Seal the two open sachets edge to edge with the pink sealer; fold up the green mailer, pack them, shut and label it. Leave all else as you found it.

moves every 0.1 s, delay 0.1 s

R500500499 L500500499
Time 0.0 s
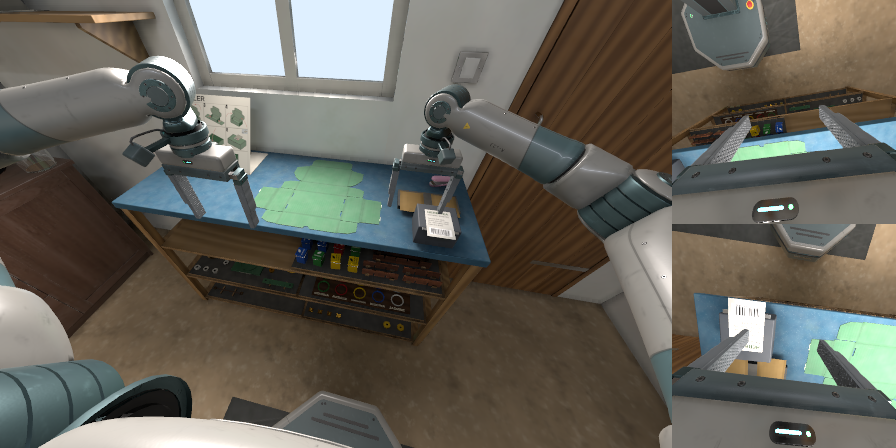C545 R556603374500600500403500523128e614553314 L437588346500600500403500523128e359534315

R501498499 L500498499
R501491499e499490500 L500491499e501491501
R501481499e500481500 L501481499e501481501
R500472499e499473500 L501472498e501473501
R500468498e499469501 L501468498e501470501
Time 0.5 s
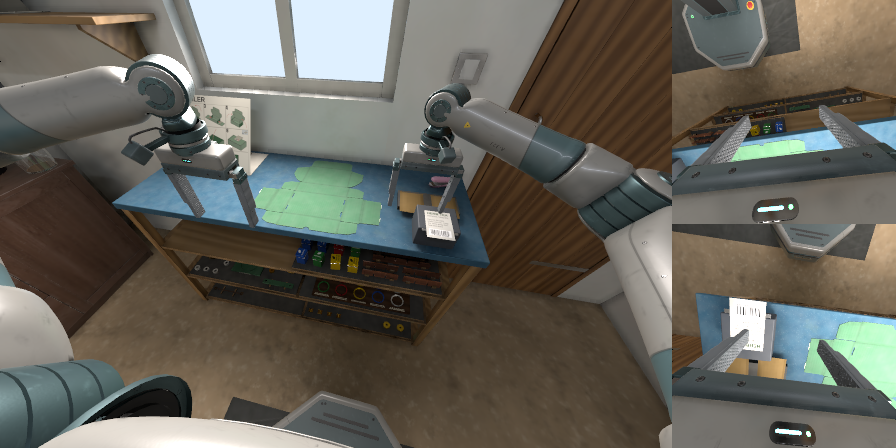C545 R557602374500600500403500523128e614553314 L437587346500600500403500523128e359534315

R500469498e499469501 L500468498e501470501
R500472499e500471500 L500472499e501471501
R501480499e500477500 L501480499e500475501
hold
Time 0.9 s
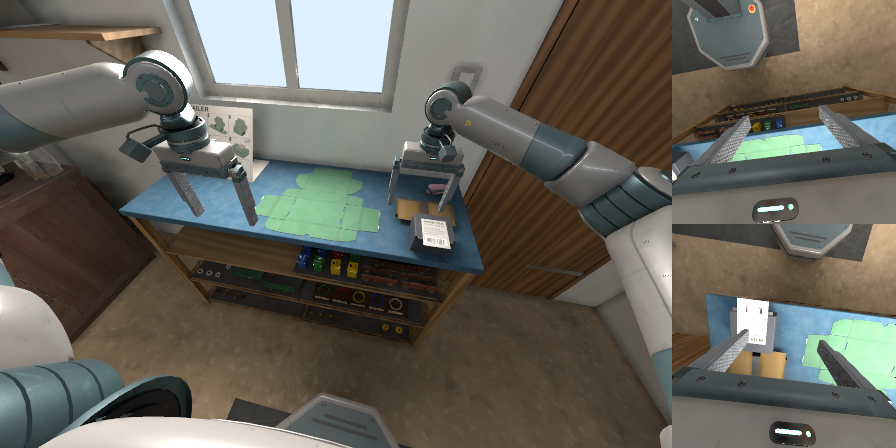C545 R556601374500600500403500523128e614553314 L437586346500600500403500523128e359534316

hold
L500500499
R500500499
hold
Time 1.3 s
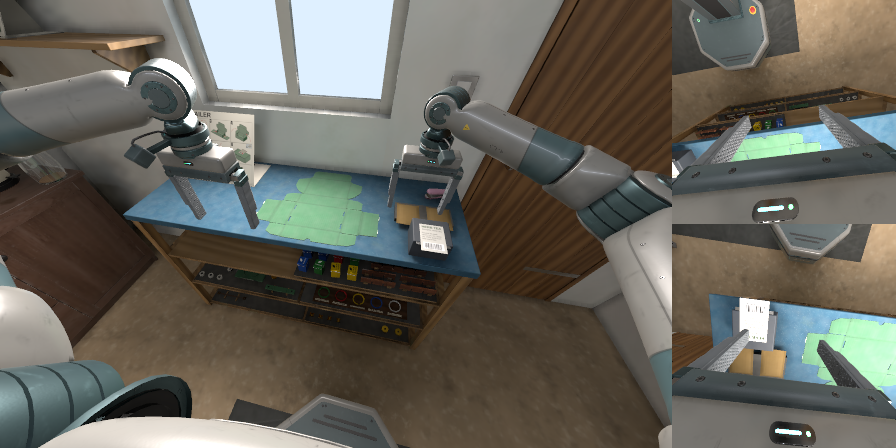C545 R557603374500600500403500523128e614554314 L437588346500600500403500523128e359535316

hold
hold
B504499500
B513498501
B524497501
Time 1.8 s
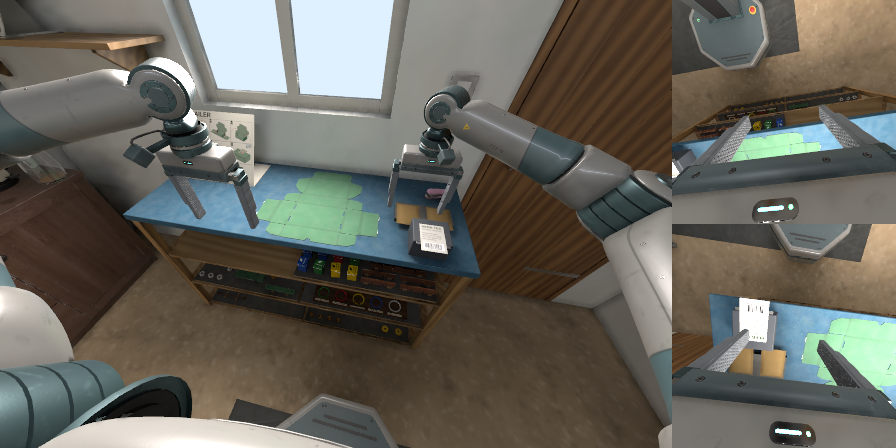C544 R557603374500600500403500523128e614554315 L437588346500600500403500523128e359535316

B535495501
B543494502
B549493503
B552493503
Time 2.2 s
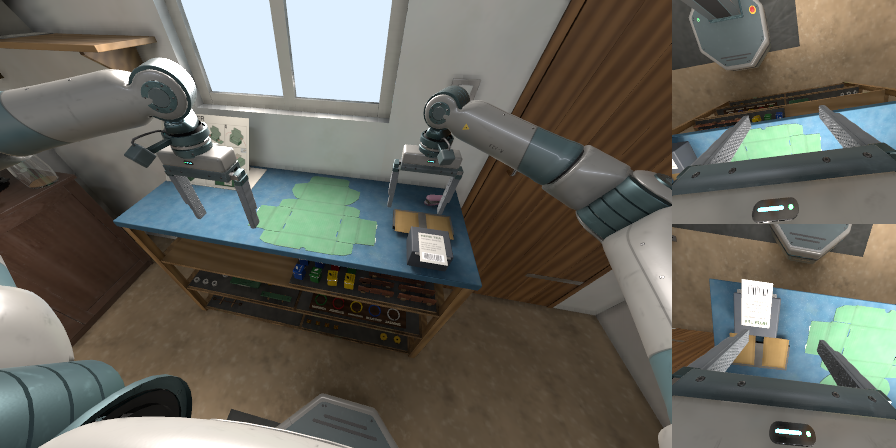C545 R557603374500600500403500523128e614554314 L437588346500600500403500523128e359535316

B553492502
B551492502
B547493502
B541494502
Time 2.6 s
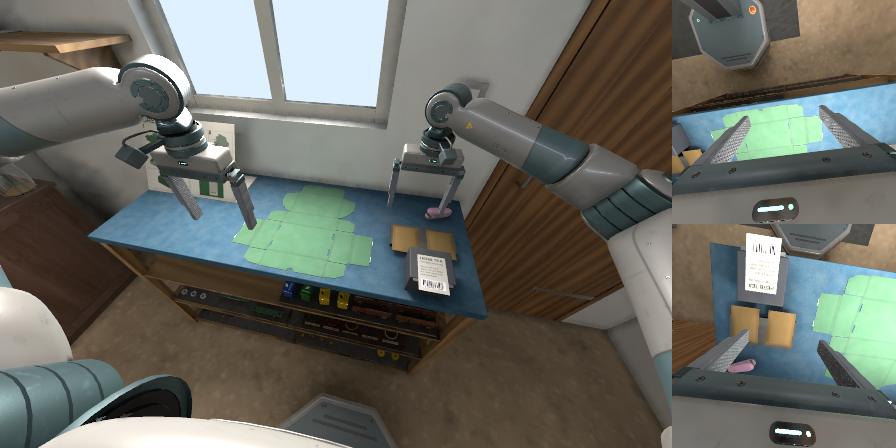C545 R556603371500600500403500523128e615553310 L436588343500600500403500523128e357534311

B533496501
B522497501
B511498500
hold
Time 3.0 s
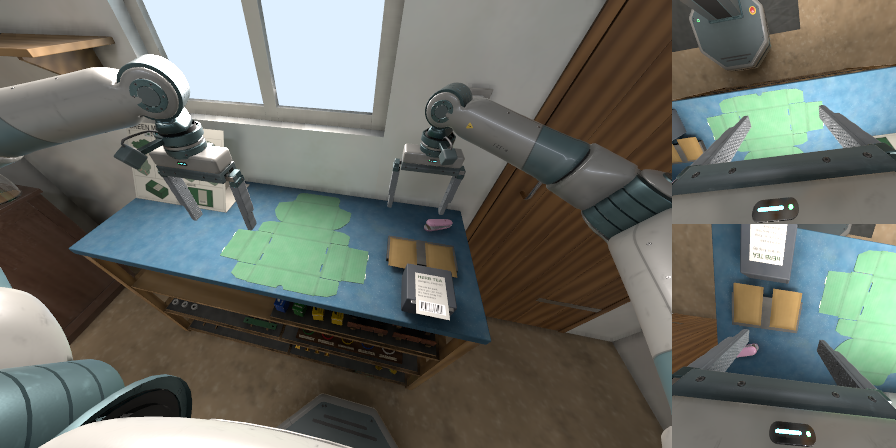C545 R556603371500600499403500523128e614552309 L436588343500600499403500523128e357534310

hold
hold
hold
hold
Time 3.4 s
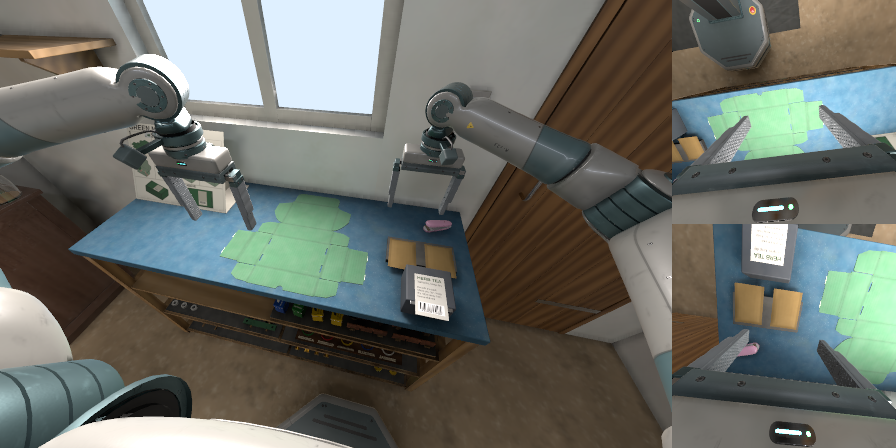C545 R556602371500600500403500523128e615553311 L436587343500600500403500523128e358534312

hold
hold
hold
hold
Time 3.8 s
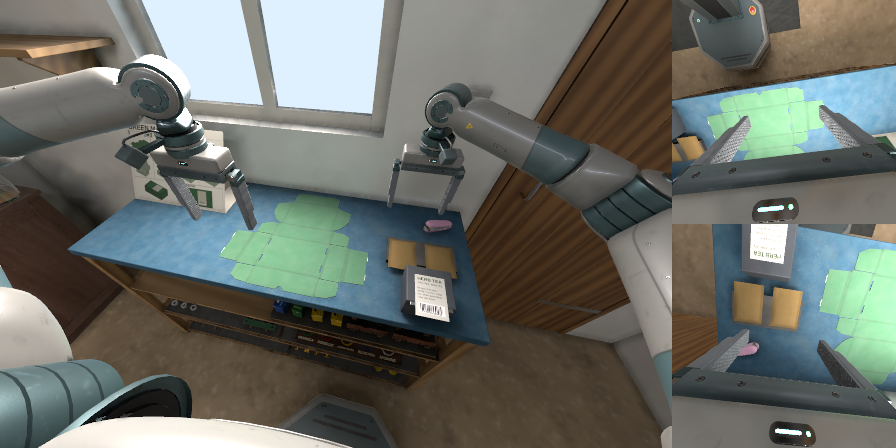C545 R556603371500600500403500523128e615553311 L436588343500600500403500523128e358534311

hold
R499519492500500500476e501503499
R497538484e506510496
R497555478
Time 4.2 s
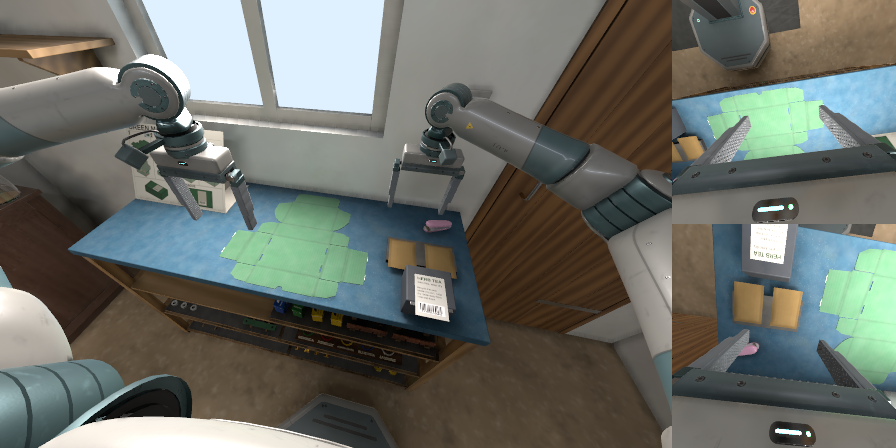C545 R556604371500600500403500523114e615553311 L436588343500600500403500523128e358534311

R497561477
R497561479
R496558481
R497542485500499501500
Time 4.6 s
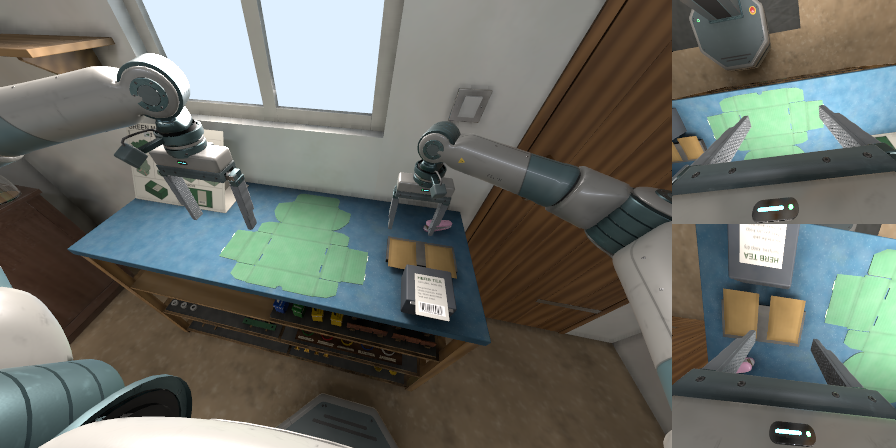C545 R555621365500600500403500523104e619560308 L436587343500600500403500523128e358534311

R498524491
hold
hold
hold
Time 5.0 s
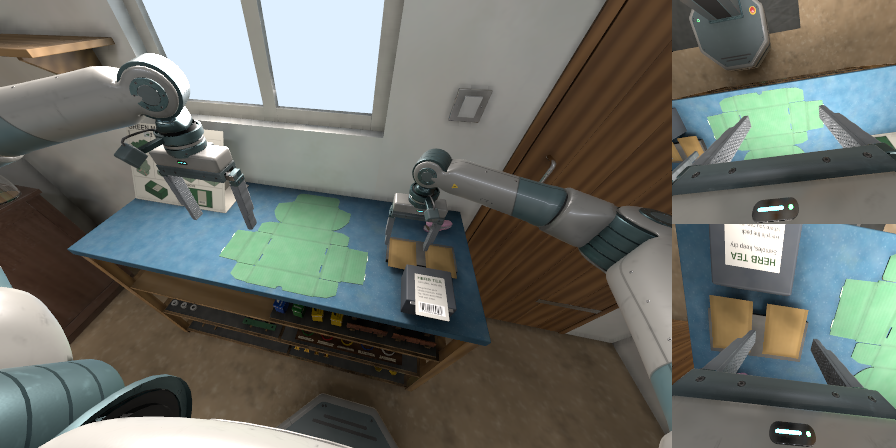C545 R554632361500600500402500522104e620566306 L436587343500600500403500523128e358534311

hold
hold
hold
R501499497
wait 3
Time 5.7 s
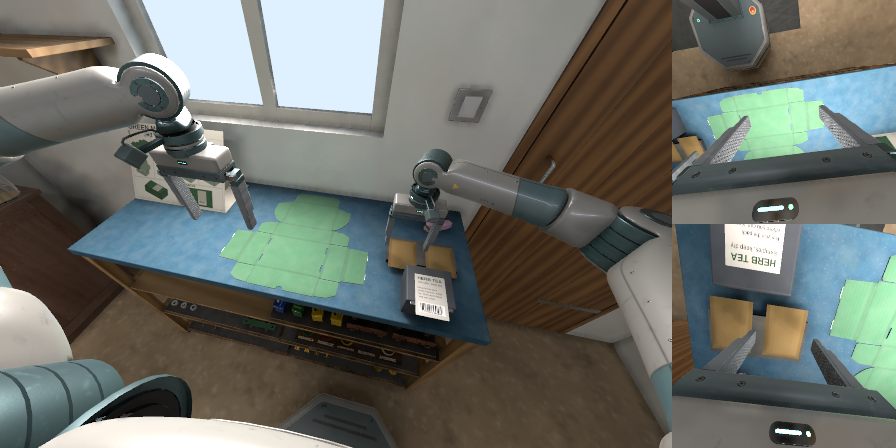C545 R554632361500600500402500522104e620566306 L436587343500600500403500523128e358534311

hold
R501514499500500500494
R501528500
R501535500500500499500
R501531500501500499500
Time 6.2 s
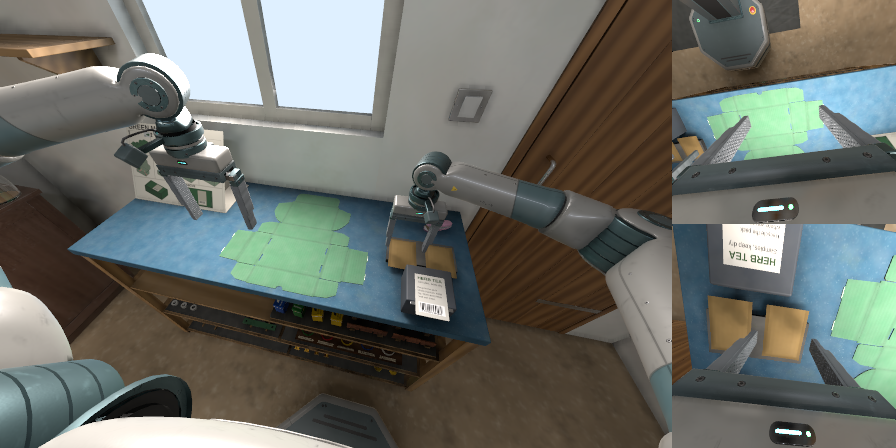C545 R554635361500600500402500522098e620568306 L436587343500600500403500523128e358534312

R500519499
hold
R500503498
hold
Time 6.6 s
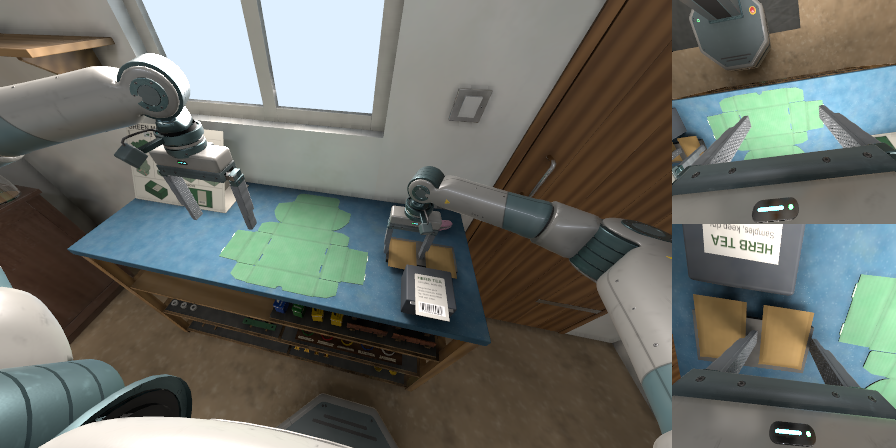C545 R554643361501600500402500522098e619572305 L436587343500600500403500523128e358534311

hold
R501500499500500500490
hold
hold
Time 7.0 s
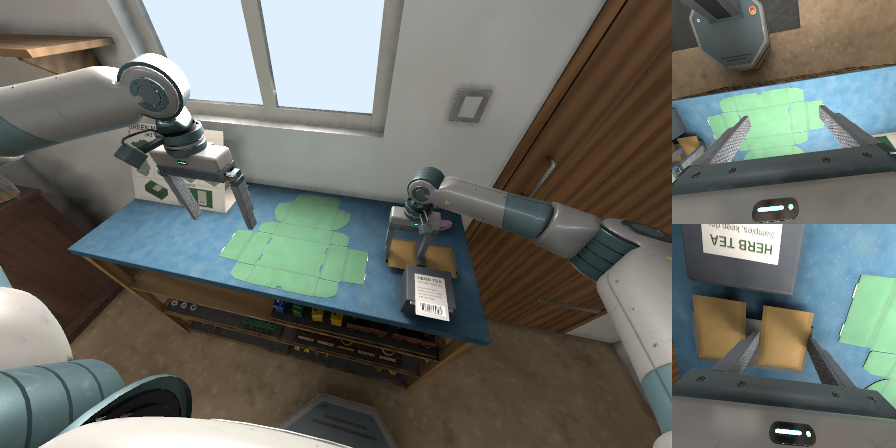C545 R554643361500600500402500522088e619572305 L436587343500600500403500523128e358534311

hold
R500500499500500500481
hold
hold
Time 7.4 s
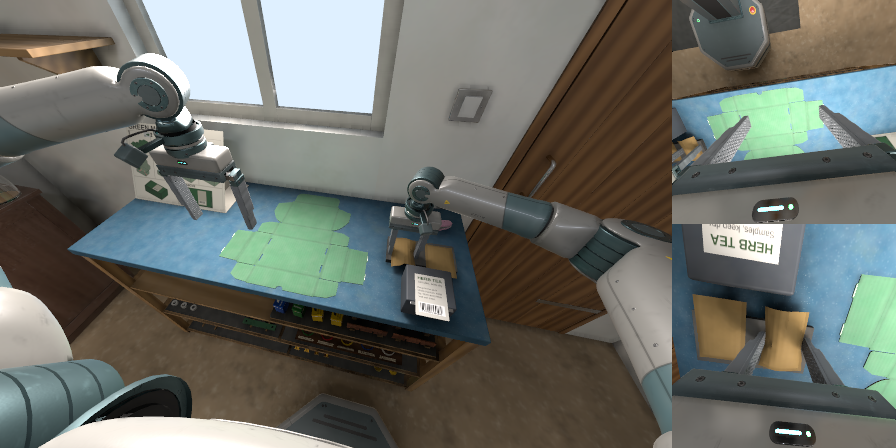C545 R554643362501600500402500522069e619572305 L436587343500600500403500523128e358534311

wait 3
R501498498
R501493498
R501487499
R500482499
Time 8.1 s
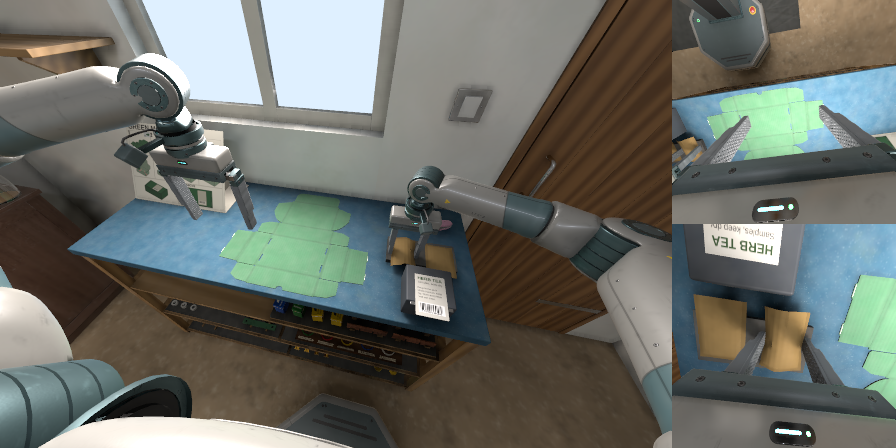C545 R554642361501600500402500522069e619571305 L436587343500600500403500523128e358534311

R500484499
R500489498
hold
hold
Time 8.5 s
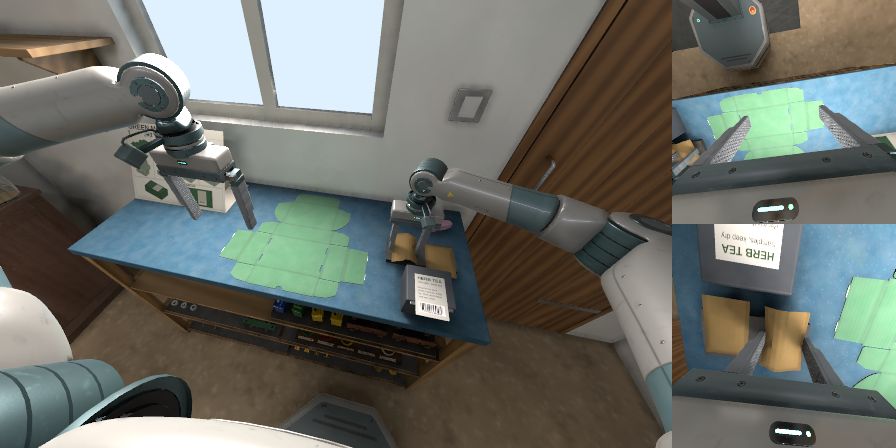C545 R554637362501600500402500522069e619569306 L436587343500600500403500523128e358534311

R501500499
hold
R501500499500502500500
R500500500500514500500
R500501501500527500500
R499501503500538500500
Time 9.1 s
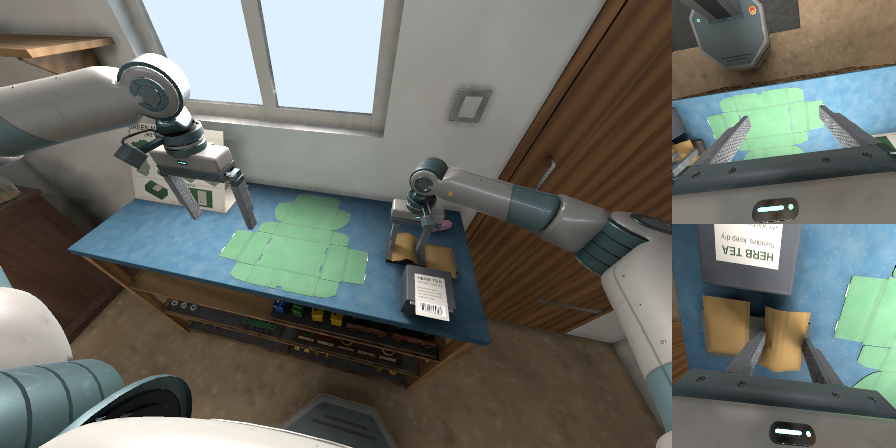C545 R554637362501600500403501525069e619569306 L436587343500600500403500523128e358534311

R498502505501542500500
R498502508501543500500
R497502510501543500500
R497503511501543500500
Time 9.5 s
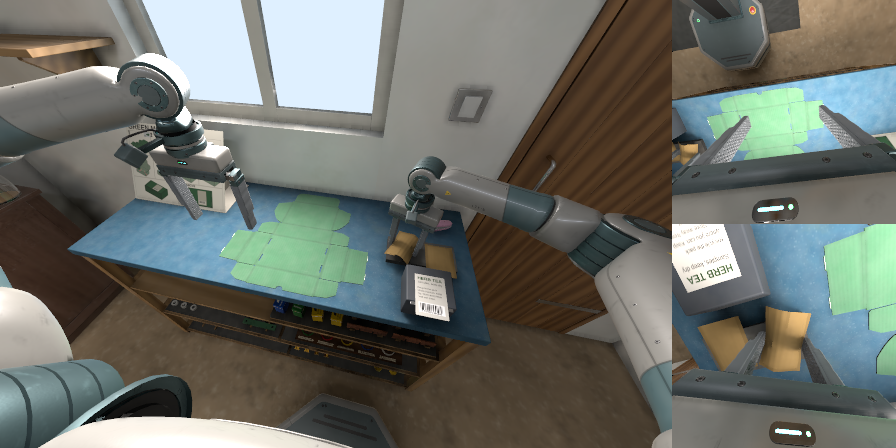C545 R553638363501600500423500564069e618570307 L436587343500600500403500523128e358534311

R497503511501543501500
R497503511501544501500
R497502511501544501500
R498502510500544500500
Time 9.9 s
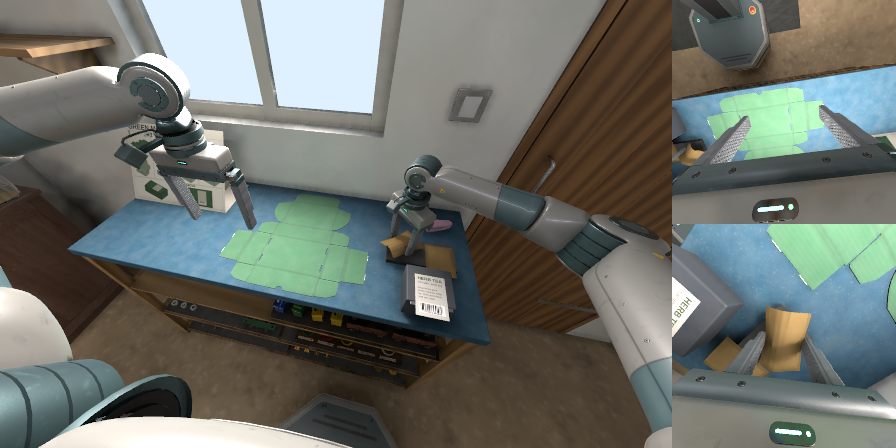C545 R552638367500600500462500592069e615572308 L436587343500600500403500523128e358534311

R498502509500543500500
R499501507500543500500
R499501504501541500500
R500504502501530500500
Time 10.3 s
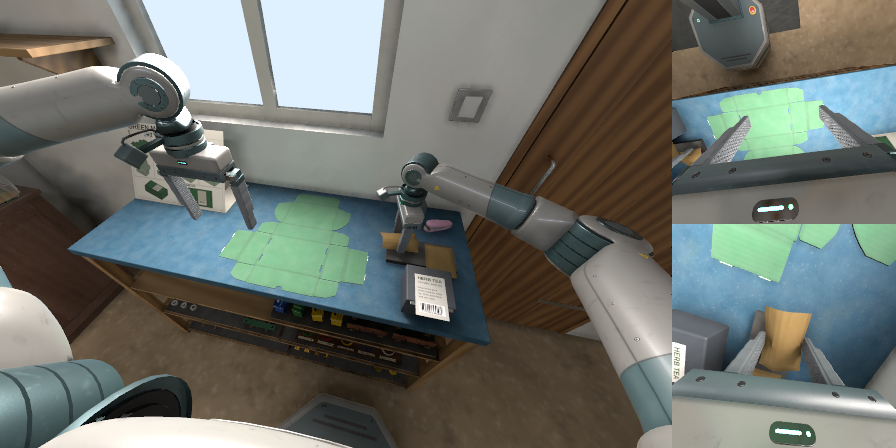C545 R551639371500600500510500600069e612574309 L436587343500600500403500523128e358534311

R500508500501517500500
R500511499
R500511499
R500509498
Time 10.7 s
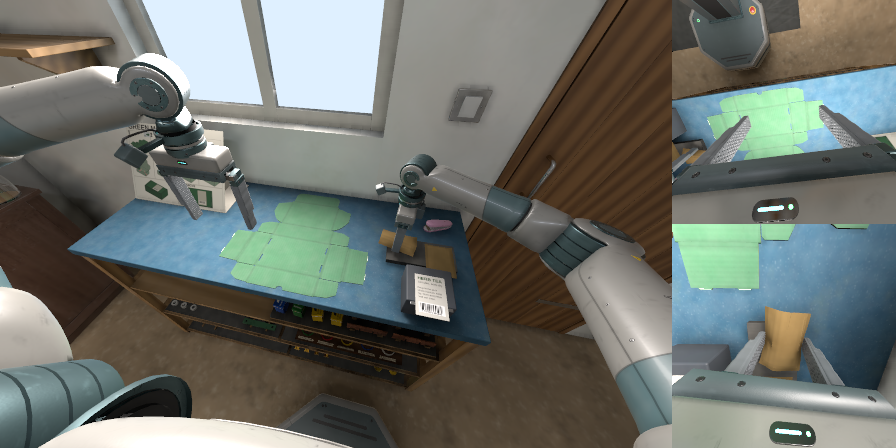C545 R551641372501600501536499593069e611576309 L436587343500600500403500523128e358534311

R501505498500500500527
R501502498
hold
hold
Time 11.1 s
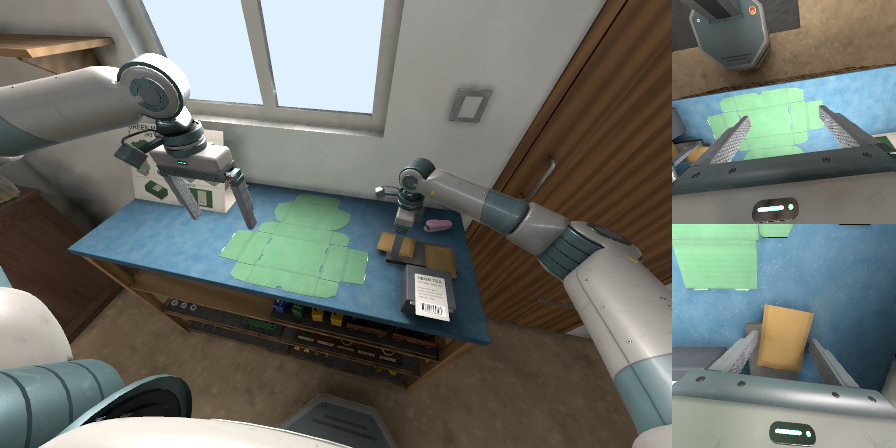C545 R551643372501600501536499593096e611577309 L436587343500600500403500523128e358534311

R501499499
R501493499
R501485499
R500472498
R500465498
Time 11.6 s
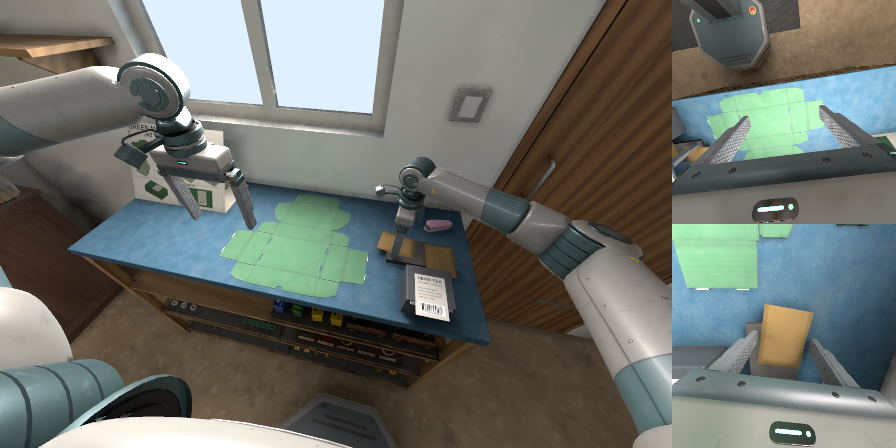C545 R551641372501600500536499593096e611576309 L436587343500600500403500523128e358534311

R500471498
hold
R500494498
hold
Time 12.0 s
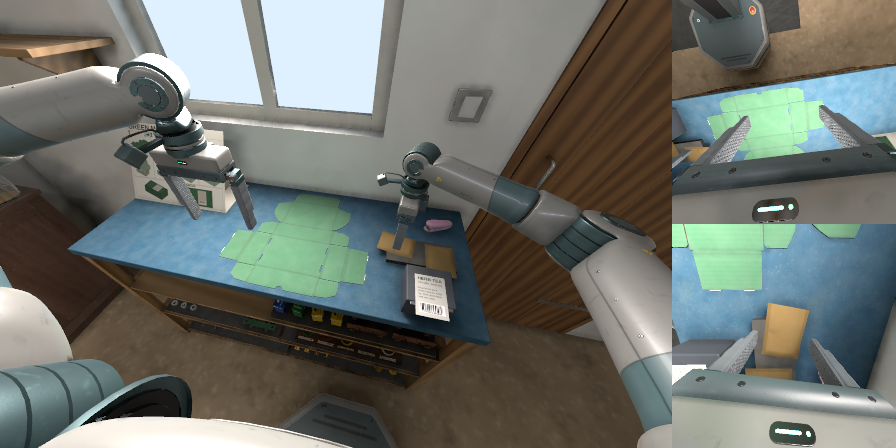C545 R551632372501600501536499593096e611572310 L436587343500600500403500523128e358534311

hold
R501500499
R510495504500504500496
R526485514500510500500
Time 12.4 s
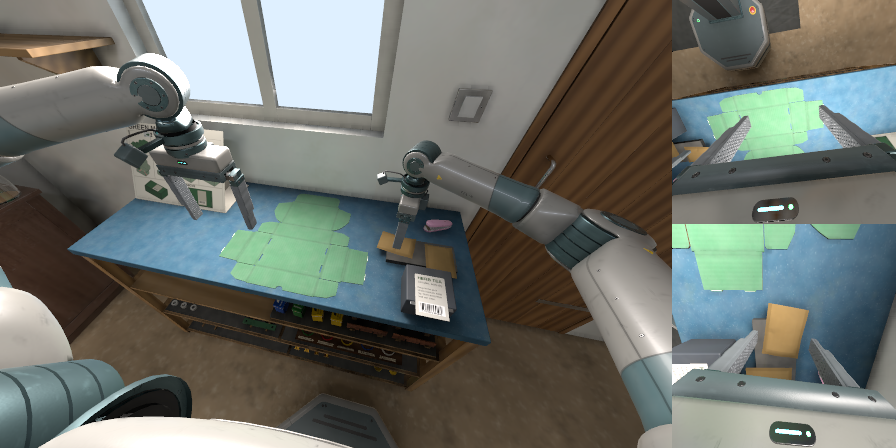C545 R551632372501600501536499593096e611571310 L436587343500600500403500523128e358534311

R543478524500517500500
R554479531500521500500
R559488533500523501500
R560499535501523500500
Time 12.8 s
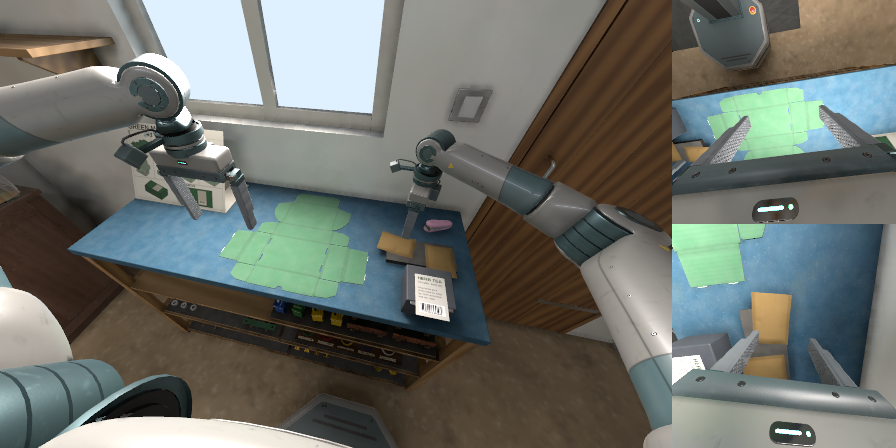C545 R562627378501600500549500587092e614567310 L436587343500600500403500523128e358534311

R559513534501522500500
R556525532501521500500
R546527524501517500500
R529520514501511499500
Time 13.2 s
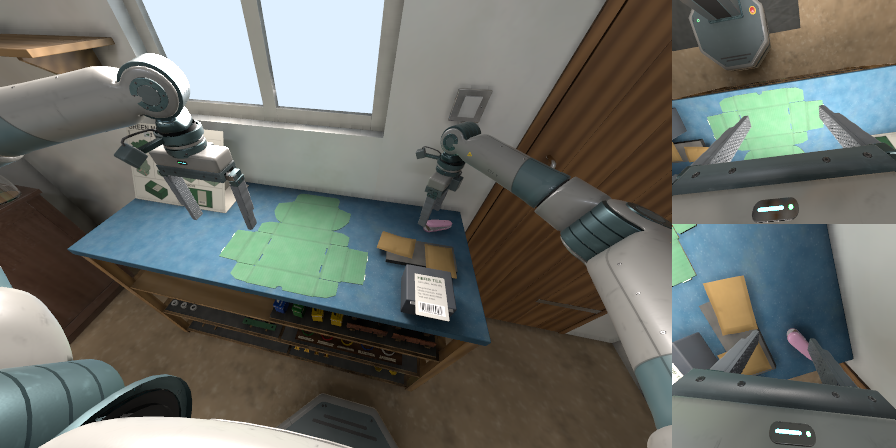C545 R583630391500600500571501570092e613566310 L436587343500600500403500523128e358534311

R513510505501505499500
hold
hold
hold
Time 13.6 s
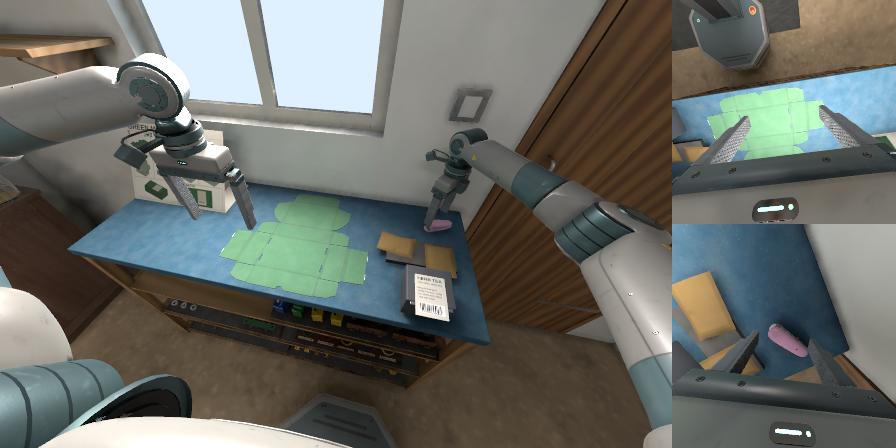C545 R588633394500600500576500565092e613567310 L436587343500600500403500523128e357534311

hold
hold
R500518499
R500534499
R500542499
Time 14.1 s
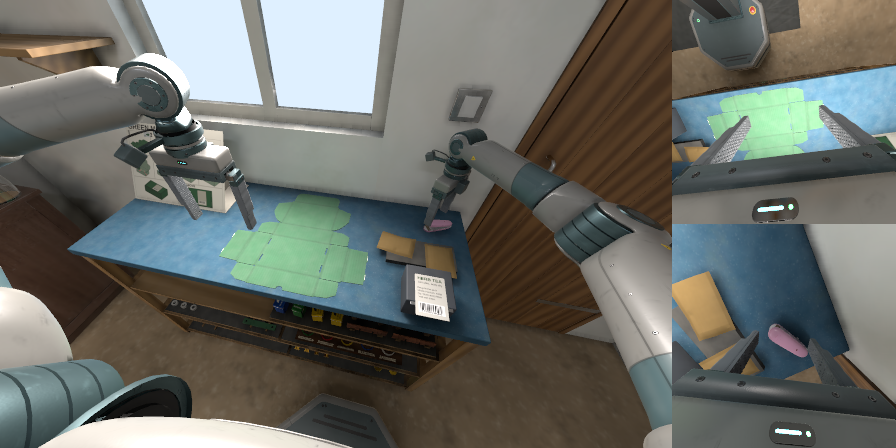C545 R588634394500600500576500565092e613568310 L436587343500600500403500523128e358534311

R500535499
R501522498
hold
hold
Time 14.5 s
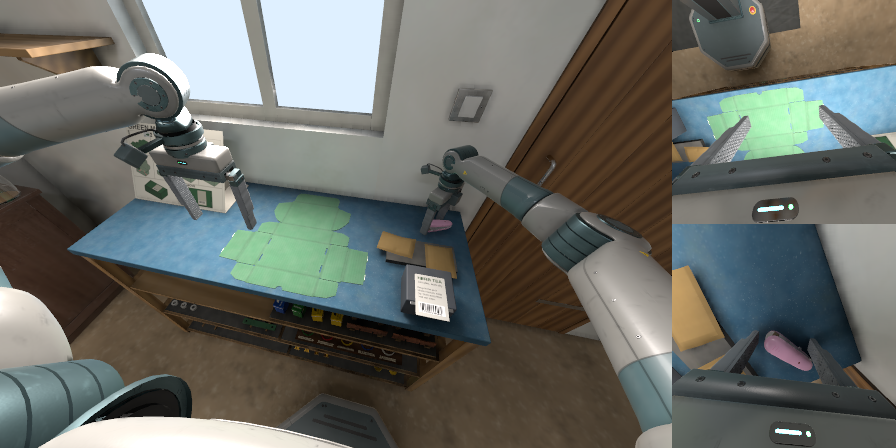C545 R587646394500600500576500565092e611573310 L436587343500600500403500523128e357534311

R500500498500500500470
R500500498
hold
hold
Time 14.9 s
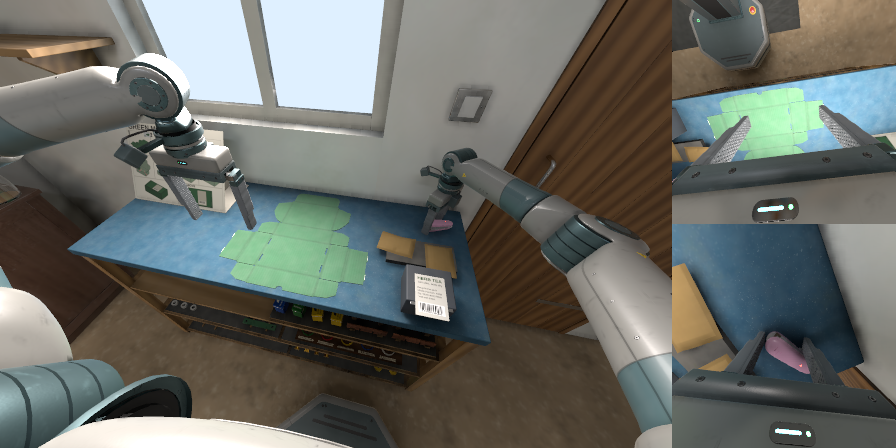C545 R588647394500600500576500565068e611574310 L436587343500600500403500523128e358534311

R500500498500500501522
hold
hold
hold
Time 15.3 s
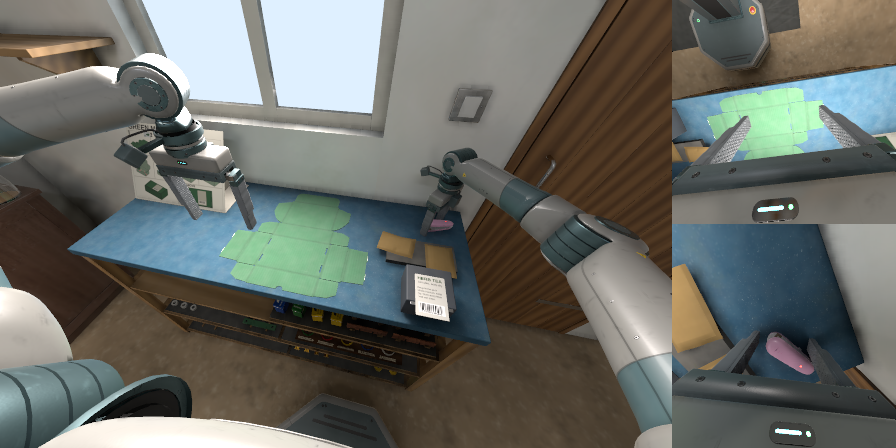C545 R588647394500600500576500565090e611574310 L436587343500600500403500523128e358534311

R501496498
R502477498500496500500
R505459498500489500500
R510460499501474500500
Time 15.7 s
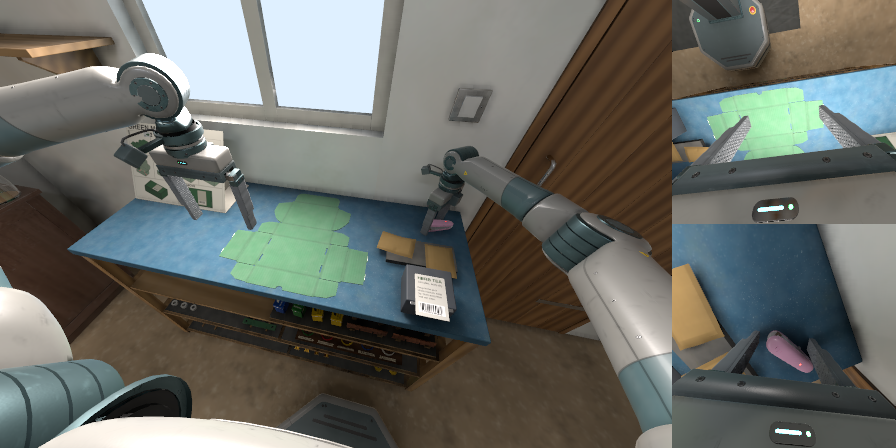C545 R588644394500600500575500566090e611573310 L436587343500600500403500523128e357534311

R515476498500459500465
R518493498500449500500
R520500499500444500500
R521501499500443500500
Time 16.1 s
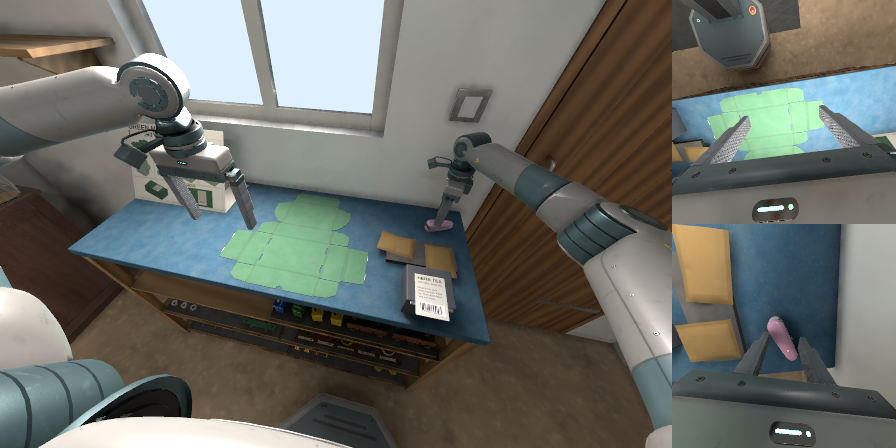C545 R592636394500600500540500592055e614567310 L436587343500600500403500523128e358534311

R520501499500446500500
R515500499500460500500
hold
hold
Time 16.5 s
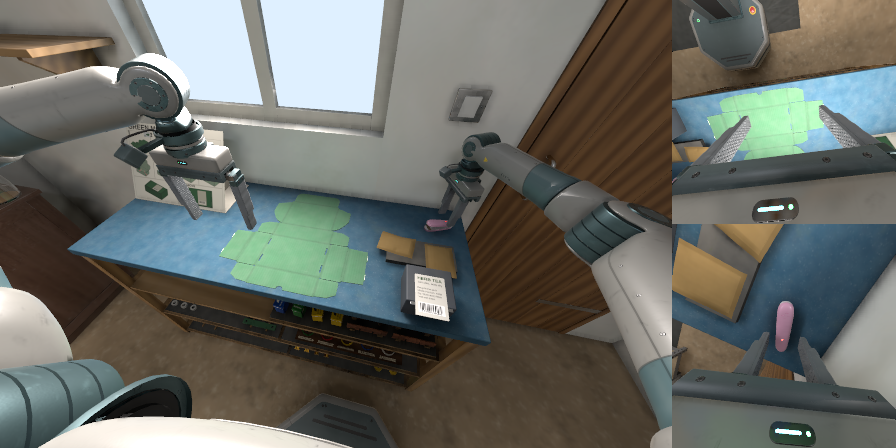C545 R598636394500600500486500599055e615566309 L436587343500600500403500523128e357534311

hold
hold
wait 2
R501516496500503500500
R502530496500505500500
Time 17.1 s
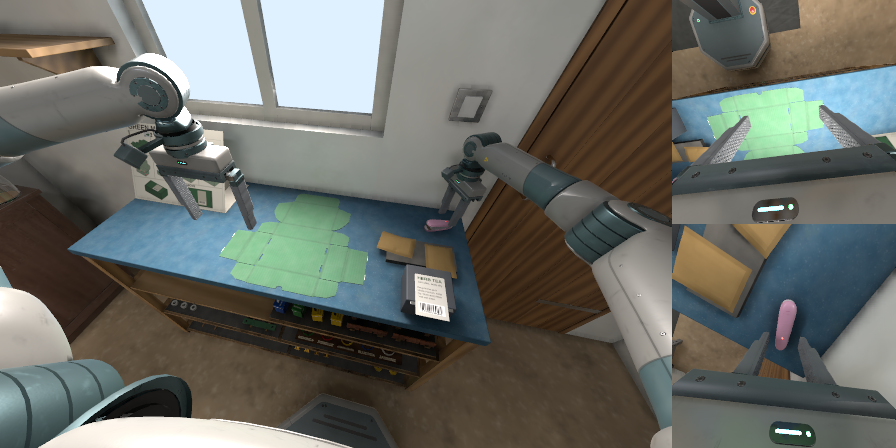C545 R598636394500600500482500598055e615565309 L436587343500600500403500523128e357534311

R502531495
hold
R501506498501501500500
hold
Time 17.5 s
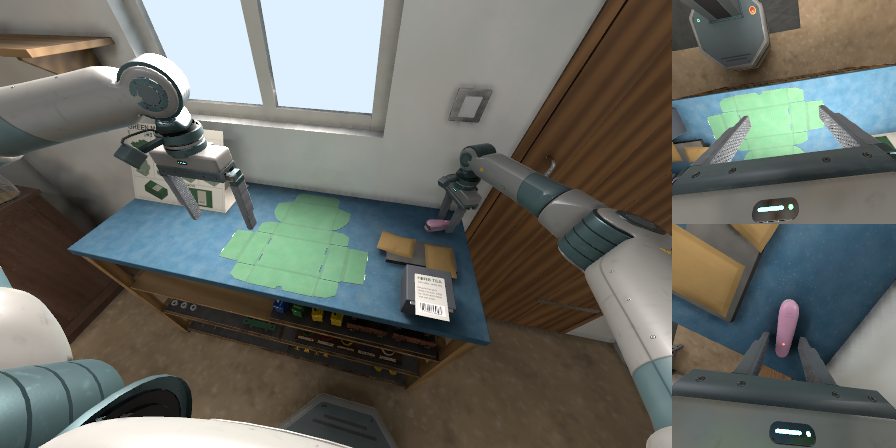C545 R599644394500600499486501599055e615569308 L436587343500600500403500523128e357534311

hold
hold
R500500498500500500460
hold
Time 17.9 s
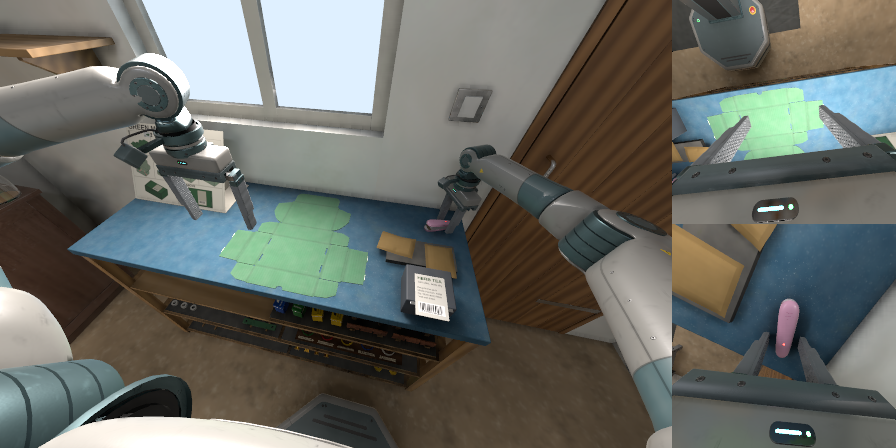C545 R599644394500600500486500599055e615570308 L436587343500600500403500523128e357534311

hold
hold
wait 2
R500494498
R500487498
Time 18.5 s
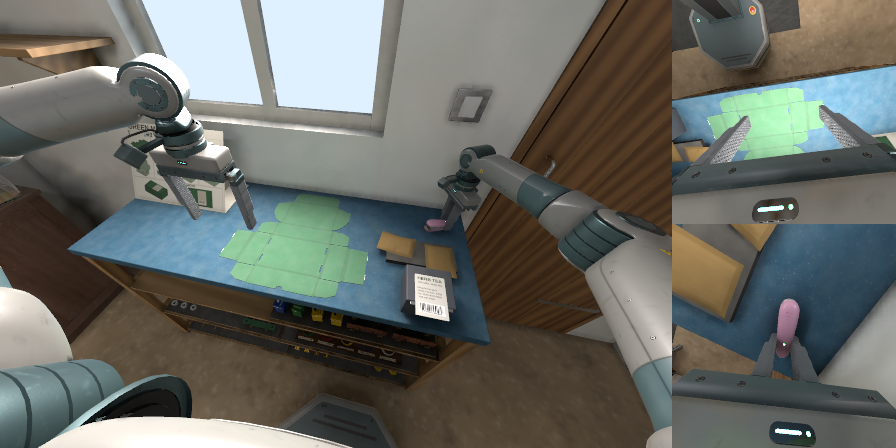C545 R599644394500600500486500599025e615570308 L436587343500600500403500523128e357534311

R500477498
R499471497500503501500
R497474497500517501500
R493483497500534500500e488499507
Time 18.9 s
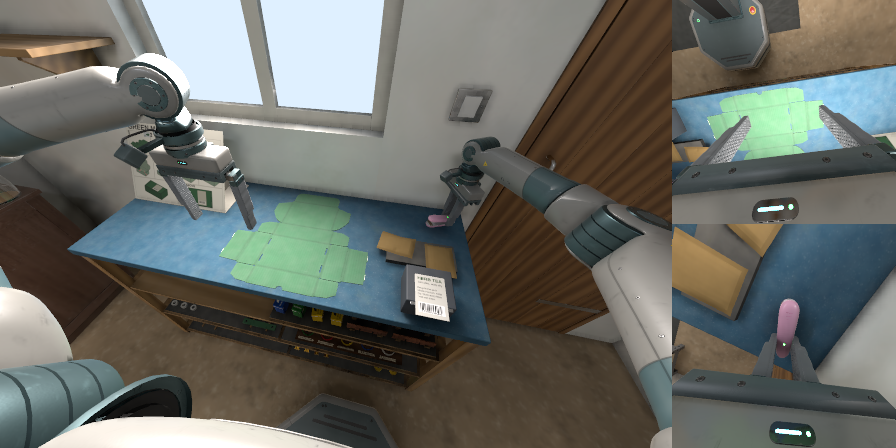C545 R599636394500600500491500600025e616566308 L436587343500600500403500523128e357534311

R487491497500547500500
R479494496500552500500
R471496495500554500500
R464496494500554500500
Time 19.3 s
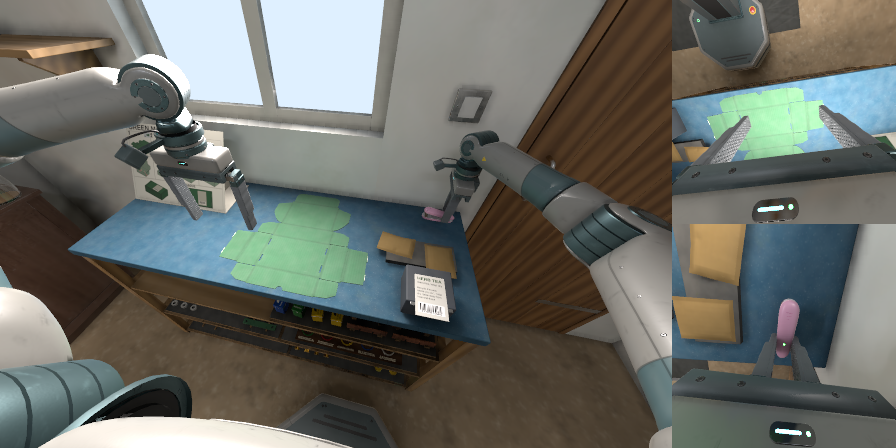C545 R594634393500600500536500593025e616567308 L436587343500600500403500523128e357534311

R457497494500555500500
R452498494500555501500
R447499494500555501500
R444499493500555501500
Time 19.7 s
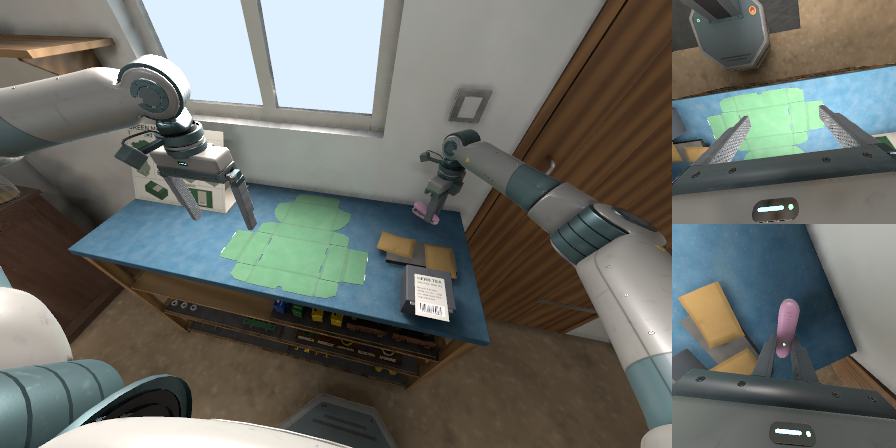C545 R581634392500600500583500555025e612568310 L436588343500600500403500523128e357534311

R441500493500555500500
R439500492500555500500
R438500492500555500500e459514515
R438499492500555501500
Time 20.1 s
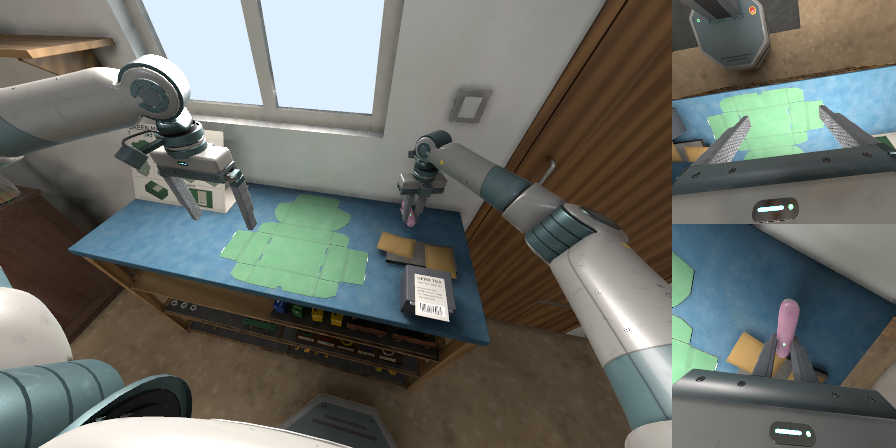C545 R562634391500600500600500498025e604571314 L436588343500600500403500523128e358534311

R439500492500555501500
R440500493500555500500
R443499493500555500500
R446499493500555500500
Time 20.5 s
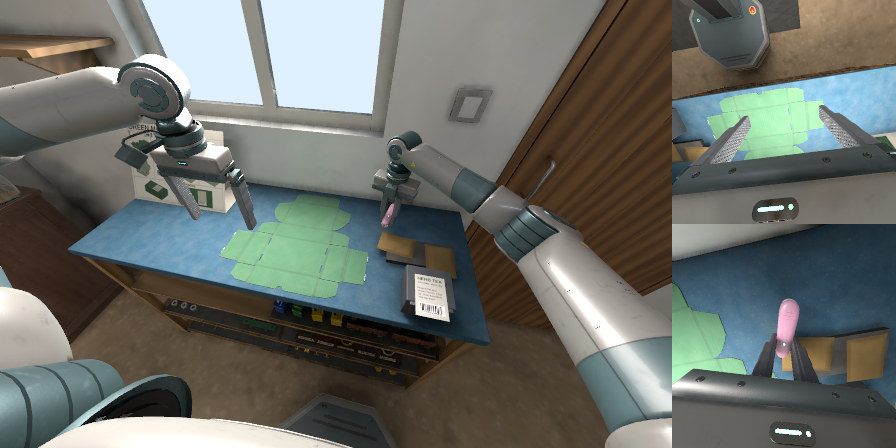C545 R542633389500600500580500441025e593575318 L436587343500600500403500523128e358534311

R451501493500555500500
R456502494500555500500
R462503494500555500500
R468503496501555500500
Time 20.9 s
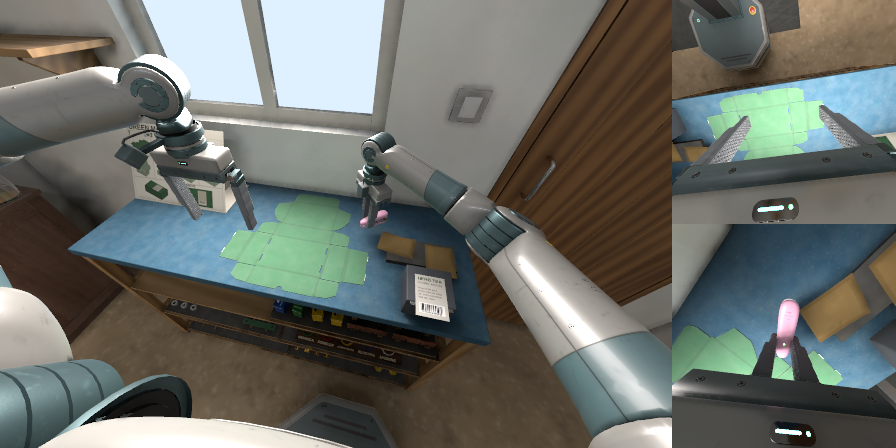C545 R526634387500600500531500405025e581578320 L437587343500600500403500523128e358534311

R477504496500555500500e470512500
R485506497500552500500
R492514497500538500500
R497523498
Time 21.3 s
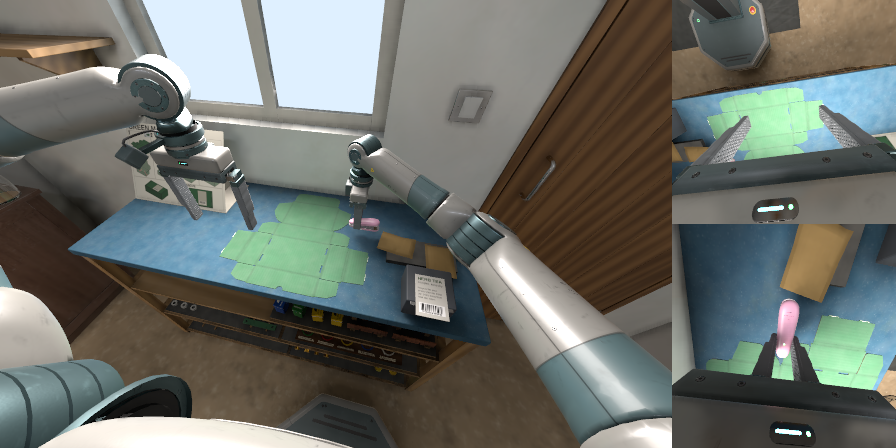C545 R518635387500600500472500404025e572582321 L437587343500600500403500523128e358534311

R499526498
R500523498
R501515498
R501507498500501500530
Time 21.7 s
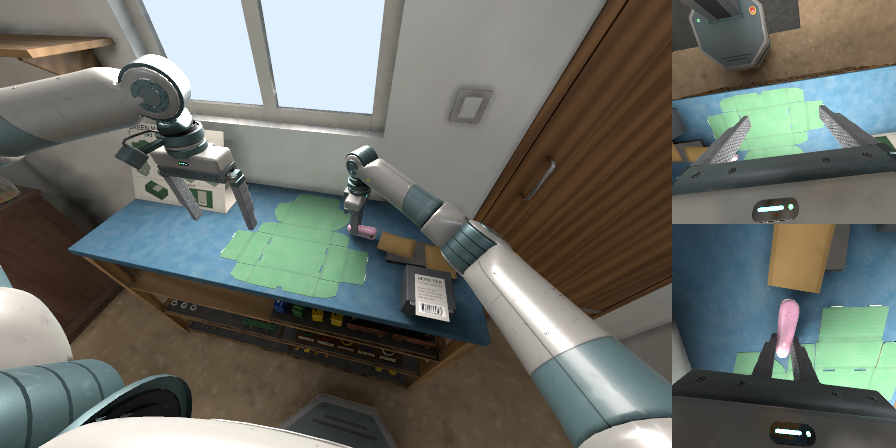C545 R517643387500600500461500408025e570587319 L437588343500600500403500523128e358534311

hold
hold
hold
hold
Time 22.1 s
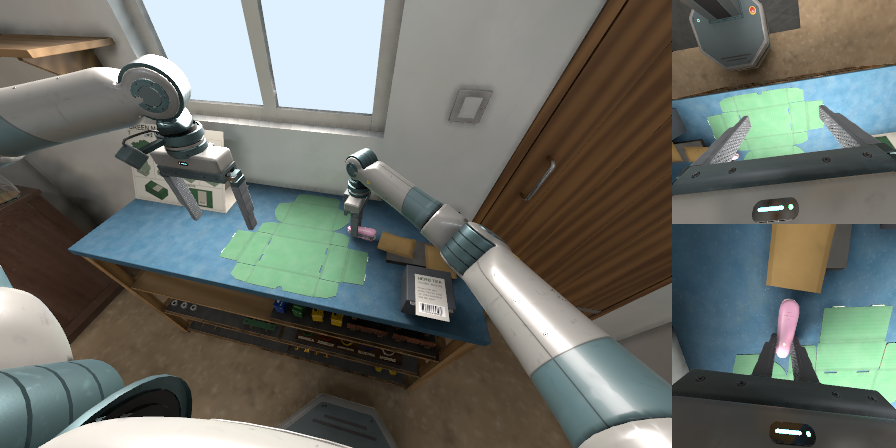C545 R518644387500600500460500408025e570588319 L437588343500600500403500523128e358534311

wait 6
L501500498
L502500497
hold
hold
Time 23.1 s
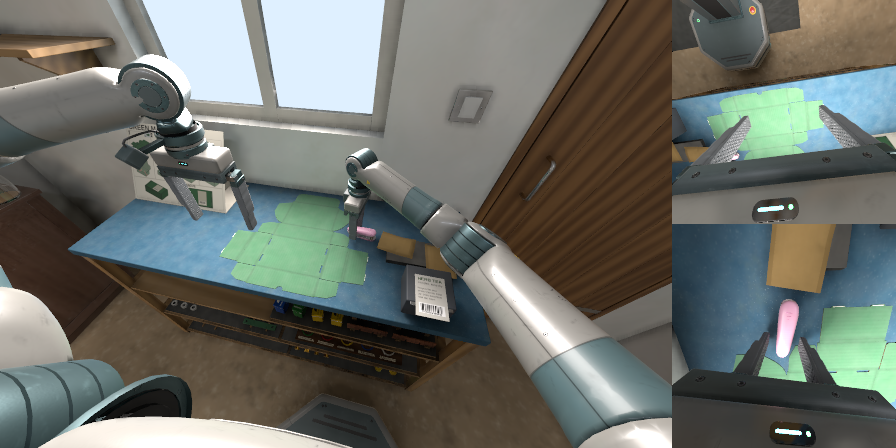C545 R518644387500600500461500408055e570588319 L437588343500600500403500523128e358534311

hold
L501499498
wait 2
R501490498
R501479498 L504501501501502499460
R501467499 L518510515503515495460
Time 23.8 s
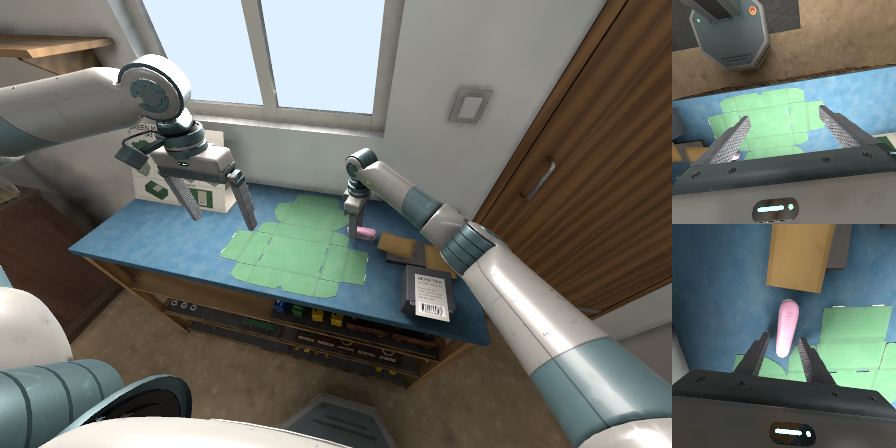C545 R518644387500600500461500408055e570587319 L437587343500600500403500523128e358534311

R501463498501497500460 L535519531505530491460
R504471497503481500460 L549527544507541488467
R509483496506464498460 L555530549508546486500
R516492494510451495485 L557531550508548485500e528519533
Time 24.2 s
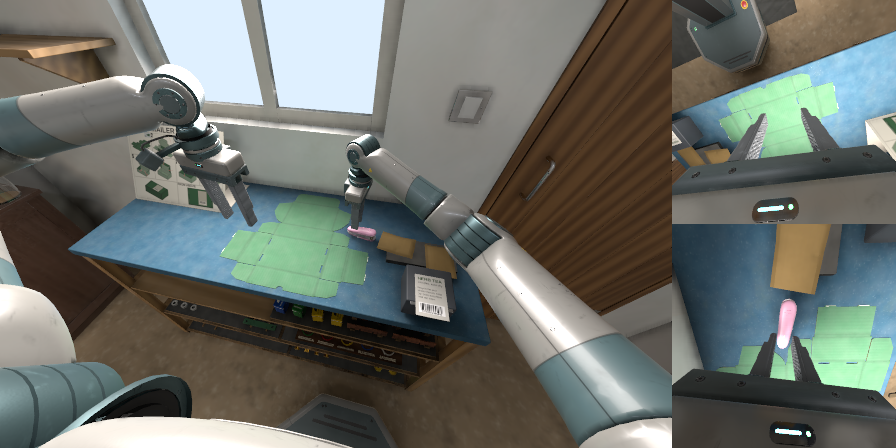C545 R518633387500600501465501406015e572582321 L445592351508600502412506547055e361536316

R523495491514446492500 L557530549509548484500
R528494489518445489500 L557530548509548484500
R533494488520446485500 L557530548509548484500
R536493488521448482500 L556530548509548484500
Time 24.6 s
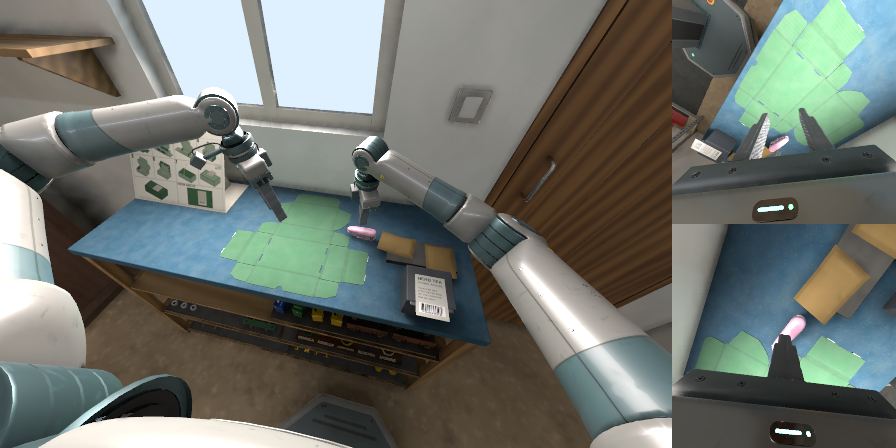C545 R524631385503599516521515403000e585582318 L463602366526597501450513585055e370542325

R537493487522450478500 L556530547509548484500
R537492487521452475500 L556531546509547484500e561534540
R535491486520453471500 L557532542509545485500e568533539
R533491487518454468500 L561533530508536488500
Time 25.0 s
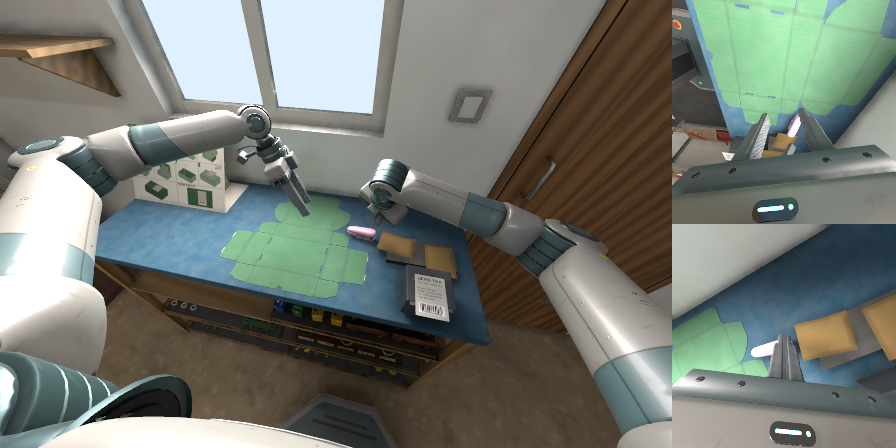C545 R535629381508590544573524437000e605579312 L481611382540591490503510599055e384552337

R530492488515455465500 L565535517506526491500
R524494490510456463500 L567537502504515494500
R517495492506459463500 L565539493
R510497495502470473500 L555540489e548525512
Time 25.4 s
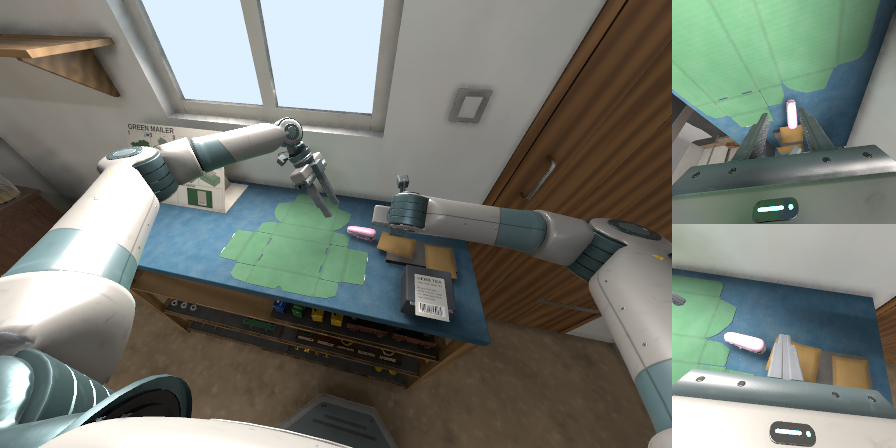C545 R545626378512576564599498485000e617572306 L500622389545587480537502593055e403561346

L542537489
L525526493
R500500498
R499500498500500499500
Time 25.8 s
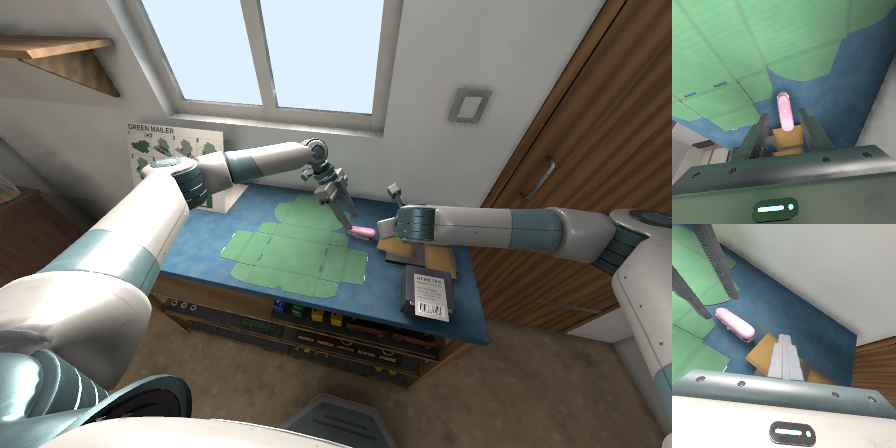C545 R547625377512572569596475510000e620566305 L516635387546587480539500592055e415567349

hold
hold
L500500499
L502508498
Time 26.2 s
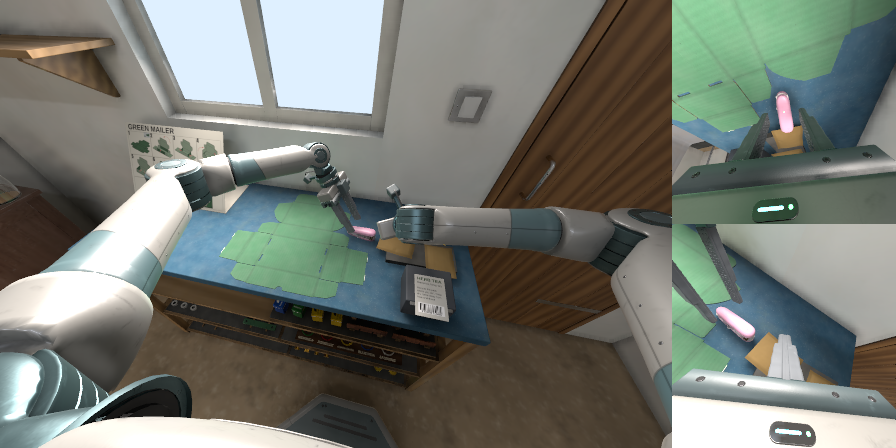C545 R547625377512571569596474510000e620566306 L517636386546586480539500592055e415568349

L504521498
L504527497500501501500
L503521498
L502510498
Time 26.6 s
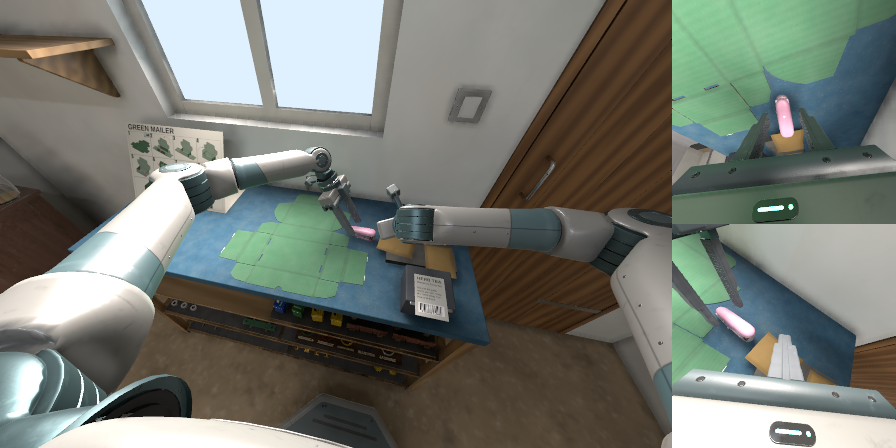C545 R547625377512571569596474510000e620566306 L517641386546587480539500592055e417571349

hold
hold
L500500498500500500460
hold
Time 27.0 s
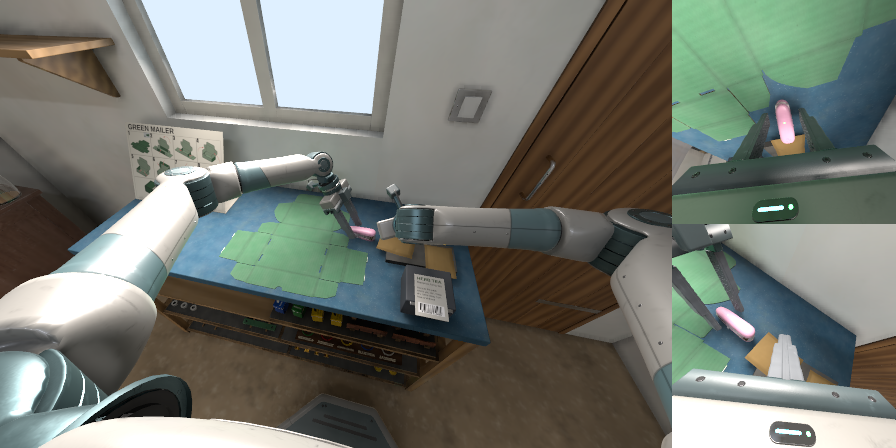C545 R547625377512572569596474510000e620566306 L518643386545587480540500592055e418572349

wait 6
L499500499
hold
hold
R496501497 L496498491
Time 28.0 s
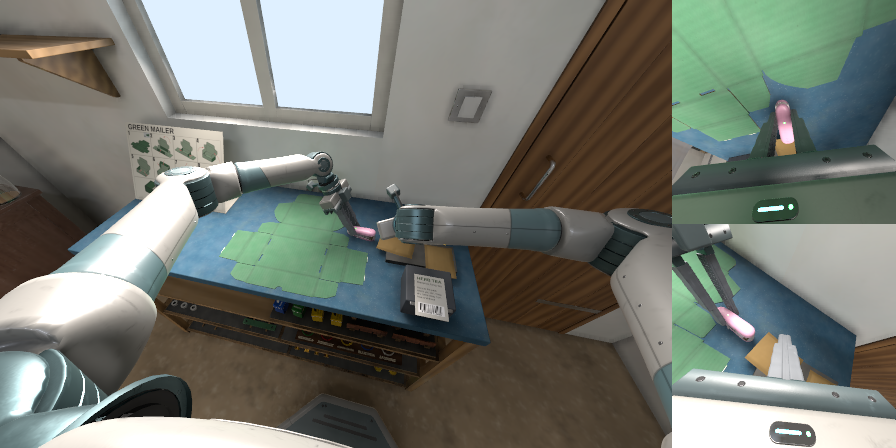C545 R547625377512572569596474510000e620566306 L518643386545587480540501592024e418572349

R491503495 L494497483
R486504493 L493497475e488499497
R484504493 L495498474
R484504493 L498499479500500500500
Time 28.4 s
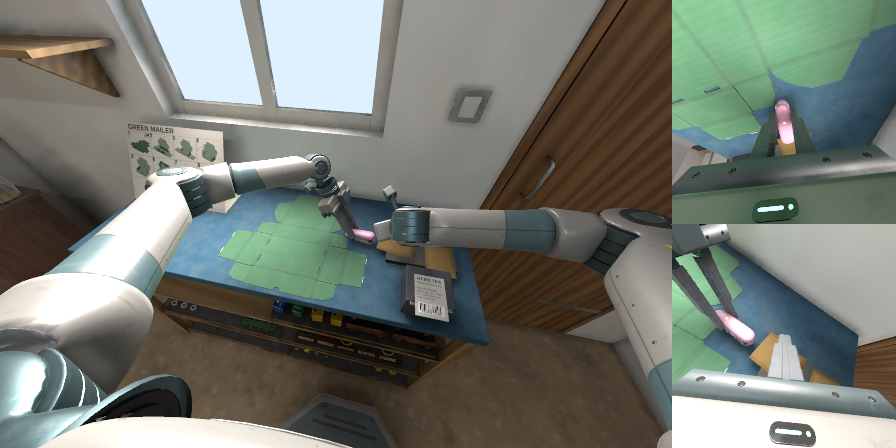C545 R545626376512572569596474510000e618567306 L516643381545587480540500592024e414572348

R485505493 L502500486
R485505493e487505507 L504502492
R485505493e487505507 L506503495
R486506493e488506506 L508503495
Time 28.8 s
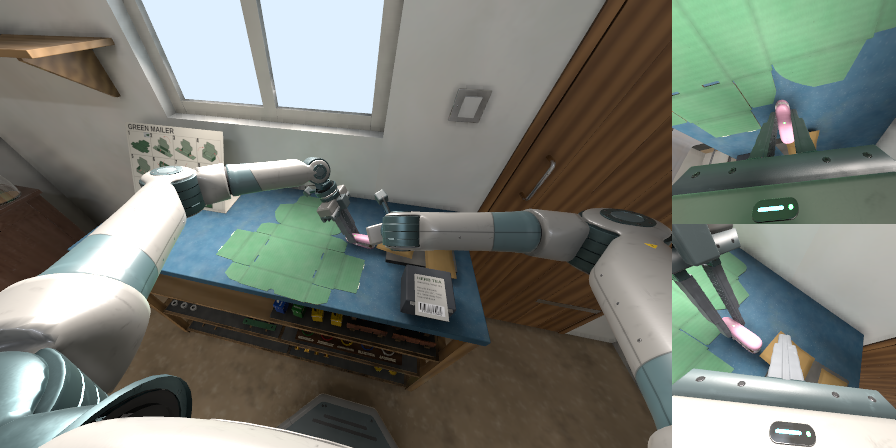C545 R540627374512572569596474510000e614569309 L517643377545587480540500592024e411571347

R488508493e488507505 L509503495
R490512494 L511503494
R493515496 L512503493
R497521498 L510503494
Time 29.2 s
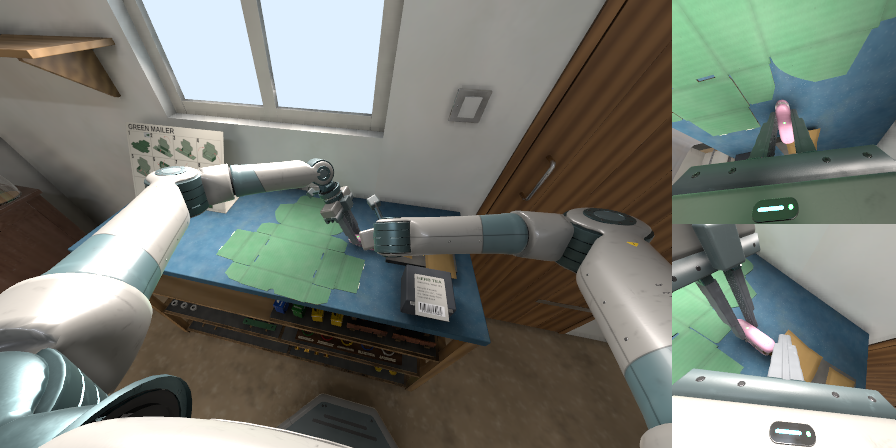C545 R536630372512571569596474510000e611570311 L519643376545587480540500592024e414571348

R499525499
R500529499
R500528498
R499526499 L501502498500500499500
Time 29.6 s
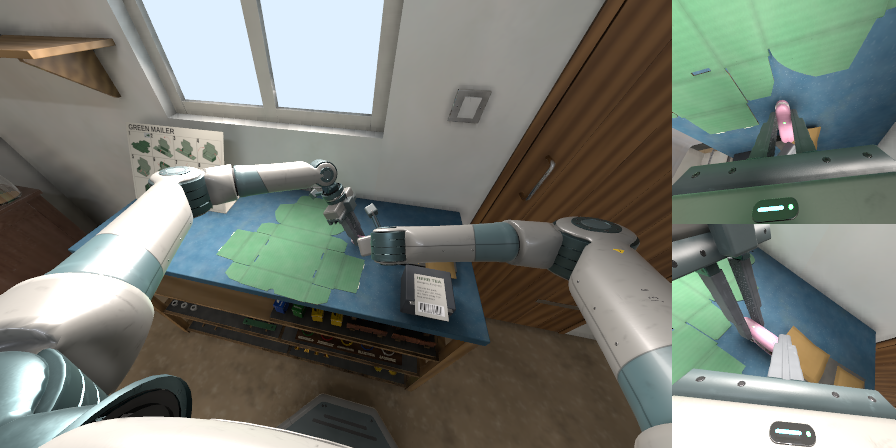C545 R536637373513571570596474510000e609576311 L521644376545587481539500592025e415572349

hold
R498514499498500501500
hold
hold
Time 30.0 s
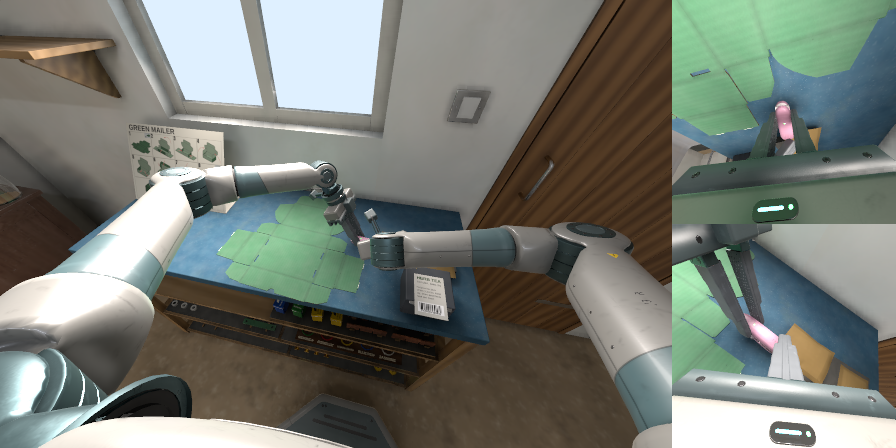C545 R536639373513570570596473509000e609578310 L521644376545587481539500592024e415572349

hold
hold
R497515500
hold
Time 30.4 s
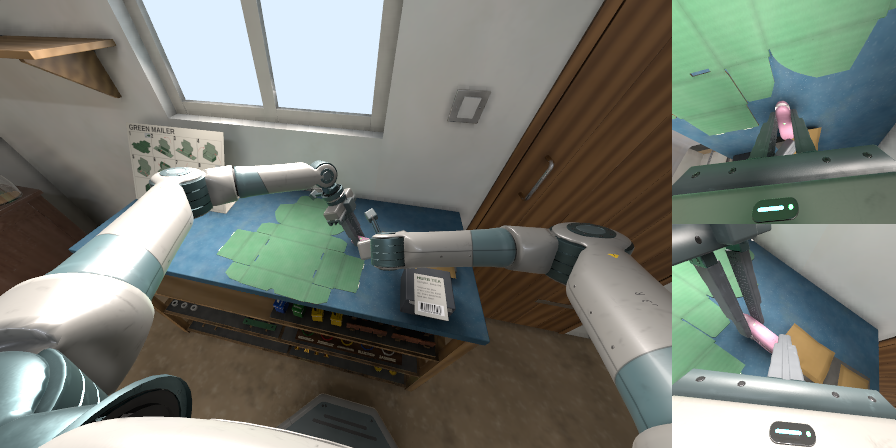C545 R536639373513570570596474509000e609578310 L521644376545587481539500592024e415572349

R497516500
hold
hold
hold
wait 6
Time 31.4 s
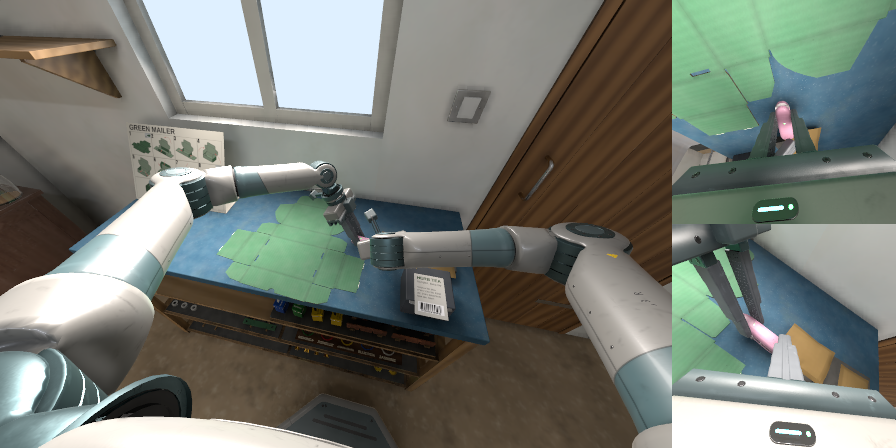C545 R536639373513570570596473509000e609578311 L521644376545587481539500592024e415572349

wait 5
R498514499
R498504499
R498493500e501491502
R499485502e502485503 L502499501
R501480506 L504500505
R504484511 L506500510
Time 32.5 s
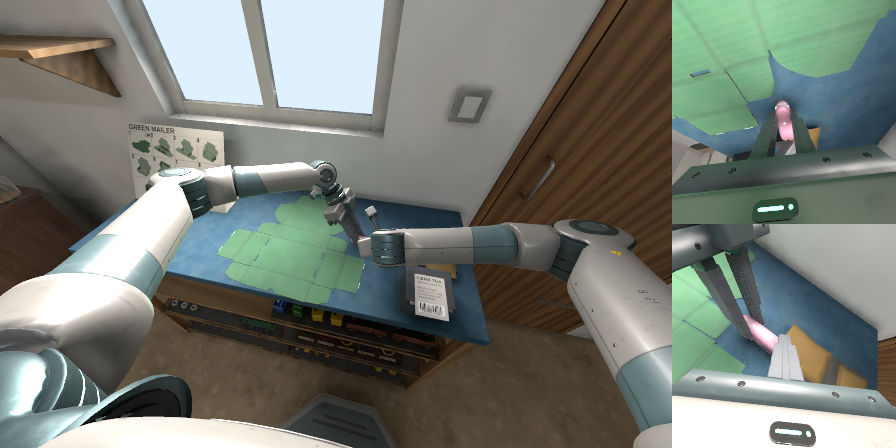C545 R536637373513571569596474509000e609575310 L521644376546586480539500592025e415572348

R507493515 L508503514
R507506512 L506503512
R504517507
R502526501
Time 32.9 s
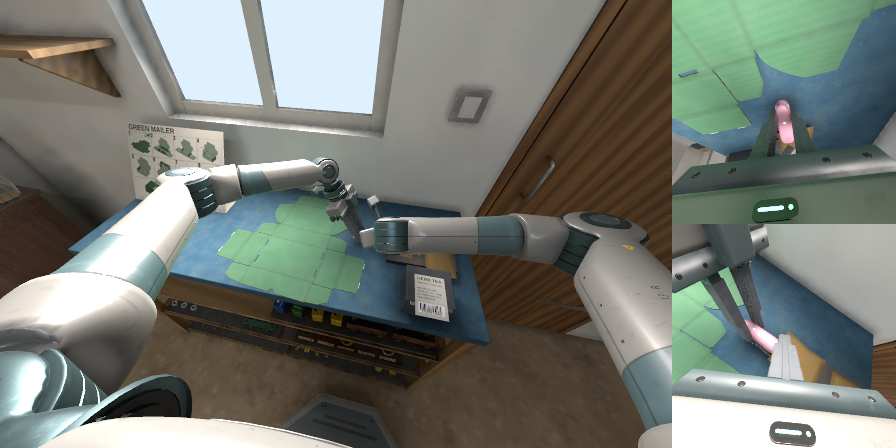C545 R537633377512572569596474510000e610572310 L523643379546586480540500592024e418573349

R500530499 L500503499
R500528498
R499522499
hold
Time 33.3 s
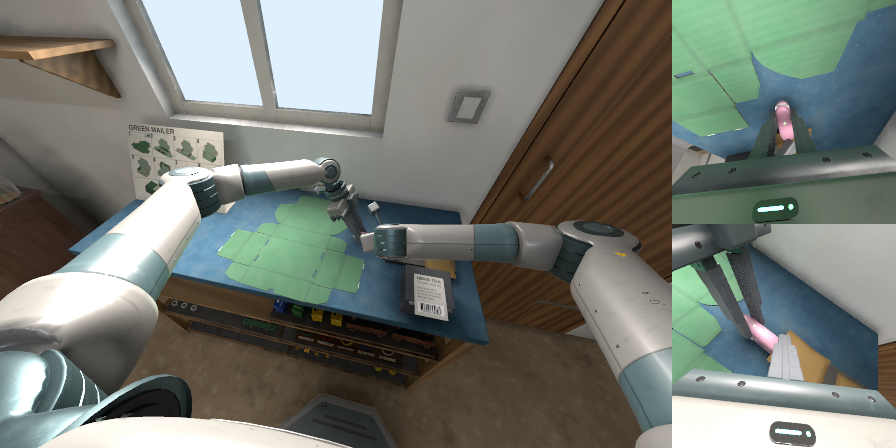C545 R538639378512571570596474509000e610577310 L523644381545587481539500592025e419573350

hold
hold
hold
hold
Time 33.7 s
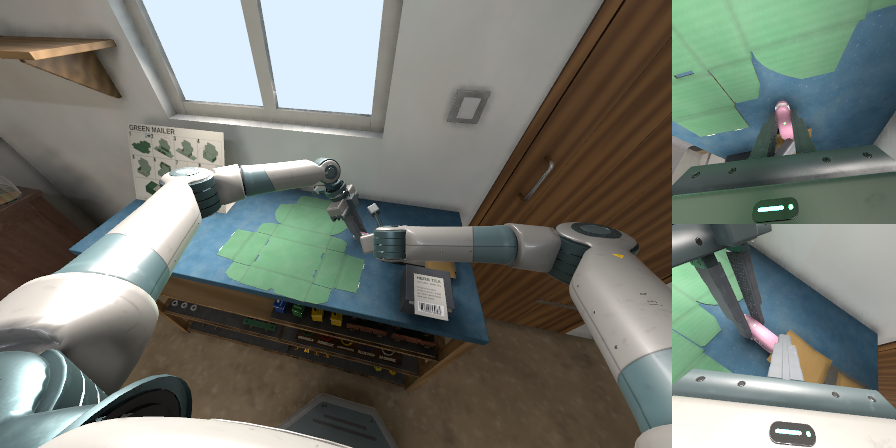C545 R538639378513570570596474509000e610577310 L523644381545587481539500592024e419573350

hold
hold
hold
hold
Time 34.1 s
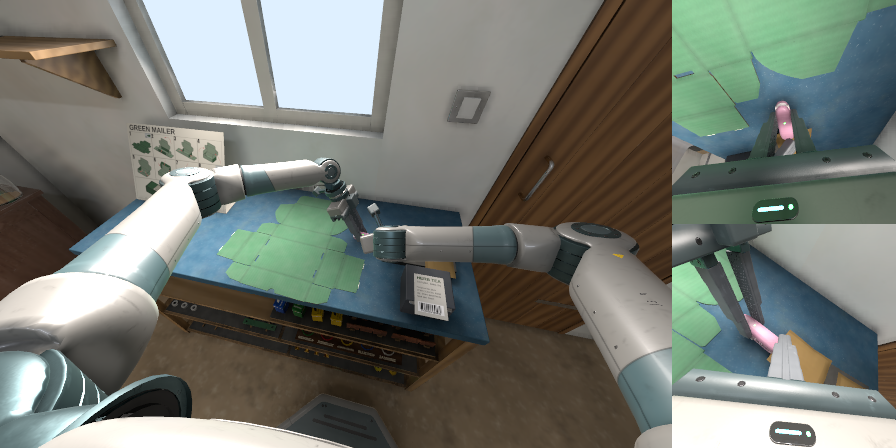C545 R538639378513570570596474509000e610577310 L523644381545587481539500592024e420573350

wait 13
R498514499
R499504499e498497502
R499493499e500490503 L501499499
R500485502e500485504 L502499502
R502481505 L503500505
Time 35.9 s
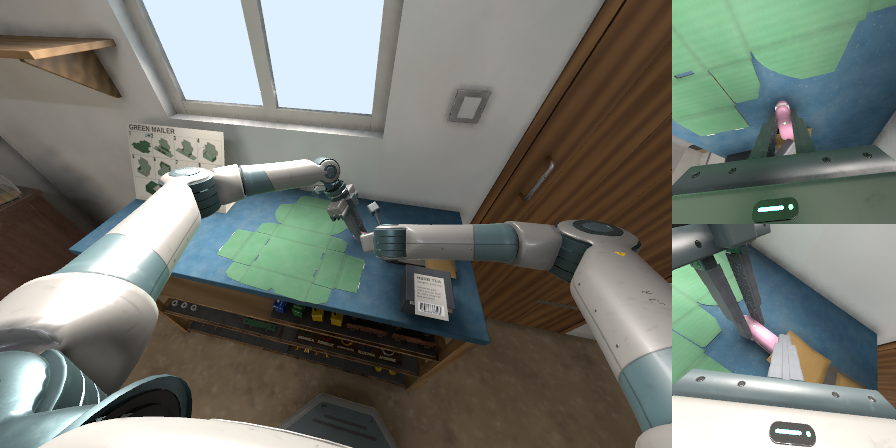C545 R538638378513571570596474509000e610575310 L524644381546587480539500592024e419573350

R505484511 L506501511
R507493514 L507503514
R506506512 L506503512
R503517507
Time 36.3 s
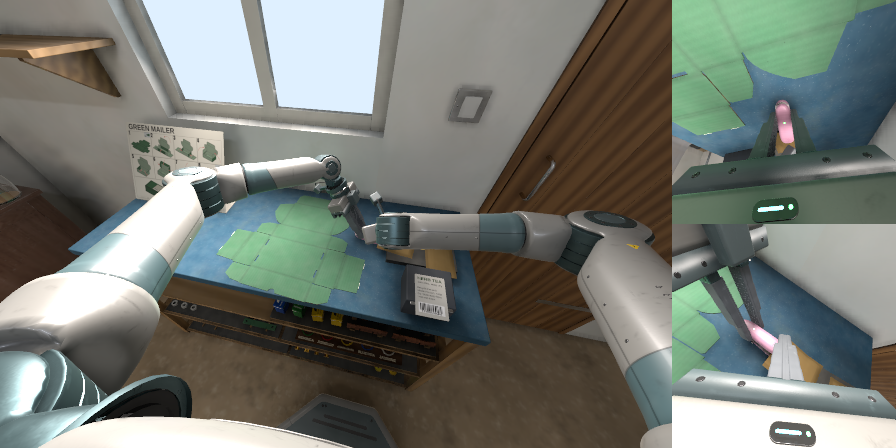C545 R539633380512572569596474510000e611571310 L525643383546586480540500592024e422573350

R501527501 L501503502
R500529499
R500529499
R499522499499500500500
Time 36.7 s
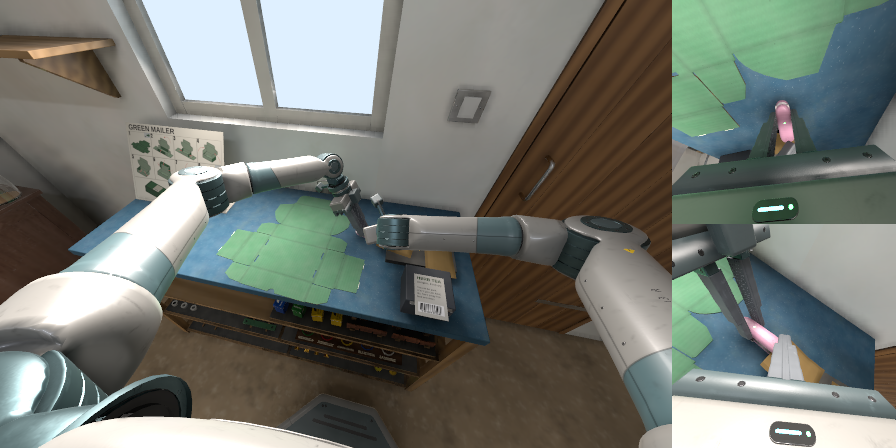C545 R540637383512571569596474509000e611574310 L526644386545587481539500592025e424573351

hold
hold
hold
hold
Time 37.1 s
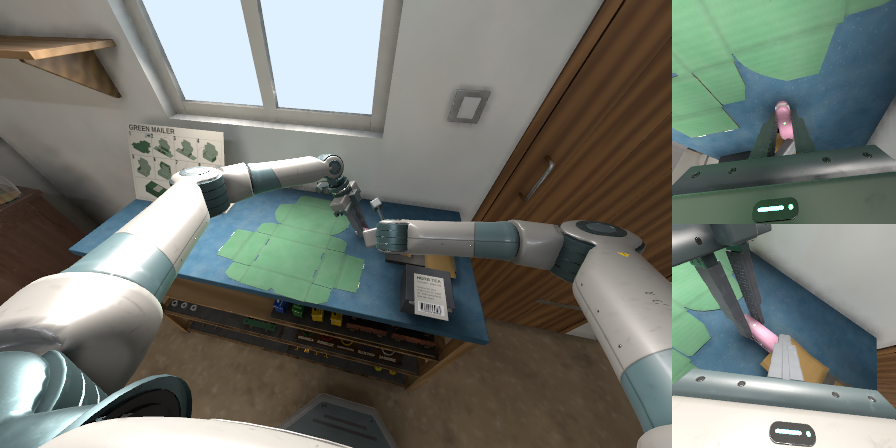C545 R540639383513570570596474509000e611576310 L526644386545587481539500592024e424573351

hold
hold
hold
hold
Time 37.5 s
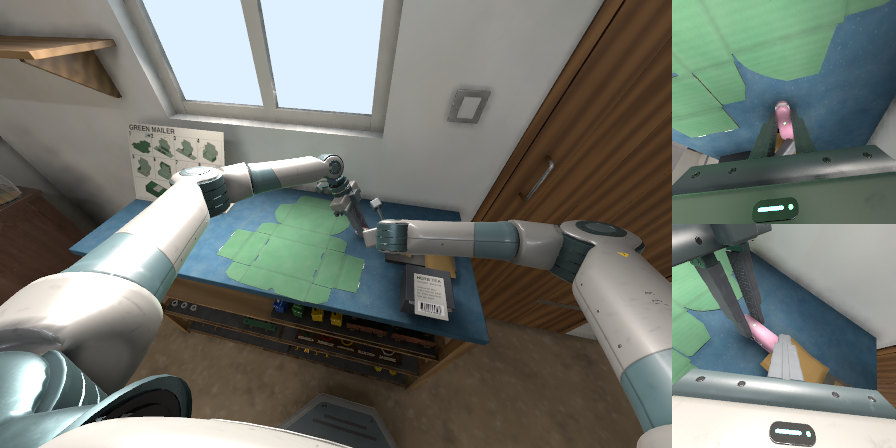C545 R540639383513570570596474509000e611576310 L526644386545587481539500592024e424573351

hold
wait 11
R498514499
R498504499e498497502
R498493500
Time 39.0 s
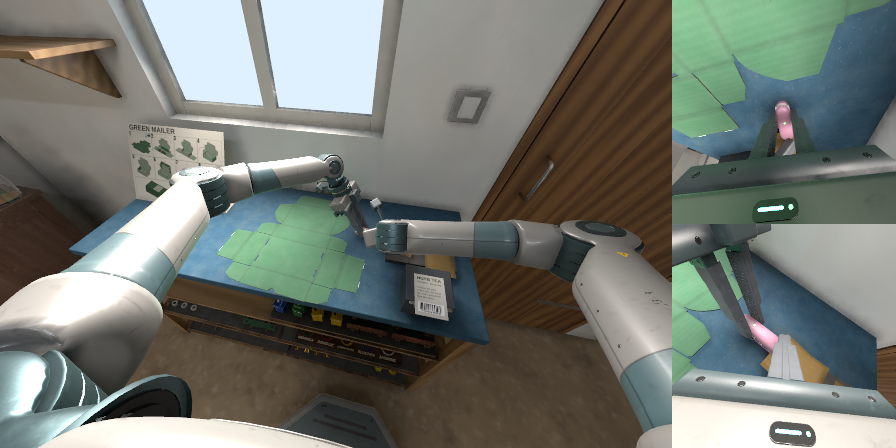C545 R540639383513570570596474509000e611576310 L526644386545587481539500592024e424573351

R499485502 L501499502
R500481506 L502500505
R503484511 L504501511
R505493515 L505503515
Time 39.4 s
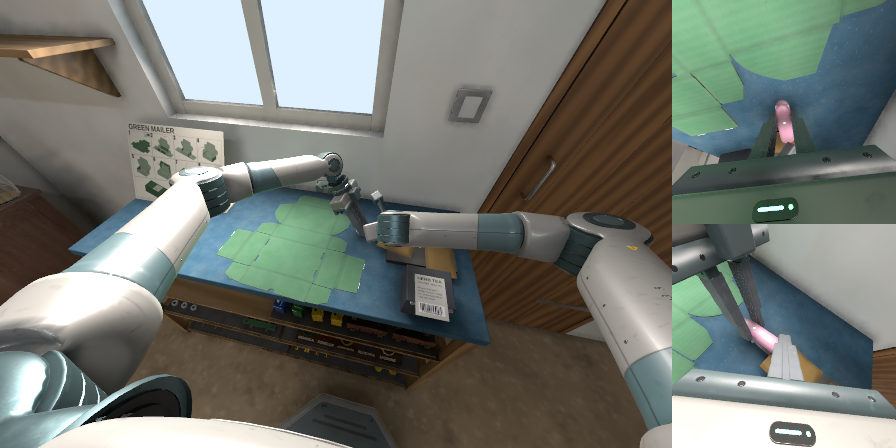C545 R540634383512572569596474510000e611572310 L526643386547586480540500592024e424573350

R504506513 L504503513
R502518507
R500527502
R500529499e495518498
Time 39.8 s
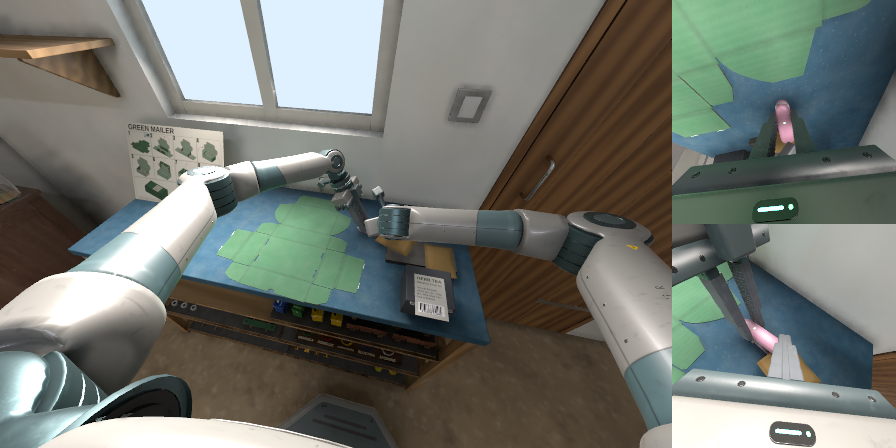C545 R541635388512571569596474510000e611572310 L527643390546586480540500592024e428573351

R500529499e494516499
hold
hold
hold
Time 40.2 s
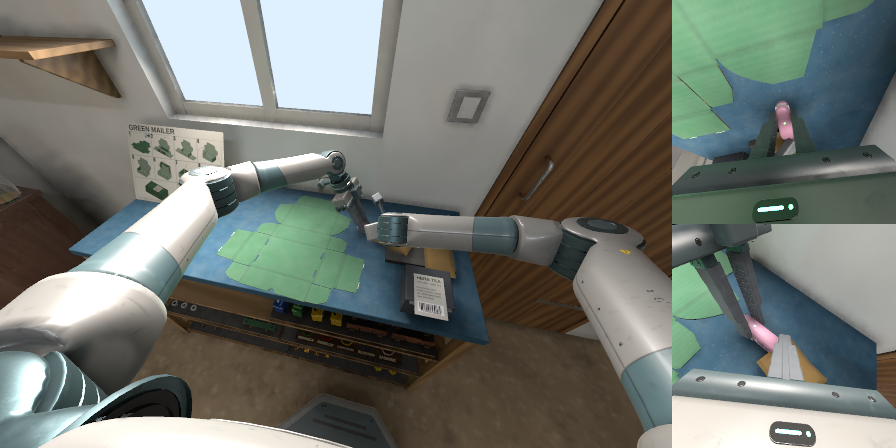C545 R542639388513570570596474509000e611575310 L527644391545587481539500592024e429573352

hold
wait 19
R498514499
R498505499
R498494499
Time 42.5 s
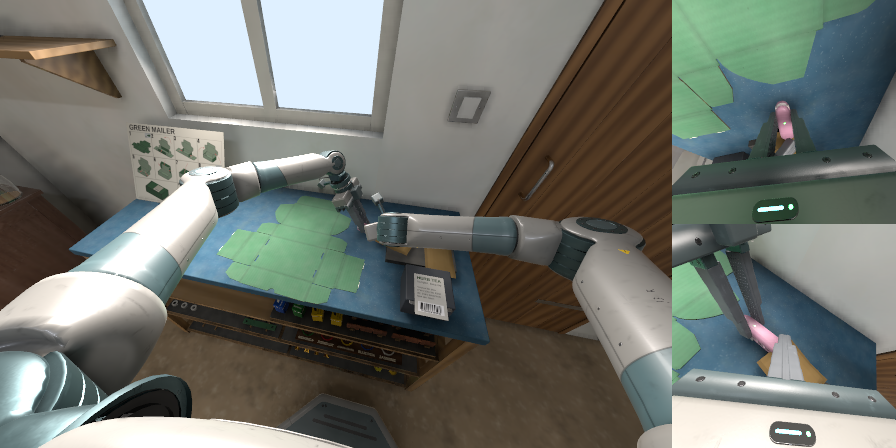C545 R542639388513570570596474509000e611575311 L527644391545587481539500592024e429573352

R498483499
R498473499 L498500499
R499464498e502477504 L491501503e506499501
R500459498 L484503508501498501500
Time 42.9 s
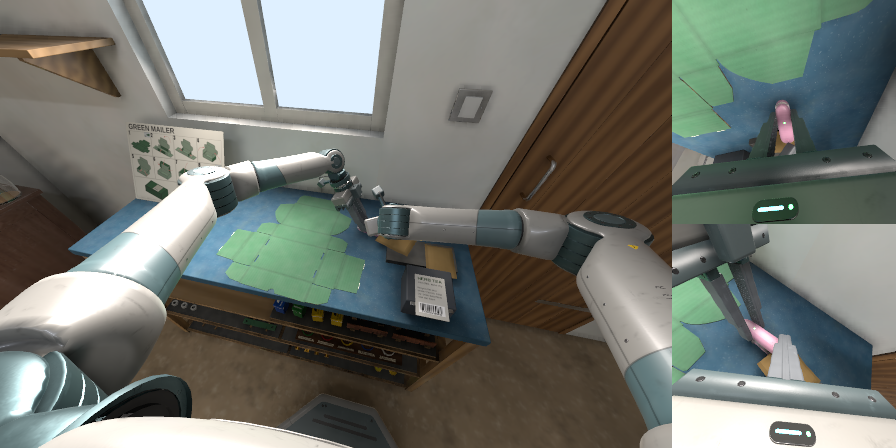C545 R541633388512572569596474510000e611571310 L527643390547586480540500592024e428573351

R500465498 L483503516501493501500
R500480497498498499540 L488502523501487501500
R503495492489487496540 L496501528500482501500
R507503486479475493540 L501500529500480501500
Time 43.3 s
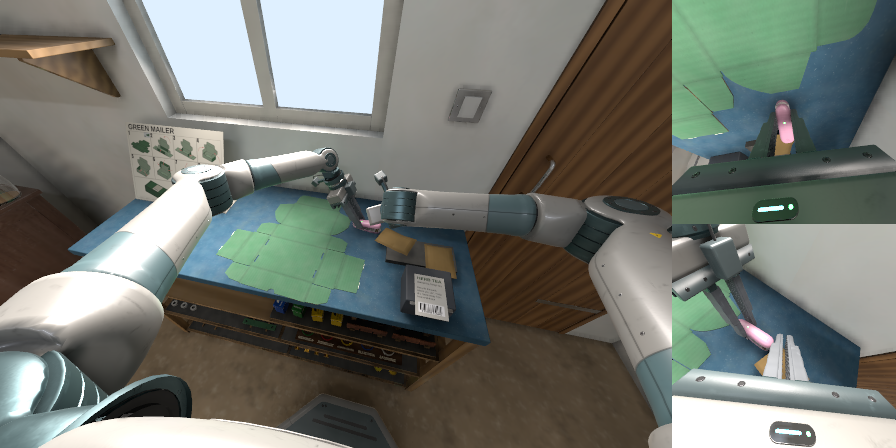C545 R541623387512572568596474511021e612564311 L523643396548586484532500595024e426572351

R511507479471465491540 L502500522501484501500
R513508475468461491540
R513511474466460491529
R514514474466460490500
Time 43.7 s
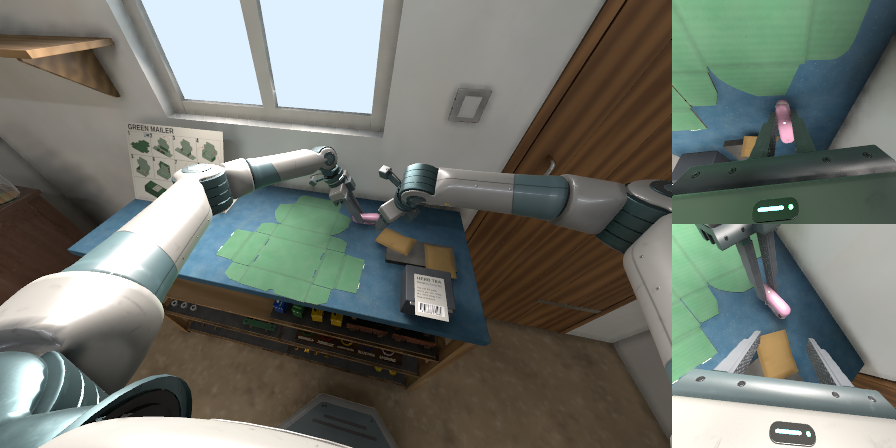C545 R545625381499589545581474552100e618555308 L524643402550586492516500599024e426571351

R514518473466459490500
R514518473467461490500
R511514479476471493500
hold
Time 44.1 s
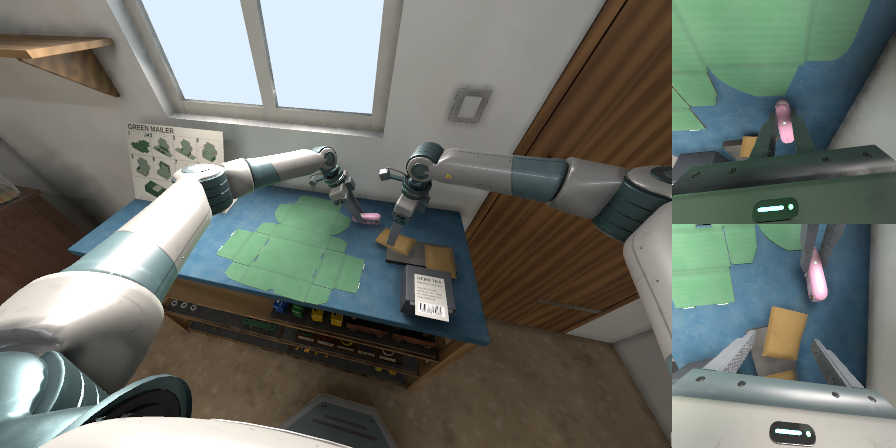C545 R550631373498600508548494587104e615550310 L524643403550586492516500599024e426571351

R502503494495494499500
L500500498500500501500
hold
hold
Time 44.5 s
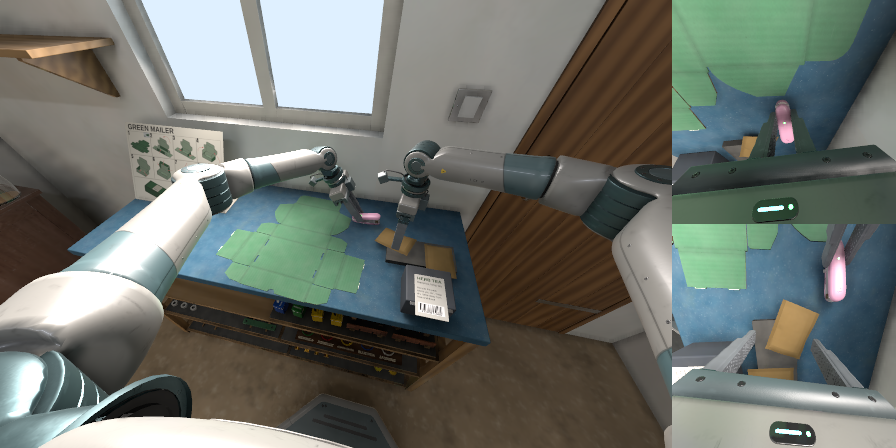C545 R551632371499600500540500592104e612550312 L524643403549587492516500599024e426571351

hold
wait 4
R501513507495512502496
R501526515490522505500
R501536515490522505500
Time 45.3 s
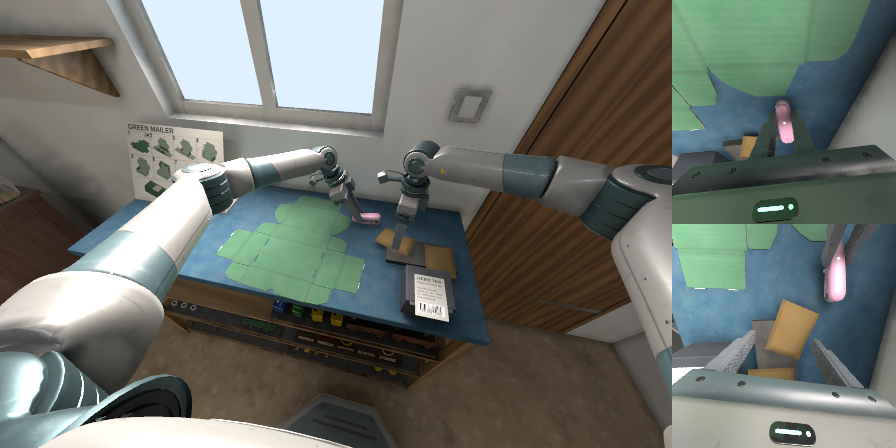C545 R551632372499600500542501591101e612551312 L524643403549587492516500599024e426571351

R501537509 L500501499
R500526502498505501500
R501514499500501500488
R500504499
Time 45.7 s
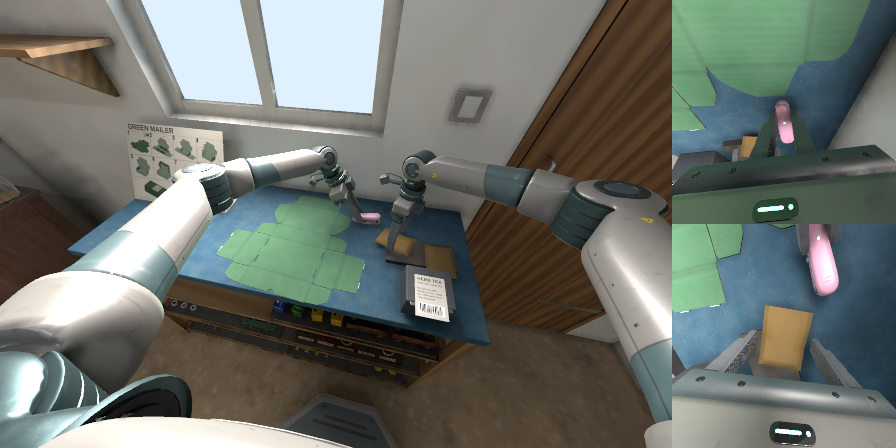C545 R551644376494599491558511581100e607559314 L524643402550586492516500599024e426571350

R500501499500500500482
R500501499
hold
hold
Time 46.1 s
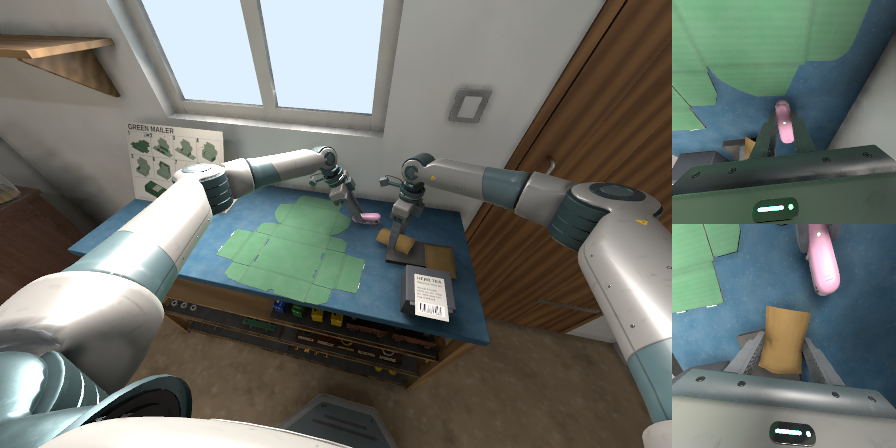C545 R551645376494599491558511581070e606560314 L524643403550586492516500599024e426571351

R500500499501500499500
R500496499503500498500
R500490499505500497500
R500483498507500496500
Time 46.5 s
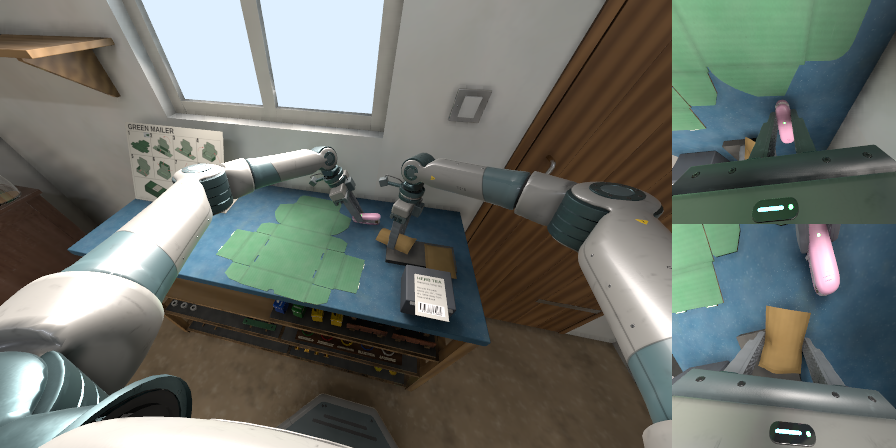C545 R551644376495600492558510581070e606560314 L524643403550586492516500599024e426571351

R500479498508500495500
R500483498506500496500
hold
hold
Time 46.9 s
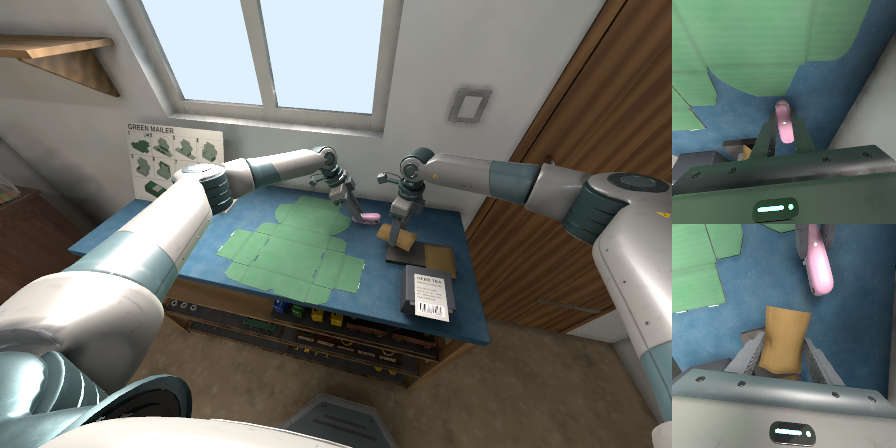C545 R551638376500600499558501581070e609555314 L524643403550586492516500599024e426571351

hold
hold
R499502490500491500500
R498503480500481500500
R498504472500473500500
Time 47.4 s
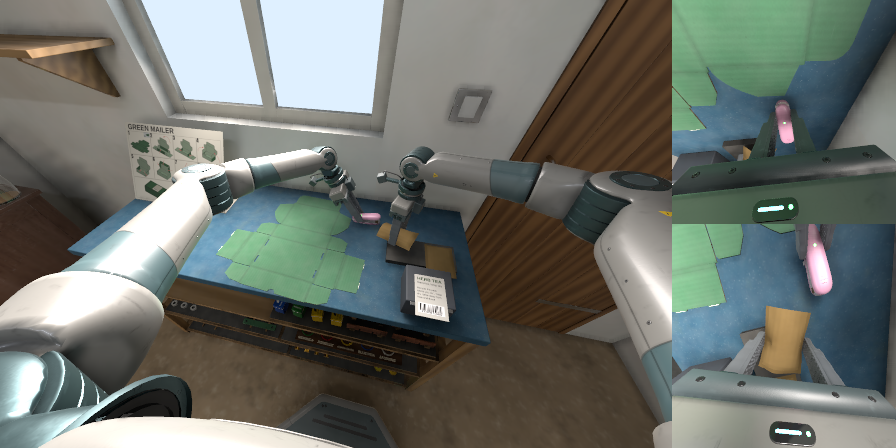C545 R551638376500600500557500582070e609554313 L524643403550586492516500599024e426571350

R498505471500471500500
R498507478500479500500
R499510487500488500500
R499511495
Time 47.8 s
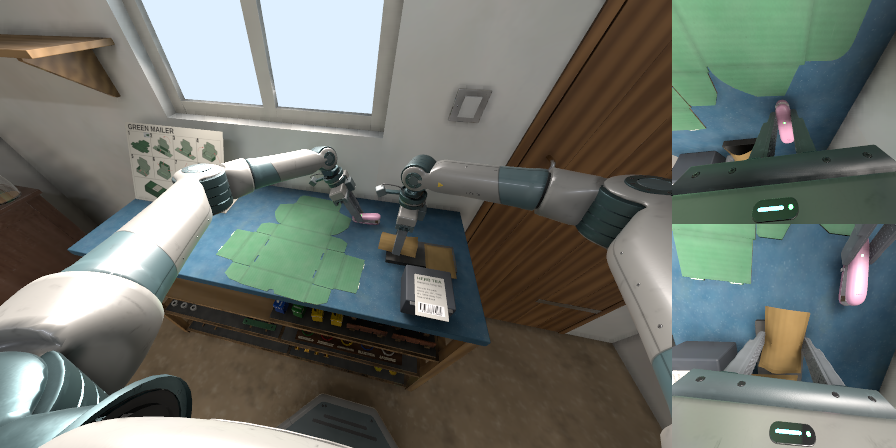C545 R550640368500600500531500595070e613555311 L524643403550586492516500599024e426571351

R500511498
R500508499
R500505499500500500526
hold
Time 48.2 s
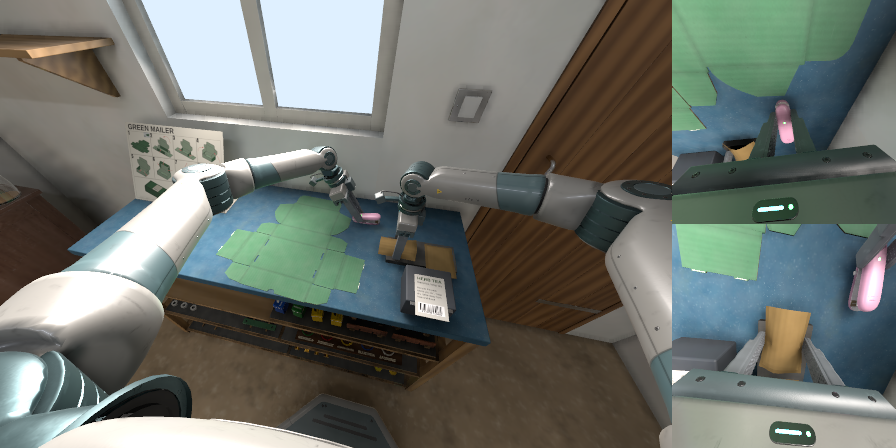C545 R550643366500600500527500596070e613557311 L524643403550586492516500599024e426571351

hold
hold
R500499498
R500493498
R500484498
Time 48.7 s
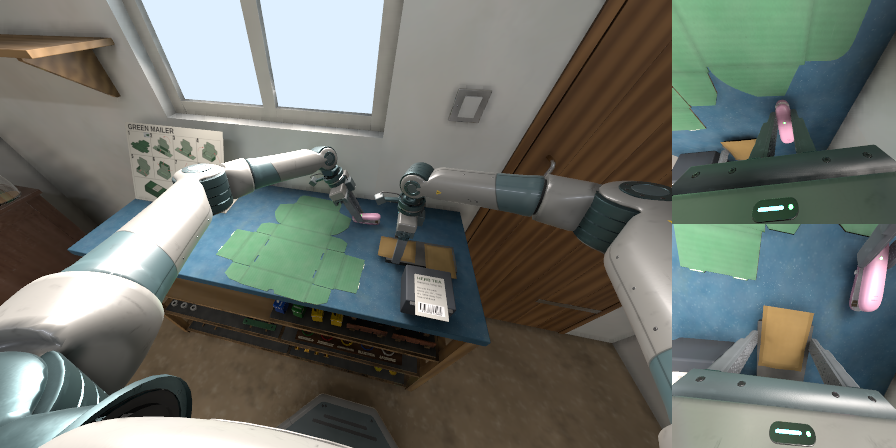C545 R550643366500600500527500596096e613557311 L524643403550586492516500599024e426571351

R500472499e495485504
R499464499502502501500
R496464502510513504500
R494470503520525509460
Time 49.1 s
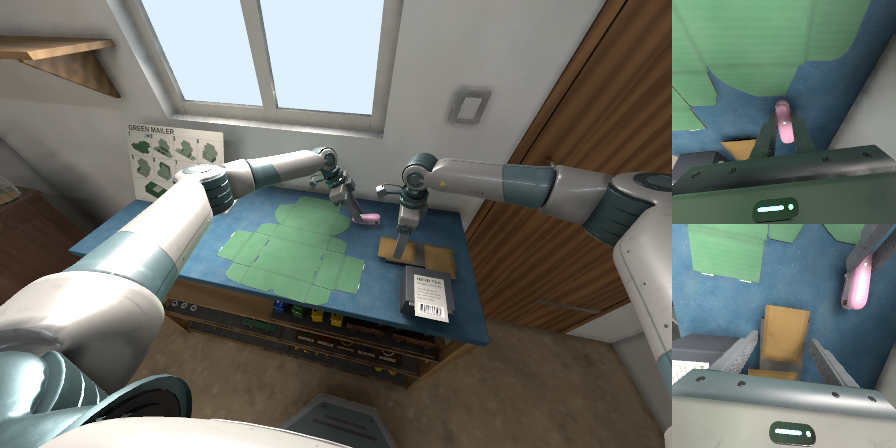C545 R550636367500600501528499596096e614553311 L524644403549587492516500599024e426572350

R493477505528535513460
R492482505531538515460
R492487505532539516460
R492492505532540516460
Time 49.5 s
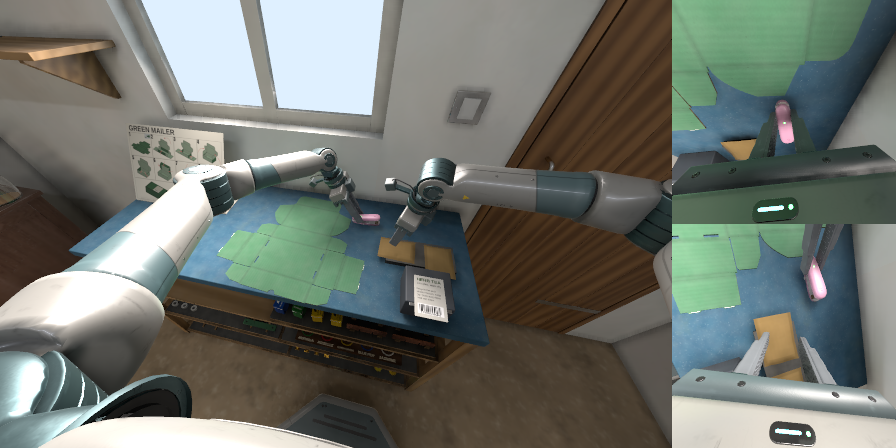C545 R548628369494595532562479576039e624551304 L524644403549587492516500599024e426572351

R494494505533540516477
R495495504531539515500
R496495503523528512500
R497496502514516507500
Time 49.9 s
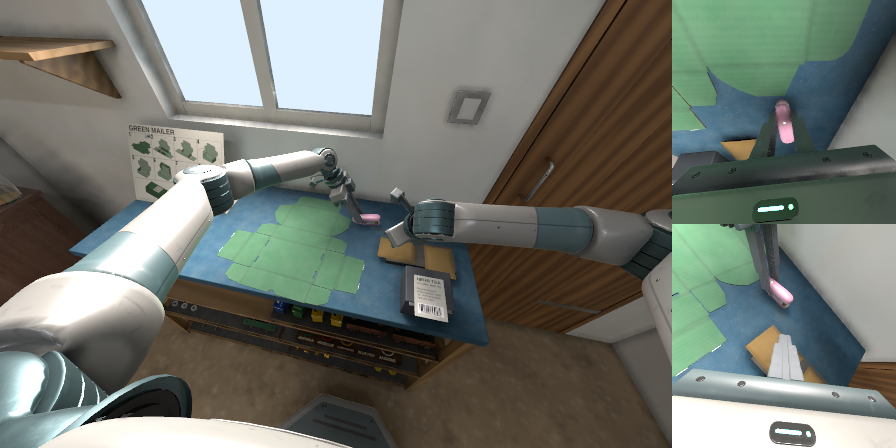C545 R546627370501577564590472533000e627563301 L524644403549587492516500599024e426572351

hold
hold
hold
hold
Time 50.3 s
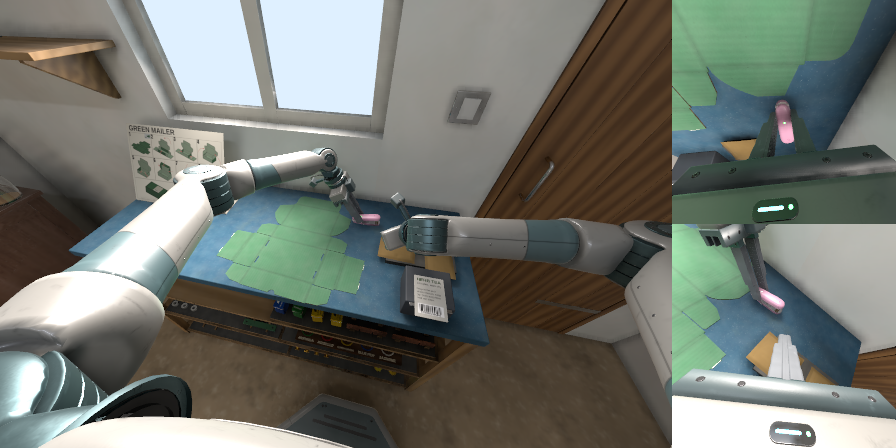C545 R546626371503572570594474522000e625569301 L524644403549587492516500599024e426572351

R497503503 L494500482500504500500
R494505508 L488500466500507500500
R491506512 L485501456500509500500
R490506513 L485501457500509500500
R489506514 L491502464e489503497
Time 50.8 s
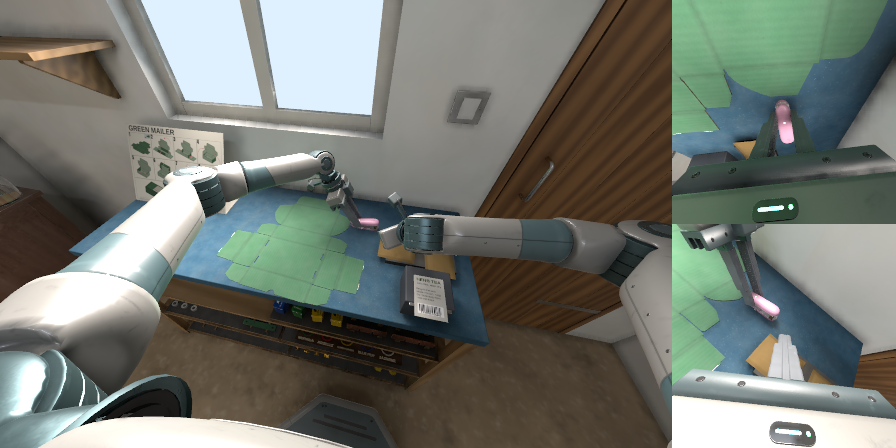C545 R544627373503572570594474522000e623570302 L521644395549587490521500598024e420573349

R491507514 L498503472500504501500
R491508514 L507503479
R492510512 L512504484
R493513509 L517504487
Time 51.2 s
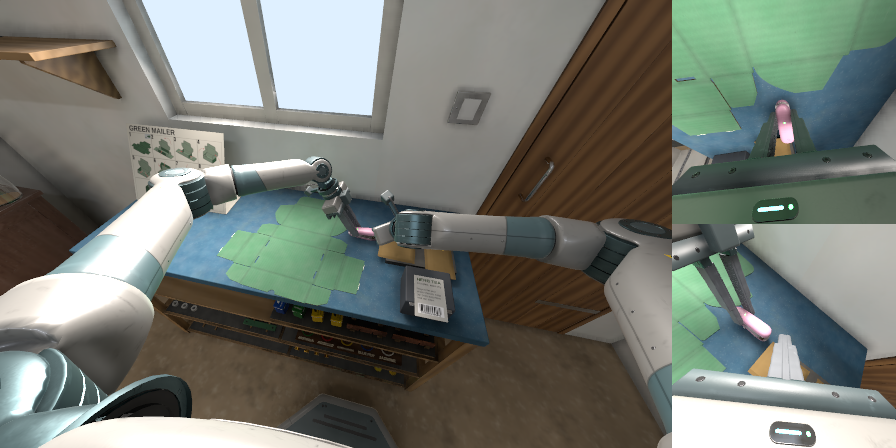C545 R542629378504572570594474522000e619571305 L520644386548587487527499596024e415572348

R496516506 L518504490
R497521503 L515504493
R499525501
R500529500e495515499
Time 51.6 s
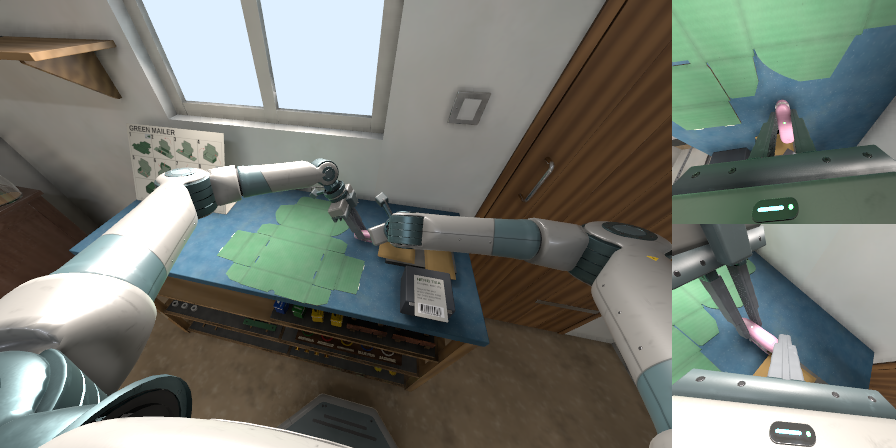C545 R540634381504572570594474522000e617574306 L525644383548587487527500596024e418573349

R500529499e495516498 L501504498500500500500
R499527499
hold
L502500499499501499500
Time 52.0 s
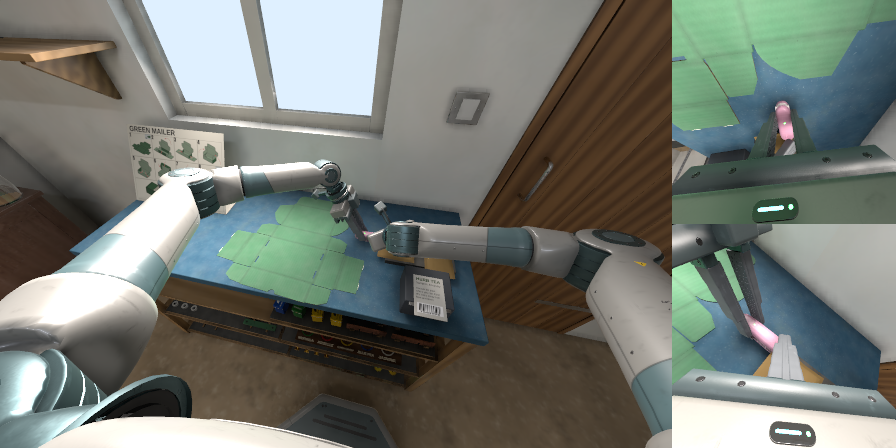C545 R540640382504570571594473522000e616578306 L525645383547587487527499596025e418573350

hold
hold
hold
hold
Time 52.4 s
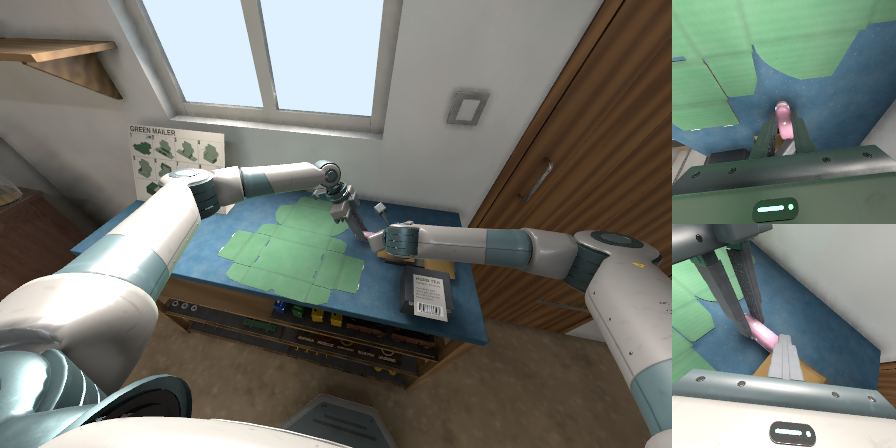C545 R540640382504570571594473521000e616578306 L525646383548587487527500596024e419573350

hold
hold
hold
hold
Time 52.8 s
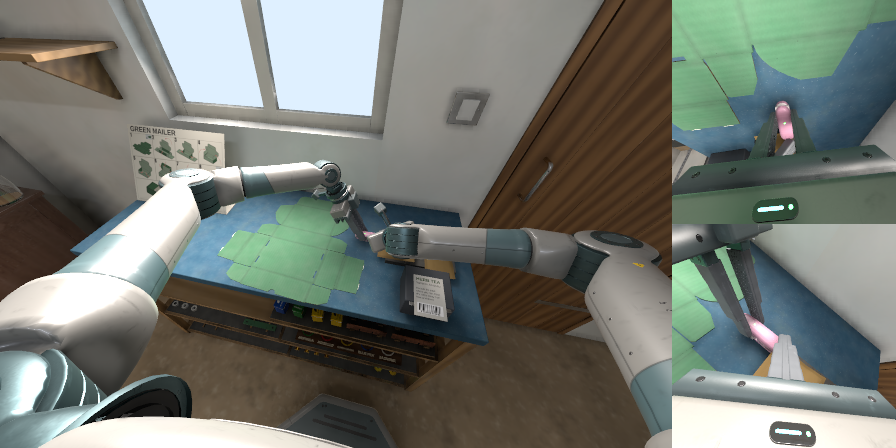C545 R540640382504570571594472521000e616578306 L525645383548587487527500596024e419573350

R498516499
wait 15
R498514499
R498505499
R497494499 L501500498
R497485496 L500500495
R496482492 L499500491
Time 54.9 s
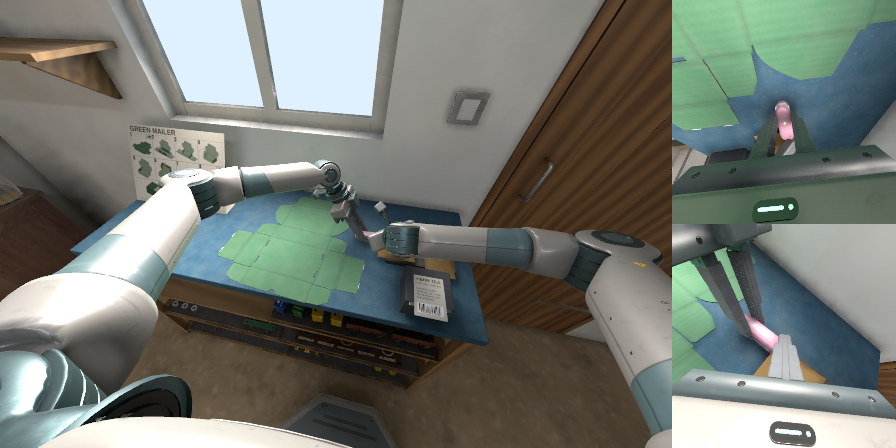C545 R540639382504570571594473522000e616578306 L525645383548587486527500596024e419574350

R494484484 L497501484
R494493479e500497501 L495503479
R496505483 L496503482
R498518490
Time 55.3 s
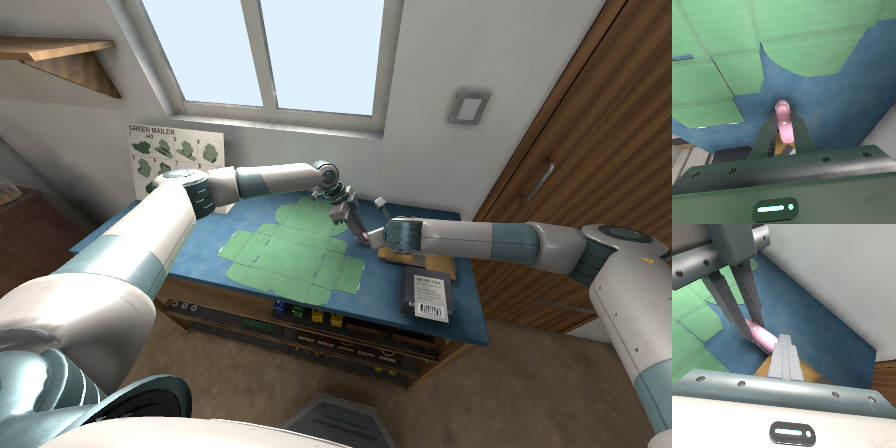C545 R539634378504572570594474522000e617575306 L524644379549586486527500596024e416573348

R499526496
R500530498
R500528498
hold
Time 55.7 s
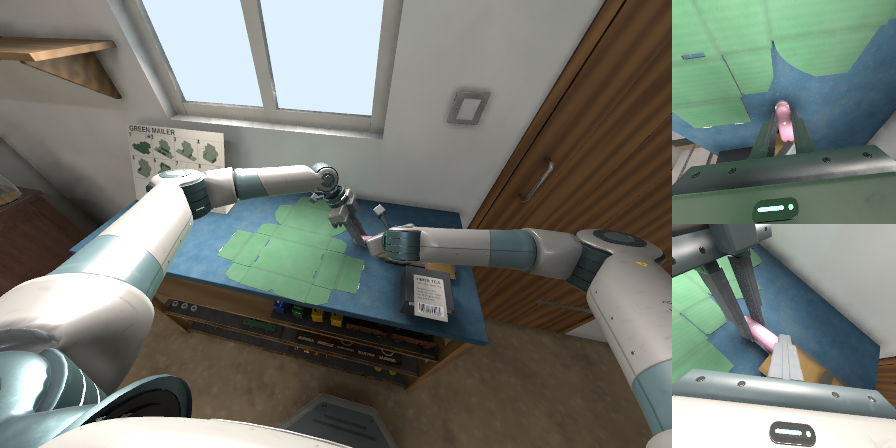C545 R538639376504571571594473522000e616578305 L523645377547587487527500596025e415573349

hold
hold
hold
hold
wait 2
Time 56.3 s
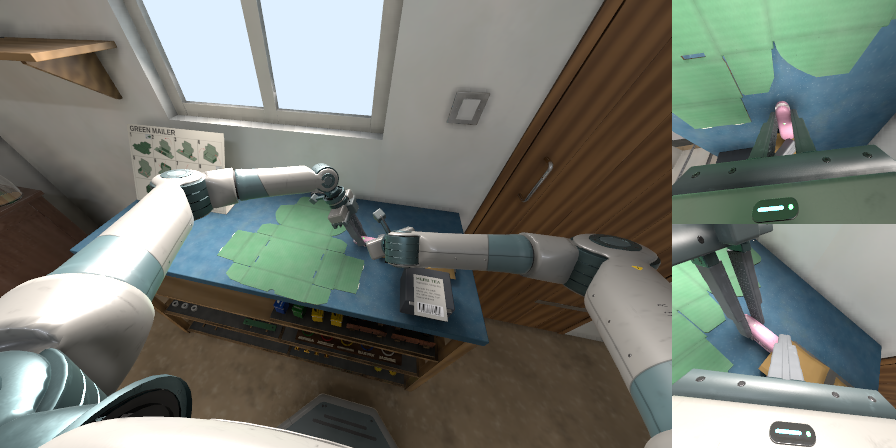C545 R538640376504570572594473521000e616580305 L524645377547587487527500596024e415573349

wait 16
R498515499
R498505499
R498494499
R498484499e500485505
R498476499 L499500500
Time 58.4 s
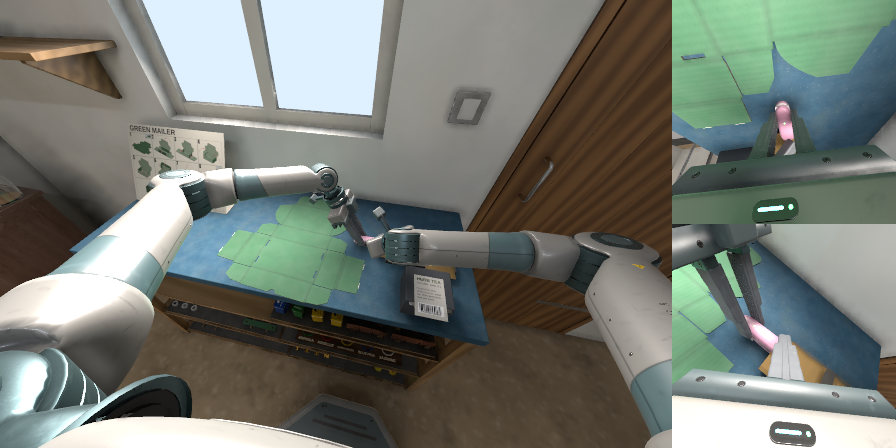C545 R538638376504571571594473522000e616579305 L524645377548587486527500596024e415573348

R499465499 L490501502
R500459498 L480503507e494500498
R500465499 L480501517e500499500
R500480498498498499540 L486500527
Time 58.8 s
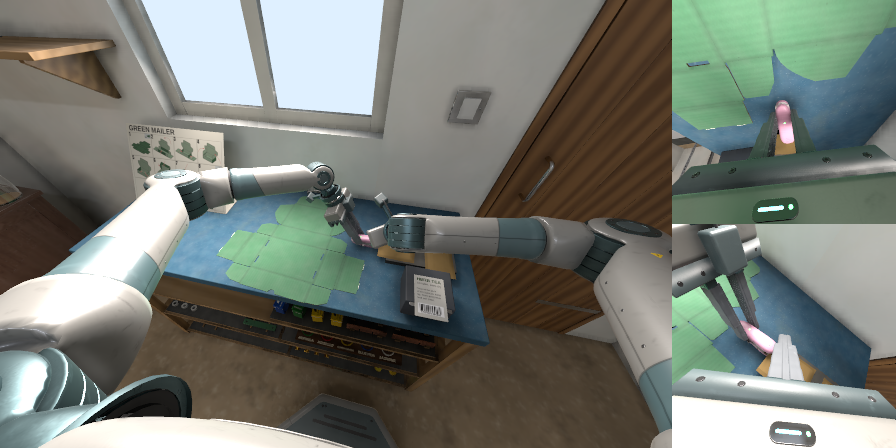C545 R538627376503571570594474522000e617572306 L520644378549586486528500596024e412573347

R505495496489488495540 L497500534500498501500
R511504492480475491540 L505499537501496501500
R515506489472466487540 L510499537501494501500
R517508485469461486540 L512500536501493501500
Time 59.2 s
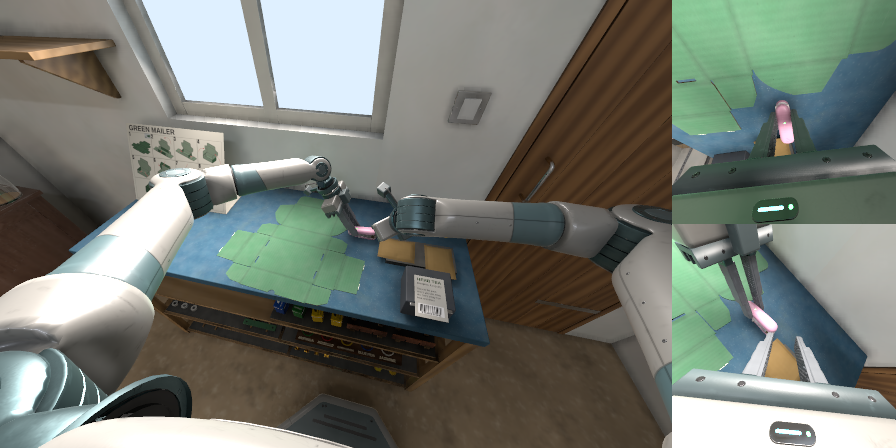C545 R540626374499580560587472540054e620565306 L519644388548586486526501597024e415573348

R517510484468460486537 L512500536501492500500
R518515484467459486500 L511501534501492500500e536501506
R519518484467459486500 L508501525
R519518484468461487500
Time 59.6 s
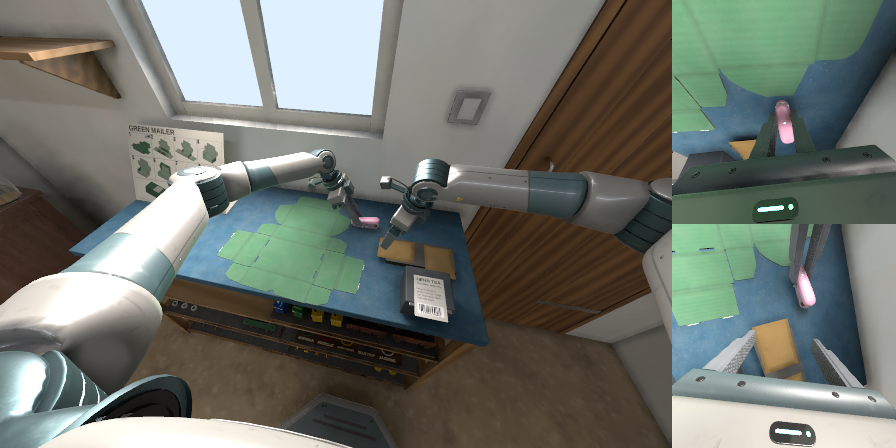C545 R546629370494596526556482581104e622552306 L523644400549587491518500598024e423573350

R514513487477472491500
R507507491487484495500
hold
hold
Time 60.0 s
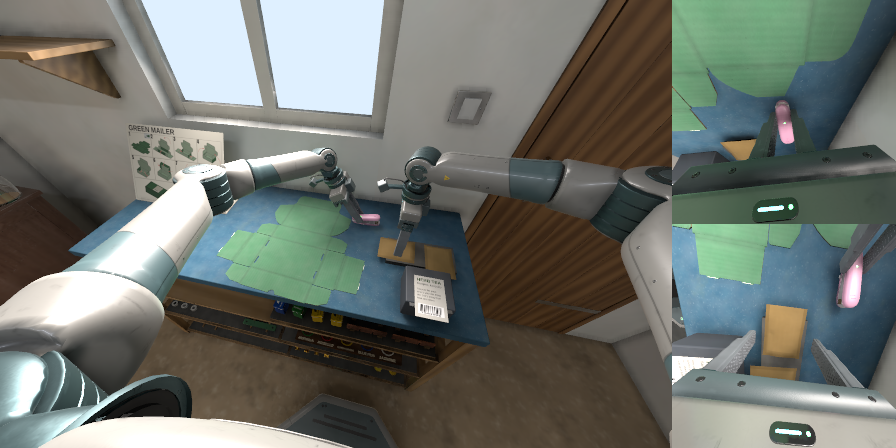C545 R550633366500600500528500596104e615550310 L524644402549587492516500599024e426572350

hold
L500500498500500500500
R497497502506507502460
R493489505515519507460
R489484509525530511460
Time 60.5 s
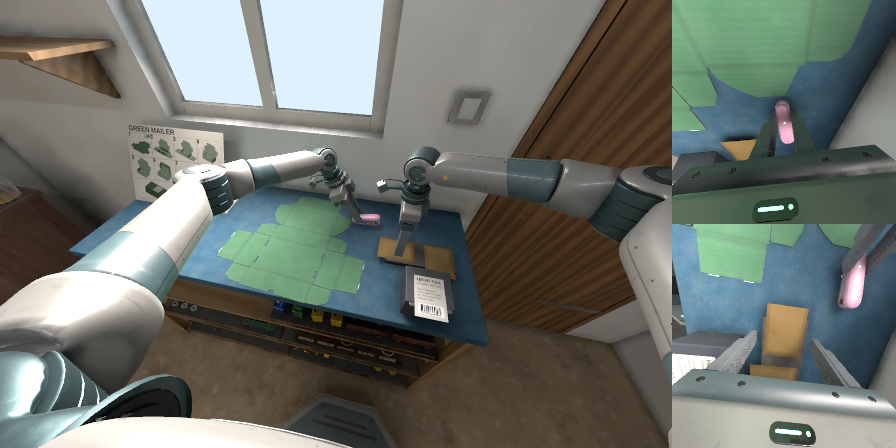C545 R550633366500600501528499596084e615550310 L524644402549587492516500599024e426572350

R488482510530537514460
R487486511532539515460
R487492511532540516476 L500500499
R487497511533540516500
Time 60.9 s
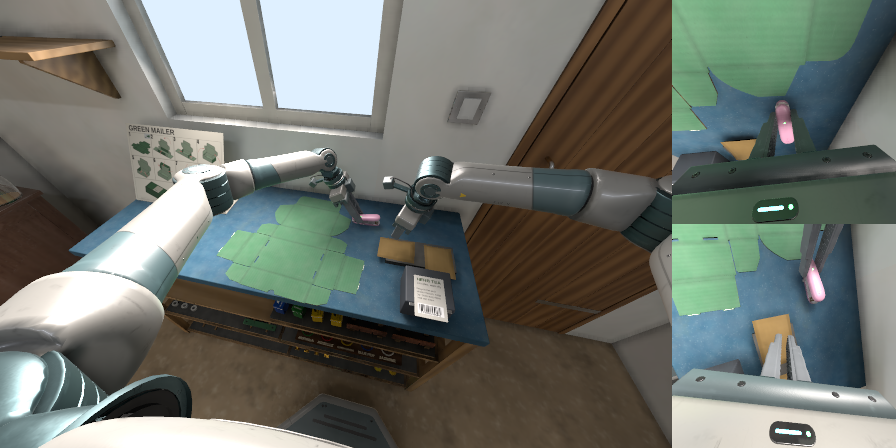C545 R547628370494595532561479576000e623551305 L524644402549587492516500599024e426572351

R489499511533540516500
R491498508528533514500
R494498505519521510500
R497497502510510505500
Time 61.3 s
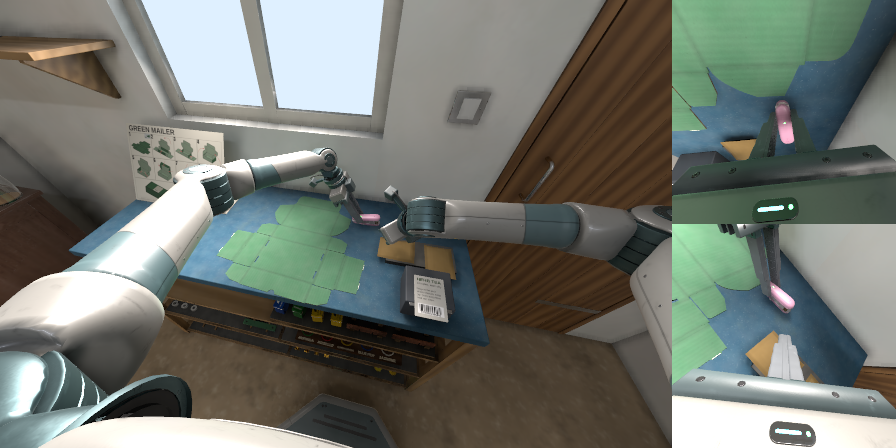C545 R543628374500577564590472533000e623565303 L524644403549587492516500599024e426572351

hold
hold
hold
R497502499 L495500483500502501500
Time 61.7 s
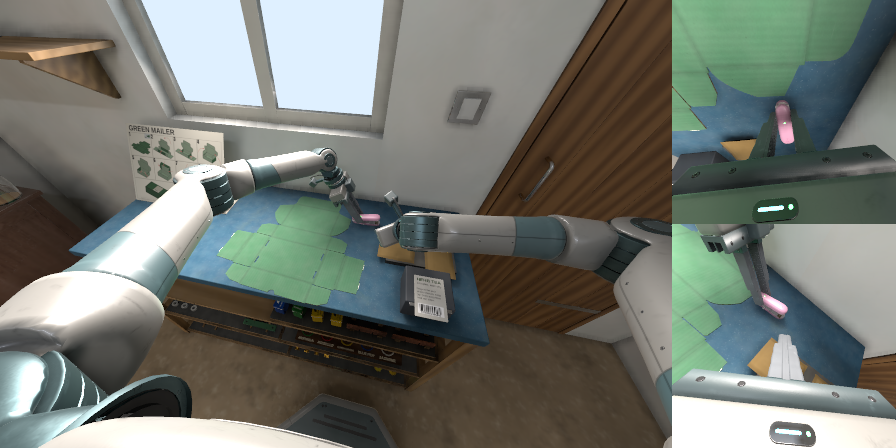C545 R543627374503571570594474523000e622569303 L524644403549587492516500599024e426572351

R495504500 L489500468500504501500
R493505501 L484500455500506500500
R492505501 L482500452500507500500
R492505501 L485501455500507500500e478503494
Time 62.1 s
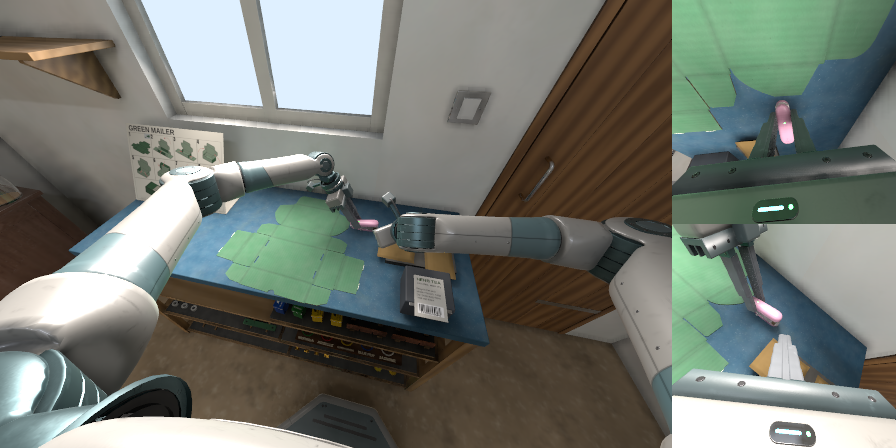C545 R541628375503571570594474523000e621570304 L520644394549587490520500598024e420572349

R492505501 L489501461500506501500
R494506501 L495502469
R494507501 L501503475
R495508500 L507503481
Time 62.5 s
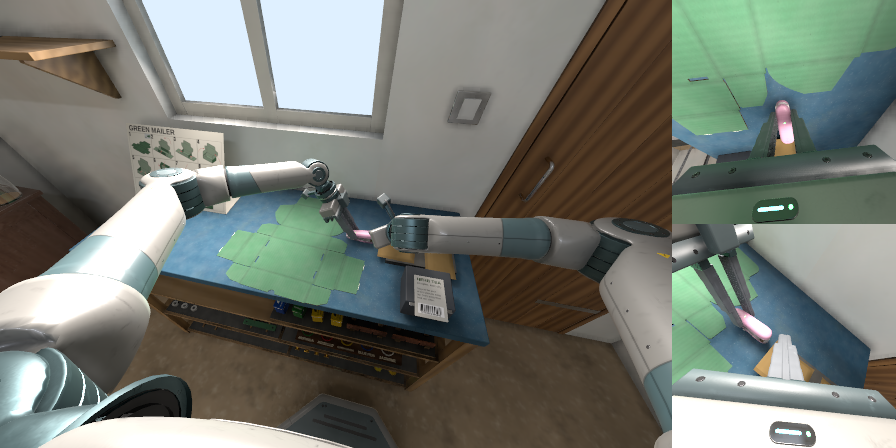C545 R539630376503571570594474523000e618571306 L517644382548587488526499597024e411572347

R496509500 L513503485
R497509500 L517503489
R499511500 L518503491
R500516499e497507500 L514503494
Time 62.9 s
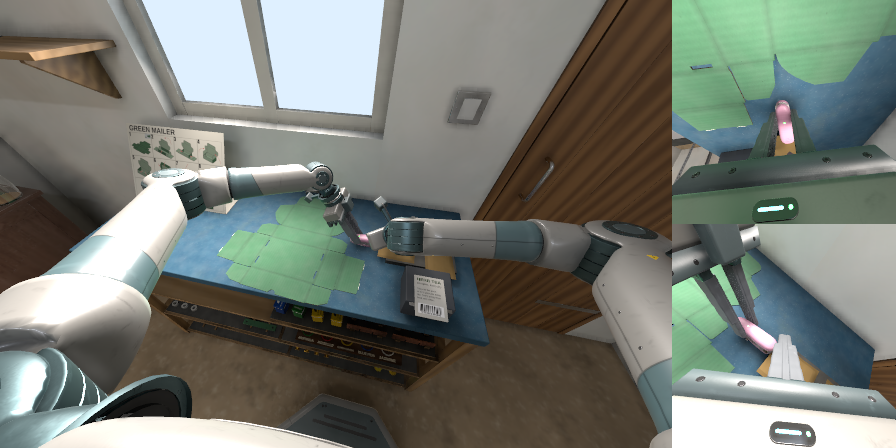C545 R538633376503571570594474523000e617573306 L521644378548587487526500597024e412572347

R500522499e496512499 L508503497500500500500
R500527499e496515498
R500529498
R499527499
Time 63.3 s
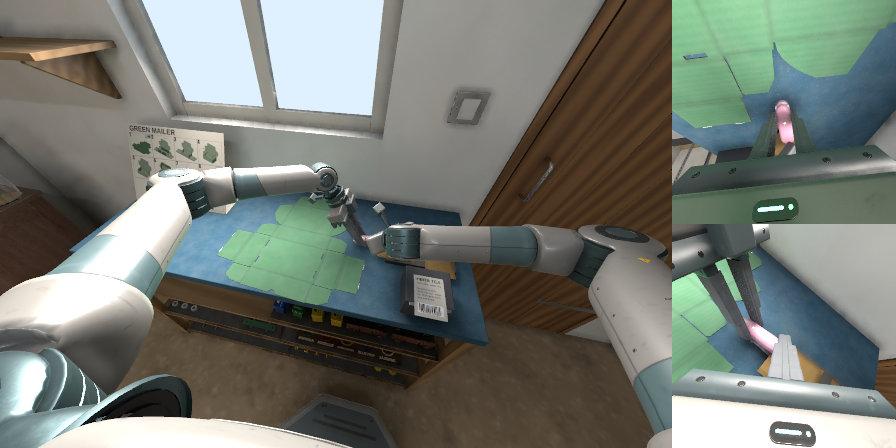C545 R538638377503571571594473523000e616576306 L523645377547587487526500597025e414573349

R498521499
hold
hold
hold
hold
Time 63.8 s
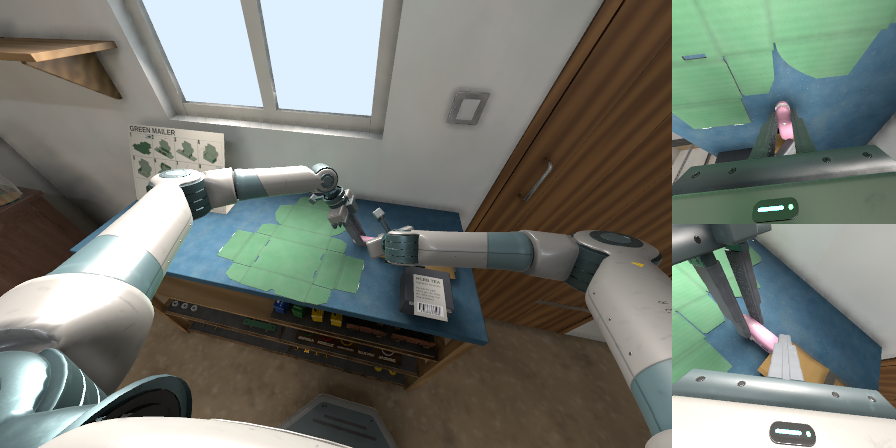C545 R538640377504570572594472522000e616578306 L523645378547587487526500597024e415573349

hold
hold
R497516499
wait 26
R497514499
R497505499
R497494499
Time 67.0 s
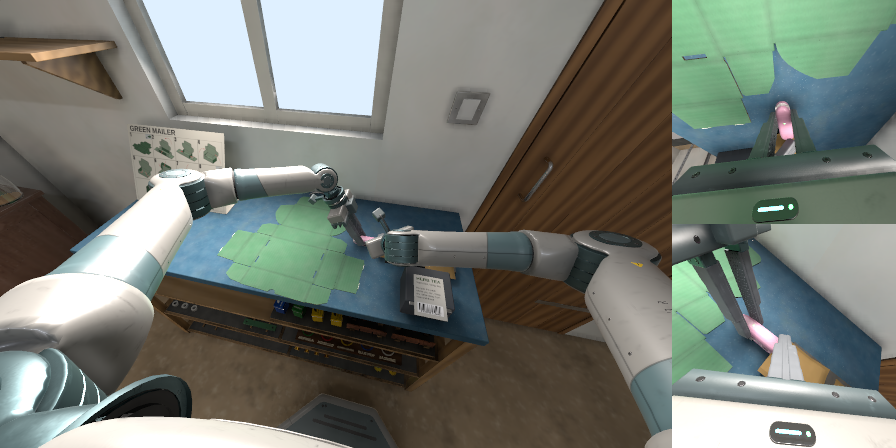C545 R538640377504570572594472522000e616578306 L523645378547587487526500597024e414573349

R497484499
R498476499 L500500500
R498464498e502476505 L490501502
R500459498e503472505 L480502506
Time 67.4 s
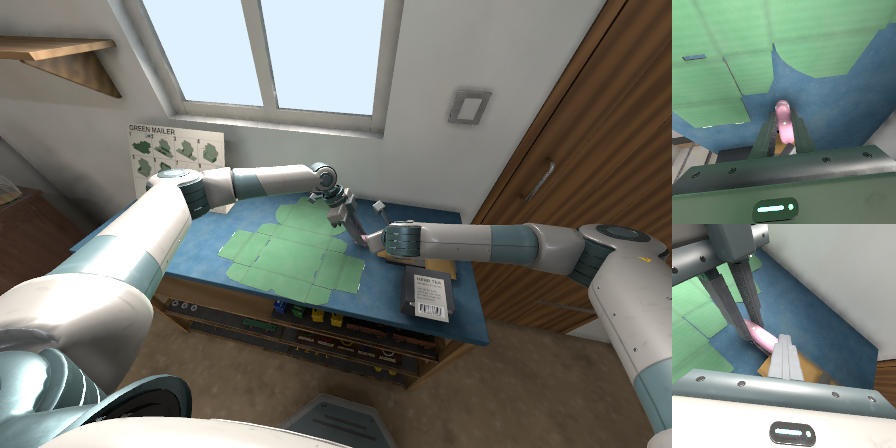C545 R538633376503571570594473523000e617574306 L523644377549586487526500596024e414573348

R500465498 L479501516
R500480498498498499540 L486500526
R504496495489488495540 L498499534500498501500e525501507
R510504492480475490540 L506499537500497501500e531500508
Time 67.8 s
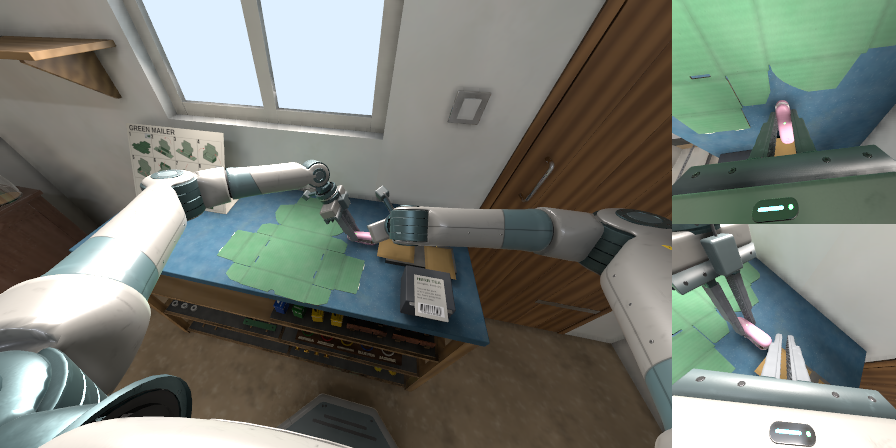C545 R538624376503572569593473524024e618567307 L518644383549586486526500596024e411573347

R515507488472466487540 L511499537501495501500e536500509
R517507485469461486540 L513500536501494500500e537502508
R517510484468460486526 L513500535501493500500
R518514483467460486500 L512500534501493500500
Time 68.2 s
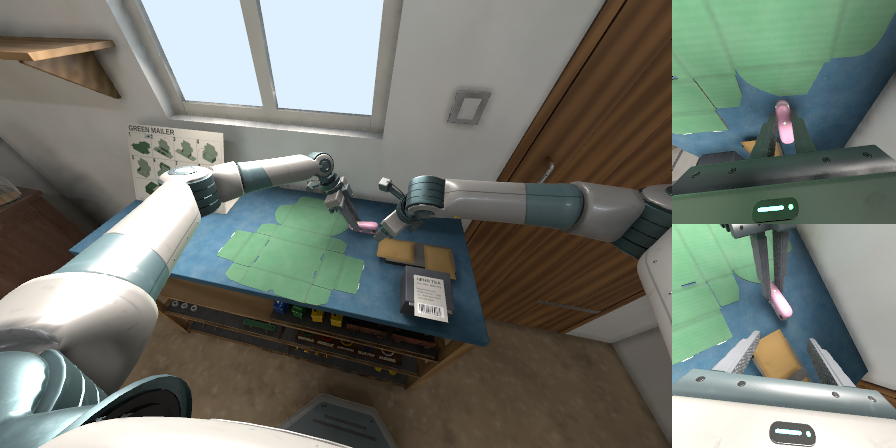C545 R543627372494591540569475568104e622552306 L521644396549587489521501598024e421572350

R519518483467459486500 L509500524
R519518483468461486500 L505500513501497500500
R514513487477471490500
hold
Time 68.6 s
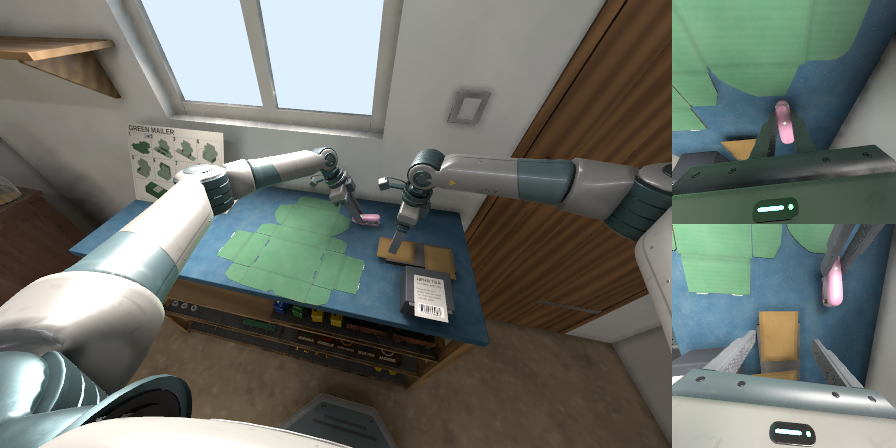C545 R549632368498600508535494593104e617548309 L524644402549587492517500599024e426572350

hold
hold
hold
hold
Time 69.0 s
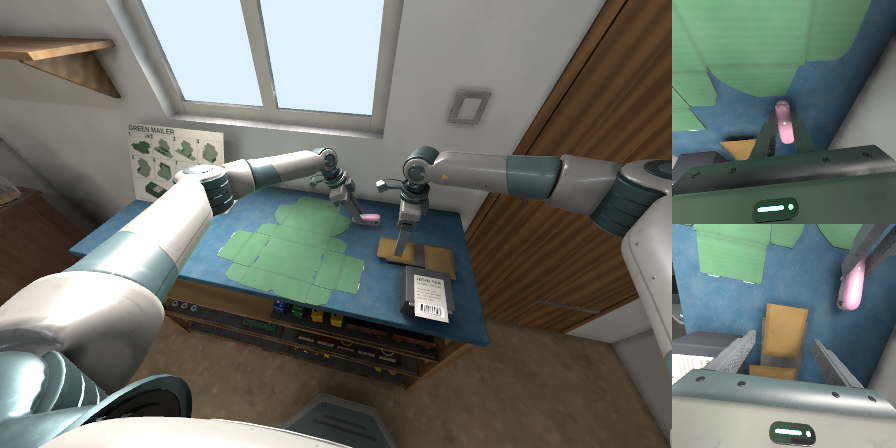C545 R550633367500600500527500596104e614548311 L524644403549587492516500599024e426572350

R500515499500500500494
R500528499
R500535499
R500531499
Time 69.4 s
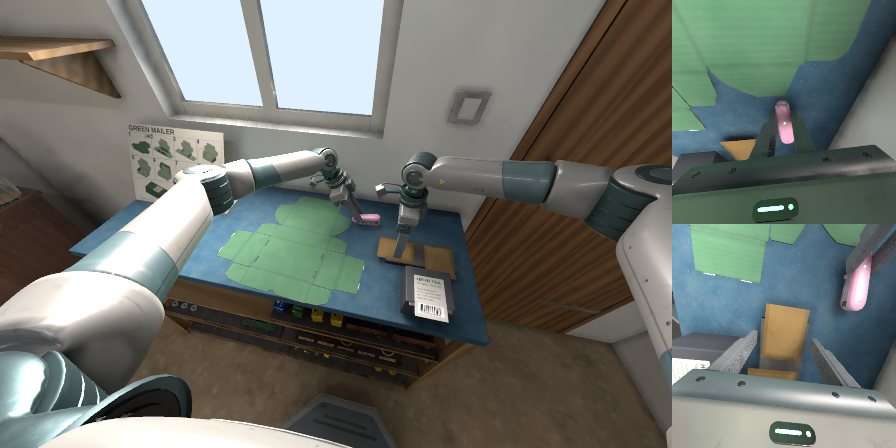C545 R550638367500600500526500596098e613550311 L524644403549587492516500599024e426572350

R500520499
hold
R499503498500499500500
hold
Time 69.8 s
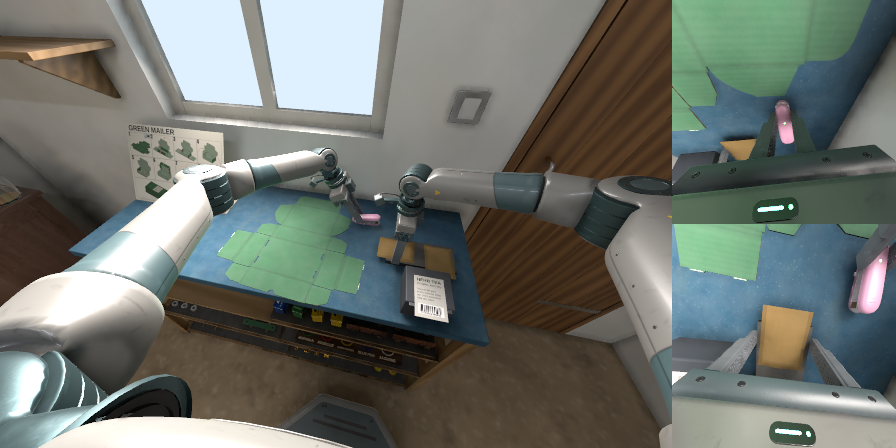C545 R550645367500600500526500596098e612555311 L524644402549587492516500599024e426572350

R500500499500500500490
hold
hold
hold
R500500498500500500481
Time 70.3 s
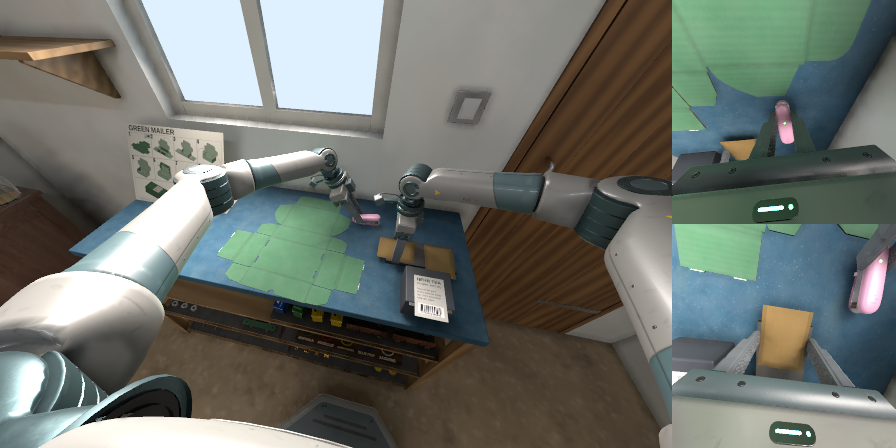C545 R550645367500600500526500596088e612555312 L524644402549587492516500599024e426572350

hold
hold
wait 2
R500496499
R500490499
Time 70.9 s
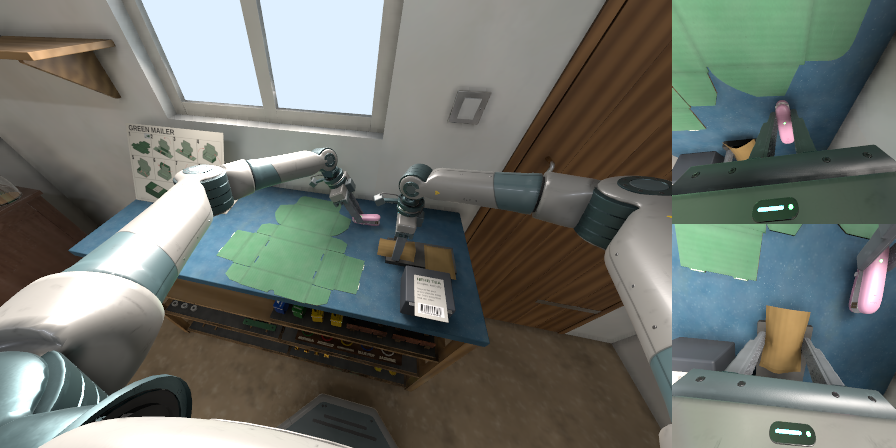C545 R550645367500600500526500596069e612555312 L524644402549587492516500599024e426572350

R500484499
R500482499
R500486498
hold
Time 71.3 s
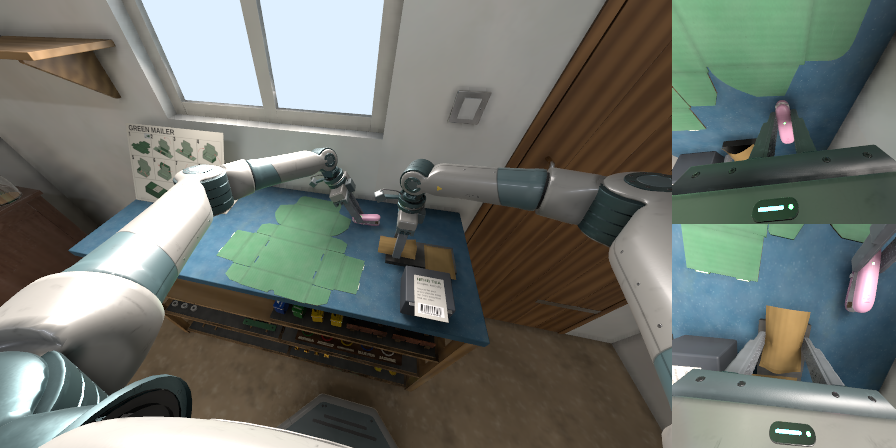C545 R550641367500600500526500597069e613553311 L524644402549587492516500599024e426572350

hold
hold
hold
R501501503500485500500
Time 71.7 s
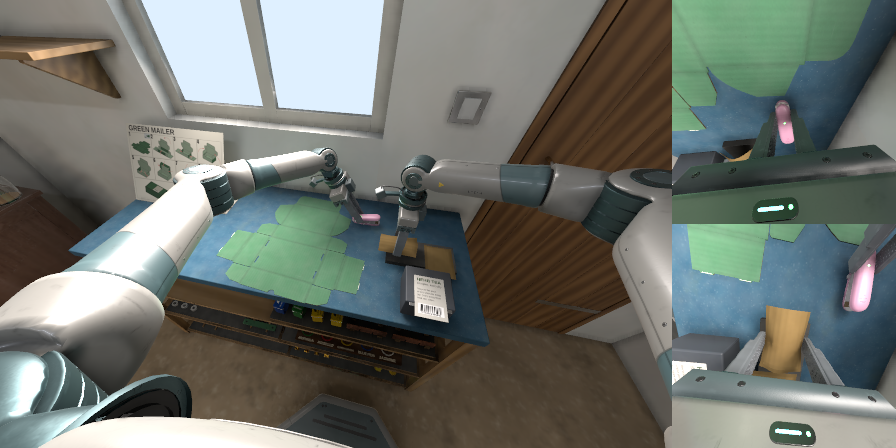C545 R550639367500600500526500596069e613552311 L524644402549587492516500599024e426572350

R503501508500470500500
R505502516500458500500
R508503523500453500500
R510504530500452500500
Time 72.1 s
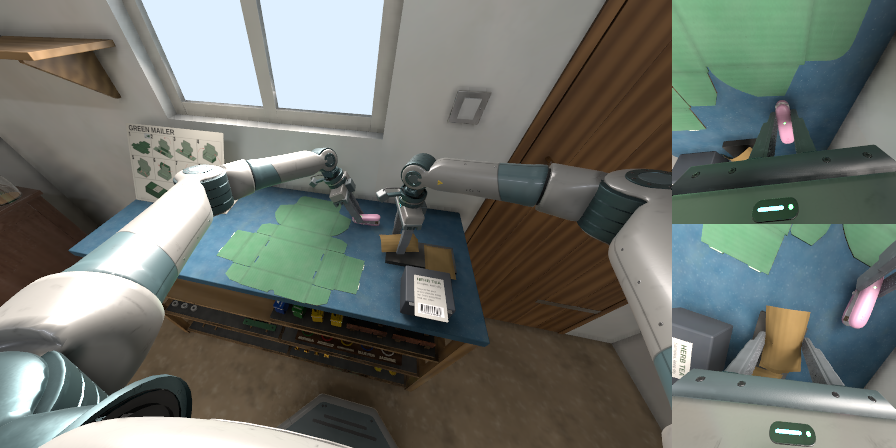C545 R551639370500600500495500600069e612552312 L524644403549587492516500599024e426572350

R512505535500452500500
R513505537500452500500
R513506538501452500500
R513505536501452500500
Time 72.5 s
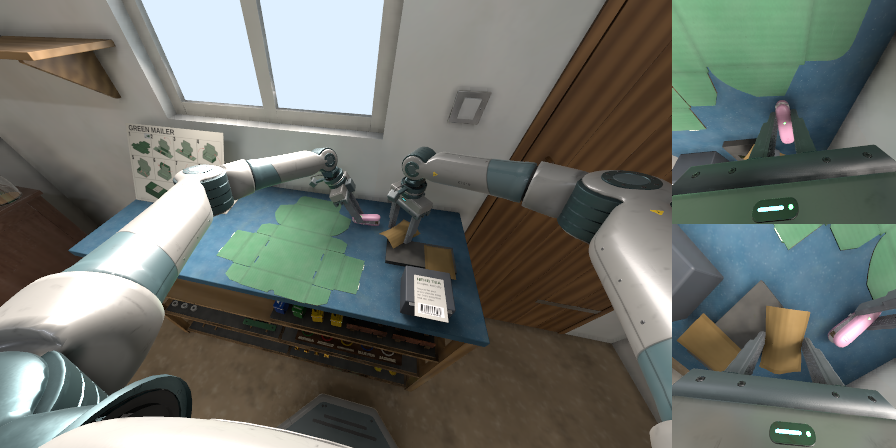C545 R555641382500600499445501584069e607554314 L524644402549587492516500599024e426572350

R512504532501452500500
R509503525501452500500
R507503517501455500500
R504508509501467500500
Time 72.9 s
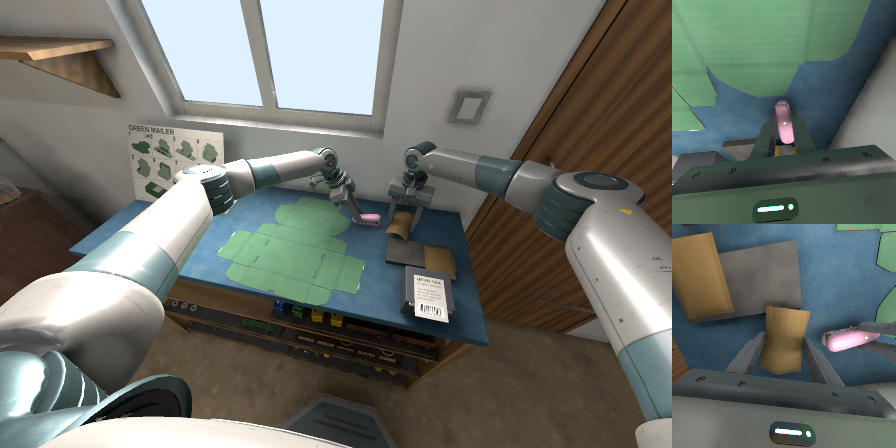C545 R558642392500600499410500544069e601557317 L524644402549587492516500599024e426572350

R502513503
R501517499
R500518498500498500500
R500513498
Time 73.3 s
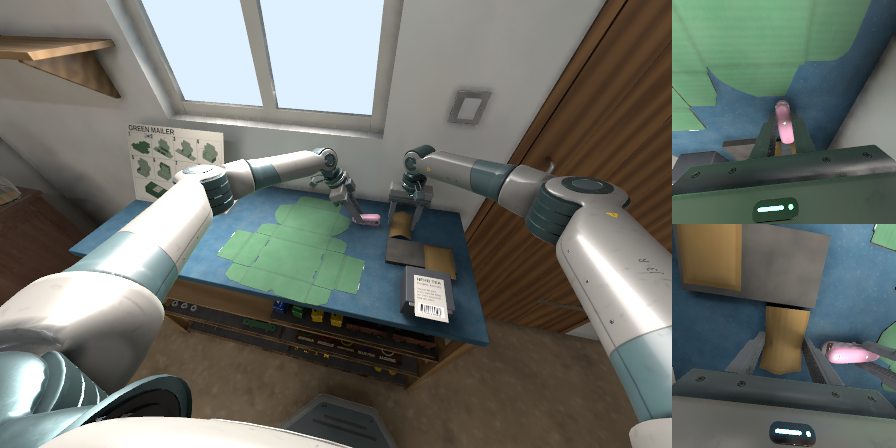C545 R559646394500600500403500523069e598559318 L524644402549587492516500599024e426572350

R500507498500500500527
hold
R500500498
hold
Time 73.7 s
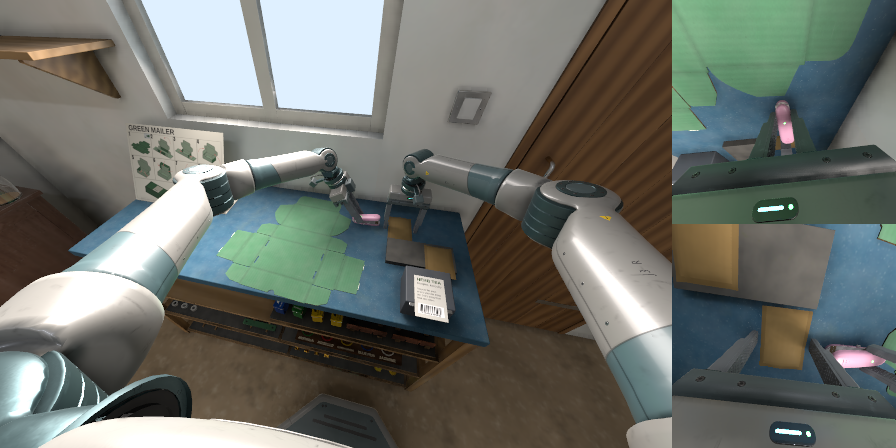C545 R559649394500600499403500523096e598561318 L524644402549587492516500599024e426572350

R500499498
R500493498
R500484499
R500472499
R500465498
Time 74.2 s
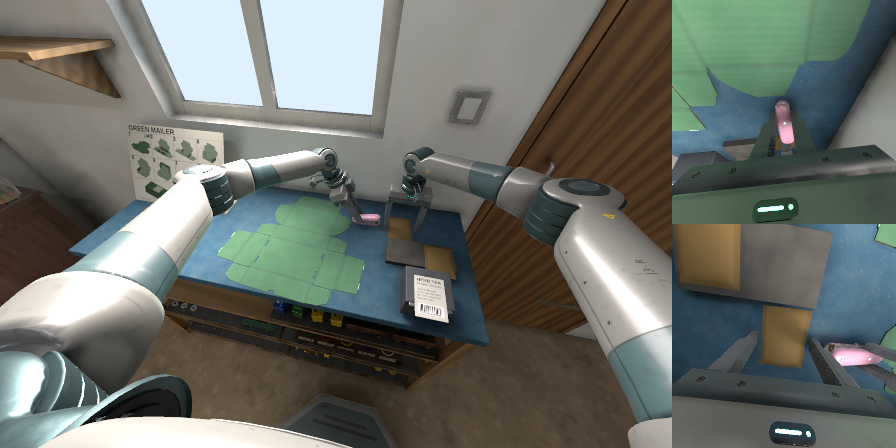C545 R559646394500600500403500523096e598560318 L524644402549587492516500599024e426572350

R500471498
hold
hold
hold
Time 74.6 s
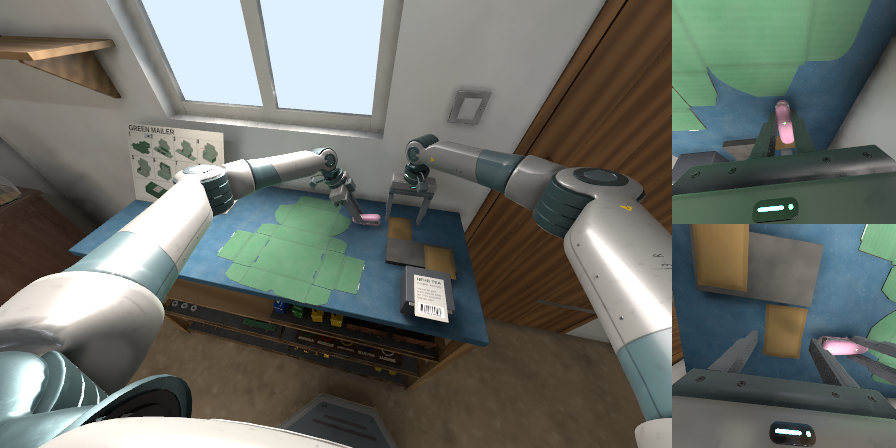C545 R559638394500600500403500523096e599555318 L524644402549587492516500599024e426572350

hold
R500499498
hold
hold
R500499497
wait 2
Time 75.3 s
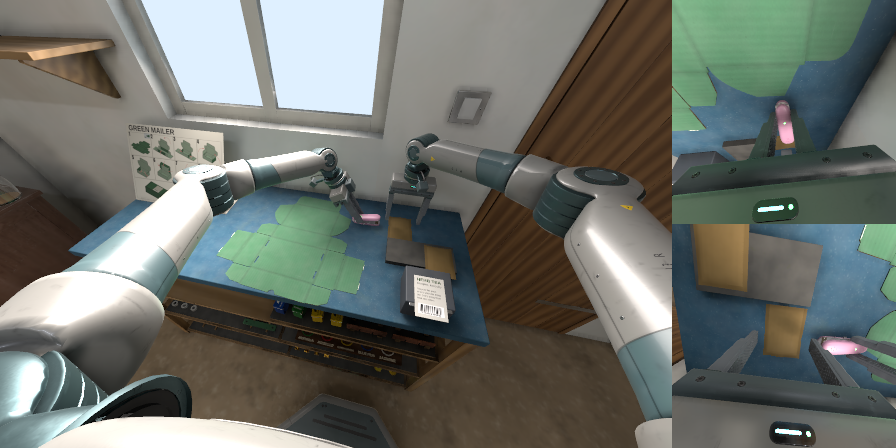C545 R559637394500600500403500523096e599555318 L524644402549587492516500599024e426572350

hold
R510492483500500500508
R519485467
R530485450
R534490440500499500500
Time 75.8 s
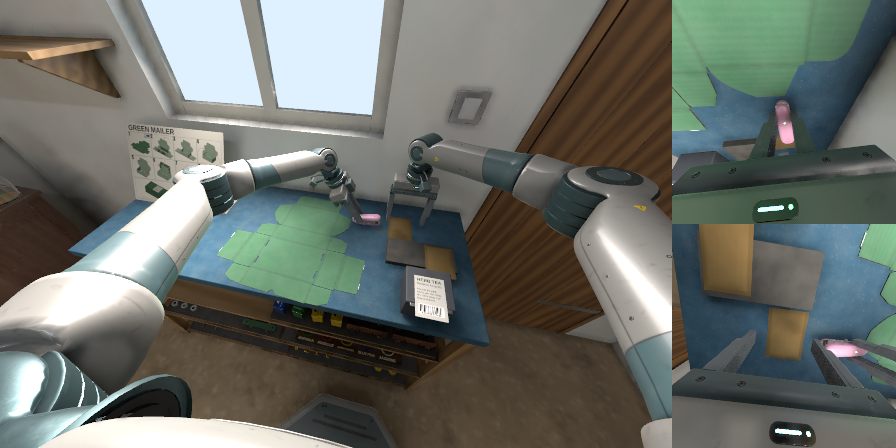C545 R561635390500600500403500523104e605553315 L524644402550586492516500599024e426572350

R536496435e556494464 Le513504501
R537499434
R537501433
R534501437
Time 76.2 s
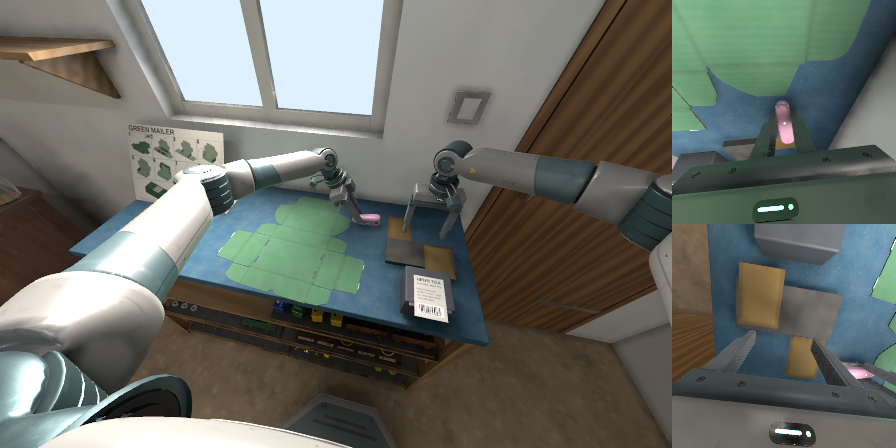C545 R572633371500600501402500522104e624550303 L524644402549587492516500599024e426572350

R525500453
hold
hold
hold
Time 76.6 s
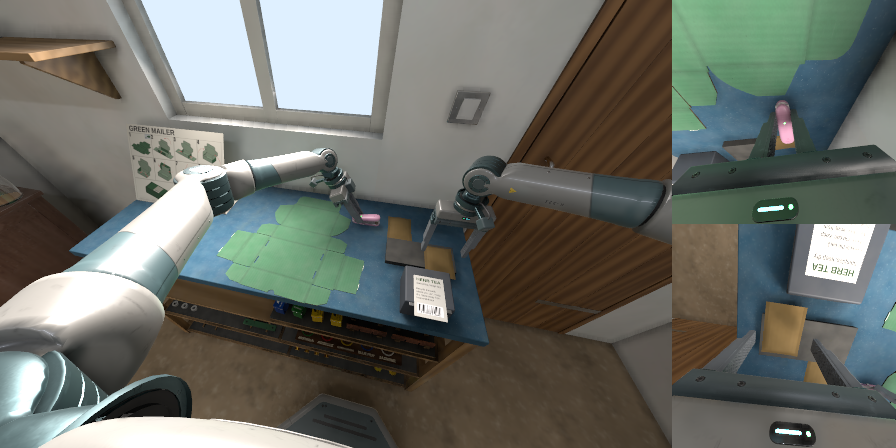C545 R581633355500600501402500522104e637549292 L524644403549587492516500599024e426572351

hold
hold
hold
hold
R499501499
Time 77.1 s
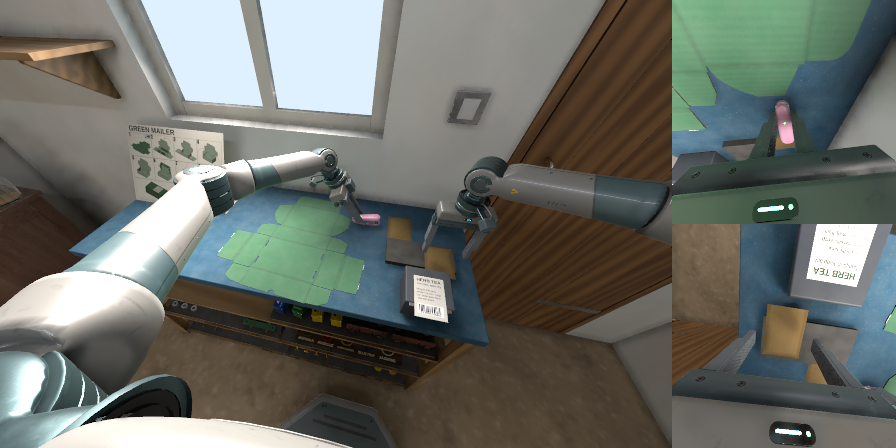C545 R581633355500600500402500522104e638549291 L524644403549587492516500599024e426572350

hold
hold
R499515499500500500494
R499528500501500500500
R499535500
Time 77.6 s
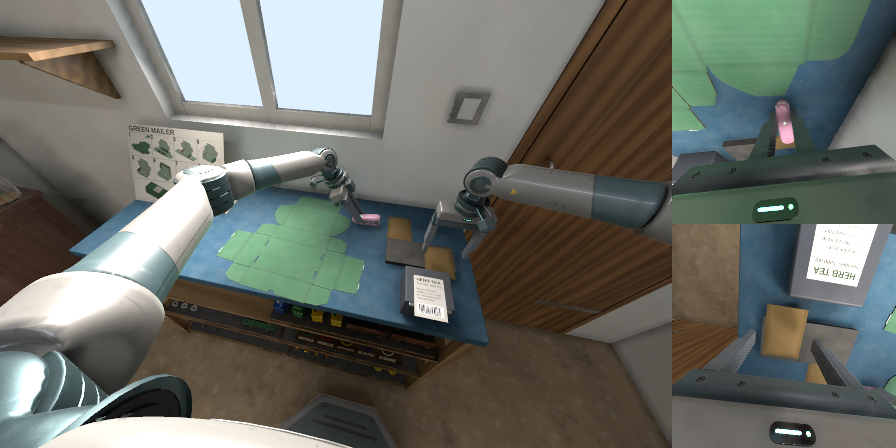C545 R581634355500600500402500522098e637550291 L524644403549587492516500599024e426572350

R499531500
R499519499
hold
R499503499
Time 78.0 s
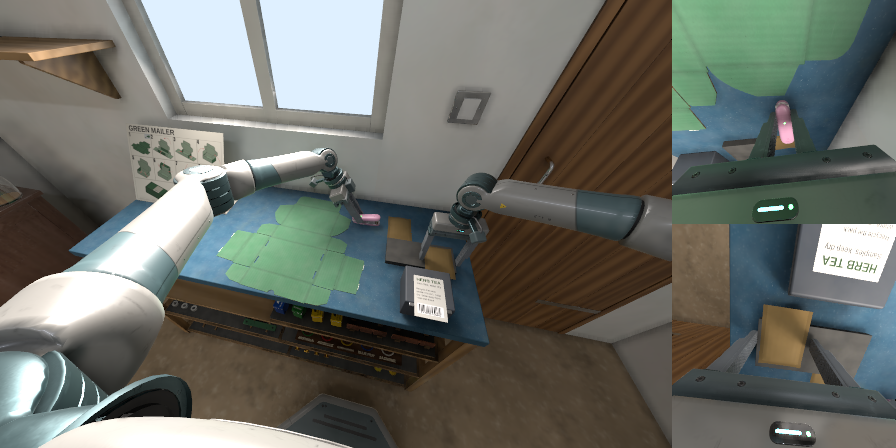C545 R581644355500600500402500522098e637555292 L524644403549587492516500599024e426572350

hold
R499500499500500500490
hold
hold
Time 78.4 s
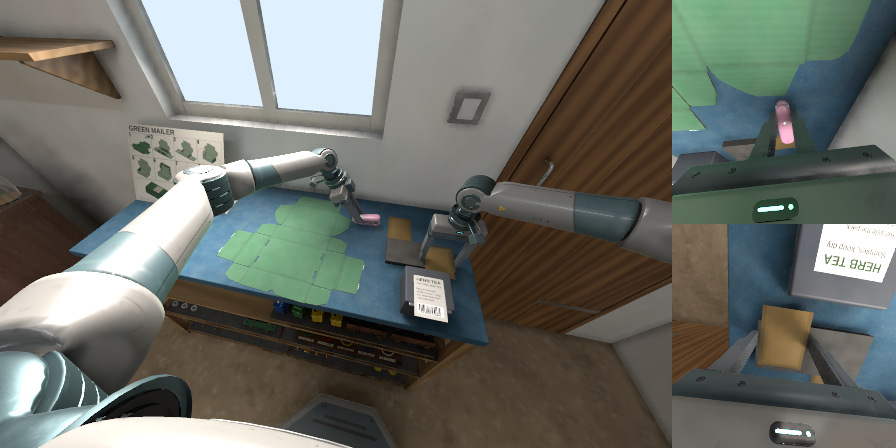C545 R581645355500600500402500522088e637556292 L524644403549587492516500599024e426572351

hold
R500500499500500500481
hold
hold
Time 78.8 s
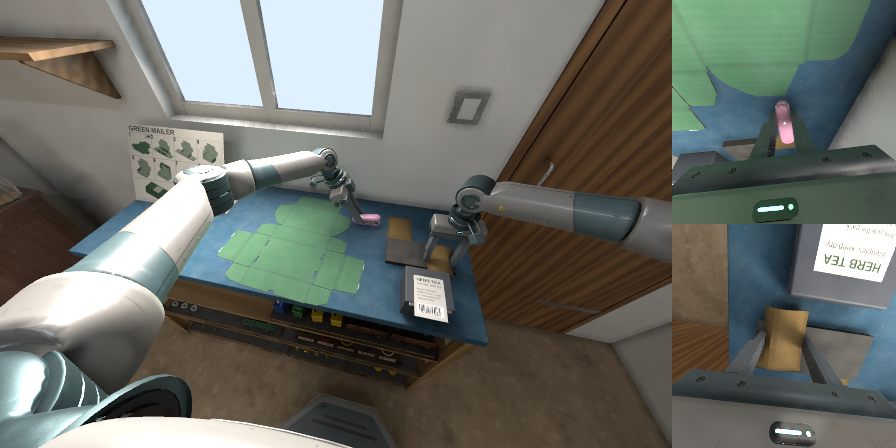C545 R581645355500600500402500522069e637556292 L524644403549587492516500599024e426572350

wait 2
R499496499
R499490499
R499484499
R499481499
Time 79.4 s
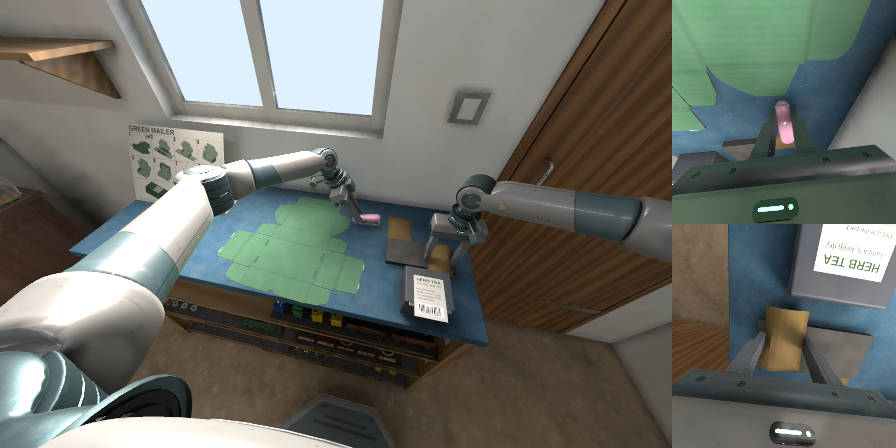C545 R581644355500600500402500522069e637555292 L524644403549587492516500599024e426572350

R500486499
hold
hold
hold
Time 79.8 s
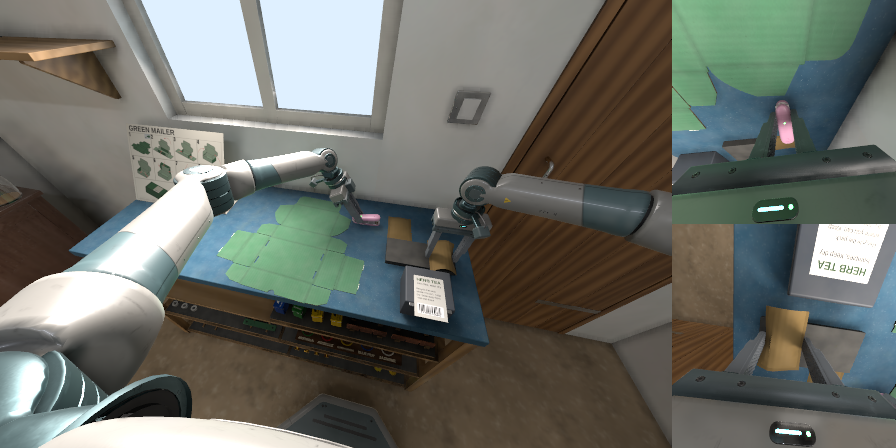C545 R581639355500600500402500522069e637553292 L524644403549587492516500599024e426572351

R495500500500515500500
R489500502500530500500
R479501506500543500500
R471502509500547500500
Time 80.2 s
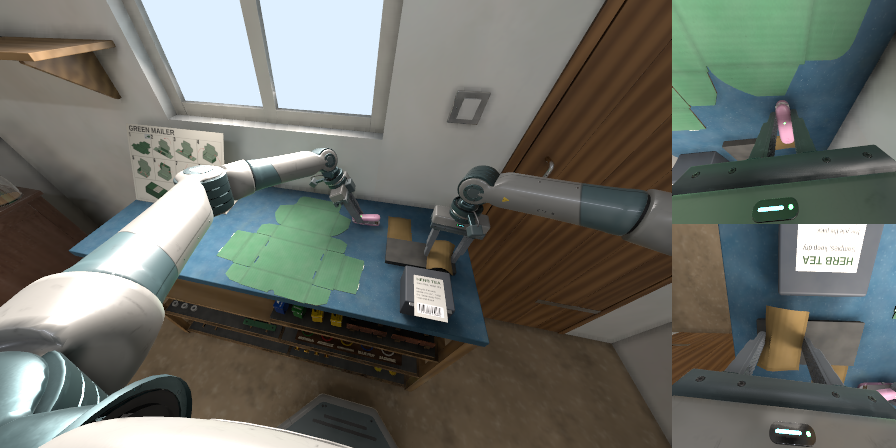C545 R579639356500600500408500539069e636553292 L524644403549587492516500599024e426572351

R463503512500548500500
R457503514500548500500
R454502515500548500500e461508532
R453502516501549500500e460506531
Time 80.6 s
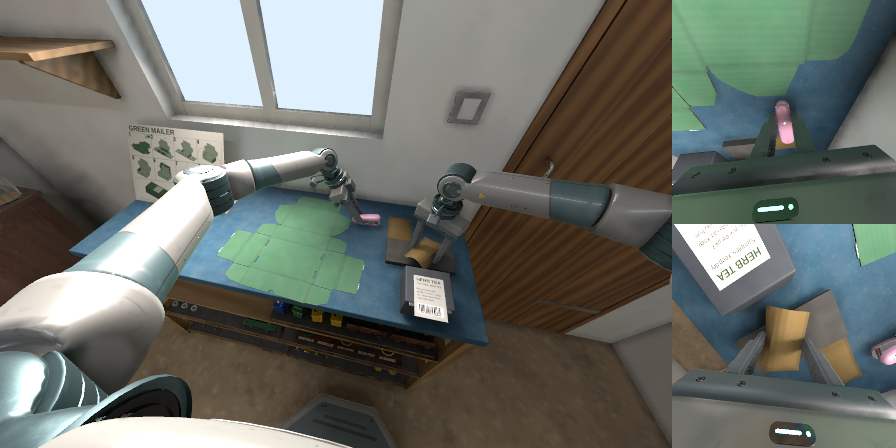C545 R568640360500600500441500581069e629555299 L524644403549587492516500599024e426572350

R456502515501549500500
R461502513501549500500
R470502510500548500500
R478502507500546500500
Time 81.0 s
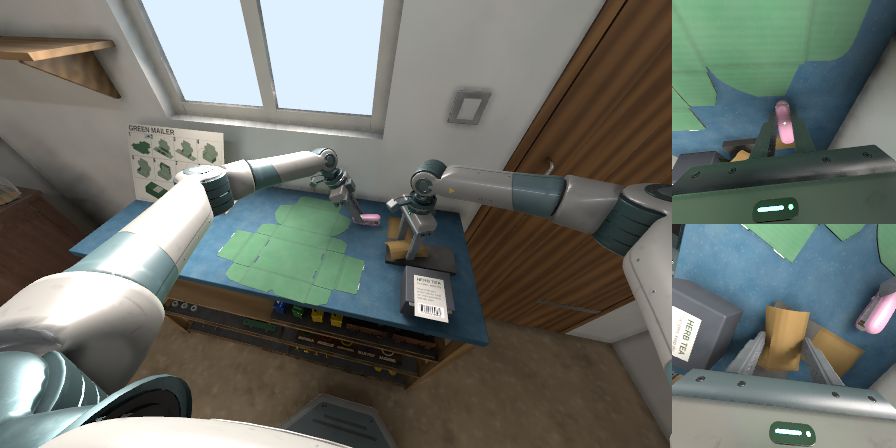C545 R554640365500600500492500600069e618556308 L524644402549587492516500599024e426572350

R487505503501533500500
R493508501501519500500
R498511499
R500511499
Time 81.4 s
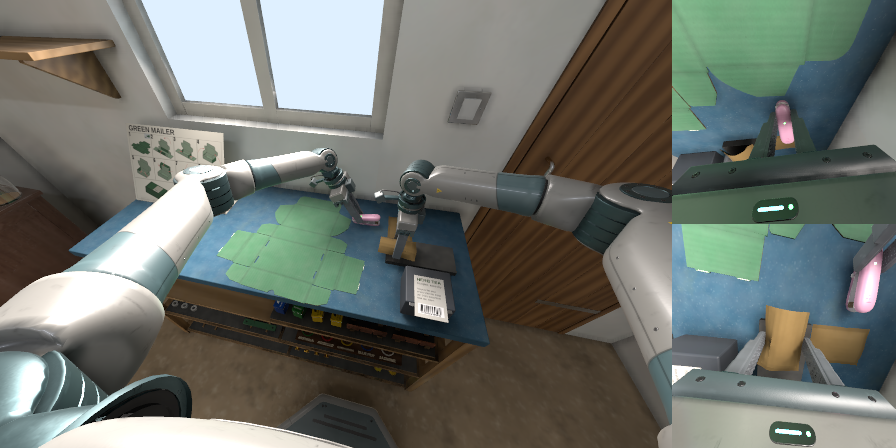C545 R550642367501600500527500596069e613558311 L524644402549587492516500599024e426572350

R500508499
R500504499500500501527
hold
hold
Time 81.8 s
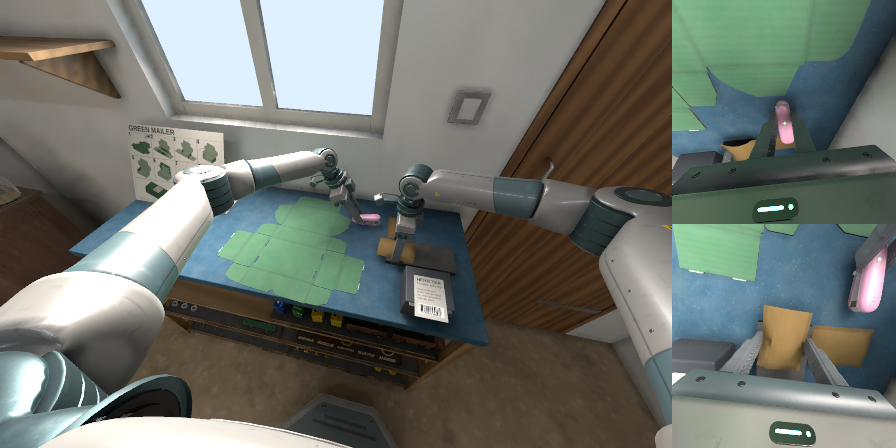C545 R550645367500600500528500596092e613559311 L524644402549587492516500599024e426572350

hold
R500499498
R500493498
R500485498
R500473499
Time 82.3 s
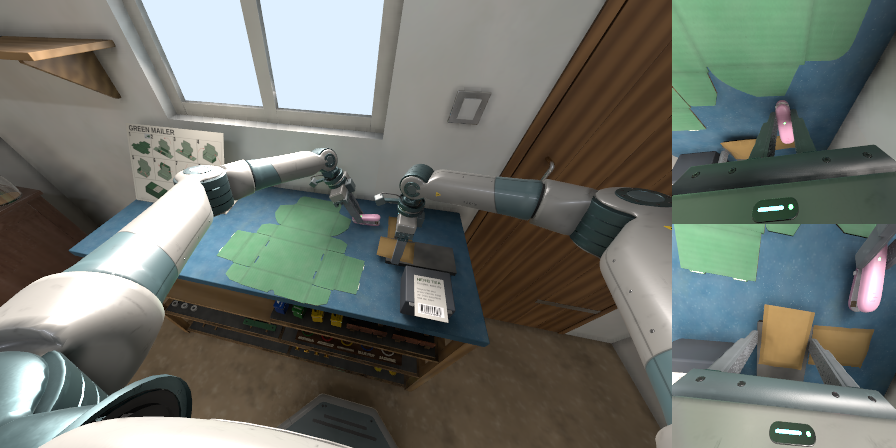C545 R550644367500600500528500596096e613559310 L524644402549587492516500599024e426572350

R500465499
R500471499
R500483498
hold
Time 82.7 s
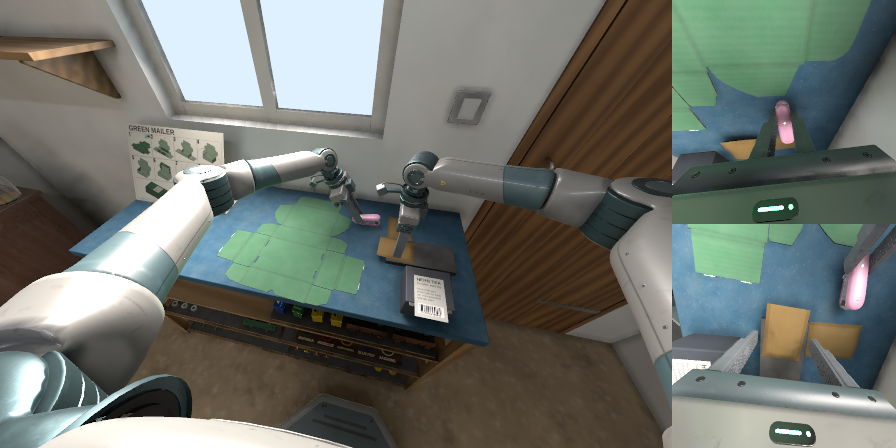C545 R550635367500600500528500596096e614554310 L524644403549587492516500599024e426572350

hold
hold
R497493501510512504500
R494486503520525509460
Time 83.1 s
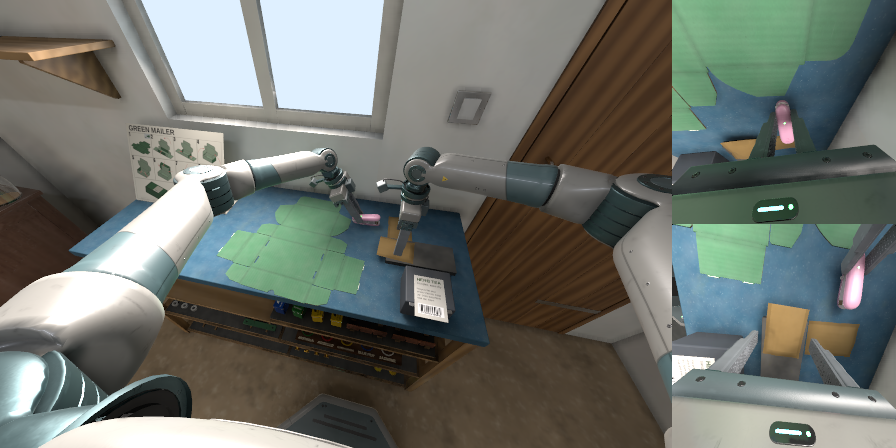C545 R550633367499600502530499595096e615553310 L524644402549587492516500599024e426572350

R492482505529536513460
R492482505532539515460
R492488505533540516460
R492492506533540516460
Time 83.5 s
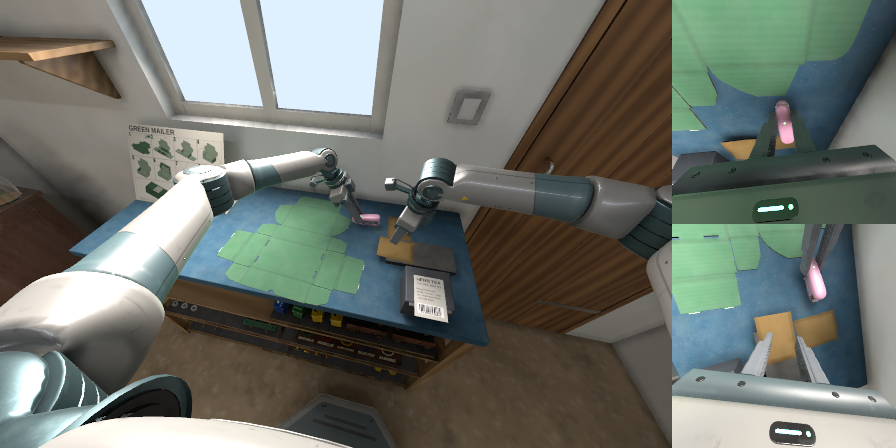C545 R548629369493595532562479576028e624554304 L524644403549587492516500599024e426572351

R493495505532540516484
R495494505531538515500
R497495503523528512500
R498496501514516507500
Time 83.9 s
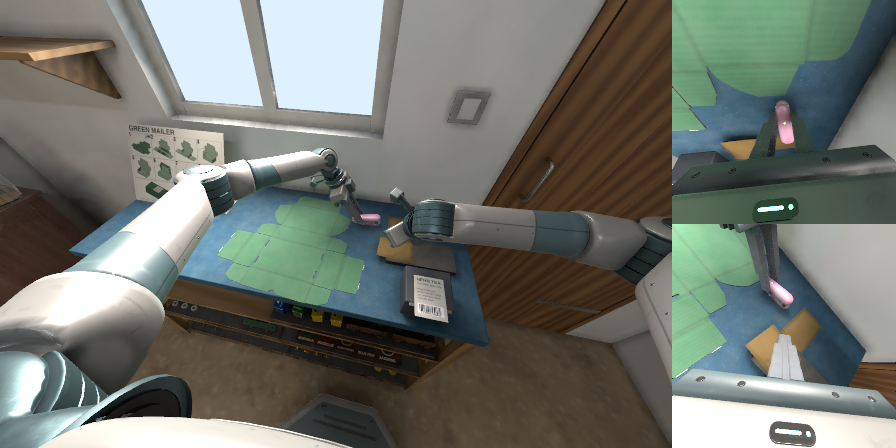C545 R546627371500577564590472533000e627566300 L524644403549587492516500599024e426572350

hold
hold
hold
hold
R497503504 L493500483500504500500
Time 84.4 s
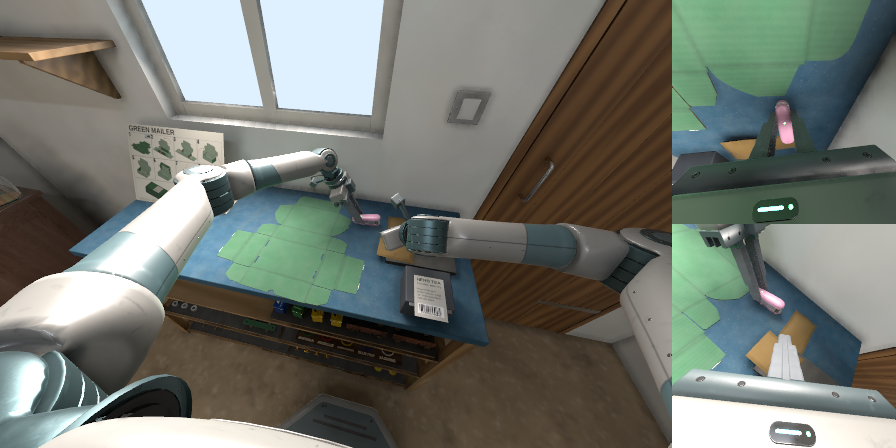C545 R546626371503571570594474522000e625572300 L524644403549587492516500599024e426572350

R494505509500501500500 L487500468500509500500
R491506513 L484500458500511500500
R489506515 L485501460500511500500
R489506515 L491502466
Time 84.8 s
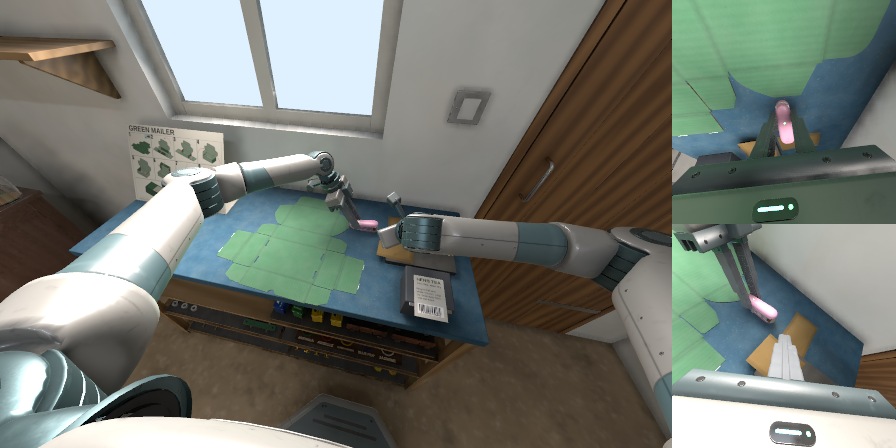C545 R544627374504572570594474521000e623573302 L520644394549587488524500597024e420573349

R490507515500501500500 L498502473
R490507514 L506503480500502501500
R490509513 L512503484
R493512510 L516503488
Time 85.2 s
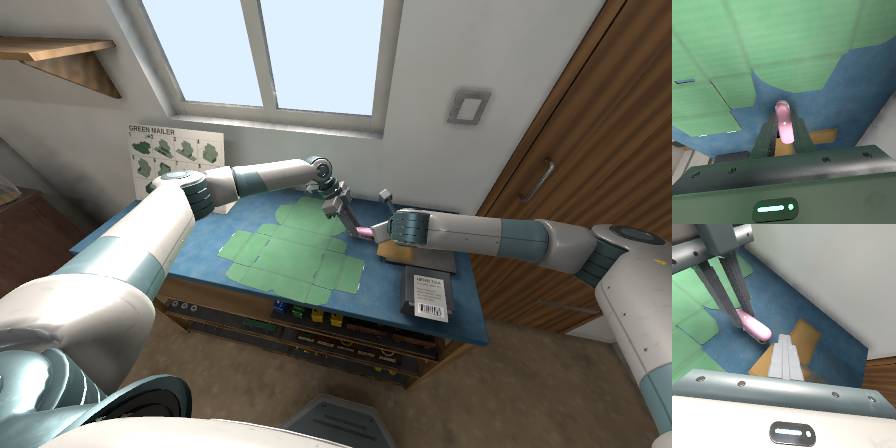C545 R541630379505572570594474521000e619574305 L520644386548586486529500596024e415574348

R495516507 L518503491
R498522504 L514503493
R499526501 L509503496
R500529499
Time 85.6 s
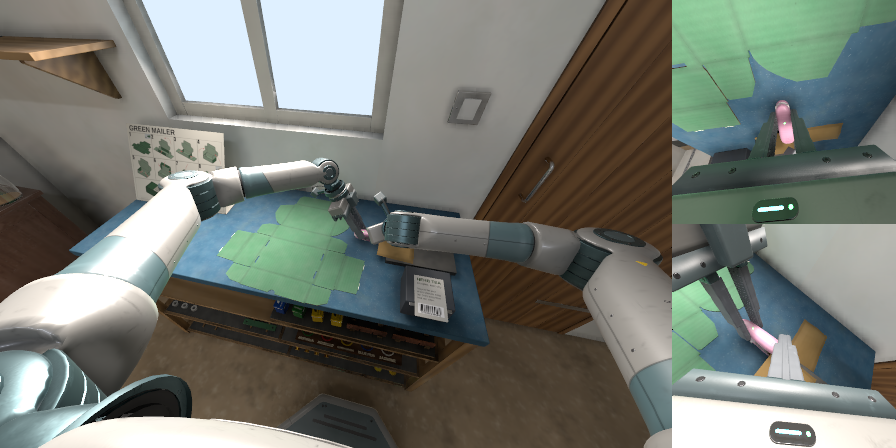C545 R539635382505572570594474521000e616577306 L525644383548586485530500596024e418574349

R500529499
R499527499e496514500
R498521499 Le508502503
hold
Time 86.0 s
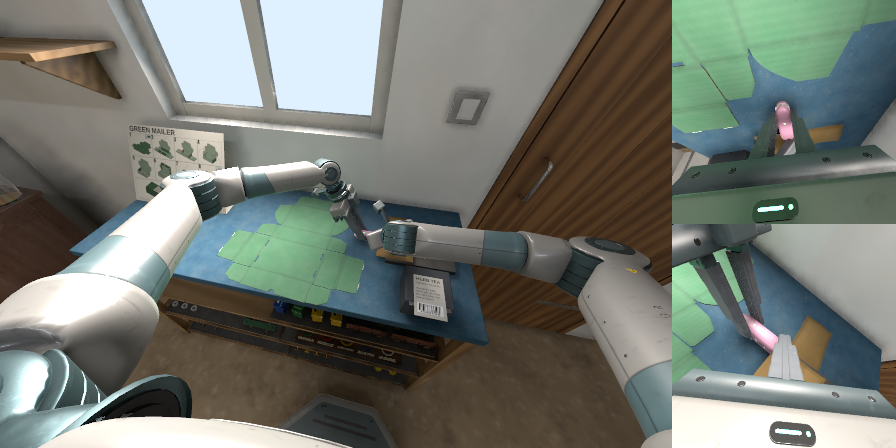C545 R540639383505570571594473520000e615581305 L524645384547587486529499596024e419574350

hold
hold
hold
hold
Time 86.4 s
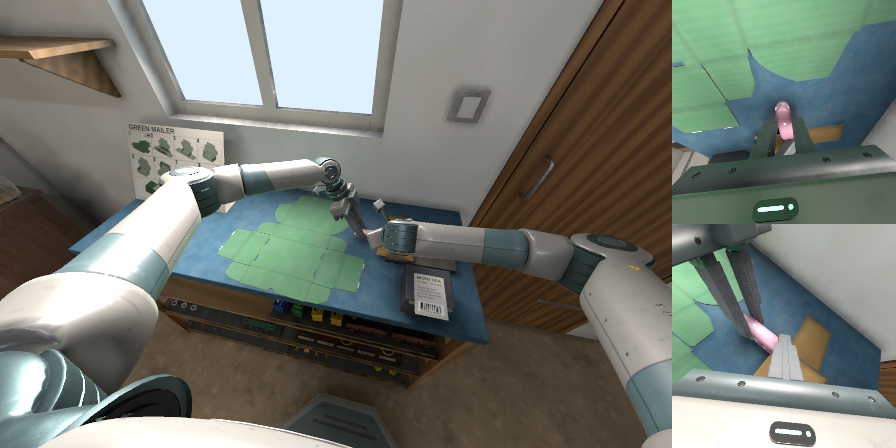C545 R540639383505570571594473520000e615580306 L525644384547587486529499596024e419572350

hold
R497516499
hold
hold
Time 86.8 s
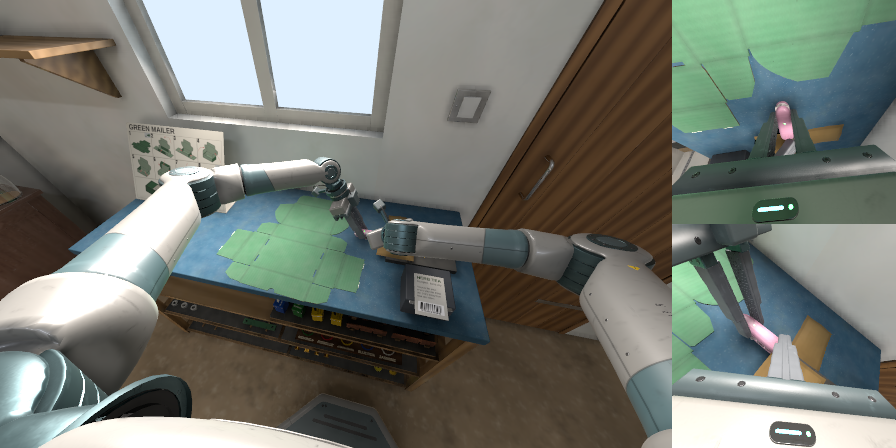C545 R540639383505570571594473519000e615580306 L525644384547587486529500596024e419572350

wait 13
R497514499
R497505499
R497494499 L501499498
R496485496 L501499495
R495482492 L499500491
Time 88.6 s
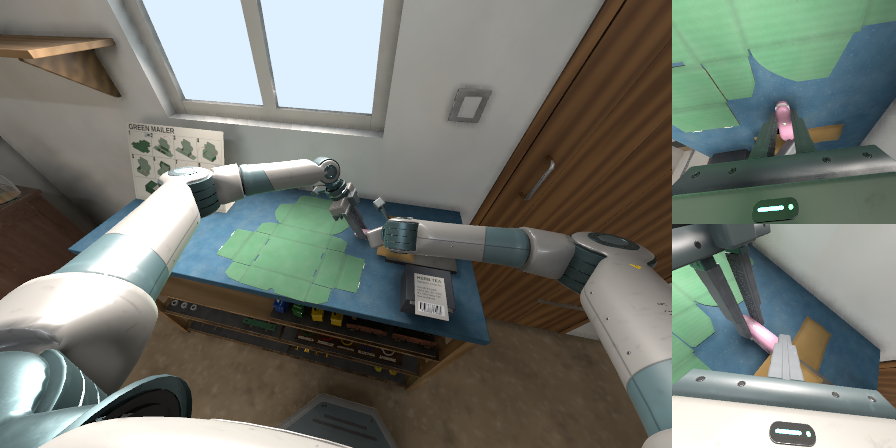C545 R540637382505571570594473520000e615580306 L525644384548587486529500596024e419572350

R494484484 L497501484
R494494479 L496503479
R496506483 L496503482
R497518490e497511498
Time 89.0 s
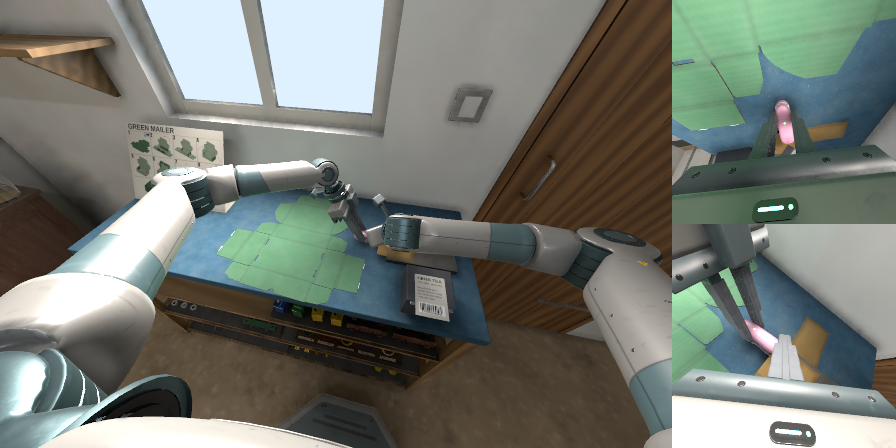C545 R538633377504571570594474521000e616578306 L524643378548586486529499596024e415572348

R499527496e496514498
R500529498
R500528498
hold
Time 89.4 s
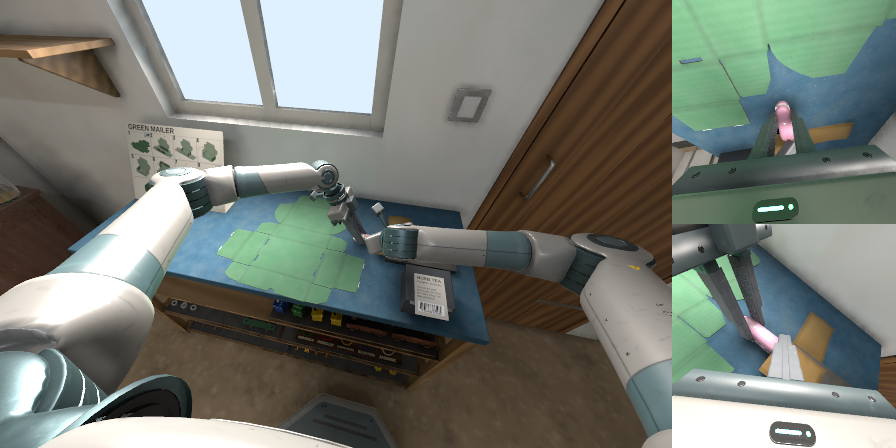C545 R538638377505570571594474520000e615580306 L523644378547587486529500596025e415572349

hold
hold
hold
hold
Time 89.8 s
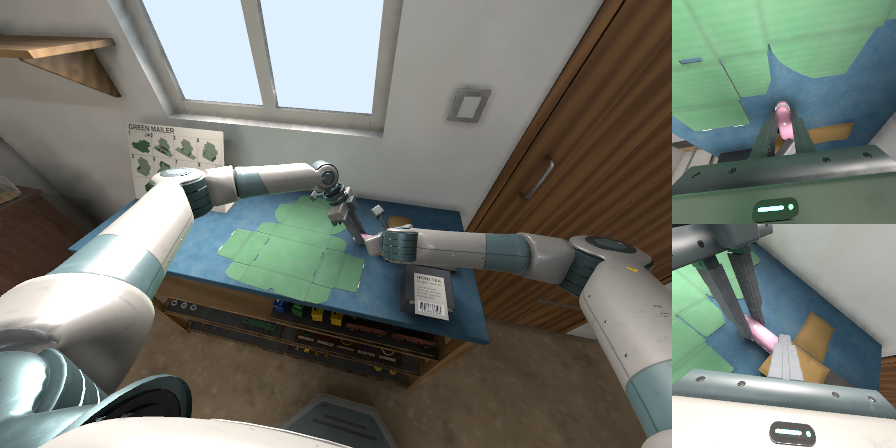C545 R538638377505570572594473520000e615581305 L523644378547587486529500596024e415572349

hold
hold
hold
hold
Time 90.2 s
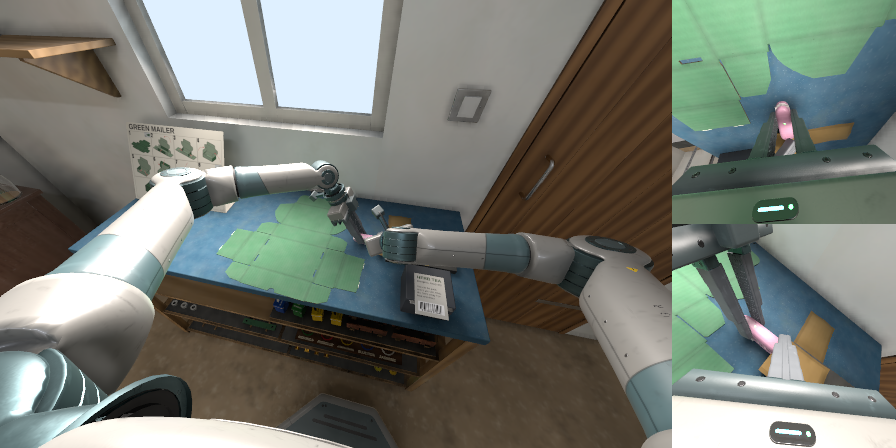C545 R538638377505569572594473520000e615581305 L523644378547587486529500596024e415572349

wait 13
R498515499
R498506499
R498495498
R497486496 L500499496
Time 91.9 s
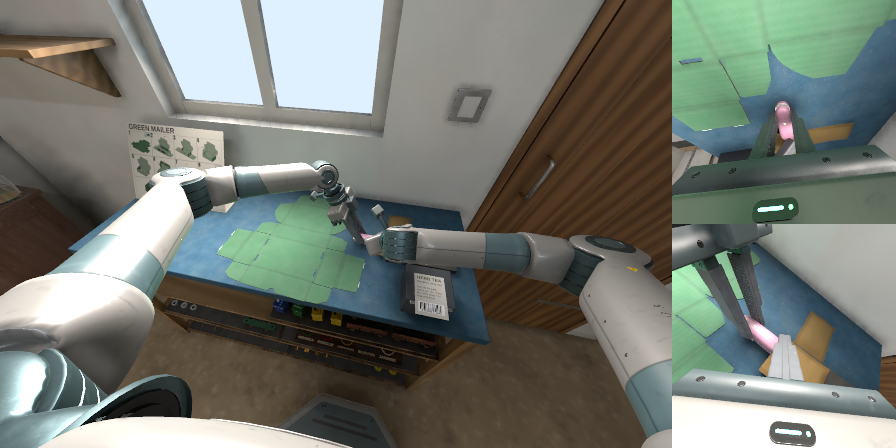C545 R538637377505570571594473520000e615581305 L523643378547587486529500596024e415572349

R496482492498500500500 L498500492
R494485486 L496501486
R494493482 L494503481
R495506485 L495503484
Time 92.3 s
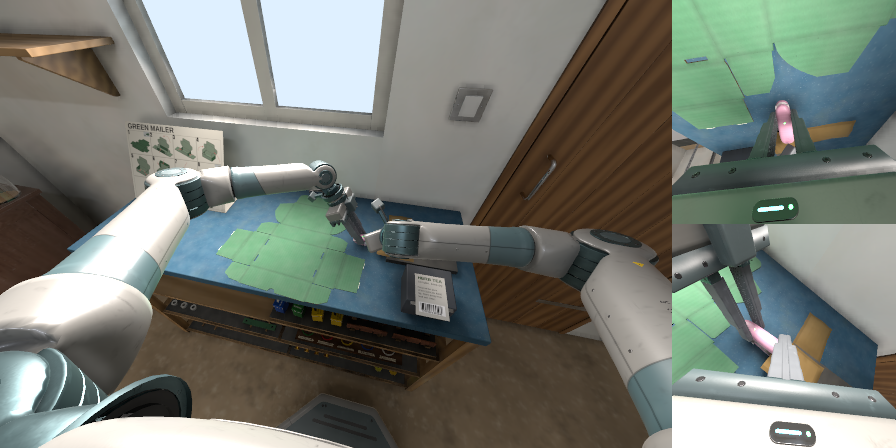C545 R537633374505571570594474520000e615578306 L523642375548586486529499596024e413572348

R497518490e498511497
R499527496e498514496
R500529498e498514496
R500528499
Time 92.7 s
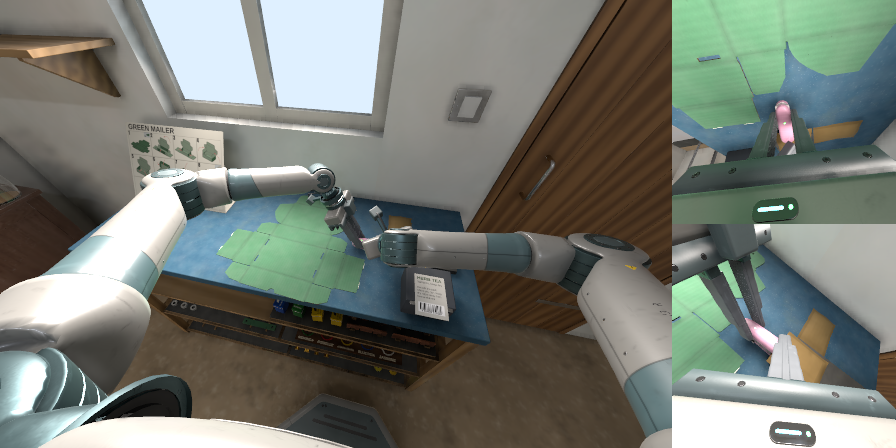C545 R536636372505571570594474520000e615581306 L521643373547587486529500596025e411572348

hold
hold
hold
hold
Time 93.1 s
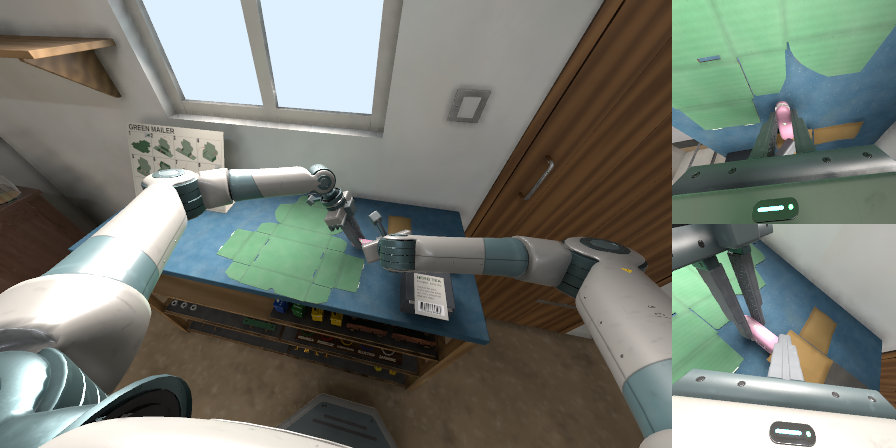C545 R536638372505570572594473519000e614582306 L521644373547587486529500596024e412573348

hold
hold
hold
hold
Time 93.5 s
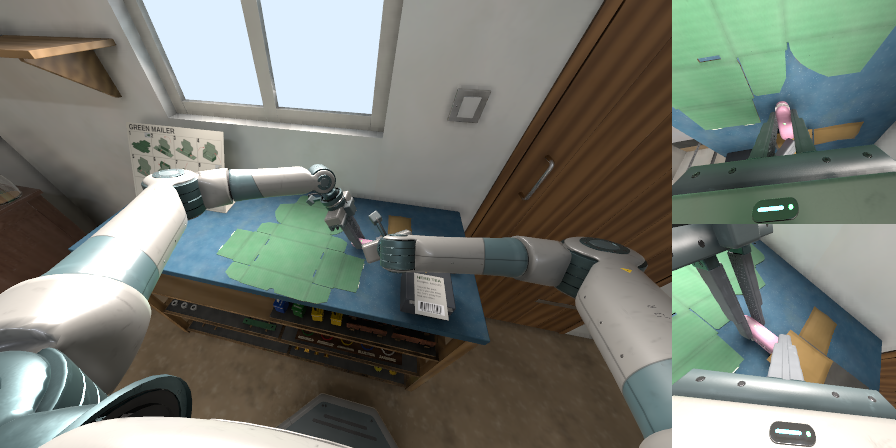C545 R536638372505570572594473519000e614582306 L521644373547587486529500596024e412573348

hold
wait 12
R498515499
R498506499
R498495499
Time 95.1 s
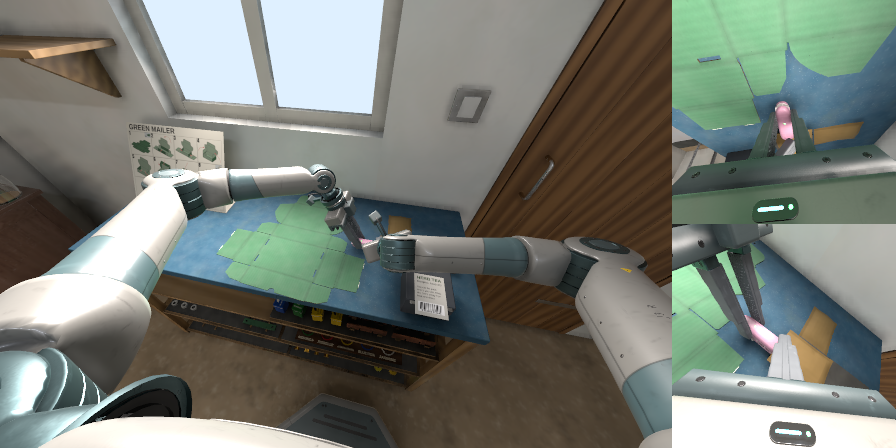C545 R536638372506570571594473519000e614582306 L521644373547587486529500596024e412573348

R497487496 L500499496
R497482493 L498500492
R495485486 L496501486
R495493482 L495502481e498500499
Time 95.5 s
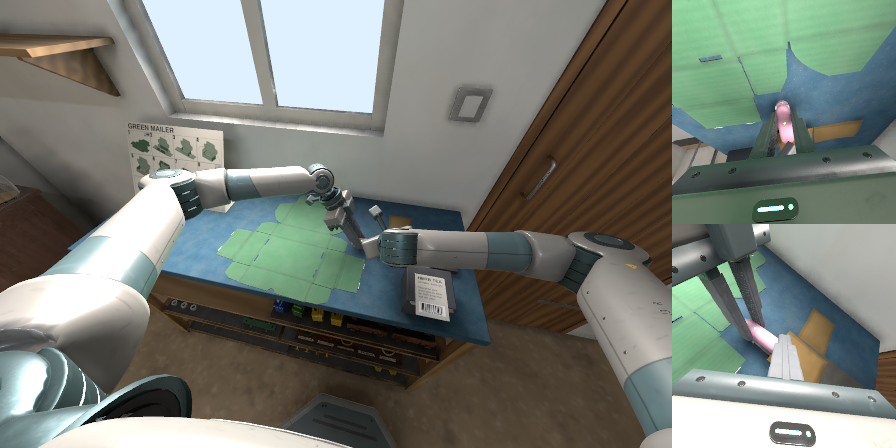C545 R535634370505571570594474520000e614580306 L521643371549586486529499596025e410572347

R495505485 L496503484
R497517491 L497503490
R499526496e499514496
R500530498
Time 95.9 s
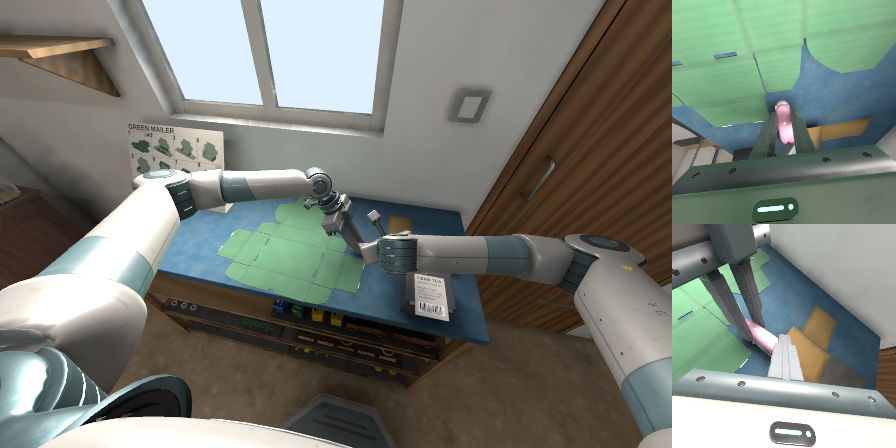C545 R534635367505571570594474520000e614581306 L520643368548587486529499596024e408572346

R500528498
hold
hold
R499517499
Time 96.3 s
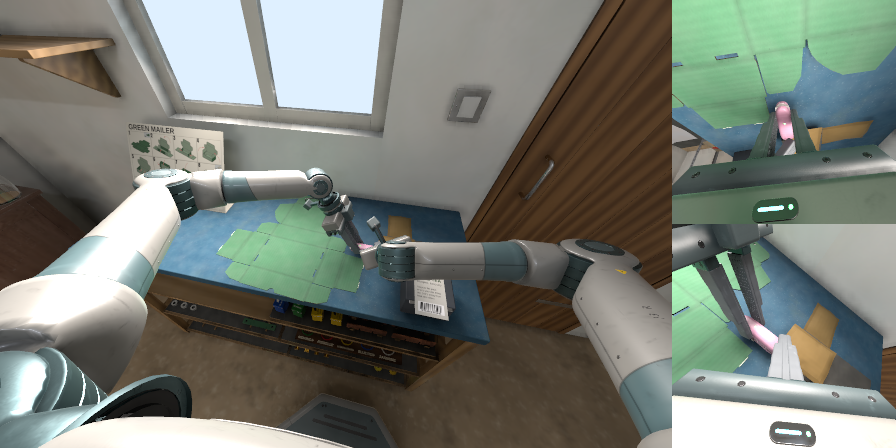C545 R534638367505570572594473519000e614584306 L520644368547587486529500596024e408572347

hold
hold
hold
hold
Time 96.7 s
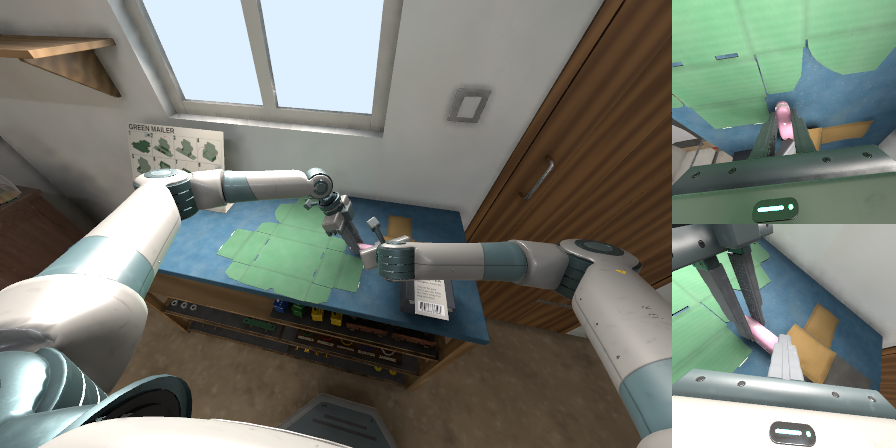C545 R534638367505569572594473519000e614584306 L520644368547587486529500596024e408572347

hold
hold
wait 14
R499515499
R499506499
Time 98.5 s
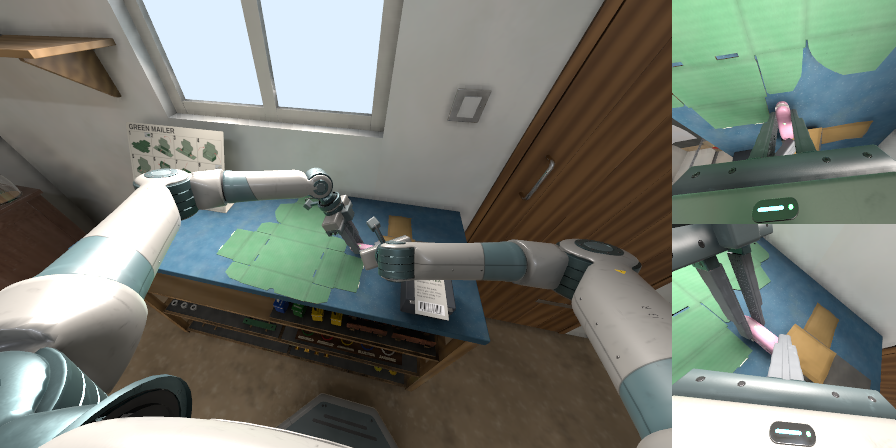C545 R534638367506570572594473519000e613584306 L520644368547587486529500596024e408572347

R499495499
R499485499
R499477499 L499500500
R500465499e503476506 L492500503
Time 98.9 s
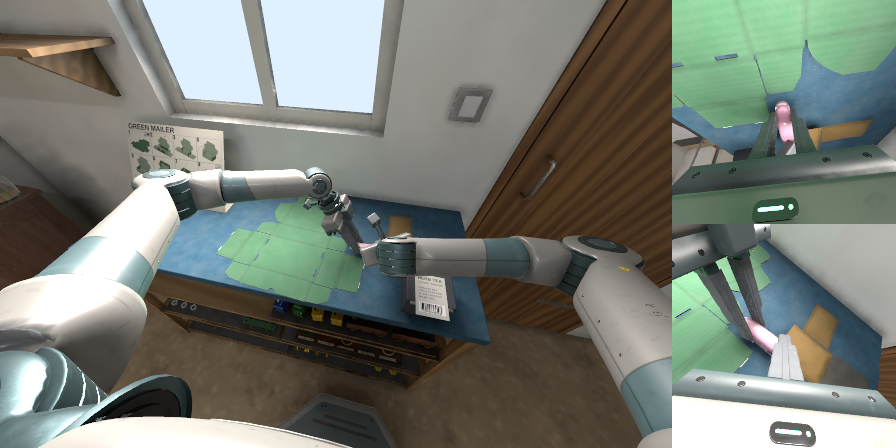C545 R534635366505571570594474520000e614582305 L520643367548586485529500596025e408572346

R501459498e503472507 L484501509
R500464499 L484499518
R501480499 L490497526
R513494505 L499496531
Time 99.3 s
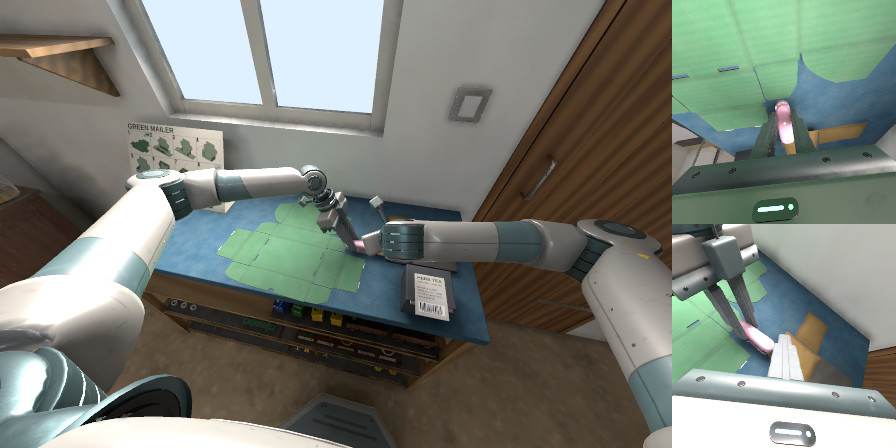C545 R534623366505572570594474520000e614574308 L516643371548586485530500596024e405572346

R526500510 L505497533
R526502510 L507499533
L508499533501499500500e529501508
L508500533501497500500e530501508
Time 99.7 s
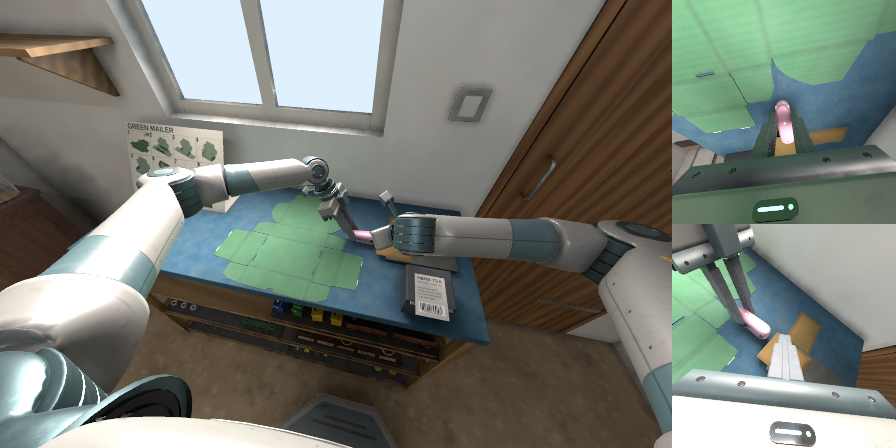C545 R540623369505572570594474520000e619572305 L517642382547587485530500595024e410571347

L509501533501495500500e532501508
L511502533500493500500
L512501533500492500500
L513501533501491500500
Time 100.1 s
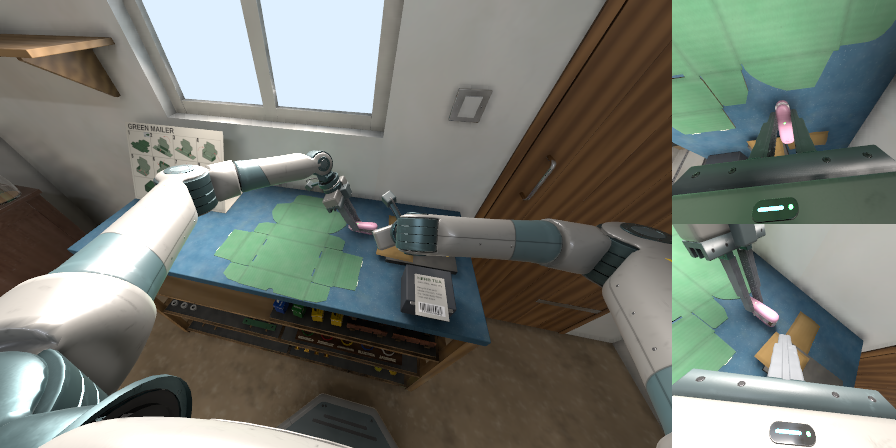C545 R541623369505572570594474520000e620572304 L520642393548587487525500597024e418571349

L512502531501492500500
L508502521501494500500
L505501511
hold
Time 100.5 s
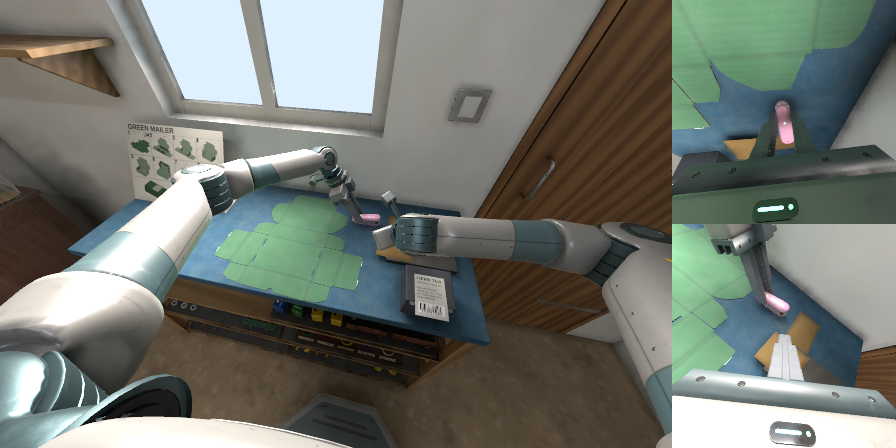C545 R541623369505572570594474520000e620573304 L524643402549587491517500599024e426572350

hold
hold
R500500499
R501501499495493498540
R504503499485481493540
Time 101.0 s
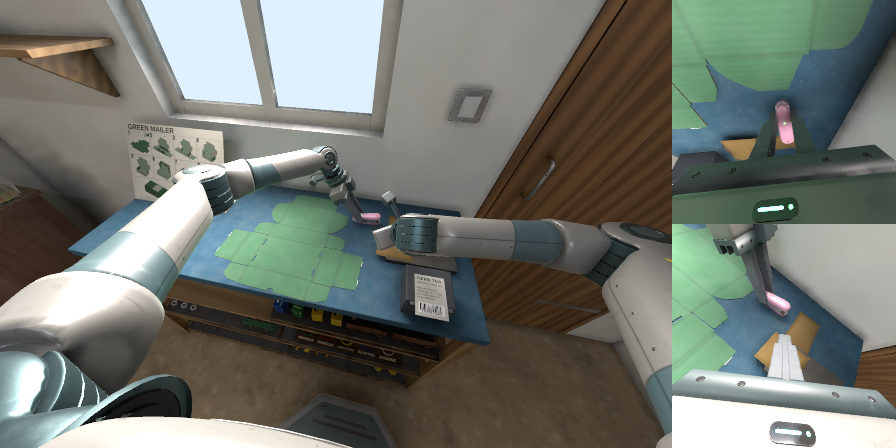C545 R541624369505572570594474520000e620573304 L524643403549587492516500599024e426572351

R507505499476470489540
R510507497470463487540
R511509496467460487540
R511512496467459487524
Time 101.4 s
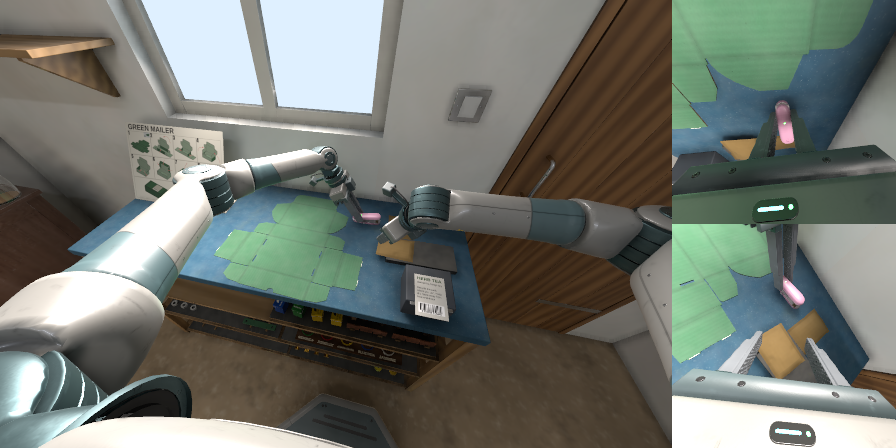C545 R543626369496587549579473555091e624563303 L524643403549587492516500599024e426572351

R512514496467459487500
R512517495467459487500
R511515494472466489500
R507509495482478493500
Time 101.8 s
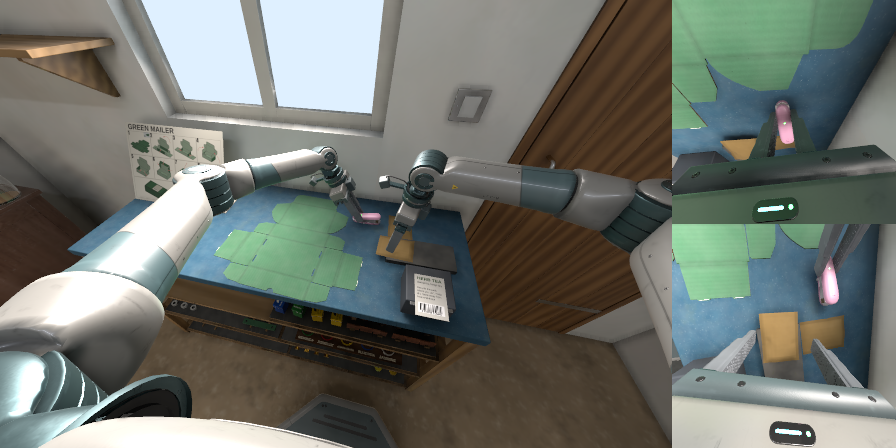C545 R548630368496599512542491590104e619554307 L524643403549587492516500599024e426572351

R503504496
hold
hold
hold
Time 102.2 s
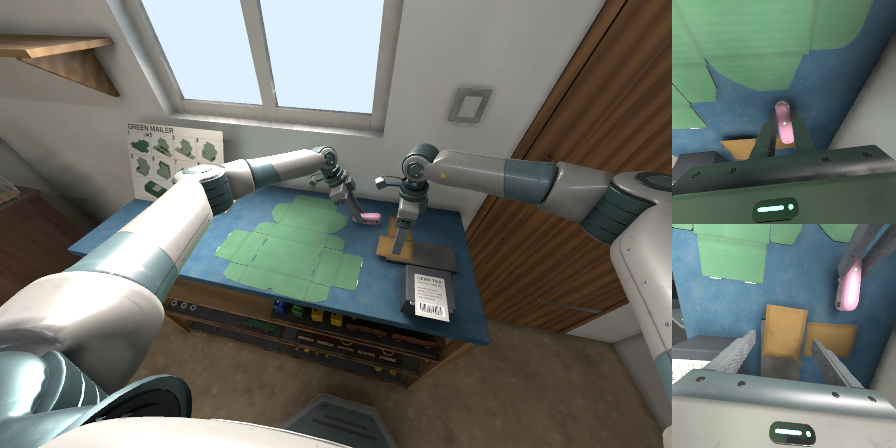C545 R549632367500600500529500596104e613553311 L524643403549587492516500599024e426572350

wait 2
R500515499500500500495
R501528499
R501535498
R501530499
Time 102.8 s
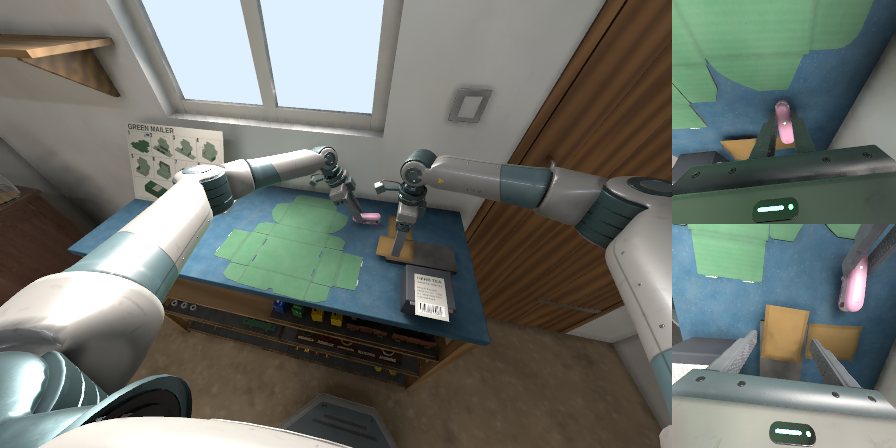C545 R549637367500600500529500596099e613555311 L524643403549587492516500599024e426572351

R500519498
hold
R500503499
hold
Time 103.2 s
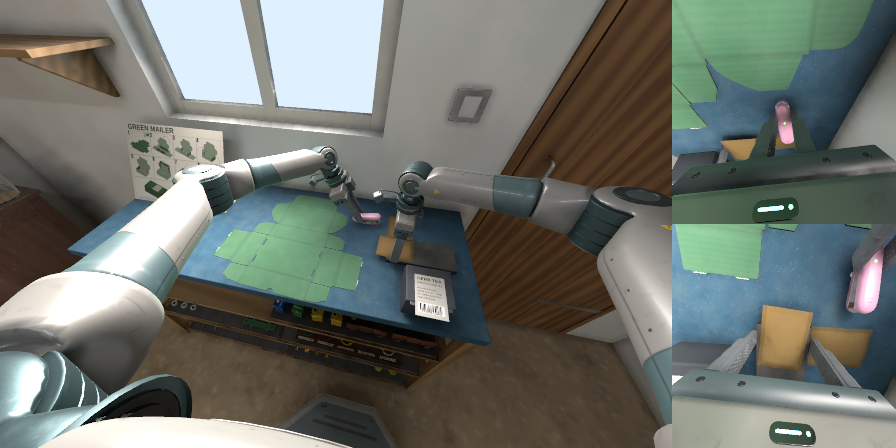C545 R549643367500600500529500596099e613559311 L524643403549587492516500599024e426572350

R500501499500500499490
hold
hold
hold
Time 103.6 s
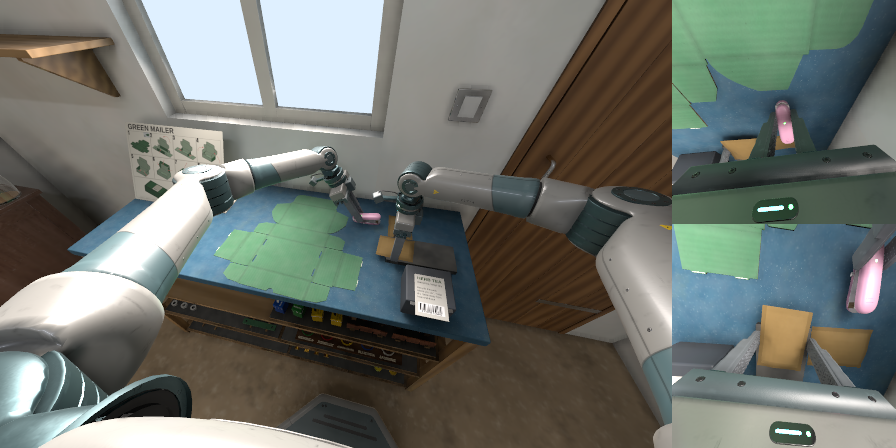C545 R549643368501600500529500596088e612560311 L524643403549587492516500599024e426572350

R500500498500500500481
hold
R500500499500500500497
R500500499500500500490
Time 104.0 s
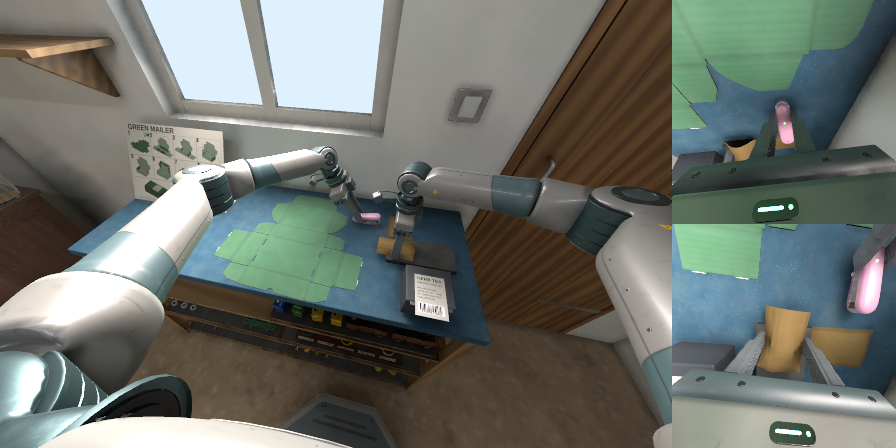C545 R549643367501600500529500596067e612559311 L524643403549587492516500599024e426572350

hold
R500496499500500500510
R500490499
R500484499
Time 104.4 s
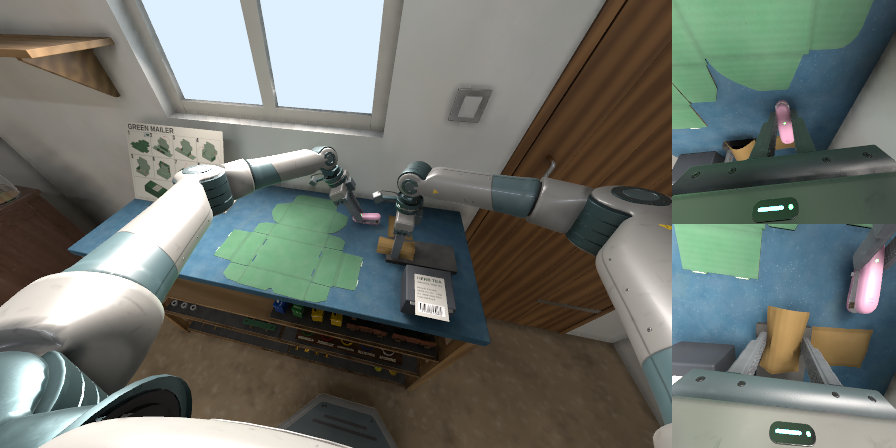C545 R549643367501600500529500596070e612559311 L524643403549587492516500599024e426572350

R500482498501500500497
R500486498
hold
R500497499
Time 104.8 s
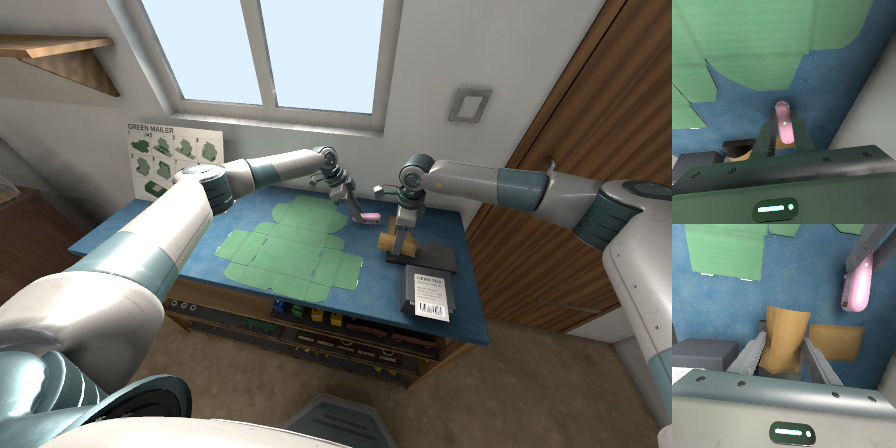C545 R549638367501600500529499596067e613557311 L524643403549587492516500599024e426572350

hold
hold
R500500499500500500503
hold
hold
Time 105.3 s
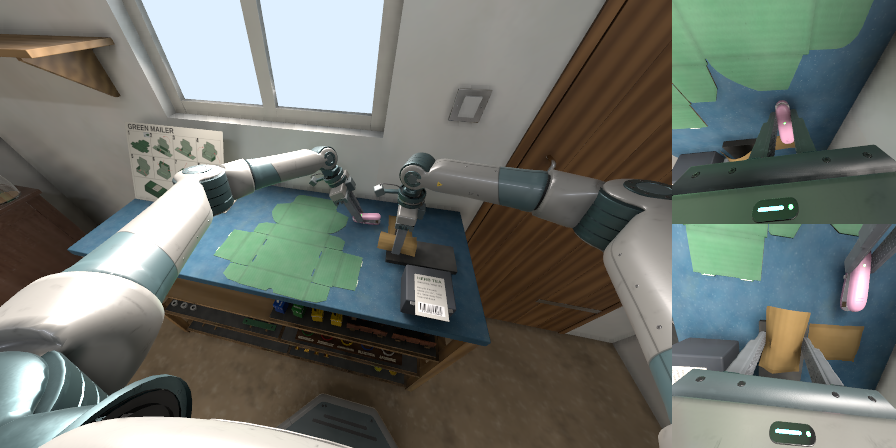C545 R549637367501600500529499596070e613556311 L524643403549587492516500599024e426572350

R504500497500484500497
R510501496500469500500
R521501493500457500500
R530502490500453500500
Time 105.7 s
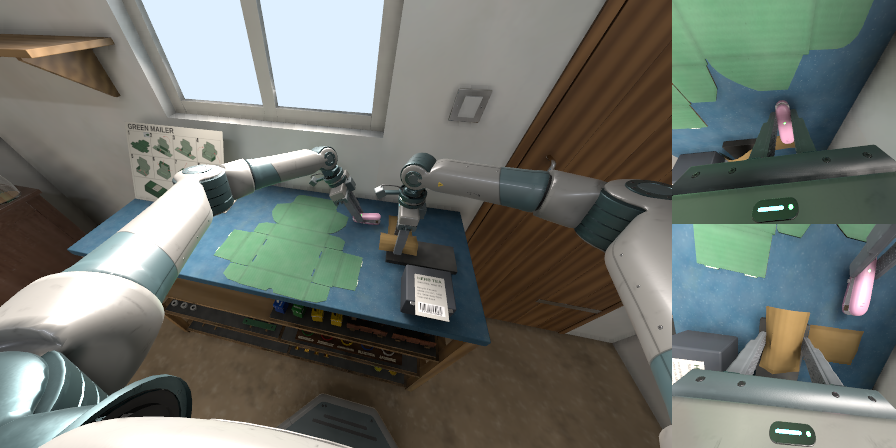C545 R550637367501600500517499599067e614556311 L524643403549587492516500599024e426572350

R539502487499452500500
R544503485499451500500
R548503485499451500503
R548503485500451500500
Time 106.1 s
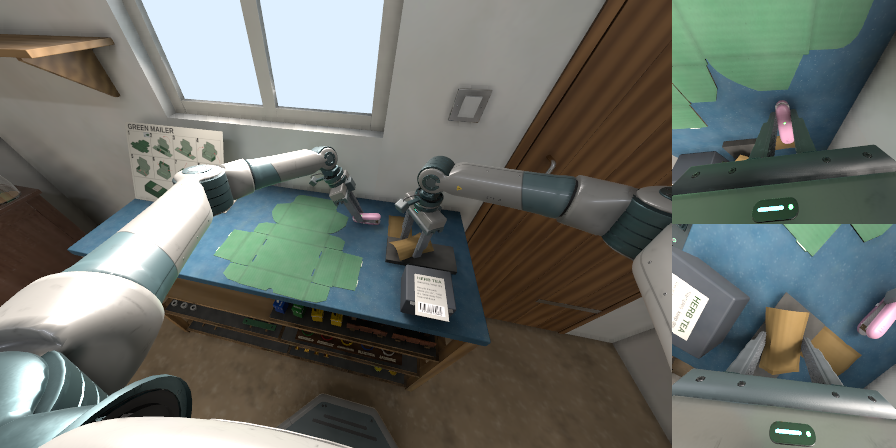C545 R561638364500600500465500594067e622556305 L524643403549587492516500599024e426572350

R546503485500451500500e526498478
R541502486500451500497
R532501489500451499500
R523501492500454499500
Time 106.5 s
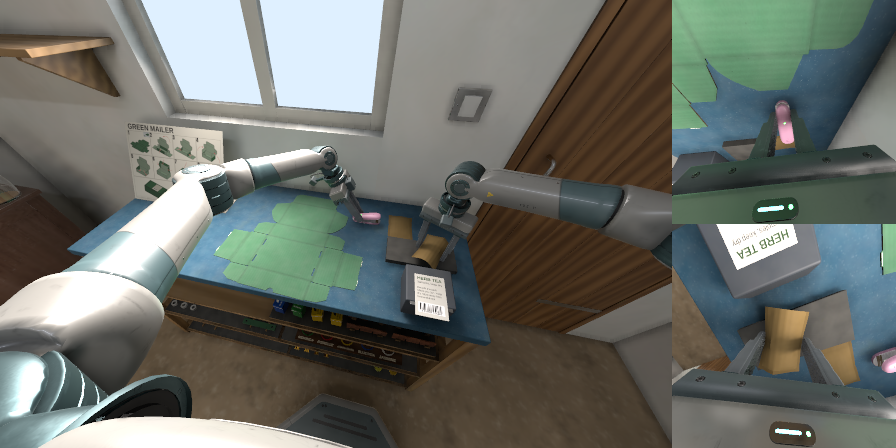C545 R576639360500600501421500561067e633554296 L524642403549587492516500599024e426572351

R513505495500467499500
R506508497499481500500
R501511498
R500511499500498500503
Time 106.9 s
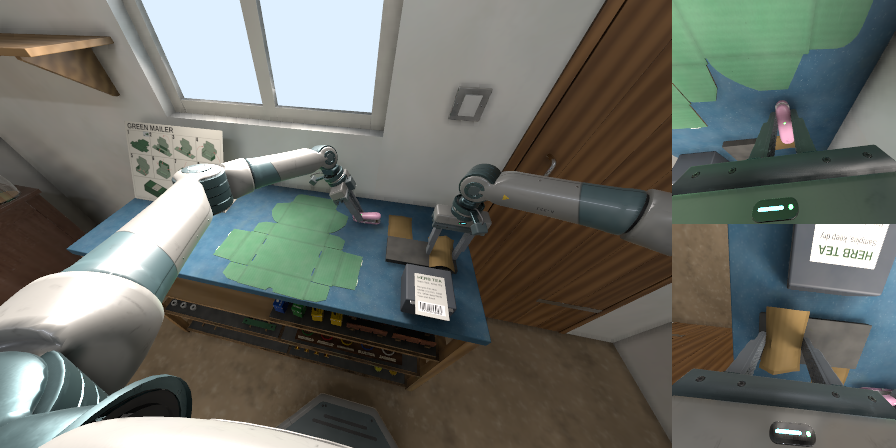C545 R582639358500600501403500524067e636554293 L524642403549587492516500599024e426572351

R499509499
R499505499501500500526
R499502499500500500500
hold
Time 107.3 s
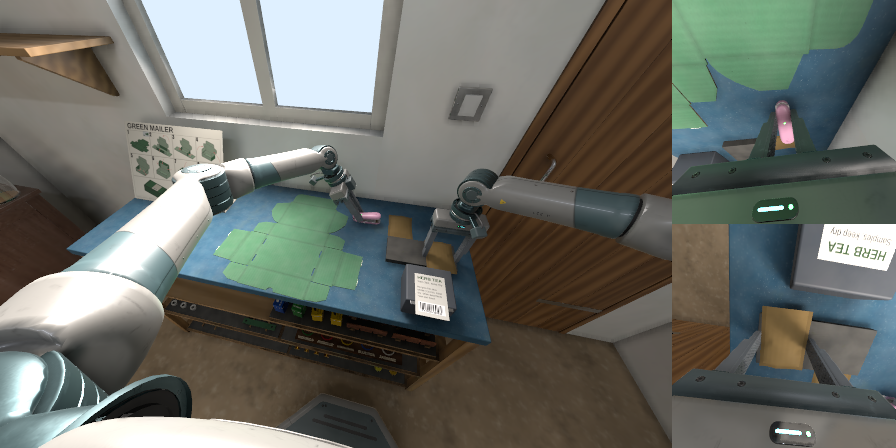C545 R582642358500600500403500522096e636555293 L524642403549587492516500599024e426572351

hold
R500499499
R500493499
R500484499
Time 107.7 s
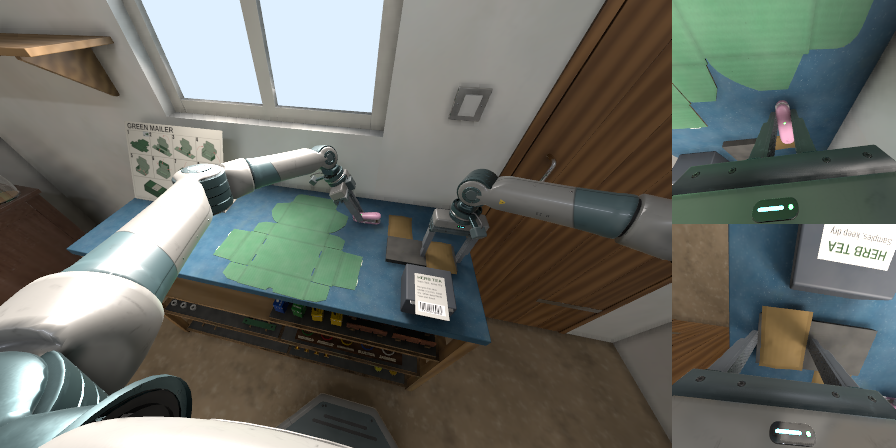C545 R582643358500600500402500522096e636556293 L524642403549587492516500599024e426572351

R499472499
R497464502500500500508
R489469515
R479479531
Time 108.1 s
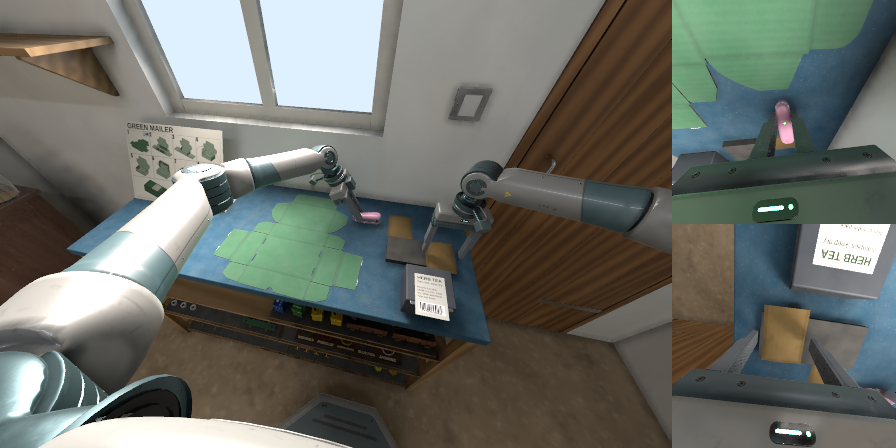C545 R582635358500600500402500522098e637552292 L524642403549587492516500599024e426572351

R470492545
R465501554
R462506556500499499500
R462508557
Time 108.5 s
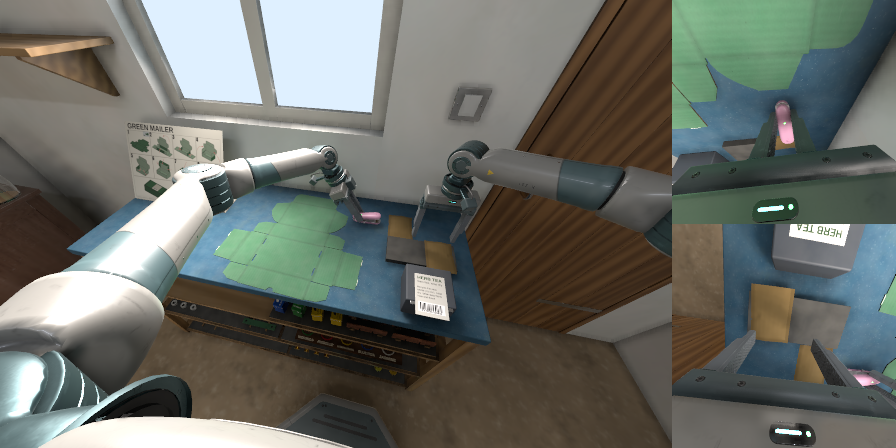C545 R574630370500600499402500522104e626550302 L524642403549587492516500599024e426572351

R462508557
R464507554502499500500
R474505538
R486503520
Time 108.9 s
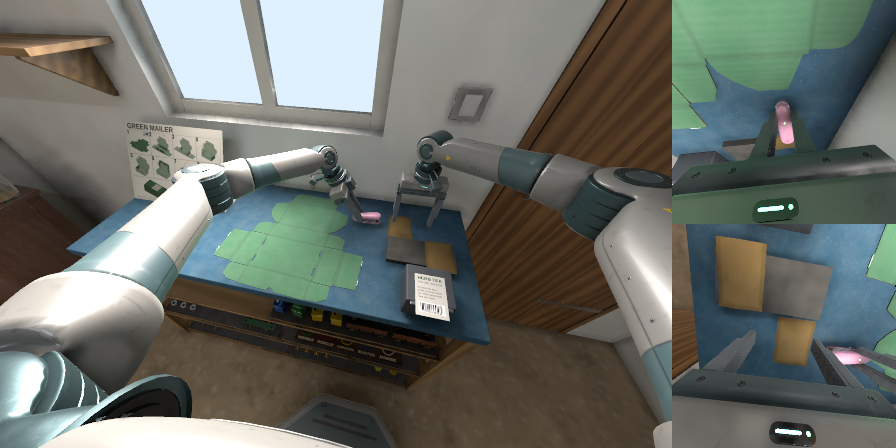C545 R563633389500600499402501521104e606553315 L524642402549587492516500599024e426572350

hold
hold
hold
hold
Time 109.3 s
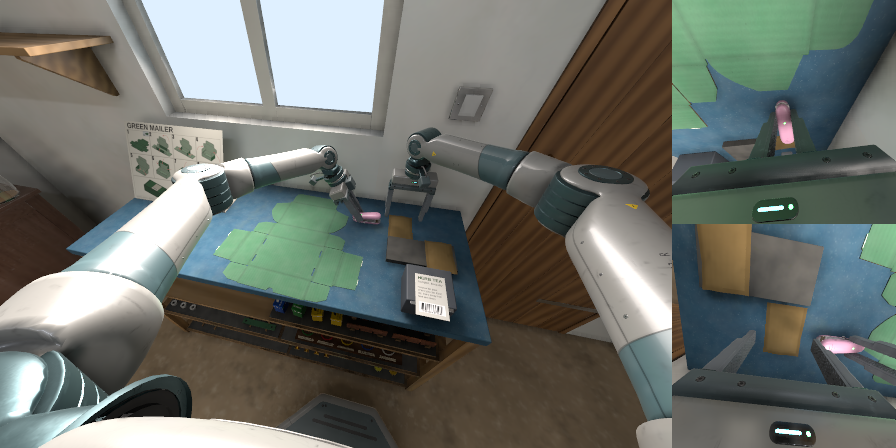C545 R559634394500600500402500521104e600554318 L524642402549587492516500599024e426571350

hold
R500517498500500500494
R499532497
R499540497500499500500
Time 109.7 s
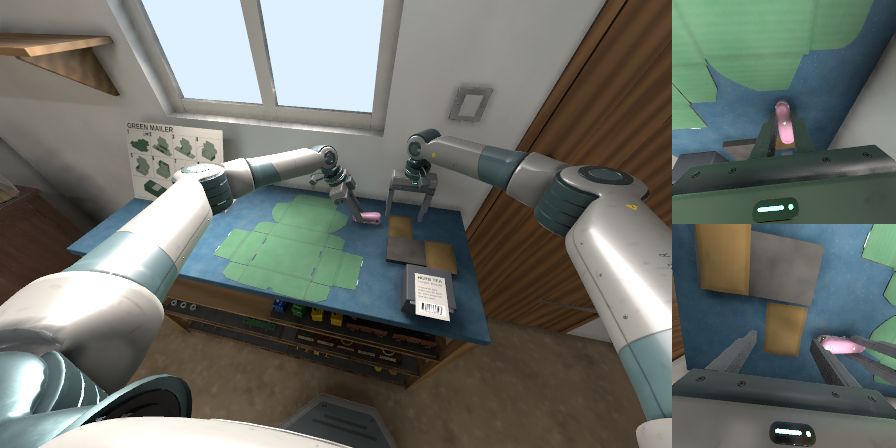C545 R559636394500600500402500521098e600554318 L524642403549587492516500599024e426572351

R499535497500499500500
R500523497
hold
hold
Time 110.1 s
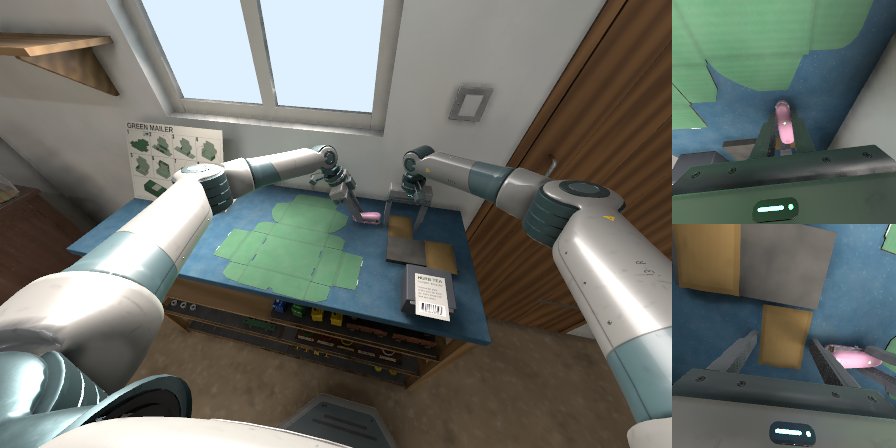C545 R559647394500600500402500520098e598561318 L524642402549587492516500599024e426572350

hold
hold
R500501498500500500490
hold
hold
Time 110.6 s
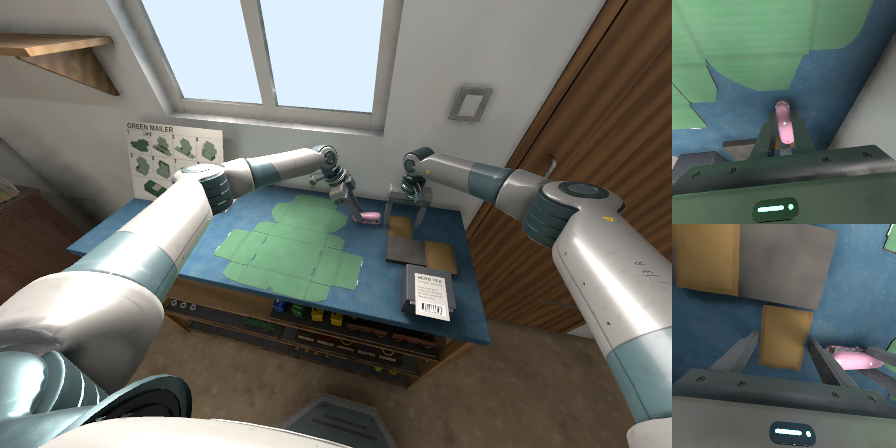C545 R559647394500600500402500520088e598562318 L524642403549587492516500599024e426572351

hold
R500501498500500500481
hold
hold
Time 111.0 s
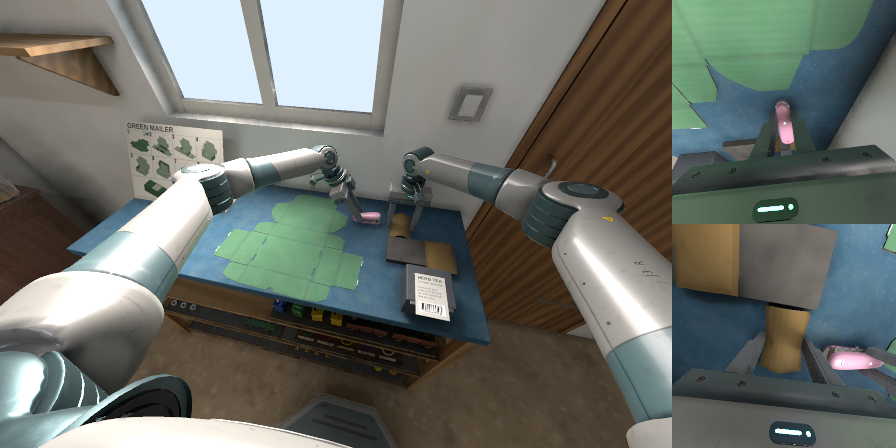C545 R559647394500600500402500520069e598562318 L524642403549587492516500599024e426572351

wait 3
R500498498
R500493498
R500487498
R500482498
R500479498
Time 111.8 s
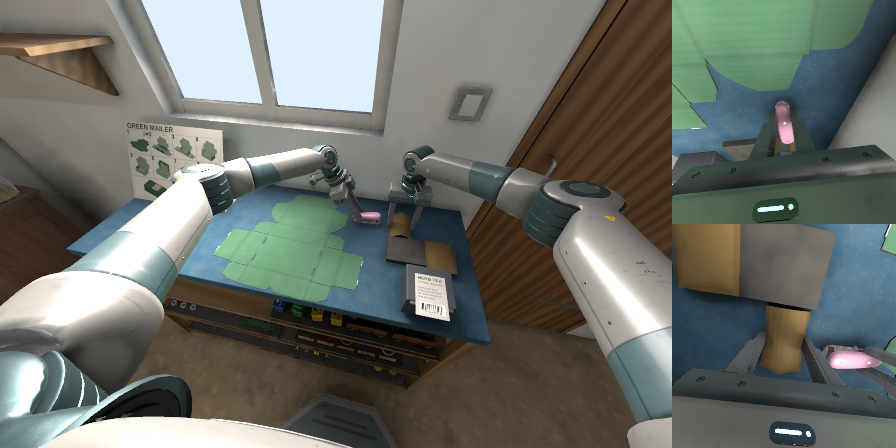C545 R559645394500600500402500520069e598561318 L524642402549587492516500599024e426571350

R500477498
R500480499
R500486498
R500494498
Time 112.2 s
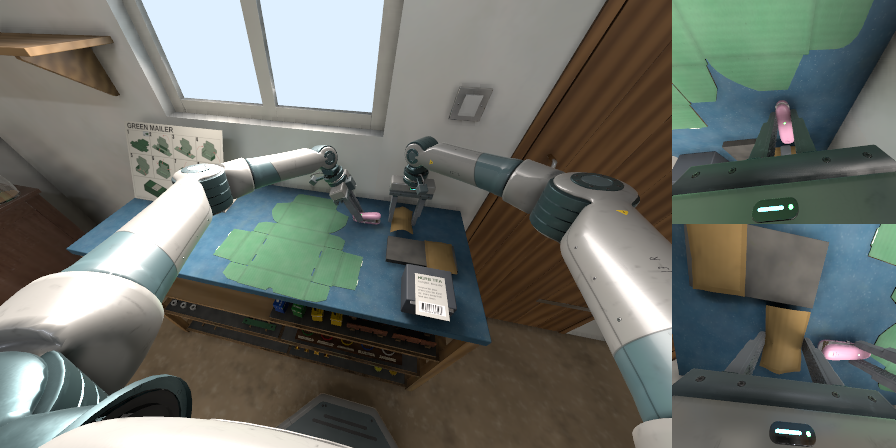C545 R559638394500600500402500520069e599557318 L524642402549587492516500599024e426571350

hold
hold
R499500495500515500500e492501502
R497500490500530500500
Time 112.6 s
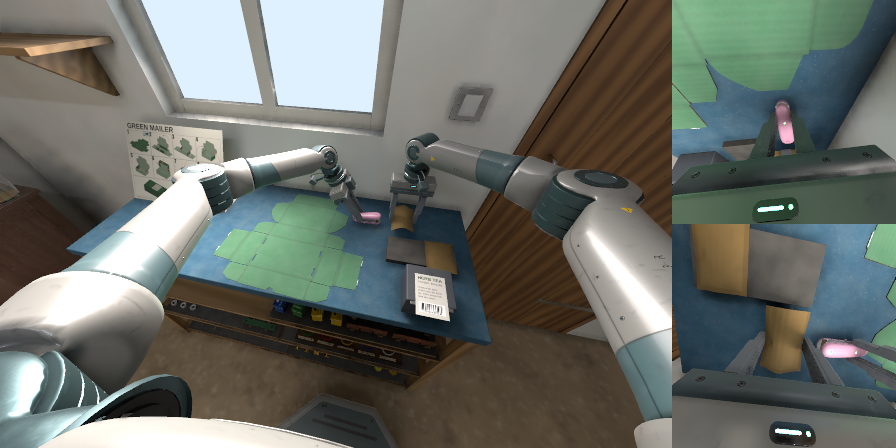C545 R559637394500600500402500520069e599556318 L524642402549587492516500599024e426572350

R494501481500543500500
R492502474500548500500
R489502467500549500500
R487502462500549500500
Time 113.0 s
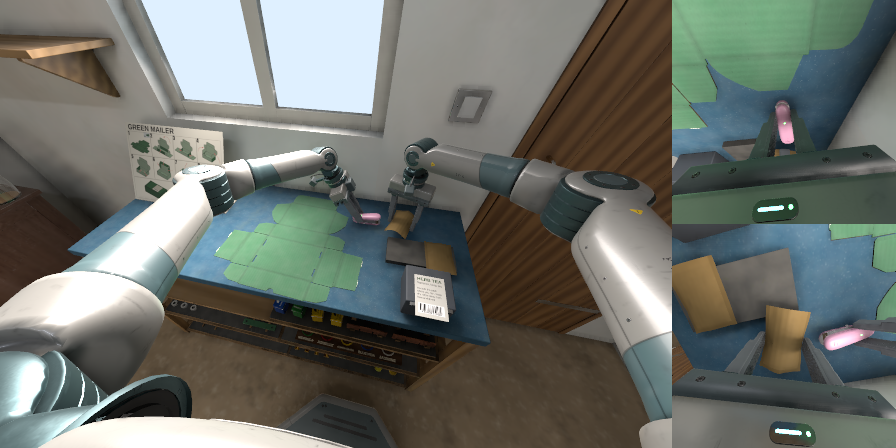C545 R557639389500600500421500561069e602556317 L524643402549587492516500599024e426572350

R485502459500549500500
R486502459500550500500
R486502461500550500500
R488502465500550500500
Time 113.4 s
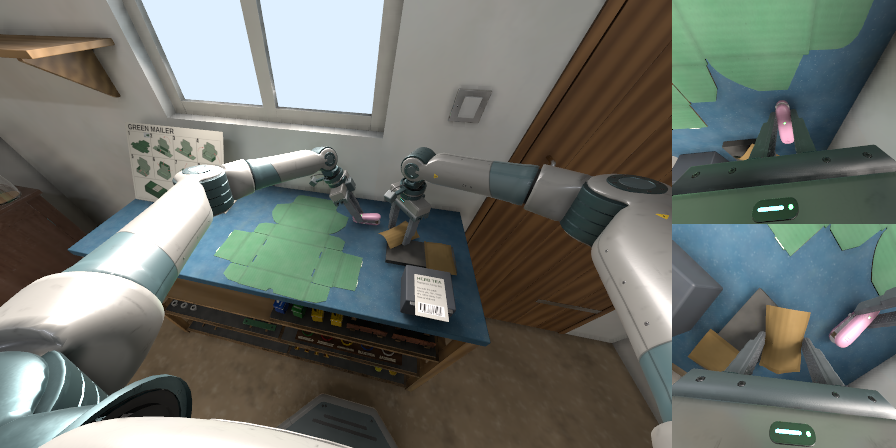C545 R552639376501600501464500593069e609556314 L524643403549587492516500599024e426572350

R490502472500549500500
R493502479499547501500e500504500
R496504487499534501500
R498508493
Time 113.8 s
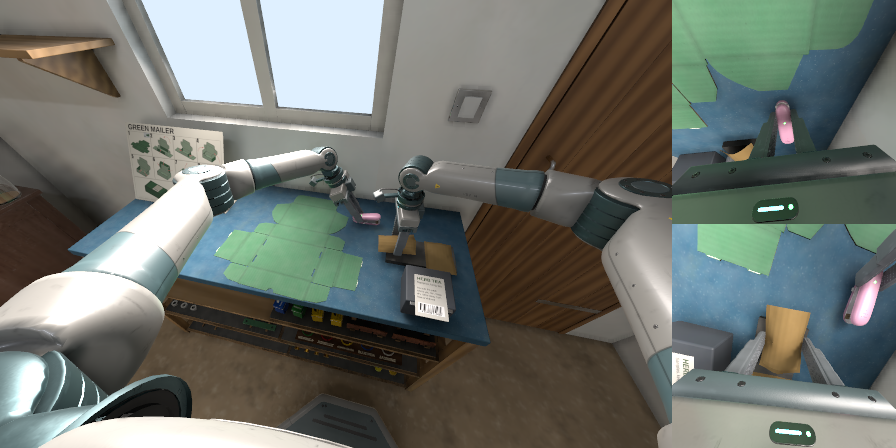C545 R549640368501600500517500599069e612556312 L524643403549587492516500599024e426572350

R499511496500507500500
R500511498
R500508498
R500504499500500500527
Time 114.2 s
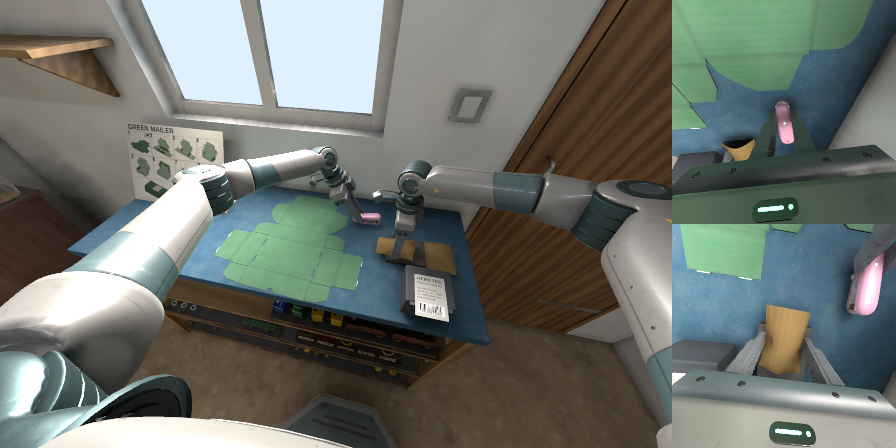C545 R549643367500600500528500596069e612557311 L524643403549587492516500599024e426572350

R500502499
hold
hold
R500499498
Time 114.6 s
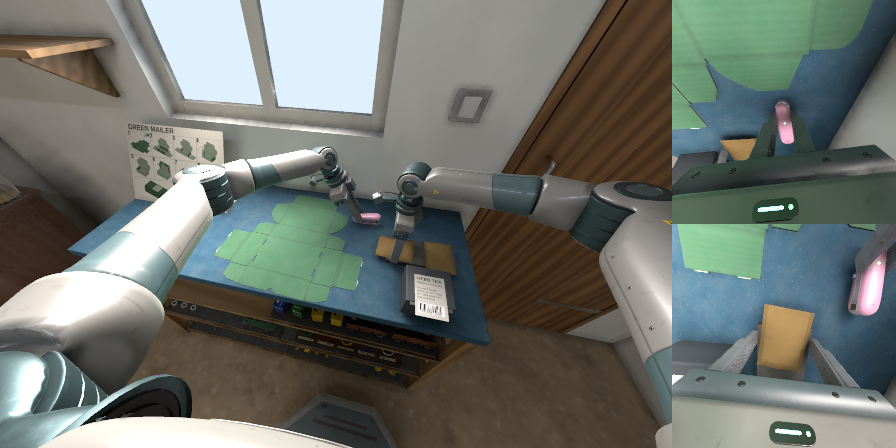C545 R549644367500600500528500596096e612557312 L524643403549587492516500599024e426572350

R500493498
R500484499
R500472499
R500465499
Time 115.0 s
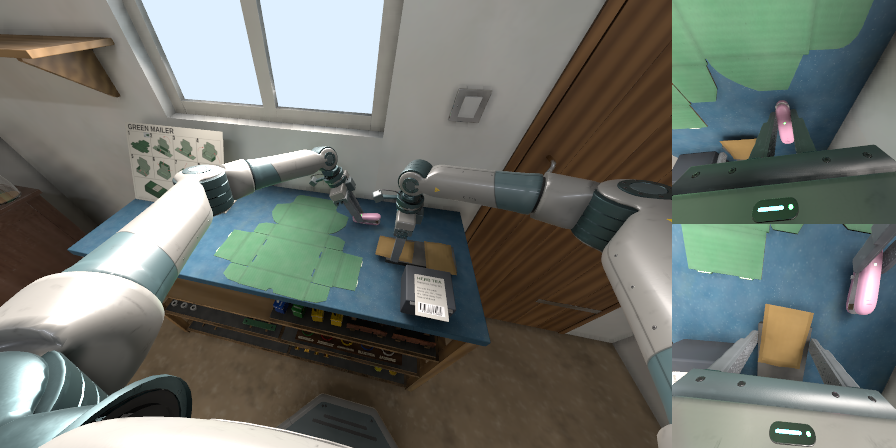C545 R549640367500600500528500596096e613555311 L524643403549587492516500599024e426572350

R500471499
hold
hold
hold
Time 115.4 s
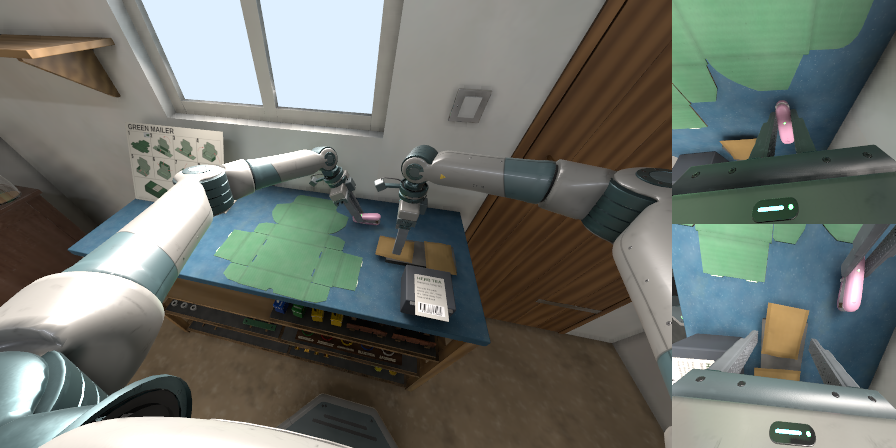C545 R549632367500600500528500596096e613551311 L524643403549587492516500599024e426572350

hold
R496493501510513505500
R493486503521525509460
R492482505529536513460
R492482505532539515460
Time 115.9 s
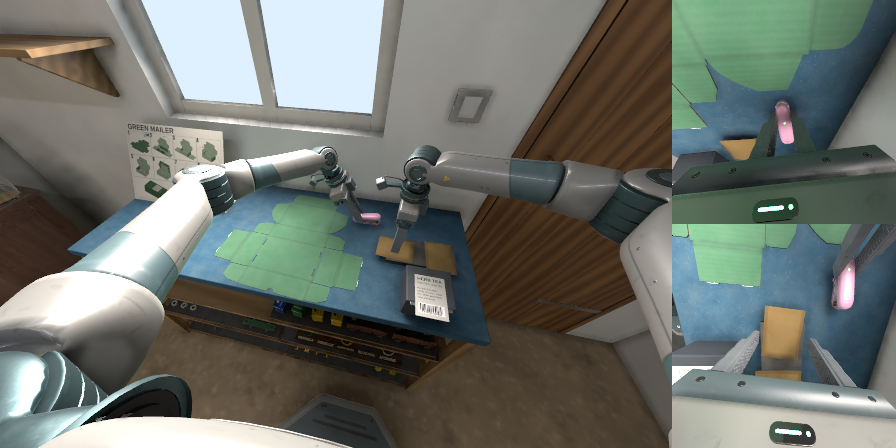C545 R548631368497600508538493592076e617551309 L524643402549587492516500599024e426572350

R492487505532540516460
R493492505532540516460
R493495505533540516480
R495495505532538515500
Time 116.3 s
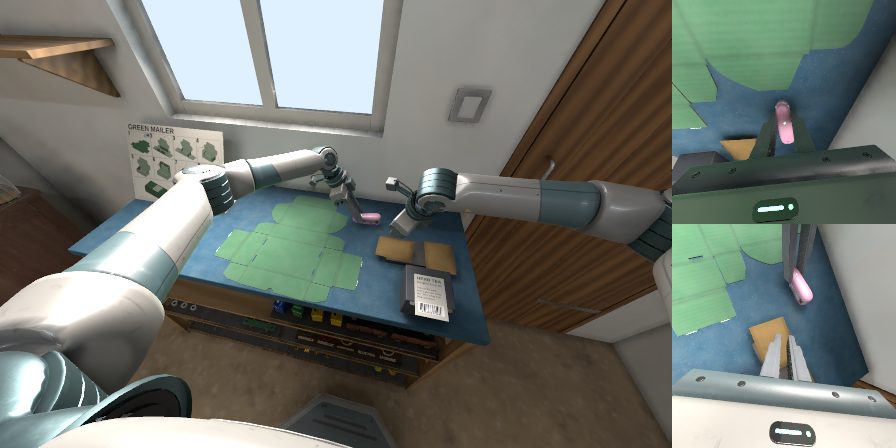C545 R546626370494589545575474561011e626555302 L524643403549587492516500599024e426572351

R496495503524528512500
hold
hold
hold
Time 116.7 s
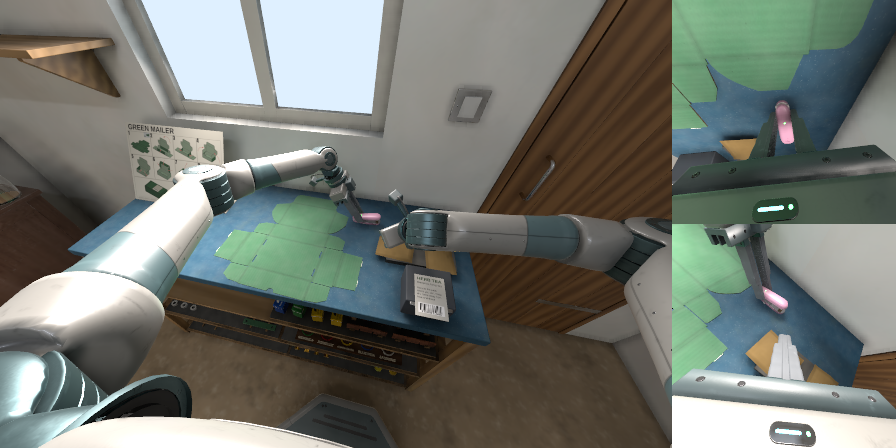C545 R545625371503573569594474524000e624568302 L524643403549587492516500599024e426572351

hold
hold
R497502497500501499500 L493497482500505500500
R494503495 L487495465500510500500e485500498
R490505493 L482494451500513500500
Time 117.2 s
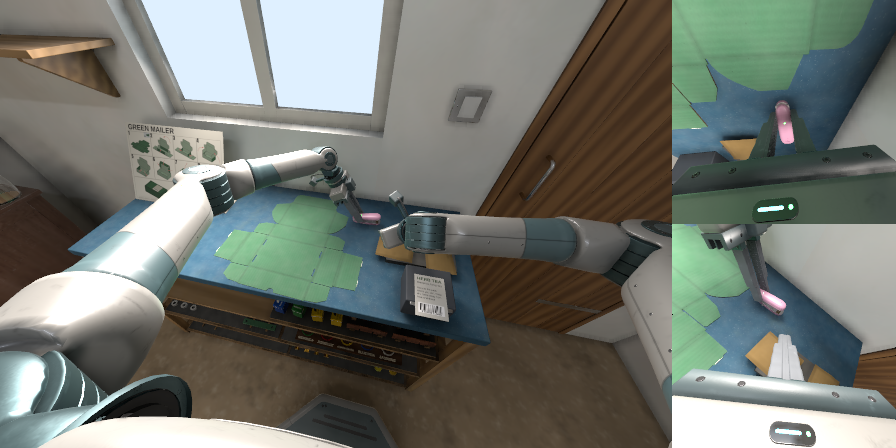C545 R545625371503572570594474522000e624569302 L524643402549587492517500599024e426572350

R489504492500501500500 L480494446500512500500
R489505492 L482497445
R490505492 L484499446
R490505492500501500500 L487502451499502500500e476503492
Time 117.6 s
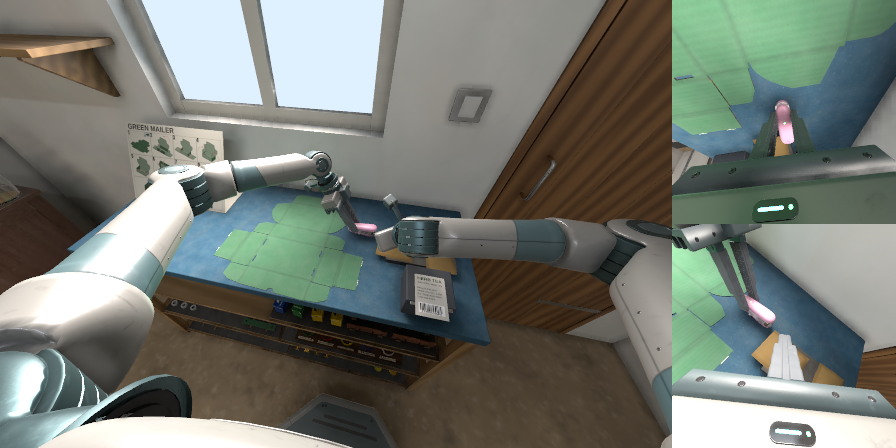C545 R542626369505572570594474521000e621571304 L518641386548587486529499596024e414571348

R490505492 L490504458e483502494
R490505492500502500500 L495506468
R490506493 L501507476
R492508494e490504505 L508506483
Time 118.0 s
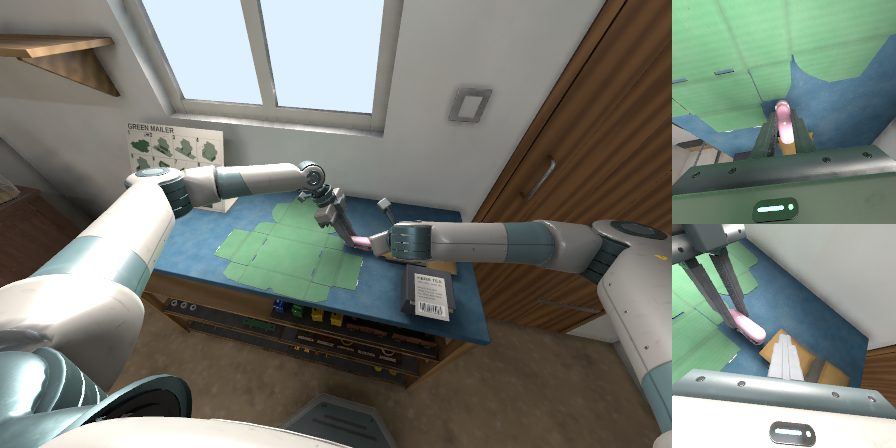C545 R539627367505572569594474520000e618573306 L514642372547587485531499595024e405571346

R493510495e493506503 L515505487
R496511496 L519503490
R497513496 L519503492
R499518497 L514503494
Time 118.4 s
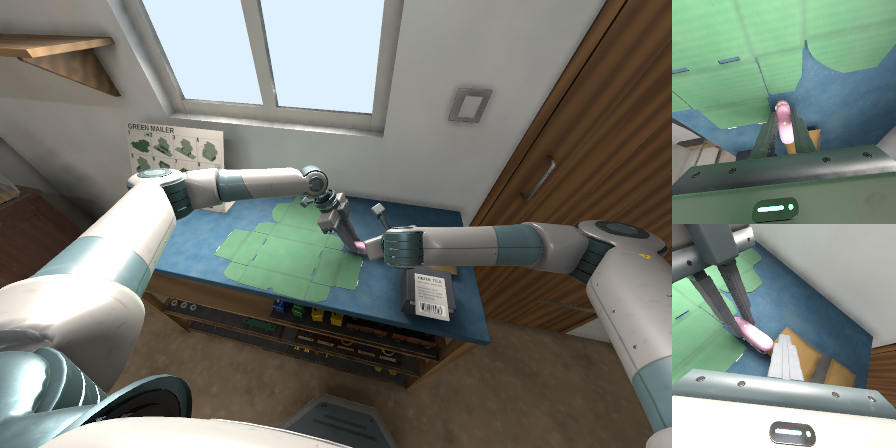C545 R536630366506572569595474519000e615574307 L518643368548586485531500595024e407571346

R499524498 L508503496
R500528498
R500529499
R499527499
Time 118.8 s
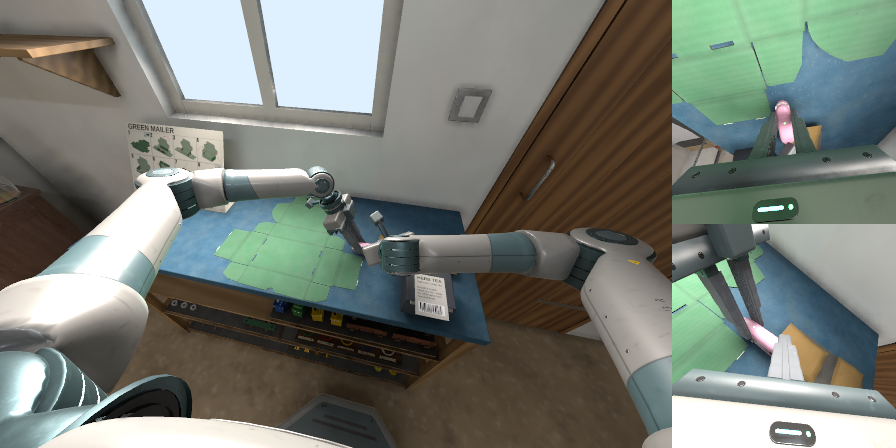C545 R536635366506571570595473519000e615578306 L521643368547587485531500595024e409572347

hold
hold
hold
hold
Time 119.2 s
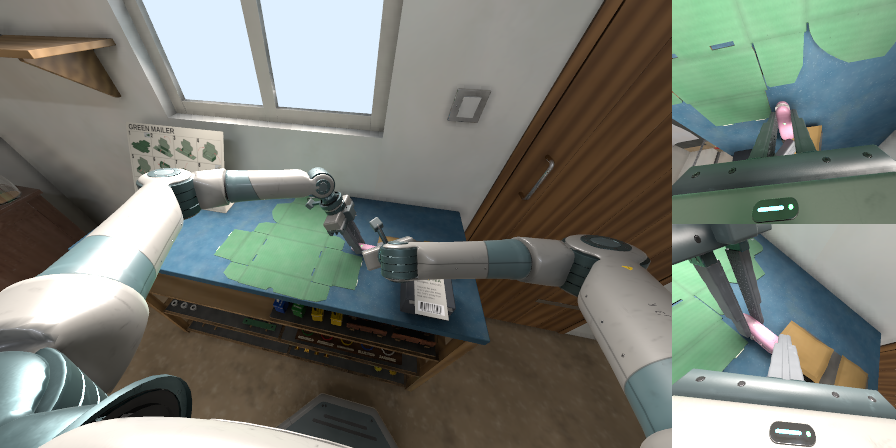C545 R536638366507570571595473518000e615581306 L521644368547587485530500595024e410572348

hold
hold
hold
hold
hold
hold
hold
hold
hold
R498516500
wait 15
R498514500e498502500
R498505500e498496502
R498494500 L502499499
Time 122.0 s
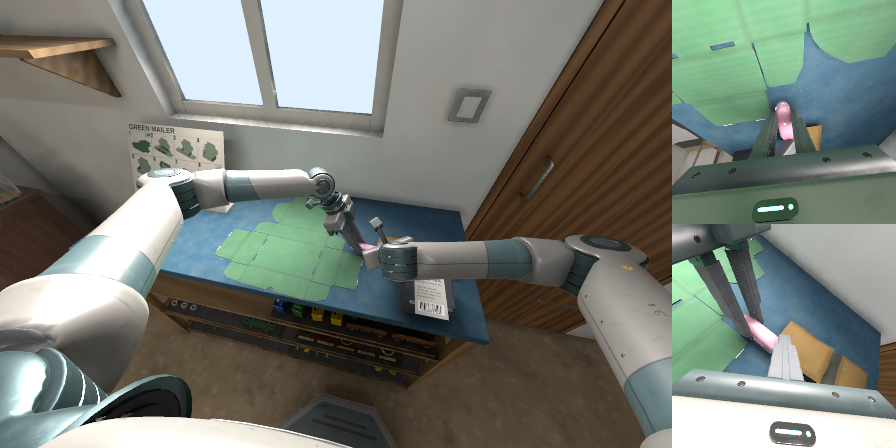C545 R536638366507570571595473518000e615581306 L521644368547587485530500595024e410572348

R498485503 L503499501
R500479506 L504499505
R502484512 L506501511
R505494515 L506503515
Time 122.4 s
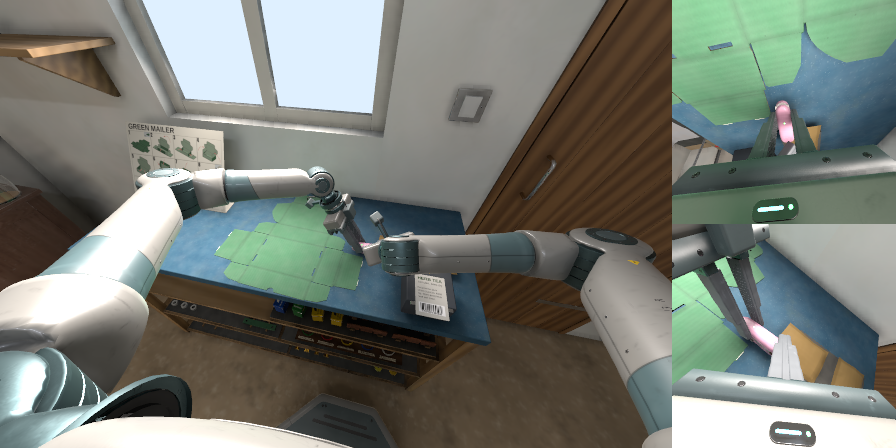C545 R536634366507572570595473519000e615577307 L521643368548586485531500595025e410572347

R505507513 L505503513
R503518507
R501526502e497514497
R500529499
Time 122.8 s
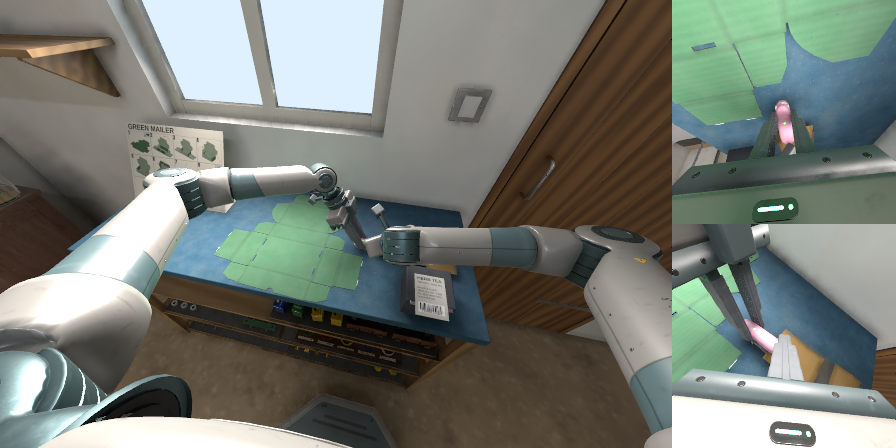C545 R537635371506572569595474519000e615577306 L523643372548586484531500595024e412572348

R500528499
hold
hold
hold
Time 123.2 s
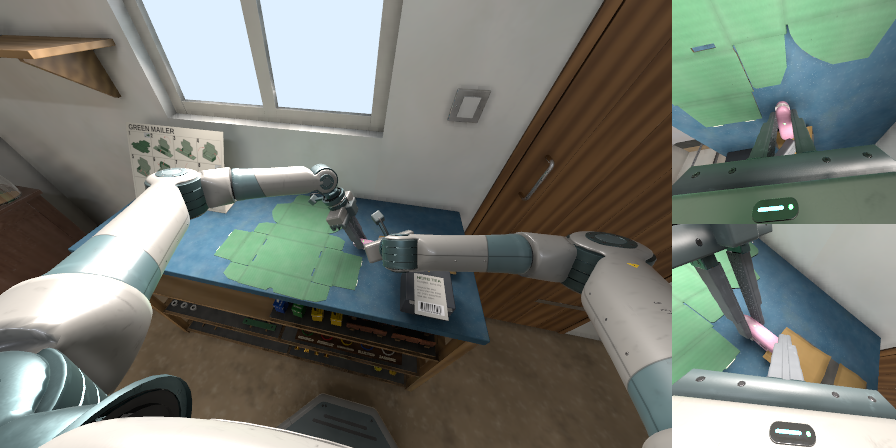C545 R538638372506570571595473518000e615579306 L523644373547587485530500595024e413572349

hold
hold
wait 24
R499515499
R499506499
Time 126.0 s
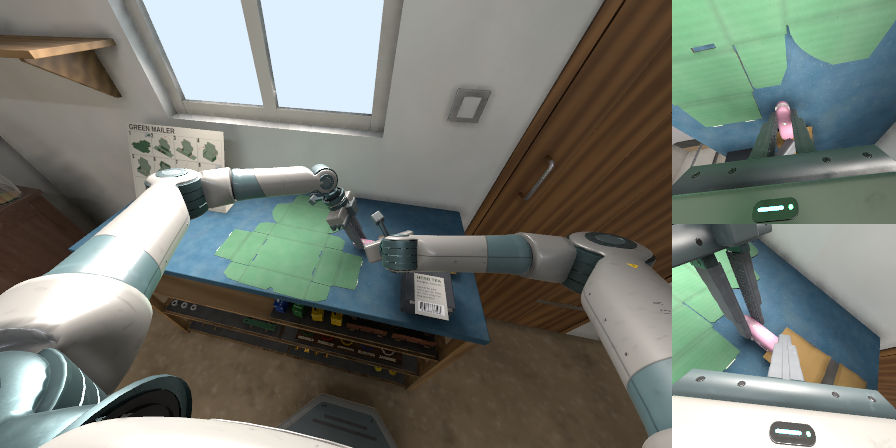C545 R538638372506570571595473518000e615580306 L523644373547587485530500595024e413573349

R499495500
R499486502 L502499502
R500480506 L503499506
R503484511 L504501511
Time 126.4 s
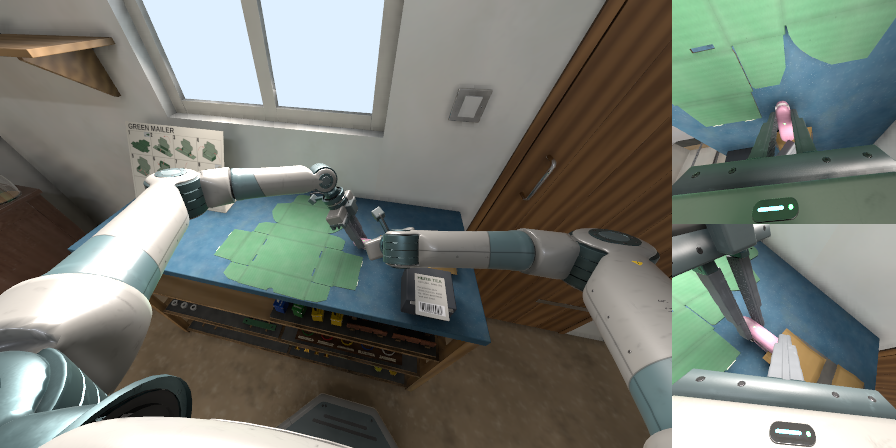C545 R537634372506571570595474519000e616577306 L523643373548586484531500595025e413572348

R505494515e499490503 L505503516
R505506513 L504503513
R503518507
R501526502
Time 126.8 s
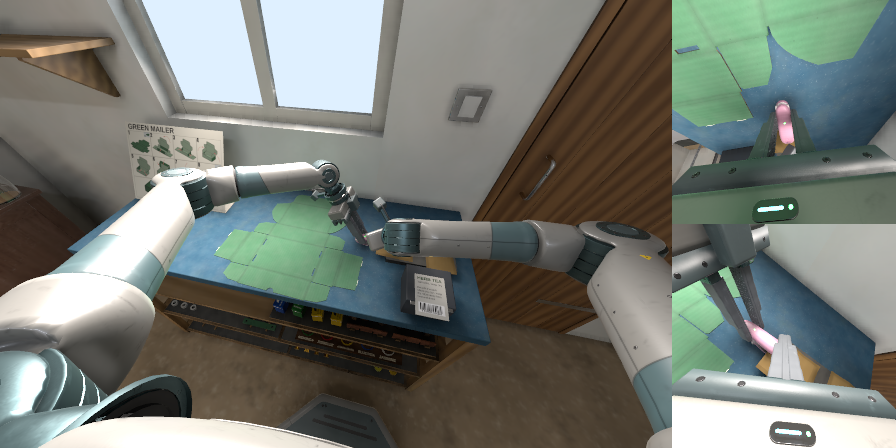C545 R539634376506572569595474519000e616574307 L525643377548586484531500595024e416572349

R500529499
R500528499
R499522499
hold
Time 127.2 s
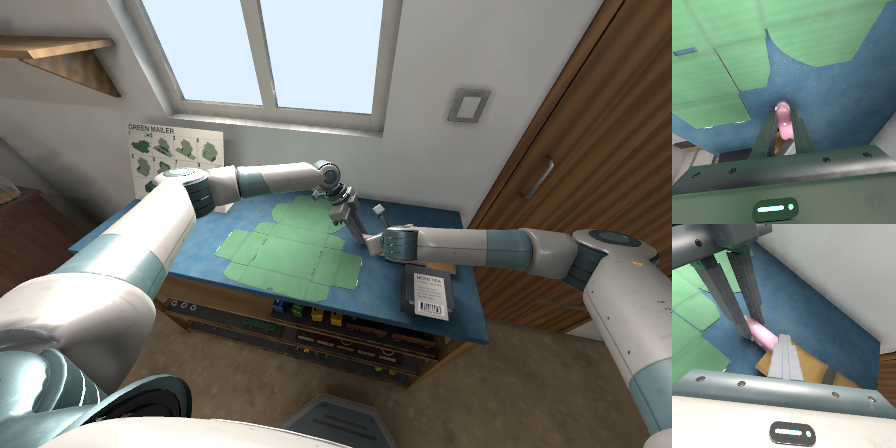C545 R539638377506570571595473518000e615578306 L524644378547587485530500595024e416573349

hold
hold
hold
hold
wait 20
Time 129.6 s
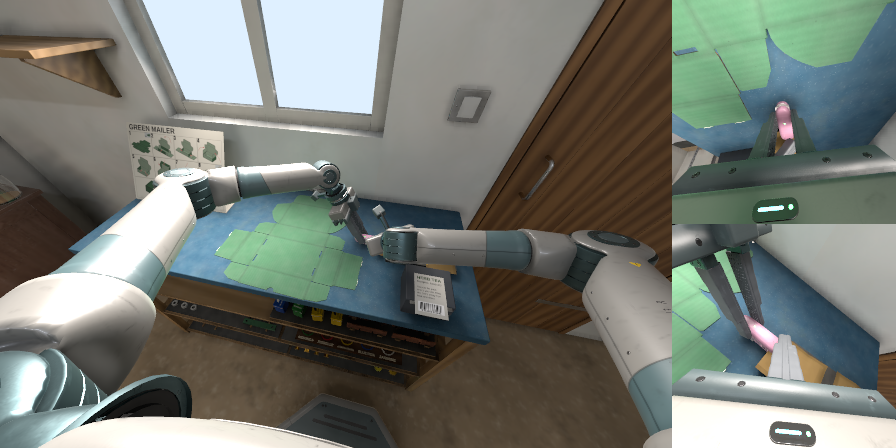C545 R539638377507570571595473518000e615579306 L524644378547587485530500595024e417573350

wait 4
R499515499
R499506499
R499495499 L501499500
R499486502 L501499502
R500480505e500483505 L502500506
R503484511 L504501511
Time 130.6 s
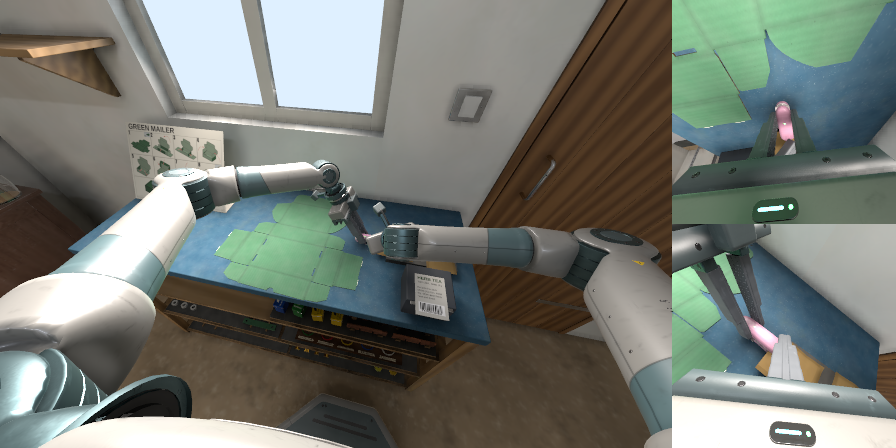C545 R539636377506571570595473519000e616577306 L525643378548586484531500595025e416573349

R505493515 L505503515
R505506513 L504503513
R503518507
R501526502
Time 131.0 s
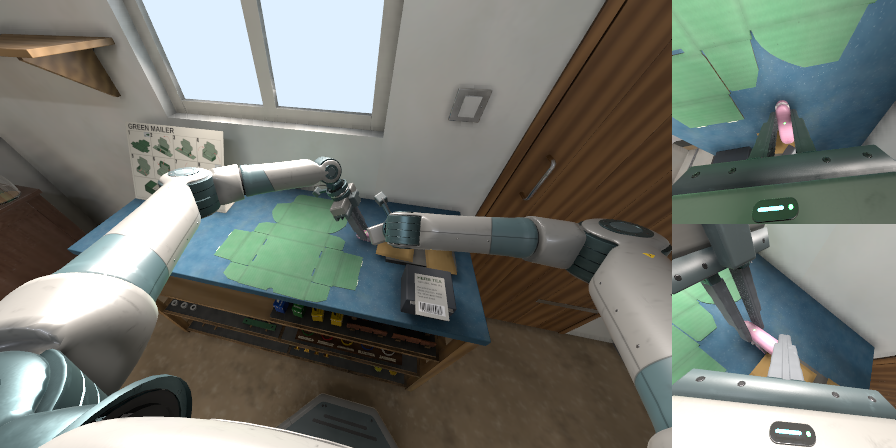C545 R540634381506572569595474519000e616574307 L526643382548586484531500595024e420573349

R500529499
R500528498
hold
hold
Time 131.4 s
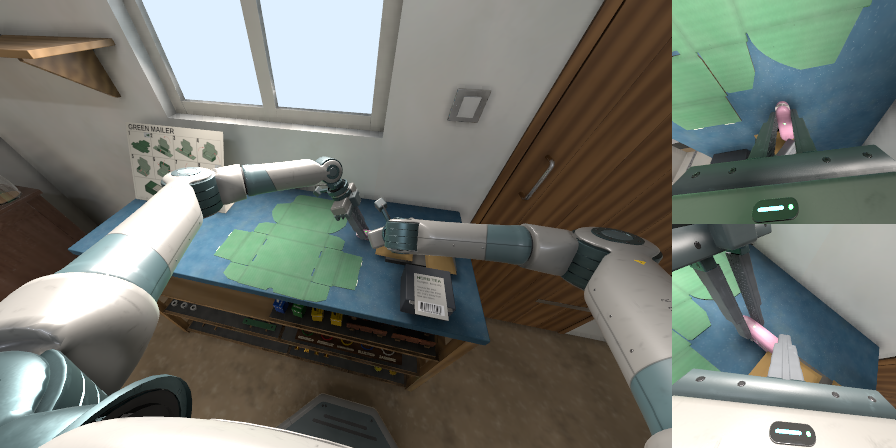C545 R541638382506571571595473518000e615577306 L526644383547587485531500595025e420573350

R498517499
hold
hold
hold
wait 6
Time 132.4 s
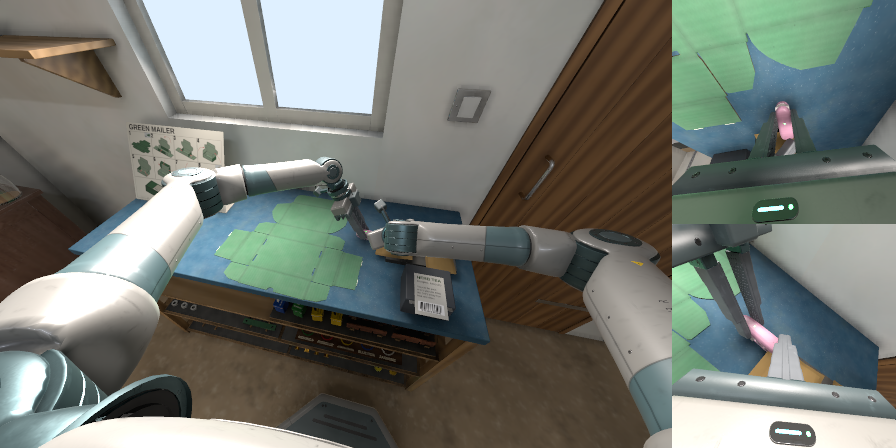C545 R541638382507570571595473518000e615578307 L526644384547587485530500595024e420573350

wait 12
R498515499
R498505499
R498495499e497492504
R498485499e499485505
R498474498 L499500500
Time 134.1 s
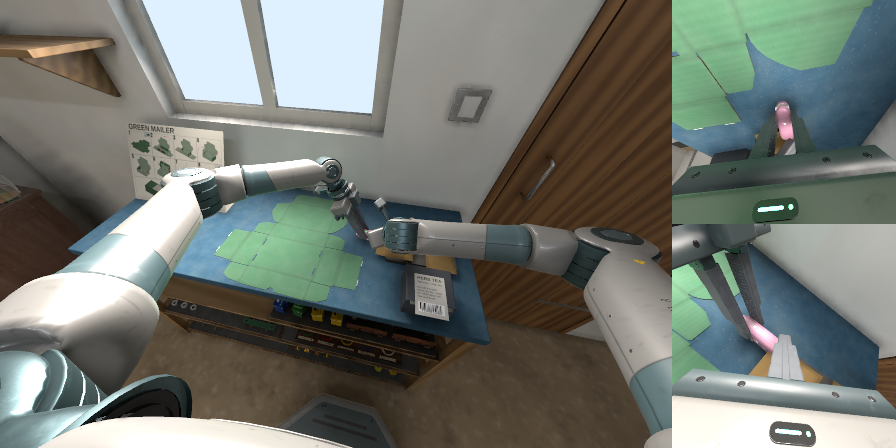C545 R541637382507571570595473518000e615577306 L526643383548587485531500595024e420573350

R499464498 L490501502
R500459498 L481503505e496500499
R500465499 L474501510
R501480495 L475500515
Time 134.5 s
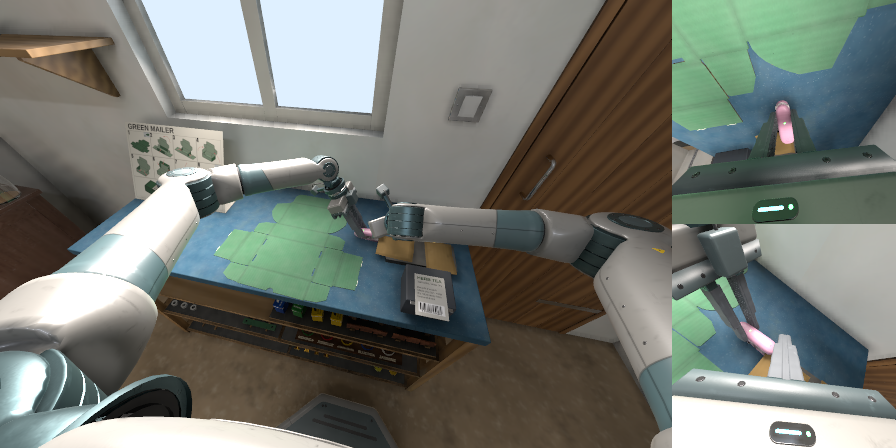C545 R540626382506572569595474519000e616570307 L523643384548586484531500595024e418573349

R508496479 L485500521500497501500
R516505465 L498499526501494501500
R516507466500501500500 L508500529501492501500
R511505477 L512500529501491501500
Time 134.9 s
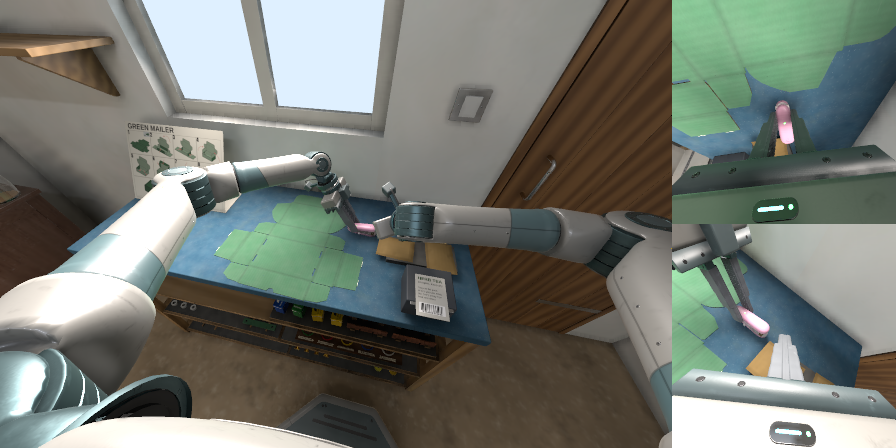C545 R543624375506572569595474519000e620568305 L519643391548587486528500596024e417572348

R503502490 L513500530500491500500
L511501529500491500500
L508501521
L505501510501496500500
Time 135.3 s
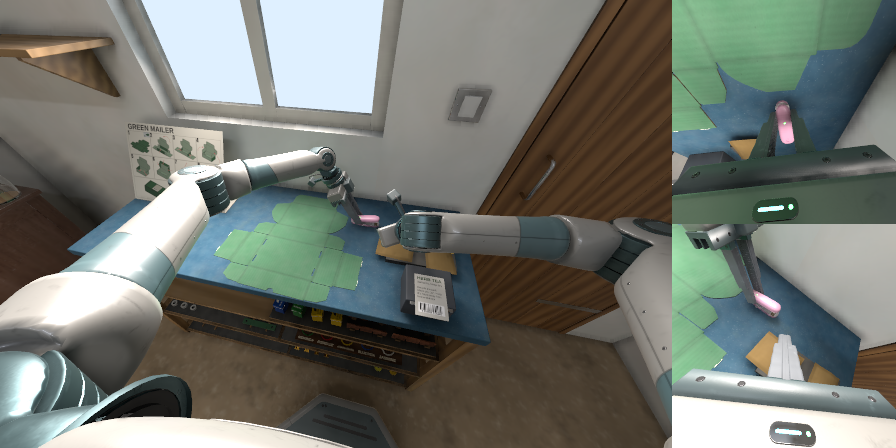C545 R545624371506572569595474518000e622569303 L523643401549587490518501598024e424572350

hold
hold
hold
hold
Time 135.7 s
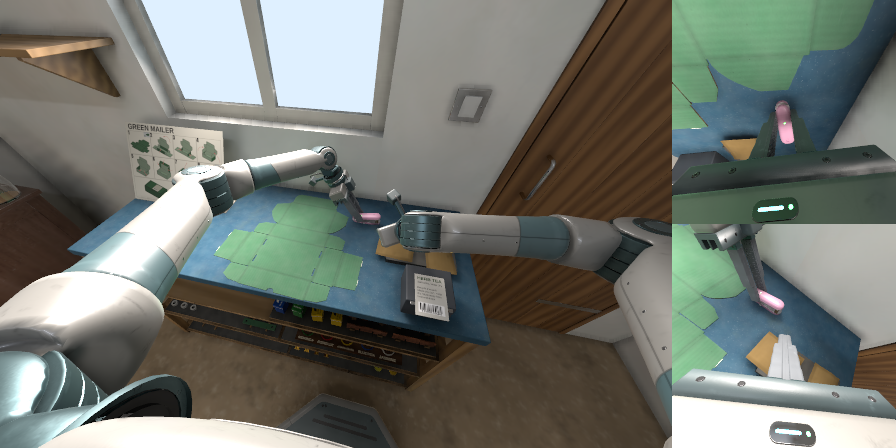C545 R545624372507572569595474518000e622569303 L524643403550586492516500599024e426572350

hold
L500500499500500501531
hold
hold
hold
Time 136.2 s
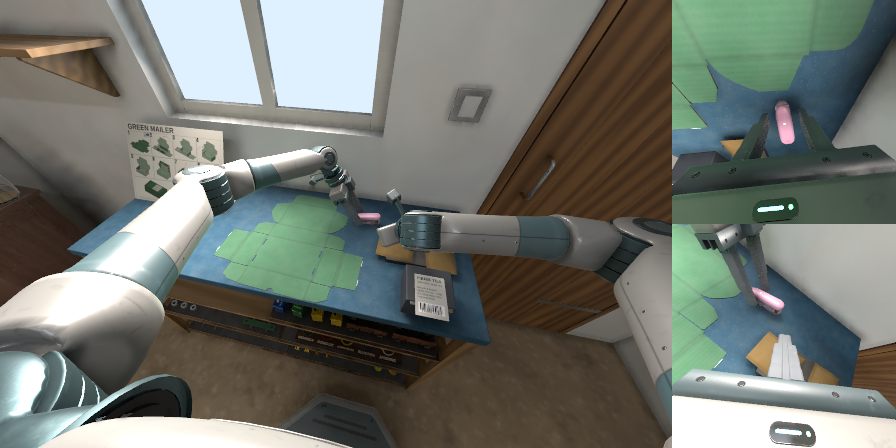C545 R545624372507572569595474518000e622569303 L524643403549587492516500599055e426572350

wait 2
L499498498
L496489499e505495501
L493480500e502490502
L493480500e501490501
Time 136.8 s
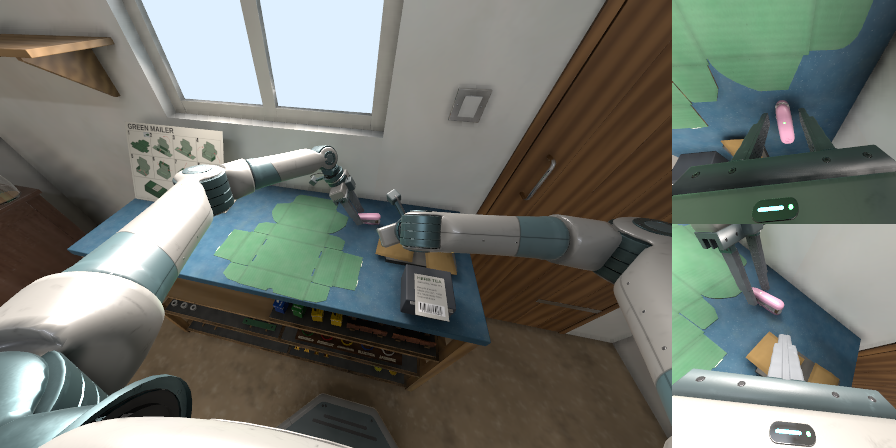C545 R545624371507572569595474518000e622569303 L523642403549587492516500599055e426572351

L495487499
hold
hold
hold
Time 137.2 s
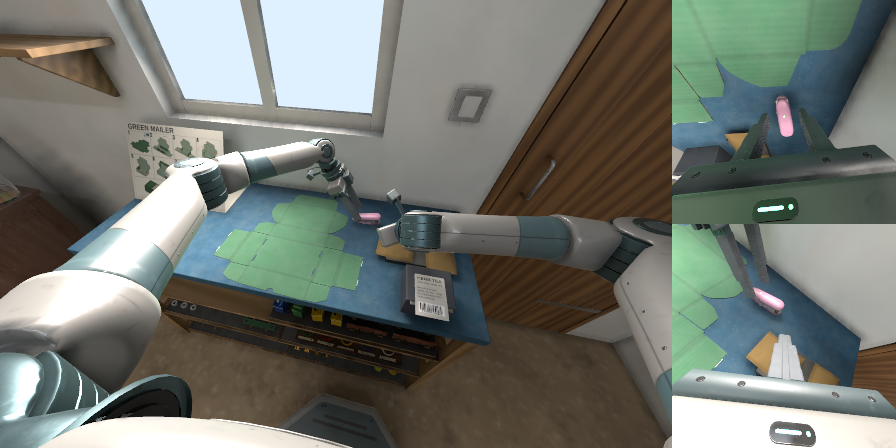C545 R545624372507572569595474518000e622569303 L522637403549587492516500599055e424568351

hold
L490479491499495501475
R500500499500503500540 L478459484498489503500
R500497503501517502540e479505514 L465444476497483505500
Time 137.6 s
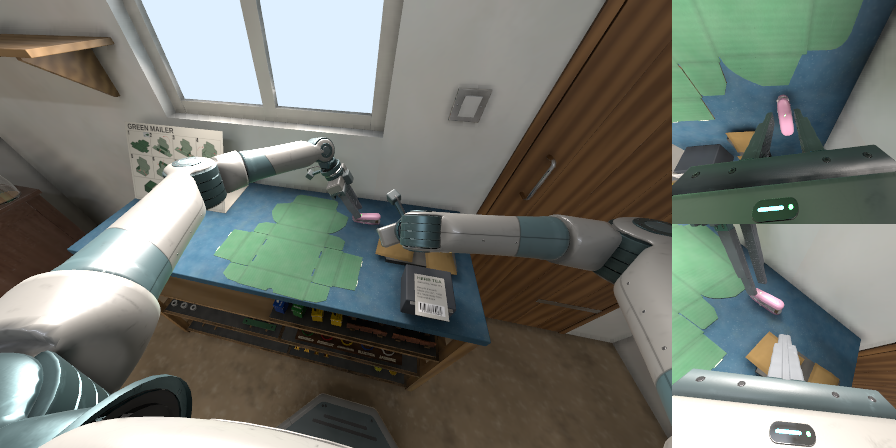C545 R545625371507572569595474518000e622569303 L520635402549587492514501599030e423568351

R499494507502533505540e459502527 L456444470496479507500
R494493515504546511525e441489538 L448454465494476508500
R490494523504551515500e435474540 L442465462493473509500e450467483
R485496530505551520500e437470535 L437477458492470510500e450472479
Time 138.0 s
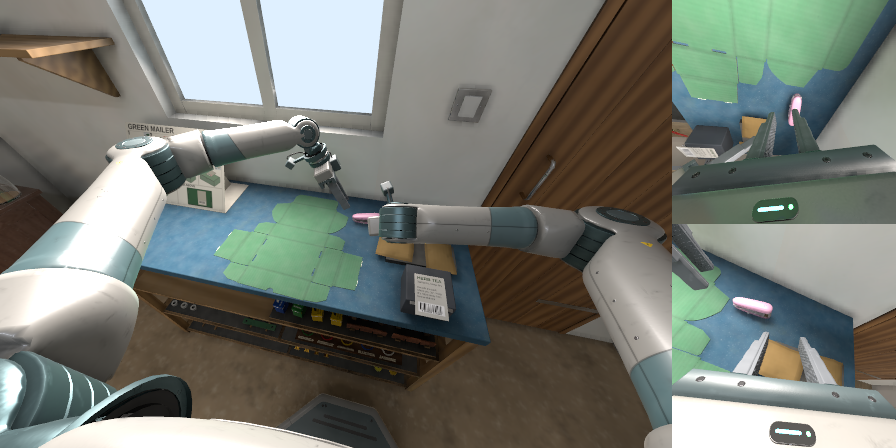C545 R544623375525572565597481484056e612569310 L507617393543590500490505599030e406555348

R481497534504550524500e441485527 L435483456492469510500
R477500536503549528500e447503519 L434487453492468511500
R474502537501547531500e450516514 L434488453492468511500
R473504537498545533500e454520510 L434489453492468511500
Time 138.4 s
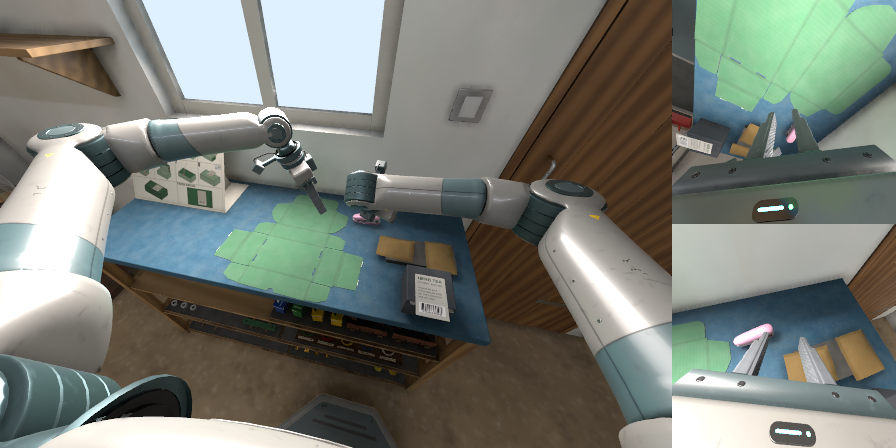C545 R537623388538580547570509429056e590563321 L483611378530595506452510587030e385545337

R472506536494543534500 L434488453492469511500
R473509533490542535500 L433488453492469511500
R474513528487541534500 L434488453492469511500
R479516520486536529500 L441490457493472510500
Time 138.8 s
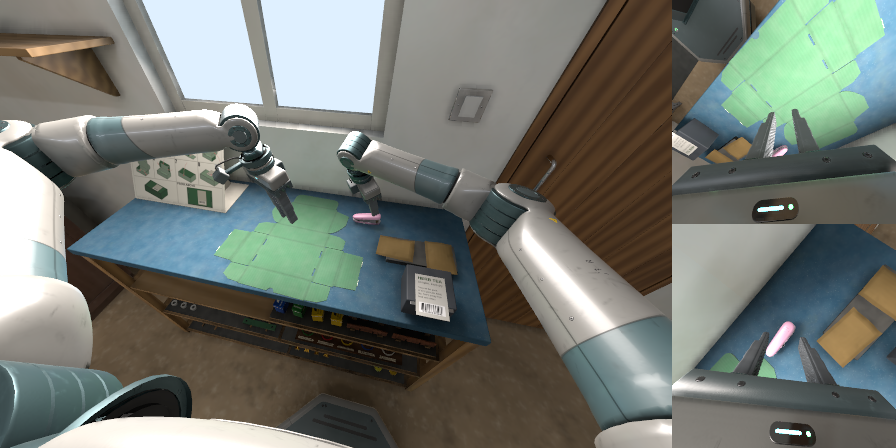C545 R529624398525593527529519406056e579567323 L465607365519598507427509568030e374541329

R485519510485531523500 L449491462494475508500
R490520503485527519500 L455492466494478508500
R494516499488519513500 L451490464494476508500e480496476
R497509497493511508500 L446489460493474509500e476497471
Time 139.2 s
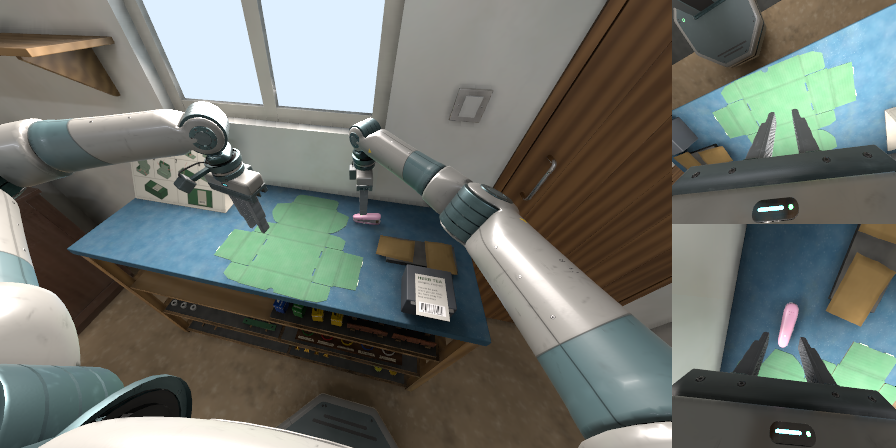C545 R524630403505600504490504401056e565568325 L448605354508600505410505544030e363540319

L455491466494478507500
L472495478
hold
hold
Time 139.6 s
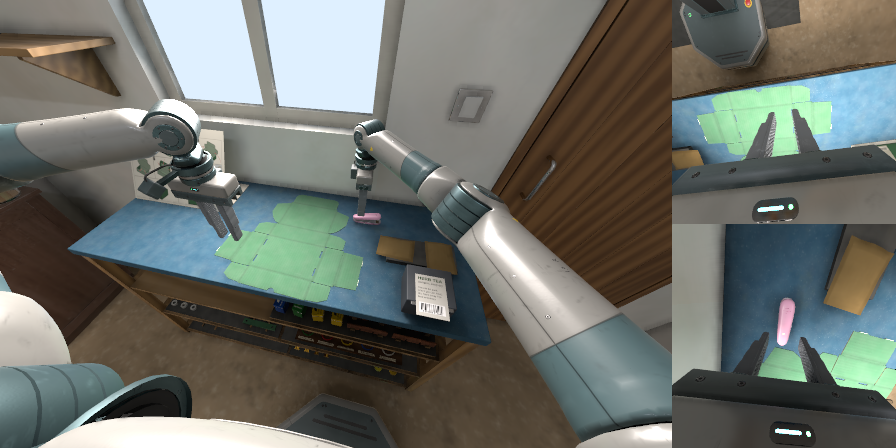C545 R523631403500600499484499401056e562567325 L434602345501600501403501523030e356539310

L500500499500500501500
L500500498500500501500
hold
L501499498
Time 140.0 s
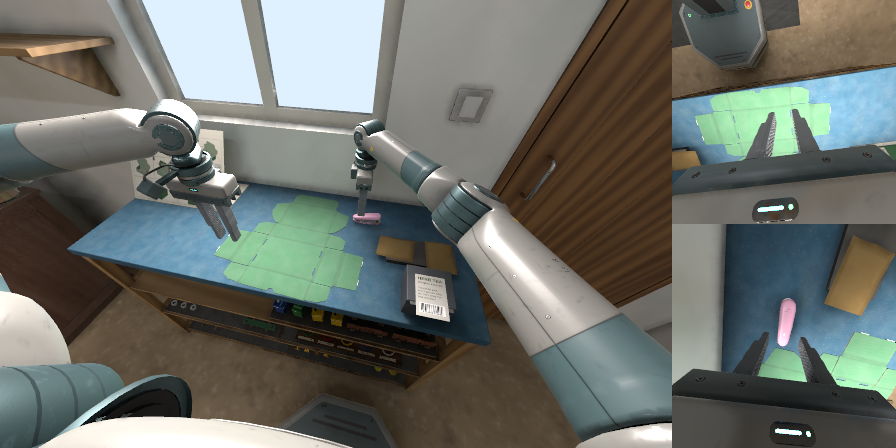C545 R523632403500600500484500401056e562567325 L434602344500600500403500523030e355539309

R501506497
R500521497
R500533496
R500535496
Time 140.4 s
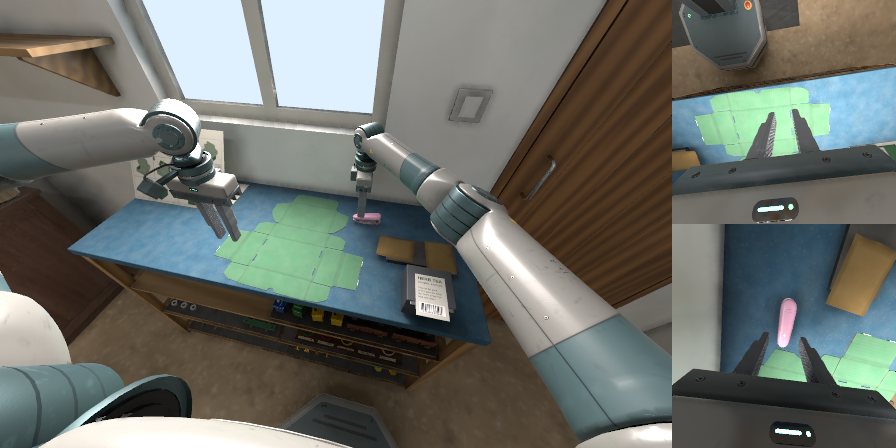C545 R523635403500600500484500401056e561568325 L434602344500600500403500523030e356539309

R501527496
R501515496501500500500
R501507496
hold
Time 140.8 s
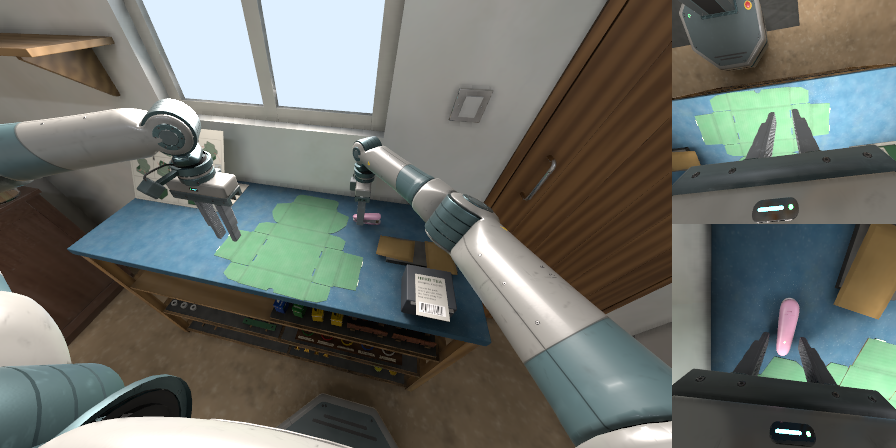C545 R523643403500600500484500401056e559573324 L434602344500600500403500523030e356539309

hold
R501499496500500500460
hold
hold
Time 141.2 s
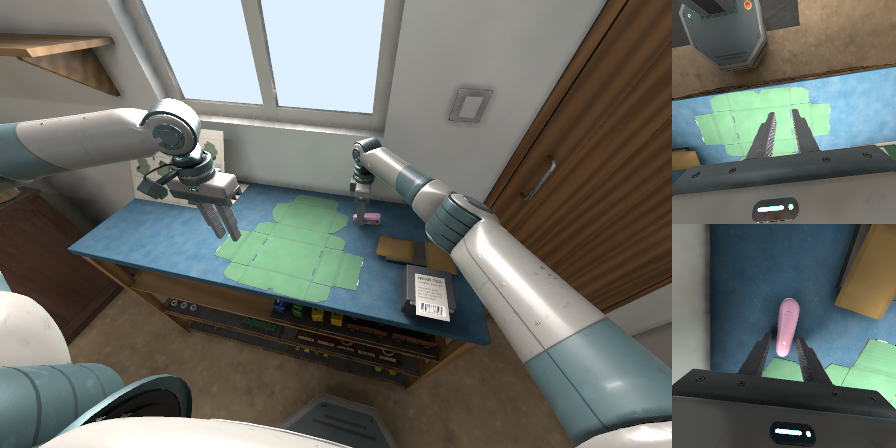C545 R523644403501600500484500401032e560573324 L434602344500600500403500523030e356539309

hold
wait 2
R501493497
R501487497
R501477497
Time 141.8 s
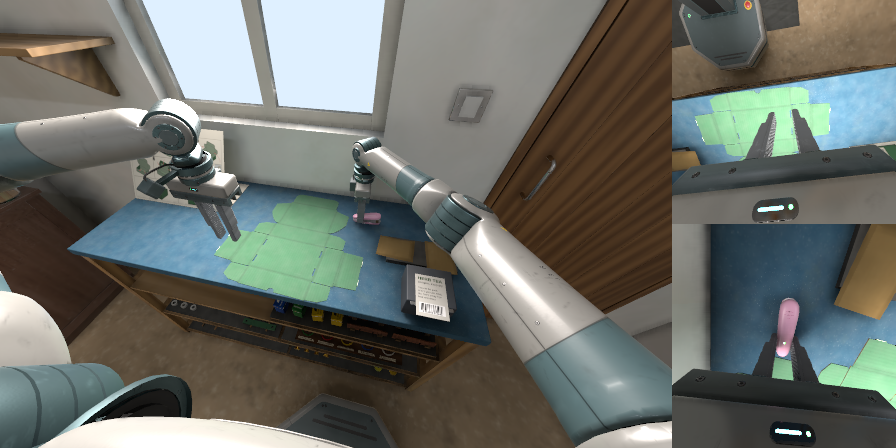C545 R523643403501600500484500401024e559573324 L434602344500600500403500523030e356539309

R502472496500497501500
R505474496500483501500
R509482495500466500500
R516490495500452500500
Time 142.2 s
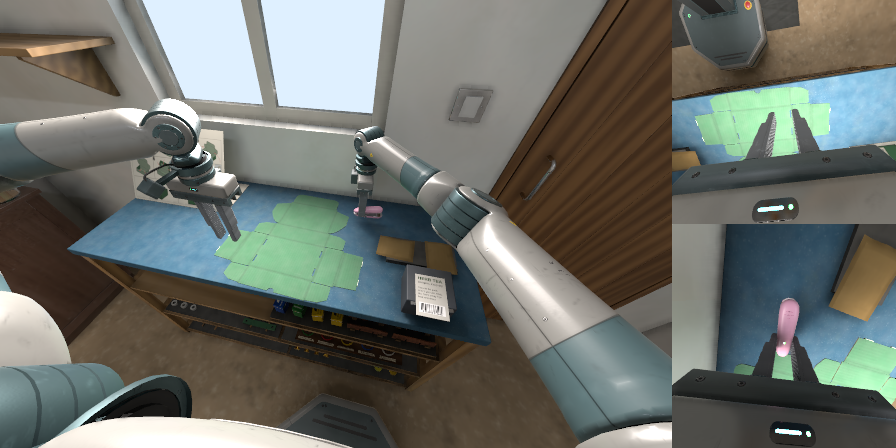C545 R524635403500600500493500400024e562570325 L434602344500600500403500523030e356539309

R524494494501446500500
R534495494501445500500
R541496493500444500500
R548498492500444500500
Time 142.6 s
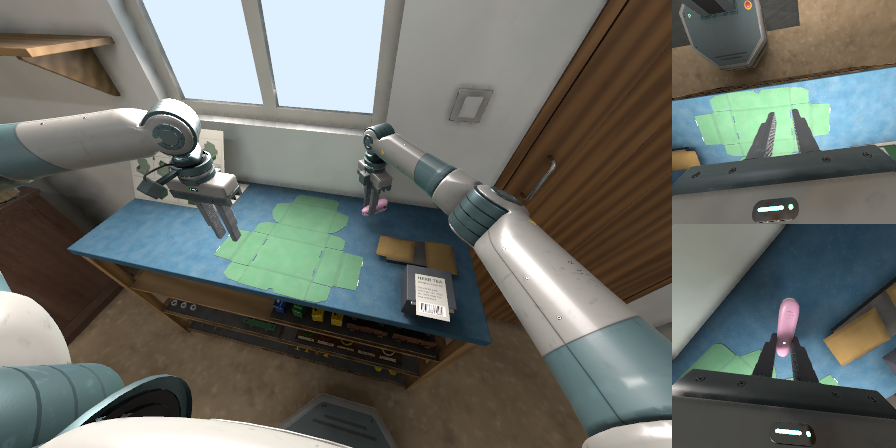C545 R532633402500600501549501413024e570568324 L434602344500600500403500523030e356539309

R553499491500444500500
R558500490500444500500
R562500490500444500500
R565500489500444500500
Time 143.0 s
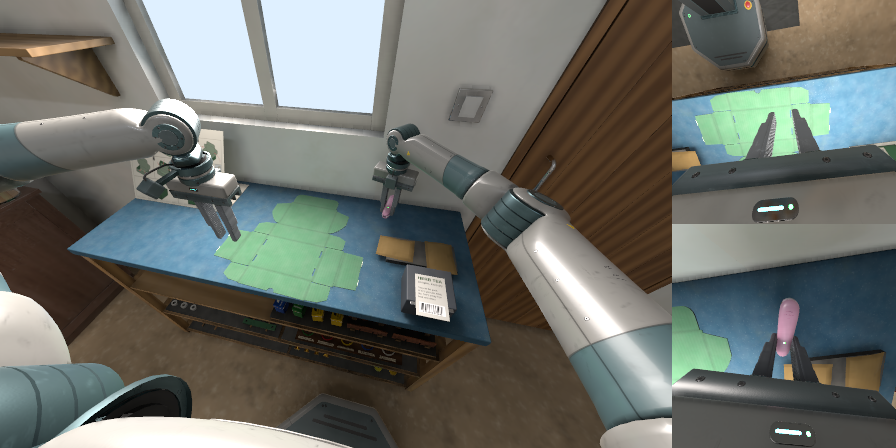C545 R548633400500600501591500458024e585568322 L434602344500600500403500523030e355539309

R566500489500443500500
R566500489500443499500e534499487
R565500489500443499500e530500487
R563500490500444499500
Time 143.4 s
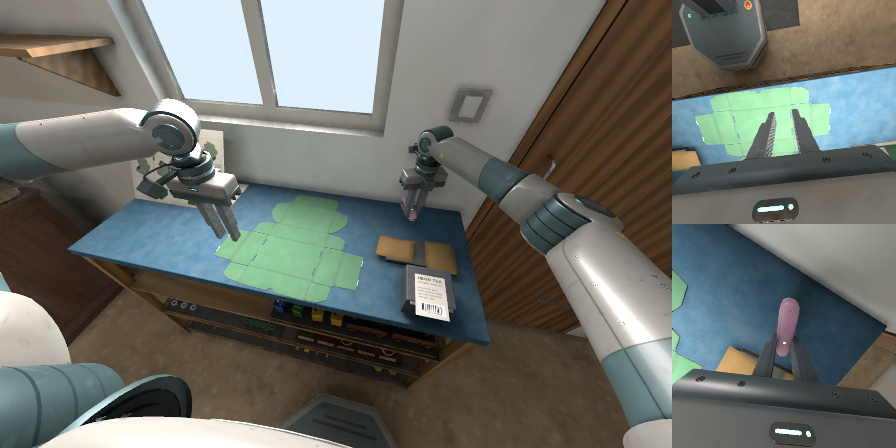C545 R569633397500600501598500520024e601567316 L434602344500600500403500523030e355539309

R560500490500444500500
R555501491500444500500
R550502492500443500500
R544503493500443499500
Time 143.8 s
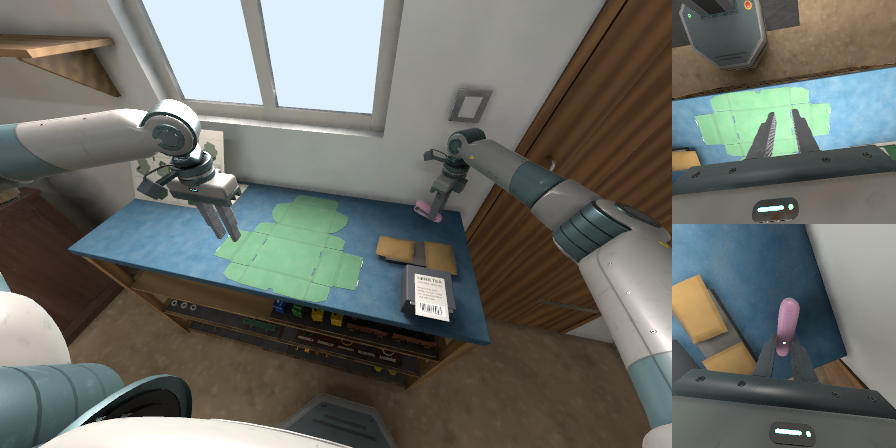C545 R588633395499600501567500574024e612567311 L434602344500600500403500523030e355539309

R537504493500443499500
R527504494500444499500
R518506495500447500500
R510514497500461500500
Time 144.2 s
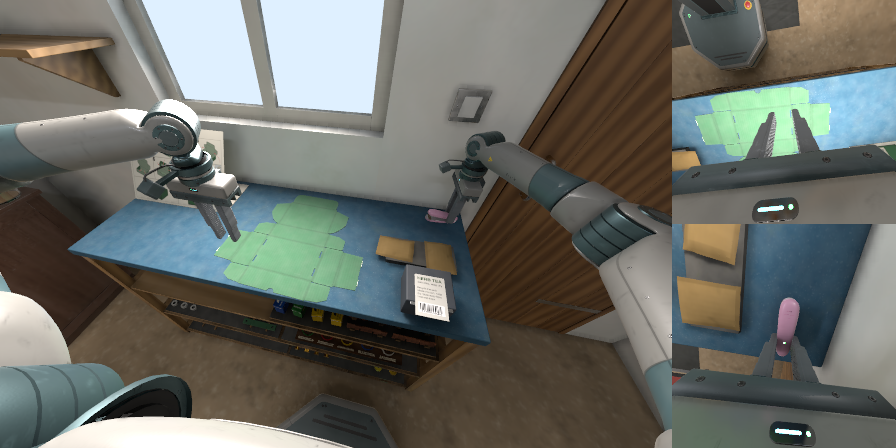C545 R600635393500600501511499599024e618565307 L434602344500600500403500523030e355539309

R505523498
R501527498
R500524498
R500515498501499500500
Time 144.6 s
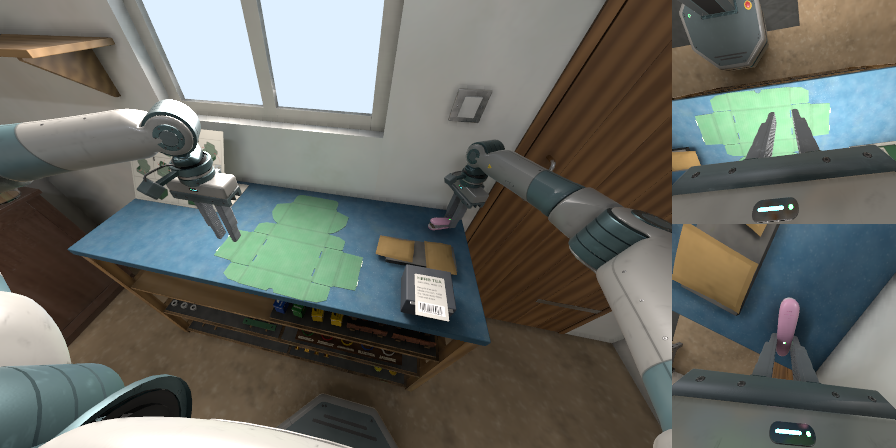C545 R601641393500600500484500599024e618567307 L434602344500600500403500523030e355539309

R500507498501499500531
hold
R500501498500500500500
hold
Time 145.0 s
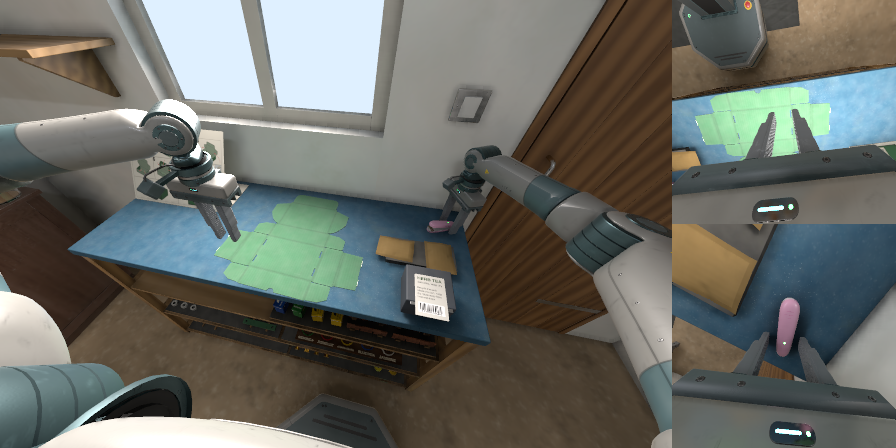C545 R601644393500600501483499599055e617569307 L434602344500600500403500523030e355539309

R500497498500500500505
R500482498
R501468498500498500514
R502469499500484500500
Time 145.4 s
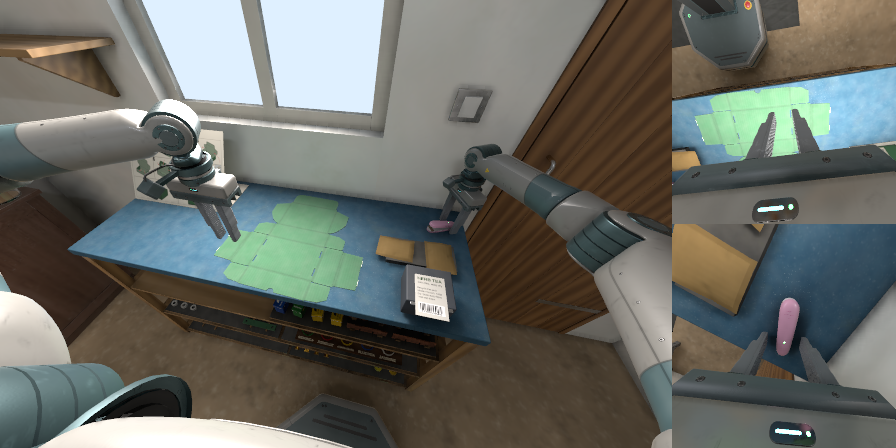C545 R601642393500600501484499599073e617569307 L434602344500600500403500523030e355539309

R502481499500468500500
R503495500500456500500
R503500501500450500500
R504502502500449500500 L501500499
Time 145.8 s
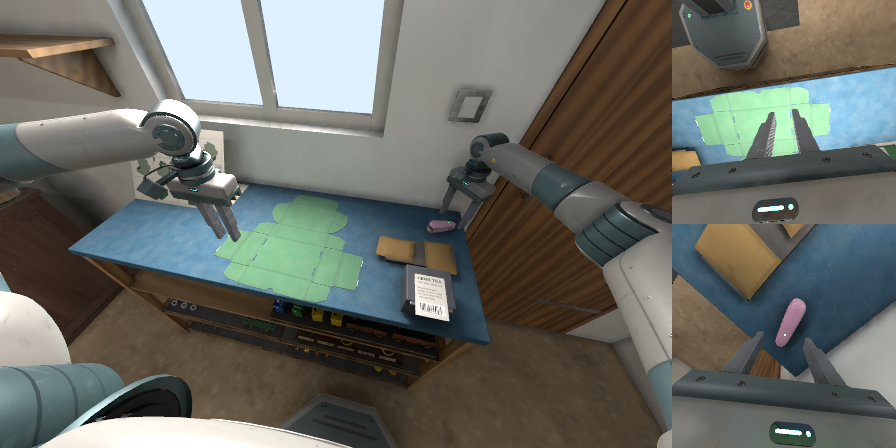C545 R602636393500600501452499588074e618565307 L434602344500600500403500523030e355539309

R503502501500451500500
R503502500501464500500
hold
hold
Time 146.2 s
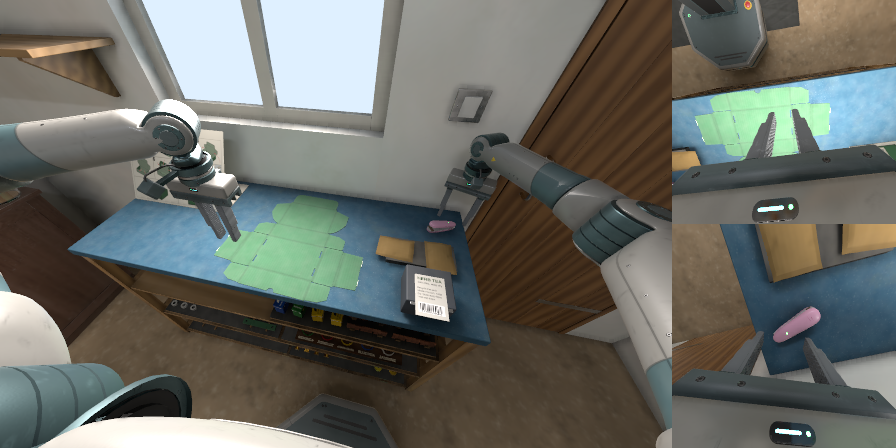C545 R603636395500600501416499554074e617564308 L434602344500600500403500523030e355539309

R500500498500498500500
R500500498
hold
hold
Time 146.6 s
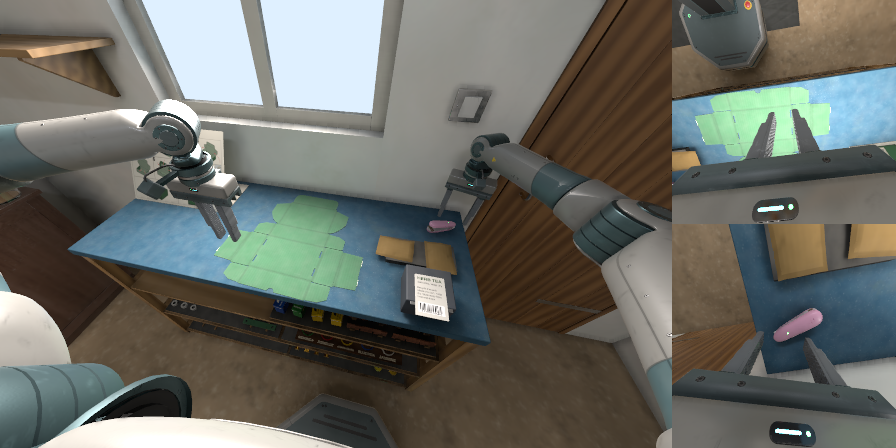C545 R603636395500600501414499551074e617564308 L434602344500600500403500523030e355539309

R499513498
R498525498499500499500
R498532498
R499527498
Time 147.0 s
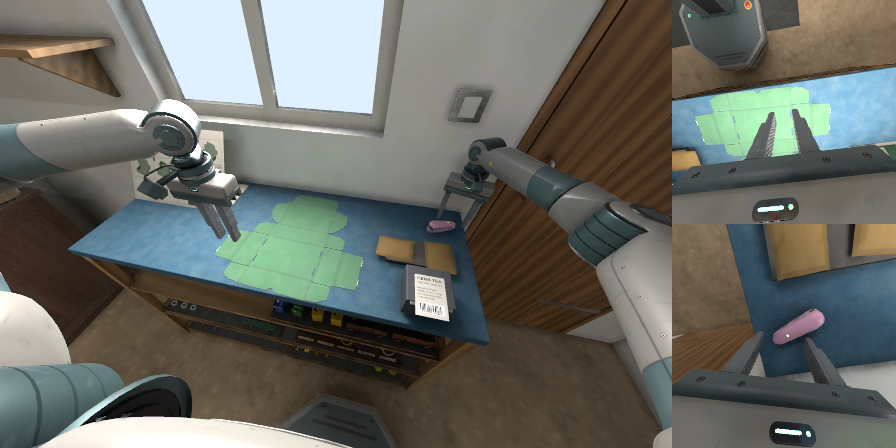C545 R603641395500600500414500551074e617565308 L434602344500600500403500523030e355539309

R500517498
R500508497
hold
hold
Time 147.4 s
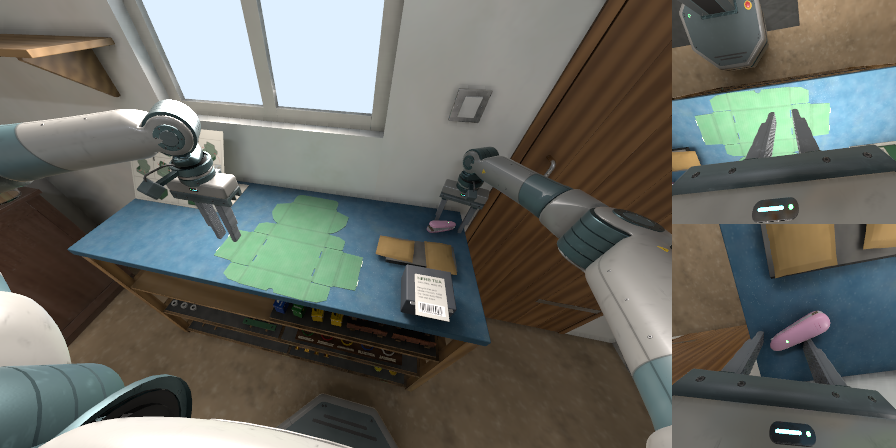C545 R603646395500600499414501551074e614569309 L434602344500600500403500523030e355539309

hold
R500500498501500500470
hold
hold
hold
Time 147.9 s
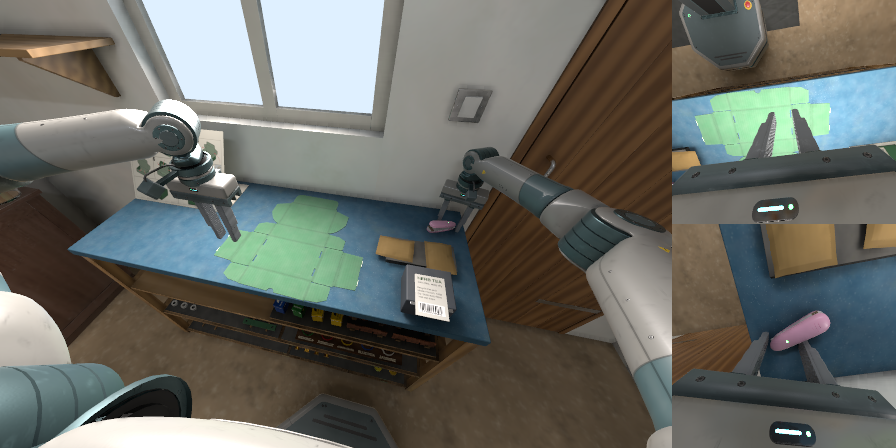C545 R603647395501600500414500551048e615569308 L434602344500600500403500523030e355539309

R500500498500500501524
hold
hold
R500500497500500500500
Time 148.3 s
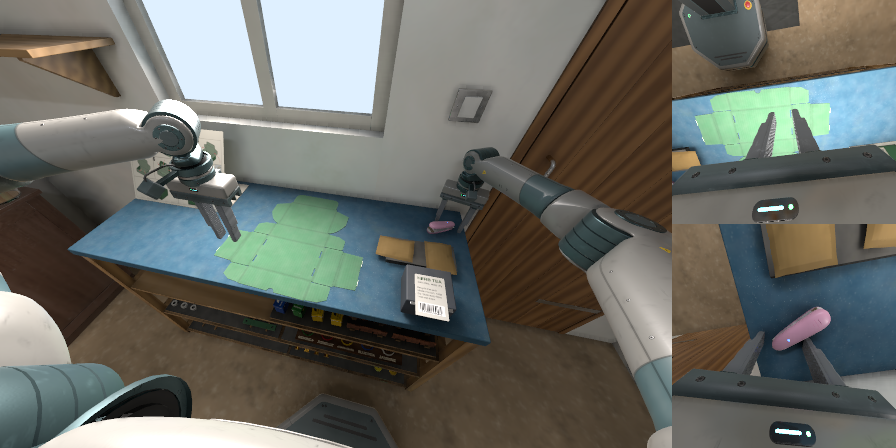C545 R603647395500600500414500551072e615569309 L434602344500600500403500523030e355539309

R500492497
R500478497
R500464498
R500456498
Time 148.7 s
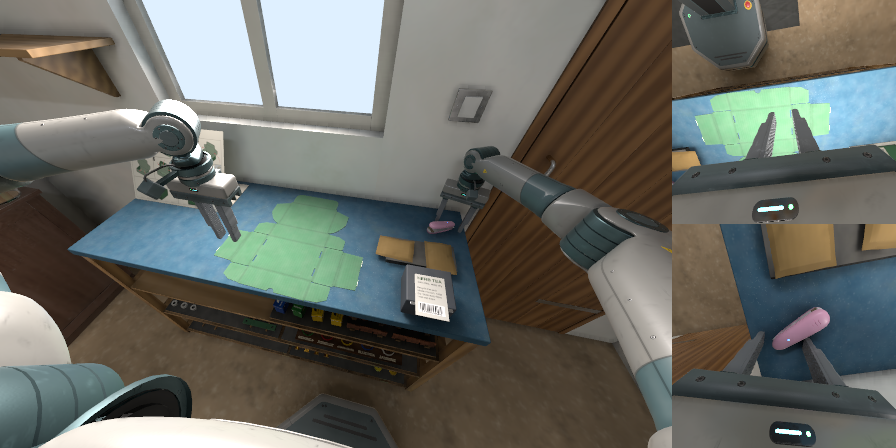C545 R603645394500600500414500551072e615568308 L434602344500600500403500523030e355539309

R501453489500499500460
R502449474500498500460
R504450456500496500460
R505454442500495500500
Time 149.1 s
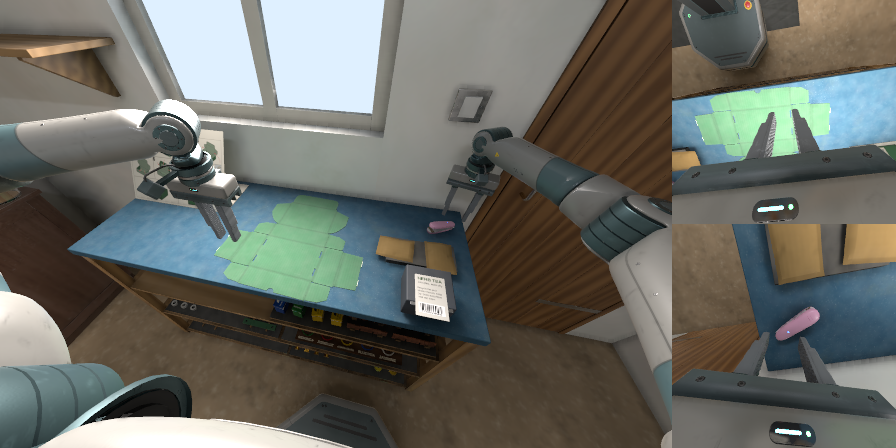C545 R603630392501600500413500550039e620561306 L434602344500600500403500523030e355539309

R505462433499494501500
R505471428499493501500
R505478426499493501500
R506483424499493500500
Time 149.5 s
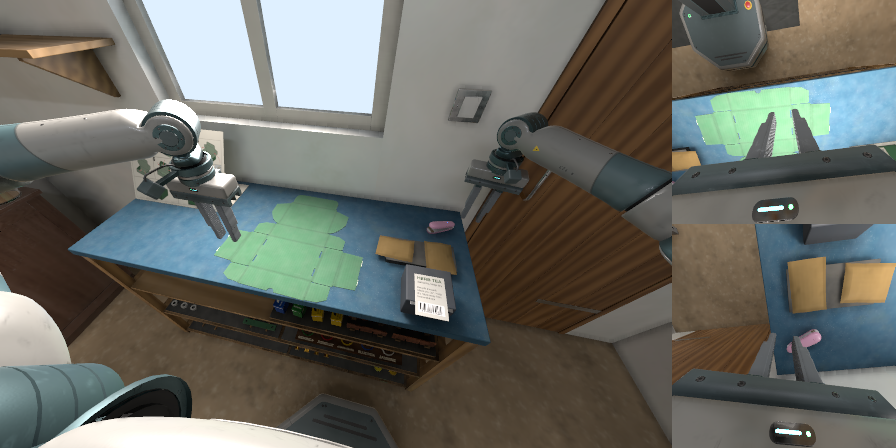C545 R604616374501600501411500545030e637555293 L434602344500600500403500523030e355539309

R505485423499493501500
R505486422498493501500
R505487422498493501500
R505487423498493500500
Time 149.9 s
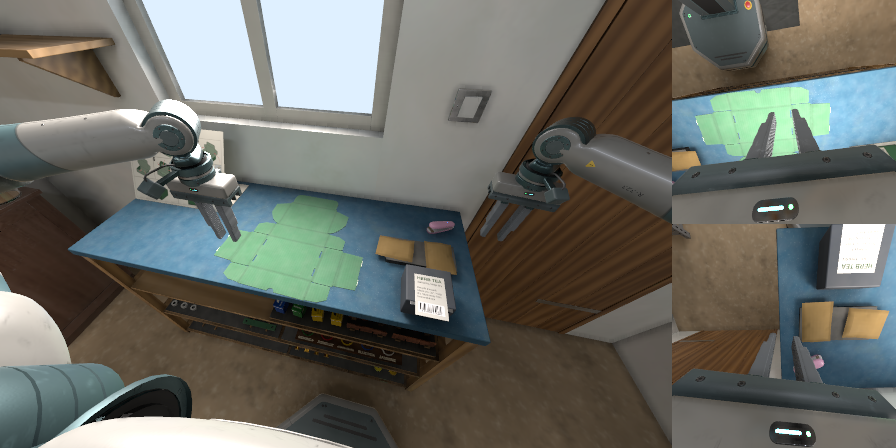C545 R606611350501600502407500538030e650554275 L434602345500600500403500523030e355539309

R505487423499493500500
R505487423499493500500
R505486423499493501500
R505486423498493501500
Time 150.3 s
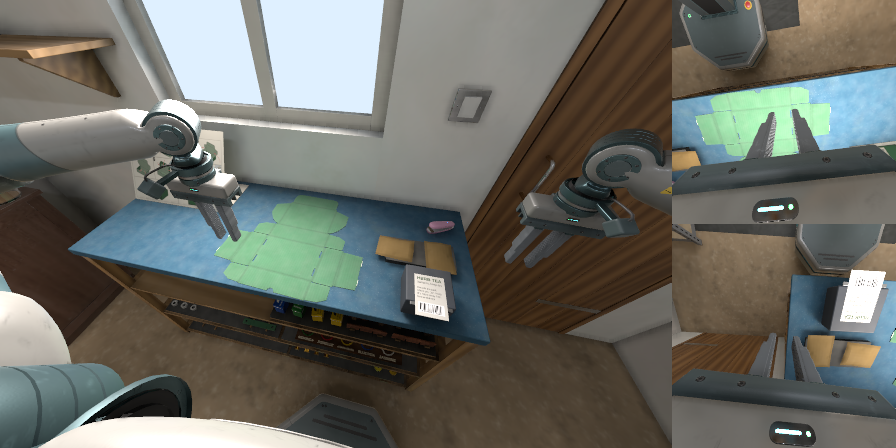C545 R607606326501600501405501530030e659552257 L434602345500600500403500523030e355539310

R504489435498494501500
R502493458
hold
R500500494
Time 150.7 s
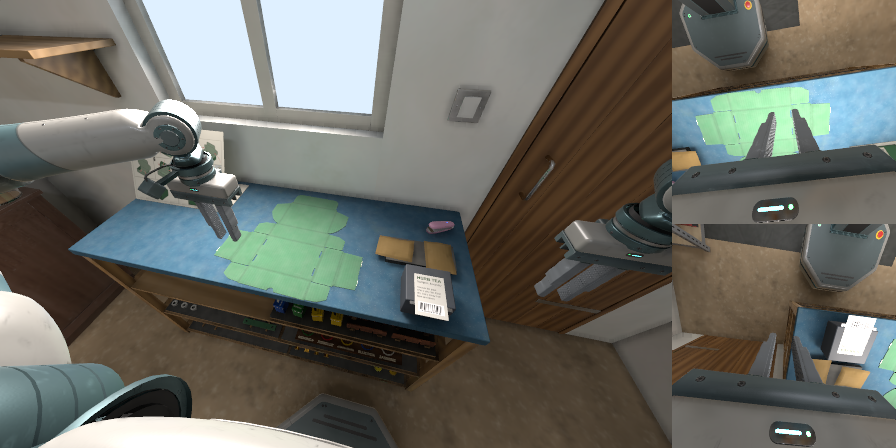C545 R609602305500600501403500524030e664551240 L434602345500600500403500523030e355539310

hold
hold
hold
B499506500
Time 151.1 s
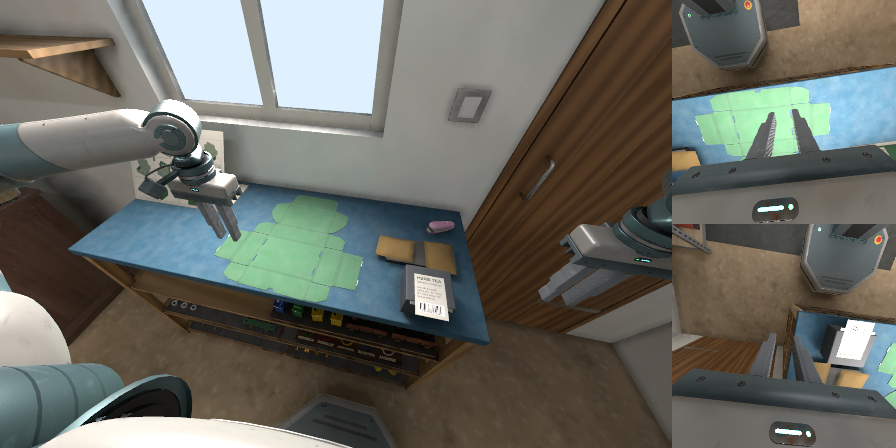C545 R609602303500600500403500523030e664551239 L434602345500600500403500523030e355539310

B497517500
R498499499 B495531501
B493543501
B491553501
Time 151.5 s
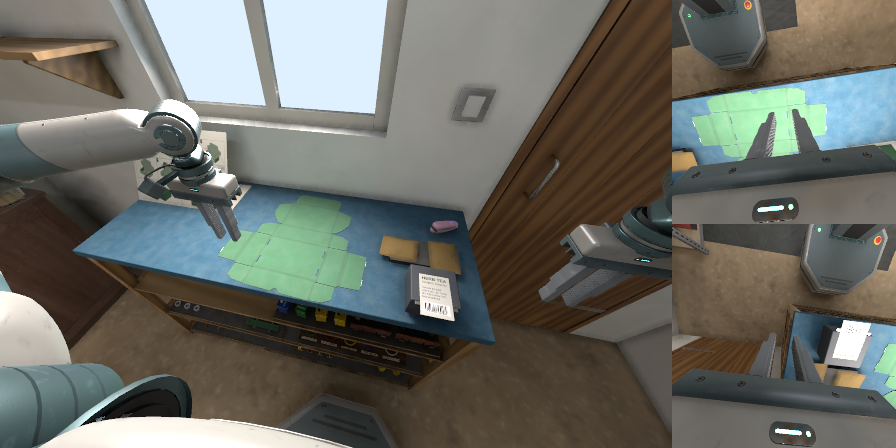C545 R608603303499600500403499523030e662551239 L433602345499600500403499523030e353539310

B489560501
B488564502
B488566502
B489566501
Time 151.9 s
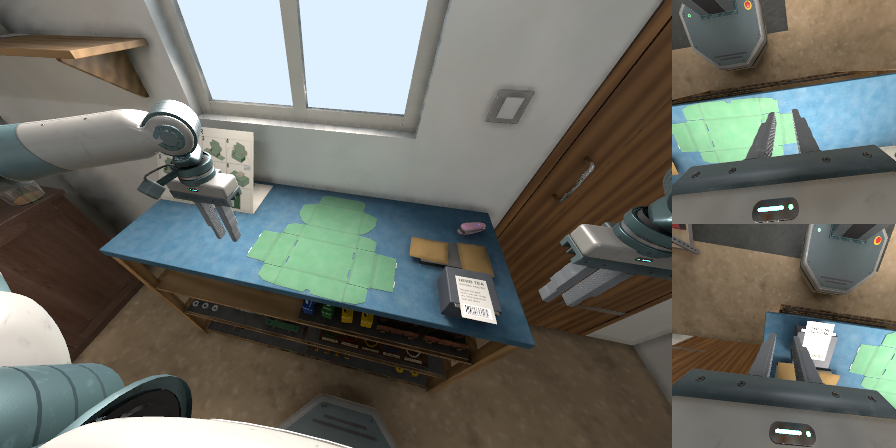C545 R609602303500600500403500523030e664551239 L434602345500600500403500523030e355539310

B490563501
B490557501
B491549501
B493539501
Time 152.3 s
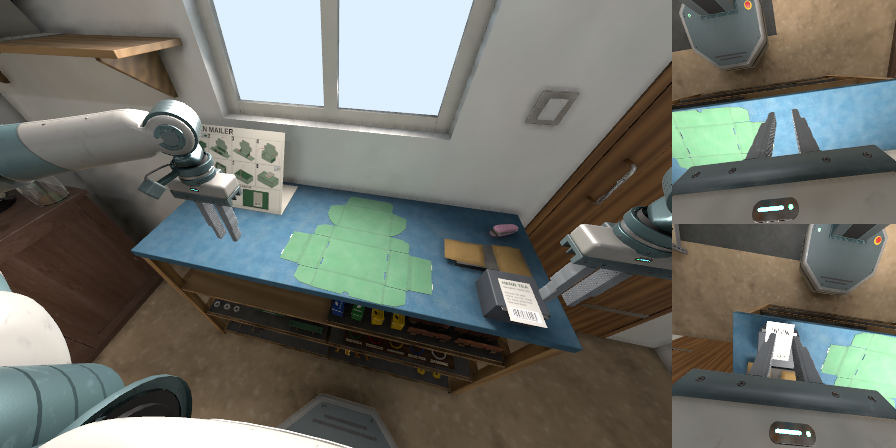C545 R609602303500600500403500523030e664551239 L434602345500600500403500523030e356539310

B496527501
B498514501
hold
hold
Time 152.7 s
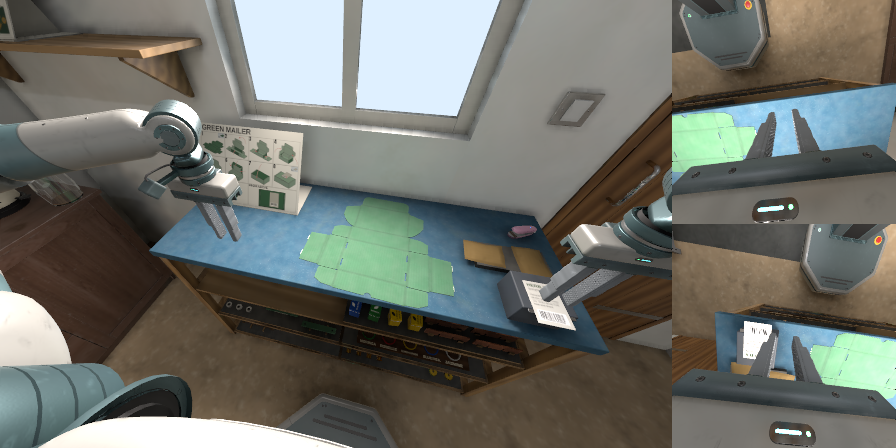C545 R609602303501600500403501523030e665551239 L434602345500600500403500523030e356539310

hold
hold
hold
hold
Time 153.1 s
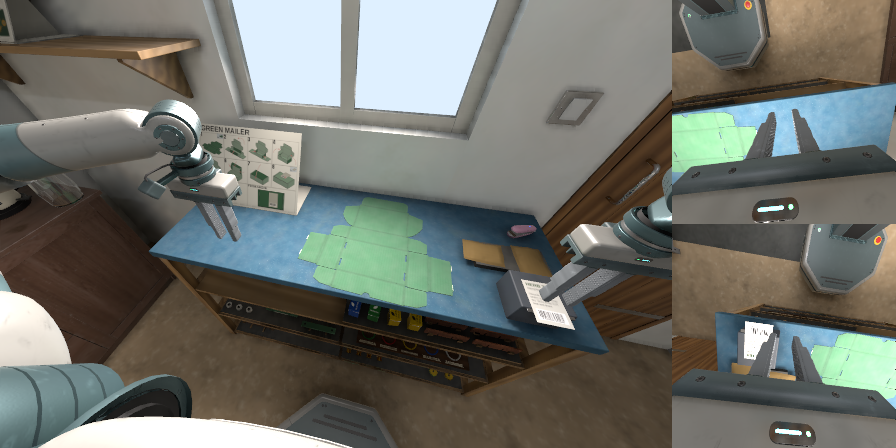C545 R609602303500600500403500523030e663551239 L434602345500600500403500523030e355539310

hold
hold
R483510514503501501470 L523506506502500500540
R466519530506501503500 L546513513504501499540
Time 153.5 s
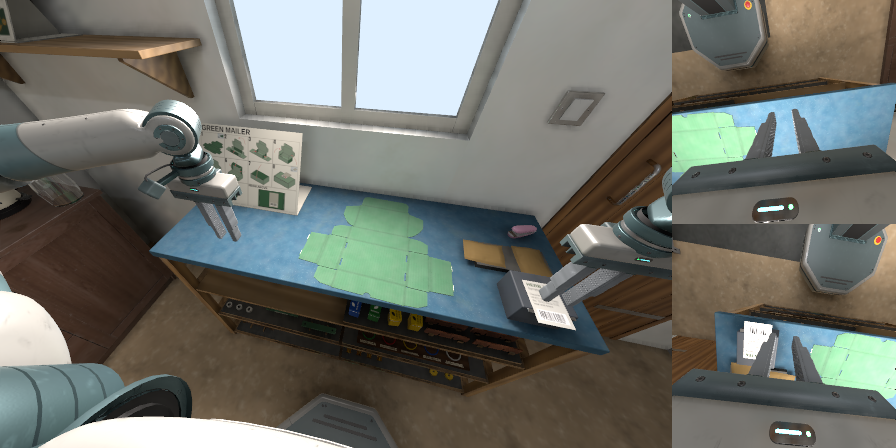C545 R609602303500600500403500523030e664551239 L434602345500600500403500523030e355539310

R451527544509501504500 L566518520506501499538
R447530549510501505500 L574520522506502498500
R446530549511502505500 L575520521506501498500e563500557
R445529548511502505500 L575519520507502497500e565502552
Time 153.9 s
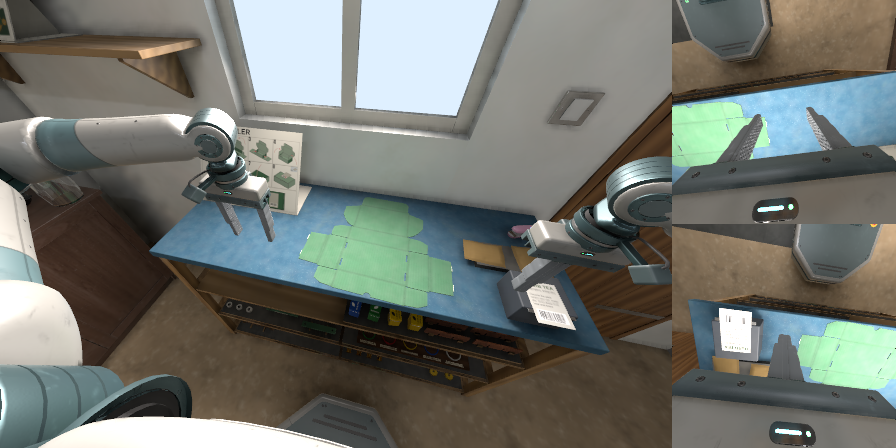C545 R597609315497600507403495524000e660555252 L450607350500600505403499524082e367539324

R446532546511502505500 L574519520507501497500e568505548
R448536546510501505500 L575519521507502497500e567507543
R452543543510501505500 L574520521507501497500
R456549540509501505500e473536534 L575520521507501497500
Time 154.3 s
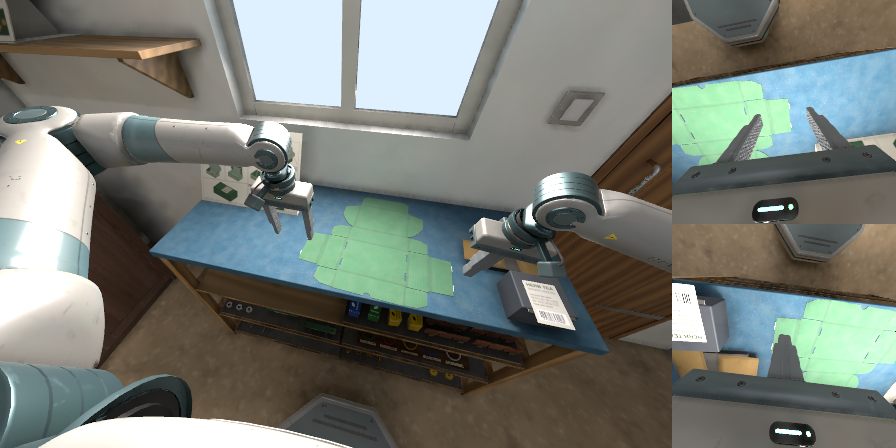C545 R580619330492598518404488525000e653563268 L474613357502599511403499525082e388539340

R460555535508501504500 L574523521507501498500
R466556529507501504500 L572527520507502498500
R476543519 L566536519506502498500
R487525510504501501500 L560545517506501498500
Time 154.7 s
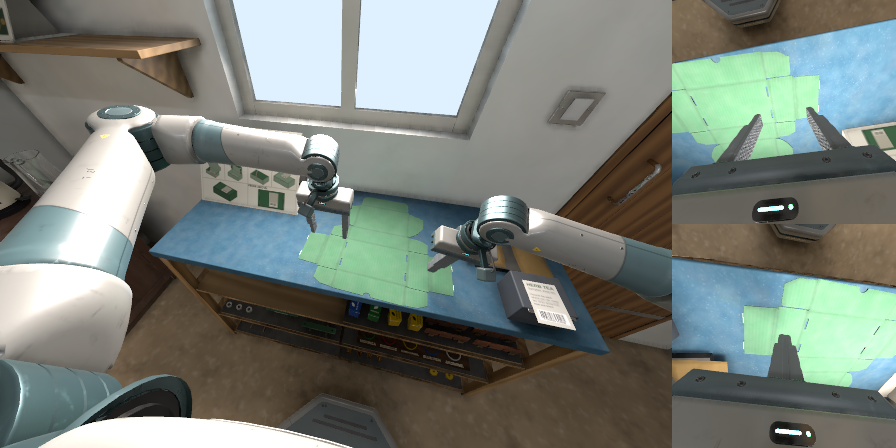C545 R566636343488596526405481525000e645574277 L498620364504598518404499526082e410543349

L552554515505501498500e554539510
R499503500 L544559512505501498500e548541506
R500509498 L529553509e533536502
R500516498 L515542504e518529500
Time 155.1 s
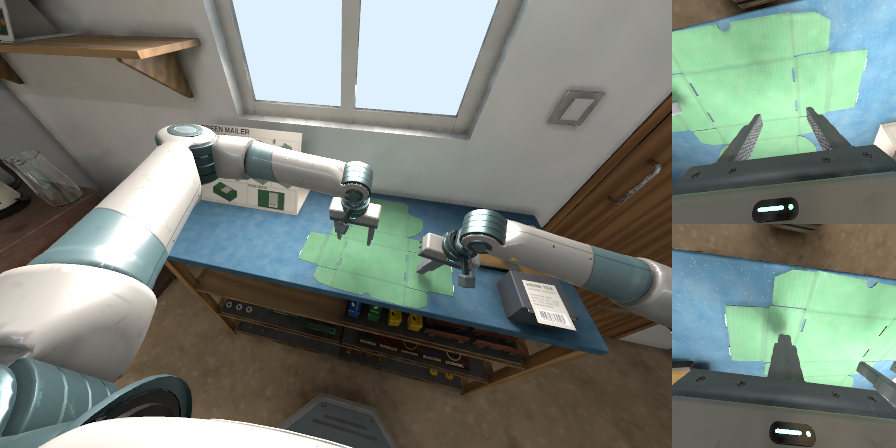C545 R563642345487595529405480525000e642579278 L516636369506597523404499528082e428553353

R499516499 L504524502
R498510498 L499512498
R497503492500499500500 L496503490501499499500
R495502484500497500500 L493503481500498500500
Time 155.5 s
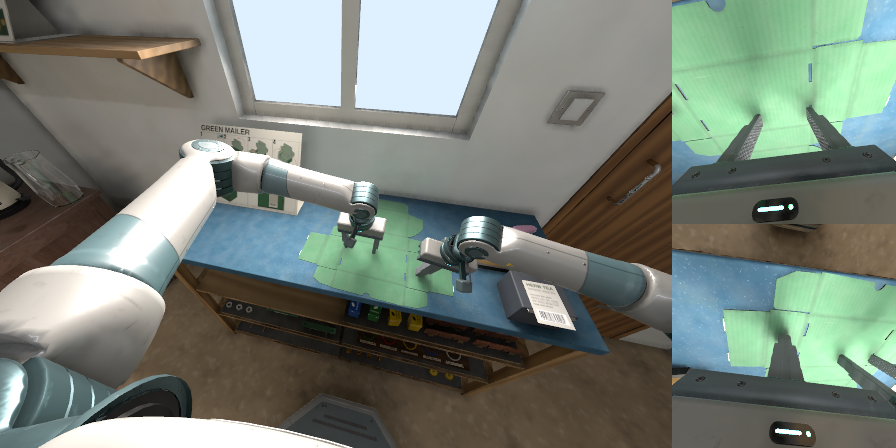C545 R563646345487595529405480525000e642581278 L521646370507597525404500528082e433560354

R494502477 L490503473500497500500
R493502475499496500500 L490503471499496500500
R494503480 L491507477
R495501487499498501500 L494510486
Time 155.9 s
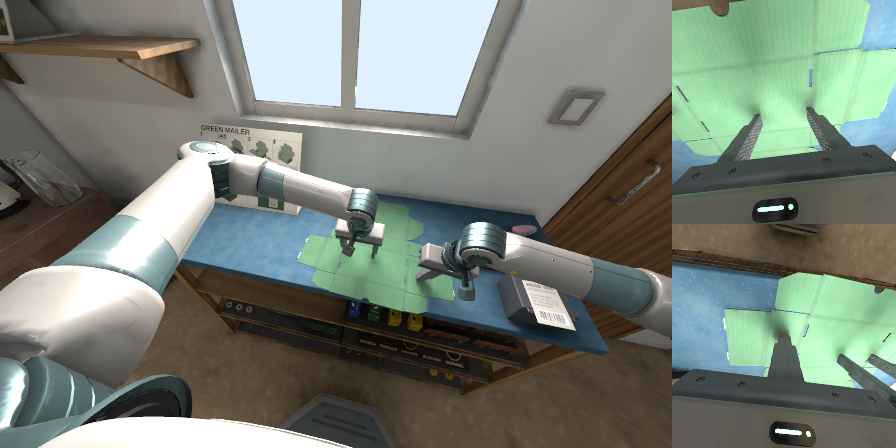C545 R562646340487595530405480523000e644582276 L519646364507596526403500526082e431560353

R489490487 L497511493
R479480481500499503500
R465482472501499504500
R454493464501499506500
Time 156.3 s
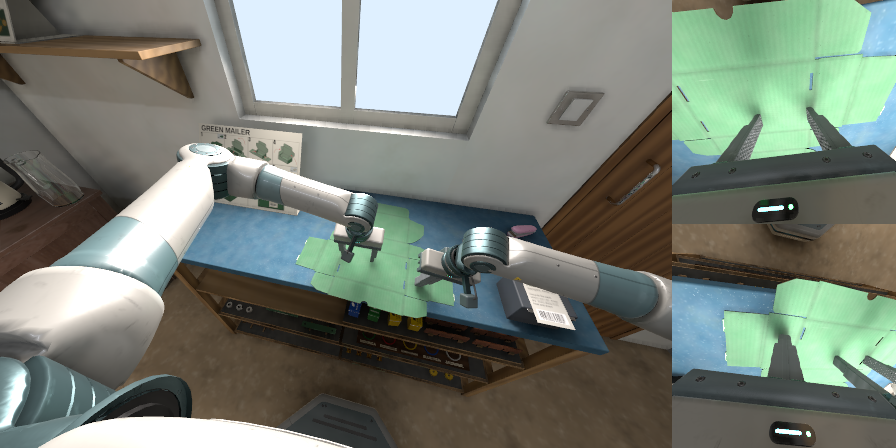C545 R559644336485595529405478521000e644581276 L518647362507596527403500524082e431561354

R447505458501499506500
R445510455501499507500
R444511454501499507500
R447511457501499507500
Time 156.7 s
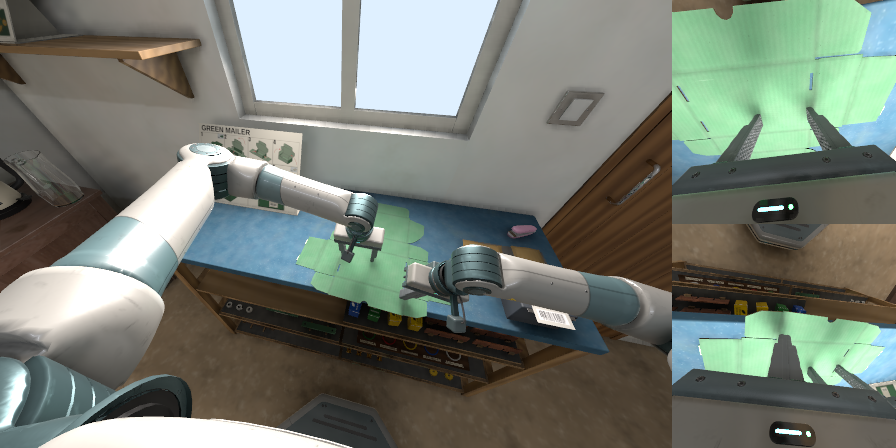C545 R544643324479593530406472520000e639588280 L518646362507596527403500524082e431561354

R461507469501500505500
R478504482
hold
hold
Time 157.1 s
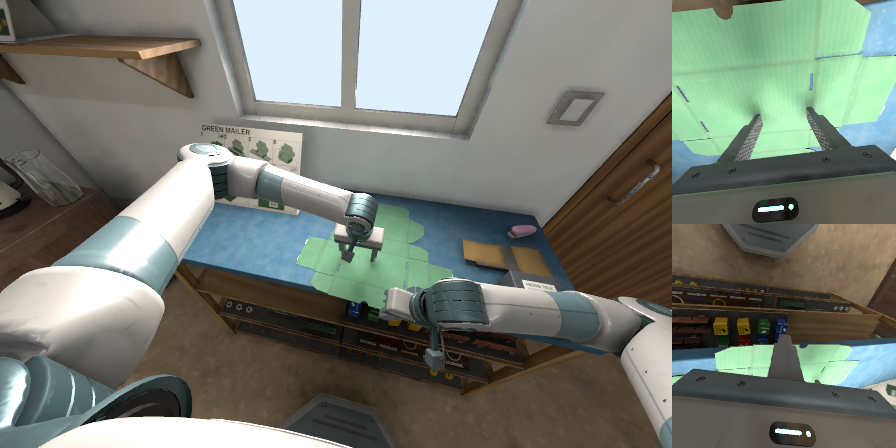C545 R530645313473591532408466519000e631598283 L518646362507596527403500524082e431561354

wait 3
R500501500
hold
R500501501
R499501500
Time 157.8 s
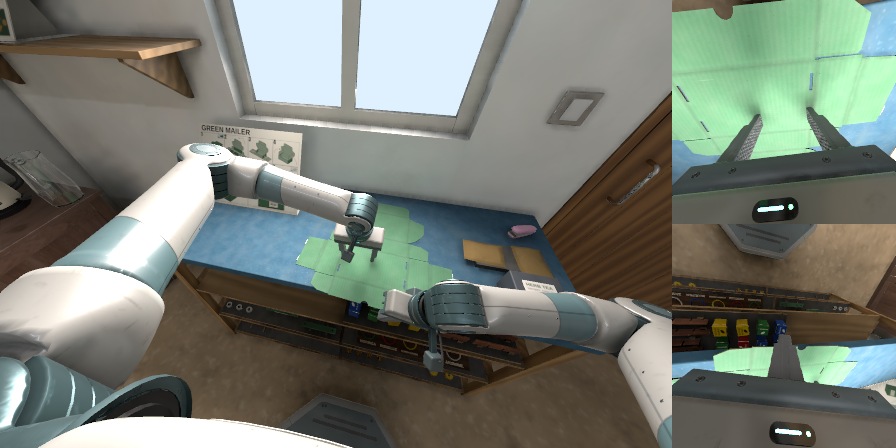C545 R530646313473591531408466519000e630598283 L518646362507596527403500524082e431561354

hold
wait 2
R497518501500503500500 L497512496
R495533503500505500500
R496543506500506500500 L497513496
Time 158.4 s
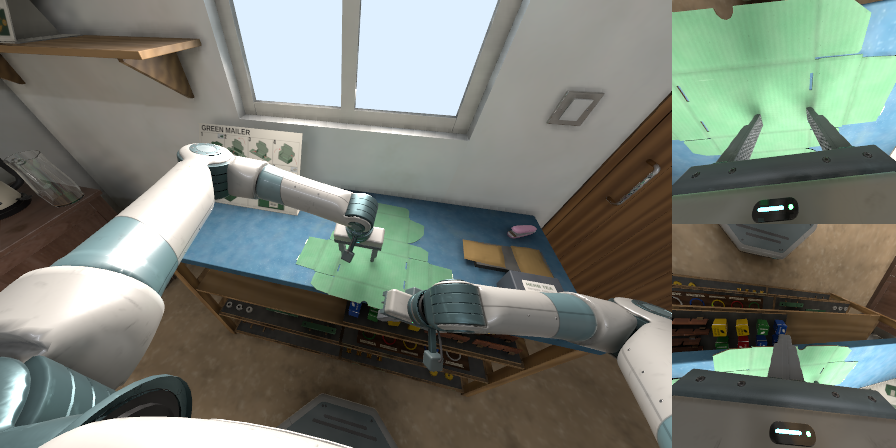C545 R529646313473591532408466519000e630599283 L518646362507596527403500524082e431561354

R499539508
R501526510
R503511510e503496500
R502492507
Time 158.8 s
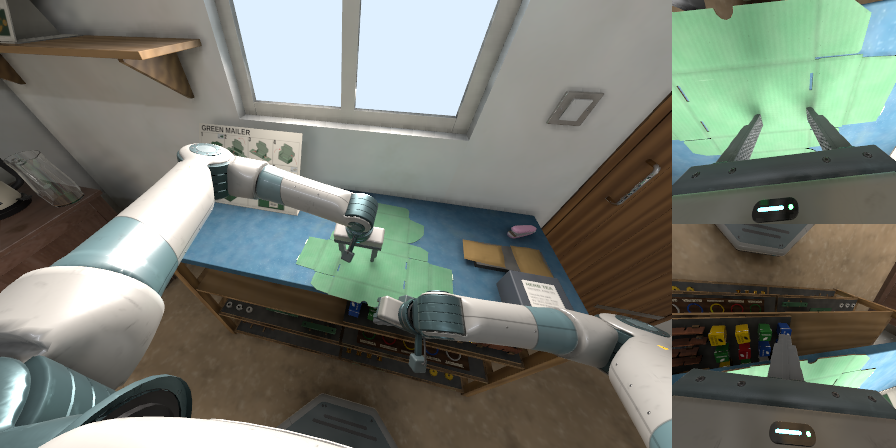C545 R529659316475591533409466524000e628606279 L518646362507596527403500524082e431561354

R501477503
R499470501
R499469501
R500469505
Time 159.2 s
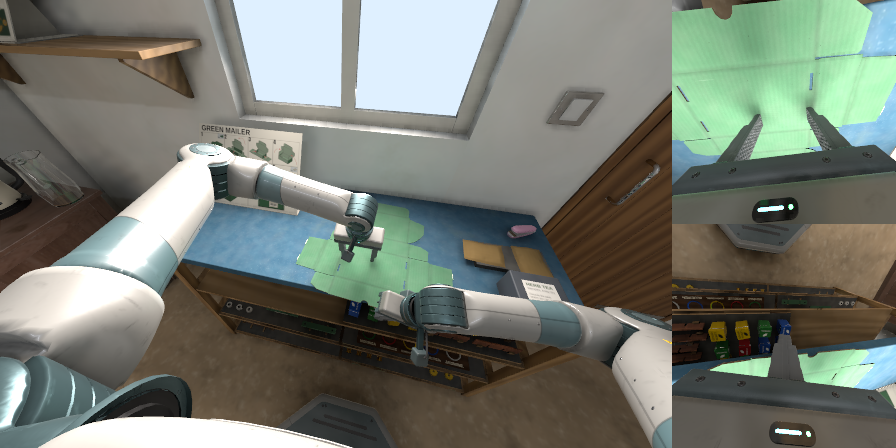C545 R529654317475591533409466524000e629602281 L518646362507596527403500524082e431561354

R502468510
R504467517
R506468522
R508473529
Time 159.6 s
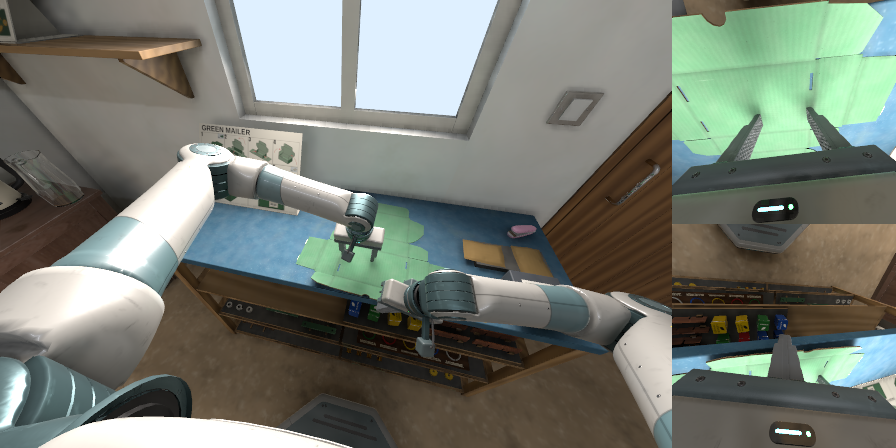C545 R530644319475591532409466524000e629596286 L518646362507596527403500524082e431561354

R510478533
R511485537
R511492538
R512501539
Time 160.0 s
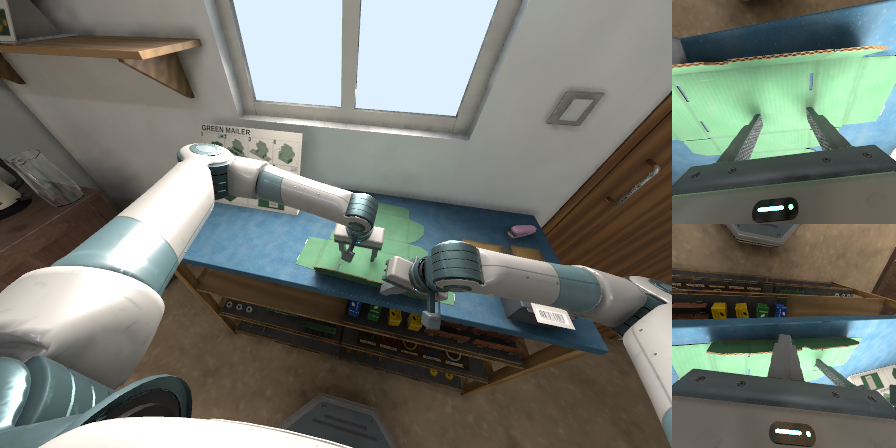C545 R533637328474591532409466524000e631589288 L518646362507596527403500524082e431561354

R511510538
R510520533
R508526527
R506521519
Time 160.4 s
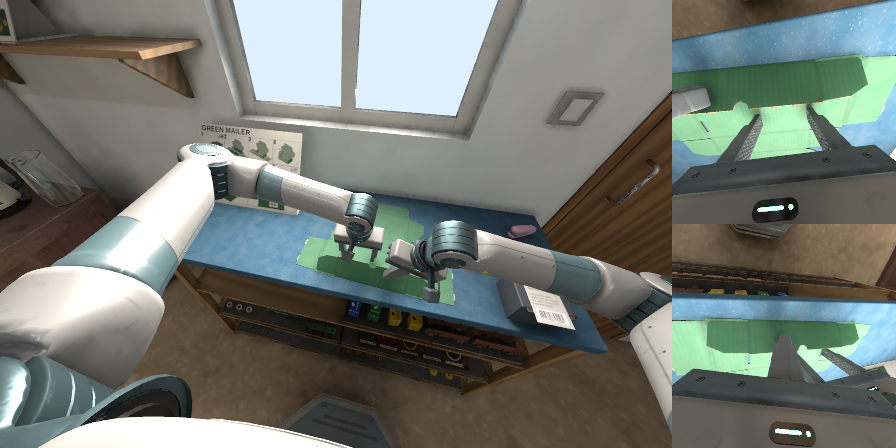C545 R536638340474591532409466524000e632587288 L518646362507596527403500524082e431561354

R504516514
R501504505
R499493495 L498513495
R495486485
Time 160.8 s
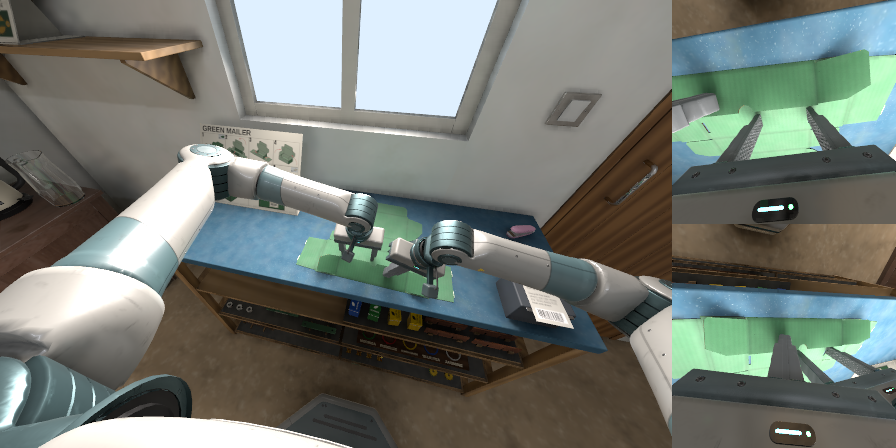C545 R537641343474591532409465523000e633588288 L518647363507596528403500524082e432562355

R492483475
R489488467
R489493463
R496485469498500498500
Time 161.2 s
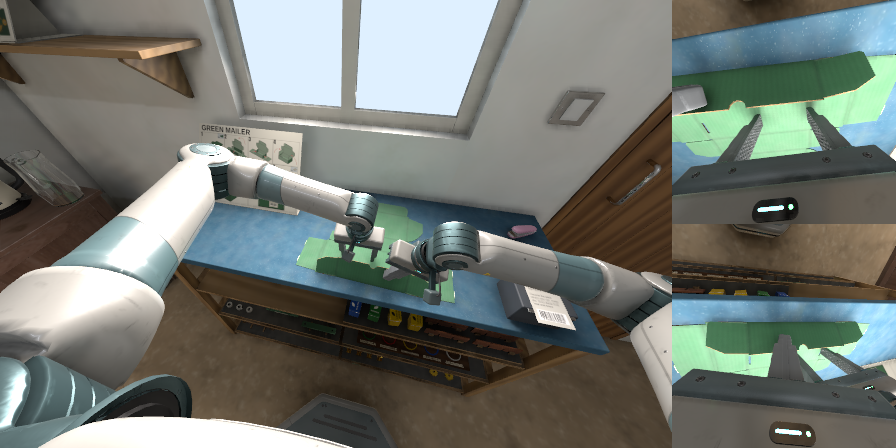C545 R535636336475591533409466524000e632587288 L518646362507596527403500524082e431561354

R508472481496500495500
R529471501492500491500
R548479518488500488500
R560491530486500487500
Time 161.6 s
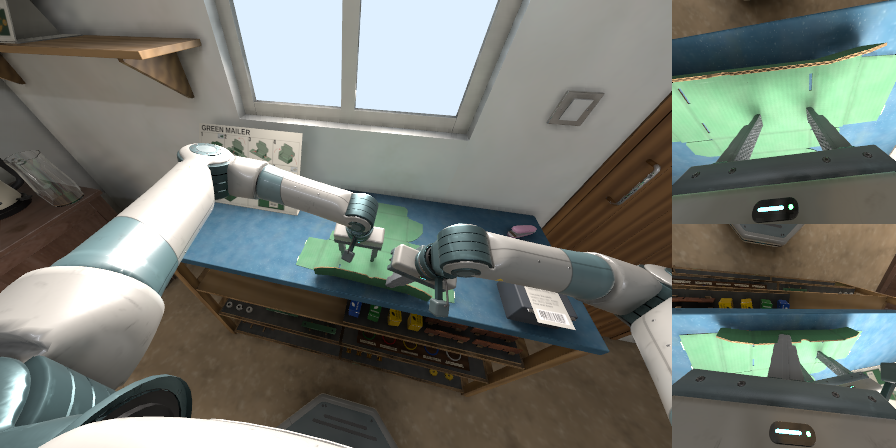C545 R537629329479593530408470525000e632582291 L518646362507596527403500524082e431561354

R564498537486500488500
R563507540487501489500
R560515542488501491500
R555525542490501492500
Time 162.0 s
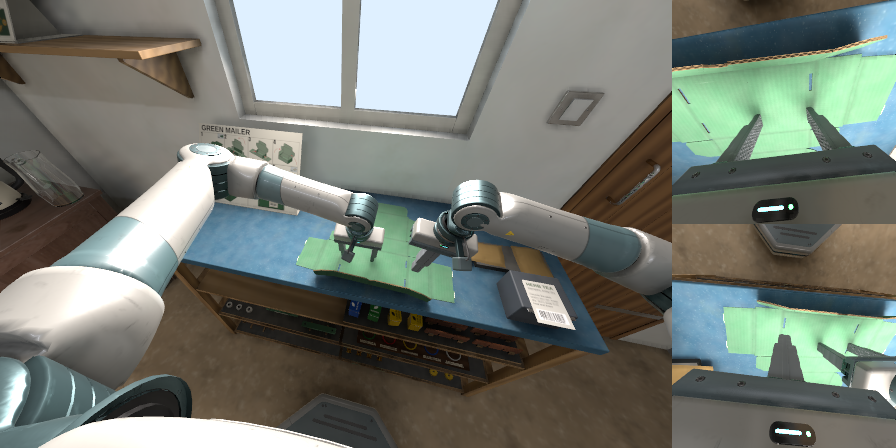C545 R559628341493599514405489529000e637571290 L518646362507596527403500524082e431561354

R552533542491500494500
R547541541493500495500
R542543539494500497500
R528534528496500498500
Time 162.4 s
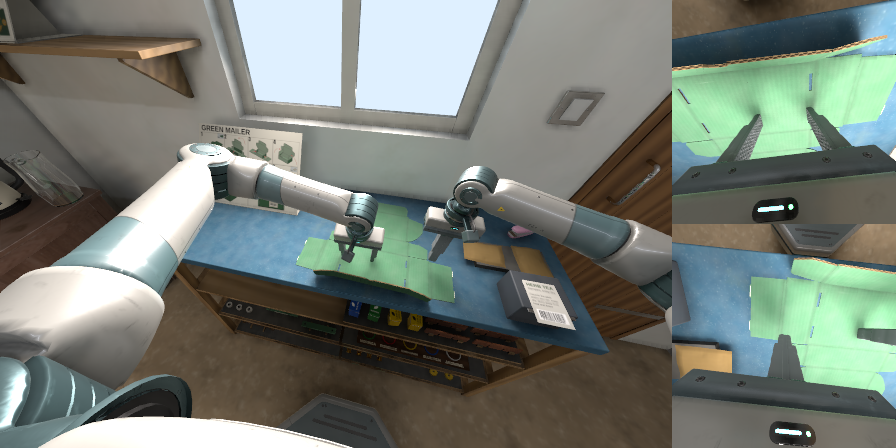C545 R574637353498600504405497530000e636572290 L518646362507596527403500524082e431561354

R515520515
hold
hold
hold
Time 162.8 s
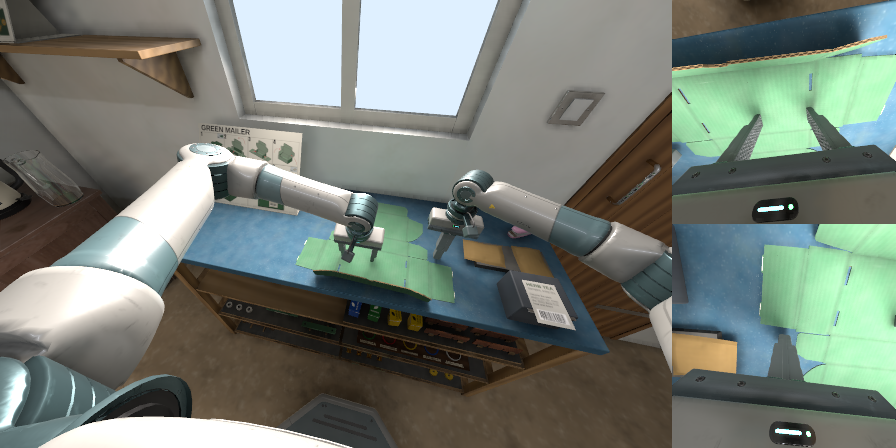C545 R581645360500600499405500530000e634575292 L518646362507596527403500524082e431561353

hold
hold
R497507504500498500500
R495513508500497500500
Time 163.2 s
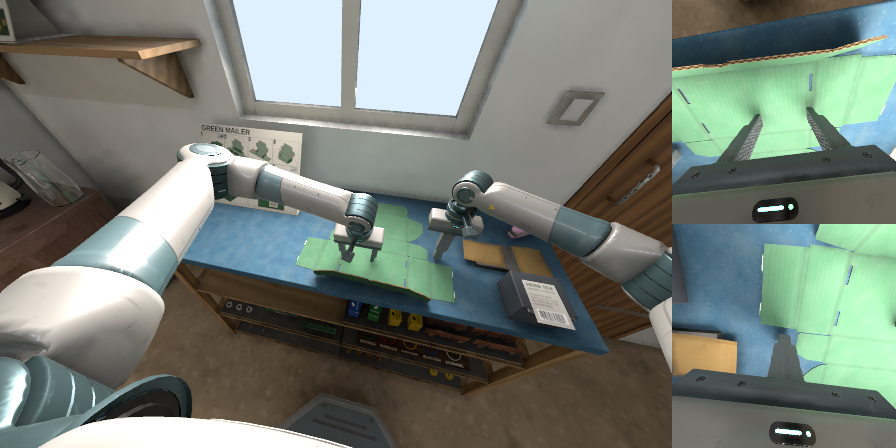C545 R581645360500600500405500530000e634575292 L518646362507596527403500524082e431561354

R493513509
R492508506
R492502503501499499500
R490500503
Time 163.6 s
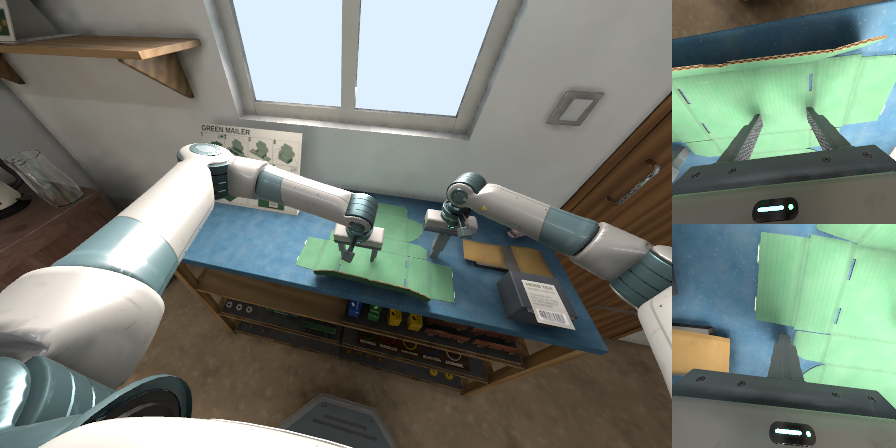C545 R580648363500600500404500528000e631576294 L518646362507596527403500524082e431561354

R489491502
R489481502
R488473502500500501500
R484474503
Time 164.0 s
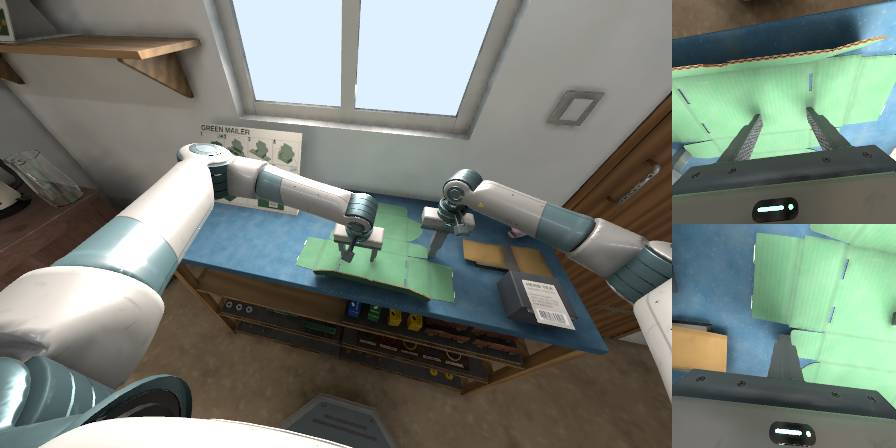C545 R577645363501600500404501527000e630575295 L518646362507596527403500524082e431561354

R490488502
R499504499
R508517497
R512522496
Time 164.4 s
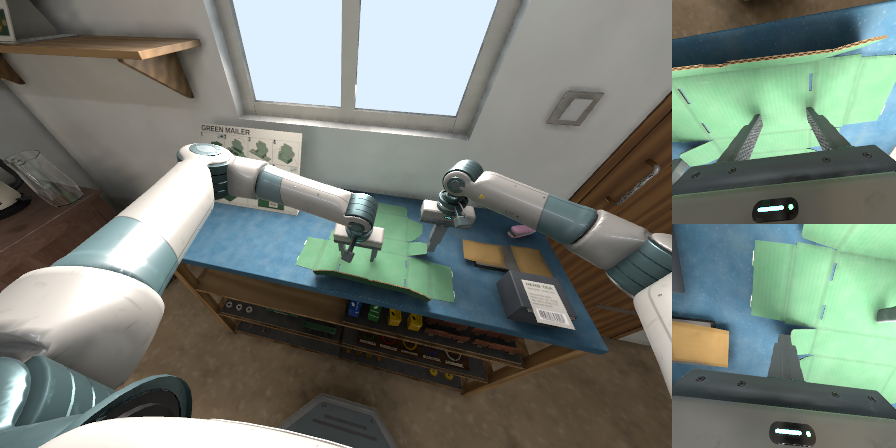C545 R576641364501600500404501527000e629572297 L518646362507596527403500524082e431561354

R509520497
R504515498501500503500
R494506500505500517500
R487494502509500532500
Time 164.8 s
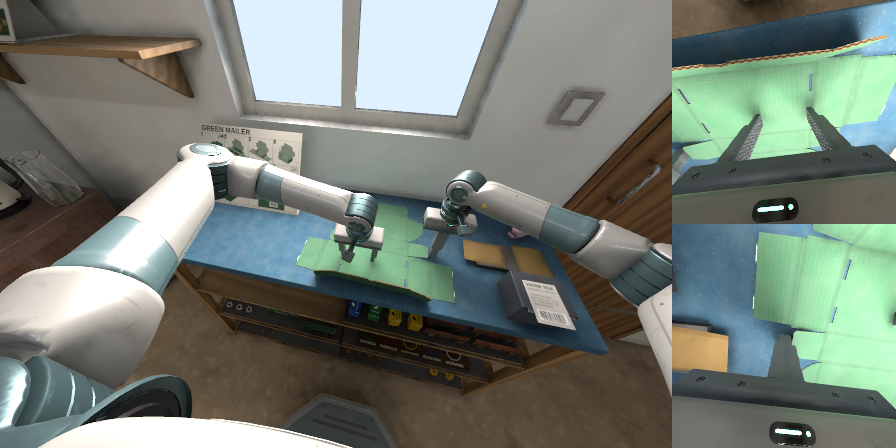C545 R579647363499600501404499527000e631575294 L518646362507596527403500524082e431561353

R482481504510500535500
R476474506508500529500
R468474508505500516500
R462480510502500506500
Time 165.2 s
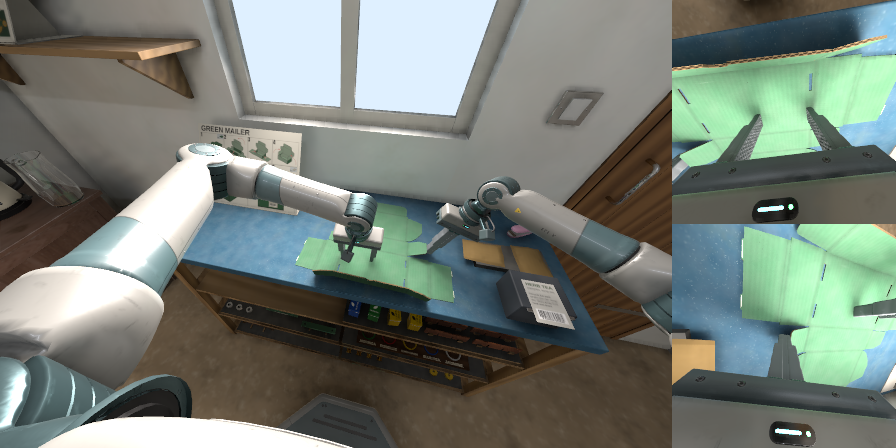C545 R573641365465593510410464525000e639580284 L517646362507596527403500524082e430561354

R460488511500500498500
R461496511498500494500
R463506510498500491500
R465515509497500490500
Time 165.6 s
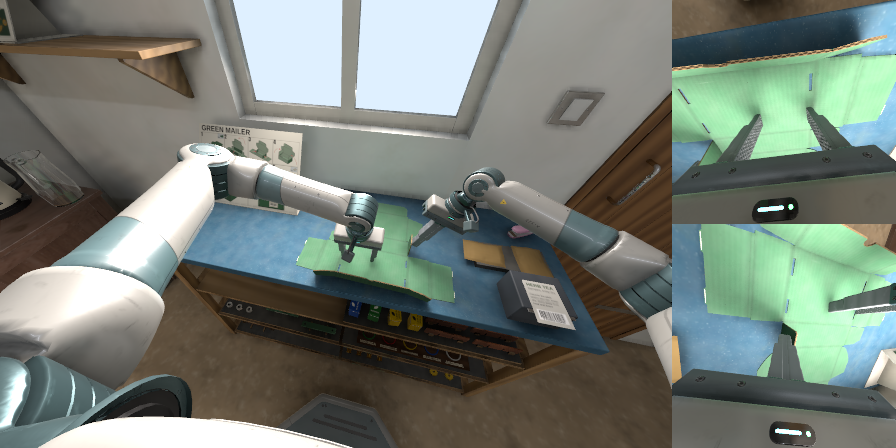C545 R561637368466593510410464525000e634579289 L518646362507596527403500524082e431561354

R469523507498500491500
R473527506498500494500
R482522504
R490512502
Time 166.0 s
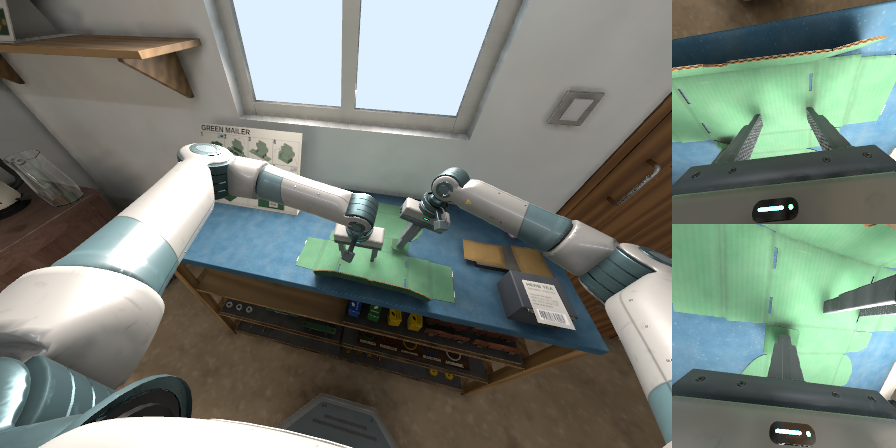C545 R552644371475596507407474526000e624580299 L518646362507596527403500524082e431561354

R494495501
R494484501499500500518
R499477500493499499500
R510476497486498496516
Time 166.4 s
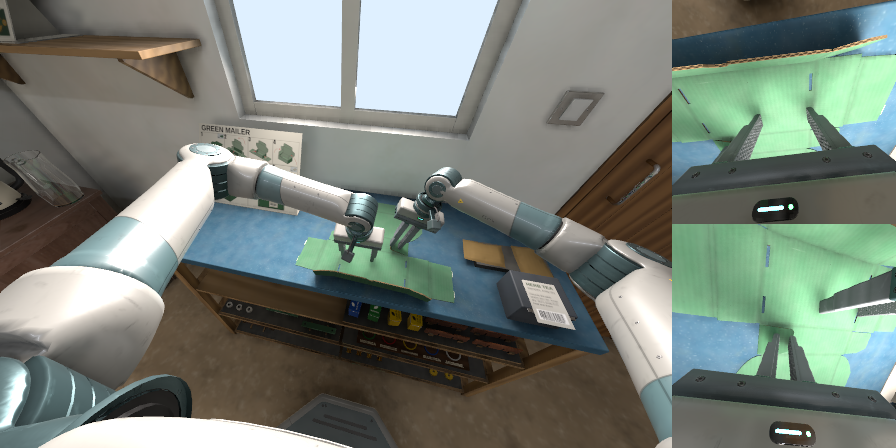C545 R549643371475597506407475526018e622580301 L518646362507596527403500524082e431561354

R521482494479498494500
R527491491475497492500
R526504488473497491500
R521514486473496490495
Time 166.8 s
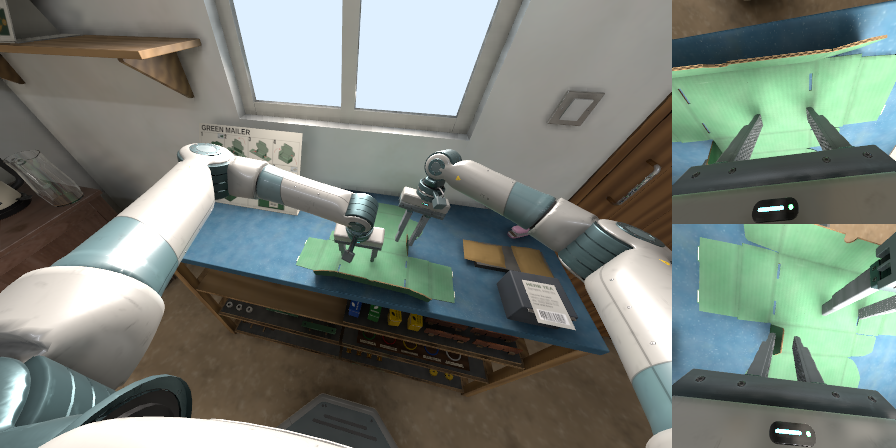C545 R556638370482597484405487528033e616574307 L518646362507596527403500524082e431561354

R512514488479497493500
hold
R502503497496500498495
hold
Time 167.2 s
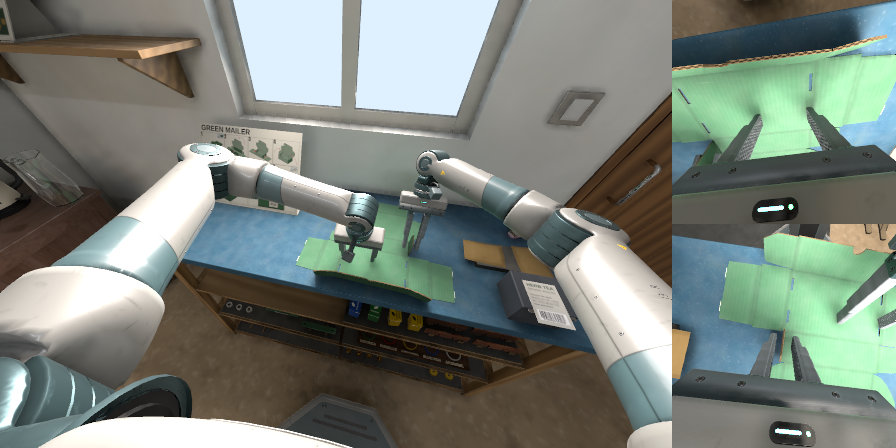C545 R560641366489592463404499527023e605573313 L518646362507596527403500524082e432561353

R500501499500500499495
hold
R500501499500500500495
hold
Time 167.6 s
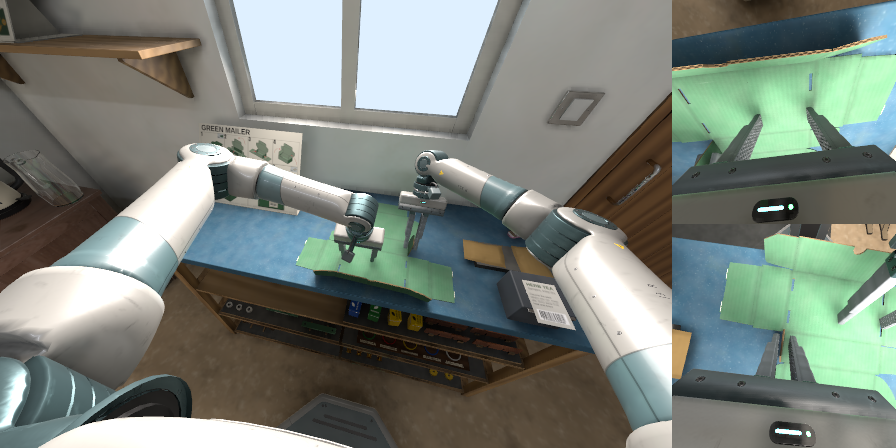C545 R560641366490592462404500527013e604573314 L518646362507596527403500524082e431561353

hold
R499500499500500500496
hold
R499500499500500500497
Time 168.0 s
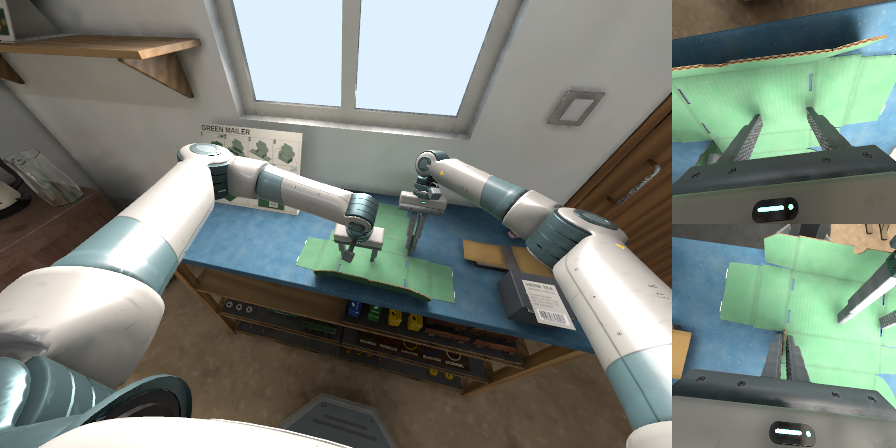C545 R560641366490592462404500527008e605573314 L518646362507596527403500524082e431561353

R500501499
R500501499502500500497
R500500497509500497500
R500499495518500495500
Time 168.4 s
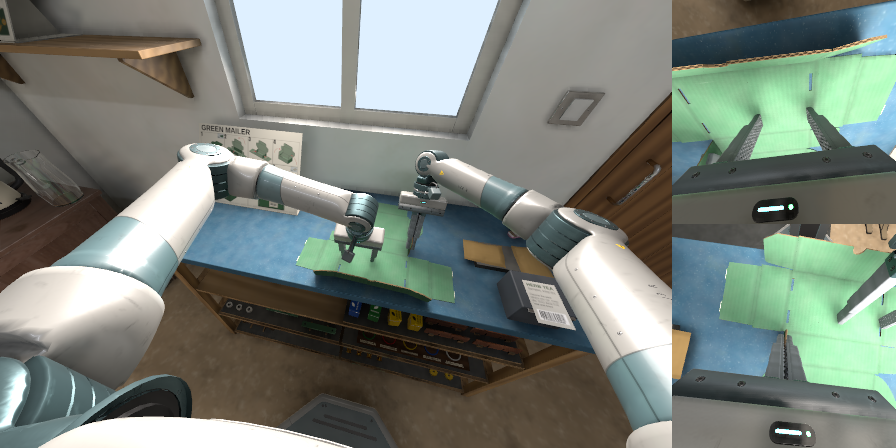C545 R560641366490592463404500527002e605573314 L518646362507596527403500524082e431561353

R499498493525500493505
R499498492529500492500
R499499490533500490500
R498499489536499489500
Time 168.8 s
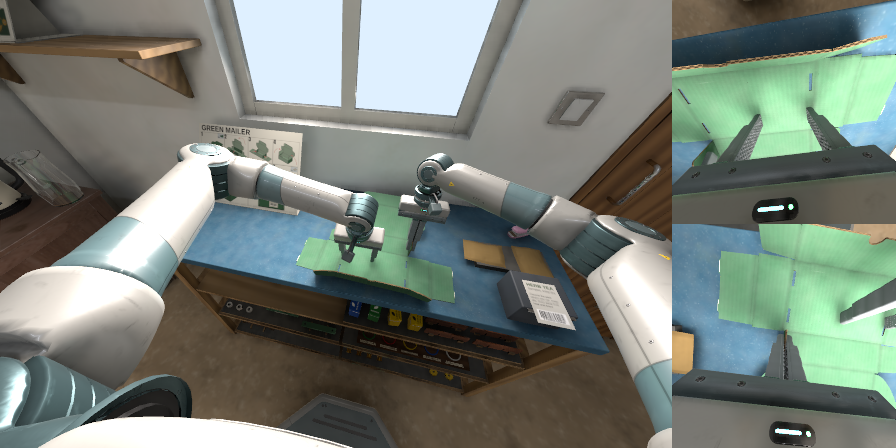C545 R560640365499600494404500528003e619571305 L518646362507596526403500524082e431561354

R497500487541499488500
R497501485544499487500e522508480
R496504483545499487500e513511486
R495508481543499488500e502519492
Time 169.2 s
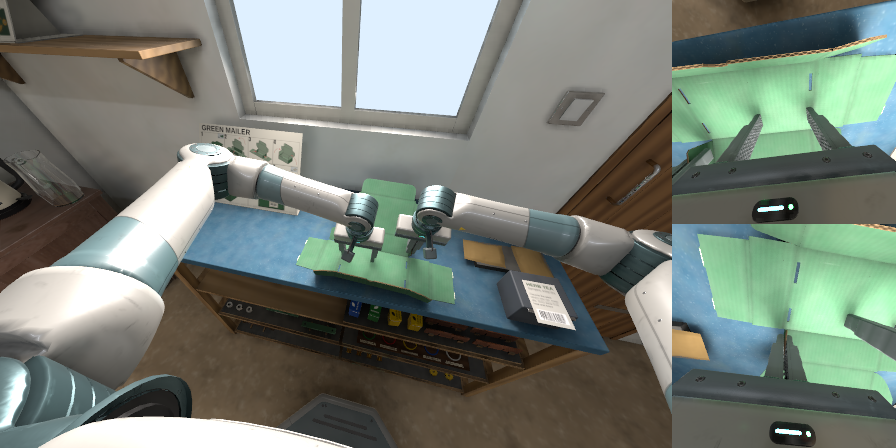C545 R559639362511592536404501528003e627572300 L518646362507596526403500525082e431561354

R494514479532499492500e497518497
R493522477517499495500e493517501
R494523480505499498500e495512501 Le502506499
R495520485e496508501
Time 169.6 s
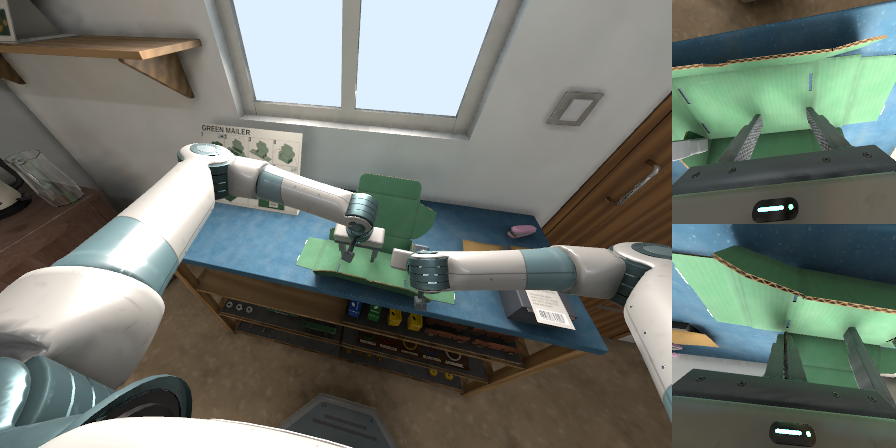C545 R558641357519572567404500527003e627577298 L518646362507596526403500524082e432561354

hold
hold
hold
hold
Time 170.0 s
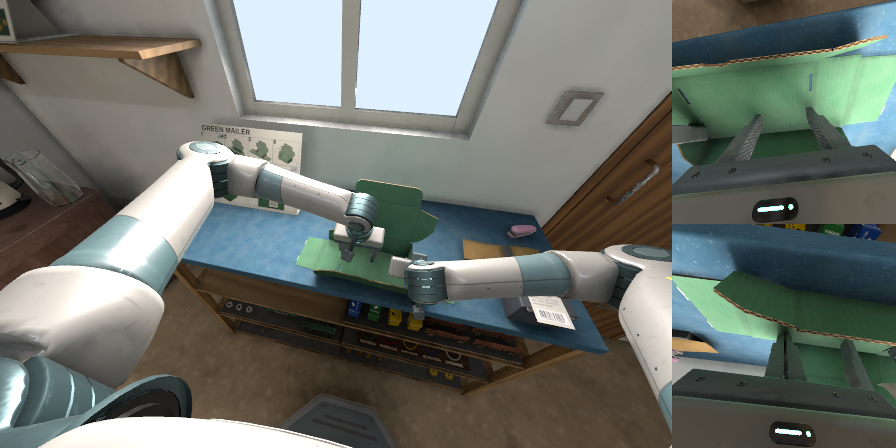C545 R557644355519572567404500527003e626579298 L518646362507596526403500525082e431560354

hold
R499507497498500500490 L498508497
R499510497 L496502498498500498500
L487492498495502489500e461494495
R499510497498500500500 L477481498491504477460e419497484
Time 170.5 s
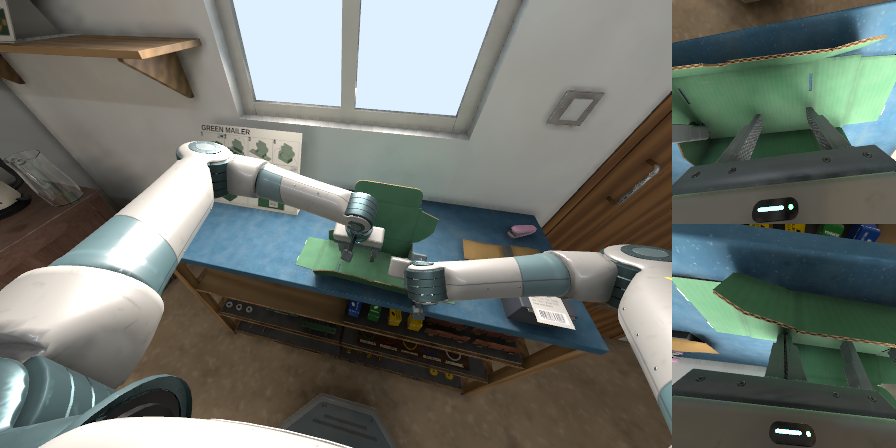C545 R557645354519572567404500527002e626579298 L518646362508596526403501525082e431560354

L467475499485498467460e394503472
R499509497 L464475500479488462460e388516460
L465481501473477463462e401521455
L467486503468470466462e418523454
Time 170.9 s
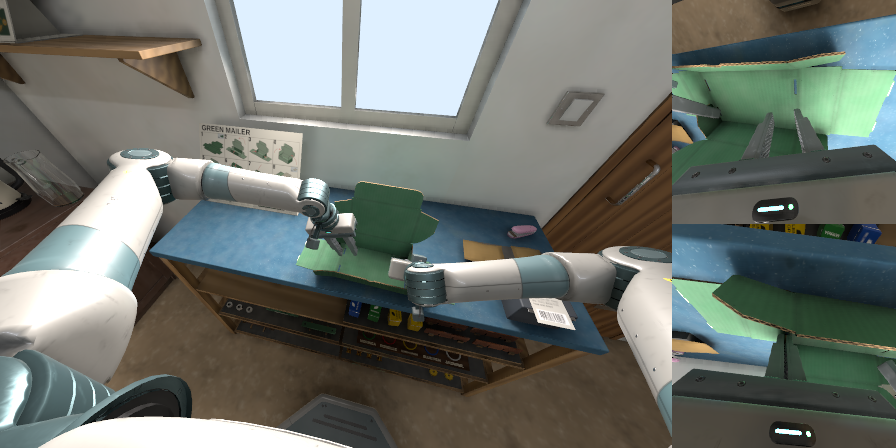C545 R557645354519571567404500528002e626579298 L509640361539592510409537517024e404561347

L469491506463468472500
L470495509458468478500
L472498511455469484500
L475499513453470488500
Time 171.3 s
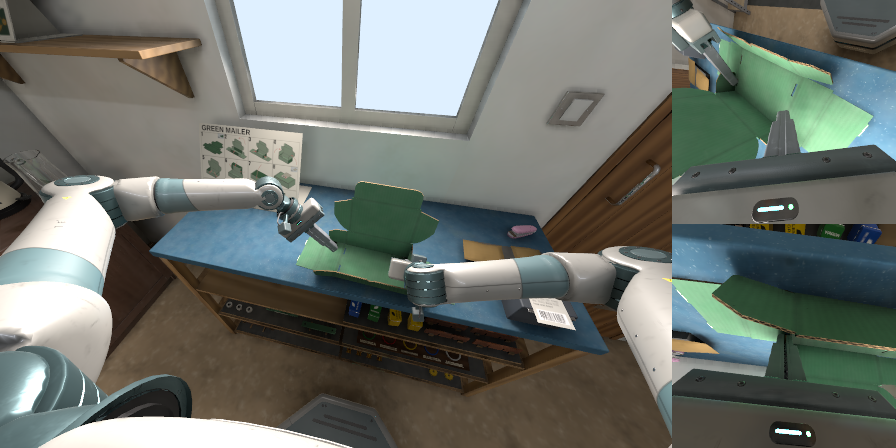C545 R557645354519571568404500528002e626580298 L498637363564577493426559466000e380567333

L478499514452471491500
L480499516451471492500
L482499522452471494500
L486499528454472495500e514517506
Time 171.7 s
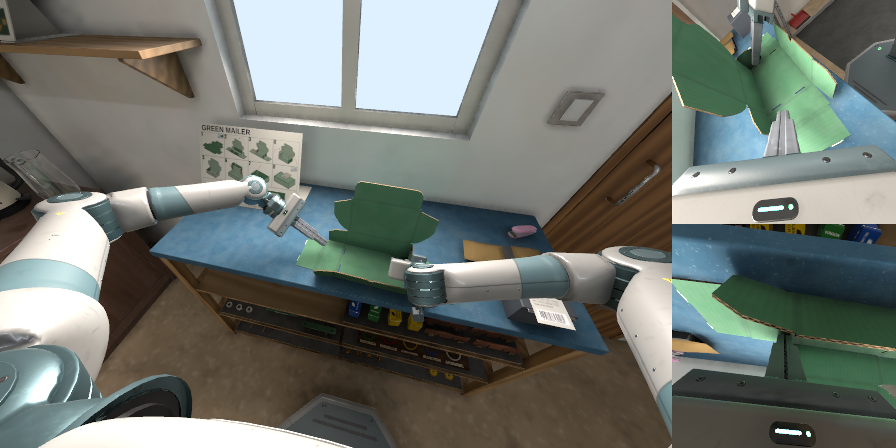C545 R557645354519571568404500528002e626580298 L491637368576562479451533419000e375573328

L496502539465479496500e528516517
L509506548479488498500
L528510542490495500500
L545512525493498501500
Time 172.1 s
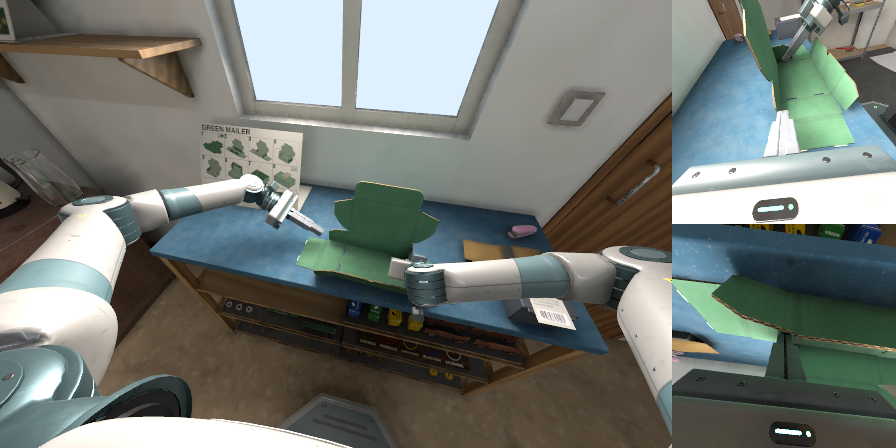C545 R557645354520571568404500528002e626579298 L490637381583550475471500404000e381577331

L541510501495499502500
L522505483
L507501474
L504500470501500500529e492499496
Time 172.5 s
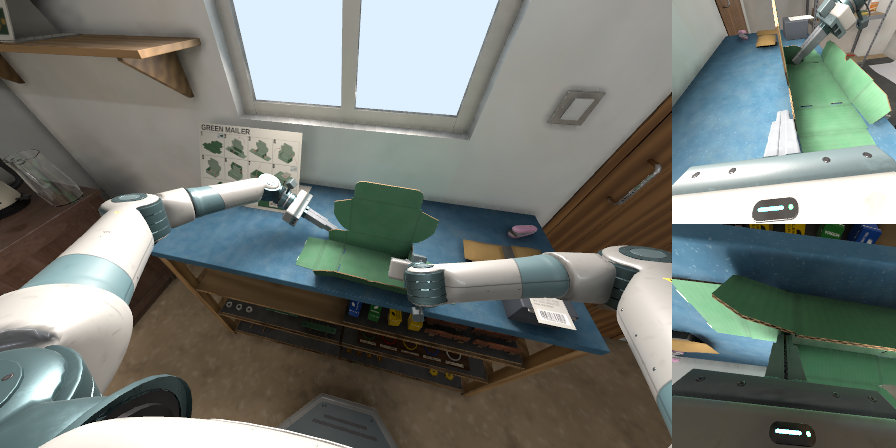C545 R557645354519571568404500528002e626579298 L500640382583550473472494404000e392581337

L515500472
L524500476500501500525
L531500482
L534500487
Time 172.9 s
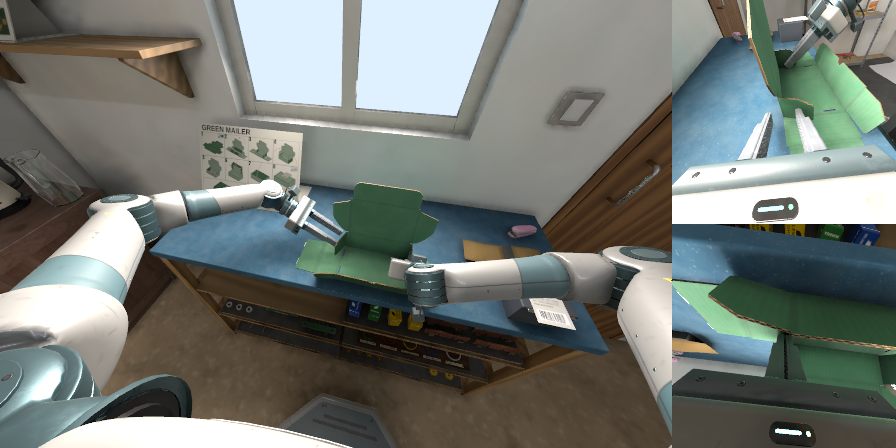C545 R557645354519571568404500527002e626579298 L505640374583550473472495404043e388580335

L535501493
L536501498500500500472
L529503501
L520504503500499500471
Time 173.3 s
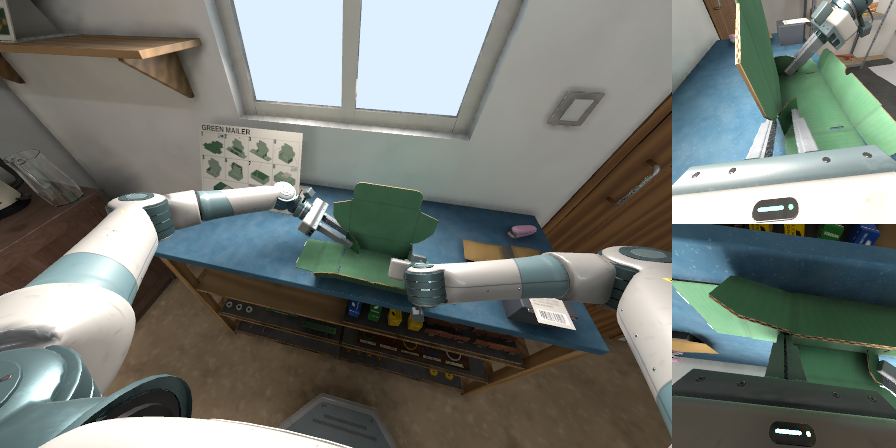C545 R557645354519571567404500527002e626579298 L515640372582550473472494404016e394581338

L510505502
hold
hold
hold
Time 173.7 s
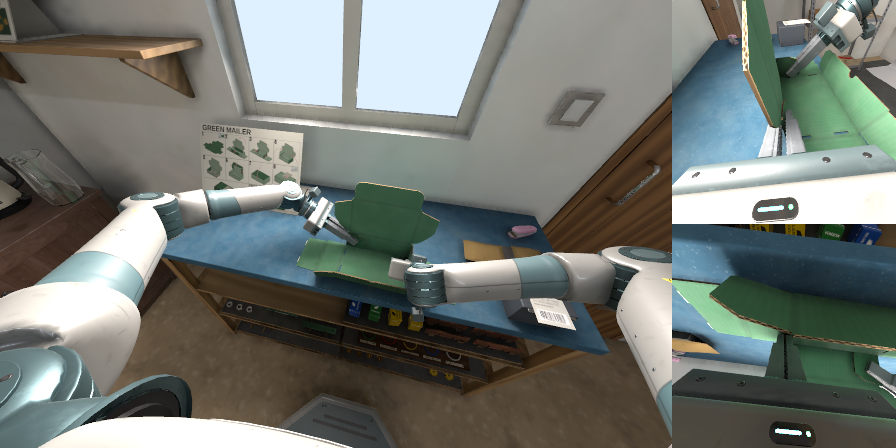C545 R557645354520571567404500528002e626580298 L518640373582549471470493405007e399582340

R499505498497500501520 L505506500504504499500
R499500497 L505507500505509499500
R498487491493499502500 L505507499505509499500
R497472485489499505500
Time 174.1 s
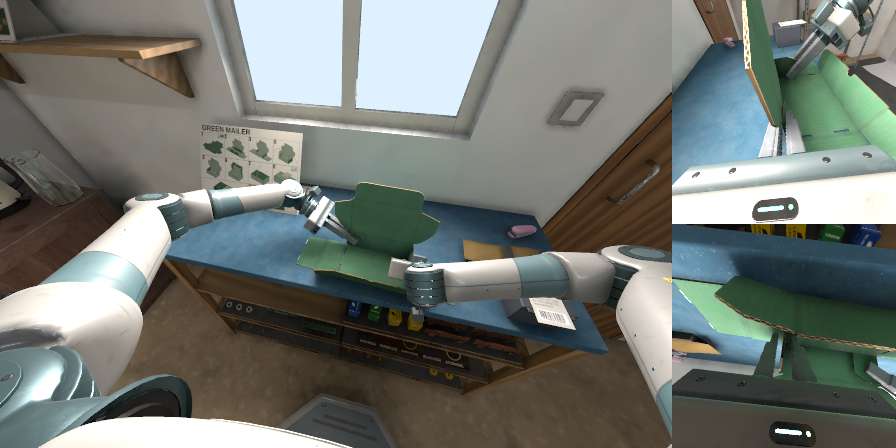C545 R557645353520572566404501528022e626579298 L518640373581549467465496407007e400583341

R498460478485503514500
R497459474482509525500
R497466474480517535500
R498473475478522541500
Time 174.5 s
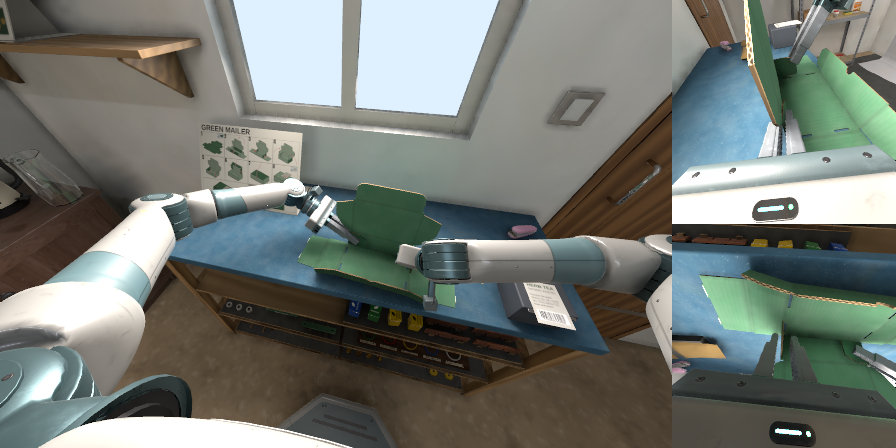C545 R556633347510584553406489533022e631571296 L519640373581548466462498407007e402584341

R499481475478526543500 L499507497501501502500
R501487475478529544493
R503491474479532543500
R506493474479533541485
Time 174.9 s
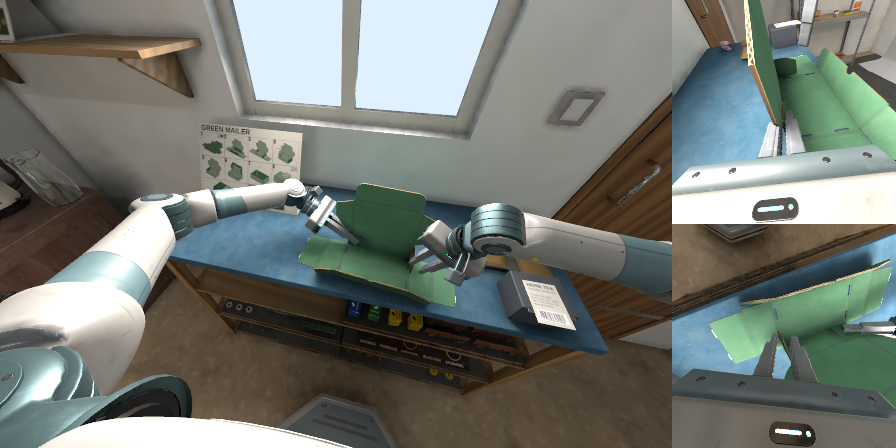C545 R556627339479592533433462563015e644569281 L519640373581548466462498407007e402584341

R506495473477534540500
R506497472475533538495
R505498471473533537500
R503499470472532536500e517506447
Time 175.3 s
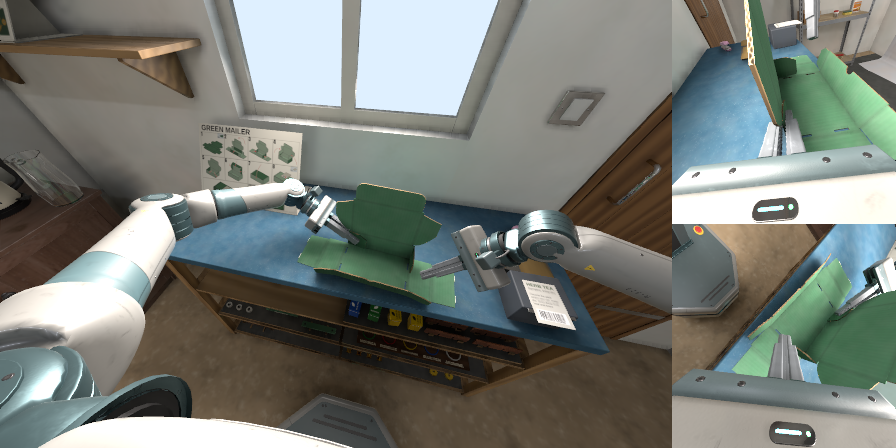C545 R557626330450584523480463591000e655573260 L519640373581548466462498408007e402584341

R501500467472531533500
R498502464474527530500
R494512463481519521500
R491524466
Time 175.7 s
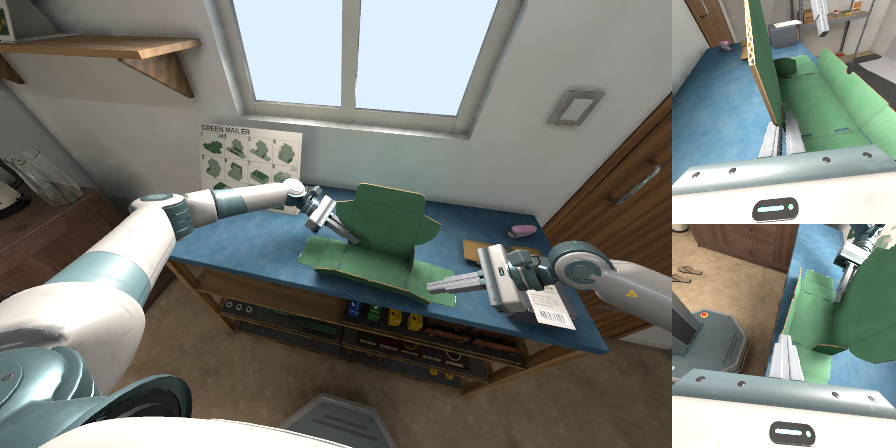C545 R558625320429568521521492597000e660574242 L519640373581548466462498408007e402584341

R493537480
R496543496
R501535514
R504522525
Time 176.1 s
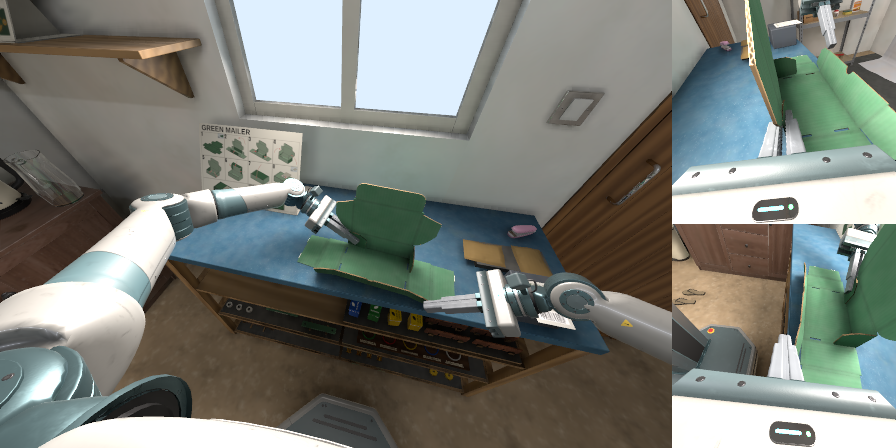C545 R556636314426564521527500596000e661577235 L519640373580549466462498408007e402584341

R508509530
R510503531500500499510
R505502531500500499506
R495501530500500500526e489509532
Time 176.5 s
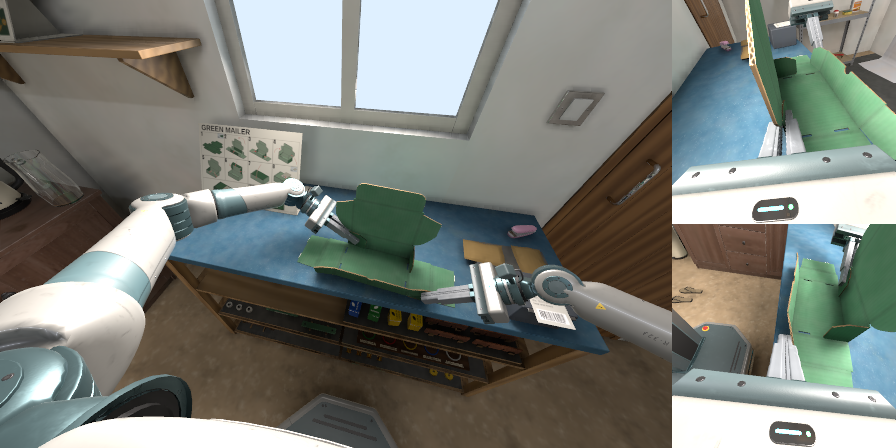C545 R559640323426564520527500596010e659581240 L519640373580549466462498408007e402584341

R483500526
R474500521500501500530
R468500515
R466500510
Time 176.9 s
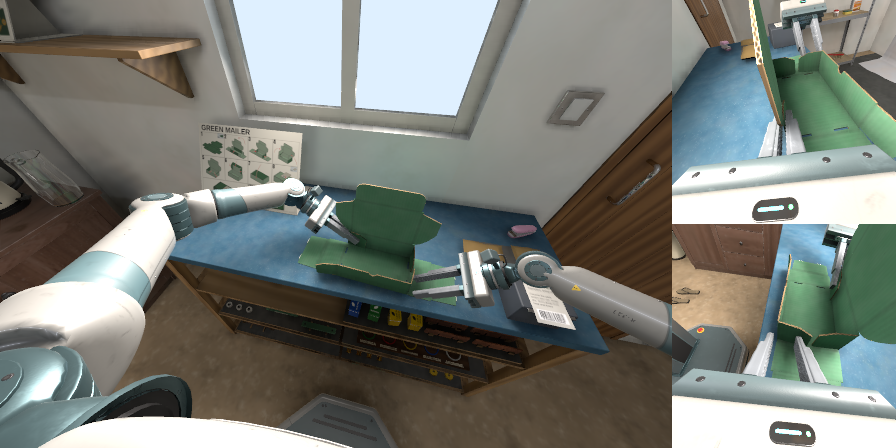C545 R554640332426564520527500596040e656584249 L519640373580549466462498408007e402584341

R464500503501500500500
R463499500501500500473
R469499498 L504506494
R477498500502502501462
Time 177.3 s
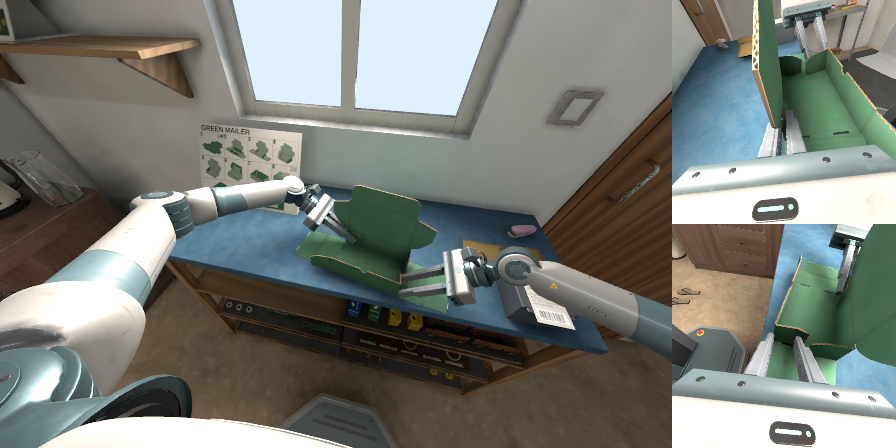C545 R544641331427566518525501597023e652586256 L517640375579551465460499408009e402583342

R484497505
hold
hold
R499501498500500500513
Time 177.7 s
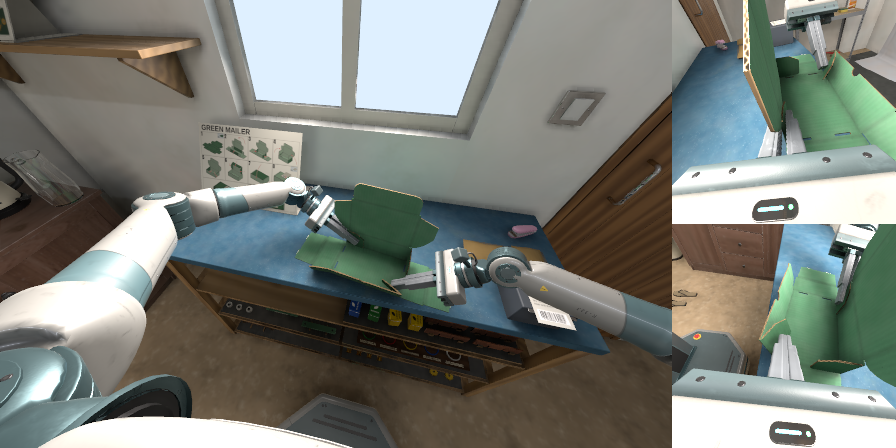C545 R540640332426565521527500596000e651588258 L519641373579550464460498409008e403583342

R500500498500500500500
hold
hold
R502499499
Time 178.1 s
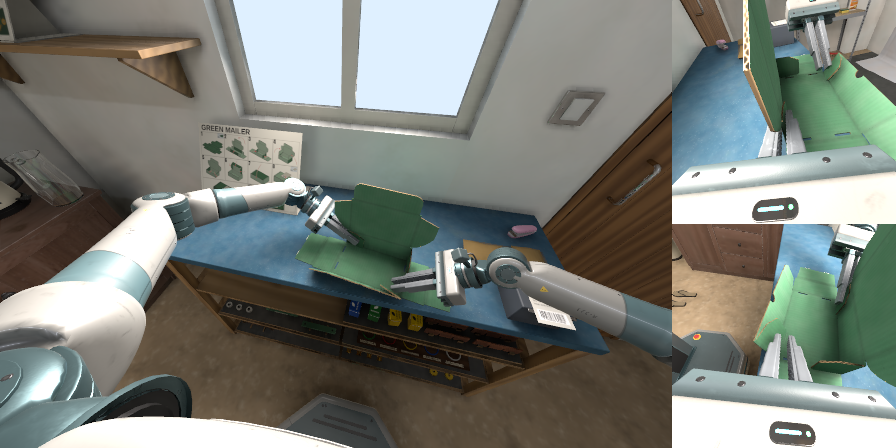C545 R540640332426564521527499596013e651588258 L519641373579549464460498408008e403583341

R512491502
R524482505500500500522
R535473503
R539469498
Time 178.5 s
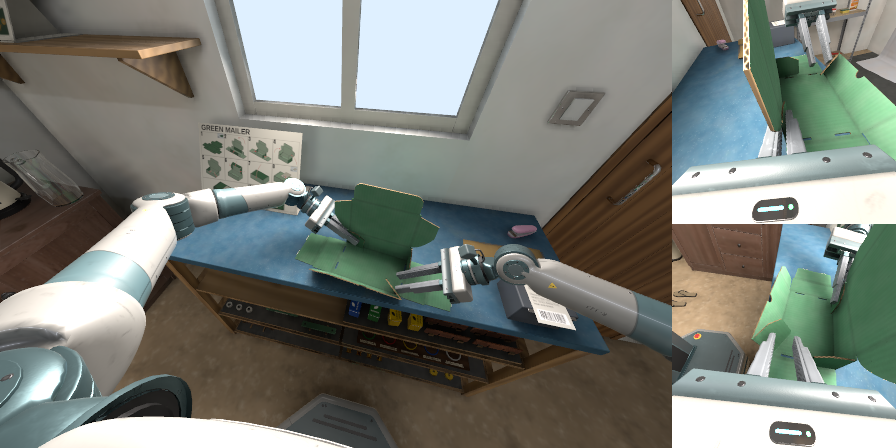C545 R544637333426564521527499596035e652586257 L519641373579549465461498408008e403583341

R538468498502497497500
R533472500504492492490
R521480504510482482500e498478523
R510489505515473472493
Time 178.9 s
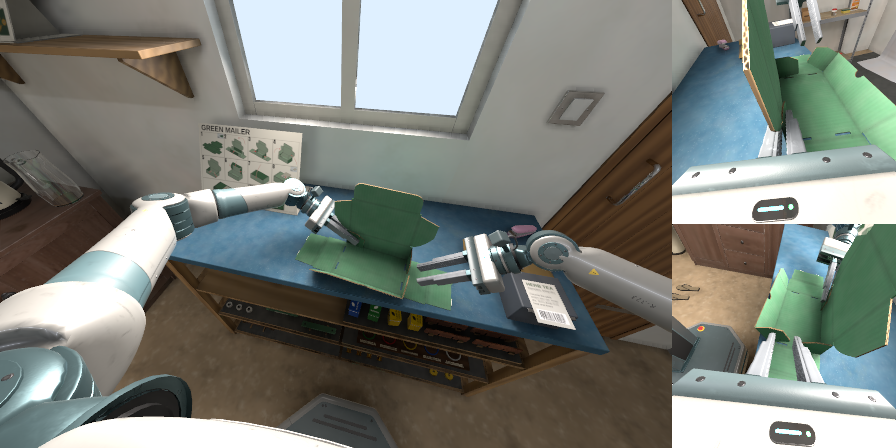C545 R556627333429567519522496597025e657579251 L519641373580549465461498408008e402584341

R501496505519467466500
R497499505521465463500
R496500504521464462500
R495499504521464462504
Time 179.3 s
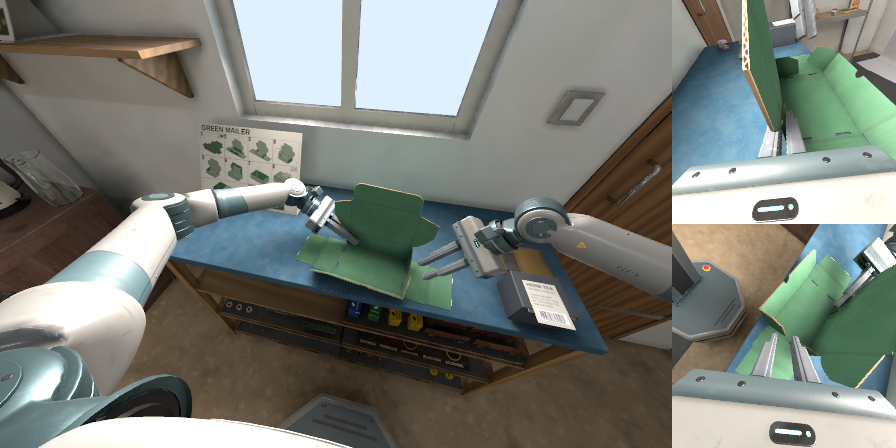C545 R557625334451586514482475595026e653572264 L519641373580549465461498408008e403583341

R495499504521464462500
R494499503522464462503
R493500503522464462500e462481553
R492500502522464462503
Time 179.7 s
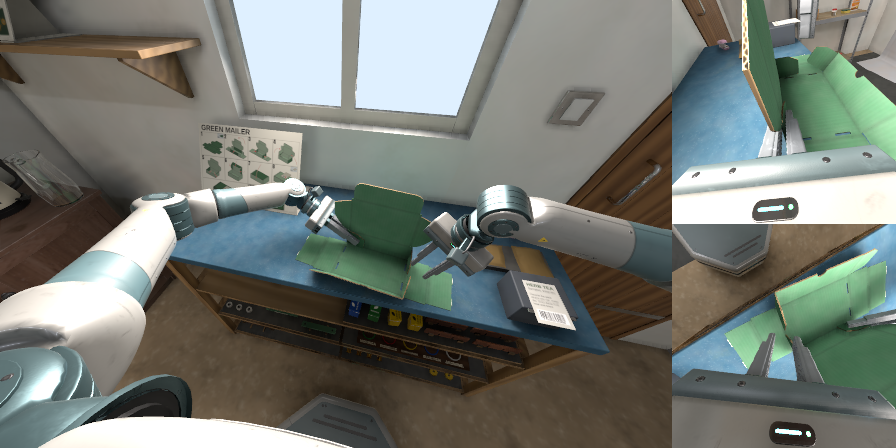C545 R556625336483596522435472571033e645566281 L519641373580549465461498408008e403583341

R491499502521464462500
R490499502520466464500
R492499501515475474500
hold
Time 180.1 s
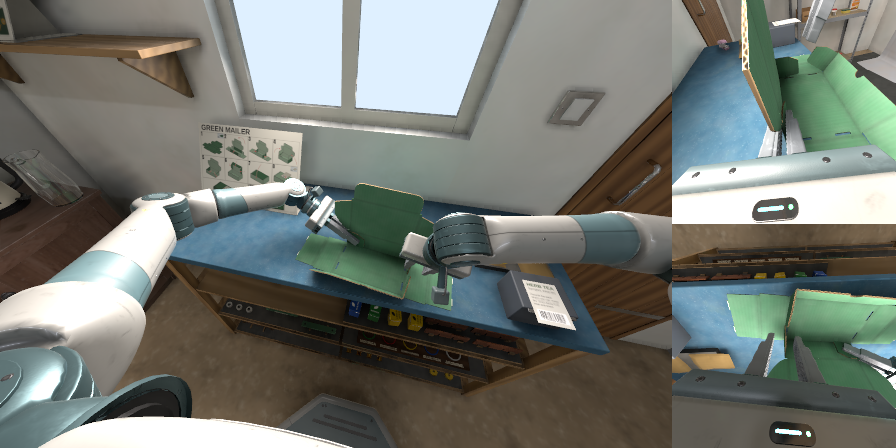C545 R553625337510589544406494534036e632560297 L519641373580549465461498408008e403583341

hold
hold
hold
hold
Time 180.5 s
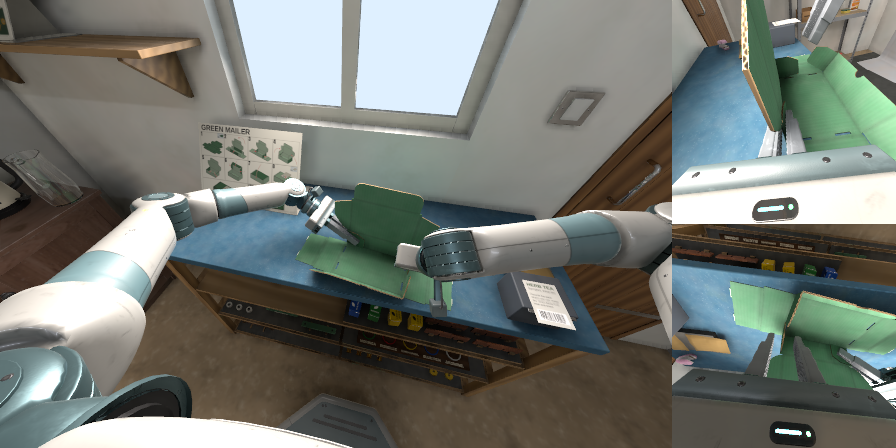C545 R552625337513586549404500527036e627559301 L519641373580549465461498408008e403583341

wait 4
R499506500508503496504
R497510501516505493500e476515517
R495514502524507491500e460512528
R495514504526507491500e453506531
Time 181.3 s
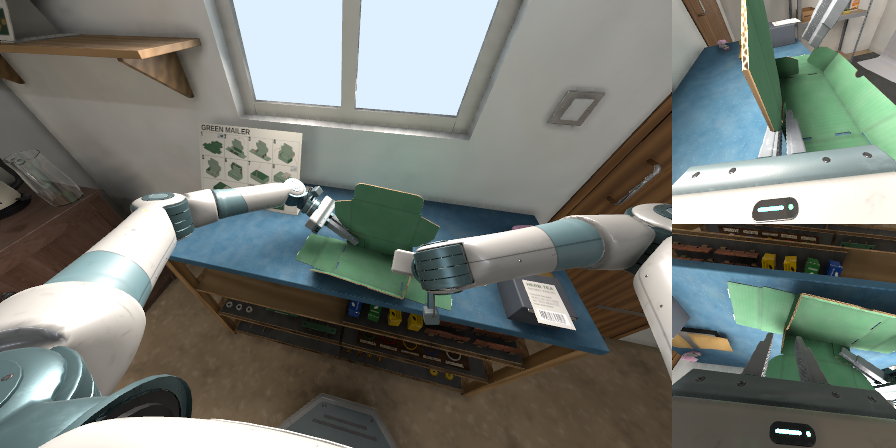C545 R552627337519581556405501530040e624562304 L519641373580549465461498408008e402584341

R498517509523506493500e458500527
R503519514519504494496e466498520
R507522519514502495500e477493514
R509522519511500496496e484491510
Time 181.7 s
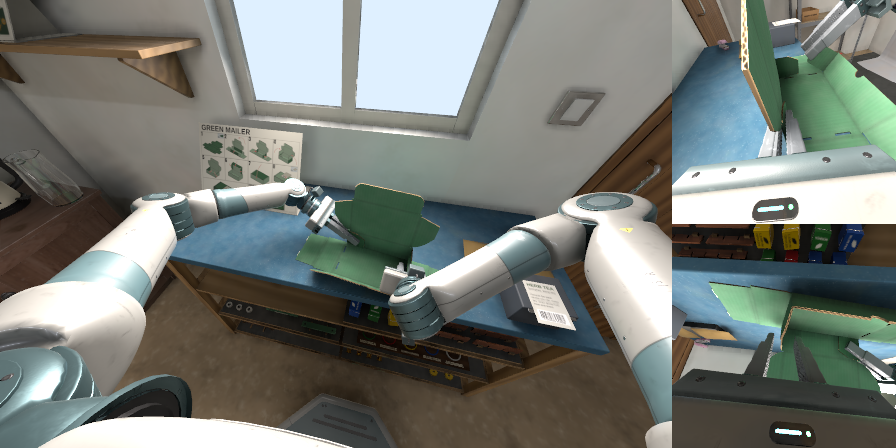C545 R552632341529562573407501536036e610563313 L519641373580549465461498408008e403583341

R507516514
R504509508503500499496
R501503502
R500501500500500500496
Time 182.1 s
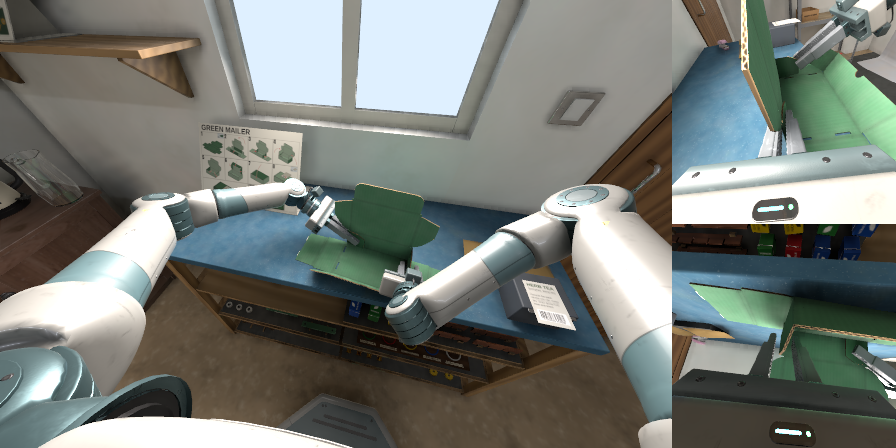C545 R554637345530556577407500536029e605562316 L519641373580549465461498408008e403583341

hold
R500500499500500500496
hold
R500500498500500500496
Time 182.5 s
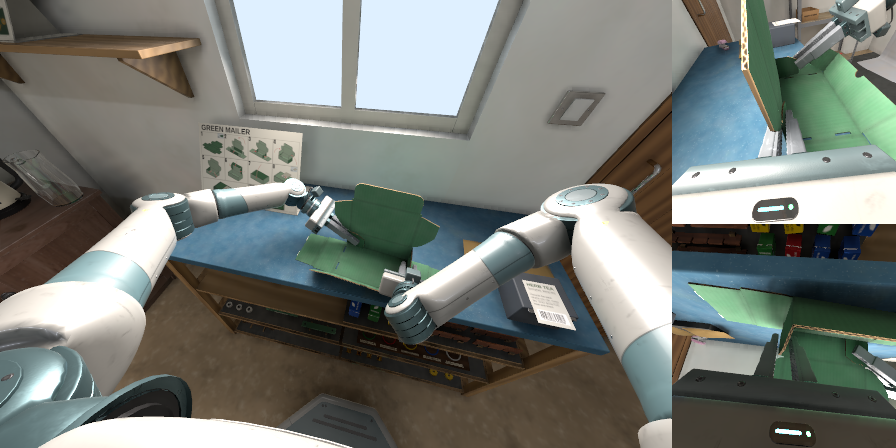C545 R554637345530556577407501536021e604562316 L519641373580549465461498408008e403583341

hold
R500501498500500500496
hold
R501501499500500500497
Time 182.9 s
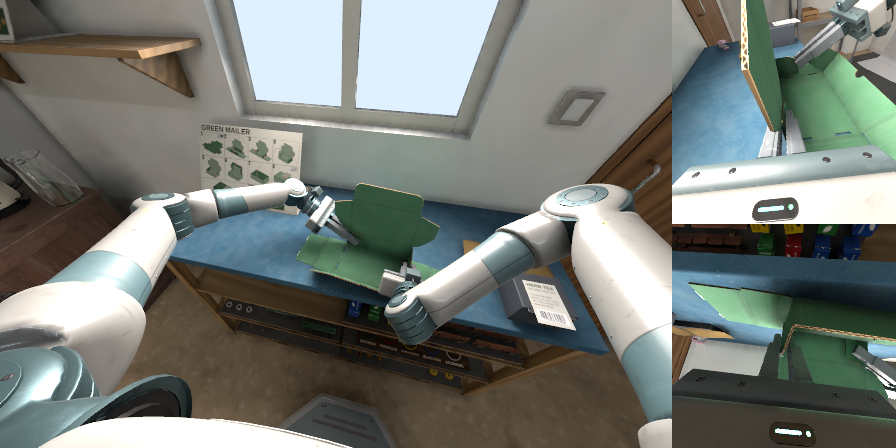C545 R554637345530556577407501536013e604562316 L519641373580549465461498408008e403583341

hold
R501500499500500500497
R500500499
R500500499500500500497
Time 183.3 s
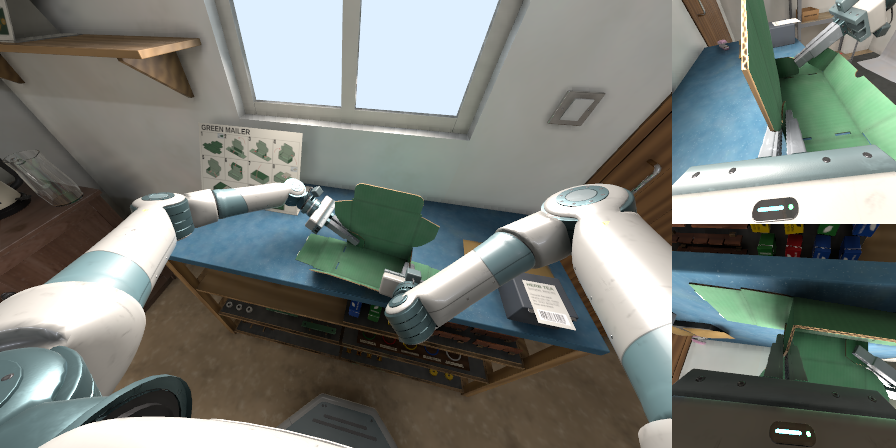C545 R554637345530556577407501536004e605562316 L519641373580549465461498408008e403583341

hold
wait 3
R502503503500500500506
R503505508
R505508511
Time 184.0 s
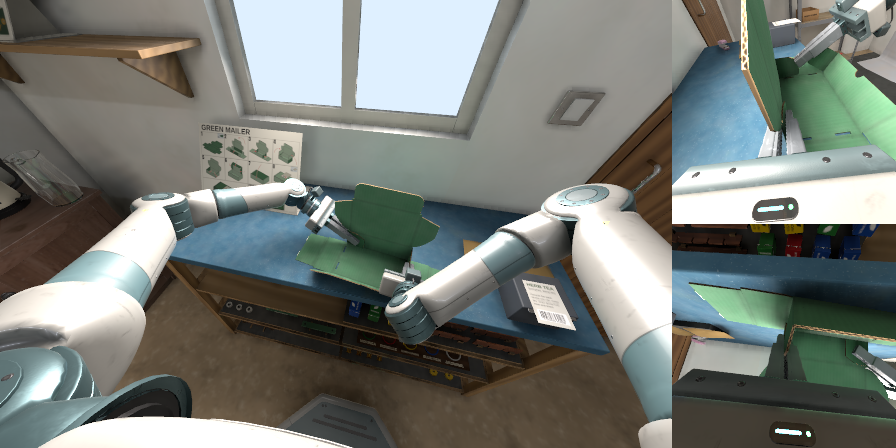C545 R554637346530556577407501536003e605562316 L519641373580549465461498408008e403583341

R506511513
R507514513500501500506
R506514512
R506515511
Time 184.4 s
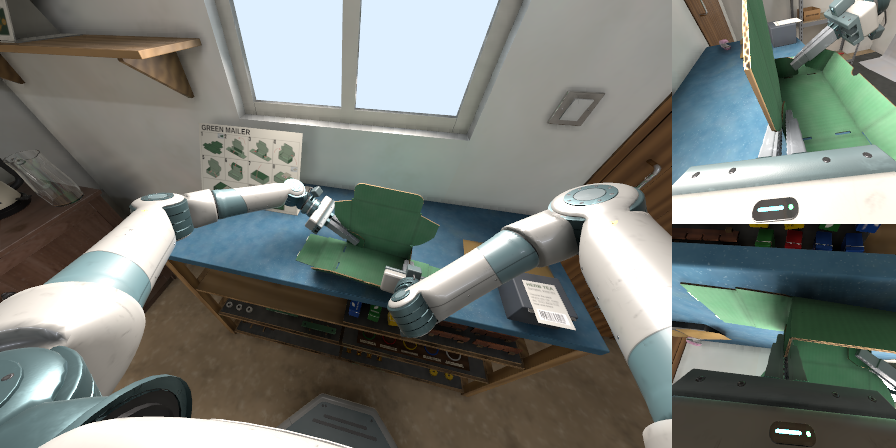C545 R555639349529556577406500535003e607561315 L519641373580549466462498408008e402584341

R506515510
R505512507
hold
R503506501
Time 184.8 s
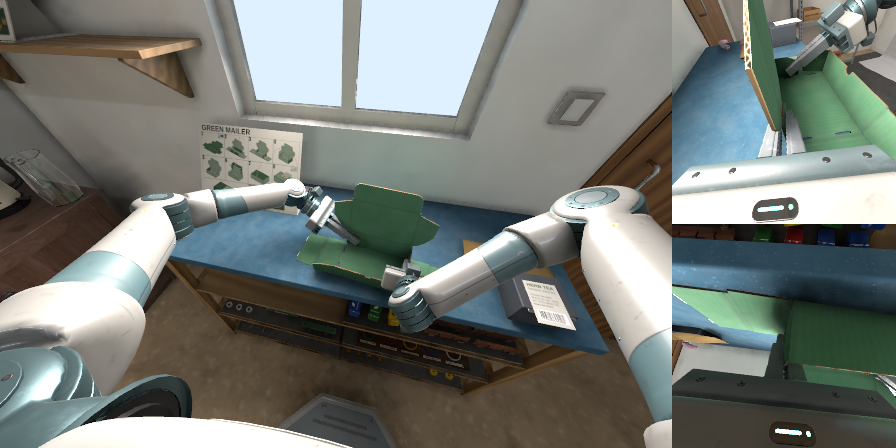C545 R556643353529556578406500535003e608562314 L519641373580549466462498408008e403584341

hold
hold
R503505502
R504506505
R504506507
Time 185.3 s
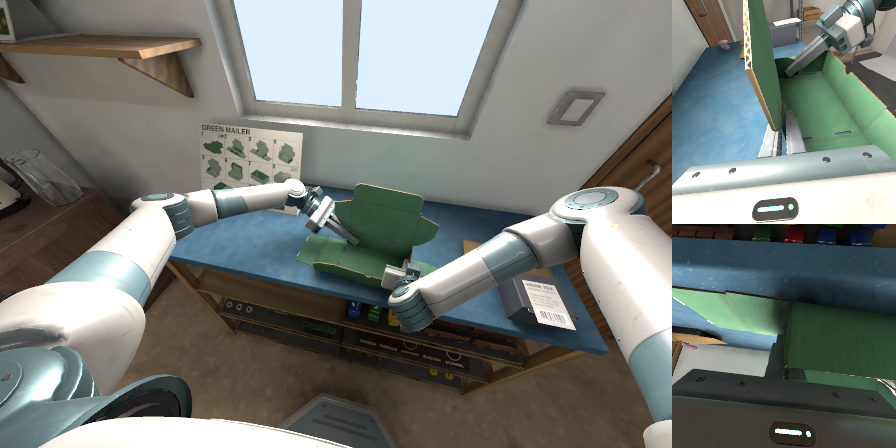C545 R556644353529556577406500535003e608562314 L519641373580549466462499408008e403584341

R505505508
hold
R504503504
hold
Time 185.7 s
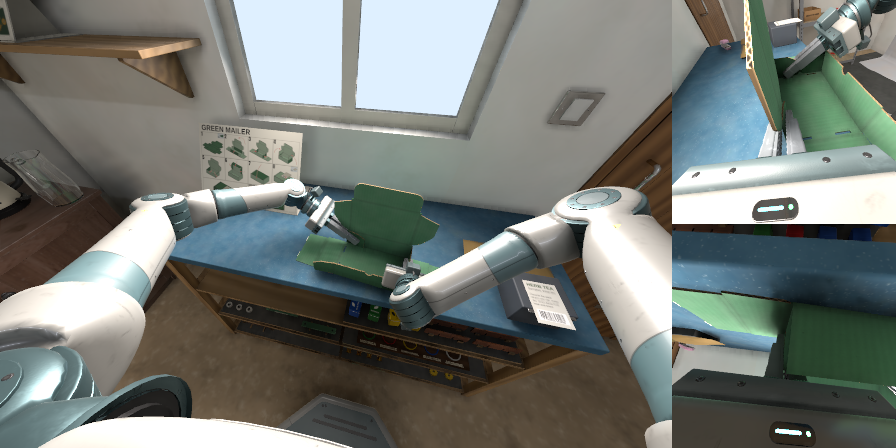C545 R557644355528556578406500534003e609562314 L519641373580549466462498407008e402583341

hold
R502503500500501499490e496499502
R502503499500500499500e495495503
R502503499500500499500
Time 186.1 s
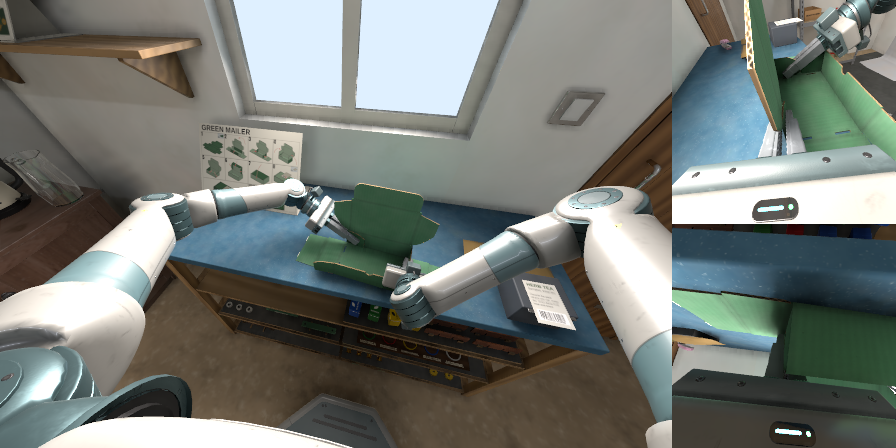C545 R557644355528556578406500534003e609561314 L519641373580549467462498407008e402583341

L499504496500501501510
L499504496500501501505
L498500498
L486493497e495494500
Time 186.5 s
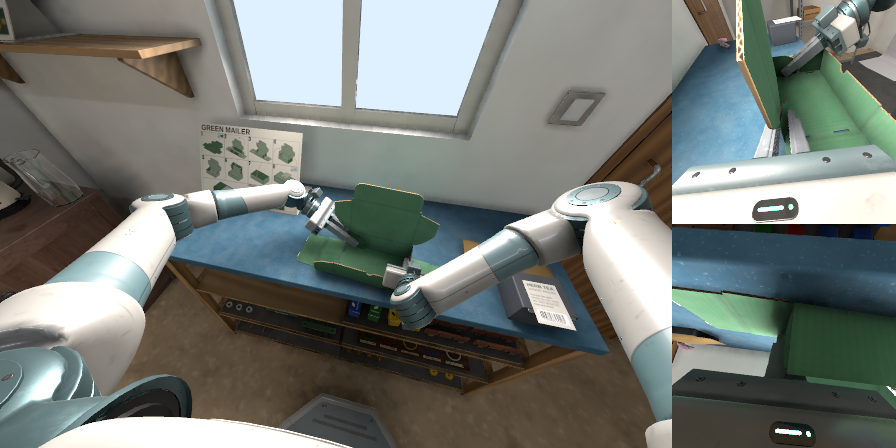C545 R557645355527556578406500533003e608560314 L519642373580550466462498408013e402584341

L471485496501501501521
L458477501
L452472505500500500519
L452471504500500500500
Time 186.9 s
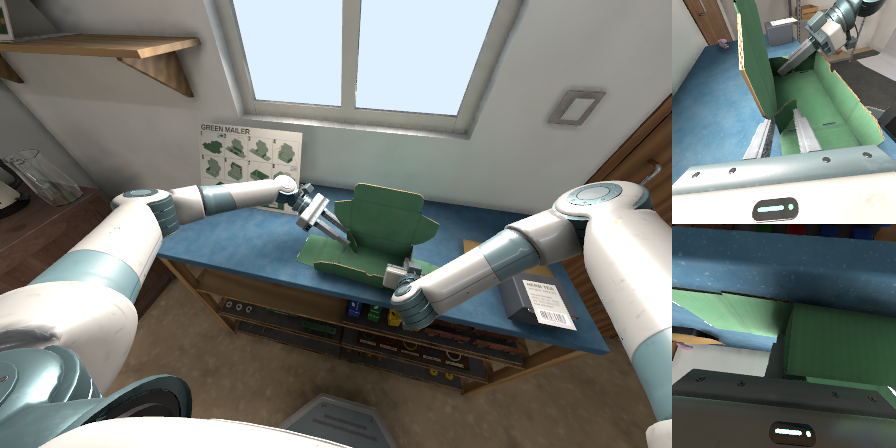C545 R557644355527556578405500533003e608560314 L510637373579551466462499408034e396580340

L454472495500499501483
L460476480502498503500
L468484464503497506483e461477479
L475490453504496508500e461475477
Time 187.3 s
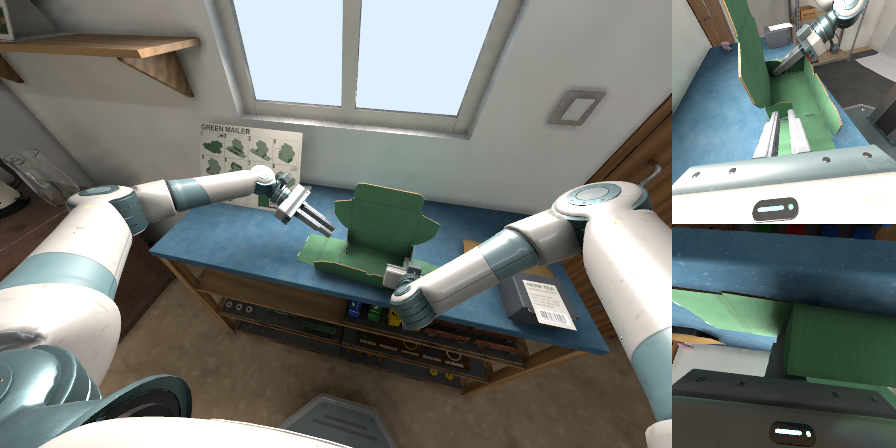C545 R557644355528556578406500533003e608560314 L496629371579552468463499407002e384574334

L481494451504496508500
L488497462503497506500
L494499478
hold
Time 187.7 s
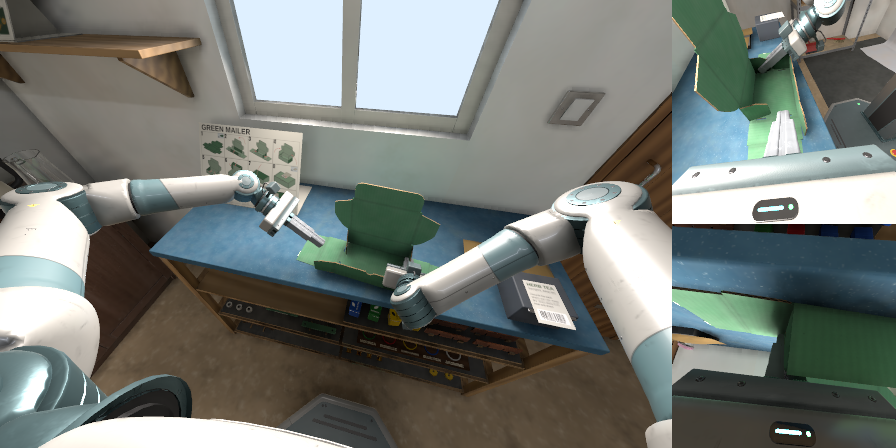C545 R557644355528556578406500533003e608560315 L490627357576560474468500405000e371566326

hold
hold
hold
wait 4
L498497481501501503500
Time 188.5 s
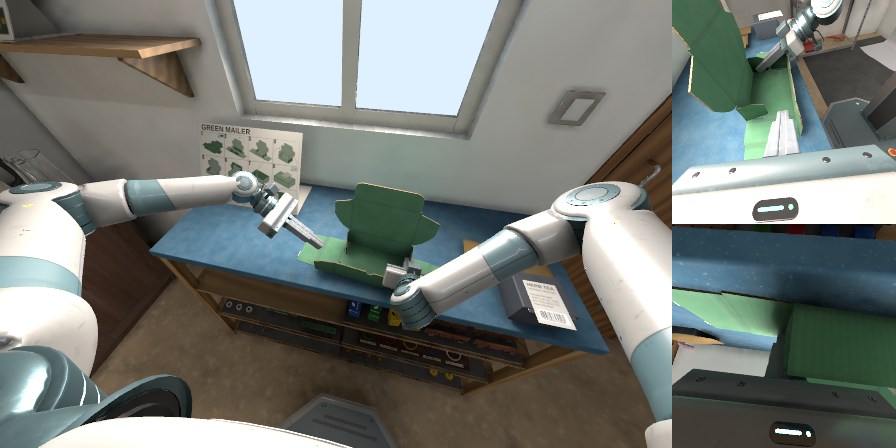C545 R557644355528556578406500534003e608560314 L489627356576560474468500405000e370565325

L494496463502501505500
L491504451502501505500
L490517453
L495534471
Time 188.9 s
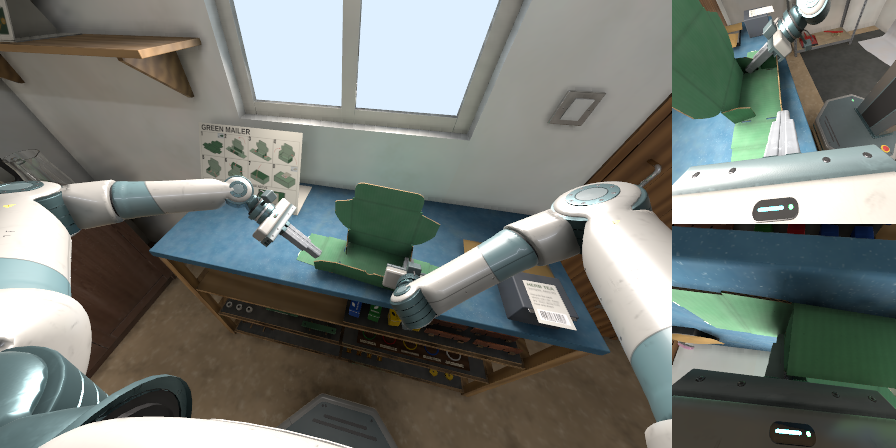C545 R557644355528556578406500534003e608560315 L487627346573564475467500406000e366563322

L501544491e510520506
L506538510e519519515
L509524524
L514510528
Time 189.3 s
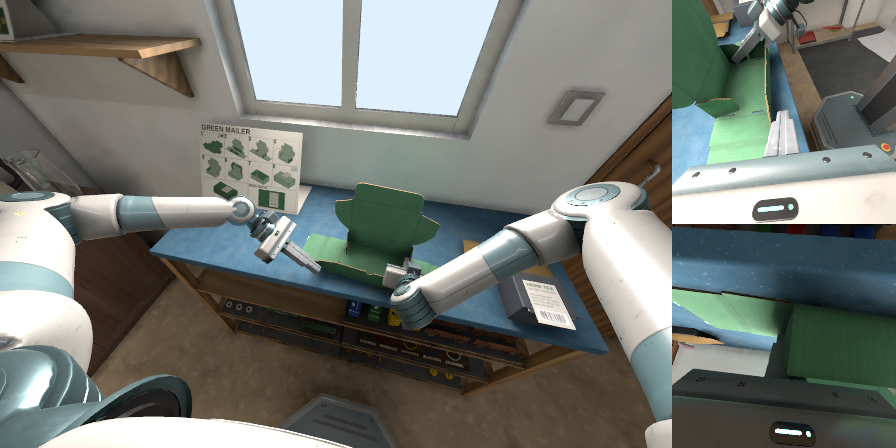C545 R557644355528556578406500534003e608560314 L487639343572564474467500406000e366567321

L519503526500500500521
L528500517
L534500508501500500536
L537500498
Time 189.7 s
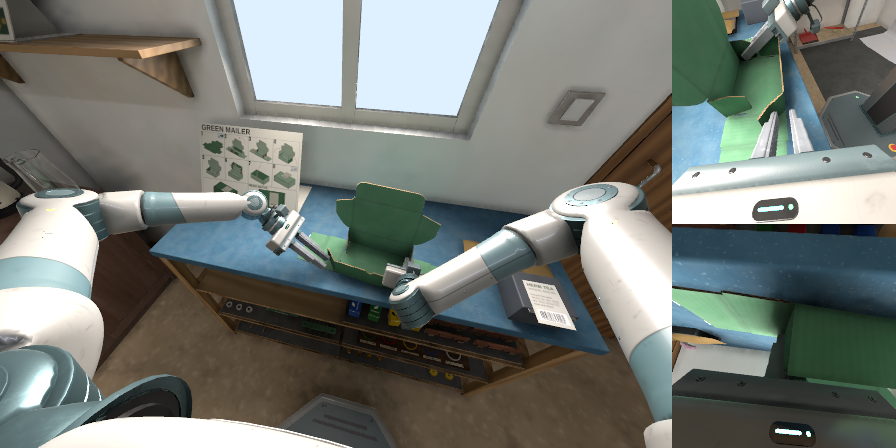C545 R558644355529556578406501535003e607560315 L494640351572564474466500406034e373570327

L537500490
L535500482e526500519
L531499477500499500475e522498516
L522500479e516500511
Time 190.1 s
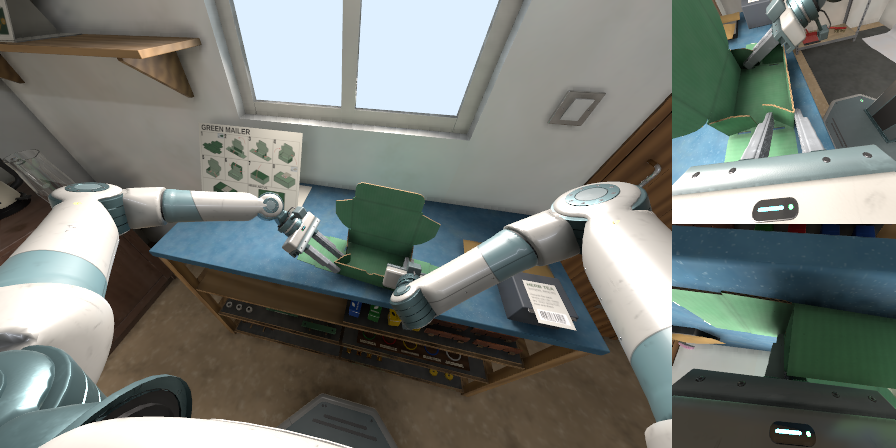C545 R558644355528556578406500534003e608560314 L505640348572564474466500406038e380571332

L512500484500500500466
hold
hold
hold
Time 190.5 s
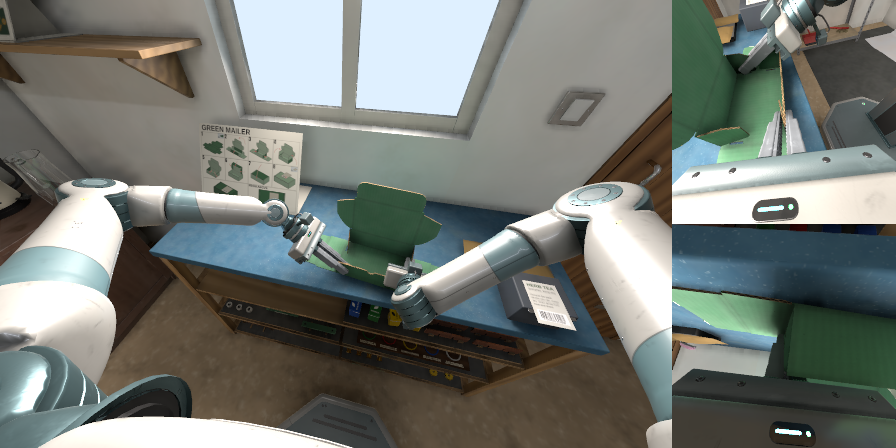C545 R559645355529556578406500534003e608560314 L508640344573564476468501405008e382569334

L504500496499502500505
hold
hold
hold
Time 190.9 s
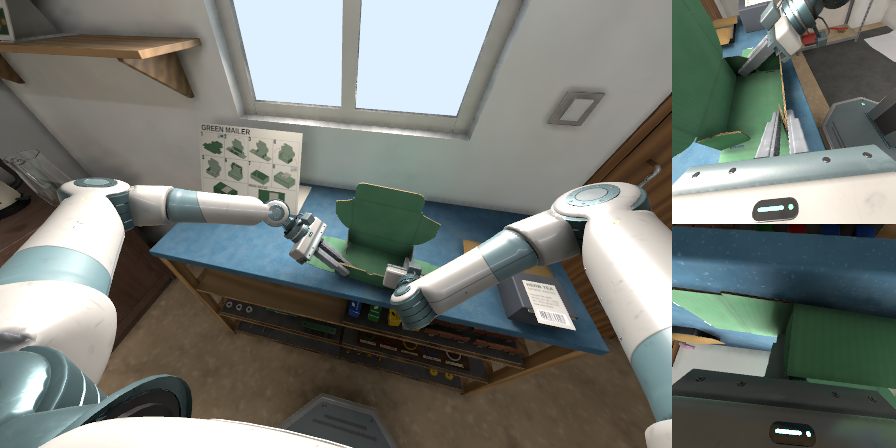C545 R558645355528556578406500534003e608560314 L509640344573564475467501406013e383569334

L498499500
L491491509
L482480519500500501522
L472469524
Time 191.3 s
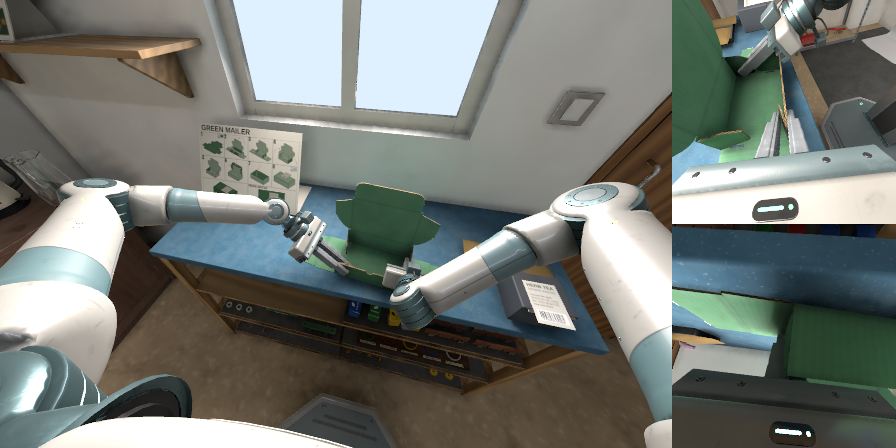C545 R558645355529556578406500535003e607560315 L508639345572564474466500406014e382570334

L464465523501500500506
L461469523504504501500
L459477527510509503483
L462490527520520506500e501487503
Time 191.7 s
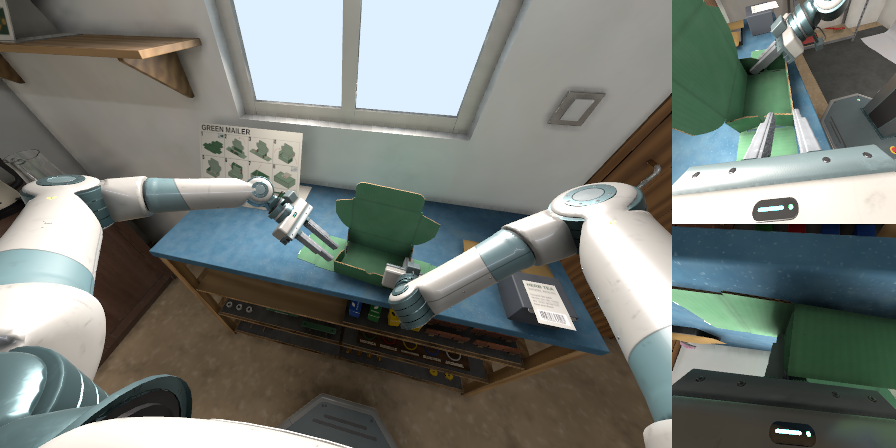C545 R558645355529555578406501534003e607561315 L497629353571565474464502407020e376565330

L467502525530530509491e511485511
L470510523537538511500
L472515522539542513494
L472517522538544515500
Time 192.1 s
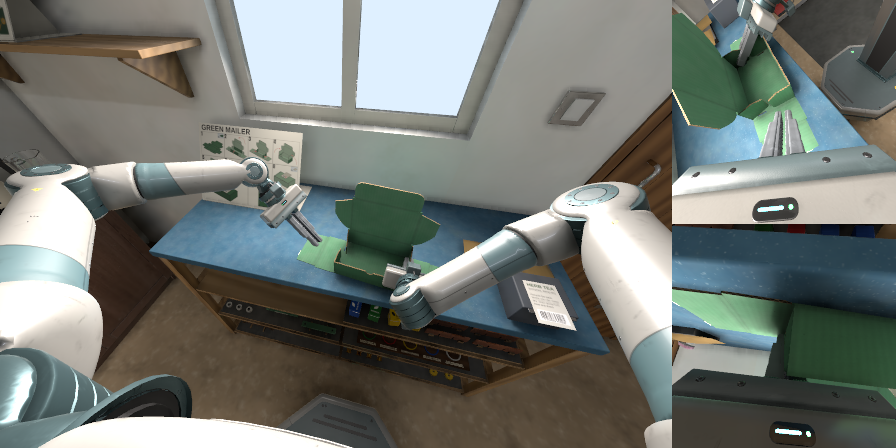C545 R557644355528555578406500534003e607560314 L486629361557579477436525427000e375560331

L470520522535545517500
L470524520531547520500e526491519
L470527520526549523500e533491523
L472530518522550526500e540492526
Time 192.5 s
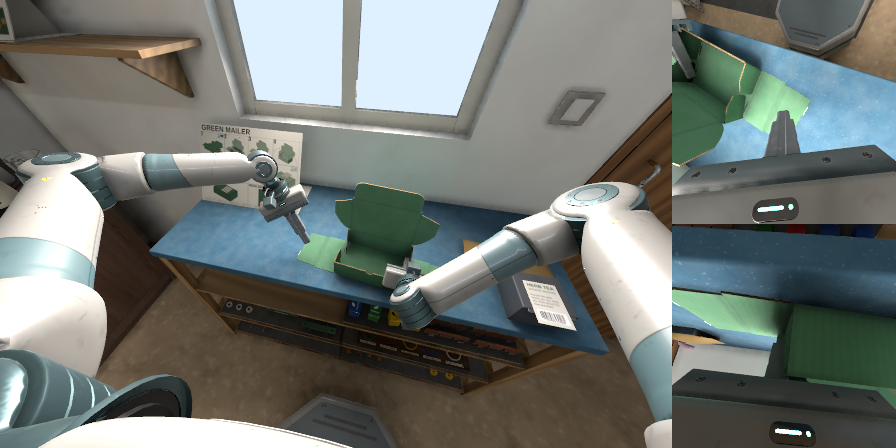C545 R557645355528555578406500534003e607560314 L476636369532594488406529480000e380556334

L474530517518547527500e541495525
L482522511513534521500e533499519
Le521499512
L497504501503507505500
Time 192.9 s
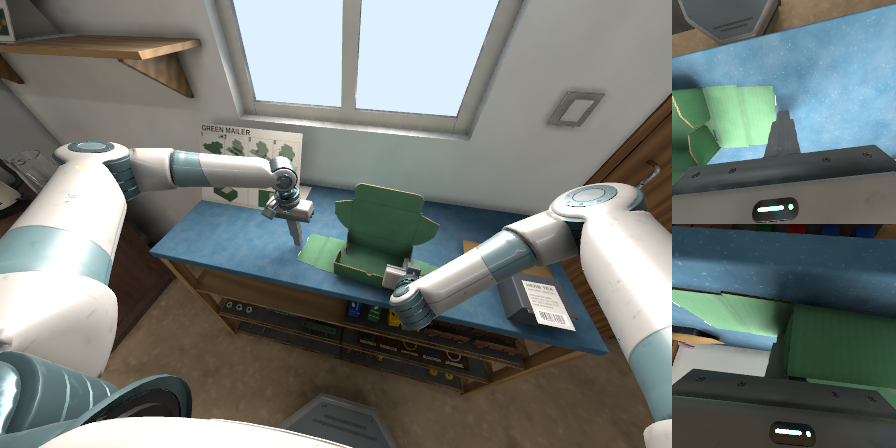C545 R557645355528556578406500534003e607561314 L468645374503600499405503530000e390554341

L499501499
hold
hold
L512483495503500499500
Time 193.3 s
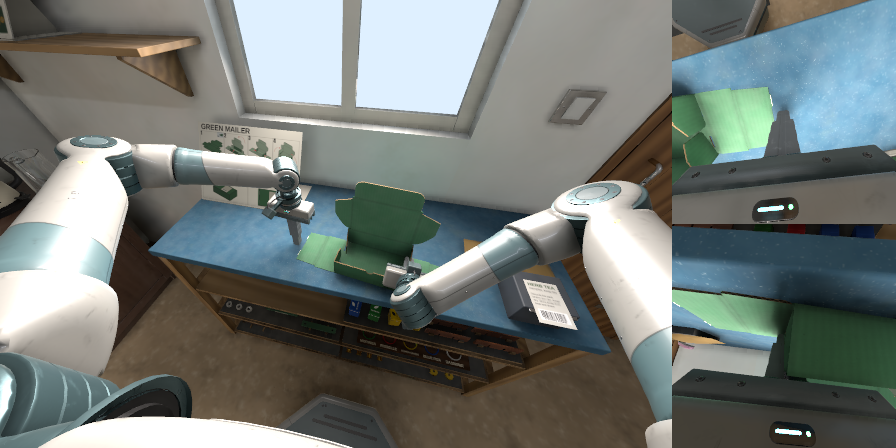C545 R557644355528555578406500534003e607560314 L468644374500600500406500534000e391552342

L525467491507499498500
L540457488511499496500
L549460485513499496500
L556468484513500495500
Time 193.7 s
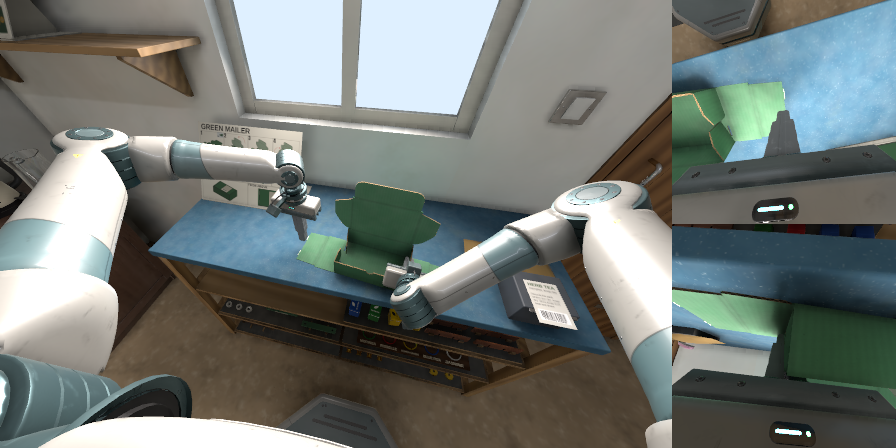C545 R557644355528555578406500534003e608560314 L476634372503600508406500533000e393549342

L561475483513500496500e544491519
L564483483511500496500e550494520
L565490482508500497500e558497520
L565500482e563504519
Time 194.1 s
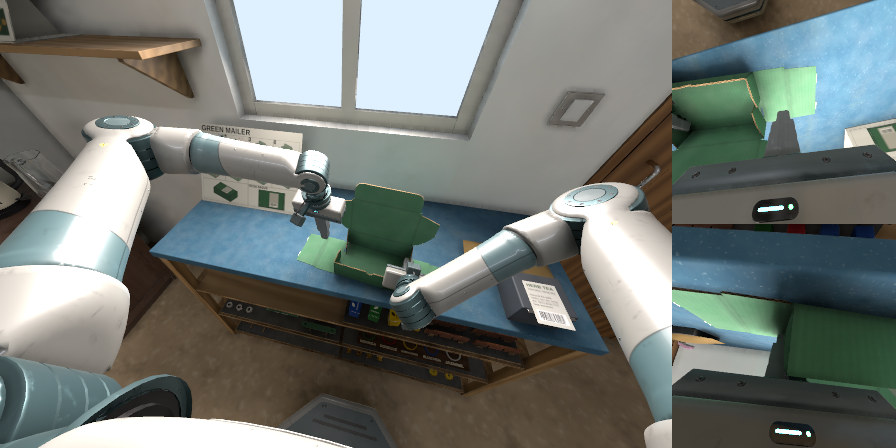C545 R557645355528555578406500534003e607561314 L495628367507597522406500533000e404546347

L562509483
L550526490
L532542497
L506538505
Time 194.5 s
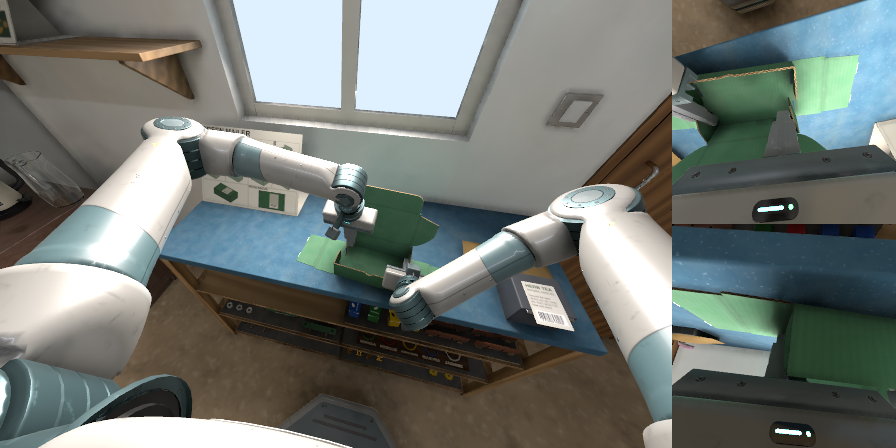C545 R557646355528555578406500534003e607561315 L513633363508597524405500533000e423548353

R500503498499500500500 L486524509
L473509510
L470503509e473500495
L478501506
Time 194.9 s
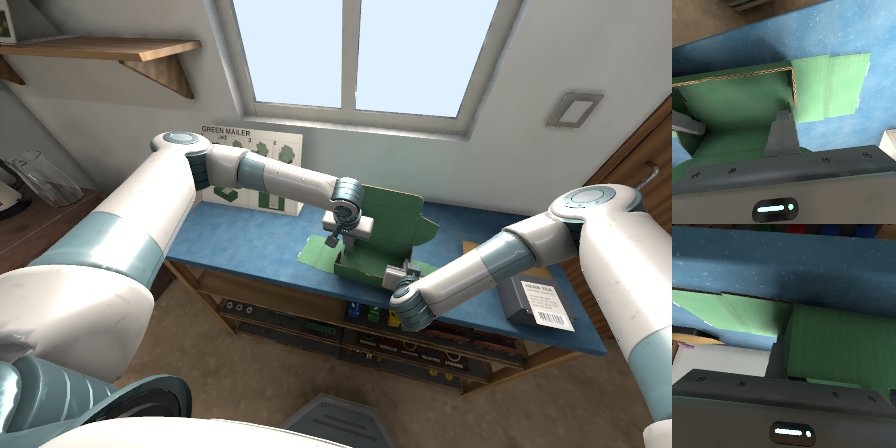C545 R557646355528555578406500533003e607561314 L510641365508597524406500533000e423555352

L488497502
L494480496
L492462491499500501500
L475461494495500502500
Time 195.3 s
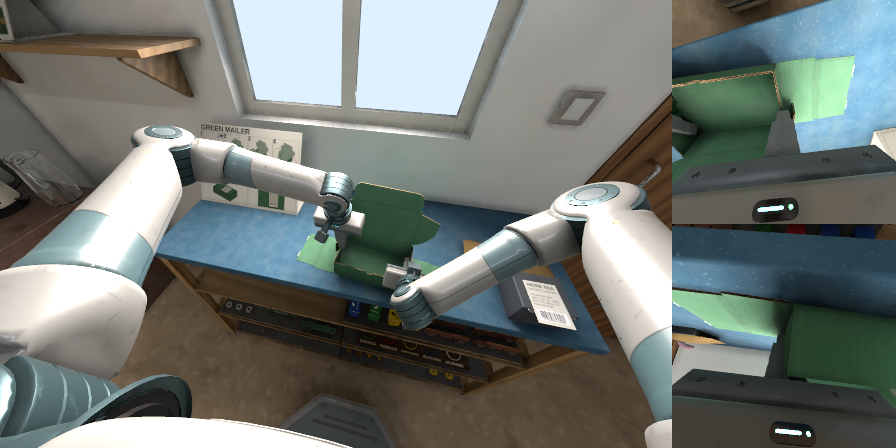C545 R557644355528555578406500533003e607560314 L505636366509597524406500533000e417552351

L455473500491500503500
L438491508488500504500e453492484
L433502513488500504500
L435515514489500504500
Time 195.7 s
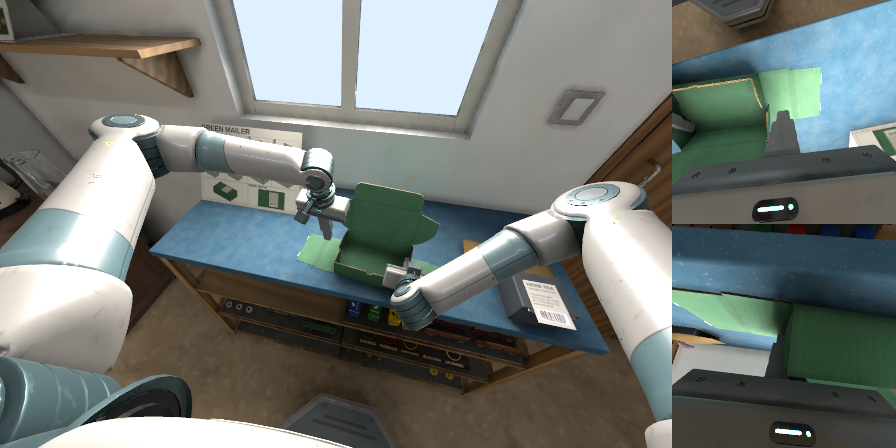C545 R557644355528555579406500533003e607560314 L491628367505599515406500533000e406545348

L439527514490500504500
L447542513491500504500
L457549511492500503500e490524495
L473539507495500503500e499520499
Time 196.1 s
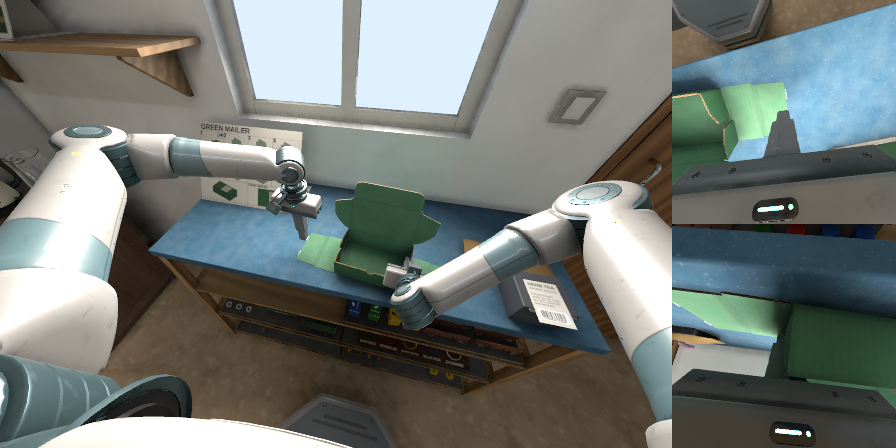C545 R557644355528555578406500533003e608560314 L472636372502600503406500533000e393548343

L487522503e504510502
Le506506503
L500502499500500500500
hold
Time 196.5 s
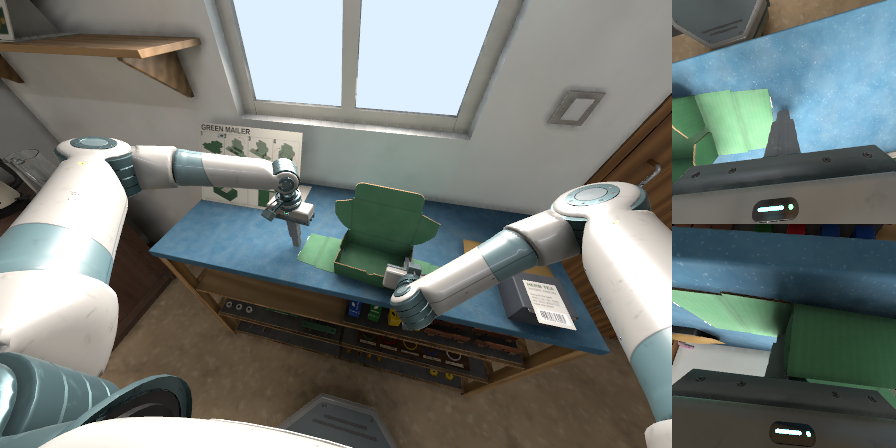C545 R557644355528555578406500533003e608560314 L467645373500600500406500533000e391552342

L500500499
hold
L501503499
L503510498
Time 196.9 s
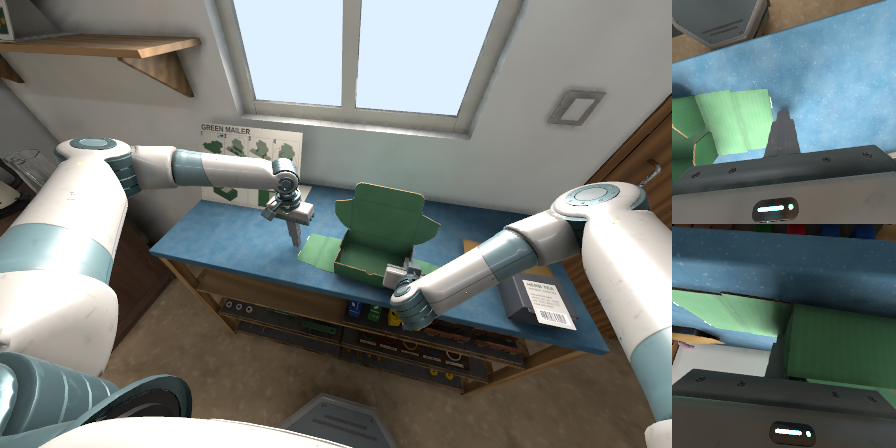C545 R557644355528555578406500534003e607560314 L467645373500600500406500533000e391553341

L505513497
L506510496
L508504496
L509500495
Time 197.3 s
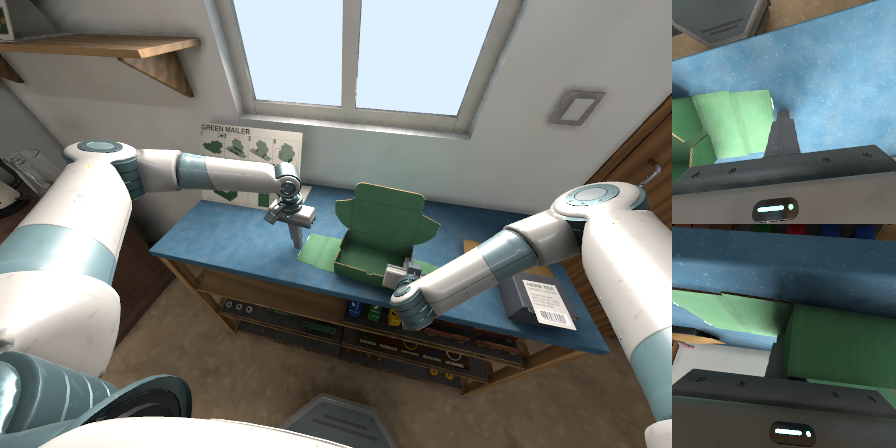C545 R557644355528555578406500534003e607560314 L468648373500600500406500533000e392554342

L511492495500500500500
L510478496
L510464496
L514456494
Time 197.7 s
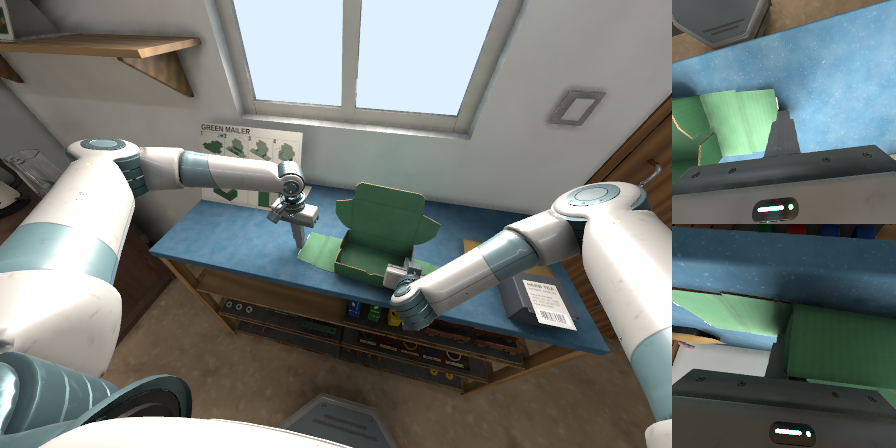C545 R558644355528555578406500534003e608560314 L471644372499600500406499533000e394554343

Re501499500 L520456492e514479507
L524458491
L517475494
L500503499
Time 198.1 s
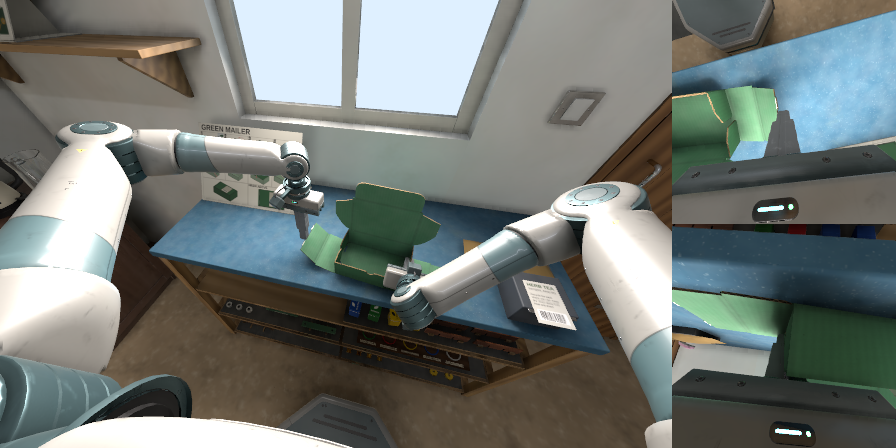C545 R558644355528555578406500534003e608560314 L476631370499600500406499533000e396547344

L483529504
L474543507
L477544506
L486539503e499521499
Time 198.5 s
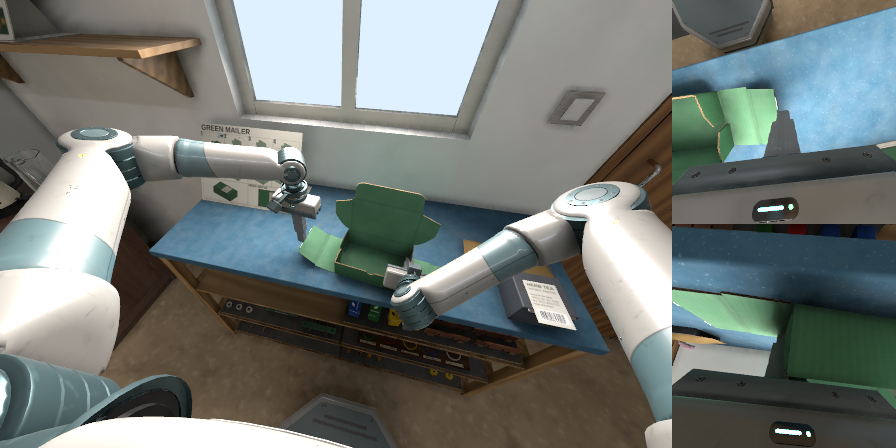C545 R558644355528555578406500534003e608560314 L472638372500600500406500533000e394549343

L497526500497500491500
L508508496492500476500
L515487494488500463500
L518470493487499459500
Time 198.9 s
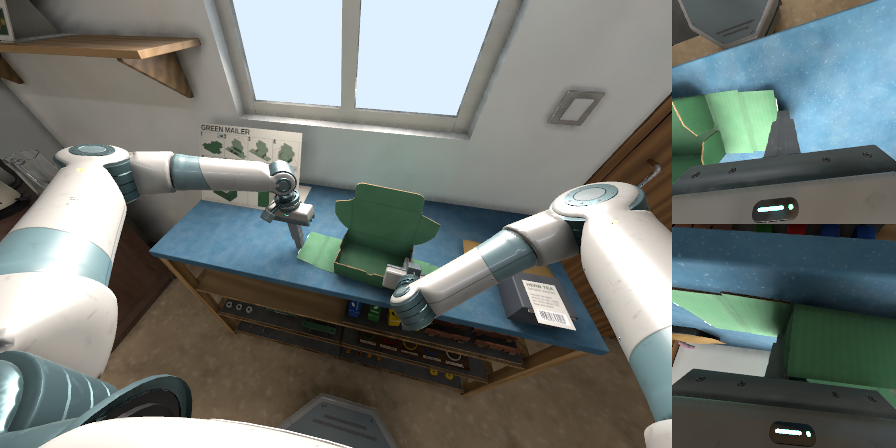C545 R557644355528555578406500534003e607560314 L470646372513599494407514533000e389555340

L523459492489499464500
L527455491492499474500e487505490
L532459490495500483500
L535468488497500490500
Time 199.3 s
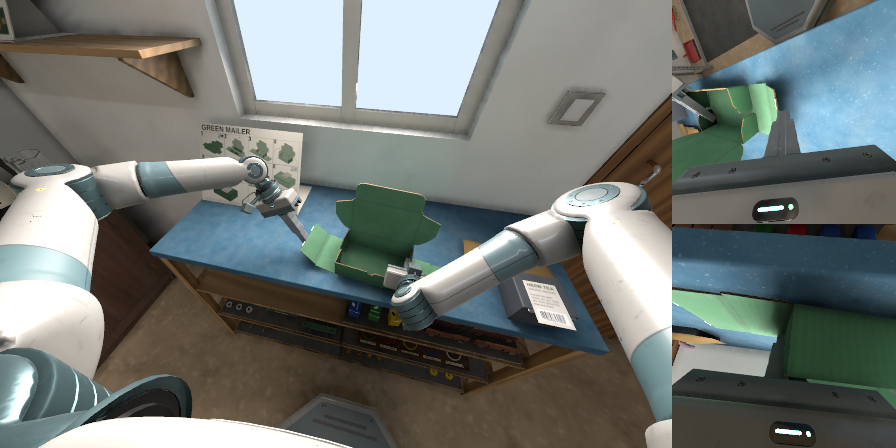C545 R558644355528555578406500534003e608560314 L477634370548586483419551528000e376560331

L536478487
L536487487499500497500
L535494487500500498516
L535501487500500499500
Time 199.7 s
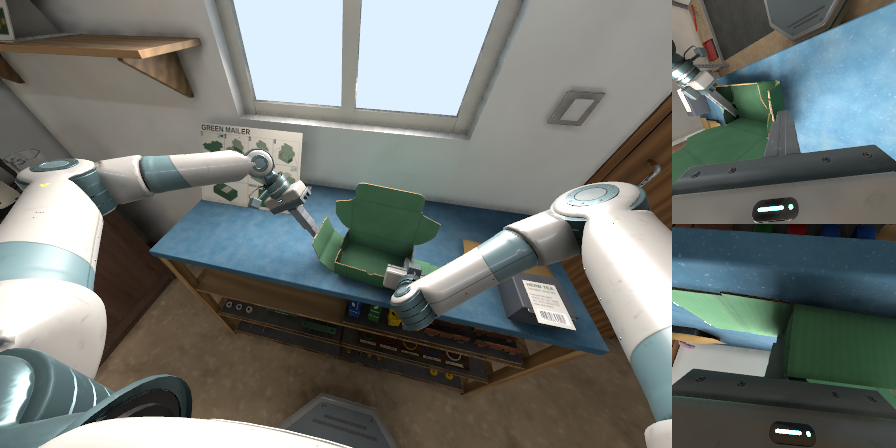C545 R558644355528555578406500534003e608560314 L488627366554582481422557527000e378559333

L534506487500500500536
L532510488500500500500e526507516
L528510490500500500521e524507514
L522508492e521505512
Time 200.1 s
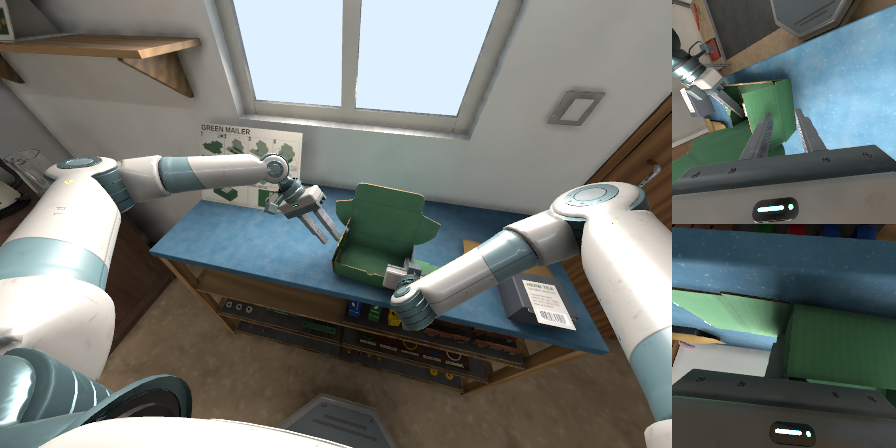C545 R558644355528555579406500534003e607560315 L499628363554582481422557527056e385560337

L518504493501500502500
L516503493502500505500
L513503494504500511484
L509503496506500518500
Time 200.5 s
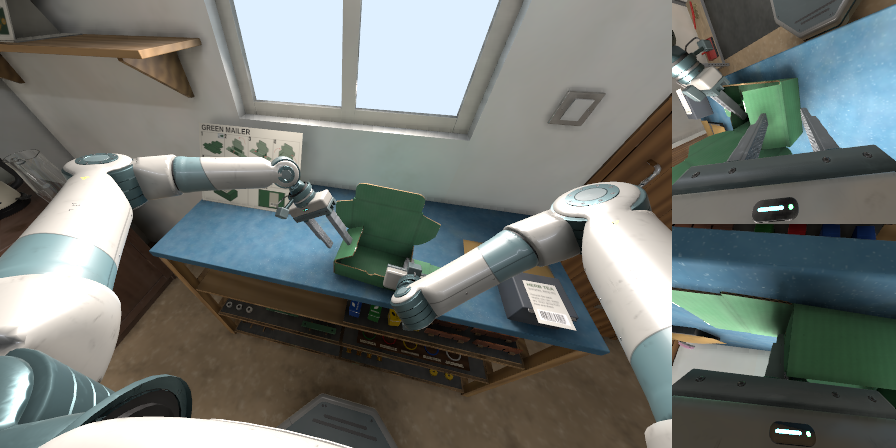C545 R558644355528555579406500534003e608560314 L504630361552584482421555527058e390560340

L503506498508500523485
L501508499509500526500
L499515499509500526496e555478522
L500521499508500525500e560485520
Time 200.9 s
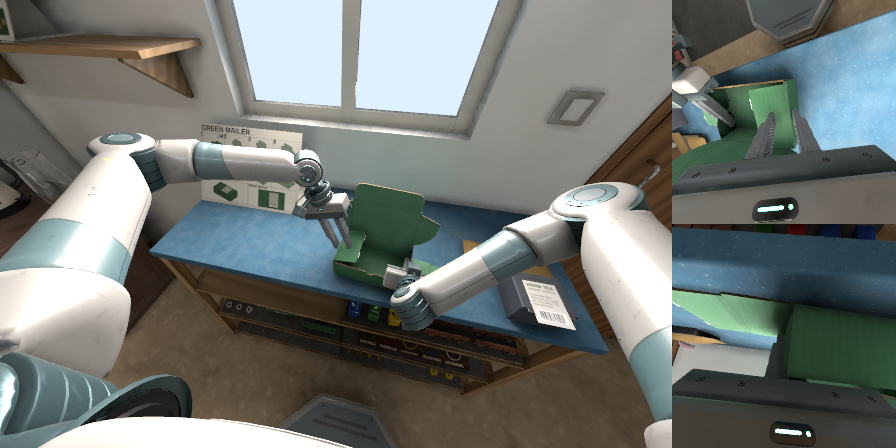C545 R558645355528555579406500534003e607560315 L506631360531595489411532531028e401553347

L500526499508500522500e557493517
L501530499507500520500e552500513
L500531499505500516500e545506510
L499530499503500511500
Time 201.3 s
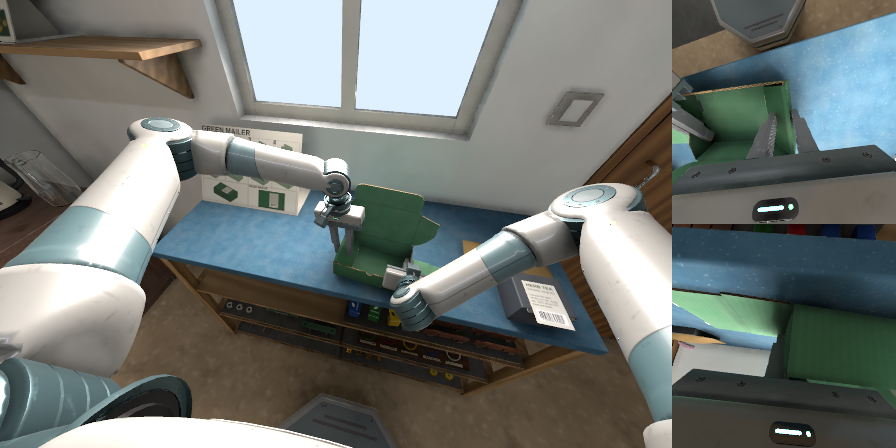C545 R557645355528555579406500533003e607561315 L506639360507600498406508533029e417548352

L498523500502499506500
L496516500
L493507501501499501492
L491502502
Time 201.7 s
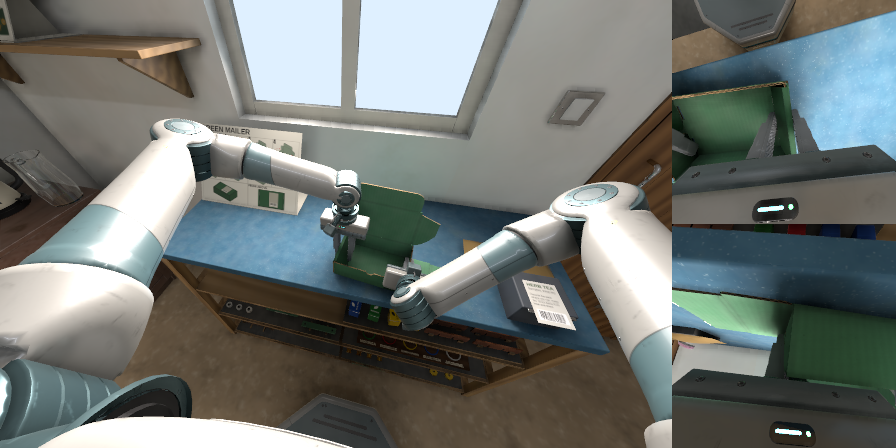C545 R557644355528555579406500533003e607560315 L506645360500600500405500533029e425549353

L490501502500500501490
L491501502500500502490
L494502501500500502490
L495502501500499502491
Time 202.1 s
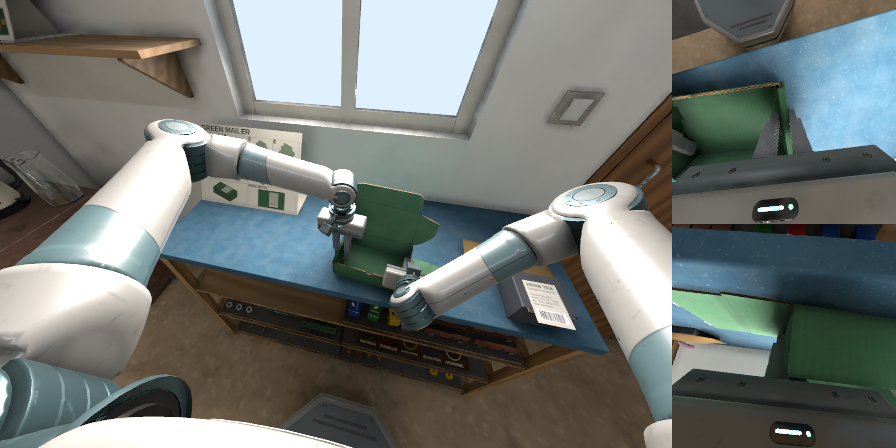C545 R557644355528555579406500533003e607560315 L505645361502600500406502533016e423550353

L497502500500499502492
L498502500500499502494
L499502499500500501495
hold
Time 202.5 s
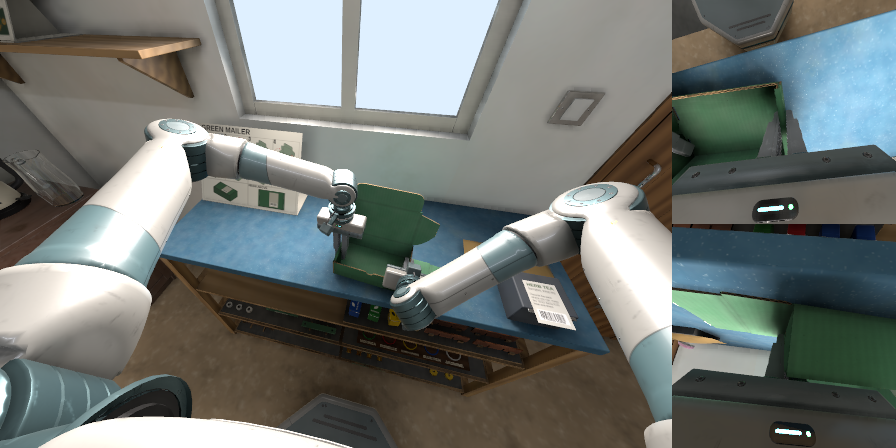C545 R557644355528555579406500533003e607560315 L504645361500600500406500533009e423549353

hold
L499502499500499500506
hold
L499504499
L499507499
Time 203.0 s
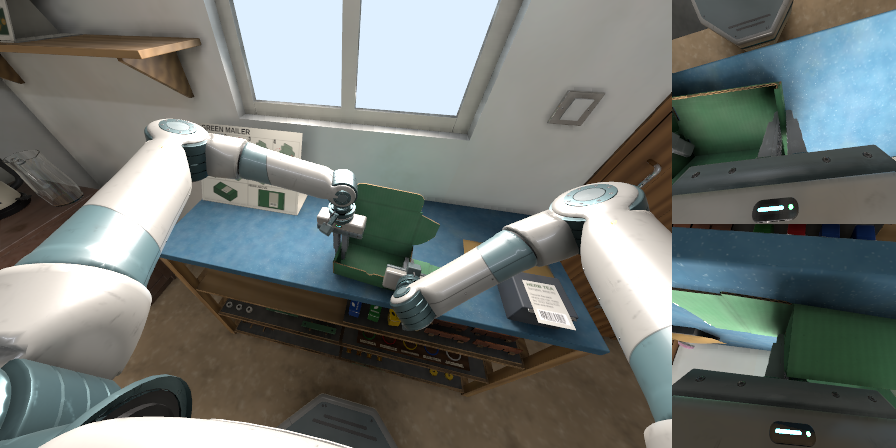C545 R557644355528555579406500533003e607560315 L504645361500600500406500533009e423549353

L499510500
L499511500
L499511500500500500506
hold
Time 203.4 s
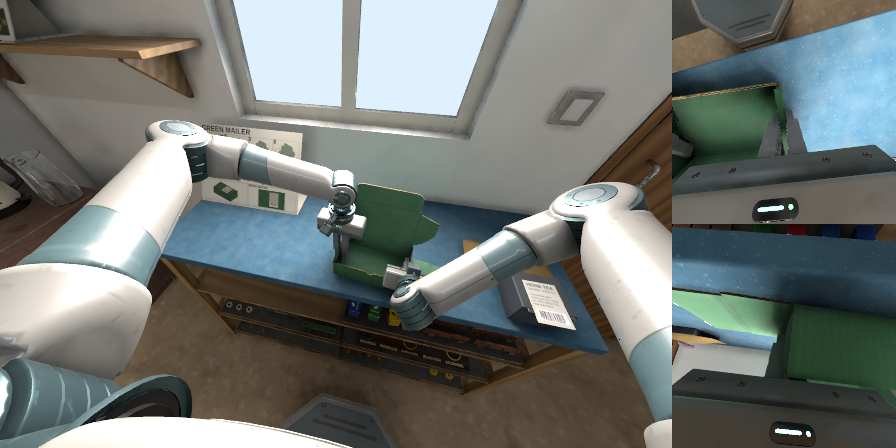C545 R557645355528555579406500533003e607560315 L504645361500600500406500533010e423550353

L499507499
L499505499500499501500
hold
hold
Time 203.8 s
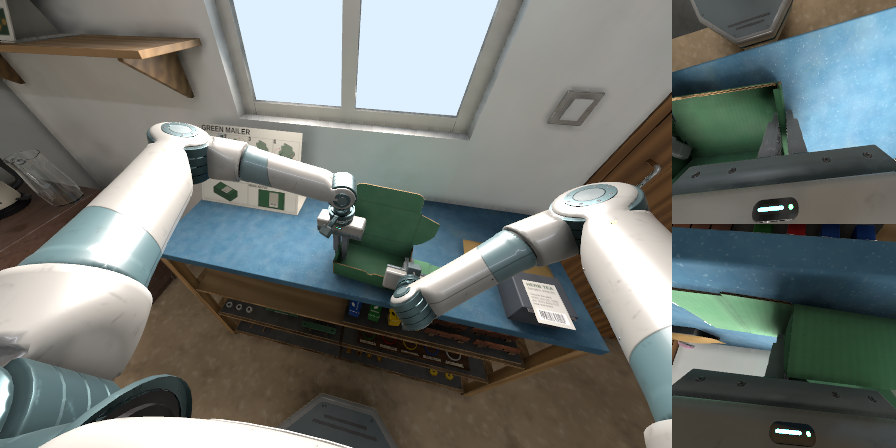C545 R557644355528555579406500533003e607560315 L504647361500600500406500533009e423551353

hold
hold
R500502498498500500522
R499498496497500501500
R496485487492500503500
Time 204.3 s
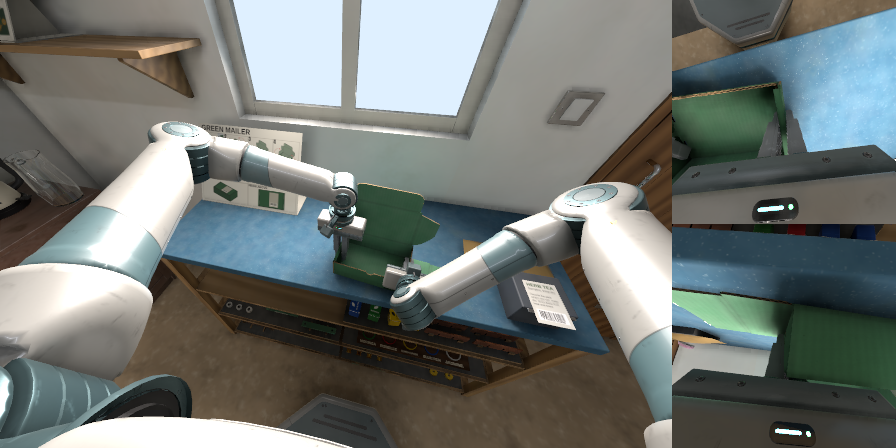C545 R557644355528555579406500533004e607560315 L504647361500600500406500533009e424551353

R492469477485500505500
R489456469476500508500
R489452464469500510500
R500459466462500512500
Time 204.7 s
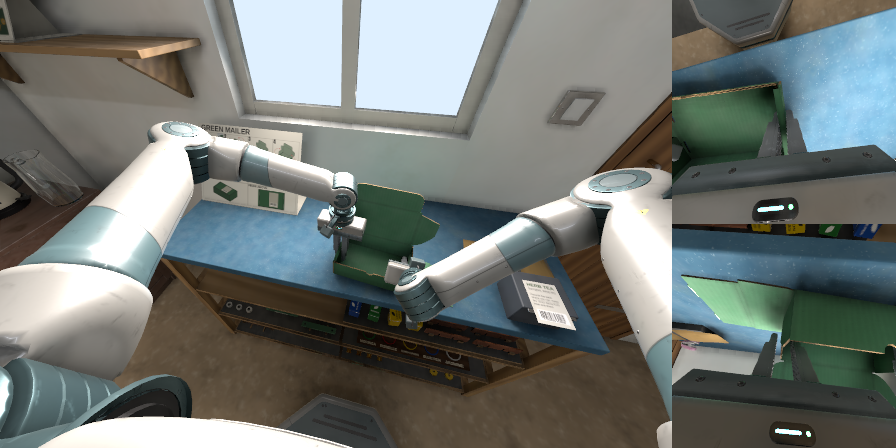C545 R556637349525566571406501533025e610551313 L504647361500600500406500533009e424551353

R512468469459500514496e553447456
R529479473462501515500e563469446
R543489477467501514491
R553502480474500511500
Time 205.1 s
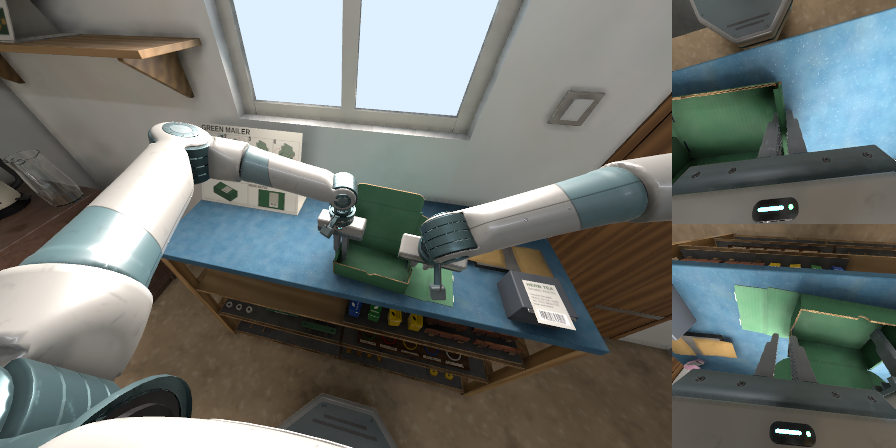C545 R559626340515592537406503533021e625532302 L504647361500600500406500533009e424551353

R556514484480500508495
R555527485484500506500
R552536487487500505495e528524470
R546544488489500504500
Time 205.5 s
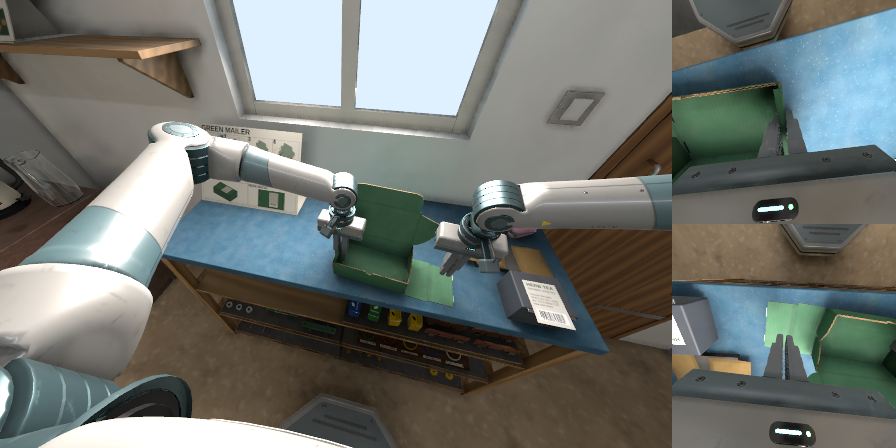C545 R575628334505599512406501533005e642534285 L504647361500600500406499533009e423551353

R538549489491500503500
R525539491
R513523495497500500500
hold
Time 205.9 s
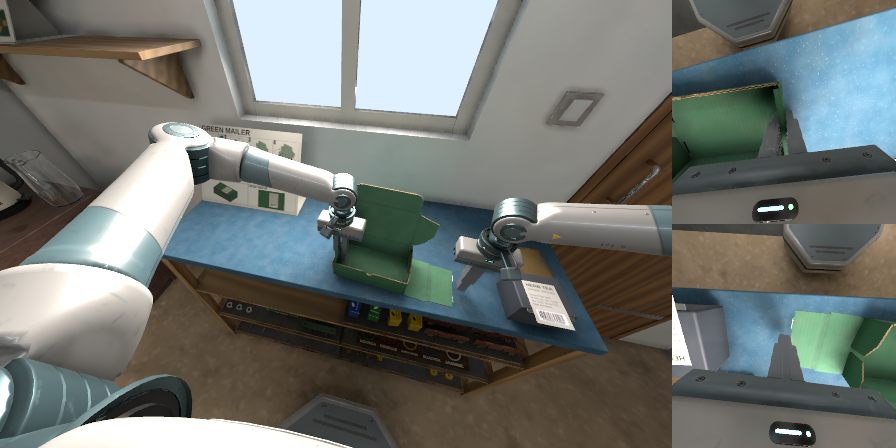C545 R589644330500600500406500533000e648543277 L504647361500600500406499533009e423551353

R500502499
hold
hold
R496507500500501500500
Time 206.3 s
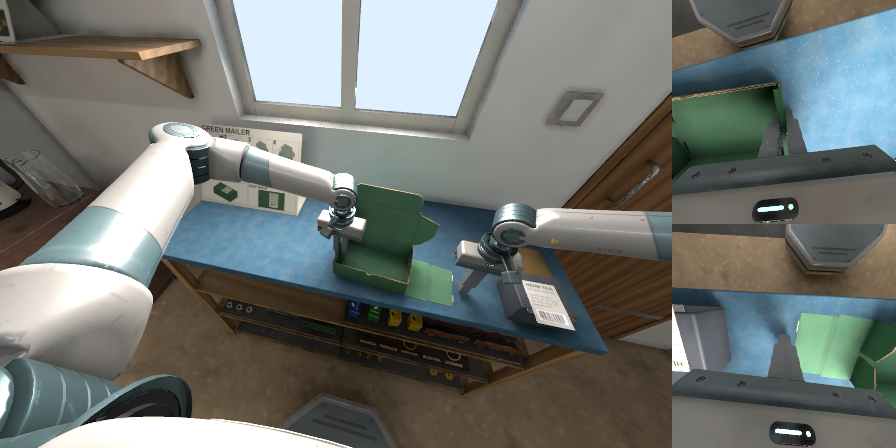C545 R590645330501600500406501533000e648543277 L504647361500600500406499533009e423551353

R493513501
R491513502500501501500
R492508502
R491502502
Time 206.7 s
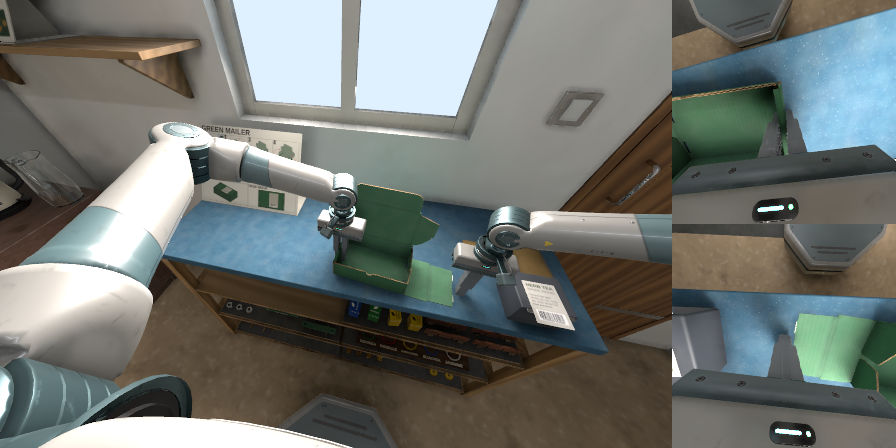C545 R589648330500600500406500534000e647545279 L504647361500600500406499533009e423551353

R489499503
R488486503
R489472503e495485506
R486459504e495478505
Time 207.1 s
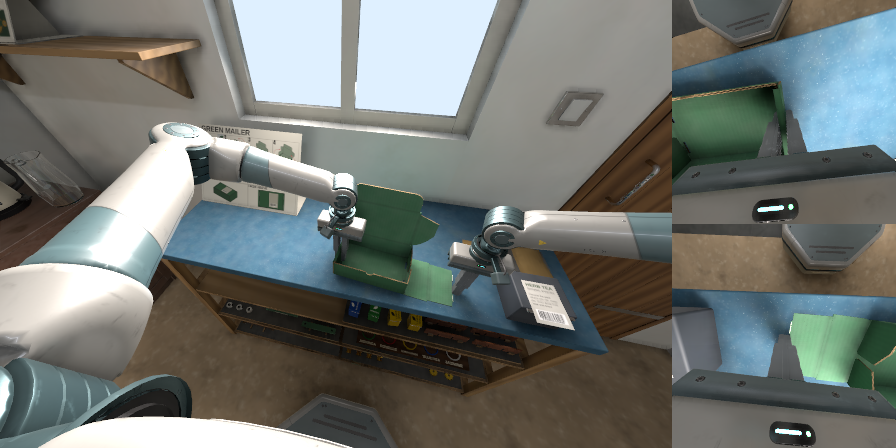C545 R587648331500600499406501534000e646545281 L504647361499600500406499533010e423551353

R482455505e492477508
R477456507e488477512
R477463507
R491488502
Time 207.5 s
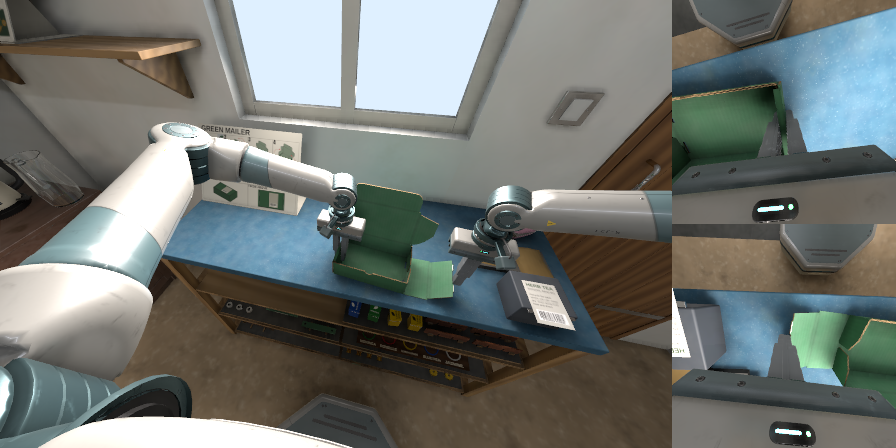C545 R582633333500600499406500534000e643535283 L503647361499600500405499533009e423551353

R509516496
R522538491
R525545489
R518542492
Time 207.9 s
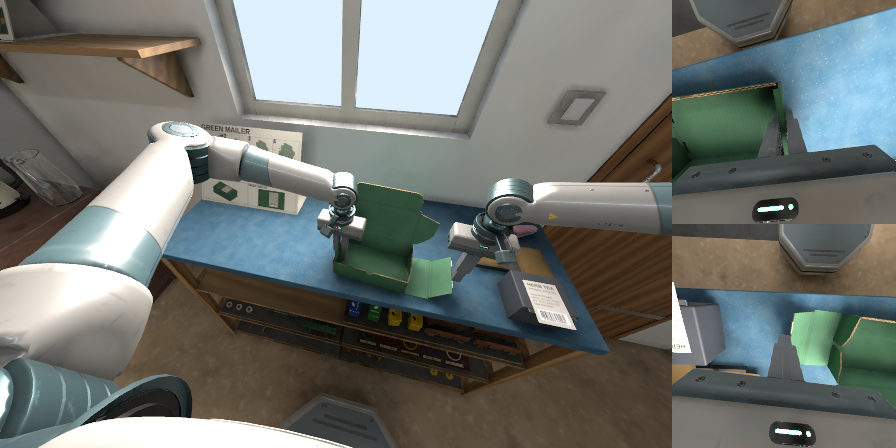C545 R583634333500600499406500534000e645537281 L504647361499600500406499533009e423551353

R508534496502500503500
R496517500506500516500e517522475
R487498502511500531500e531523449
R483477505514500539500e535522435
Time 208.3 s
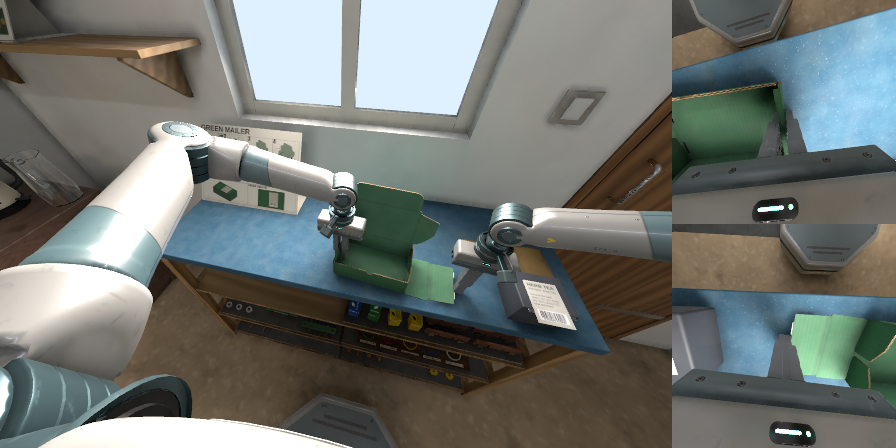C545 R587646331496600501406495534000e649545277 L504647361500600500406500533009e423551353

R479463507515500539500e528518441
R475456510512500531500e517510461
R471456511509501522500
R467463512505501513500
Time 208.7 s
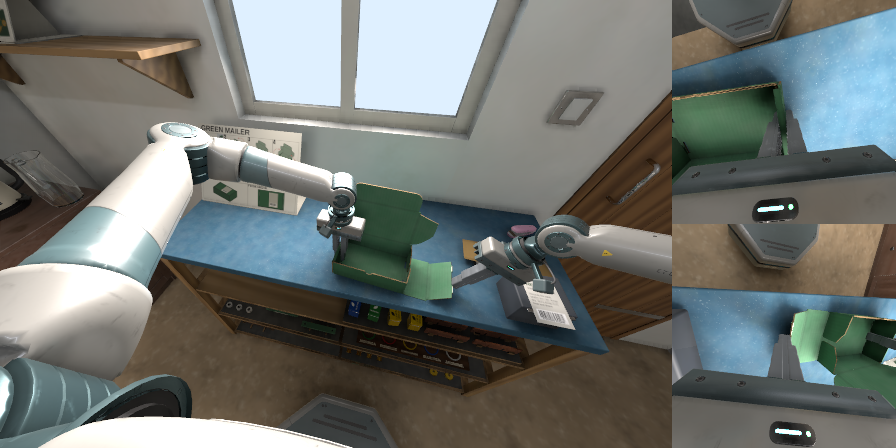C545 R580636333454587516418451529000e659550255 L503647361499600500405499533009e423551353

R465472512503500507500
R464483512
R464491511501500502516
R464498511e485500535
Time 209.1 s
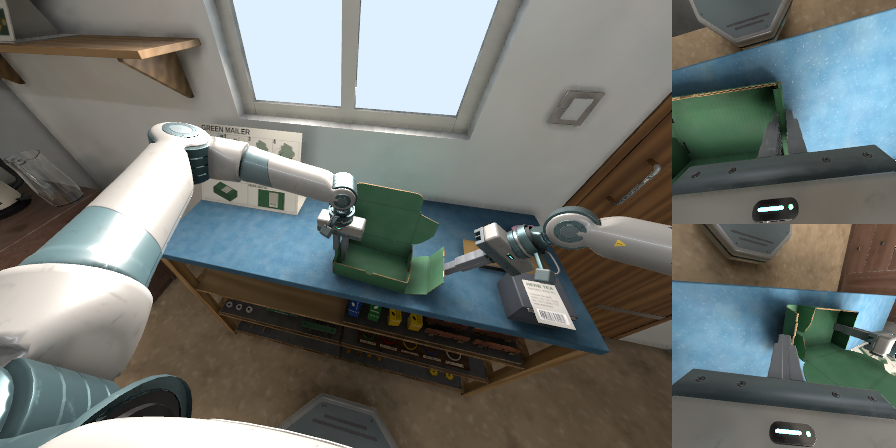C545 R572627337447583519422444528000e658549258 L504647361499600500405499533009e423551353

R464503511500500501532e483500536
R466508510
R469510509500500500521
R475510507
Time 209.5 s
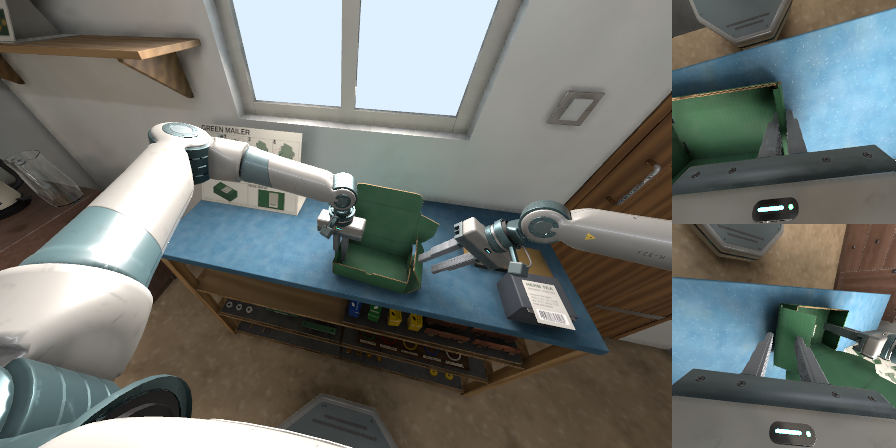C545 R561627341446582519423442528041e654549267 L504647361499600500406499533009e423551353

R480507506500500499500
R484505504499500496500
R486504503497500492484
R490504502495499485500
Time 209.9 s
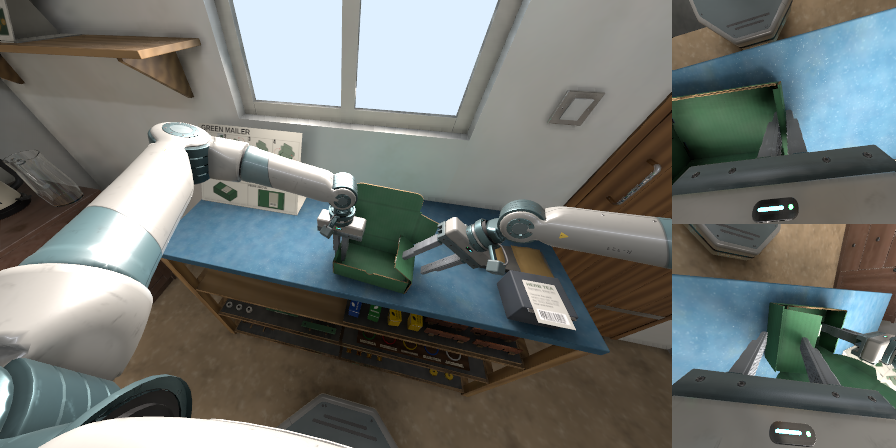C545 R554630343446582519423443528062e650549274 L504647361499600500406499533009e423551353

R494505501493499479483
R498507500491500475500e456471552
R500511499491500473496
R500517499491500474500
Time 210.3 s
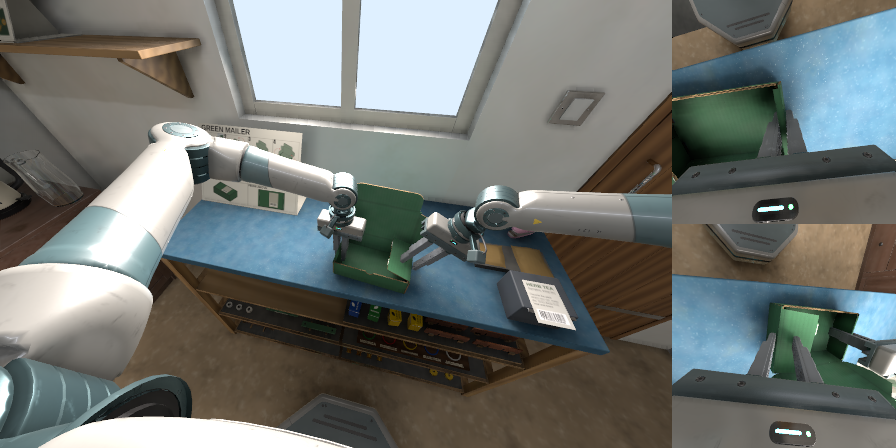C545 R551631344463592513413460531032e642542286 L504647361499600500406499533009e423551353

R499524499492500476500
R498529500493500480500
R498531499494500483500
R499531499495500487500
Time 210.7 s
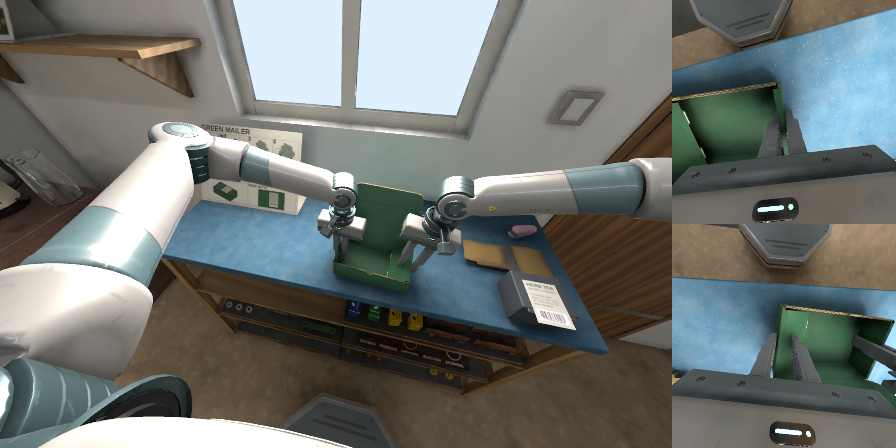C545 R551636344488599505407487533029e627536301 L504647361500600500406500533009e424551353

R499528498
R501520498
R504512497500500499490
R506504496
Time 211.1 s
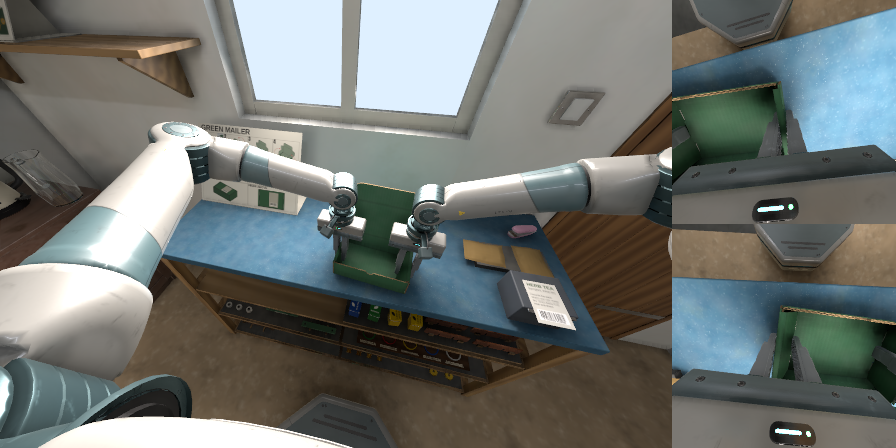C545 R551644344500600500406500533029e619539308 L504647361500600500406500533009e424551353

R508502496500501500490
R507502496499501499490
R506503496499501498490
R504503497499500498490
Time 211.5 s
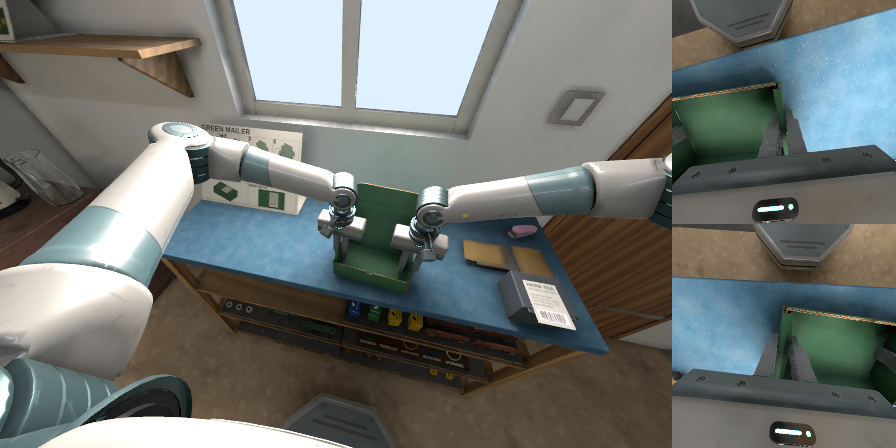C545 R552644344498600501406498533020e621539306 L504647361500600500406500533009e424551353

R503503497499500498491e493501505
R501503498499500499494
R500503499500501500495
R500503499500501500495
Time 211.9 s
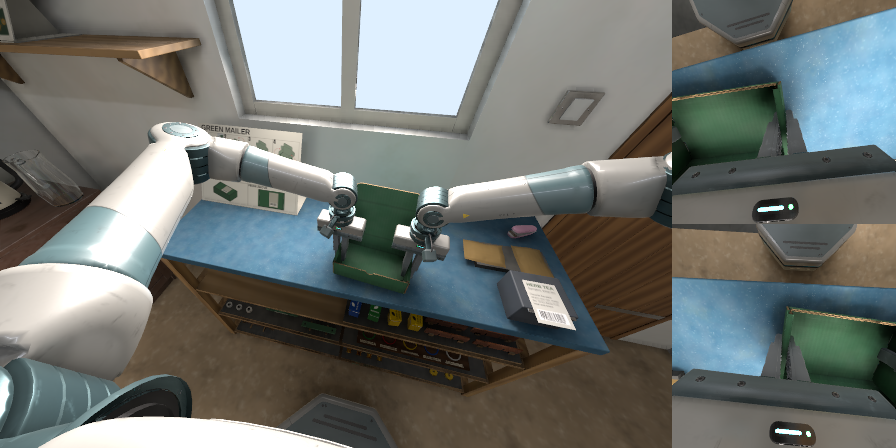C545 R553645343500600500406500533009e620538307 L504647361500600500406500533009e423551353

hold
hold
R500503499500501500506
hold
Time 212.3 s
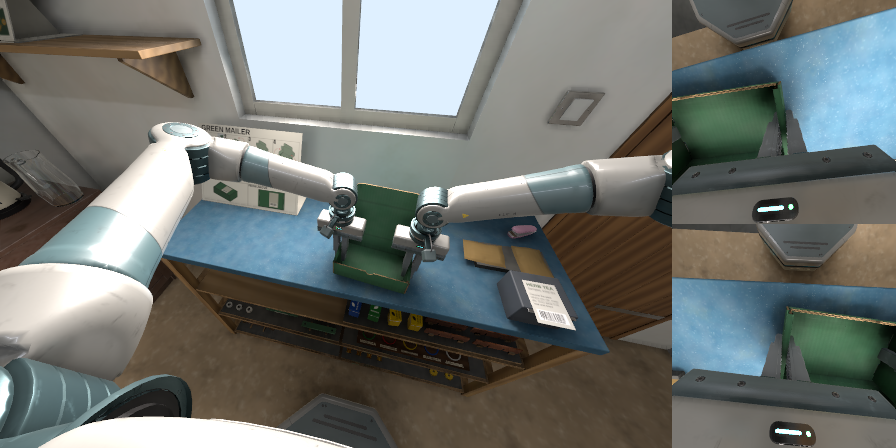C545 R553645343500600500406500533009e620538307 L504647361500600500406500533009e424551353

R500505499
R500507499
R500510499
R500512499
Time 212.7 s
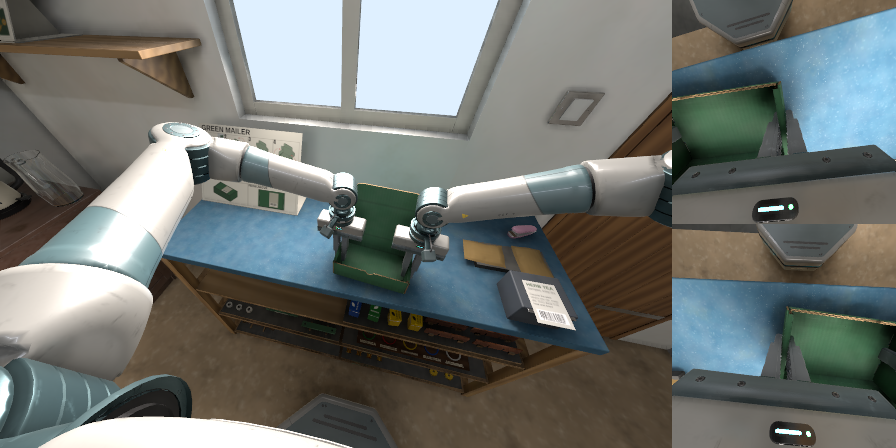C545 R553645344500600500406500533009e620538307 L504647361500600500406500533009e424551353

R500511499500500500506
hold
R500507498
hold
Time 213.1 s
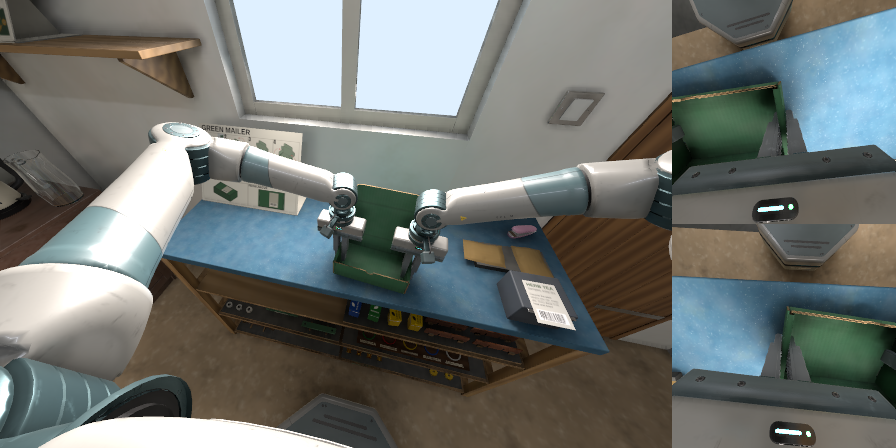C545 R553647344501600500406500533010e619539307 L504647361500600500406500533009e424551353

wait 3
R499500498500501501521 L499498498500500500521
R499493498 L499491498
R499470498 L500468498
R502445497500500500500 L499444499e495468498
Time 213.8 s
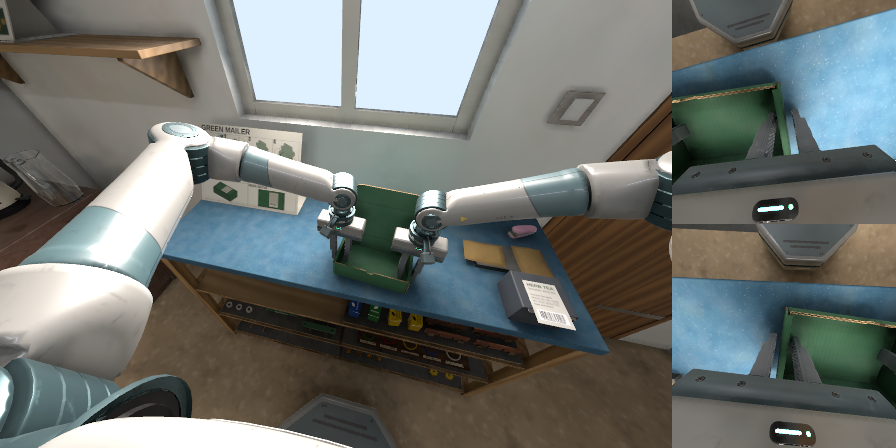C545 R553647343500600500406500534030e620539307 L504647360500600500406500533030e423551353

R512432489e515461481 L494430498500499499500e488461496
R525434480500499500533e526462471 L486430496499496498500e478464492
R543449474e538472460 L479435499495486491500e458476487
R558465472499499500529e547486452 L474442503491474484515e439488480
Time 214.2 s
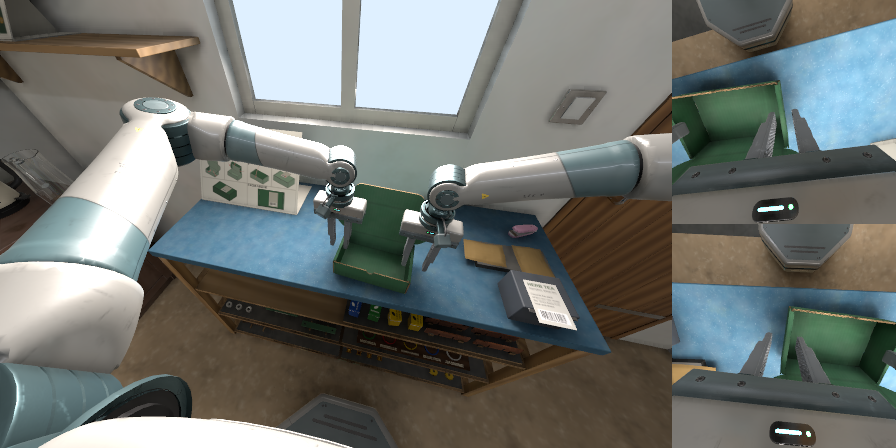C545 R556628341500600501406500534060e625527301 L502627360501600500405501532030e419539351

R569480473e550498446 L466453511486464479500
R573488476499502500515e548504444 L460463518483459478500
R572494488499514500500 L459471524479457479500
R569498503499528499500 L464475526477456481500
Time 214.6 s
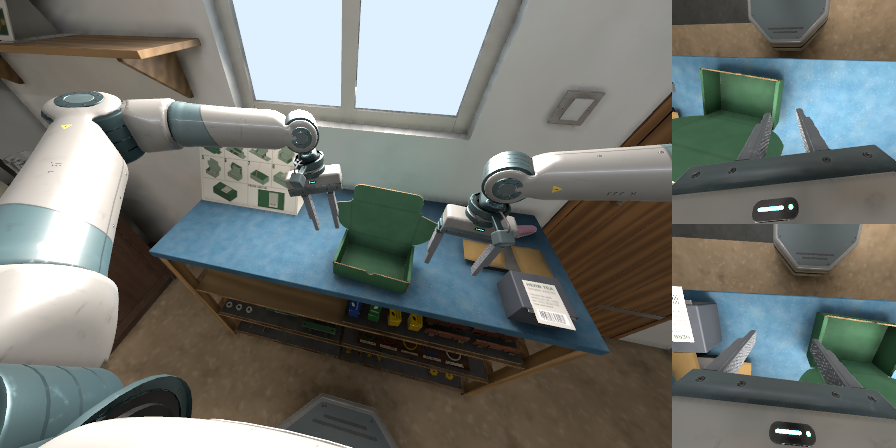C545 R576619333499600501406499533104e641523283 L492611363521597492402521498045e396536343

R561500520500542499500 L476476526474456483500
R554503531499550499500e503506498 L489475526472457485500
R546503538500555499500e495504510 L500474527469459486500
R542503541500557499500e490504518 L509474528466461487500
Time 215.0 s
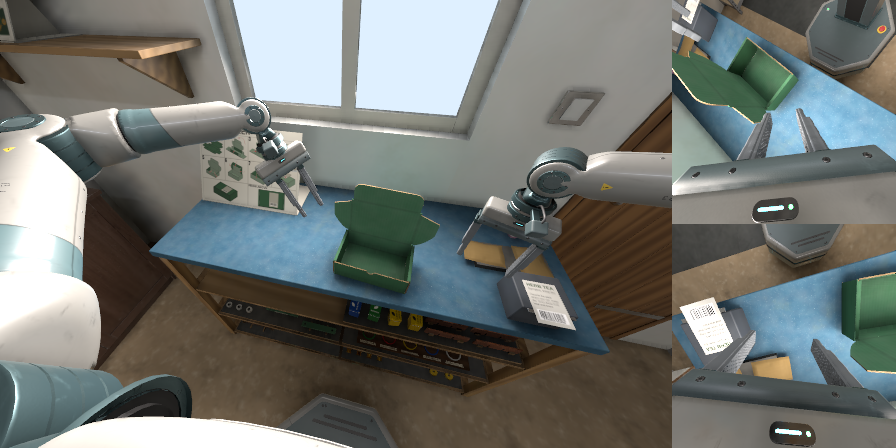C545 R597618337499600500425500566104e649526272 L483602372547587483422531445045e380541335

R538503542500557499500e488505521 L515474530464463488500
R536504542501557499500e486506524 L519475529464467488500
R534505542501557499500e483507528 L516482522474476491500
R531509541501555499500e481510531 L510490512485487495500
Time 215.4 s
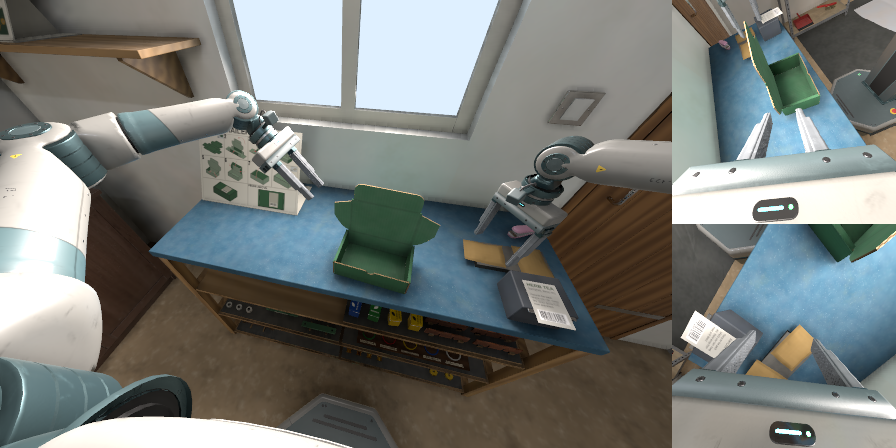C545 R610619350500600499479501598104e647526275 L487594382567571476457510410045e381544335

R523528530501542500500e483519530
R514545518501526500500e486529528
R506543507 L500500498
R502527502501504499500
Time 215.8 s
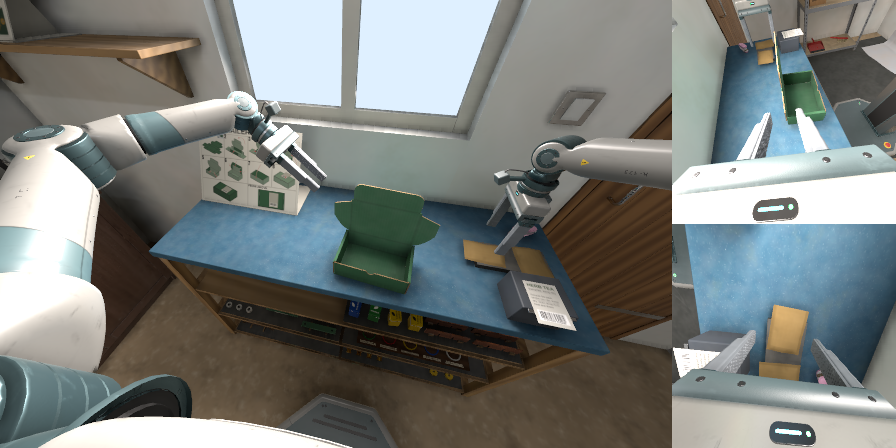C545 R618626361499600499530501595104e643530282 L490591385572564474467499405045e383546336

hold
hold
R499500498
hold
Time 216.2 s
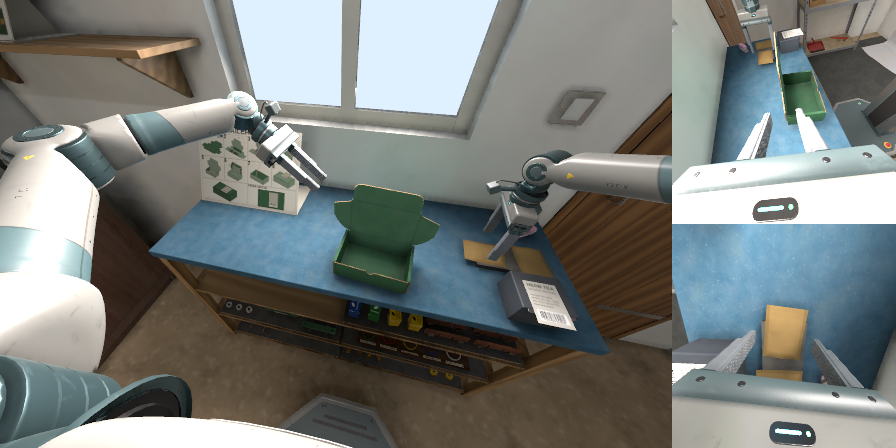C545 R619633362500600500534500594104e642533284 L490591385572564475467499405045e383546336

hold
hold
R500499499
hold
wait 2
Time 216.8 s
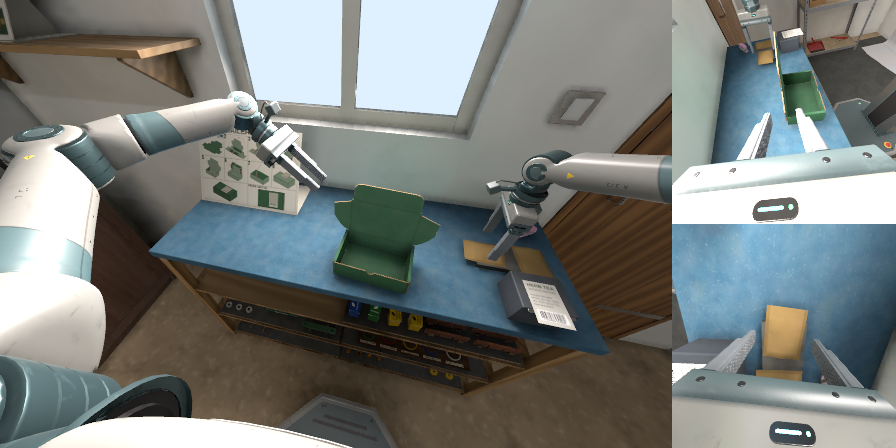C545 R619632362500600500533500594104e642533284 L490591385572564475467499405045e383546336

R501514498500499500494
R502527498
R502534498
R502529498500499500500
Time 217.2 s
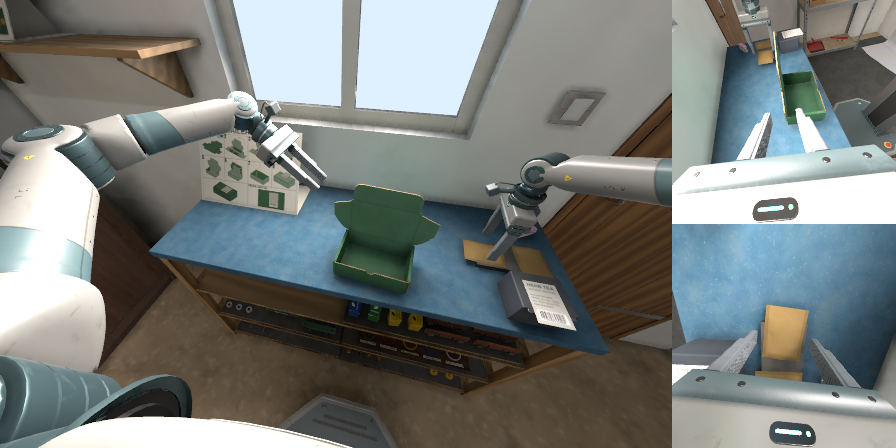C545 R619636362500600500533500595098e642535284 L490591385572564475467499405045e383546337

R501518498
R500509498500499500491
R500504499
R500502499
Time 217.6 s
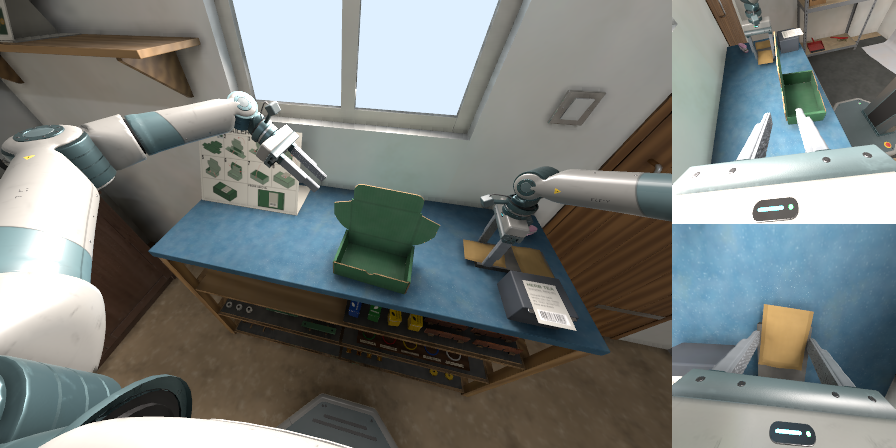C545 R620643362500600500532500595089e642539286 L490591385572564475467499406045e383546336

R500502499
hold
hold
R500502499500500500480
hold
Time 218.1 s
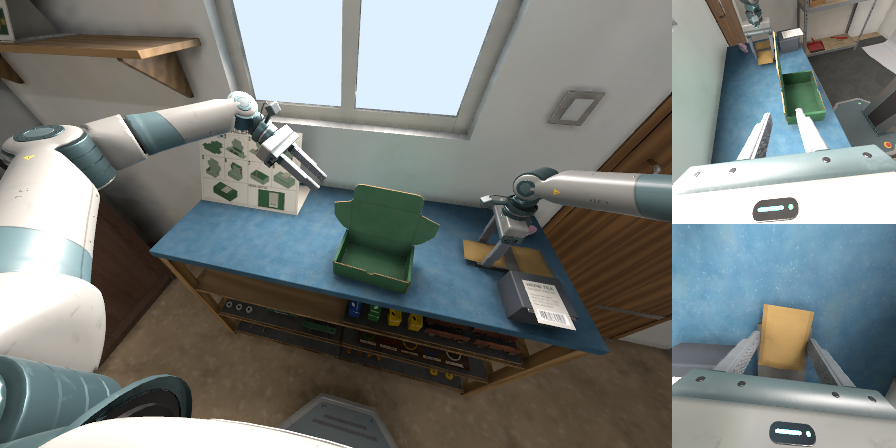C545 R620643362500600500532500595089e642539286 L490591385572564475467499405045e383546337

hold
hold
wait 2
R498489498
R495466498500499500500
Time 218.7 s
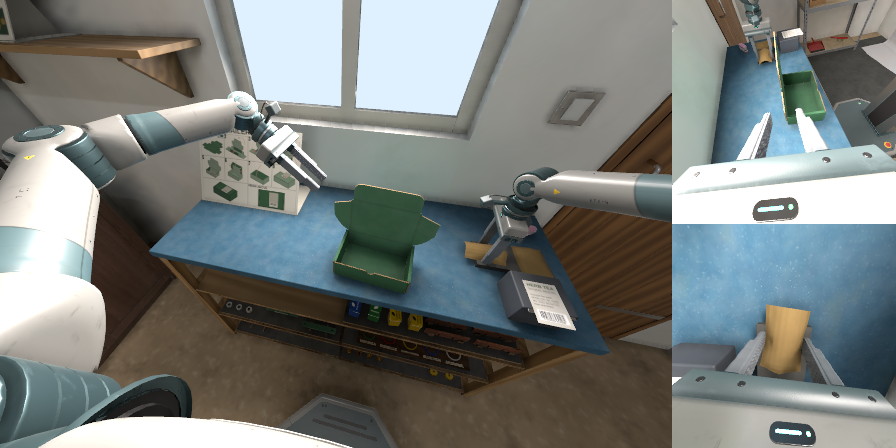C545 R620643362500600500532500595069e642539286 L490591385572564475467499406045e383546337

R485446498500494500500e494474502
R471437497500488500500
R459446490500477500500
R454461480500464500500
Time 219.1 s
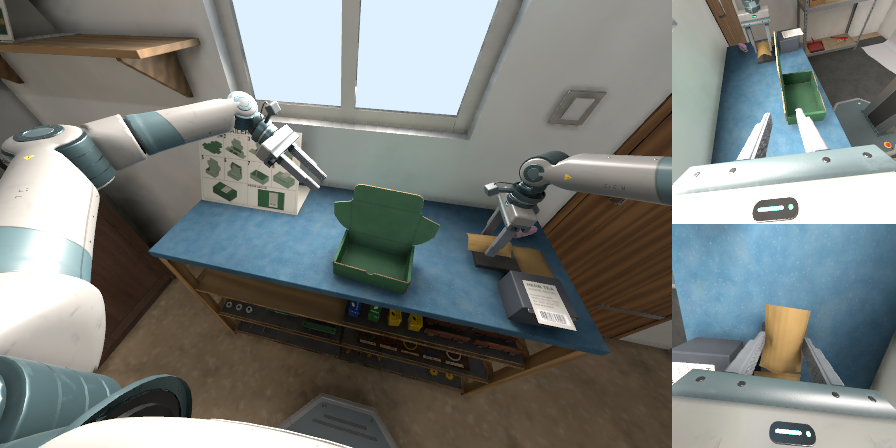C545 R616630362500600500527500596069e642532284 L490591385572564475467499406045e382546336

R457476468500452500500
R464486459499445500500e505495492
R469492453499442500500e508499489
R472495450499441500500e508498488
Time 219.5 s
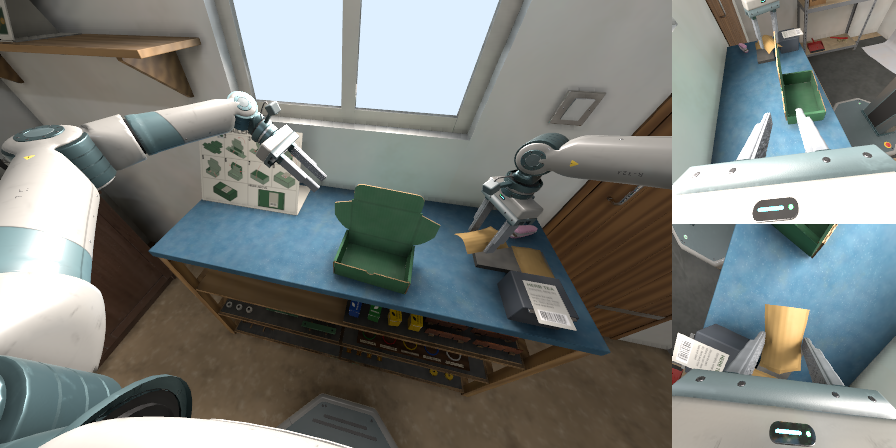C545 R602620354500600501481499598069e643526281 L490592385572564474467499406045e383546336

R472497449499440501500e508502489
R470496449499440501500e507501490
R463497458499447501500e498501503
R451498474500460500500e484499522
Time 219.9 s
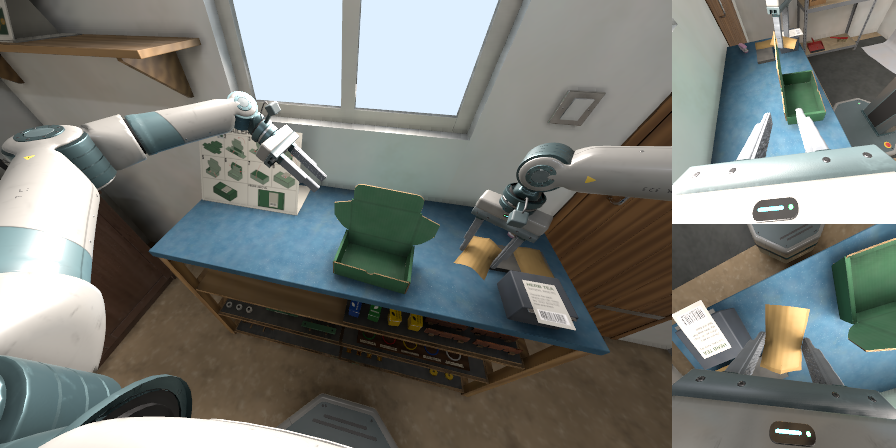C545 R593618339500600500424500565069e646524275 L490591385572564475467499406045e383546337

R439500494500475500500e469497542
R432501511e456497555
R428502522e448499560
R428502527e443502559
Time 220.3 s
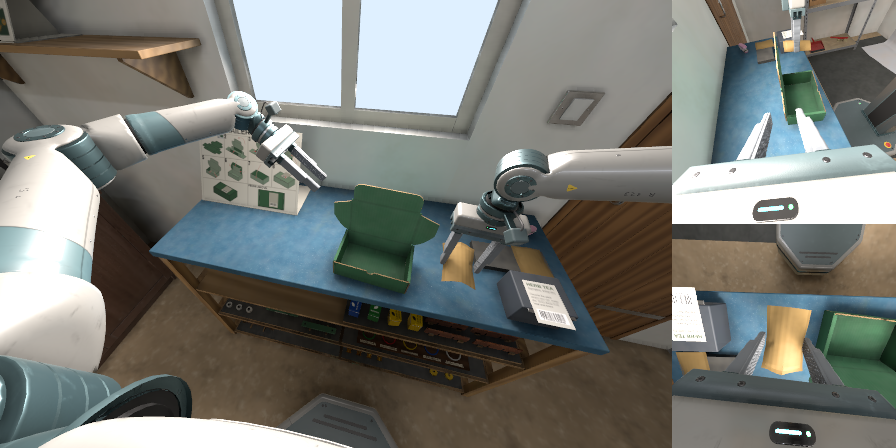C545 R576618334500600501406500533069e640523284 L490591385572564475467499406045e383546337

R428502528e440504556
R429502528500500501500e438507552
R429503528e437509548
R429504528e435511544
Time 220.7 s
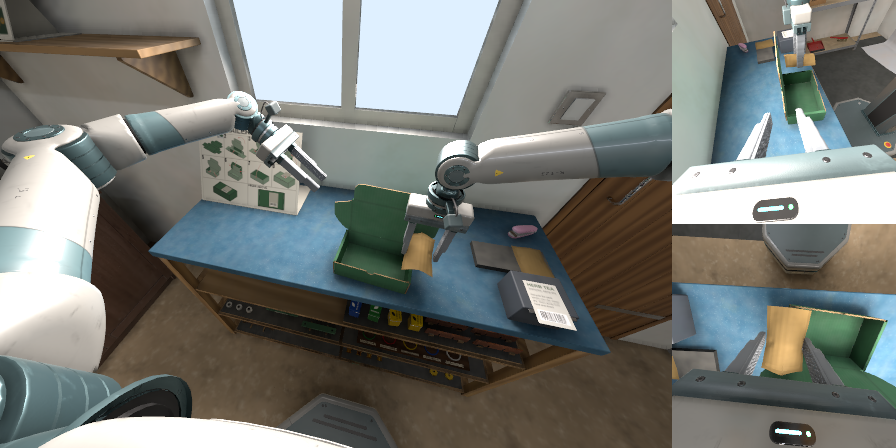C545 R553618343500600500405500533069e622521301 L490591385572564475467499406045e383546336

R429509527
R431515525
R443517518
R465512510
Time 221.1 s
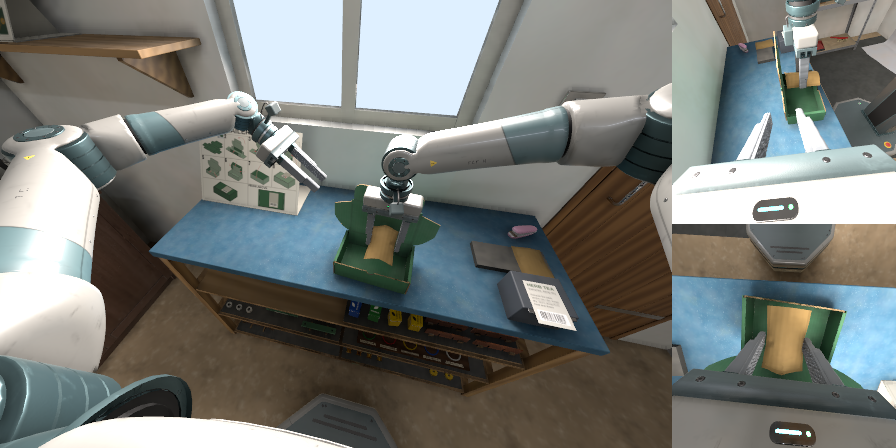C545 R530621353500600499405500533069e601524314 L490592385572564475467499406045e383546336

R485506504
hold
hold
hold
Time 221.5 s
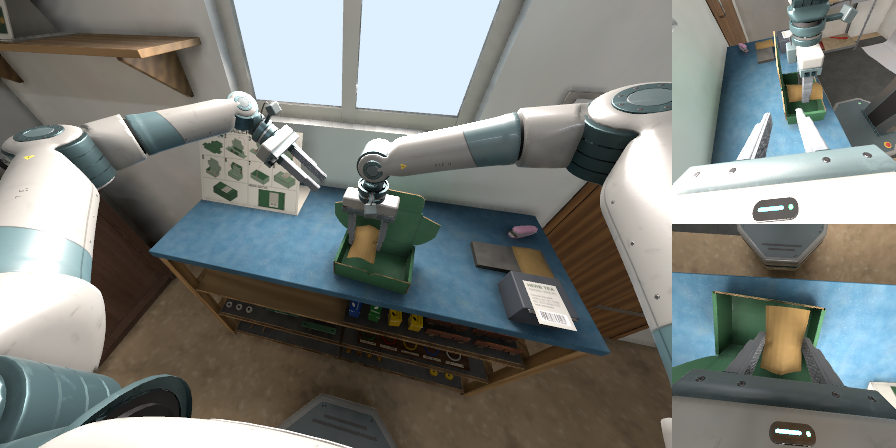C545 R521624356500600500405500533069e593527318 L490592385572564475467499406045e383546336

R501516500
R502533502
R502547502e491534509
R502551501
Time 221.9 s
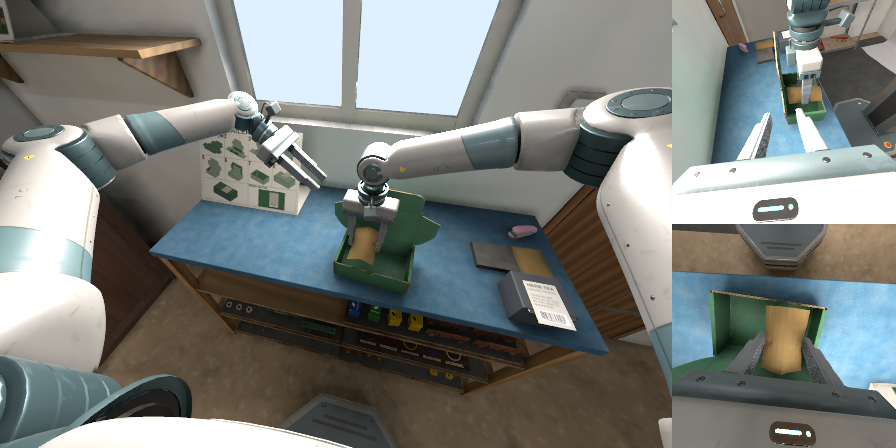C545 R521628356500600500405500533069e593530319 L490592385572564475467499405045e383546336

R501546500
R501538499
R501525499
R501513499501500499525
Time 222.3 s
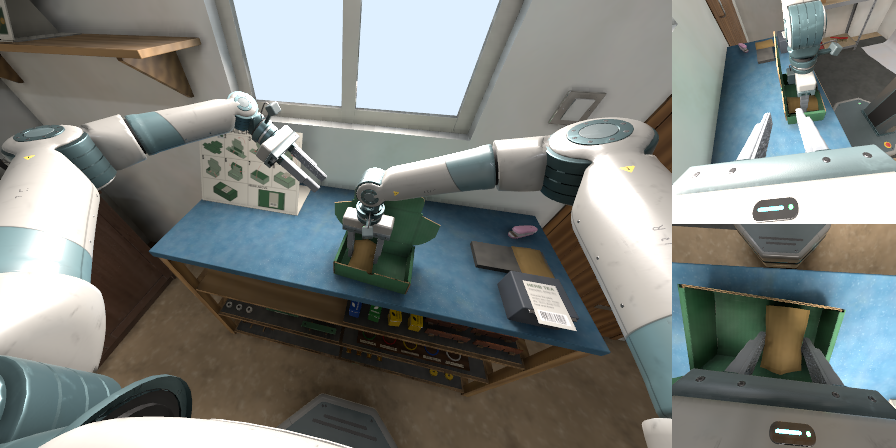C545 R521643357500600500405500533069e591539321 L490592385572564475467499406045e383546336

hold
hold
R501500498500500500500
R501500498
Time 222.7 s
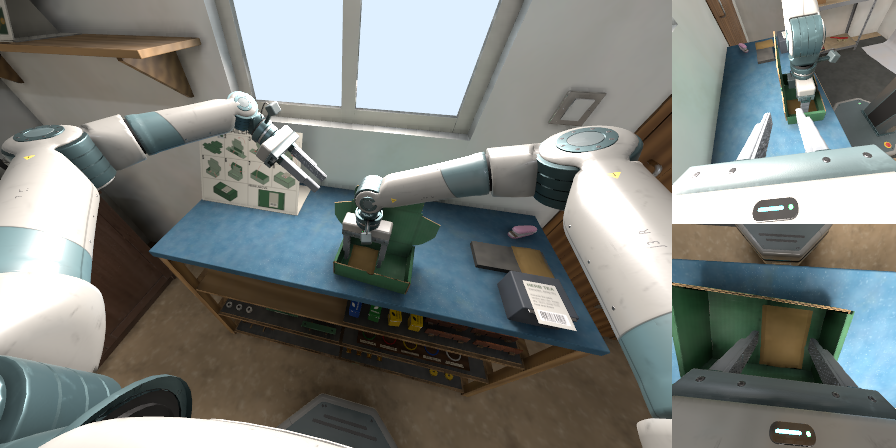C545 R521646357500600500405500533094e590541321 L490592385572564475467499406045e383546336

hold
hold
R500492499
R500483499
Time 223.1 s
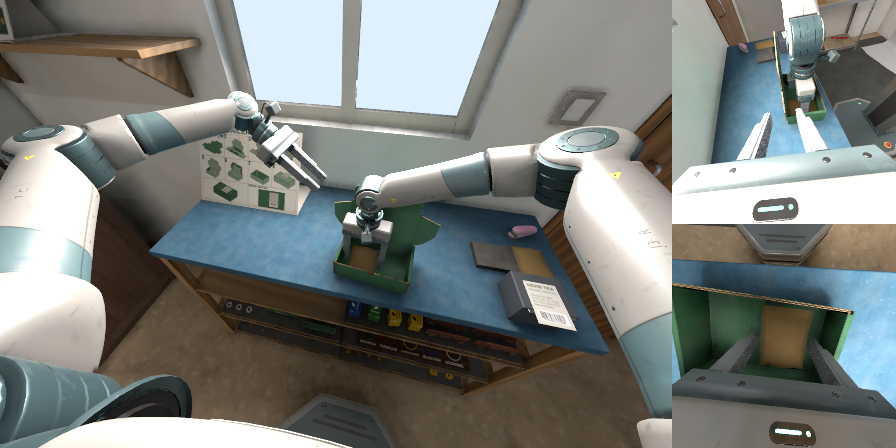C545 R521646357500600500405500533094e590541321 L490592385572564475467499405045e383546336

R501464499
R502449497
R508439488e514465490
R517439479e522462485
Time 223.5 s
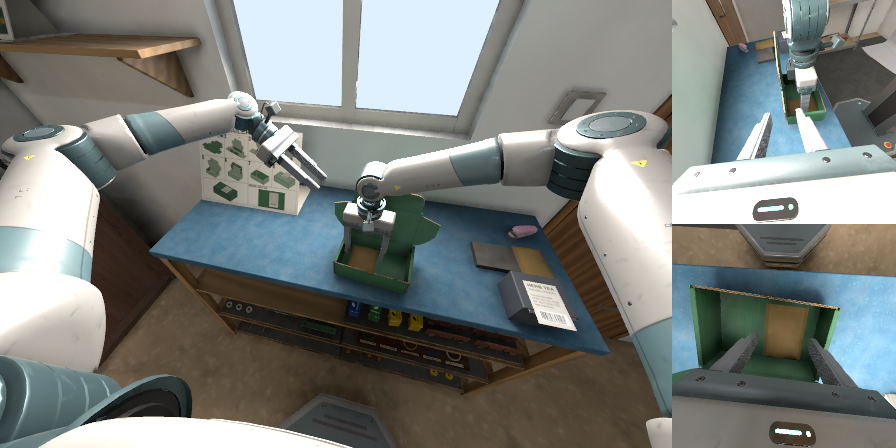C545 R522635357500600500405500533094e592536320 L490592385572564474467499406045e383546336

R537454470e539470478
R556471467500500500504e554481471
R570485466e565492465
R577492467499500500505e567497460
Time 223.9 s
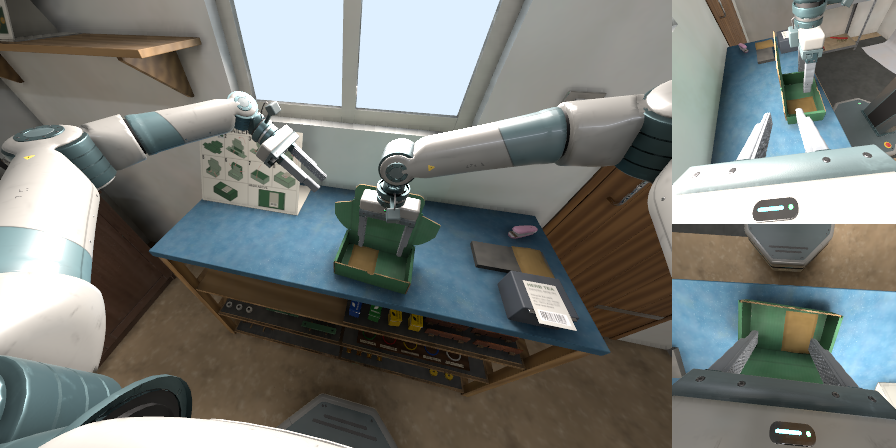C545 R534620348500600501405500533098e603523313 L490591385572564475467499406045e383546336

R578495468e566501456
R579497469e563505453
R579498471e561507449
R579498472500500500503e556507446
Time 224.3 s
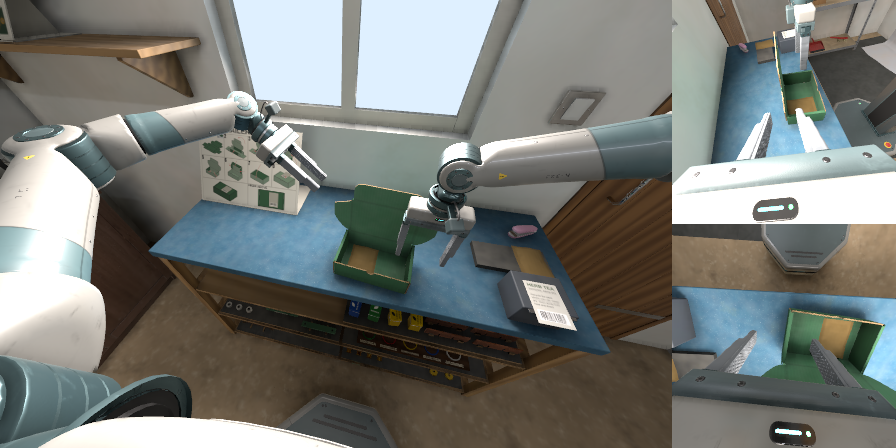C545 R558618338500600500405500532100e625521299 L490591385572564475467499405045e383546336

R580499474
R580500477
R581501485499499499500
R582501495499498499500e532514454
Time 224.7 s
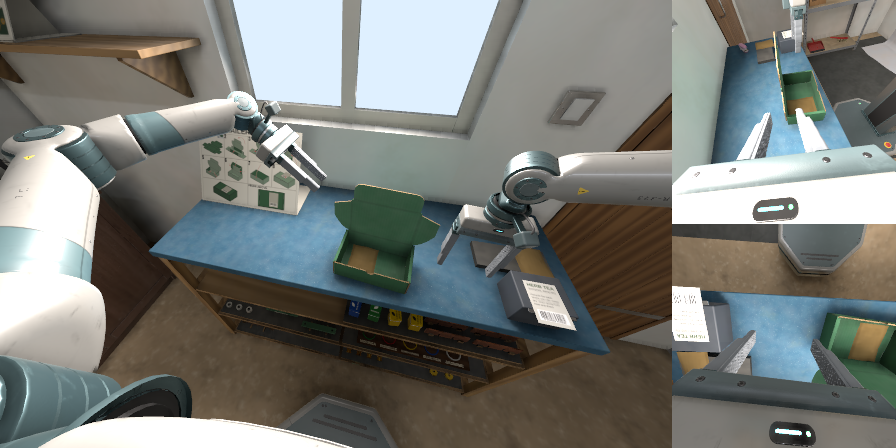C545 R584618331499600501405499532103e644523278 L490591385572564475467499405045e383546337

R582501507499497499500e522514466
R581501516500497499500e516512474
R579502523500497499500e509513487
R578502527500496499500e503510498
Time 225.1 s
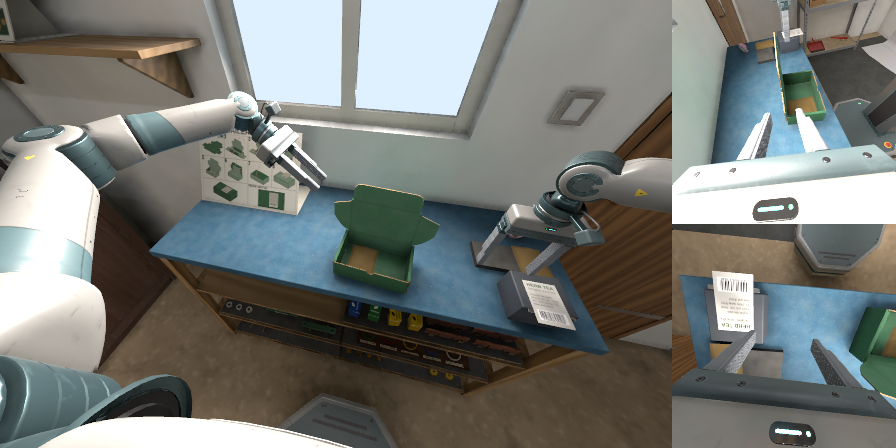C545 R610618333499600500404499529103e654528263 L490592385572564475467499405045e383546337

R576503531500496499500
R575503534501495499500
R574505536501495499500
R570510537501495499500
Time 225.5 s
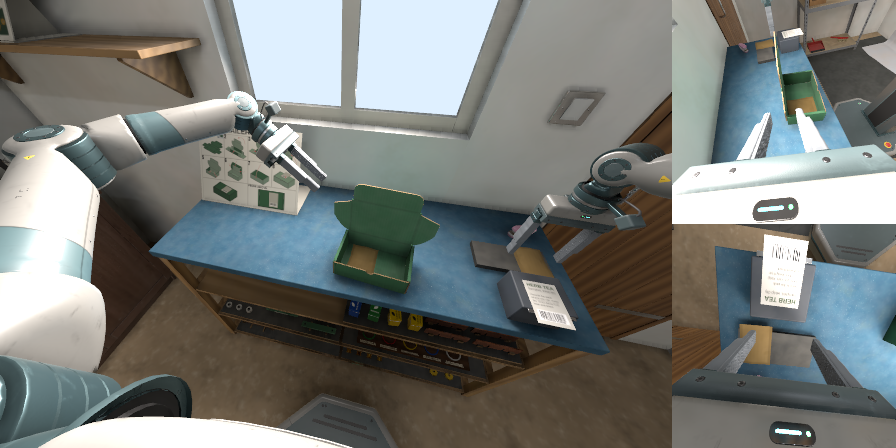C545 R635619343499600499403499525103e656531260 L490591385572564475467499405045e383546337

R552528529
R532545519e487526533
R514543509
hold
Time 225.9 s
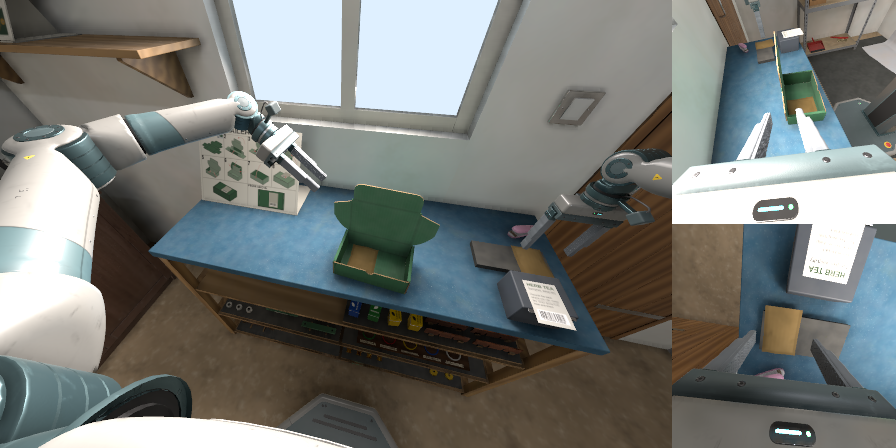C545 R652628352499600499402499521103e653537267 L490591385572564475467499405045e382546336

hold
hold
R498500499
hold
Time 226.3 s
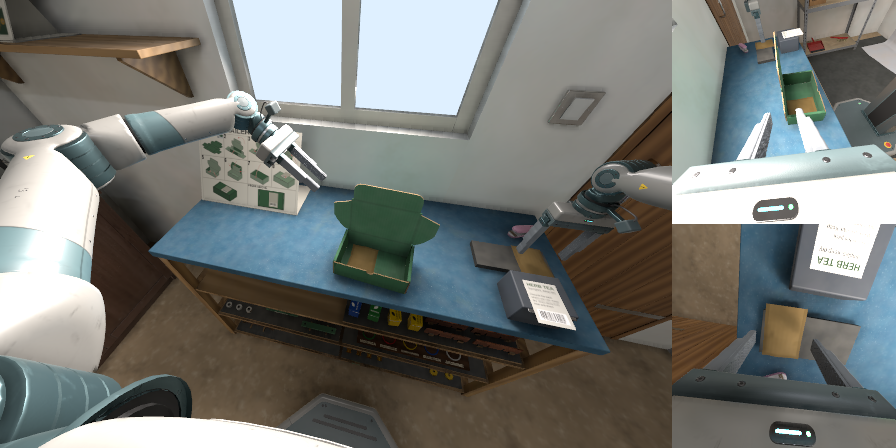C545 R652632353500600500402500521103e653539269 L490591385572564475467499405045e383546337

hold
hold
R498500499
hold
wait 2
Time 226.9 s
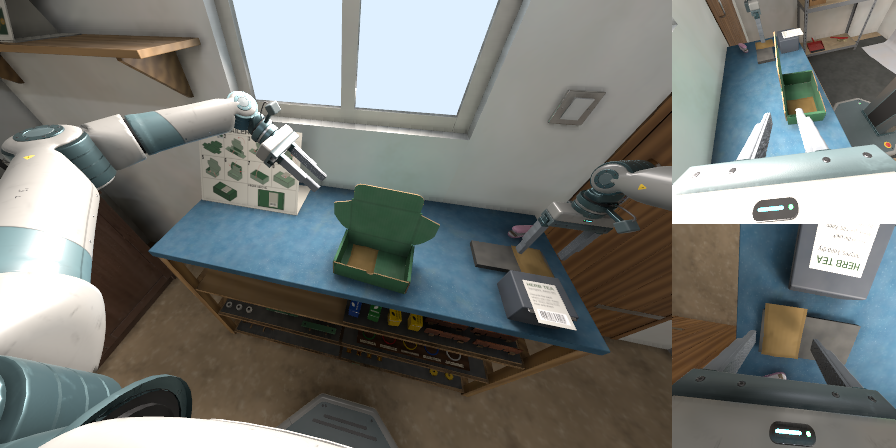C545 R652633353500600500402500521103e653539269 L490591385572564475467499406045e383546337

hold
R500513498500499499495
R501525498
R502532498
R502528498
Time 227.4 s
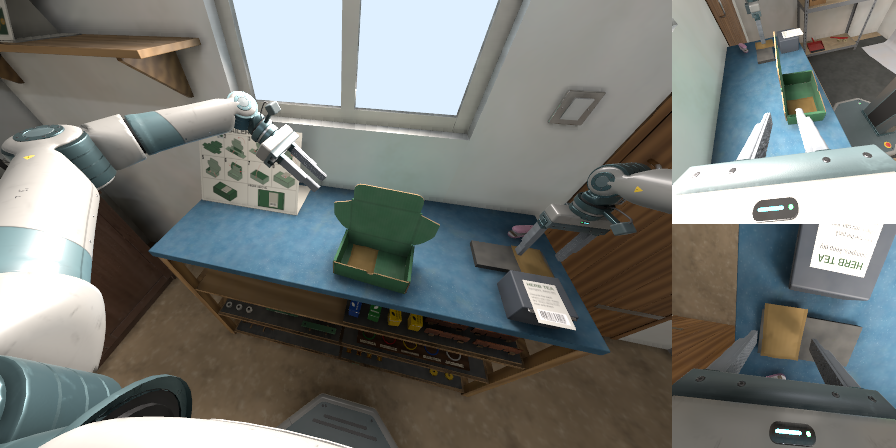C545 R652635353500600500402500521098e653540269 L490591385572564475467499405045e383546337

R501518498
R500508498500500500491
R499503498
R499502498
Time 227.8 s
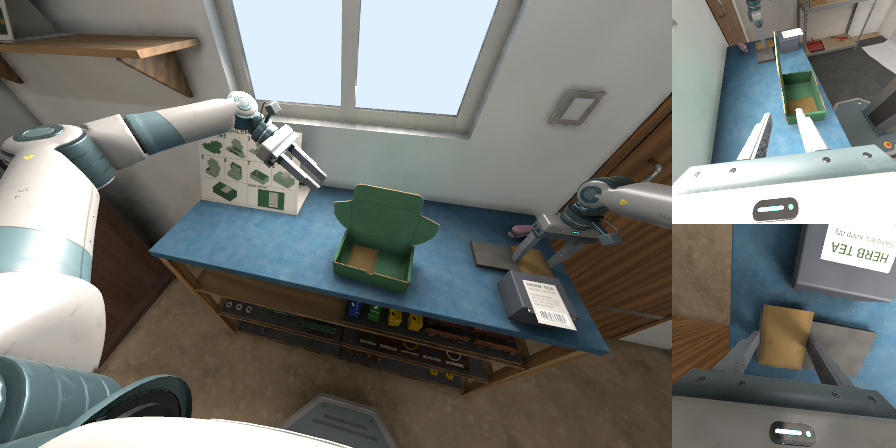C545 R653643352500600500402500520089e652544270 L490591385572564475467499406045e382546336

hold
hold
hold
R500501499500500500480
hold
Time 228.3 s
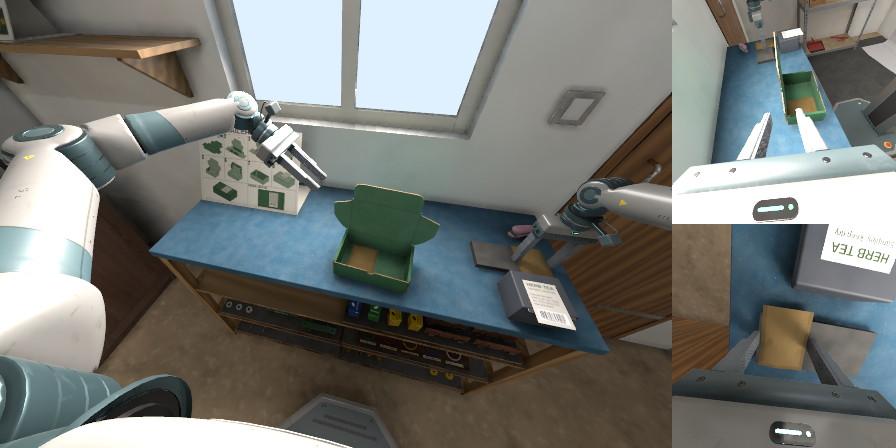C545 R653643352500600500402500520089e652544271 L490591385572564475467499405045e383546337

hold
hold
R498488499
R495465499
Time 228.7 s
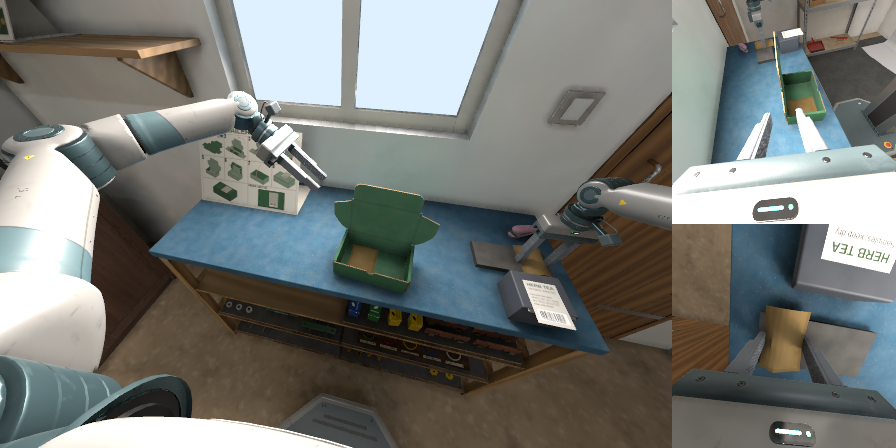C545 R653643353500600500402500520069e652545271 L490591385572564475467499405045e383546337

R483445499e497475501
R467437498500501500500e495470503
R450447493500502500500e494471504
R438463487500503500500e493476506
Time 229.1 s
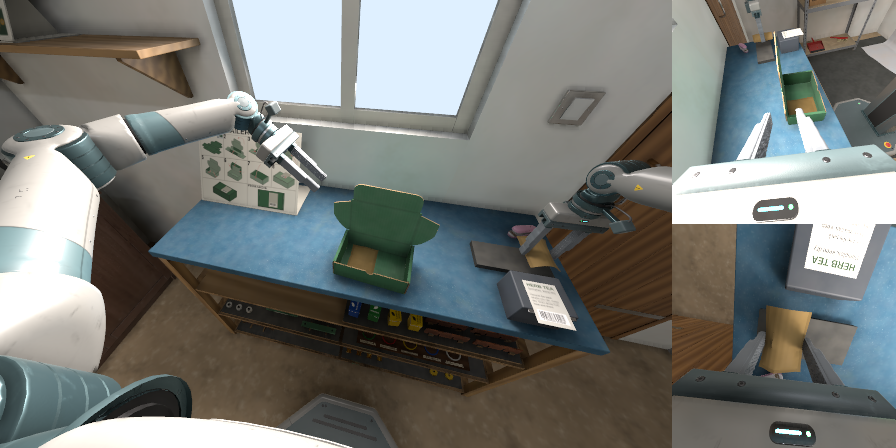C545 R648630353500600500402500520069e653538268 L490591385572564475467499406045e382546336

R431477479500503500500e494483506
R430487470499504500500
R430492463499505500500
R431494458500505500500
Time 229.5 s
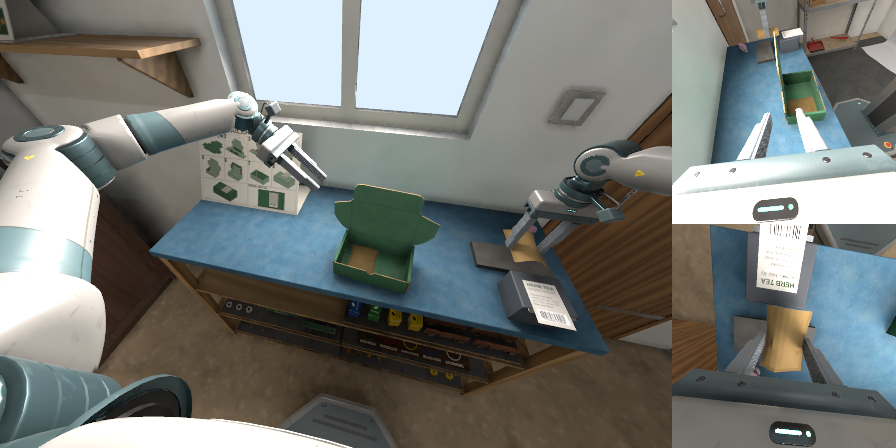C545 R628620348501600501403501524069e653530266 L490592385572564474467499406045e383546337

R431496458500505501500
R430497460500505501500e491490513
R427498467
R424499478499503501500
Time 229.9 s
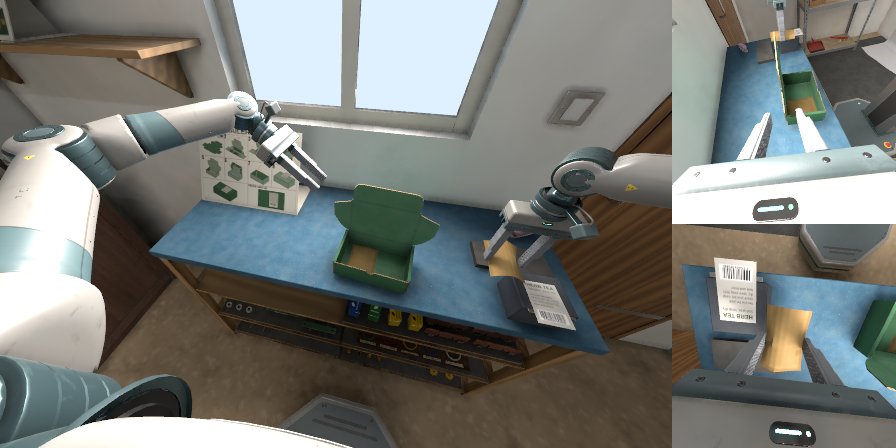C545 R606618335501600501404501529069e652527266 L490591385572564475467499406045e383546337

R422500492499502501500
R423502508e456493561
R424503519e450495564
R426504527e444498564
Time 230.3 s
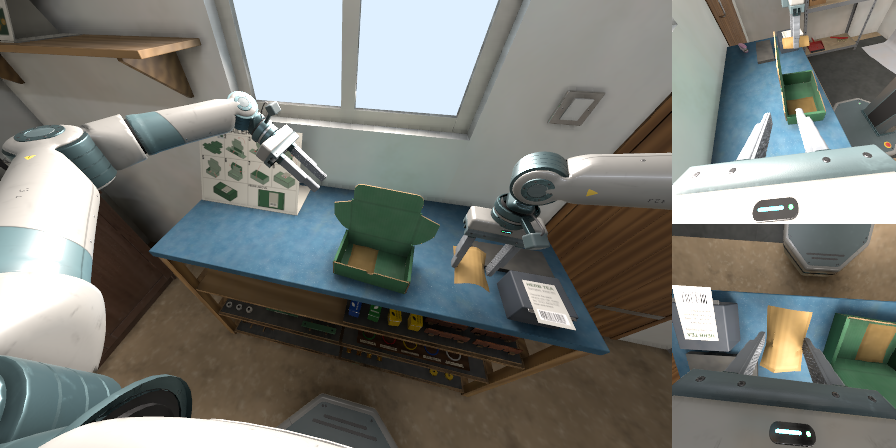C545 R582618331501600500405501532069e644523279 L490591385572564475467499406045e383546337

R426504530e441503561
R427505531e439507557
R428510530e438511553
R429516527e437517549
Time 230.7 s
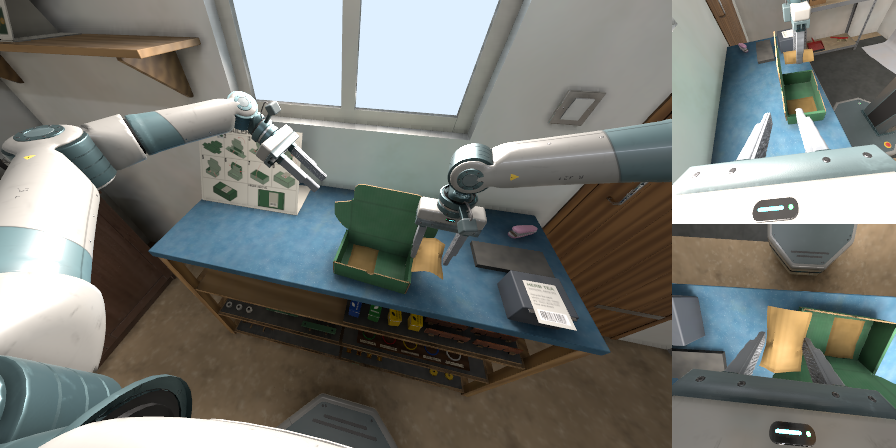C545 R558619341501600500405501532069e626521298 L490591385572564475467499406045e383546336

R442518520e447519539
R463513512e466515524
hold
hold
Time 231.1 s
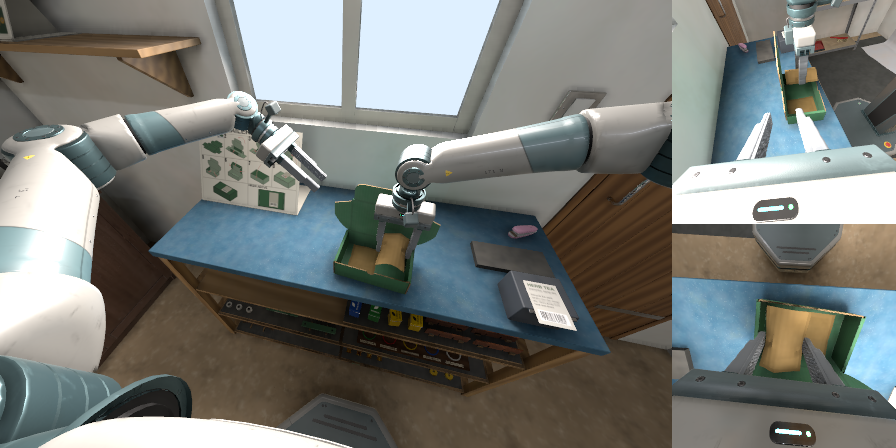C545 R539624349501600499405501532069e609524311 L490592385572564475467499406045e383546336

R500500498
hold
R500503499
R501516500
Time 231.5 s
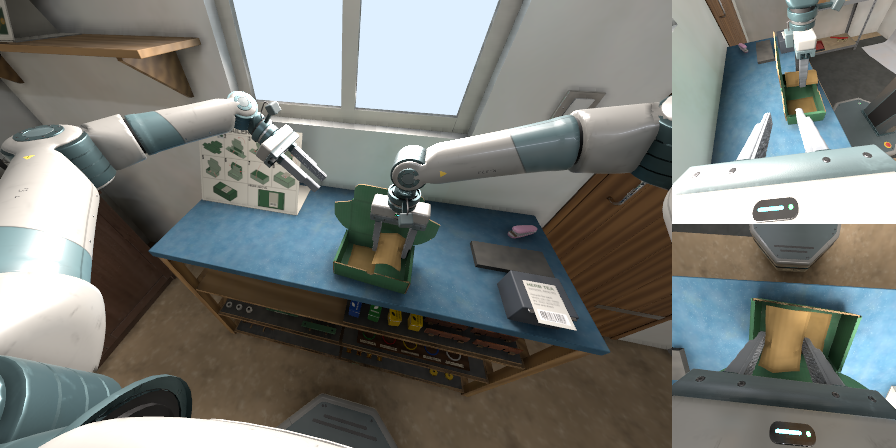C545 R537624349501600500405501532069e607525312 L490591385572564475467499406045e383546336

R502531501500501501500
R502542501
R502547501
R501543501
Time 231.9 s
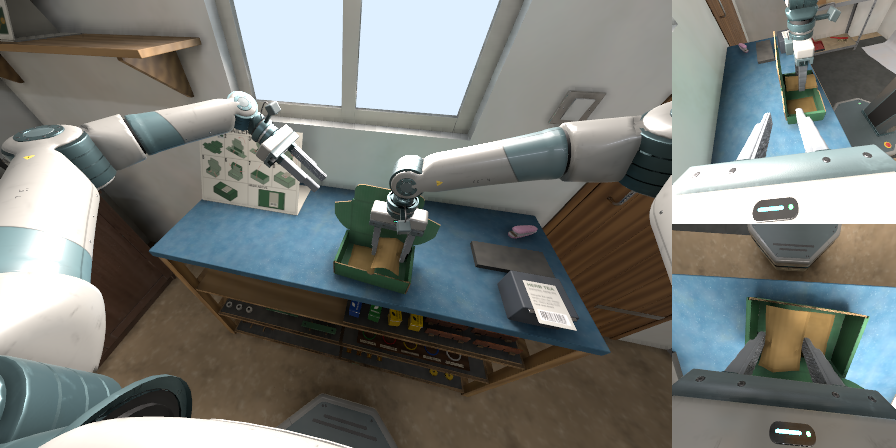C545 R538631350500600500405500533069e607530313 L490591385572564475467499405045e383546336

R500535500
R501522499
R501512499501500500525
hold
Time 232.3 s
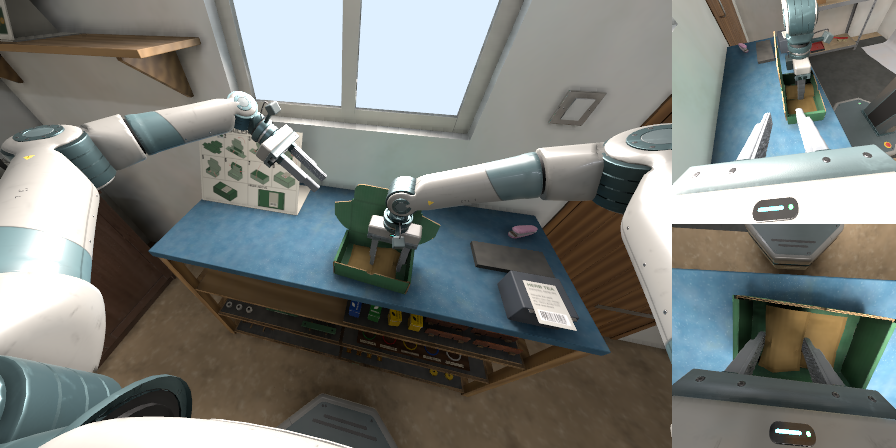C545 R538644350500600500406500533069e606538315 L490591385572564475467499405045e383546336

hold
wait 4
R501499498
R502499498
hold
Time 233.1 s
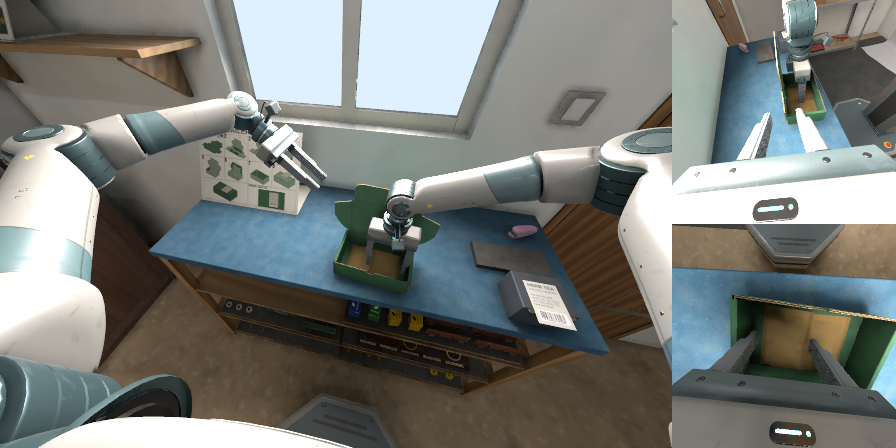C545 R538645350500600500406500533094e606539315 L490591385572564475467499405045e383546336

R502500498
hold
hold
hold
R501493499e498499501
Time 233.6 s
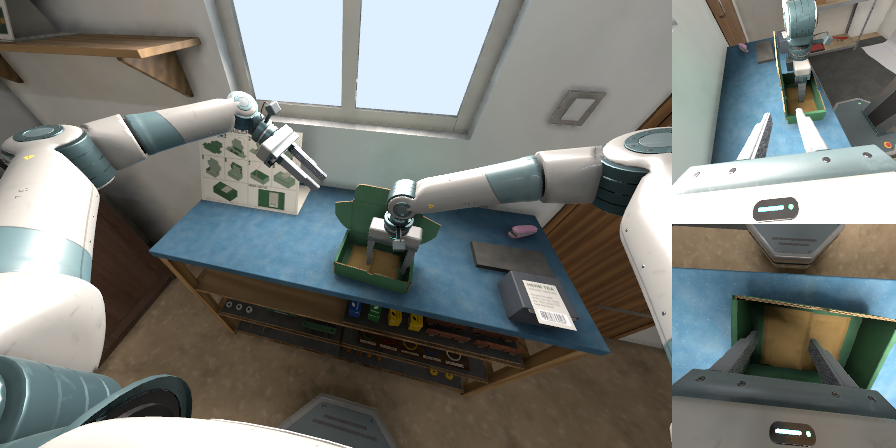C545 R538645350500600500406500533094e607539314 L490591385572564475467499406045e383546336

R501483499e498492500
R501465499e500479497
R500449497
R501439494501502502500
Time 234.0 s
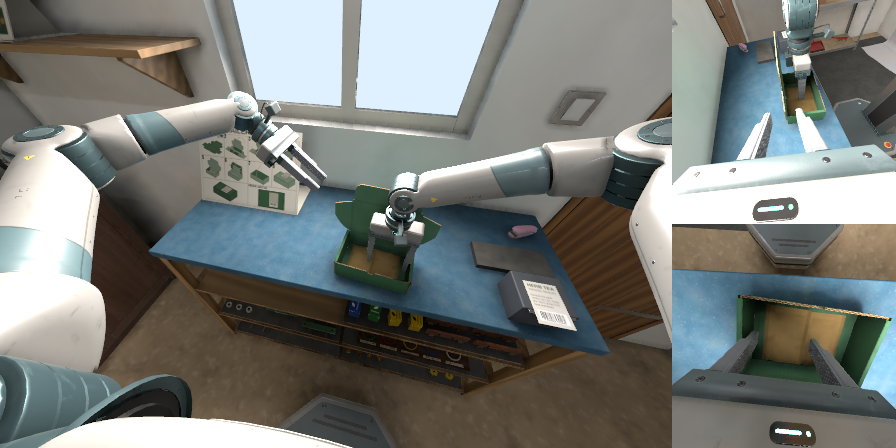C545 R538638350500600500406500533094e607535314 L490592385572564475467499406045e383546336

R504437489502505505460
R517447484505515513460
R532457479508524522460
R543464479509534527460e590507427
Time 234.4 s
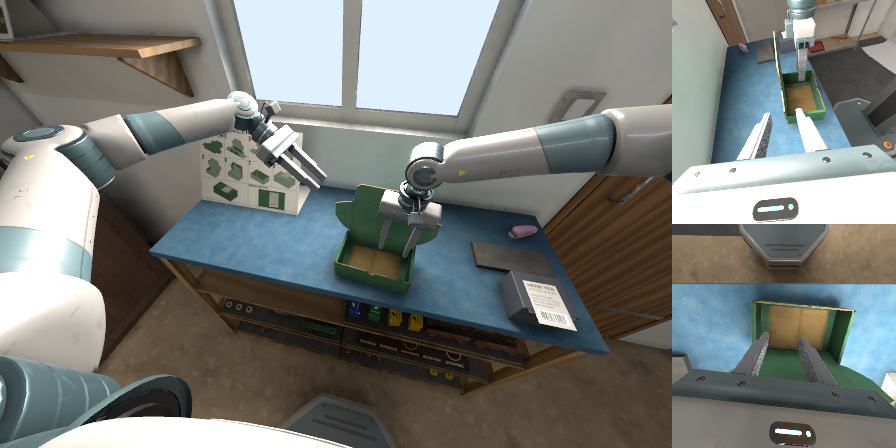C545 R541619347493600504409491541052e614524307 L490592385572564474467499406045e383546336

R545464481507540529460e587514419
R540462488500543529483e568515426
R533461496493544530500e552518436
R528461505486542531500e538518448
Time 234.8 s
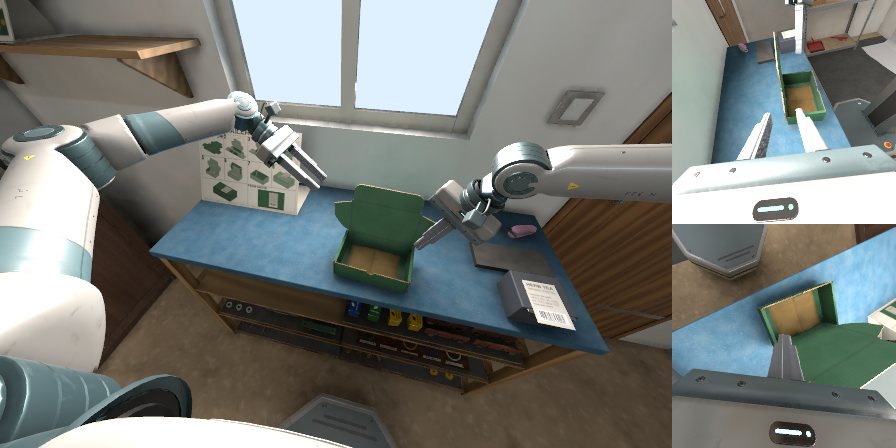C545 R554607342467592520442463573000e641525282 L489591385572564475467499406045e382546337

R524461511481539532500
R522462515478537533500
R519462518476535534500
R516464520475534534500
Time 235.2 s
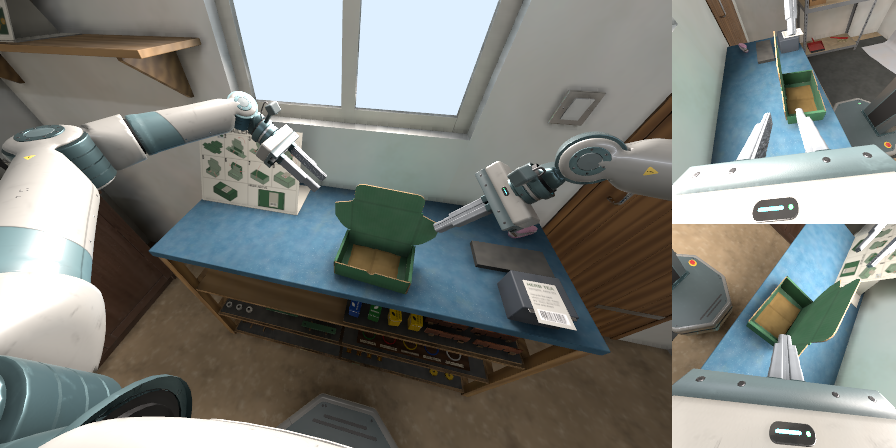C545 R562594346445581522493469595000e653530266 L490591385572564475467499405045e383546337

R513466520475532532500
R509476515482523523500
R504486509490513513500
hold
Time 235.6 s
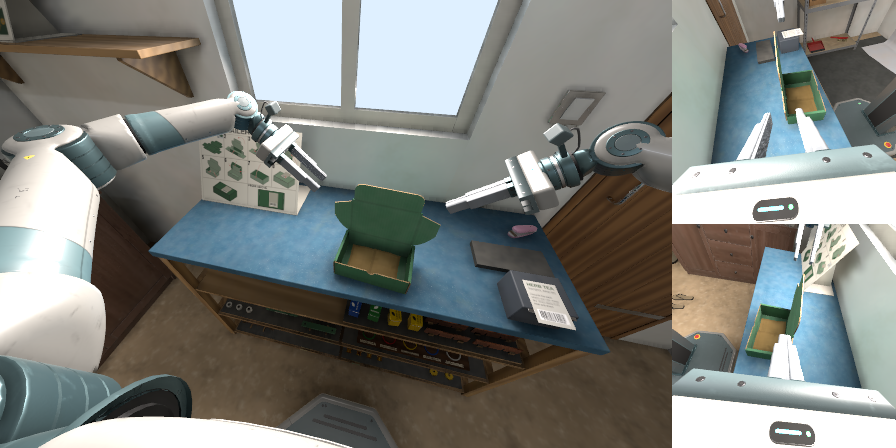C545 R566585352428565524531498595000e657536260 L490591385572564475467499405045e383546337

hold
hold
R500500498
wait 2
R499500498
hold
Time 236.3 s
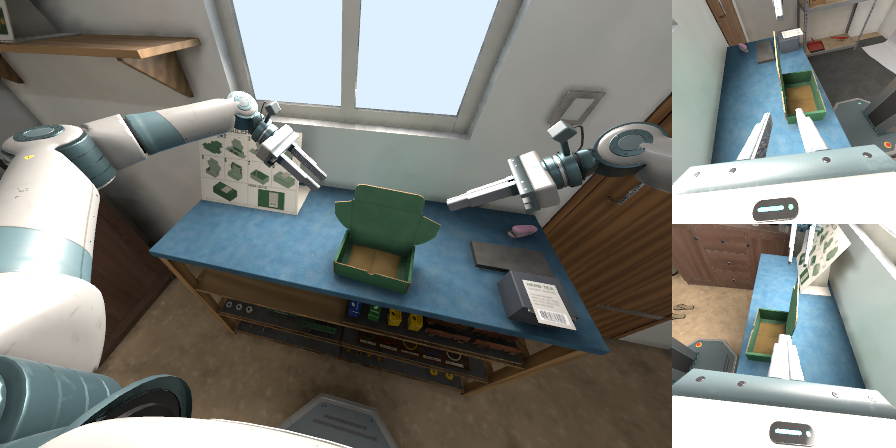C545 R567584353427564525533500594000e657536259 L490591385572564475467499405045e383546337

hold
R501501511499500500500 L514510494499500500500
R503502523e487501529 L528521490e522508514
R501504534498500500500e482502539 L540530486498500501500
R497506536498499501500e480504541 L543534485
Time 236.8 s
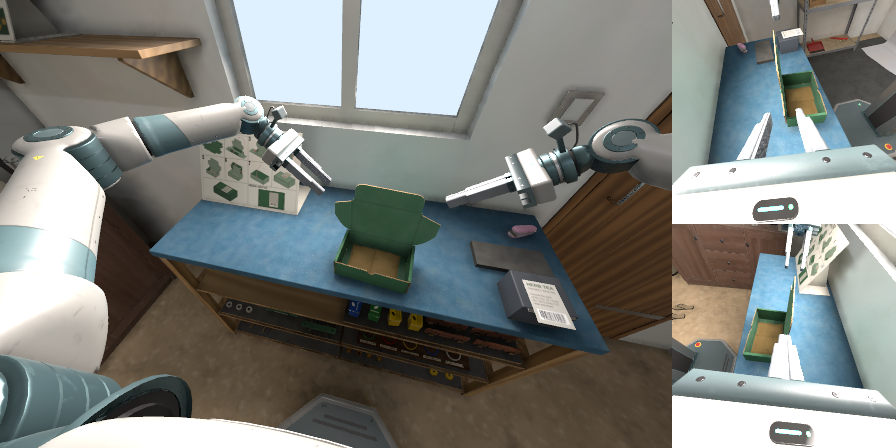C545 R567584357427564525533501594000e656536262 L495595383572564474467498406045e385547338

R486508531 L543534484
R476510523 L542535483
R467510516 L543533482
R464512512500501499500 L543534482501500500485
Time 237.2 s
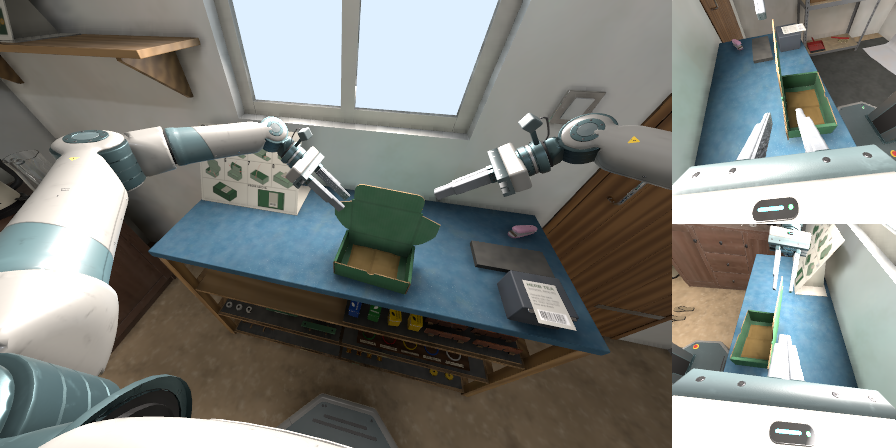C545 R563587367426564522532503595000e651537272 L508606378572564473467497406045e392550342

R462512511 L543534483
R464511510 L541533484
R474508506 L529524488
R485504502 L516513493
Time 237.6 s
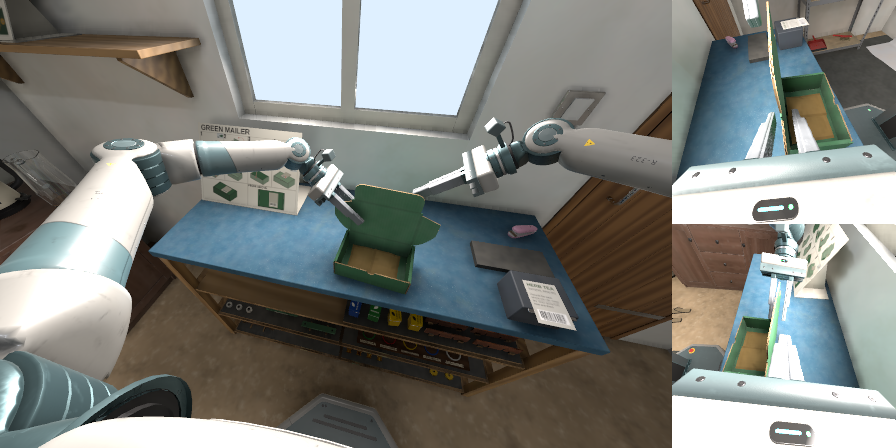C545 R551591371427565523532503595000e645537280 L522617373571565473467497406030e401555346

hold
L501500498500499499470
hold
L499500499
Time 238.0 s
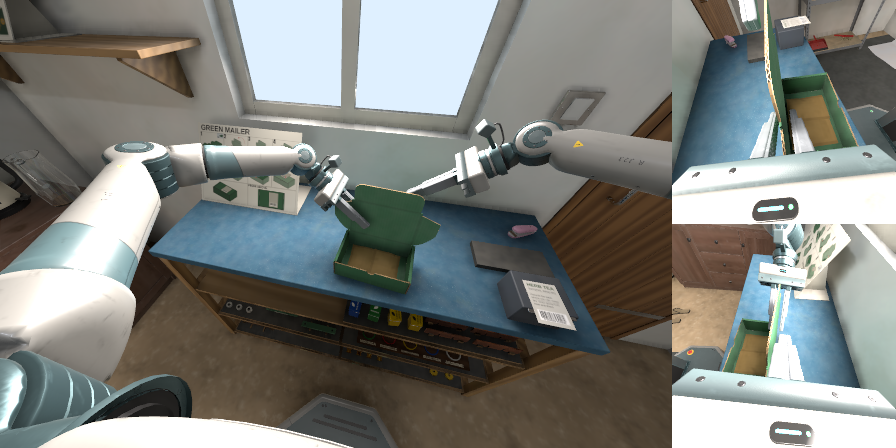C545 R549591371427565523532503595000e644537283 L525619372572564474467498405007e403557347

L499500499500500500500
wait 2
R499500497
R496496487e499498501
R492493476e503495495
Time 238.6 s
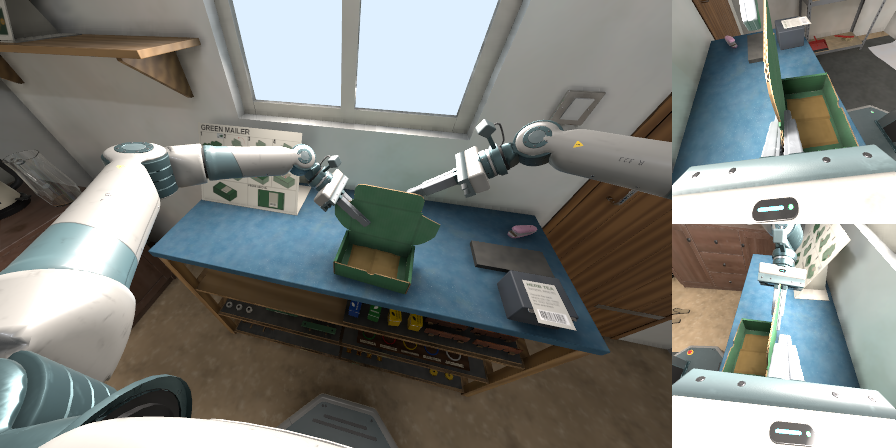C545 R549591371427565523532503595000e644537283 L525619372572564474468498405003e403557347

R489495467e506492490
R487503463
R488514466
R490525471
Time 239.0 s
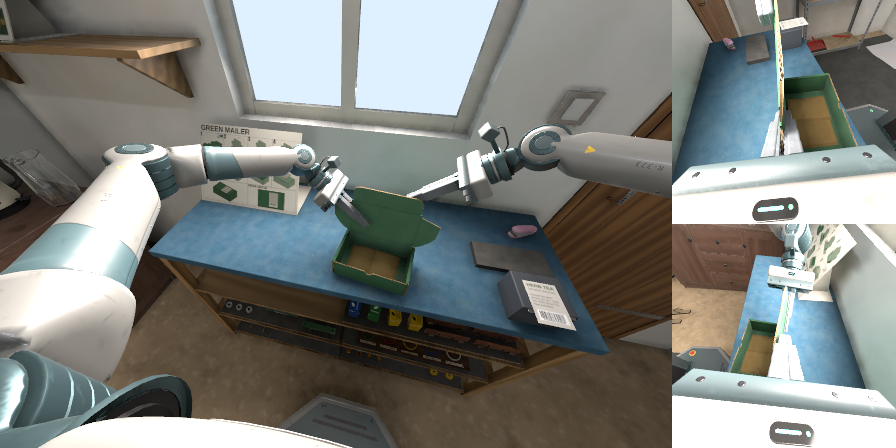C545 R546590364427565524533502594000e646534278 L525619372572564473465499406004e403558347

R493536479
R498542485
R512531484
R528512481
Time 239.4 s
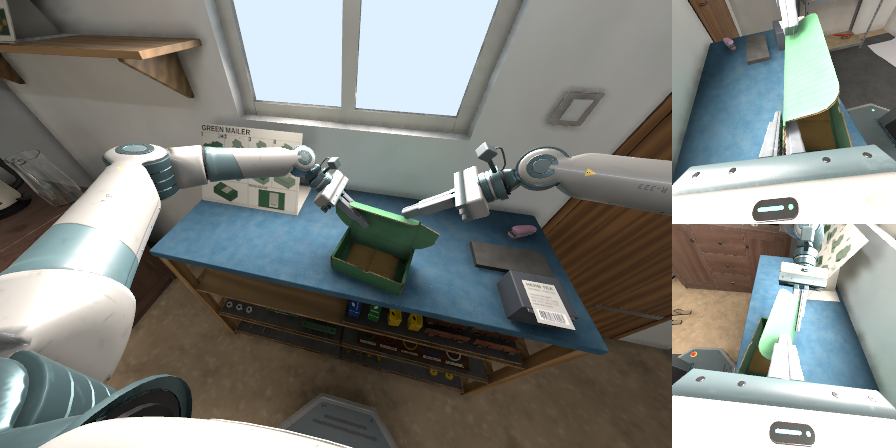C545 R544596357427563525533502594000e649537277 L525619372572564474466499406007e403558347

R541502481e515507475
R546489489e515503473
R546487504e509503484
R541492519e501507500
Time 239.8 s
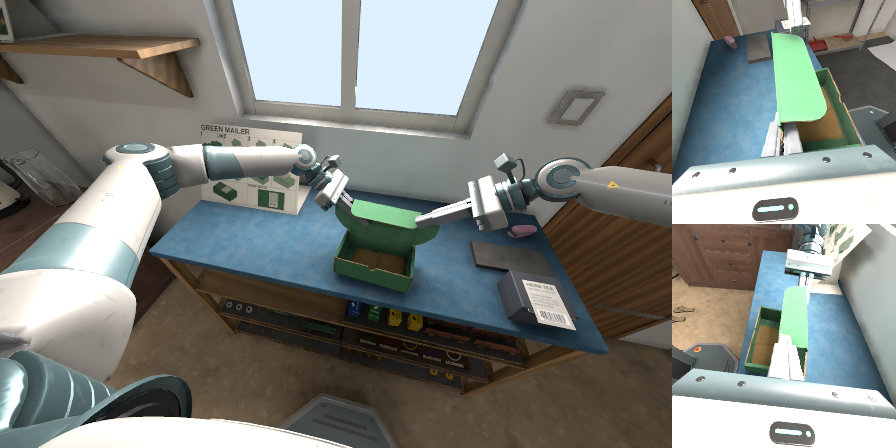C545 R554598352427564523532503595000e653539267 L525619372572564473467497406003e403558347

R532504531e492512518
R525517535e488516526
R517532528
R511541516
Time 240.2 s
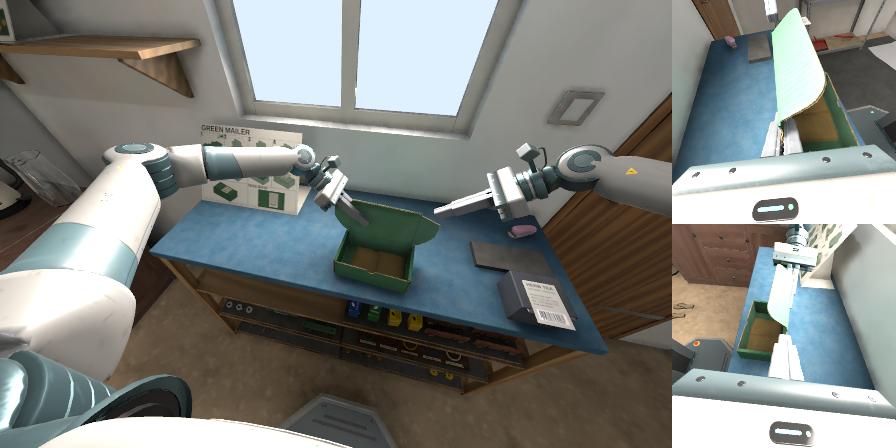C545 R566598360427564523532503595000e654541268 L525619372572564474468498405002e403558347

R504534496
R499522481501501500510
R489513475501500500507
R481513477500500500529
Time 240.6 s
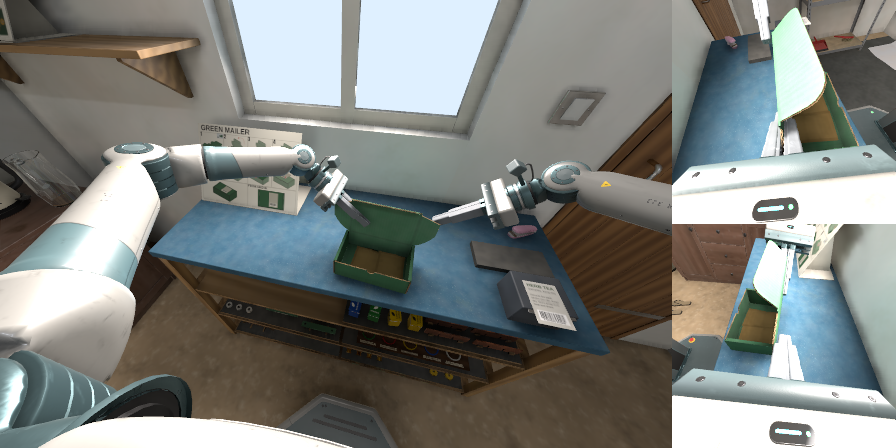C545 R568609362427564523532503595000e653547269 L525619372572564474468497405002e403558346

R472515486
R466515495499500500538e488503523 Le508502503
R464514502
R464511508
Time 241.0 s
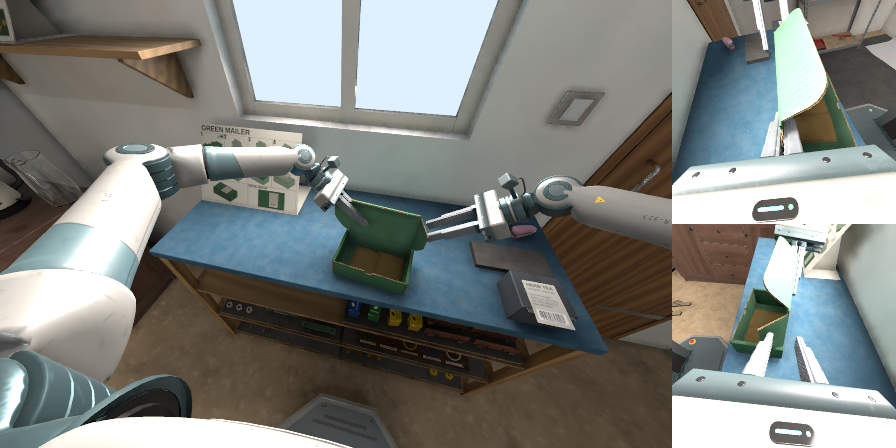C545 R562612357427564523533503594043e653548269 L524619372572564472466498406003e403558347

R466508514
R469504518501500499472
R477501516
R487500511
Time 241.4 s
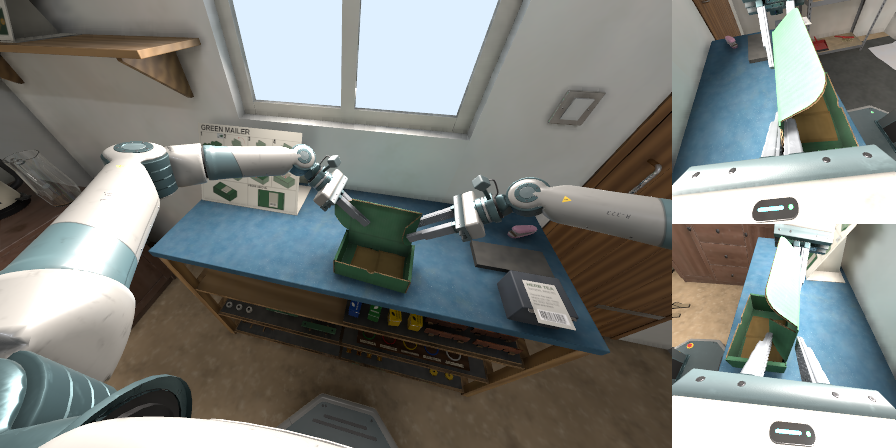C545 R551615361427564523532503595035e648548277 L525619373572564474468498405002e403557347

R494500505
R498500502
hold
R500500500500500500485
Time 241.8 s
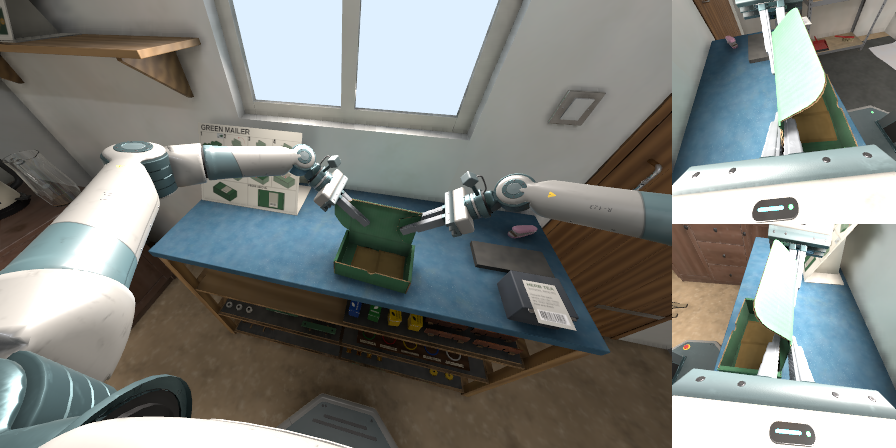C545 R548615364427565523532503595015e646547281 L525619372572564474468498405002e403557347

hold
hold
hold
hold
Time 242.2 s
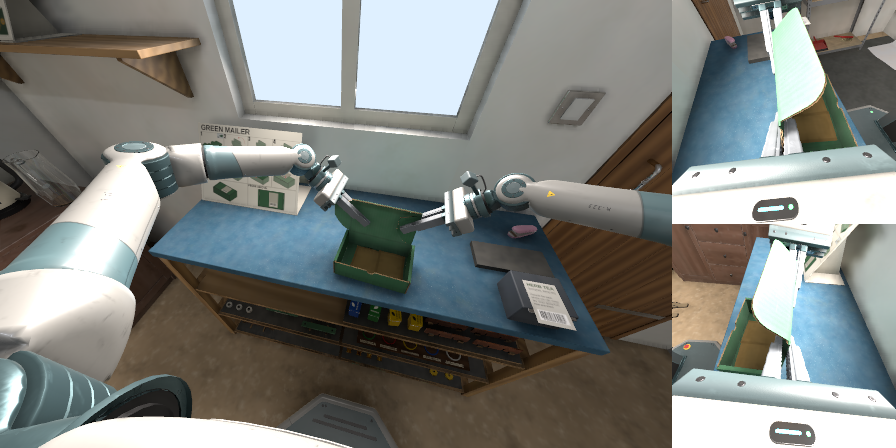C545 R548615364427565522531503595008e646548281 L525619372572564473467497406002e403557347

R499500499
hold
hold
L500500498500500500517
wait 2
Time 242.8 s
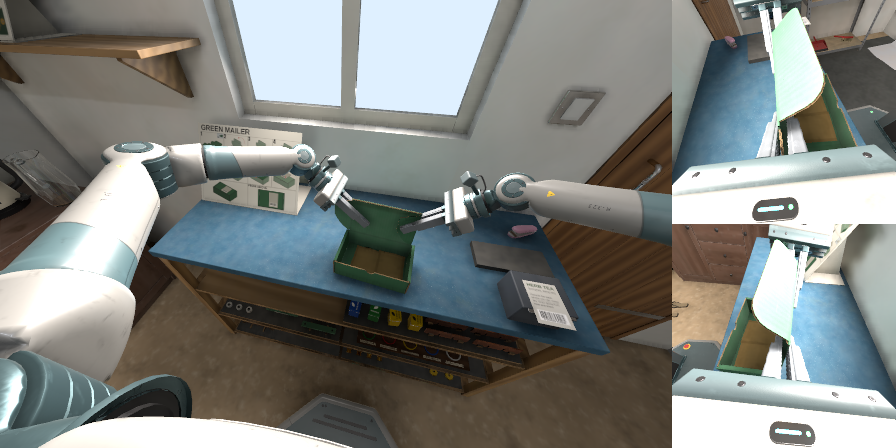C545 R548615364427565523532503595008e646548281 L525619372572564473467497406020e403557347

hold
L491493502501500500500
L477480506
L463468511502499500500
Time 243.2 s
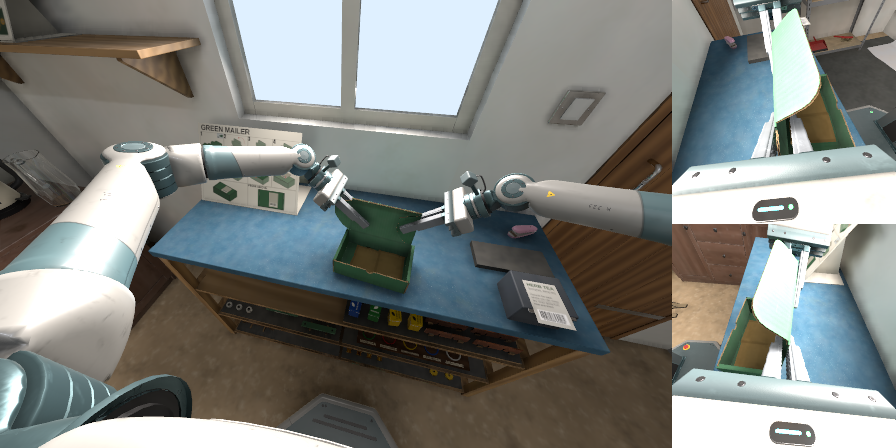C545 R548615364427565523532503595008e646547281 L524618372572564473467498406019e403557347

L454461514e474484489
L451461516502500500500e476484489
L452460517e480485490
L457470522500500500496e489492495
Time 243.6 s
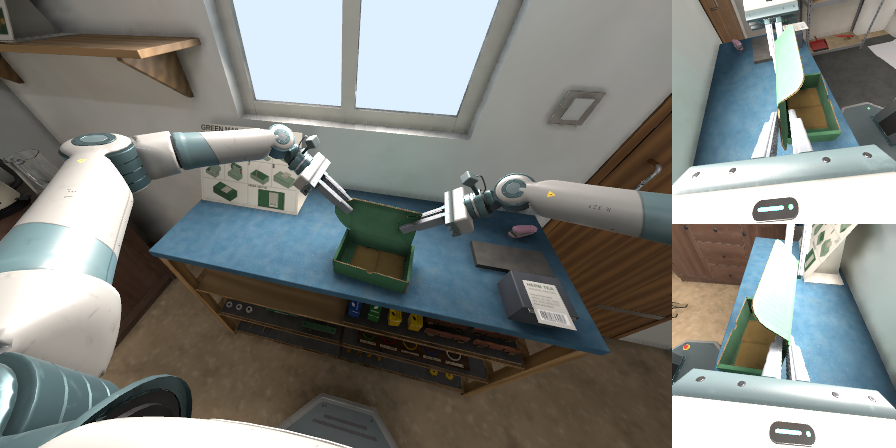C545 R548615364427565523532503595008e646547281 L510606377572565475468500405019e393551343

L464485529500500500500e502501501
L482506526500500500485e513510507
L507523515e525518513
L519529497e523517512
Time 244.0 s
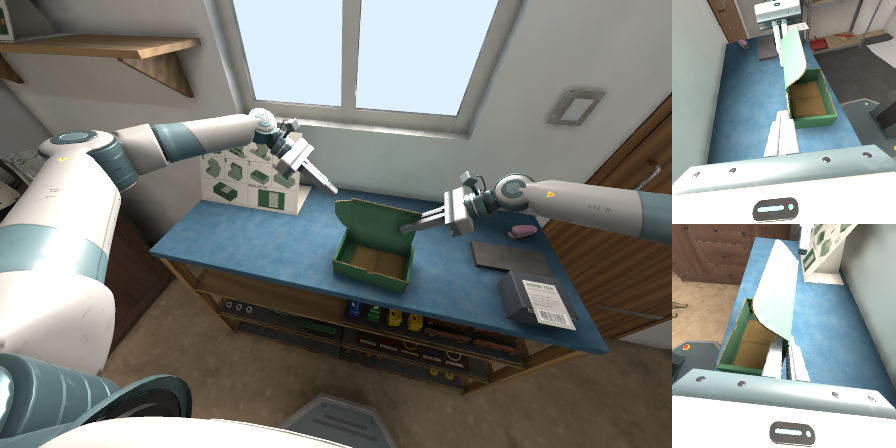C545 R548615364427565523532503595008e646547281 L500602386573564476468500405000e389549341

L512522482500500500500e508513504
L503515473500500500508e497509498
L500513470e493507496
L509514471500500500525
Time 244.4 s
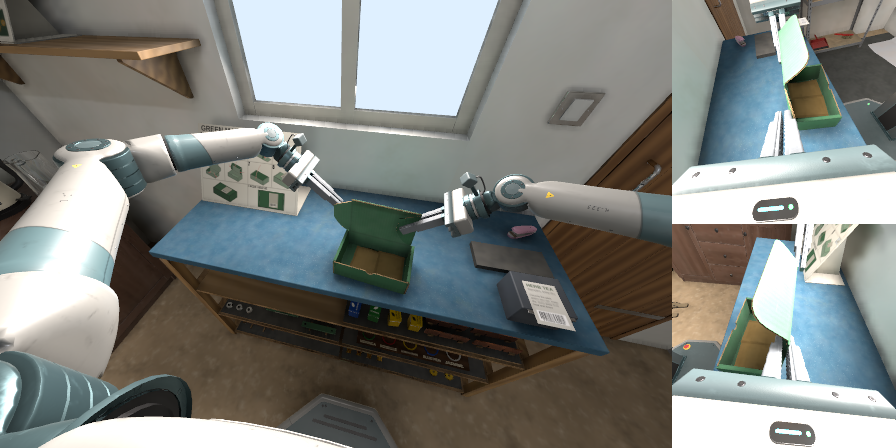C545 R548616364427565522531502595008e646548281 L503610382573564475468500405005e390553341

L520516474
L528514479500501500514
L533513483
L535509488
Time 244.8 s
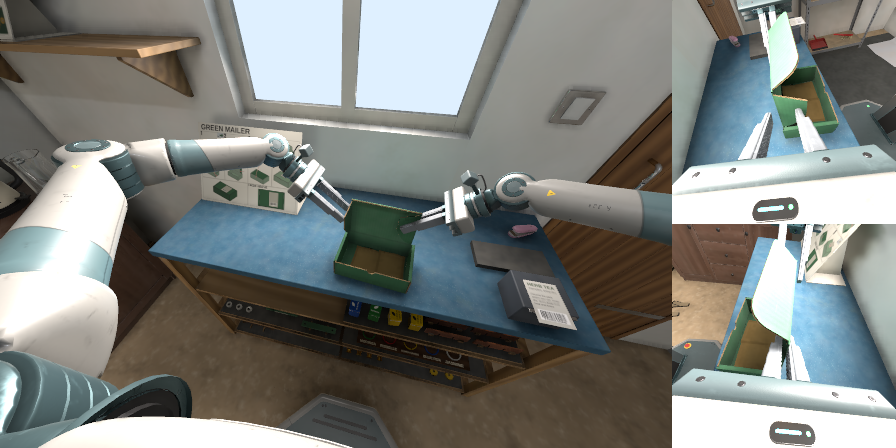C545 R548615364427565522531503595008e646548281 L509613374573564475468500405043e390554341

L536505494
L532502499500499500472
L522500501
L512500502500499500470
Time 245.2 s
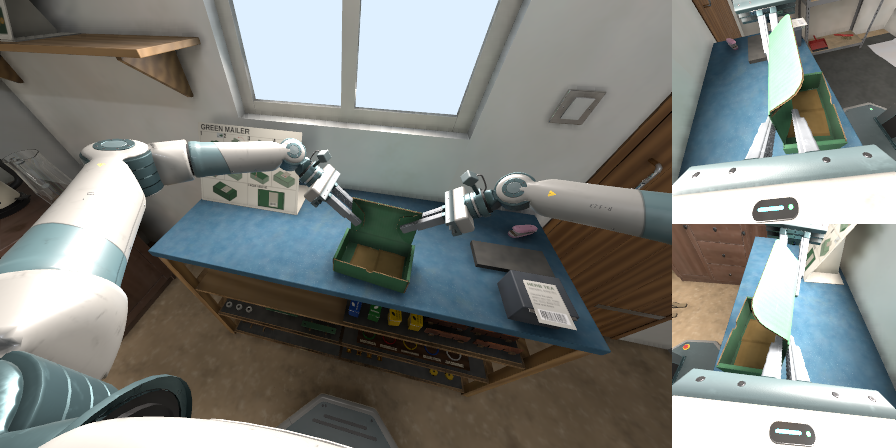C545 R548615364427565523532502595008e646547281 L520615373572564475467500405017e397555344

hold
hold
L502499499
R500500499504501499500 L504500500506499498500
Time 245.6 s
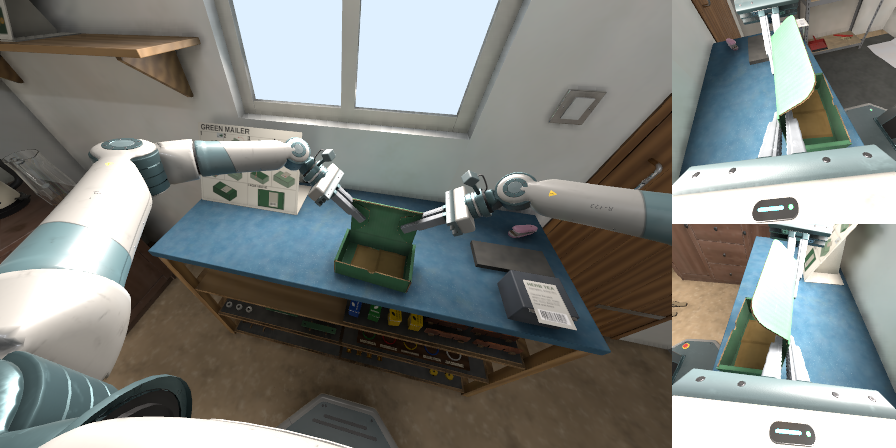C545 R548615364427565523532502595008e646547281 L521615373572564474467499406008e400555346

R504501501513501496500 L508501501514498495500e498501499
R509502502521501493500 L513502502522498493500
R511503503526501492500 L515503503527498491500
R511504503526501492500e504489493 L515504504528498491500
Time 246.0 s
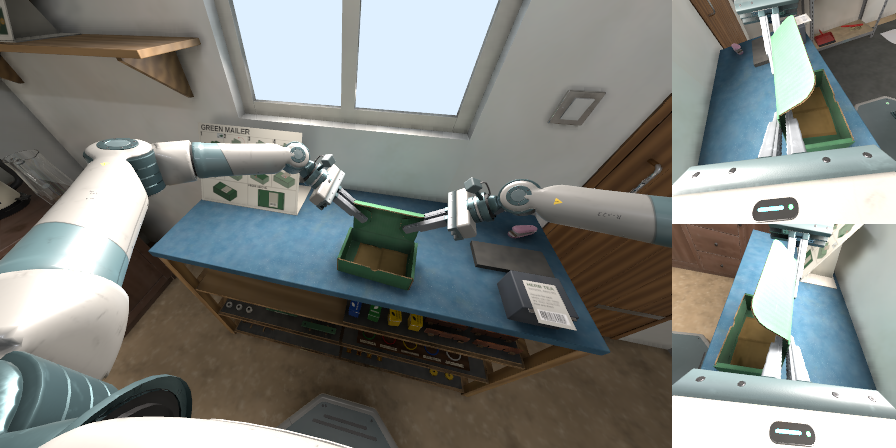C545 R551616365430564532531487594008e648546278 L524616374575564483467514407008e399555345

R509505504524501493500e502485496 L514504505526498491500
R506506502522500493500e494475506 L513505505524498492500
R501506498518499495500e495491506 L511505504520499493500
R501505499515500496500 L510504502517499494500
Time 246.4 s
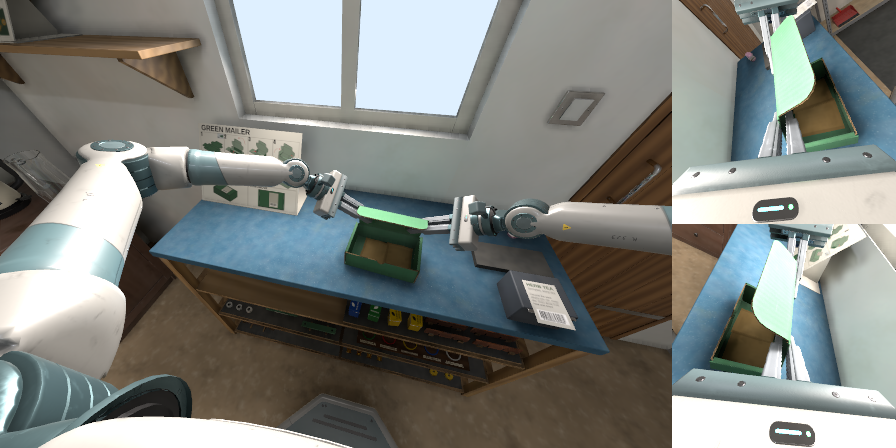C545 R555617366436559549529459587008e649540275 L528617375581559500469542414008e396555344

R502505501512500496500 L509504502514499494500
R504504501512501497500 L510503501513499495500
R504504502511501498500 L510503500512498495500
R503504502511501498500 L510504498511499495500e510509504
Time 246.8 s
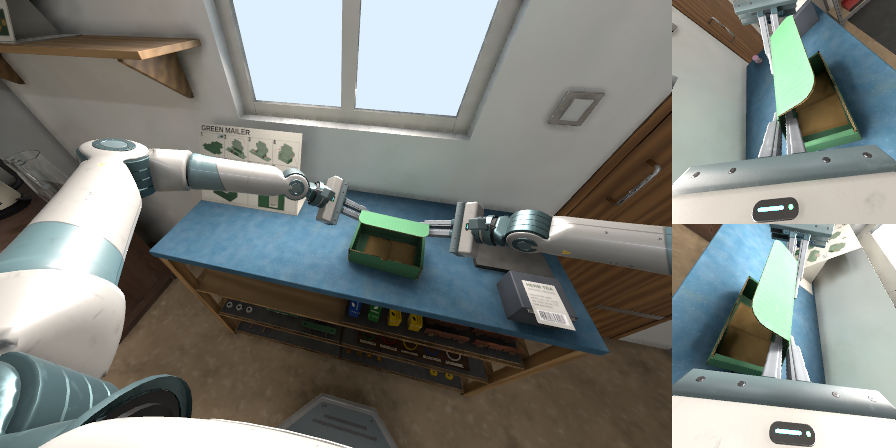C545 R557619367439555557526446580008e652548271 L530619376584554508471555422008e396555344

R503505503512501497500 L510505499512499494500e502534498
R504506504514501497500 L510506501514499494500e499554494
R505506505515501497500e500540490 L510506503515499493500e498559491
R504505504513501497500 L508505504513499493500
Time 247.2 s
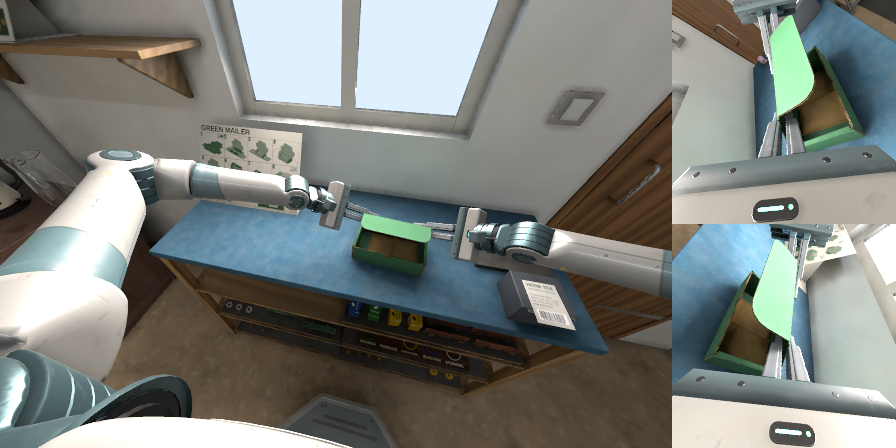C545 R559620368441549564523434572008e655560265 L532620377586549515474567430008e396559344

R502503503509501499500 L506503502509499495500
R502499497505500500511 L504502500
R507493488502500501500
R517488478
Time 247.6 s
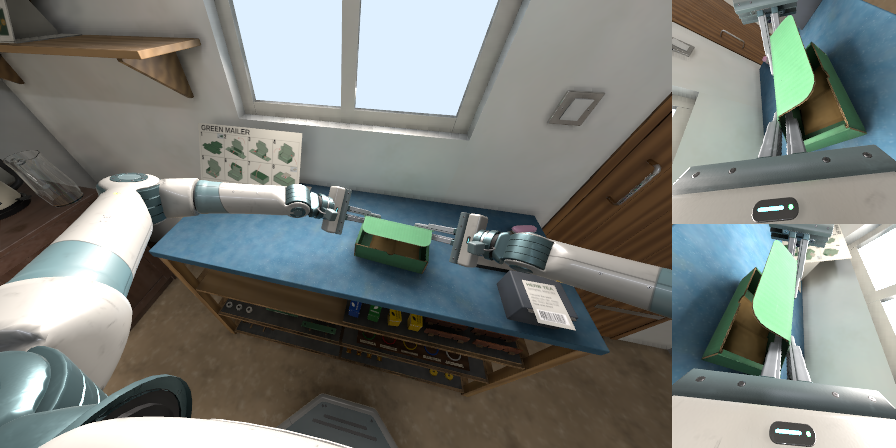C545 R561621369443545569521427565019e655568261 L534621378588544520477574437008e394571341

R529484469
R534480463
R530474459499500501500
R520471462495501501500
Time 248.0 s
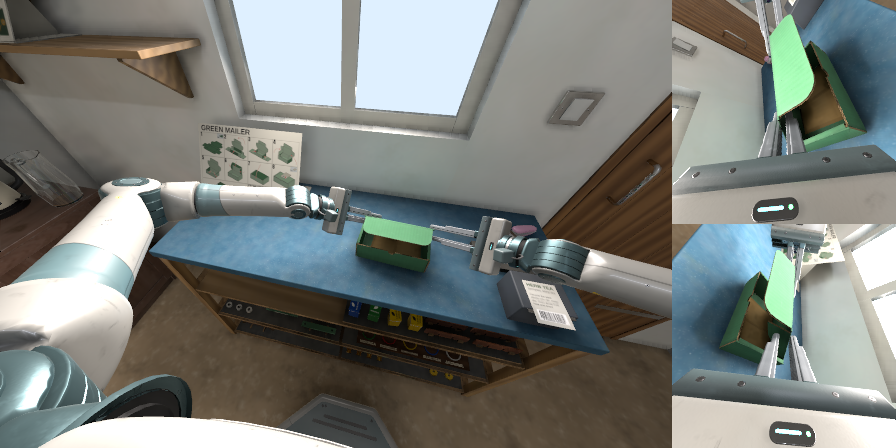C545 R570615359443544569522427565019e660562251 L534621378588543520478574437008e394573341

R509473471489502501500
R500477479484502502500e498448506
R496480485481502502500e495451514
R495481486479502502500e494462515
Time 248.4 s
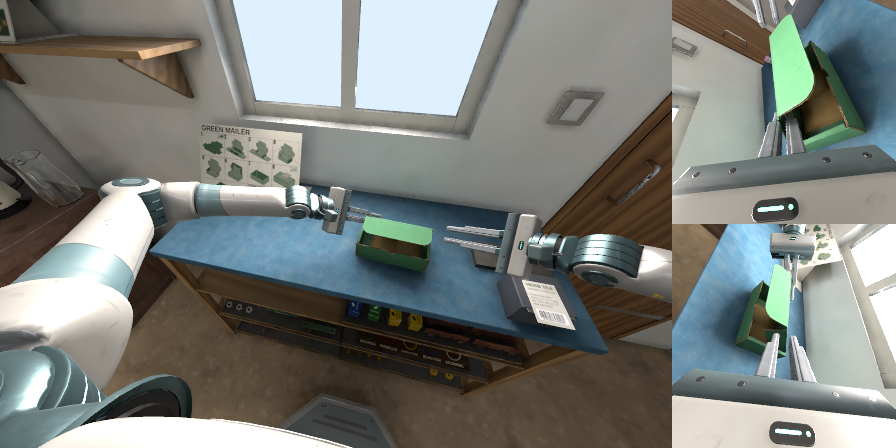C545 R574607350443551565525435572019e663548242 L534621379588543520478574437008e394573341

R487481489481502502520
R472483496484502502500
R457487504489501501521
R447493512
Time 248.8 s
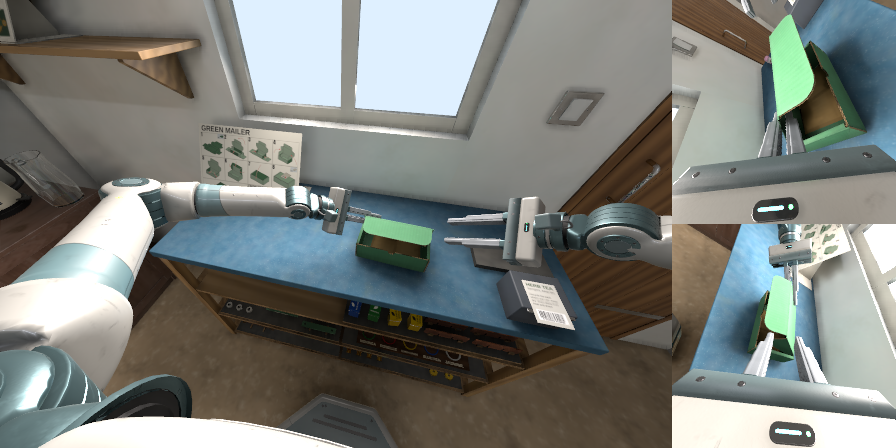C545 R569601348443561555528452583052e661537246 L534621379588543520478574437008e394573341

R442498516
R440502518500500500503e471503565
R440505518e469509564
R441508519e467515562
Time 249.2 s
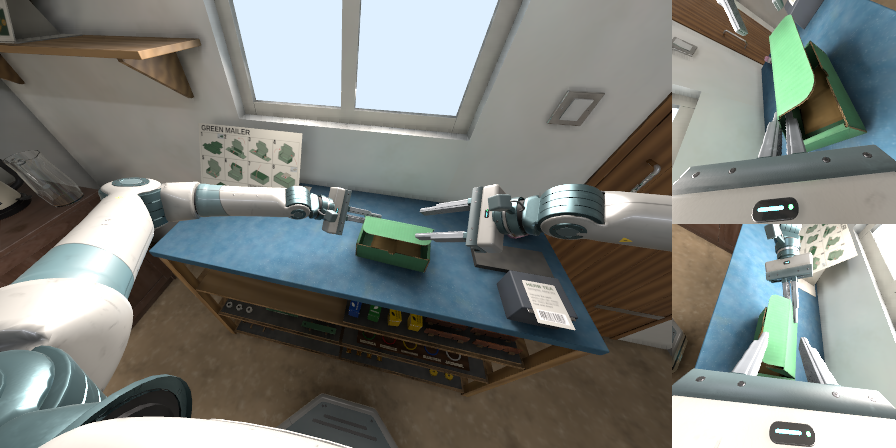C545 R552600354444564553528455585057e655534263 L534621379588543520478574437008e394573341

R451508516e473516550
R469506510e479512534
hold
R496501499
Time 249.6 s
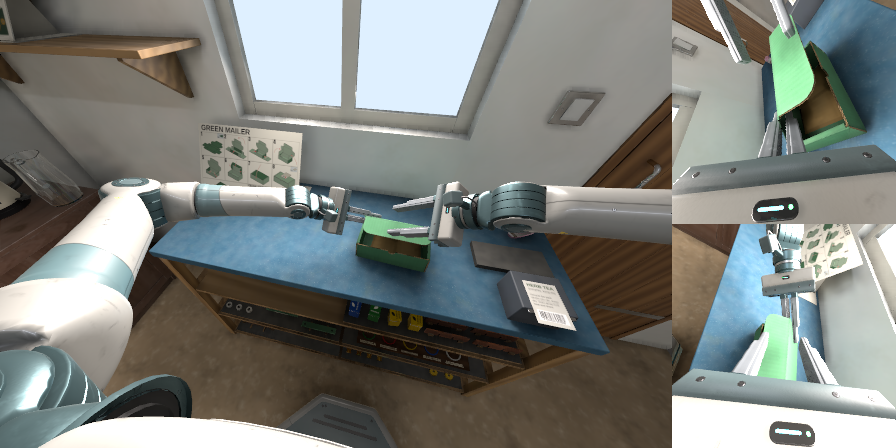C545 R537602359444564553528455585057e647538279 L534621378588543520478574437008e394573340

R499500498
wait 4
R499501499
hold
hold
R502509501500499500500 L500501497501500499500
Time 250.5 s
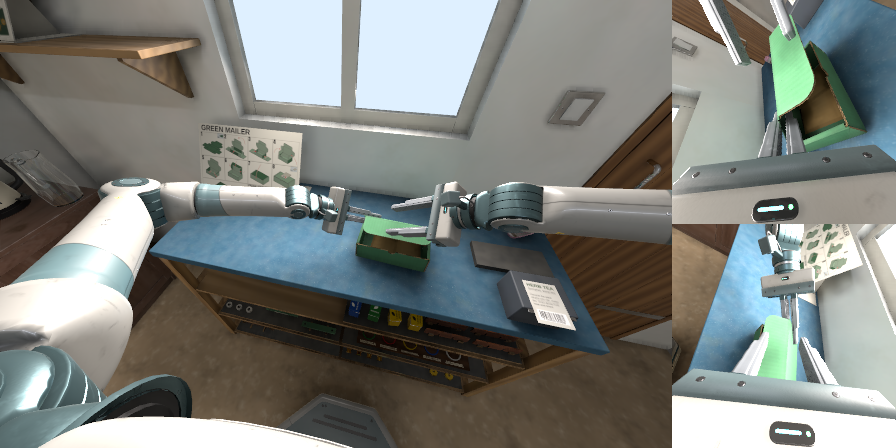C545 R537602359443563553528455584057e646539280 L534621379588543520478574437008e394573340

R505518503 L500501496502500499500
R506529504 L500503495505500498500
R505536504500499500500 L500504495508500498500
R504536506e495521509 L500505494509500497500
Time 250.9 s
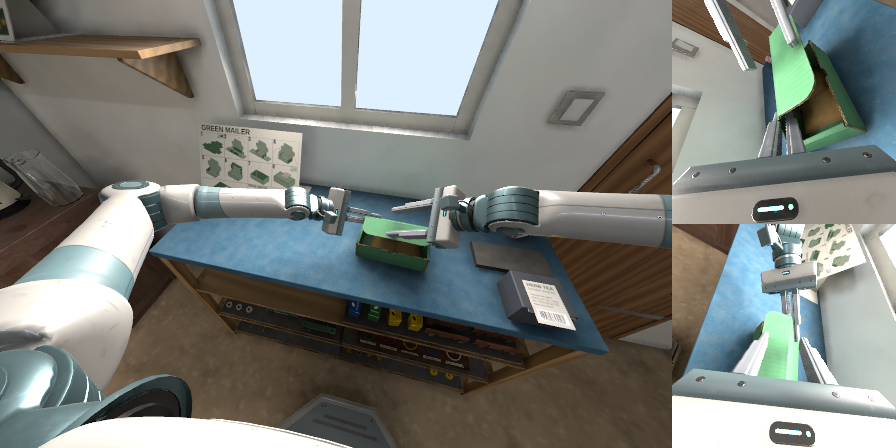C545 R538606360443563552528455585058e646541280 L534621379588542522479576438008e394575340

R503533508e493516511 L499505494509500496500
R503527511 L499504494509500496500
R503522512 L499505493510501496500
R502520508 L500506493512501495500
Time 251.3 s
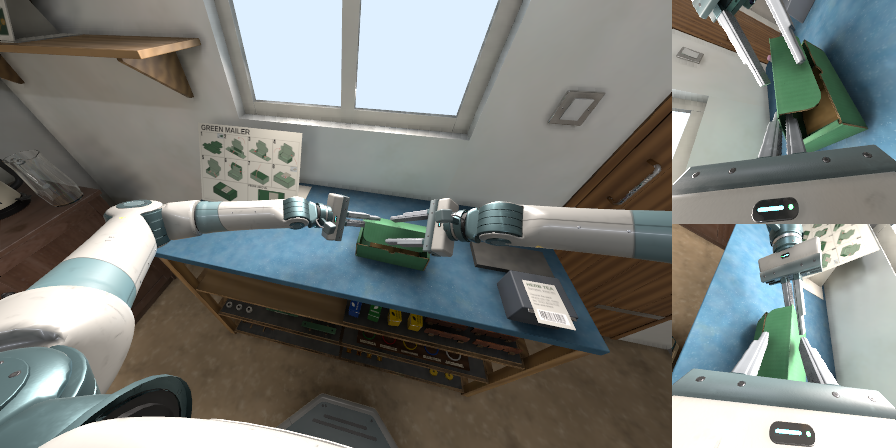C545 R539617363442563552527455585058e646548281 L534623378589537526481582447008e392586335

R501518503 L500508492514501495500
R499515497 L500509492517501494500
R498511495 L499510492518501494500
R497506495 L499508493514501495500
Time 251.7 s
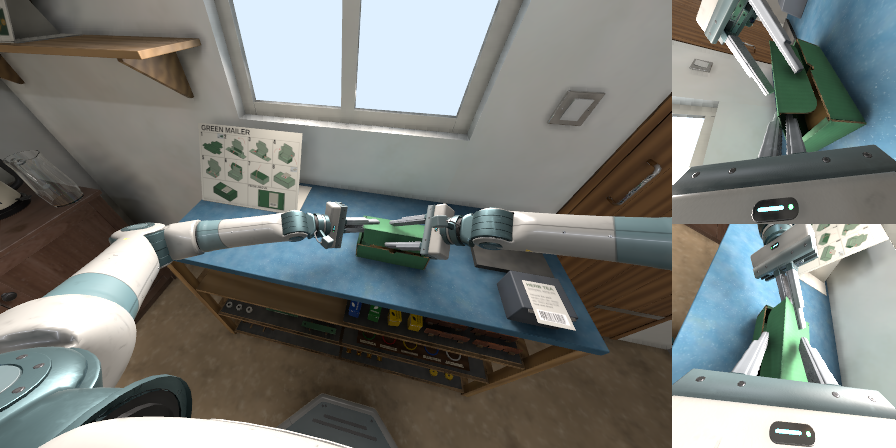C545 R540623364442563552527455585058e645551283 L533625377591528531486590460008e391598328

L500506494509501497500
hold
R499498499501501500490
hold
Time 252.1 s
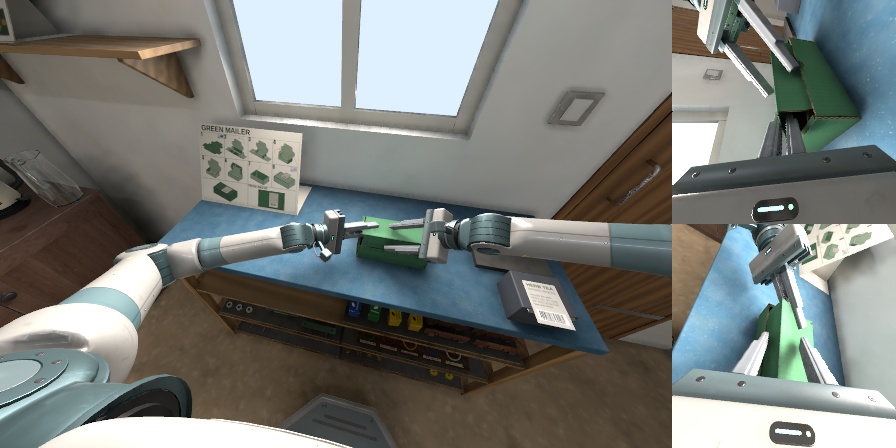C545 R540625363443563552527455585058e645554282 L533627376592520534489595471008e391606323

hold
R499498500
R499499499
R498501496
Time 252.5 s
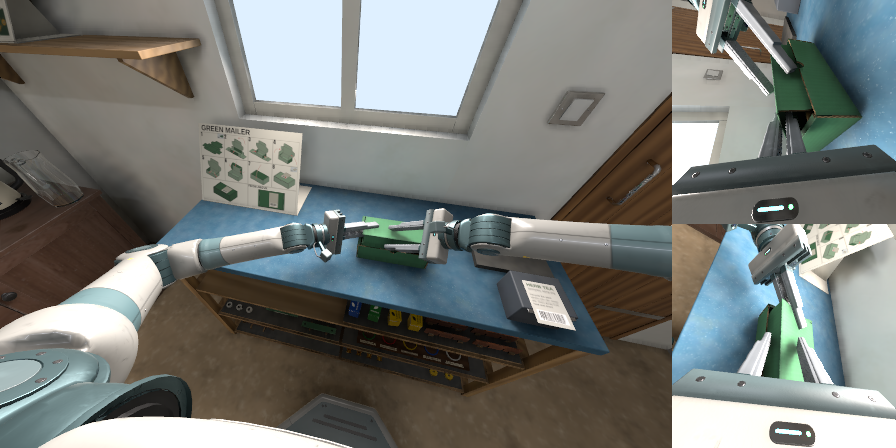C545 R540625363443564552527455585049e645554282 L533627376592520534490595471008e391607323

R496504492501500500517 L500502496500501500510
R496506490
R495508490 L498500496
R497508492 L484499493
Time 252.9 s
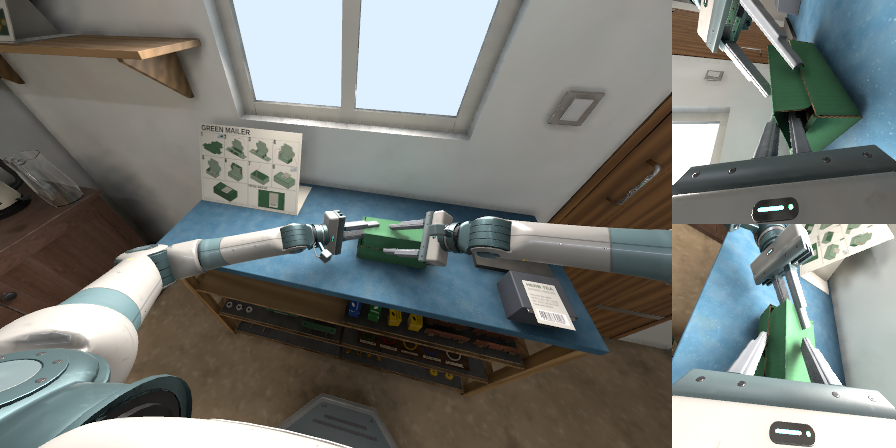C545 R539626362443563553527454584066e646558281 L533627375592520534489595472017e391606323

L469496488
L455493484
L451489481
L450487480
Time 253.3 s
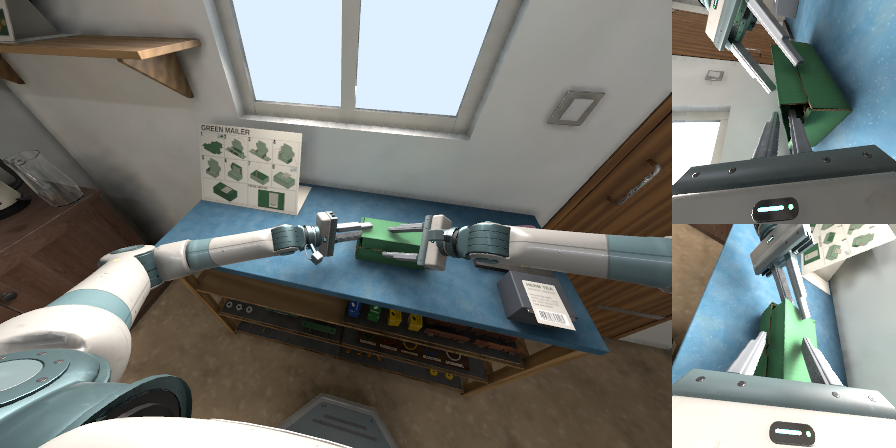C545 R539627361443563553527454584066e646559280 L525626373592521534489595472018e383604319

L453489481
R499501497 L466492486
hold
hold
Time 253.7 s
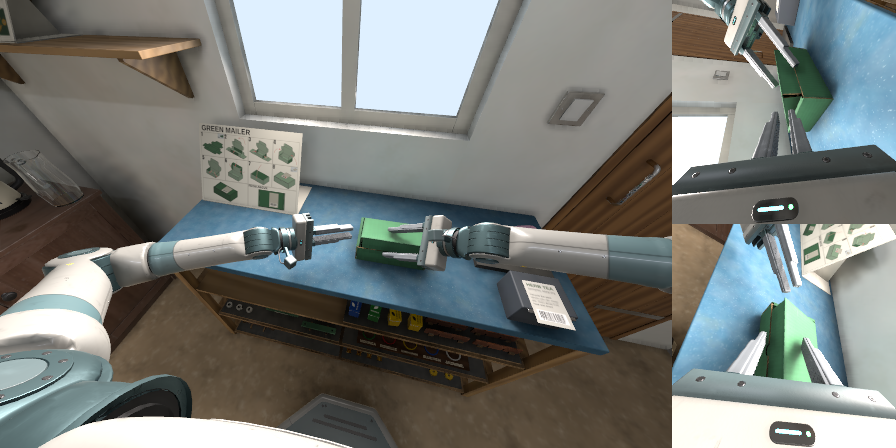C545 R539627361443563553527454584066e646559281 L510623368592521534489595472018e370596312

hold
hold
hold
R497507494499494500506
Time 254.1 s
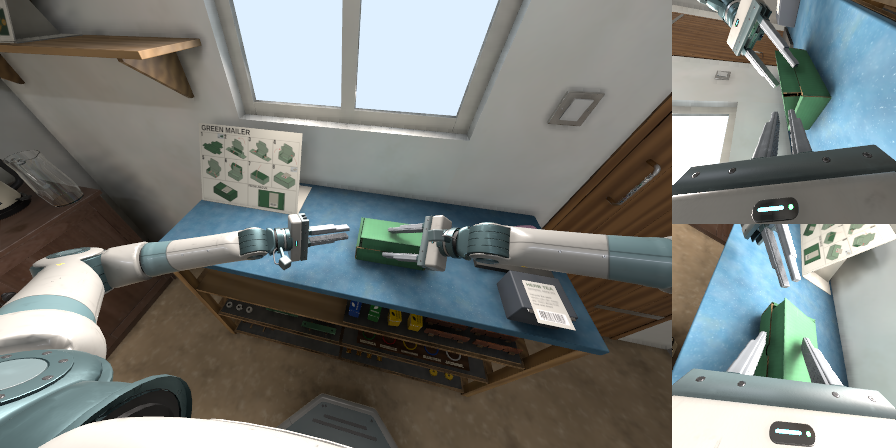C545 R539627360443563553527454584066e646559280 L509622367592520533489595471018e368595311

R495512491499489500500
R495516491
R497517493500494500500e492491512
R498518495e493503509
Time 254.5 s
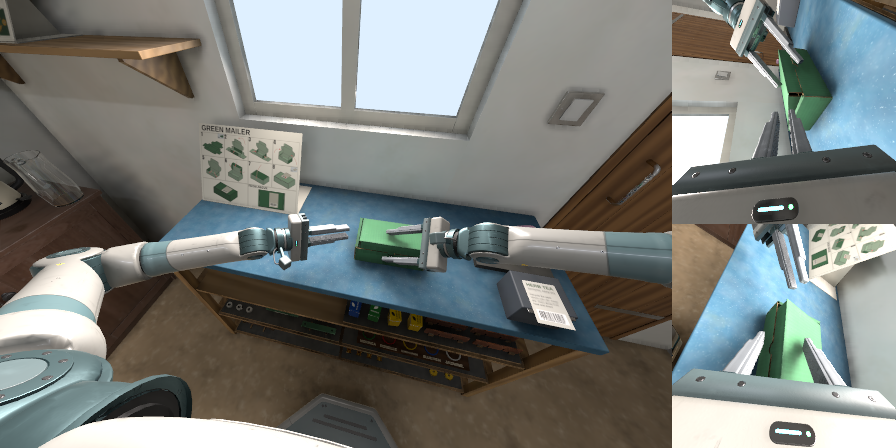C545 R538630359439563548520454587072e646556282 L509622367592520533489595472018e368595311

R498518496e493505509
R499514497499499500500e494507507
R499506497e495499507
R499489496e498485505
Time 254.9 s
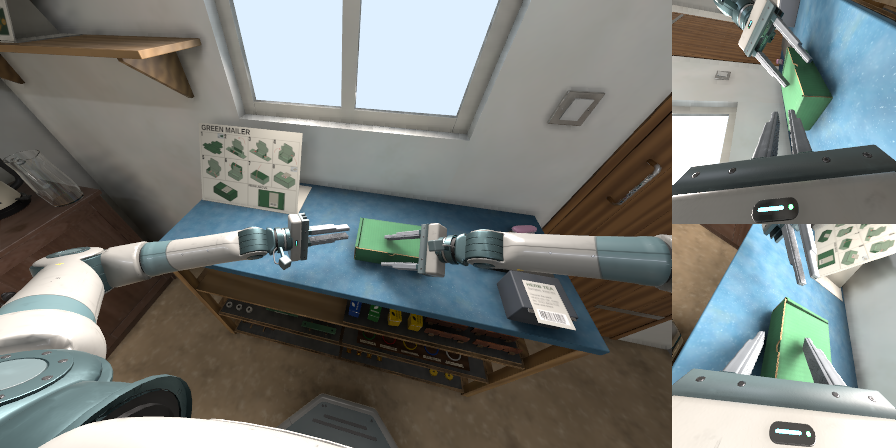C545 R538634358437563547518454587073e645558282 L509622367592520533489595472018e369595311

R499471494e498470505
R498450495e499452503
R500441494500500500460e500445500 L501499498499500501500
R508455489503500500460e506461490 L506494503495499506500
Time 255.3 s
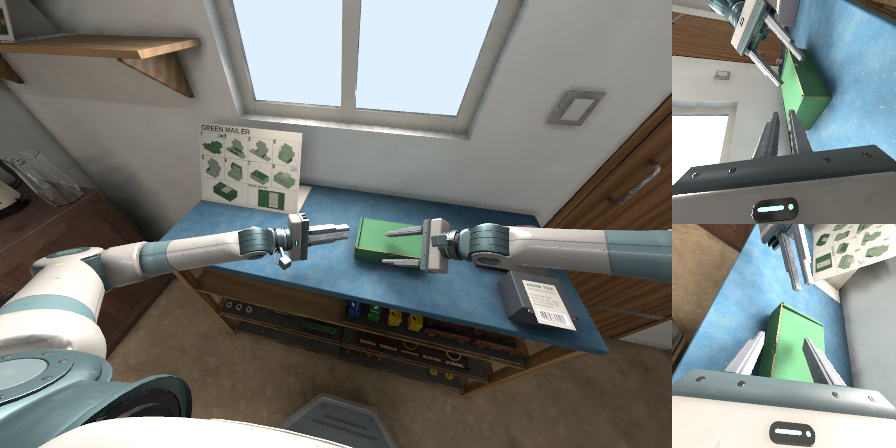C545 R537628357438563546518455587072e646552282 L509622367592520533489595471018e368595311

R518476482506500499464 L512488508491498513500
R527494477508499499500 L517483512488498518510e523457547
R534501473510499499500 L521481514484497524500e536456554
R539503469511499499500 L523482516480497529500e551454560
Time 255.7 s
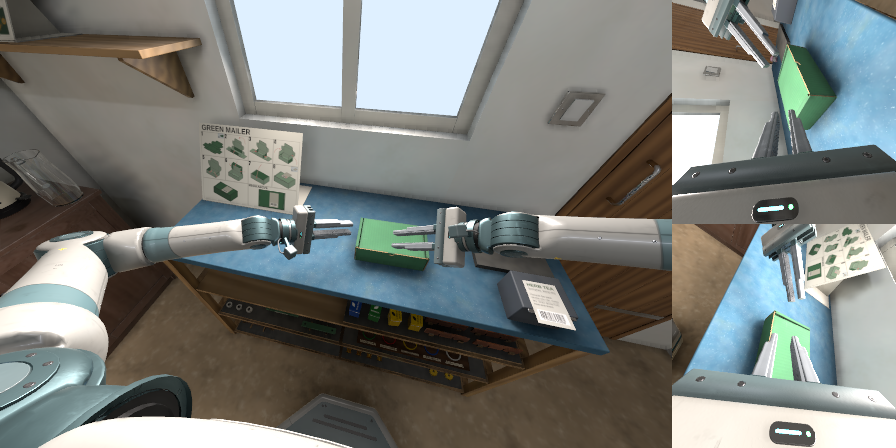C545 R542616353438561549518450585025e651545274 L512619369589532533480591464022e372587319

R542504465512499498500 L527484517476497535500
R545503463513499498500 L530487520473497540500
R543504465513499498500 L528489518473497540500
R530503475e513511455 L520491511481498529500
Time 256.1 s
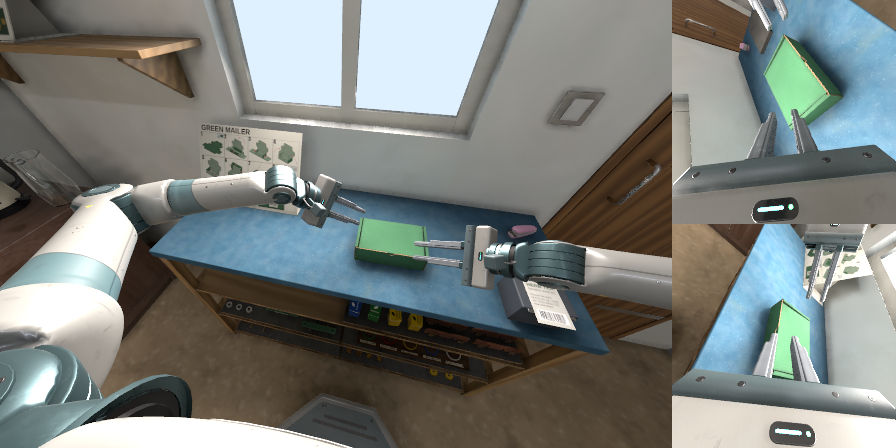C545 R555617343439556556516439578025e660551255 L520614376570567524454568443028e390571338

Re506511477 L509494503490499516503
Re502510494
R496500498e499513501
Re498515502
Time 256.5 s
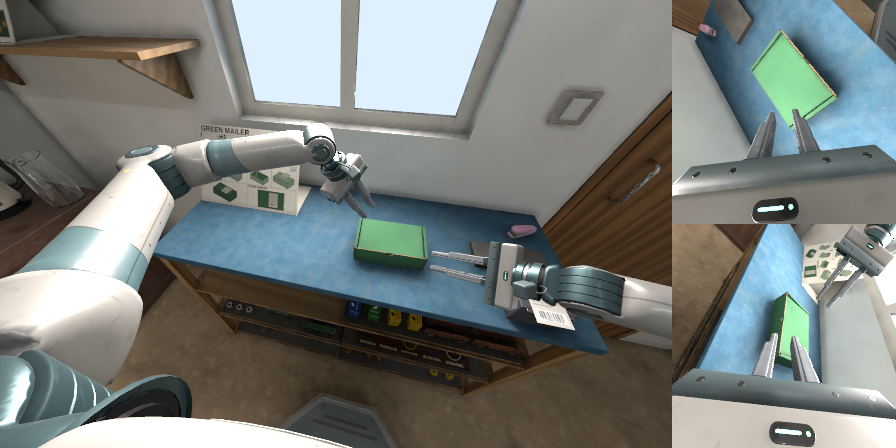C545 R563618337439552560515433573025e662555241 L524612379550586512440544433031e407560349

Re499516500
Re498517501 L501500499
Re498519500
Re497521500
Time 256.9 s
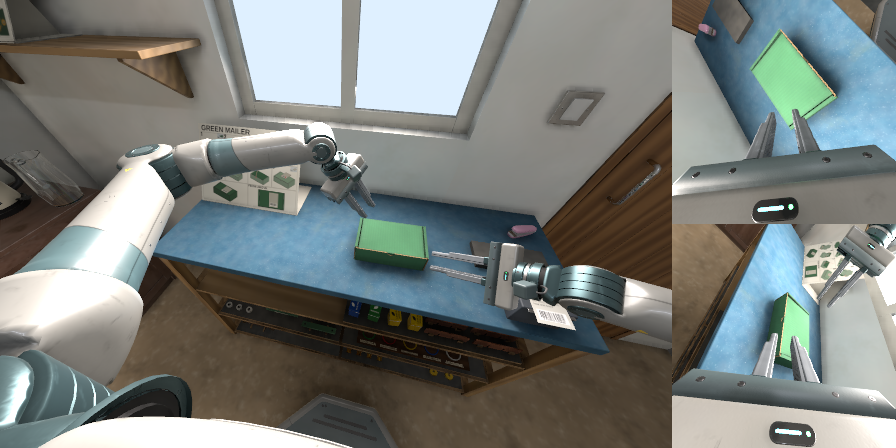C545 R563618337439552560515433573025e663560238 L525612379550586512440544433031e408560349

Re498520499
Re498519499
Re497519500
Re496521500
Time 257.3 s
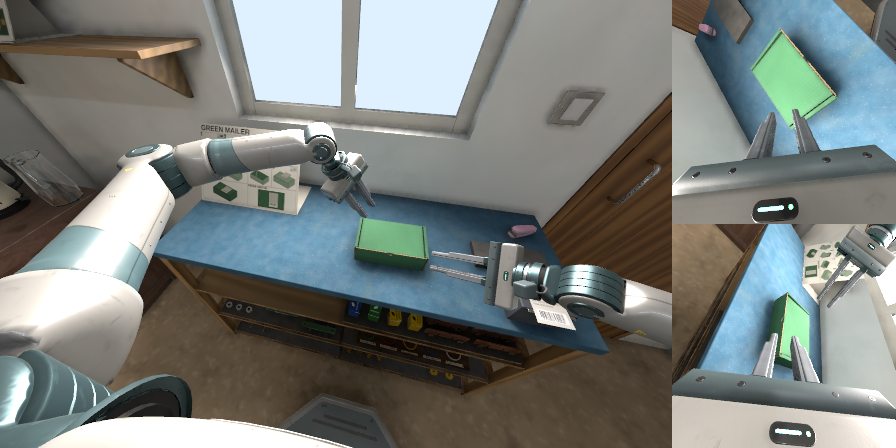C545 R563618337439552560515433573025e663566236 L525612379550586512440544433031e408560349

Re496523499
Re495524499
Re495524499
Re494525499
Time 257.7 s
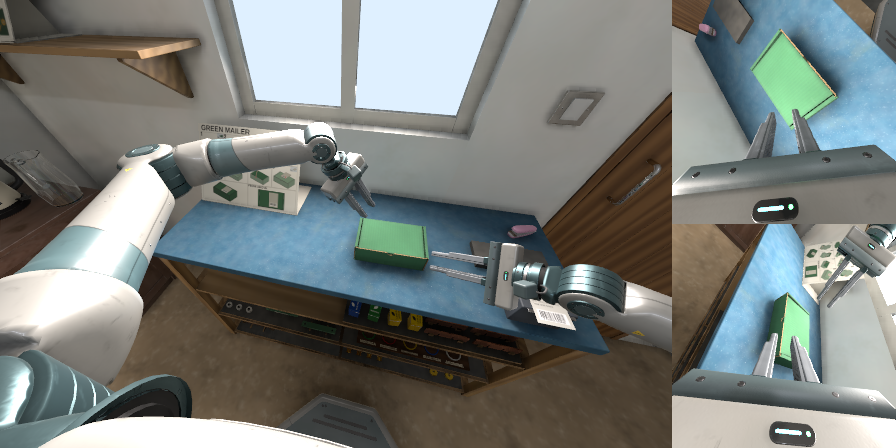C545 R563618337439552560515433573025e662574233 L525612379550586512440544433031e408560349

Re493526499
Re493527498
Re492528499
Re491529499
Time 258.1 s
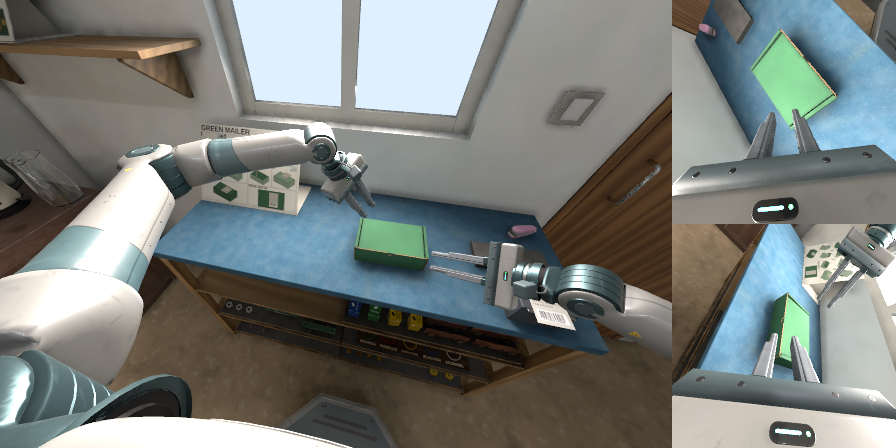C545 R563618337439552560515433573025e660579232 L525612379550586512440544433031e408560349

Re489531499
Re488532499
Re486534500
Re485536500
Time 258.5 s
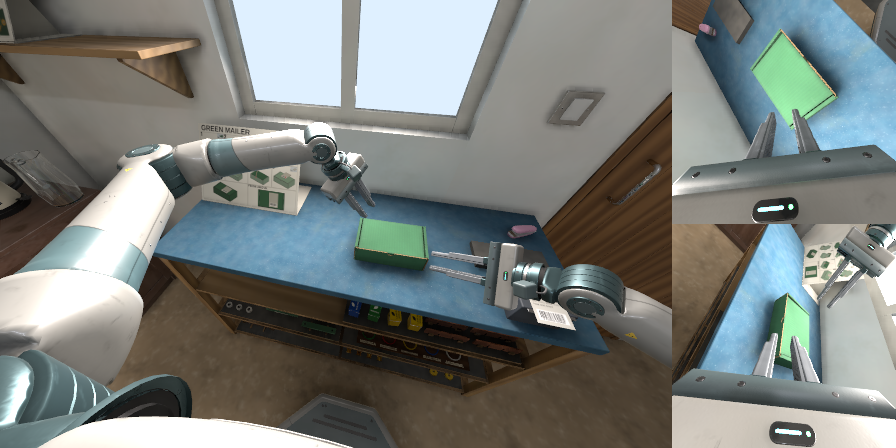C545 R563618337439552560515433573025e658588230 L525612379550586512440544433031e408560349

Re483538500
Re480539501
Re478541501
Re475542502
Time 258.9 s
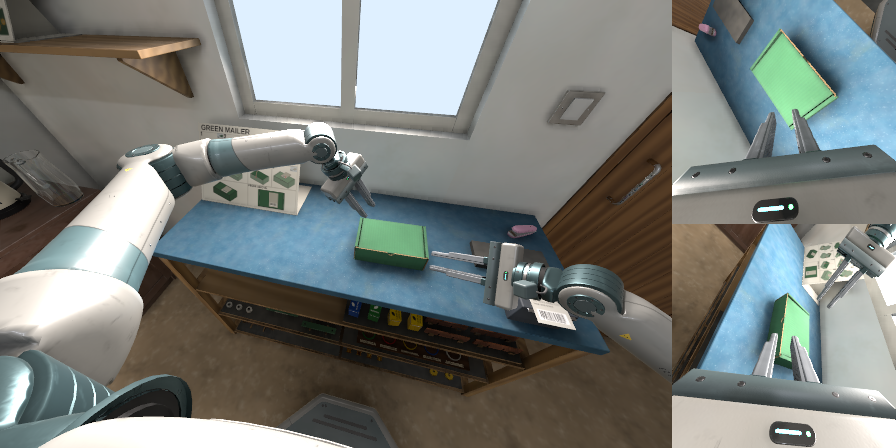C545 R563617337439552560515433573025e653598228 L525612379550586512440544433031e408560349

Re472544503
Re469544505
Re466544506
Re464544508
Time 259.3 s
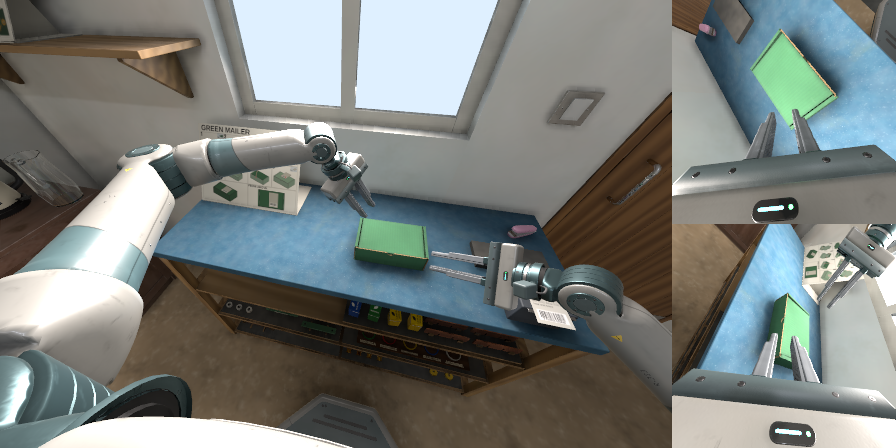C545 R563617337439552560515433573025e646611227 L525612379550586512440544433031e408560349

Re461543510
Re459542512
R501500498501500499500e460538510 L500500500499500502491
R510501491503500499500e473526494 L506500505493499510500
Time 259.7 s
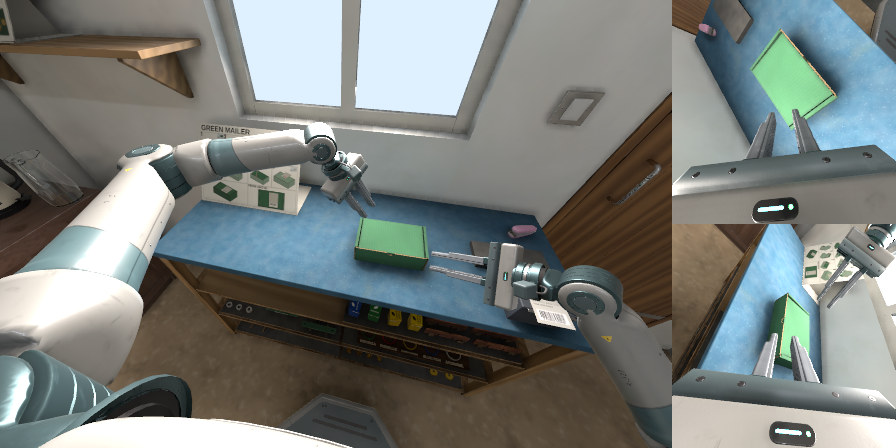C545 R563618337439552560515433573025e635624228 L525612379550586512440544433031e408560349

R521502483506500498500e489512474 L513500510486498520500
R531502476509499498500 L519498513482497527500
R540503469511499498500 L517497509485497523500
R546503464513499498500
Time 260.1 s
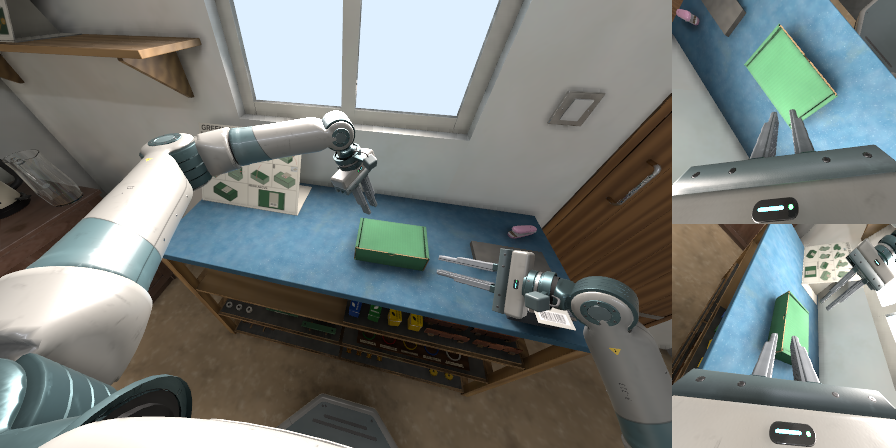C545 R568618333439549562514429569025e629630221 L528613382535594502436526428022e424554353

R548503460515499498500e498491428
R549502458516499498500e489494431
R550502458516499498500e481498439
R552503458516499498500
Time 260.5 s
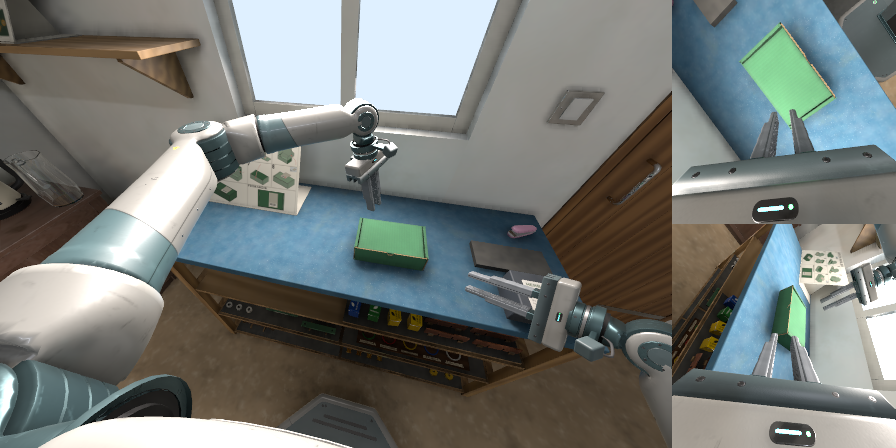C545 R583619321439541568511419558025e629627196 L530612384523597495434512425022e434550354

R553503459515499498500
R552503458515499498500
R552503458516499497500
R551503458516499498500
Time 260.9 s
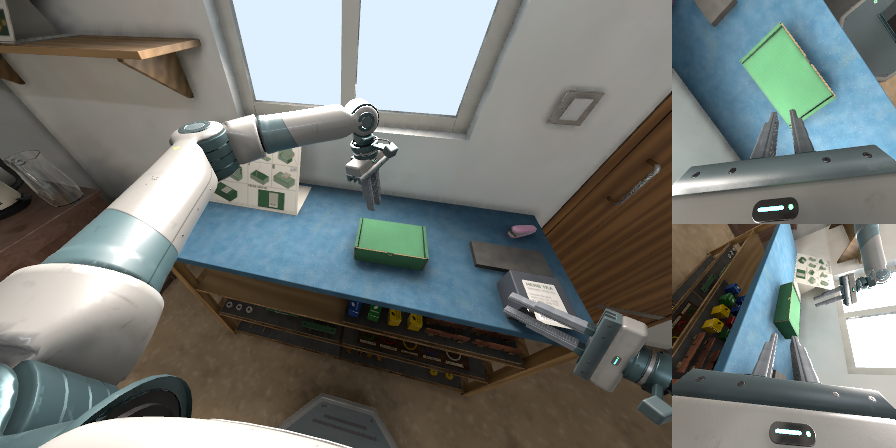C545 R600620308439530574508410543025e620627179 L530612384523597495435512425022e434551354

R551505458516499498500
R550507458515499498500
R550511458515499498500
R547514461515498498500e490514512
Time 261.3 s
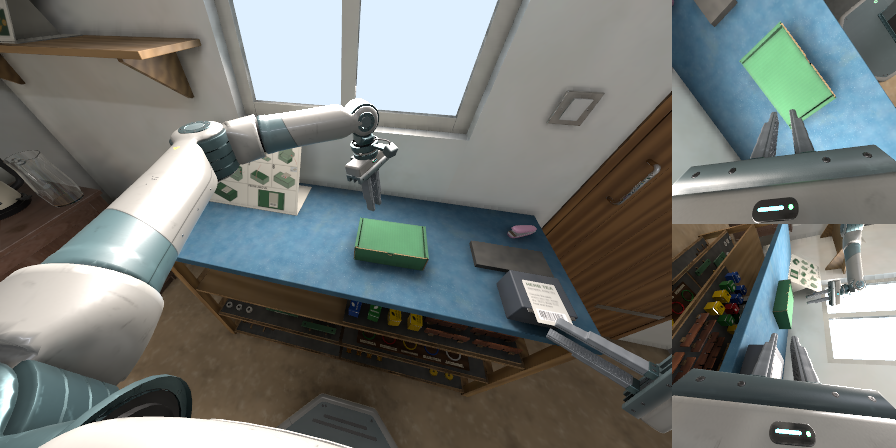C545 R617621294439518577505404527025e612629172 L530612384523597496435512425022e434551355

R528514479511499498500e492516519
R504513502e494516522
R485511520
R477510527
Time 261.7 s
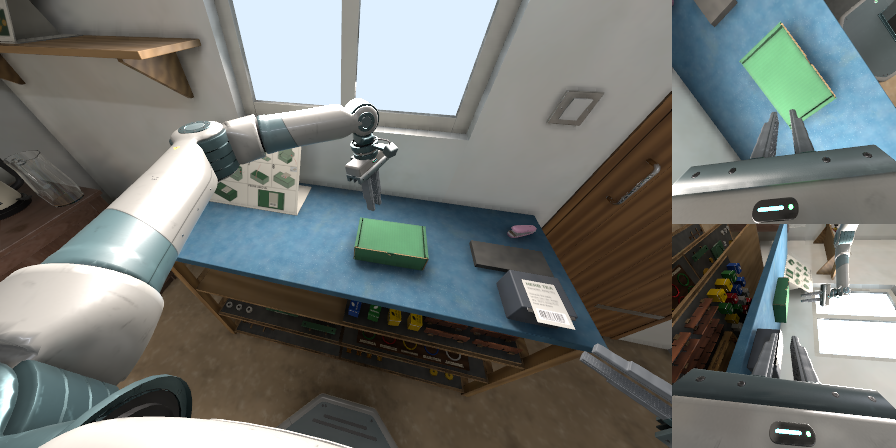C545 R628625286439509579503401514025e607633174 L530612384523597496435512425022e434551355

R481506521500499500500
R489503512
hold
hold
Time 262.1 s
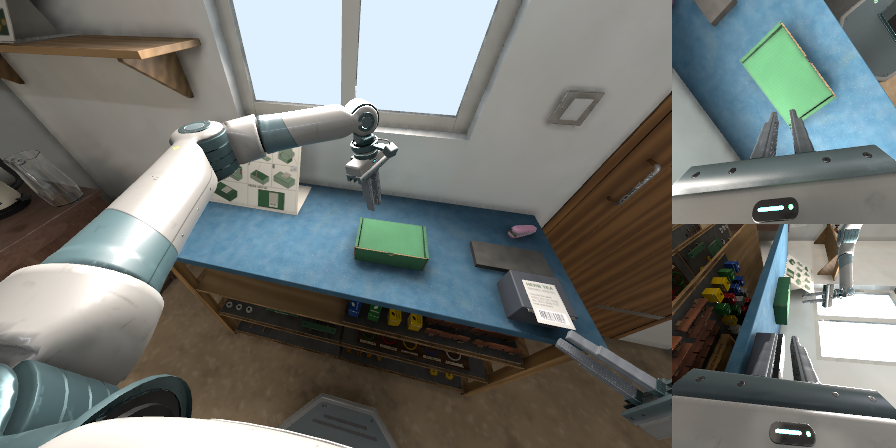C545 R623628293438509578503401514025e606636178 L530612384523597496435512425022e434550354

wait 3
L497500499
R498500500
hold
hold
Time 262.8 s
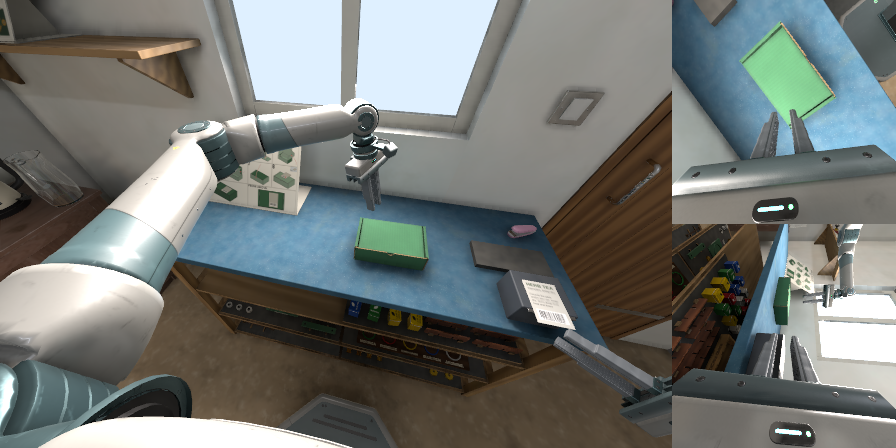C545 R622628293438509578503401514025e606636178 L530612384523597496435512425022e434550354

L498500499
hold
R499499499
R500499502 L499500498500500500478
R502500511
R504501520
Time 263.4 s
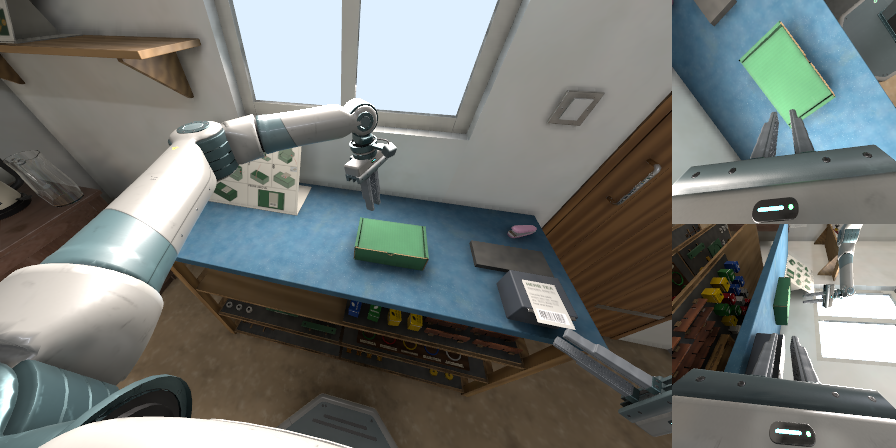C545 R622628294438509578503401514025e606636179 L530612384523597496435512425014e434551354

R505501524 L499500499
R505500522
R503500514
hold
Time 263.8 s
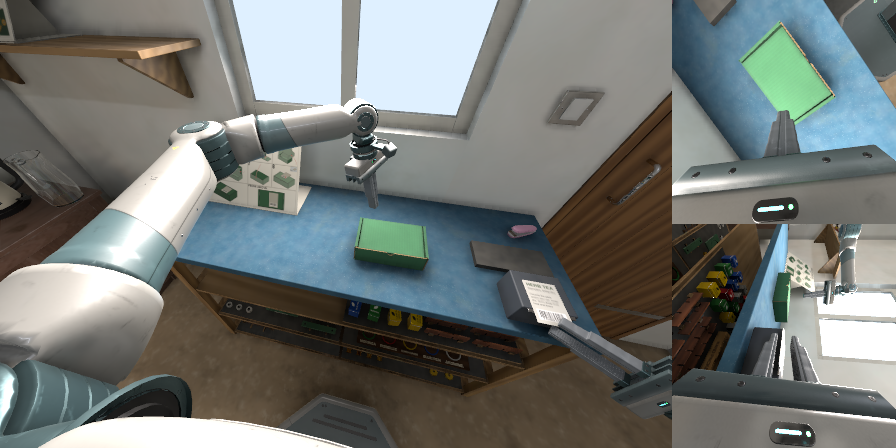C545 R624628300438509578503401514025e609637184 L530612384523597495435512425000e434551354

R499500501500500500500
hold
R499500499500500500475
R499500499
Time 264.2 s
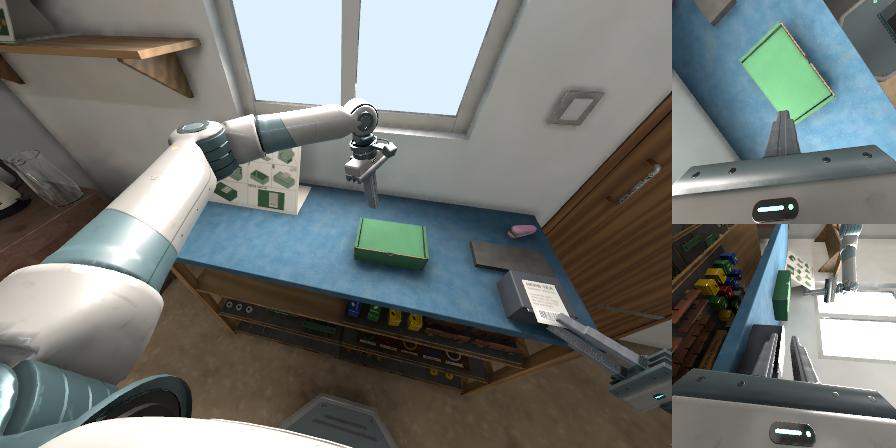C545 R624628302438509578503401514025e610637186 L530612384523597495435512425000e434550354

hold
hold
hold
hold
R496481488505500499500 L502500498
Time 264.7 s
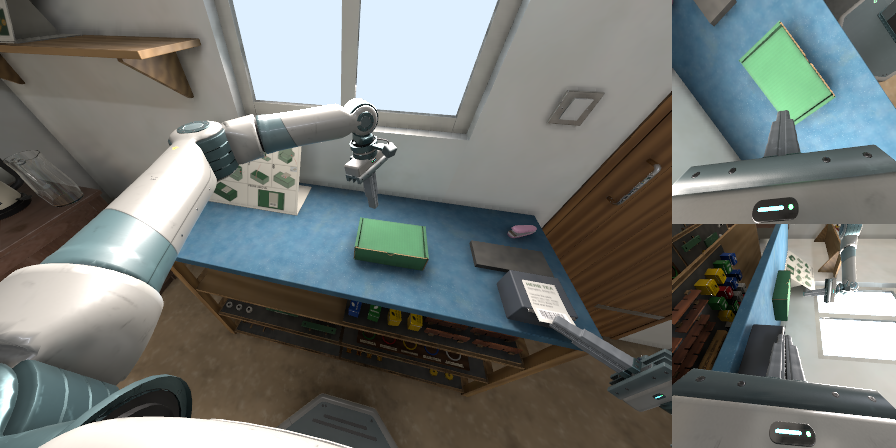C545 R624628302438509578503401514000e610637186 L530612384523597495435512425000e434550354

R495465477509500498500 L505500498
R499463465509500498500 L507500497
R500474464 L508500497
R486486483 L508501497
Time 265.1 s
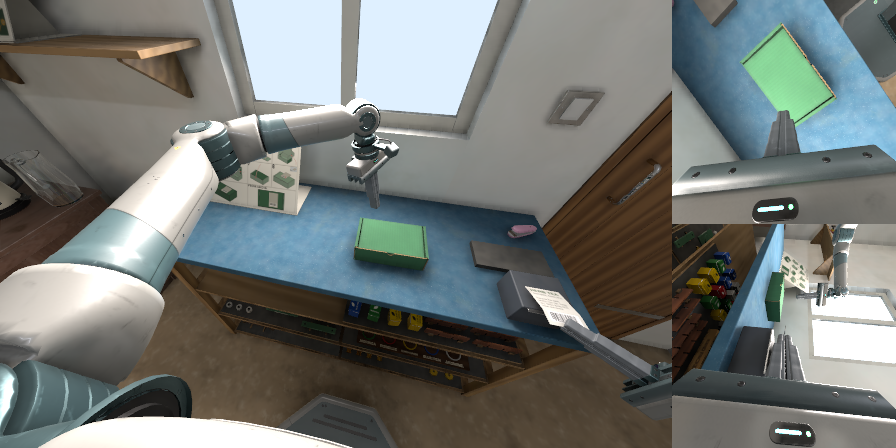C545 R624620297438505579502400507000e608637182 L531612384523597495434512425000e435551354

R465493508501499500500 L509501498
R447495529 L508501498
R439497538 L508501498
R438497540 L508501497
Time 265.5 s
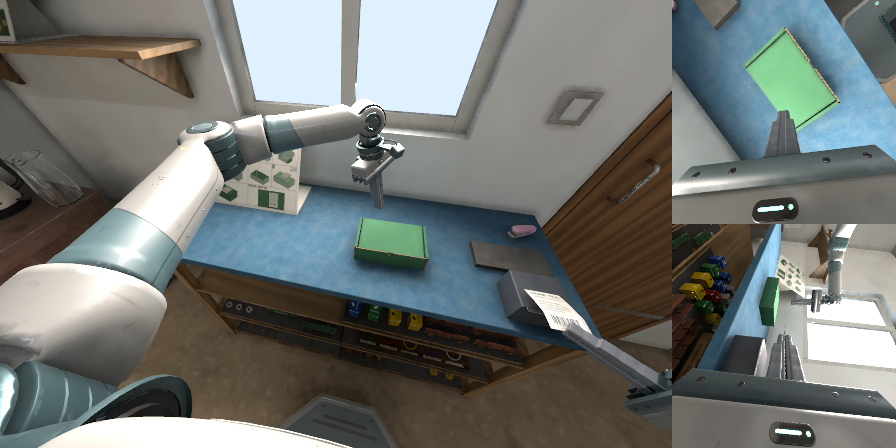C545 R616617296438504578501400506000e604638180 L534612383523597495435512425000e438551355

R438497540 L508500496
R439498541 L509500496
R439498542 L509501497
R439499543 L509501497
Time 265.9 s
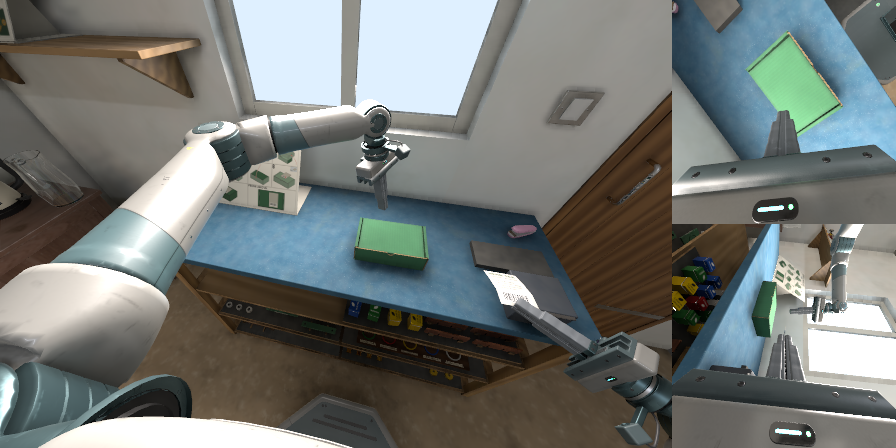C545 R597616309438503578501400505000e598644187 L537612383523597495434512425000e441551355

R440499544 L508501498499500499500
R442500545500499500500 L508501497
R443501547 L508501497
R445503549 L509501497
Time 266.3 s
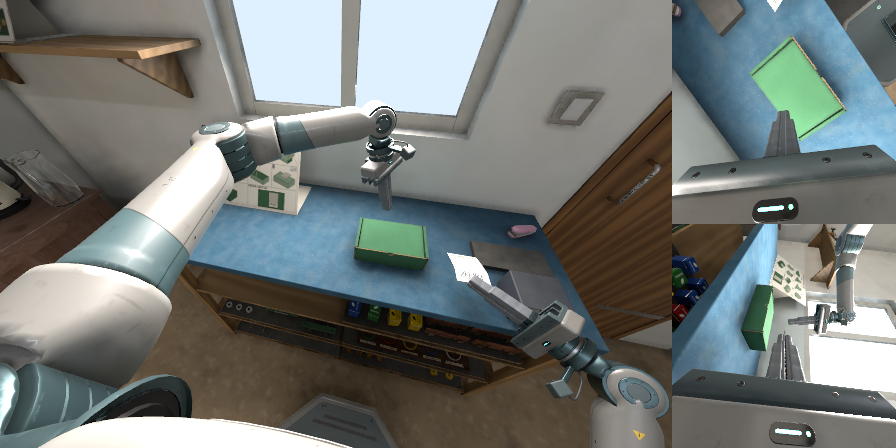C545 R578616324438503578501400505000e592649197 L540612382524597495435512425000e444551355

R446505551e487510539 L509500497e516499499
R448507553e473511558 L509500497
R450508554e468510560 L509500497
R451509555e462511564 L509501496
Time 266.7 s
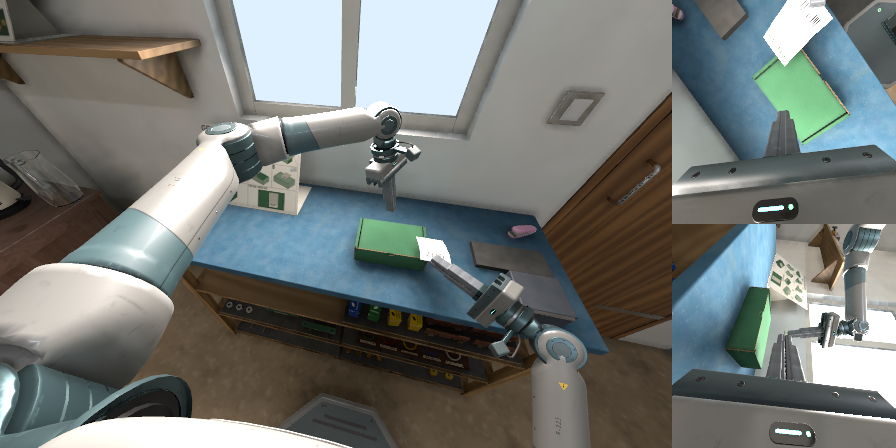C545 R561617340437503578502400505000e587653211 L544613381524597494435512425000e447551354

R454509553e468505557 L508501497
R466507538e478502542
Re488500526
R493503506500500499500
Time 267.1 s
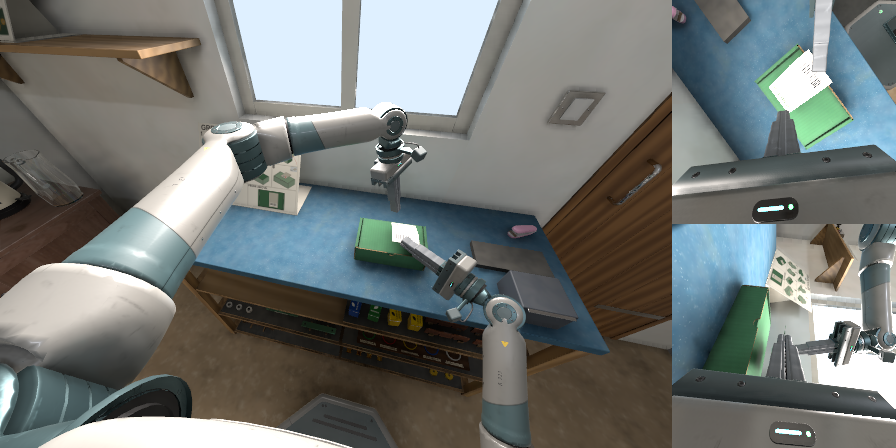C545 R546619357437503577502400505000e575655228 L547613381524597494435512425000e450551354

L500499498
hold
R500500500
hold
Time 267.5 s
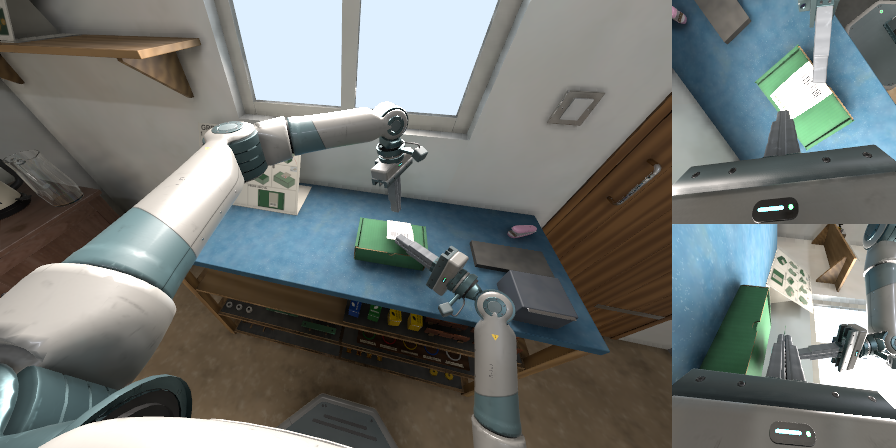C545 R545620359437503577501400505000e574655230 L547613381524597494435512425000e450551354

hold
hold
L500500498
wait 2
R500507499497499501500 L504509496
R500515499494499501500 L508519494
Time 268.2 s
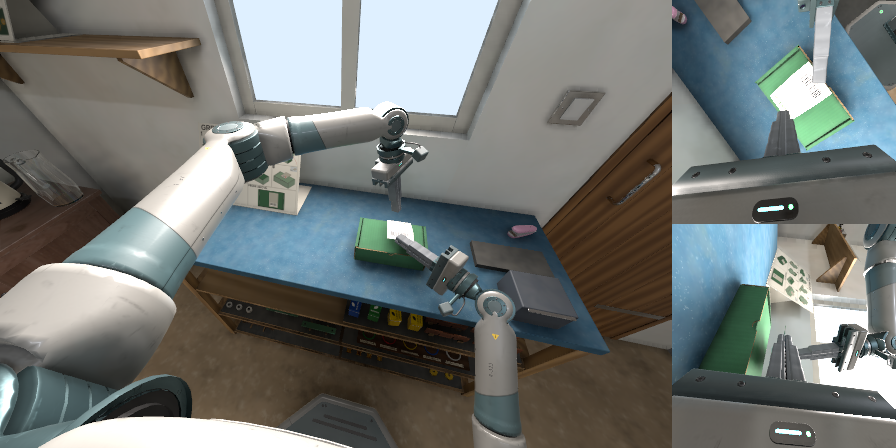C545 R545620359437503577501400505000e574655230 L547613381524597494435512425000e450551354

R500521498491499502500 L511528493501500501500
R499522497490499502500 L511531493
R499516497492499502500 L508532495
L504532496
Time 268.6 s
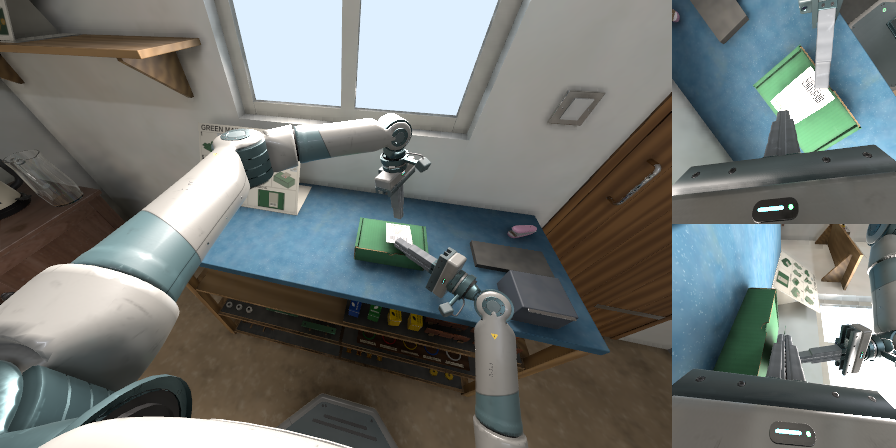C545 R545625359436508576503401513000e575655229 L550620379523597495434512425000e453555354

R499503498498500500500 L502530497e508518497
R499501499 L500525498
L500516498
L499508499
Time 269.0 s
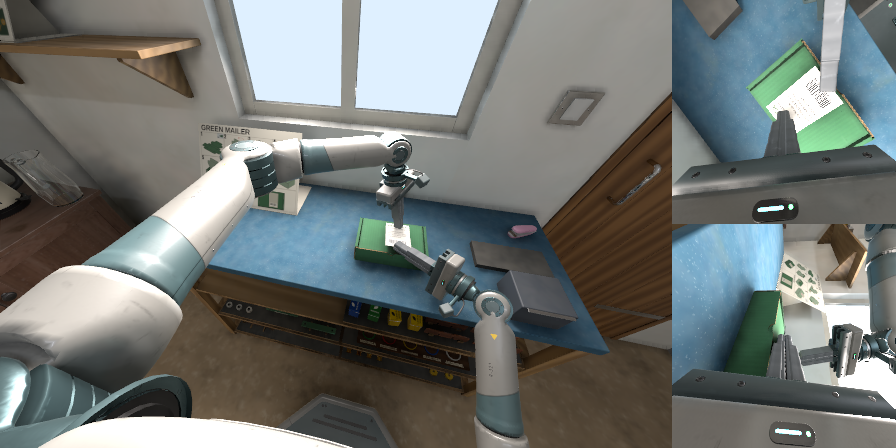C545 R545627358435511576504402517000e576655229 L551630378523597495434512425000e454560353

hold
R500500499500500500513
R500499499
R500500499
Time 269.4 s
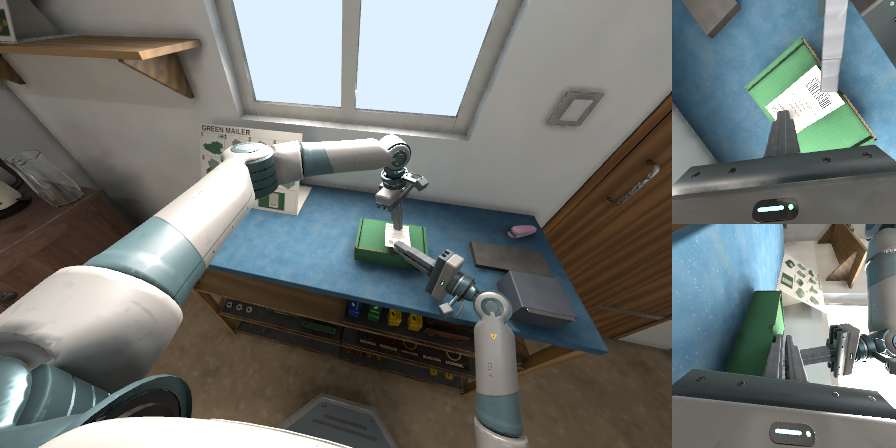C545 R545627359436511576504402517013e576655230 L551631379523597495434512425000e455561353

R500500499
R501499498
R508498490e503501498
R516496481 L499504499
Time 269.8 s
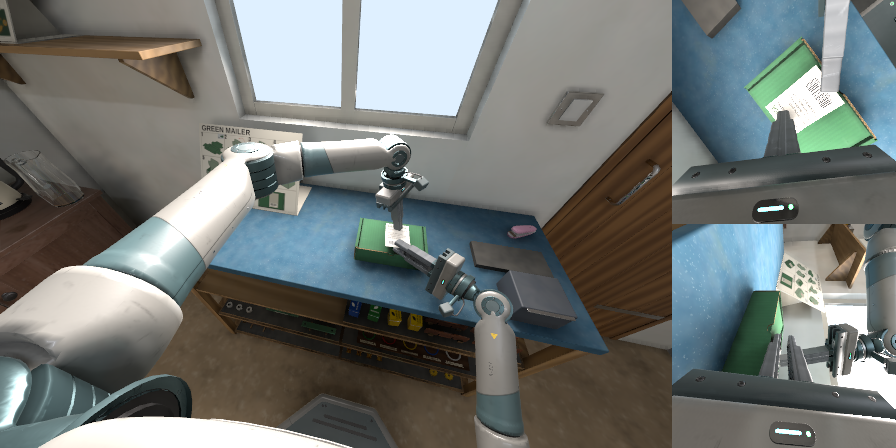C545 R545627359436511576503402517013e576655230 L552631379523597495434512425000e455561354

R528490471500501500500 L499497499
R536483466500501500503 L499490496
R543472470e534492487 L496485482
R545462477501500500518e539489500 L493484467
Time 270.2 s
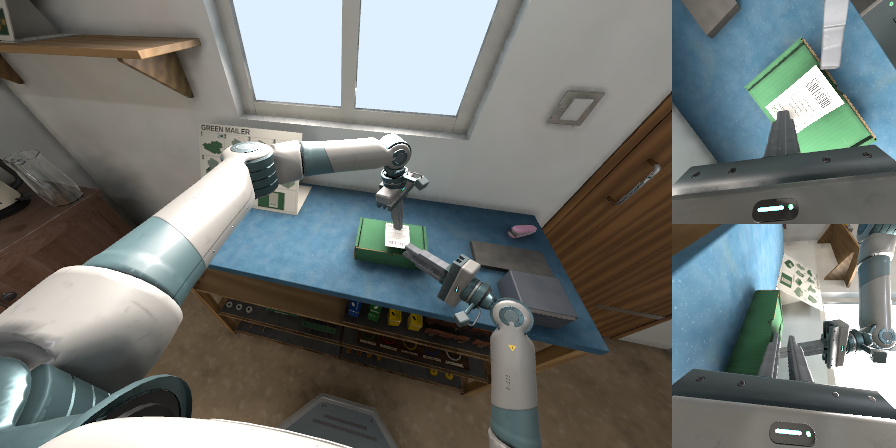C545 R552624351436511576503402518016e581654223 L551630378523597495434512425000e454560353

R544453485501500500500e542486513 L492495467
R540451491500500500526e543485519 L494508477
R528463495 L497516489
R516479498 L499518495
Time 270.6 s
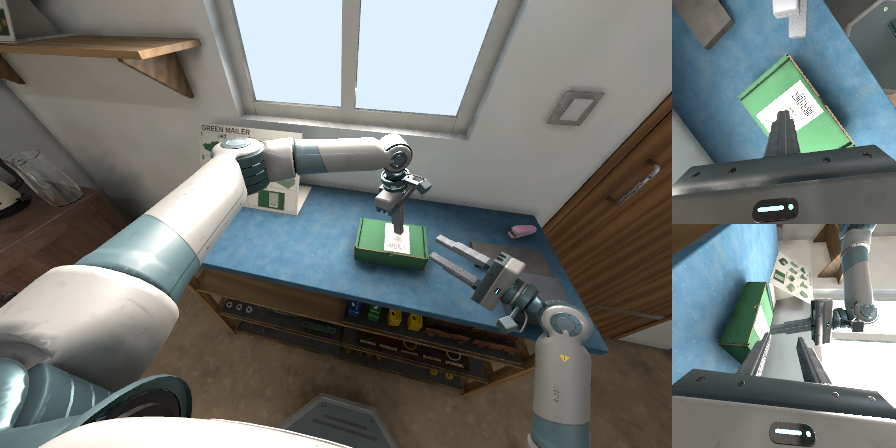C545 R566611345437511576503402517060e594651223 L549628370523597496435513425000e450559354

R505492499 L499513498
hold
hold
L498504499
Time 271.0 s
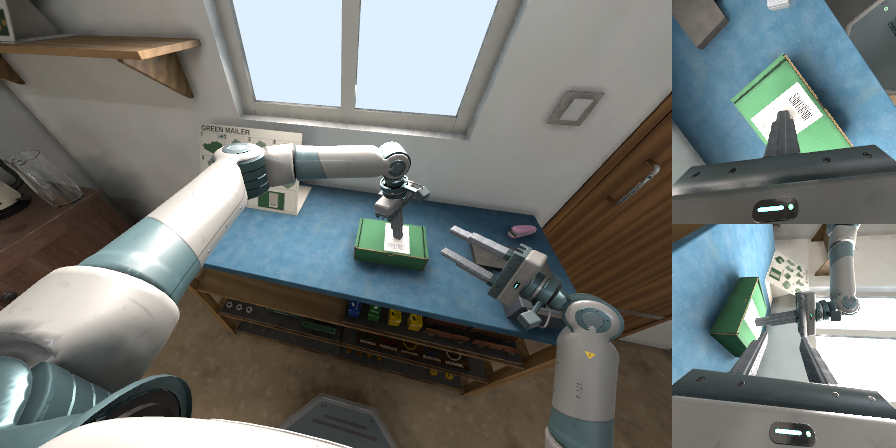C545 R571606345436512576503402518060e599649225 L550631369523597496435512425000e450561354

L498496499
L498488496
L495484483
L493484469e491493501
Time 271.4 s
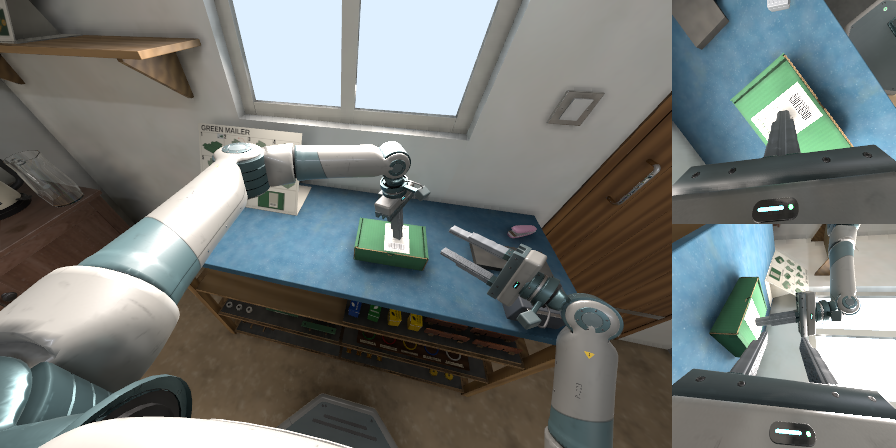C545 R570606345436511576504402518060e598649225 L549630369523597495435512425000e449561354

L492495469e494497501
L494507478
L497517490
L499519496
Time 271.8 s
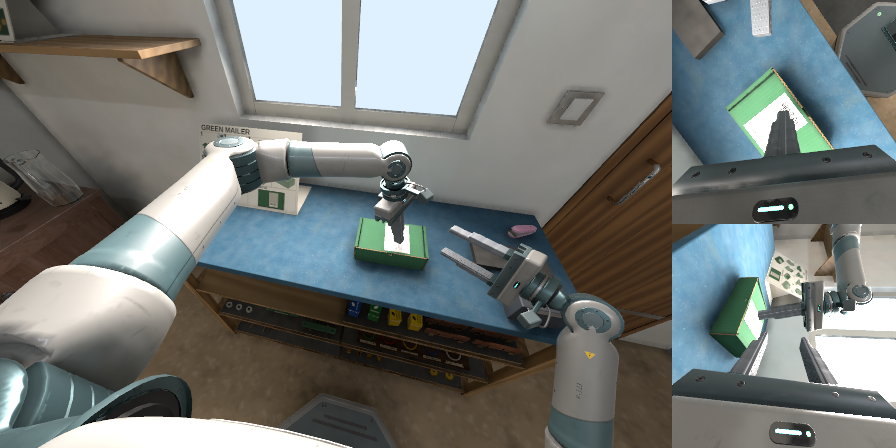C545 R570605345436511576504402518060e599649226 L548627361523597496435513425000e447558354

L499515498
hold
hold
hold
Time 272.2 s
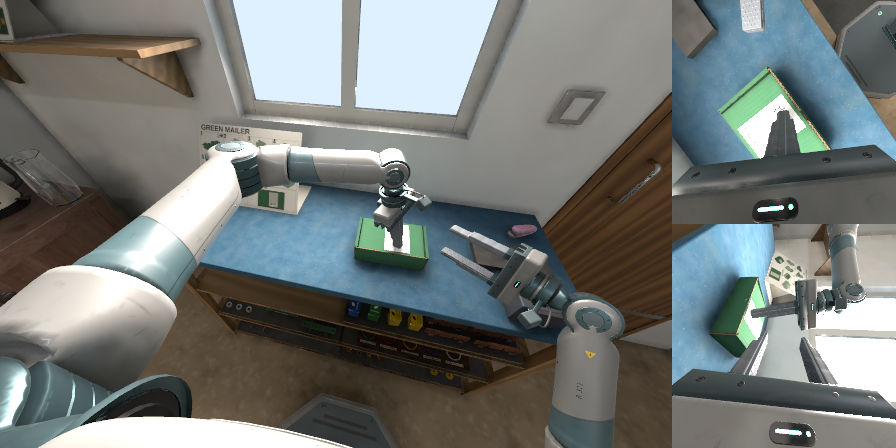C545 R570605345436511576503402518060e599649226 L547631360523597496435512425000e447560354

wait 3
L499502498
L499485498
L497467498
L489451500
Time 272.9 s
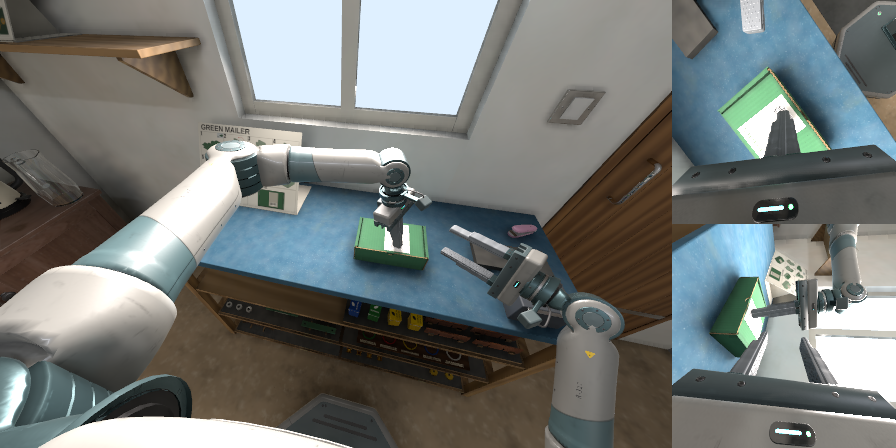C545 R570605345436511576504402518060e599649225 L547629360523597495435512425000e446560354

L477448502500500500514
L464453506e471475501
L455460509500501500527e462479499
L450466512e458484498
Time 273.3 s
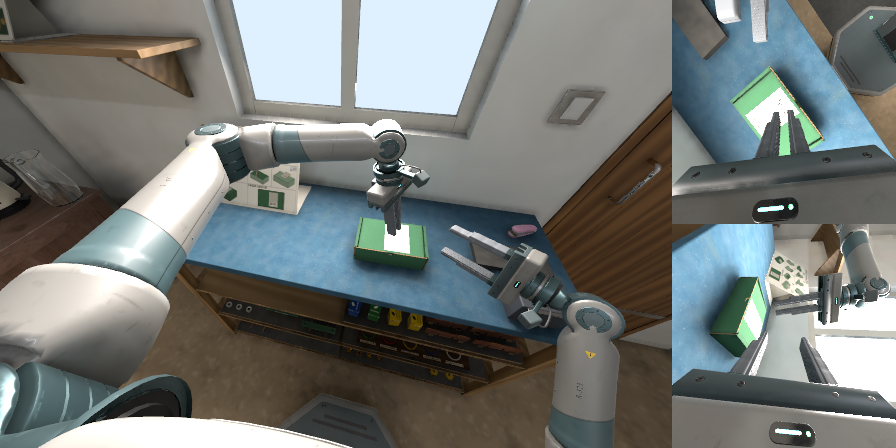C545 R570605344436511576504402518060e599649225 L540614361523597496435512425028e441552355

Re499499504 L447471514499500500515e456488496
L445477516499500500500
L447482517499500500512
L462488513500500500500
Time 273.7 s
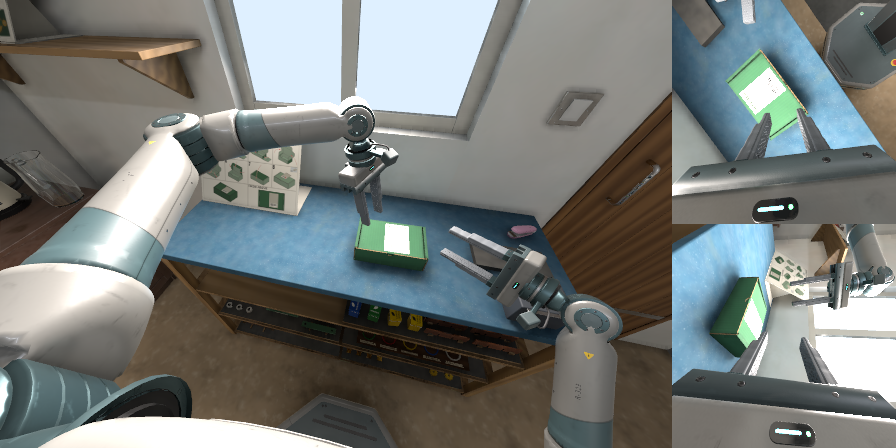C545 R570606344436511576504402518060e598649225 L524605366524597495434512426059e426547353

L478494507
hold
hold
hold
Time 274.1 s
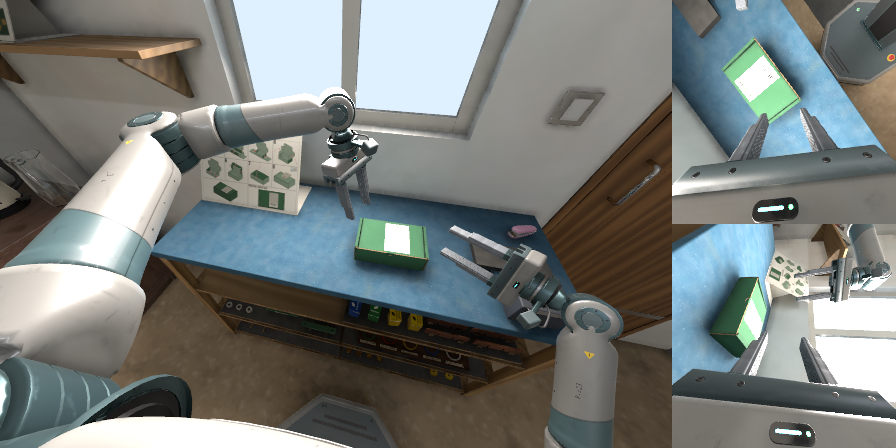C545 R570606345436511576503402518060e599649225 L516603369524597495434512426060e417546352

hold
hold
hold
hold
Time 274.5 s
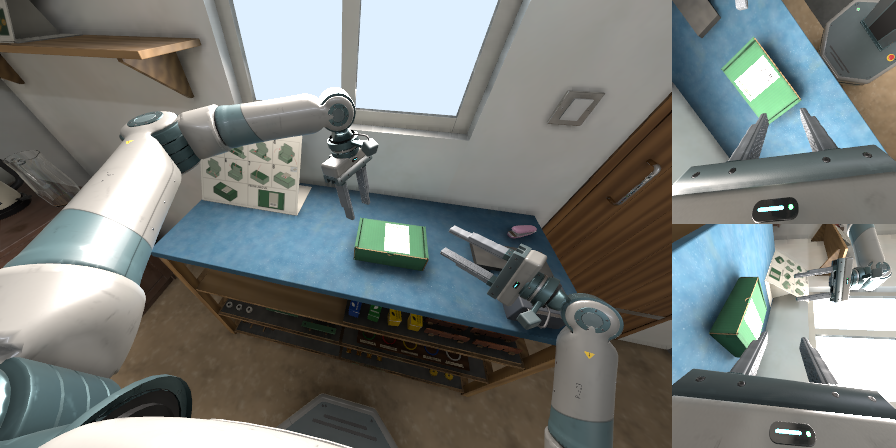C545 R570606345437511576503402518060e599649225 L516603369523597495434512426060e417546352

hold
hold
hold
hold
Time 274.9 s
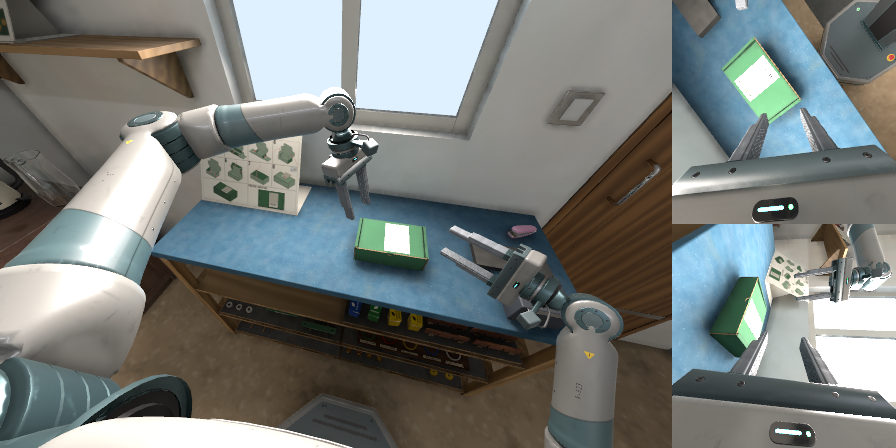C545 R570606345437511576503402518060e599649225 L516603369523597495434512426060e417546352

done
